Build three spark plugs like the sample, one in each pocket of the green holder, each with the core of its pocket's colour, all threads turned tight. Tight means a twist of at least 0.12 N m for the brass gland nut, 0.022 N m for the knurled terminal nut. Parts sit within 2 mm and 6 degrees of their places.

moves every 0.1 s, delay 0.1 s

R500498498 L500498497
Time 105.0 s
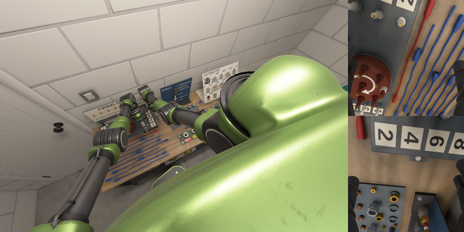C560 R458714378500600500439500579126t500425646i512574647m488574647e497628327 L438703350500600500561500421126t500575645i512426647m488426647e439613285

hold
hold
hold
R501499498
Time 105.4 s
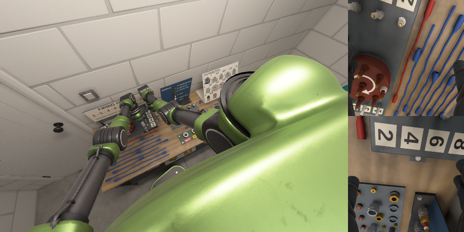C560 R458714378500600500439500579126t500425646i512574647m488574647e497627327 L438703350500600500561500421126t500575645i512426647m488426647e438612286

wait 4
R500498499501500500500t500501500i500499500m500499500 Lt500499500i500501500m500501500
R499496503503500502500t500509500i500491500m500491500 L499497498502497502500t500491500i500509500m500509500
R498493508506501504500t500512500i500488500m500488500 L496495500503494503500t500488500i500512500m500512500
R499488515510502508500t500511500i500489500m500489500 L491493502504486506500t500489500i500511500m500511500
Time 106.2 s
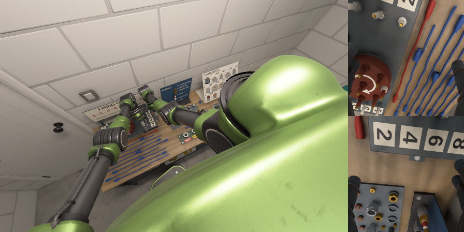C560 R458714378499600501439499579122t500430646i512568647m488568647e497628327 L438703351499600500562501421122t500570646i512431647m488431647e439612285

R502482520514503510500t500510499i500490499m500490499 L485490504505479508500t500489500i500511500m500511500
R508474523518505513500t500511500i500489500m500489500 L476487502506470510500t500489500i500511500m500511500
R515467524520506514500t500511500i500489500m500489500 L467486499507463511500t500489500i500511500m500511500
R523462521522507514500t500512500i500488500m500488500 L458485493507457509500t500489500i500511500m500511500
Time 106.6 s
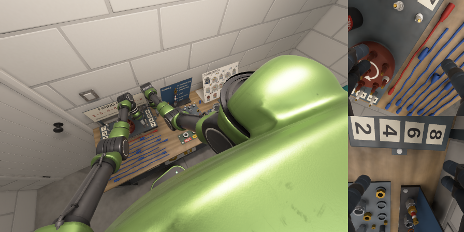C560 R459708386488598516444480580094t500444646i512555647m488555647e503635321 L432700352490599504578511438094t500556646i512445647m488445647e438621278

R530458515522507514500t500511500i500489500m500489500 L452485487507453507500t500489500i500511500m500511500
R538456507522508513500t500511500i500489500m500489500 L447485480506451505500t500489500i500511500m500511500
R544453498521508513500t500504500i500497500m500497500 L444485474505451503500t500498500i500502500m500502500
R550452488521509511500t500516498i500488499m500488499 L443486468504451500500t500485498i500511499m500511499
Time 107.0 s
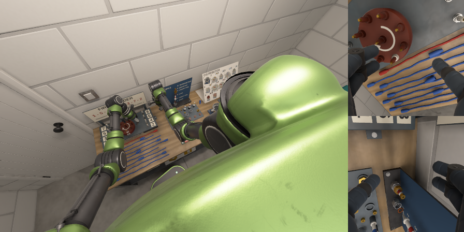C560 R468695392476588540455453576068t500457646i512542647m488542647e515645310 L417696349479598503597521485069t500544646i512457647m488457647e434632267

R555451478520509510500t500501500i500499500m500499500 L442486462504451498500t500499500i500501500m500501500
R558451468519509509500t500515498i500488499m500488499 L442487457505451496500t500484498i500513499m500513499
R559451459518509508500t500496500i500501500m500501500 L443487453505451495500t500502500i500501500m500501500
R558453451515508507500t500497500 L445488448505451494500t500502500i500499500m500499500
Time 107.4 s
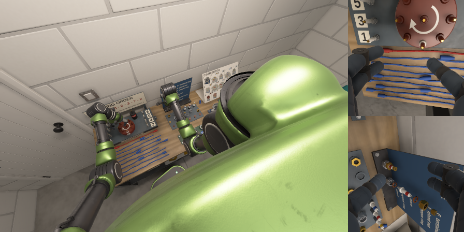C560 R485679386472574560468433567052t500466645i512535646m488535646e529653292 L398691338482598497591518538053t500534645i512464646m488464646e429639255

R555455446513508505500 L447488446505452493500i500496500m500496500
R550459444510508504500 L452489446505454492500
R543464446508507502500 L458490449505459492500
R534471454506506502500 L467492456505466493500
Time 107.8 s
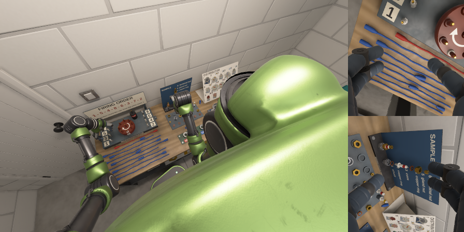C560 R502665370473563573478423560059t500461645i512537646m488537646e539655270 L381688322493600496560508580060t500539645i512462646m488462646e425645243

R526478465505504501500 L476494466504474494500
R516487478 L486496478502484497500
hold
L498499496500497500500
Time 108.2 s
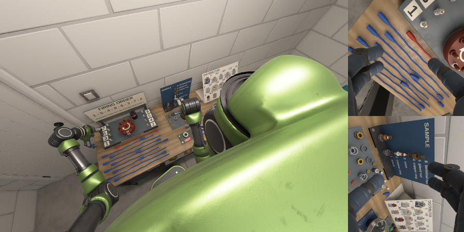C560 R510658360476559577482419556060t500461645i512538646m488538646e543652255 L374686312500600499535501594060t500539645i512462646m488462646e425648235

hold
hold
hold
R501499498
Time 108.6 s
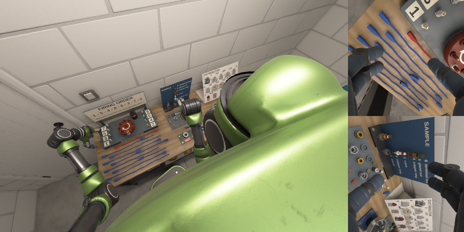C560 R510658359476559577482419556060t500461645i512538646m488538646e544652253 L373686311500600499534501594060t500539645i512462646m488462646e425648233

hold
R502499498 L502499498
R502499498
hold
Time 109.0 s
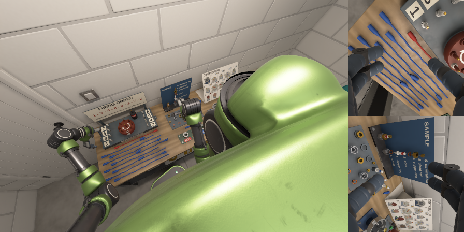C560 R510658359476559577482419556060t500461645i512538646m488538646e544652254 L374686311500600499534501594060t500539645i512462646m488462646e426648233

hold
hold
B500499500
B499495499
B498488497
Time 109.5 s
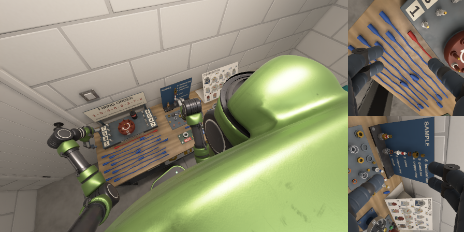C560 R511658359476559577482419556060t500461645i512538646m488538646e544652253 L374686311500600499534501594060t500539645i512462646m488462646e426648233

B497480496
B495473494
B494466493
B493460491
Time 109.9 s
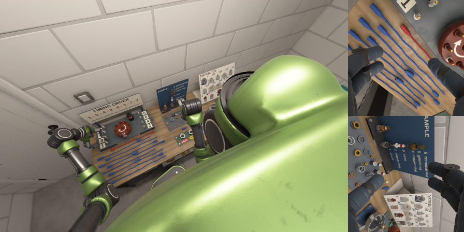C560 R511658359476559577482419556060t500461645i512538646m488538646e543652253 L375686311500600499534501594060t500539645i512462646m488462646e426648233

B492454490
B491449488
B490444487
B489440487
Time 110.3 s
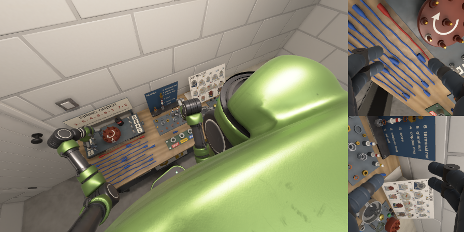C560 R511658359476559577482419556060t500461645i512538646m488538646e542652252 L374686311500600499534501594060t500539645i512462646m488462646e424648232

B488436486
B488433485
B488431484
B488430485
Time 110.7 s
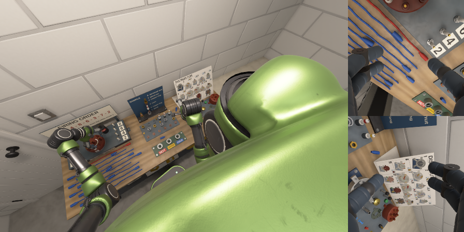C560 R511658359476559577482419556060t500461645i512538646m488538646e541652252 L374686311500600499534501594060t500539645i512462646m488462646e423648231

B487429485
B487429484
B487430484
R501499498 B488432485
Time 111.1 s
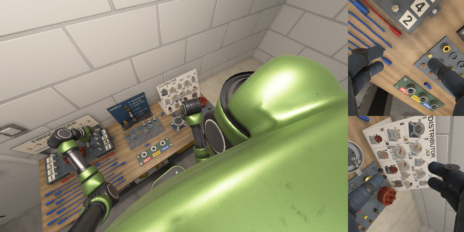C560 R511658359476559577482419556060t500461645i512538646m488538646e540652251 L374686311500600498534501594060t500539645i512462646m488462646e423648231

B488435486
B489438486
B490441487
B491446488
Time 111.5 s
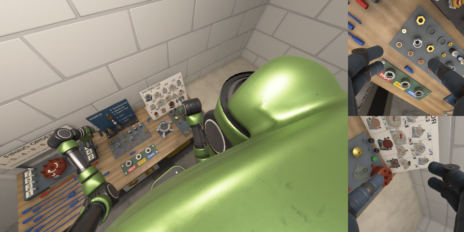C560 R510658358476559577482419556060t500461645i512538646m488538646e540652251 L373686310500600498534502594060t500539645i512462646m488462646e422648231

B491451489
B492457490
B493462492
B495469493
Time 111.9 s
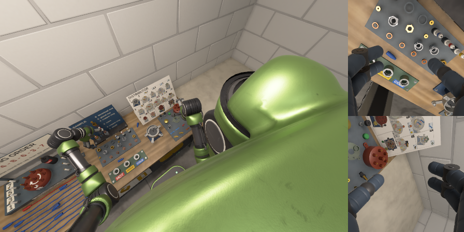C560 R510658358476559577482419556060t500461645i512538646m488538646e541652252 L373686310500600498534502594060t500539645i512462646m488462646e423648231

B496476495
B497484496
B498491498
hold
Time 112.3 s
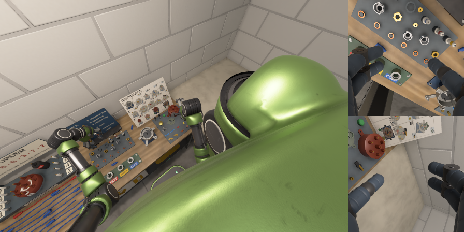C560 R510658358476559577482419556060t500461645i512538646m488538646e542652252 L373686310500600498534502594060t500539645i512462646m488462646e424648232

hold
hold
hold
hold
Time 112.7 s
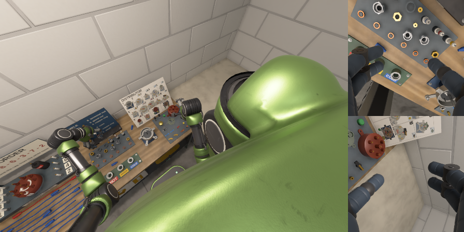C560 R511658359476559577482419556060t500461645i512538646m488538646e544652254 L374686311500600499534501594060t500539645i512462646m488462646e426648234

hold
R502501500 L502500500
R501506499e500507501 L501506499e499506501
R500514499e500515501 L500514499e499515501
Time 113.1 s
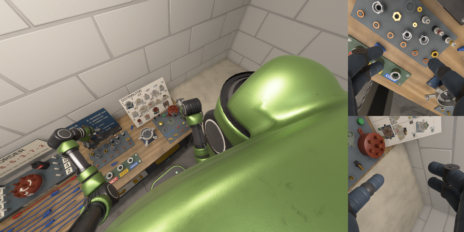C560 R510658358476559577482419556060t500461645i512538646m488538646e544652253 L374686311500600499534501594060t500539645i512462646m488462646e425648233

R500524498e500523500 L500524499e500523500
R500531499e501527498 L500531499e500527500
R501533499e501528498 L500533499e500528500
R501531499e500528499 L501531499e500529500
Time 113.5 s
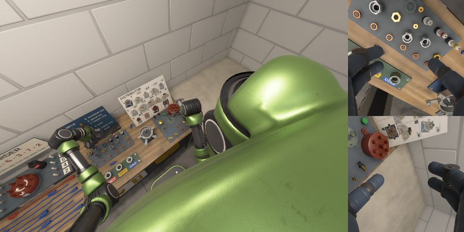C560 R511659359476559577482419556060t500461645i512538646m488538646e544651253 L374687311500600498534501594060t500539645i512462646m488462646e426647233

R501529499e500529500 L501529499e500529500
R501528499e500529501 L501527499e500529500
R500528499e500529501 L501528499e500529501
R500528499e500529501 L500528499e499528501
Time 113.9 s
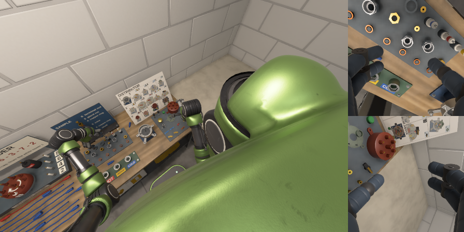C560 R511659358476559577482419556060t500461645i512538646m488538646e544650252 L374687311500600499534501594060t500539645i512462646m488462646e426647233

R500526500e499529503 L500526500e499528501
R501520500e498529505 L500520500e498527502
hold
R501505499 L501504499
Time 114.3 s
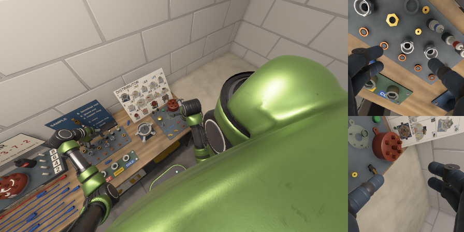C560 R511658359476559577482419556060t500461645i512538646m488538646e544651253 L374687311500600499534501594060t500539645i512462646m488462646e426647233

hold
hold
hold
hold
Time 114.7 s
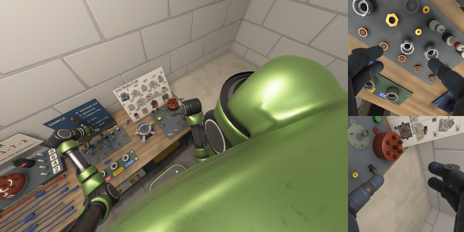C560 R511658359476559577482419556060t500461645i512538646m488538646e544652253 L374686311500600499534501594060t500539645i512462646m488462646e426648233

hold
L502506500500497500500t500492500i500508500m500508500
L505512499501493500500t500488500i500512500m500512500
L508523499501488500500t500488500i500512500m500512500
R501499499 L509530498501485500500t500497500i500503500m500503500
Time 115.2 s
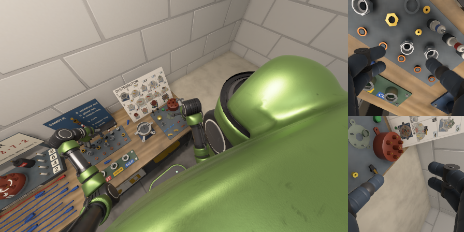C560 R511658359476559577482419556060t500461645i512538646m488538646e544652253 L374687311500600499532501595049t500533645i512467647m488467647e426649233

L509532498501486500500t500490497i500508498m500508498
L507528499501490500500t500497500i500502500m500502500
L505518499501494500500t500489497i500508498m500508498
Lt500499500i500501500m500501500
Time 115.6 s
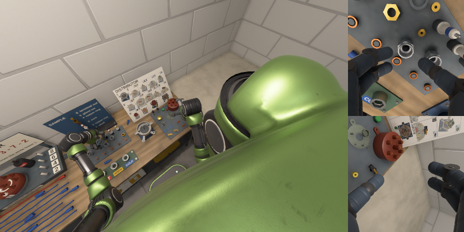C560 R511658359476559577482419556060t500461645i512538646m488538646e544652253 L377697311500600500517500599031t500524644i512475646m488475646e430650229

Lt500503501i500499501m500499501
Lt500506502
hold
hold
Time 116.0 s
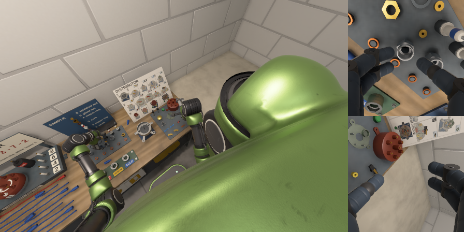C560 R511658359476559577482419556060t500461645i512538646m488538646e544652253 L377699311500600500515500599031t500524645i512476646m488476646e431651228

L500504500500495501500
L499509500500490501500
L499513500500490501500
L499514499500493500500
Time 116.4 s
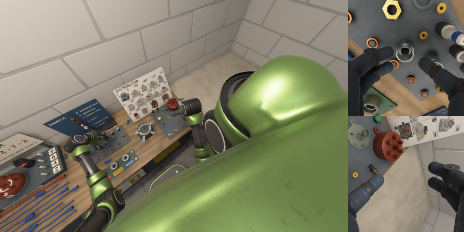C560 R511658359476559577482419556060t500461645i512538646m488538646e544652253 L377701311500600500509500600033t500526645i512475647m488475647e432651228

L499513499
L500512499
L500508499
hold
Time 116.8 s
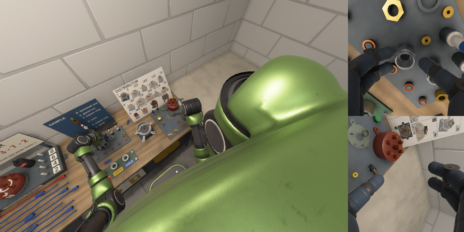C560 R511658359476559577482419556060t500461645i512538646m488538646e544652253 L377705311500600500505500600033t500526645i512475647m488475647e432651228

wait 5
L500500500
hold
hold
L500499500
hold
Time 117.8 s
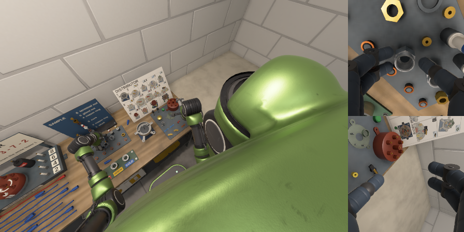C560 R511658359476559577482419556060t500461645i512538646m488538646e544652253 L377706311500600500505500600033t500526645i512475647m488475647e432651228

hold
Lt500495500i500505500m500505500
L501499499500499500500
Lt500495500i500505500m500505500
Lt500495500i500505500m500505500
L500499499500499501500t500495500i500505500m500506500
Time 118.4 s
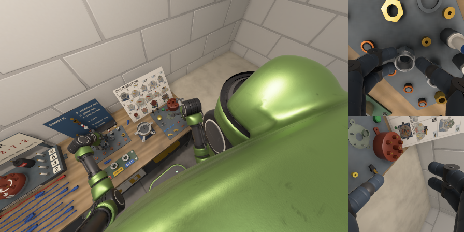C560 R511658359476559577482419556060t500461645i512538646m488538646e544652253 L377706311500600500504500600024t500521645i512480647m488480647e432651228

Lt500498500i500505500m500501500
L500499499500499500500t500501500i500506500
L501498499t500497499i500502499m500504499
L501490496500500500500t500492497i500503498m500507498
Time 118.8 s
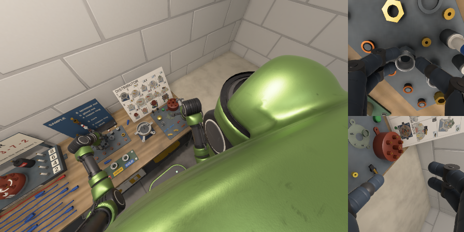C560 R511658359476559577482419556060t500461645i512538646m488538646e544652253 L376706311500600500503500600021t500521646i512484647m488481647e432651228

L502481491500501500500t500491497
L503474477500499500500t500493498i500503499
L505472461500497500500t500493498i500504499m500507498
L508475442500494500500t500492498i500505499m500508498
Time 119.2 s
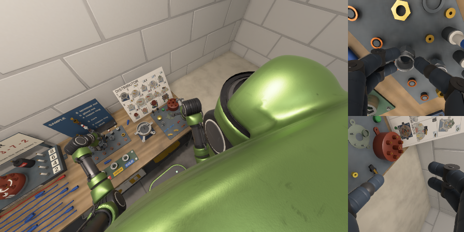C560 R511658358476559577482419556060t500461645i512538646m488538646e544652253 L377700307500600500503500600019t500519645i512484646m488481647e434652226

L509479429500493500500t500491497i500506498m500509497
L510485421500492500500t500490497i500507498m500510497
L510489420499492500500t500489496i500507497m500511496
L509494426499492500500
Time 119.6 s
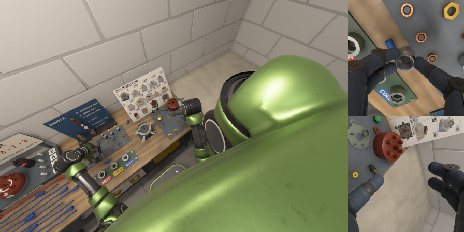C560 R511658359476559577482419556060t500461645i512538646m488538646e544652253 L379694286499600501495499600018t500518645i512485646m488481647e443654214

L509498435499493500500
L507502450
L505505464
L503504479
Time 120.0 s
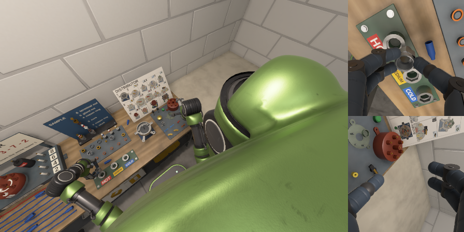C560 R510658359476559577482419556060t500461645i512538646m488538646e544652254 L381693266499600500488500599018t500518645i512485646m488481647e455654205

hold
hold
hold
hold
L500501500499499499500
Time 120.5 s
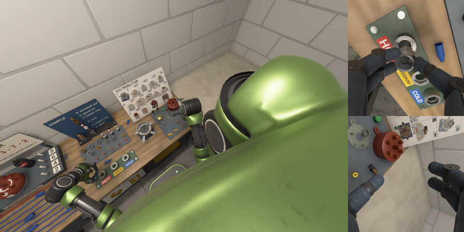C560 R510658359476559577482419556060t500461645i512538646m488538646e544652254 L382695262500600500488500599018t500518645i512485646m488481647e459654203

L500503500498499499500
L500505499498499498500
L500506499497499498500
L500507499497499498500
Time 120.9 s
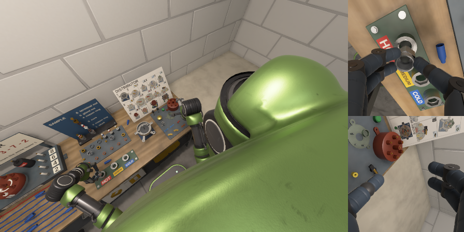C560 R510658359476559577482419556060t500461645i512538646m488538646e544652254 L382696262501600498487502599018t500518645i512485646m488481647e458654204

L500507500
L500507500
L500507499
L500507499
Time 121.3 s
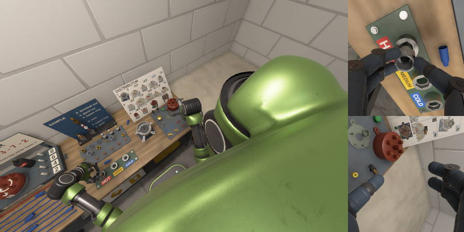C560 R510658359476559577482419556060t500461645i512538646m488538646e544652254 L382698262502600495486505599018t500518645i512485646m488481647e457654204

L500507499
L501507499
L501507499
L501507499
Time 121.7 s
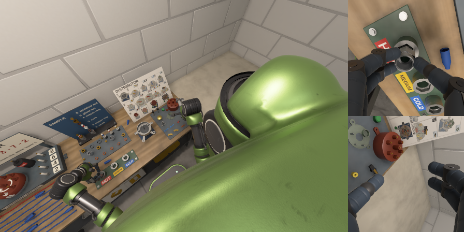C560 R510658359476559577482419556060t500461645i512538646m488538646e544652254 L382701262502600495486505599018t500518645i512485646m488481647e457654204

L501507500
L500507500
L500507500
L500507499
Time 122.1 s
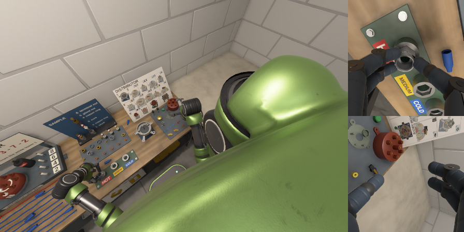C560 R510658359476559577482419556060t500461645i512538646m488538646e544652254 L382703262502600495486505599018t500518645i512485646m488481647e457654204

L501505499
L501503499
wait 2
Lt500493498i500504499m500508497
Lt500498499i500501499m500503499
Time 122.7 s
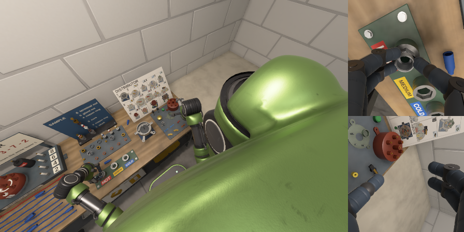C560 R510658359476559577482419556060t500461645i512538646m488538646e544652254 L382705262502600495486505599018t500518645i512484646m488481647e457654204

L500500499500499500500t500501500i500499500m500499500
Lt500502500i500498500m500498500
Lt500503500i500497500m500497500
L500499500500499500500t500504500i500494500m500496500
L501492500500500500500t500506500i500493500m500495500
L501483501500501500500
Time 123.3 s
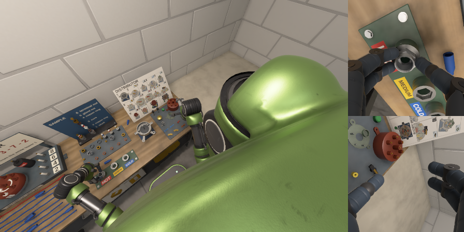C560 R510658359476559577482419556060t500461645i512538646m488538646e544652254 L382705262503600495485505599025t500521645i512481646m488478647e457654204

L501474507501502500500t500503500m500498499
L501469516501504500500i500498500
L501470533501506501500
L502475548501509501500
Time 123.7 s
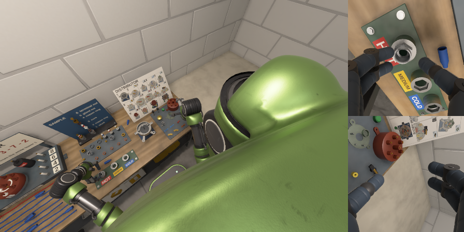C560 R510658359476559577482419556060t500461645i512538646m488538646e544652254 L382699264502600496487504599034t500526645i512476646m488475646e456654205

L503483563501511501500
L503490571502512500500
L503497575502513500500
L503502577503513500500
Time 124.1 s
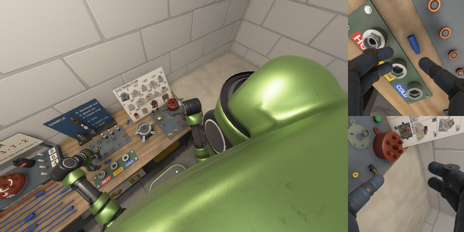C560 R510658359476559577482419556060t500461645i512538646m488538646e544652254 L382692281501600496498504600034t500526645i512475646m488475646e446655211

L503506575503513500500
L503509573503513500500
L503511565502511501500
L503512556502509501500
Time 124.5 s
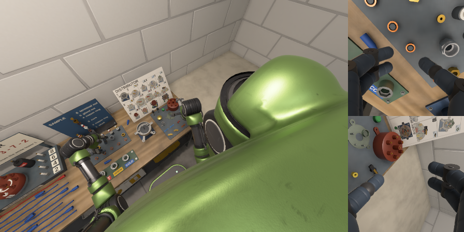C560 R510658359476559577482419556060t500461645i512538646m488538646e544652253 L383694305501600498512502599034t500526645i512475646m488475646e436652224

L503512542502506500500
L502511529
L501507516
hold
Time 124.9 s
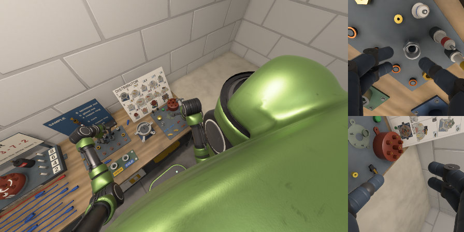C560 R511658358476559577482419556060t500461645i512538646m488538646e544652253 L384698321500600499520501598034t500526645i512475646m488475646e430649234

hold
hold
hold
L500505499500500501500
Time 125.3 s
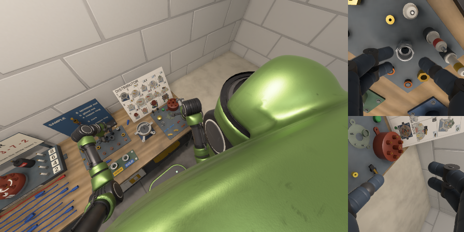C560 R511658359476559577482419556060t500461645i512538646m488538646e544652253 L384699323500600500521500598034t500526645i512475646m488475646e430649235

L500510499
L500514499
L500514499
L500514499
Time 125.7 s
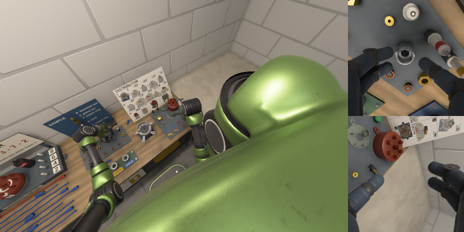C560 R511658359476559577482419556060t500461645i512538646m488538646e544652253 L384702323500600500521500598034t500526645i512475646m488475646e430649235

L501512499
L501509499
hold
hold
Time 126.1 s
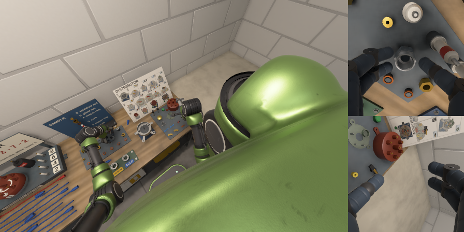C560 R511658359476559577482419556060t500461645i512538646m488538646e544652253 L384706323500600500521500598034t500526645i512475646m488475646e430649235

hold
L500499500
hold
Lt500495500i500504500m500504500
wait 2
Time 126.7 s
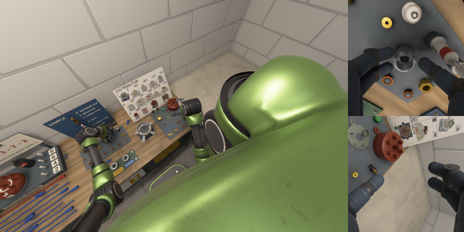C560 R511658359476559577482419556060t500461645i512538646m488538646e544652253 L384706323500600500521500598031t500524645i512477646m488476646e430649235

Lt500495500i500504500m500504500
L501499499500499500500t500495500i500504500m500504500
Li500504500m500504500
Lt500501500i500504500m500499500
L500499499500499500500t500499500i500499500m500501500
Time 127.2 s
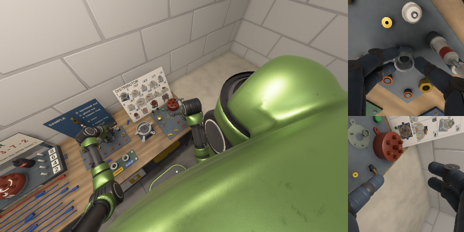C560 R511658359476559577482419556060t500461645i512538646m488538646e544652253 L384706323500600500520500598021t500519646i512481646m488480646e430649235

L501496498t500495498i500502499m500503499
L503490496500501500500t500490497i500504499m500506499
L510484489500503500500t500494498i500503499m500504499
L519480480500504500500i500504499m500505499
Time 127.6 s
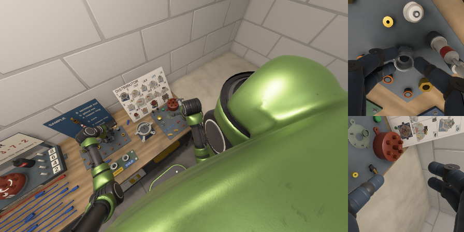C560 R511658359476559577482419556060t500461645i512538646m488538646e544652253 L384705323500600500520500598020t500517645i512482646m488480646e430649235

L530479467500504500500t500495498i500505498m500506498
L541480455500504500500t500494498i500506498m500507498
L549481446500505500500t500492497m500508497
L553483441500505500500t500491497i500507498
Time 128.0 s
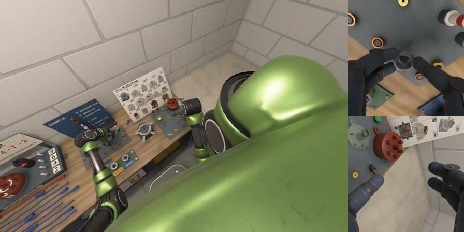C560 R511658358476559577482419556060t500461645i512538646m488538646e544652253 L392699315499600500524500597019t500517645i512482646m488480647e437652226

L552486442500505500500m500509497
L548490447499505500500
L539495456499504499500
L529499467
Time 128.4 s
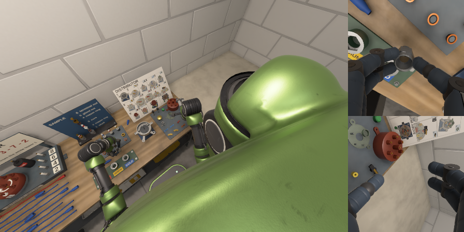C560 R510658359476559577482419556060t500461645i512538646m488538646e544652254 L408694297499600501529500596018t500517645i512483646m488481646e449655208

L519502478
hold
hold
hold
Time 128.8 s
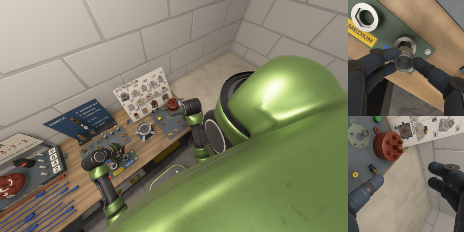C560 R510658359476559577482419556060t500461645i512538646m488538646e543652254 L415695288500600500531500595018t500517645i512483646m488481646e455654199

hold
hold
L501502500499499500500
L501504500499498500500
L501506501498497500500
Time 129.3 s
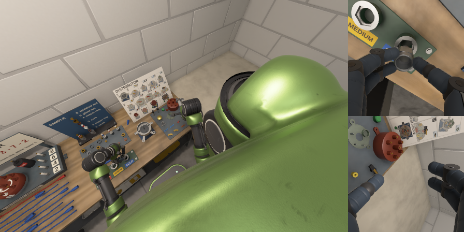C560 R510658359476559577482419556060t500461645i512538646m488538646e544652254 L415695288500600499531501595018t500517645i512483646m488481646e455654199

L500507501498496500500
L500507501
L500507500499498500500
L501507500
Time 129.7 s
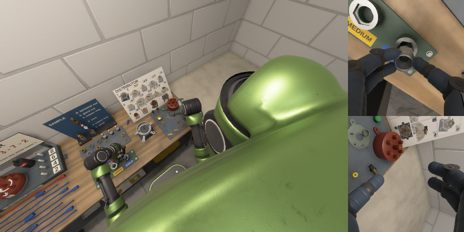C560 R510658359476559577482419556060t500461645i512538646m488538646e544652254 L415697288500600497527503596018t500517645i512483646m488481646e454654200

L501507500
L501507499
L501507499
L501507499
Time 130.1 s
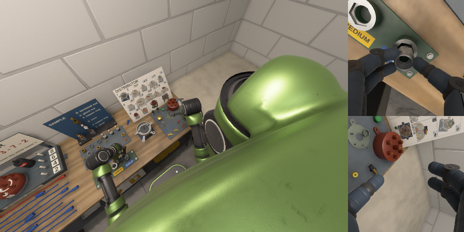C560 R510658359476559577482419556060t500461645i512538646m488538646e544652254 L416700289500600497527503596018t500517645i512483646m488481646e454654199

L500507499
L500507499
L500507499
L500507499
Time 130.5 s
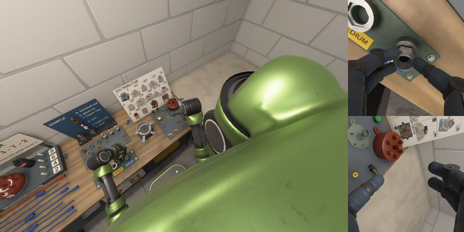C560 R510658359476559577482419556060t500461645i512538646m488538646e544652254 L415702289500600497527503596018t500517645i512483646m488481646e454654199

L501507499
L501507499
hold
hold
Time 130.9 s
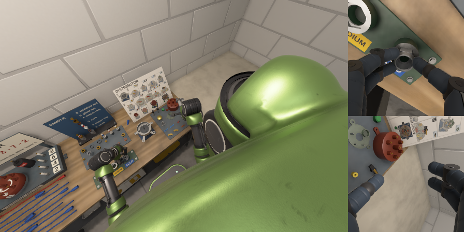C560 R510658359476559577482419556060t500461645i512538646m488538646e544652254 L416705288500600497527503596018t500517645i512483646m488481646e455654199

hold
L500501500500499500500t500494498i500505498m500507498
Lt500498499i500502499m500502499
Lt500501500i500499500m500499500
L500500499500499500500t500502500i500498500m500498500
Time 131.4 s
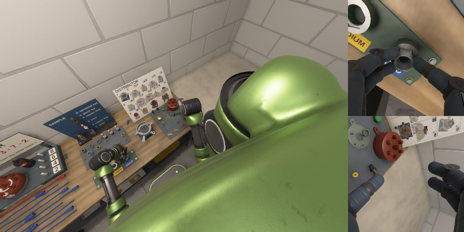C560 R510658359476559577482419556060t500461645i512538646m488538646e543652254 L415705289500600497526503597019t500517645i512482646m488480646e454654199

Lt500503500i500497500m500497500
L500499499t500504500i500496500m500496500
L501492499t500508500i500494500m500495500
L500482499500501500500t500506500m500498500
L494472497
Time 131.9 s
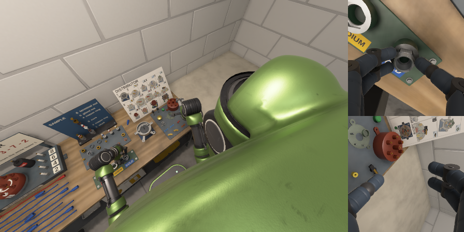C560 R510658359476559577482419556060t500461645i512538646m488538646e544652254 L415705288500600497525503597028t500522645i512478646m488476646e455654199

L485467495
L469469492501500500500
L452475491
L436484493
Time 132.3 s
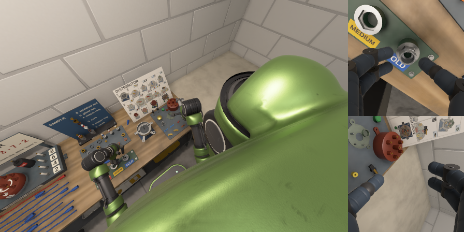C560 R510658359476559577482419556060t500461645i512538646m488538646e543652254 L412696287500600497526503596034t500526645i512475646m488475646e454654201

L426492497501499501500
L421500503
L420504508501499501500
L421508513
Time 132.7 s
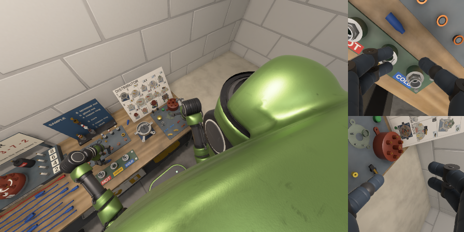C560 R510658359476559577482419556060t500461645i512538646m488538646e544652254 L390692286500600499525501597034t500526645i512475646m488475646e446655211

L424509516501499500500
L431510517
L441510516501499501500
L456510514
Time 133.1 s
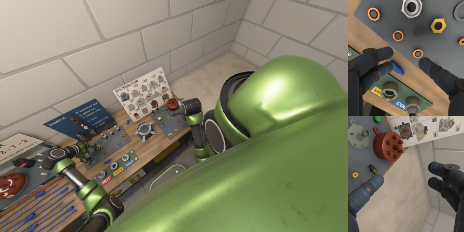C560 R511658359476559577482419556060t500461645i512538646m488538646e544652253 L366695291501600499525501597034t500526645i512475646m488475646e429651223

L469509510
L483505506
L492502502
hold
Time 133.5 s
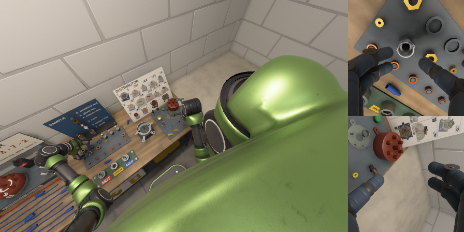C560 R511658359476559577482419556060t500461645i512538646m488538646e544652253 L353698295500600500524500597034t500526645i512475646m488475646e420648229

hold
hold
L501505500
L501510500
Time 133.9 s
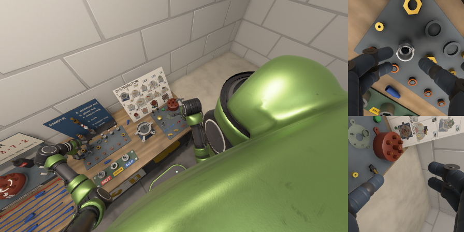C560 R511658359476559577482419556060t500461645i512538646m488538646e544652253 L352699295500600500524500597034t500526645i512475646m488475646e419647229

L501514500
L501514499
L500513499
L501513499
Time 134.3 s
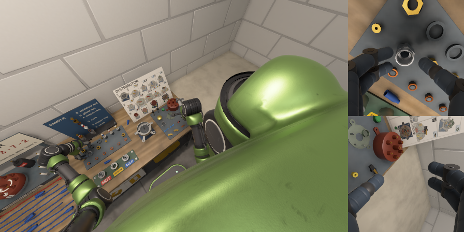C560 R511658359476559577482419556060t500461645i512538646m488538646e544652253 L353703296500600500524500597034t500526645i512475646m488475646e419647229

hold
hold
L501501500
hold
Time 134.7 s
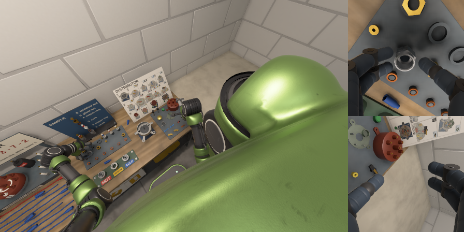C560 R511658359476559577482419556060t500461645i512538646m488538646e544652253 L353706296500600500524500597034t500526645i512475646m488475646e419647229

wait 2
L500499499t500496500i500504500m500504500
hold
L500499499500499500500t500496501i500504501m500504501
Lt500496500i500504500m500504500
Lt500496500i500504500m500505500
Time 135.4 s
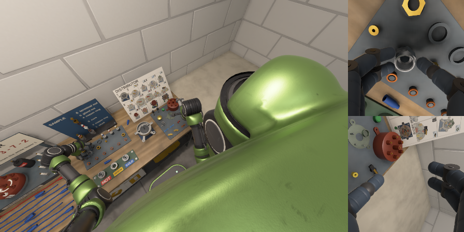C560 R511658359476559577482419556060t500461645i512538646m488538646e544652253 L352706296500600500524500597027t500522645i512478646m488478647e419647229

L501499499500499500500t500495500i500505500m500506500
Lm500501500
L501497499t500501500i500504500
L504490498t500497499i500501500m500503499
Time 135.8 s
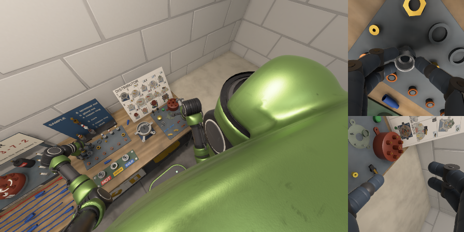C560 R511658359476559577482419556060t500461645i512538646m488538646e544652253 L352706295500600500523500597021t500519646i512482647m488481647e419647229

L509481496500499500500t500493497i500504498m500507497
L523474490500494500500t500491497i500504498m500508498
L538473483500488500500t500496499i500502499m500504499
L556475475500482500500t500498500i500502500m500502500
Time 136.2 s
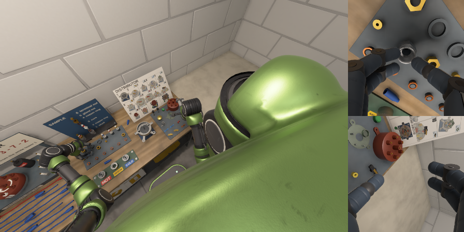C560 R511658359476559577482419556060t500461645i512538646m488538646e544652253 L354703295500600500522500598014t500516644i512484646m488485646e422649228

L566479471500478500500t500502502i500500501m500500501
L553486477500482500500t500499502i500502501m500502501
L531493486i500503501m500502501
Lt500496501m500503501
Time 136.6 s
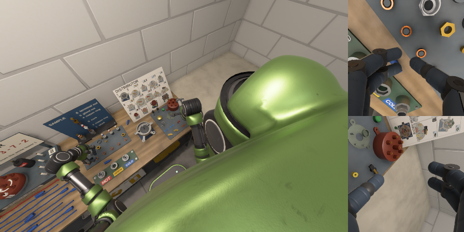C560 R511658359476559577482419556060t500461645i512538646m488538646e544652253 L372695287499600500501500600010t500514645i512486646m488487646e439654216

Lt500495500i500504500m500504500
Lt500495500i500505500m500505500
Lt500495500i500505500m500505500
Lt500496500i500505500m500505500
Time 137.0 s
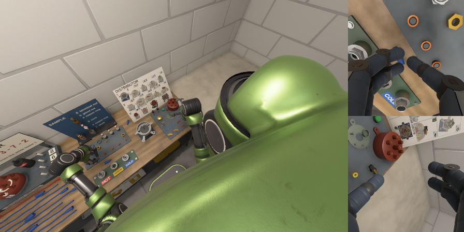C560 R510658359476559577482419556060t500461645i512538646m488538646e544652253 L375694285500600500497500600001t500509646i512490646m488491646e442654214

Lt500499500i500500499m500500499
L496497501t500503500i500496500m500496500
L489495505t500511500i500489500m500489500
L476496510t500518500i500484501m500483501
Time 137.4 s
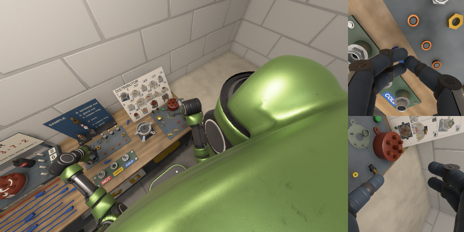C560 R510658359476559577482419556060t500461645i512538646m488538646e544652254 L375694286500600500497500600000t500507646i512493646m488494646e441654215

L464500515t500517499i500485500m500484500
L456505519t500511500
L453510521t500505500i500495500
L459512518501499500500
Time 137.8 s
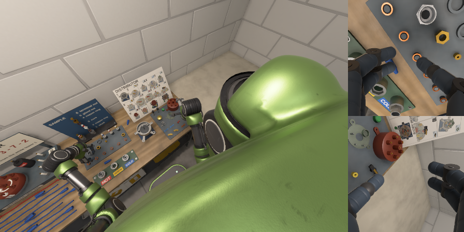C560 R510658359476559577482419556060t500461645i512538646m488538646e544652254 L367694289500600499497501600028t500523645i512478647m488478647e433653221

L467512514
L480509508
L490505504
hold
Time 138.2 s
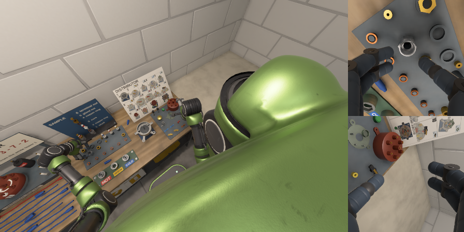C560 R511658359476559577482419556060t500461645i512538646m488538646e544652253 L354698295500600500496500600034t500526646i512475647m488475646e424649227

hold
hold
L500504500
L500510500
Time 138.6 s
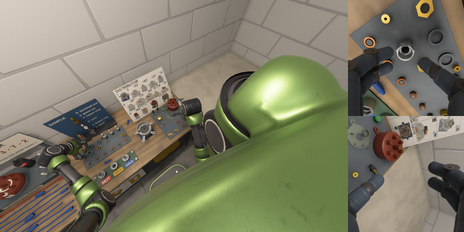C560 R511658359476559577482419556060t500461645i512538646m488538646e544652253 L353699295500600500496500600034t500526646i512475647m488475646e423649227

L500514500
L501515499500501500500
L501514499
L501512499
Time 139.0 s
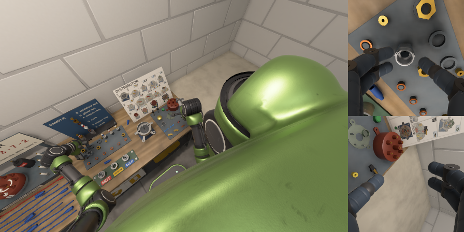C560 R511658359476559577482419556060t500461645i512538646m488538646e544652253 L352703296500600500497500600034t500526646i512475647m488475646e423649227

L501508499
hold
hold
L501500500
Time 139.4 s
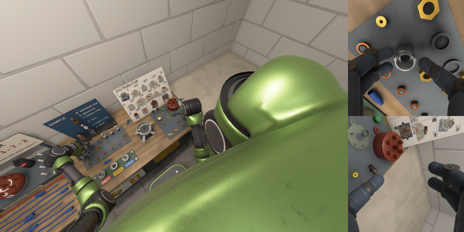C560 R511658359476559577482419556060t500461645i512538646m488538646e544652253 L353706295500600500497500600034t500526646i512475647m488475646e423649227

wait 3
Lt500495500i500504500m500504500
L500499500500499500500i500505500m500505500
Lt500495500i500505500
Lt500495500i500505500m500505500
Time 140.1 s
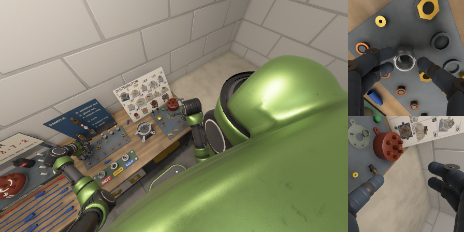C560 R511658359476559577482419556060t500461645i512538646m488538646e544652253 L353706296500600500497500600028t500523646i512478647m488477646e423649227

L501499499500499500500t500495500i500505500m500505500
Lt500495500i500505500m500505500
Lt500499500i500501500m500501500
L501498499t500495498i500503499m500503499
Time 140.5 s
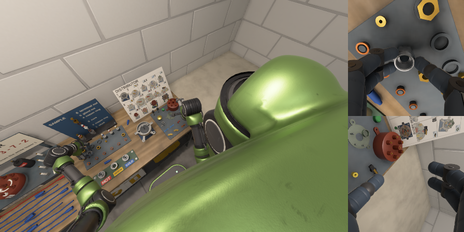C560 R511658359476559577482419556060t500461645i512538646m488538646e544652253 L352706296500600500496500600021t500519646i512482647m488481647e423649227

L503490498500501501500t500491496i500506497m500506497
L509481496500503501500t500488495i500508497m500509497
L523474490500508500500i500508497m500509497
L539472483500512500500i500508497m500510497
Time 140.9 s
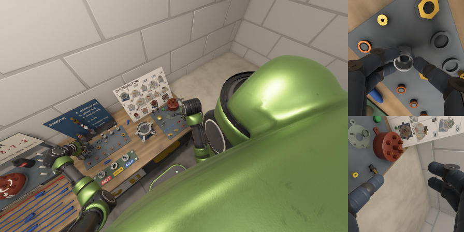C560 R511658359476559577482419556060t500461645i512538646m488538646e544652253 L353704295500600500496500600019t500517645i512483646m488481647e424649227

L556475475500517500500
L568479469500520500500
L575484466500523499500
L576489465499523499500
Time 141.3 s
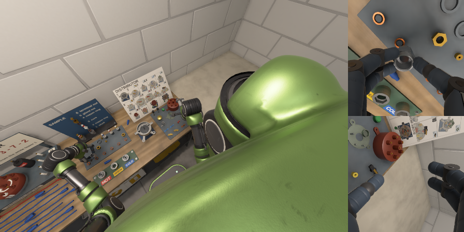C560 R511658359476559577482419556060t500461645i512538646m488538646e544652253 L368696289499600500512500599018t500517645i512483646m488481647e434653220

L571494468499522499500
L562498472500519499500
L548502478500513499500
L535505484500508499500
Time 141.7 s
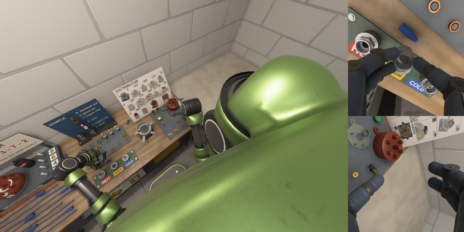C560 R510658359476559577482419556060t500461645i512538646m488538646e544652254 L390693279499600500536500593018t500517645i512483646m488481647e449655208

L521504491
L510503495
hold
L501500499
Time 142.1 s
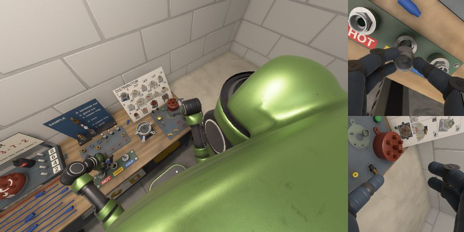C560 R510658359476559577482419556060t500461645i512538646m488538646e543652254 L399694275500600500542500591018t500517645i512483646m488481647e455654203

hold
hold
L501500500500499500500
L500503500499498500500
L500505501498497500500
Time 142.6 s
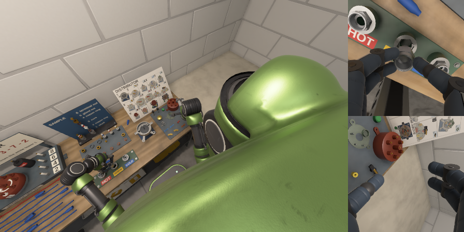C560 R510658359476559577482419556060t500461645i512538646m488538646e544652254 L399695275500600500542500591018t500517645i512483646m488481647e456654203

L500506501498497500500
L500507501498497500500
L501507501
L501507500
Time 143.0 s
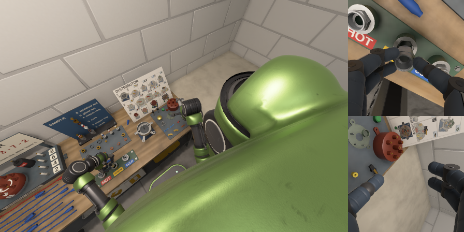C560 R510658359476559577482419556060t500461645i512538646m488538646e544652254 L399697275500600498539502592018t500517645i512483646m488481647e455654203

L501507500
L500507499
L500507499
L500507499
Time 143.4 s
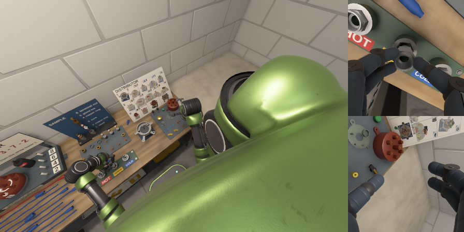C560 R510658359476559577482419556060t500461645i512538646m488538646e544652254 L399699275500600497538502592018t500517645i512483646m488481647e455654203

L501507499
L501507499
L501507500
L500507500
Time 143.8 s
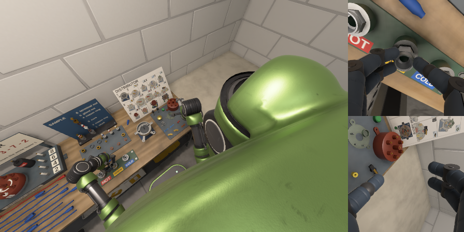C560 R510658359476559577482419556060t500461645i512538646m488538646e544652254 L399702275501600497538502592018t500517645i512483646m488481647e455654203

L500507500
L500507499
L501506499
hold
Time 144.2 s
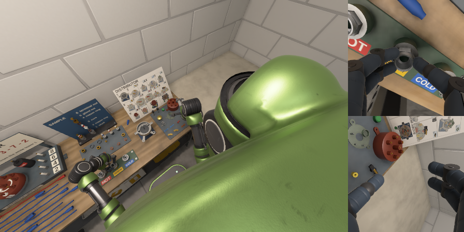C560 R510658359476559577482419556060t500461645i512538646m488538646e544652254 L399705275501600497538502592018t500517645i512483646m488481647e455654203

hold
Lt500491497m500511496
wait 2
L500500499499499500500t500495499i500504499m500506499
Lt500499500i500501500m500501500
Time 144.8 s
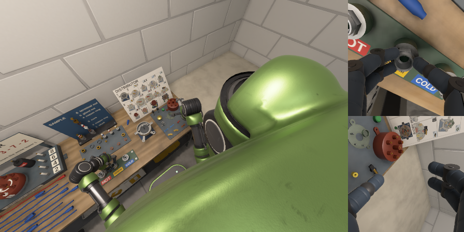C560 R510658359476559577482419556060t500461645i512538646m488538646e544652254 L399705275500600497538502592018t500517645i512483646m488481646e456654202

Lt500501500i500499500m500498500
L500501500500499500500t500502500i500497500m500497500
Lt500503500i500496500m500496500
L501499499t500504500i500496500m500496500
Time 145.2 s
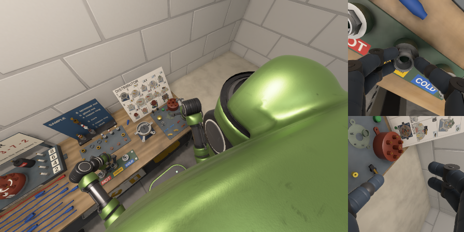C560 R510658359476559577482419556060t500461645i512538646m488538646e544652254 L399705275501600497537503593023t500519645i512481646m488478647e455654203

L501491499i500497500
L500483499500501500500t500503500i500498500m500499500
L497478501t500502500i500498500
L491478503501501501500t500502500m500501500
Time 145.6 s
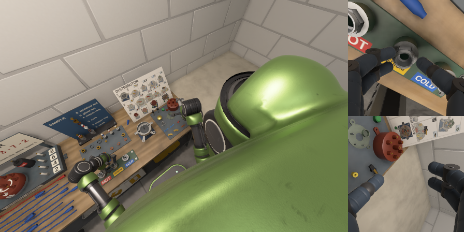C560 R510658359476559577482419556060t500461645i512538646m488538646e544652254 L399702275501600497537503593030t500523645i512478646m488475647e455654203

L483487510
L473496518502499500500
L462506529
L455512538502499500500
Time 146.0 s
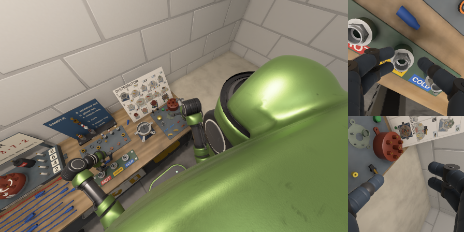C560 R510658359476559577482419556060t500461645i512538646m488538646e543652254 L393699279500600498537502593031t500525645i512476647m488476647e451655206

L455515541
L459515539
L468513531501500501500
L477510522
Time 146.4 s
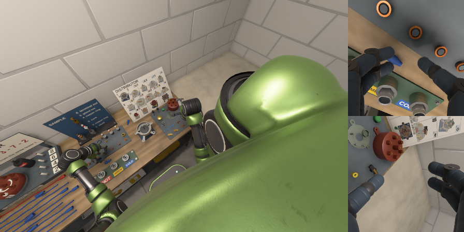C560 R511658359476559577482419556060t500461645i512538646m488538646e544652253 L379704292501600499537501593031t500525645i512476647m488476647e439654217

L487507513
hold
hold
hold
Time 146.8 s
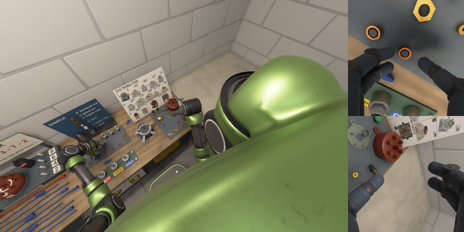C560 R511658359476559577482419556060t500461645i512538646m488538646e544652253 L375706296500600499537500593031t500525645i512476647m488476647e433652223

hold
L501502499t500498500i500501500m500502500
L501505499t500491497i500506498m500507498
L501508499t500498500i500502500m500502500
L501509499t500491497i500508498m500508498
L501510499t500502502i500500501m500500501
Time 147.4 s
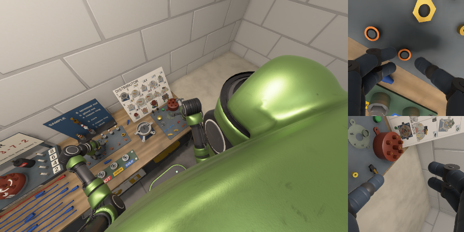C560 R511658359476559577482419556060t500461645i512538646m488538646e544652253 L375707296500600500537500593022t500519644i512480646m488480646e433652223

L501510499t500496499i500503499m500504499
L500511499t500504502i500498501m500497501
L500510499
L500507500
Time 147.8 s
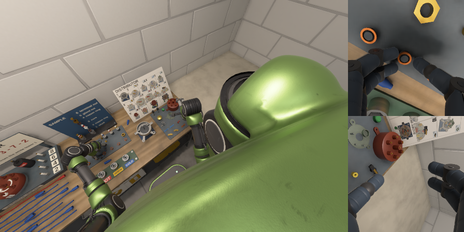C560 R511658359476559577482419556060t500461645i512538646m488538646e544652253 L375711296500600500537500593019t500518644i512482645m488482646e433652223

hold
hold
L501500499
hold
hold
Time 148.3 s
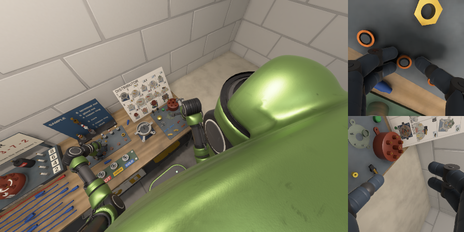C560 R510658359476559577482419556060t500461645i512538646m488538646e544652253 L375713296500600500537500593024t500521646i512481646m488480646e433652223

hold
L501500499500499500500t500496500i500503500m500504500
Lt500495500i500504500m500505500
Lt500495500i500504500
L501500499500499500500t500495500i500504500m500505500
Lt500495500i500504500m500505500
Lt500495500i500504500m500505500
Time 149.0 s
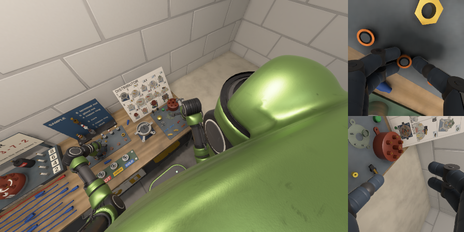C560 R510658359476559577482419556060t500461645i512538646m488538646e544652253 L375713296500600500536500593015t500516646i512484646m488485647e433652223

L500500499500499500500t500498499i500501500m500501499
L500499499t500495498i500502499m500503499
L501491497500500500500t500492496i500505497m500505497
L502481494500502500500t500491496i500506497m500507497
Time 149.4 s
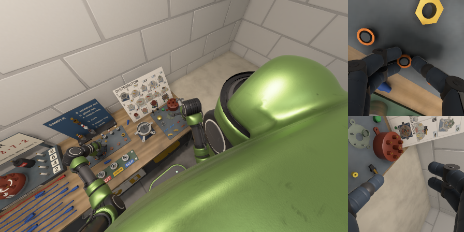C560 R510658359476559577482419556060t500461645i512538646m488538646e544652253 L375712296500600500535500594012t500515646i512485647m488486647e433652223

L505471481
L508466466i500507498
L513468447
L516472434m500506498
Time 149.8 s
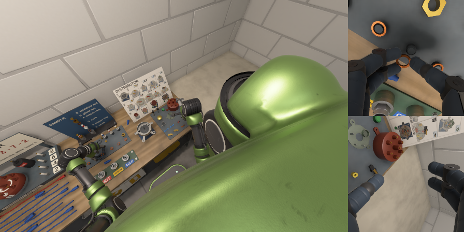C560 R511658359476559577482419556060t500461645i512538646m488538646e544652253 L376707293500600500536500593010t500513645i512485646m488487646e436653220

L517480430
L516487435
L512496449
L509501464
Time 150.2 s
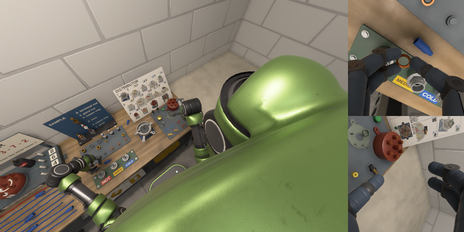C560 R510658359476559577482419556060t500461645i512538646m488538646e544652254 L380698274500600501536499593010t500513645i512485646m488487646e447655210

L505503479
hold
hold
hold
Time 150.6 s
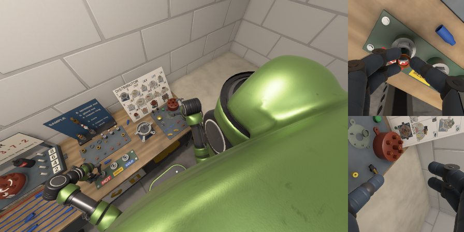C560 R510658359476559577482419556060t500461645i512538646m488538646e544652254 L383698262500600500536500593010t500513645i512485646m488487646e452655207

hold
L502502500498500503500
L502505500497500506500
L502508500497500506500
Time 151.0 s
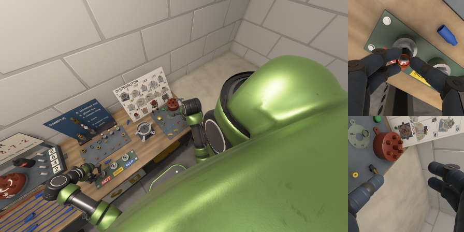C560 R510658359476559577482419556060t500461645i512538646m488538646e544652254 L383699262499600499536501593010t500513645i512485646m488487646e452655207

L502510499498500505500
L502508499
hold
hold
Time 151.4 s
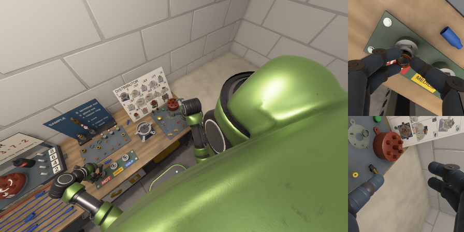C560 R510658359476559577482419556060t500461645i512538646m488538646e544652254 L383702262494600497536505593010t500513645i512485646m488487646e455654205

hold
Lt500494498i500508497
hold
Lt500497499i500504498m500503499
Lt500499500i500500501m500499500
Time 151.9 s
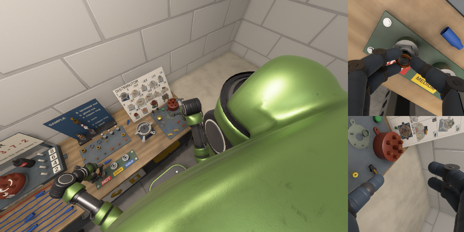C560 R510658359476559577482419556060t500461645i512538646m488538646e544652254 L383702262494600497536505593010t500513645i512485646m488487646e455654205

L500499500500499500500t500501500i500498500m500498500
Lt500502500i500497500m500497500
Lt500504500i500496500m500497500
L500500499500499500500i500496500m500497500
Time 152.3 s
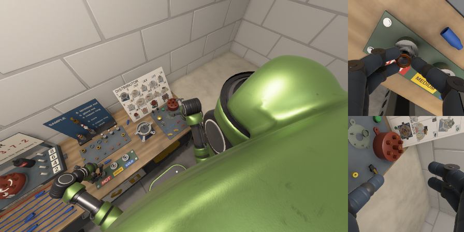C560 R510658359476559577482419556060t500461645i512538646m488538646e544652254 L383702262494600497536505593014t500515645i512484647m488485646e455654205

L501497502t500503500i500498500m500497500
L501493509500501500500t500503500i500499500
L502489520m500498500
L503489533501502499500t500502500
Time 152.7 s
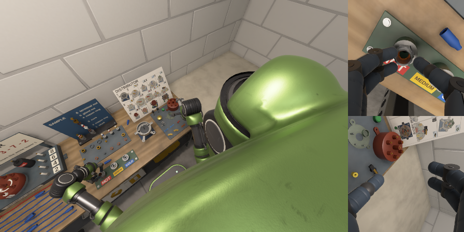C560 R510658359476559577482419556060t500461645i512538646m488538646e544652254 L383701263494600497535505593021t500519645i512480647m488481646e454655205

L504492547501501498500
L504496559502501497500
L504500567502501497500
L505504569502501496500
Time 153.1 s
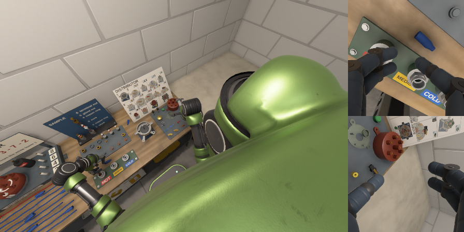C560 R510658359476559577482419556060t500461645i512538646m488538646e544652254 L384699276495600497537504593023t500521645i512480647m488480646e448655210

L505508565502501497500
L505512557502501497500
L504515544
L502516529502500499500
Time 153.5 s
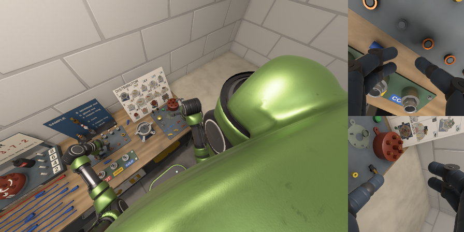C560 R510658359476559577482419556060t500461645i512538646m488538646e544652253 L385701297499600498538502592023t500521645i512480647m488480646e439653219

L502513516
L501508506
hold
hold
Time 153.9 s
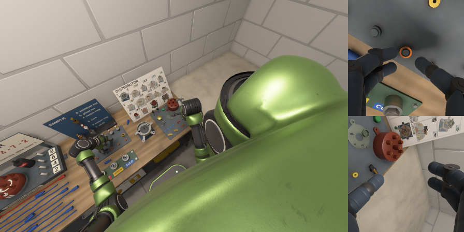C560 R511658359476559577482419556060t500461645i512538646m488538646e544652253 L386706305500600500538500593023t500521645i512480647m488480646e436653223

L500500500
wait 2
L501502499
L501506499
L501509499
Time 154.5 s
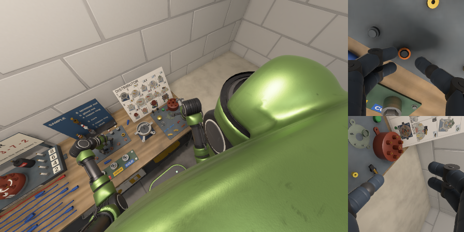C560 R510658359476559577482419556060t500461645i512538646m488538646e544652253 L386706305500600500538500593023t500521645i512480647m488480646e436653223

L500510499
L500510500
L500510500
L500510500
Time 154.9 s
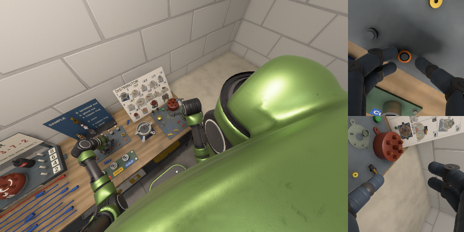C560 R510658359476559577482419556060t500461645i512538646m488538646e544652253 L386709305500600500538500592023t500521645i512480647m488480646e436653224

L500510499
hold
L501504499
hold
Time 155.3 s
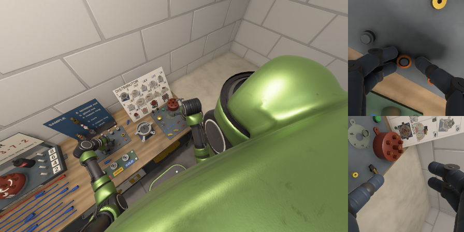C560 R510658359476559577482419556060t500461645i512538646m488538646e544652253 L386712305500600500538500592023t500521645i512480647m488480646e436652224

hold
L501500499t500497500i500504500m500504500
Lt500496500i500505500
L501500499500499500500m500504500
Lt500496500i500505500m500504500
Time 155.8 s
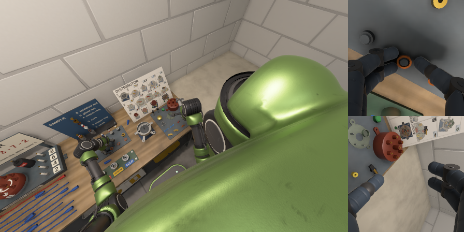C560 R510658359476559577482419556060t500461645i512538646m488538646e544652253 L386713305500600500538500593019t500519645i512482647m488482646e436653224

Lt500496500i500505500m500504500
L500500499500499500500t500496500i500505500m500504500
Lt500500501i500501500m500500501
L500499499t500497499i500502499m500502499
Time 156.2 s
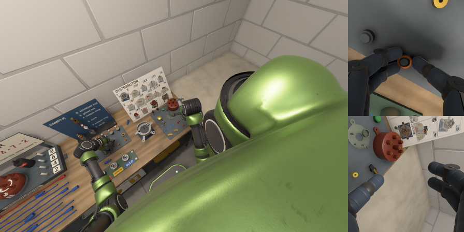C560 R510658359476559577482419556060t500461645i512538646m488538646e544652253 L386713305500600500537500593013t500516646i512487647m488486647e436653224

L502491498t500494497i500504498m500505498
L505481497500502500500t500491496i500506497m500507497
L517471491500502501500
L531467483499501502500i500507498m500507498
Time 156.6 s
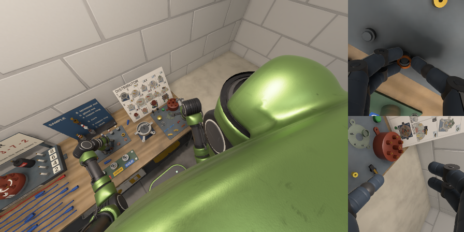C560 R511658359476559577482419556060t500461645i512538646m488538646e544652253 L386711305500600500537500593011t500514645i512487646m488486647e436653223

L548469474498500503500i500506498m500507497
L560472468498500504500
L562480466498500504500m500508497
L557487468
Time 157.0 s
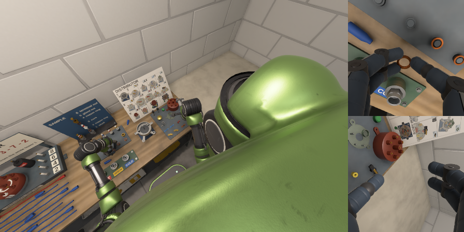C560 R511658359476559577482419556060t500461645i512538646m488538646e544652253 L398701298497600499538502593010t500514645i512488646m488486646e445654214

L545495475499500502500
L532500482
L519503489
L509502495
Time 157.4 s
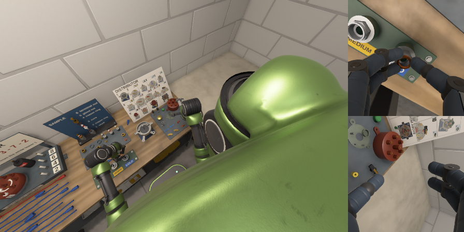C560 R510658359476559577482419556060t500461645i512538646m488538646e543652254 L414698290493600498538505592010t500514645i512488646m488486646e453654201

hold
L501500499
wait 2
L499502499499500498500
L499505499499500497500
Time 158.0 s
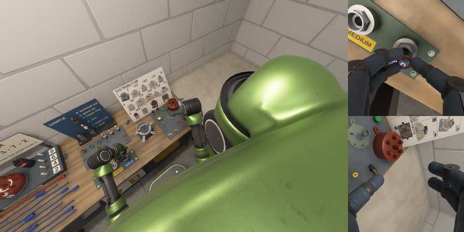C560 R510658359476559577482419556060t500461645i512538646m488538646e544652254 L416699289494600497538505592010t500514645i512488646m488486646e454654199

L498508499499500496500
L499510499
L499508499
hold
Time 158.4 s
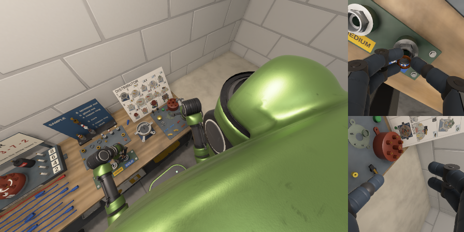C560 R510658359476559577482419556060t500461645i512538646m488538646e544652254 L416701288497600496538505592010t500514645i512488646m488486646e454654200

hold
hold
hold
Lt500497499i500503499m500504499
Lt500499500i500501500m500501500
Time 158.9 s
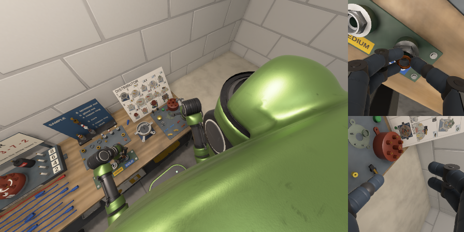C560 R510658359476559577482419556060t500461645i512538646m488538646e544652254 L416702288498600496538504592010t500514645i512488646m488486646e454654200

Lt500501500i500498500m500498500
L500499499500499500500t500502500i500497500m500497500
Lt500504500i500496500m500496500
L500499500i500496500m500496500
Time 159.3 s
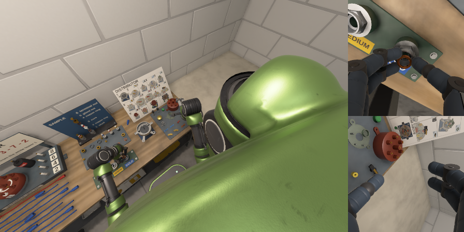C560 R510658359476559577482419556060t500461645i512538646m488538646e544652254 L416702288498600496538505593015t500516645i512486646m488484647e454654200

L496495505501500500500i500495500
L492491511501501500500
L483490522t500501500
L476492532501501499500t500501500m500499500
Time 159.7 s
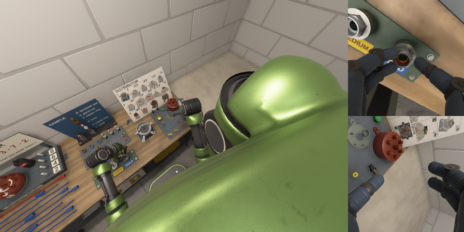C560 R510658359476559577482419556060t500461645i512538646m488538646e543652254 L414700290498600497538504593022t500519645i512481646m488481647e453654202

L468498542502501499500t500501500
L463503548502501498500t500501500
L464508546502501498500
L469512540502501499500
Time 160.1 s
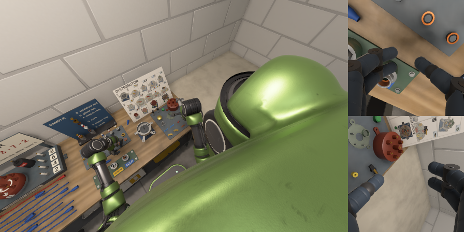C560 R510658359476559577482419556060t500461645i512538646m488538646e544652254 L404700304499600498539502592023t500521645i512480646m488480647e445654214

L478515528
L486515518
L493511508
L497506503501500500500
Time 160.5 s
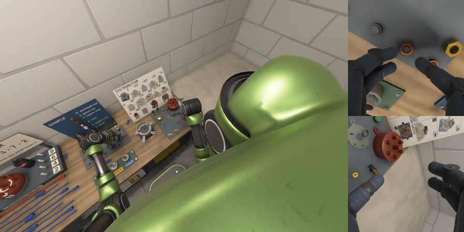C560 R511658359476559577482419556060t500461645i512538646m488538646e544652253 L397705313500600499539501592024t500521645i512480646m488480647e438653224

hold
hold
hold
L501502499
L501505499
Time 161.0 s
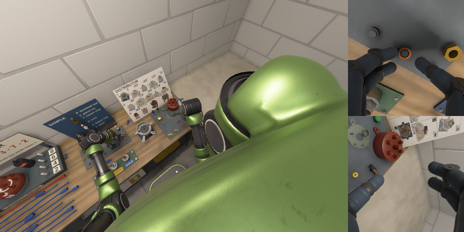C560 R510658359476559577482419556060t500461645i512538646m488538646e544652253 L397706314500600500539500592024t500521645i512480646m488480647e438652226

L501508500
L500509500
L500510500
L500511499
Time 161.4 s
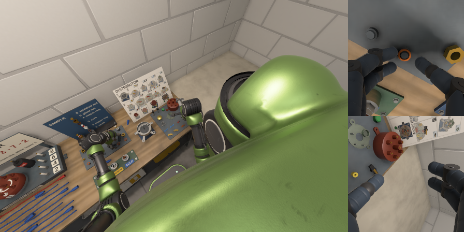C560 R510658359476559577482419556060t500461645i512538646m488538646e544652253 L397708314500600500539500592024t500521645i512480646m488480647e438652226

L501511499
L501510499
L501507499
hold
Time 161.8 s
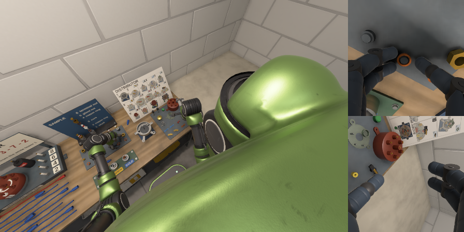C560 R510658359476559577482419556060t500461645i512538646m488538646e544652253 L397712314500600500539500592024t500521645i512480646m488480647e438652226

hold
hold
Lt500496500i500505500m500505500
L499500500500499500500
Lt500496500
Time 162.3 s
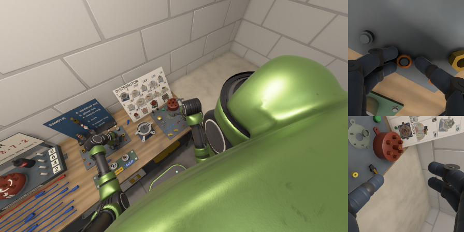C560 R510658359476559577482419556060t500461645i512538646m488538646e544652253 L397713314500600500539500592021t500519645i512482647m488481647e437652226

Lt500496500i500505500m500505500
L500500499t500496500i500505500m500505500
L500500499500499500500t500496500i500505500m500505500
Lt500499499i500501499m500501499
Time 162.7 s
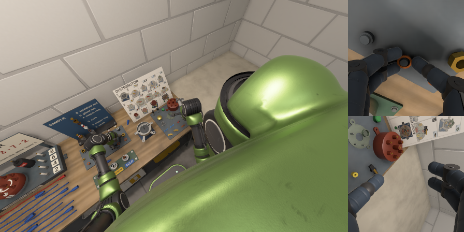C560 R510658359476559577482419556060t500461645i512538646m488538646e544652253 L396713314500600500539500592013t500516646i512487647m488486647e437652226

L501499499t500496498i500503498m500503498
L501492498t500492496i500505497m500506497
L501483496500501501500
L501475486
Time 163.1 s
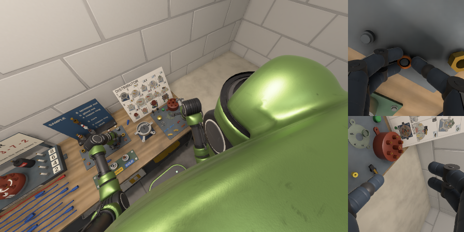C560 R510658359476559577482419556060t500461645i512538646m488538646e544652253 L397712314500600500538500593011t500515645i512487646m488486646e438652226

L502470474
L503470458499501501500
L505473444t500494498
L505479435498501501500
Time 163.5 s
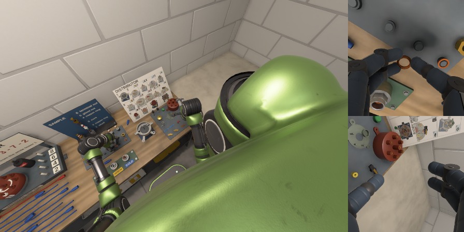C560 R511658359476559577482419556060t500461645i512538646m488538646e544652253 L397703305499600500539501592010t500514644i512488646m488486646e440653221

L506484432498500501500
L505489438498500501500
L505494446498500501500
L504499459
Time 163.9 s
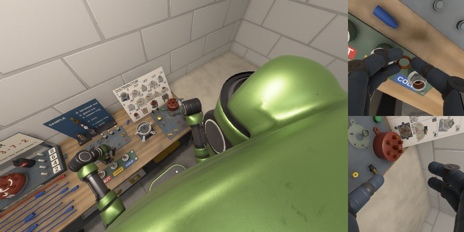C560 R510658359476559577482419556060t500461645i512538646m488538646e544652254 L398698285498600498539502592010t500514644i512488646m488486646e449655208

L503503471
L502504483
hold
L500501496499500500500
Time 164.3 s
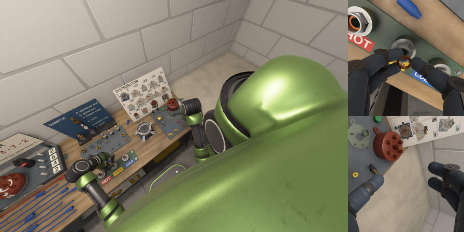C560 R510658359476559577482419556060t500461645i512538646m488538646e544652254 L399698276498600497539503592010t500514644i512488646m488486646e455654203

L500500499
hold
hold
hold
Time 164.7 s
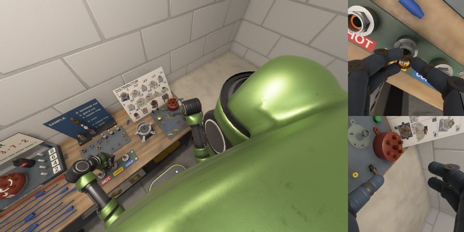C560 R510658359476559577482419556060t500461645i512538646m488538646e544652254 L399699275498600497539504592010t500514644i512488646m488486646e456654202

L501502499
L500505499
L500508499500500499500
L500509499
L501507499
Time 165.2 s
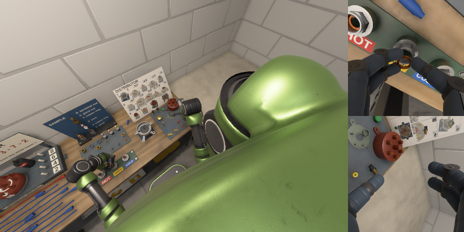C560 R510658359476559577482419556060t500461645i512538646m488538646e544652254 L399700275498600496539504592010t500514644i512488646m488486646e455654202

L501504499
hold
Lm500507497
hold
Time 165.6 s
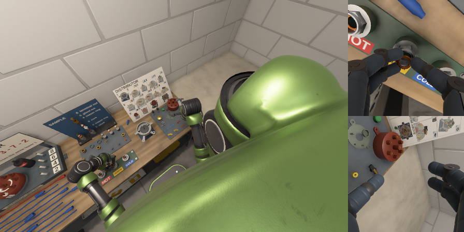C560 R510658359476559577482419556060t500461645i512538646m488538646e544652254 L399702275499600496539504592010t500514644i512488646m488486646e456654202

hold
Lt500497499i500502499m500503499
L500500499500499500500t500499500i500500501m500500501
Lt500501500i500498500m500498500
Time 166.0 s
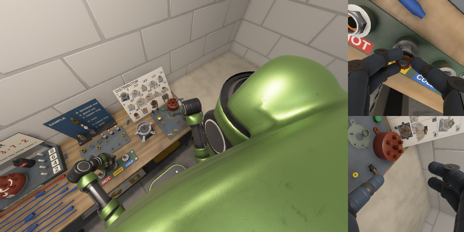C560 R510658359476559577482419556060t500461645i512538646m488538646e544652254 L399702275499600496539504592011t500515644i512487646m488486646e456654202

Lt500502500i500498500m500498500
L501499500500499500500
L500498501
L498494506
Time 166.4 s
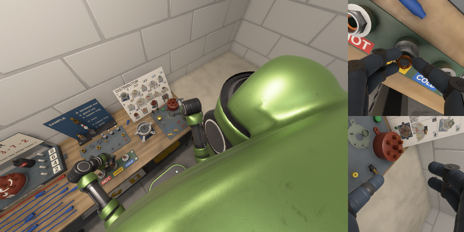C560 R510658359476559577482419556060t500461645i512538646m488538646e544652254 L399702275499600496538504592015t500517645i512485646m488484646e456654202

L496488514
L491484528501499500500
L487481541501497500500i500498500m500499500
L482480555501495500500t500501500i500497500m500498500
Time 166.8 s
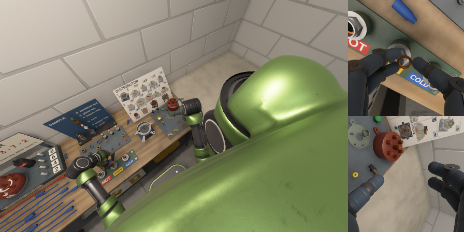C560 R510658359476559577482419556060t500461645i512538646m488538646e543652254 L397699281499600497538504593015t500517645i512485646m488484646e453655205

L480480565501494500500t500502501
L478481571502493500500
L477482574502493499500
L477483574503493500500
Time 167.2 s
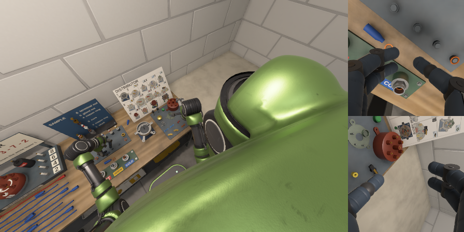C560 R510658359476559577482419556060t500461645i512538646m488538646e544652253 L391693301499600497531503595019t500519645i512483646m488482646e441654218

L478484572502493500500
L480487565502494500500
L483491556502495500500
L487495543
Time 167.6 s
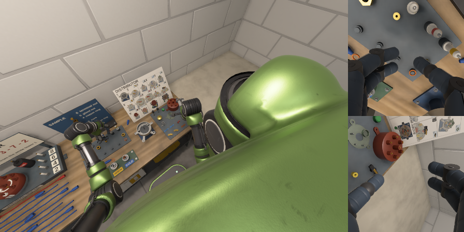C560 R511658359476559577482419556060t500461645i512538646m488538646e544652253 L384688324500600499524501597020t500519646i512482646m488482646e430648236

L491499530
L495500517501499500500
hold
hold
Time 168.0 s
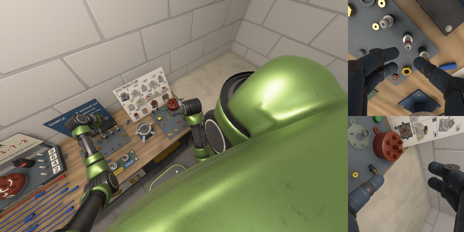C560 R511658358476559577482419556060t500461645i512538646m488538646e544652253 L381688333500600500522500597020t500519646i512482646m488482646e425644245

hold
hold
L500505499
L500511500
L500516499
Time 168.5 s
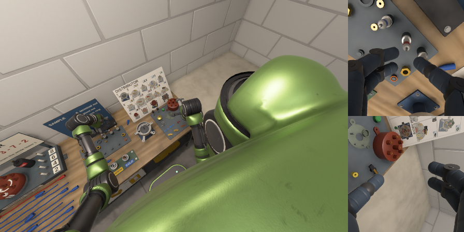C560 R511658358476559577482419556060t500461645i512538646m488538646e544652253 L381689334500600500522500598020t500519646i512482646m488482646e424644245

L500517499
L501517499
L501517499
L501517499
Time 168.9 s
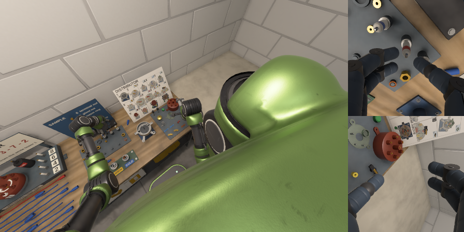C560 R511658358476559577482419556060t500461645i512538646m488538646e544652253 L381694334500600500522500598020t500519646i512482646m488482646e425644245

L500515499
L500511499
L500505499
hold
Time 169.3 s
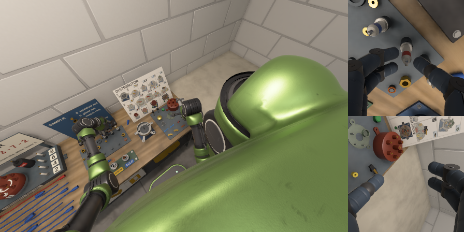C560 R511658358476559577482419556060t500461645i512538646m488538646e544652253 L381699334500600500522500598020t500519646i512482646m488482646e425644245

hold
Lt500496500i500503501m500504500
Lt500495500i500504500m500505500
Lt500495500i500504500
L501500499500499501500t500495500i500505500m500505500
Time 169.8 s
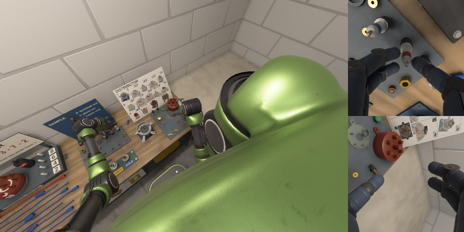C560 R511658358476559577482419556060t500461645i512538646m488538646e544652253 L381699334500600500522500598013t500515646i512485647m488485647e425644245

Lt500496500i500505500m500505500
Lt500499500i500501500m500501500
L501499499500499500500t500496498i500502499m500502499
L500498499t500493497i500504498m500504498
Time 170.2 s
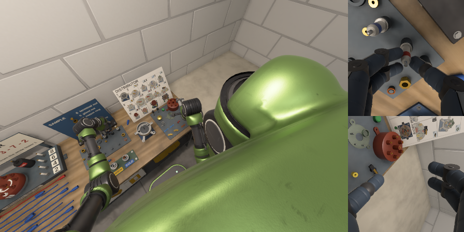C560 R511658358476559577482419556060t500461645i512538646m488538646e544652253 L381699334499600500521500598007t500513646i512487647m488489647e425644244

L500491499501500500500t500492496i500506497
L500482499501502500500m500504498
L501475499t500494498i500508497m500503499
L501470498i500509497
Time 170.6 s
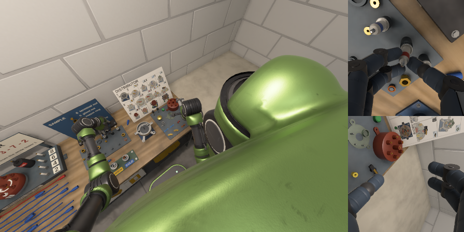C560 R511658358476559577482419556060t500461645i512538646m488538646e544652253 L381696334499600501522500598002t500509644i512487646m488493644e425644244

L501464494t500496499
L501459487499500500500
L502456471
L503457454498500501500
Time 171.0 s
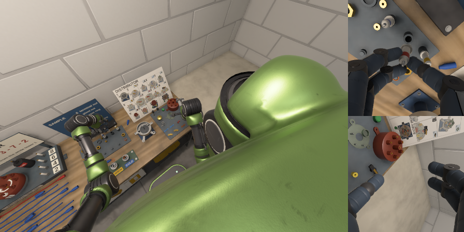C560 R511658358476559577482419556060t500461645i512538646m488538646e544652253 L381685332499600500522500597002t500509644i512487646m488495644e425644244

L504464437498500501500
L504473426497500502500
L505483419497500502500
L505491417496500502500
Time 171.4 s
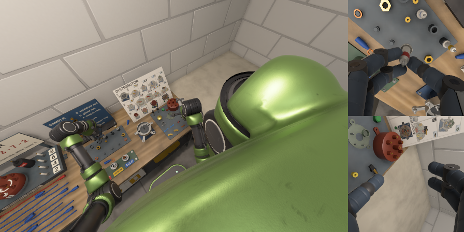C560 R511658358476559577482419556060t500461645i512538646m488538646e544652253 L382674313498600499522502597001t500509644i512487646m488495644e428648235

L505499416
L505506417496500501500
L504513418497500501500
L505518422497500502500
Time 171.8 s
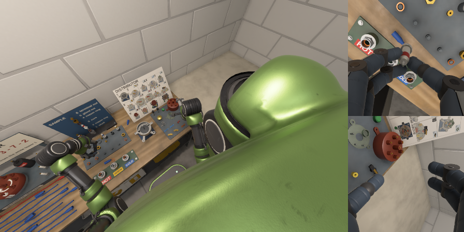C560 R511658359476559577482419556060t500461645i512538646m488538646e544652253 L383674287496600496522505597001t500509644i512487646m488495644e437653220

L504524431
L504527444498500501500
L503526461498500501500
L502523477
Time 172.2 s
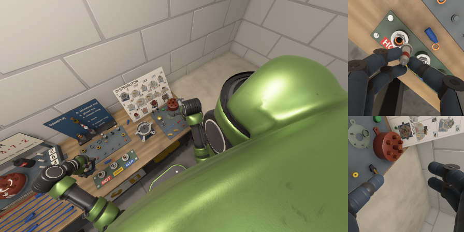C560 R510658359476559577482419556060t500461645i512538646m488538646e544652254 L384681266494600494522507597001t500509644i512487646m488495644e449655209

L501516489
hold
hold
Li500510496
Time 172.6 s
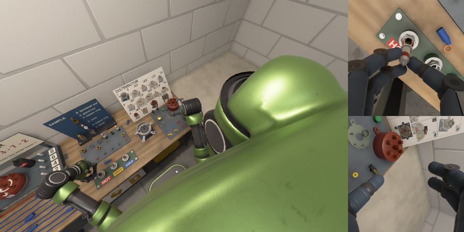C560 R510658359476559577482419556060t500461645i512538646m488538646e544652254 L384686262494600493522508597001t500509644i512487646m488495644e454655206

hold
hold
L501501499
L501503500
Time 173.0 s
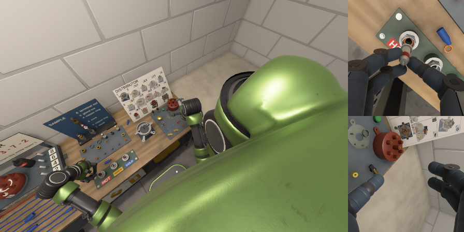C560 R510658359476559577482419556060t500461645i512538646m488538646e544652254 L384686262494600493522508597001t500509644i512487646m488495644e454655206

L501505500
L501506500499500500500
L501507499
L501507499
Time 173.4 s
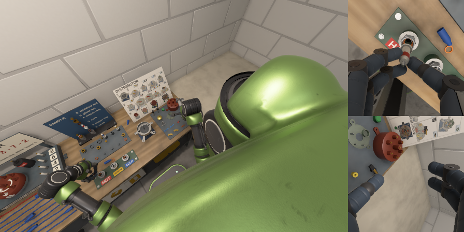C560 R510658359476559577482419556060t500461645i512538646m488538646e544652254 L384688262494600492522509597001t500509644i512487646m488495644e454655205

L501507499
L501507500
L501507500
L500507500
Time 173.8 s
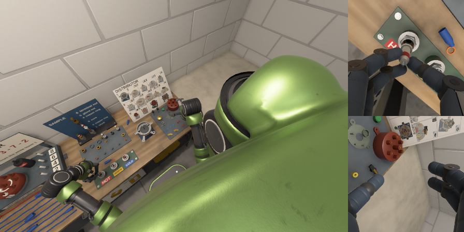C560 R510658359476559577482419556060t500461645i512538646m488538646e544652254 L384691262494599492522509597001t500509644i512487646m488495644e455654205

L500508499
L500508499
L501507499
L501507499
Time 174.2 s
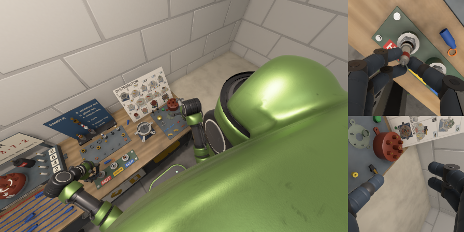C560 R510658359476559577482419556060t500461645i512538646m488538646e544652254 L384693262494599492522509597001t500509644i512487646m488495644e455654205

L501507499
L501507499
L501507499
L500507499
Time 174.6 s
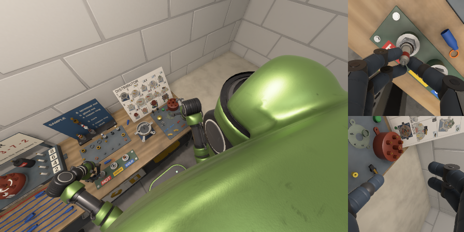C560 R510658359476559577482419556060t500461645i512538646m488538646e544652254 L384696262494599492522509597001t500509644i512487646m488495644e455654205

L500507500
L500507500
L501506499
hold
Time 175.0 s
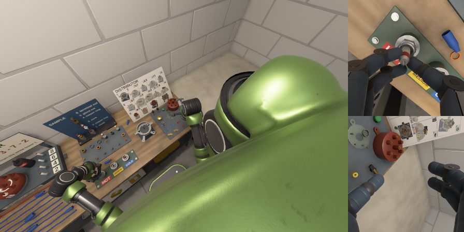C560 R510658359476559577482419556060t500461645i512538646m488538646e544652254 L384698262494599492522509597001t500509644i512487646m488495644e456654204

L501501499
hold
hold
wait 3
L501500500
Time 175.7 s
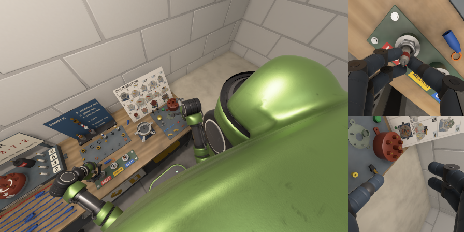C560 R510658359476559577482419556060t500461645i512538646m488538646e544652254 L384699262494599492522509597001t500509644i512487646m488495644e456654204

hold
Lt500497499i500511496
hold
hold
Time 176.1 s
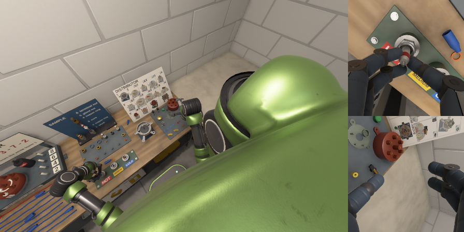C560 R510658359476559577482419556060t500461645i512538646m488538646e544652254 L384699262494599492522509597001t500509644i512487646m488495644e456654204

hold
Lt500497499i500507497
Lt500499500i500502499
L500501499501499500500t500501500i500499500m500499500
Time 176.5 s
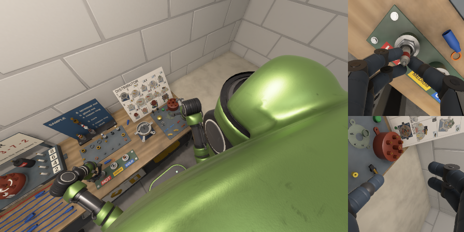C560 R510658359476559577482419556060t500461645i512538646m488538646e544652254 L384699262494599492522509597002t500510645i512488646m488495644e456654204

Lt500502500i500498500m500497500
Lt500504500i500497500m500496500
L500498500500499500500t500506500i500496500m500494501
L501490500500500500500t500506500i500496500m500493501
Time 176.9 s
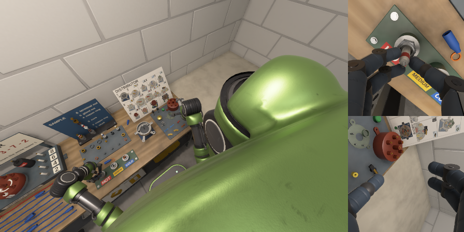C560 R510658359476559577482419556060t500461645i512538646m488538646e544652254 L384699262494600493521509597007t500513645i512485646m488492644e456654204

L501481500500501500500i500499500m500493502
L501474499m500494502
L501469500
L501462505
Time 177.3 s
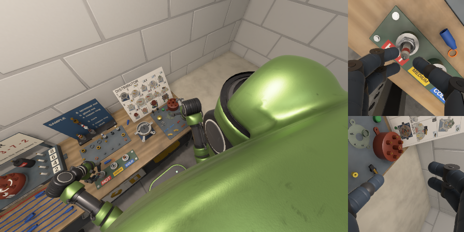C560 R510658359476559577482419556060t500461645i512538646m488538646e544652254 L384693262494600493522509597017t500518645i512483646m488485646e456654204

L501457513500499499500
L500460529501496499500m500499500
L499468545502494498500
L495481562503493498500
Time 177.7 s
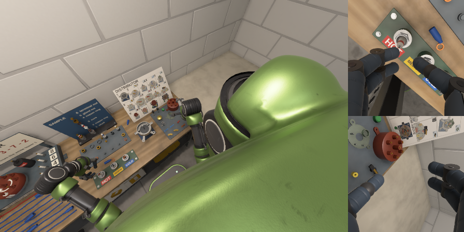C560 R510658359476559577482419556060t500461645i512538646m488538646e544652254 L384681267495600493520508598018t500518645i512483646m488483647e451655207

L491492574504492497500
L486502580504492498500
L483509582504492498500
L480514581504493498500
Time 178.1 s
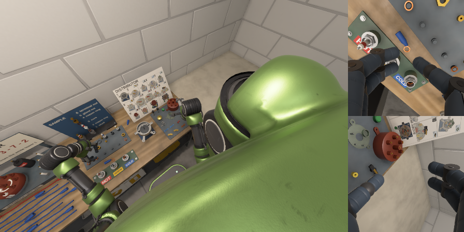C560 R510658359476559577482419556060t500461645i512538646m488538646e544652254 L381679290498600496512505599018t500518645i512483646m488483647e439654217

L478517579504494499500
L478517572504495499500
L480517562503496500500
L484515547502497500500
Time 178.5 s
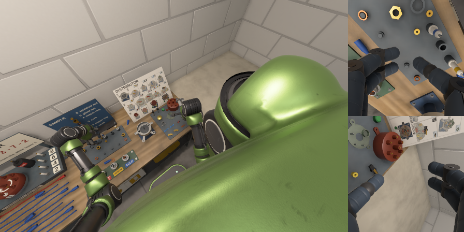C560 R511658359476559577482419556060t500461645i512538646m488538646e544652253 L375684315500600499505501600018t500518645i512483646m488483647e429649232

L488513533
L493509519
hold
hold
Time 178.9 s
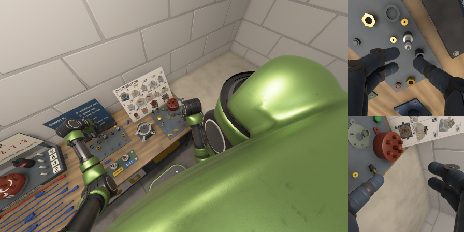C560 R511658358476559577482419556060t500461645i512538646m488538646e544652253 L371688326501600499503501600018t500518645i512483646m488483647e423645241

hold
hold
L500505499
L500511499501500501500
L500516499
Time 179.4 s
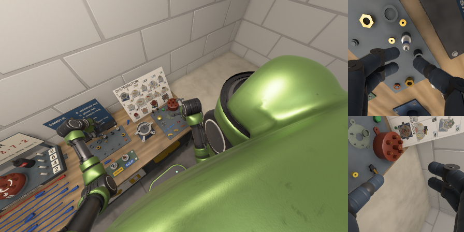C560 R511658359476559577482419556060t500461645i512538646m488538646e544652253 L371688326500600500503500600018t500518645i512483646m488483647e423645242

L500517499
L500517499
L501517499
L501516499
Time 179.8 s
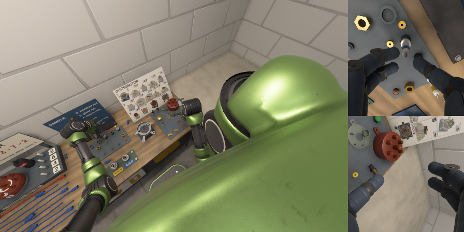C560 R511658359476559577482419556060t500461645i512538646m488538646e544652253 L370694326500600500503500600018t500518645i512483646m488483647e423645241

L501515499
L501510499
L501506499
hold
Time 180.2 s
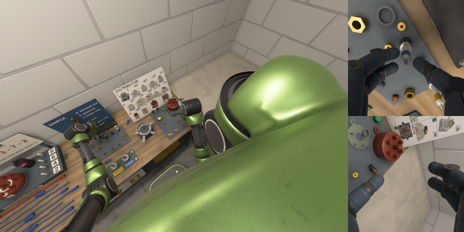C560 R511658359476559577482419556060t500461645i512538646m488538646e544652253 L370699326499600500503500600018t500518645i512483646m488483647e424645240

hold
hold
Lt500497500i500504500m500504500
Lm500505500
L500498499500499500500t500496501i500505500
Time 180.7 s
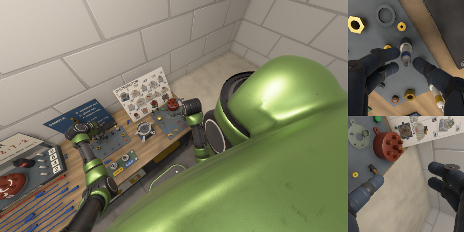C560 R511658359476559577482419556060t500461645i512538646m488538646e544652253 L371699326499600501503499600017t500518645i512483646m488483647e424645240

Lt500496501i500505500m500505500
Lt500496500m500504500
L500499499500499500500t500498499i500502499m500502499
Lt500496497i500504498m500503498
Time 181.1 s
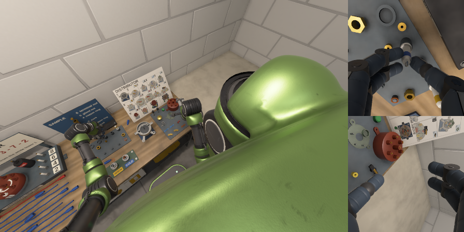C560 R511658359476559577482419556060t500461645i512538646m488538646e544652253 L370699326500600500502500600007t500513646i512488647m488489647e424645240

L501499500500501500500t500493497i500506497m500504498
L501497500500514500500t500493497m500504498
L501495500500528500500i500506498
L500493499500539500500i500508497
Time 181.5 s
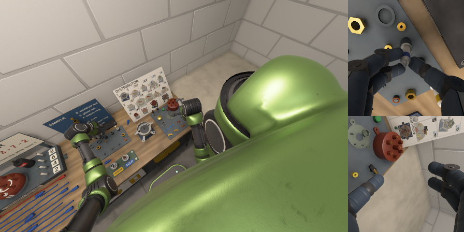C560 R511658359476559577482419556060t500461645i512538646m488538646e544652253 L371699326500600500508500600003t500511644i512488646m488493644e424645241

L500493499500543500500m500501500
L500492499500544500500
L501491500501541499500
L501487499
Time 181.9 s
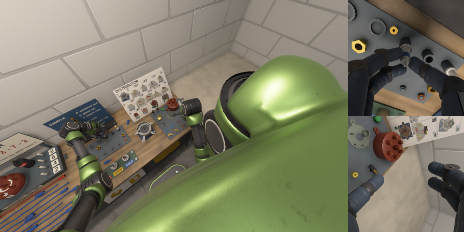C560 R511658359476559577482419556060t500461645i512538646m488538646e544652253 L371697326499600500552500585003t500511644i512488646m488494644e419642244

L501482499500510499500
L502476498500489500500
L504472496500474500500
L509471492500464500500
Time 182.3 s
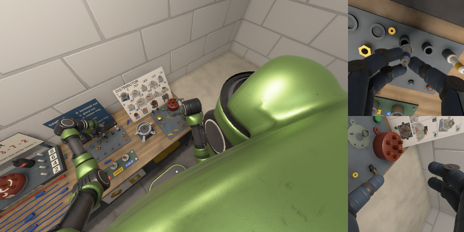C560 R511658358476559577482419556060t500461645i512538646m488538646e544652253 L371692326500600501560500580003t500511644i512488646m488494644e416640246

L514472488500459500500
L521477484499459500500
L526482480499462501500
L534486474498474501500
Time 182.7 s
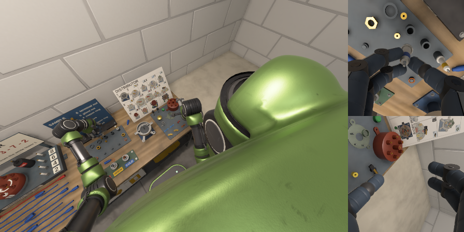C560 R511658358476559577482419556060t500461645i512538646m488538646e544652253 L375683322500600500521500598003t500511644i512488646m488494644e423645240

L541489467498486502500
L551494459497495502500
L559498452497499502500
L564503448496500502500t500496499i500509497
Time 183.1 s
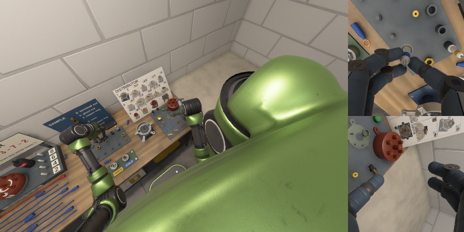C560 R511658358476559577482419556060t500461645i512538646m488538646e544652253 L388680312498600497504503600002t500511644i512488646m488494644e434651230

L565506447496501502500
L560510451496501501500
L553512457497501501500
L540513467
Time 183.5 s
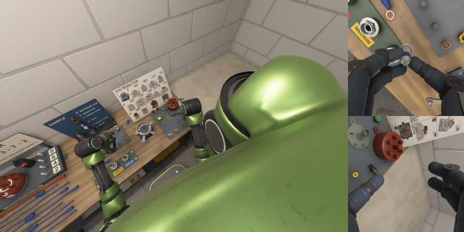C560 R510658359476559577482419556060t500461645i512538646m488538646e543652254 L408682296495600494504507600003t500511645i512489646m488494644e447655213

L528512476
L516508486
L508504493
hold
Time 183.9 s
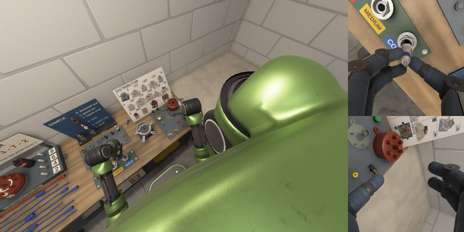C560 R510658359476559577482419556060t500461645i512538646m488538646e543652254 L417686289495600493505508600003t500511645i512489646m488494644e453654200

hold
hold
L500501499
L501503498501500499500
L501505498502500499500
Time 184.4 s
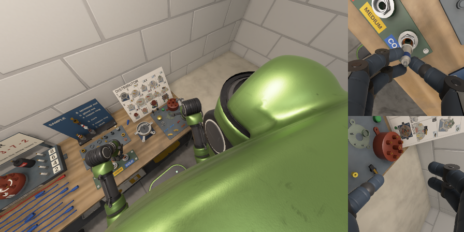C560 R510658359476559577482419556060t500461645i512538646m488538646e544652254 L417686288495600492505508600003t500511645i512489646m488494644e453654200

L501506497
L501507498
L501507498501500500500
L501508499
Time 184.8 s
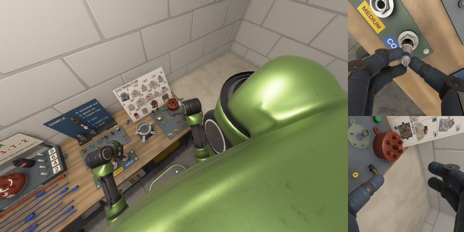C560 R510658359476559577482419556060t500461645i512538646m488538646e544652254 L417689288496600494505506600003t500511645i512489646m488494644e454654198

L501508499
L501508499
L501507499
L500507499i500509496m500501500
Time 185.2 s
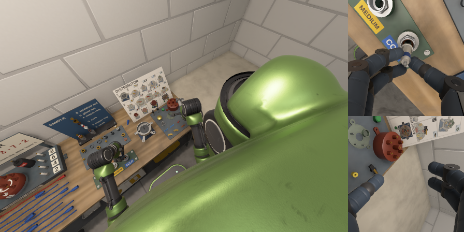C560 R510658359476559577482419556060t500461645i512538646m488538646e544652254 L417691288496600494505506600003t500511645i512489646m488494644e454654197

L500507499
L500507499
L500507499
L500507499
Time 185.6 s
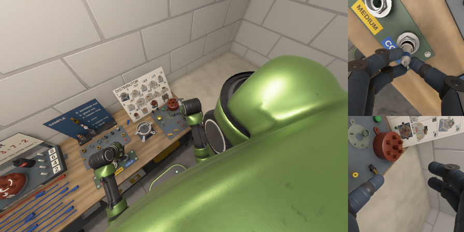C560 R510658359476559577482419556060t500461645i512538646m488538646e544652254 L417694288496600495505506600002t500512645i512489646m488495644e454654196

L501508499
L501508499
L501508499
L500507500
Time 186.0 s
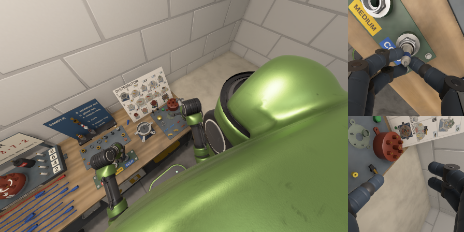C560 R510658359476559577482419556060t500461645i512538646m488538646e544652254 L417696288496600495505506600002t500512645i512489646m488495644e455654196

L500507500
L500506500
L500504499
hold
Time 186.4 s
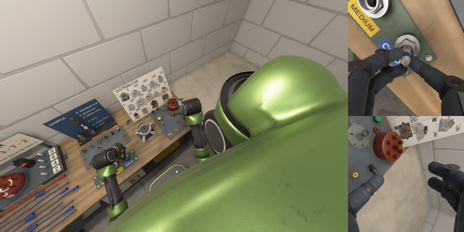C560 R510658359476559577482419556060t500461645i512538646m488538646e544652254 L417699288496600495505506600002t500512645i512489646m488495644e455654196

hold
L501501499t500497499i500506498
Lt500499500i500501500
Lt500501500i500499500m500499500
L500501499500499500500t500503500i500498500m500497500
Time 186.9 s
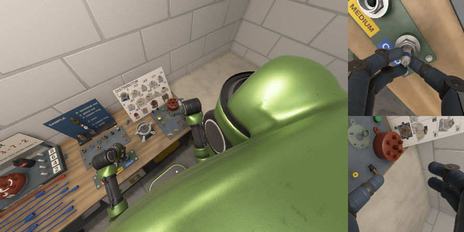C560 R510658359476559577482419556060t500461645i512538646m488538646e543652254 L417699288496600495505505600003t500512645i512488646m488495644e455654196

Lt500504500i500497500m500496500
L500498500t500504500i500496500m500495500
L501491500m500494501
L501482500500501500500t500502501m500493502
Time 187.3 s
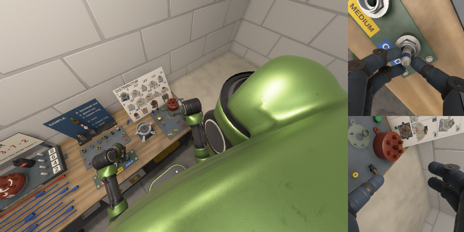C560 R510658359476559577482419556060t500461645i512538646m488538646e544652254 L417699288496600495504506600010t500515645i512485647m488492644e455654196

L501475499t500502500m500493502
L501471499i500499500
L503470502501501499500t500501500
L504472507
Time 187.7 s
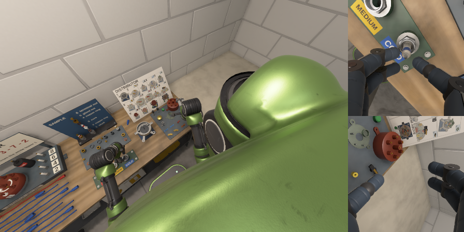C560 R510658359476559577482419556060t500461645i512538646m488538646e544652254 L417693288496600495505506600017t500518645i512483647m488485646e454654197

L500477520502501499500m500499500
L492485533502500499500
L482492548502500498500
L473497560502500498500
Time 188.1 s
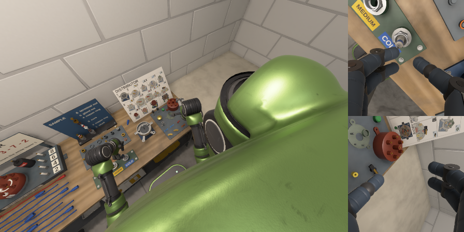C560 R510658359476559577482419556060t500461645i512538646m488538646e543652254 L417685293497600496506504600018t500518645i512483647m488483646e452654202

L466500568502501498500
L462502571
L460503571502501499500
L459504569502500499500
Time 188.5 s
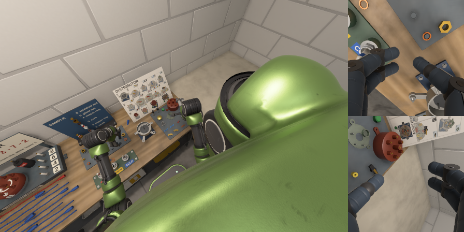C560 R510658359476559577482419556060t500461645i512538646m488538646e544652253 L410685310499600498506502600018t500518645i512483647m488483646e443654222

L462505563
L466505554502500500500
L474505542
L481505530
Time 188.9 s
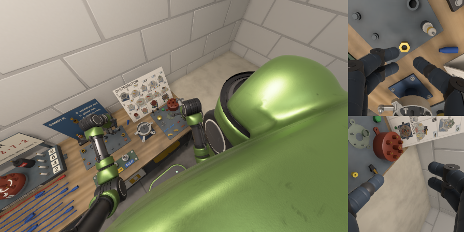C560 R511658358476559577482419556060t500461645i512538646m488538646e544652253 L396687334500600499506501600018t500518645i512483647m488483646e433647241

L489504517
hold
hold
hold
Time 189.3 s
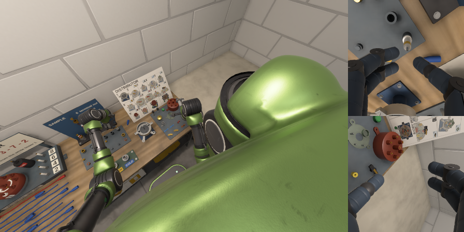C560 R511658358476559577482419556060t500461645i512538646m488538646e544652253 L391688342500600499507501600018t500518645i512483647m488483646e429643248

hold
L501505499
L501511500
L501516500
L501517500
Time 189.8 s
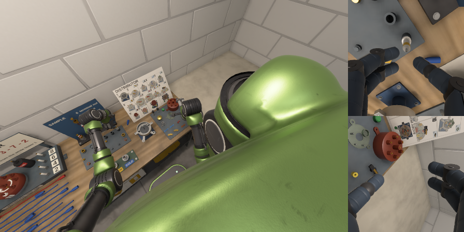C560 R511658358476559577482419556060t500461645i512538646m488538646e544652253 L391690342500600500507500600018t500518645i512483647m488483646e429643248

L501517499
L501517499
L500516498
L500515499
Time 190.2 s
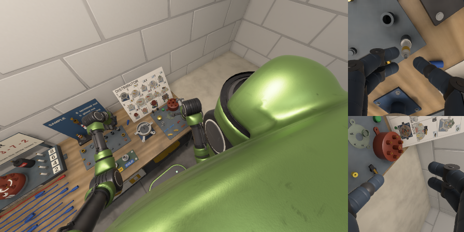C560 R511658358476559577482419556060t500461645i512538646m488538646e544652253 L391695342500600500507500600018t500518645i512483647m488483646e429644248

L500510499
hold
hold
hold
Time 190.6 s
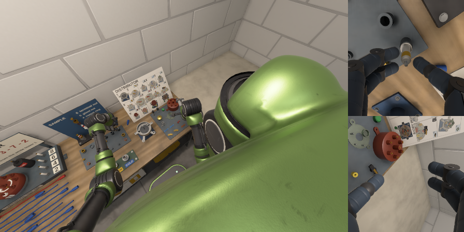C560 R511658358476559577482419556060t500461645i512538646m488538646e544652253 L391699342500600500507500600018t500518645i512483647m488483646e429644248

Lt500496500i500504500m500503500
Li500505500m500504500
L501500498500499500500t500495500i500505500
Lt500495500i500505500m500504500
Li500504500m500504500
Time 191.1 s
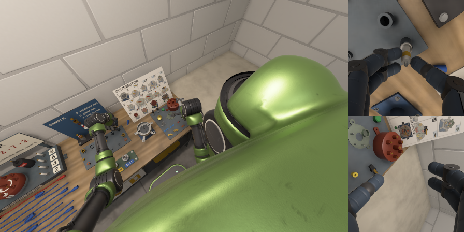C560 R511658358476559577482419556060t500461645i512538646m488538646e544652253 L391699342500600500506500600010t500514645i512487647m488487646e429644248

L500499499500499500500t500499499i500501499m500499500
Lt500497498i500504498m500501499
L500498499t500494497i500506497m500503498
L500490499t500493497m500504498
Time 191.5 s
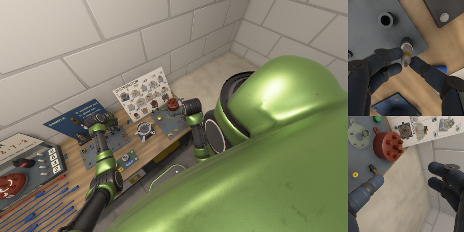C560 R511658358476559577482419556060t500461645i512538646m488538646e544652253 L391699342500600500505500600007t500512645i512488646m488488646e429644247

L500481499501501500500i500507498m500504499
L500474499
L501469498i500508497
L502463492500501500500
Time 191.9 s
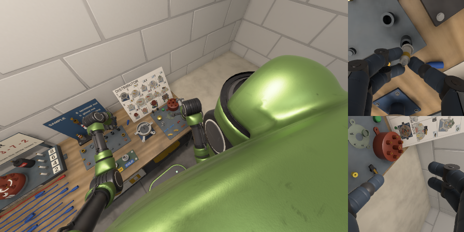C560 R511658358476559577482419556060t500461645i512538646m488538646e544652253 L391694342500600500506500600004t500511644i512487647m488492644e429644247

L503458483
L505459465499500500500
L508464447498500501500
L510475431497500501500
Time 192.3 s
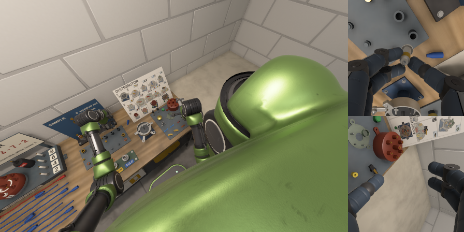C560 R511658358476559577482419556060t500461645i512538646m488538646e544652253 L392682336500600500507500600003t500511644i512488647m488493644e430645245

L512485421497500501500
L513496415497500501500
L513504414497500501500
L513511414497500501500
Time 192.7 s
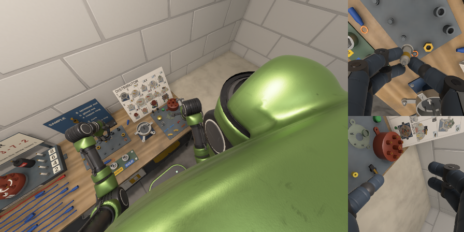C560 R511658359476559577482419556060t500461645i512538646m488538646e544652253 L395677312498600498506502600003t500511644i512488647m488493644e436651229

L513515417497500501500
L512518424497500501500
L511518434
L508517449498500501500
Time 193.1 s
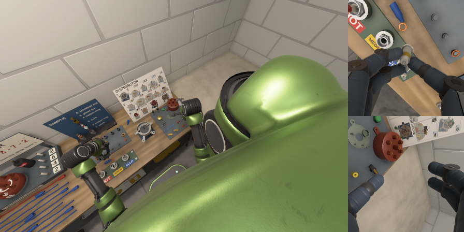C560 R510658359476559577482419556060t500461645i512538646m488538646e544652254 L399682286497600496506504600003t500511644i512488647m488493644e448655210

L506515464t500496499i500509496
L504510479
hold
hold
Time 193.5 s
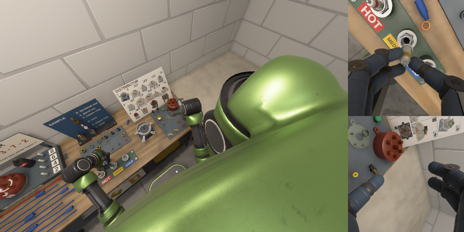C560 R510658359476559577482419556060t500461645i512538646m488538646e543652254 L400686275496600495506506600004t500511644i512488646m488493644e457654200

hold
hold
L498496506500501500500
L495493515500502500500
L490492529500504500500
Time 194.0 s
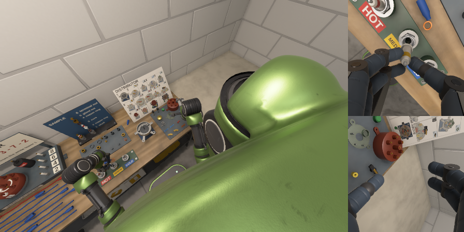C560 R510658359476559577482419556060t500461645i512538646m488538646e544652254 L400686275496600494507506600004t500511645i512488646m488493644e457654199

L486494542500506500500
R500500500 L481497556501508501500
L478500566501510501500
L476502572501511501500
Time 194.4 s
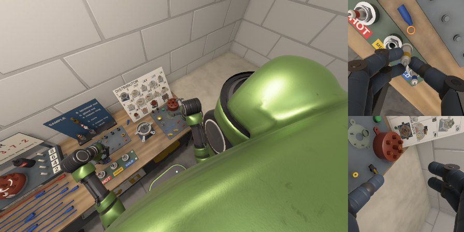C560 R510658359476559577482419556060t500461645i512538646m488538646e544652254 L396685286496600494512506599004t500511645i512488646m488493644e449655209

L475504575501511501500
L475505575501511501500
L476507573501511501500
L479507566502510500500
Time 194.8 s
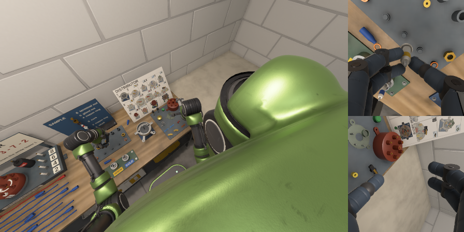C560 R510658359476559577482419556060t500461645i512538646m488538646e544652253 L389686310494600495524506597004t500511645i512488646m488493644e436652227

L482508557502509500500
L486508543
L490508530
L494506516
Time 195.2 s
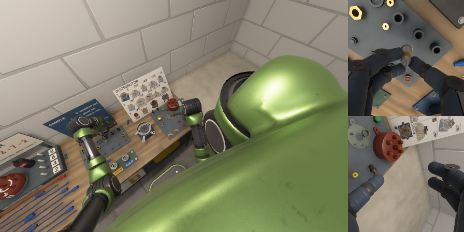C560 R511658359476559577482419556060t500461645i512538646m488538646e544652253 L382689329494600496534505594004t500511645i512488646m488493644e426645243

hold
hold
hold
hold
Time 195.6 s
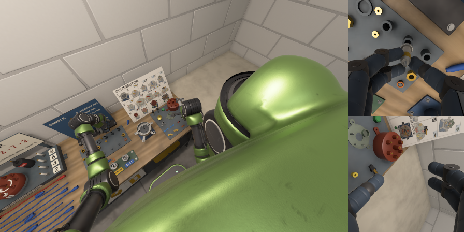C560 R511658359476559577482419556060t500461645i512538646m488538646e544652253 L381691334494600497534505594004t500511645i512488646m488493644e425643246

hold
L501500500
L501502500500500499500
L501504500499500498500
L500505500499500497500
L500506499
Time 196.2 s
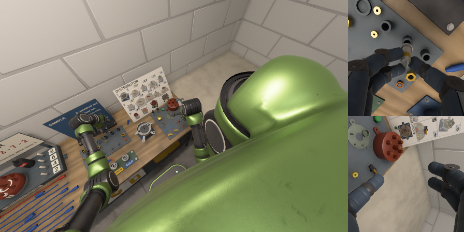C560 R511658359476559577482419556060t500461645i512538646m488538646e544652253 L381691334494600497534505594004t500511645i512488646m488493644e424643247

L500507499
L501507499
L501507499
L501507499
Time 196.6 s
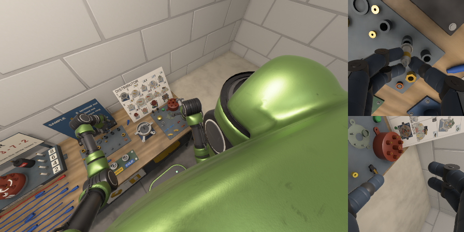C560 R511658359476559577482419556060t500461645i512538646m488538646e544652253 L381693334496600496534505594004t500511645i512488646m488493644e424642247

L500507499
L500508499
L500508499
L500507499
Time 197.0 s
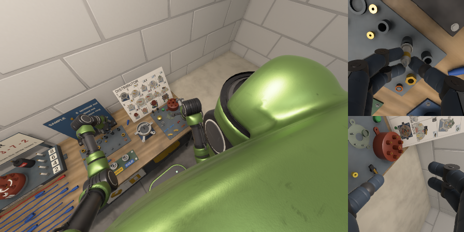C560 R511658359476559577482419556060t500461645i512538646m488538646e544652253 L381696334497600496534505594004t500511645i512488646m488493644e424642247

L501507499
L501507499
L501506499
hold
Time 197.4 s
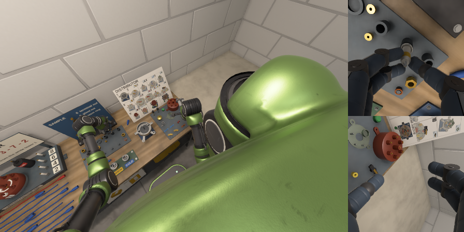C560 R511658359476559577482419556060t500461645i512538646m488538646e544652253 L381699334497600496534505594004t500511645i512488646m488493644e424643247

hold
L500500499
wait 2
Lt500497499i500505498
Lt500499500i500501500
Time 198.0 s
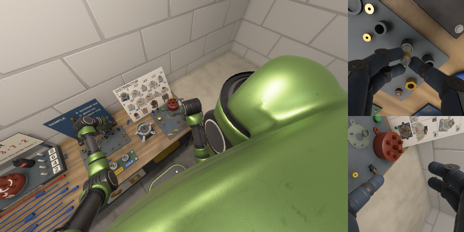C560 R511658359476559577482419556060t500461645i512538646m488538646e544652253 L381700334496600496534505594004t500511645i512488646m488493644e424643247

Lt500501500i500499500m500499500
L501500499500499500500t500503500i500498500m500497500
Lt500504500i500497500m500495500
L501498499t500504500i500496500
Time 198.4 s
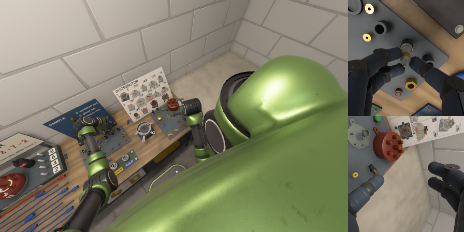C560 R511658359476559577482419556060t500461645i512538646m488538646e544652253 L381700334496600496534505594007t500513645i512486646m488491644e424643247

L500490499t500503500i500497500m500496501
L500481499500501500500t500503500m500495501
L500473499i500499500m500495502
L501468498t500502501
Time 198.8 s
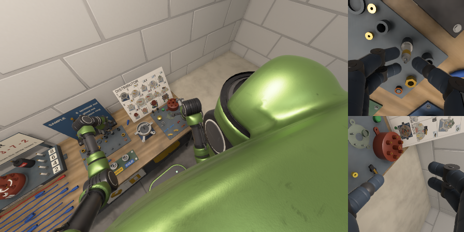C560 R511658359476559577482419556060t500461645i512538646m488538646e544652253 L381697334497600496534505594015t500517645i512483646m488486645e424643247

L503464492501502500500i500499500m500497501
L505463484502504501500
L508472469504508501500
L512485455505512501500
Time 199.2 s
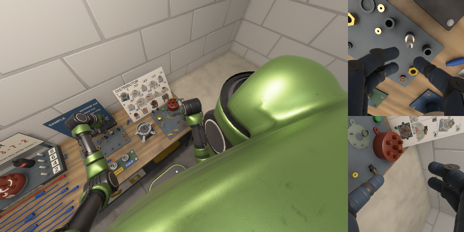C560 R511658358476559577482419556060t500461645i512538646m488538646e544652253 L382686331496600498537504593019t500519646i512482647m488483646e424643246

L516504441507515501500
L518520432508518501500
L519534429509519501500
L519541430508519501500
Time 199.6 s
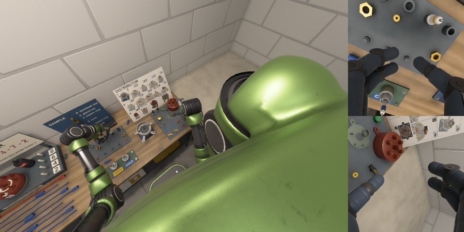C560 R511658359476559577482419556060t500461645i512538646m488538646e544652253 L386687314495600507551497586019t500519646i512482647m488482646e431650232

L517543437508517500500
L515541446506514500500
L511536460504509500500
L508528472
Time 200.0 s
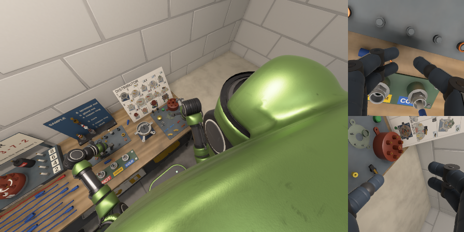C560 R510658359476559577482419556060t500461645i512538646m488538646e544652254 L391700295496599516566490574019t500519646i512482647m488482646e443654215

L505518484
hold
hold
hold
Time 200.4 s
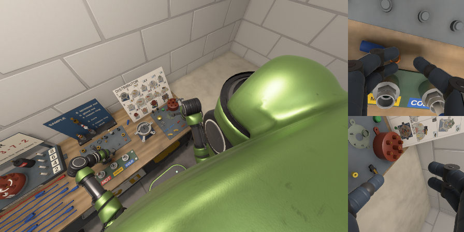C560 R510658359476559577482419556060t500461645i512538646m488538646e544652254 L392706289497598517568490572019t500519646i512482647m488482646e447655210

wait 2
L501501500
L501504499
L501506499
L501507499
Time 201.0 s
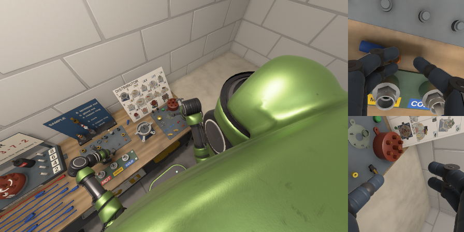C560 R510658359476559577482419556060t500461645i512538646m488538646e544652254 L392707289497599517568490573019t500519646i512482647m488482646e447655210

L500507499
L501507499
L501507499
L501507499
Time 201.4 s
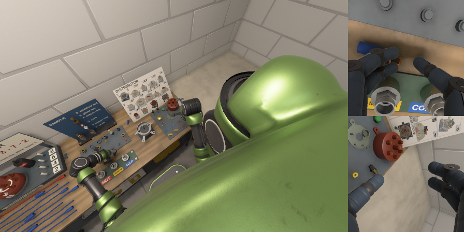C560 R510658359476559577482419556060t500461645i512538646m488538646e544652254 L392710289497599517568490573019t500519646i512482647m488482646e447655210

L501507499
L500507499
L500507499
L500507500
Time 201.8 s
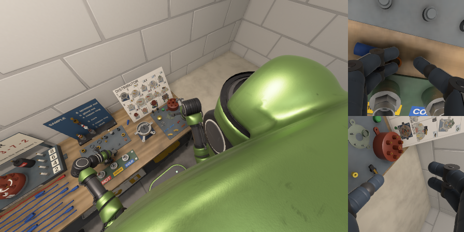C560 R510658359476559577482419556060t500461645i512538646m488538646e544652254 L393712289497599517568490573019t500519646i512482647m488482646e447655210

L501505500
L501503500
L501501499
hold
Lm500499501
hold
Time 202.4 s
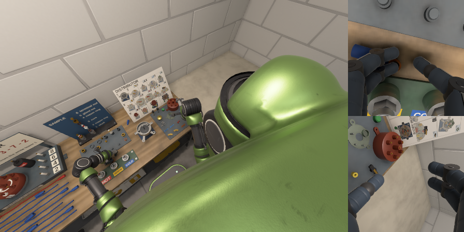C560 R510658359476559577482419556060t500461645i512538646m488538646e544652254 L392714289497599517568490573019t500519646i512482647m488483646e447655210

hold
L501500500
L502500501
L503500502
L503500503
L504501505m500499501
L505501507
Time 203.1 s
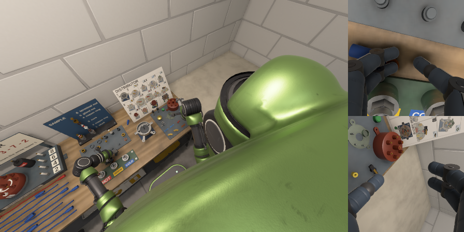C560 R510658359476559577482419556060t500461645i512538646m488538646e544652254 L393714290497599517568490573019t500519646i512482647m488482647e447655210

L506501508
L506501508
L506501508
L505501507
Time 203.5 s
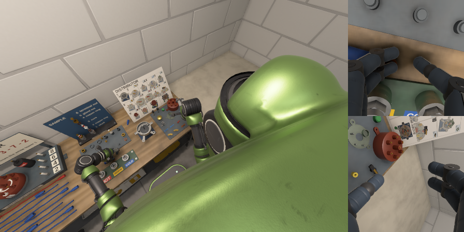C560 R510658359476559577482419556060t500461645i512538646m488538646e544652254 L394714292496599516568490573020t500519646i512482647m488481647e447655211

L504501506m500501500
L504500504
L503495502500501499500
L502489499499503499500
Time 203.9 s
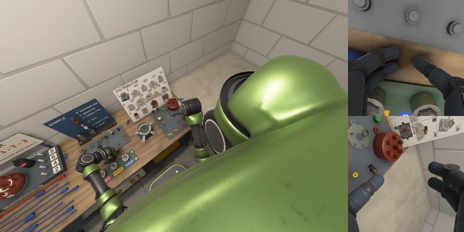C560 R510658359476559577482419556060t500461645i512538646m488538646e544652254 L396714294497599516568490573020t500519646i512482647m488482647e446655211

L501486496495507499500
L500487493490511499500
L500489491487513499500
L499491491487514499500
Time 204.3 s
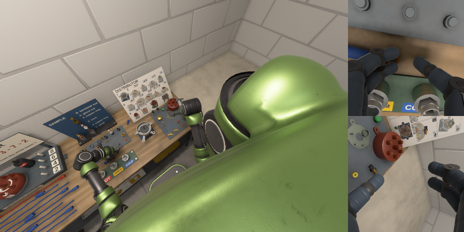C560 R510658359476559577482419556060t500461645i512538646m488538646e544652254 L396710293499599510574494567019t500519646i512482647m488482647e445655213

L500494493490510499500
hold
hold
hold
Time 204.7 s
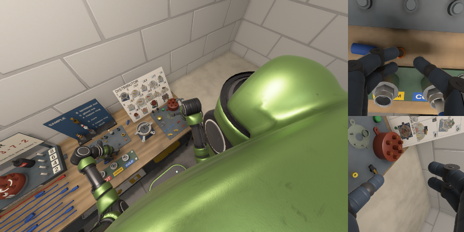C560 R510658359476559577482419556060t500461645i512538646m488538646e544652253 L396708291500600501580500560019t500519646i512482647m488482647e441654217

hold
hold
L500501498500501500500
L499503497
L498504496500502500500
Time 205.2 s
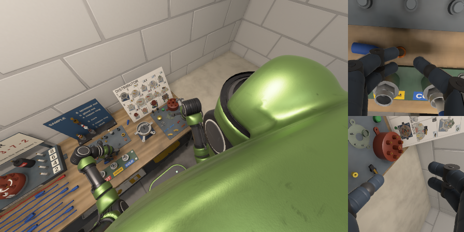C560 R510658359476559577482419556060t500461645i512538646m488538646e544652254 L396708291500600500581500559019t500519646i512482647m488482647e441654217

L498505496500503500500
L498506496
L498506496500503500500
L499507497
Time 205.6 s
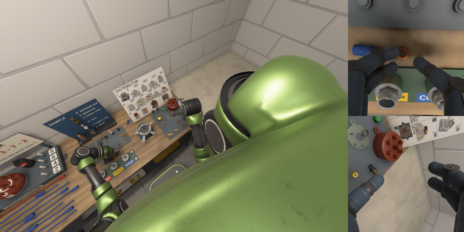C560 R510658359476559577482419556060t500461645i512538646m488538646e544652254 L395710290500600500582500557019t500519646i512482647m488482647e440654218

L499507498
L500507498
L500507499
L500507499
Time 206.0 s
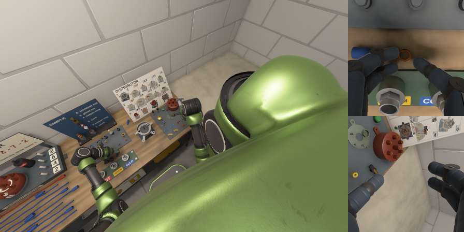C560 R510658359476559577482419556060t500461645i512538646m488538646e544652254 L395712289500600500583500556019t500519646i512482647m488482647e440654218

L501507499
L501506499
hold
L500499499
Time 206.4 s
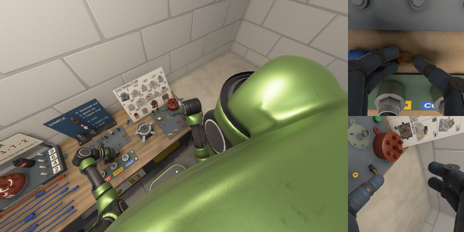C560 R510658359476559577482419556060t500461645i512538646m488538646e544652254 L395714289500600500583500556019t500519646i512482647m488482647e440654218

hold
Lt500501500
hold
hold
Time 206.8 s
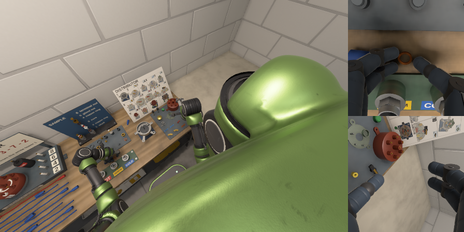C560 R510658359476559577482419556060t500461645i512538646m488538646e544652254 L394714289500600500583500556019t500519646i512482647m488482647e440654218

hold
Lt500496500i500504500m500505500
Lt500495500i500505500m500506500
Lt500495500
L501500500501499500500t500495500i500505500m500506500
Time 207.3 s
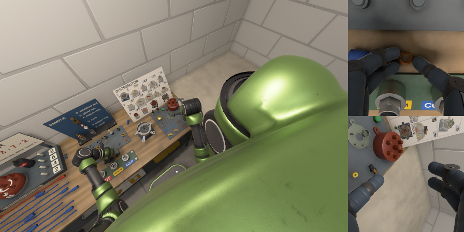C560 R510658359476559577482419556060t500461645i512538646m488538646e544652254 L394714289500600500583500556015t500517646i512485647m488485647e440654218

Lt500495500i500505500m500506500
Lt500495500i500505500m500506500
L501500499500499500500t500495500i500505500m500506500
Lt500495500i500505500m500502500
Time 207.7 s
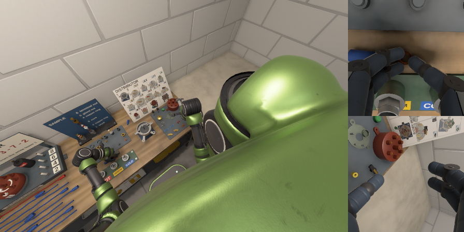C560 R510658359476559577482419556060t500461645i512538646m488538646e544652254 L394714289500600500583500556004t500511646i512490647m488491647e440654217

Lt500499499i500502499m500502499
L500500499500499500500t500496497i500504497m500504497
Lt500494497i500505497m500506497
L500499499t500494497
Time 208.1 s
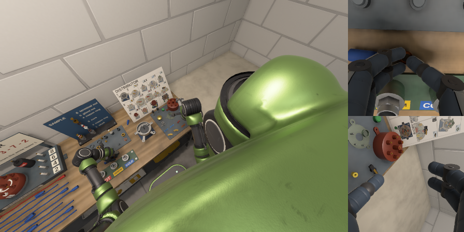C560 R510658359476559577482419556060t500461645i512538646m488538646e544652254 L394714289500600500582500557000t500509646i512491647m488493647e440654217

L501492499500501501500
L501483499500502501500t500496498i500504498m500504498
L502471498
L502463496500500500500
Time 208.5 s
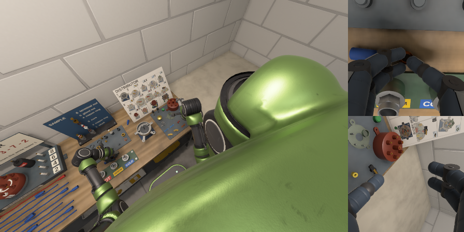C560 R510658359476559577482419556060t500461645i512538646m488538646e544652253 L395713289500600500582500557001t500510645i512491647m488493647e441654217

L504457489500495500500i500503499
L506456481500490500500
L510465471500485500500
L513478465500481499500t500495498i500505498
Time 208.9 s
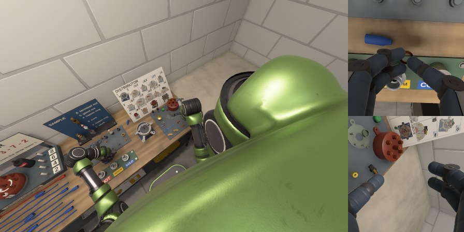C560 R510658359476559577482419556060t500461645i512538646m488538646e544652253 L395700286499600500580500560000t500510645i512491646m488494646e442654215

L512493467500483499500t500494498m500504498
L510502474500487500500
L506505484500492500500t500496499i500504499m500503499
hold
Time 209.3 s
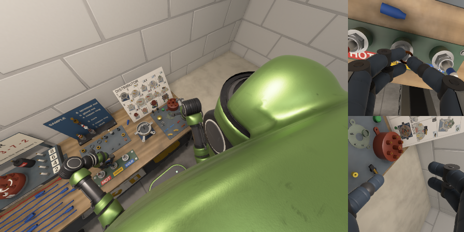C560 R510658359476559577482419556060t500461645i512538646m488538646e543652254 L399695277500600501568499573000t500510645i512491647m488494646e450655207

hold
hold
hold
hold
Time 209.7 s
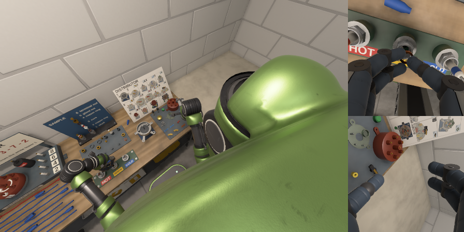C560 R510658359476559577482419556060t500461645i512538646m488538646e544652254 L399697275500600500565500576000t500510645i512491647m488494646e452655205

L501502498
L501504497
L501506497
L501507497
L500509498
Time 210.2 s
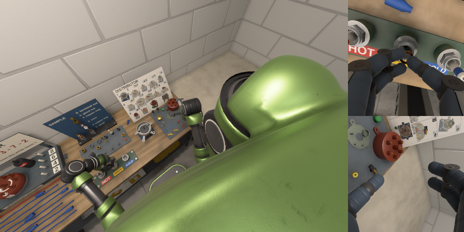C560 R510658359476559577482419556060t500461645i512538646m488538646e544652254 L400698274500600500565500576000t500510645i512491647m488494646e453655205

L500511498
hold
L501505499
hold
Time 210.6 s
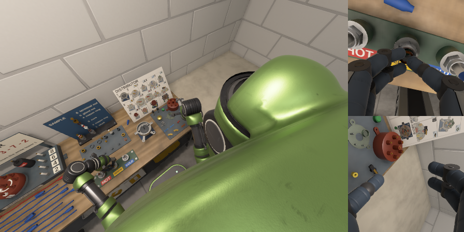C560 R510658359476559577482419556060t500461645i512538646m488538646e544652254 L399701274500600500565500576000t500510645i512491647m488494646e453655205

hold
hold
Lt500496498
Lt500499499i500501499m500499500
L500499499499499500500t500505499i500495499m500493500
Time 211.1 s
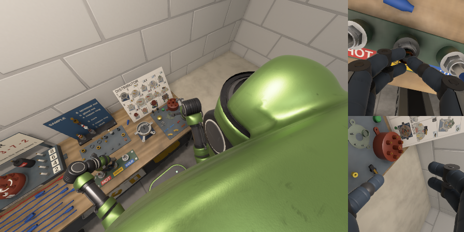C560 R510658359476559577482419556060t500461645i512538646m488538646e544652254 L400701274500600500565500576000t500510645i512491647m488494646e453655205

Lt500509500i500492500m500489500
L500499499500499500500i500491500m500489500
L500499501t500506501
L499494506i500497500
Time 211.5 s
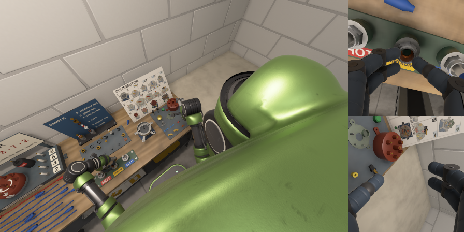C560 R510658359476559577482419556060t500461645i512538646m488538646e544652254 L399701274500600500565500576016t500518645i512484646m488484646e453655205

L496489515
L491484528
L487482542500499500500
L482481556500498500500
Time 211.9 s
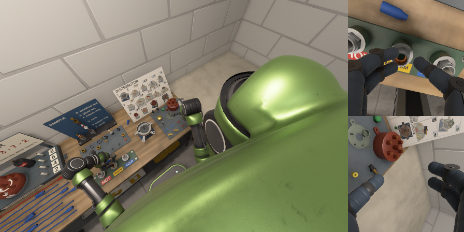C560 R510658359476559577482419556060t500461645i512538646m488538646e543652254 L398698280500600500565500576020t500519646i512482646m488482646e450655207

L479481566500496500500
L477482572500496500500
L477482575500496500500
L477484575501496500500
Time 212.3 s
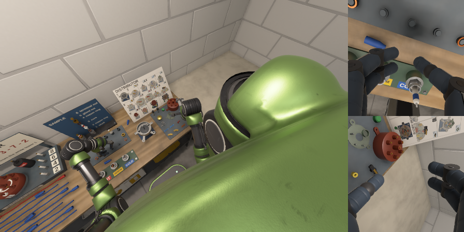C560 R510658359476559577482419556060t500461645i512538646m488538646e544652254 L391693300500600499562500579020t500519646i512482646m488482646e438653221

L478485573501496500500
L480489566501496501500
L482491557501497501500
L487496543
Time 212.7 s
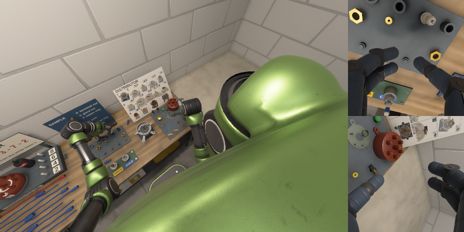C560 R511658359476559577482419556060t500461645i512538646m488538646e544652253 L384688323500600499558501581020t500519646i512482646m488482646e426647239

L490499530
L495501517
hold
hold
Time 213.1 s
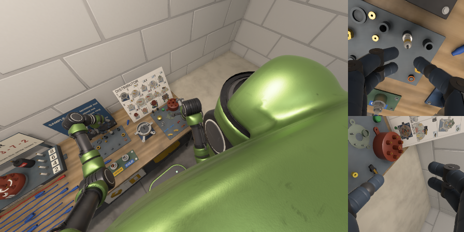C560 R511658358476559577482419556060t500461645i512538646m488538646e544652253 L381688333500600500557500582020t500519646i512482646m488482646e421641248

hold
L500499499
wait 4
L500498498
hold
hold
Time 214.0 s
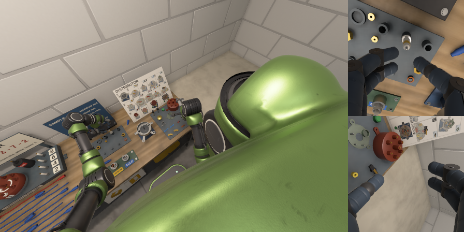C560 R511658359476559577482419556060t500461645i512538646m488538646e544652253 L381688333500600500557500582020t500519646i512482646m488482646e421641248

hold
hold
L501506500500498500500i500501500
L501512500500496500500
L501517500500496500500
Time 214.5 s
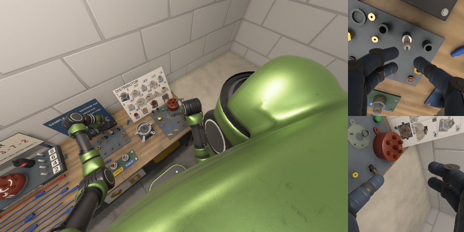C560 R511658359476559577482419556060t500461645i512538646m488538646e544652253 L381689333500600500557500582020t500519646i512482646m488482646e421641248

L500517500
L500517500
L500516499
L500516499
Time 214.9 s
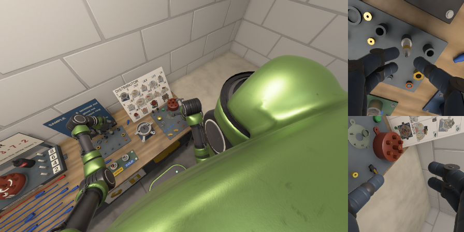C560 R511658359476559577482419556060t500461645i512538646m488538646e544652253 L381694333500600500554500584019t500519646i512483646m488482646e421641248

L501515499
L501511499
hold
hold
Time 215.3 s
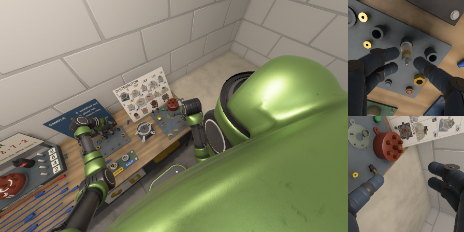C560 R511658359476559577482419556060t500461645i512538646m488538646e544652253 L381699333500600500554500584019t500519646i512483646m488482646e421641248

hold
hold
L500499499t500495500i500504500m500504500
L499499499500499500500
Lt500495500i500504500m500504500
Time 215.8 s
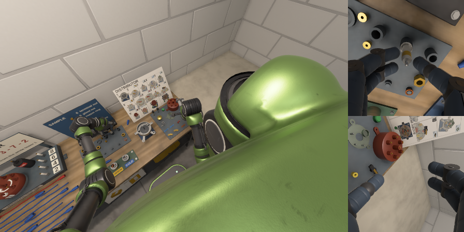C560 R511658359476559577482419556060t500461645i512538646m488538646e544652253 L381699333500600500554500584016t500517646i512484646m488483646e421641248

Lt500495500i500505500m500504500
L500499499500499500500m500504500
Lm500504500
L501499499500499500500t500497498i500502499m500501499
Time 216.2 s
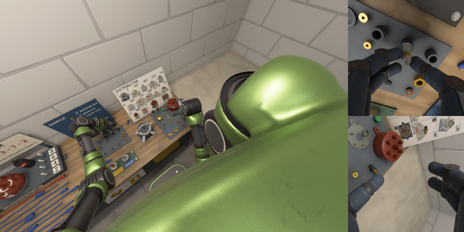C560 R511658359476559577482419556060t500461645i512538646m488538646e544652253 L380699333500600500553500585008t500513646i512488647m488488646e421641248

L501498499t500494497i500504498m500502499
L501491499500500500500t500492496i500506497m500503498
L500483500500501500500i500507497
L500475500500502500500i500508497m500503499
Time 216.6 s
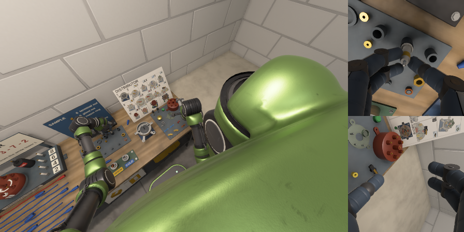C560 R511658359476559577482419556060t500461645i512538646m488538646e544652253 L380698333500600500553500585004t500510644i512487647m488491645e421641248

L501470499t500495498
L502464494i500509497
L505460488500500500500
L509459473500499501500
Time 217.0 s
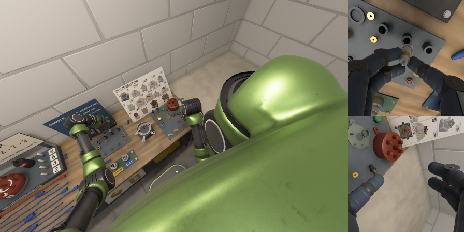C560 R511658359476559577482419556060t500461645i512538646m488538646e544652253 L381689333500600500554500584003t500510644i512487647m488493644e421641248

L515463457
L521472441499499502500
L525483430499499502500
L527495424499499503500
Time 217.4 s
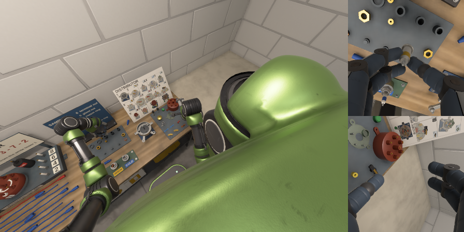C560 R511658358476559577482419556060t500461645i512538646m488538646e544652253 L385678320498600500553501585002t500510644i512487647m488493644e425646240

L528503421499498502500
L528511422499498502500
L527515424499498502500
L525518431499499502500
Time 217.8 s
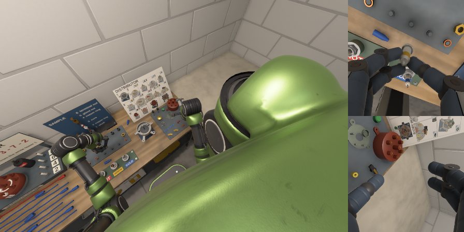C560 R510658359476559577482419556060t500461645i512538646m488538646e544652253 L393679295495600500552503586002t500510644i512487647m488493644e438653222

L522518440498499502500
L517517455
L512515468
L506510482
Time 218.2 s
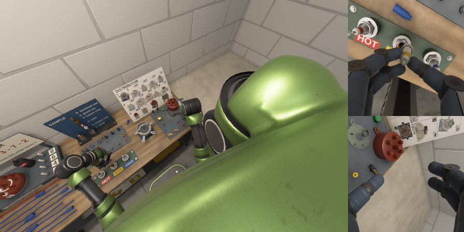C560 R510658359476559577482419556060t500461645i512538646m488538646e543652254 L400684277493600498551505586002t500510644i512487647m488493644e451655206

L503505491t500496499i500510496
hold
hold
hold
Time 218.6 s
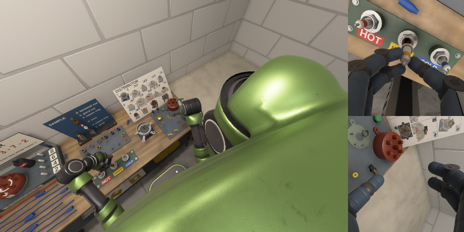C560 R510658359476559577482419556060t500461645i512538646m488538646e544652254 L401686274493600498551505586003t500510645i512488646m488493644e455654203

L501500499
L501502499499500500500
L501504500498500501500
L501506500497500501500
L501507500
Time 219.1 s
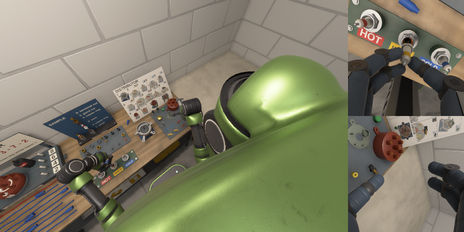C560 R510658359476559577482419556060t500461645i512538646m488538646e544652254 L401687274493600497551506586003t500511645i512488646m488493644e455654203

L501507499
L501507499
L501507499
L501508499
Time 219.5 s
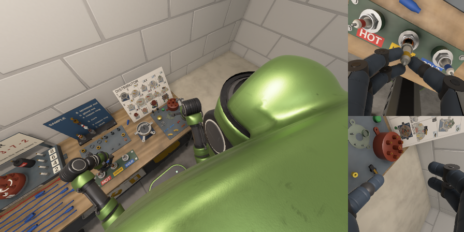C560 R510658359476559577482419556060t500461645i512538646m488538646e544652254 L401689274492600495551508586003t500511645i512488646m488493644e455654202

L500508500
L500508499
L500507499
L501507499
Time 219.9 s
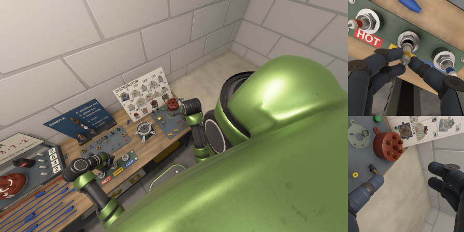C560 R510658359476559577482419556060t500461645i512538646m488538646e544652254 L401692274492600495551508586003t500511645i512488646m488493644e455654202

L501507500
L501507500
L500507499
L500507499
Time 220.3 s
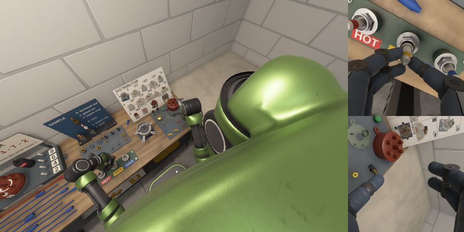C560 R510658359476559577482419556060t500461645i512538646m488538646e544652254 L401695274493600495551508586003t500511645i512488646m488493644e456654202

L500507499
L501507499
L501507499
L501507499
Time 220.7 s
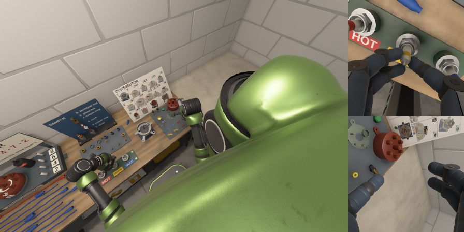C560 R510658359476559577482419556060t500461645i512538646m488538646e544652254 L401697274492600495551508586003t500511645i512488646m488493644e456654201

hold
L500503500
hold
hold
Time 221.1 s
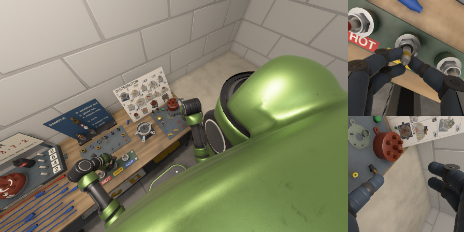C560 R510658359476559577482419556060t500461645i512538646m488538646e544652254 L401699274492600495551508586003t500510645i512488646m488493644e456654201

hold
Lt500497499i500506498
Lt500499500i500501500
L501500499500499500500t500501500i500499500m500499500
Lt500503500i500497500m500497500
Lt500504500i500496500m500495500
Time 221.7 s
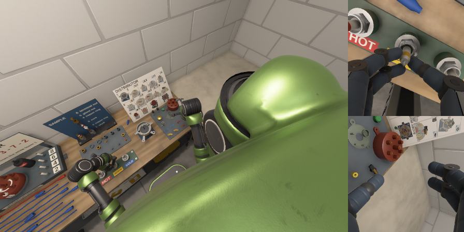C560 R510658359476559577482419556060t500461645i512538646m488538646e543652254 L401699274492600495550508586004t500511645i512487647m488493644e456654201

L500499499t500509500i500493500m500491501
L500492499i500495500m500491502
L500484499500501500500m500493502
L500477500m500495502
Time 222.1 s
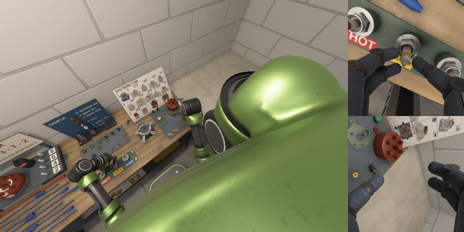C560 R510658359476559577482419556060t500461645i512538646m488538646e544652254 L401699274492600495550508586018t500518645i512481647m488485645e456654201

L499474500m500497501
L493474502500500500500
L485476505501498499500
L471483510501496498500
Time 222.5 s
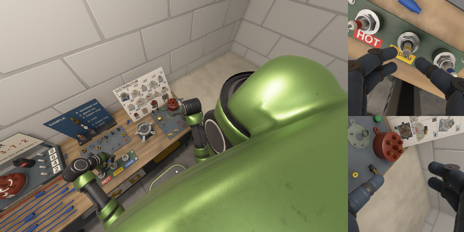C560 R510658359476559577482419556060t500461645i512538646m488538646e543652254 L400691274492600495551508586023t500521645i512480647m488481647e455654203

L458492515502494497500
L445503520502492497500
L438513522503491497500
L437523523503491497500
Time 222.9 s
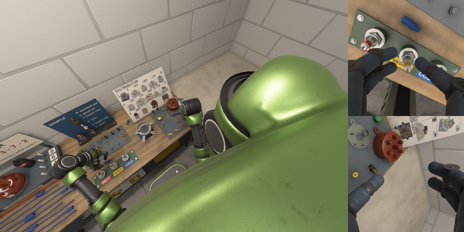C560 R510658359476559577482419556060t500461645i512538646m488538646e543652254 L389688279495600496546505589023t500521645i512480647m488481647e446655211

L441530521503492497500
L451535517503493498500
L463535512
L477531507
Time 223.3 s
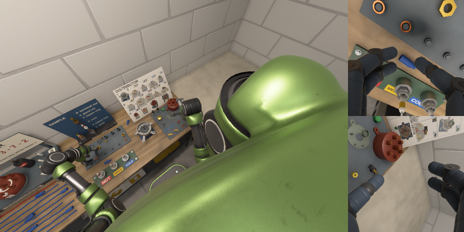C560 R510658359476559577482419556060t500461645i512538646m488538646e544652253 L370696286500600499538501593023t500521645i512480647m488480647e433653220

L488525503
L495516501
hold
hold
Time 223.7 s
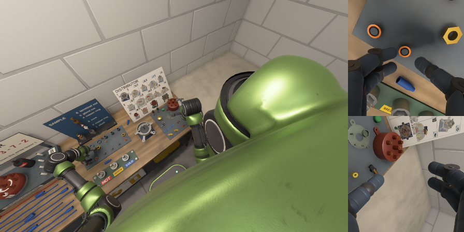C560 R511658359476559577482419556060t500461645i512538646m488538646e544652253 L364705288500600500536500593023t500521645i512480647m488480647e429651222

L501500500
hold
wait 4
L502499500
hold
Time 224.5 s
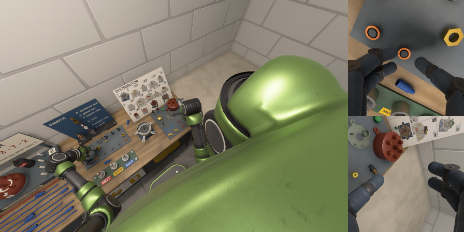C560 R510658359476559577482419556060t500461645i512538646m488538646e544652253 L364706288500600500536500593023t500521645i512480647m488480647e429651222

hold
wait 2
L500503499
L500506498500499500500
L500508498
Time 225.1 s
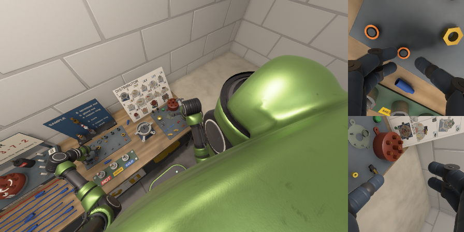C560 R510658359476559577482419556060t500461645i512538646m488538646e544652253 L364706288500600500536500593023t500521645i512480647m488480647e429651222

L500509498
L500510499
L501510499
L501511500
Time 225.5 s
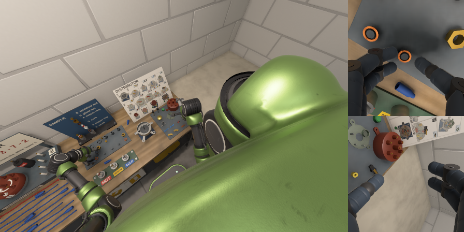C560 R510658359476559577482419556060t500461645i512538646m488538646e544652253 L364709288500600500535500594023t500521645i512480647m488480647e429651222

L501510500
hold
L500503499
hold
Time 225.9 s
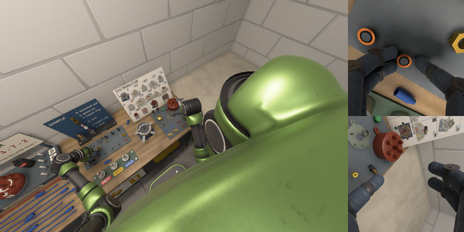C560 R510658359476559577482419556060t500461645i512538646m488538646e544652253 L364712288500600500535500594023t500521645i512480647m488480647e429651222

hold
L501500499m500499500
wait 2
Lt500497500i500504500m500504500
Lt500496500i500505500m500505500
L501500500500499499500
Lt500496500i500505500m500505500
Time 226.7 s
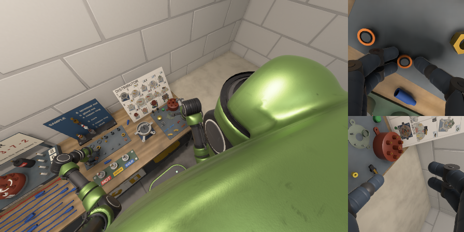C560 R510658359476559577482419556060t500461645i512538646m488538646e544652253 L364713288500600500535500594019t500519645i512483647m488483647e429651222

Lt500496500i500505500m500505500
L500500500501499500500i500505500m500505500
Lt500499500i500501500m500501500
L501499499t500496498i500503498m500503498
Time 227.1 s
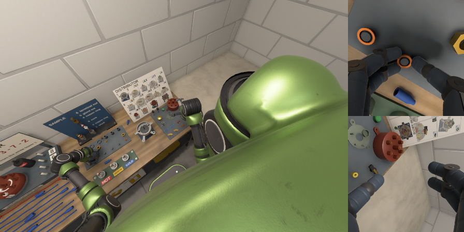C560 R510658359476559577482419556060t500461645i512538646m488538646e544652254 L364713288500600500534500594012t500516646i512486647m488487647e429651223

L501492499t500493497i500505498m500505498
L502483497500501500500t500492496i500506497m500506497
L506471491t500492497i500507498m500506498
L513463483499502500500
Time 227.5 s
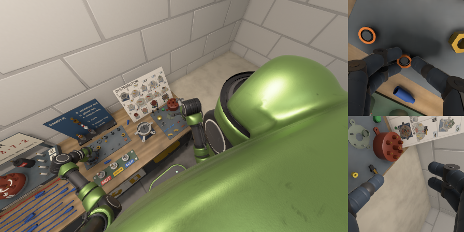C560 R510658359476559577482419556060t500461645i512538646m488538646e544652253 L364712288500600500534499594011t500515645i512486647m488487646e429652222

L522458471499501501500t500494498
L529455462i500508497
L533457456498500501500
L534460455
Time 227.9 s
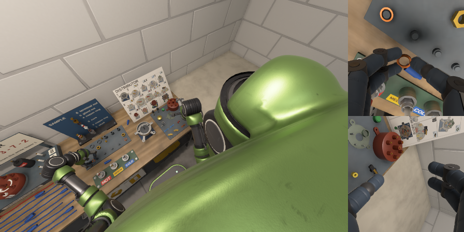C560 R511658359476559577482419556060t500461645i512538646m488538646e544652253 L369699280499600500535500594010t500514644i512486647m488488646e436653217

L531468459497500500500
L526476464
L520487473498500500500
L514497480498500500500
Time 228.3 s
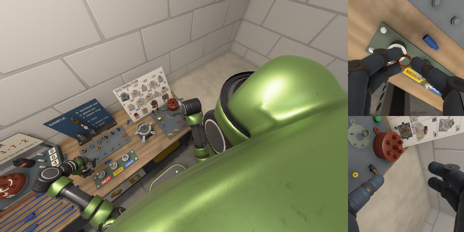C560 R510658359476559577482419556060t500461645i512538646m488538646e544652254 L379687267499600498535502594010t500514644i512486647m488488646e445655211

L508508488
L504514494
L501512498
hold
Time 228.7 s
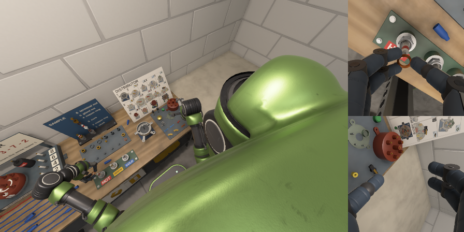C560 R510658359476559577482419556060t500461645i512538646m488538646e544652254 L382688262499600496535504594010t500514644i512486647m488488646e450655208

hold
hold
hold
L502502499500500502500
L503505498500500504500
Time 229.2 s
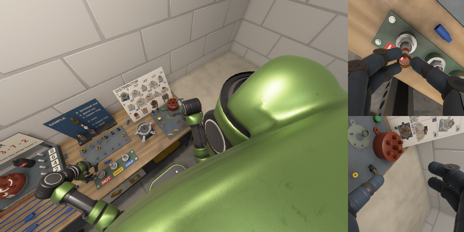C560 R510658359476559577482419556060t500461645i512538646m488538646e544652254 L382690262499600496535504594010t500514644i512486647m488488646e450655208

L504509498
L503512499
L502514499
L501516499501500501500
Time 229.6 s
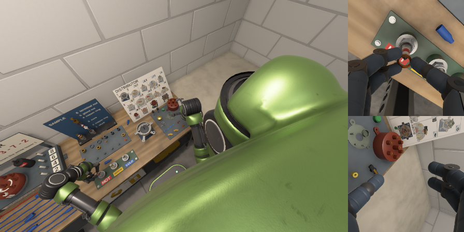C560 R510658359476559577482419556060t500461645i512538646m488538646e544652254 L383692262495600496535505594010t500514644i512486647m488488646e453655206

L500517499
L500517499
L500516499
L501515499
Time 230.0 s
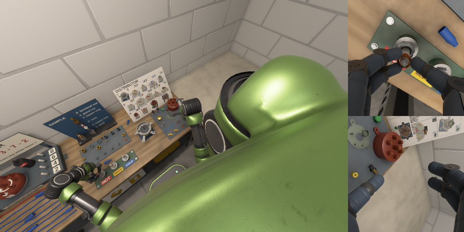C560 R510658359476559577482419556060t500461645i512538646m488538646e544652254 L383698262495600497535505594010t500514644i512486647m488488646e454655206

L501510499
hold
L500502500
hold
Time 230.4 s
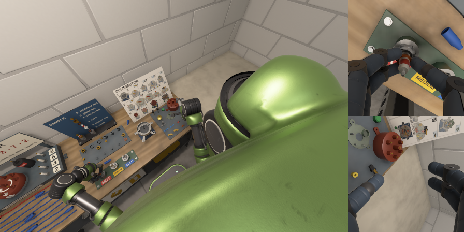C560 R510658359476559577482419556060t500461645i512538646m488538646e544652254 L383702262495600497535505594010t500514644i512486647m488488646e455654205

hold
hold
Lt500497499i500504499m500503499
L501499499500499500500t500501500i500501500m500501500
Lt500501500i500498500m500498500
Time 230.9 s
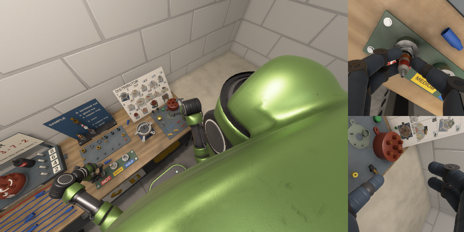C560 R510658359476559577482419556060t500461645i512538646m488538646e544652254 L383702262495600497535505594010t500515645i512486647m488488646e455654205

Lt500502500i500497500m500497500
L500500500500499500500t500503500i500496500m500496500
L500498500t500503500i500496500m500496500
L500491500500500500500i500496500m500496500
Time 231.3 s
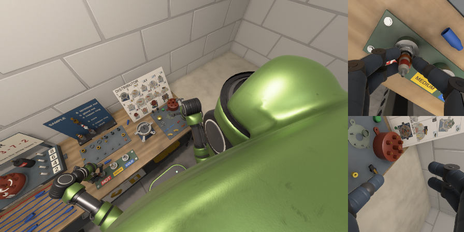C560 R510658359476559577482419556060t500461645i512538646m488538646e544652254 L383702262495600497534505594016t500517645i512484647m488485646e455654205

L501482499500501500500m500496500
L501475499t500501500
L501471499t500502501
L501467501
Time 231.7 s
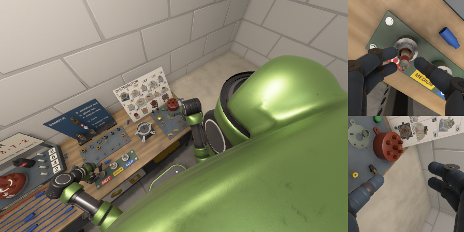C560 R510658359476559577482419556060t500461645i512538646m488538646e544652254 L383698262495600497534505594022t500519645i512480647m488481646e454655206

L503464504
L507462514
L512463527500500499500
L519472545501501499500
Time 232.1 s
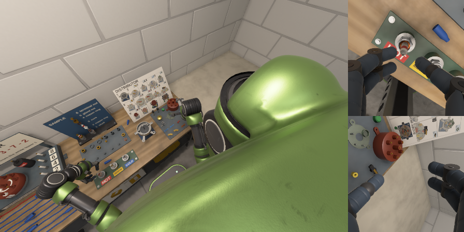C560 R510658359476559577482419556060t500461645i512538646m488538646e544652254 L383687263495600497534505594024t500521646i512480647m488480646e452655207

L525484560501501498500
L529498571502501498500
L531510575502501498500
L532520575502501498500
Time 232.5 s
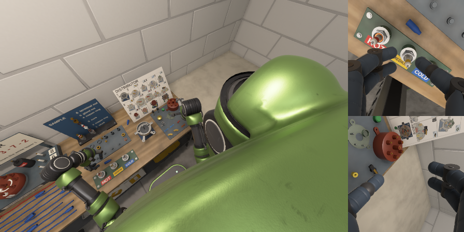C560 R510658359476559577482419556060t500461645i512538646m488538646e544652254 L390680280496600497535504594024t500521646i512480647m488480646e446655211

L531528574502501498500
L530535571502501498500
L528540566502500498500
L524542557502500498500
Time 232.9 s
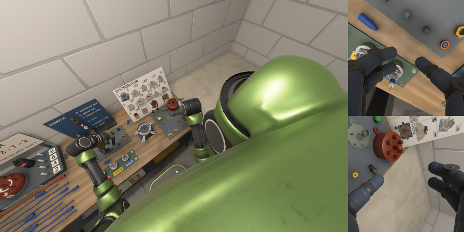C560 R510658359476559577482419556060t500461645i512538646m488538646e544652254 L400688304498600498536503593024t500521646i512480647m488480646e441654219

L520542545
L513537530
L508530517502500500500
L504519508
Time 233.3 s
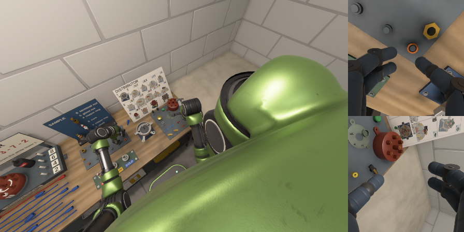C560 R510658359476559577482419556060t500461645i512538646m488538646e544652253 L407701320500600499536501593024t500521646i512480647m488480646e439652227

hold
L500503500
hold
hold
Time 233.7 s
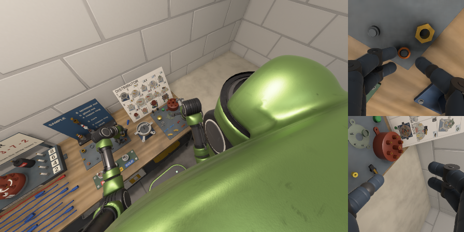C560 R510658359476559577482419556060t500461645i512538646m488538646e544652253 L408706322500600500537500593024t500521646i512480647m488480646e439652228

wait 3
L499500499
hold
hold
L500499499
hold
hold
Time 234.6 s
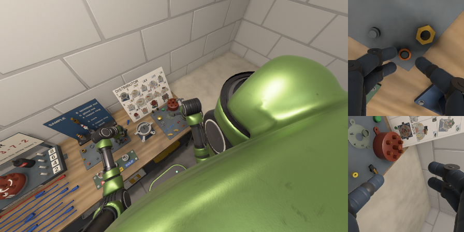C560 R510658359476559577482419556060t500461645i512538646m488538646e544652253 L407706322500600500536500593024t500521646i512480647m488480646e439652228

L501503499
L501506499
L501508499
L501509499
L501509499
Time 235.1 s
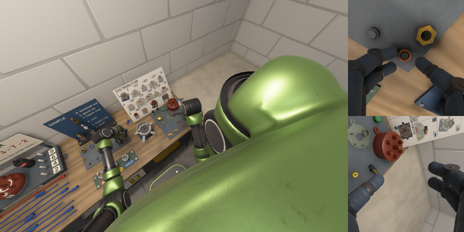C560 R510658359476559577482419556060t500461645i512538646m488538646e544652253 L407707322500600500536500593024t500521646i512480647m488480646e439652228

L501510499
L501511499
L501510499
L500507499
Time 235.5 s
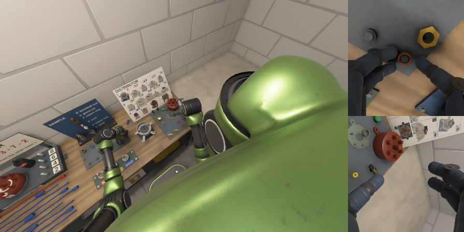C560 R510658359476559577482419556060t500461645i512538646m488538646e544652253 L408711322500600500536500593024t500521646i512480647m488480646e439652228

hold
L500501499
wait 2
Lt500494500i500506500m500505500
hold
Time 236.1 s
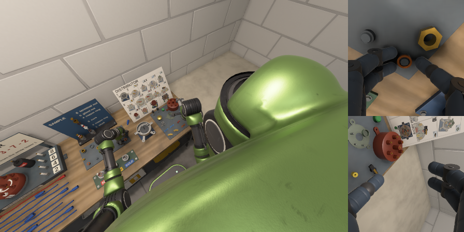C560 R510658359476559577482419556060t500461645i512538646m488538646e544652253 L408713322500600500536500593024t500521646i512480647m488480646e439652228

hold
L500500499499499500500t500494500i500506500m500505500
Lt500494500i500506500m500505500
Lt500499500i500503500m500502500
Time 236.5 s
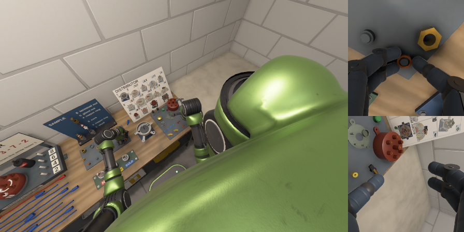C560 R510658359476559577482419556060t500461645i512538646m488538646e544652253 L408712322500600500536500593014t500516646i512485647m488485647e439652228

L500501499500499500500t500496498i500503498m500502499
L500500498t500493496i500504497m500505497
L501493498500500500500t500490496i500506497m500507497
L502484495500501500500
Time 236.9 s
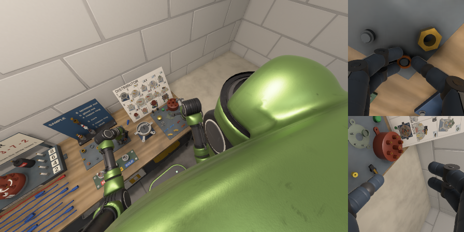C560 R510658359476559577482419556060t500461645i512538646m488538646e544652253 L407712322500600500535500594011t500515646i512487647m488486647e439652228

L506474487500502500500t500492497
L511467476
L516462462499501501500
L520459452499500502500
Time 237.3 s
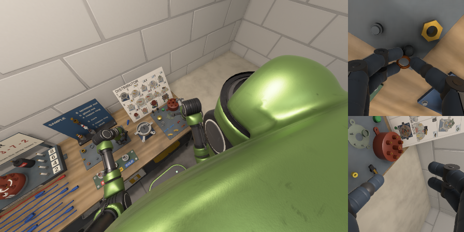C560 R510658359476559577482419556060t500461645i512538646m488538646e544652253 L409706319500600500537500593010t500513645i512487646m488486646e441653225

L521459445498500502500
L520460443498500502500
L515465446498500502500
L509472452498500502500
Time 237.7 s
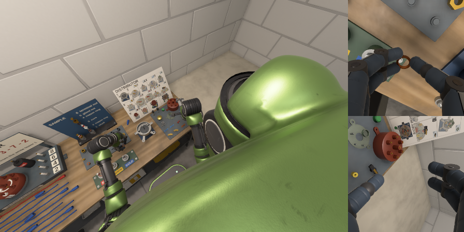C560 R510658359476559577482419556060t500461645i512538646m488538646e544652253 L415693304498600499537502593010t500513645i512487646m488486646e447655212

L504483463498500502500
L499494473
L497505483
L497512490
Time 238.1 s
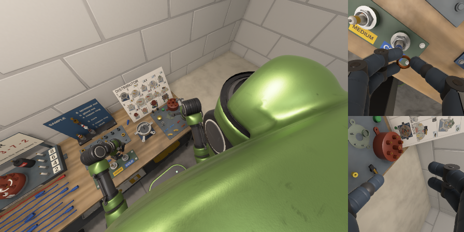C560 R510658359476559577482419556060t500461645i512538646m488538646e543652254 L417687291495600498537504593010t500513645i512487646m488486646e452654203

L499512495499500500500
hold
hold
hold
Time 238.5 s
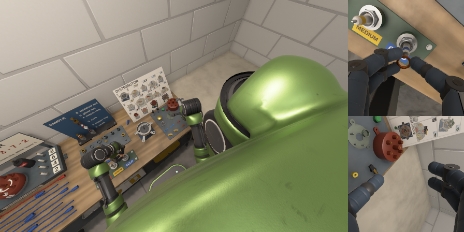C560 R510658359476559577482419556060t500461645i512538646m488538646e544652254 L416690288495600497537505593010t500513645i512487646m488486646e453654201

hold
L500502501500500499500
L499505501500500497500
L499510501
L499513500
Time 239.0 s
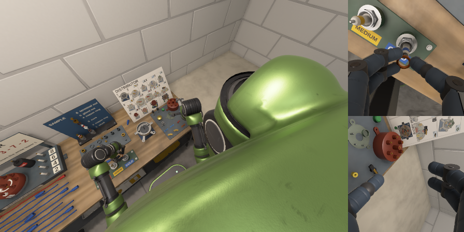C560 R510658359476559577482419556060t500461645i512538646m488538646e543652254 L416691288496600496537505593010t500513645i512487646m488486646e453654201

L500515499
L501516499
L501516499
L501516499
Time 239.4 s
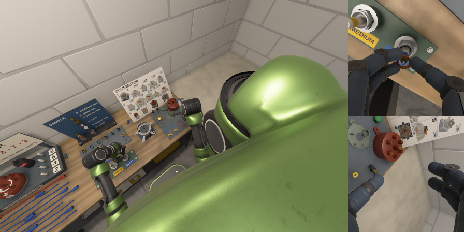C560 R510658359476559577482419556060t500461645i512538646m488538646e544652254 L416695288498600496537504593010t500513645i512487646m488486646e453654201

L500515499t500493497m500508497
L500515499
hold
hold
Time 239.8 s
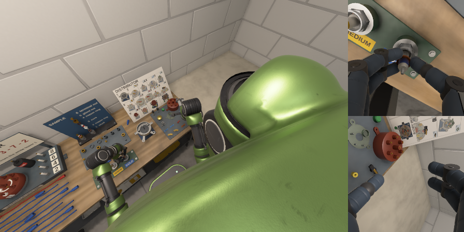C560 R510658359476559577482419556060t500461645i512538646m488538646e544652254 L416700288498600496537504593010t500513645i512487646m488486646e454654200

hold
hold
Lt500495499i500504499m500506498
L500500500t500498499i500501499m500502499
L500500500500499500500t500501500i500499500m500499500
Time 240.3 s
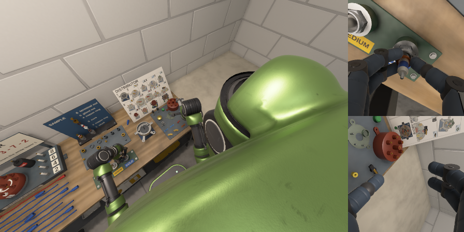C560 R510658359476559577482419556060t500461645i512538646m488538646e544652254 L416702288498600496537504593010t500514645i512487646m488486646e454654200

Lt500502500i500498500m500498500
Lt500503500i500497500m500497500
L501498499t500504500i500496500m500496500
L501491499t500504500i500495500m500496500
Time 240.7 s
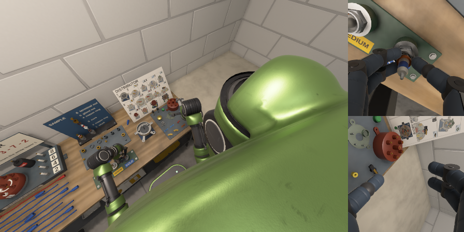C560 R510658359476559577482419556060t500461645i512538646m488538646e544652254 L416702289498600496536504593015t500516645i512485647m488484647e454654200

L501483499500501500500
L500476499t500502500m500499500
L500472499
L499469499t500501500
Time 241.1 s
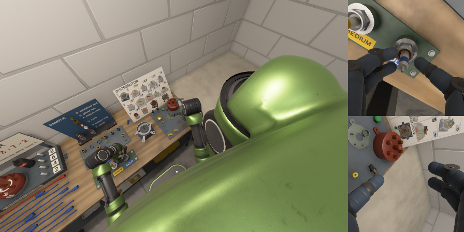C560 R510658359476559577482419556060t500461645i512538646m488538646e544652254 L416698289498600496537504593023t500520645i512481647m488480647e454654201

L497466499
L488465497
L477467495501500500500
L459477493
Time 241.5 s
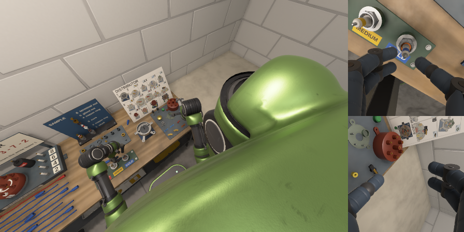C560 R510658359476559577482419556060t500461645i512538646m488538646e543652254 L415689289498600496537504593024t500521645i512480647m488480647e452654203

L444489491
L432504489501500499500
L426515488
L424524487
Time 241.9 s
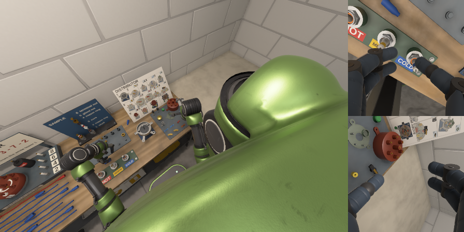C560 R510658359476559577482419556060t500461645i512538646m488538646e543652254 L399683286499600498537503593024t500521645i512480647m488480647e447655210

L425529487501501500500
L427533487
L430535488502501500500
L437535489
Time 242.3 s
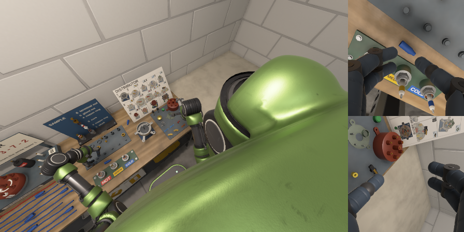C560 R510658359476559577482419556060t500461645i512538646m488538646e544652254 L375691283500600499537501593024t500521645i512480647m488480647e437653217

L446533491
L460528493
L473521495
L485513497
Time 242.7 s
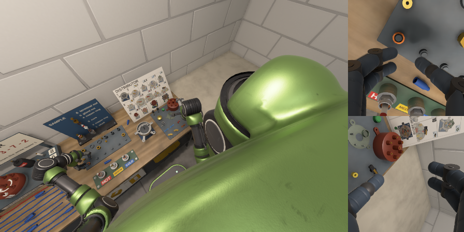C560 R511658359476559577482419556060t500461645i512538646m488538646e544652253 L357702280501600500538500593024t500521645i512480647m488480647e425651222

hold
hold
hold
hold
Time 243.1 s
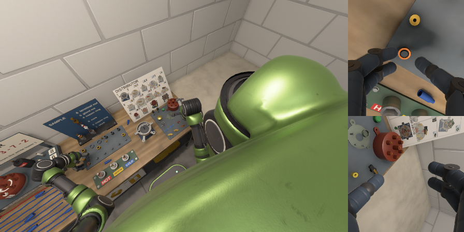C560 R511658359476559577482419556060t500461645i512538646m488538646e544652253 L353706279500600500538500593024t500521645i512480647m488480647e422650223

hold
hold
hold
L502499500
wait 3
L500502499
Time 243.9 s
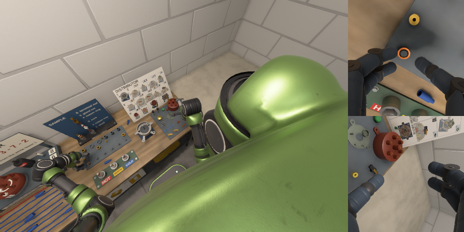C560 R511658359476559577482419556060t500461645i512538646m488538646e544652253 L353706279500600500538500593024t500521645i512480647m488480647e423650222

L500505499
L500508499
L501509499
L501510499
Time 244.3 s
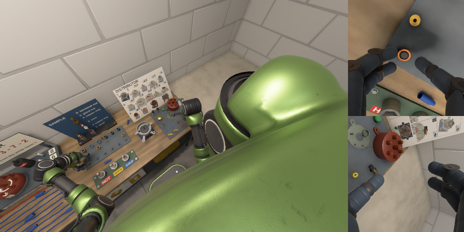C560 R511658359476559577482419556060t500461645i512538646m488538646e544652253 L353708279500600500538500593024t500521645i512480647m488480647e423650223

L501511499
L501511500
L501510500
L501507500
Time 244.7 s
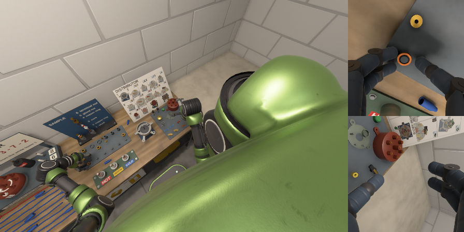C560 R511658359476559577482419556060t500461645i512538646m488538646e544652253 L353711279500600500538500593024t500521645i512480647m488480647e423650222

hold
hold
hold
L500500499500499500500t500495500i500505500m500505500
L500500498
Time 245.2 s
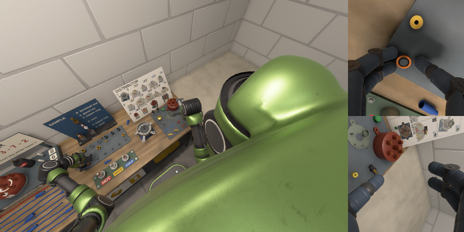C560 R510658359476559577482419556060t500461645i512538646m488538646e544652253 L353713279500600500538500593024t500521645i512480647m488480647e422650223

Li500505500m500505500
L501500498500499500500t500495500i500505500m500505500
L501500499t500495500i500505500m500505500
L501500499500499500500t500500501i500505500m500505500
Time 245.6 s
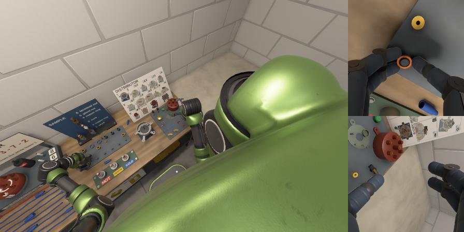C560 R510658359476559577482419556060t500461645i512538646m488538646e544652253 L353713279500600500537500593013t500516646i512486647m488485647e422650222

L501500499500499500500t500498499i500502499m500502499
L501499499t500494497i500503498m500504498
L501492500500500500500t500491496i500505497m500506497
L503482500500502500500
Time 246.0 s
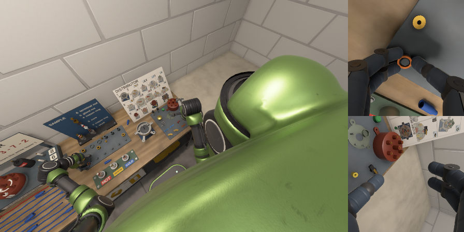C560 R510658359476559577482419556060t500461645i512538646m488538646e544652254 L353712279500600500536500593011t500515645i512487646m488486647e423650222

L509470499t500492497i500506498m500507497
L519461498
L533456497499500501500
L547455496
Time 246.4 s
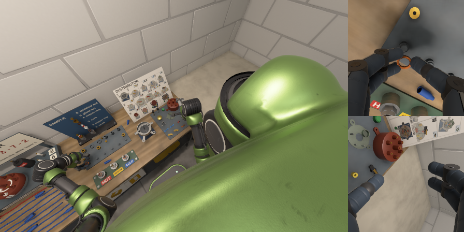C560 R511658359476559577482419556060t500461645i512538646m488538646e544652253 L356703279500600500537500593010t500514645i512488646m488486646e425650222

L560460496498500501500
L567465495
L571473495498500500500
L571480494498500500500
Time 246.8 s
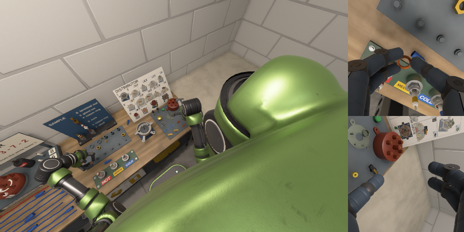C560 R510658359476559577482419556060t500461645i512538646m488538646e544652253 L374691278498600498537502593010t500514645i512488646m488486646e437654216

L565489494
L556496495
L542504496499500500500
L528509497
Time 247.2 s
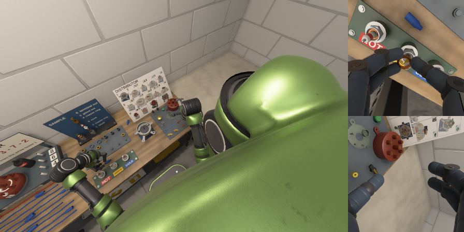C560 R510658359476559577482419556060t500461645i512538646m488538646e543652254 L394687276498600497537504593010t500514645i512488646m488486646e450655208

L515509498
hold
hold
hold
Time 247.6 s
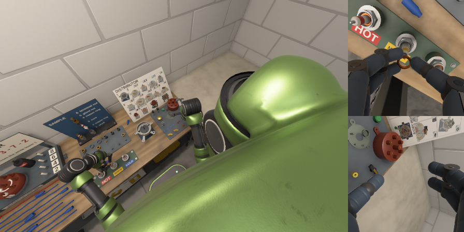C560 R510658359476559577482419556060t500461645i512538646m488538646e544652254 L399690276498600496537505593010t500514645i512488646m488486646e454654204

hold
L501502499501500500500
L501505498502500500500
L501510498
L501513498
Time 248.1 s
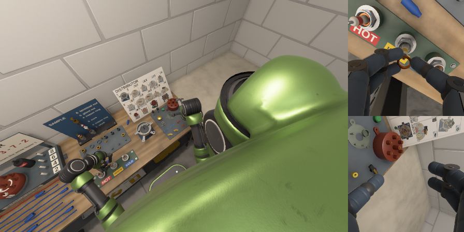C560 R510658359476559577482419556060t500461645i512538646m488538646e544652254 L399691275498600497537503593010t500514645i512488646m488486646e455654203

L500515498
L500516499
L500516499
L501517500
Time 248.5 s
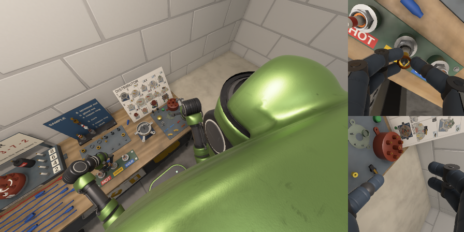C560 R510658359476559577482419556060t500461645i512538646m488538646e544652254 L399696275498600498537503593010t500514645i512488646m488486646e456654202

L500516500
L501515499
L500510499
hold
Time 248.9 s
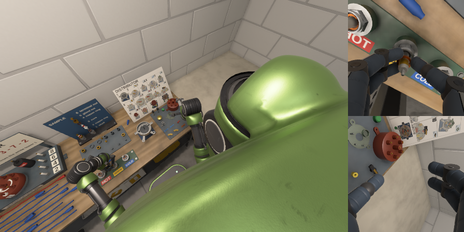C560 R510658359476559577482419556060t500461645i512538646m488538646e544652254 L399701275498600498537503593010t500514645i512488646m488486646e456654202

hold
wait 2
Lt500496499i500502499m500504499
Lt500500501i500501500m500501500
Lt500502500i500498500m500498500
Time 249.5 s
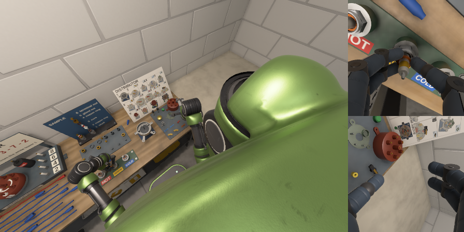C560 R510658359476559577482419556060t500461645i512538646m488538646e544652254 L399702275498600498537503593010t500514645i512488646m488486646e456654202

L501500500500499500500t500503500i500497500m500497500
Lt500503499i500496500m500496500
L501498500t500508500i500490500m500492500
L500491499
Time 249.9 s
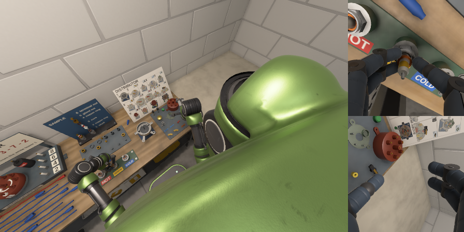C560 R510658359476559577482419556060t500461645i512538646m488538646e544652254 L399702275498600498537503593016t500518645i512485646m488483647e456654202

L500483499500501500500
L500477499m500497500
L501473499t500501500
L501471500
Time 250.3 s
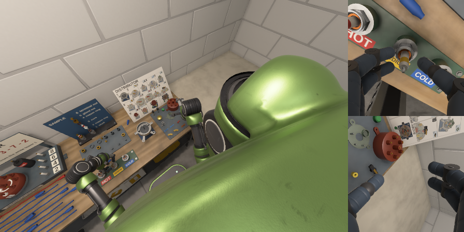C560 R510658359476559577482419556060t500461645i512538646m488538646e544652254 L399698275498600498537503593031t500524645i512477646m488477647e456654202

L501468502
L501465508500501500500
L501464518
L502471533501503500500
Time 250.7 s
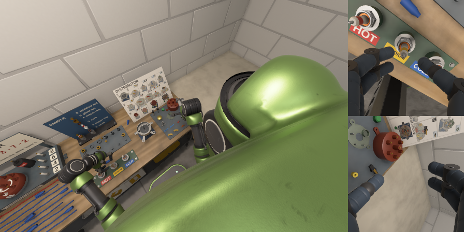C560 R510658359476559577482419556060t500461645i512538646m488538646e544652254 L399688276498600498537503593032t500525645i512476646m488476647e454654204

L502481548501503499500
L503495561501504499500
L504508569501505499500
L504519572501505499500
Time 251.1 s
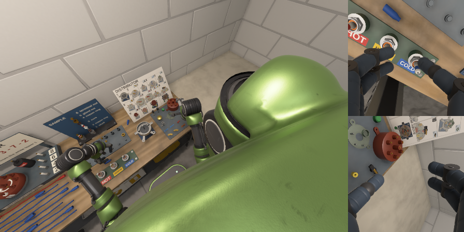C560 R510658359476559577482419556060t500461645i512538646m488538646e544652254 L400681289498600498540502592032t500525645i512476646m488476647e446655212

L504527572501505499500
L504533569502505499500
L504537565502505499500
L504537556
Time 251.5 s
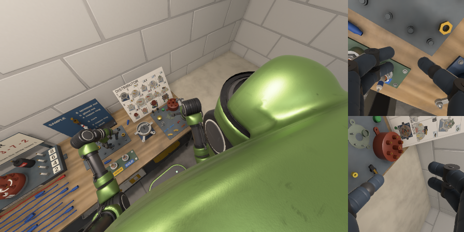C560 R510658359476559577482419556060t500461645i512538646m488538646e544652253 L401689312499600498545502589032t500525645i512476646m488476647e438652226

L503536546502503500500
L502531532
L501525520
L500516509501500500500
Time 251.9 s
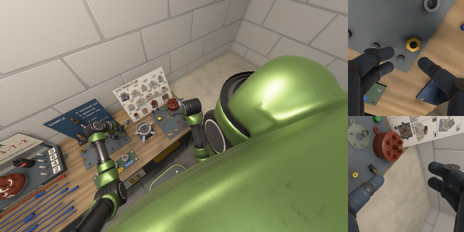C560 R510658359476559577482419556060t500461645i512538646m488538646e544652253 L402700328500600499549501587032t500525645i512476646m488476647e434649237

L500508503
hold
hold
hold
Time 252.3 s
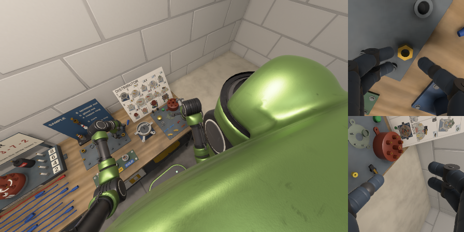C560 R510658359476559577482419556060t500461645i512538646m488538646e544652253 L402704331500600500549500587032t500525645i512476646m488476647e433648239

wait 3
L500500498
hold
hold
L500504499
L500510499
L500514499
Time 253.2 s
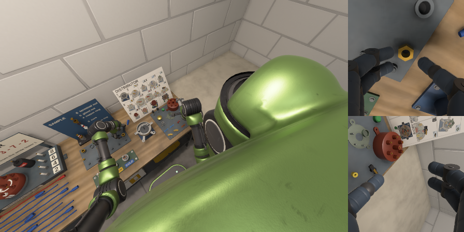C560 R510658359476559577482419556060t500461645i512538646m488538646e544652253 L402705331500600500549500587032t500525645i512476646m488476647e433648239

L500515499
L500514499
L500513499
L500509499
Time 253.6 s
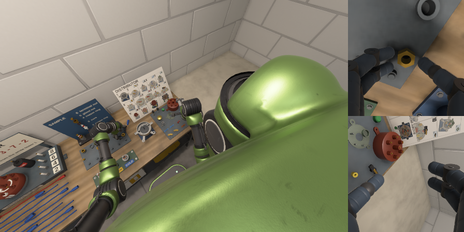C560 R510658359476559577482419556060t500461645i512538646m488538646e544652253 L402709331500600500549500587032t500525645i512476646m488476647e433648239

hold
hold
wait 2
L501500499500499500500t500495500i500505500m500505500
hold
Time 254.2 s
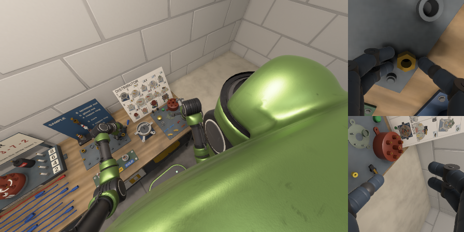C560 R510658359476559577482419556060t500461645i512538646m488538646e544652253 L402712331500600500549500587032t500525645i512476646m488476647e433648239

Lt500495500m500505500
L500499500500499500500t500495500i500505500m500505500
Lt500495500i500504500m500505500
L500499499500499500500t500499500i500505500m500505500
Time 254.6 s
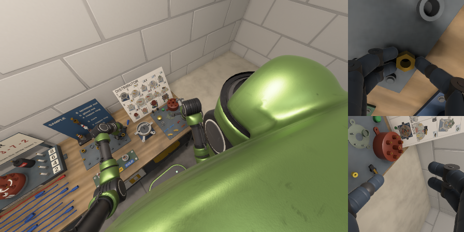C560 R510658359476559577482419556060t500461645i512538646m488538646e544652253 L402712331500600500548500588021t500520646i512481646m488481647e433648239

Lt500498499i500501499m500502499
L501498498t500494497i500503498m500504498
L500490497t500490496i500505498m500505497
L499479494i500506498m500506498
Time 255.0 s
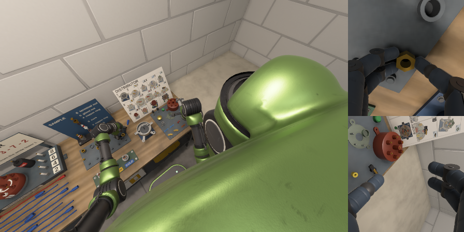C560 R510658359476559577482419556060t500461645i512538646m488538646e544652253 L402712331500600500547500588019t500519646i512482646m488483647e433648239

L495467482500494500500
L492460468500486500500t500493498i500507498
L487458450500477500500
L484460437500470500500
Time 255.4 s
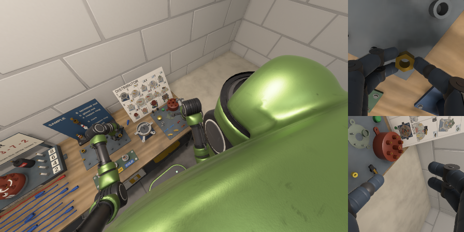C560 R511658358476559577482419556060t500461645i512538646m488538646e544652253 L400702325500600500540500592017t500517645i512482646m488483646e435650234

L481465428500465500500
L480470423500462500500
L479475421500461500500
L478479420499460500500
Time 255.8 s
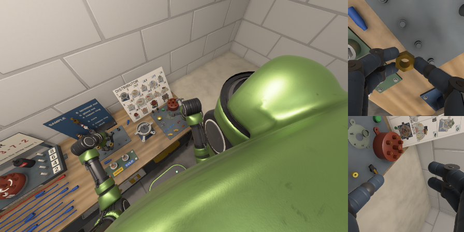C560 R510658359476559577482419556060t500461645i512538646m488538646e544652253 L394691303500600501503499600017t500517645i512482646m488483646e442654219

L478483420499460500500
L479487421499460500500
L481493426499464500500
L483499435499471501500
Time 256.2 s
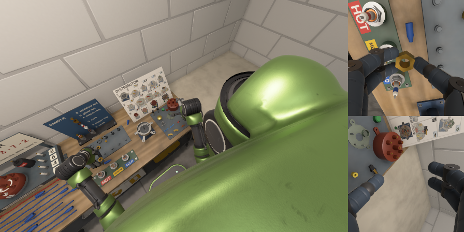C560 R510658359476559577482419556060t500461645i512538646m488538646e544652254 L387686278501600501461499592017t500517645i512482646m488483646e452655206

L487505451499481501500
L491509466
L495508481
hold
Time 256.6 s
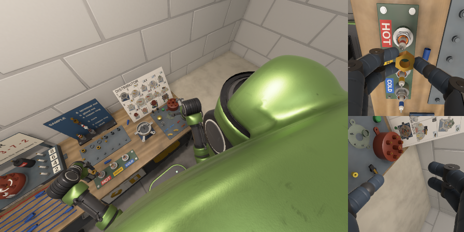C560 R510658359476559577482419556060t500461645i512538646m488538646e543652254 L382687263500600501442499582017t500517645i512482646m488483646e460654200

hold
L500501499
hold
hold
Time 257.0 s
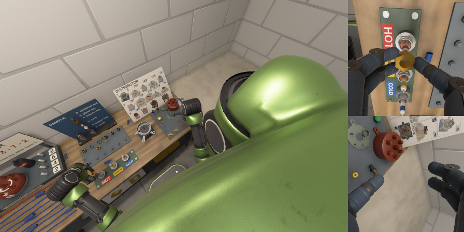C560 R510658359476559577482419556060t500461645i512538646m488538646e544652254 L382688261500600500442500581017t500517645i512482646m488483646e462653200

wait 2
L501502500499500499500
L501504500498500498500
L501506501498500497500
L501507500
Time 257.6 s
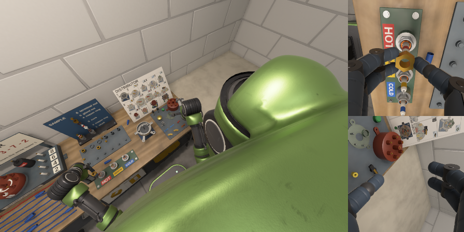C560 R510658359476559577482419556060t500461645i512538646m488538646e544652254 L382689262501600499442501581017t500517645i512482646m488483646e461654200

L500507500499500499500
L501507499
L501507499
L501507499
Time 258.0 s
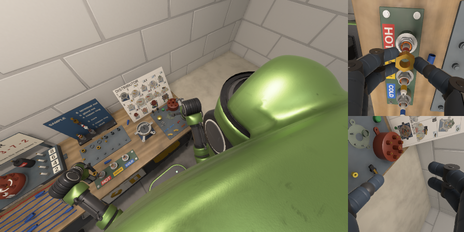C560 R510658359476559577482419556060t500461645i512538646m488538646e544652254 L382691262502600498442503581017t500517645i512482646m488483646e460654201

L501507499
L500507500
L500508500
L500508500
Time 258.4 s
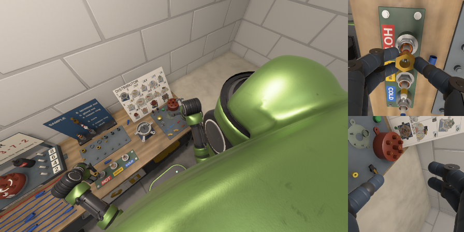C560 R510658359476559577482419556060t500461645i512538646m488538646e544652254 L382694262502600498442503581017t500517645i512482646m488483646e461654200

L501507499
L501507499
L501507499
L500507499
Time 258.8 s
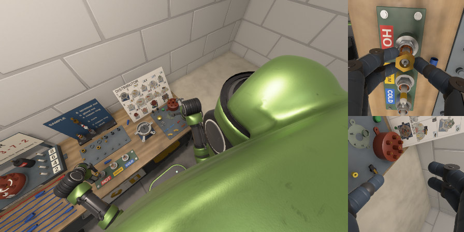C560 R510658359476559577482419556060t500461645i512538646m488538646e544652254 L382696262502600498442503581017t500517645i512482646m488483646e461654200

L500507499
L500507499
L500507500
L500507500
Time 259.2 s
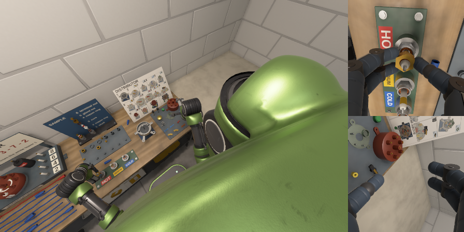C560 R510658359476559577482419556060t500461645i512538646m488538646e544652254 L382699262502600498442503581017t500517645i512482646m488483646e461653200

L501507499
L501506499
hold
hold
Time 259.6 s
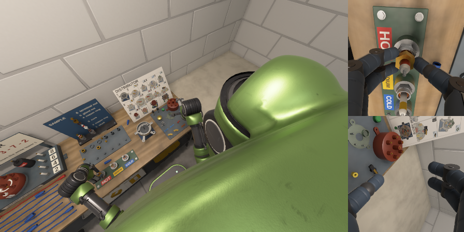C560 R510658359476559577482419556060t500461645i512538646m488538646e544652254 L382701262502600498442503581017t500517645i512482646m488483646e462653200

hold
L500500499500507500500t500492498i500509497m500507498
L500500499500516500500t500490496i500510496m500509496
L501500499500529500500t500489496i500511496m500509497
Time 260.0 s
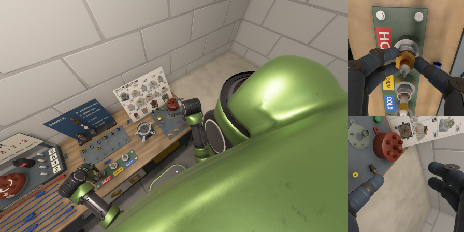C560 R510658359476559577482419556060t500461645i512538646m488538646e543652254 L382701262502600498445503583017t500517645i512483646m488484646e462653200

L501501499500540500500
L501501499500550500500
L501501499500556500500
L501501499501560500500
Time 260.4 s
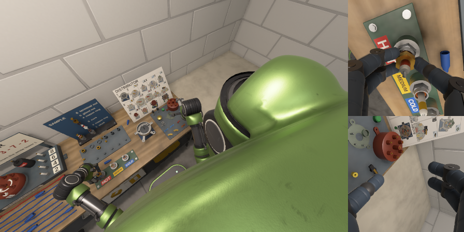C560 R510658359476559577482419556060t500461645i512538646m488538646e543652254 L382701262501600496485504599016t500517645i512483646m488485646e459654202

L501501498501561499500
L501501498500562499500
L501501498500559499500
L501501498500543499500
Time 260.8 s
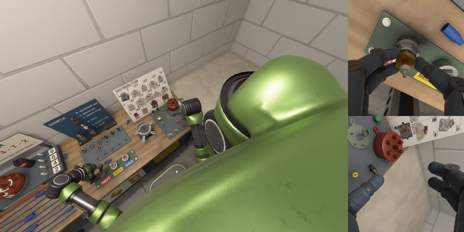C560 R510658359476559577482419556060t500461645i512538646m488538646e543652254 L382702261498600497549503587016t500517645i512483646m488485646e452655207

hold
hold
hold
L501501498499501500500
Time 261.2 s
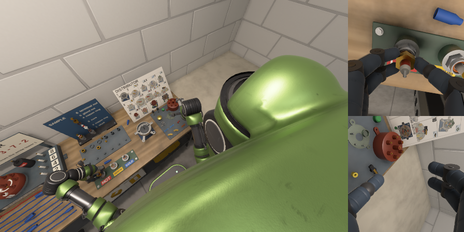C560 R510658359476559577482419556060t500461645i512538646m488538646e544652254 L383702261498600498572503569016t500517645i512483646m488485646e447655210

hold
hold
L500499499500500500500
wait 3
L501501499500499500500t500493498i500506498m500505498
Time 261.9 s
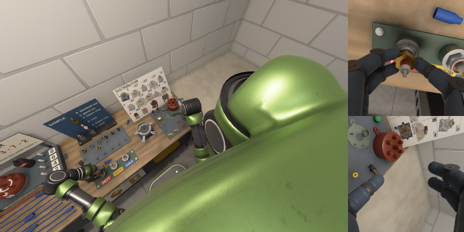C560 R510658359476559577482419556060t500461645i512538646m488538646e544652254 L383701261498600498573503569016t500517645i512483646m488485646e446655210

Lt500499500i500501500m500501500
L501501498t500501500i500499500m500499500
L501501498499499500500t500503500i500498500m500498500
Lt500504500i500497500m500496500
L500499499500499500500t500505500i500495500m500493500
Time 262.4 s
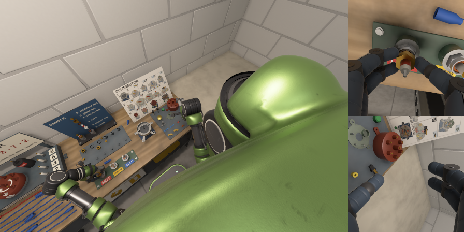C560 R510658359476559577482419556060t500461645i512538646m488538646e544652254 L383702261498600498572503569020t500520645i512481646m488483646e447655210

L500491499500498500500i500495500
L501482499500497500500i500497500
L501474499500495500500
L501471500500493500500t500501500
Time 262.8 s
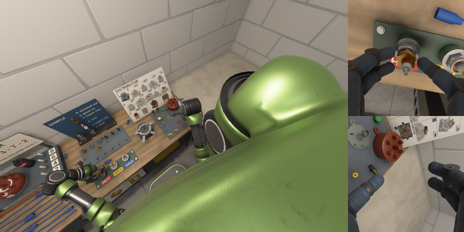C560 R510658359476559577482419556060t500461645i512538646m488538646e544652254 L383700261498600497571503571030t500524645i512477646m488477646e447655210

L501469501500491500500
L500468502500489500500
L499472508501489500500
L496479515501490500500
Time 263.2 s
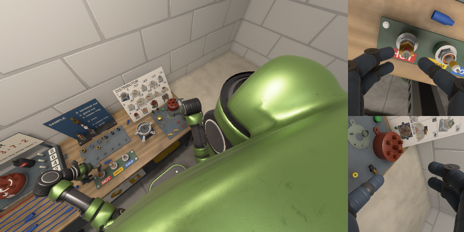C560 R510658359476559577482419556060t500461645i512538646m488538646e544652254 L383690261499600497564503577031t500525645i512477646m488476646e446655210

L494490523501497500500
L491499528501504499500
L488506531501509499500
L486511533501510499500
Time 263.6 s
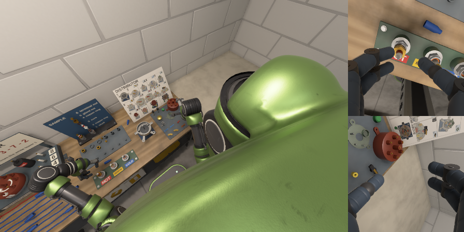C560 R510658359476559577482419556060t500461645i512538646m488538646e544652254 L381686266499600498559503581031t500525645i512477646m488476646e442654213

L482516539
L478521546501501500500
L473526555501497500500
L469529560502495500500
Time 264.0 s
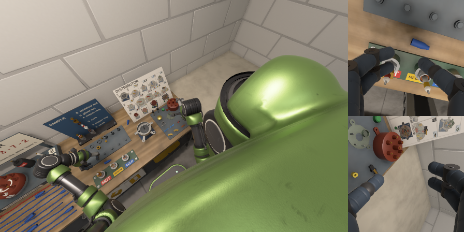C560 R510658359476559577482419556060t500461645i512538646m488538646e544652254 L375690280500600498566501575032t500525645i512477646m488476646e433653219

L469529559
L471526552502496500500
L478522540
L484517528501498501500
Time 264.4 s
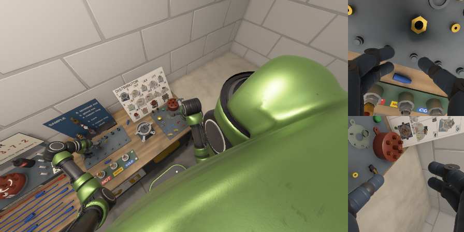C560 R511658359476559577482419556060t500461645i512538646m488538646e544652253 L366700298501600499562500578032t500525645i512477646m488476646e422648230

L491510516
hold
L499501502
hold
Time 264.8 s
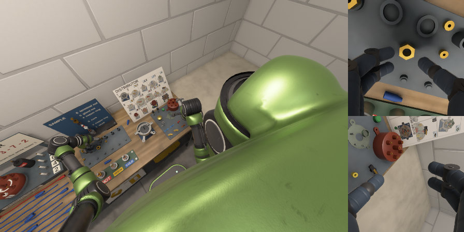C560 R511658359476559577482419556060t500461645i512538646m488538646e544652253 L362704305500600500561500579032t500525645i512477646m488476646e417645236

hold
hold
L501505499
L501510500
L501514500
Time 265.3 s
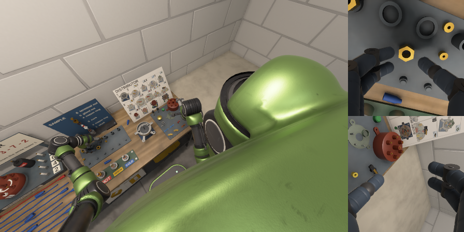C560 R511658359476559577482419556060t500461645i512538646m488538646e544652253 L362705306500600500561500579032t500525645i512477646m488476646e417645236

L501514500
L501514499
L501513499
L500509499
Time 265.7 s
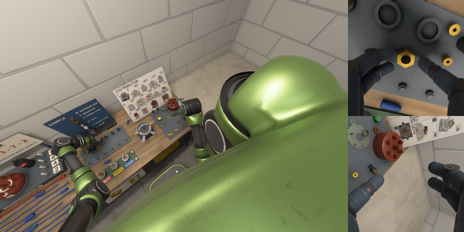C560 R511658359476559577482419556060t500461645i512538646m488538646e544652253 L362710306500600500561500579032t500525645i512477646m488476646e416644236

hold
hold
L501500499
hold
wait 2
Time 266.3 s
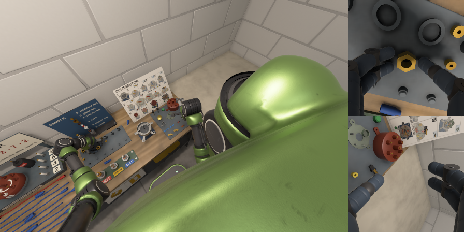C560 R511658359476559577482419556060t500461645i512538646m488538646e544652253 L362712306500600500561500579032t500525645i512477646m488476646e416644236

L501499500t500496500i500503500m500504500
L501499500500499500500t500495500i500504500
Lm500504500
Lt500495500i500504500m500504500
L501499500500499500500t500495500i500504500m500504500
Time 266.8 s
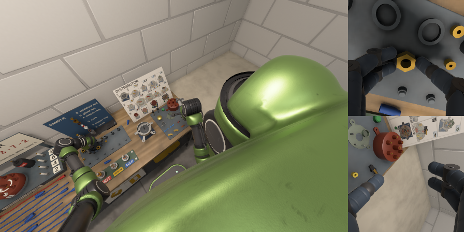C560 R511658359476559577482419556060t500461645i512538646m488538646e544652253 L362712306500600500561500580024t500521645i512480646m488480646e416644236

Li500504500m500504500
L501499500500499500500t500501500i500501500m500499500
L501498499t500497498i500502499m500502499
L503490498t500493497i500504498m500504498
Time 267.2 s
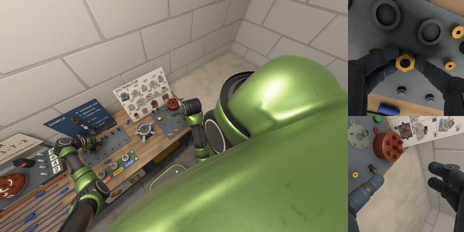C560 R511658359476559577482419556060t500461645i512538646m488538646e544652253 L362712306500600500560500580020t500519646i512482647m488482647e416644236

L507480497500499500500t500490497i500506498m500507498
L519470493500494500500
L533464489500487500500t500493498
L550462483500480500500i500506498
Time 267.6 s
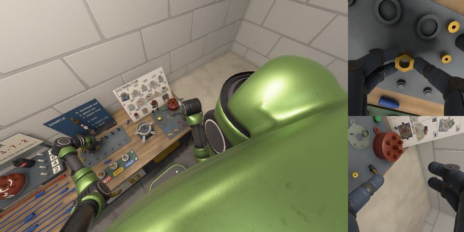C560 R511658359476559577482419556060t500461645i512538646m488538646e544652253 L364707305500600500558500581018t500517645i512482646m488482646e419646235

L562461479500474500500
L569463476500470500500
L573466475500468500500
L574471475501468499500
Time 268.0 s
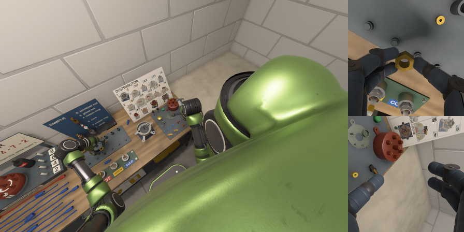C560 R511658359476559577482419556060t500461645i512538646m488538646e544652253 L380695300499600500536500593018t500517645i512482646m488482646e435652223

L573476475501468499500
L567482477501471499500
L558489480500475500500
L544497485500483500500
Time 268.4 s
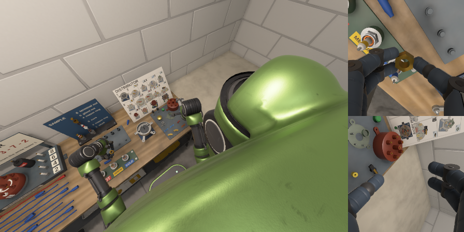C560 R510658359476559577482419556060t500461645i512538646m488538646e544652254 L403687292500600500502500600018t500517645i512482646m488482646e450655206

L530504489
L517506494
hold
hold
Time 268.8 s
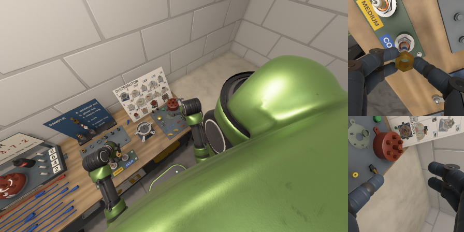C560 R510658359476559577482419556060t500461645i512538646m488538646e543652254 L415687288499600500487500599018t500517645i512482646m488482646e455654196

hold
hold
L500500499
L500502499499500499500
L500504500498500498500
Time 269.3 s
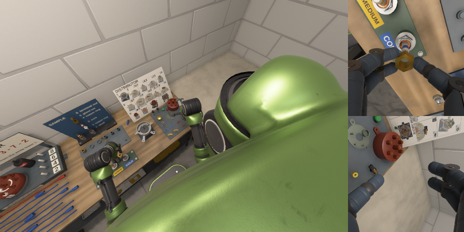C560 R510658359476559577482419556060t500461645i512538646m488538646e543652254 L415688288500600500487500599018t500517645i512482646m488482646e455654196

L500506501497500498500
L500507501
L500507500
L501507499
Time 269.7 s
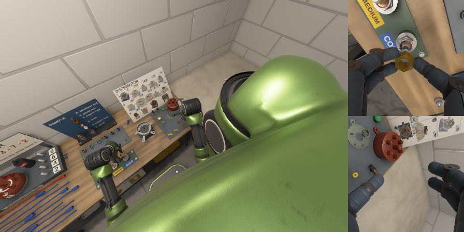C560 R510658359476559577482419556060t500461645i512538646m488538646e544652254 L415690288502600497487503599018t500517645i512482646m488482646e455654197

L501507499
L501507499
L500507499
L500507499
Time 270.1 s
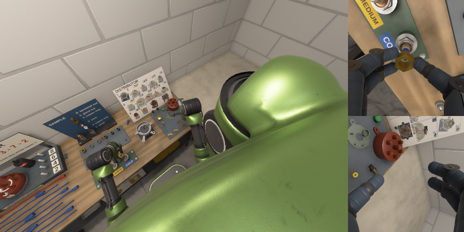C560 R510658359476559577482419556060t500461645i512538646m488538646e543652254 L416692288502600497487503599018t500517645i512482646m488482646e455654197

L500507499
L500508499
L501508499
L501507499
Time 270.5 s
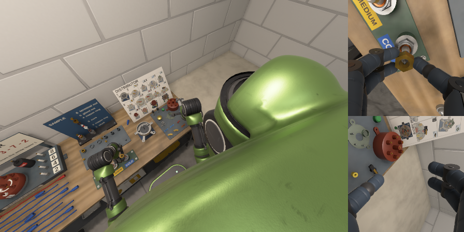C560 R510658359476559577482419556060t500461645i512538646m488538646e544652254 L415695288502600497487503599018t500517645i512482646m488482646e455654196

L501507499
L500507499
L500508499
L500507500
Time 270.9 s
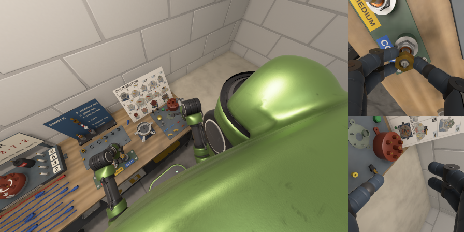C560 R510658359476559577482419556060t500461645i512538646m488538646e543652254 L416697288502600497487503599018t500517645i512482646m488482646e455654196

L501507500
L501507499
L501507499
L500506499
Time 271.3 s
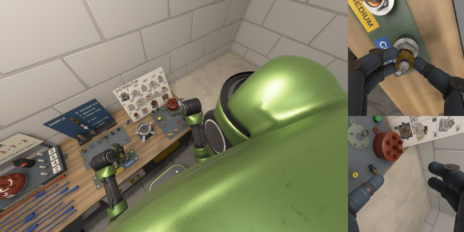C560 R510658359476559577482419556060t500461645i512538646m488538646e544652254 L416700288502600497487503599018t500517645i512482646m488482646e455654196

hold
hold
hold
L501499499500502500500
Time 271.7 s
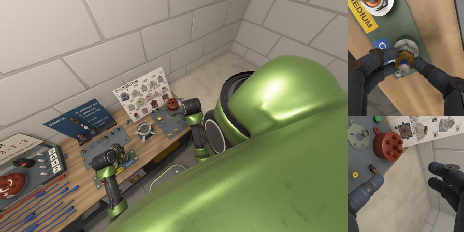C560 R510658359476559577482419556060t500461645i512538646m488538646e543652254 L416701288502600497487503599018t500517645i512482646m488482646e455654196

L501500499500508500500t500491497i500509497m500510497
L501500499500517500500t500490496m500511496
L501500499500529500500i500510497
L501500499500540500500
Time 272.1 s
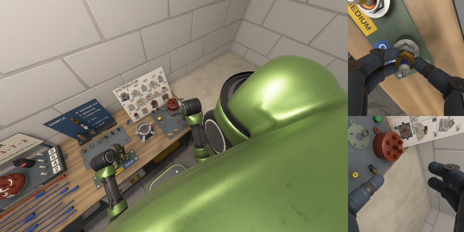C560 R510658359476559577482419556060t500461645i512538646m488538646e543652254 L416701288501600497498503600017t500517645i512483646m488483646e455654196

L501501499500549499500
L502501499500554499500
L502501499500557499500
L502500498501559500500
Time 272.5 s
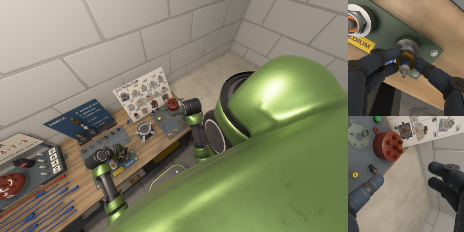C560 R510658359476559577482419556060t500461645i512538646m488538646e543652254 L416701288500600496548504588016t500517645i512484646m488483646e453654201

L502501498501560500500
L502501497500557499500
L501500498500541499500
hold
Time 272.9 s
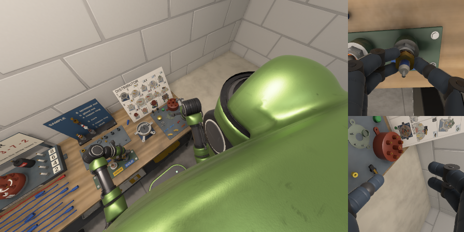C560 R510658359476559577482419556060t500461645i512538646m488538646e544652254 L416701288497600498591503542016t500517645i512484646m488483646e449655208

hold
L501500498499503500500
hold
hold
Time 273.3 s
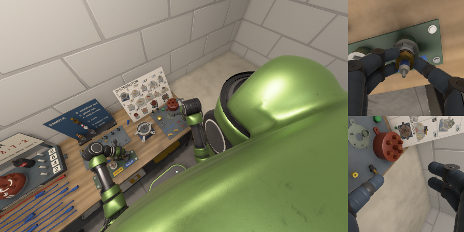C560 R510658359476559577482419556060t500461645i512538646m488538646e544652253 L416701288498600498596503529016t500517645i512484646m488483646e447655211

hold
L501501499500499500500t500495499i500504499m500505499
Lt500499500i500501500m500501500
Lt500502500i500499500m500499500
L501501498500499500500t500503500i500497500m500497500
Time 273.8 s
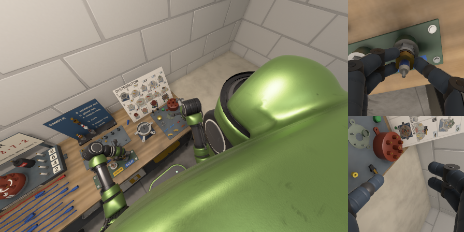C560 R510658359476559577482419556060t500461645i512538646m488538646e544652253 L416701288498600498596503529018t500517645i512483646m488482646e447655211

Lt500503500i500497500m500497500
L500499499
L500491499
L500482499
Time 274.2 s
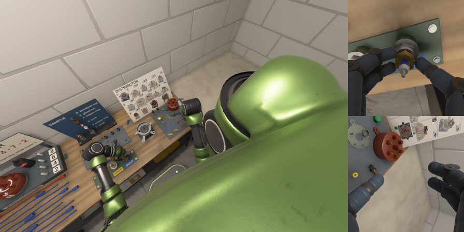C560 R510658359476559577482419556060t500461645i512538646m488538646e544652254 L416702287498600498595503530024t500521645i512479646m488479646e447655211

L500475499500498500500
L500471499500494500500t500501500
L499469500500488500500t500502500i500499500m500499500
L497468500500484500500
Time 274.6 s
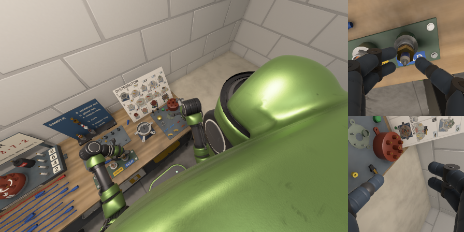C560 R510658359476559577482419556060t500461645i512538646m488538646e544652254 L416695287498600498595503532025t500521645i512479646m488479646e447655212

L491469501500483500500t500502500i500498500
L484471501500484500500m500499500
L477477502500485500500
L471483504500486500500
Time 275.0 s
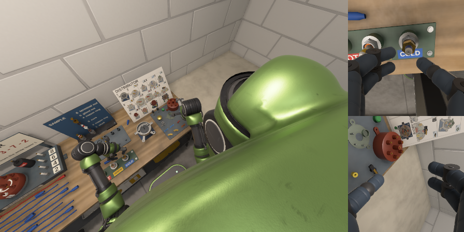C560 R510658359476559577482419556060t500461645i512538646m488538646e543652254 L414686288498600497588503548028t500523645i512478646m488478647e446655213

L468490504500490500500
L466494505500493500500
L465498504501495500500
L464500504501495500500
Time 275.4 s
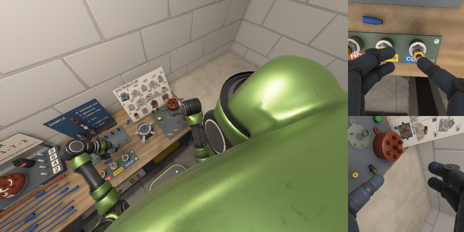C560 R510658359476559577482419556060t500461645i512538646m488538646e544652254 L406682289499600497581502558029t500524645i512477646m488478647e442654217

L464503504
L465504505
L465506505
L465507505
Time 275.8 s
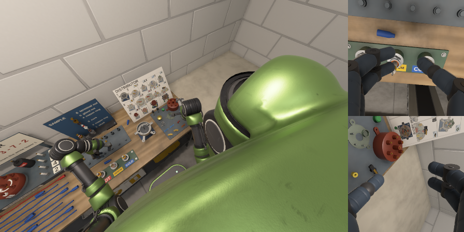C560 R510658359476559577482419556060t500461645i512538646m488538646e544652254 L393682291500600498578501562029t500524645i512477646m488478647e436653222

L464508505501502500500
L463509505
L461511505501499500500
L457513506500494501500
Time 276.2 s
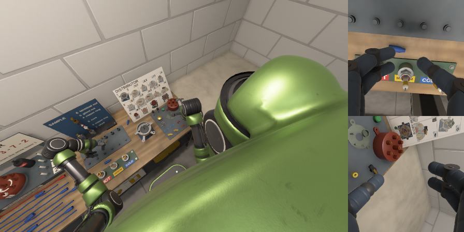C560 R510658359476559577482419556060t500461645i512538646m488538646e544652253 L381685293500600498579501561029t500524645i512477646m488478647e429651227

L448517507501489501500
L439521508501485501500
L432526510501482500500
L429529510501481500500
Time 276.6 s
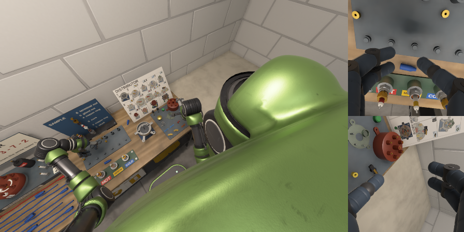C560 R510658359476559577482419556060t500461645i512538646m488538646e544652253 L365690296500600499573501568029t500524645i512477646m488478647e420647231

L433529509501483500500
L441528508501486501500
L455523506501491501500
L469518504
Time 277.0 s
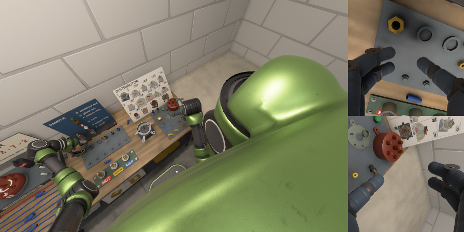C560 R511658359476559577482419556060t500461645i512538646m488538646e544652253 L344700299502600500559499581029t500524645i512477646m488478647e405638237

L483511502
hold
L498501500
hold
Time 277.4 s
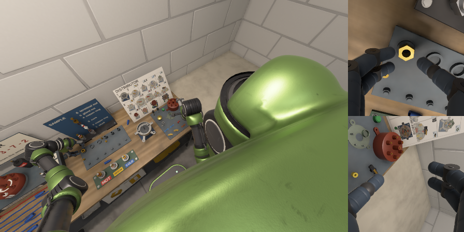C560 R511658359476559577482419556060t500461645i512538646m488538646e544652253 L336704300501600500556499583029t500524645i512477646m488478647e398633240

hold
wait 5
L502502500500499500500
L502505500
L503508500500499501500
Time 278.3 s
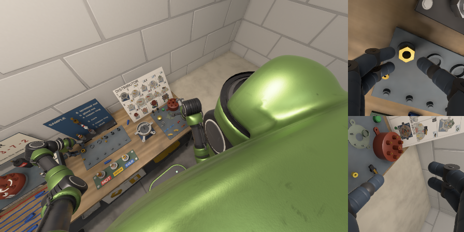C560 R511658359476559577482419556060t500461645i512538646m488538646e544652253 L336705300501600500555499583029t500524645i512477646m488478647e398633240

L503508500500499501500
L503509500
L502509500
L501510500
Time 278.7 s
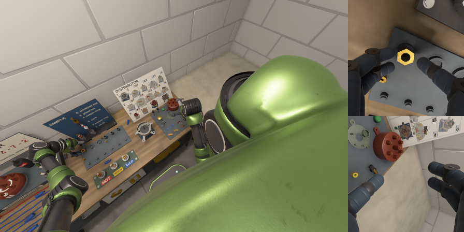C560 R511658359476559577482419556060t500461645i512538646m488538646e544652253 L336708300500600500554500584029t500524645i512477646m488478647e398633240

L501509500
hold
L501503499
hold
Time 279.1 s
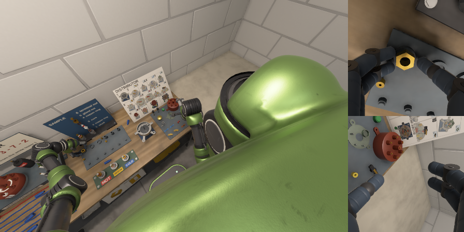C560 R511658359476559577482419556060t500461645i512538646m488538646e544652253 L336711300500600500554500584029t500524645i512477646m488478647e398632241

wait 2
L501499500500499500500t500497500i500503500m500504500
Lt500496500i500504500m500505500
Li500504500
L501499499500499500500t500496500i500504500m500505500
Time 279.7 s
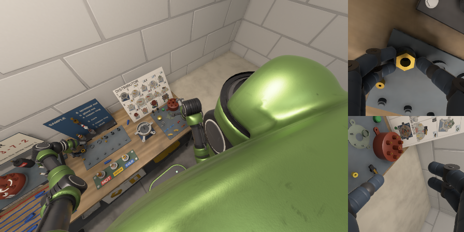C560 R511658359476559577482419556060t500461645i512538646m488538646e544652253 L336711300500600500554500584025t500522645i512479646m488480647e397632241

Lt500496500i500504500m500505500
L501499499500499500500t500501500i500504500m500505500
Lt500498499i500501499m500501499
L501497499500499500500t500495498i500503499m500503498
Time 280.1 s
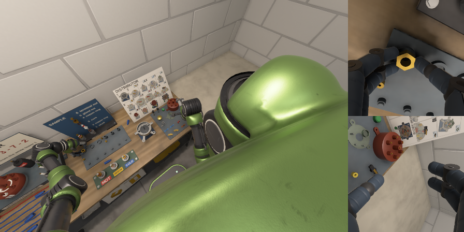C560 R511658359476559577482419556060t500461645i512538646m488538646e544652253 L336711300500600500553500585020t500520646i512482647m488484647e398632241

L504490499500500500500t500491497i500505498m500505498
L508481497500499500500
L519473493500495500500i500506498
L532467487500488500500i500507498m500505498
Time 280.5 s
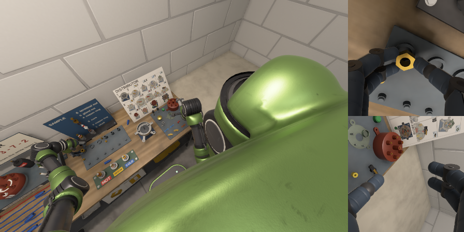C560 R511658359476559577482419556060t500461645i512538646m488538646e544652253 L338708300500600500552500585017t500518645i512482646m488485646e399634240

L548465481500480500500
L559465476500474500500
L567467473500470500500
L570470471500468500500
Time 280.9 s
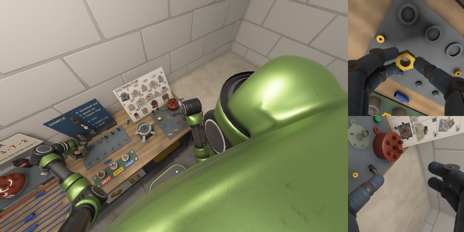C560 R511658359476559577482419556060t500461645i512538646m488538646e544652253 L351698294500600500533500594017t500518645i512482646m488485646e415645231

L572472471500467500500
L573475471500466499500
L573478471500467499500
L571482471500468500500
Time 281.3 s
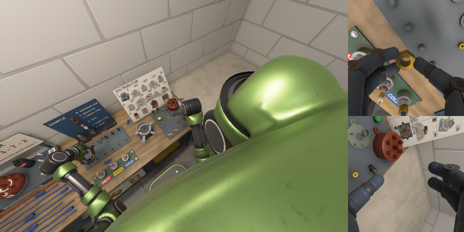C560 R510658359476559577482419556060t500461645i512538646m488538646e544652253 L374689285500600500498500600017t500518645i512482646m488485646e437654217

L564487474500472500500
L555493477501477500500
L541500483501485500500
L529506488
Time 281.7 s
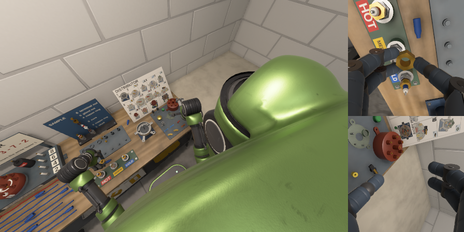C560 R510658359476559577482419556060t500461645i512538646m488538646e543652254 L393685277499600500468500595017t500518645i512482646m488485646e455654202

L516506493
L507504496499499499500
hold
hold
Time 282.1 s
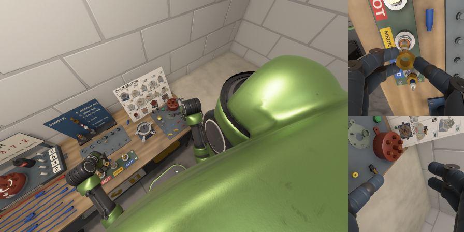C560 R510658359476559577482419556060t500461645i512538646m488538646e544652254 L399687275500600500464500593017t500518645i512482646m488485646e460653196

hold
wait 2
L501501500
L502503500499500501500
L502506500498500501500
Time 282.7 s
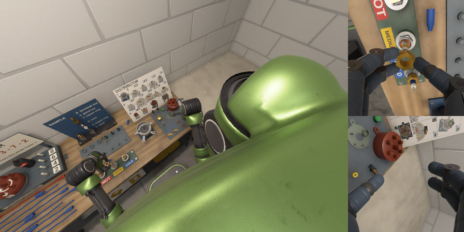C560 R510658359476559577482419556060t500461645i512538646m488538646e544652254 L399687275500600499464501593017t500518645i512482646m488485646e460653196

L502507500
L501507499498500500500
L501507499
L501507499
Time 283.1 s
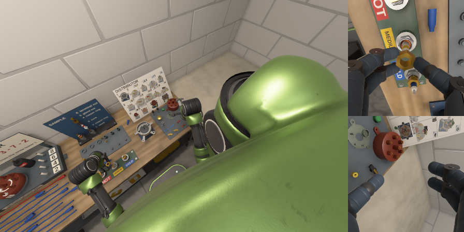C560 R510658359476559577482419556060t500461645i512538646m488538646e544652254 L399689275499600497464502593017t500518645i512482646m488485646e460653196

L501508500
L501507500
L501507500
L500507499
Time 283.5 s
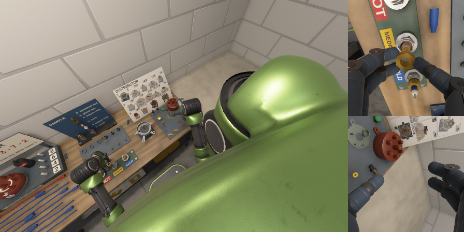C560 R510658359476559577482419556060t500461645i512538646m488538646e544652254 L399692275500600497464503593017t500518645i512482646m488485646e460653195

L500507499
L500507499
L500507499
L501507499
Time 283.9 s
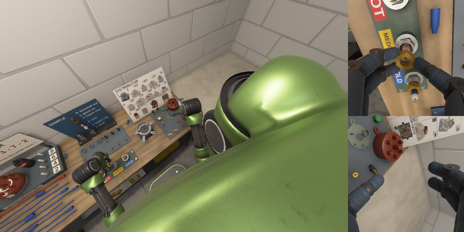C560 R510658359476559577482419556060t500461645i512538646m488538646e544652254 L399694275500600497464503593017t500518645i512482646m488485646e460653195

L501508499
L500508500i500508497m500504499
L500508500
L500507500
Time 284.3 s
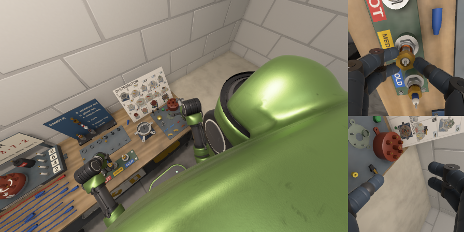C560 R510658359476559577482419556060t500461645i512538646m488538646e544652254 L399697275500600497464503593017t500518645i512482646m488485646e460653195

L500507499
L500507499
L500507499
L501506499
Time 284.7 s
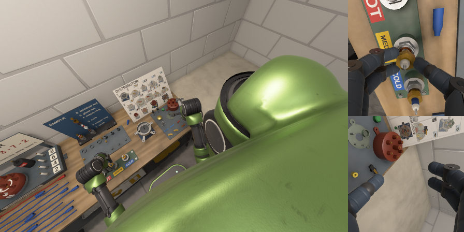C560 R510658359476559577482419556060t500461645i512538646m488538646e544652254 L399699275500600497464503593017t500518645i512483646m488485646e461653194

hold
hold
hold
L500500500500507500500t500492498i500509497m500505499
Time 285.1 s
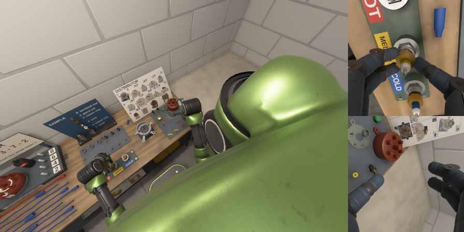C560 R510658359476559577482419556060t500461645i512538646m488538646e544652254 L399701275500600497464503593017t500518645i512483646m488485646e461653194

L501500500500517500500t500490496i500510496m500507498
L501500499500530500500t500489496i500511496
L501501499500540500500
L501501499500549500500
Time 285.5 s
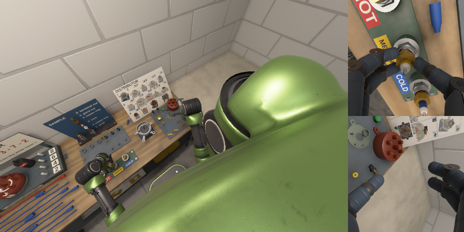C560 R510658359476559577482419556060t500461645i512538646m488538646e544652254 L399701275499600497483503598016t500517644i512483646m488486646e461653195

L501501499500556500500
L501501498501560500500
L501501498501561500500
L500501498500561499500
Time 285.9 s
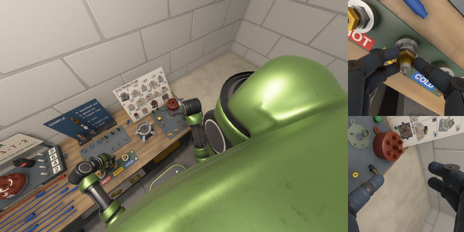C560 R510658359476559577482419556060t500461645i512538646m488538646e544652254 L400701275497600498542503591016t500517644i512483646m488486646e457654200

L500501498500558499500
L500501498500543499500
hold
hold
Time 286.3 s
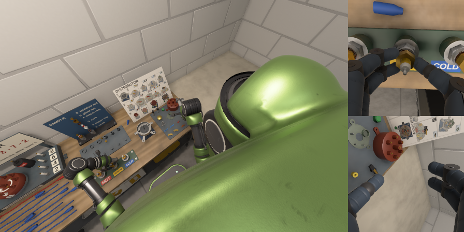C560 R510658359476559577482419556060t500461645i512538646m488538646e544652254 L400701274496600501585503553016t500517644i512483646m488486646e451655207

L501501499
hold
L501501499499500500500
hold
L500499499500500500500
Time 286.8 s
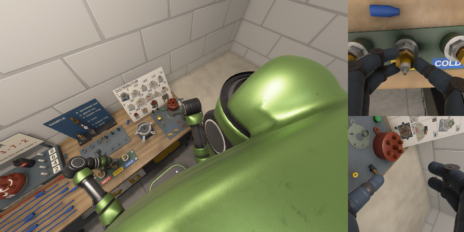C560 R510658359476559577482419556060t500461645i512538646m488538646e544652254 L400701275497600501587502549016t500517644i512482646m488486646e450655208

hold
hold
hold
L501500499t500494498i500507498m500504499
L501501499499499500500t500499500i500501500m500501500
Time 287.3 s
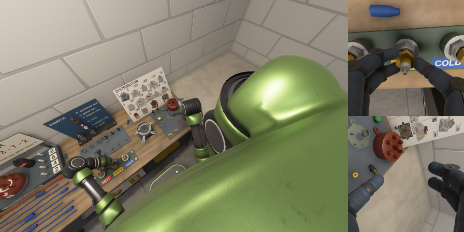C560 R510658359476559577482419556060t500461645i512538646m488538646e544652254 L400701274497600501587502549016t500517644i512483646m488486646e450655208

Lt500501500i500499500m500499500
Lt500503500i500498500m500497500
L500501499500499500500t500504500i500497500m500496500
L500499500500498500500t500503500
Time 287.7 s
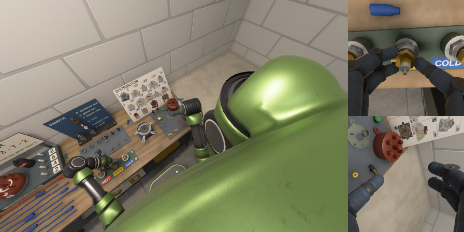C560 R510658359476559577482419556060t500461645i512538646m488538646e544652254 L400701274497600500587503549021t500520645i512480646m488484646e449655208

L500491500500496500500t500501500
L501483499500494501500t500501500m500496500
L501475499500492501500
L501471499500489500500t500502501i500499500
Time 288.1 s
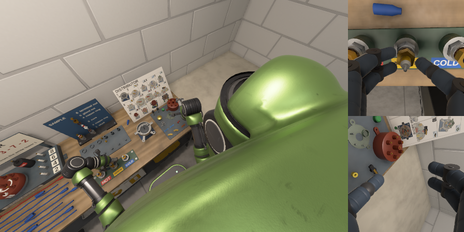C560 R510658359476559577482419556060t500461645i512538646m488538646e544652254 L400698274497600500585503553026t500522645i512478647m488480647e450655208

L500469500500487500500
L497468500500485500500m500499500
L492469501500484500500
L486471502501484500500
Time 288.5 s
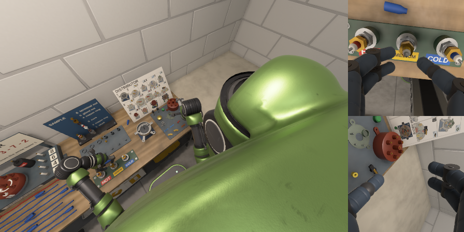C560 R510658359476559577482419556060t500461645i512538646m488538646e544652254 L399689275497600499576503565029t500524646i512478647m488478647e450655208

L478477503501486499500
L472484504500490499500
L468493505500494499500
L467499506
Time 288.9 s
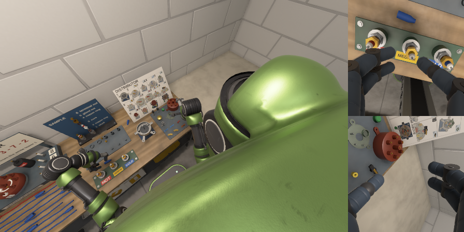C560 R510658359476559577482419556060t500461645i512538646m488538646e543652254 L392682276498600499566502575029t500524646i512478647m488478647e446655211

L466503506
L466506506
L466509506
L464512506501498500500
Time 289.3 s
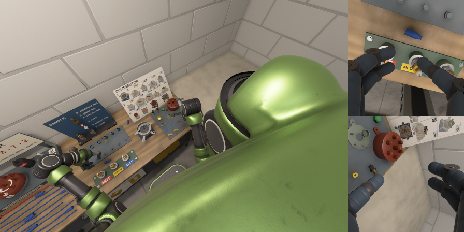C560 R510658359476559577482419556060t500461645i512538646m488538646e544652254 L381683278498600499565502576029t500524646i512478647m488478647e438654216

L458518507501491500500
L449523509501484499500
L442531511500478499500
L437535511500475499500
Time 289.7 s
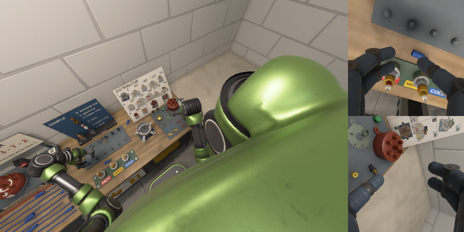C560 R510658359476559577482419556060t500461645i512538646m488538646e544652254 L367689281499600500557501582029t500524646i512478647m488478647e430652221

L440537510501476500500
L447535509501479501500
L460529507501486501500
L473523505
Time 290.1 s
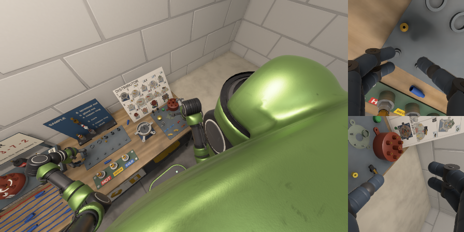C560 R511658359476559577482419556060t500461645i512538646m488538646e544652253 L351699284501600500537500593029t500524646i512478647m488478647e419648225

L485514503
hold
L498502500
hold
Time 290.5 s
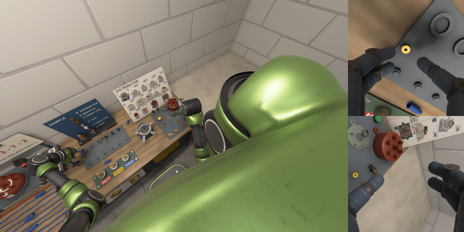C560 R511658359476559577482419556060t500461645i512538646m488538646e544652253 L343706285500600500531500595029t500524646i512478647m488478647e414646227

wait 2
L501503499500499500500t500495500i500505500m500505500
L501506499500498500500
L501510499500497500500t500495500i500505500m500505500
L501511499500497500500t500496499m500503499
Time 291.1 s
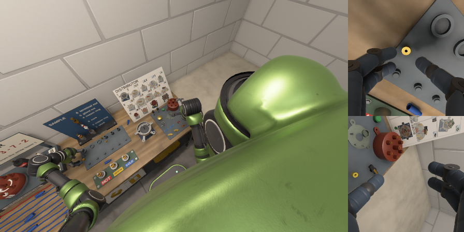C560 R511658359476559577482419556060t500461645i512538646m488538646e544652253 L343707285500600500530500595023t500521646i512480647m488480647e414646227

L501513500t500491497i500507498m500507498
L501513500t500499500i500501500m500501500
L501510500
hold
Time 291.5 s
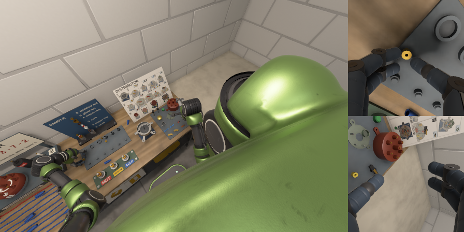C560 R511658359476559577482419556060t500461645i512538646m488538646e544652253 L343711285500600500527500596011t500514644i512486646m488486645e414646227

Lt500502501
hold
Lt500501500
hold
Lt500494500i500505500m500504500
L500500499500499501500t500495500
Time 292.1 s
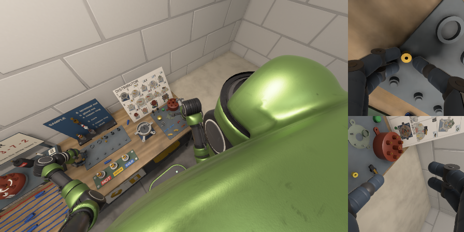C560 R511658359476559577482419556060t500461645i512538646m488538646e544652253 L343712285500600500527500596017t500518646i512484646m488484646e414646227

Lt500495500m500505500
Lt500499500i500501500m500502500
L501499500500499500500t500496498i500502499m500501499
Lt500493497i500505498m500503498
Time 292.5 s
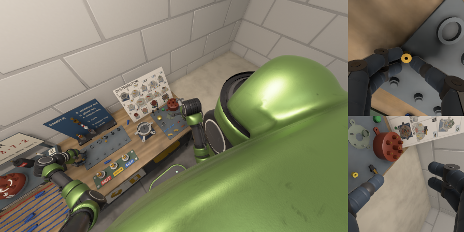C560 R511658359476559577482419556060t500461645i512538646m488538646e544652253 L343712285500600500526500596009t500513646i512487647m488488646e414646227

L501499500500499500500t500493497i500506498
L500499499500499500500i500507498m500503499
L502494498i500507497
L505484497i500508497
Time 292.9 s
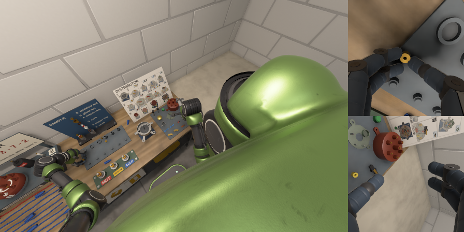C560 R511658359476559577482419556060t500461645i512538646m488538646e544652253 L343712285500600500525500597005t500511644i512486647m488491645e414646227

L514472492500494500500m500501500
L527463485500485500500
L542460477500474500500
L554459470500465500500
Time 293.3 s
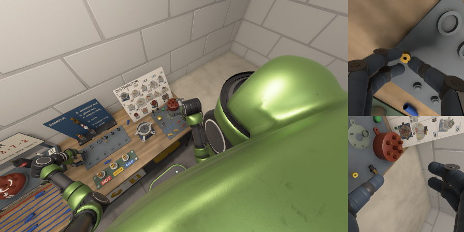C560 R511658359476559577482419556060t500461645i512538646m488538646e544652253 L346706283500600500520500598004t500511644i512487647m488492645e419648225

L562462466500460500500
L565465464501457500500
L564470465501457500500
L559475467501460500500
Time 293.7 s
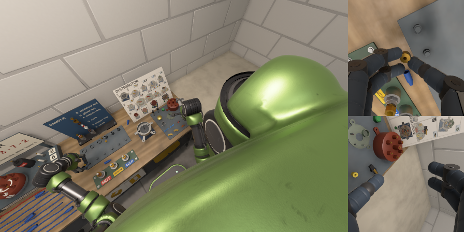C560 R510658359476559577482419556060t500461645i512538646m488538646e544652253 L364694274499600500480500598004t500511644i512487647m488492645e441654213

L550483473500468499500
L538490479500479499500
L525496486
L513499492
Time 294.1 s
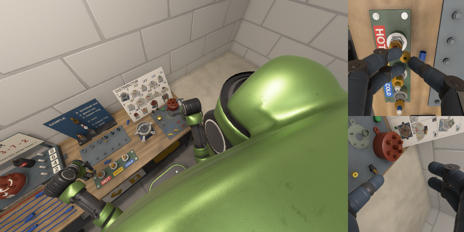C560 R510658359476559577482419556060t500461645i512538646m488538646e543652254 L380687264500600500445499583004t500511644i512487647m488492645e458654202

hold
hold
hold
L501500500499500500500t500496499i500509497
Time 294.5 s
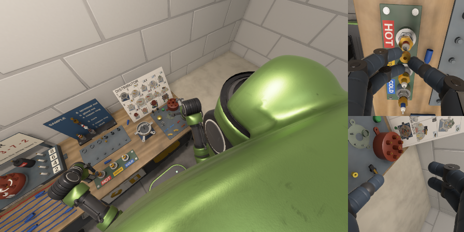C560 R510658359476559577482419556060t500461645i512538646m488538646e544652254 L383687262500600500442500581004t500511644i512487647m488492645e462653200

L501502500496500500500
L500504501493500499500
L500506501492500498500
L500507501493500498500
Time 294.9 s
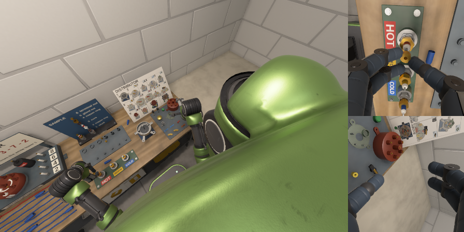C560 R510658359476559577482419556060t500461645i512538646m488538646e543652254 L383688263500600496442504581005t500511645i512487647m488492645e460654200

L500507500495500499500
L500507500
L500507500
L501507499
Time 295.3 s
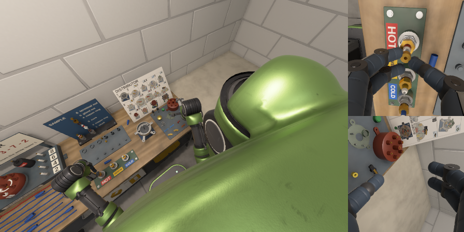C560 R510658359476559577482419556060t500461645i512538646m488538646e544652254 L383690263502600490442509581005t500512645i512487647m488492645e458654201

L501507499
L501506499
hold
hold
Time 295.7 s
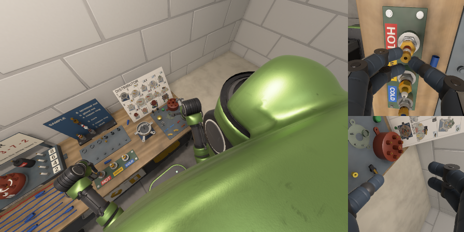C560 R510658359476559577482419556060t500461645i512538646m488538646e544652254 L383693263502600490442509581005t500511645i512487647m488492645e458654201

hold
L501501499500507500500t500493498i500510496m500502500
L501501499500516500500t500490496i500513494m500504498
L502502498500529500500m500504498
L502502497500540500500i500514494m500504498
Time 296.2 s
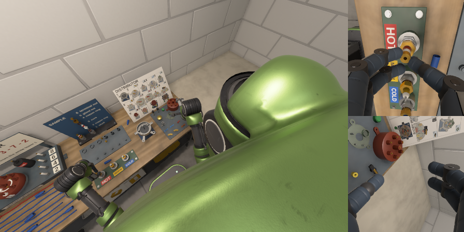C560 R510658359476559577482419556060t500461645i512538646m488538646e543652254 L383693263501599490447509584003t500510645i512487647m488494644e458654201

L502502497500549500500
L502502497500554500500
L502502496500556500500
L501502496500557499500
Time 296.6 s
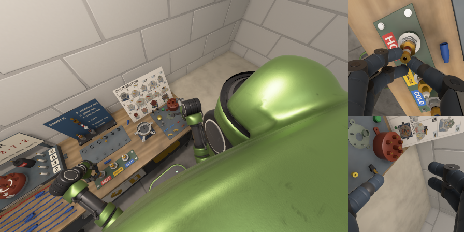C560 R510658359476559577482419556060t500461645i512538646m488538646e543652254 L384693262496599490492510599000t500510644i512488646m488497643e457654203

L500502496500557499500
L500502496500555499500
L500501497500540499500
L500501498500523499500
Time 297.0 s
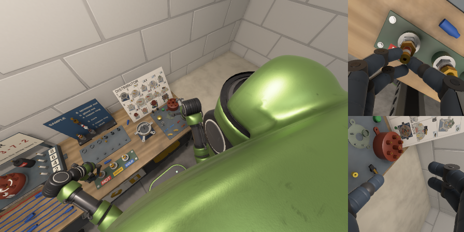C560 R510658359476559577482419556060t500461645i512538646m488538646e543652254 L384694261491599494551510586000t500509644i512488646m488497643e453655206

hold
hold
hold
hold
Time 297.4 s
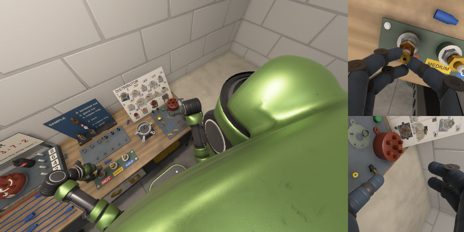C560 R510658359476559577482419556060t500461645i512538646m488538646e544652254 L384694261491599496567509574000t500509644i512488646m488497643e450655208

L500500499500500500500
hold
hold
hold
L500500499500500500500
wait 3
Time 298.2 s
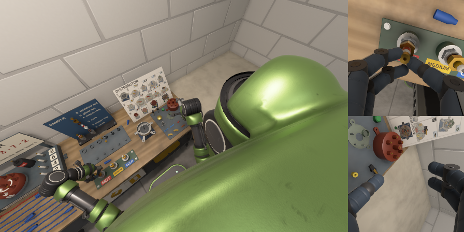C560 R510658359476559577482419556060t500461645i512538646m488538646e544652254 L384693261491600497568509573000t500509644i512488646m488497643e450655208

L501501499t500495498i500511496
L501502499499499500500t500499500i500503499
L501502499499498500500t500501500i500499500m500499500
Lt500502500i500498500m500497500
L501501499t500504500i500497500m500496501
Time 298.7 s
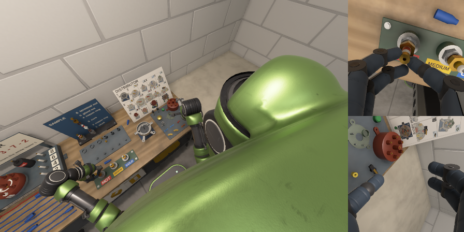C560 R510658359476559577482419556060t500461645i512538646m488538646e543652254 L384694261491599496567509574002t500511645i512486647m488497642e450655208

L501499499500498500500i500497500m500496501
L501491499500495500500t500503500m500497500
L501483500500491500500t500503500i500499500m500495501
L500474502500488500500t500503501m500493503
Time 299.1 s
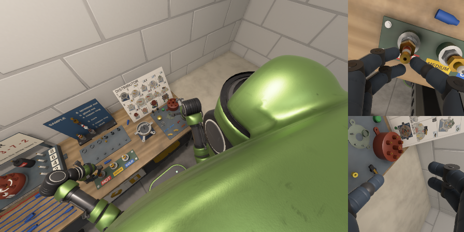C560 R510658359476559577482419556060t500461645i512538646m488538646e544652254 L384693261491599495564510576009t500514644i512483647m488493643e451655208

L500470505501488500500m500492503
L498470512501493500500t500502501
L496474519501498499500m500496501
L494481526501502499500
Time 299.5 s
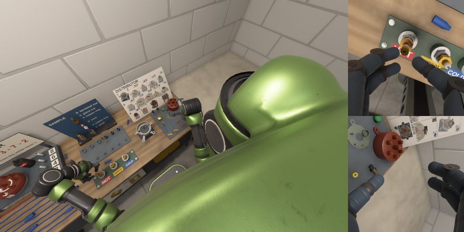C560 R510658359476559577482419556060t500461645i512538646m488538646e544652254 L384684263492600495555509583016t500517645i512483647m488485646e449655208

L494489530501504498500
L494497533501506498500
L493503535501508498500
L493508537501508498500
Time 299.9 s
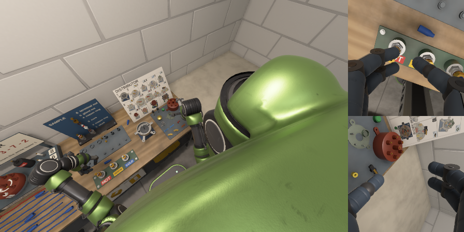C560 R510658359476559577482419556060t500461645i512538646m488538646e544652254 L382681272493600496559507580017t500517646i512483647m488484646e442654213

L492513541501506498500
L490520549502503498500
L488527558502500498500
L486534565502499497500
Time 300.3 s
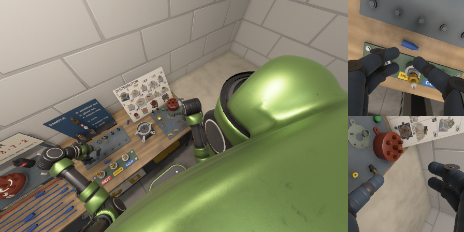C560 R510658359476559577482419556060t500461645i512538646m488538646e544652254 L379685286496600497564505576017t500517646i512483647m488484646e435653220

L486539568502498497500
L487540563503498497500
L489538555503498498500
L492531541
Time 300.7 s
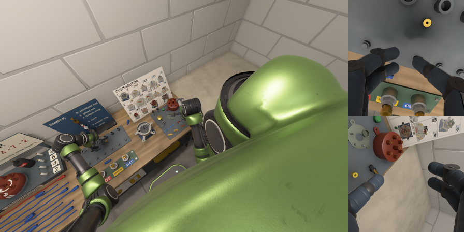C560 R510658359476559577482419556060t500461645i512538646m488538646e544652253 L375696305499600498563502577017t500517646i512483647m488484646e425649232

L495525528
L497515515
L499508507
hold
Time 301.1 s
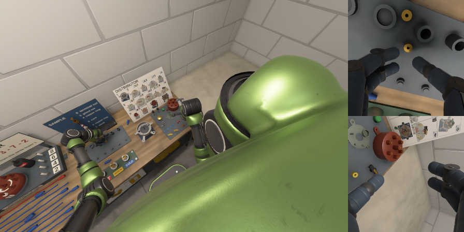C560 R511658359476559577482419556060t500461645i512538646m488538646e544652253 L373705316500600500562500578017t500517646i512483647m488484646e420645239

hold
hold
L501504499500498500500
L501509499500497500500
L501512499500496500500
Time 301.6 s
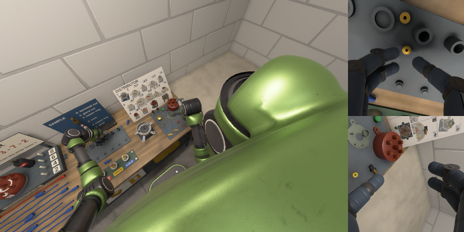C560 R511658359476559577482419556060t500461645i512538646m488538646e544652253 L372706317500600500562500578017t500517646i512483647m488484646e420644240

L500513500
L500512500
L500512499
hold
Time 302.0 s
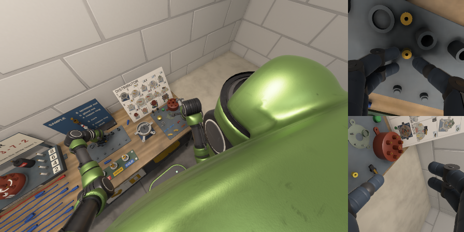C560 R511658359476559577482419556060t500461645i512538646m488538646e544652253 L373710317500600500559500580017t500517646i512483647m488484646e420644240

L501504499
hold
hold
Lt500496500i500504500m500503500
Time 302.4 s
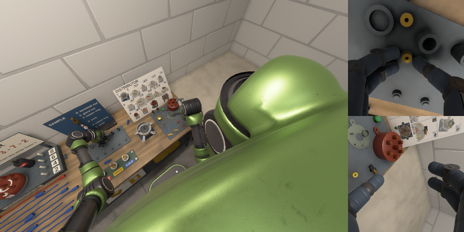C560 R511658359476559577482419556060t500461645i512538646m488538646e544652253 L373712317500600500559500581017t500517646i512483647m488484646e420644240

Lt500495500i500505500m500504500
L501499500500499500500t500495500i500505500
Lt500496500i500505500m500504500
Lt500498499i500502499m500501500
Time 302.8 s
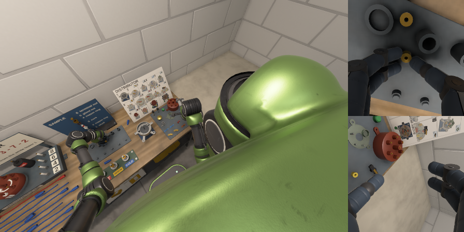C560 R511658359476559577482419556060t500461645i512538646m488538646e544652253 L373712317500600500559500581009t500513646i512487647m488487646e420644240

L500499499500499500500t500495498i500504498m500502499
Lt500493496i500506497m500504498
L500498499500499500500t500494497
L502491498t500494498i500507498
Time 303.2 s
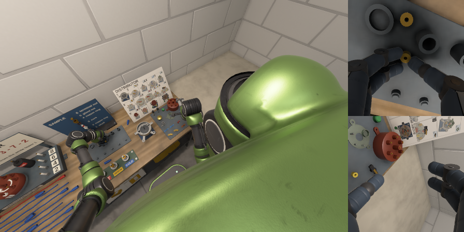C560 R511658359476559577482419556060t500461645i512538646m488538646e544652253 L373712317500600500558500581005t500510644i512487647m488490645e420644240

L506482496t500496499
L516472490500495501500i500508497
L528467482499488502500
L542465473498480503500
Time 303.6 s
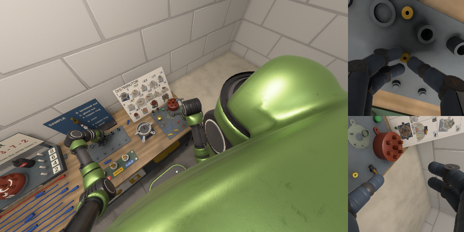C560 R511658359476559577482419556060t500461645i512538646m488538646e544652253 L375707316500600500556500583003t500510644i512487647m488492644e422646238

L552464467497474503500
L558466463497471503500
L561468461497469502500
L561472461497468502500
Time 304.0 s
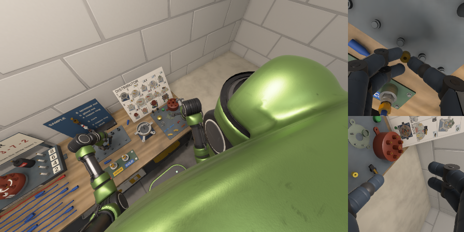C560 R510658359476559577482419556060t500461645i512538646m488538646e544652253 L390696306496600496531505595003t500510645i512487647m488492644e436652225

L560476462497468502500
L555481465497471502500
L547486469497476501500
L536491476498484500500
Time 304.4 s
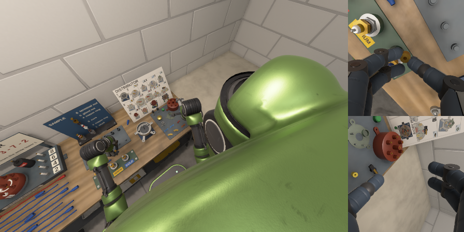C560 R510658359476559577482419556060t500461645i512538646m488538646e544652254 L409688294496600492498508600003t500510645i512487647m488492644e449655209

L526496483
L515499490
L508500495
hold
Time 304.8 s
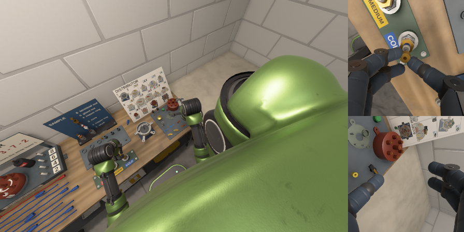C560 R510658359476559577482419556060t500461645i512538646m488538646e543652254 L417687289497599490488509599003t500510645i512487647m488492644e452654200

L501500499
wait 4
L500500499
hold
hold
L500501499
L500503499501500501500
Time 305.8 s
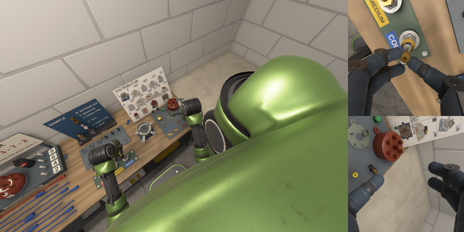C560 R510658359476559577482419556060t500461645i512538646m488538646e544652254 L417687288497599490488510599003t500510645i512487647m488492644e452654200

L500505499502500501500
L500507499
L500507499
L501508498i500509497
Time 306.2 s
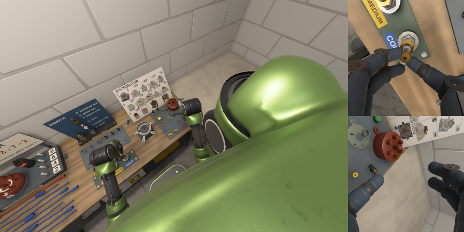C560 R510658359476559577482419556060t500461645i512538646m488538646e543652254 L417689289496600492488508599003t500510645i512487647m488492644e453654199

L501508499
L501508499
L500507499
L500505499
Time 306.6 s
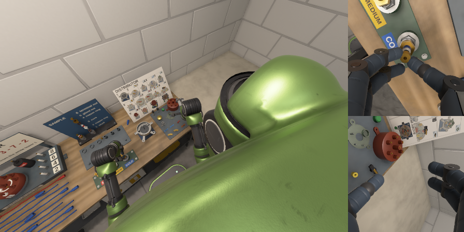C560 R510658359476559577482419556060t500461645i512538646m488538646e543652254 L417692288496600492488508599003t500510645i512487647m488492644e453654198

L500503499
hold
hold
L501500499500501500500
L501501499500508500500t500493497i500512495m500503499
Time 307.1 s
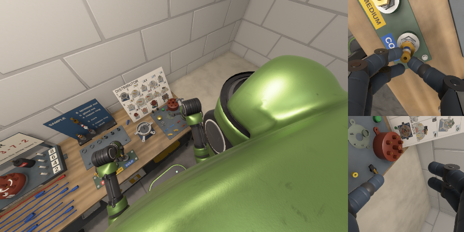C560 R510658359476559577482419556060t500461645i512538646m488538646e543652254 L417693288496600492488508599003t500510645i512487647m488492644e453654197

L501501499500516500500t500491496i500513494m500504498
L501502497500529500500m500504498
L501502496500539500500m500503499
L500502496500548500500t500492497
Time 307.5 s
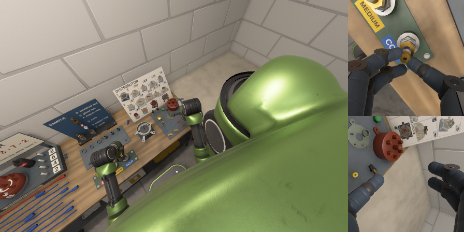C560 R510658359476559577482419556060t500461645i512538646m488538646e543652254 L417693288495600492502508600001t500510644i512488646m488495643e454654198

L500502496500553500500
L499502496501556499500
L499502495500557499500
L498502495500558499500
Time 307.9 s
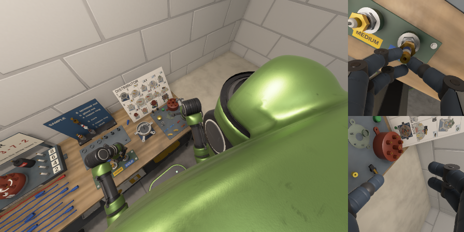C560 R510658359476559577482419556060t500461645i512538646m488538646e543652254 L417693287491599495546509588000t500509644i512488646m488497643e453654201

L498502496500555499500
L499502497500540499500
L499502498500523499500
hold
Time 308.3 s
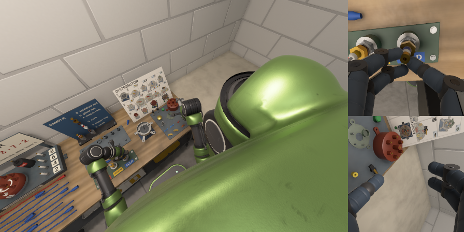C560 R510658359476559577482419556060t500461645i512538646m488538646e543652254 L417693286490600501589508545000t500509644i512488646m488497643e450655206

hold
hold
hold
L500500499500500500500
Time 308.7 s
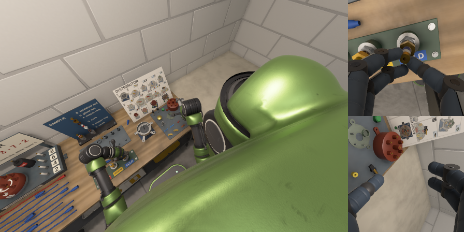C560 R510658359476559577482419556060t500461645i512538646m488538646e543652254 L416693286491600503594507533000t500509644i512488646m488497643e449655207

hold
hold
hold
L500500499500500500500
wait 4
L500501499t500496499i500507497
L500502499499499500500t500499500i500501500
L500503498t500501500i500499500m500498500
L501502499499498500500t500503500i500497500m500497500
L501502499t500503500i500497500m500496501
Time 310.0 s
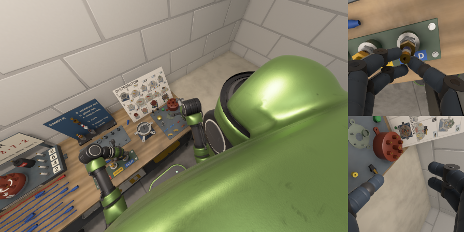C560 R510658359476559577482419556060t500461645i512538646m488538646e543652254 L416694286492600502594507533003t500511645i512486646m488496643e449655208

L501499499
L500492499500497500500t500502500m500498500
L500484499500495500500t500502500i500501500m500495501
L497476502500491501500t500503500i500501500m500493502
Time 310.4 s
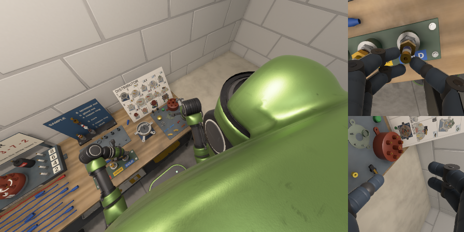C560 R510658359476559577482419556060t500461645i512538646m488538646e544652254 L417693286492600502593507535008t500514645i512484646m488493643e450655207

L492473505501488501500t500503501i500501500m500493503
L485477510501487502500i500499500m500494502
L479483514502487502500i500499500
L474491517502488503500m500498501
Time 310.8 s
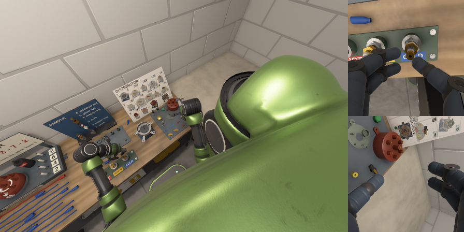C560 R510658359476559577482419556060t500461645i512538646m488538646e543652254 L414685288490599501588508546015t500517645i512484646m488486646e448655209

L470497520502486503500
L463503524502479504500
L456508529502471506500
L450513533502465507500
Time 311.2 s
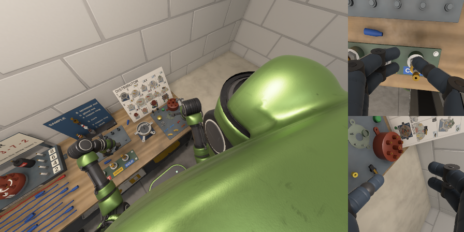C560 R510658359476559577482419556060t500461645i512538646m488538646e544652254 L405684294487599501580510559016t500517646i512484646m488484647e444654215

L446517536502461508500
L444520538502459508500
L443523539501458508500
L443526539501458509500
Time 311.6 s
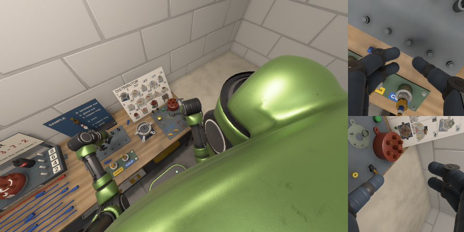C560 R510658359476559577482419556060t500461645i512538646m488538646e544652254 L386690306480598495545514588016t500517646i512484646m488484647e438653223

L444528539500459509500
L448528536499463508500
L454526532499469507500
L464523525499479505500
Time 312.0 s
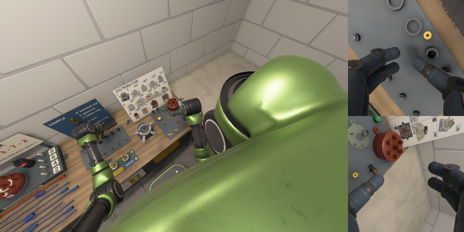C560 R510658359476559577482419556060t500461645i512538646m488538646e544652253 L368699318477596483501517598016t500517646i512484646m488484647e430648236

L474519517500489503500
L485512509
hold
hold
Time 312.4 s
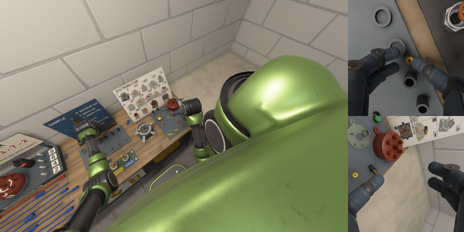C560 R511658358476559577482419556060t500461645i512538646m488538646e544652253 L360705324477595479487518598016t500517646i512484646m488484647e424643246

hold
hold
hold
L501503500500498500500i500501500
L501506500500497500500
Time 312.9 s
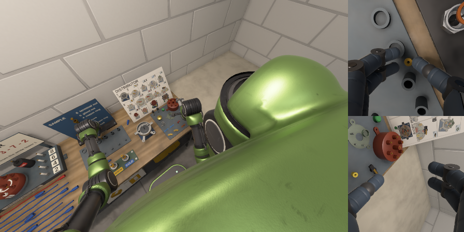C560 R511658359476559577482419556060t500461645i512538646m488538646e544652253 L360705324476595480487518598016t500517646i512484646m488484647e423643246

L501508500500495500500
L501509499500495500500
L501509499501496500500
L501510499501497500500
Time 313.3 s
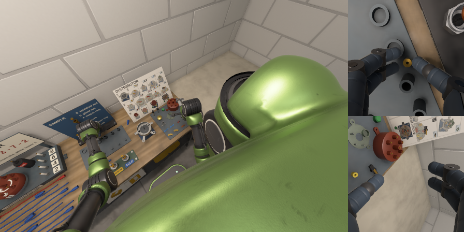C560 R511658359476559577482419556060t500461645i512538646m488538646e544652253 L360708324477595479483518597016t500517646i512484646m488484647e423642247

L500510499
L500509499
L500506500
hold
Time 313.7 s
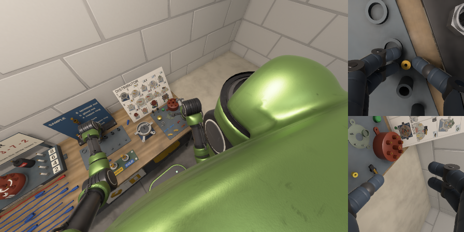C560 R511658359476559577482419556060t500461645i512538646m488538646e544652253 L360711324478595479481517597016t500517646i512485646m488484647e423642248

hold
L501501499
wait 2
Lt500496500i500505500m500505500
hold
L501501498499499500500t500496500m500505500
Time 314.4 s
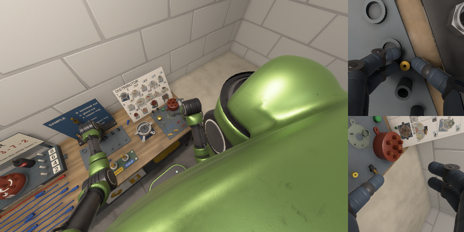C560 R510658359476559577482419556060t500461645i512538646m488538646e544652253 L360712324478595479481517597014t500516645i512485646m488485647e423642248

Lt500499499i500501499m500502499
Lt500498499i500501499m500503498
L501500498500499500500
Lt500496499i500502500m500504499
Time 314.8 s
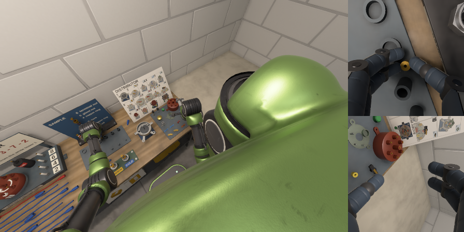C560 R510658359476559577482419556060t500461645i512538646m488538646e544652253 L360712324478595478480517596008t500513645i512489646m488487647e423642248

L500500499500499500500
L500500499500499500500t500498500i500501500m500503500
hold
L500499499500499500500m500504499
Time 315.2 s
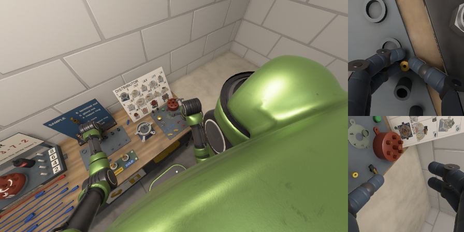C560 R511658359476559577482419556060t500461645i512538646m488538646e544652253 L360712324478595478479517596005t500511645i512491646m488487647e423642248

L501498499
L502489497500501500500
L505479493500502500500
L514468482
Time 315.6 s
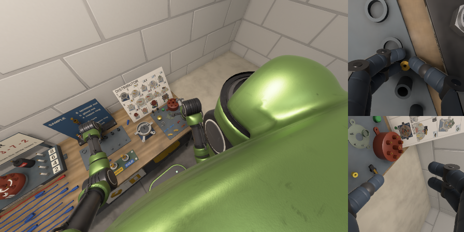C560 R511658359476559577482419556060t500461645i512538646m488538646e544652253 L361711324478595478479518596006t500512645i512491646m488487647e423642248

L524463468500500500500
L536462454500498500500
L543464444500497500500
L548468437500496500500
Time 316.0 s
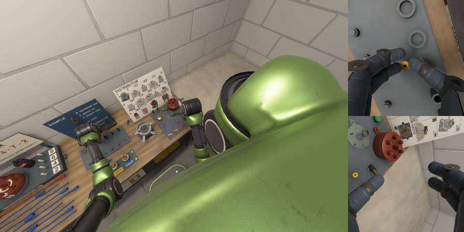C560 R511658358476559577482419556060t500461645i512538646m488538646e544652253 L368700314478595479479517596006t500512645i512491646m488488647e429647239

L550471433500495500500
L551475432500495500500
L551478433499494500500t500497499i500501500m500504498
L547482439499494500500
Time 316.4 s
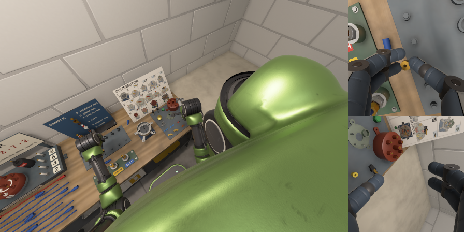C560 R510658359476559577482419556060t500461645i512538646m488538646e544652253 L383691294479595478474516595006t500512645i512491646m488488647e442654220

L541486446499495500500
L531492459499496499500
L522498471
L513501483
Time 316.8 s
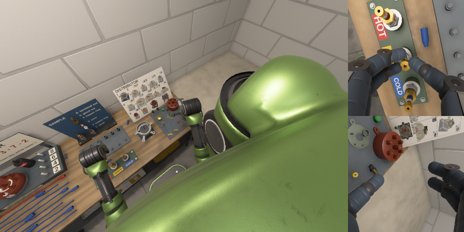C560 R510658359476559577482419556060t500461645i512538646m488538646e543652254 L395686278480595477469516594005t500512645i512491646m488488646e452654203

L506502491500499500500
hold
L501500499
hold
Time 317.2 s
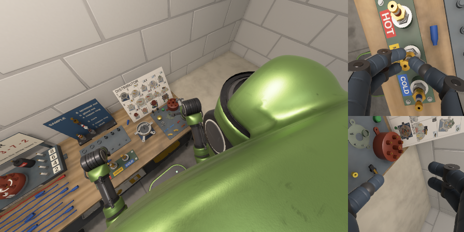C560 R510658359476559577482419556060t500461645i512538646m488538646e544652254 L398687275481595477468516593005t500512645i512492646m488488646e455654198

hold
L500501499
L500503500500502500500
L500505500
L501506500500502500500
L501507499
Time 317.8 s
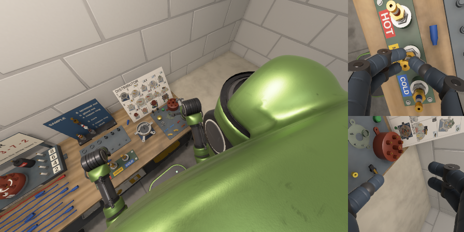C560 R510658359476559577482419556060t500461645i512538646m488538646e544652254 L398688275480595477469516594005t500512645i512492646m488488646e455654198

L501508499
L501508499
L500507499
L500506499
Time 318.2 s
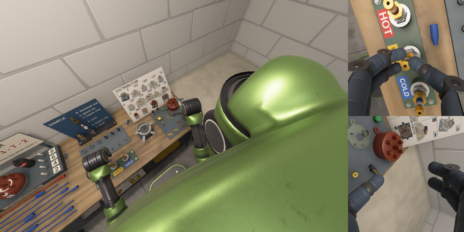C560 R510658359476559577482419556060t500461645i512538646m488538646e544652254 L398690275480595477470517594005t500512645i512492646m488488646e455654198

L500504500
hold
L501501500
hold
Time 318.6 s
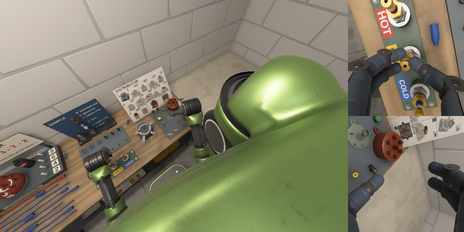C560 R510658359476559577482419556060t500461645i512538646m488538646e544652254 L398692275480595477470517594005t500512645i512492646m488488646e455654197

hold
L501500499500502500500
L501500499500508500500t500496499m500505499
L501501499500517500500t500495498i500501499
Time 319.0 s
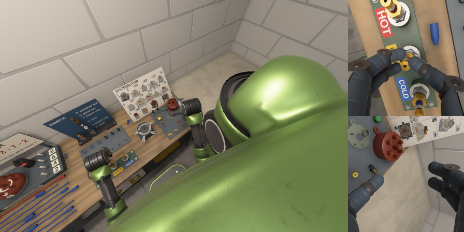C560 R510658359476559577482419556060t500461645i512538646m488538646e543652254 L398692275480595477471517594005t500512645i512492646m488488646e455654197

L501502499500529500500
L501502499500540500500i500502499m500506498
L502502499500552500500m500507498
L502502500500562500500t500495498i500502500m500509497
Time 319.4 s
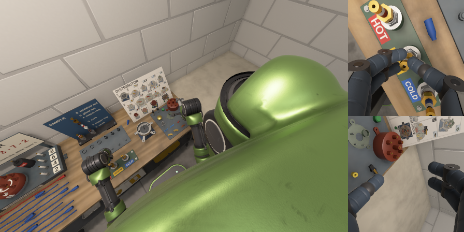C560 R510658359476559577482419556060t500461645i512538646m488538646e543652254 L398692275475595482496517598003t500510644i512493645m488487647e457653195

L502502500500568500500t500494497i500503499
L502502500501571499500t500492497i500503499m500510496
L502502499501572499500t500492497i500504499m500511496
L502502499501569499500t500491496i500503498m500513495
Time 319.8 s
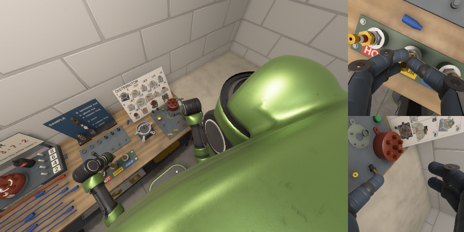C560 R510658359476559577482419556060t500461645i512538646m488538646e543652254 L398693275469595499552518584002t500510644i512495644m488488647e459653196

L502501499501551499500
L501501499500530499500i500501499
L501501499t500492497
hold
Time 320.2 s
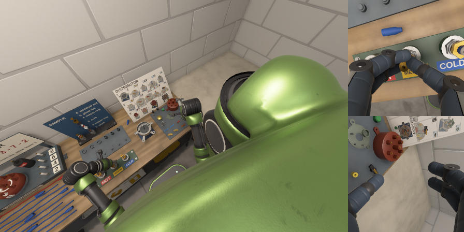C560 R510658359476559577482419556060t500461645i512538646m488538646e543652254 L399693276476595520593517532000t500509644i512498643m488487647e457654201

hold
hold
Lt500496499m500507498
Lt500501500m500501500
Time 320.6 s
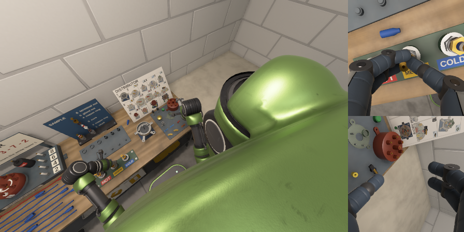C560 R510658359476559577482419556060t500461645i512538646m488538646e543652254 L399693276477595521595517526000t500509644i512498643m488487647e456654202

L500501499500499500500t500502500i500498500m500499500
Lt500503500i500497500m500497500
L500501499500498500500t500503500i500495501m500496500
Lt500509500i500489501m500492499
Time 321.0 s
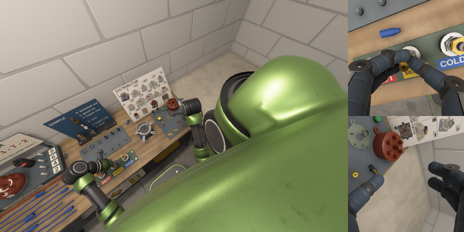C560 R510658359476559577482419556060t500461645i512538646m488538646e544652254 L399693276477595521595517526003t500511644i512496643m488485647e456654201

L500499499t500510501i500486503
L500497499500499500500i500487503
Li500491502m500498500
Li500495501
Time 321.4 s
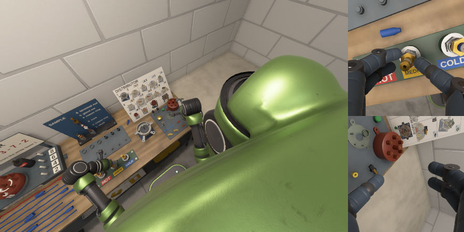C560 R510658359476559577482419556060t500461645i512538646m488538646e544652254 L399693276477595520595517528022t500521645i512484645m488478646e457654201

Lt500501500
hold
Li500499500
hold
R501498499 L501498500
R501493499e500493500 L501492500e499493501
R501484499e500485500 L501484500e499485500
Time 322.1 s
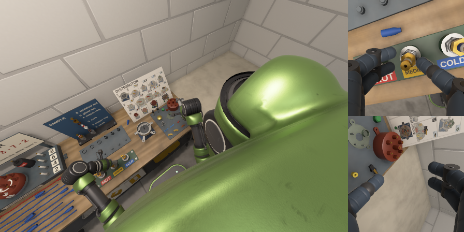C560 R510658359476559577482419556060t500461645i512538646m488538646e544652254 L399693276477595520594517528027t500522645i512479646m488478647e457654201

R500475499e500477501 L500475499e499477501
R500468499e499474503 L500468499e499473501
R500467499e499473503 L500467499e499472501
R501468500e499472502 L501468499e499472501
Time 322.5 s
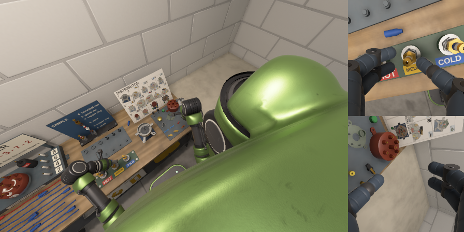C560 R510657359476559577482419556060t500461645i512538646m488538646e543652254 L399692276477595520594517528027t500522645i512479646m488478647e456654202

R501470500e499472501 L501470499e499472501
R501471500e500472500 L501471499e500472500
R500471499e500472500 L501471499e500472500
R500471499e500472500 L501472499e500472500
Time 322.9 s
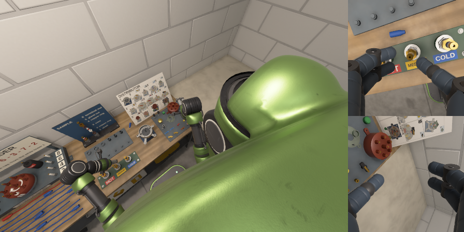C560 R510656359476559577482419556060t500461645i512538646m488538646e543652255 L399691276477595520594517528027t500522645i512479646m488478647e456654202

R500472499e500472500 L500472499e500472500
R501473499e500472499 L500473499e500472500
R501476499e501471497 L500476499e500472500
R501483499e501475495 L501483499e501476499
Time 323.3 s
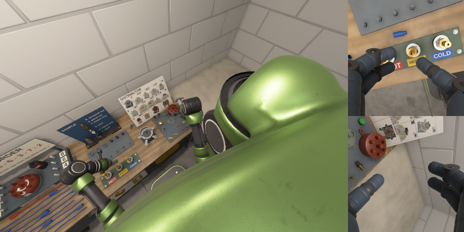C560 R510656359476559577482419556060t500461645i512538646m488538646e543652255 L399691276477595520594517528027t500522645i512479646m488478647e456654202

hold
hold
hold
L500499500
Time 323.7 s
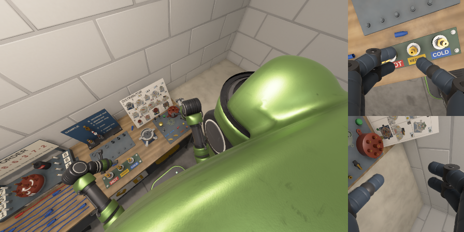C560 R510658359476559577482419556060t500461645i512538646m488538646e544652254 L399693276477595520594517528027t500522645i512479646m488478647e457654201

hold
hold
hold
B493499500
B479496500
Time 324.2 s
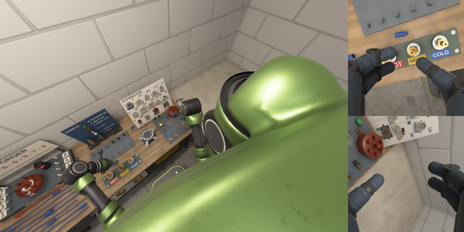C560 R510658359476559577482419556060t500461645i512538646m488538646e544652254 L399693276477595520594517528027t500522645i512479646m488478647e457654201

L502498498500500500500 B463493500
R506497494 B451491500
B444491500
B442490500
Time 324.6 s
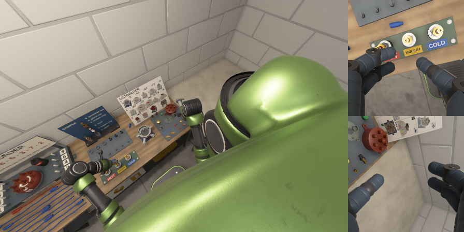C560 R512658357476559577482420557060t500461645i512538646m488538646e546651250 L401693274478595520595516528027t500522645i512479646m488478647e460654198

B446491500
B455492500
B468494500
B484497500
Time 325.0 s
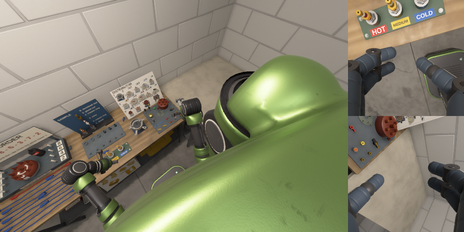C560 R509657360475559577482419556060t500461645i512538646m488538646e541652256 L398692277477595521594517528027t500523645i512479646m488478647e454654204

hold
hold
hold
hold
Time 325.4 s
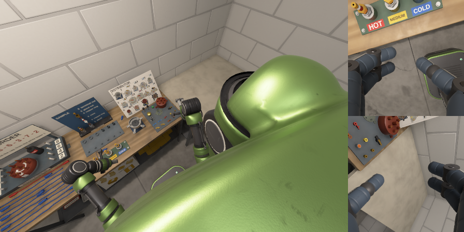C560 R510658359476559577482419556060t500461645i512538646m488538646e543652254 L399692276477595520594517528027t500523645i512479646m488478647e456654202

hold
hold
hold
L500500500
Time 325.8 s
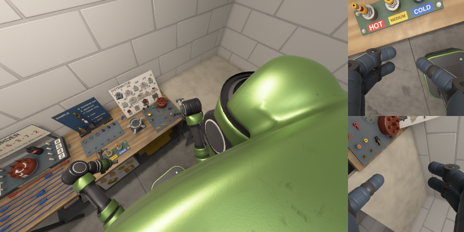C560 R511658359476559577482419556060t500461645i512538646m488538646e544652253 L399692276477595520595516528027t500523645i512479646m488478647e457654201

hold
hold
hold
hold
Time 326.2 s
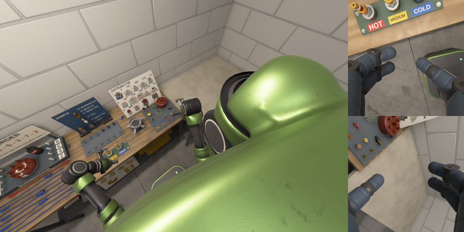C560 R510658359476559577482419556060t500461645i512538646m488538646e544652254 L399692276477595520595516528027t500523645i512479646m488478647e457654201

hold
L500498502500489500500
L499497506499479499500
L497498511499473498500
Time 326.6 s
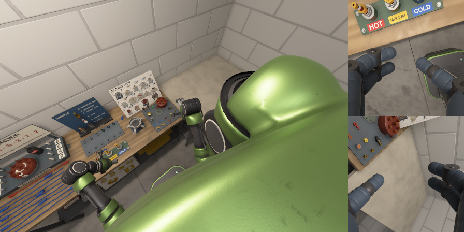C560 R510658359476559577482419556060t500461645i512538646m488538646e543652254 L399692276477595520594517530027t500523645i512479646m488478647e456654202

L496501515499473497500
L494506520498480496500
L492510525498484494500
L490514530498480493500
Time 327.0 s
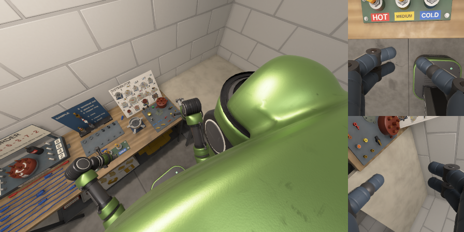C560 R510658359476559577482419556060t500461645i512538646m488538646e544652254 L398693280475596511582515555027t500523645i512479646m488478647e455654203

L489516533499471492500
L488518534499464492500
L489519534500460492500
L489520534501459492500
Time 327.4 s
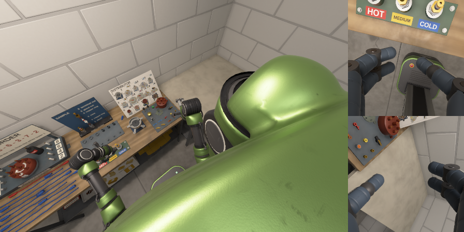C560 R510658359476559577482419556060t500461645i512538646m488538646e544652254 L394698290482598503565510575027t500523645i512479646m488478647e448655210

L489521534502459492500
L488522534503459493500
L488523534504459493500
L488524533505459493500
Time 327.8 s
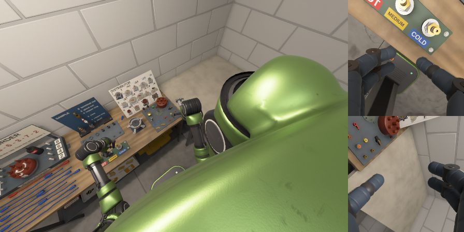C560 R510658359476559577482419556060t500461645i512538646m488538646e544652254 L391705301491600497526506596027t500523645i512479646m488478647e443654217

L489524532505461494500
L491523527504471496500
L493520521503483498500
L496513513
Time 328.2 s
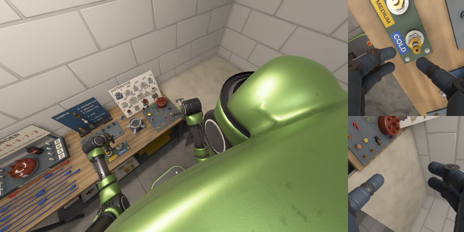C560 R510658359476559577482419556060t500461645i512538646m488538646e544652253 L387713311499600498484501599027t500523645i512479646m488478647e439653223

L499507506501497500500
hold
hold
hold
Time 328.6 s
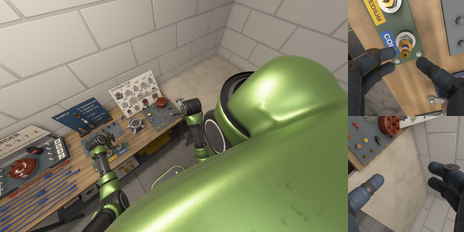C560 R511658359476559577482419556060t500461645i512538646m488538646e544652253 L386716315500600500478500597027t500523645i512479646m488478647e438652226

hold
L500506499499498500500
L500513500497496499500
L500519500496494499500
L500522500496493499500
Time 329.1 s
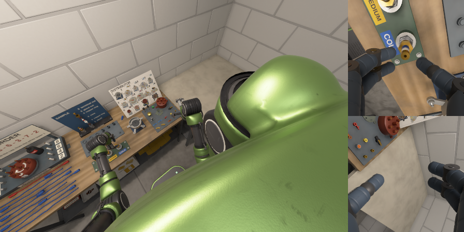C560 R510658359476559577482419556060t500461645i512538646m488538646e544652253 L386718315500600499476501597027t500523645i512479646m488478647e437652226

L500522500496492499500
L500522500497492499500
L501521500498492499500
L501519499499493500500
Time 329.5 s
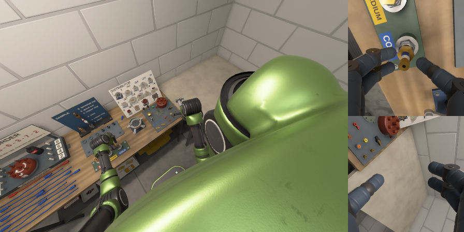C560 R510658359476559577482419556060t500461645i512538646m488538646e544652253 L386725315502600494468506595027t500523645i512479646m488478647e436651230

L501513499500495500500
hold
L500502499
hold
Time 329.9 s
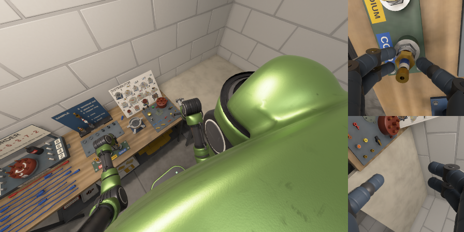C560 R510658359476559577482419556060t500461645i512538646m488538646e544652253 L386730315503600494462507592027t500523645i512479646m488478647e435651231

hold
Lt500497500i500503500m500504500
L500499499500501500500t500496500i500504500m500505500
L501499499500505500500m500505500
L501499499500511500500t500496500i500504500m500505500
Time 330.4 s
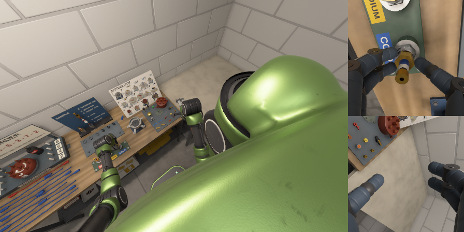C560 R510658359476559577482419556060t500461645i512538646m488538646e544652253 L386730315503600494463507592022t500520645i512481646m488481647e435651231

L501500499500523501500t500501500i500504500m500505500
L501500499500535500500m500500499
L502500499500551500500t500499500i500499501m500501500
L502500499500563500500t500493498i500502499m500503499
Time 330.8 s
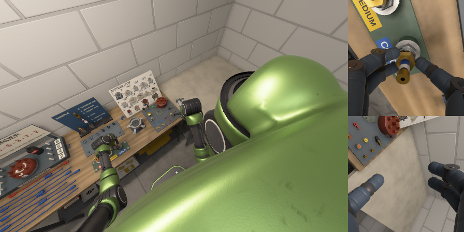C560 R510658359476559577482419556060t500461645i512538646m488538646e544652253 L386730315501600492488508599021t500521646i512484646m488484647e434651231

L501499500501572500500t500488496i500506498m500508498
L501499500501576500500t500486495i500510496m500511496
L501499499501578499500
L501499499501579499500i500510496
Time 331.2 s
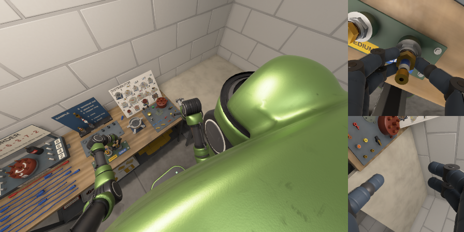C560 R510658359476559577482419556060t500461645i512538646m488538646e544652253 L387731314495600494560508580017t500518645i512484646m488485646e429648236

L501499498500579499500m500509497
L501498498500579499500
L501498498499579499500
L501499497499579500500
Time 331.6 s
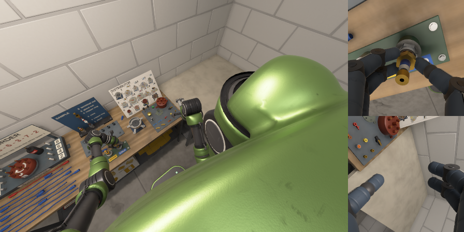C560 R511658359476559577482419556060t500461645i512538646m488538646e544652253 L387731314492600500600508506016t500518645i512484646m488486646e421642247

L500499497499579500500
L500499497499579500500
L500499497499579499500
L499499498499579500500
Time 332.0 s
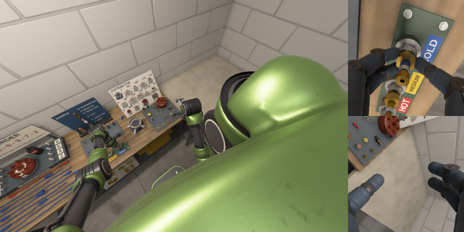C560 R511658358476559577482419556060t500461645i512538646m488538646e544652253 L386731314494600506569508428016t500518645i512484646m488486646e418635257

L499499498499579500500
L499499498499579501500
L499499498499579501500
L499499499499579501500
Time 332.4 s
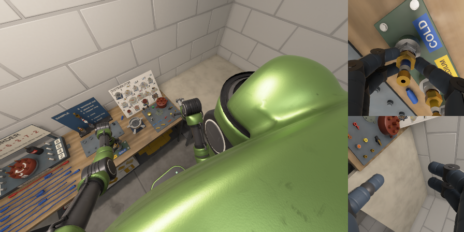C560 R511658358476559577482419556060t500461645i512538646m488538646e544652253 L386731314500600508500508400016t500518645i512484646m488486646e422636258

L499499499499579501500
L499499499499579501500t500490497i500509497m500507497
L499499499499579501500t500489496i500510497m500508497
L499499499500579501500
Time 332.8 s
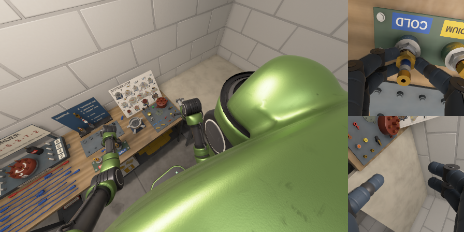C560 R510658358476559577482419556060t500461645i512538646m488538646e544652253 L386731314507600505417508444016t500518645i512484646m488486646e430643249

L500499500500579501500
L500499500501579501500
L500499500501575502500
L500499500502570501500
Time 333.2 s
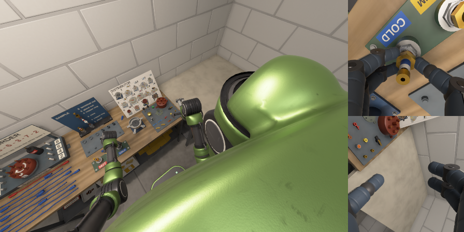C560 R510658359476559577482419556060t500461645i512538646m488538646e544652253 L386731315508600497404509527016t500518645i512483646m488486646e435649238

L499499500502557501500
L499499500502537501500
hold
hold
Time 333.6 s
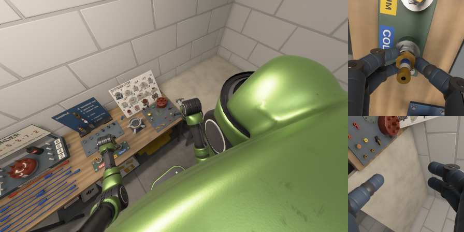C560 R510658359476559577482419556060t500461645i512538646m488538646e544652253 L386731315504600494435507576016t500518645i512483646m488486646e436651232

hold
hold
L500499500500497499500t500491497i500508497m500507498
L500500500500492499500t500497499i500503499m500503499
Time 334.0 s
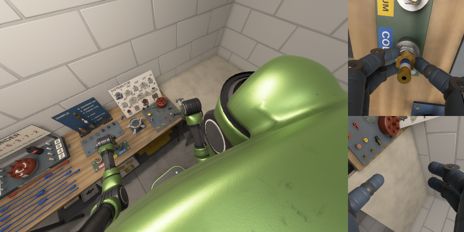C560 R510658359476559577482419556060t500461645i512538646m488538646e543652253 L386731315503600494438506578016t500518645i512483646m488486646e436651232

L500500500500482499500t500501500i500499500m500499500
L500500499501471499500t500502500i500498500m500498500
L500500498500455499500t500503500i500497500m500497500
L500500498500442499500t500503500i500497500
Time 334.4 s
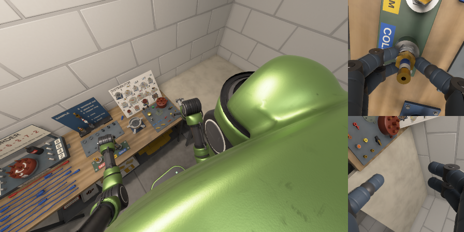C560 R510658359476559577482419556060t500461645i512538646m488538646e544652253 L386731315505600495424507564020t500520645i512481647m488483646e436651233

L499499499500431500500m500498500
L499499499500425500500
L499498499500422501500m500497500
L499498498500421501500
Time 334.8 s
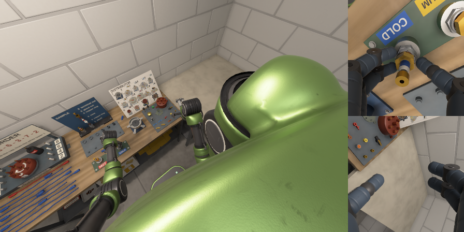C560 R510658359476559577482419556060t500461645i512538646m488538646e544652253 L386731314509600500400509496025t500522645i512479647m488481646e434648239

L500498498500420500500m500498500
L501498497500420500500
L501498497500420499500i500499500
L501498497500420499500
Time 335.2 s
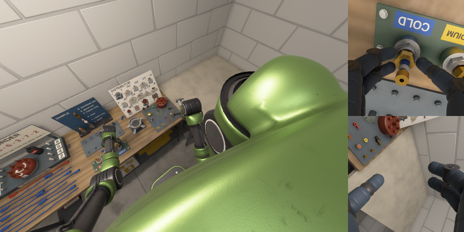C560 R510658359476559577482419556060t500461645i512538646m488538646e544652253 L386731314505600508439509421027t500522645i512479647m488479646e429643250

L501498498500420499500
L502498498500420499500
L502498498499420499500t500501500
L502498498500421499500
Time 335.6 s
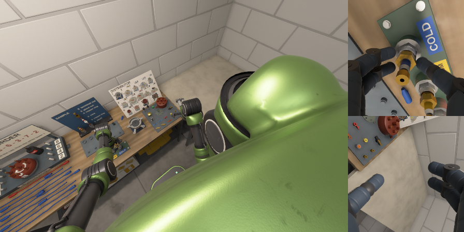C560 R511658358476559577482419556060t500461645i512538646m488538646e544652253 L386731314497599510522511403027t500523645i512478647m488479646e423637257

L502498498500421500500
L502499499500421500500
L502499500500420500500
L502499500501420499500
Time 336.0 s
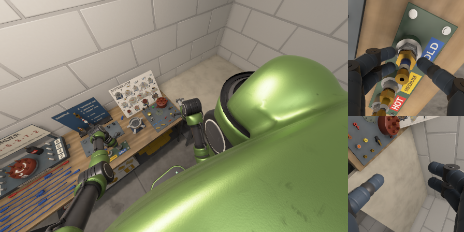C560 R511658358476559577482419556060t500461645i512538646m488538646e544652253 L386731314491599506583511445028t500523645i512478647m488479646e420637254

L502499500501420499500
L501499500501420499500
L501498501501420499500
L500499500501420500500
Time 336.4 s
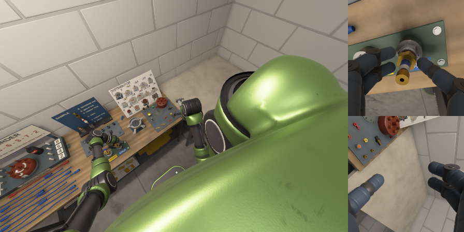C560 R511658359476559577482419556060t500461645i512538646m488538646e544652253 L386731315490599495591511539028t500523645i512478647m488479646e423643245

L500499500501420500500
L500499500501421500500
L500499501501424500500
L500499501502428500500
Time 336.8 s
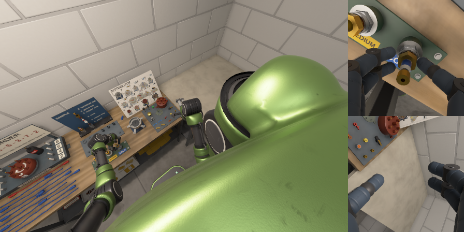C560 R511658359476559577482419556060t500461645i512538646m488538646e544652253 L386731314497599489528512595028t500523645i512478647m488479646e429648237

L500499502502440500500
L500499501502461501500
hold
L501499500
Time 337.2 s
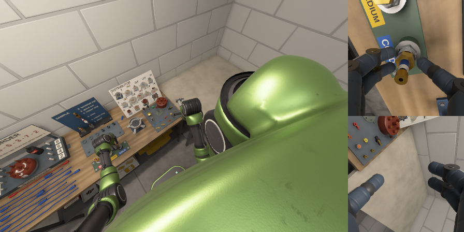C560 R510658359476559577482419556060t500461645i512538646m488538646e544652253 L386731315503599490468511594028t500524645i512478647m488479646e433650233

hold
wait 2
Lt500498500i500504500m500503500
L501499499500501499500t500496500i500505500m500505500
L501499499500505499500i500505500
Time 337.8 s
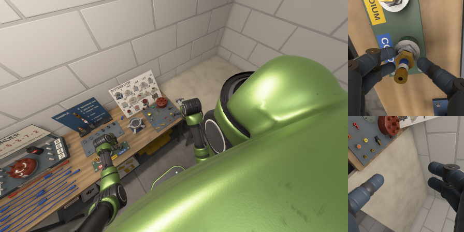C560 R510658359476559577482419556060t500461645i512538646m488538646e544652253 L386730315503599490465510593028t500524645i512478647m488479646e434650233

L501500499500511500500t500496500i500505500m500505500
L501500499500523500500t500496500i500505500m500502500
L501500499500536500500t500501500i500505500m500499500
L502500498500552500500t500497499i500502499m500503499
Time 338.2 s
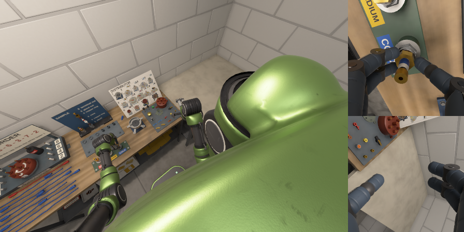C560 R510658359476559577482419556060t500461645i512538646m488538646e544652253 L386730315503599490475511596019t500520645i512484647m488483647e433650233

L502500498500564500500t500492497i500505497m500507497
L502500498501573500500t500486495i500508496m500510496
L502499499501577499500m500508497
L502499499501578499500i500510496
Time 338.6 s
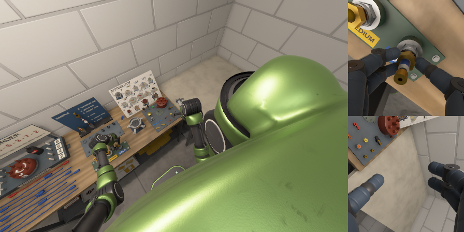C560 R510658359476559577482419556060t500461645i512538646m488538646e544652253 L386731314496599489536512593017t500519645i512484646m488486645e430648236

L501499499500578499500
L501499498500578499500
L501498498500578499500
L501498497500578499500
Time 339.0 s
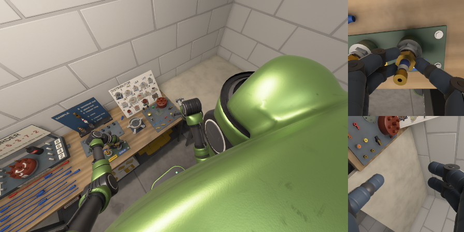C560 R511658359476559577482419556060t500461645i512538646m488538646e544652253 L387731314489599496594511534016t500519645i512484646m488486645e423644244

L500498497500578499500
L500499497499578500500
L500499498499578500500
L500499498499578500500
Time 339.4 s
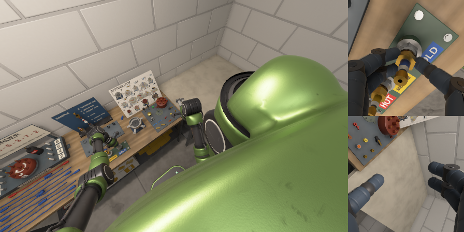C560 R511658358476559577482419556060t500461645i512538646m488538646e544652253 L386731314490599506586511451016t500519645i512484646m488486645e420638253

L499498498499578500500
L499499498499578500500
L499499498499578500500
L499499499499578501500
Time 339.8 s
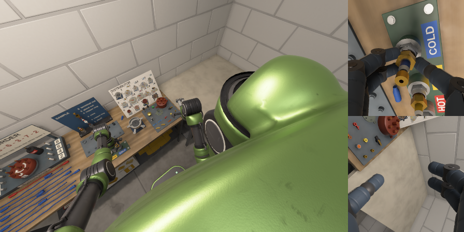C560 R511658358476559577482419556060t500461645i512538646m488538646e544652253 L386731314497599511530512405016t500518645i512484646m488486645e422637256

L499499499499578501500
L499499499499578501500
L499499499499579501500
L499499499500579501500
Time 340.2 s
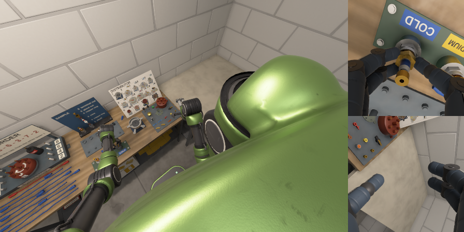C560 R511658358476559577482419556060t500461645i512538646m488538646e544652253 L386731314507599509439511421016t500518645i512484646m488486645e428642251

L499499500500578501500
L500499500500578501500
L500499500501577501500
L500499500501574501500
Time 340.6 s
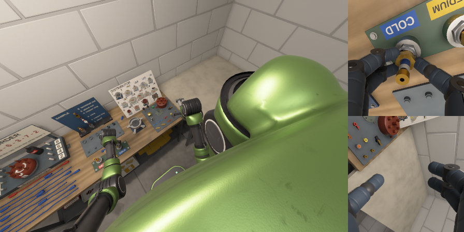C560 R510658359476559577482419556060t500461645i512538646m488538646e544652253 L386731315512599500401512495016t500518645i512484646m488486645e433647241

L500499500501570501500
L500499500502554501500m500505499
L499499500502533501500
L500499500502515500500
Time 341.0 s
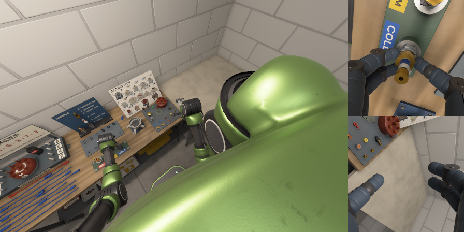C560 R510658359476559577482419556060t500461645i512538646m488538646e544652253 L386731315508599492426511566016t500518645i512484646m488486645e435650235

hold
hold
Lt500493497i500509497m500503499
hold
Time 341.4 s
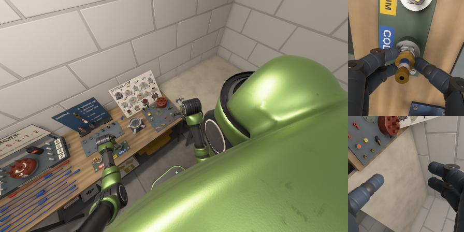C560 R510658359476559577482419556060t500461645i512538646m488538646e544652253 L386731315506600492435510575016t500518645i512483646m488486646e435650234

Lt500495498i500506498m500502499
L500499499500497500500t500498500i500502500m500501500
L500499499500492500500t500501500i500499500m500499500
L500499499500482500500t500502500i500498500m500498500
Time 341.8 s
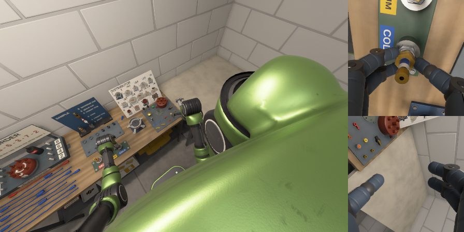C560 R510658359476559577482419556060t500461645i512538646m488538646e544652253 L386731315507599493434510574018t500518645i512482647m488485646e435650234

L500500498500470500500t500503500i500497500m500497500
L500500498499454500500
L500500497499440500500t500502500m500498500
L499499498500429500500
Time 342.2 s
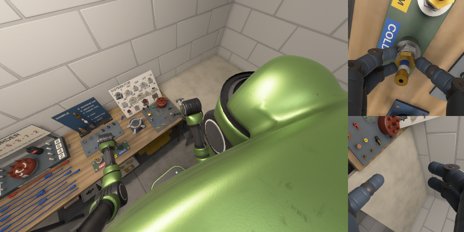C560 R510658359476559577482419556060t500461645i512538646m488538646e544652253 L386731315510599495413511547023t500522645i512480647m488482646e435650235

L499498498500424501500
L499498498500421501500i500499500m500498500
L499498498500421501500t500499500
L500499498500420501500
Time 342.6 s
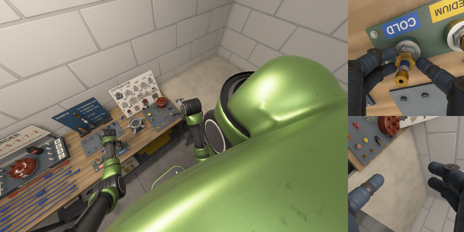C560 R510658359476559577482419556060t500461645i512538646m488538646e544652253 L386731314511599504406512468025t500522645i512479647m488480646e432647243

L501499498499421501500t500500501m500498500
L501499497499421500500t500501501
L501498497499421500500
L502498497499421499500t500501500
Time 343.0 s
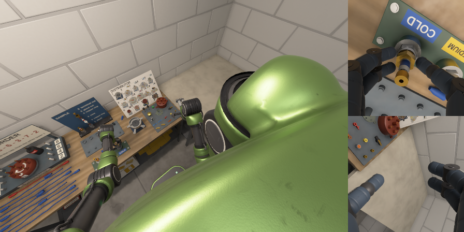C560 R511658358476559577482419556060t500461645i512538646m488538646e544652253 L386731314504599511464512407026t500522646i512479647m488479646e427641252

L502498498499421499500
L502498499499421499500
L502498499499421499500
L502499499500420499500
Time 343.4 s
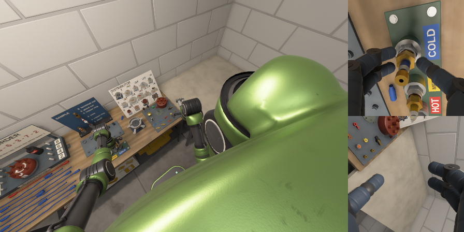C560 R511658358476559577482419556060t500461645i512538646m488538646e544652253 L386731314496599511538511408027t500523645i512479647m488478646e421636257

L502499499500420499500
L502499499500421499500
L501498500500421499500
L501499500500421499500
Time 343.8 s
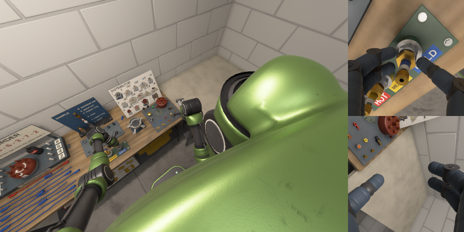C560 R511658358476559577482419556060t500461645i512538646m488538646e544652253 L387731314489599502598511481027t500523645i512479647m488478646e420639252

L501499501500421499500
L501499501501421499500
L501499501501421500500
L500499500501420500500
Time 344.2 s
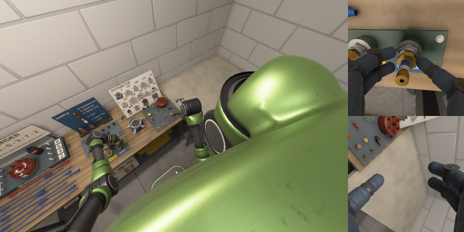C560 R511658359476559577482419556060t500461645i512538646m488538646e544652253 L386731315491599494584511553028t500523645i512479647m488478646e424645243

L500499500501421500500
L500499500501425500500
L500499500502429500500
L500499501502445501500
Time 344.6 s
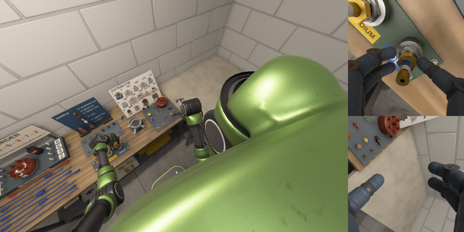C560 R510658359476559577482419556060t500461645i512538646m488538646e544652253 L386731315500599488504512599028t500523645i512479647m488478646e431649235

L500499501502466501500
hold
hold
L501499500500498500500
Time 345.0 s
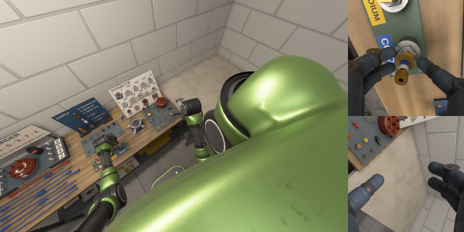C560 R510658359476559577482419556060t500461645i512538646m488538646e544652253 L386731315503599490466510593028t500523645i512479647m488478646e434650233

hold
hold
L500499499
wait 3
L500499498
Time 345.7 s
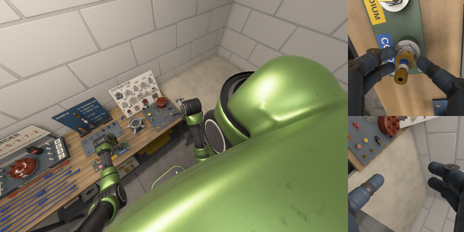C560 R510658359476559577482419556060t500461645i512538646m488538646e544652253 L386731315504599490465510593028t500523645i512479647m488478646e434650233

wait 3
Lt500499500i500502500
Lt500495500i500506500m500504501
L501500500500502500500
L501500500500506500500t500495500i500506500m500504500
L501499500500512500500t500498500i500506500m500506500
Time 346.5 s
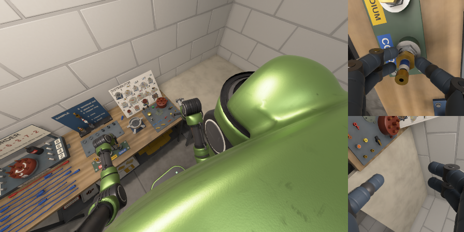C560 R510658359476559577482419556060t500461645i512538646m488538646e544652253 L386731315504599490465510593023t500521645i512481647m488479647e434650233

L501499499500523500500i500502499m500502499
L502499499500535500500t500495498i500504498m500505498
L502500498500551500500t500489496i500507497m500507497
L503500498500564500500t500486494i500508496m500510496
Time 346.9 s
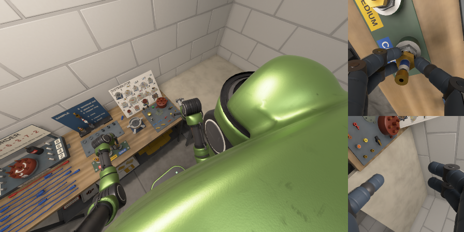C560 R510658359476559577482419556060t500461645i512538646m488538646e544652253 L386731315501599489485511598018t500519646i512486647m488483647e433650233

L502500498500573500500i500507497m500509497
L503500498500577499500m500510497
L502500498500578499500t500488496i500507498
L502500497500579498500
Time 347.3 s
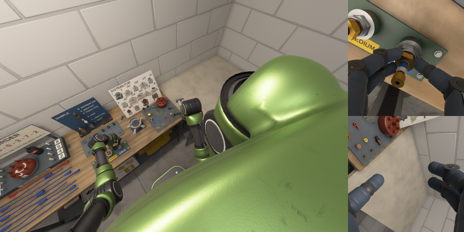C560 R510658359476559577482419556060t500461645i512538646m488538646e544652253 L386731315493599491555512583015t500517644i512487646m488483646e428648238

L501500497500579499500m500511496
L501500496500579499500
L500500496499578499500
L500500496499578499500
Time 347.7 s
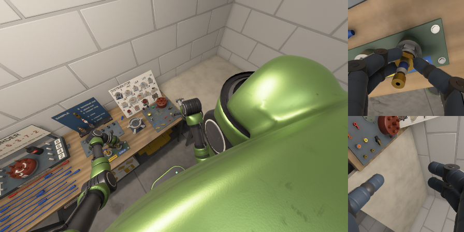C560 R510658359476559577482419556060t500461645i512538646m488538646e544652253 L386731315488599500599512512015t500517645i512487646m488483646e422642247

L499500496499578500500
L499500496499578500500
L498500496499578500500
L498500497499578501500
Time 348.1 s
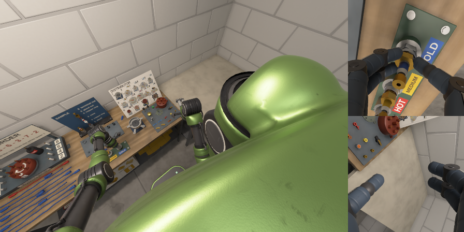C560 R510658358476559577482419556060t500461645i512538646m488538646e544652253 L386731314492599509574512434015t500517645i512487646m488483646e420637254

L497500498499578501500
L497500498499578501500
L497500499499578501500
L498500499499579502500
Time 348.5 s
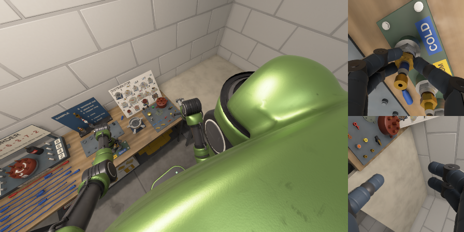C560 R510658359476559577482419556060t500461645i512538646m488538646e543652253 L386731314500599512509512401015t500517645i512487646m488483646e423638256

L498500500500579502500
L498500500500579502500
L498500501501579501500
L498500501501579501500
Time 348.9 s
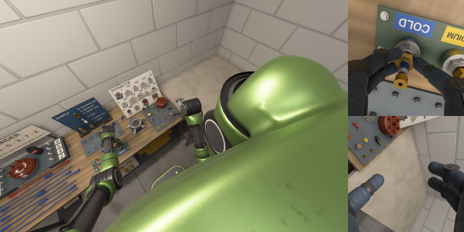C560 R510658359476559577482419556060t500461645i512538646m488538646e544652253 L386731314510599507424512436015t500517645i512487646m488483646e429643248

L499500501501578501500
L500500501501577502500
L500500501501574502500
L501500501501570502500
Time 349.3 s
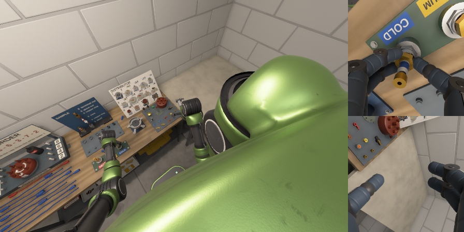C560 R510658359476559577482419556060t500461645i512538646m488538646e544652253 L386731315512599498402512516015t500517645i512487646m488483646e434648239

L500499501502555501500
L500499501502534501500
hold
hold
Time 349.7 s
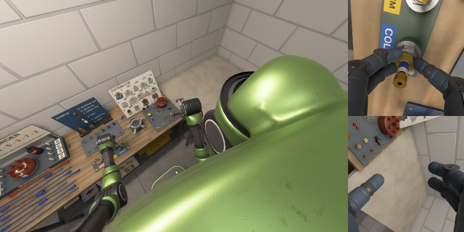C560 R510658359476559577482419556060t500461645i512538646m488538646e544652253 L386731315508599492432511572015t500517645i512487646m488483646e435650234

hold
hold
L500500499500497500500t500492497i500505498m500508497
L500500499500493500500t500498499i500501499m500502499
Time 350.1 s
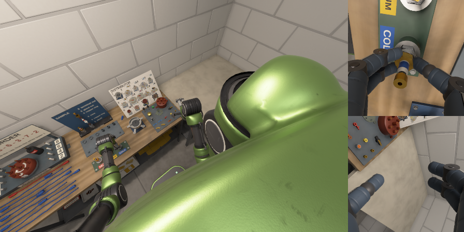C560 R510658359476559577482419556060t500461645i512538646m488538646e544652253 L386731315507599492435510575015t500517645i512487646m488483646e435650234

L500500499500483500500t500501500i500499500m500499500
L500499499500472500500t500502500i500498500m500498500
L500499498500457500500t500503500i500497500m500497500
L500499498500444500500t500504500i500496500m500497500
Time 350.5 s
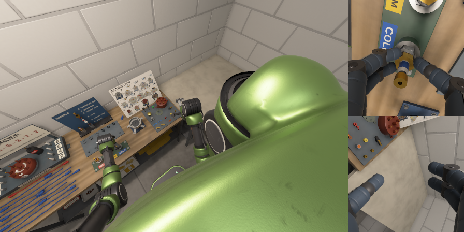C560 R510658359476559577482419556060t500461645i512538646m488538646e544652253 L386731315509599494422511561019t500519645i512485646m488480647e435650234

L500499498500435501500t500503500
L499499498500430501500t500501500m500499500
L499499498500429501500
L499498498500428501500i500497500
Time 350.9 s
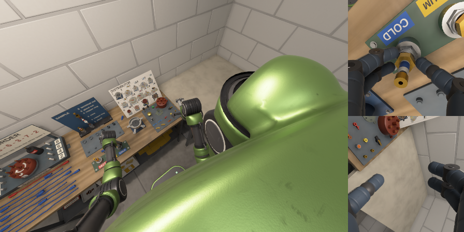C560 R510658359476559577482419556060t500461645i512538646m488538646e544652253 L386731314511599501401511497025t500522645i512482646m488478647e434648239

L500498498499428500500t500501500i500497500
L501498498499429500500i500497500
L501498498499429500500
L501499497499429500500
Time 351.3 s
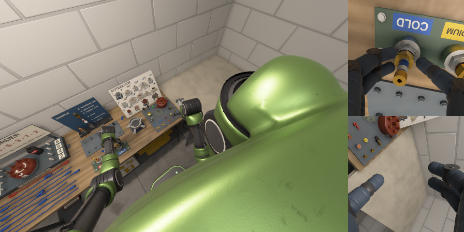C560 R511658359476559577482419556060t500461645i512538646m488538646e544652253 L386731314508599508432511427027t500522645i512479646m488478647e430643248

L501499497499429500500
L502499497499429500500
L502498498499429500500
L502498498499433500500
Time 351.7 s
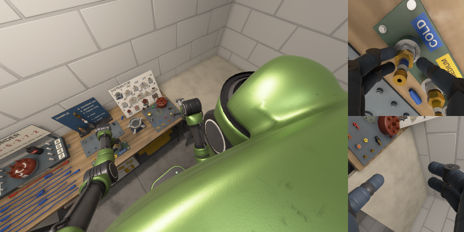C560 R511658358476559577482419556060t500461645i512538646m488538646e544652253 L386731314499599511503511401027t500523645i512478646m488478647e424638255

L501498498499451499500
L501499498500472499500
hold
hold
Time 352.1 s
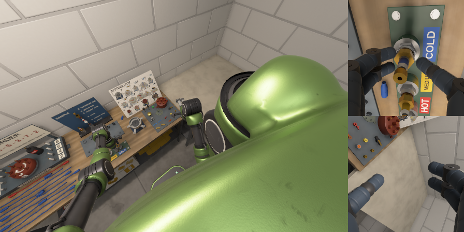C560 R511658358476559577482419556060t500461645i512538646m488538646e544652253 L386731314495599509552510415027t500523645i512478646m488478647e420636257

hold
hold
Lt500496500i500504500m500505500
L500499499500501500500
L500499499500505500500i500504500
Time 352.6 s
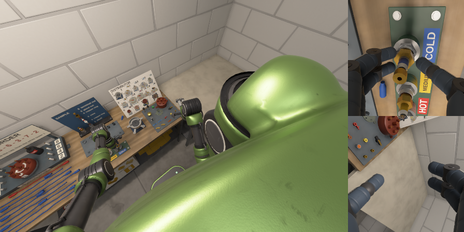C560 R511658358476559577482419556060t500461645i512538646m488538646e544652253 L386731314495599509553510416024t500521645i512480646m488480647e420636256

L500499499500512500500t500496501i500499500m500505500
L500500499500524500500t500501500i500499500m500505500
L500500499500534501500m500505500
L500499499500541501500t500497499i500503499m500502499
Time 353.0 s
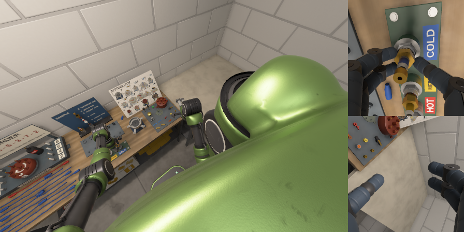C560 R511658358476559577482419556060t500461645i512538646m488538646e544652253 L386731314496599509544510411019t500519646i512480647m488484647e420636257

L500499499500542500500t500491497i500507498m500505498
L500499499500542500500t500486495i500510497m500508496
L499499499500542500500t500489496m500507497
L499499499500540501500t500488496i500512496m500508497
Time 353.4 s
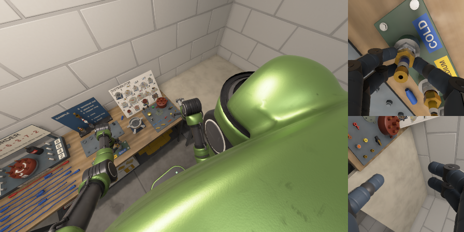C560 R511658358476559577482419556060t500461645i512538646m488538646e544652253 L386731314501599511495511401015t500516644i512481646m488488645e423637256

L500499499500538501500t500487495i500513496m500509497
L500499499500536501500t500487495i500514496
L500499499500535500500t500486494i500515495
L500499499500535500500t500485494i500516494m500510496
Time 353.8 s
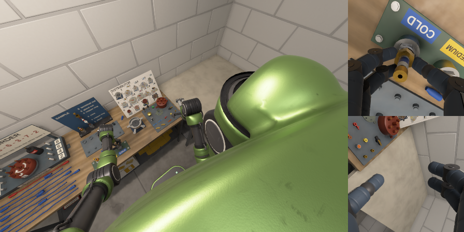C560 R511658358476559577482419556060t500461645i512538646m488538646e544652253 L386731314505599510455511411014t500515644i512480647m488488645e427640253

L500499499500535500500t500483493i500518493m500511495
L500499499500535500500t500483492i500519493m500512495
L500499499500534500500m500511495
L500500498500529501500
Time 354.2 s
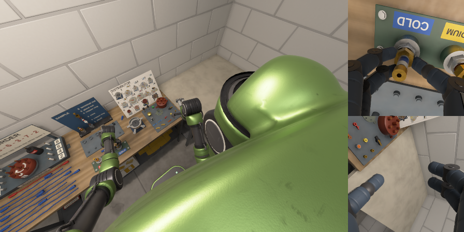C560 R511658358476559577482419556060t500461645i512538646m488538646e544652253 L386731314508599507425511435013t500515644i512480647m488489645e429643249

L501499499500498500500
L501499498i500521492
hold
hold
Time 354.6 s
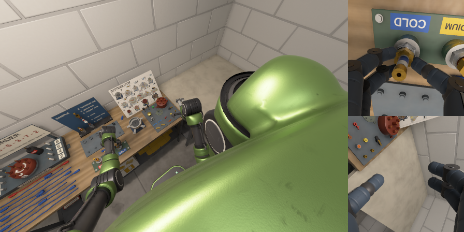C560 R511658358476559577482419556060t500461645i512538646m488538646e544652253 L385731314509599506422511439013t500514644i512480647m488489645e430644248

hold
Lt500486494i500517493m500509496
L501499499500499500500t500494498i500507498m500504499
L501499499500496500500t500501500i500499500m500499500
L501499498500492500500t500502500i500498500m500498500
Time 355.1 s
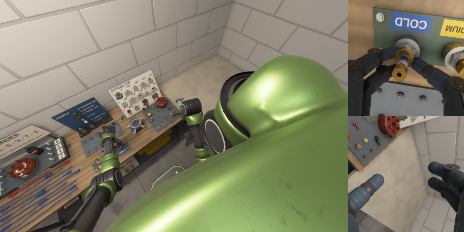C560 R511658358476559577482419556060t500461645i512538646m488538646e544652253 L386731314508599507423511437013t500515644i512480647m488489645e430643249

L501499498500483500500t500503500i500497500m500497500
L501499498500472500500t500503500i500497500m500497500
L501497498500455500500m500497500
L501495498499441501500i500501500
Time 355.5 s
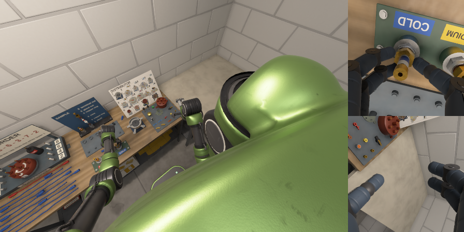C560 R511658359476559577482419556060t500461645i512538646m488538646e544652253 L386731314507599508434511426019t500518644i512477647m488486645e429642250

L501492498498431501500i500501500
L501491498497427500500t500499500
L501490498496426499500
L501490497496426498500
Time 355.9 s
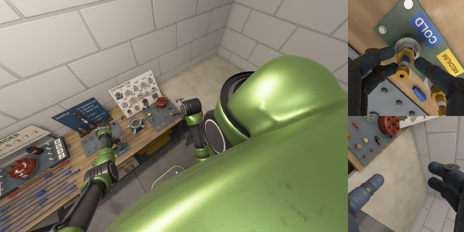C560 R511658359476559577482419556060t500461645i512538646m488538646e544652253 L386730314500600510496510401022t500520644i512477647m488484645e424638256

L501490497497426498500t500502501m500496501
L501490496497425498500t500503501i500501500m500495501
L502491497498425497500t500503501m500495501
L503491497499425496500t500503501
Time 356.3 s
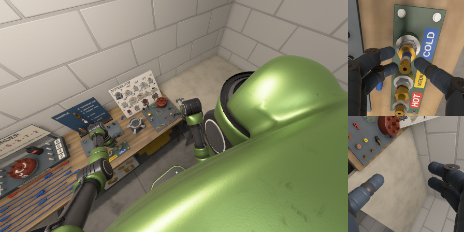C560 R511658358476559577482419556060t500461645i512538646m488538646e544652253 L386727314495600505570507429024t500520645i512477647m488482646e419635256

L503491497500425496500
L504490498500425496500m500499500
L504490498501425496500
L505491499501425497500
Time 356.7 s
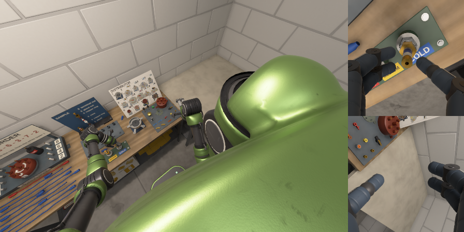C560 R511658358476559577482419556060t500461645i512538646m488538646e544652253 L386724313497600500600503504027t500523646i512478647m488479646e420642247

L505494500501425498500
L504496501501425498500
L503498502501425499500
L502498503502426500500
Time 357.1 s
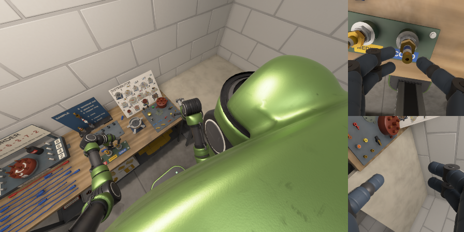C560 R511658359476559577482419556060t500461645i512538646m488538646e544652253 L387722314499600499565501576028t500523646i512478647m488479646e429649234

L502499504502430501500
L501499504502433501500
L501499504502448501500
L500498503502468501500
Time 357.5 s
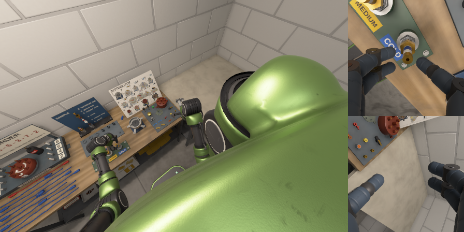C560 R510658359476559577482419556060t500461645i512538646m488538646e544652253 L388722314500600499492501600028t500523646i512478647m488479646e437652227

hold
L500499500500495500500
hold
hold
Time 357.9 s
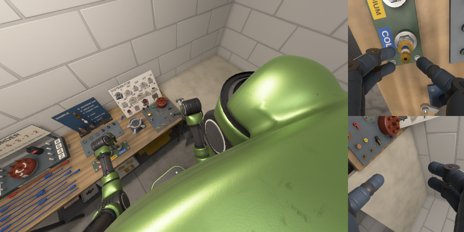C560 R510658359476559577482419556060t500461645i512538646m488538646e544652253 L387722315500600500464500593028t500523646i512478647m488479646e438652226

hold
L501500499t500494500i500506500m500504501
L501500499500501500500
Lt500494500i500506500m500505500
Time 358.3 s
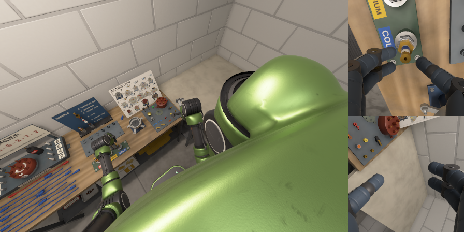C560 R510658359476559577482419556060t500461645i512538646m488538646e544652253 L387722315500600500464500593024t500521646i512480647m488480647e438652226

L501500499500502500500t500494500i500506500m500506500
L500500499500506500500t500494500i500506500m500506500
L501500499500512500500t500494500i500506500m500506500
L501500498500523500500t500498499i500502499m500502499
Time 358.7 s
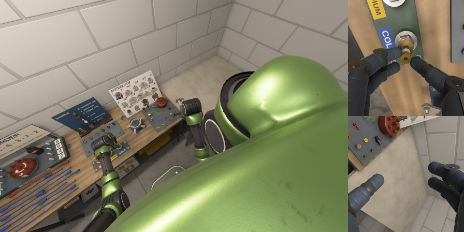C560 R510658359476559577482419556060t500461645i512538646m488538646e544652253 L388722315500600500466500594012t500514646i512486647m488485647e438652226

L501500497500535500500t500494498i500505498m500504498
L501501496500551500500t500490495i500509496m500507497
L500500496501565500500t500488495i500510496m500508497
L499500496501574499500i500511495
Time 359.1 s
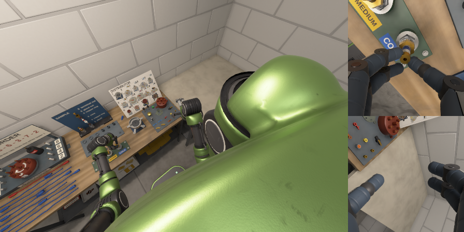C560 R510658359476559577482419556060t500461645i512538646m488538646e544652253 L388723314500600498507502600003t500510645i512487647m488492645e436652227

L498500497501577499500i500513495m500504498
L498500497501578499500
L498500497501579499500
L498500497500579499500m500501500
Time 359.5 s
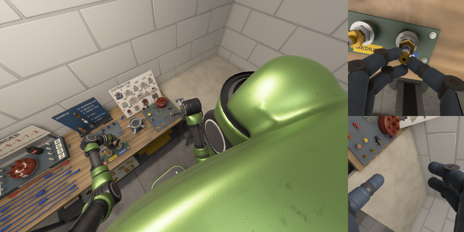C560 R510658359476559577482419556060t500461645i512538646m488538646e544652253 L387723313499600499579501561000t500509644i512487647m488496643e428648235

L497500498500579499500
L497500498499578499500
L497500499499578499500
L497500500499578500500
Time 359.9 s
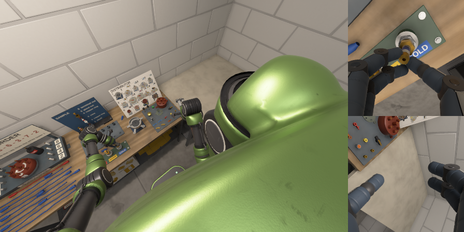C560 R510658359476559577482419556060t500461645i512538646m488538646e544652253 L386723313499600501598501480000t500509644i512487647m488497643e419640248

L497500500499579500500
L498500501498579500500
L498500501498579501500
L499500502499579501500
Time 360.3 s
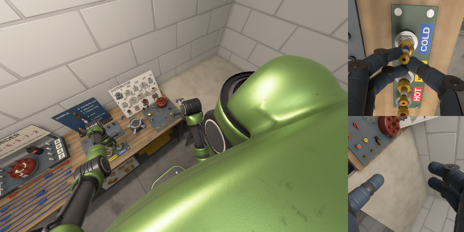C560 R511658359476559577482419556060t500461645i512538646m488538646e544652253 L385723314501600501549501413000t500509644i512487647m488497643e417633259

L499501502499579502500
L500501502500579502500
L500501503500580502500
L501501503500580502500t500493497
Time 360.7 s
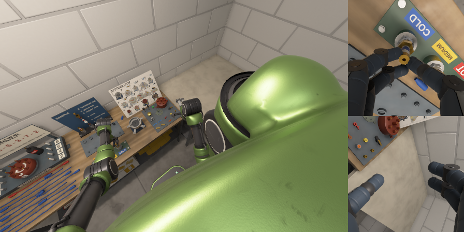C560 R511658358476559577482419556060t500461645i512538646m488538646e544652253 L385723315502600501466502406000t500509644i512487647m488497643e424636258

L502501502500580502500
L502501501500579502500
L503500501501580502500
L503500500501580502500
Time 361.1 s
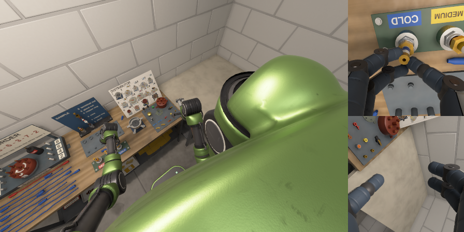C560 R510658359476559577482419556060t500461645i512538646m488538646e544652253 L386723316503600499406502465000t500509644i512487647m488497643e433645247

L504501499502579502500
L503501499503574502500
L503501499503569502500
L501500499503555502500t500492497i500514494
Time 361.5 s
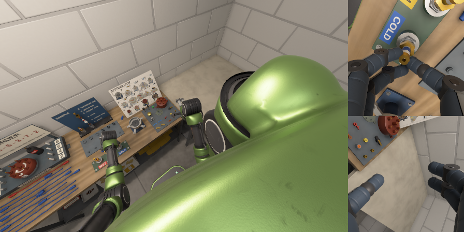C560 R510658359476559577482419556060t500461645i512538646m488538646e544652253 L387723316502600498408503538000t500509644i512487647m488497643e438651233

L500500500503535502500
hold
hold
L500500499
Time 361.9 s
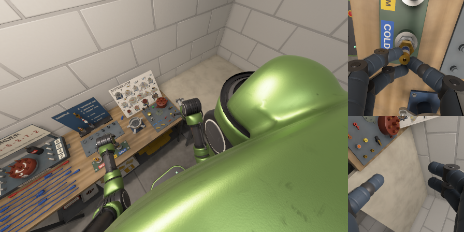C560 R510658359476559577482419556060t500461645i512538646m488538646e544652254 L387723316500600499436501577000t500509644i512488646m488497643e439652228

hold
hold
hold
L500500499501497500500t500494498i500510496
L500501500501493500500t500498499i500504499
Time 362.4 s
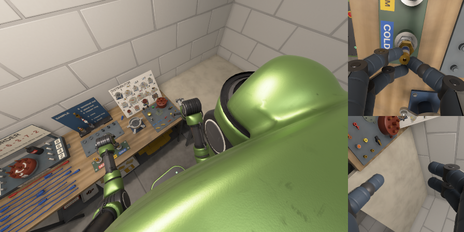C560 R510658359476559577482419556060t500461645i512538646m488538646e544652253 L387723316500600500437500578000t500509644i512488646m488497643e439652227

L500501500500483500500t500501500i500499500m500499500
L500501500500472500500t500502500i500498500m500497500
L499500500500456500500t500503500i500497500m500496500
L497499501501442501500t500504500i500496500m500495501
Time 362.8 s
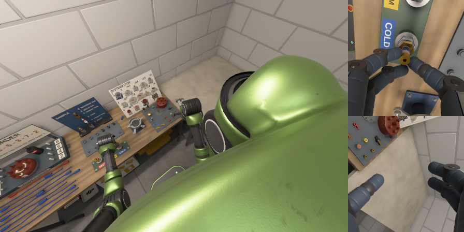C560 R510658359476559577482419556060t500461645i512538646m488538646e544652253 L387723316501600499426501568003t500511645i512486647m488496643e439652228

L496498501501431501500
L495498500500425502500i500499500m500498500
L495497500500422501500i500501500
L495497499500421501500t500501500m500496501
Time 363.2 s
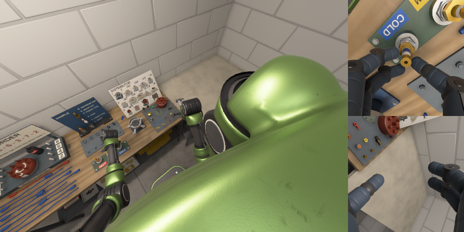C560 R510658359476559577482419556060t500461645i512538646m488538646e544652253 L386724316502600500400502506011t500515645i512483647m488492644e437649237

L496497498499420501500t500502500m500494502
L497497496499420501500m500493503
L498497495499420500500
L499497494499420500500t500501501
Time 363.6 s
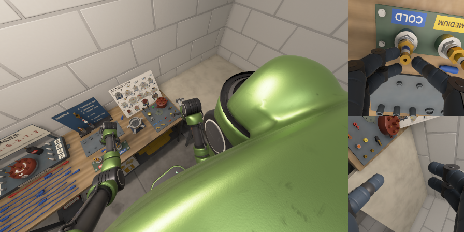C560 R510658359476559577482419556060t500461645i512538646m488538646e544652253 L385723315500600501431501427014t500516645i512484647m488487645e430642251

L500497494499420499500m500498501
L501497494499420499500
L502498494499420499500
L502498494499420499500
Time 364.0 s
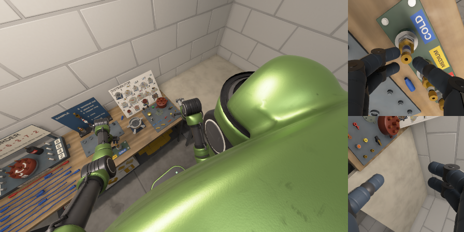C560 R511658358476559577482419556060t500461645i512538646m488538646e544652253 L385723314499600501512501401016t500518646i512484647m488484647e421634260

L503498495500421499500
L504498495500421499500
L505498497500420499500
L505498498500420499500
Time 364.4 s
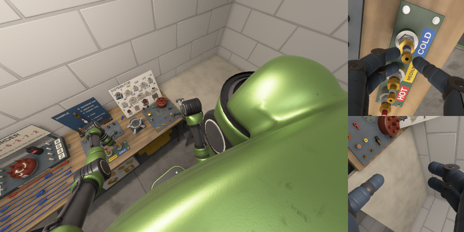C560 R511658358476559577482419556060t500461645i512538646m488538646e544652253 L386723313499600500584501445017t500518646i512484647m488484647e417635255

L505498499501420499500
L506498500501420499500
L505499501501420499500
L505499502501420499500
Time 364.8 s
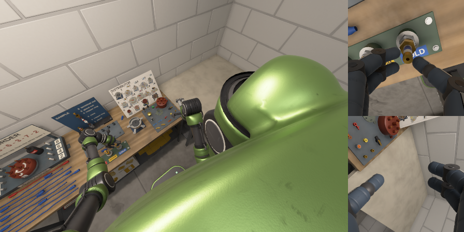C560 R511658358476559577482419556060t500461645i512538646m488538646e544652253 L387722313499600499595501530017t500518646i512484647m488484647e422644242

L504499502501420500500
L503499503502420500500
L502499503502425501500
L500498504502431501500
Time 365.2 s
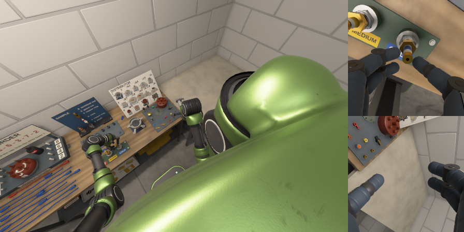C560 R511658359476559577482419556060t500461645i512538646m488538646e544652253 L388722314500600498538502593017t500518646i512484647m488484647e432650231

L500498504502441501500
L500498504502460501500
hold
hold
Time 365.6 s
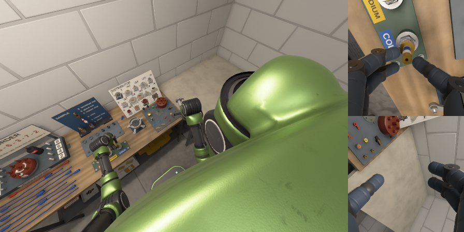C560 R510658359476559577482419556060t500461645i512538646m488538646e544652253 L387722315501600500471501596017t500518646i512484647m488484647e438652226

hold
hold
Lt500498500i500502500m500502500
L500500499500501500500t500494500i500505500m500505500
L500500499500505500500i500505500
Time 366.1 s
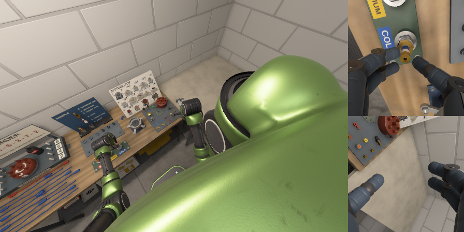C560 R510658359476559577482419556060t500461645i512538646m488538646e544652253 L388722315500600500464500593016t500517646i512484647m488484647e438652226

L500500498500511500500t500497500i500502500m500502500
L501500498500523500500t500496498i500503499m500503499
L501501497500536500500t500493496i500507497m500505497
L501501496500552500500t500495497i500505497m500504498
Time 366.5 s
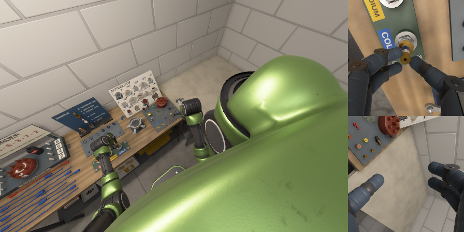C560 R510658359476559577482419556060t500461645i512538646m488538646e544652253 L388722315500600500474500597008t500513646i512487647m488488647e438652226

L500501496500565500500i500506498m500503499
L500500496501574500500t500496499
L499500497501577500500t500495499i500507498m500502500
L498500497501578499500t500494498i500508497m500503499
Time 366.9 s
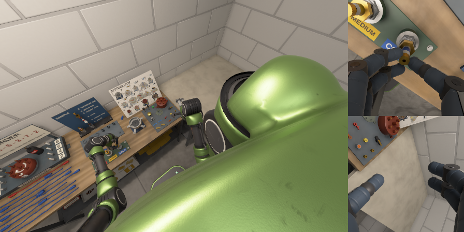C560 R510658359476559577482419556060t500461645i512538646m488538646e544652253 L388723314499600499536501593004t500511644i512487646m488492645e433651230

L497500497500579499500t500493498i500509497m500503499
L497500497500579499500t500492496i500510496m500504498
L497500497500579499500t500491496i500511496
L497500498499579499500i500512496m500503499
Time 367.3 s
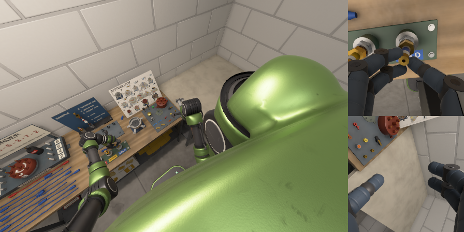C560 R510658359476559577482419556060t500461645i512538646m488538646e544652253 L387723313499600500594501533001t500510644i512488646m488495644e423645242

L497500499499579499500
L498500500499578499500
L498500501499578500500
L499500501499578500500
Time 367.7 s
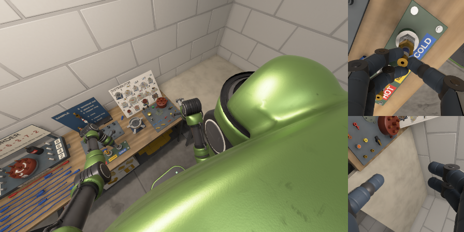C560 R511658359476559577482419556060t500461645i512538646m488538646e544652253 L385723313499600501586501450000t500509643i512488646m488497643e416635255

L499500502499579500500
L499500502499579501500
L499500503499579501500
L500500502499579501500t500493498i500512495m500502499
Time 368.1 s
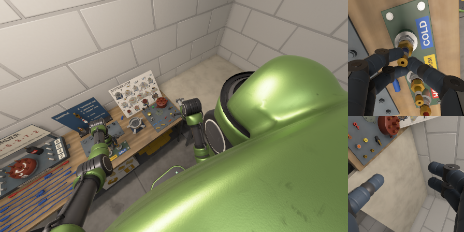C560 R511658358476559577482419556060t500461645i512538646m488538646e544652253 L385723314501600501518501402000t500509643i512488646m488497643e420633261

L501500503500579501500
L502500503500579502500
L502500502501579502500
L503500502501579502500
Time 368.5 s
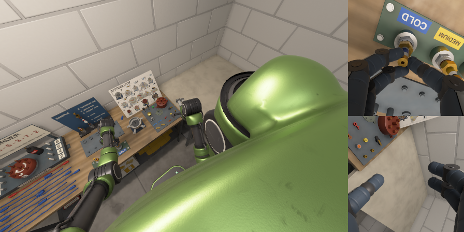C560 R510658358476559577482419556060t500461645i512538646m488538646e544652253 L385723315502600500437501422000t500509644i512489646m488498643e429640254

L503500501501580501500
L504500501501580501500
L504500500502579501500
L504500500502574501500
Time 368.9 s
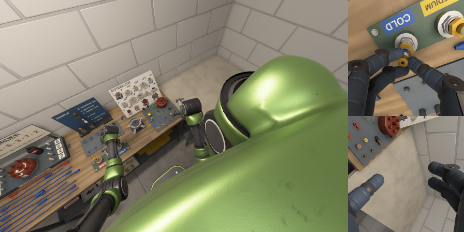C560 R510658359476559577482419556060t500461645i512538646m488538646e544652253 L386723316502600498400502497000t500509644i512489646m488498643e436648239

L503500499503569501500
L502500500503555501500
L501500500504535501500
hold
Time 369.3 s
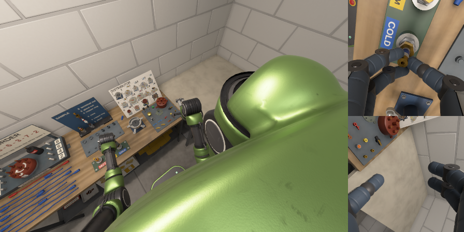C560 R510658359476559577482419556060t500461645i512538646m488538646e544652254 L387724315501600497422503562000t500509644i512489646m488498643e438652229

Lt500494498
hold
hold
L502500499t500495498i500508497
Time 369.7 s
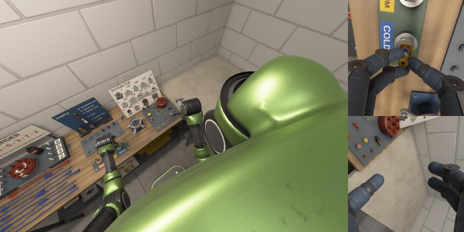C560 R510658359476559577482419556060t500461645i512538646m488538646e544652253 L387724316500600499437500578000t500509644i512489646m488498643e439652227

L503500498501499500500t500498499i500503499m500501500
Lt500501500i500499500m500499500
L502500499501498500500t500502500i500498500m500497500
L501500500501496499500t500503500i500497500m500496500
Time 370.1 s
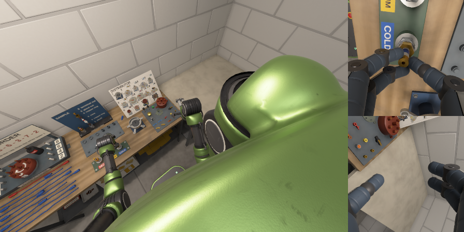C560 R510658359476559577482419556060t500461645i512538646m488538646e544652253 L387724315499600499437500578001t500511645i512488646m488498643e439652227

L501499500501492499500t500504500i500496500m500494501
L501499501501483500500t500510500i500490500m500485503
L500499501500472500500t500510500i500492500m500485503
L499499501500456500500i500496501
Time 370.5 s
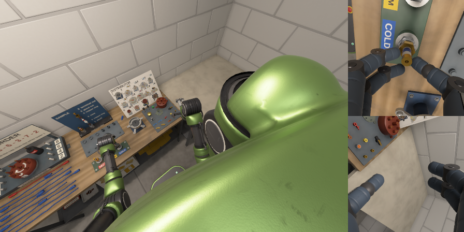C560 R510658359476559577482419556060t500461645i512538646m488538646e544652253 L388724315500600500429500570015t500518645i512482646m488489644e439652227

L498498501500443500500t500502501m500494502
L497498502500432501500m500497501
L496498502500425501500
L495498501500421501500
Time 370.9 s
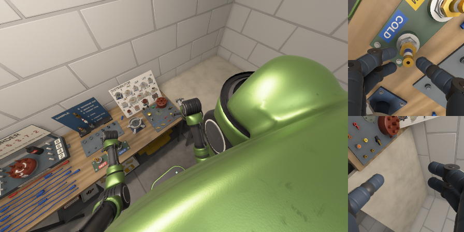C560 R510658359476559577482419556060t500461645i512538646m488538646e544652253 L387724316501600499401502517025t500522646i512480647m488480646e438651234

L495497500500420501500
L495497498500420501500
L496497497499420501500
L497497496499420500500
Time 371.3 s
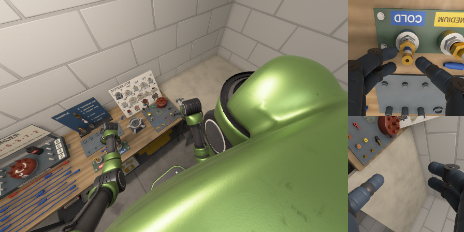C560 R510658359476559577482419556060t500461645i512538646m488538646e544652253 L386724316501600501424501435025t500522646i512480647m488480646e432644248

L498497495499420500500
L498497494499421499500
L499498493499421499500
L500498493499421499500
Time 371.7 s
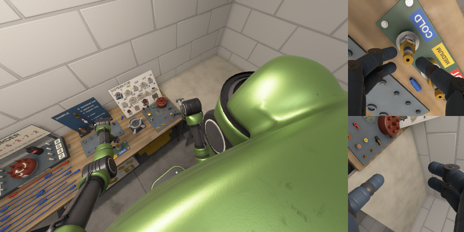C560 R511658358476559577482419556060t500461645i512538646m488538646e544652253 L385723315500600501502501400025t500522646i512480647m488480646e423635260

L501498494499420499500
L503498494499420499500
L503498495500420499500
L504498496500420499500
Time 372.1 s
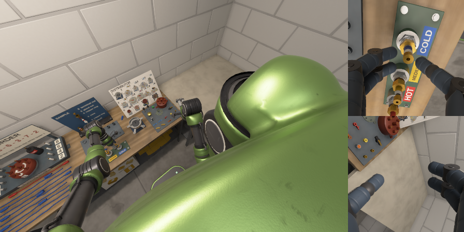C560 R511658358476559577482419556060t500461645i512538646m488538646e544652253 L385723313499600500578501437025t500522646i512480647m488480646e416633259

L505497497501420499500
L506498497501420499500
L506498498501421499500
L506499499501421499500
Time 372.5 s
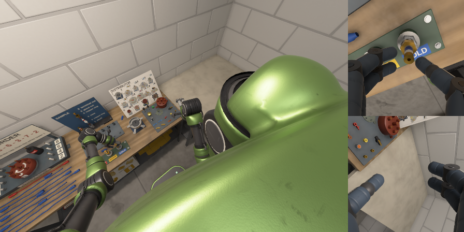C560 R511658358476559577482419556060t500461645i512538646m488538646e544652253 L386723313499600500598501520025t500522646i512480647m488480646e420642246

L505498501501420499500
L505499502501420499500
L504499503501420500500
L503499504501425500500
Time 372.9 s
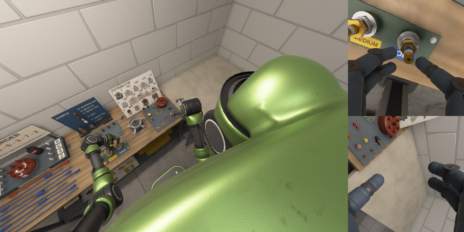C560 R511658359476559577482419556060t500461645i512538646m488538646e544652253 L387723313500600498548501588025t500522646i512480647m488480646e430649233

L502499505502431501500
L500498506502441501500
L500498504502460501500
hold
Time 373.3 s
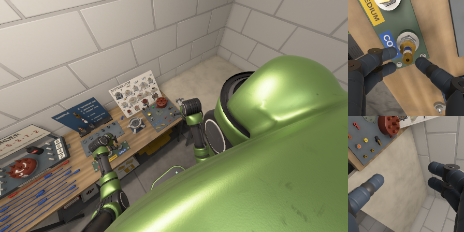C560 R510658359476559577482419556060t500461645i512538646m488538646e544652253 L387723315501600499475501597025t500522646i512480647m488480646e437652226

hold
hold
hold
L501500499t500498500i500503500m500501501
L501500499500501501500t500494500i500506500m500504501
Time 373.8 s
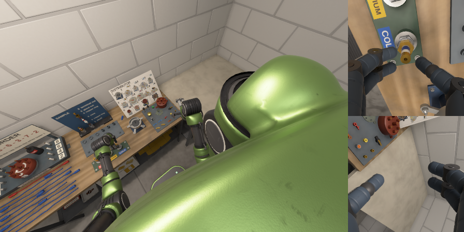C560 R510658359476559577482419556060t500461645i512538646m488538646e544652253 L387722315500600500464500593025t500522646i512480647m488480646e438652226

Lm500505500
L501500499500502500500t500494500i500506500m500506500
L500500499500506500500t500494500i500506500m500507500
L500500499500512500500t500495500m500506500
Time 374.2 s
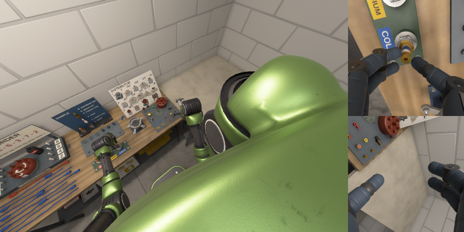C560 R510658359476559577482419556060t500461645i512538646m488538646e544652253 L388723315500600500466500594013t500515646i512486647m488485647e438652226

L500500498500523500500t500497499i500503499m500503499
L501500497500535500500t500494497i500506497m500504498
L501501496500551500500t500490495i500510496m500506497
L501501496500564500500m500506497
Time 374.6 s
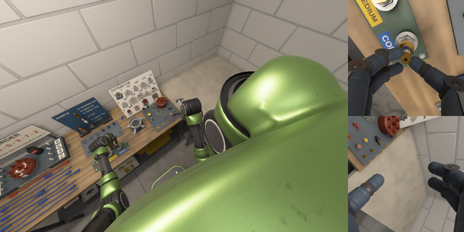C560 R510658359476559577482419556060t500461645i512538646m488538646e544652253 L388723315500600500491500600005t500512645i512488647m488490646e437652226

L500500497500574500500t500490496i500511496m500505498
L499500497501578499500i500511495m500503498
L498500497501579499500i500513495m500503499
L497500497501579499500
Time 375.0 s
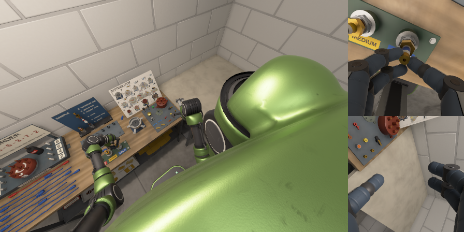C560 R510658359476559577482419556060t500461645i512538646m488538646e544652253 L387723314499600499564501577001t500510644i512488647m488496643e430650233

L497500497500578499500
L497500498499578499500
L497500498499578499500
L497500499499579499500
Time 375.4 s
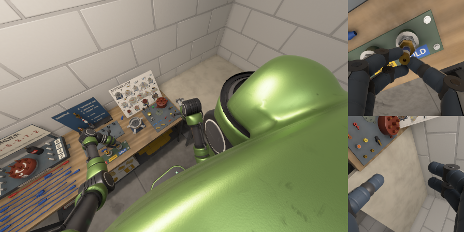C560 R510658359476559577482419556060t500461645i512538646m488538646e544652253 L386723313499600501600501501000t500510644i512488647m488497643e420642245

L497500499499579499500
L498500500498579500500
L498500501498579501500
L499500502499579501500
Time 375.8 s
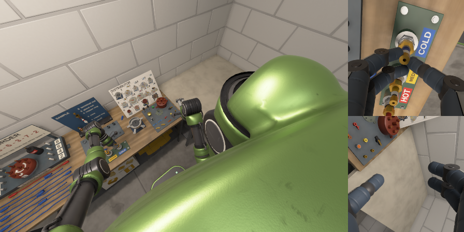C560 R511658359476559577482419556060t500461645i512538646m488538646e544652253 L385723313500600502574501432000t500510644i512488647m488497643e416634258

L499501502499579501500
L499501502499579501500
L499501502499579502500
L500500503500579502500
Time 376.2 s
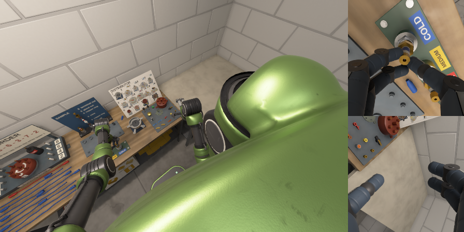C560 R511658358476559577482419556060t500461645i512538646m488538646e544652253 L385723314501600501486501401000t500510644i512488647m488497643e422634260

L501501502500579502500
L502501502500580502500
L502501501500580502500
L503501501501580502500
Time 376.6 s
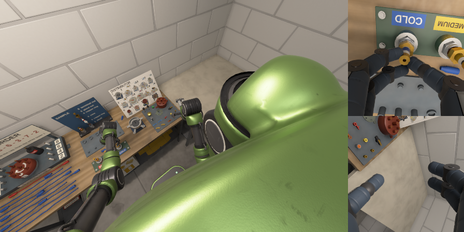C560 R510658359476559577482419556060t500461645i512538646m488538646e544652253 L385724315502600500416502446000t500510644i512488647m488497643e431643250

L503501500502579502500
L504501499502578502500t500492497i500514494
L503500499502574502500
L503500499502570502500
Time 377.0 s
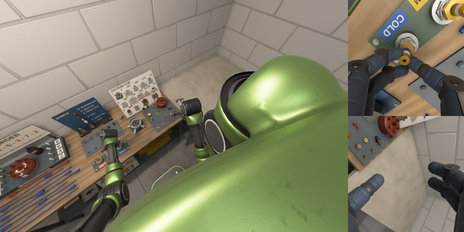C560 R510658359476559577482419556060t500461645i512538646m488538646e544652253 L387724316502600498404503529000t500510644i512488647m488497643e437650236

L501500499503556502500
L500500500503535502500
L500500500503517501500
hold
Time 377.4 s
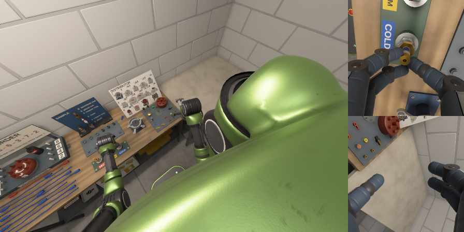C560 R510658359476559577482419556060t500461645i512538646m488538646e544652254 L387724316500600499435501576000t500510644i512488646m488497643e438652228

hold
hold
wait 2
L500500500501497500500t500494498i500510496
L500500500501492500500t500498499i500504499
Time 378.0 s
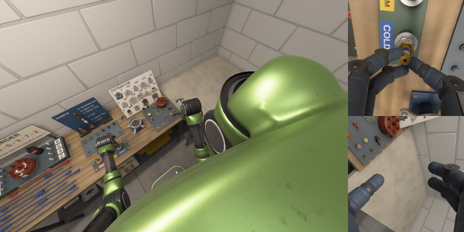C560 R510658359476559577482419556060t500461645i512538646m488538646e544652253 L387724316500600499437501578000t500510644i512488647m488497643e439652227

L500500500501483500500t500501500i500499500m500499500
L500500500501472500500t500502500i500498500m500498500
L499500500500456500500t500503500i500497500m500496500
L497499501500442501500t500503500i500496500m500495501
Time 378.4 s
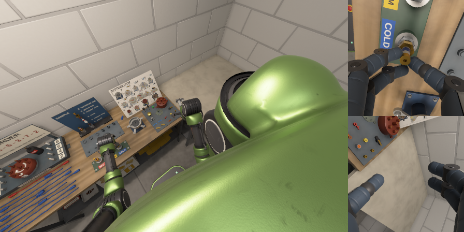C560 R510658359476559577482419556060t500461645i512538646m488538646e544652253 L387724316501600499427501568003t500512645i512487647m488497643e439652228

L496498501500431501500t500503500
L495498501500425502500i500499500m500498500
L495498500500422502500
L496497499500421502500m500496501
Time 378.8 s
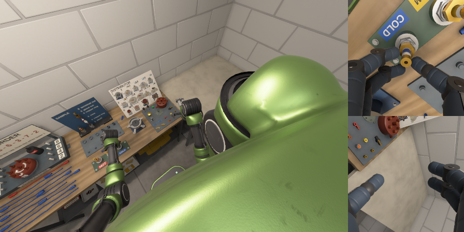C560 R510658359476559577482419556060t500461645i512538646m488538646e544652253 L386724316502600500400502506010t500515645i512483647m488492644e437649237

L496497497500420501500t500501500m500494502
L497497496500420501500t500502501m500493503
L498497495499420500500m500494502
L499497494499420499500
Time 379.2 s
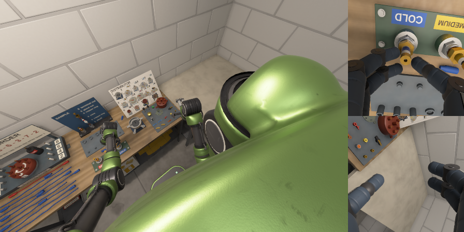C560 R510658359476559577482419556060t500461645i512538646m488538646e544652253 L385724315500600501431501428013t500516645i512484647m488488645e430642251

L500497494499420499500m500498501
L501498494499420499500
L502498494499420499500
L502498494499420499500
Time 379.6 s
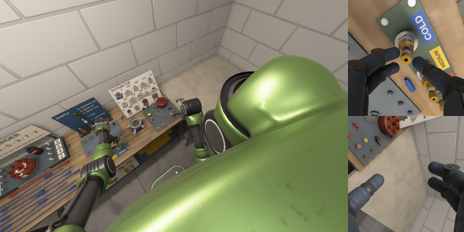C560 R511658358476559577482419556060t500461645i512538646m488538646e544652253 L385723314499600501512501401016t500517646i512484647m488484646e421633261

L503498495500420499500
L504498496500420499500
L505498497500420499500
L505498497501420499500
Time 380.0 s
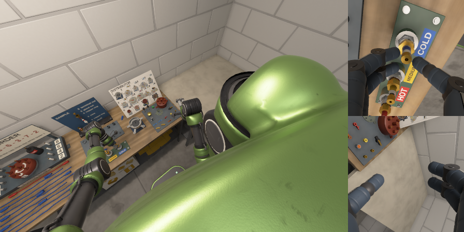C560 R511658358476559577482419556060t500461645i512538646m488538646e544652253 L386723313499600500584501446016t500517646i512484647m488484647e417635256

L505498498501420499500
L506498500501420499500
L505498501501420499500
L505499502501420499500
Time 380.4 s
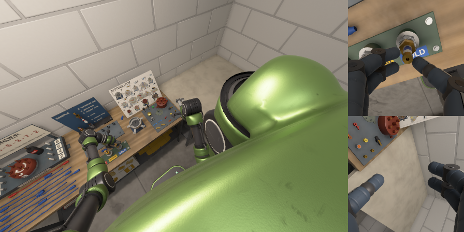C560 R511658358476559577482419556060t500461645i512538646m488538646e544652253 L387723313499600500595501530016t500517646i512484647m488484647e422644242

L504499502501420499500
L503499503502421500500
L502499504502425501500
L501499504502431501500
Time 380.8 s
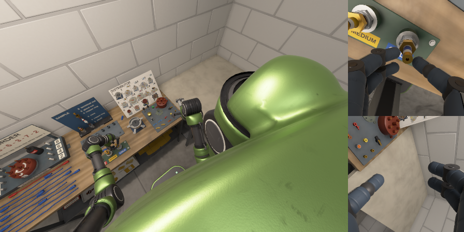C560 R511658359476559577482419556060t500461645i512538646m488538646e544652253 L388723314500600498538501593016t500517646i512484647m488484647e432650231

L500498504502441501500
L499498503502460501500
hold
L500499501
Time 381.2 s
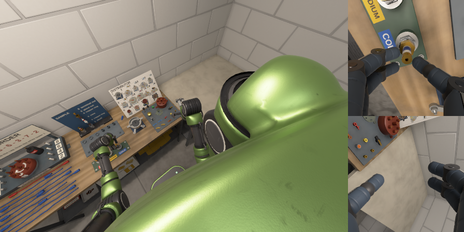C560 R510658359476559577482419556060t500461645i512538646m488538646e544652253 L387723315500600500471500596016t500517646i512484647m488484647e438652226

hold
hold
Lt500498500i500502500m500502500
L501500499500501500500t500495500i500505500m500505500
L501500499500505500500t500495500i500505500m500505500
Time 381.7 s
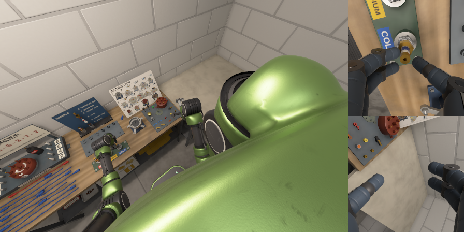C560 R510658359476559577482419556060t500461645i512538646m488538646e544652253 L387723315500600500464500593016t500517646i512484647m488484647e438652226

L501500498500512500500t500495500i500505500m500505500
L501500498500524500500t500496499i500503499m500503499
L501500497500536500500t500493497i500506497m500504498
L501501496500550500500t500492496i500507497m500504498
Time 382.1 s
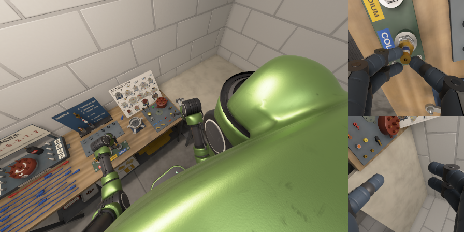C560 R510658359476559577482419556060t500461645i512538646m488538646e544652253 L388723315500600500475500597007t500513646i512487647m488489647e438652226

L501501496500562500500t500492496i500509497m500505498
L500500496500570500500t500492497m500505499
L499500497501574500500t500492497i500511496m500504499
L498500497501575499500t500491496i500512495m500504498
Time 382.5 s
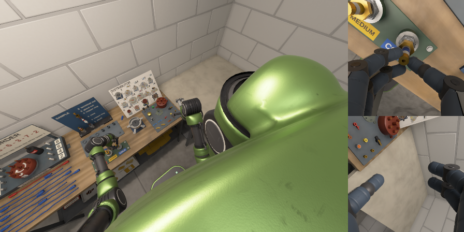C560 R510658359476559577482419556060t500461645i512538646m488538646e544652253 L388723314499600499534501594002t500510644i512487647m488494644e433651230

L498500497501575499500i500513495
L498500497500575499500
L497500497500575499500t500492497i500513495
L497500498499575499500
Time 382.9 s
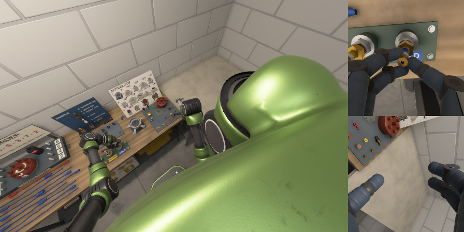C560 R510658359476559577482419556060t500461645i512538646m488538646e544652253 L387723313499600500588501548000t500509643i512488647m488497643e423645241

L498500499499575499500
L498500500499574499500
L498500500499574499500
L498500501499574500500
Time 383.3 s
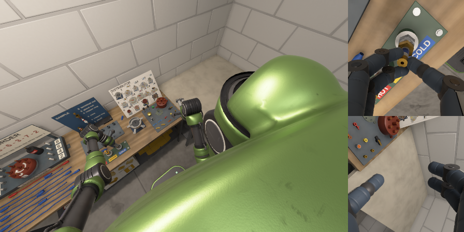C560 R511658359476559577482419556060t500461645i512538646m488538646e544652253 L386724313499600501591501459000t500508644i512488646m488498643e417636254

L498500501499575500500
L498500502499575501500
L499500502499575501500
L500500502500575501500
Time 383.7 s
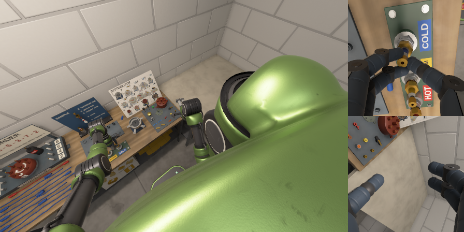C560 R511658358476559577482419556060t500461645i512538646m488538646e544652253 L385724313501600501542501409000t500508644i512488646m488498643e418632261

L500500503500575501500
L500500503500576502500
L501500503500576502500
L502500502501576502500t500493498i500513495m500502500
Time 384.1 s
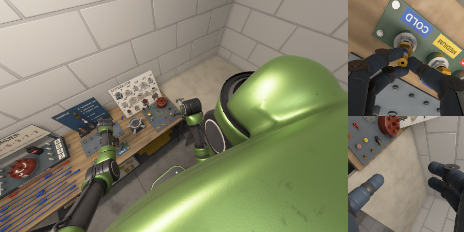C560 R511658358476559577482419556060t500461645i512538646m488538646e544652253 L385724315502600500453501412000t500508644i512488646m488498643e427638256

L502500502501575501500
L503500502501575501500
L504500501501575501500t500493497i500511496
L504500501502575501500t500495498i500509497m500499500
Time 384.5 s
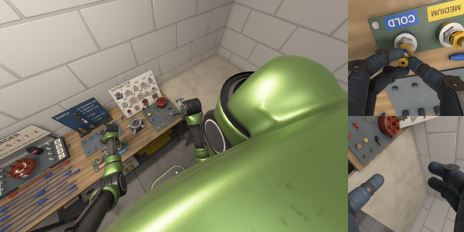C560 R510658359476559577482419556060t500461645i512538646m488538646e544652253 L386724315502600499403501474000t500509645i512489646m488498643e434647243

L504500500503571501500t500497499i500507498m500497501
L502500500503553502500t500498500
L501500500503531502500i500506498
Lt500498499
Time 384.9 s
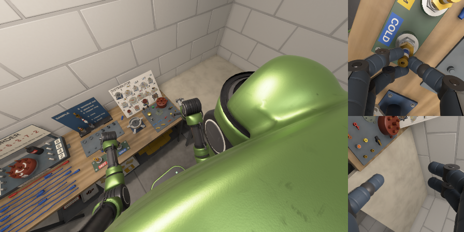C560 R510658359476559577482419556060t500461645i512538646m488538646e544652253 L387724316501600498413502549000t500510645i512489647m488497643e438651231

L501500501
Lt500498499i500505498m500498501
hold
Lt500496499i500506498m500500499
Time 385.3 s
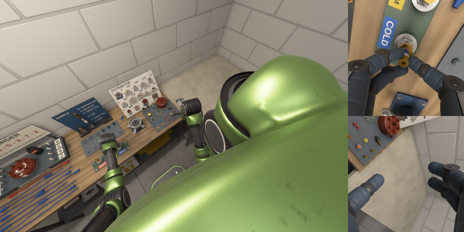C560 R510658359476559577482419556060t500461645i512538646m488538646e544652253 L387724316499600499419500558001t500511645i512489646m488496644e439652230

Lt500498499i500503499m500501500
L503500499t500499500i500501500
L503500499501499500500t500501500i500498500m500499500
Lt500503500i500497500m500497500
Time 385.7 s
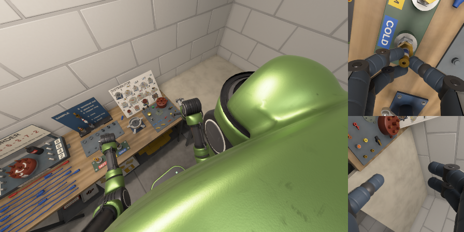C560 R510658359476559577482419556060t500461645i512538646m488538646e544652253 L387724316500600499419500558002t500511645i512489647m488496644e439652230

L502500499501497500500t500504500i500496500m500495500
L501499500501495500500t500508500i500492500m500489501
L500499500501489500500t500510500i500492500m500488502
L499499500500479500500i500495500m500489502
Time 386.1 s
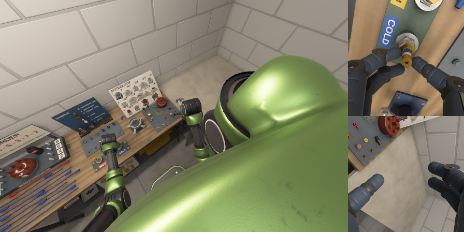C560 R510658359476559577482419556060t500461645i512538646m488538646e544652253 L387724315500600500417500555014t500517645i512483647m488490644e439652229

L499499500500465499500t500503500m500493502
L498498500500449499500m500496501
L497498499500436500500
L496497499500428501500m500498500
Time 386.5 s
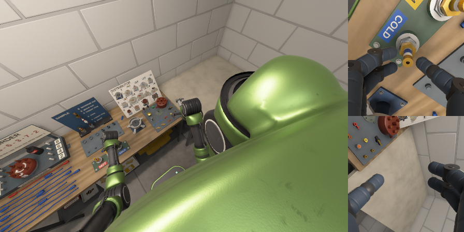C560 R510658359476559577482419556060t500461645i512538646m488538646e544652253 L387724316501600500402501519025t500522645i512480647m488481646e438651233

L496497498500424501500
L497496497499423501500
L498496496499423500500
L499496496499423500500
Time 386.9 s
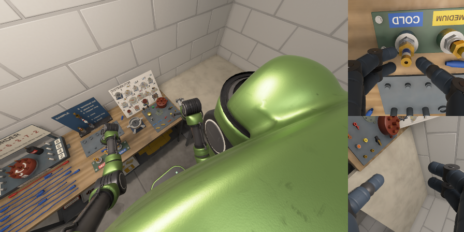C560 R510658359476559577482419556060t500461645i512538646m488538646e544652253 L386724315501600501419501441025t500522645i512480647m488480646e433645246

L500497496499423500500
L501497496499423500500
L501497496499423499500
L502497496499423499500
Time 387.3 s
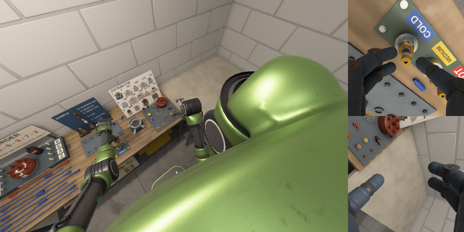C560 R511658358476559577482419556060t500461645i512538646m488538646e544652253 L386723314500600501491501400025t500522645i512480647m488479646e425637258

L502497497499423499500
L502498497499423499500
L502498498500423499500
L503499498500423499500
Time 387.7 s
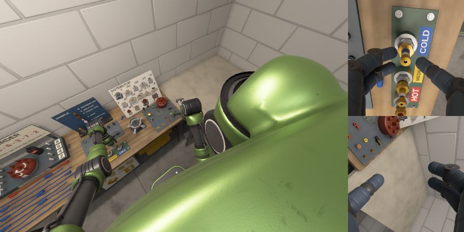C560 R511658358476559577482419556060t500461645i512538646m488538646e544652253 L387723314499600500569501427025t500522645i512480647m488479646e418633260

L503498499500434499500
L503498498500456499500
hold
hold
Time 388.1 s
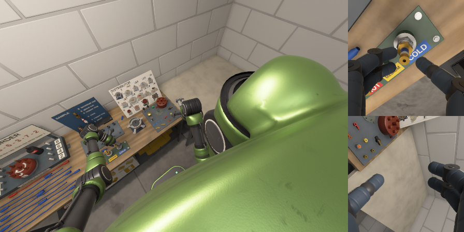C560 R511658359476559577482419556060t500461645i512538646m488538646e544652253 L387722314500600500599500486025t500522645i512480647m488479646e418638251

hold
hold
Lt500497500i500503500m500502500
Lt500495500i500505500m500504500
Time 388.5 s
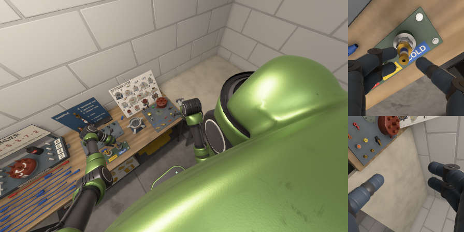C560 R511658358476559577482419556060t500461645i512538646m488538646e544652253 L387722314500600500599500489025t500522645i512480647m488479646e419639250

L500500499500501500500
L500500499500502500500t500495500i500505500m500504500
L500500500500506500500t500495500i500505500m500504500
L501499499500512500500t500495500i500505500m500504500
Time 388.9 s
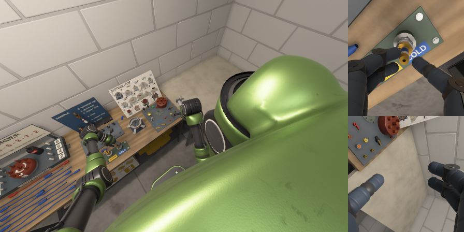C560 R511658359476559577482419556060t500461645i512538646m488538646e544652253 L387723314500600500599500488015t500516645i512485647m488484646e418639250

L500499499500523500500t500495500i500504500m500504500
L500499499500535500500i500503500m500504500
L500500498500548500500t500499500i500501500m500501501
L500500498500558500500t500496498i500504498m500501499
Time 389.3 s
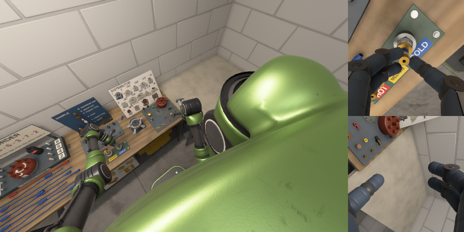C560 R511658359476559577482419556060t500461645i512538646m488538646e544652253 L387723314500600500593500462007t500512646i512488647m488488646e417637253

L500500498500564500500t500492496i500508497m500504498
L499499498500567500500t500490495i500510496m500506497
L499499498499568500500t500490495i500509496m500507497
L499499498499568500500
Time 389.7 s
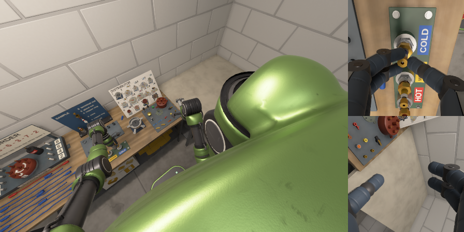C560 R511658358476559577482419556060t500461645i512538646m488538646e544652253 L386723314500600501547501412002t500509644i512491646m488489645e418633259

L499499498499568501500t500491496i500509496
L499499499499567501500t500495498i500505498m500503499
L499499499499567501500t500493498i500506498m500504499
L499499499499568501500t500495498i500505498m500503499
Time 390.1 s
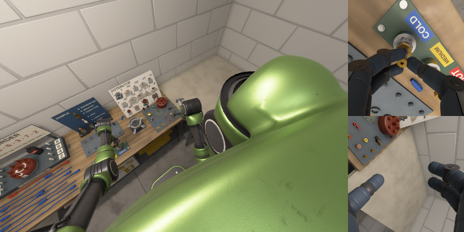C560 R511658358476559577482419556060t500461645i512538646m488538646e544652253 L386723314500600501475501403001t500509644i512491646m488490645e425637258

L499499499500568501500t500494498
L499500499500567501500t500493497i500507497m500504498
L500501500500561501500t500492496i500508497m500505498
L500502500499553501500t500491496m500506498
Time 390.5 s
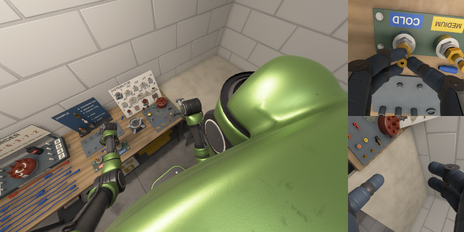C560 R511658359476559577482419556060t500461645i512538646m488538646e544652253 L385723314501600501416501446001t500509644i512491646m488490645e432644248

L500502500500546501500m500506498
L500503500500541501500t500491496i500509497
L501504499500539500500
L501505499500538500500
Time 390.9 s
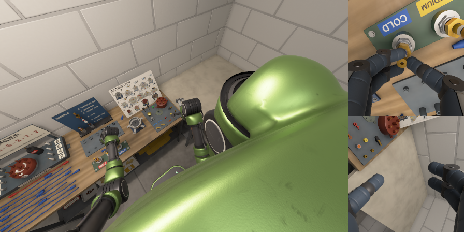C560 R510658359476559577482419556060t500461645i512538646m488538646e544652253 L385724315500600500400500494000t500508644i512491646m488491645e436649239

L501505499500536500500
L501505499501532500500
L501505499501522500500
hold
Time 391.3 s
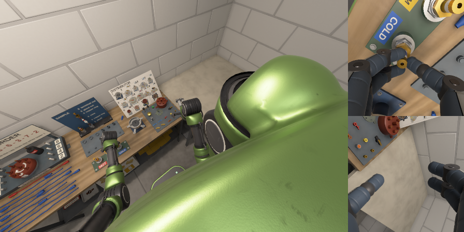C560 R510658359476559577482419556060t500461645i512538646m488538646e543652254 L385724315500600500404500529000t500508643i512490646m488492644e437651234

hold
hold
hold
hold
L502504497t500494497i500507497m500502499
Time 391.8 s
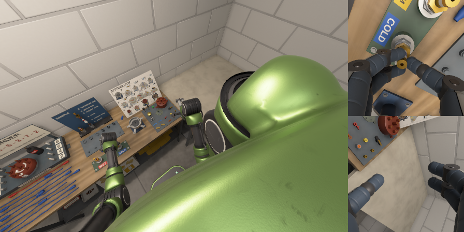C560 R510658359476559577482419556060t500461645i512538646m488538646e543652254 L385724316499600501408499539000t500508643i512491646m488493644e438651232

L503504497t500502500i500499499m500495501
Lt500512502i500491500m500488502
L503503497499498499500t500515502i500488501m500485503
L502502498500496499500t500514502i500488501m500485503
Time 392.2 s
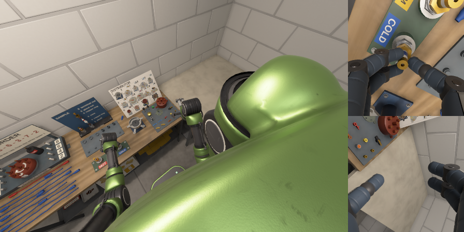C560 R510658359476559577482419556060t500461645i512538646m488538646e544652254 L385725315500600500408499539010t500514644i512486646m488487645e438651231

L501499499500492500500t500507501i500493501m500492501
L500499499500483500500m500498500
L500498498500471500500
L500494498500455498500
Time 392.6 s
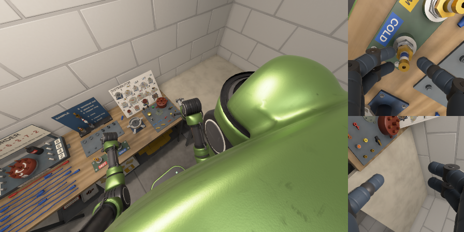C560 R510658359476559577482419556060t500461645i512538646m488538646e544652253 L386725315500600500404500529029t500524646i512478647m488477647e438651232

L500489498500441497500i500501500
L499484498501431495500
L498483497503426493500
L496484495506425490500
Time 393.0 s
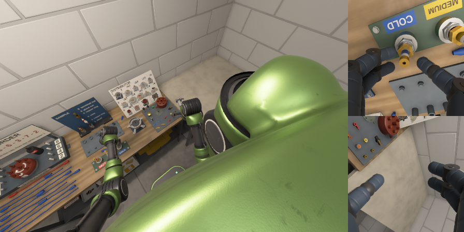C560 R510658359476559577482419556060t500461645i512538646m488538646e544652253 L386722314504600502406504467029t500524646i512478647m488478647e435648240

L495485492509424489500
L491489488508424492500
L487492485506424496500
L483495482503425498500
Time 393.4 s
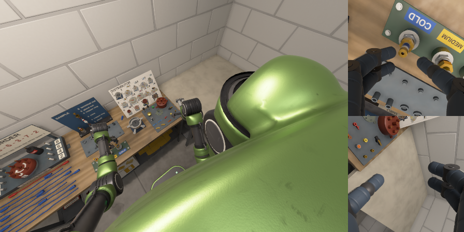C560 R511658358476559577482419556060t500461645i512538646m488538646e544652253 L384718312506598517462518409028t500524646i512478647m488478647e430645245

L481497481502425499500
L479498480501425500500
L478499480501425500500
L479501481501425500500
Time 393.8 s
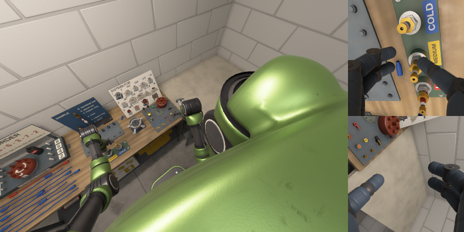C560 R511658359476559577482419556060t500461645i512538646m488538646e544652253 L378717307491598519541521411028t500524646i512478647m488478647e425645243

L482502483501424500500
L486504487500424500500
L489506491500424500500
L493509494500424498500
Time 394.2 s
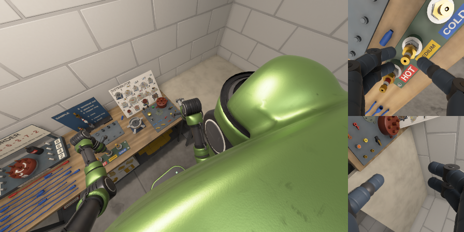C560 R511658359476559577482419556060t500461645i512538646m488538646e544652253 L371718303480598507593522471028t500524646i512478647m488478647e422645240

L497511496501424496500
L499512498503424493500
L500513499505424492500
L500513499507425493500
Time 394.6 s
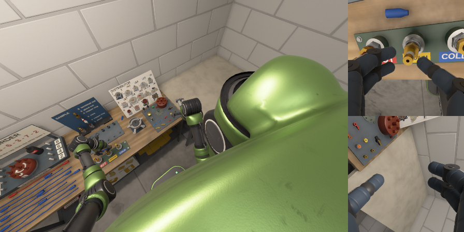C560 R511658359476559577482419556060t500461645i512538646m488538646e544652253 L370722301485598492585517550028t500524646i512478647m488478647e422646237

L500514498508425494500
L500514499507425497500
L500513500505425499500
L500512501503428500500
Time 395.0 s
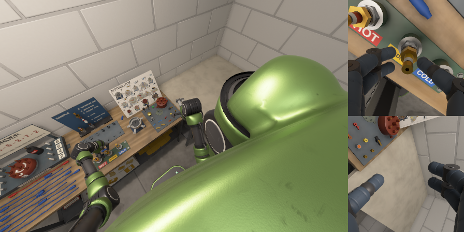C560 R511658359476559577482419556060t500461645i512538646m488538646e544652253 L370727301499600491520509598028t500524646i512478647m488478647e426649231

L500511502502433501500
L499508503502448501500
L500505502501468501500t500499500
L500501501501485501500
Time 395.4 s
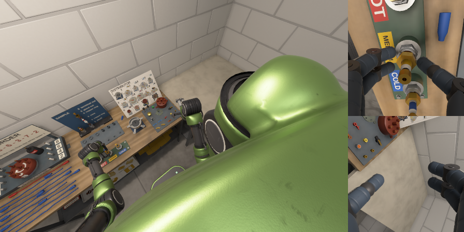C560 R510658359476559577482419556060t500461645i512538646m488538646e544652253 L369730301504600493458508590029t500524646i512478647m488478647e431651228

hold
hold
hold
hold
hold
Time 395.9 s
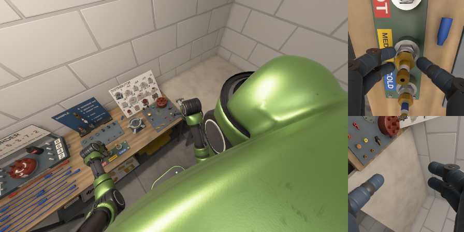C560 R510658359476559577482419556060t500461645i512538646m488538646e544652253 L369730302504600495446507584028t500523646i512478647m488478647e432651227

hold
L501500500
L502500500
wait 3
L500499499t500499500i500501500m500501500
Lt500495500i500506500m500505500
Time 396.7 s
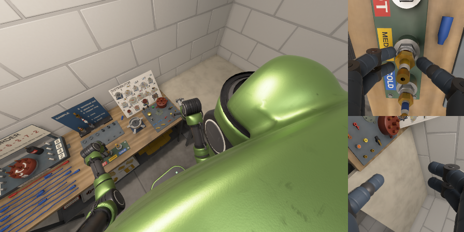C560 R510658359476559577482419556060t500461645i512538646m488538646e544652253 L370731302504600495446507584028t500523646i512478647m488478647e432651227

L500498499499501500500
L500498499499505500500t500495500i500506500m500505500
L500499499500512500500t500500499i500506500m500505500
L501499499500523500500i500501500m500505500
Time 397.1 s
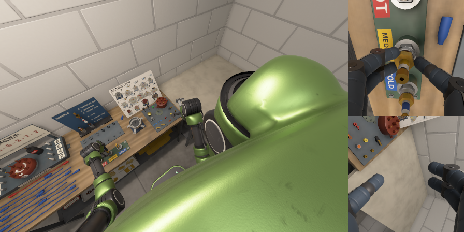C560 R511658359476559577482419556060t500461645i512538646m488538646e544652253 L370730302504600494448507585020t500519646i512483647m488482647e432651228

L501499499500536500500t500494498i500504498m500503499
L502499499500550500500t500487496i500506497m500504498
L502500499500563500500i500507497
L502500499500572500500i500508497m500505498
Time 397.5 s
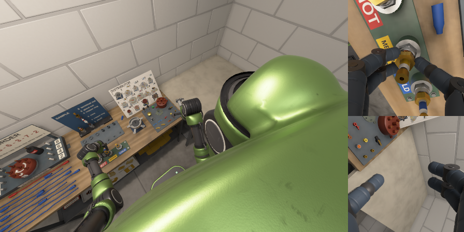C560 R510658359476559577482419556060t500461645i512538646m488538646e544652253 L370730302501600492486508599018t500519645i512484647m488484646e430651228

L501499499501577499500t500489496i500510496m500505498
L502500499501578499500t500488496i500512496m500506498
L501500498501579499500t500487495m500507497
L501499498500579499500
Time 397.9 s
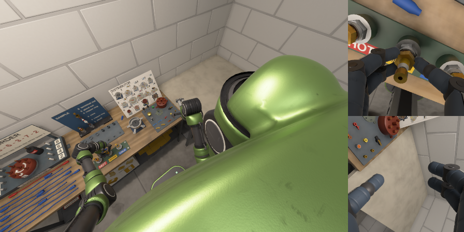C560 R510658359476559577482419556060t500461645i512538646m488538646e544652253 L370731302494600494563508577016t500518645i512484647m488485646e423647234

L501499497500579499500
L501499497499579499500
L501499497499579499500
L500499497498580499500
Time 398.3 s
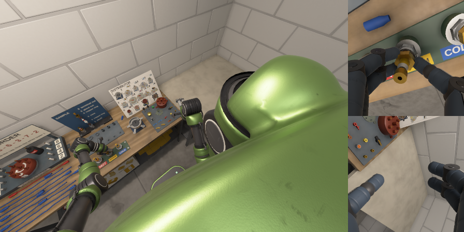C560 R510658359476559577482419556060t500461645i512538646m488538646e544652253 L370731301492600501600508502016t500517645i512483647m488485646e414641243

L500499497498580500500
L500499497498580500500
L500499497498579500500
L499499498498579501500
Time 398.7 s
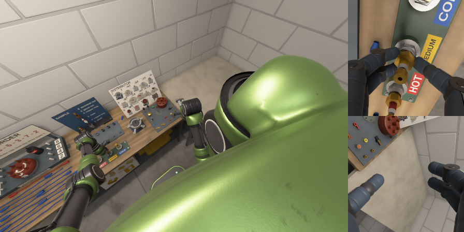C560 R511658359476559577482419556060t500461645i512538646m488538646e544652253 L370731301495600507566508425016t500517645i512483647m488485646e411635251

L498499498499579501500t500488496i500513495m500506498
L499499498499580501500
L499500498499580501500
L499500499499579501500
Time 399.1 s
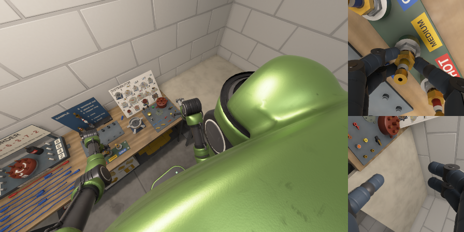C560 R511658358476559577482419556060t500461645i512538646m488538646e544652253 L369731301501600508485508402016t500517645i512484647m488485646e417638251

L499499499499579501500t500489497i500512496m500505499
L500499500499579501500t500488496i500513495m500506498
L500499500499579501500
L500500500500579501500
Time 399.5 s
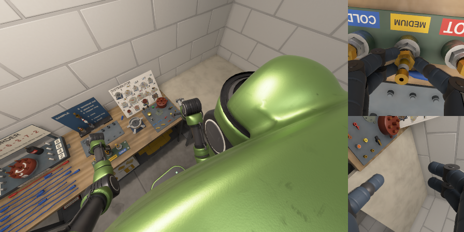C560 R511658359476559577482419556060t500461645i512538646m488538646e544652253 L369731301507600504415508448016t500518645i512484647m488485646e426645242

L501500500500579501500
L501500499501575501500
L501500499501570501500
L500499500501557501500
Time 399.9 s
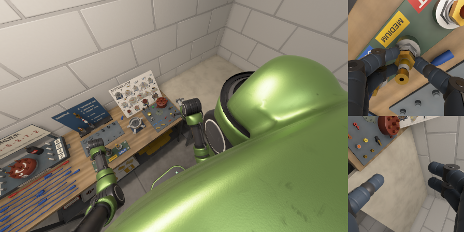C560 R511658359476559577482419556060t500461645i512538646m488538646e544652253 L369731302508600497405508530016t500518645i512484647m488485646e431650232

L500499500501536501500
hold
L500500499501506500500
Lt500492497i500510496m500502499
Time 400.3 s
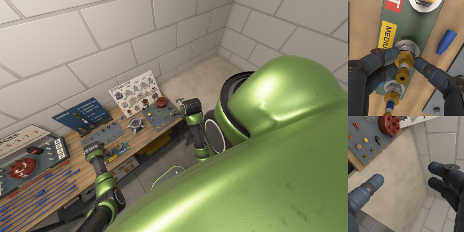C560 R510658359476559577482419556060t500461645i512538646m488538646e544652253 L369731302505600495425507565016t500517645i512484647m488485646e432651229

hold
hold
L500500499500497500500t500493498i500508497
L500499499500493500500t500497499i500503499m500501500
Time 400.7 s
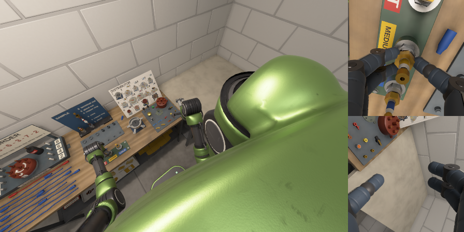C560 R510658359476559577482419556060t500461645i512538646m488538646e544652253 L369731302505600495425507566016t500518645i512483647m488485646e432651228

L500499499500483500500t500501500i500499500m500499500
L500500498500472500500t500502500i500498500m500498500
L500500498500457500500t500503500i500497500m500497500
L500500497500444500500t500503500i500497500m500497500
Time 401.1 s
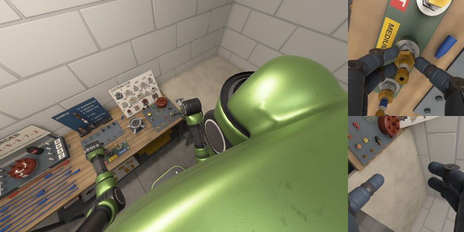C560 R510658359476559577482419556060t500461645i512538646m488538646e544652253 L369731302506600496413507550021t500520646i512481647m488483646e432651229

L500499498500434500500i500497500m500497500
L499498499500428501500t500502500m500498500
L499498499500426501500t500501500
L499498499500425502500m500499500
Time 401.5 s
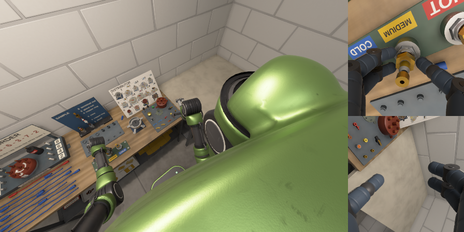C560 R510658359476559577482419556060t500461645i512538646m488538646e544652253 L369731301508600501402508482026t500523646i512478647m488480646e430649235

L500499498499425501500
L501499498499425501500
L501498498499426500500m500499501
L502498498499426500500
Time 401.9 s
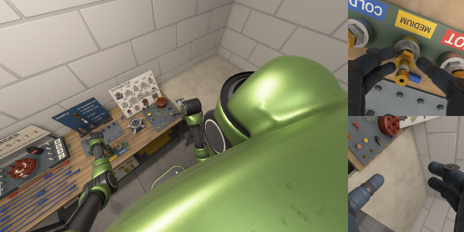C560 R511658359476559577482419556060t500461645i512538646m488538646e544652253 L369731301504600507447508415027t500523646i512478647m488479646e424643245

L501498497499426500500
L502498498499425499500
L502498498500425499500
L502498498500426499500
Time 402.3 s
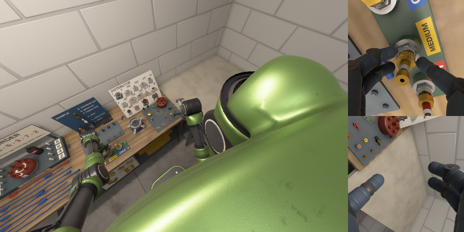C560 R511658358476559577482419556060t500461645i512538646m488538646e544652253 L370731301498600507526508404028t500523646i512478647m488478647e415637252

L502499498500426499500
L502499499500426499500
L502499500500425499500
L502498500500425499500
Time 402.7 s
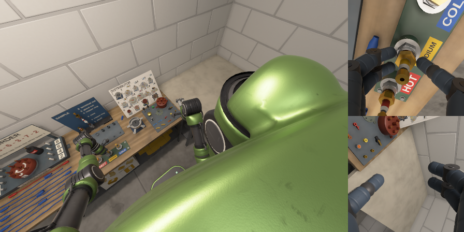C560 R511658358476559577482419556060t500461645i512538646m488538646e544652253 L370731301493600504588508453028t500523646i512478647m488478647e411635251

L502499500500425499500
L501499500500426499500
L501499501500426499500
L501499501500426500500
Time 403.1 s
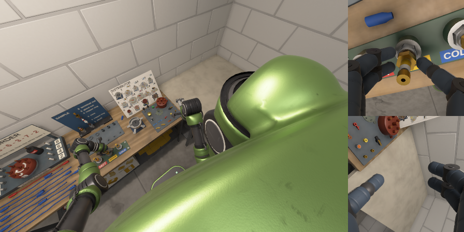C560 R511658359476559577482419556060t500461645i512538646m488538646e544652253 L370731301493600497594508532028t500523646i512478647m488478647e414641242

L501499500501425500500
L501499500501425500500
L501499500501426500500
L500498500501426500500
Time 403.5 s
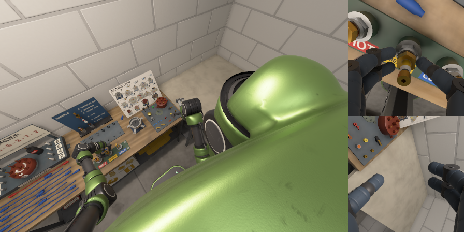C560 R511658359476559577482419556060t500461645i512538646m488538646e544652253 L370731301497600492540508591028t500523646i512478647m488478647e423647233

L500499500501429501500
L499499501501433501500
L500499502502446501500
L500498502502466501500
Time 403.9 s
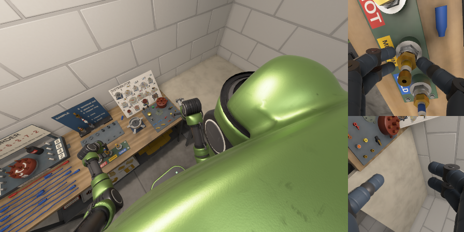C560 R510658359476559577482419556060t500461645i512538646m488538646e544652253 L369731301503600492465509593028t500523646i512478647m488478647e430651228

hold
hold
hold
hold
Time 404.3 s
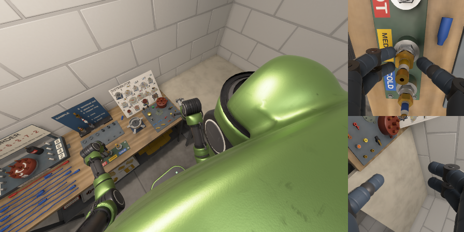C560 R510658359476559577482419556060t500461645i512538646m488538646e544652253 L369731302504600494446507584028t500523646i512478647m488478647e432651228

Lt500496500i500504500m500505500
L501500499500501500500t500495500i500505500m500506500
L501500499500505500500t500495500i500505500m500506500
L501499499500512500500t500495500i500505500m500501500
L501499499500523500500t500498499i500502499m500503499
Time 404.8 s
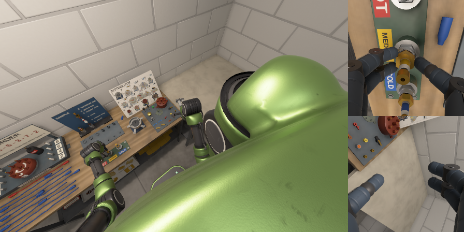C560 R510658359476559577482419556060t500461645i512538646m488538646e544652253 L369731302504600494447507585020t500519646i512482647m488482647e432651228

L501499499500536500500t500493497i500505498m500506497
L501500499500551500500t500489495i500508497m500511496
L502500499500563500500t500487495i500508497m500511496
L502500499500572500500
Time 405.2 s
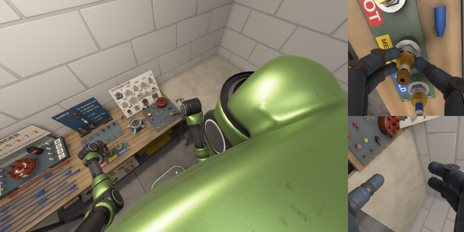C560 R510658359476559577482419556060t500461645i512538646m488538646e544652253 L370731302502600493471508595018t500518645i512484646m488483647e430651228

L502499499501576500500
L502499499501578499500m500511496
L502499498501579499500
L501499498500579499500
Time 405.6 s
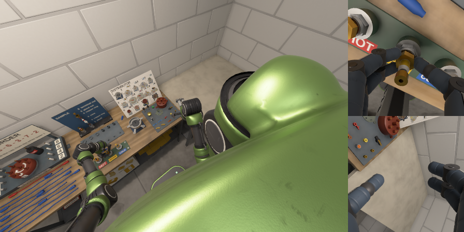C560 R511658359476559577482419556060t500461645i512538646m488538646e544652253 L370731302495600493554508583016t500517645i512485646m488483647e423647233

L501499497500579499500
L501499497499579499500
L501499497499579499500
L500500497499579499500
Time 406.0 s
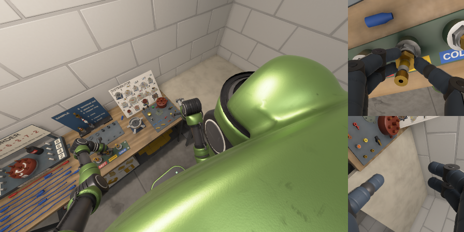C560 R511658359476559577482419556060t500461645i512538646m488538646e544652253 L370731301492600500599508512016t500517645i512485646m488483646e414641243

L500500497499579500500
L500499497499579500500
L500499497499580500500
L499500498499580500500
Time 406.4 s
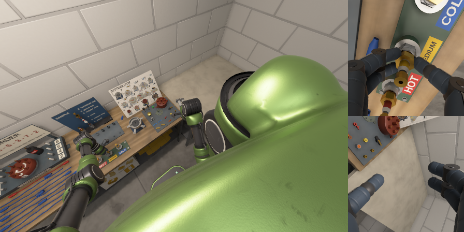C560 R511658358476559577482419556060t500461645i512538646m488538646e544652253 L370731301494600506573508433016t500517645i512485646m488483646e411635251

L499500498499579500500
L499500499499579501500
L499500499499579501500
L499500499499579501500
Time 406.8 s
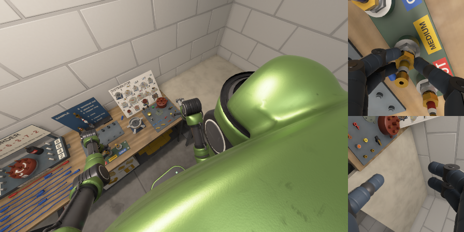C560 R511658358476559577482419556060t500461645i512538646m488538646e544652253 L369731301501600508496508400016t500517645i512485646m488483646e417638251

L499500500499579501500
L499500500500579501500
L499500500500579501500
L500500500501579501500
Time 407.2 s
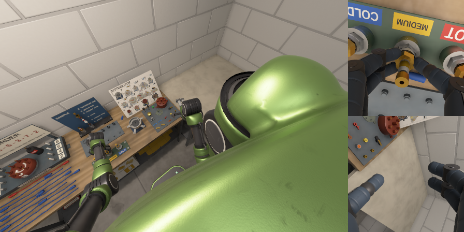C560 R510658359476559577482419556060t500461645i512538646m488538646e544652253 L369731301507600504421508439016t500517645i512485646m488483646e425645242

L500499501501579501500
L500499501501575501500
L500499501501570501500
L500499501501557502500
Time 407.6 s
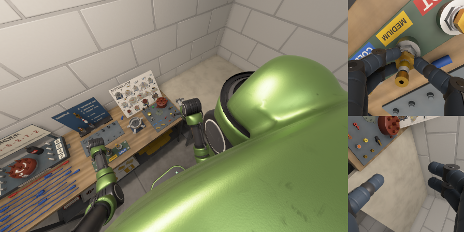C560 R510658359476559577482419556060t500461645i512538646m488538646e544652253 L369731302508600498402509520016t500517645i512485646m488483646e431650233

L500499500502537502500
hold
hold
hold
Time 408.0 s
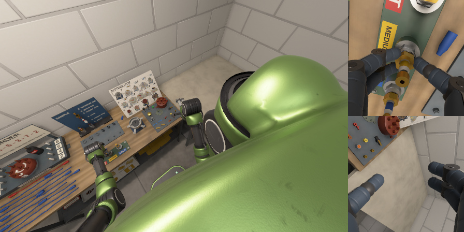C560 R510658359476559577482419556060t500461645i512538646m488538646e544652253 L369731302505600495424507565016t500517645i512485646m488483646e433651228

hold
L500499500500497500500t500491497i500504499m500510497
L500499500500493500500t500497499i500502500m500504499
L500499499500483500500t500501500i500499500m500499500
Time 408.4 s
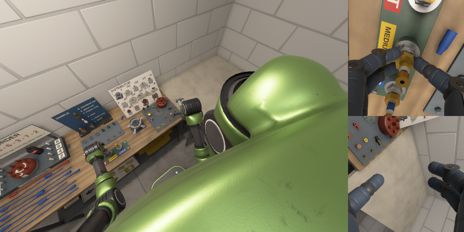C560 R510658359476559577482419556060t500461645i512538646m488538646e544652253 L369731302505600496425507565016t500517645i512485646m488483647e433651228

L500499499500472500500t500502500i500498500m500498500
L500500498500457500500t500503500i500497500m500497500
L500500498500444500500t500503500i500497500
L500500498500434500500
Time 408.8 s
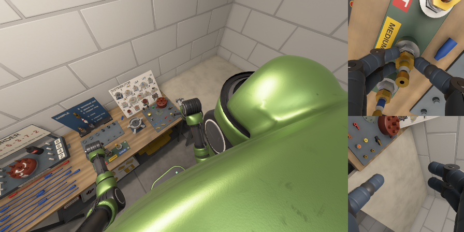C560 R510658359476559577482419556060t500461645i512538646m488538646e544652253 L369731302506600497414507550020t500519645i512483646m488480647e432651230

L499499499500428501500
L499498499499426501500
L499498499499425501500
L500498498499425501500i500498500m500499500
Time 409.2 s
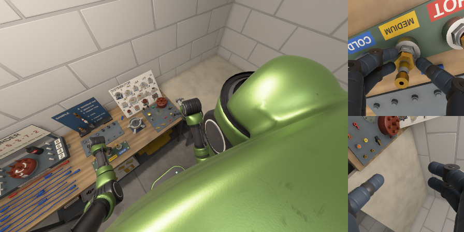C560 R510658359476559577482419556060t500461645i512538646m488538646e544652253 L369732301508600502404508472025t500522645i512481646m488479647e429648237

L501498498499425501500t500501500
L501498498499426500500i500498500
L501499497499426500500
L501499497500426500500
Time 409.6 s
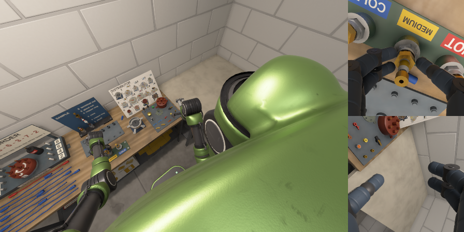C560 R511658359476559577482419556060t500461645i512538646m488538646e544652253 L369731301503600507456507411026t500522645i512479646m488478647e421641248

L502498498500425500500
L502498499500425500500
L502498499499425499500
L502499499499426499500
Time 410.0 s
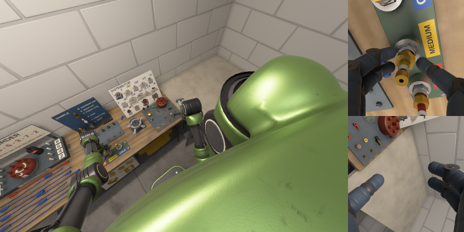C560 R511658358476559577482419556060t500461645i512538646m488538646e544652253 L370731301497600507535508407027t500523645i512479646m488478647e414635253

L502498499500426499500
L502499499500426499500
L502499499500426499500
L501498500500425499500
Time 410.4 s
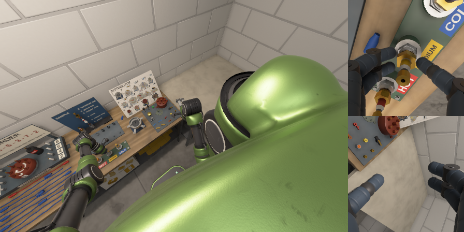C560 R511658358476559577482419556060t500461645i512538646m488538646e544652253 L370731301493600502592508462027t500523645i512478646m488478647e411636249

L502499500501425500500
L502499501501425500500
L501499500501426500500
L500498500501426500500
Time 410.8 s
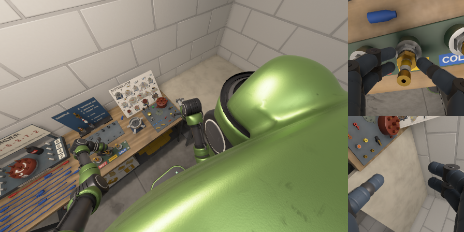C560 R511658359476559577482419556060t500461645i512538646m488538646e544652253 L370731301493600496591508542028t500523645i512478646m488478647e416643240

L500499500501426500500
L501499500501425500500
L501499501501426500500
L500499501501429500500
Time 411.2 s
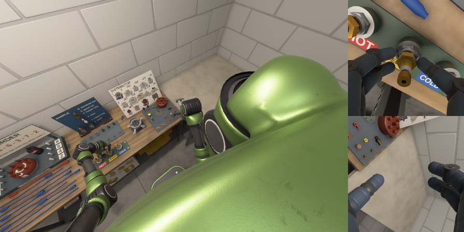C560 R511658359476559577482419556060t500461645i512538646m488538646e544652253 L369731302498600492531508595028t500523645i512478646m488478647e425648232

L500499501501433501500
L500499501502446501500
L500498502502466501500
L500499501
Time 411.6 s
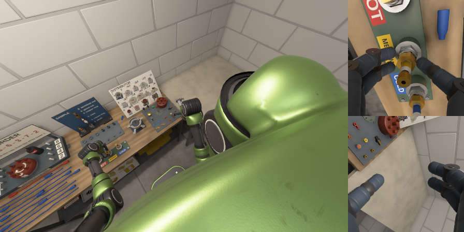C560 R510658359476559577482419556060t500461645i512538646m488538646e544652253 L369731302503600492459508591028t500523645i512478646m488478647e431651228

hold
hold
hold
Lt500497501i500503501m500505500
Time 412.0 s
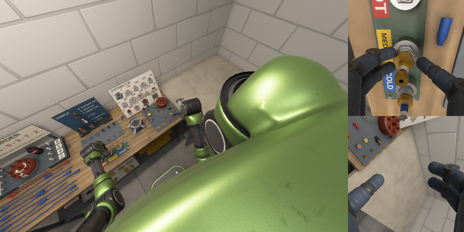C560 R510658359476559577482419556060t500461645i512538646m488538646e544652253 L369731302504600494447507584028t500523645i512478646m488478647e432651228

L501499499500501500500t500496501i500504501m500506500
L501499499500505500500t500496500i500504500
L501499499500511500500t500494500i500506500m500506500
L501500499500523500500t500499500i500506500m500501500
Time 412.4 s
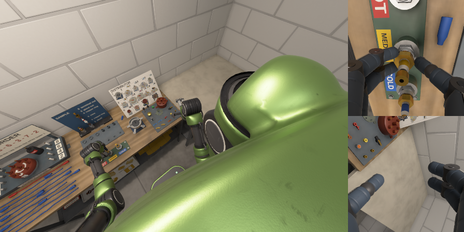C560 R510658359476559577482419556060t500461645i512538646m488538646e544652253 L369731302504600494449507586021t500520646i512482647m488482647e432651228

L502500499500536500500i500502500
L502500499500551500500t500494498i500503499m500506498
L502500499500563500500t500488496i500506497m500509497
L502499499500571500500t500484494i500509496m500511496
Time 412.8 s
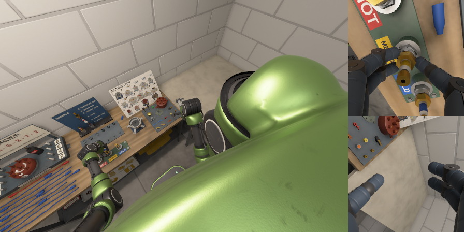C560 R510658359476559577482419556060t500461645i512538646m488538646e544652253 L370731302501600492486508599018t500520646i512483647m488485647e430650229

L501499499501576500500i500510496m500508497
L501499499501578499500i500511496m500509497
L501499498501579499500
L501499498500580499500
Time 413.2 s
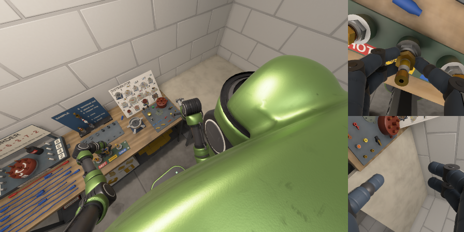C560 R511658359476559577482419556060t500461645i512538646m488538646e544652253 L370731301495600494563508577016t500518645i512484647m488486646e422647234

L501499498500580499500
L501499498499580499500
L500499497499579499500
L500499497499579499500
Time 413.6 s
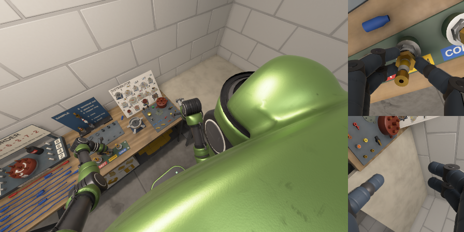C560 R511658359476559577482419556060t500461645i512538646m488538646e544652253 L370732301492600501600508501016t500518645i512484647m488486646e413640244

L500499497499579499500
L499499497498579500500
L499499497498580501500
L499499497499580501500
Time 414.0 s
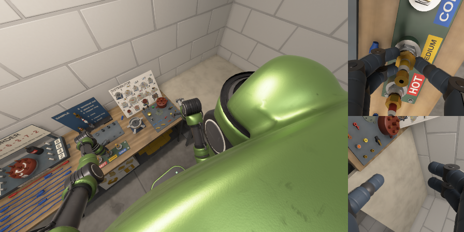C560 R511658359476559577482419556060t500461645i512538646m488538646e544652253 L370732301495600506566508425016t500518645i512484647m488486646e410634252

L499499498499579500500
L499499498499579500500
L499499499499579501500
L499499499499579501500
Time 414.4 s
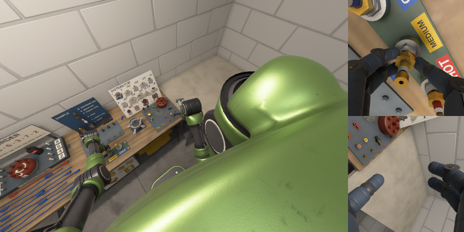C560 R511658358476559577482419556060t500461645i512538646m488538646e544652253 L369732301502600508485508401016t500518645i512483647m488486647e417638251

L499499499499579501500
L499499499499579501500
L499499499500579501500
L500499500500579501500i500513495
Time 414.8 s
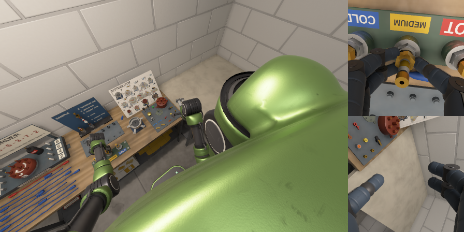C560 R511658359476559577482419556060t500461645i512538646m488538646e544652253 L369732301507600504415508448016t500517645i512483647m488486647e425645243

L500499500500579501500
L500499500501575501500
L500499500501570501500
L500499500502557501500
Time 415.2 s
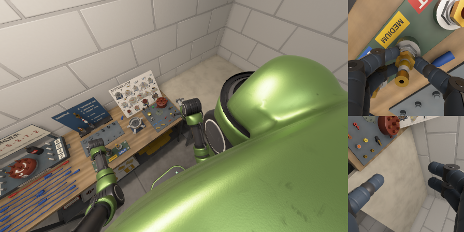C560 R511658359476559577482419556060t500461645i512538646m488538646e544652253 L369732302508600497405509530016t500517645i512483647m488486647e431650233

L499499500502536501500
hold
L500499500501506500500
hold
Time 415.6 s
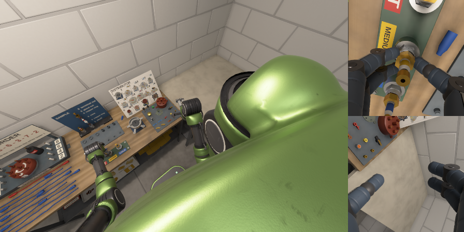C560 R510658359476559577482419556060t500461645i512538646m488538646e544652253 L369732302505600495425507565016t500517645i512483647m488486647e432651229

hold
hold
L500499499500497499500t500490496i500511496m500507498
L500499499500492499500t500496499i500504499m500503500
L500500499500483500500t500501500i500499500m500499500
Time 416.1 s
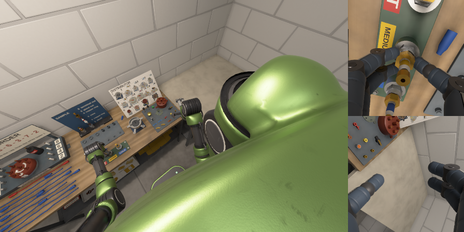C560 R510658359476559577482419556060t500461645i512538646m488538646e544652253 L369732302505600495425507566016t500517645i512483647m488486647e432651229

L500500499500471500500t500502500i500498500m500498500
L500500498500456499500t500503500i500497500m500497500
L500500498500444499500t500504500i500496500m500496500
L500499498500434500500t500504500m500494500
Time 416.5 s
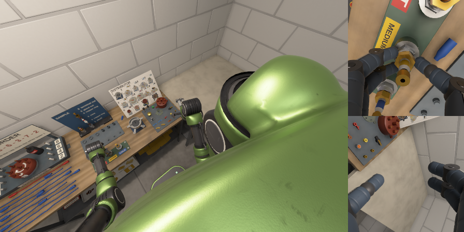C560 R510658359476559577482419556060t500461645i512538646m488538646e544652253 L369732302507600496411508544021t500520646i512481647m488483647e432651230

L500498499500429501500t500504499m500495499
L500498498500427502500t500501500m500497500
L500498499500427502500m500499500
L500498498499426501500i500500499
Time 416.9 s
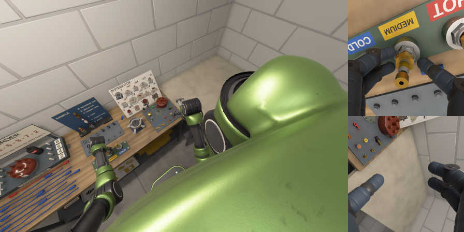C560 R511658359476559577482419556060t500461645i512538646m488538646e544652253 L369732301508600501402508482029t500524645i512478647m488478647e429648237

L500498498499426500500
L501498498499426500500
L501499498499429500500
L501498497499447500500
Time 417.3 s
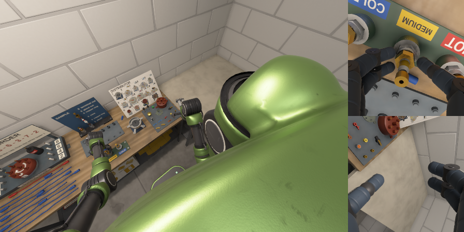C560 R511658359476559577482419556060t500461645i512538646m488538646e544652253 L369732301504600507454508411029t500523646i512478646m488478647e422642247

L501498497499469500500
hold
hold
hold
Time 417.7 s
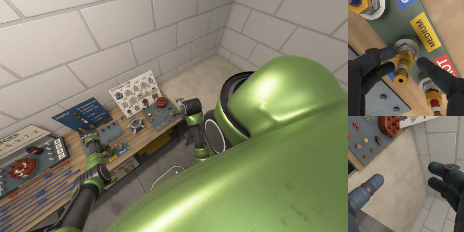C560 R511658358476559577482419556060t500461645i512538646m488538646e544652253 L370731300500600507499507400029t500523646i512478646m488478647e417638251

hold
L500499500t500495500i500504501m500506500
L500499500500502500500
L500499500500506500500t500495500i500505500m500506500
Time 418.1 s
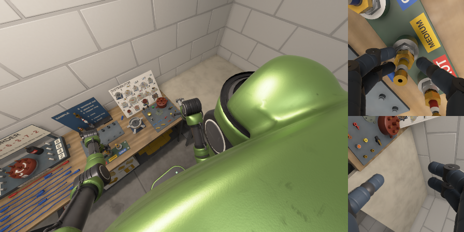C560 R511658359476559577482419556060t500461645i512538646m488538646e544652253 L369731301500600507499507400025t500521646i512479647m488480647e417637252

L500500500500512500500t500495500i500506500m500506500
L500500499500523500500t500495500i500502500m500506500
L500500499500533500500t500500499m500506500
L500500499500539500500t500495498i500506498m500504498
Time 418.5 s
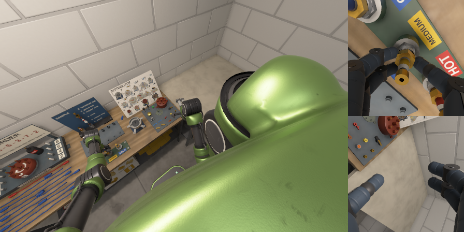C560 R511658358476559577482419556060t500461645i512538646m488538646e544652253 L369731301501600507484507402017t500518646i512481648m488486647e417638251

L500500499500540500500t500487495i500513495m500509496
L501500499500538500500t500480491i500519492m500512494
L501499499500536500500t500479490i500521491m500513494
L501499499500534500500
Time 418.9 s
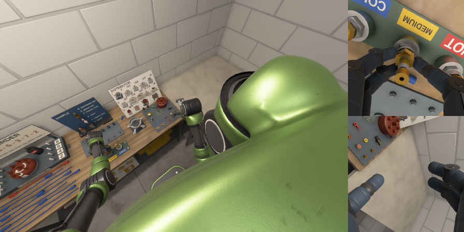C560 R511658358476559577482419556060t500461645i512538646m488538646e544652253 L369731301504600506445507417014t500516645i512481647m488488646e422642247

L501499499500533501500i500522491
L501499499500527501500
L501499498500521501500
L501499498500515500500
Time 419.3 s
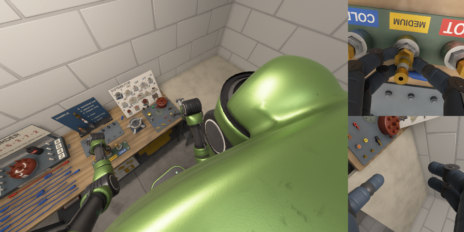C560 R511658358476559577482419556060t500461645i512538646m488538646e544652253 L369731301506600504421507440014t500516645i512480647m488489646e426645243

L501499499500497500500
hold
hold
hold
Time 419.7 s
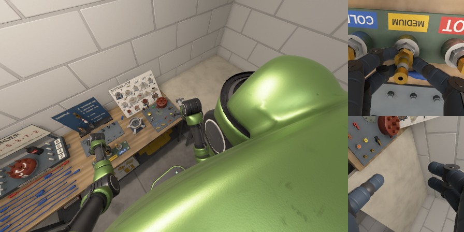C560 R511658358476559577482419556060t500461645i512538646m488538646e544652253 L369732301506600504420507440014t500516644i512480647m488489646e426645242

hold
hold
hold
hold
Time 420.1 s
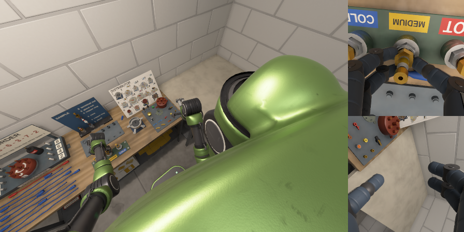C560 R511658358476559577482419556060t500461645i512538646m488538646e544652253 L369731301506600504421507439014t500516644i512481647m488489646e426645243

hold
Lt500488495i500514495m500507497
Lt500498499i500503499m500501499
L501499499500497500500t500501500i500499500m500499500
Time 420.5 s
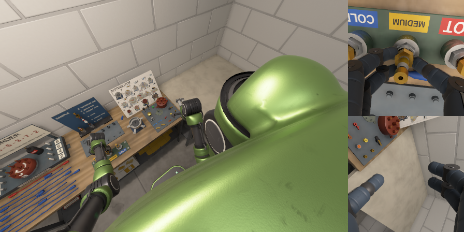C560 R511658358476559577482419556060t500461645i512538646m488538646e544652253 L369731301506600504421507439014t500516645i512480647m488489646e426645243

L501499499500493500500t500502500i500498500m500497500
L501499498500483500500t500503500i500497500m500496500
L501499498500472500500t500504500i500496499m500492500
L501497498501454500500t500505500i500498499m500491500
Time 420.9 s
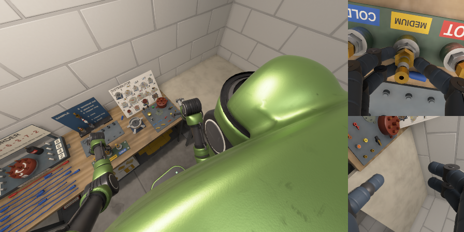C560 R511658359476559577482419556060t500461645i512538646m488538646e544652253 L369731301505600504428507431021t500519645i512477648m488485646e425644244

L501494498501439499500t500503500i500501499m500491500
L500492498502428499500m500496501
L500491497501424499500t500500501m500499501
L501490497501422500500
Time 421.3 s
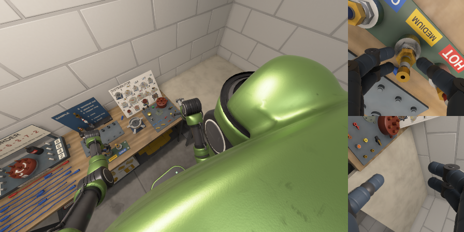C560 R511658359476559577482419556060t500461645i512538646m488538646e544652253 L369730301501600509484509402029t500523645i512477647m488477646e420640249

L502490496501422500500m500501500
L502490496501422500500m500501500
L503490496501422500500
L503490497501422501500
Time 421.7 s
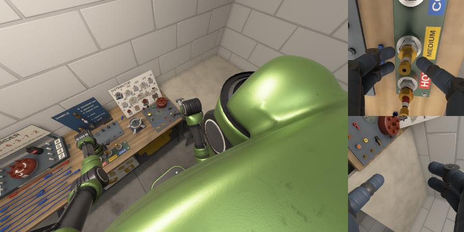C560 R511658358476559577482419556060t500461645i512538646m488538646e544652253 L369727301493599508564511424028t500523646i512477647m488477647e415638249

L504490498501421501500
L504491498500421501500
L505491499500421501500
L505491500500422501500
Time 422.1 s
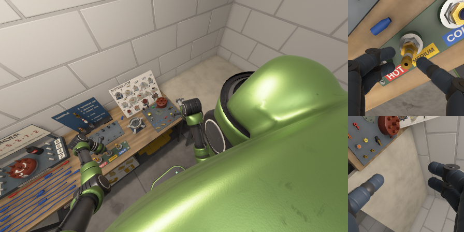C560 R511658359476559577482419556060t500461645i512538646m488538646e544652253 L370725300487599500599513500028t500523646i512477647m488478647e417642242

L505491501500422501500
L504493502501421500500
L503495503501421500500
L502498504501421500500
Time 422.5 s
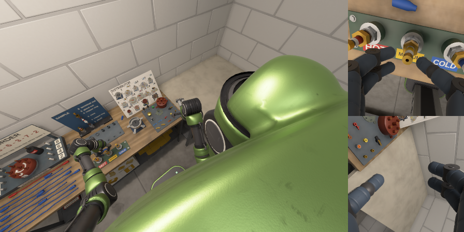C560 R511658359476559577482419556060t500461645i512538646m488538646e544652253 L371722301491599489564515575028t500523646i512478647m488478647e423647234

L501499504501422500500
L500499504501423500500
L499499504501427501500
L499499504502445501500
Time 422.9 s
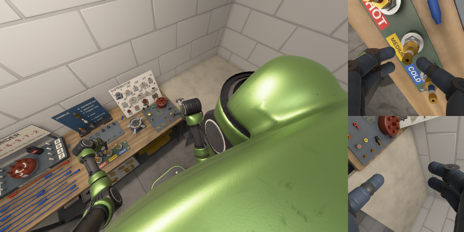C560 R510658359476559577482419556060t500461645i512538646m488538646e544652253 L371722302503599485485515598028t500523646i512478647m488478647e429650230

hold
hold
hold
L501499499500499500500
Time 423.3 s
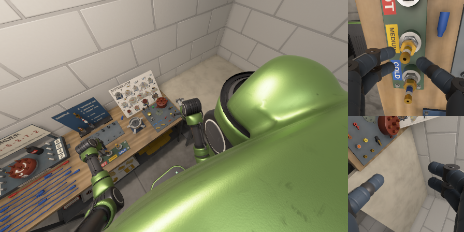C560 R510658359476559577482419556060t500461645i512538646m488538646e544652253 L370722303507599488450514586028t500523646i512478647m488478647e431651229

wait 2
Lt500494500i500505500m500505500
L501500499
L501500499500501500500t500494500i500505500m500505500
L501500499500502500500t500494500i500505500m500505500
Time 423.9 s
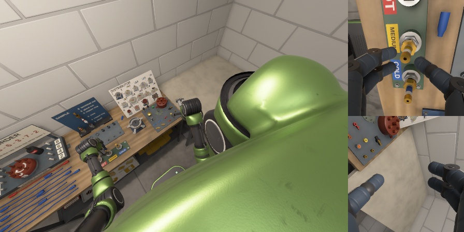C560 R511658359476559577482419556060t500461645i512538646m488538646e544652253 L371722303507599488450514585021t500519646i512480647m488481647e431651229

L501500499500506500500t500494500i500505500m500505500
L501500499500511500500t500495500i500505500m500505500
L501500498500523500500i500505500m500505500
L502500497500535500500i500501500m500501500
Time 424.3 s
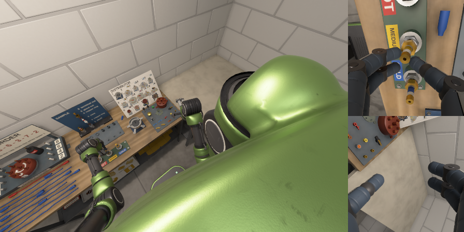C560 R511658359476559577482419556060t500461645i512538646m488538646e544652253 L371722303506599488455514588010t500513646i512485647m488486647e431651229

L503500496500551500500t500494497i500504498m500503498
L503500496500564500500t500489495i500507497m500506497
L502500496500573500500t500488494i500508496m500507496
L500500496501577500500i500510496m500506498
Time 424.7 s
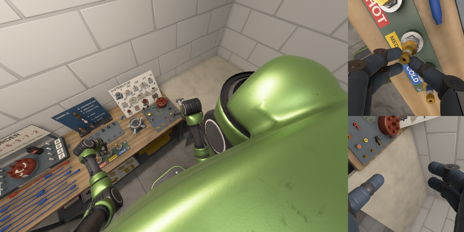C560 R510658359476559577482419556060t500461645i512538646m488538646e544652253 L371723301500599485500515599005t500510645i512486647m488490645e429650230

L500500496501578499500i500512495
L499499497501578499500t500492497
L499500497500578499500i500513495
L498500497500578499500
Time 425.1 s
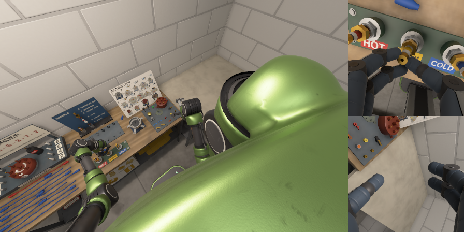C560 R511658359476559577482419556060t500461645i512538646m488538646e544652253 L371723300489599490574515565000t500508644i512486646m488496643e424648234

L497500497500578499500
L497499497500578499500
L497500498499578499500
L497500499499578499500
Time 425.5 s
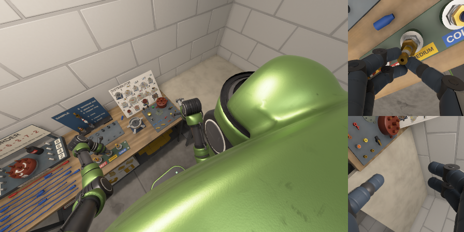C560 R511658359476559577482419556060t500461645i512538646m488538646e544652253 L370723300485599502598515487000t500508644i512486646m488496643e419644240

L497500501499578499500
L498500501499578499500
L498500502499578500500
L499500502499578500500
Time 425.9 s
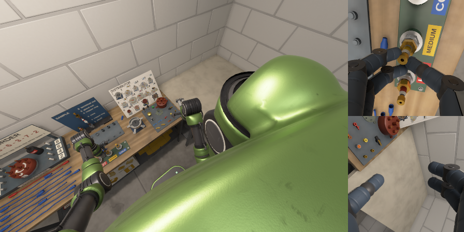C560 R511658359476559577482419556060t500461645i512538646m488538646e544652253 L368723300492599513554515417000t500508644i512486646m488496643e417641245

L499500502499578500500
L499500503499578501500
L500500503500578501500
L501500503500578501500
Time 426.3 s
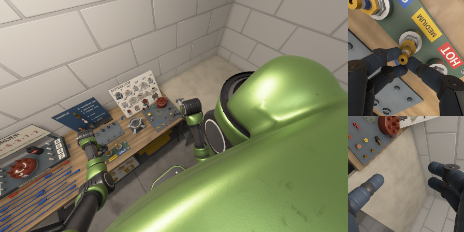C560 R511658359476559577482419556060t500461645i512538646m488538646e544652253 L368723301505599514473515405000t500508644i512486646m488496643e421643244

L502500503500578501500
L503500503500578501500
L504500502500578501500t500493497i500514494m500501499
L505500501500578501500
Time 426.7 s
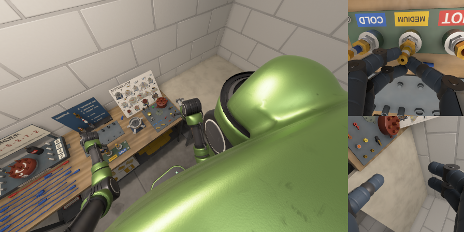C560 R511658359476559577482419556060t500461645i512538646m488538646e544652253 L368723303514599506410515459000t500508644i512486646m488496643e427647239

L505500500501577501500
L504500500501573501500
L502500499501554501500
L501500500
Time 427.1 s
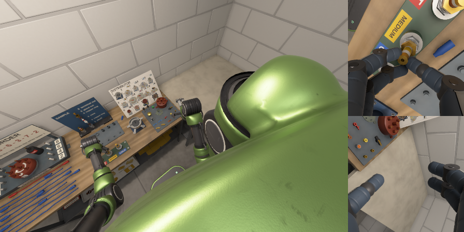C560 R510658359476559577482419556060t500461645i512538646m488538646e544652253 L370723303514599493410515540000t500508644i512486646m488496643e431650232

hold
L500500499501504500500
Lt500496499i500511496m500498501
Lt500499500i500508497m500495502
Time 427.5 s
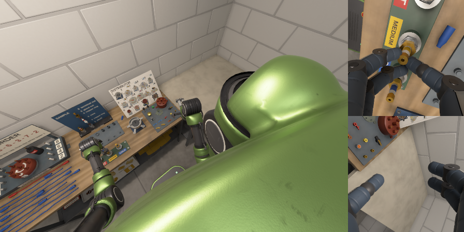C560 R510658359476559577482419556060t500461645i512538646m488538646e544652253 L370723303511599491423514563000t500508644i512486646m488496643e431650231

L501500499m500496502
Lt500496499i500509497m500498501
L501500499500498500500t500497499i500505499m500501500
L501500499500496500500t500499500i500501500m500502499
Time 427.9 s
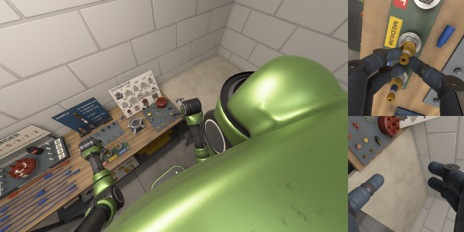C560 R510658359476559577482419556060t500461645i512538646m488538646e544652253 L370723303511599491424514563003t500510645i512487646m488493644e431650231

L500500499500489500500t500501500i500498500m500500499
L499500499500479500500t500503500i500497500m500498500
L499500499500465500500t500504500i500496500m500496500
L498499499500448500500
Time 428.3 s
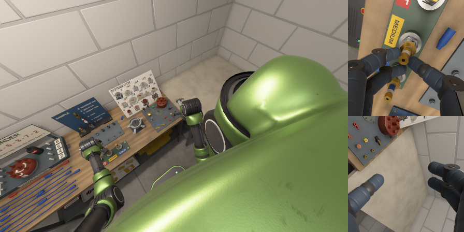C560 R510658359476559577482419556060t500461645i512538646m488538646e544652253 L370723303511599492420514558004t500510645i512485646m488494644e431650231

L497499498500434500500t500502500i500499500
L496499497500425500500i500502500
L495498497500421501500
L496498496499420501500
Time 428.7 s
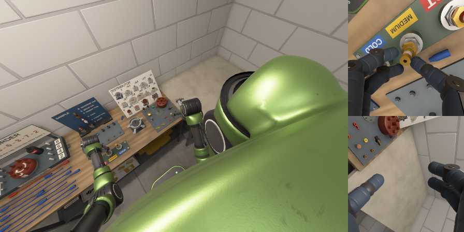C560 R510658359476559577482419556060t500461645i512538646m488538646e544652253 L369723303515599501401515496011t500514645i512482646m488490644e429649235

L497497496499420501500
L498498495499421501500t500502500m500497501
L500498495499421500500t500503500m500496502
L501498494499421500500m500495502
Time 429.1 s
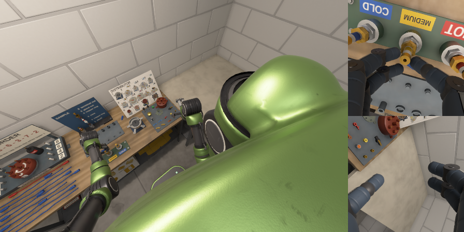C560 R511658359476559577482419556060t500461645i512538646m488538646e544652253 L368723302509599512440515421010t500514645i512484646m488490644e424645241

L502498494499421500500i500499500m500496502
L503498494499421500500t500501500m500497501
L503498495499421499500
L504498496500421499500
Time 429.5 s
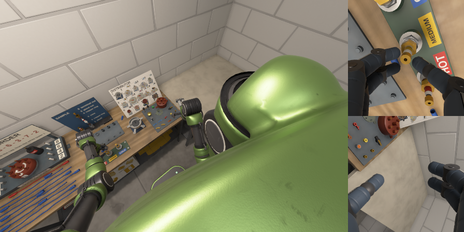C560 R511658359476559577482419556060t500461645i512538646m488538646e544652253 L369723301496599514521515403016t500517645i512484646m488485646e419642245

L504497497500421499500
L505498498500421499500
L505498499500421499500
L506498500500420499500
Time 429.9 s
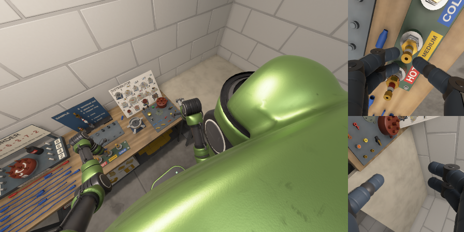C560 R511658359476559577482419556060t500461645i512538646m488538646e544652253 L369722300487599507588515454017t500517645i512483646m488484646e418642242

L506498501500420499500
L505498502500420499500
L504499502501421499500
L503500503501421499500
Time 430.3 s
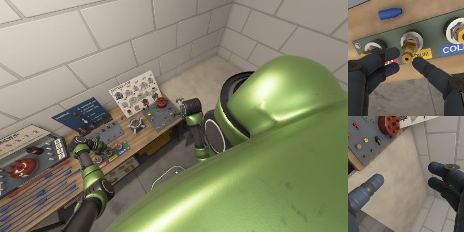C560 R511658359476559577482419556060t500461645i512538646m488538646e544652253 L370722300486599494591515538017t500517645i512483646m488484646e421646237

L503500503501421500500
L502499504501421500500
L501499504501421500500
L499499504501422501500
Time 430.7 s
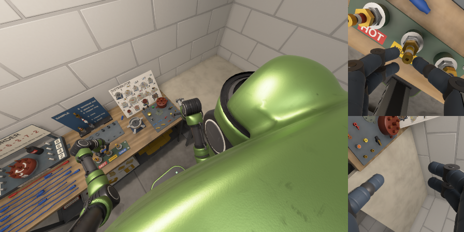C560 R511658359476559577482419556060t500461645i512538646m488538646e544652253 L371722301496599485530515594017t500517645i512483646m488484646e427649231

L498499504502432501500
L499499504502454501500
hold
L501499501
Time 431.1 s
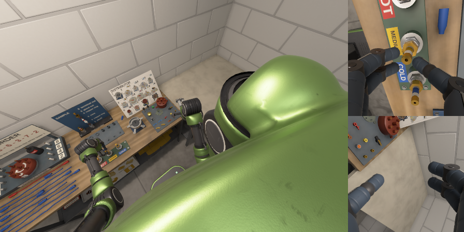C560 R510658359476559577482419556060t500461645i512538646m488538646e544652253 L370722302506599487456514589017t500517645i512483646m488484646e431650229

hold
hold
Lt500498500i500502500m500502500
L501500499500501500500t500495500i500505500m500504500
L501500499500505500500m500504500
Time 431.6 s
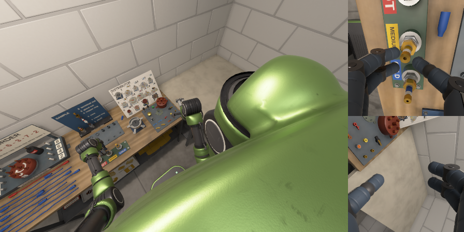C560 R511658359476559577482419556060t500461645i512538646m488538646e544652253 L371722303507599488450514585015t500517645i512484646m488485646e431651229

L501500498500512500500t500495500i500505500m500504500
L501500498500523500500t500499500i500501500m500501500
L502500497500536500500t500495497i500505498m500503498
L503501497500551500500t500490495i500508496m500506497
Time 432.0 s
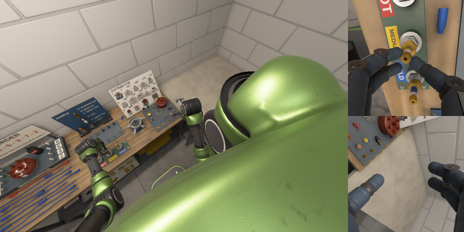C560 R510658359476559577482419556060t500461645i512538646m488538646e544652253 L371722302505599487463514592008t500513646i512487647m488488646e431651229

L503501496500564500500t500489495i500510496m500507497
L502500496500573500500i500510496m500506498
L501500496501577500500i500511496
L500500496501578499500
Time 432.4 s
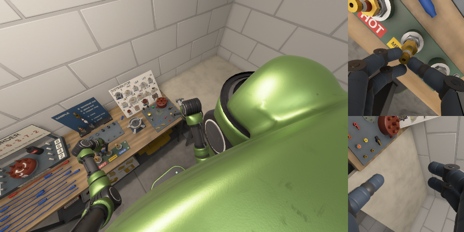C560 R510658359476559577482419556060t500461645i512538646m488538646e544652253 L371723301497599485519515597002t500510644i512487646m488495643e428650230

L499500496501578499500i500512495
L498500496500578499500m500501500
L498500496500578499500
L497500497500578499500
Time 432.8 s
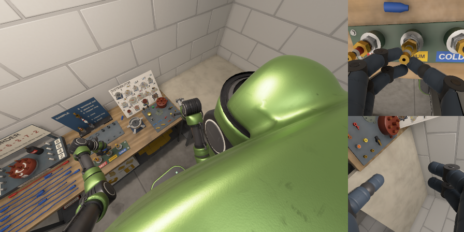C560 R510658359476559577482419556060t500461645i512538646m488538646e544652253 L370723300486599494591515539001t500509643i512487646m488496643e422647235

L497500498500578499500
L497500499499578499500
L497500499499578499500
L497500500499578499500
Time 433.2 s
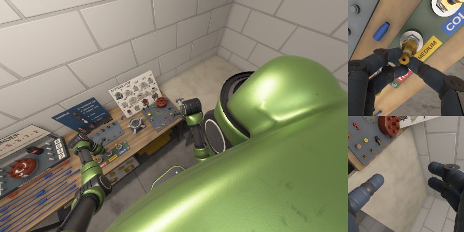C560 R510658359476559577482419556060t500461645i512538646m488538646e544652253 L369723300487599507589515457000t500509643i512487646m488497643e418643242

L497500501499578499500
L497500502499578500500
L498500502499578500500
L499500502499578500500
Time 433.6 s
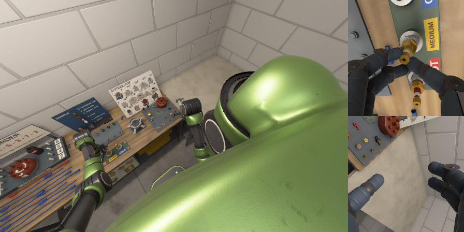C560 R511658359476559577482419556060t500461645i512538646m488538646e544652253 L368723301496599514526515404000t500509643i512487646m488497643e418641245

L500500503499578501500
L500500503500578501500
L502500503500578501500
L502500503500578501500
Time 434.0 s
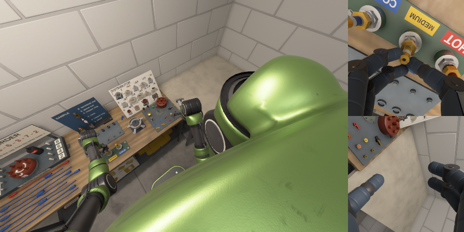C560 R511658359476559577482419556060t500461645i512538646m488538646e544652253 L368723302509599512445515418000t500509643i512487646m488497643e423644243

L503500503500578501500
L503501502500578501500t500493498i500513495
L504501501500578501500
L504501500501577501500
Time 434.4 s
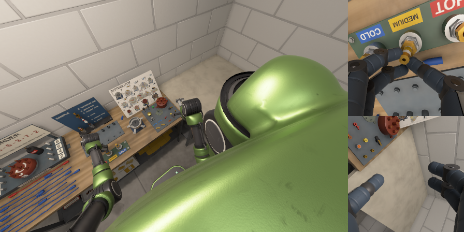C560 R510658359476559577482419556060t500461645i512538646m488538646e544652253 L369723303515599501402515489000t500509644i512487646m488497643e428648237

L504500500501573501500
L503500500501554501500
hold
L501501499501513500500
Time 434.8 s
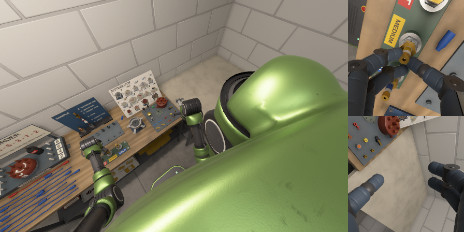C560 R510658359476559577482419556060t500461645i512538646m488538646e544652253 L370723303511599491419514558000t500509644i512487646m488497643e431650232

hold
hold
hold
hold
L501500499501496499500t500496499i500508497
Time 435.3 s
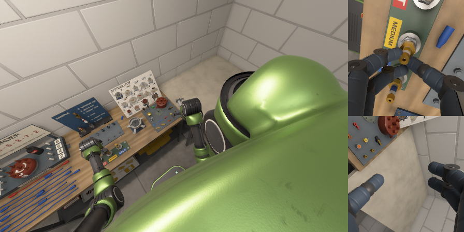C560 R510658359476559577482419556060t500461645i512538646m488538646e544652253 L370723303510599491424514563000t500509644i512487646m488497643e431650231

L501500499500492499500t500499500i500501500
L500501499500482499500t500501500i500499500m500499500
L500501499500471499500t500503500i500497500m500497500
L499500498501454500500t500504500i500497500m500495501
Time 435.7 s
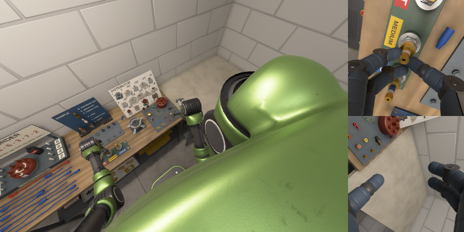C560 R510658359476559577482419556060t500461645i512538646m488538646e544652253 L370723303511599491420514558002t500510644i512486647m488497643e431650231

L498499498501438502500
L497498498500427503500t500502500i500499500m500497500
L496498498499422504500i500501500m500499500
L496498497499421504500
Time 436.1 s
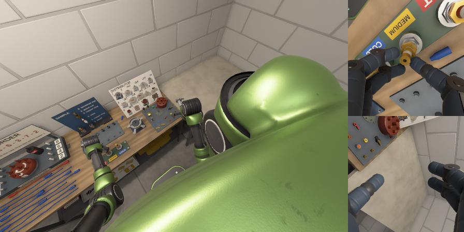C560 R511658359476559577482419556060t500461645i512538646m488538646e544652253 L370724303514599499401514504009t500514645i512483647m488492644e430649234

L497498497498421504500t500501500m500498501
L498498496498421503500m500497501
L498497496497421502500t500502500m500496501
L499498494497421501500t500502501m500495502
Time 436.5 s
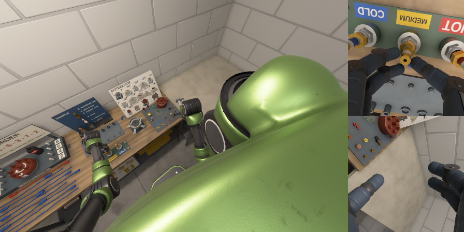C560 R511658359476559577482419556060t500461645i512538646m488538646e544652253 L369723302507599508433510427010t500515644i512484647m488491644e425645242

L500497494496421500500t500502501i500499500m500495502
L502498494496421500500m500496502
L502498495496421499500t500501500m500497501
L503498495497421498500
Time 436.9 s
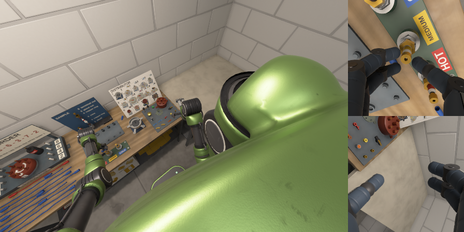C560 R511658358476559577482419556060t500461645i512538646m488538646e544652253 L368723301499600507513508401015t500517645i512484647m488486646e417639249

L504497496497420497500
L504497497498420497500m500499500
L505498498499421497500
L505498498500421496500
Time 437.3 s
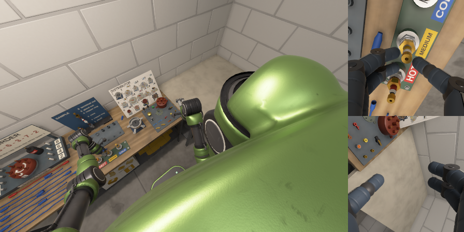C560 R511658358476559577482419556060t500461645i512538646m488538646e544652253 L369723300496600502584504447016t500517645i512483647m488484647e412637248

L505498499500421496500
L505498500501420497500
L505499501501420498500
L505499502501420499500
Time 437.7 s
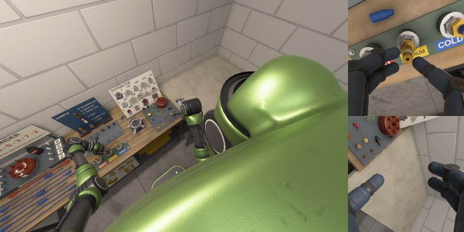C560 R511658359476559577482419556060t500461645i512538646m488538646e544652253 L370722300498600499595502530017t500517645i512483647m488484647e416643239

L504499503501421499500
L503498503501421500500
L502499503501422501500
L501499503501426501500
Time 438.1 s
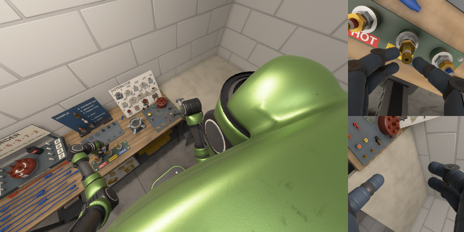C560 R511658359476559577482419556060t500461645i512538646m488538646e544652253 L371722301501600498538501592017t500517645i512483647m488484647e427650229

L500499504502430502500
L500498504502445502500
L500498504502465502500
hold
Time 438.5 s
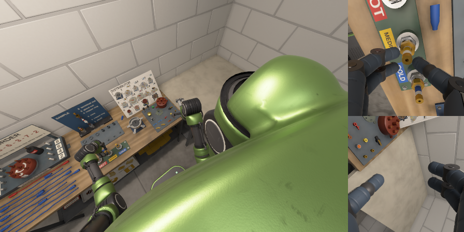C560 R510658359476559577482419556060t500461645i512538646m488538646e544652254 L371722302501600499462501593017t500517645i512483647m488484647e435652224

hold
hold
hold
Lt500497500i500504500m500504500
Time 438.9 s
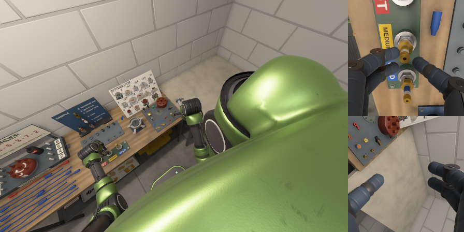C560 R510658359476559577482419556060t500461645i512538646m488538646e544652253 L371722303500600500449500586017t500517645i512483647m488484647e436653223

L501500499500501500500t500496500i500505500m500505500
L501500498500505500500t500496500i500505500
L501500498500512499500t500496500i500505500m500504500
L501500498500523500500t500499499i500502499m500501499
L501500498500536500500t500496498i500504498m500503498
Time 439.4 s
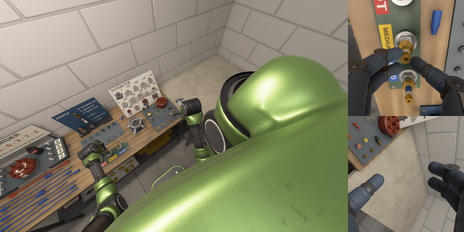C560 R510658359476559577482419556060t500461645i512538646m488538646e544652253 L371722302500600500453500588009t500514645i512487647m488488647e436653223

L501501496500552500500
L501501496500565499500t500495498i500505498m500503499
L500500496501573499500
L499500497501577499500t500495498i500505498m500503499
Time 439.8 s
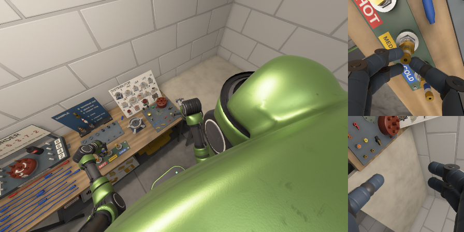C560 R510658359476559577482419556060t500461645i512538646m488538646e544652253 L371723302500600499490501600006t500513644i512488646m488491645e432652225

L499500497502578499500t500494498i500506498m500503499
L498500497501579499500t500493497i500507497m500503499
L498500497501579499500t500492497i500508497m500503499
L498500497500579499500t500491497i500509497m500503499
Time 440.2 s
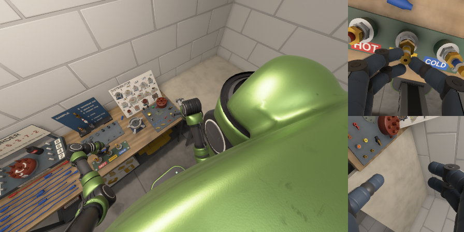C560 R510658359476559577482419556060t500461645i512538646m488538646e544652253 L371723300499600499567501574003t500511644i512488646m488494644e421647233

L498500498500579499500i500510497m500503499
L497499498499578499500
L497500499499578499500i500511496
L497500500499578500500t500492497i500512496m500501500
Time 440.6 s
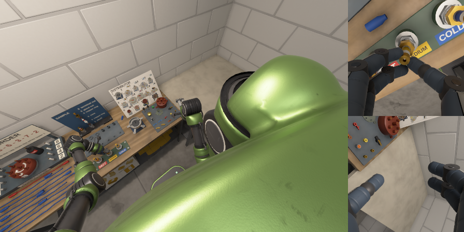C560 R511658359476559577482419556060t500461645i512538646m488538646e544652253 L369723300499600501599501486000t500510644i512488646m488497643e411638245

L498500501499579500500
L498500501499579500500
L499500502499579501500
L499500502499579501500
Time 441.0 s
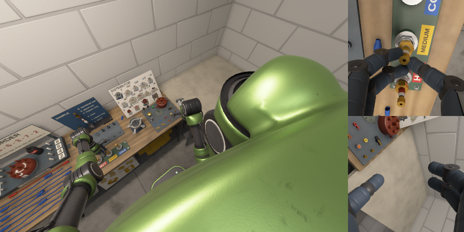C560 R511658358476559577482419556060t500461645i512538646m488538646e544652253 L369723300500600501554501416000t500510644i512488647m488498643e410633254

L500500503499579501500i500513495m500501500
L500501503499579502500
L501501503500580502500
L501501502500580502500
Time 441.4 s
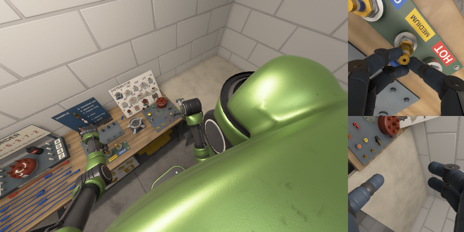C560 R511658358476559577482419556060t500461645i512538646m488538646e544652253 L368723302502600501472501404000t500510644i512488647m488498643e419639251

L502500502500580502500
L503500501500579502500
L503500501501579502500
L504501501502579501500
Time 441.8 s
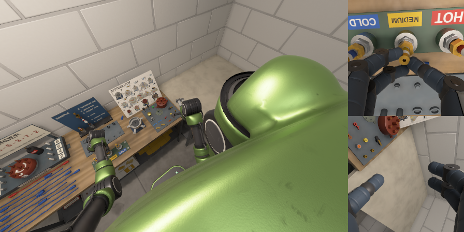C560 R510658359476559577482419556060t500461645i512538646m488538646e544652253 L369723302502600499408501460000t500510644i512488647m488498643e429647239

L503500500502575501500
L503500499502570501500
L502500499503555502500
L501500500503535502500
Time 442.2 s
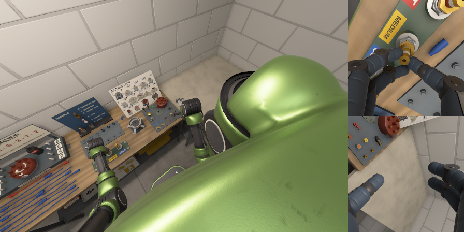C560 R510658359476559577482419556060t500461645i512538646m488538646e544652254 L370723303502600498409503541000t500510644i512488647m488498643e435652228

L500500500
hold
hold
hold
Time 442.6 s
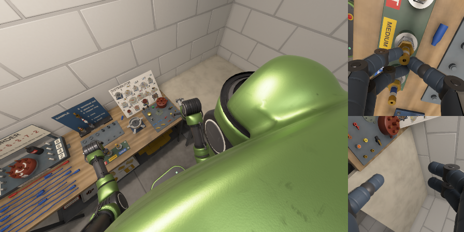C560 R510658359476559577482419556060t500461645i512538646m488538646e544652254 L370723303500600499425501566000t500510644i512488647m488498643e436652225

L501500500501497500500t500494498i500510496
L501500500501492500500t500498499i500504499
L500500500501483500500t500501500i500499500m500499500
L499500500501472500500t500502500i500498500m500497500
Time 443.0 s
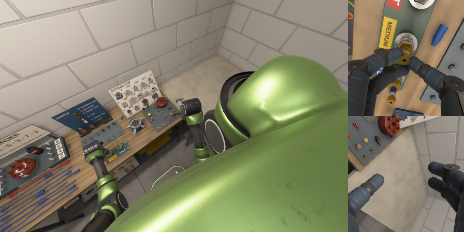C560 R510658359476559577482419556060t500461645i512538646m488538646e544652254 L370723303500600499424501565000t500510644i512488647m488498643e436652225

L499500500501456500500t500503500i500497500m500496500
L498500500501442501500t500503500i500497500m500496501
L497498501500431501500t500503500i500497500
L495498500500425502500i500499500m500498500
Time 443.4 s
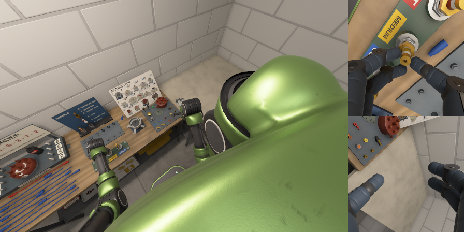C560 R510658359476559577482419556060t500461645i512538646m488538646e544652253 L370724302502600499402502520007t500514644i512484647m488495644e435652228

L495497500500422502500
L495497498500420502500m500495501
L497497497499420501500t500501501m500493502
L498497496499420500500t500502501m500492503
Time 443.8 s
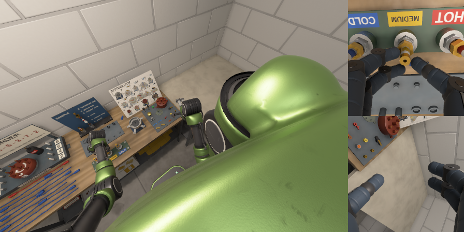C560 R510658359476559577482419556060t500461645i512538646m488538646e544652253 L369724302500600501420501440011t500515644i512483647m488492644e429647240

L499497495499420500500m500494502
L500497494499420500500m500496501
L501497494499420500500
L502497494499420499500
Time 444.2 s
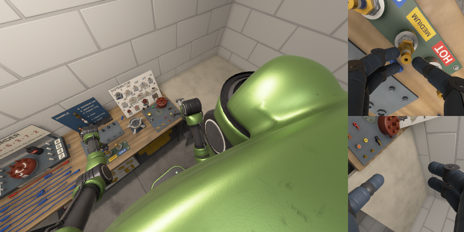C560 R511658358476559577482419556060t500461645i512538646m488538646e544652253 L368723301499600501496501400016t500517645i512484647m488485646e418638252

L502498495500420499500
L503498495500420499500
L504498496500420499500
L504497496500420499500
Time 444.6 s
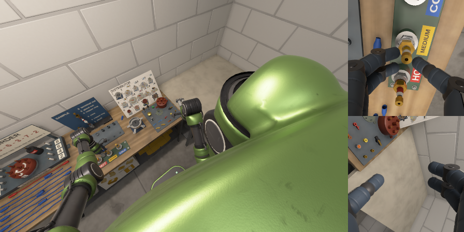C560 R511658358476559577482419556060t500461645i512538646m488538646e544652253 L369723300499600500574501433016t500517645i512484647m488484646e410634253

L505498497500420499500
L505498499500420499500
L506498500501420499500
L506498501501420499500
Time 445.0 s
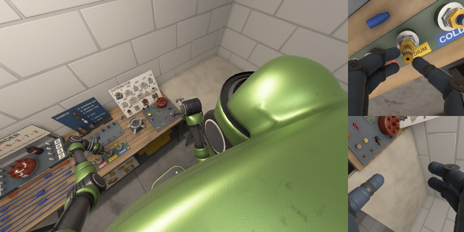C560 R511658358476559577482419556060t500461645i512538646m488538646e544652253 L370723300499600499599501514016t500517645i512484647m488484646e413640243

L505499502501420500500
L504499503501420500500
L503499503501420500500
L503499503501421500500
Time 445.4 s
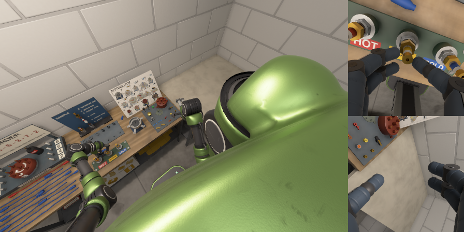C560 R511658359476559577482419556060t500461645i512538646m488538646e544652253 L371723301500600498552501585016t500517645i512484647m488484646e423648231

L501499504501425501500
L500498504501431502500
L499498504502441502500
L500498504502460502500
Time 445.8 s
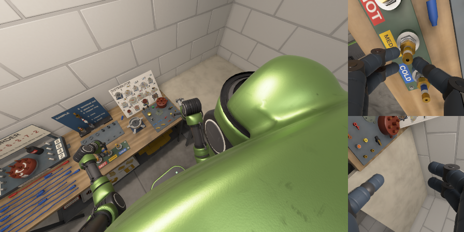C560 R510658359476559577482419556060t500461645i512538646m488538646e544652253 L371723302501600498473502596016t500517645i512484647m488484646e433652224

hold
L500499501
hold
hold
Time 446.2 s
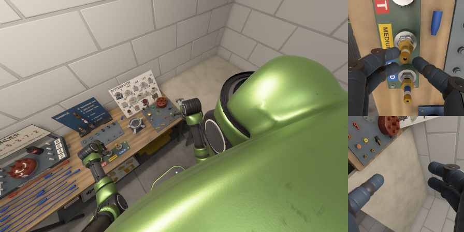C560 R510658359476559577482419556060t500461645i512538646m488538646e544652253 L371722303500600500449500586016t500517645i512484647m488484646e436653223

Lt500499500i500502500m500501500
L501500499500501500500t500496500i500505500m500504500
L501500498500505500500i500505500
L501500498500512500500t500496500i500505500m500504500
L501500498500524500500t500501500i500501499m500499500
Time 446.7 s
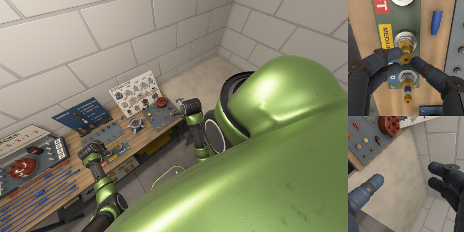C560 R510658359476559577482419556060t500461645i512538646m488538646e544652253 L371723302500600500451500587010t500514645i512487647m488487646e436653223

L502500498500536500500t500496498i500504498m500502499
L502501496500552499500t500494497i500505497m500504498
L501501496500565499500t500495498i500503499m500503499
L500500496501574499500i500504499
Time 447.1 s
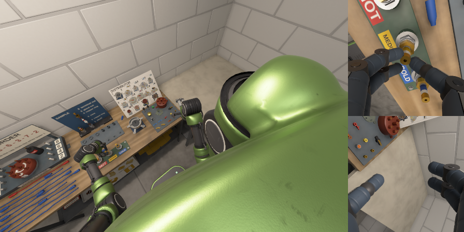C560 R510658359476559577482419556060t500461645i512538646m488538646e544652253 L371723301500600499490501600006t500512644i512488646m488490645e434652224

L499500497502578500500t500496499i500505499m500502500
L498500497502579499500t500495498i500506498m500502499
L498500497501579499500t500494498i500507498m500503499
L498500497500579499500t500493497i500508497m500503498
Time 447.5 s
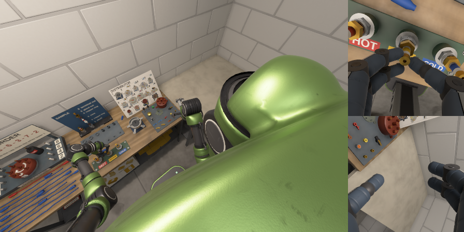C560 R510658359476559577482419556060t500461645i512538646m488538646e544652253 L371723300499600499568501573004t500511644i512488646m488492645e424648231

L498500497500579499500t500492497i500509497m500504499
L498500498500580499500t500492497i500510496m500503499
L498499498499579499500t500492497
L498500499499579499500i500511496m500502499
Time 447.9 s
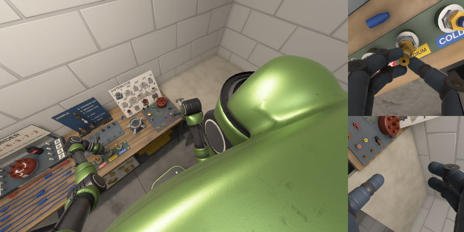C560 R511658359476559577482419556060t500461645i512538646m488538646e544652253 L370724300499600501600501495002t500510643i512488646m488495643e413640242

L497500500499579499500
L498500501499580499500m500501500
L498500502499580500500
L499500502499580501500
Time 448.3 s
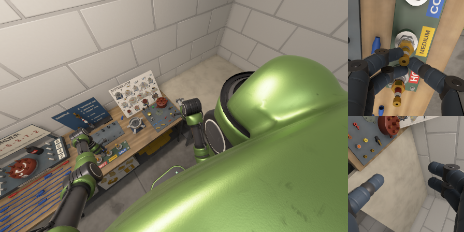C560 R511658359476559577482419556060t500461645i512538646m488538646e544652253 L369724300500600501561501420001t500510643i512488646m488496643e409633253

L499500502499579501500
L500500503499580501500
L500500503500580501500
L501501503500580502500
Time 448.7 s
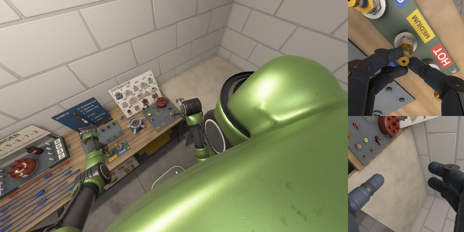C560 R511658358476559577482419556060t500461645i512538646m488538646e544652253 L368724301502600500478501402001t500510643i512488646m488496643e417637253

L501500502500580502500
L502500502501580502500
L503500502501580501500
L504500502501580501500
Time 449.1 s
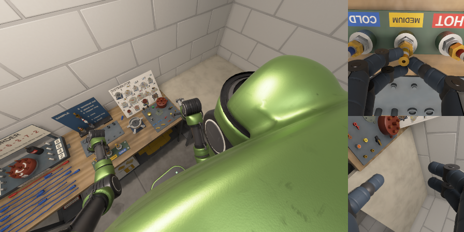C560 R510658359476559577482419556060t500461645i512538646m488538646e544652253 L369724302502600499411502454001t500510643i512488646m488496643e427646242

L504500501502576502500
L502500500502556502500i500512496
hold
L500500501502513502500
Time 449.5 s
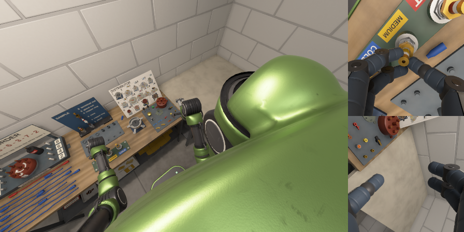C560 R510658359476559577482419556060t500461645i512538646m488538646e544652254 L370724303501600498404502527001t500510643i512488646m488496643e434651230

hold
hold
hold
hold
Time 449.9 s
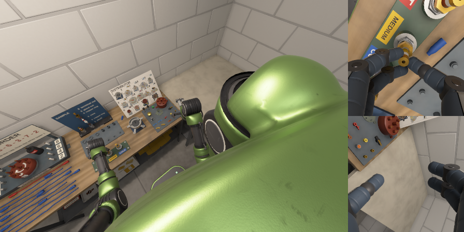C560 R510658359476559577482419556060t500461645i512538646m488538646e544652253 L370724303500600498406500533000t500510643i512488647m488496643e435652228

L501500500502497500500t500496499i500506498
L501500500502492500500t500501500i500501500
L500500500502483500500t500502500i500499500m500498500
L500500500501472500500t500503500i500497500m500497500
L498499499501455499500i500496500m500496500
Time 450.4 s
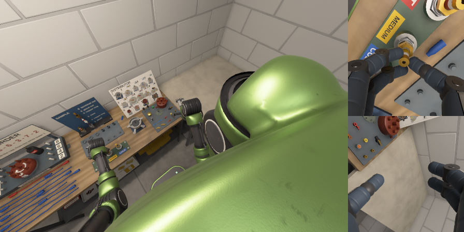C560 R510658359476559577482419556060t500461645i512538646m488538646e544652254 L370724303500600499404500527002t500512644i512488647m488496643e435651229

L497498499501441497500t500502500i500497500
L497497497501431497500
L497497496501427497500i500499500m500496501
L498497495502425497500t500501501i500499500m500494502
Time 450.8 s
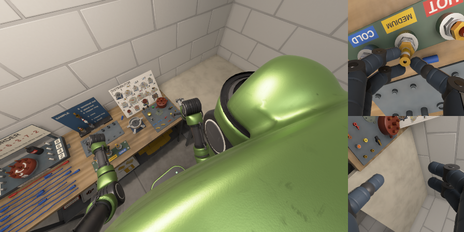C560 R510658359476559577482419556060t500461645i512538646m488538646e544652253 L369724302503600501404503471008t500514644i512485647m488493643e431649236

L499497494503425497500t500502501m500493503
L501497494503425498500t500503501m500494502
L503497494503425498500t500502501
L504497495503425499500m500497501
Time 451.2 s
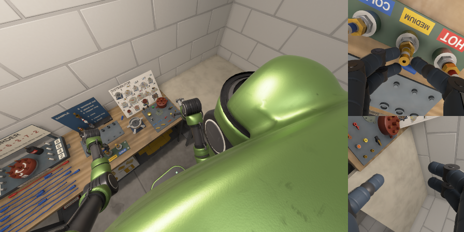C560 R511658358476559577482419556060t500461645i512538646m488538646e544652253 L369723301503600508456508411014t500516645i512484647m488486646e423644244

L504497496504425500500
L504498498503425500500
L505498499503425501500
L504498500501425500500
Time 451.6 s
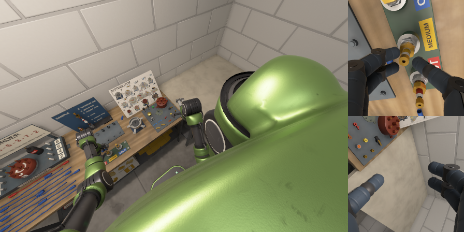C560 R511658358476559577482419556060t500461645i512538646m488538646e544652253 L370723300495599512536513408016t500517645i512484647m488484647e419642245

L504499500501425500500
L502499501500424500500
L503499501500428499500
L503499501500447499500
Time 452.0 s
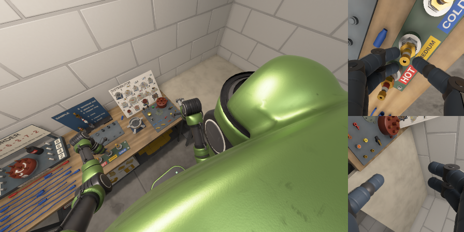C560 R511658359476559577482419556060t500461645i512538646m488538646e544652253 L370723301486599505592515464016t500517645i512484647m488484647e418643242

hold
hold
hold
hold
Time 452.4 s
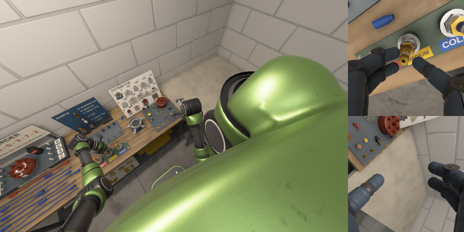C560 R511658359476559577482419556060t500461645i512538646m488538646e544652253 L371723301486599498599514508016t500517645i512484647m488484647e419644240

hold
Lt500495500i500505500m500505500
L500499499500501500500
L500499499500505500500t500495500i500505500m500505500
L500500498500511500500t500499500i500502500m500501500
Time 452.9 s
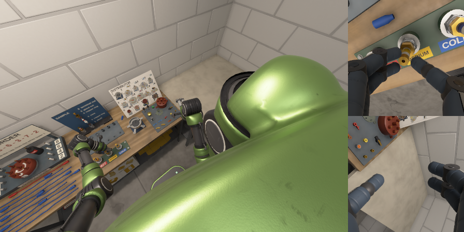C560 R511658359476559577482419556060t500461645i512538646m488538646e544652253 L371723301486599499599514509010t500514645i512486647m488486647e419644240

L500500498500523500500t500495498i500505498m500504498
L500500497500536500500t500493497i500506497m500505498
L500500497500550500500t500495498i500505498m500504499
L499500497500560500500t500495498
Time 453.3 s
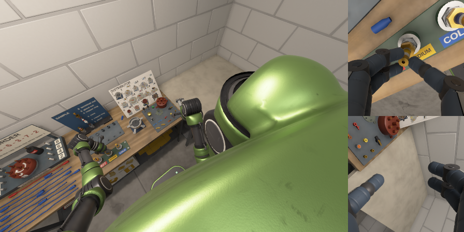C560 R511658359476559577482419556060t500461645i512538646m488538646e544652253 L371723301486599502598514488004t500511645i512489646m488490646e418643241

L499500497500567500500t500495498i500505499m500504499
L499500497500570500500t500493497i500506498m500505498
L499500497500572500500t500492497i500507497m500506498
L498499498499572500500t500491497i500508497m500506498
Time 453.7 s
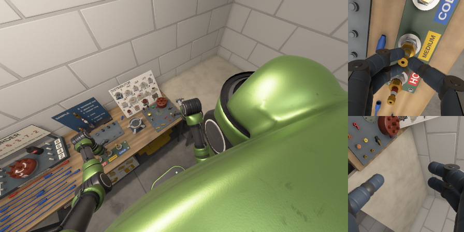C560 R511658359476559577482419556060t500461645i512538646m488538646e544652253 L370723300490599511568515429002t500510644i512490646m488491646e418642244

L498499498499572500500t500491496i500509496m500506497
L498500499499572500500m500505498
L498500499499572500500i500510496
L498500500499572501500t500492497m500503499
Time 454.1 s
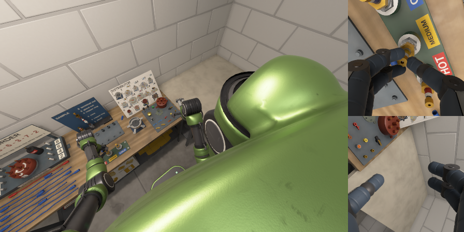C560 R511658359476559577482419556060t500461645i512538646m488538646e544652253 L369723300501599515497515401000t500508644i512490646m488493645e421643244

L499500500499572501500
L499500500500570501500
L499501501500563501500
L499502501500555501500t500493497
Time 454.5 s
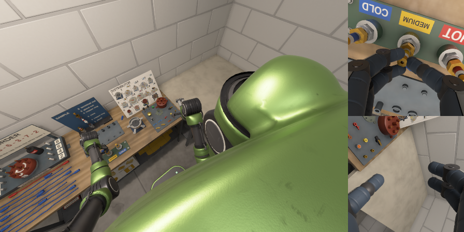C560 R511658359476559577482419556060t500461645i512538646m488538646e544652253 L369723301511599510428515432000t500508644i512490646m488493645e426646240

L500503501500547501500t500494497i500509496m500502499
L500504500500542501500t500494498i500508497
L501505500500539500500t500495498
L501505500500537500500t500494498i500510497
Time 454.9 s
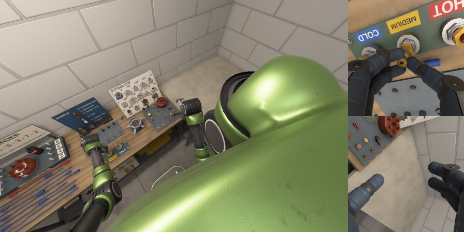C560 R510658359476559577482419556060t500461645i512538646m488538646e544652253 L368724302514599502403514482000t500508644i512490646m488494645e429648236

L501506500500535500500i500510496
L501506500500532500500
L502505499500523500500i500509496m500501500
Lt500494497i500508497m500502499
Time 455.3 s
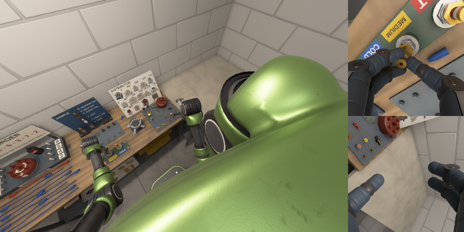C560 R510658359476559577482419556060t500461645i512538646m488538646e543652254 L368724302513599497403513521000t500508644i512490646m488494644e429649233

hold
hold
L502502498
Lt500494498i500508498m500503500
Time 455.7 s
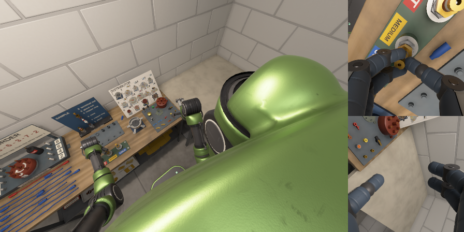C560 R510658359476559577482419556060t500461645i512538646m488538646e544652253 L368725302512599495406513532000t500506643i512491645m488495644e430650232

Li500508497m500503499
L503502498t500496498i500506498m500502500
L504502498t500504500i500499499m500494501
Lt500513502i500491500m500486502
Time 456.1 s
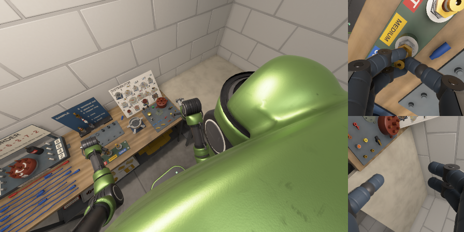C560 R510658359476559577482419556060t500461645i512538646m488538646e544652253 L368725302512599495406513532000t500506643i512492646m488496644e430650232

L504502498500498499500t500515503i500488501m500484503
L503501498500497499500t500513502i500488501m500483503
L503501498500494499500t500507501i500491501m500485503
L503501498500487499500i500492501m500486503
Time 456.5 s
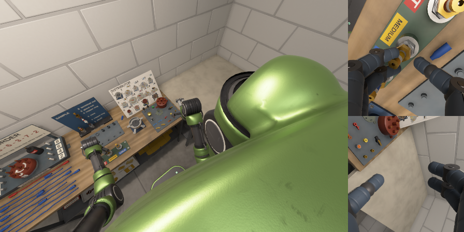C560 R511658359476559577482419556060t500461645i512538646m488538646e544652253 L368725302512599495406513531019t500520645i512482646m488486645e431650232

L504501497500477499500m500487503
L504500497500462499500i500494502m500488503
L502497497501446499500i500500501m500499500
L501495498501433500500i500503500m500505499
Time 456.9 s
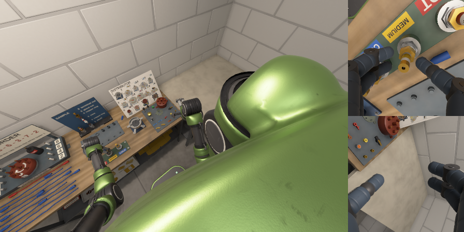C560 R511658359476559577482419556060t500461645i512538646m488538646e544652253 L369725301514599499401514505031t500522645i512475647m488472648e430649233

L500495497500426500500i500504499m500507499
L500495497499423500500
L500494497499423500500
L501494497499423500500i500501500
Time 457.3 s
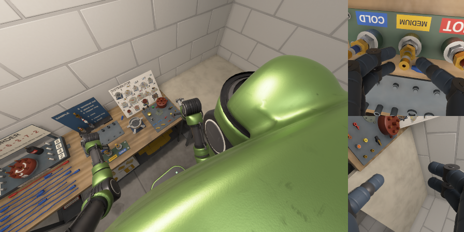C560 R511658359476559577482419556060t500461645i512538646m488538646e544652253 L369724301511599510428515433026t500522645i512479646m488479647e427647238

L502495497499423500500
L503496497499422500500
L503497497499422500500
L503498497499435499500
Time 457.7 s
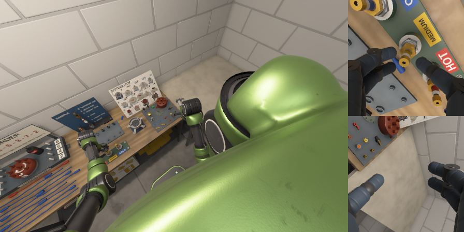C560 R511658359476559577482419556060t500461645i512538646m488538646e544652253 L370723301499599515503515401026t500522645i512479647m488479647e422643243

L502499497499458499500
hold
hold
hold
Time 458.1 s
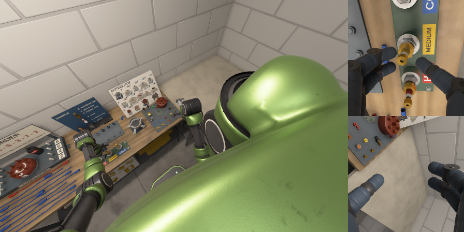C560 R511658359476559577482419556060t500461645i512538646m488538646e544652253 L370723300493599512548514413026t500522645i512479647m488479647e419642244

hold
Lt500496500i500504500m500505500
L500499500500501500500i500505500
Lt500496500i500505500m500506500
L500499499500502500500t500496500i500505500m500506500
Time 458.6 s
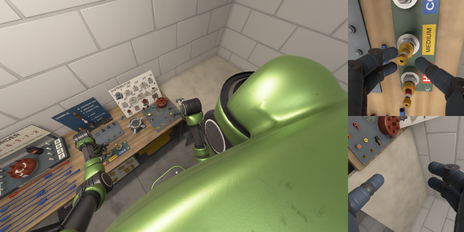C560 R511658359476559577482419556060t500461645i512538646m488538646e544652253 L370723300494599512548514413020t500519645i512482647m488482647e419642244

L500500499500506500500t500496500i500505500m500506500
L500500499500512500500t500496500i500505500m500505500
L500500499500523500500t500496500i500505500
L499500499500535501500t500496500i500500499
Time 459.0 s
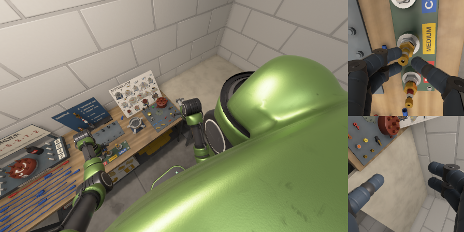C560 R511658359476559577482419556060t500461645i512538646m488538646e544652253 L370723300494599512543514411010t500515645i512487647m488488647e419642245

L498500499501549501500t500498499i500502499m500503499
L498500499500560500500t500495497i500505497m500506497
L498500499500567500500i500505498
L498500500499570500500t500495498i500506498
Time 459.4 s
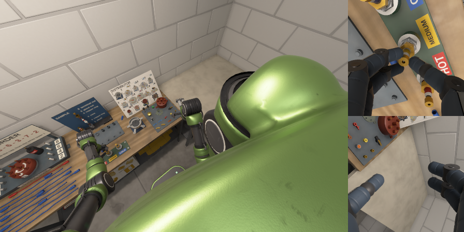C560 R511658359476559577482419556060t500461645i512538646m488538646e544652253 L369723300500599515499515401005t500512644i512488646m488492646e421643244

L498500500500571501500t500495498m500503499
L499500500500570501500t500494498i500507498m500503499
L499501500500563501500t500493497i500507497m500504498
L499502500500555501500t500493497i500508497m500504498
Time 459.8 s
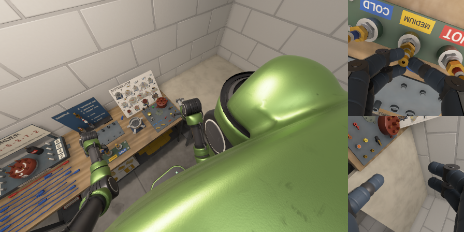C560 R511658359476559577482419556060t500461645i512538646m488538646e544652253 L369723301510599511437515424002t500510644i512489646m488494645e426646240

L499503501500547501500t500492497i500509497m500505499
L500504501500542501500m500504499
L500504501500539501500
L501505500500537500500i500511496
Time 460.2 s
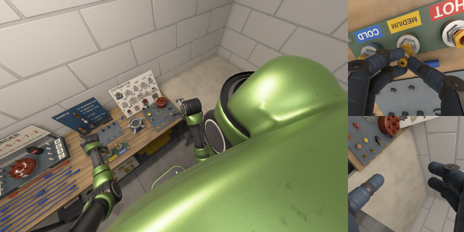C560 R510658359476559577482419556060t500461645i512538646m488538646e544652253 L368724301514599503403514479000t500508643i512490646m488496645e428648236

L501505500500535500500
L502505500500532500500
L502505499500523500500
hold
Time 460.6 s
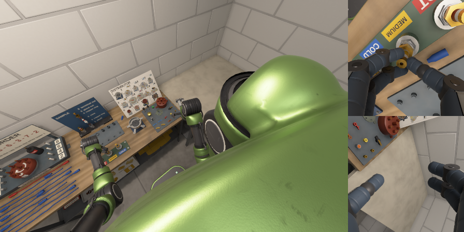C560 R510658359476559577482419556060t500461645i512538646m488538646e543652254 L368724302513599497403514518000t500508643i512489646m488497644e429649234

Li500510497m500504499
L502503499
hold
hold
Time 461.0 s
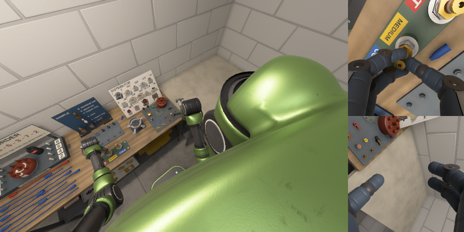C560 R510658359476559577482419556060t500461645i512538646m488538646e544652254 L368725302513599495405513529000t500506642i512492646m488499644e430649233

Lt500497499i500504498m500501500
Lt500499500i500502499m500499501
Lt500500501i500501499m500498501
Lt500502501i500500499m500496501
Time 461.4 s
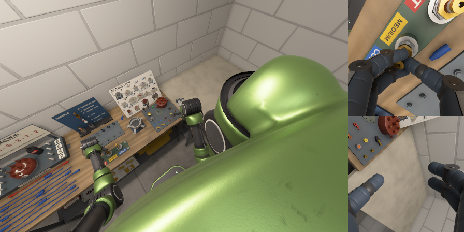C560 R511658359476559577482419556060t500461645i512538646m488538646e544652253 L368725302513599496405513530000t500505642i512494645m488500643e430649233

L503501498t500508502i500494501m500489502
L504501498t500514503i500487502m500482503
Lt500515502i500485501m500480503
L503501498500497499500i500487501m500481503
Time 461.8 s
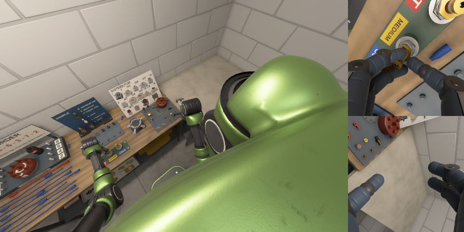C560 R510658359476559577482419556060t500461645i512538646m488538646e544652253 L368725302513599496405513529004t500512644i512489646m488494644e430650232

L503501498500494499500i500488501m500482503
L504500498500487499500i500488501m500483502
L504500497500477499500i500489502m500485502
L505497497500463499500i500489502m500486502
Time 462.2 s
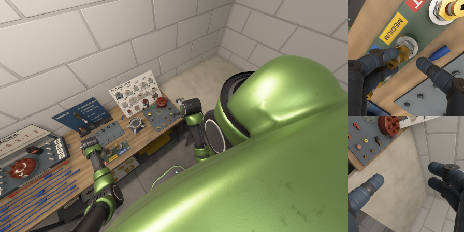C560 R511658358476559577482419556060t500461645i512538646m488538646e544652253 L369725302513599496404514525024t500523645i512482645m488482645e431649232

L503490498500447500500i500498501m500498501
L501486498500434500500i500504500m500506500
L499484497500427499500m500508499
L497484496501425498500
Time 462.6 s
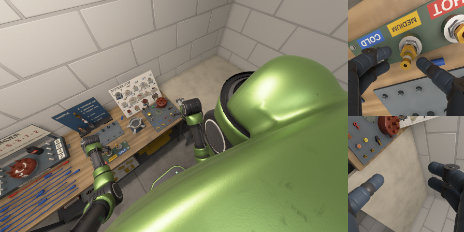C560 R510658359476559577482419556060t500461645i512538646m488538646e543652253 L369723301514599504404515476033t500523645i512474647m488472647e429648236

L497484494503424497500i500502500
L495486491503424498500
L491490488502424498500m500501500
L486493485501424499500
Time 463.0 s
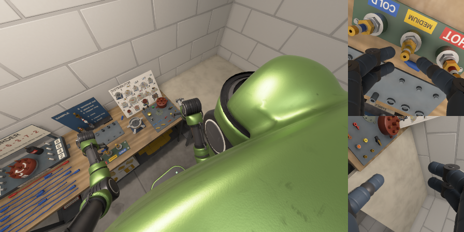C560 R511658358476559577482419556060t500461645i512538646m488538646e544652253 L369719300508598517453519414028t500523645i512477647m488477646e425646239

L482496483500424499500
L480498481499424499500
L478499481498424499500
L478500481499424499500
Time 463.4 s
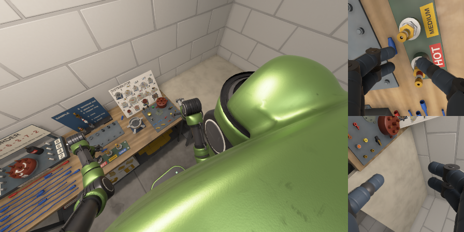C560 R511658359476559577482419556060t500461645i512538646m488538646e544652253 L363717296493598519533520408028t500523645i512478647m488478646e420644240

L480501482499424499500
L483502485499424499500
L486504488499424499500
L491506492500424498500
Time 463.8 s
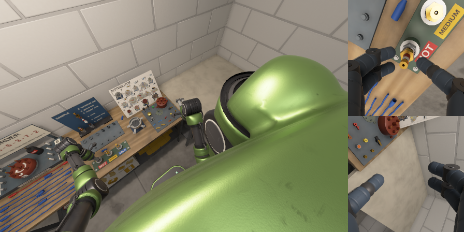C560 R511658359476559577482419556060t500461645i512538646m488538646e544652253 L356718290482598507591519463028t500523645i512478647m488478646e415643238

L495509495501424497500
L498511497502424496500
L499513499503424496500
L500514499503424497500
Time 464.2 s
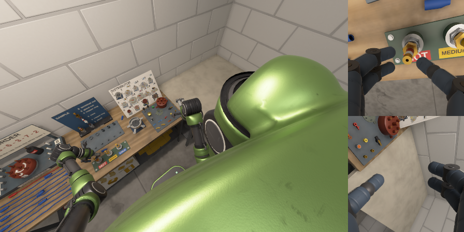C560 R511658359476559577482419556060t500461645i512538646m488538646e544652253 L353721288485599493589517543028t500523645i512478647m488478646e414644234

L501514499504424498500
L501513499504424499500
L500513500504424500500
L500513501502426500500
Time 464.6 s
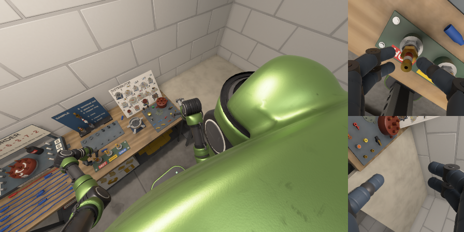C560 R511658359476559577482419556060t500461645i512538646m488538646e544652253 L353725288497599488528513595028t500523645i512478647m488478646e419647230

L500512502502429501500
L499510502501438501500
L499506502501458502500
hold
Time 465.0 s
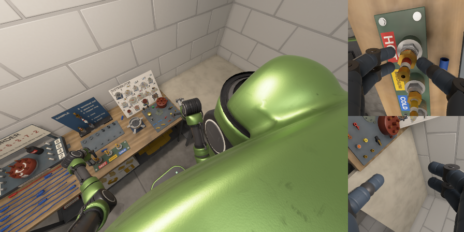C560 R511658359476559577482419556060t500461645i512538646m488538646e544652253 L353730288506599490452512587028t500523645i512478647m488478646e424649228

L501500501501492501500
hold
hold
Lt500499500i500502500m500501500
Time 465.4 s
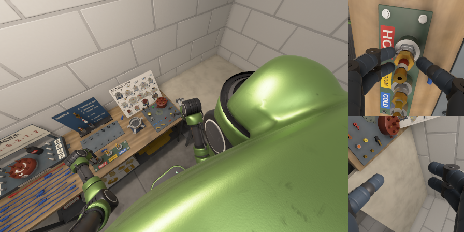C560 R511658359476559577482419556060t500461645i512538646m488538646e544652253 L353730289507599492436510576028t500523645i512478647m488478646e425650228

Lt500496500i500505500m500504500
L501499499499505500500i500505500
L501499499499511500500t500496500i500505500m500504500
L501499499500523500500t500501500i500506500m500504500
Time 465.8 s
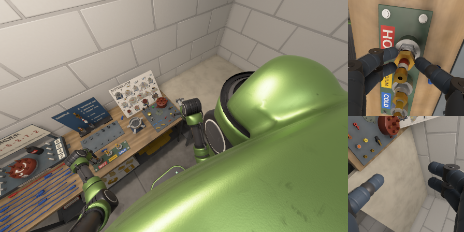C560 R511658359476559577482419556060t500461645i512538646m488538646e544652253 L353730289506599492438511578022t500520645i512482647m488481646e425650228

L502499499500536500500t500501500i500506500m500504500
L502500499500552500500i500500499m500504500
L502499500500564500500m500505500
L502499500501573500500i500499499
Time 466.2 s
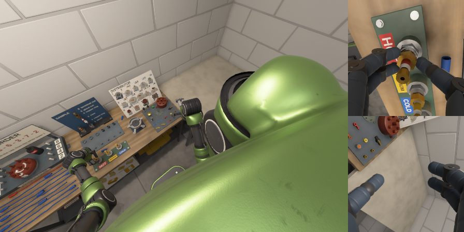C560 R511658359476559577482419556060t500461645i512538646m488538646e544652253 L353730288503599489474512596020t500522646i512484647m488485646e423649228

L501499500501577499500t500495498i500507498m500502499
L501499500501578499500t500490497i500510498m500505498
L501499499501578499500t500486495i500512496m500508496
L502499499501578499500i500509497m500509496
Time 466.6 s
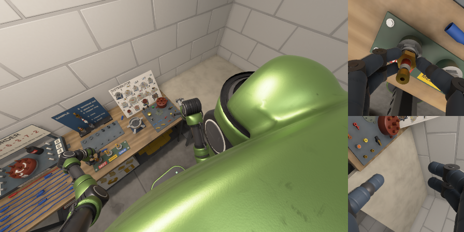C560 R511658359476559577482419556060t500461645i512538646m488538646e544652253 L353731288494599490553512584018t500521645i512486646m488485647e416645232

L502499498500578499500i500509497m500510496
L502498497500578499500
L502498497499578499500
L502499497499579499500
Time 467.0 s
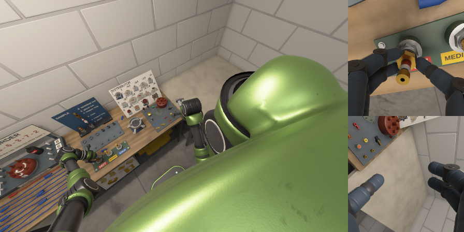C560 R511658359476559577482419556060t500461645i512538646m488538646e544652253 L353731288488599499598512515017t500520645i512487646m488486646e407639238

L501499497499579499500
L501499497499578499500
L500499497499578499500
L500499497499578500500
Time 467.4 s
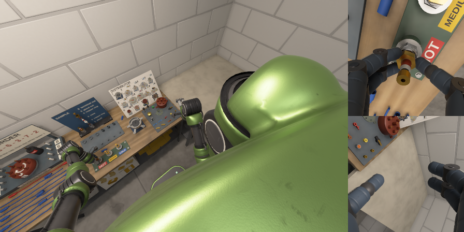C560 R511658358476559577482419556060t500461645i512538646m488538646e544652253 L353731288492599508575511435017t500520645i512487646m488486646e404634245

L500499497499578500500
L500499498499578500500
L499499498499578501500
L499499499499578501500
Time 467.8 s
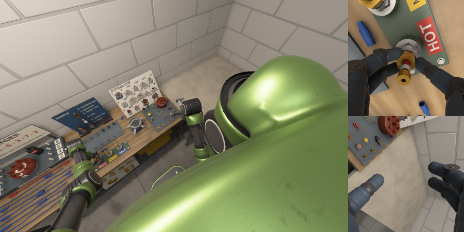C560 R511658358476559577482419556060t500461645i512538646m488538646e544652253 L353731288499599512511512401016t500520645i512487646m488486646e409637245

L499499499499578501500
L499499499499578501500
L499499500500578501500
L499499500500578501500
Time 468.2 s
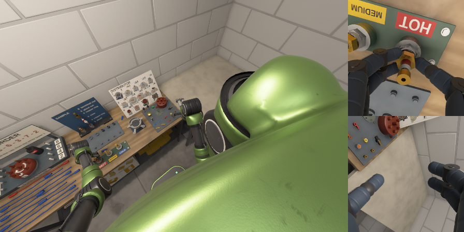C560 R511658358476559577482419556060t500461645i512538646m488538646e544652253 L353731288509599507425511435016t500519645i512486646m488485646e418644239

L499499501501578501500
L499499501501574501500
L500499501501570501500
L499499501502554502500
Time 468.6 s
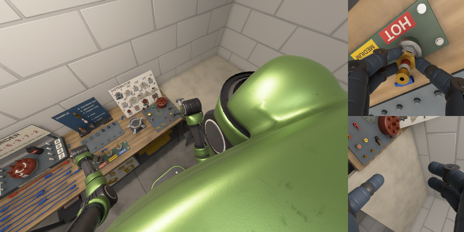C560 R511658359476559577482419556060t500461645i512538646m488538646e544652253 L353731288512599499401512503016t500519645i512487646m488485646e424648232

L499499501502534502500
hold
hold
hold
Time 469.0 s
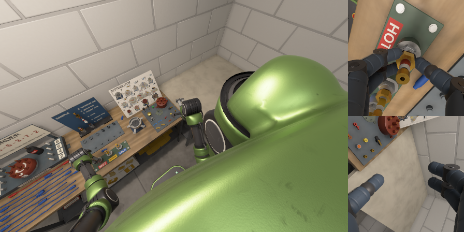C560 R510658359476559577482419556060t500461645i512538646m488538646e544652253 L352731288509599494413511549016t500519645i512487646m488485646e426649229

hold
L500499500501497500500t500492498i500507498m500508497
L500499500501492500500t500498499i500502499m500502499
L500499500501483500500t500501500i500499500m500499500
L500499499500471499500t500502500i500498500m500498500
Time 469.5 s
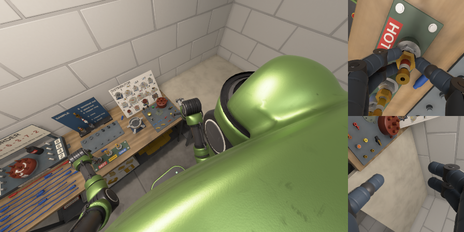C560 R510658359476559577482419556060t500461645i512538646m488538646e544652253 L352731288509599495412510547017t500520645i512486646m488485646e426650229

L500499499500455499500t500504500i500496500m500497500
L500499498500441500500t500503500
L500499498500430501500t500501500
L500499498500424501500t500498500
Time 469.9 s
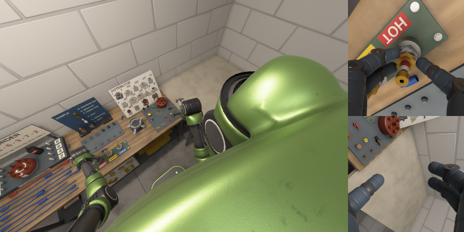C560 R511658359476559577482419556060t500461645i512538646m488538646e544652253 L353731288512599499401512508024t500523645i512483646m488481647e425649231

L500498498500421501500
L500499498499420501500t500499500i500496500m500498500
L501499498499420501500t500501500
L501499498499421500500m500498500
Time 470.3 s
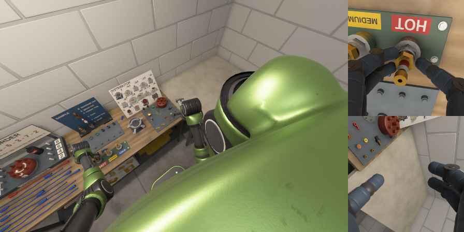C560 R511658359476559577482419556060t500461645i512538646m488538646e544652253 L353731288508599508428512431023t500521645i512481646m488480647e419645238

L502498498499421500500
L502498498499421500500
L503498498499421500500
L503498499499421499500t500500501
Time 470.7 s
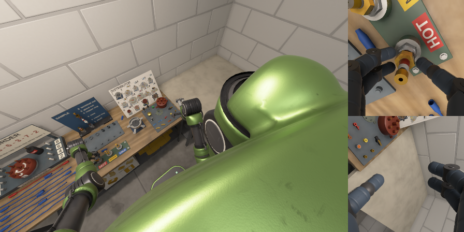C560 R511658359476559577482419556060t500461645i512538646m488538646e544652253 L353731288499599511506511401027t500523645i512478647m488478647e410638245

L503498499500421499500
L502498499500421499500
L502499499500421499500
L502499500500421499500
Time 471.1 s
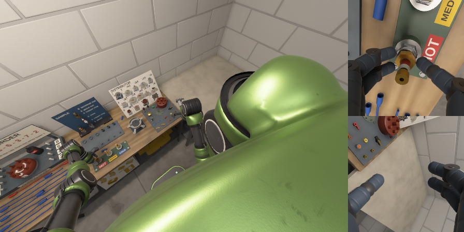C560 R511658358476559577482419556060t500461645i512538646m488538646e544652253 L353731288491599506580511441027t500523646i512478647m488478647e404634245

L502499500500420499500
L502498501500420500500
L502498501501420500500
L501498501501421500500
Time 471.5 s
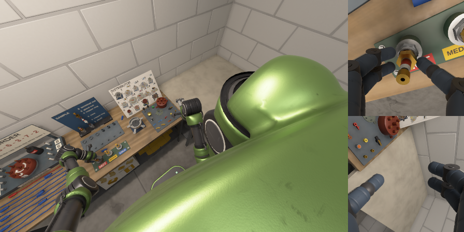C560 R511658359476559577482419556060t500461645i512538646m488538646e544652253 L353731288489599497597511523027t500523646i512478647m488478647e407639239

L500499501501421500500
L500499500501421500500
L500499500501421500500
L500499500501421500500
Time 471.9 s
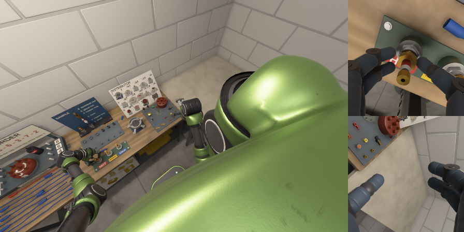C560 R511658359476559577482419556060t500461645i512538646m488538646e544652253 L353731288495599489544512589028t500523646i512478647m488478647e415645232

L500499500501425501500t500500499
L500499501501429501500
L500499502502443501500
L499498502502463501500
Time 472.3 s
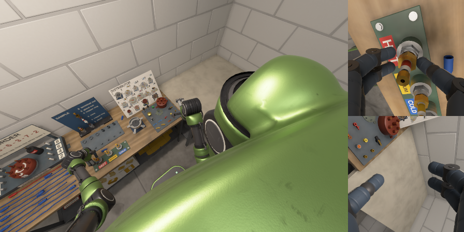C560 R511658359476559577482419556060t500461645i512538646m488538646e544652253 L353731288505599488463512592028t500523645i512478647m488478647e423649228

L500499501
hold
hold
hold
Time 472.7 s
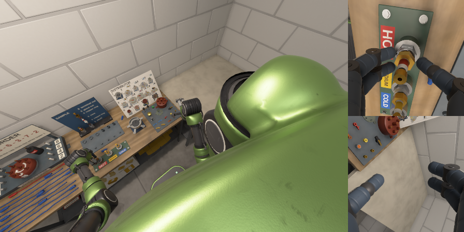C560 R511658359476559577482419556060t500461645i512538646m488538646e544652253 L353731289507599492436511576028t500523645i512478647m488478647e425649228

Lt500497501i500504500m500504500
L501499499500502500500t500496501i500505500m500505500
L501499500500506500500m500505500
L501499500500512500500t500495500i500505500m500505500
L501499500500523500500t500499500i500505500m500505500
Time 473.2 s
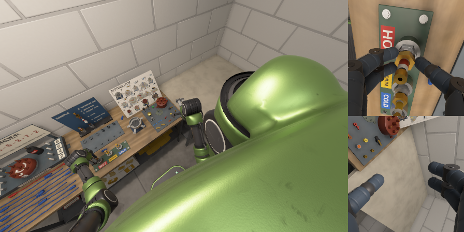C560 R511658359476559577482419556060t500461645i512538646m488538646e544652253 L353731289507599492437511577021t500520646i512482647m488482647e425649228

L502499499500535500500t500498499i500501499m500501499
L502500499500551500500t500493497i500505498m500503498
L502500500500564500500t500488495i500508496m500506497
L502500500500573500500t500485494i500511496m500508497
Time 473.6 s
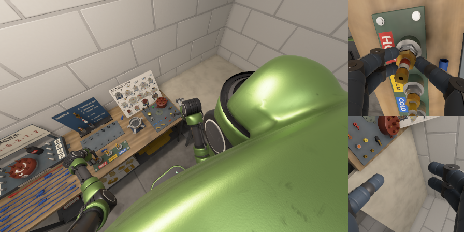C560 R510658359476559577482419556060t500461645i512538646m488538646e544652253 L353730289504599489465511593019t500519646i512482647m488484646e423649228

L502499499501577500500t500487495
L502499499501578499500
L502499498501579499500
L502499498500579499500
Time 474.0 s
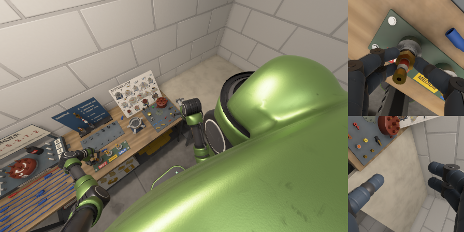C560 R511658359476559577482419556060t500461645i512538646m488538646e544652253 L353731288495599489543512589016t500517645i512483646m488485646e416646231

L502499497500579499500
L502499497500578499500
L501499497499578499500
L501499497499578499500
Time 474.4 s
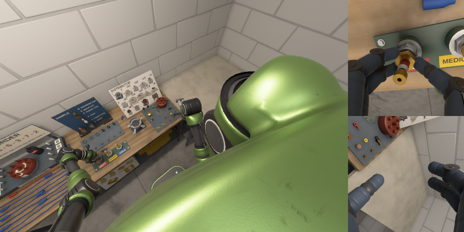C560 R511658359476559577482419556060t500461645i512538646m488538646e544652253 L353731288489599498596512525016t500517645i512483646m488485646e407639238

L500499497498578499500
L500499497498578500500
L499499497498579500500
L499499497499579500500
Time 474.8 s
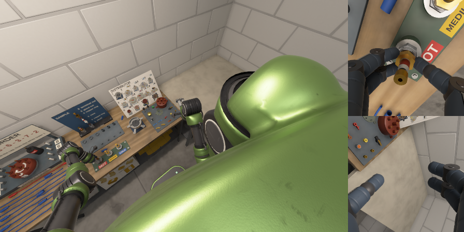C560 R511658359476559577482419556060t500461645i512538646m488538646e544652253 L353731288491599507582511444016t500517645i512483646m488485646e404634245

L499499498499579500500
L499499498499578500500
L499499499499578500500
L499499499499578501500
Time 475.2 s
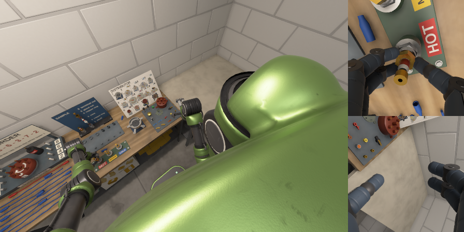C560 R511658358476559577482419556060t500461645i512538646m488538646e544652253 L353731288499599512510512401016t500517645i512483646m488485646e409637245

L500499499499578501500
L500499499499578501500
L500499500499578501500
L500499500500578501500
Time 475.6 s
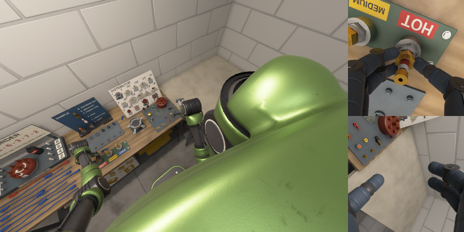C560 R511658359476559577482419556060t500461645i512538646m488538646e544652253 L353731288508599508432512427016t500517645i512483646m488485646e418644239

L500499500500577501500
L500499500501574501500
L500499500501570501500t500489496i500512496
L500499500501554501500
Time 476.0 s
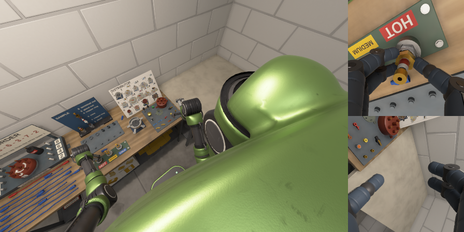C560 R511658359476559577482419556060t500461645i512538646m488538646e544652253 L353731288512599500401512493016t500517645i512483646m488485646e424648232

L500499500501533502500
L500499500501515501500
hold
hold
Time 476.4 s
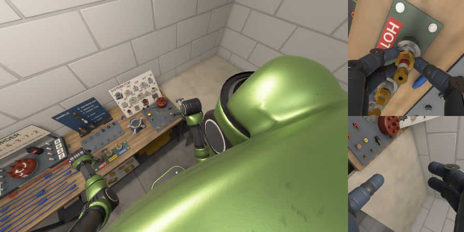C560 R510658359476559577482419556060t500461645i512538646m488538646e544652253 L352731289509599494413510548016t500517645i512483646m488486646e426649229

hold
hold
L500499499500497500500t500492498i500509497m500505499
L500499499500493500500t500498499i500503499m500501499
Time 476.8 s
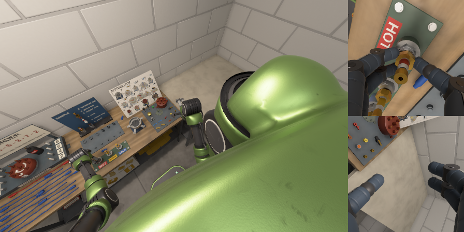C560 R510658359476559577482419556060t500461645i512538646m488538646e544652253 L352731289509599495414511549016t500517645i512483646m488485646e426649229

L500499499500483500500t500501500i500499500m500499500
L500500498500472500500t500502500i500497500m500498500
L501500498500455500500t500503500i500496500m500497500
L501500498500441500500i500497500
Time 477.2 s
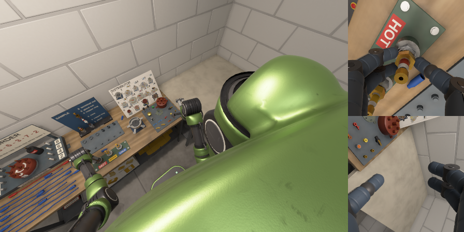C560 R511658359476559577482419556060t500461645i512538646m488538646e544652253 L352731289510599497406511531020t500520645i512481647m488483646e425649229

L501499497500430501500m500498500
L500499497500424501500t500501499m500499500
L500498498499422501500t500500499m500498500
L500499498499421501500
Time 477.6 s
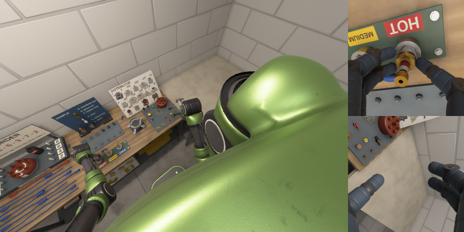C560 R511658359476559577482419556060t500461645i512538646m488538646e544652253 L353731288511599505410512458025t500522645i512478647m488481646e423647234

L501499498499421501500
L501499498499420501500t500501501m500499500
L502498498499420500500
L502498498499421500500m500499501
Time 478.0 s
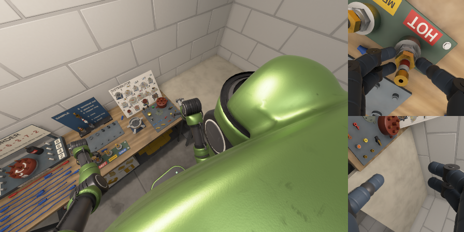C560 R511658359476559577482419556060t500461645i512538646m488538646e544652253 L353731288502599511474511404026t500522645i512478647m488480646e415641242

L502498498499421499500m500499501
L502498499500421499500
L502498499500421499500m500499500
L503498499500421500500
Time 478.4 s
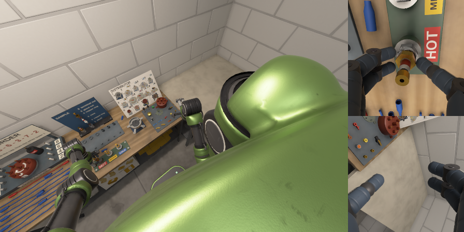C560 R511658358476559577482419556060t500461645i512538646m488538646e544652253 L353731288493599509557511418027t500523645i512478647m488479647e406635247

L503498499500421499500
L503498500500421499500
L502499501500421499500
L501499501500421499500
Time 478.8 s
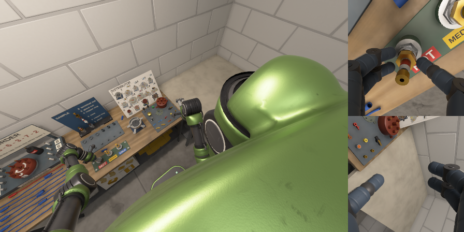C560 R511658358476559577482419556060t500461645i512538646m488538646e544652253 L353731288489599501599511491027t500523645i512478647m488478647e404636243

L501499501500420500500
L501499501501420500500
L501499501501420500500
L501499500501421500500
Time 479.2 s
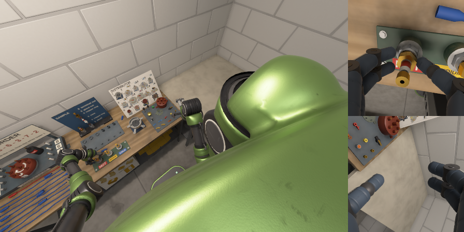C560 R511658359476559577482419556060t500461645i512538646m488538646e544652253 L353731288492599491570512570027t500523645i512478647m488478647e411642236

L500498500501421500500
L500499500501422501500
L500499500501425501500
L500499501501428501500
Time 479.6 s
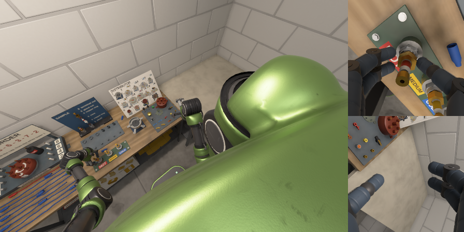C560 R511658359476559577482419556060t500461645i512538646m488538646e544652253 L353731288501599488492512599028t500523645i512478647m488478647e419647230

L499498501502442501500
L499499501502463502500
L500499501
hold
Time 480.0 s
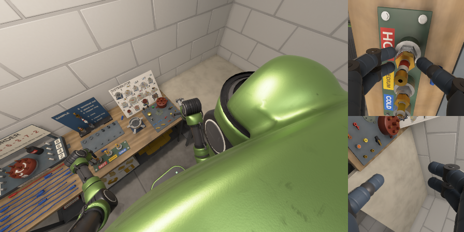C560 R510658359476559577482419556060t500461645i512538646m488538646e544652253 L353731289507599492438511578028t500523645i512478647m488478647e425649228

hold
L501499499500500500500
Lt500496500i500504500m500504500
Lt500495500i500505500m500505500
L501499499500501499500i500505500
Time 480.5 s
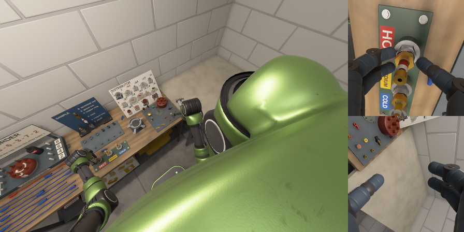C560 R511658359476559577482419556060t500461645i512538646m488538646e544652253 L353731289506599492436510576027t500523645i512478647m488478647e425650228

L501499500500506500500t500495500i500505500m500505500
L501500500500512500500t500501500i500505500m500501500
L501500500500523500500i500505500
L502500499500535500500t500495498i500503498m500504498
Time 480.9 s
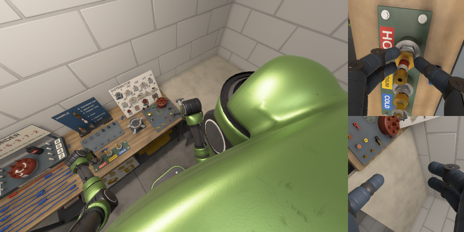C560 R511658359476559577482419556060t500461645i512538646m488538646e544652253 L353731289506599492440510579019t500519646i512484647m488482647e425649228

L502500499500551500500t500489496i500505497m500507497
L503500500500565499500t500490497i500502498m500505498
L503499500500573499500t500490497i500504499m500506498
L503499499501577499500t500490497m500507498
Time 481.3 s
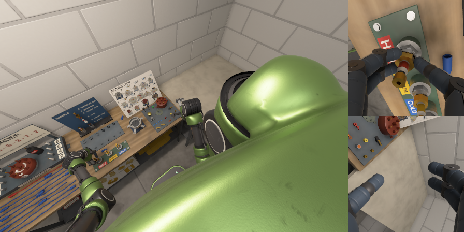C560 R511658359476559577482419556060t500461645i512538646m488538646e544652253 L353731289503599489473511596017t500518645i512486646m488483646e422648229

L503499498501578499500t500489496i500506498m500509497
L503500498501579499500t500488496i500507498m500510497
L502500497500579499500i500508497m500511496
L502500497500578499500
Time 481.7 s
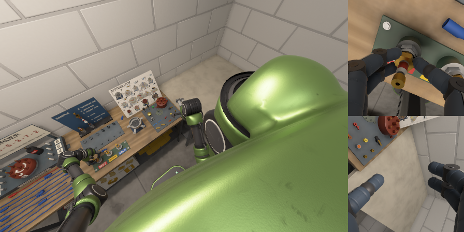C560 R511658359476559577482419556060t500461645i512538646m488538646e544652253 L353731288493599491562511578016t500517645i512486646m488483646e413644233

L502499497500578499500
L501499496499578499500
L500499496499578499500
L500500496499578499500
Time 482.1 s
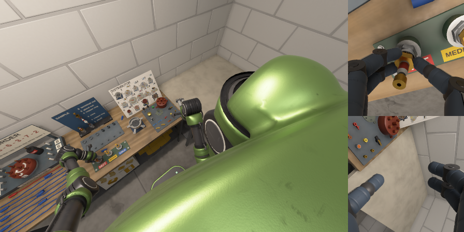C560 R511658359476559577482419556060t500461645i512538646m488538646e544652253 L353731288489599499598511515016t500517645i512486646m488483646e405637241

L499500496499578500500
L499500497499578500500
L499500497499578500500
L498500498499579500500
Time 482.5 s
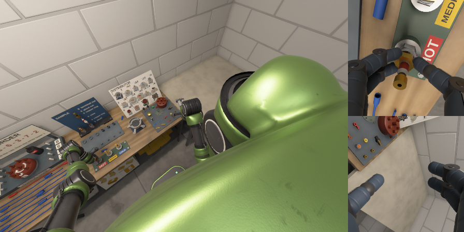C560 R511658359476559577482419556060t500461645i512538646m488538646e544652253 L353731288493599509568511428016t500517645i512486646m488483646e404634246

L498500498499579501500
L498500499499579501500
L498500499500578501500
L498500500500578501500
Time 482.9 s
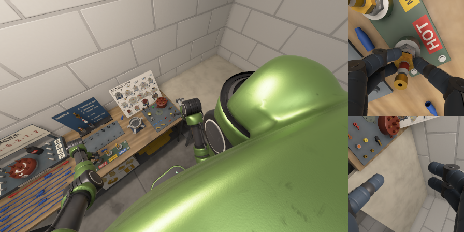C560 R511658359476559577482419556060t500461645i512538646m488538646e544652253 L353731288502599511490511401016t500517645i512486646m488483646e411639245

L498500500500578501500
L499499501500579502500
L499499502501579502500
L500499502501578501500
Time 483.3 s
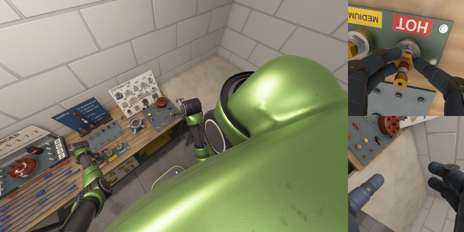C560 R511658359476559577482419556060t500461645i512538646m488538646e544652253 L353731288510599506419512443016t500517645i512486646m488483646e419645238

L500499501501574501500
L500500501501570501500
L500500501501554502500
L500499500501534502500
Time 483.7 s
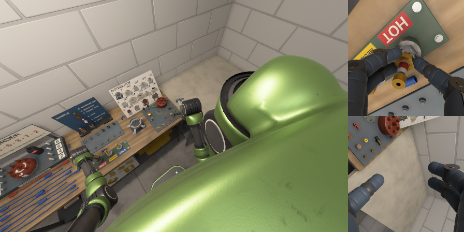C560 R511658359476559577482419556060t500461645i512538646m488538646e544652253 L353731289512599497403512522016t500517645i512486646m488483646e425649231

hold
hold
hold
hold
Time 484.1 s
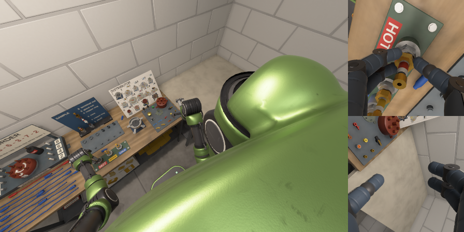C560 R511658359476559577482419556060t500461645i512538646m488538646e544652253 L352731289509599494414511549016t500517645i512486646m488483646e426649229

L500499500500497500500t500491497i500504499m500507498
L501499500500493500500t500497499i500501499m500502499
L500499499500483500500t500501500i500499500m500499500
L501500499500472500500t500503500i500498500m500498500
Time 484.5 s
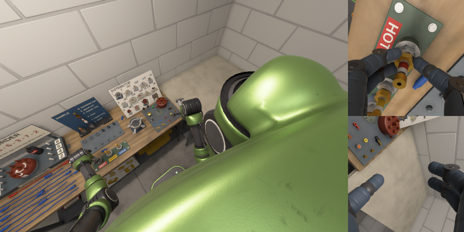C560 R511658359476559577482419556060t500461645i512538646m488538646e544652253 L352731289509599495413511547016t500517645i512486646m488482646e426649229

L501500498500457500500t500504500i500497500m500497500
L501499498500444500500i500497500
L500499498500435500500t500502500
L499499498500431501500
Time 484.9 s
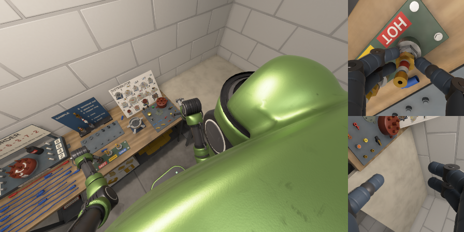C560 R511658359476559577482419556060t500461645i512538646m488538646e544652253 L353731288511599499401511510023t500521645i512483646m488479646e425649231

L499498498500430501500i500497500
L500498498499430501500
L501498498499430501500t500501500i500497500
L501498498499430500500
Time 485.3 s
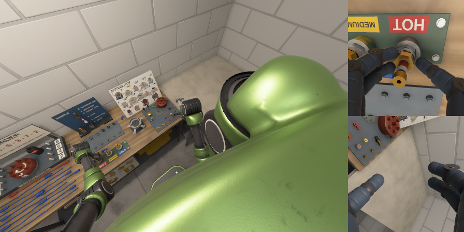C560 R511658359476559577482419556060t500461645i512538646m488538646e544652253 L353731288509599507422512439025t500522645i512480646m488479646e420645237

L502498498499430500500
L501498498499430500500
L502499498499430500500
L502499498499430500500
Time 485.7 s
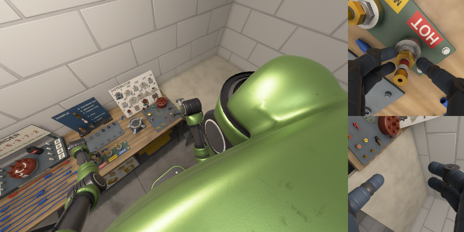C560 R511658359476559577482419556060t500461645i512538646m488538646e544652253 L353731288502599511486511402027t500523645i512479646m488479646e412639244

L503499499499430500500
L502498499500433499500
L502498499500451499500
hold
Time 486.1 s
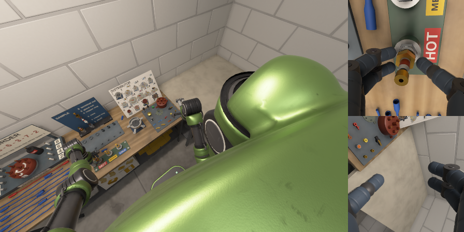C560 R511658358476559577482419556060t500461645i512538646m488538646e544652253 L353731288493599509558511420027t500523645i512479646m488479646e405634247

hold
L501499499500497500500
hold
hold
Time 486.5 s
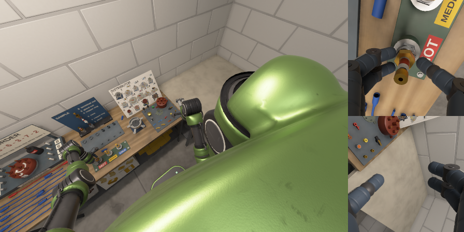C560 R511658359476559577482419556060t500461645i512538646m488538646e544652253 L354731288492599507576510436027t500523645i512479646m488479646e403633246

hold
Lt500496500i500504500m500505500
L501499499500501500500
L500499499500505500500
L500499499500512500500t500496500i500504500m500505500
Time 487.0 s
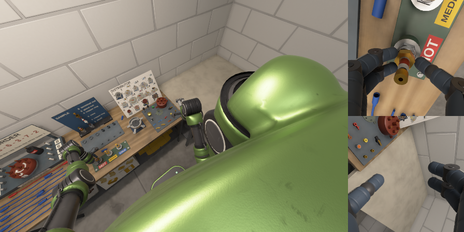C560 R511658359476559577482419556060t500461645i512538646m488538646e544652253 L354731288492599507576510436021t500520645i512481646m488482646e403633246

L500499499500524500500t500496500i500499500m500505500
L500499499500536500500t500501500
L500499499500551501500m500505500
L500499499500561501500t500496499i500505499m500502499
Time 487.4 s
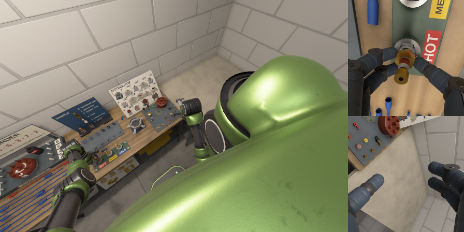C560 R511658359476559577482419556060t500461645i512538646m488538646e544652253 L353731288495599509556510418019t500519645i512480647m488486647e404633247

L500499499500559500500t500487495i500511497m500508496
L501499498499550500500t500479491i500517494m500512494
L501499498499541500500t500479491i500518494m500514494
L501499499500537501500i500519493m500512495
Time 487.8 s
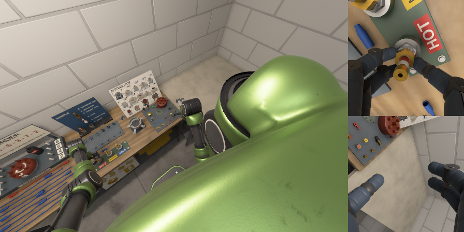C560 R511658358476559577482419556060t500461645i512538646m488538646e544652253 L353731288501599511498511401013t500516644i512480647m488490645e409637245

L501499499500536500500t500482492
L501499499500536500500i500520492
L501499499500535500500m500510496
L501499499500534501500
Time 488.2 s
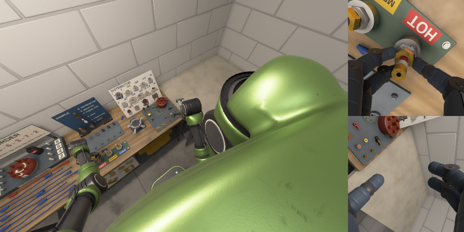C560 R511658358476559577482419556060t500461645i512538646m488538646e544652253 L353731288505599510460511409013t500515644i512480647m488491645e414641243

L501499498500528501500
L501499498500521501500
L501499499500498500500
Li500523491m500509496
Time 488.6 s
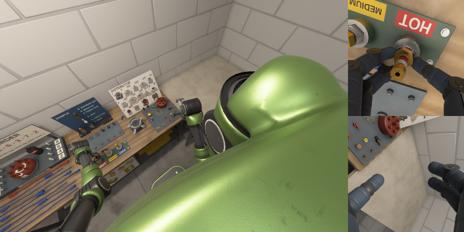C560 R511658358476559577482419556060t500461645i512538646m488538646e544652253 L352731288507599508436510424013t500515644i512478647m488492645e418643240

hold
hold
hold
Lt500485494i500520493m500507497
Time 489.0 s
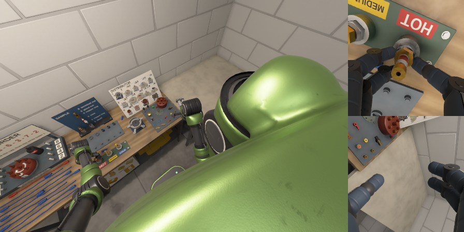C560 R511658358476559577482419556060t500461645i512538646m488538646e544652253 L352731288506599508442510419013t500515644i512479647m488491645e417643241

Lt500494498i500508498m500503499
L502499499500497500500t500501500i500499500m500499500
L502499499500493500500t500502500i500498500m500498500
L502499499500483500500t500503500i500497500m500497500
L502499499500472500500t500503500i500497500m500496500
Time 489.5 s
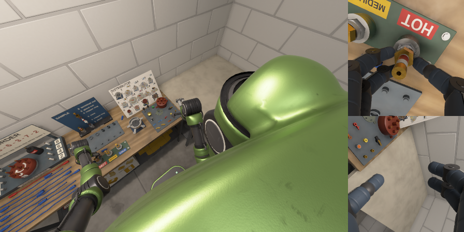C560 R511658359476559577482419556060t500461645i512538646m488538646e544652253 L352731288506599508446510417017t500518644i512477647m488490645e416642241

L502497499500455500500i500498500
L501494499499440500500t500501500i500501500
L501492498498430500500
L501490498497426499500
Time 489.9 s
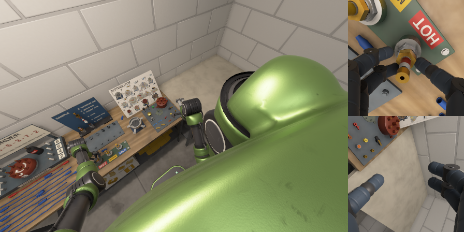C560 R511658359476559577482419556060t500461645i512538646m488538646e544652253 L353731288501599510492510401023t500520645i512475647m488486645e412639244

L502490497497425498500
L502490497497424497500
L502490497497424497500m500497500
L502490498498424497500t500501501i500501500m500494501
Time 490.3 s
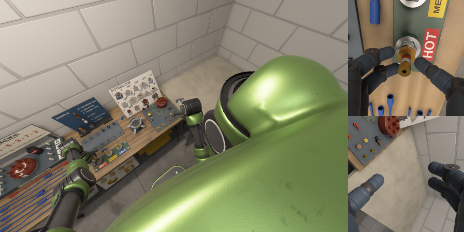C560 R511658358476559577482419556060t500461645i512538646m488538646e544652253 L353728288495600506568507427022t500520644i512477647m488486645e404633247

L504490498499424497500t500502500m500493501
L504490498500424496500t500502500i500501499
L504490498500424496500t500502501
L504490499501424496500t500501501m500498501
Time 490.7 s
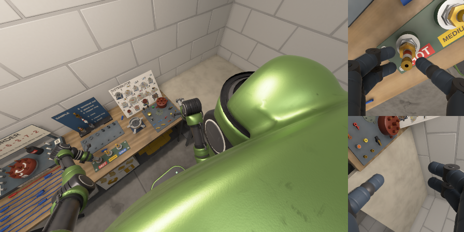C560 R511658358476559577482419556060t500461645i512538646m488538646e544652253 L353725287495600500600505502026t500522645i512478647m488480646e403636241

L505491500502424497500
L505491501502424497500
L505493501502424498500
L504495502502424499500
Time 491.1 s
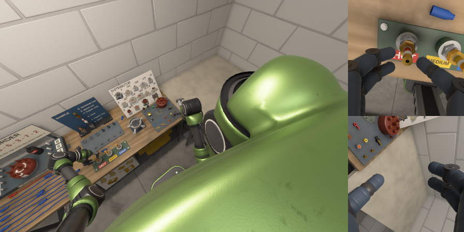C560 R511658359476559577482419556060t500461645i512538646m488538646e544652253 L354723288499600499565502576028t500523646i512478646m488478647e413644231

L503498503502424500500
L502499504501424500500
L501499504501428500500
L500499503501432501500
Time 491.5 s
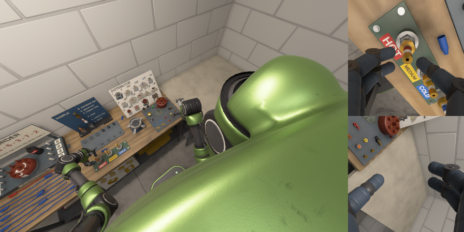C560 R511658359476559577482419556060t500461645i512538646m488538646e544652254 L355722288501600499488501599028t500523646i512478646m488478647e425650224

L499498503501447501500
L499498503501467502500
hold
hold
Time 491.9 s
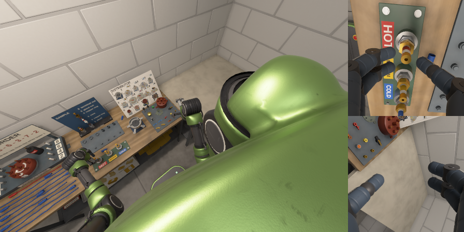C560 R510658359476559577482419556060t500461645i512538646m488538646e544652253 L354722289500600500438500578028t500523646i512478646m488478647e431652222

hold
hold
L501500499t500494500i500504500m500506500
hold
Lt500494500
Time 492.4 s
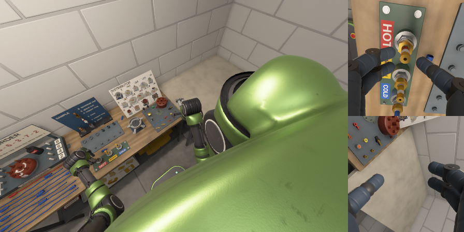C560 R511658359476559577482419556060t500461645i512538646m488538646e544652253 L354722290500600500436500577026t500522646i512478646m488479647e432652222

L501500499501502500500t500494500i500504501m500506500
L501500499501506500500t500494500i500504501m500506500
L501500499500512500500t500495500i500505500m500506500
L502500498500523500500i500506500
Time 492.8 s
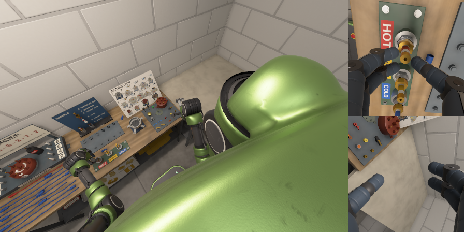C560 R510658359476559577482419556060t500461645i512538646m488538646e544652253 L354722289500600500437500578013t500514646i512483647m488486647e432652222

L502500498500535500500i500502499m500501499
L502500497500551500500t500495498i500503499m500503499
L501500496500564500500t500490495i500506497m500506497
L501500496501574500500t500488495i500508497m500508497
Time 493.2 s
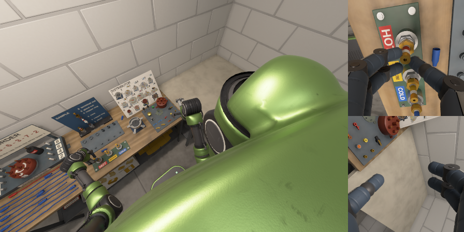C560 R510658359476559577482419556060t500461645i512538646m488538646e544652253 L354722289500600500459500591007t500512646i512486647m488489646e429652223

L500500497501578500500t500490495i500509496
L499500497502579499500i500512495m500505498
L498500497501579499500t500492497i500513495
L498499497501578499500
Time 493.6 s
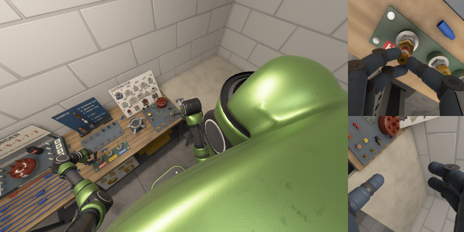C560 R510658359476559577482419556060t500461645i512538646m488538646e544652254 L355723288499600499545501589000t500507644i512485646m488497644e418647228

L498499497500578499500
L498499498500578499500
L498500498500579499500
L498500499499579499500
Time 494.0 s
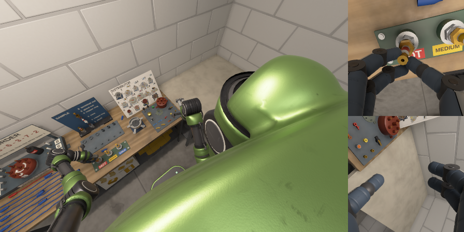C560 R511658359476559577482419556060t500461645i512538646m488538646e544652253 L353723287499600501597501524000t500508644i512486646m488497643e405638237

L498500500499579500500
L498500500499578500500t500493497i500512496m500501500
L498500501499578500500
L499500502499579500500t500494497i500511496
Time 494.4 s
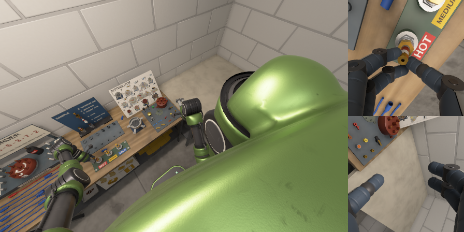C560 R511658359476559577482419556060t500461645i512538646m488538646e544652253 L352723287500600501581501442000t500508644i512486646m488497643e399630248

L499500503499579501500
L500500503499579501500t500494498m500500499
L500500503500579502500
L501500503500579502500
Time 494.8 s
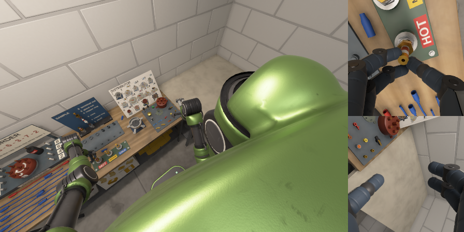C560 R511658358476559577482419556060t500461645i512538646m488538646e544652253 L352723288501600501509501400000t500508644i512486646m488497644e407634249

L501500503500580502500t500492497i500511496m500501500
L502500502500580502500
L503500502501580502500
L503500502501579502500
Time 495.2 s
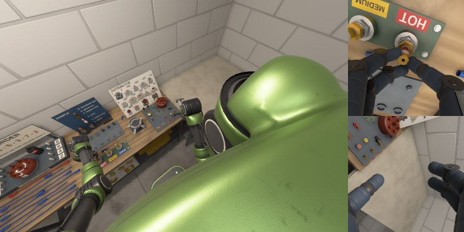C560 R511658359476559577482419556060t500461645i512538646m488538646e544652253 L352723289502600500430502428000t500508645i512486646m488497643e420644240

L504500501502578502500
L504500500502574503500t500494497
L504500500502570502500i500510497m500499500
L502500500503555503500t500495498
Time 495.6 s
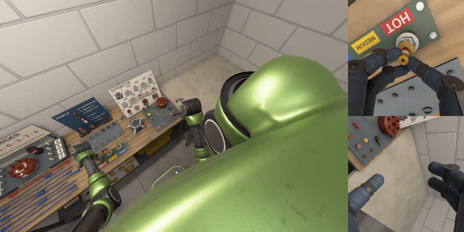C560 R510658359476559577482419556060t500461645i512538646m488538646e544652253 L353723290503600499400503506000t500508644i512486646m488497644e429650229

L500500500503535502500t500494498
Lt500493497i500512495m500502499
L500500500502506501500t500492497
hold
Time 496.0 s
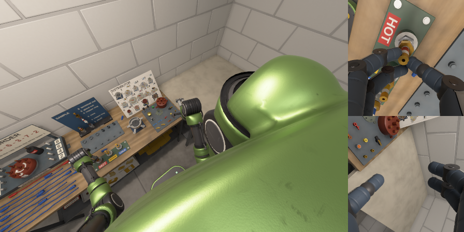C560 R510658359476559577482419556060t500461645i512538646m488538646e544652254 L353723290501600499414501550000t500509645i512486646m488496644e431652224

Li500511496m500501500
hold
Lt500494497i500508497
L501500500501497500500t500498499i500503499
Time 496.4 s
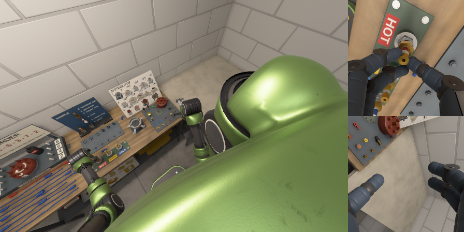C560 R510658359476559577482419556060t500461645i512538646m488538646e544652253 L353723290500600500415500553000t500509645i512487646m488498643e432652224

L501500500501492500500t500501500i500499500m500499500
L500500500501483500500t500502500i500498500m500497500
L500500500501471500500t500503500i500497500m500496500
L499499500500456500500t500504500i500496500m500495500
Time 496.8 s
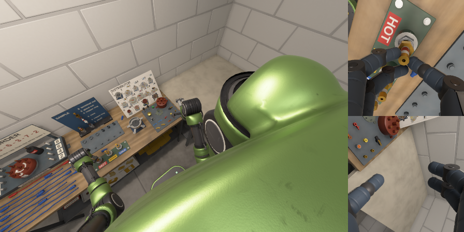C560 R510658359476559577482419556060t500461645i512538646m488538646e544652253 L353723290501600500410501544003t500511645i512485646m488496643e432652224

L498499500500442500500
L496498500500431500500t500503500i500499500
L495498499500425500500i500503500
L495497498500422500500
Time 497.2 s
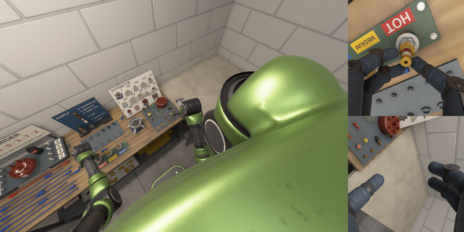C560 R510658359476559577482419556060t500461645i512538646m488538646e544652253 L353724289502600501401502483011t500515645i512482646m488492643e429650230

L496497497500421500500t500501500m500497501
L497497496500420499500t500502500i500501500m500494502
L499497495500420499500i500499500m500493502
L500497495501420499500m500494502
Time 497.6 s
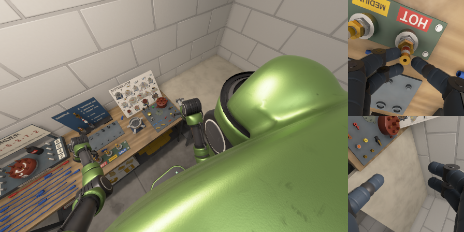C560 R511658359476559577482419556060t500461645i512538646m488538646e544652253 L352723289501600503449504414012t500516645i512485646m488489644e419644240

L501497494500420499500t500501501
L502497494501420499500
L503498494500420499500
L504498495501420500500m500499501
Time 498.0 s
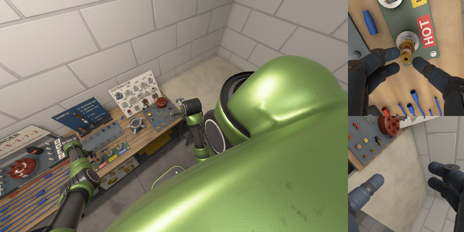C560 R511658358476559577482419556060t500461645i512538646m488538646e544652253 L352723287498600505534505406016t500518646i512484646m488485646e408636247

L505498496500420500500
L506498497500420500500
L506498498500421500500
L506497500501421500500
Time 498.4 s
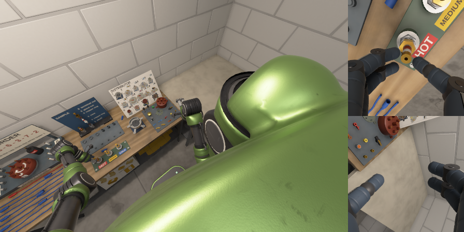C560 R511658358476559577482419556060t500461645i512538646m488538646e544652253 L353723287494600502594506466017t500518646i512484646m488483647e404635243

L506498500501420500500
L506498502501420500500
L505498502500420500500
L504498503500420500500
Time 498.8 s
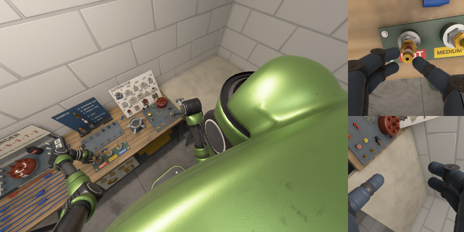C560 R511658359476559577482419556060t500461645i512538646m488538646e544652253 L354722287494600496586507550017t500518646i512484646m488483647e411642235

L503499504501420500500
L502499504501420500500
L501499504501421500500
L500499504501423500500
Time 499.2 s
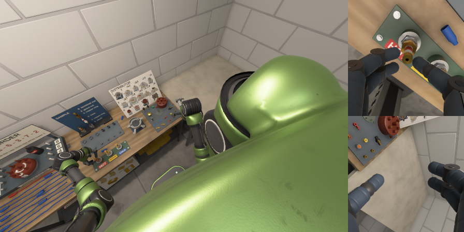C560 R511658359476559577482419556060t500461645i512538646m488538646e544652253 L354722288499600492516508598017t500518646i512484646m488483647e421648228

L500499504501426501500
L499499504502440501500
L499498503502462502500
hold
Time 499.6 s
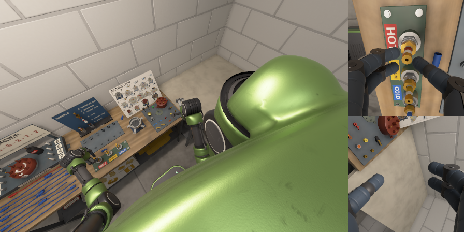C560 R510658359476559577482419556060t500461645i512538646m488538646e544652253 L354722289505600494443508582017t500518646i512484646m488483647e428651225

hold
L501499500500498500500
hold
hold
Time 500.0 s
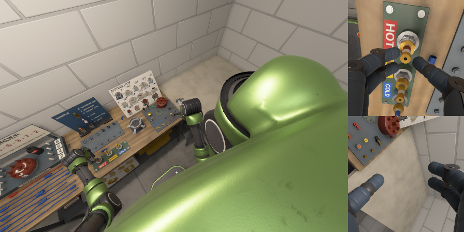C560 R511658359476559577482419556060t500461645i512538646m488538646e544652253 L354722290504600495436507576017t500518646i512484646m488483647e429651225

hold
L501500499t500495500i500503501m500505500
L501500499500502500500t500494500i500504501m500506500
L501500499500506500500i500505500
L501500499500512500500t500499499i500502499m500501499
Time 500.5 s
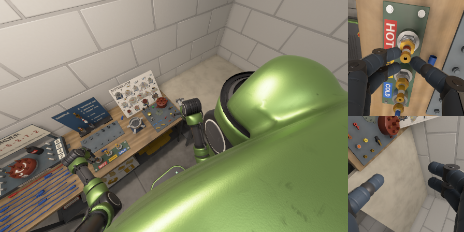C560 R511658359476559577482419556060t500461645i512538646m488538646e544652253 L354722290505600495436507577010t500513646i512486647m488487647e429651225

L501500498500523500500t500494497i500505498m500504498
L502501497500536500500t500490496i500508497m500507497
L502500497500551500500t500487494i500510496m500509496
L503500496500564500500t500489496i500511496
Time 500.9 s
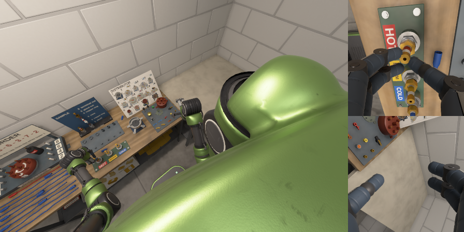C560 R510658359476559577482419556060t500461645i512538646m488538646e544652253 L354723289503600493459507591003t500510644i512487647m488493645e428651225

L502500496501573500500t500491496i500512495
L501500496501577500500t500493497i500513495m500502500
L500500497501579499500
L499500497501579499500
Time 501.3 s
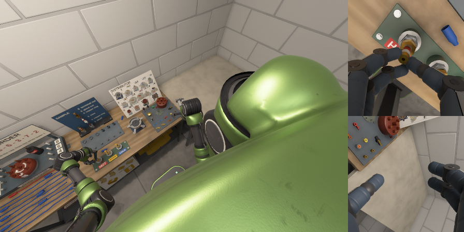C560 R510658359476559577482419556060t500461645i512538646m488538646e544652253 L355723288497600492534508594000t500508644i512486647m488497643e422649227

L498500497501579499500
L498500496501579499500
L498500497500579499500
L498500497500578499500
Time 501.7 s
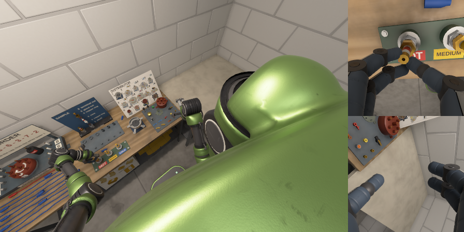C560 R511658359476559577482419556060t500461645i512538646m488538646e544652253 L354723287492600498594508534000t500508644i512486647m488497643e411643234

L498500498499578499500
L497500499499578500500
L497500500499579500500
L497500501499579500500
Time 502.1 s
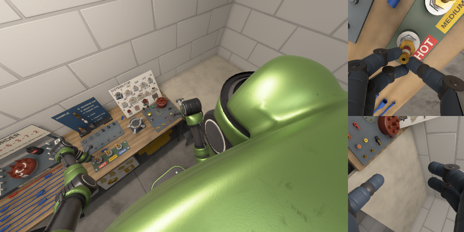C560 R511658359476559577482419556060t500461645i512538646m488538646e544652253 L353723287494600505587508451000t500508644i512486647m488497643e405637242

L498501501499579500500
L498501502499579501500
L498501502499579501500
L499500503499579502500
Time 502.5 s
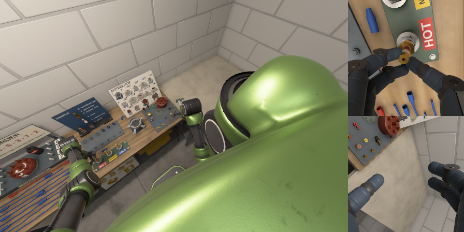C560 R511658359476559577482419556060t500461645i512538646m488538646e544652253 L352723288500600508520508402000t500508644i512486647m488497643e408637245

L500500503500579502500
L501500504500579502500
L501501503500580502500
L502501503500580502500
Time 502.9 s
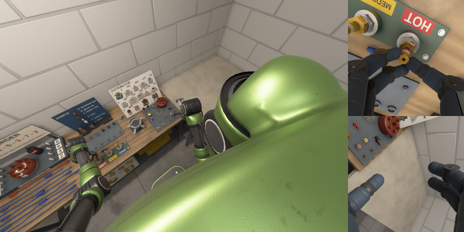C560 R511658359476559577482419556060t500461645i512538646m488538646e544652253 L352723289506600506439509421000t500508644i512486647m488497643e417643241

L503501502501580502500
L504501502501579502500
L504501501502576502500
L503501501502572502500t500494498i500514495
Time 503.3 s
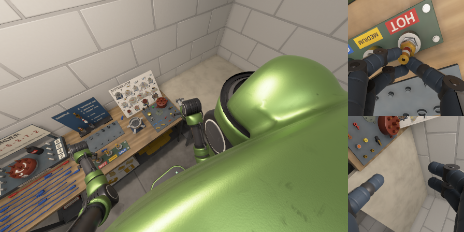C560 R510658359476559577482419556060t500461645i512538646m488538646e544652253 L353723290509600500401509486000t500508643i512486647m488497643e425648232

L502500500502555502500
L500500500502533502500
hold
L500501500
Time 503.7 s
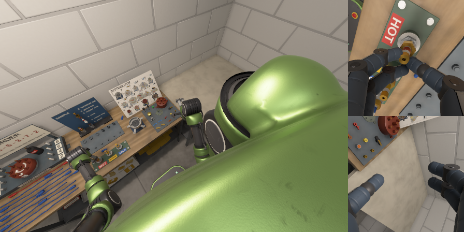C560 R510658359476559577482419556060t500461645i512538646m488538646e544652254 L353723290506600495414508551000t500509644i512487647m488498643e428651227

hold
hold
L501501500501497500500t500496499i500509497
L501501500501493500500t500499500i500502500
L500501500501483500500t500501500i500499500m500499500
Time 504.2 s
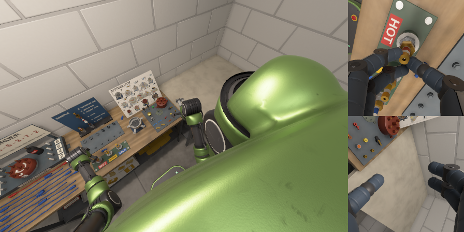C560 R510658359476559577482419556060t500461645i512538646m488538646e544652253 L353723290506600496415507552000t500509644i512487647m488498643e428651227

L500501500501471500500t500502500i500498500m500497500
L499500499501454500500t500504499i500497499m500495500
L498499499501440500500t500504500i500496500
L497498499500429501500
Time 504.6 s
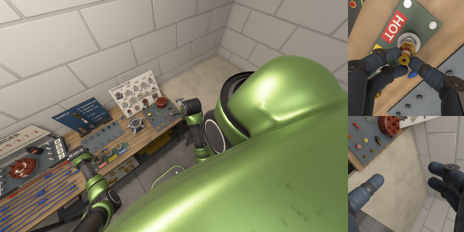C560 R511658359476559577482419556060t500461645i512538646m488538646e544652253 L353724290508600498404508528004t500512644i512485647m488496643e428650228

L496498498499424501500i500499500
L495497498499421501500i500501500
L496497497499420501500
L497497496499420501500m500497501
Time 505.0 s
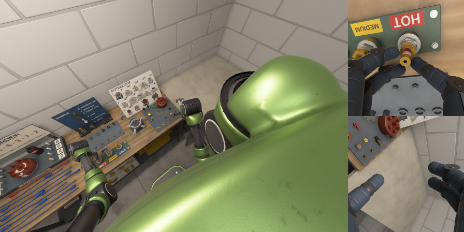C560 R510658359476559577482419556060t500461645i512538646m488538646e544652253 L352724289508600504413509452010t500514644i512482647m488493643e423647235

L499498495499420501500t500502500m500494502
L500498494499420500500t500502501m500493503
L502498494499420499500t500502501m500494502
L503497494499421499500t500502501m500496502
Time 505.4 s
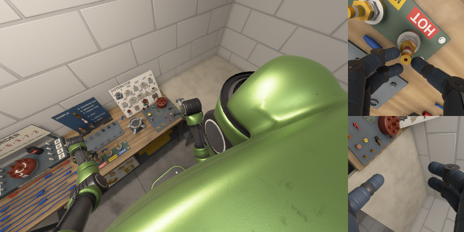C560 R511658359476559577482419556060t500461645i512538646m488538646e544652253 L352723288501600508482508402013t500516645i512483647m488488645e413640243

L503497495499421499500m500497501
L504497495499421499500
L504498496499420499500
L505498497500420499500
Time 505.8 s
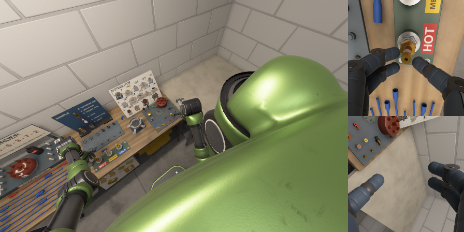C560 R511658358476559577482419556060t500461645i512538646m488538646e544652253 L352723287495600506564508423016t500517646i512483647m488484647e406636245

L506498499500420499500
L506498500500420499500
L506498501500420499500
L505498501501420499500
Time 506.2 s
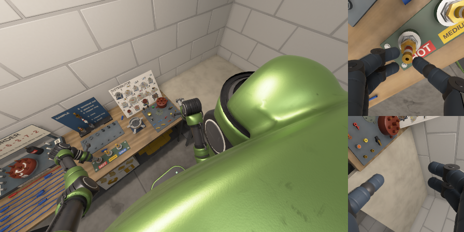C560 R511658358476559577482419556060t500461645i512538646m488538646e544652253 L353723287492600500600508500017t500517646i512483647m488484647e407639239

L505498502501420499500
L504498503501420499500
L503499504501420500500
L502499504501420500500
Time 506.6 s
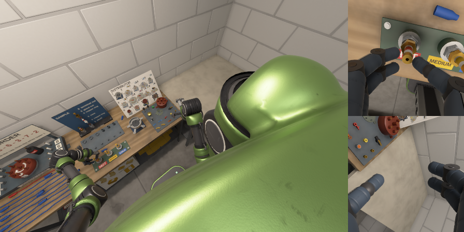C560 R511658359476559577482419556060t500461645i512538646m488538646e544652253 L354722288495600494563508577017t500517646i512483647m488484647e416646231

L501499504501421500500
L500499504501424501500
L499499504501428501500
L499499504502443501500
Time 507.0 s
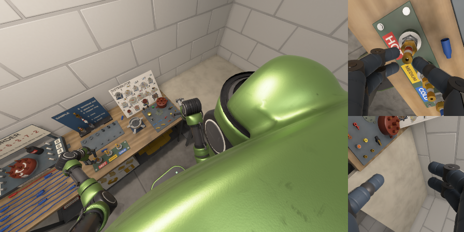C560 R511658359476559577482419556060t500461645i512538646m488538646e544652253 L354722288502600492482509598017t500517646i512483647m488484647e425650226

L499498503502464501500
L500499501501483501500
L501499500
hold
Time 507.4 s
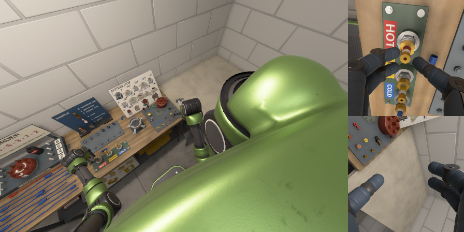C560 R510658359476559577482419556060t500461645i512538646m488538646e544652253 L354722290505600495437507577017t500517646i512483647m488484647e429651225

hold
hold
Lt500496500i500504500m500504500
L500500499500501500500t500495500i500505500m500505500
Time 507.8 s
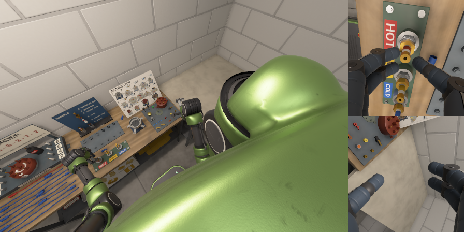C560 R511658359476559577482419556060t500461645i512538646m488538646e544652253 L354722290505600495436507576017t500517646i512483647m488484647e429651225

L500500499500505500500t500495500i500505500m500505500
L501500499500511500500t500499500i500501500m500501500
L502500498500523500500t500495498i500504499m500503499
L502500498500536500500t500491496i500508497m500506497
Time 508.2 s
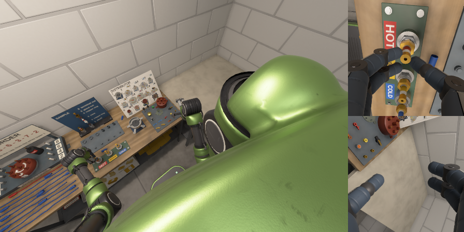C560 R511658359476559577482419556060t500461645i512538646m488538646e544652253 L354722290504600494441507581009t500513646i512487647m488488647e429651225

L502501497500552500500t500494497i500506497m500504498
L502500496500565500500t500496499i500506498
L502500496501573500500m500501500
L501500496501577500500t500495499i500508498m500502500
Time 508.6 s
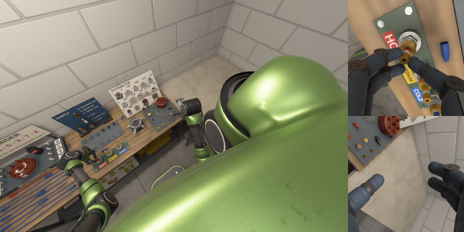C560 R510658359476559577482419556060t500461645i512538646m488538646e544652253 L355723288501600492493508599004t500511644i512487647m488492645e425650226

L500500497502578499500t500494498i500509497
L499501496501579499500t500492497i500510496m500503499
L499501496501579499500t500491496m500503498
L498500496500579499500i500512495m500504498
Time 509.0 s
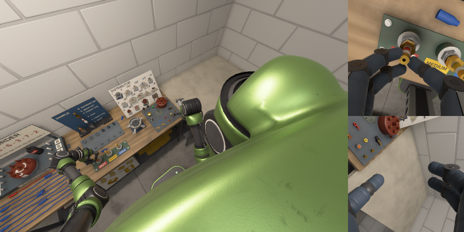C560 R510658359476559577482419556060t500461645i512538646m488538646e544652253 L354723287494600495571508570002t500510645i512488647m488495644e416646230

L498500497500579499500
L498500497499578499500i500513495
L498500498499578499500t500492497
L497500499499578500500
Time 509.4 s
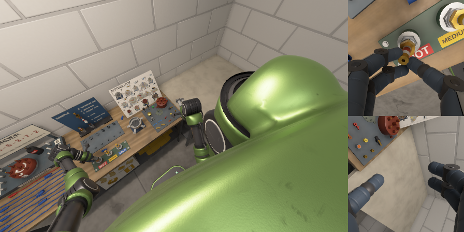C560 R511658359476559577482419556060t500461645i512538646m488538646e544652253 L353723287492600501599508492000t500509644i512487647m488498643e407639238

L497500500499579500500
L497500501499579500500
L497501501499579500500
L497500502499579501500
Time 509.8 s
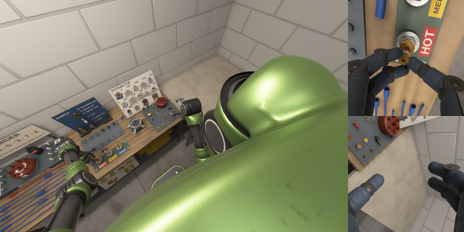C560 R511658359476559577482419556060t500461645i512538646m488538646e544652253 L352723287496600507559508419000t500509644i512487647m488498643e405636245

L498501502499579501500
L499501503500579502500
L499500503500579502500
L500500504500580502500
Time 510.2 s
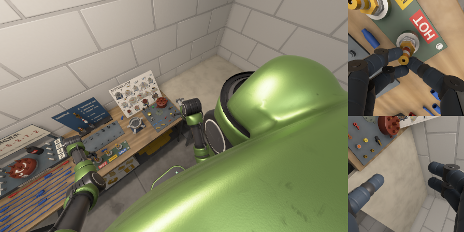C560 R511658359476559577482419556060t500461645i512538646m488538646e544652253 L352723288503600508477508403000t500509644i512487647m488498643e412639244

L501500504500580502500
L502501504500580502500
L503501503501579502500
L503501502501579502500
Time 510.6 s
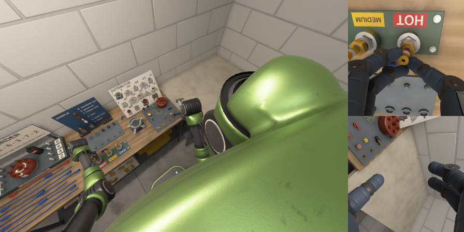C560 R510658359476559577482419556060t500461645i512538646m488538646e544652253 L352723289509600503411509455000t500509644i512487647m488498643e421646237

L504501501502576502500
L503501500502572502500
L502500500503555503500
L500500500502534502500i500514494
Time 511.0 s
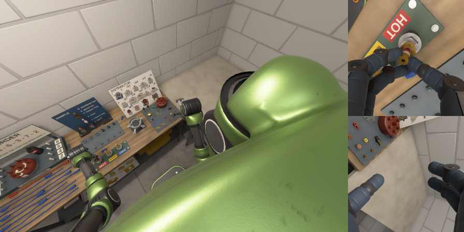C560 R510658359476559577482419556060t500461645i512538646m488538646e544652254 L353723290509600496407510534000t500509644i512487647m488498643e427650229

L500500500502515502500
hold
hold
hold
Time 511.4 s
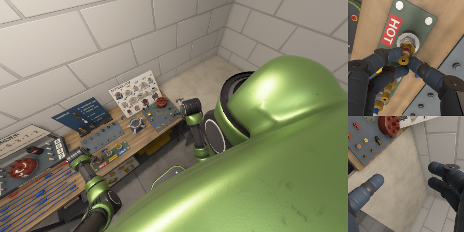C560 R510658359476559577482419556060t500461645i512538646m488538646e544652253 L353723290506600495415508553000t500509644i512487647m488498643e429651227

L501501500501497500500t500495498i500509496
L501501500501492500500t500499499i500502499
L500501500501483500500t500501500i500499500m500499500
L500500500501471500500t500502500i500498500m500497500
L499500500501455500500t500503500i500497500m500495500
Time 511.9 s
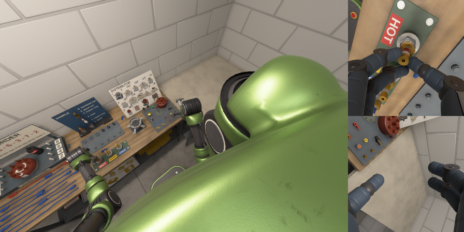C560 R510658359476559577482419556060t500461645i512538646m488538646e544652253 L353724290507600496412508547001t500510644i512486647m488498643e428651227

L497499500500440501500t500503500i500497500
L496498499500429501500t500503500i500497500
L496498498499424501500i500499500
L496497497500421501500
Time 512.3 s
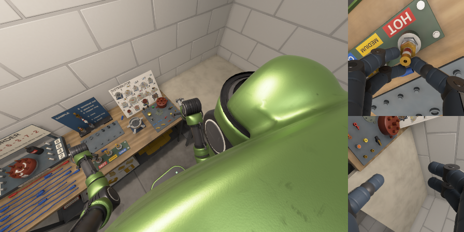C560 R511658359476559577482419556060t500461645i512538646m488538646e544652253 L353724289509600501401509492009t500514644i512483647m488493643e426649231

L496497497499420501500i500501500m500497501
L497497496499420501500t500501501m500494503
L498497495499420500500t500502501m500493503
L500498494499420500500m500494503
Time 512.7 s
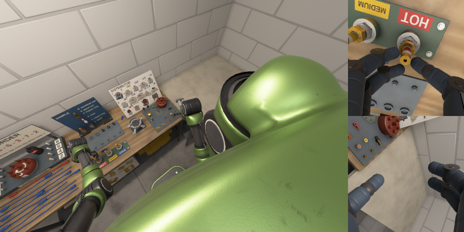C560 R511658359476559577482419556060t500461645i512538646m488538646e544652253 L352724289505600507442508419011t500515644i512483647m488491644e418644240

L502498494499420500500m500496501
L503498494499421499500t500501500m500497501
L504497495499421499500
L504497496499421499500
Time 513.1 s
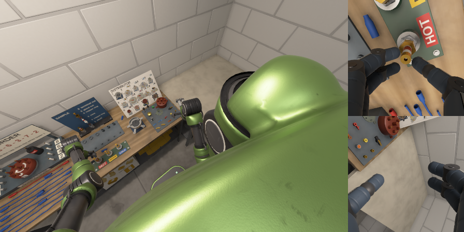C560 R511658358476559577482419556060t500461645i512538646m488538646e544652253 L352723288498600508515508401015t500517645i512484647m488485646e409637245

L504497497499420499500
L505498497500420499500
L505498498500420499500
L506498499500420499500
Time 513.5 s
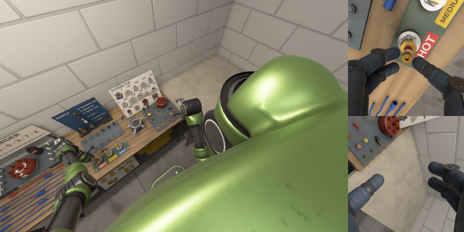C560 R511658358476559577482419556060t500461645i512538646m488538646e544652253 L353723287493600503590508458016t500517645i512484647m488484646e405636242

L505498501501420499500
L506499502501420499500
L505499502501420499500
L504499503501420499500
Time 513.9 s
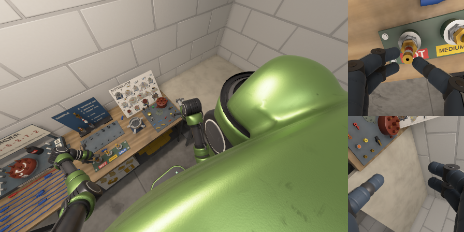C560 R511658359476559577482419556060t500461645i512538646m488538646e544652253 L354723287493600496590508542016t500517645i512484647m488484646e411642235

L503498504501420500500
L502499504501420500500
L501499504501421500500
L500499504501424501500
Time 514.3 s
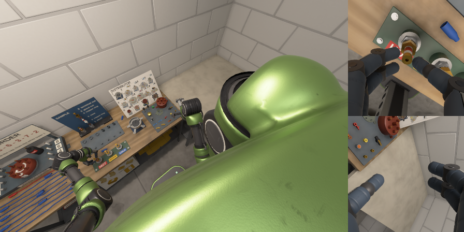C560 R511658359476559577482419556060t500461645i512538646m488538646e544652253 L354723288498600492525508597016t500517645i512484647m488484646e421648228

L499499504501428501500
L499498504502443501500
L499498503502464501500
hold
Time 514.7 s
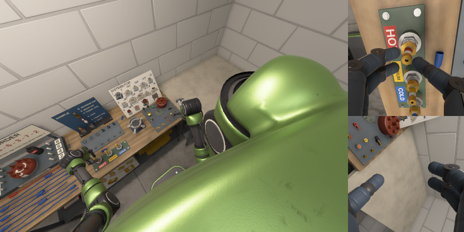C560 R510658359476559577482419556060t500461645i512538646m488538646e544652253 L354723289505600493448508585016t500517645i512484647m488484647e428651225

hold
L501499499500498501500
hold
hold
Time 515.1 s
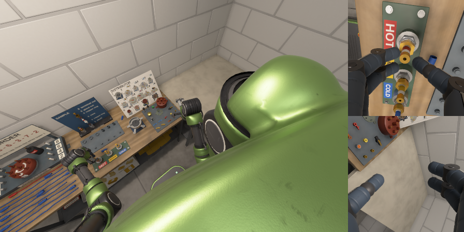C560 R511658359476559577482419556060t500461645i512538646m488538646e544652253 L354722290505600495436507577016t500517645i512484647m488484647e429651225

hold
Lt500497500i500504500m500504500
L501500500500502500500t500496500i500505500m500505500
L501500499500506500500t500496500i500505500
L501500499500512500500t500496500i500505500m500504500
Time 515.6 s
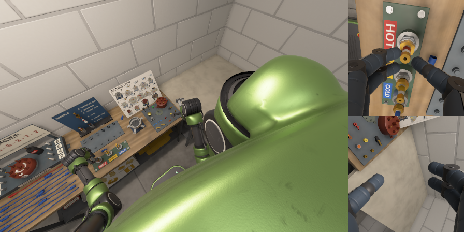C560 R511658359476559577482419556060t500461645i512538646m488538646e544652253 L354722290504600495436507577012t500515645i512486647m488486647e429651225

L501500498500523500500t500498499i500502499m500502499
L502501498500535500500t500495497i500505497m500504498
L502501497500551500500t500493497i500506497m500505498
L503501497500565499500t500493497m500504498
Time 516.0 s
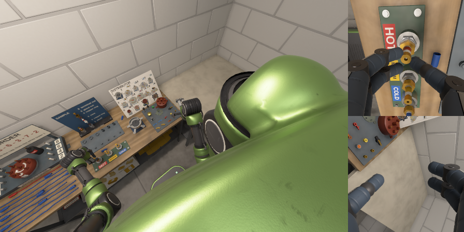C560 R510658359476559577482419556060t500461645i512538646m488538646e544652253 L354723289503600494453507588006t500513645i512488647m488490646e428651225

L502500496500574500500t500496498m500502499
L501500496501579500500t500495499i500507498m500501500
L500500496501580500500t500494498i500508497m500502499
L499500496501580499500t500493498i500509497m500503499
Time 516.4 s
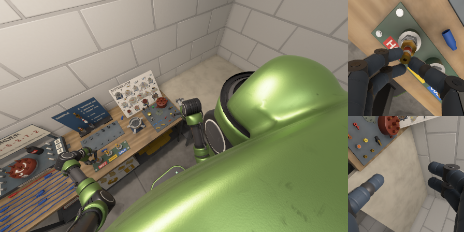C560 R510658359476559577482419556060t500461645i512538646m488538646e544652253 L355723288498600492525508596003t500511644i512488646m488494644e421648228

L499500496501580499500t500492496i500510496
L498500496500579499500m500502499
L498500497500579499500t500492497i500511496m500502499
L497500498499579499500i500512496
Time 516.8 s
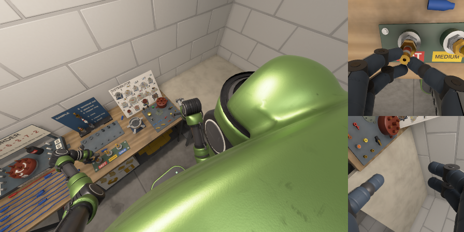C560 R510658359476559577482419556060t500461645i512538646m488538646e544652253 L354723287492600497590508542000t500510643i512488646m488496643e411643234

L497500499499579499500
L497500499499580499500
L497501500499580499500
L497501501499580500500
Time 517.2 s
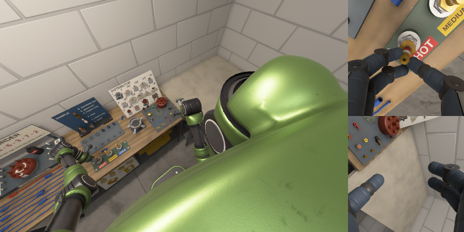C560 R511658359476559577482419556060t500461645i512538646m488538646e544652253 L353723287493600504590508458000t500510644i512488646m488497643e405636242

L498501502499580500500
L498500503499580501500
L498500503499580501500
L499501503500580501500
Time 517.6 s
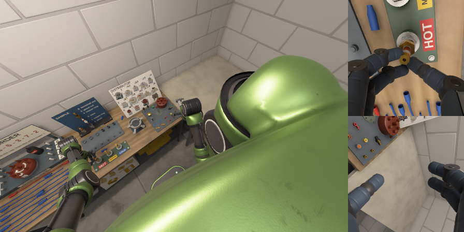C560 R511658359476559577482419556060t500461645i512538646m488538646e544652253 L352723288499600508526508404000t500509644i512488647m488497643e408637246

L500501503500580501500
L501501503500580502500i500513495m500501500
L501501503500580502500
L502501503501580502500
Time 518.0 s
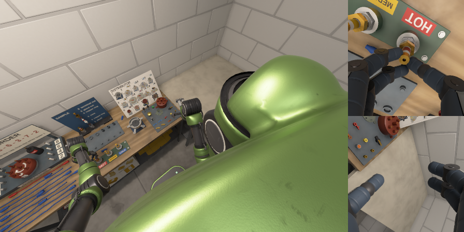C560 R511658359476559577482419556060t500461645i512538646m488538646e544652253 L352724289506600506443508418000t500509644i512487647m488497643e417643241

L503501503501580502500
L503501502502576502500
L502500501502556503500
L501500501502532502500
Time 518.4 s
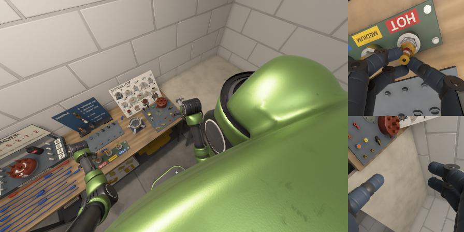C560 R510658359476559577482419556060t500461645i512538646m488538646e544652253 L352724290509600500402509480000t500509644i512487647m488498643e425648232

L500500500502513502500
hold
hold
hold
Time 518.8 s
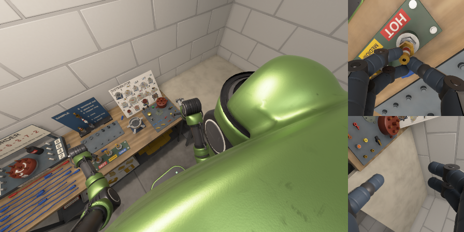C560 R510658359476559577482419556060t500461645i512538646m488538646e544652254 L353724290507600498402508519000t500509644i512487647m488498643e427650229

L501501500501497500500t500497499i500507497
L500501500501493500500t500499500i500501500
L500501500501483500500t500502500i500498500m500498500
L500501500501472501500t500503500i500497500m500497500
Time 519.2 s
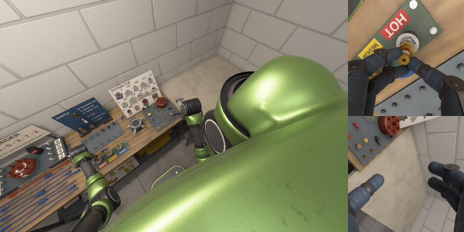C560 R510658359476559577482419556060t500461645i512538646m488538646e544652253 L352724290507600498401508515001t500510644i512486647m488498643e427650229

L499500499501455501500t500504500i500497500m500495501
L498498498500441502500
L498497497499431502500i500499500m500498500
L498496496498427503500m500497500
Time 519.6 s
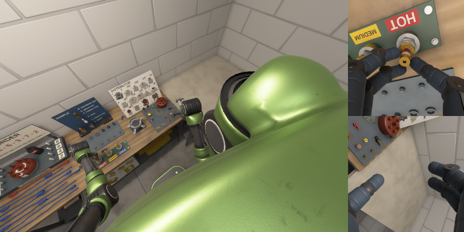C560 R511658359476559577482419556060t500461645i512538646m488538646e544652253 L353724289507600502406507467008t500514644i512484647m488494644e425648233

L499496495498425503500t500501501m500494502
L500496495497425502500t500502501m500493503
L502497496497425501500t500503501m500493503
L503497496497425500500
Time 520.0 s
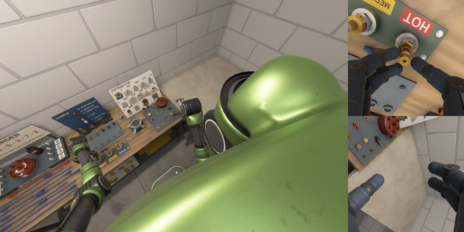C560 R511658359476559577482419556060t500461645i512538646m488538646e544652253 L352723288502600504460505409012t500515645i512484647m488488645e417643241

L503497497497425500500m500497501
L504497497497425499500m500498500
L504496498497425498500
L504497499498426498500
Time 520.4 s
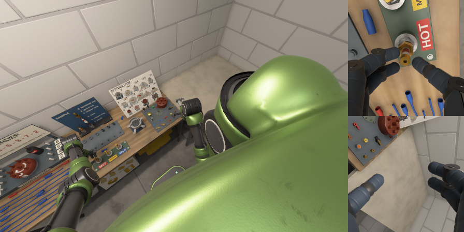C560 R511658358476559577482419556060t500461645i512538646m488538646e544652253 L353723288499600502540502408016t500517645i512484647m488484647e407635248

L503497500499426498500
L503498500500425499500
L502498500500425499500
L502498500500429499500
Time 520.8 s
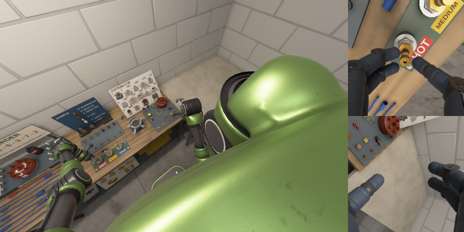C560 R511658358476559577482419556060t500461645i512538646m488538646e544652253 L354723288499600500594501467016t500517645i512484647m488484646e401632246

L502498500500448499500
L502499500500470499500
hold
hold
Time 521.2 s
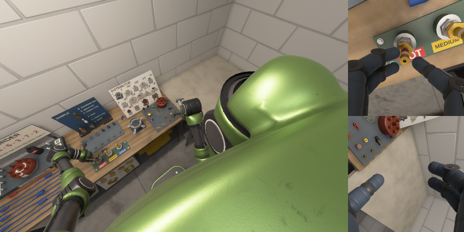C560 R511658359476559577482419556060t500461645i512538646m488538646e544652253 L354722288500600500598500521016t500517645i512484647m488484646e404637239

L501499500
L501499500501500500500
hold
L501499499
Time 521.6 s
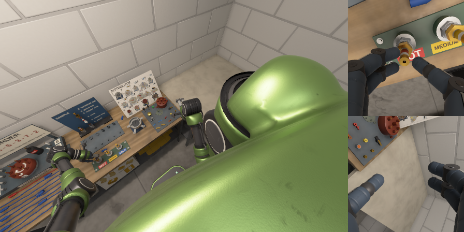C560 R511658359476559577482419556060t500461645i512538646m488538646e544652253 L354722288500600500597500523016t500517645i512484647m488484646e404637239

Lt500496500i500505500m500504500
hold
L501499499500503500500i500505500m500504500
L501499499500508500500t500496500i500504499m500504500
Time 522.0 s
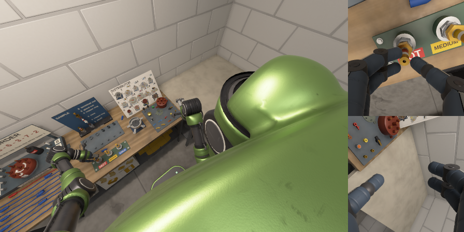C560 R511658359476559577482419556060t500461645i512538646m488538646e544652253 L354722288500600500597499523010t500514645i512487647m488487646e404637239

L501499499500517501500t500498499i500503499m500502499
L501500499500529501500t500498500i500502500m500502500
L501500498500543501500t500498499i500503499m500502499
L500500498500556500500t500495498i500505498m500504499
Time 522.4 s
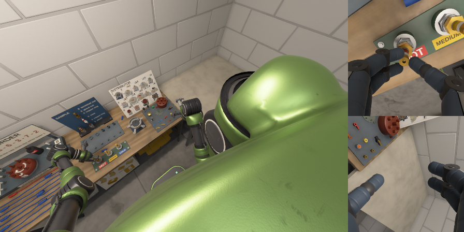C560 R511658359476559577482419556060t500461645i512538646m488538646e544652253 L354723288500600501600500502006t500512645i512489647m488489646e403636240

L500500498499565500500t500496498i500504498m500503499
L500500498499570500500t500495498i500505498m500503499
L500499498499572500500t500494498i500505498m500504499
L500499497499573500500t500493497i500506498m500505498
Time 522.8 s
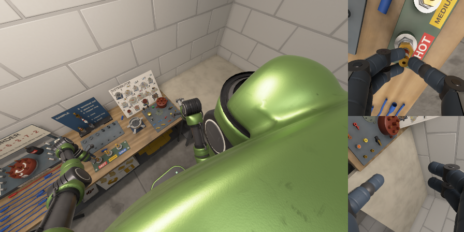C560 R511658359476559577482419556060t500461645i512538646m488538646e544652253 L353723288499600501578501437003t500511644i512490646m488491646e400631247

L500499498499573500500t500492497i500507498m500506498
L500499498499573500500t500491496i500507497m500507497
L500500498499572500500i500507497
L500500499499572500500t500491496i500507497m500508497
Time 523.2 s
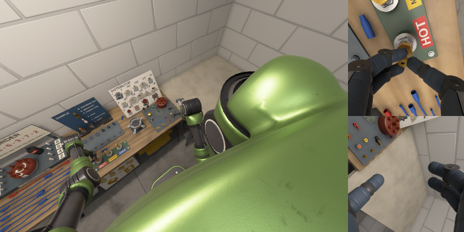C560 R511658358476559577482419556060t500461645i512538646m488538646e544652253 L353723288500600501509501400000t500509644i512493645m488491646e408635248

L499500499499572501500
L499499500499573501500
L500500500499568501500
L500501500500560501500
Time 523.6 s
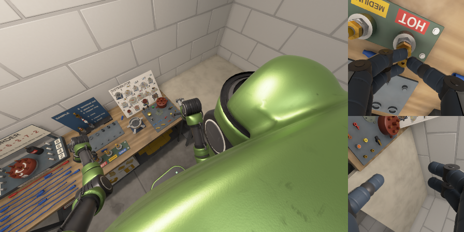C560 R511658359476559577482419556060t500461645i512538646m488538646e544652253 L352723288501600501443501418000t500509643i512494645m488491646e419643241

L500502500500551501500
L500503499500544501500
L501504500500540501500
L501505500500538501500
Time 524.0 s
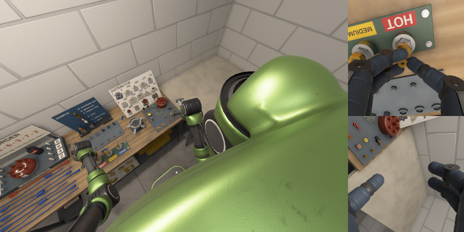C560 R510658359476559577482419556060t500461645i512538646m488538646e544652253 L352723288500600500404500471000t500509643i512494645m488491646e426648233

L501506500500537500500
L501506499501535500500
L501505499501528500500
hold
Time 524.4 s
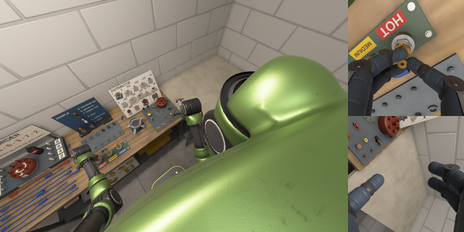C560 R510658359476559577482419556060t500461645i512538646m488538646e543652254 L351724289500600500401500511000t500509643i512494645m488491645e429651228

hold
L502505499500502499500
hold
hold
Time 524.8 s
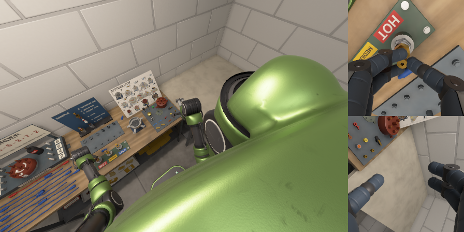C560 R510658359476559577482419556060t500461645i512538646m488538646e543652254 L351724289499600500402499522000t500509643i512493645m488492645e430651226

L503505498t500492497
Lt500497499i500502499m500502499
L504505498t500506501i500493501m500494501
L503505498500498499500t500512502i500487501m500488501
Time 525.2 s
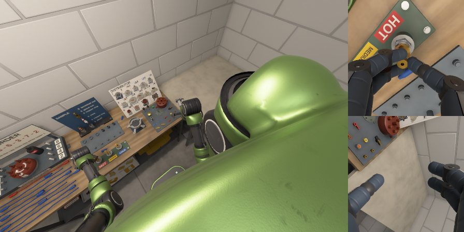C560 R510658359476559577482419556060t500461645i512538646m488538646e543652254 L351724289499600500403499522000t500509643i512493645m488492645e430651226

L503504498500495499500t500512502i500486502m500487502
L501500499500491499500t500509501i500489501m500490501
L501498499500482500500t500504501i500496501m500496501
L501497499500473500500t500501500m500499500
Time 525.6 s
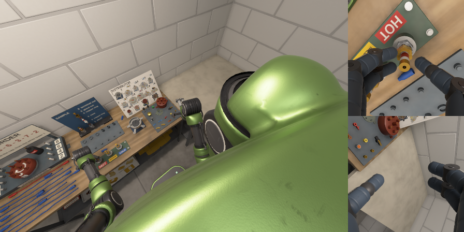C560 R511658359476559577482419556060t500461645i512538646m488538646e544652253 L353725288500600500401500517025t500521645i512479646m488479647e431651226

L501490499500465500500
L501483499500460500500
L503477501500457500500
L507477504500456500500
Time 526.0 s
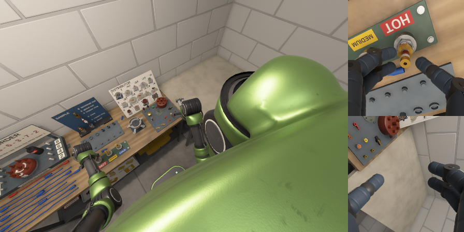C560 R510658359476559577482419556060t500461645i512538646m488538646e544652253 L353722288500600500402500479025t500522645i512479647m488479647e429650230

L517483512500456500500
L527490520500456500500
L536496527499456500500
L539499529499456500500
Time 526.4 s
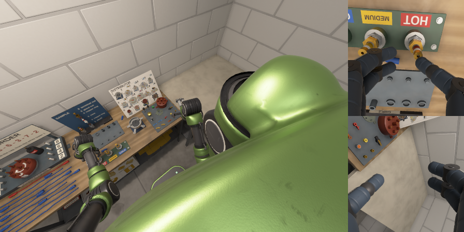C560 R511658359476559577482419556060t500461645i512538646m488538646e544652253 L358717292500600501423501436025t500522645i512479647m488479647e426648236

L534502525499456499500
L525507517500456499500
L515512508500456499500
L507515502500459500500
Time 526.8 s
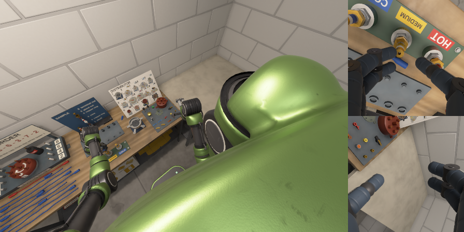C560 R510658358476559577482419556060t500461645i512538646m488538646e544652253 L368719300500600500462500407025t500522645i512479647m488479647e423643246

L503511499500470500500
L501506498500483500500
hold
hold
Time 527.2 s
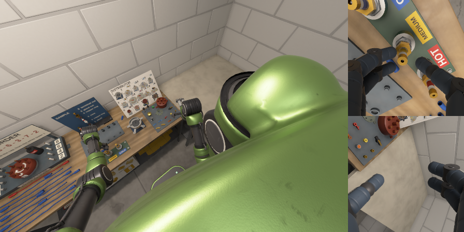C560 R511658358476559577482419556060t500461645i512538646m488538646e544652253 L370722300500600500493500400025t500522645i512479647m488479647e419639251

hold
hold
Lt500495500i500506500m500505500
L500500500
Li500506500m500505500
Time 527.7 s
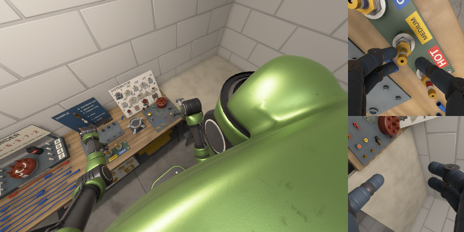C560 R511658358476559577482419556060t500461645i512538646m488538646e544652253 L369722300500600500494500400024t500521645i512480647m488480647e418639251

L500500500500501500500t500495500i500506500m500505500
L501500499500506500500t500495500i500506500m500505500
L501500499500512500500m500505500
L500500499500523500500t500499500i500502500m500501500
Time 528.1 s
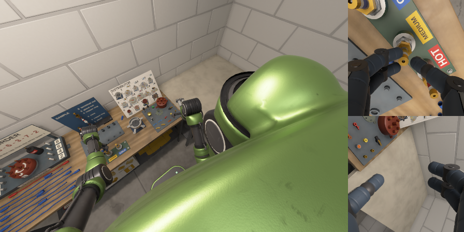C560 R511658358476559577482419556060t500461645i512538646m488538646e544652253 L369723300500600500491500400009t500514645i512488647m488487647e418638251

L500500500500535500500t500496498i500504498m500504498
L499501499500547500500t500492497i500507497m500506498
L500501499500555500500t500490496i500509496m500508497
L499500500500559500500t500494497i500506497m500505498
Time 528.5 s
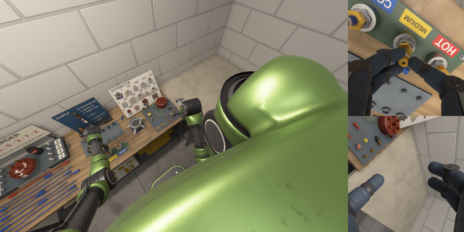C560 R511658358476559577482419556060t500461645i512538646m488538646e544652253 L369723301501600500454501411003t500510644i512491646m488490646e422641248

L499500500500560501500t500494497i500505498m500506498
L500501500500557501500t500495498i500503499m500505498
L500502500500551501500t500494498i500503499m500506498
L500503500500545501500t500493497i500505498m500507497
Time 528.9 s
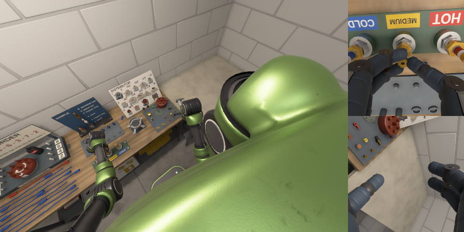C560 R511658359476559577482419556060t500461645i512538646m488538646e544652253 L369723301501600500410501457001t500510644i512493645m488490646e429647239

L500504500500541501500t500491496i500506497
L501505500500539500500m500507497
L501505500501538500500
L501505500501536500500i500506498
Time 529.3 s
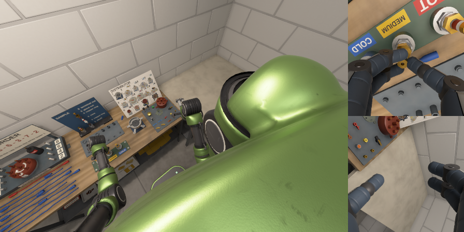C560 R510658359476559577482419556060t500461645i512538646m488538646e543652254 L368724302500600499400500502000t500509643i512494644m488491645e433650232

L501505499501532500500
L501505499500522500500
L502505499500512500500
hold
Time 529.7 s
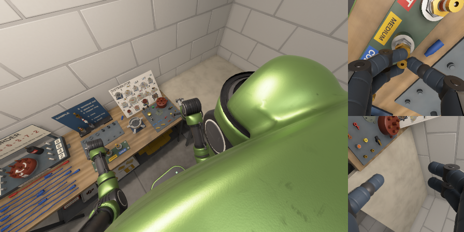C560 R510658359476559577482419556060t500461645i512538646m488538646e543652254 L368724302500600500406500534000t500509643i512493645m488491645e435652228

hold
L502505498500500499500
hold
hold
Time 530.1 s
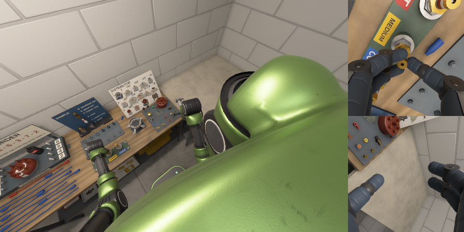C560 R510658359476559577482419556060t500461645i512538646m488538646e543652254 L368724302499600500407499537000t500509643i512493645m488491645e435652228

hold
L500500499500500500500
hold
hold
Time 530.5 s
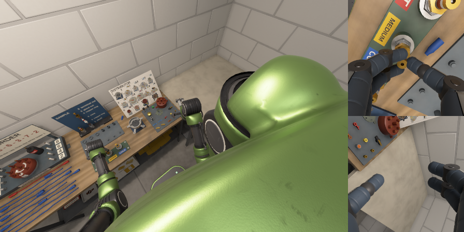C560 R510658359476559577482419556060t500461645i512538646m488538646e543652254 L368724302499600500407499537000t500509643i512494645m488491645e435652227

hold
L500499499500500500500
hold
hold
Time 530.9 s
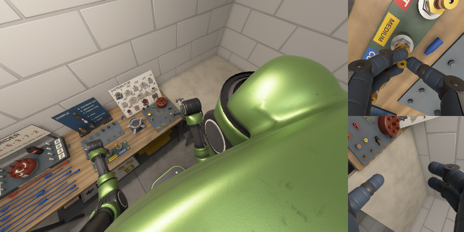C560 R510658359476559577482419556060t500461645i512538646m488538646e544652254 L368723302499600500407499537000t500508643i512494645m488490645e435652227

hold
hold
L502503499500499499500t500496499i500503499m500504499
L503506499500498499500t500500499i500501500m500501500
Lt500501500i500498500m500499500
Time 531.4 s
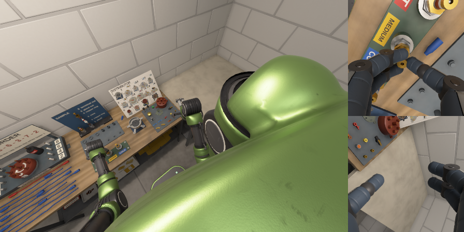C560 R510658359476559577482419556060t500461645i512538646m488538646e544652253 L368724302499600500407499537000t500509643i512494645m488490646e435652227

Lt500503500i500497500m500497500
L501504499500499499500t500503500i500495500m500496500
L501501499t500509501i500487501m500491500
L501492499t500519501i500475501m500481500
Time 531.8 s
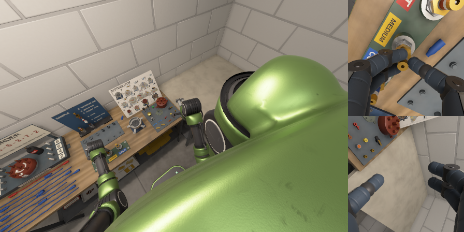C560 R510658359476559577482419556060t500461645i512538646m488538646e544652254 L369725302500600500407500536005t500512643i512493644m488487646e435652227

L502484498500501500500t500526502i500466501m500476501
L504478494t500529501i500467500m500472500
L509478489t500529501i500472501m500472501
L516481479t500529500i500475500m500472500
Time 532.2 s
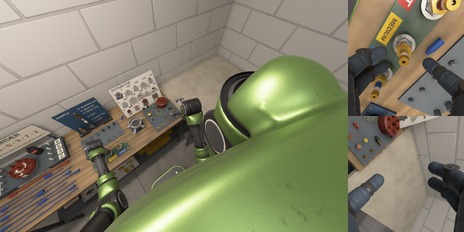C560 R511658359476559577482419556060t500461645i512538646m488538646e544652253 L369722302500600500407500536056t500536645i512462646m488465647e436652226

L524485470t500528500i500477501m500474500
L531487460i500481500m500479499
L536488453t500513499i500487499m500487499
L539488449i500494500
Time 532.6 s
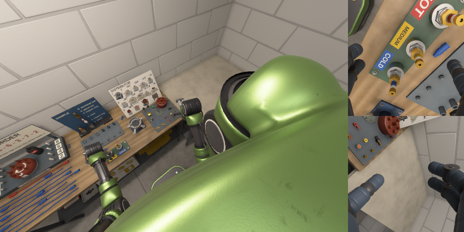C560 R511658359476559577482419556060t500461645i512538646m488538646e544652253 L375716294500600500407500536120t500570646i512432647m488432647e442654217

L540488449
L537488452i500499500
L533490458
L526492467
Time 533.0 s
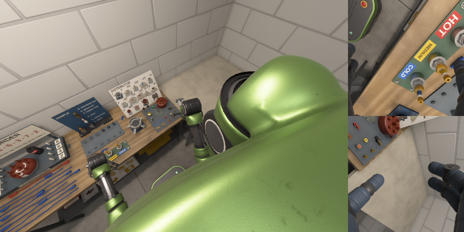C560 R510658359476559577482419556060t500461645i512538646m488538646e543652254 L387712278500600500407500536126t500575645i512426647m488426646e454654202

L519494475
L511496485
hold
hold
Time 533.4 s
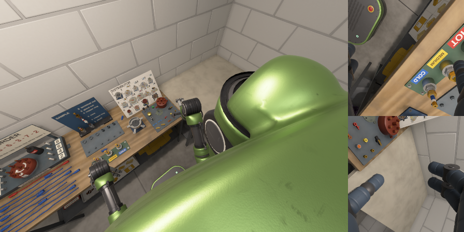C560 R510658359476559577482419556060t500461645i512538646m488538646e543652254 L394710269500600500407500536126t500575645i512426646m488426646e460653192

L501500499
hold
hold
hold
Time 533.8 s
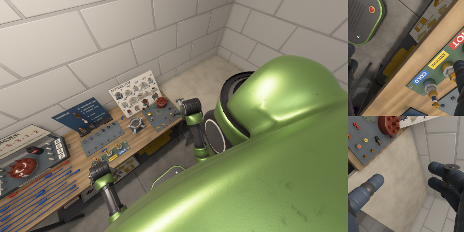C560 R510658359476559577482419556060t500461645i512538646m488538646e544652254 L395710268500600500407500536126t500575645i512426646m488426646e461652192

hold
hold
hold
hold
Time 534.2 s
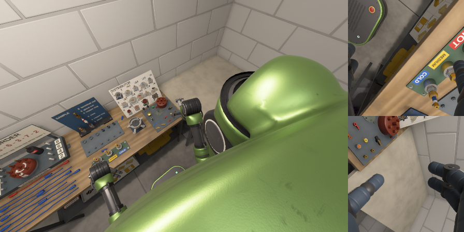C560 R510658359476559577482419556060t500461645i512538646m488538646e543652254 L395710268500600500407500536126t500575645i512426646m488426646e461652192

done
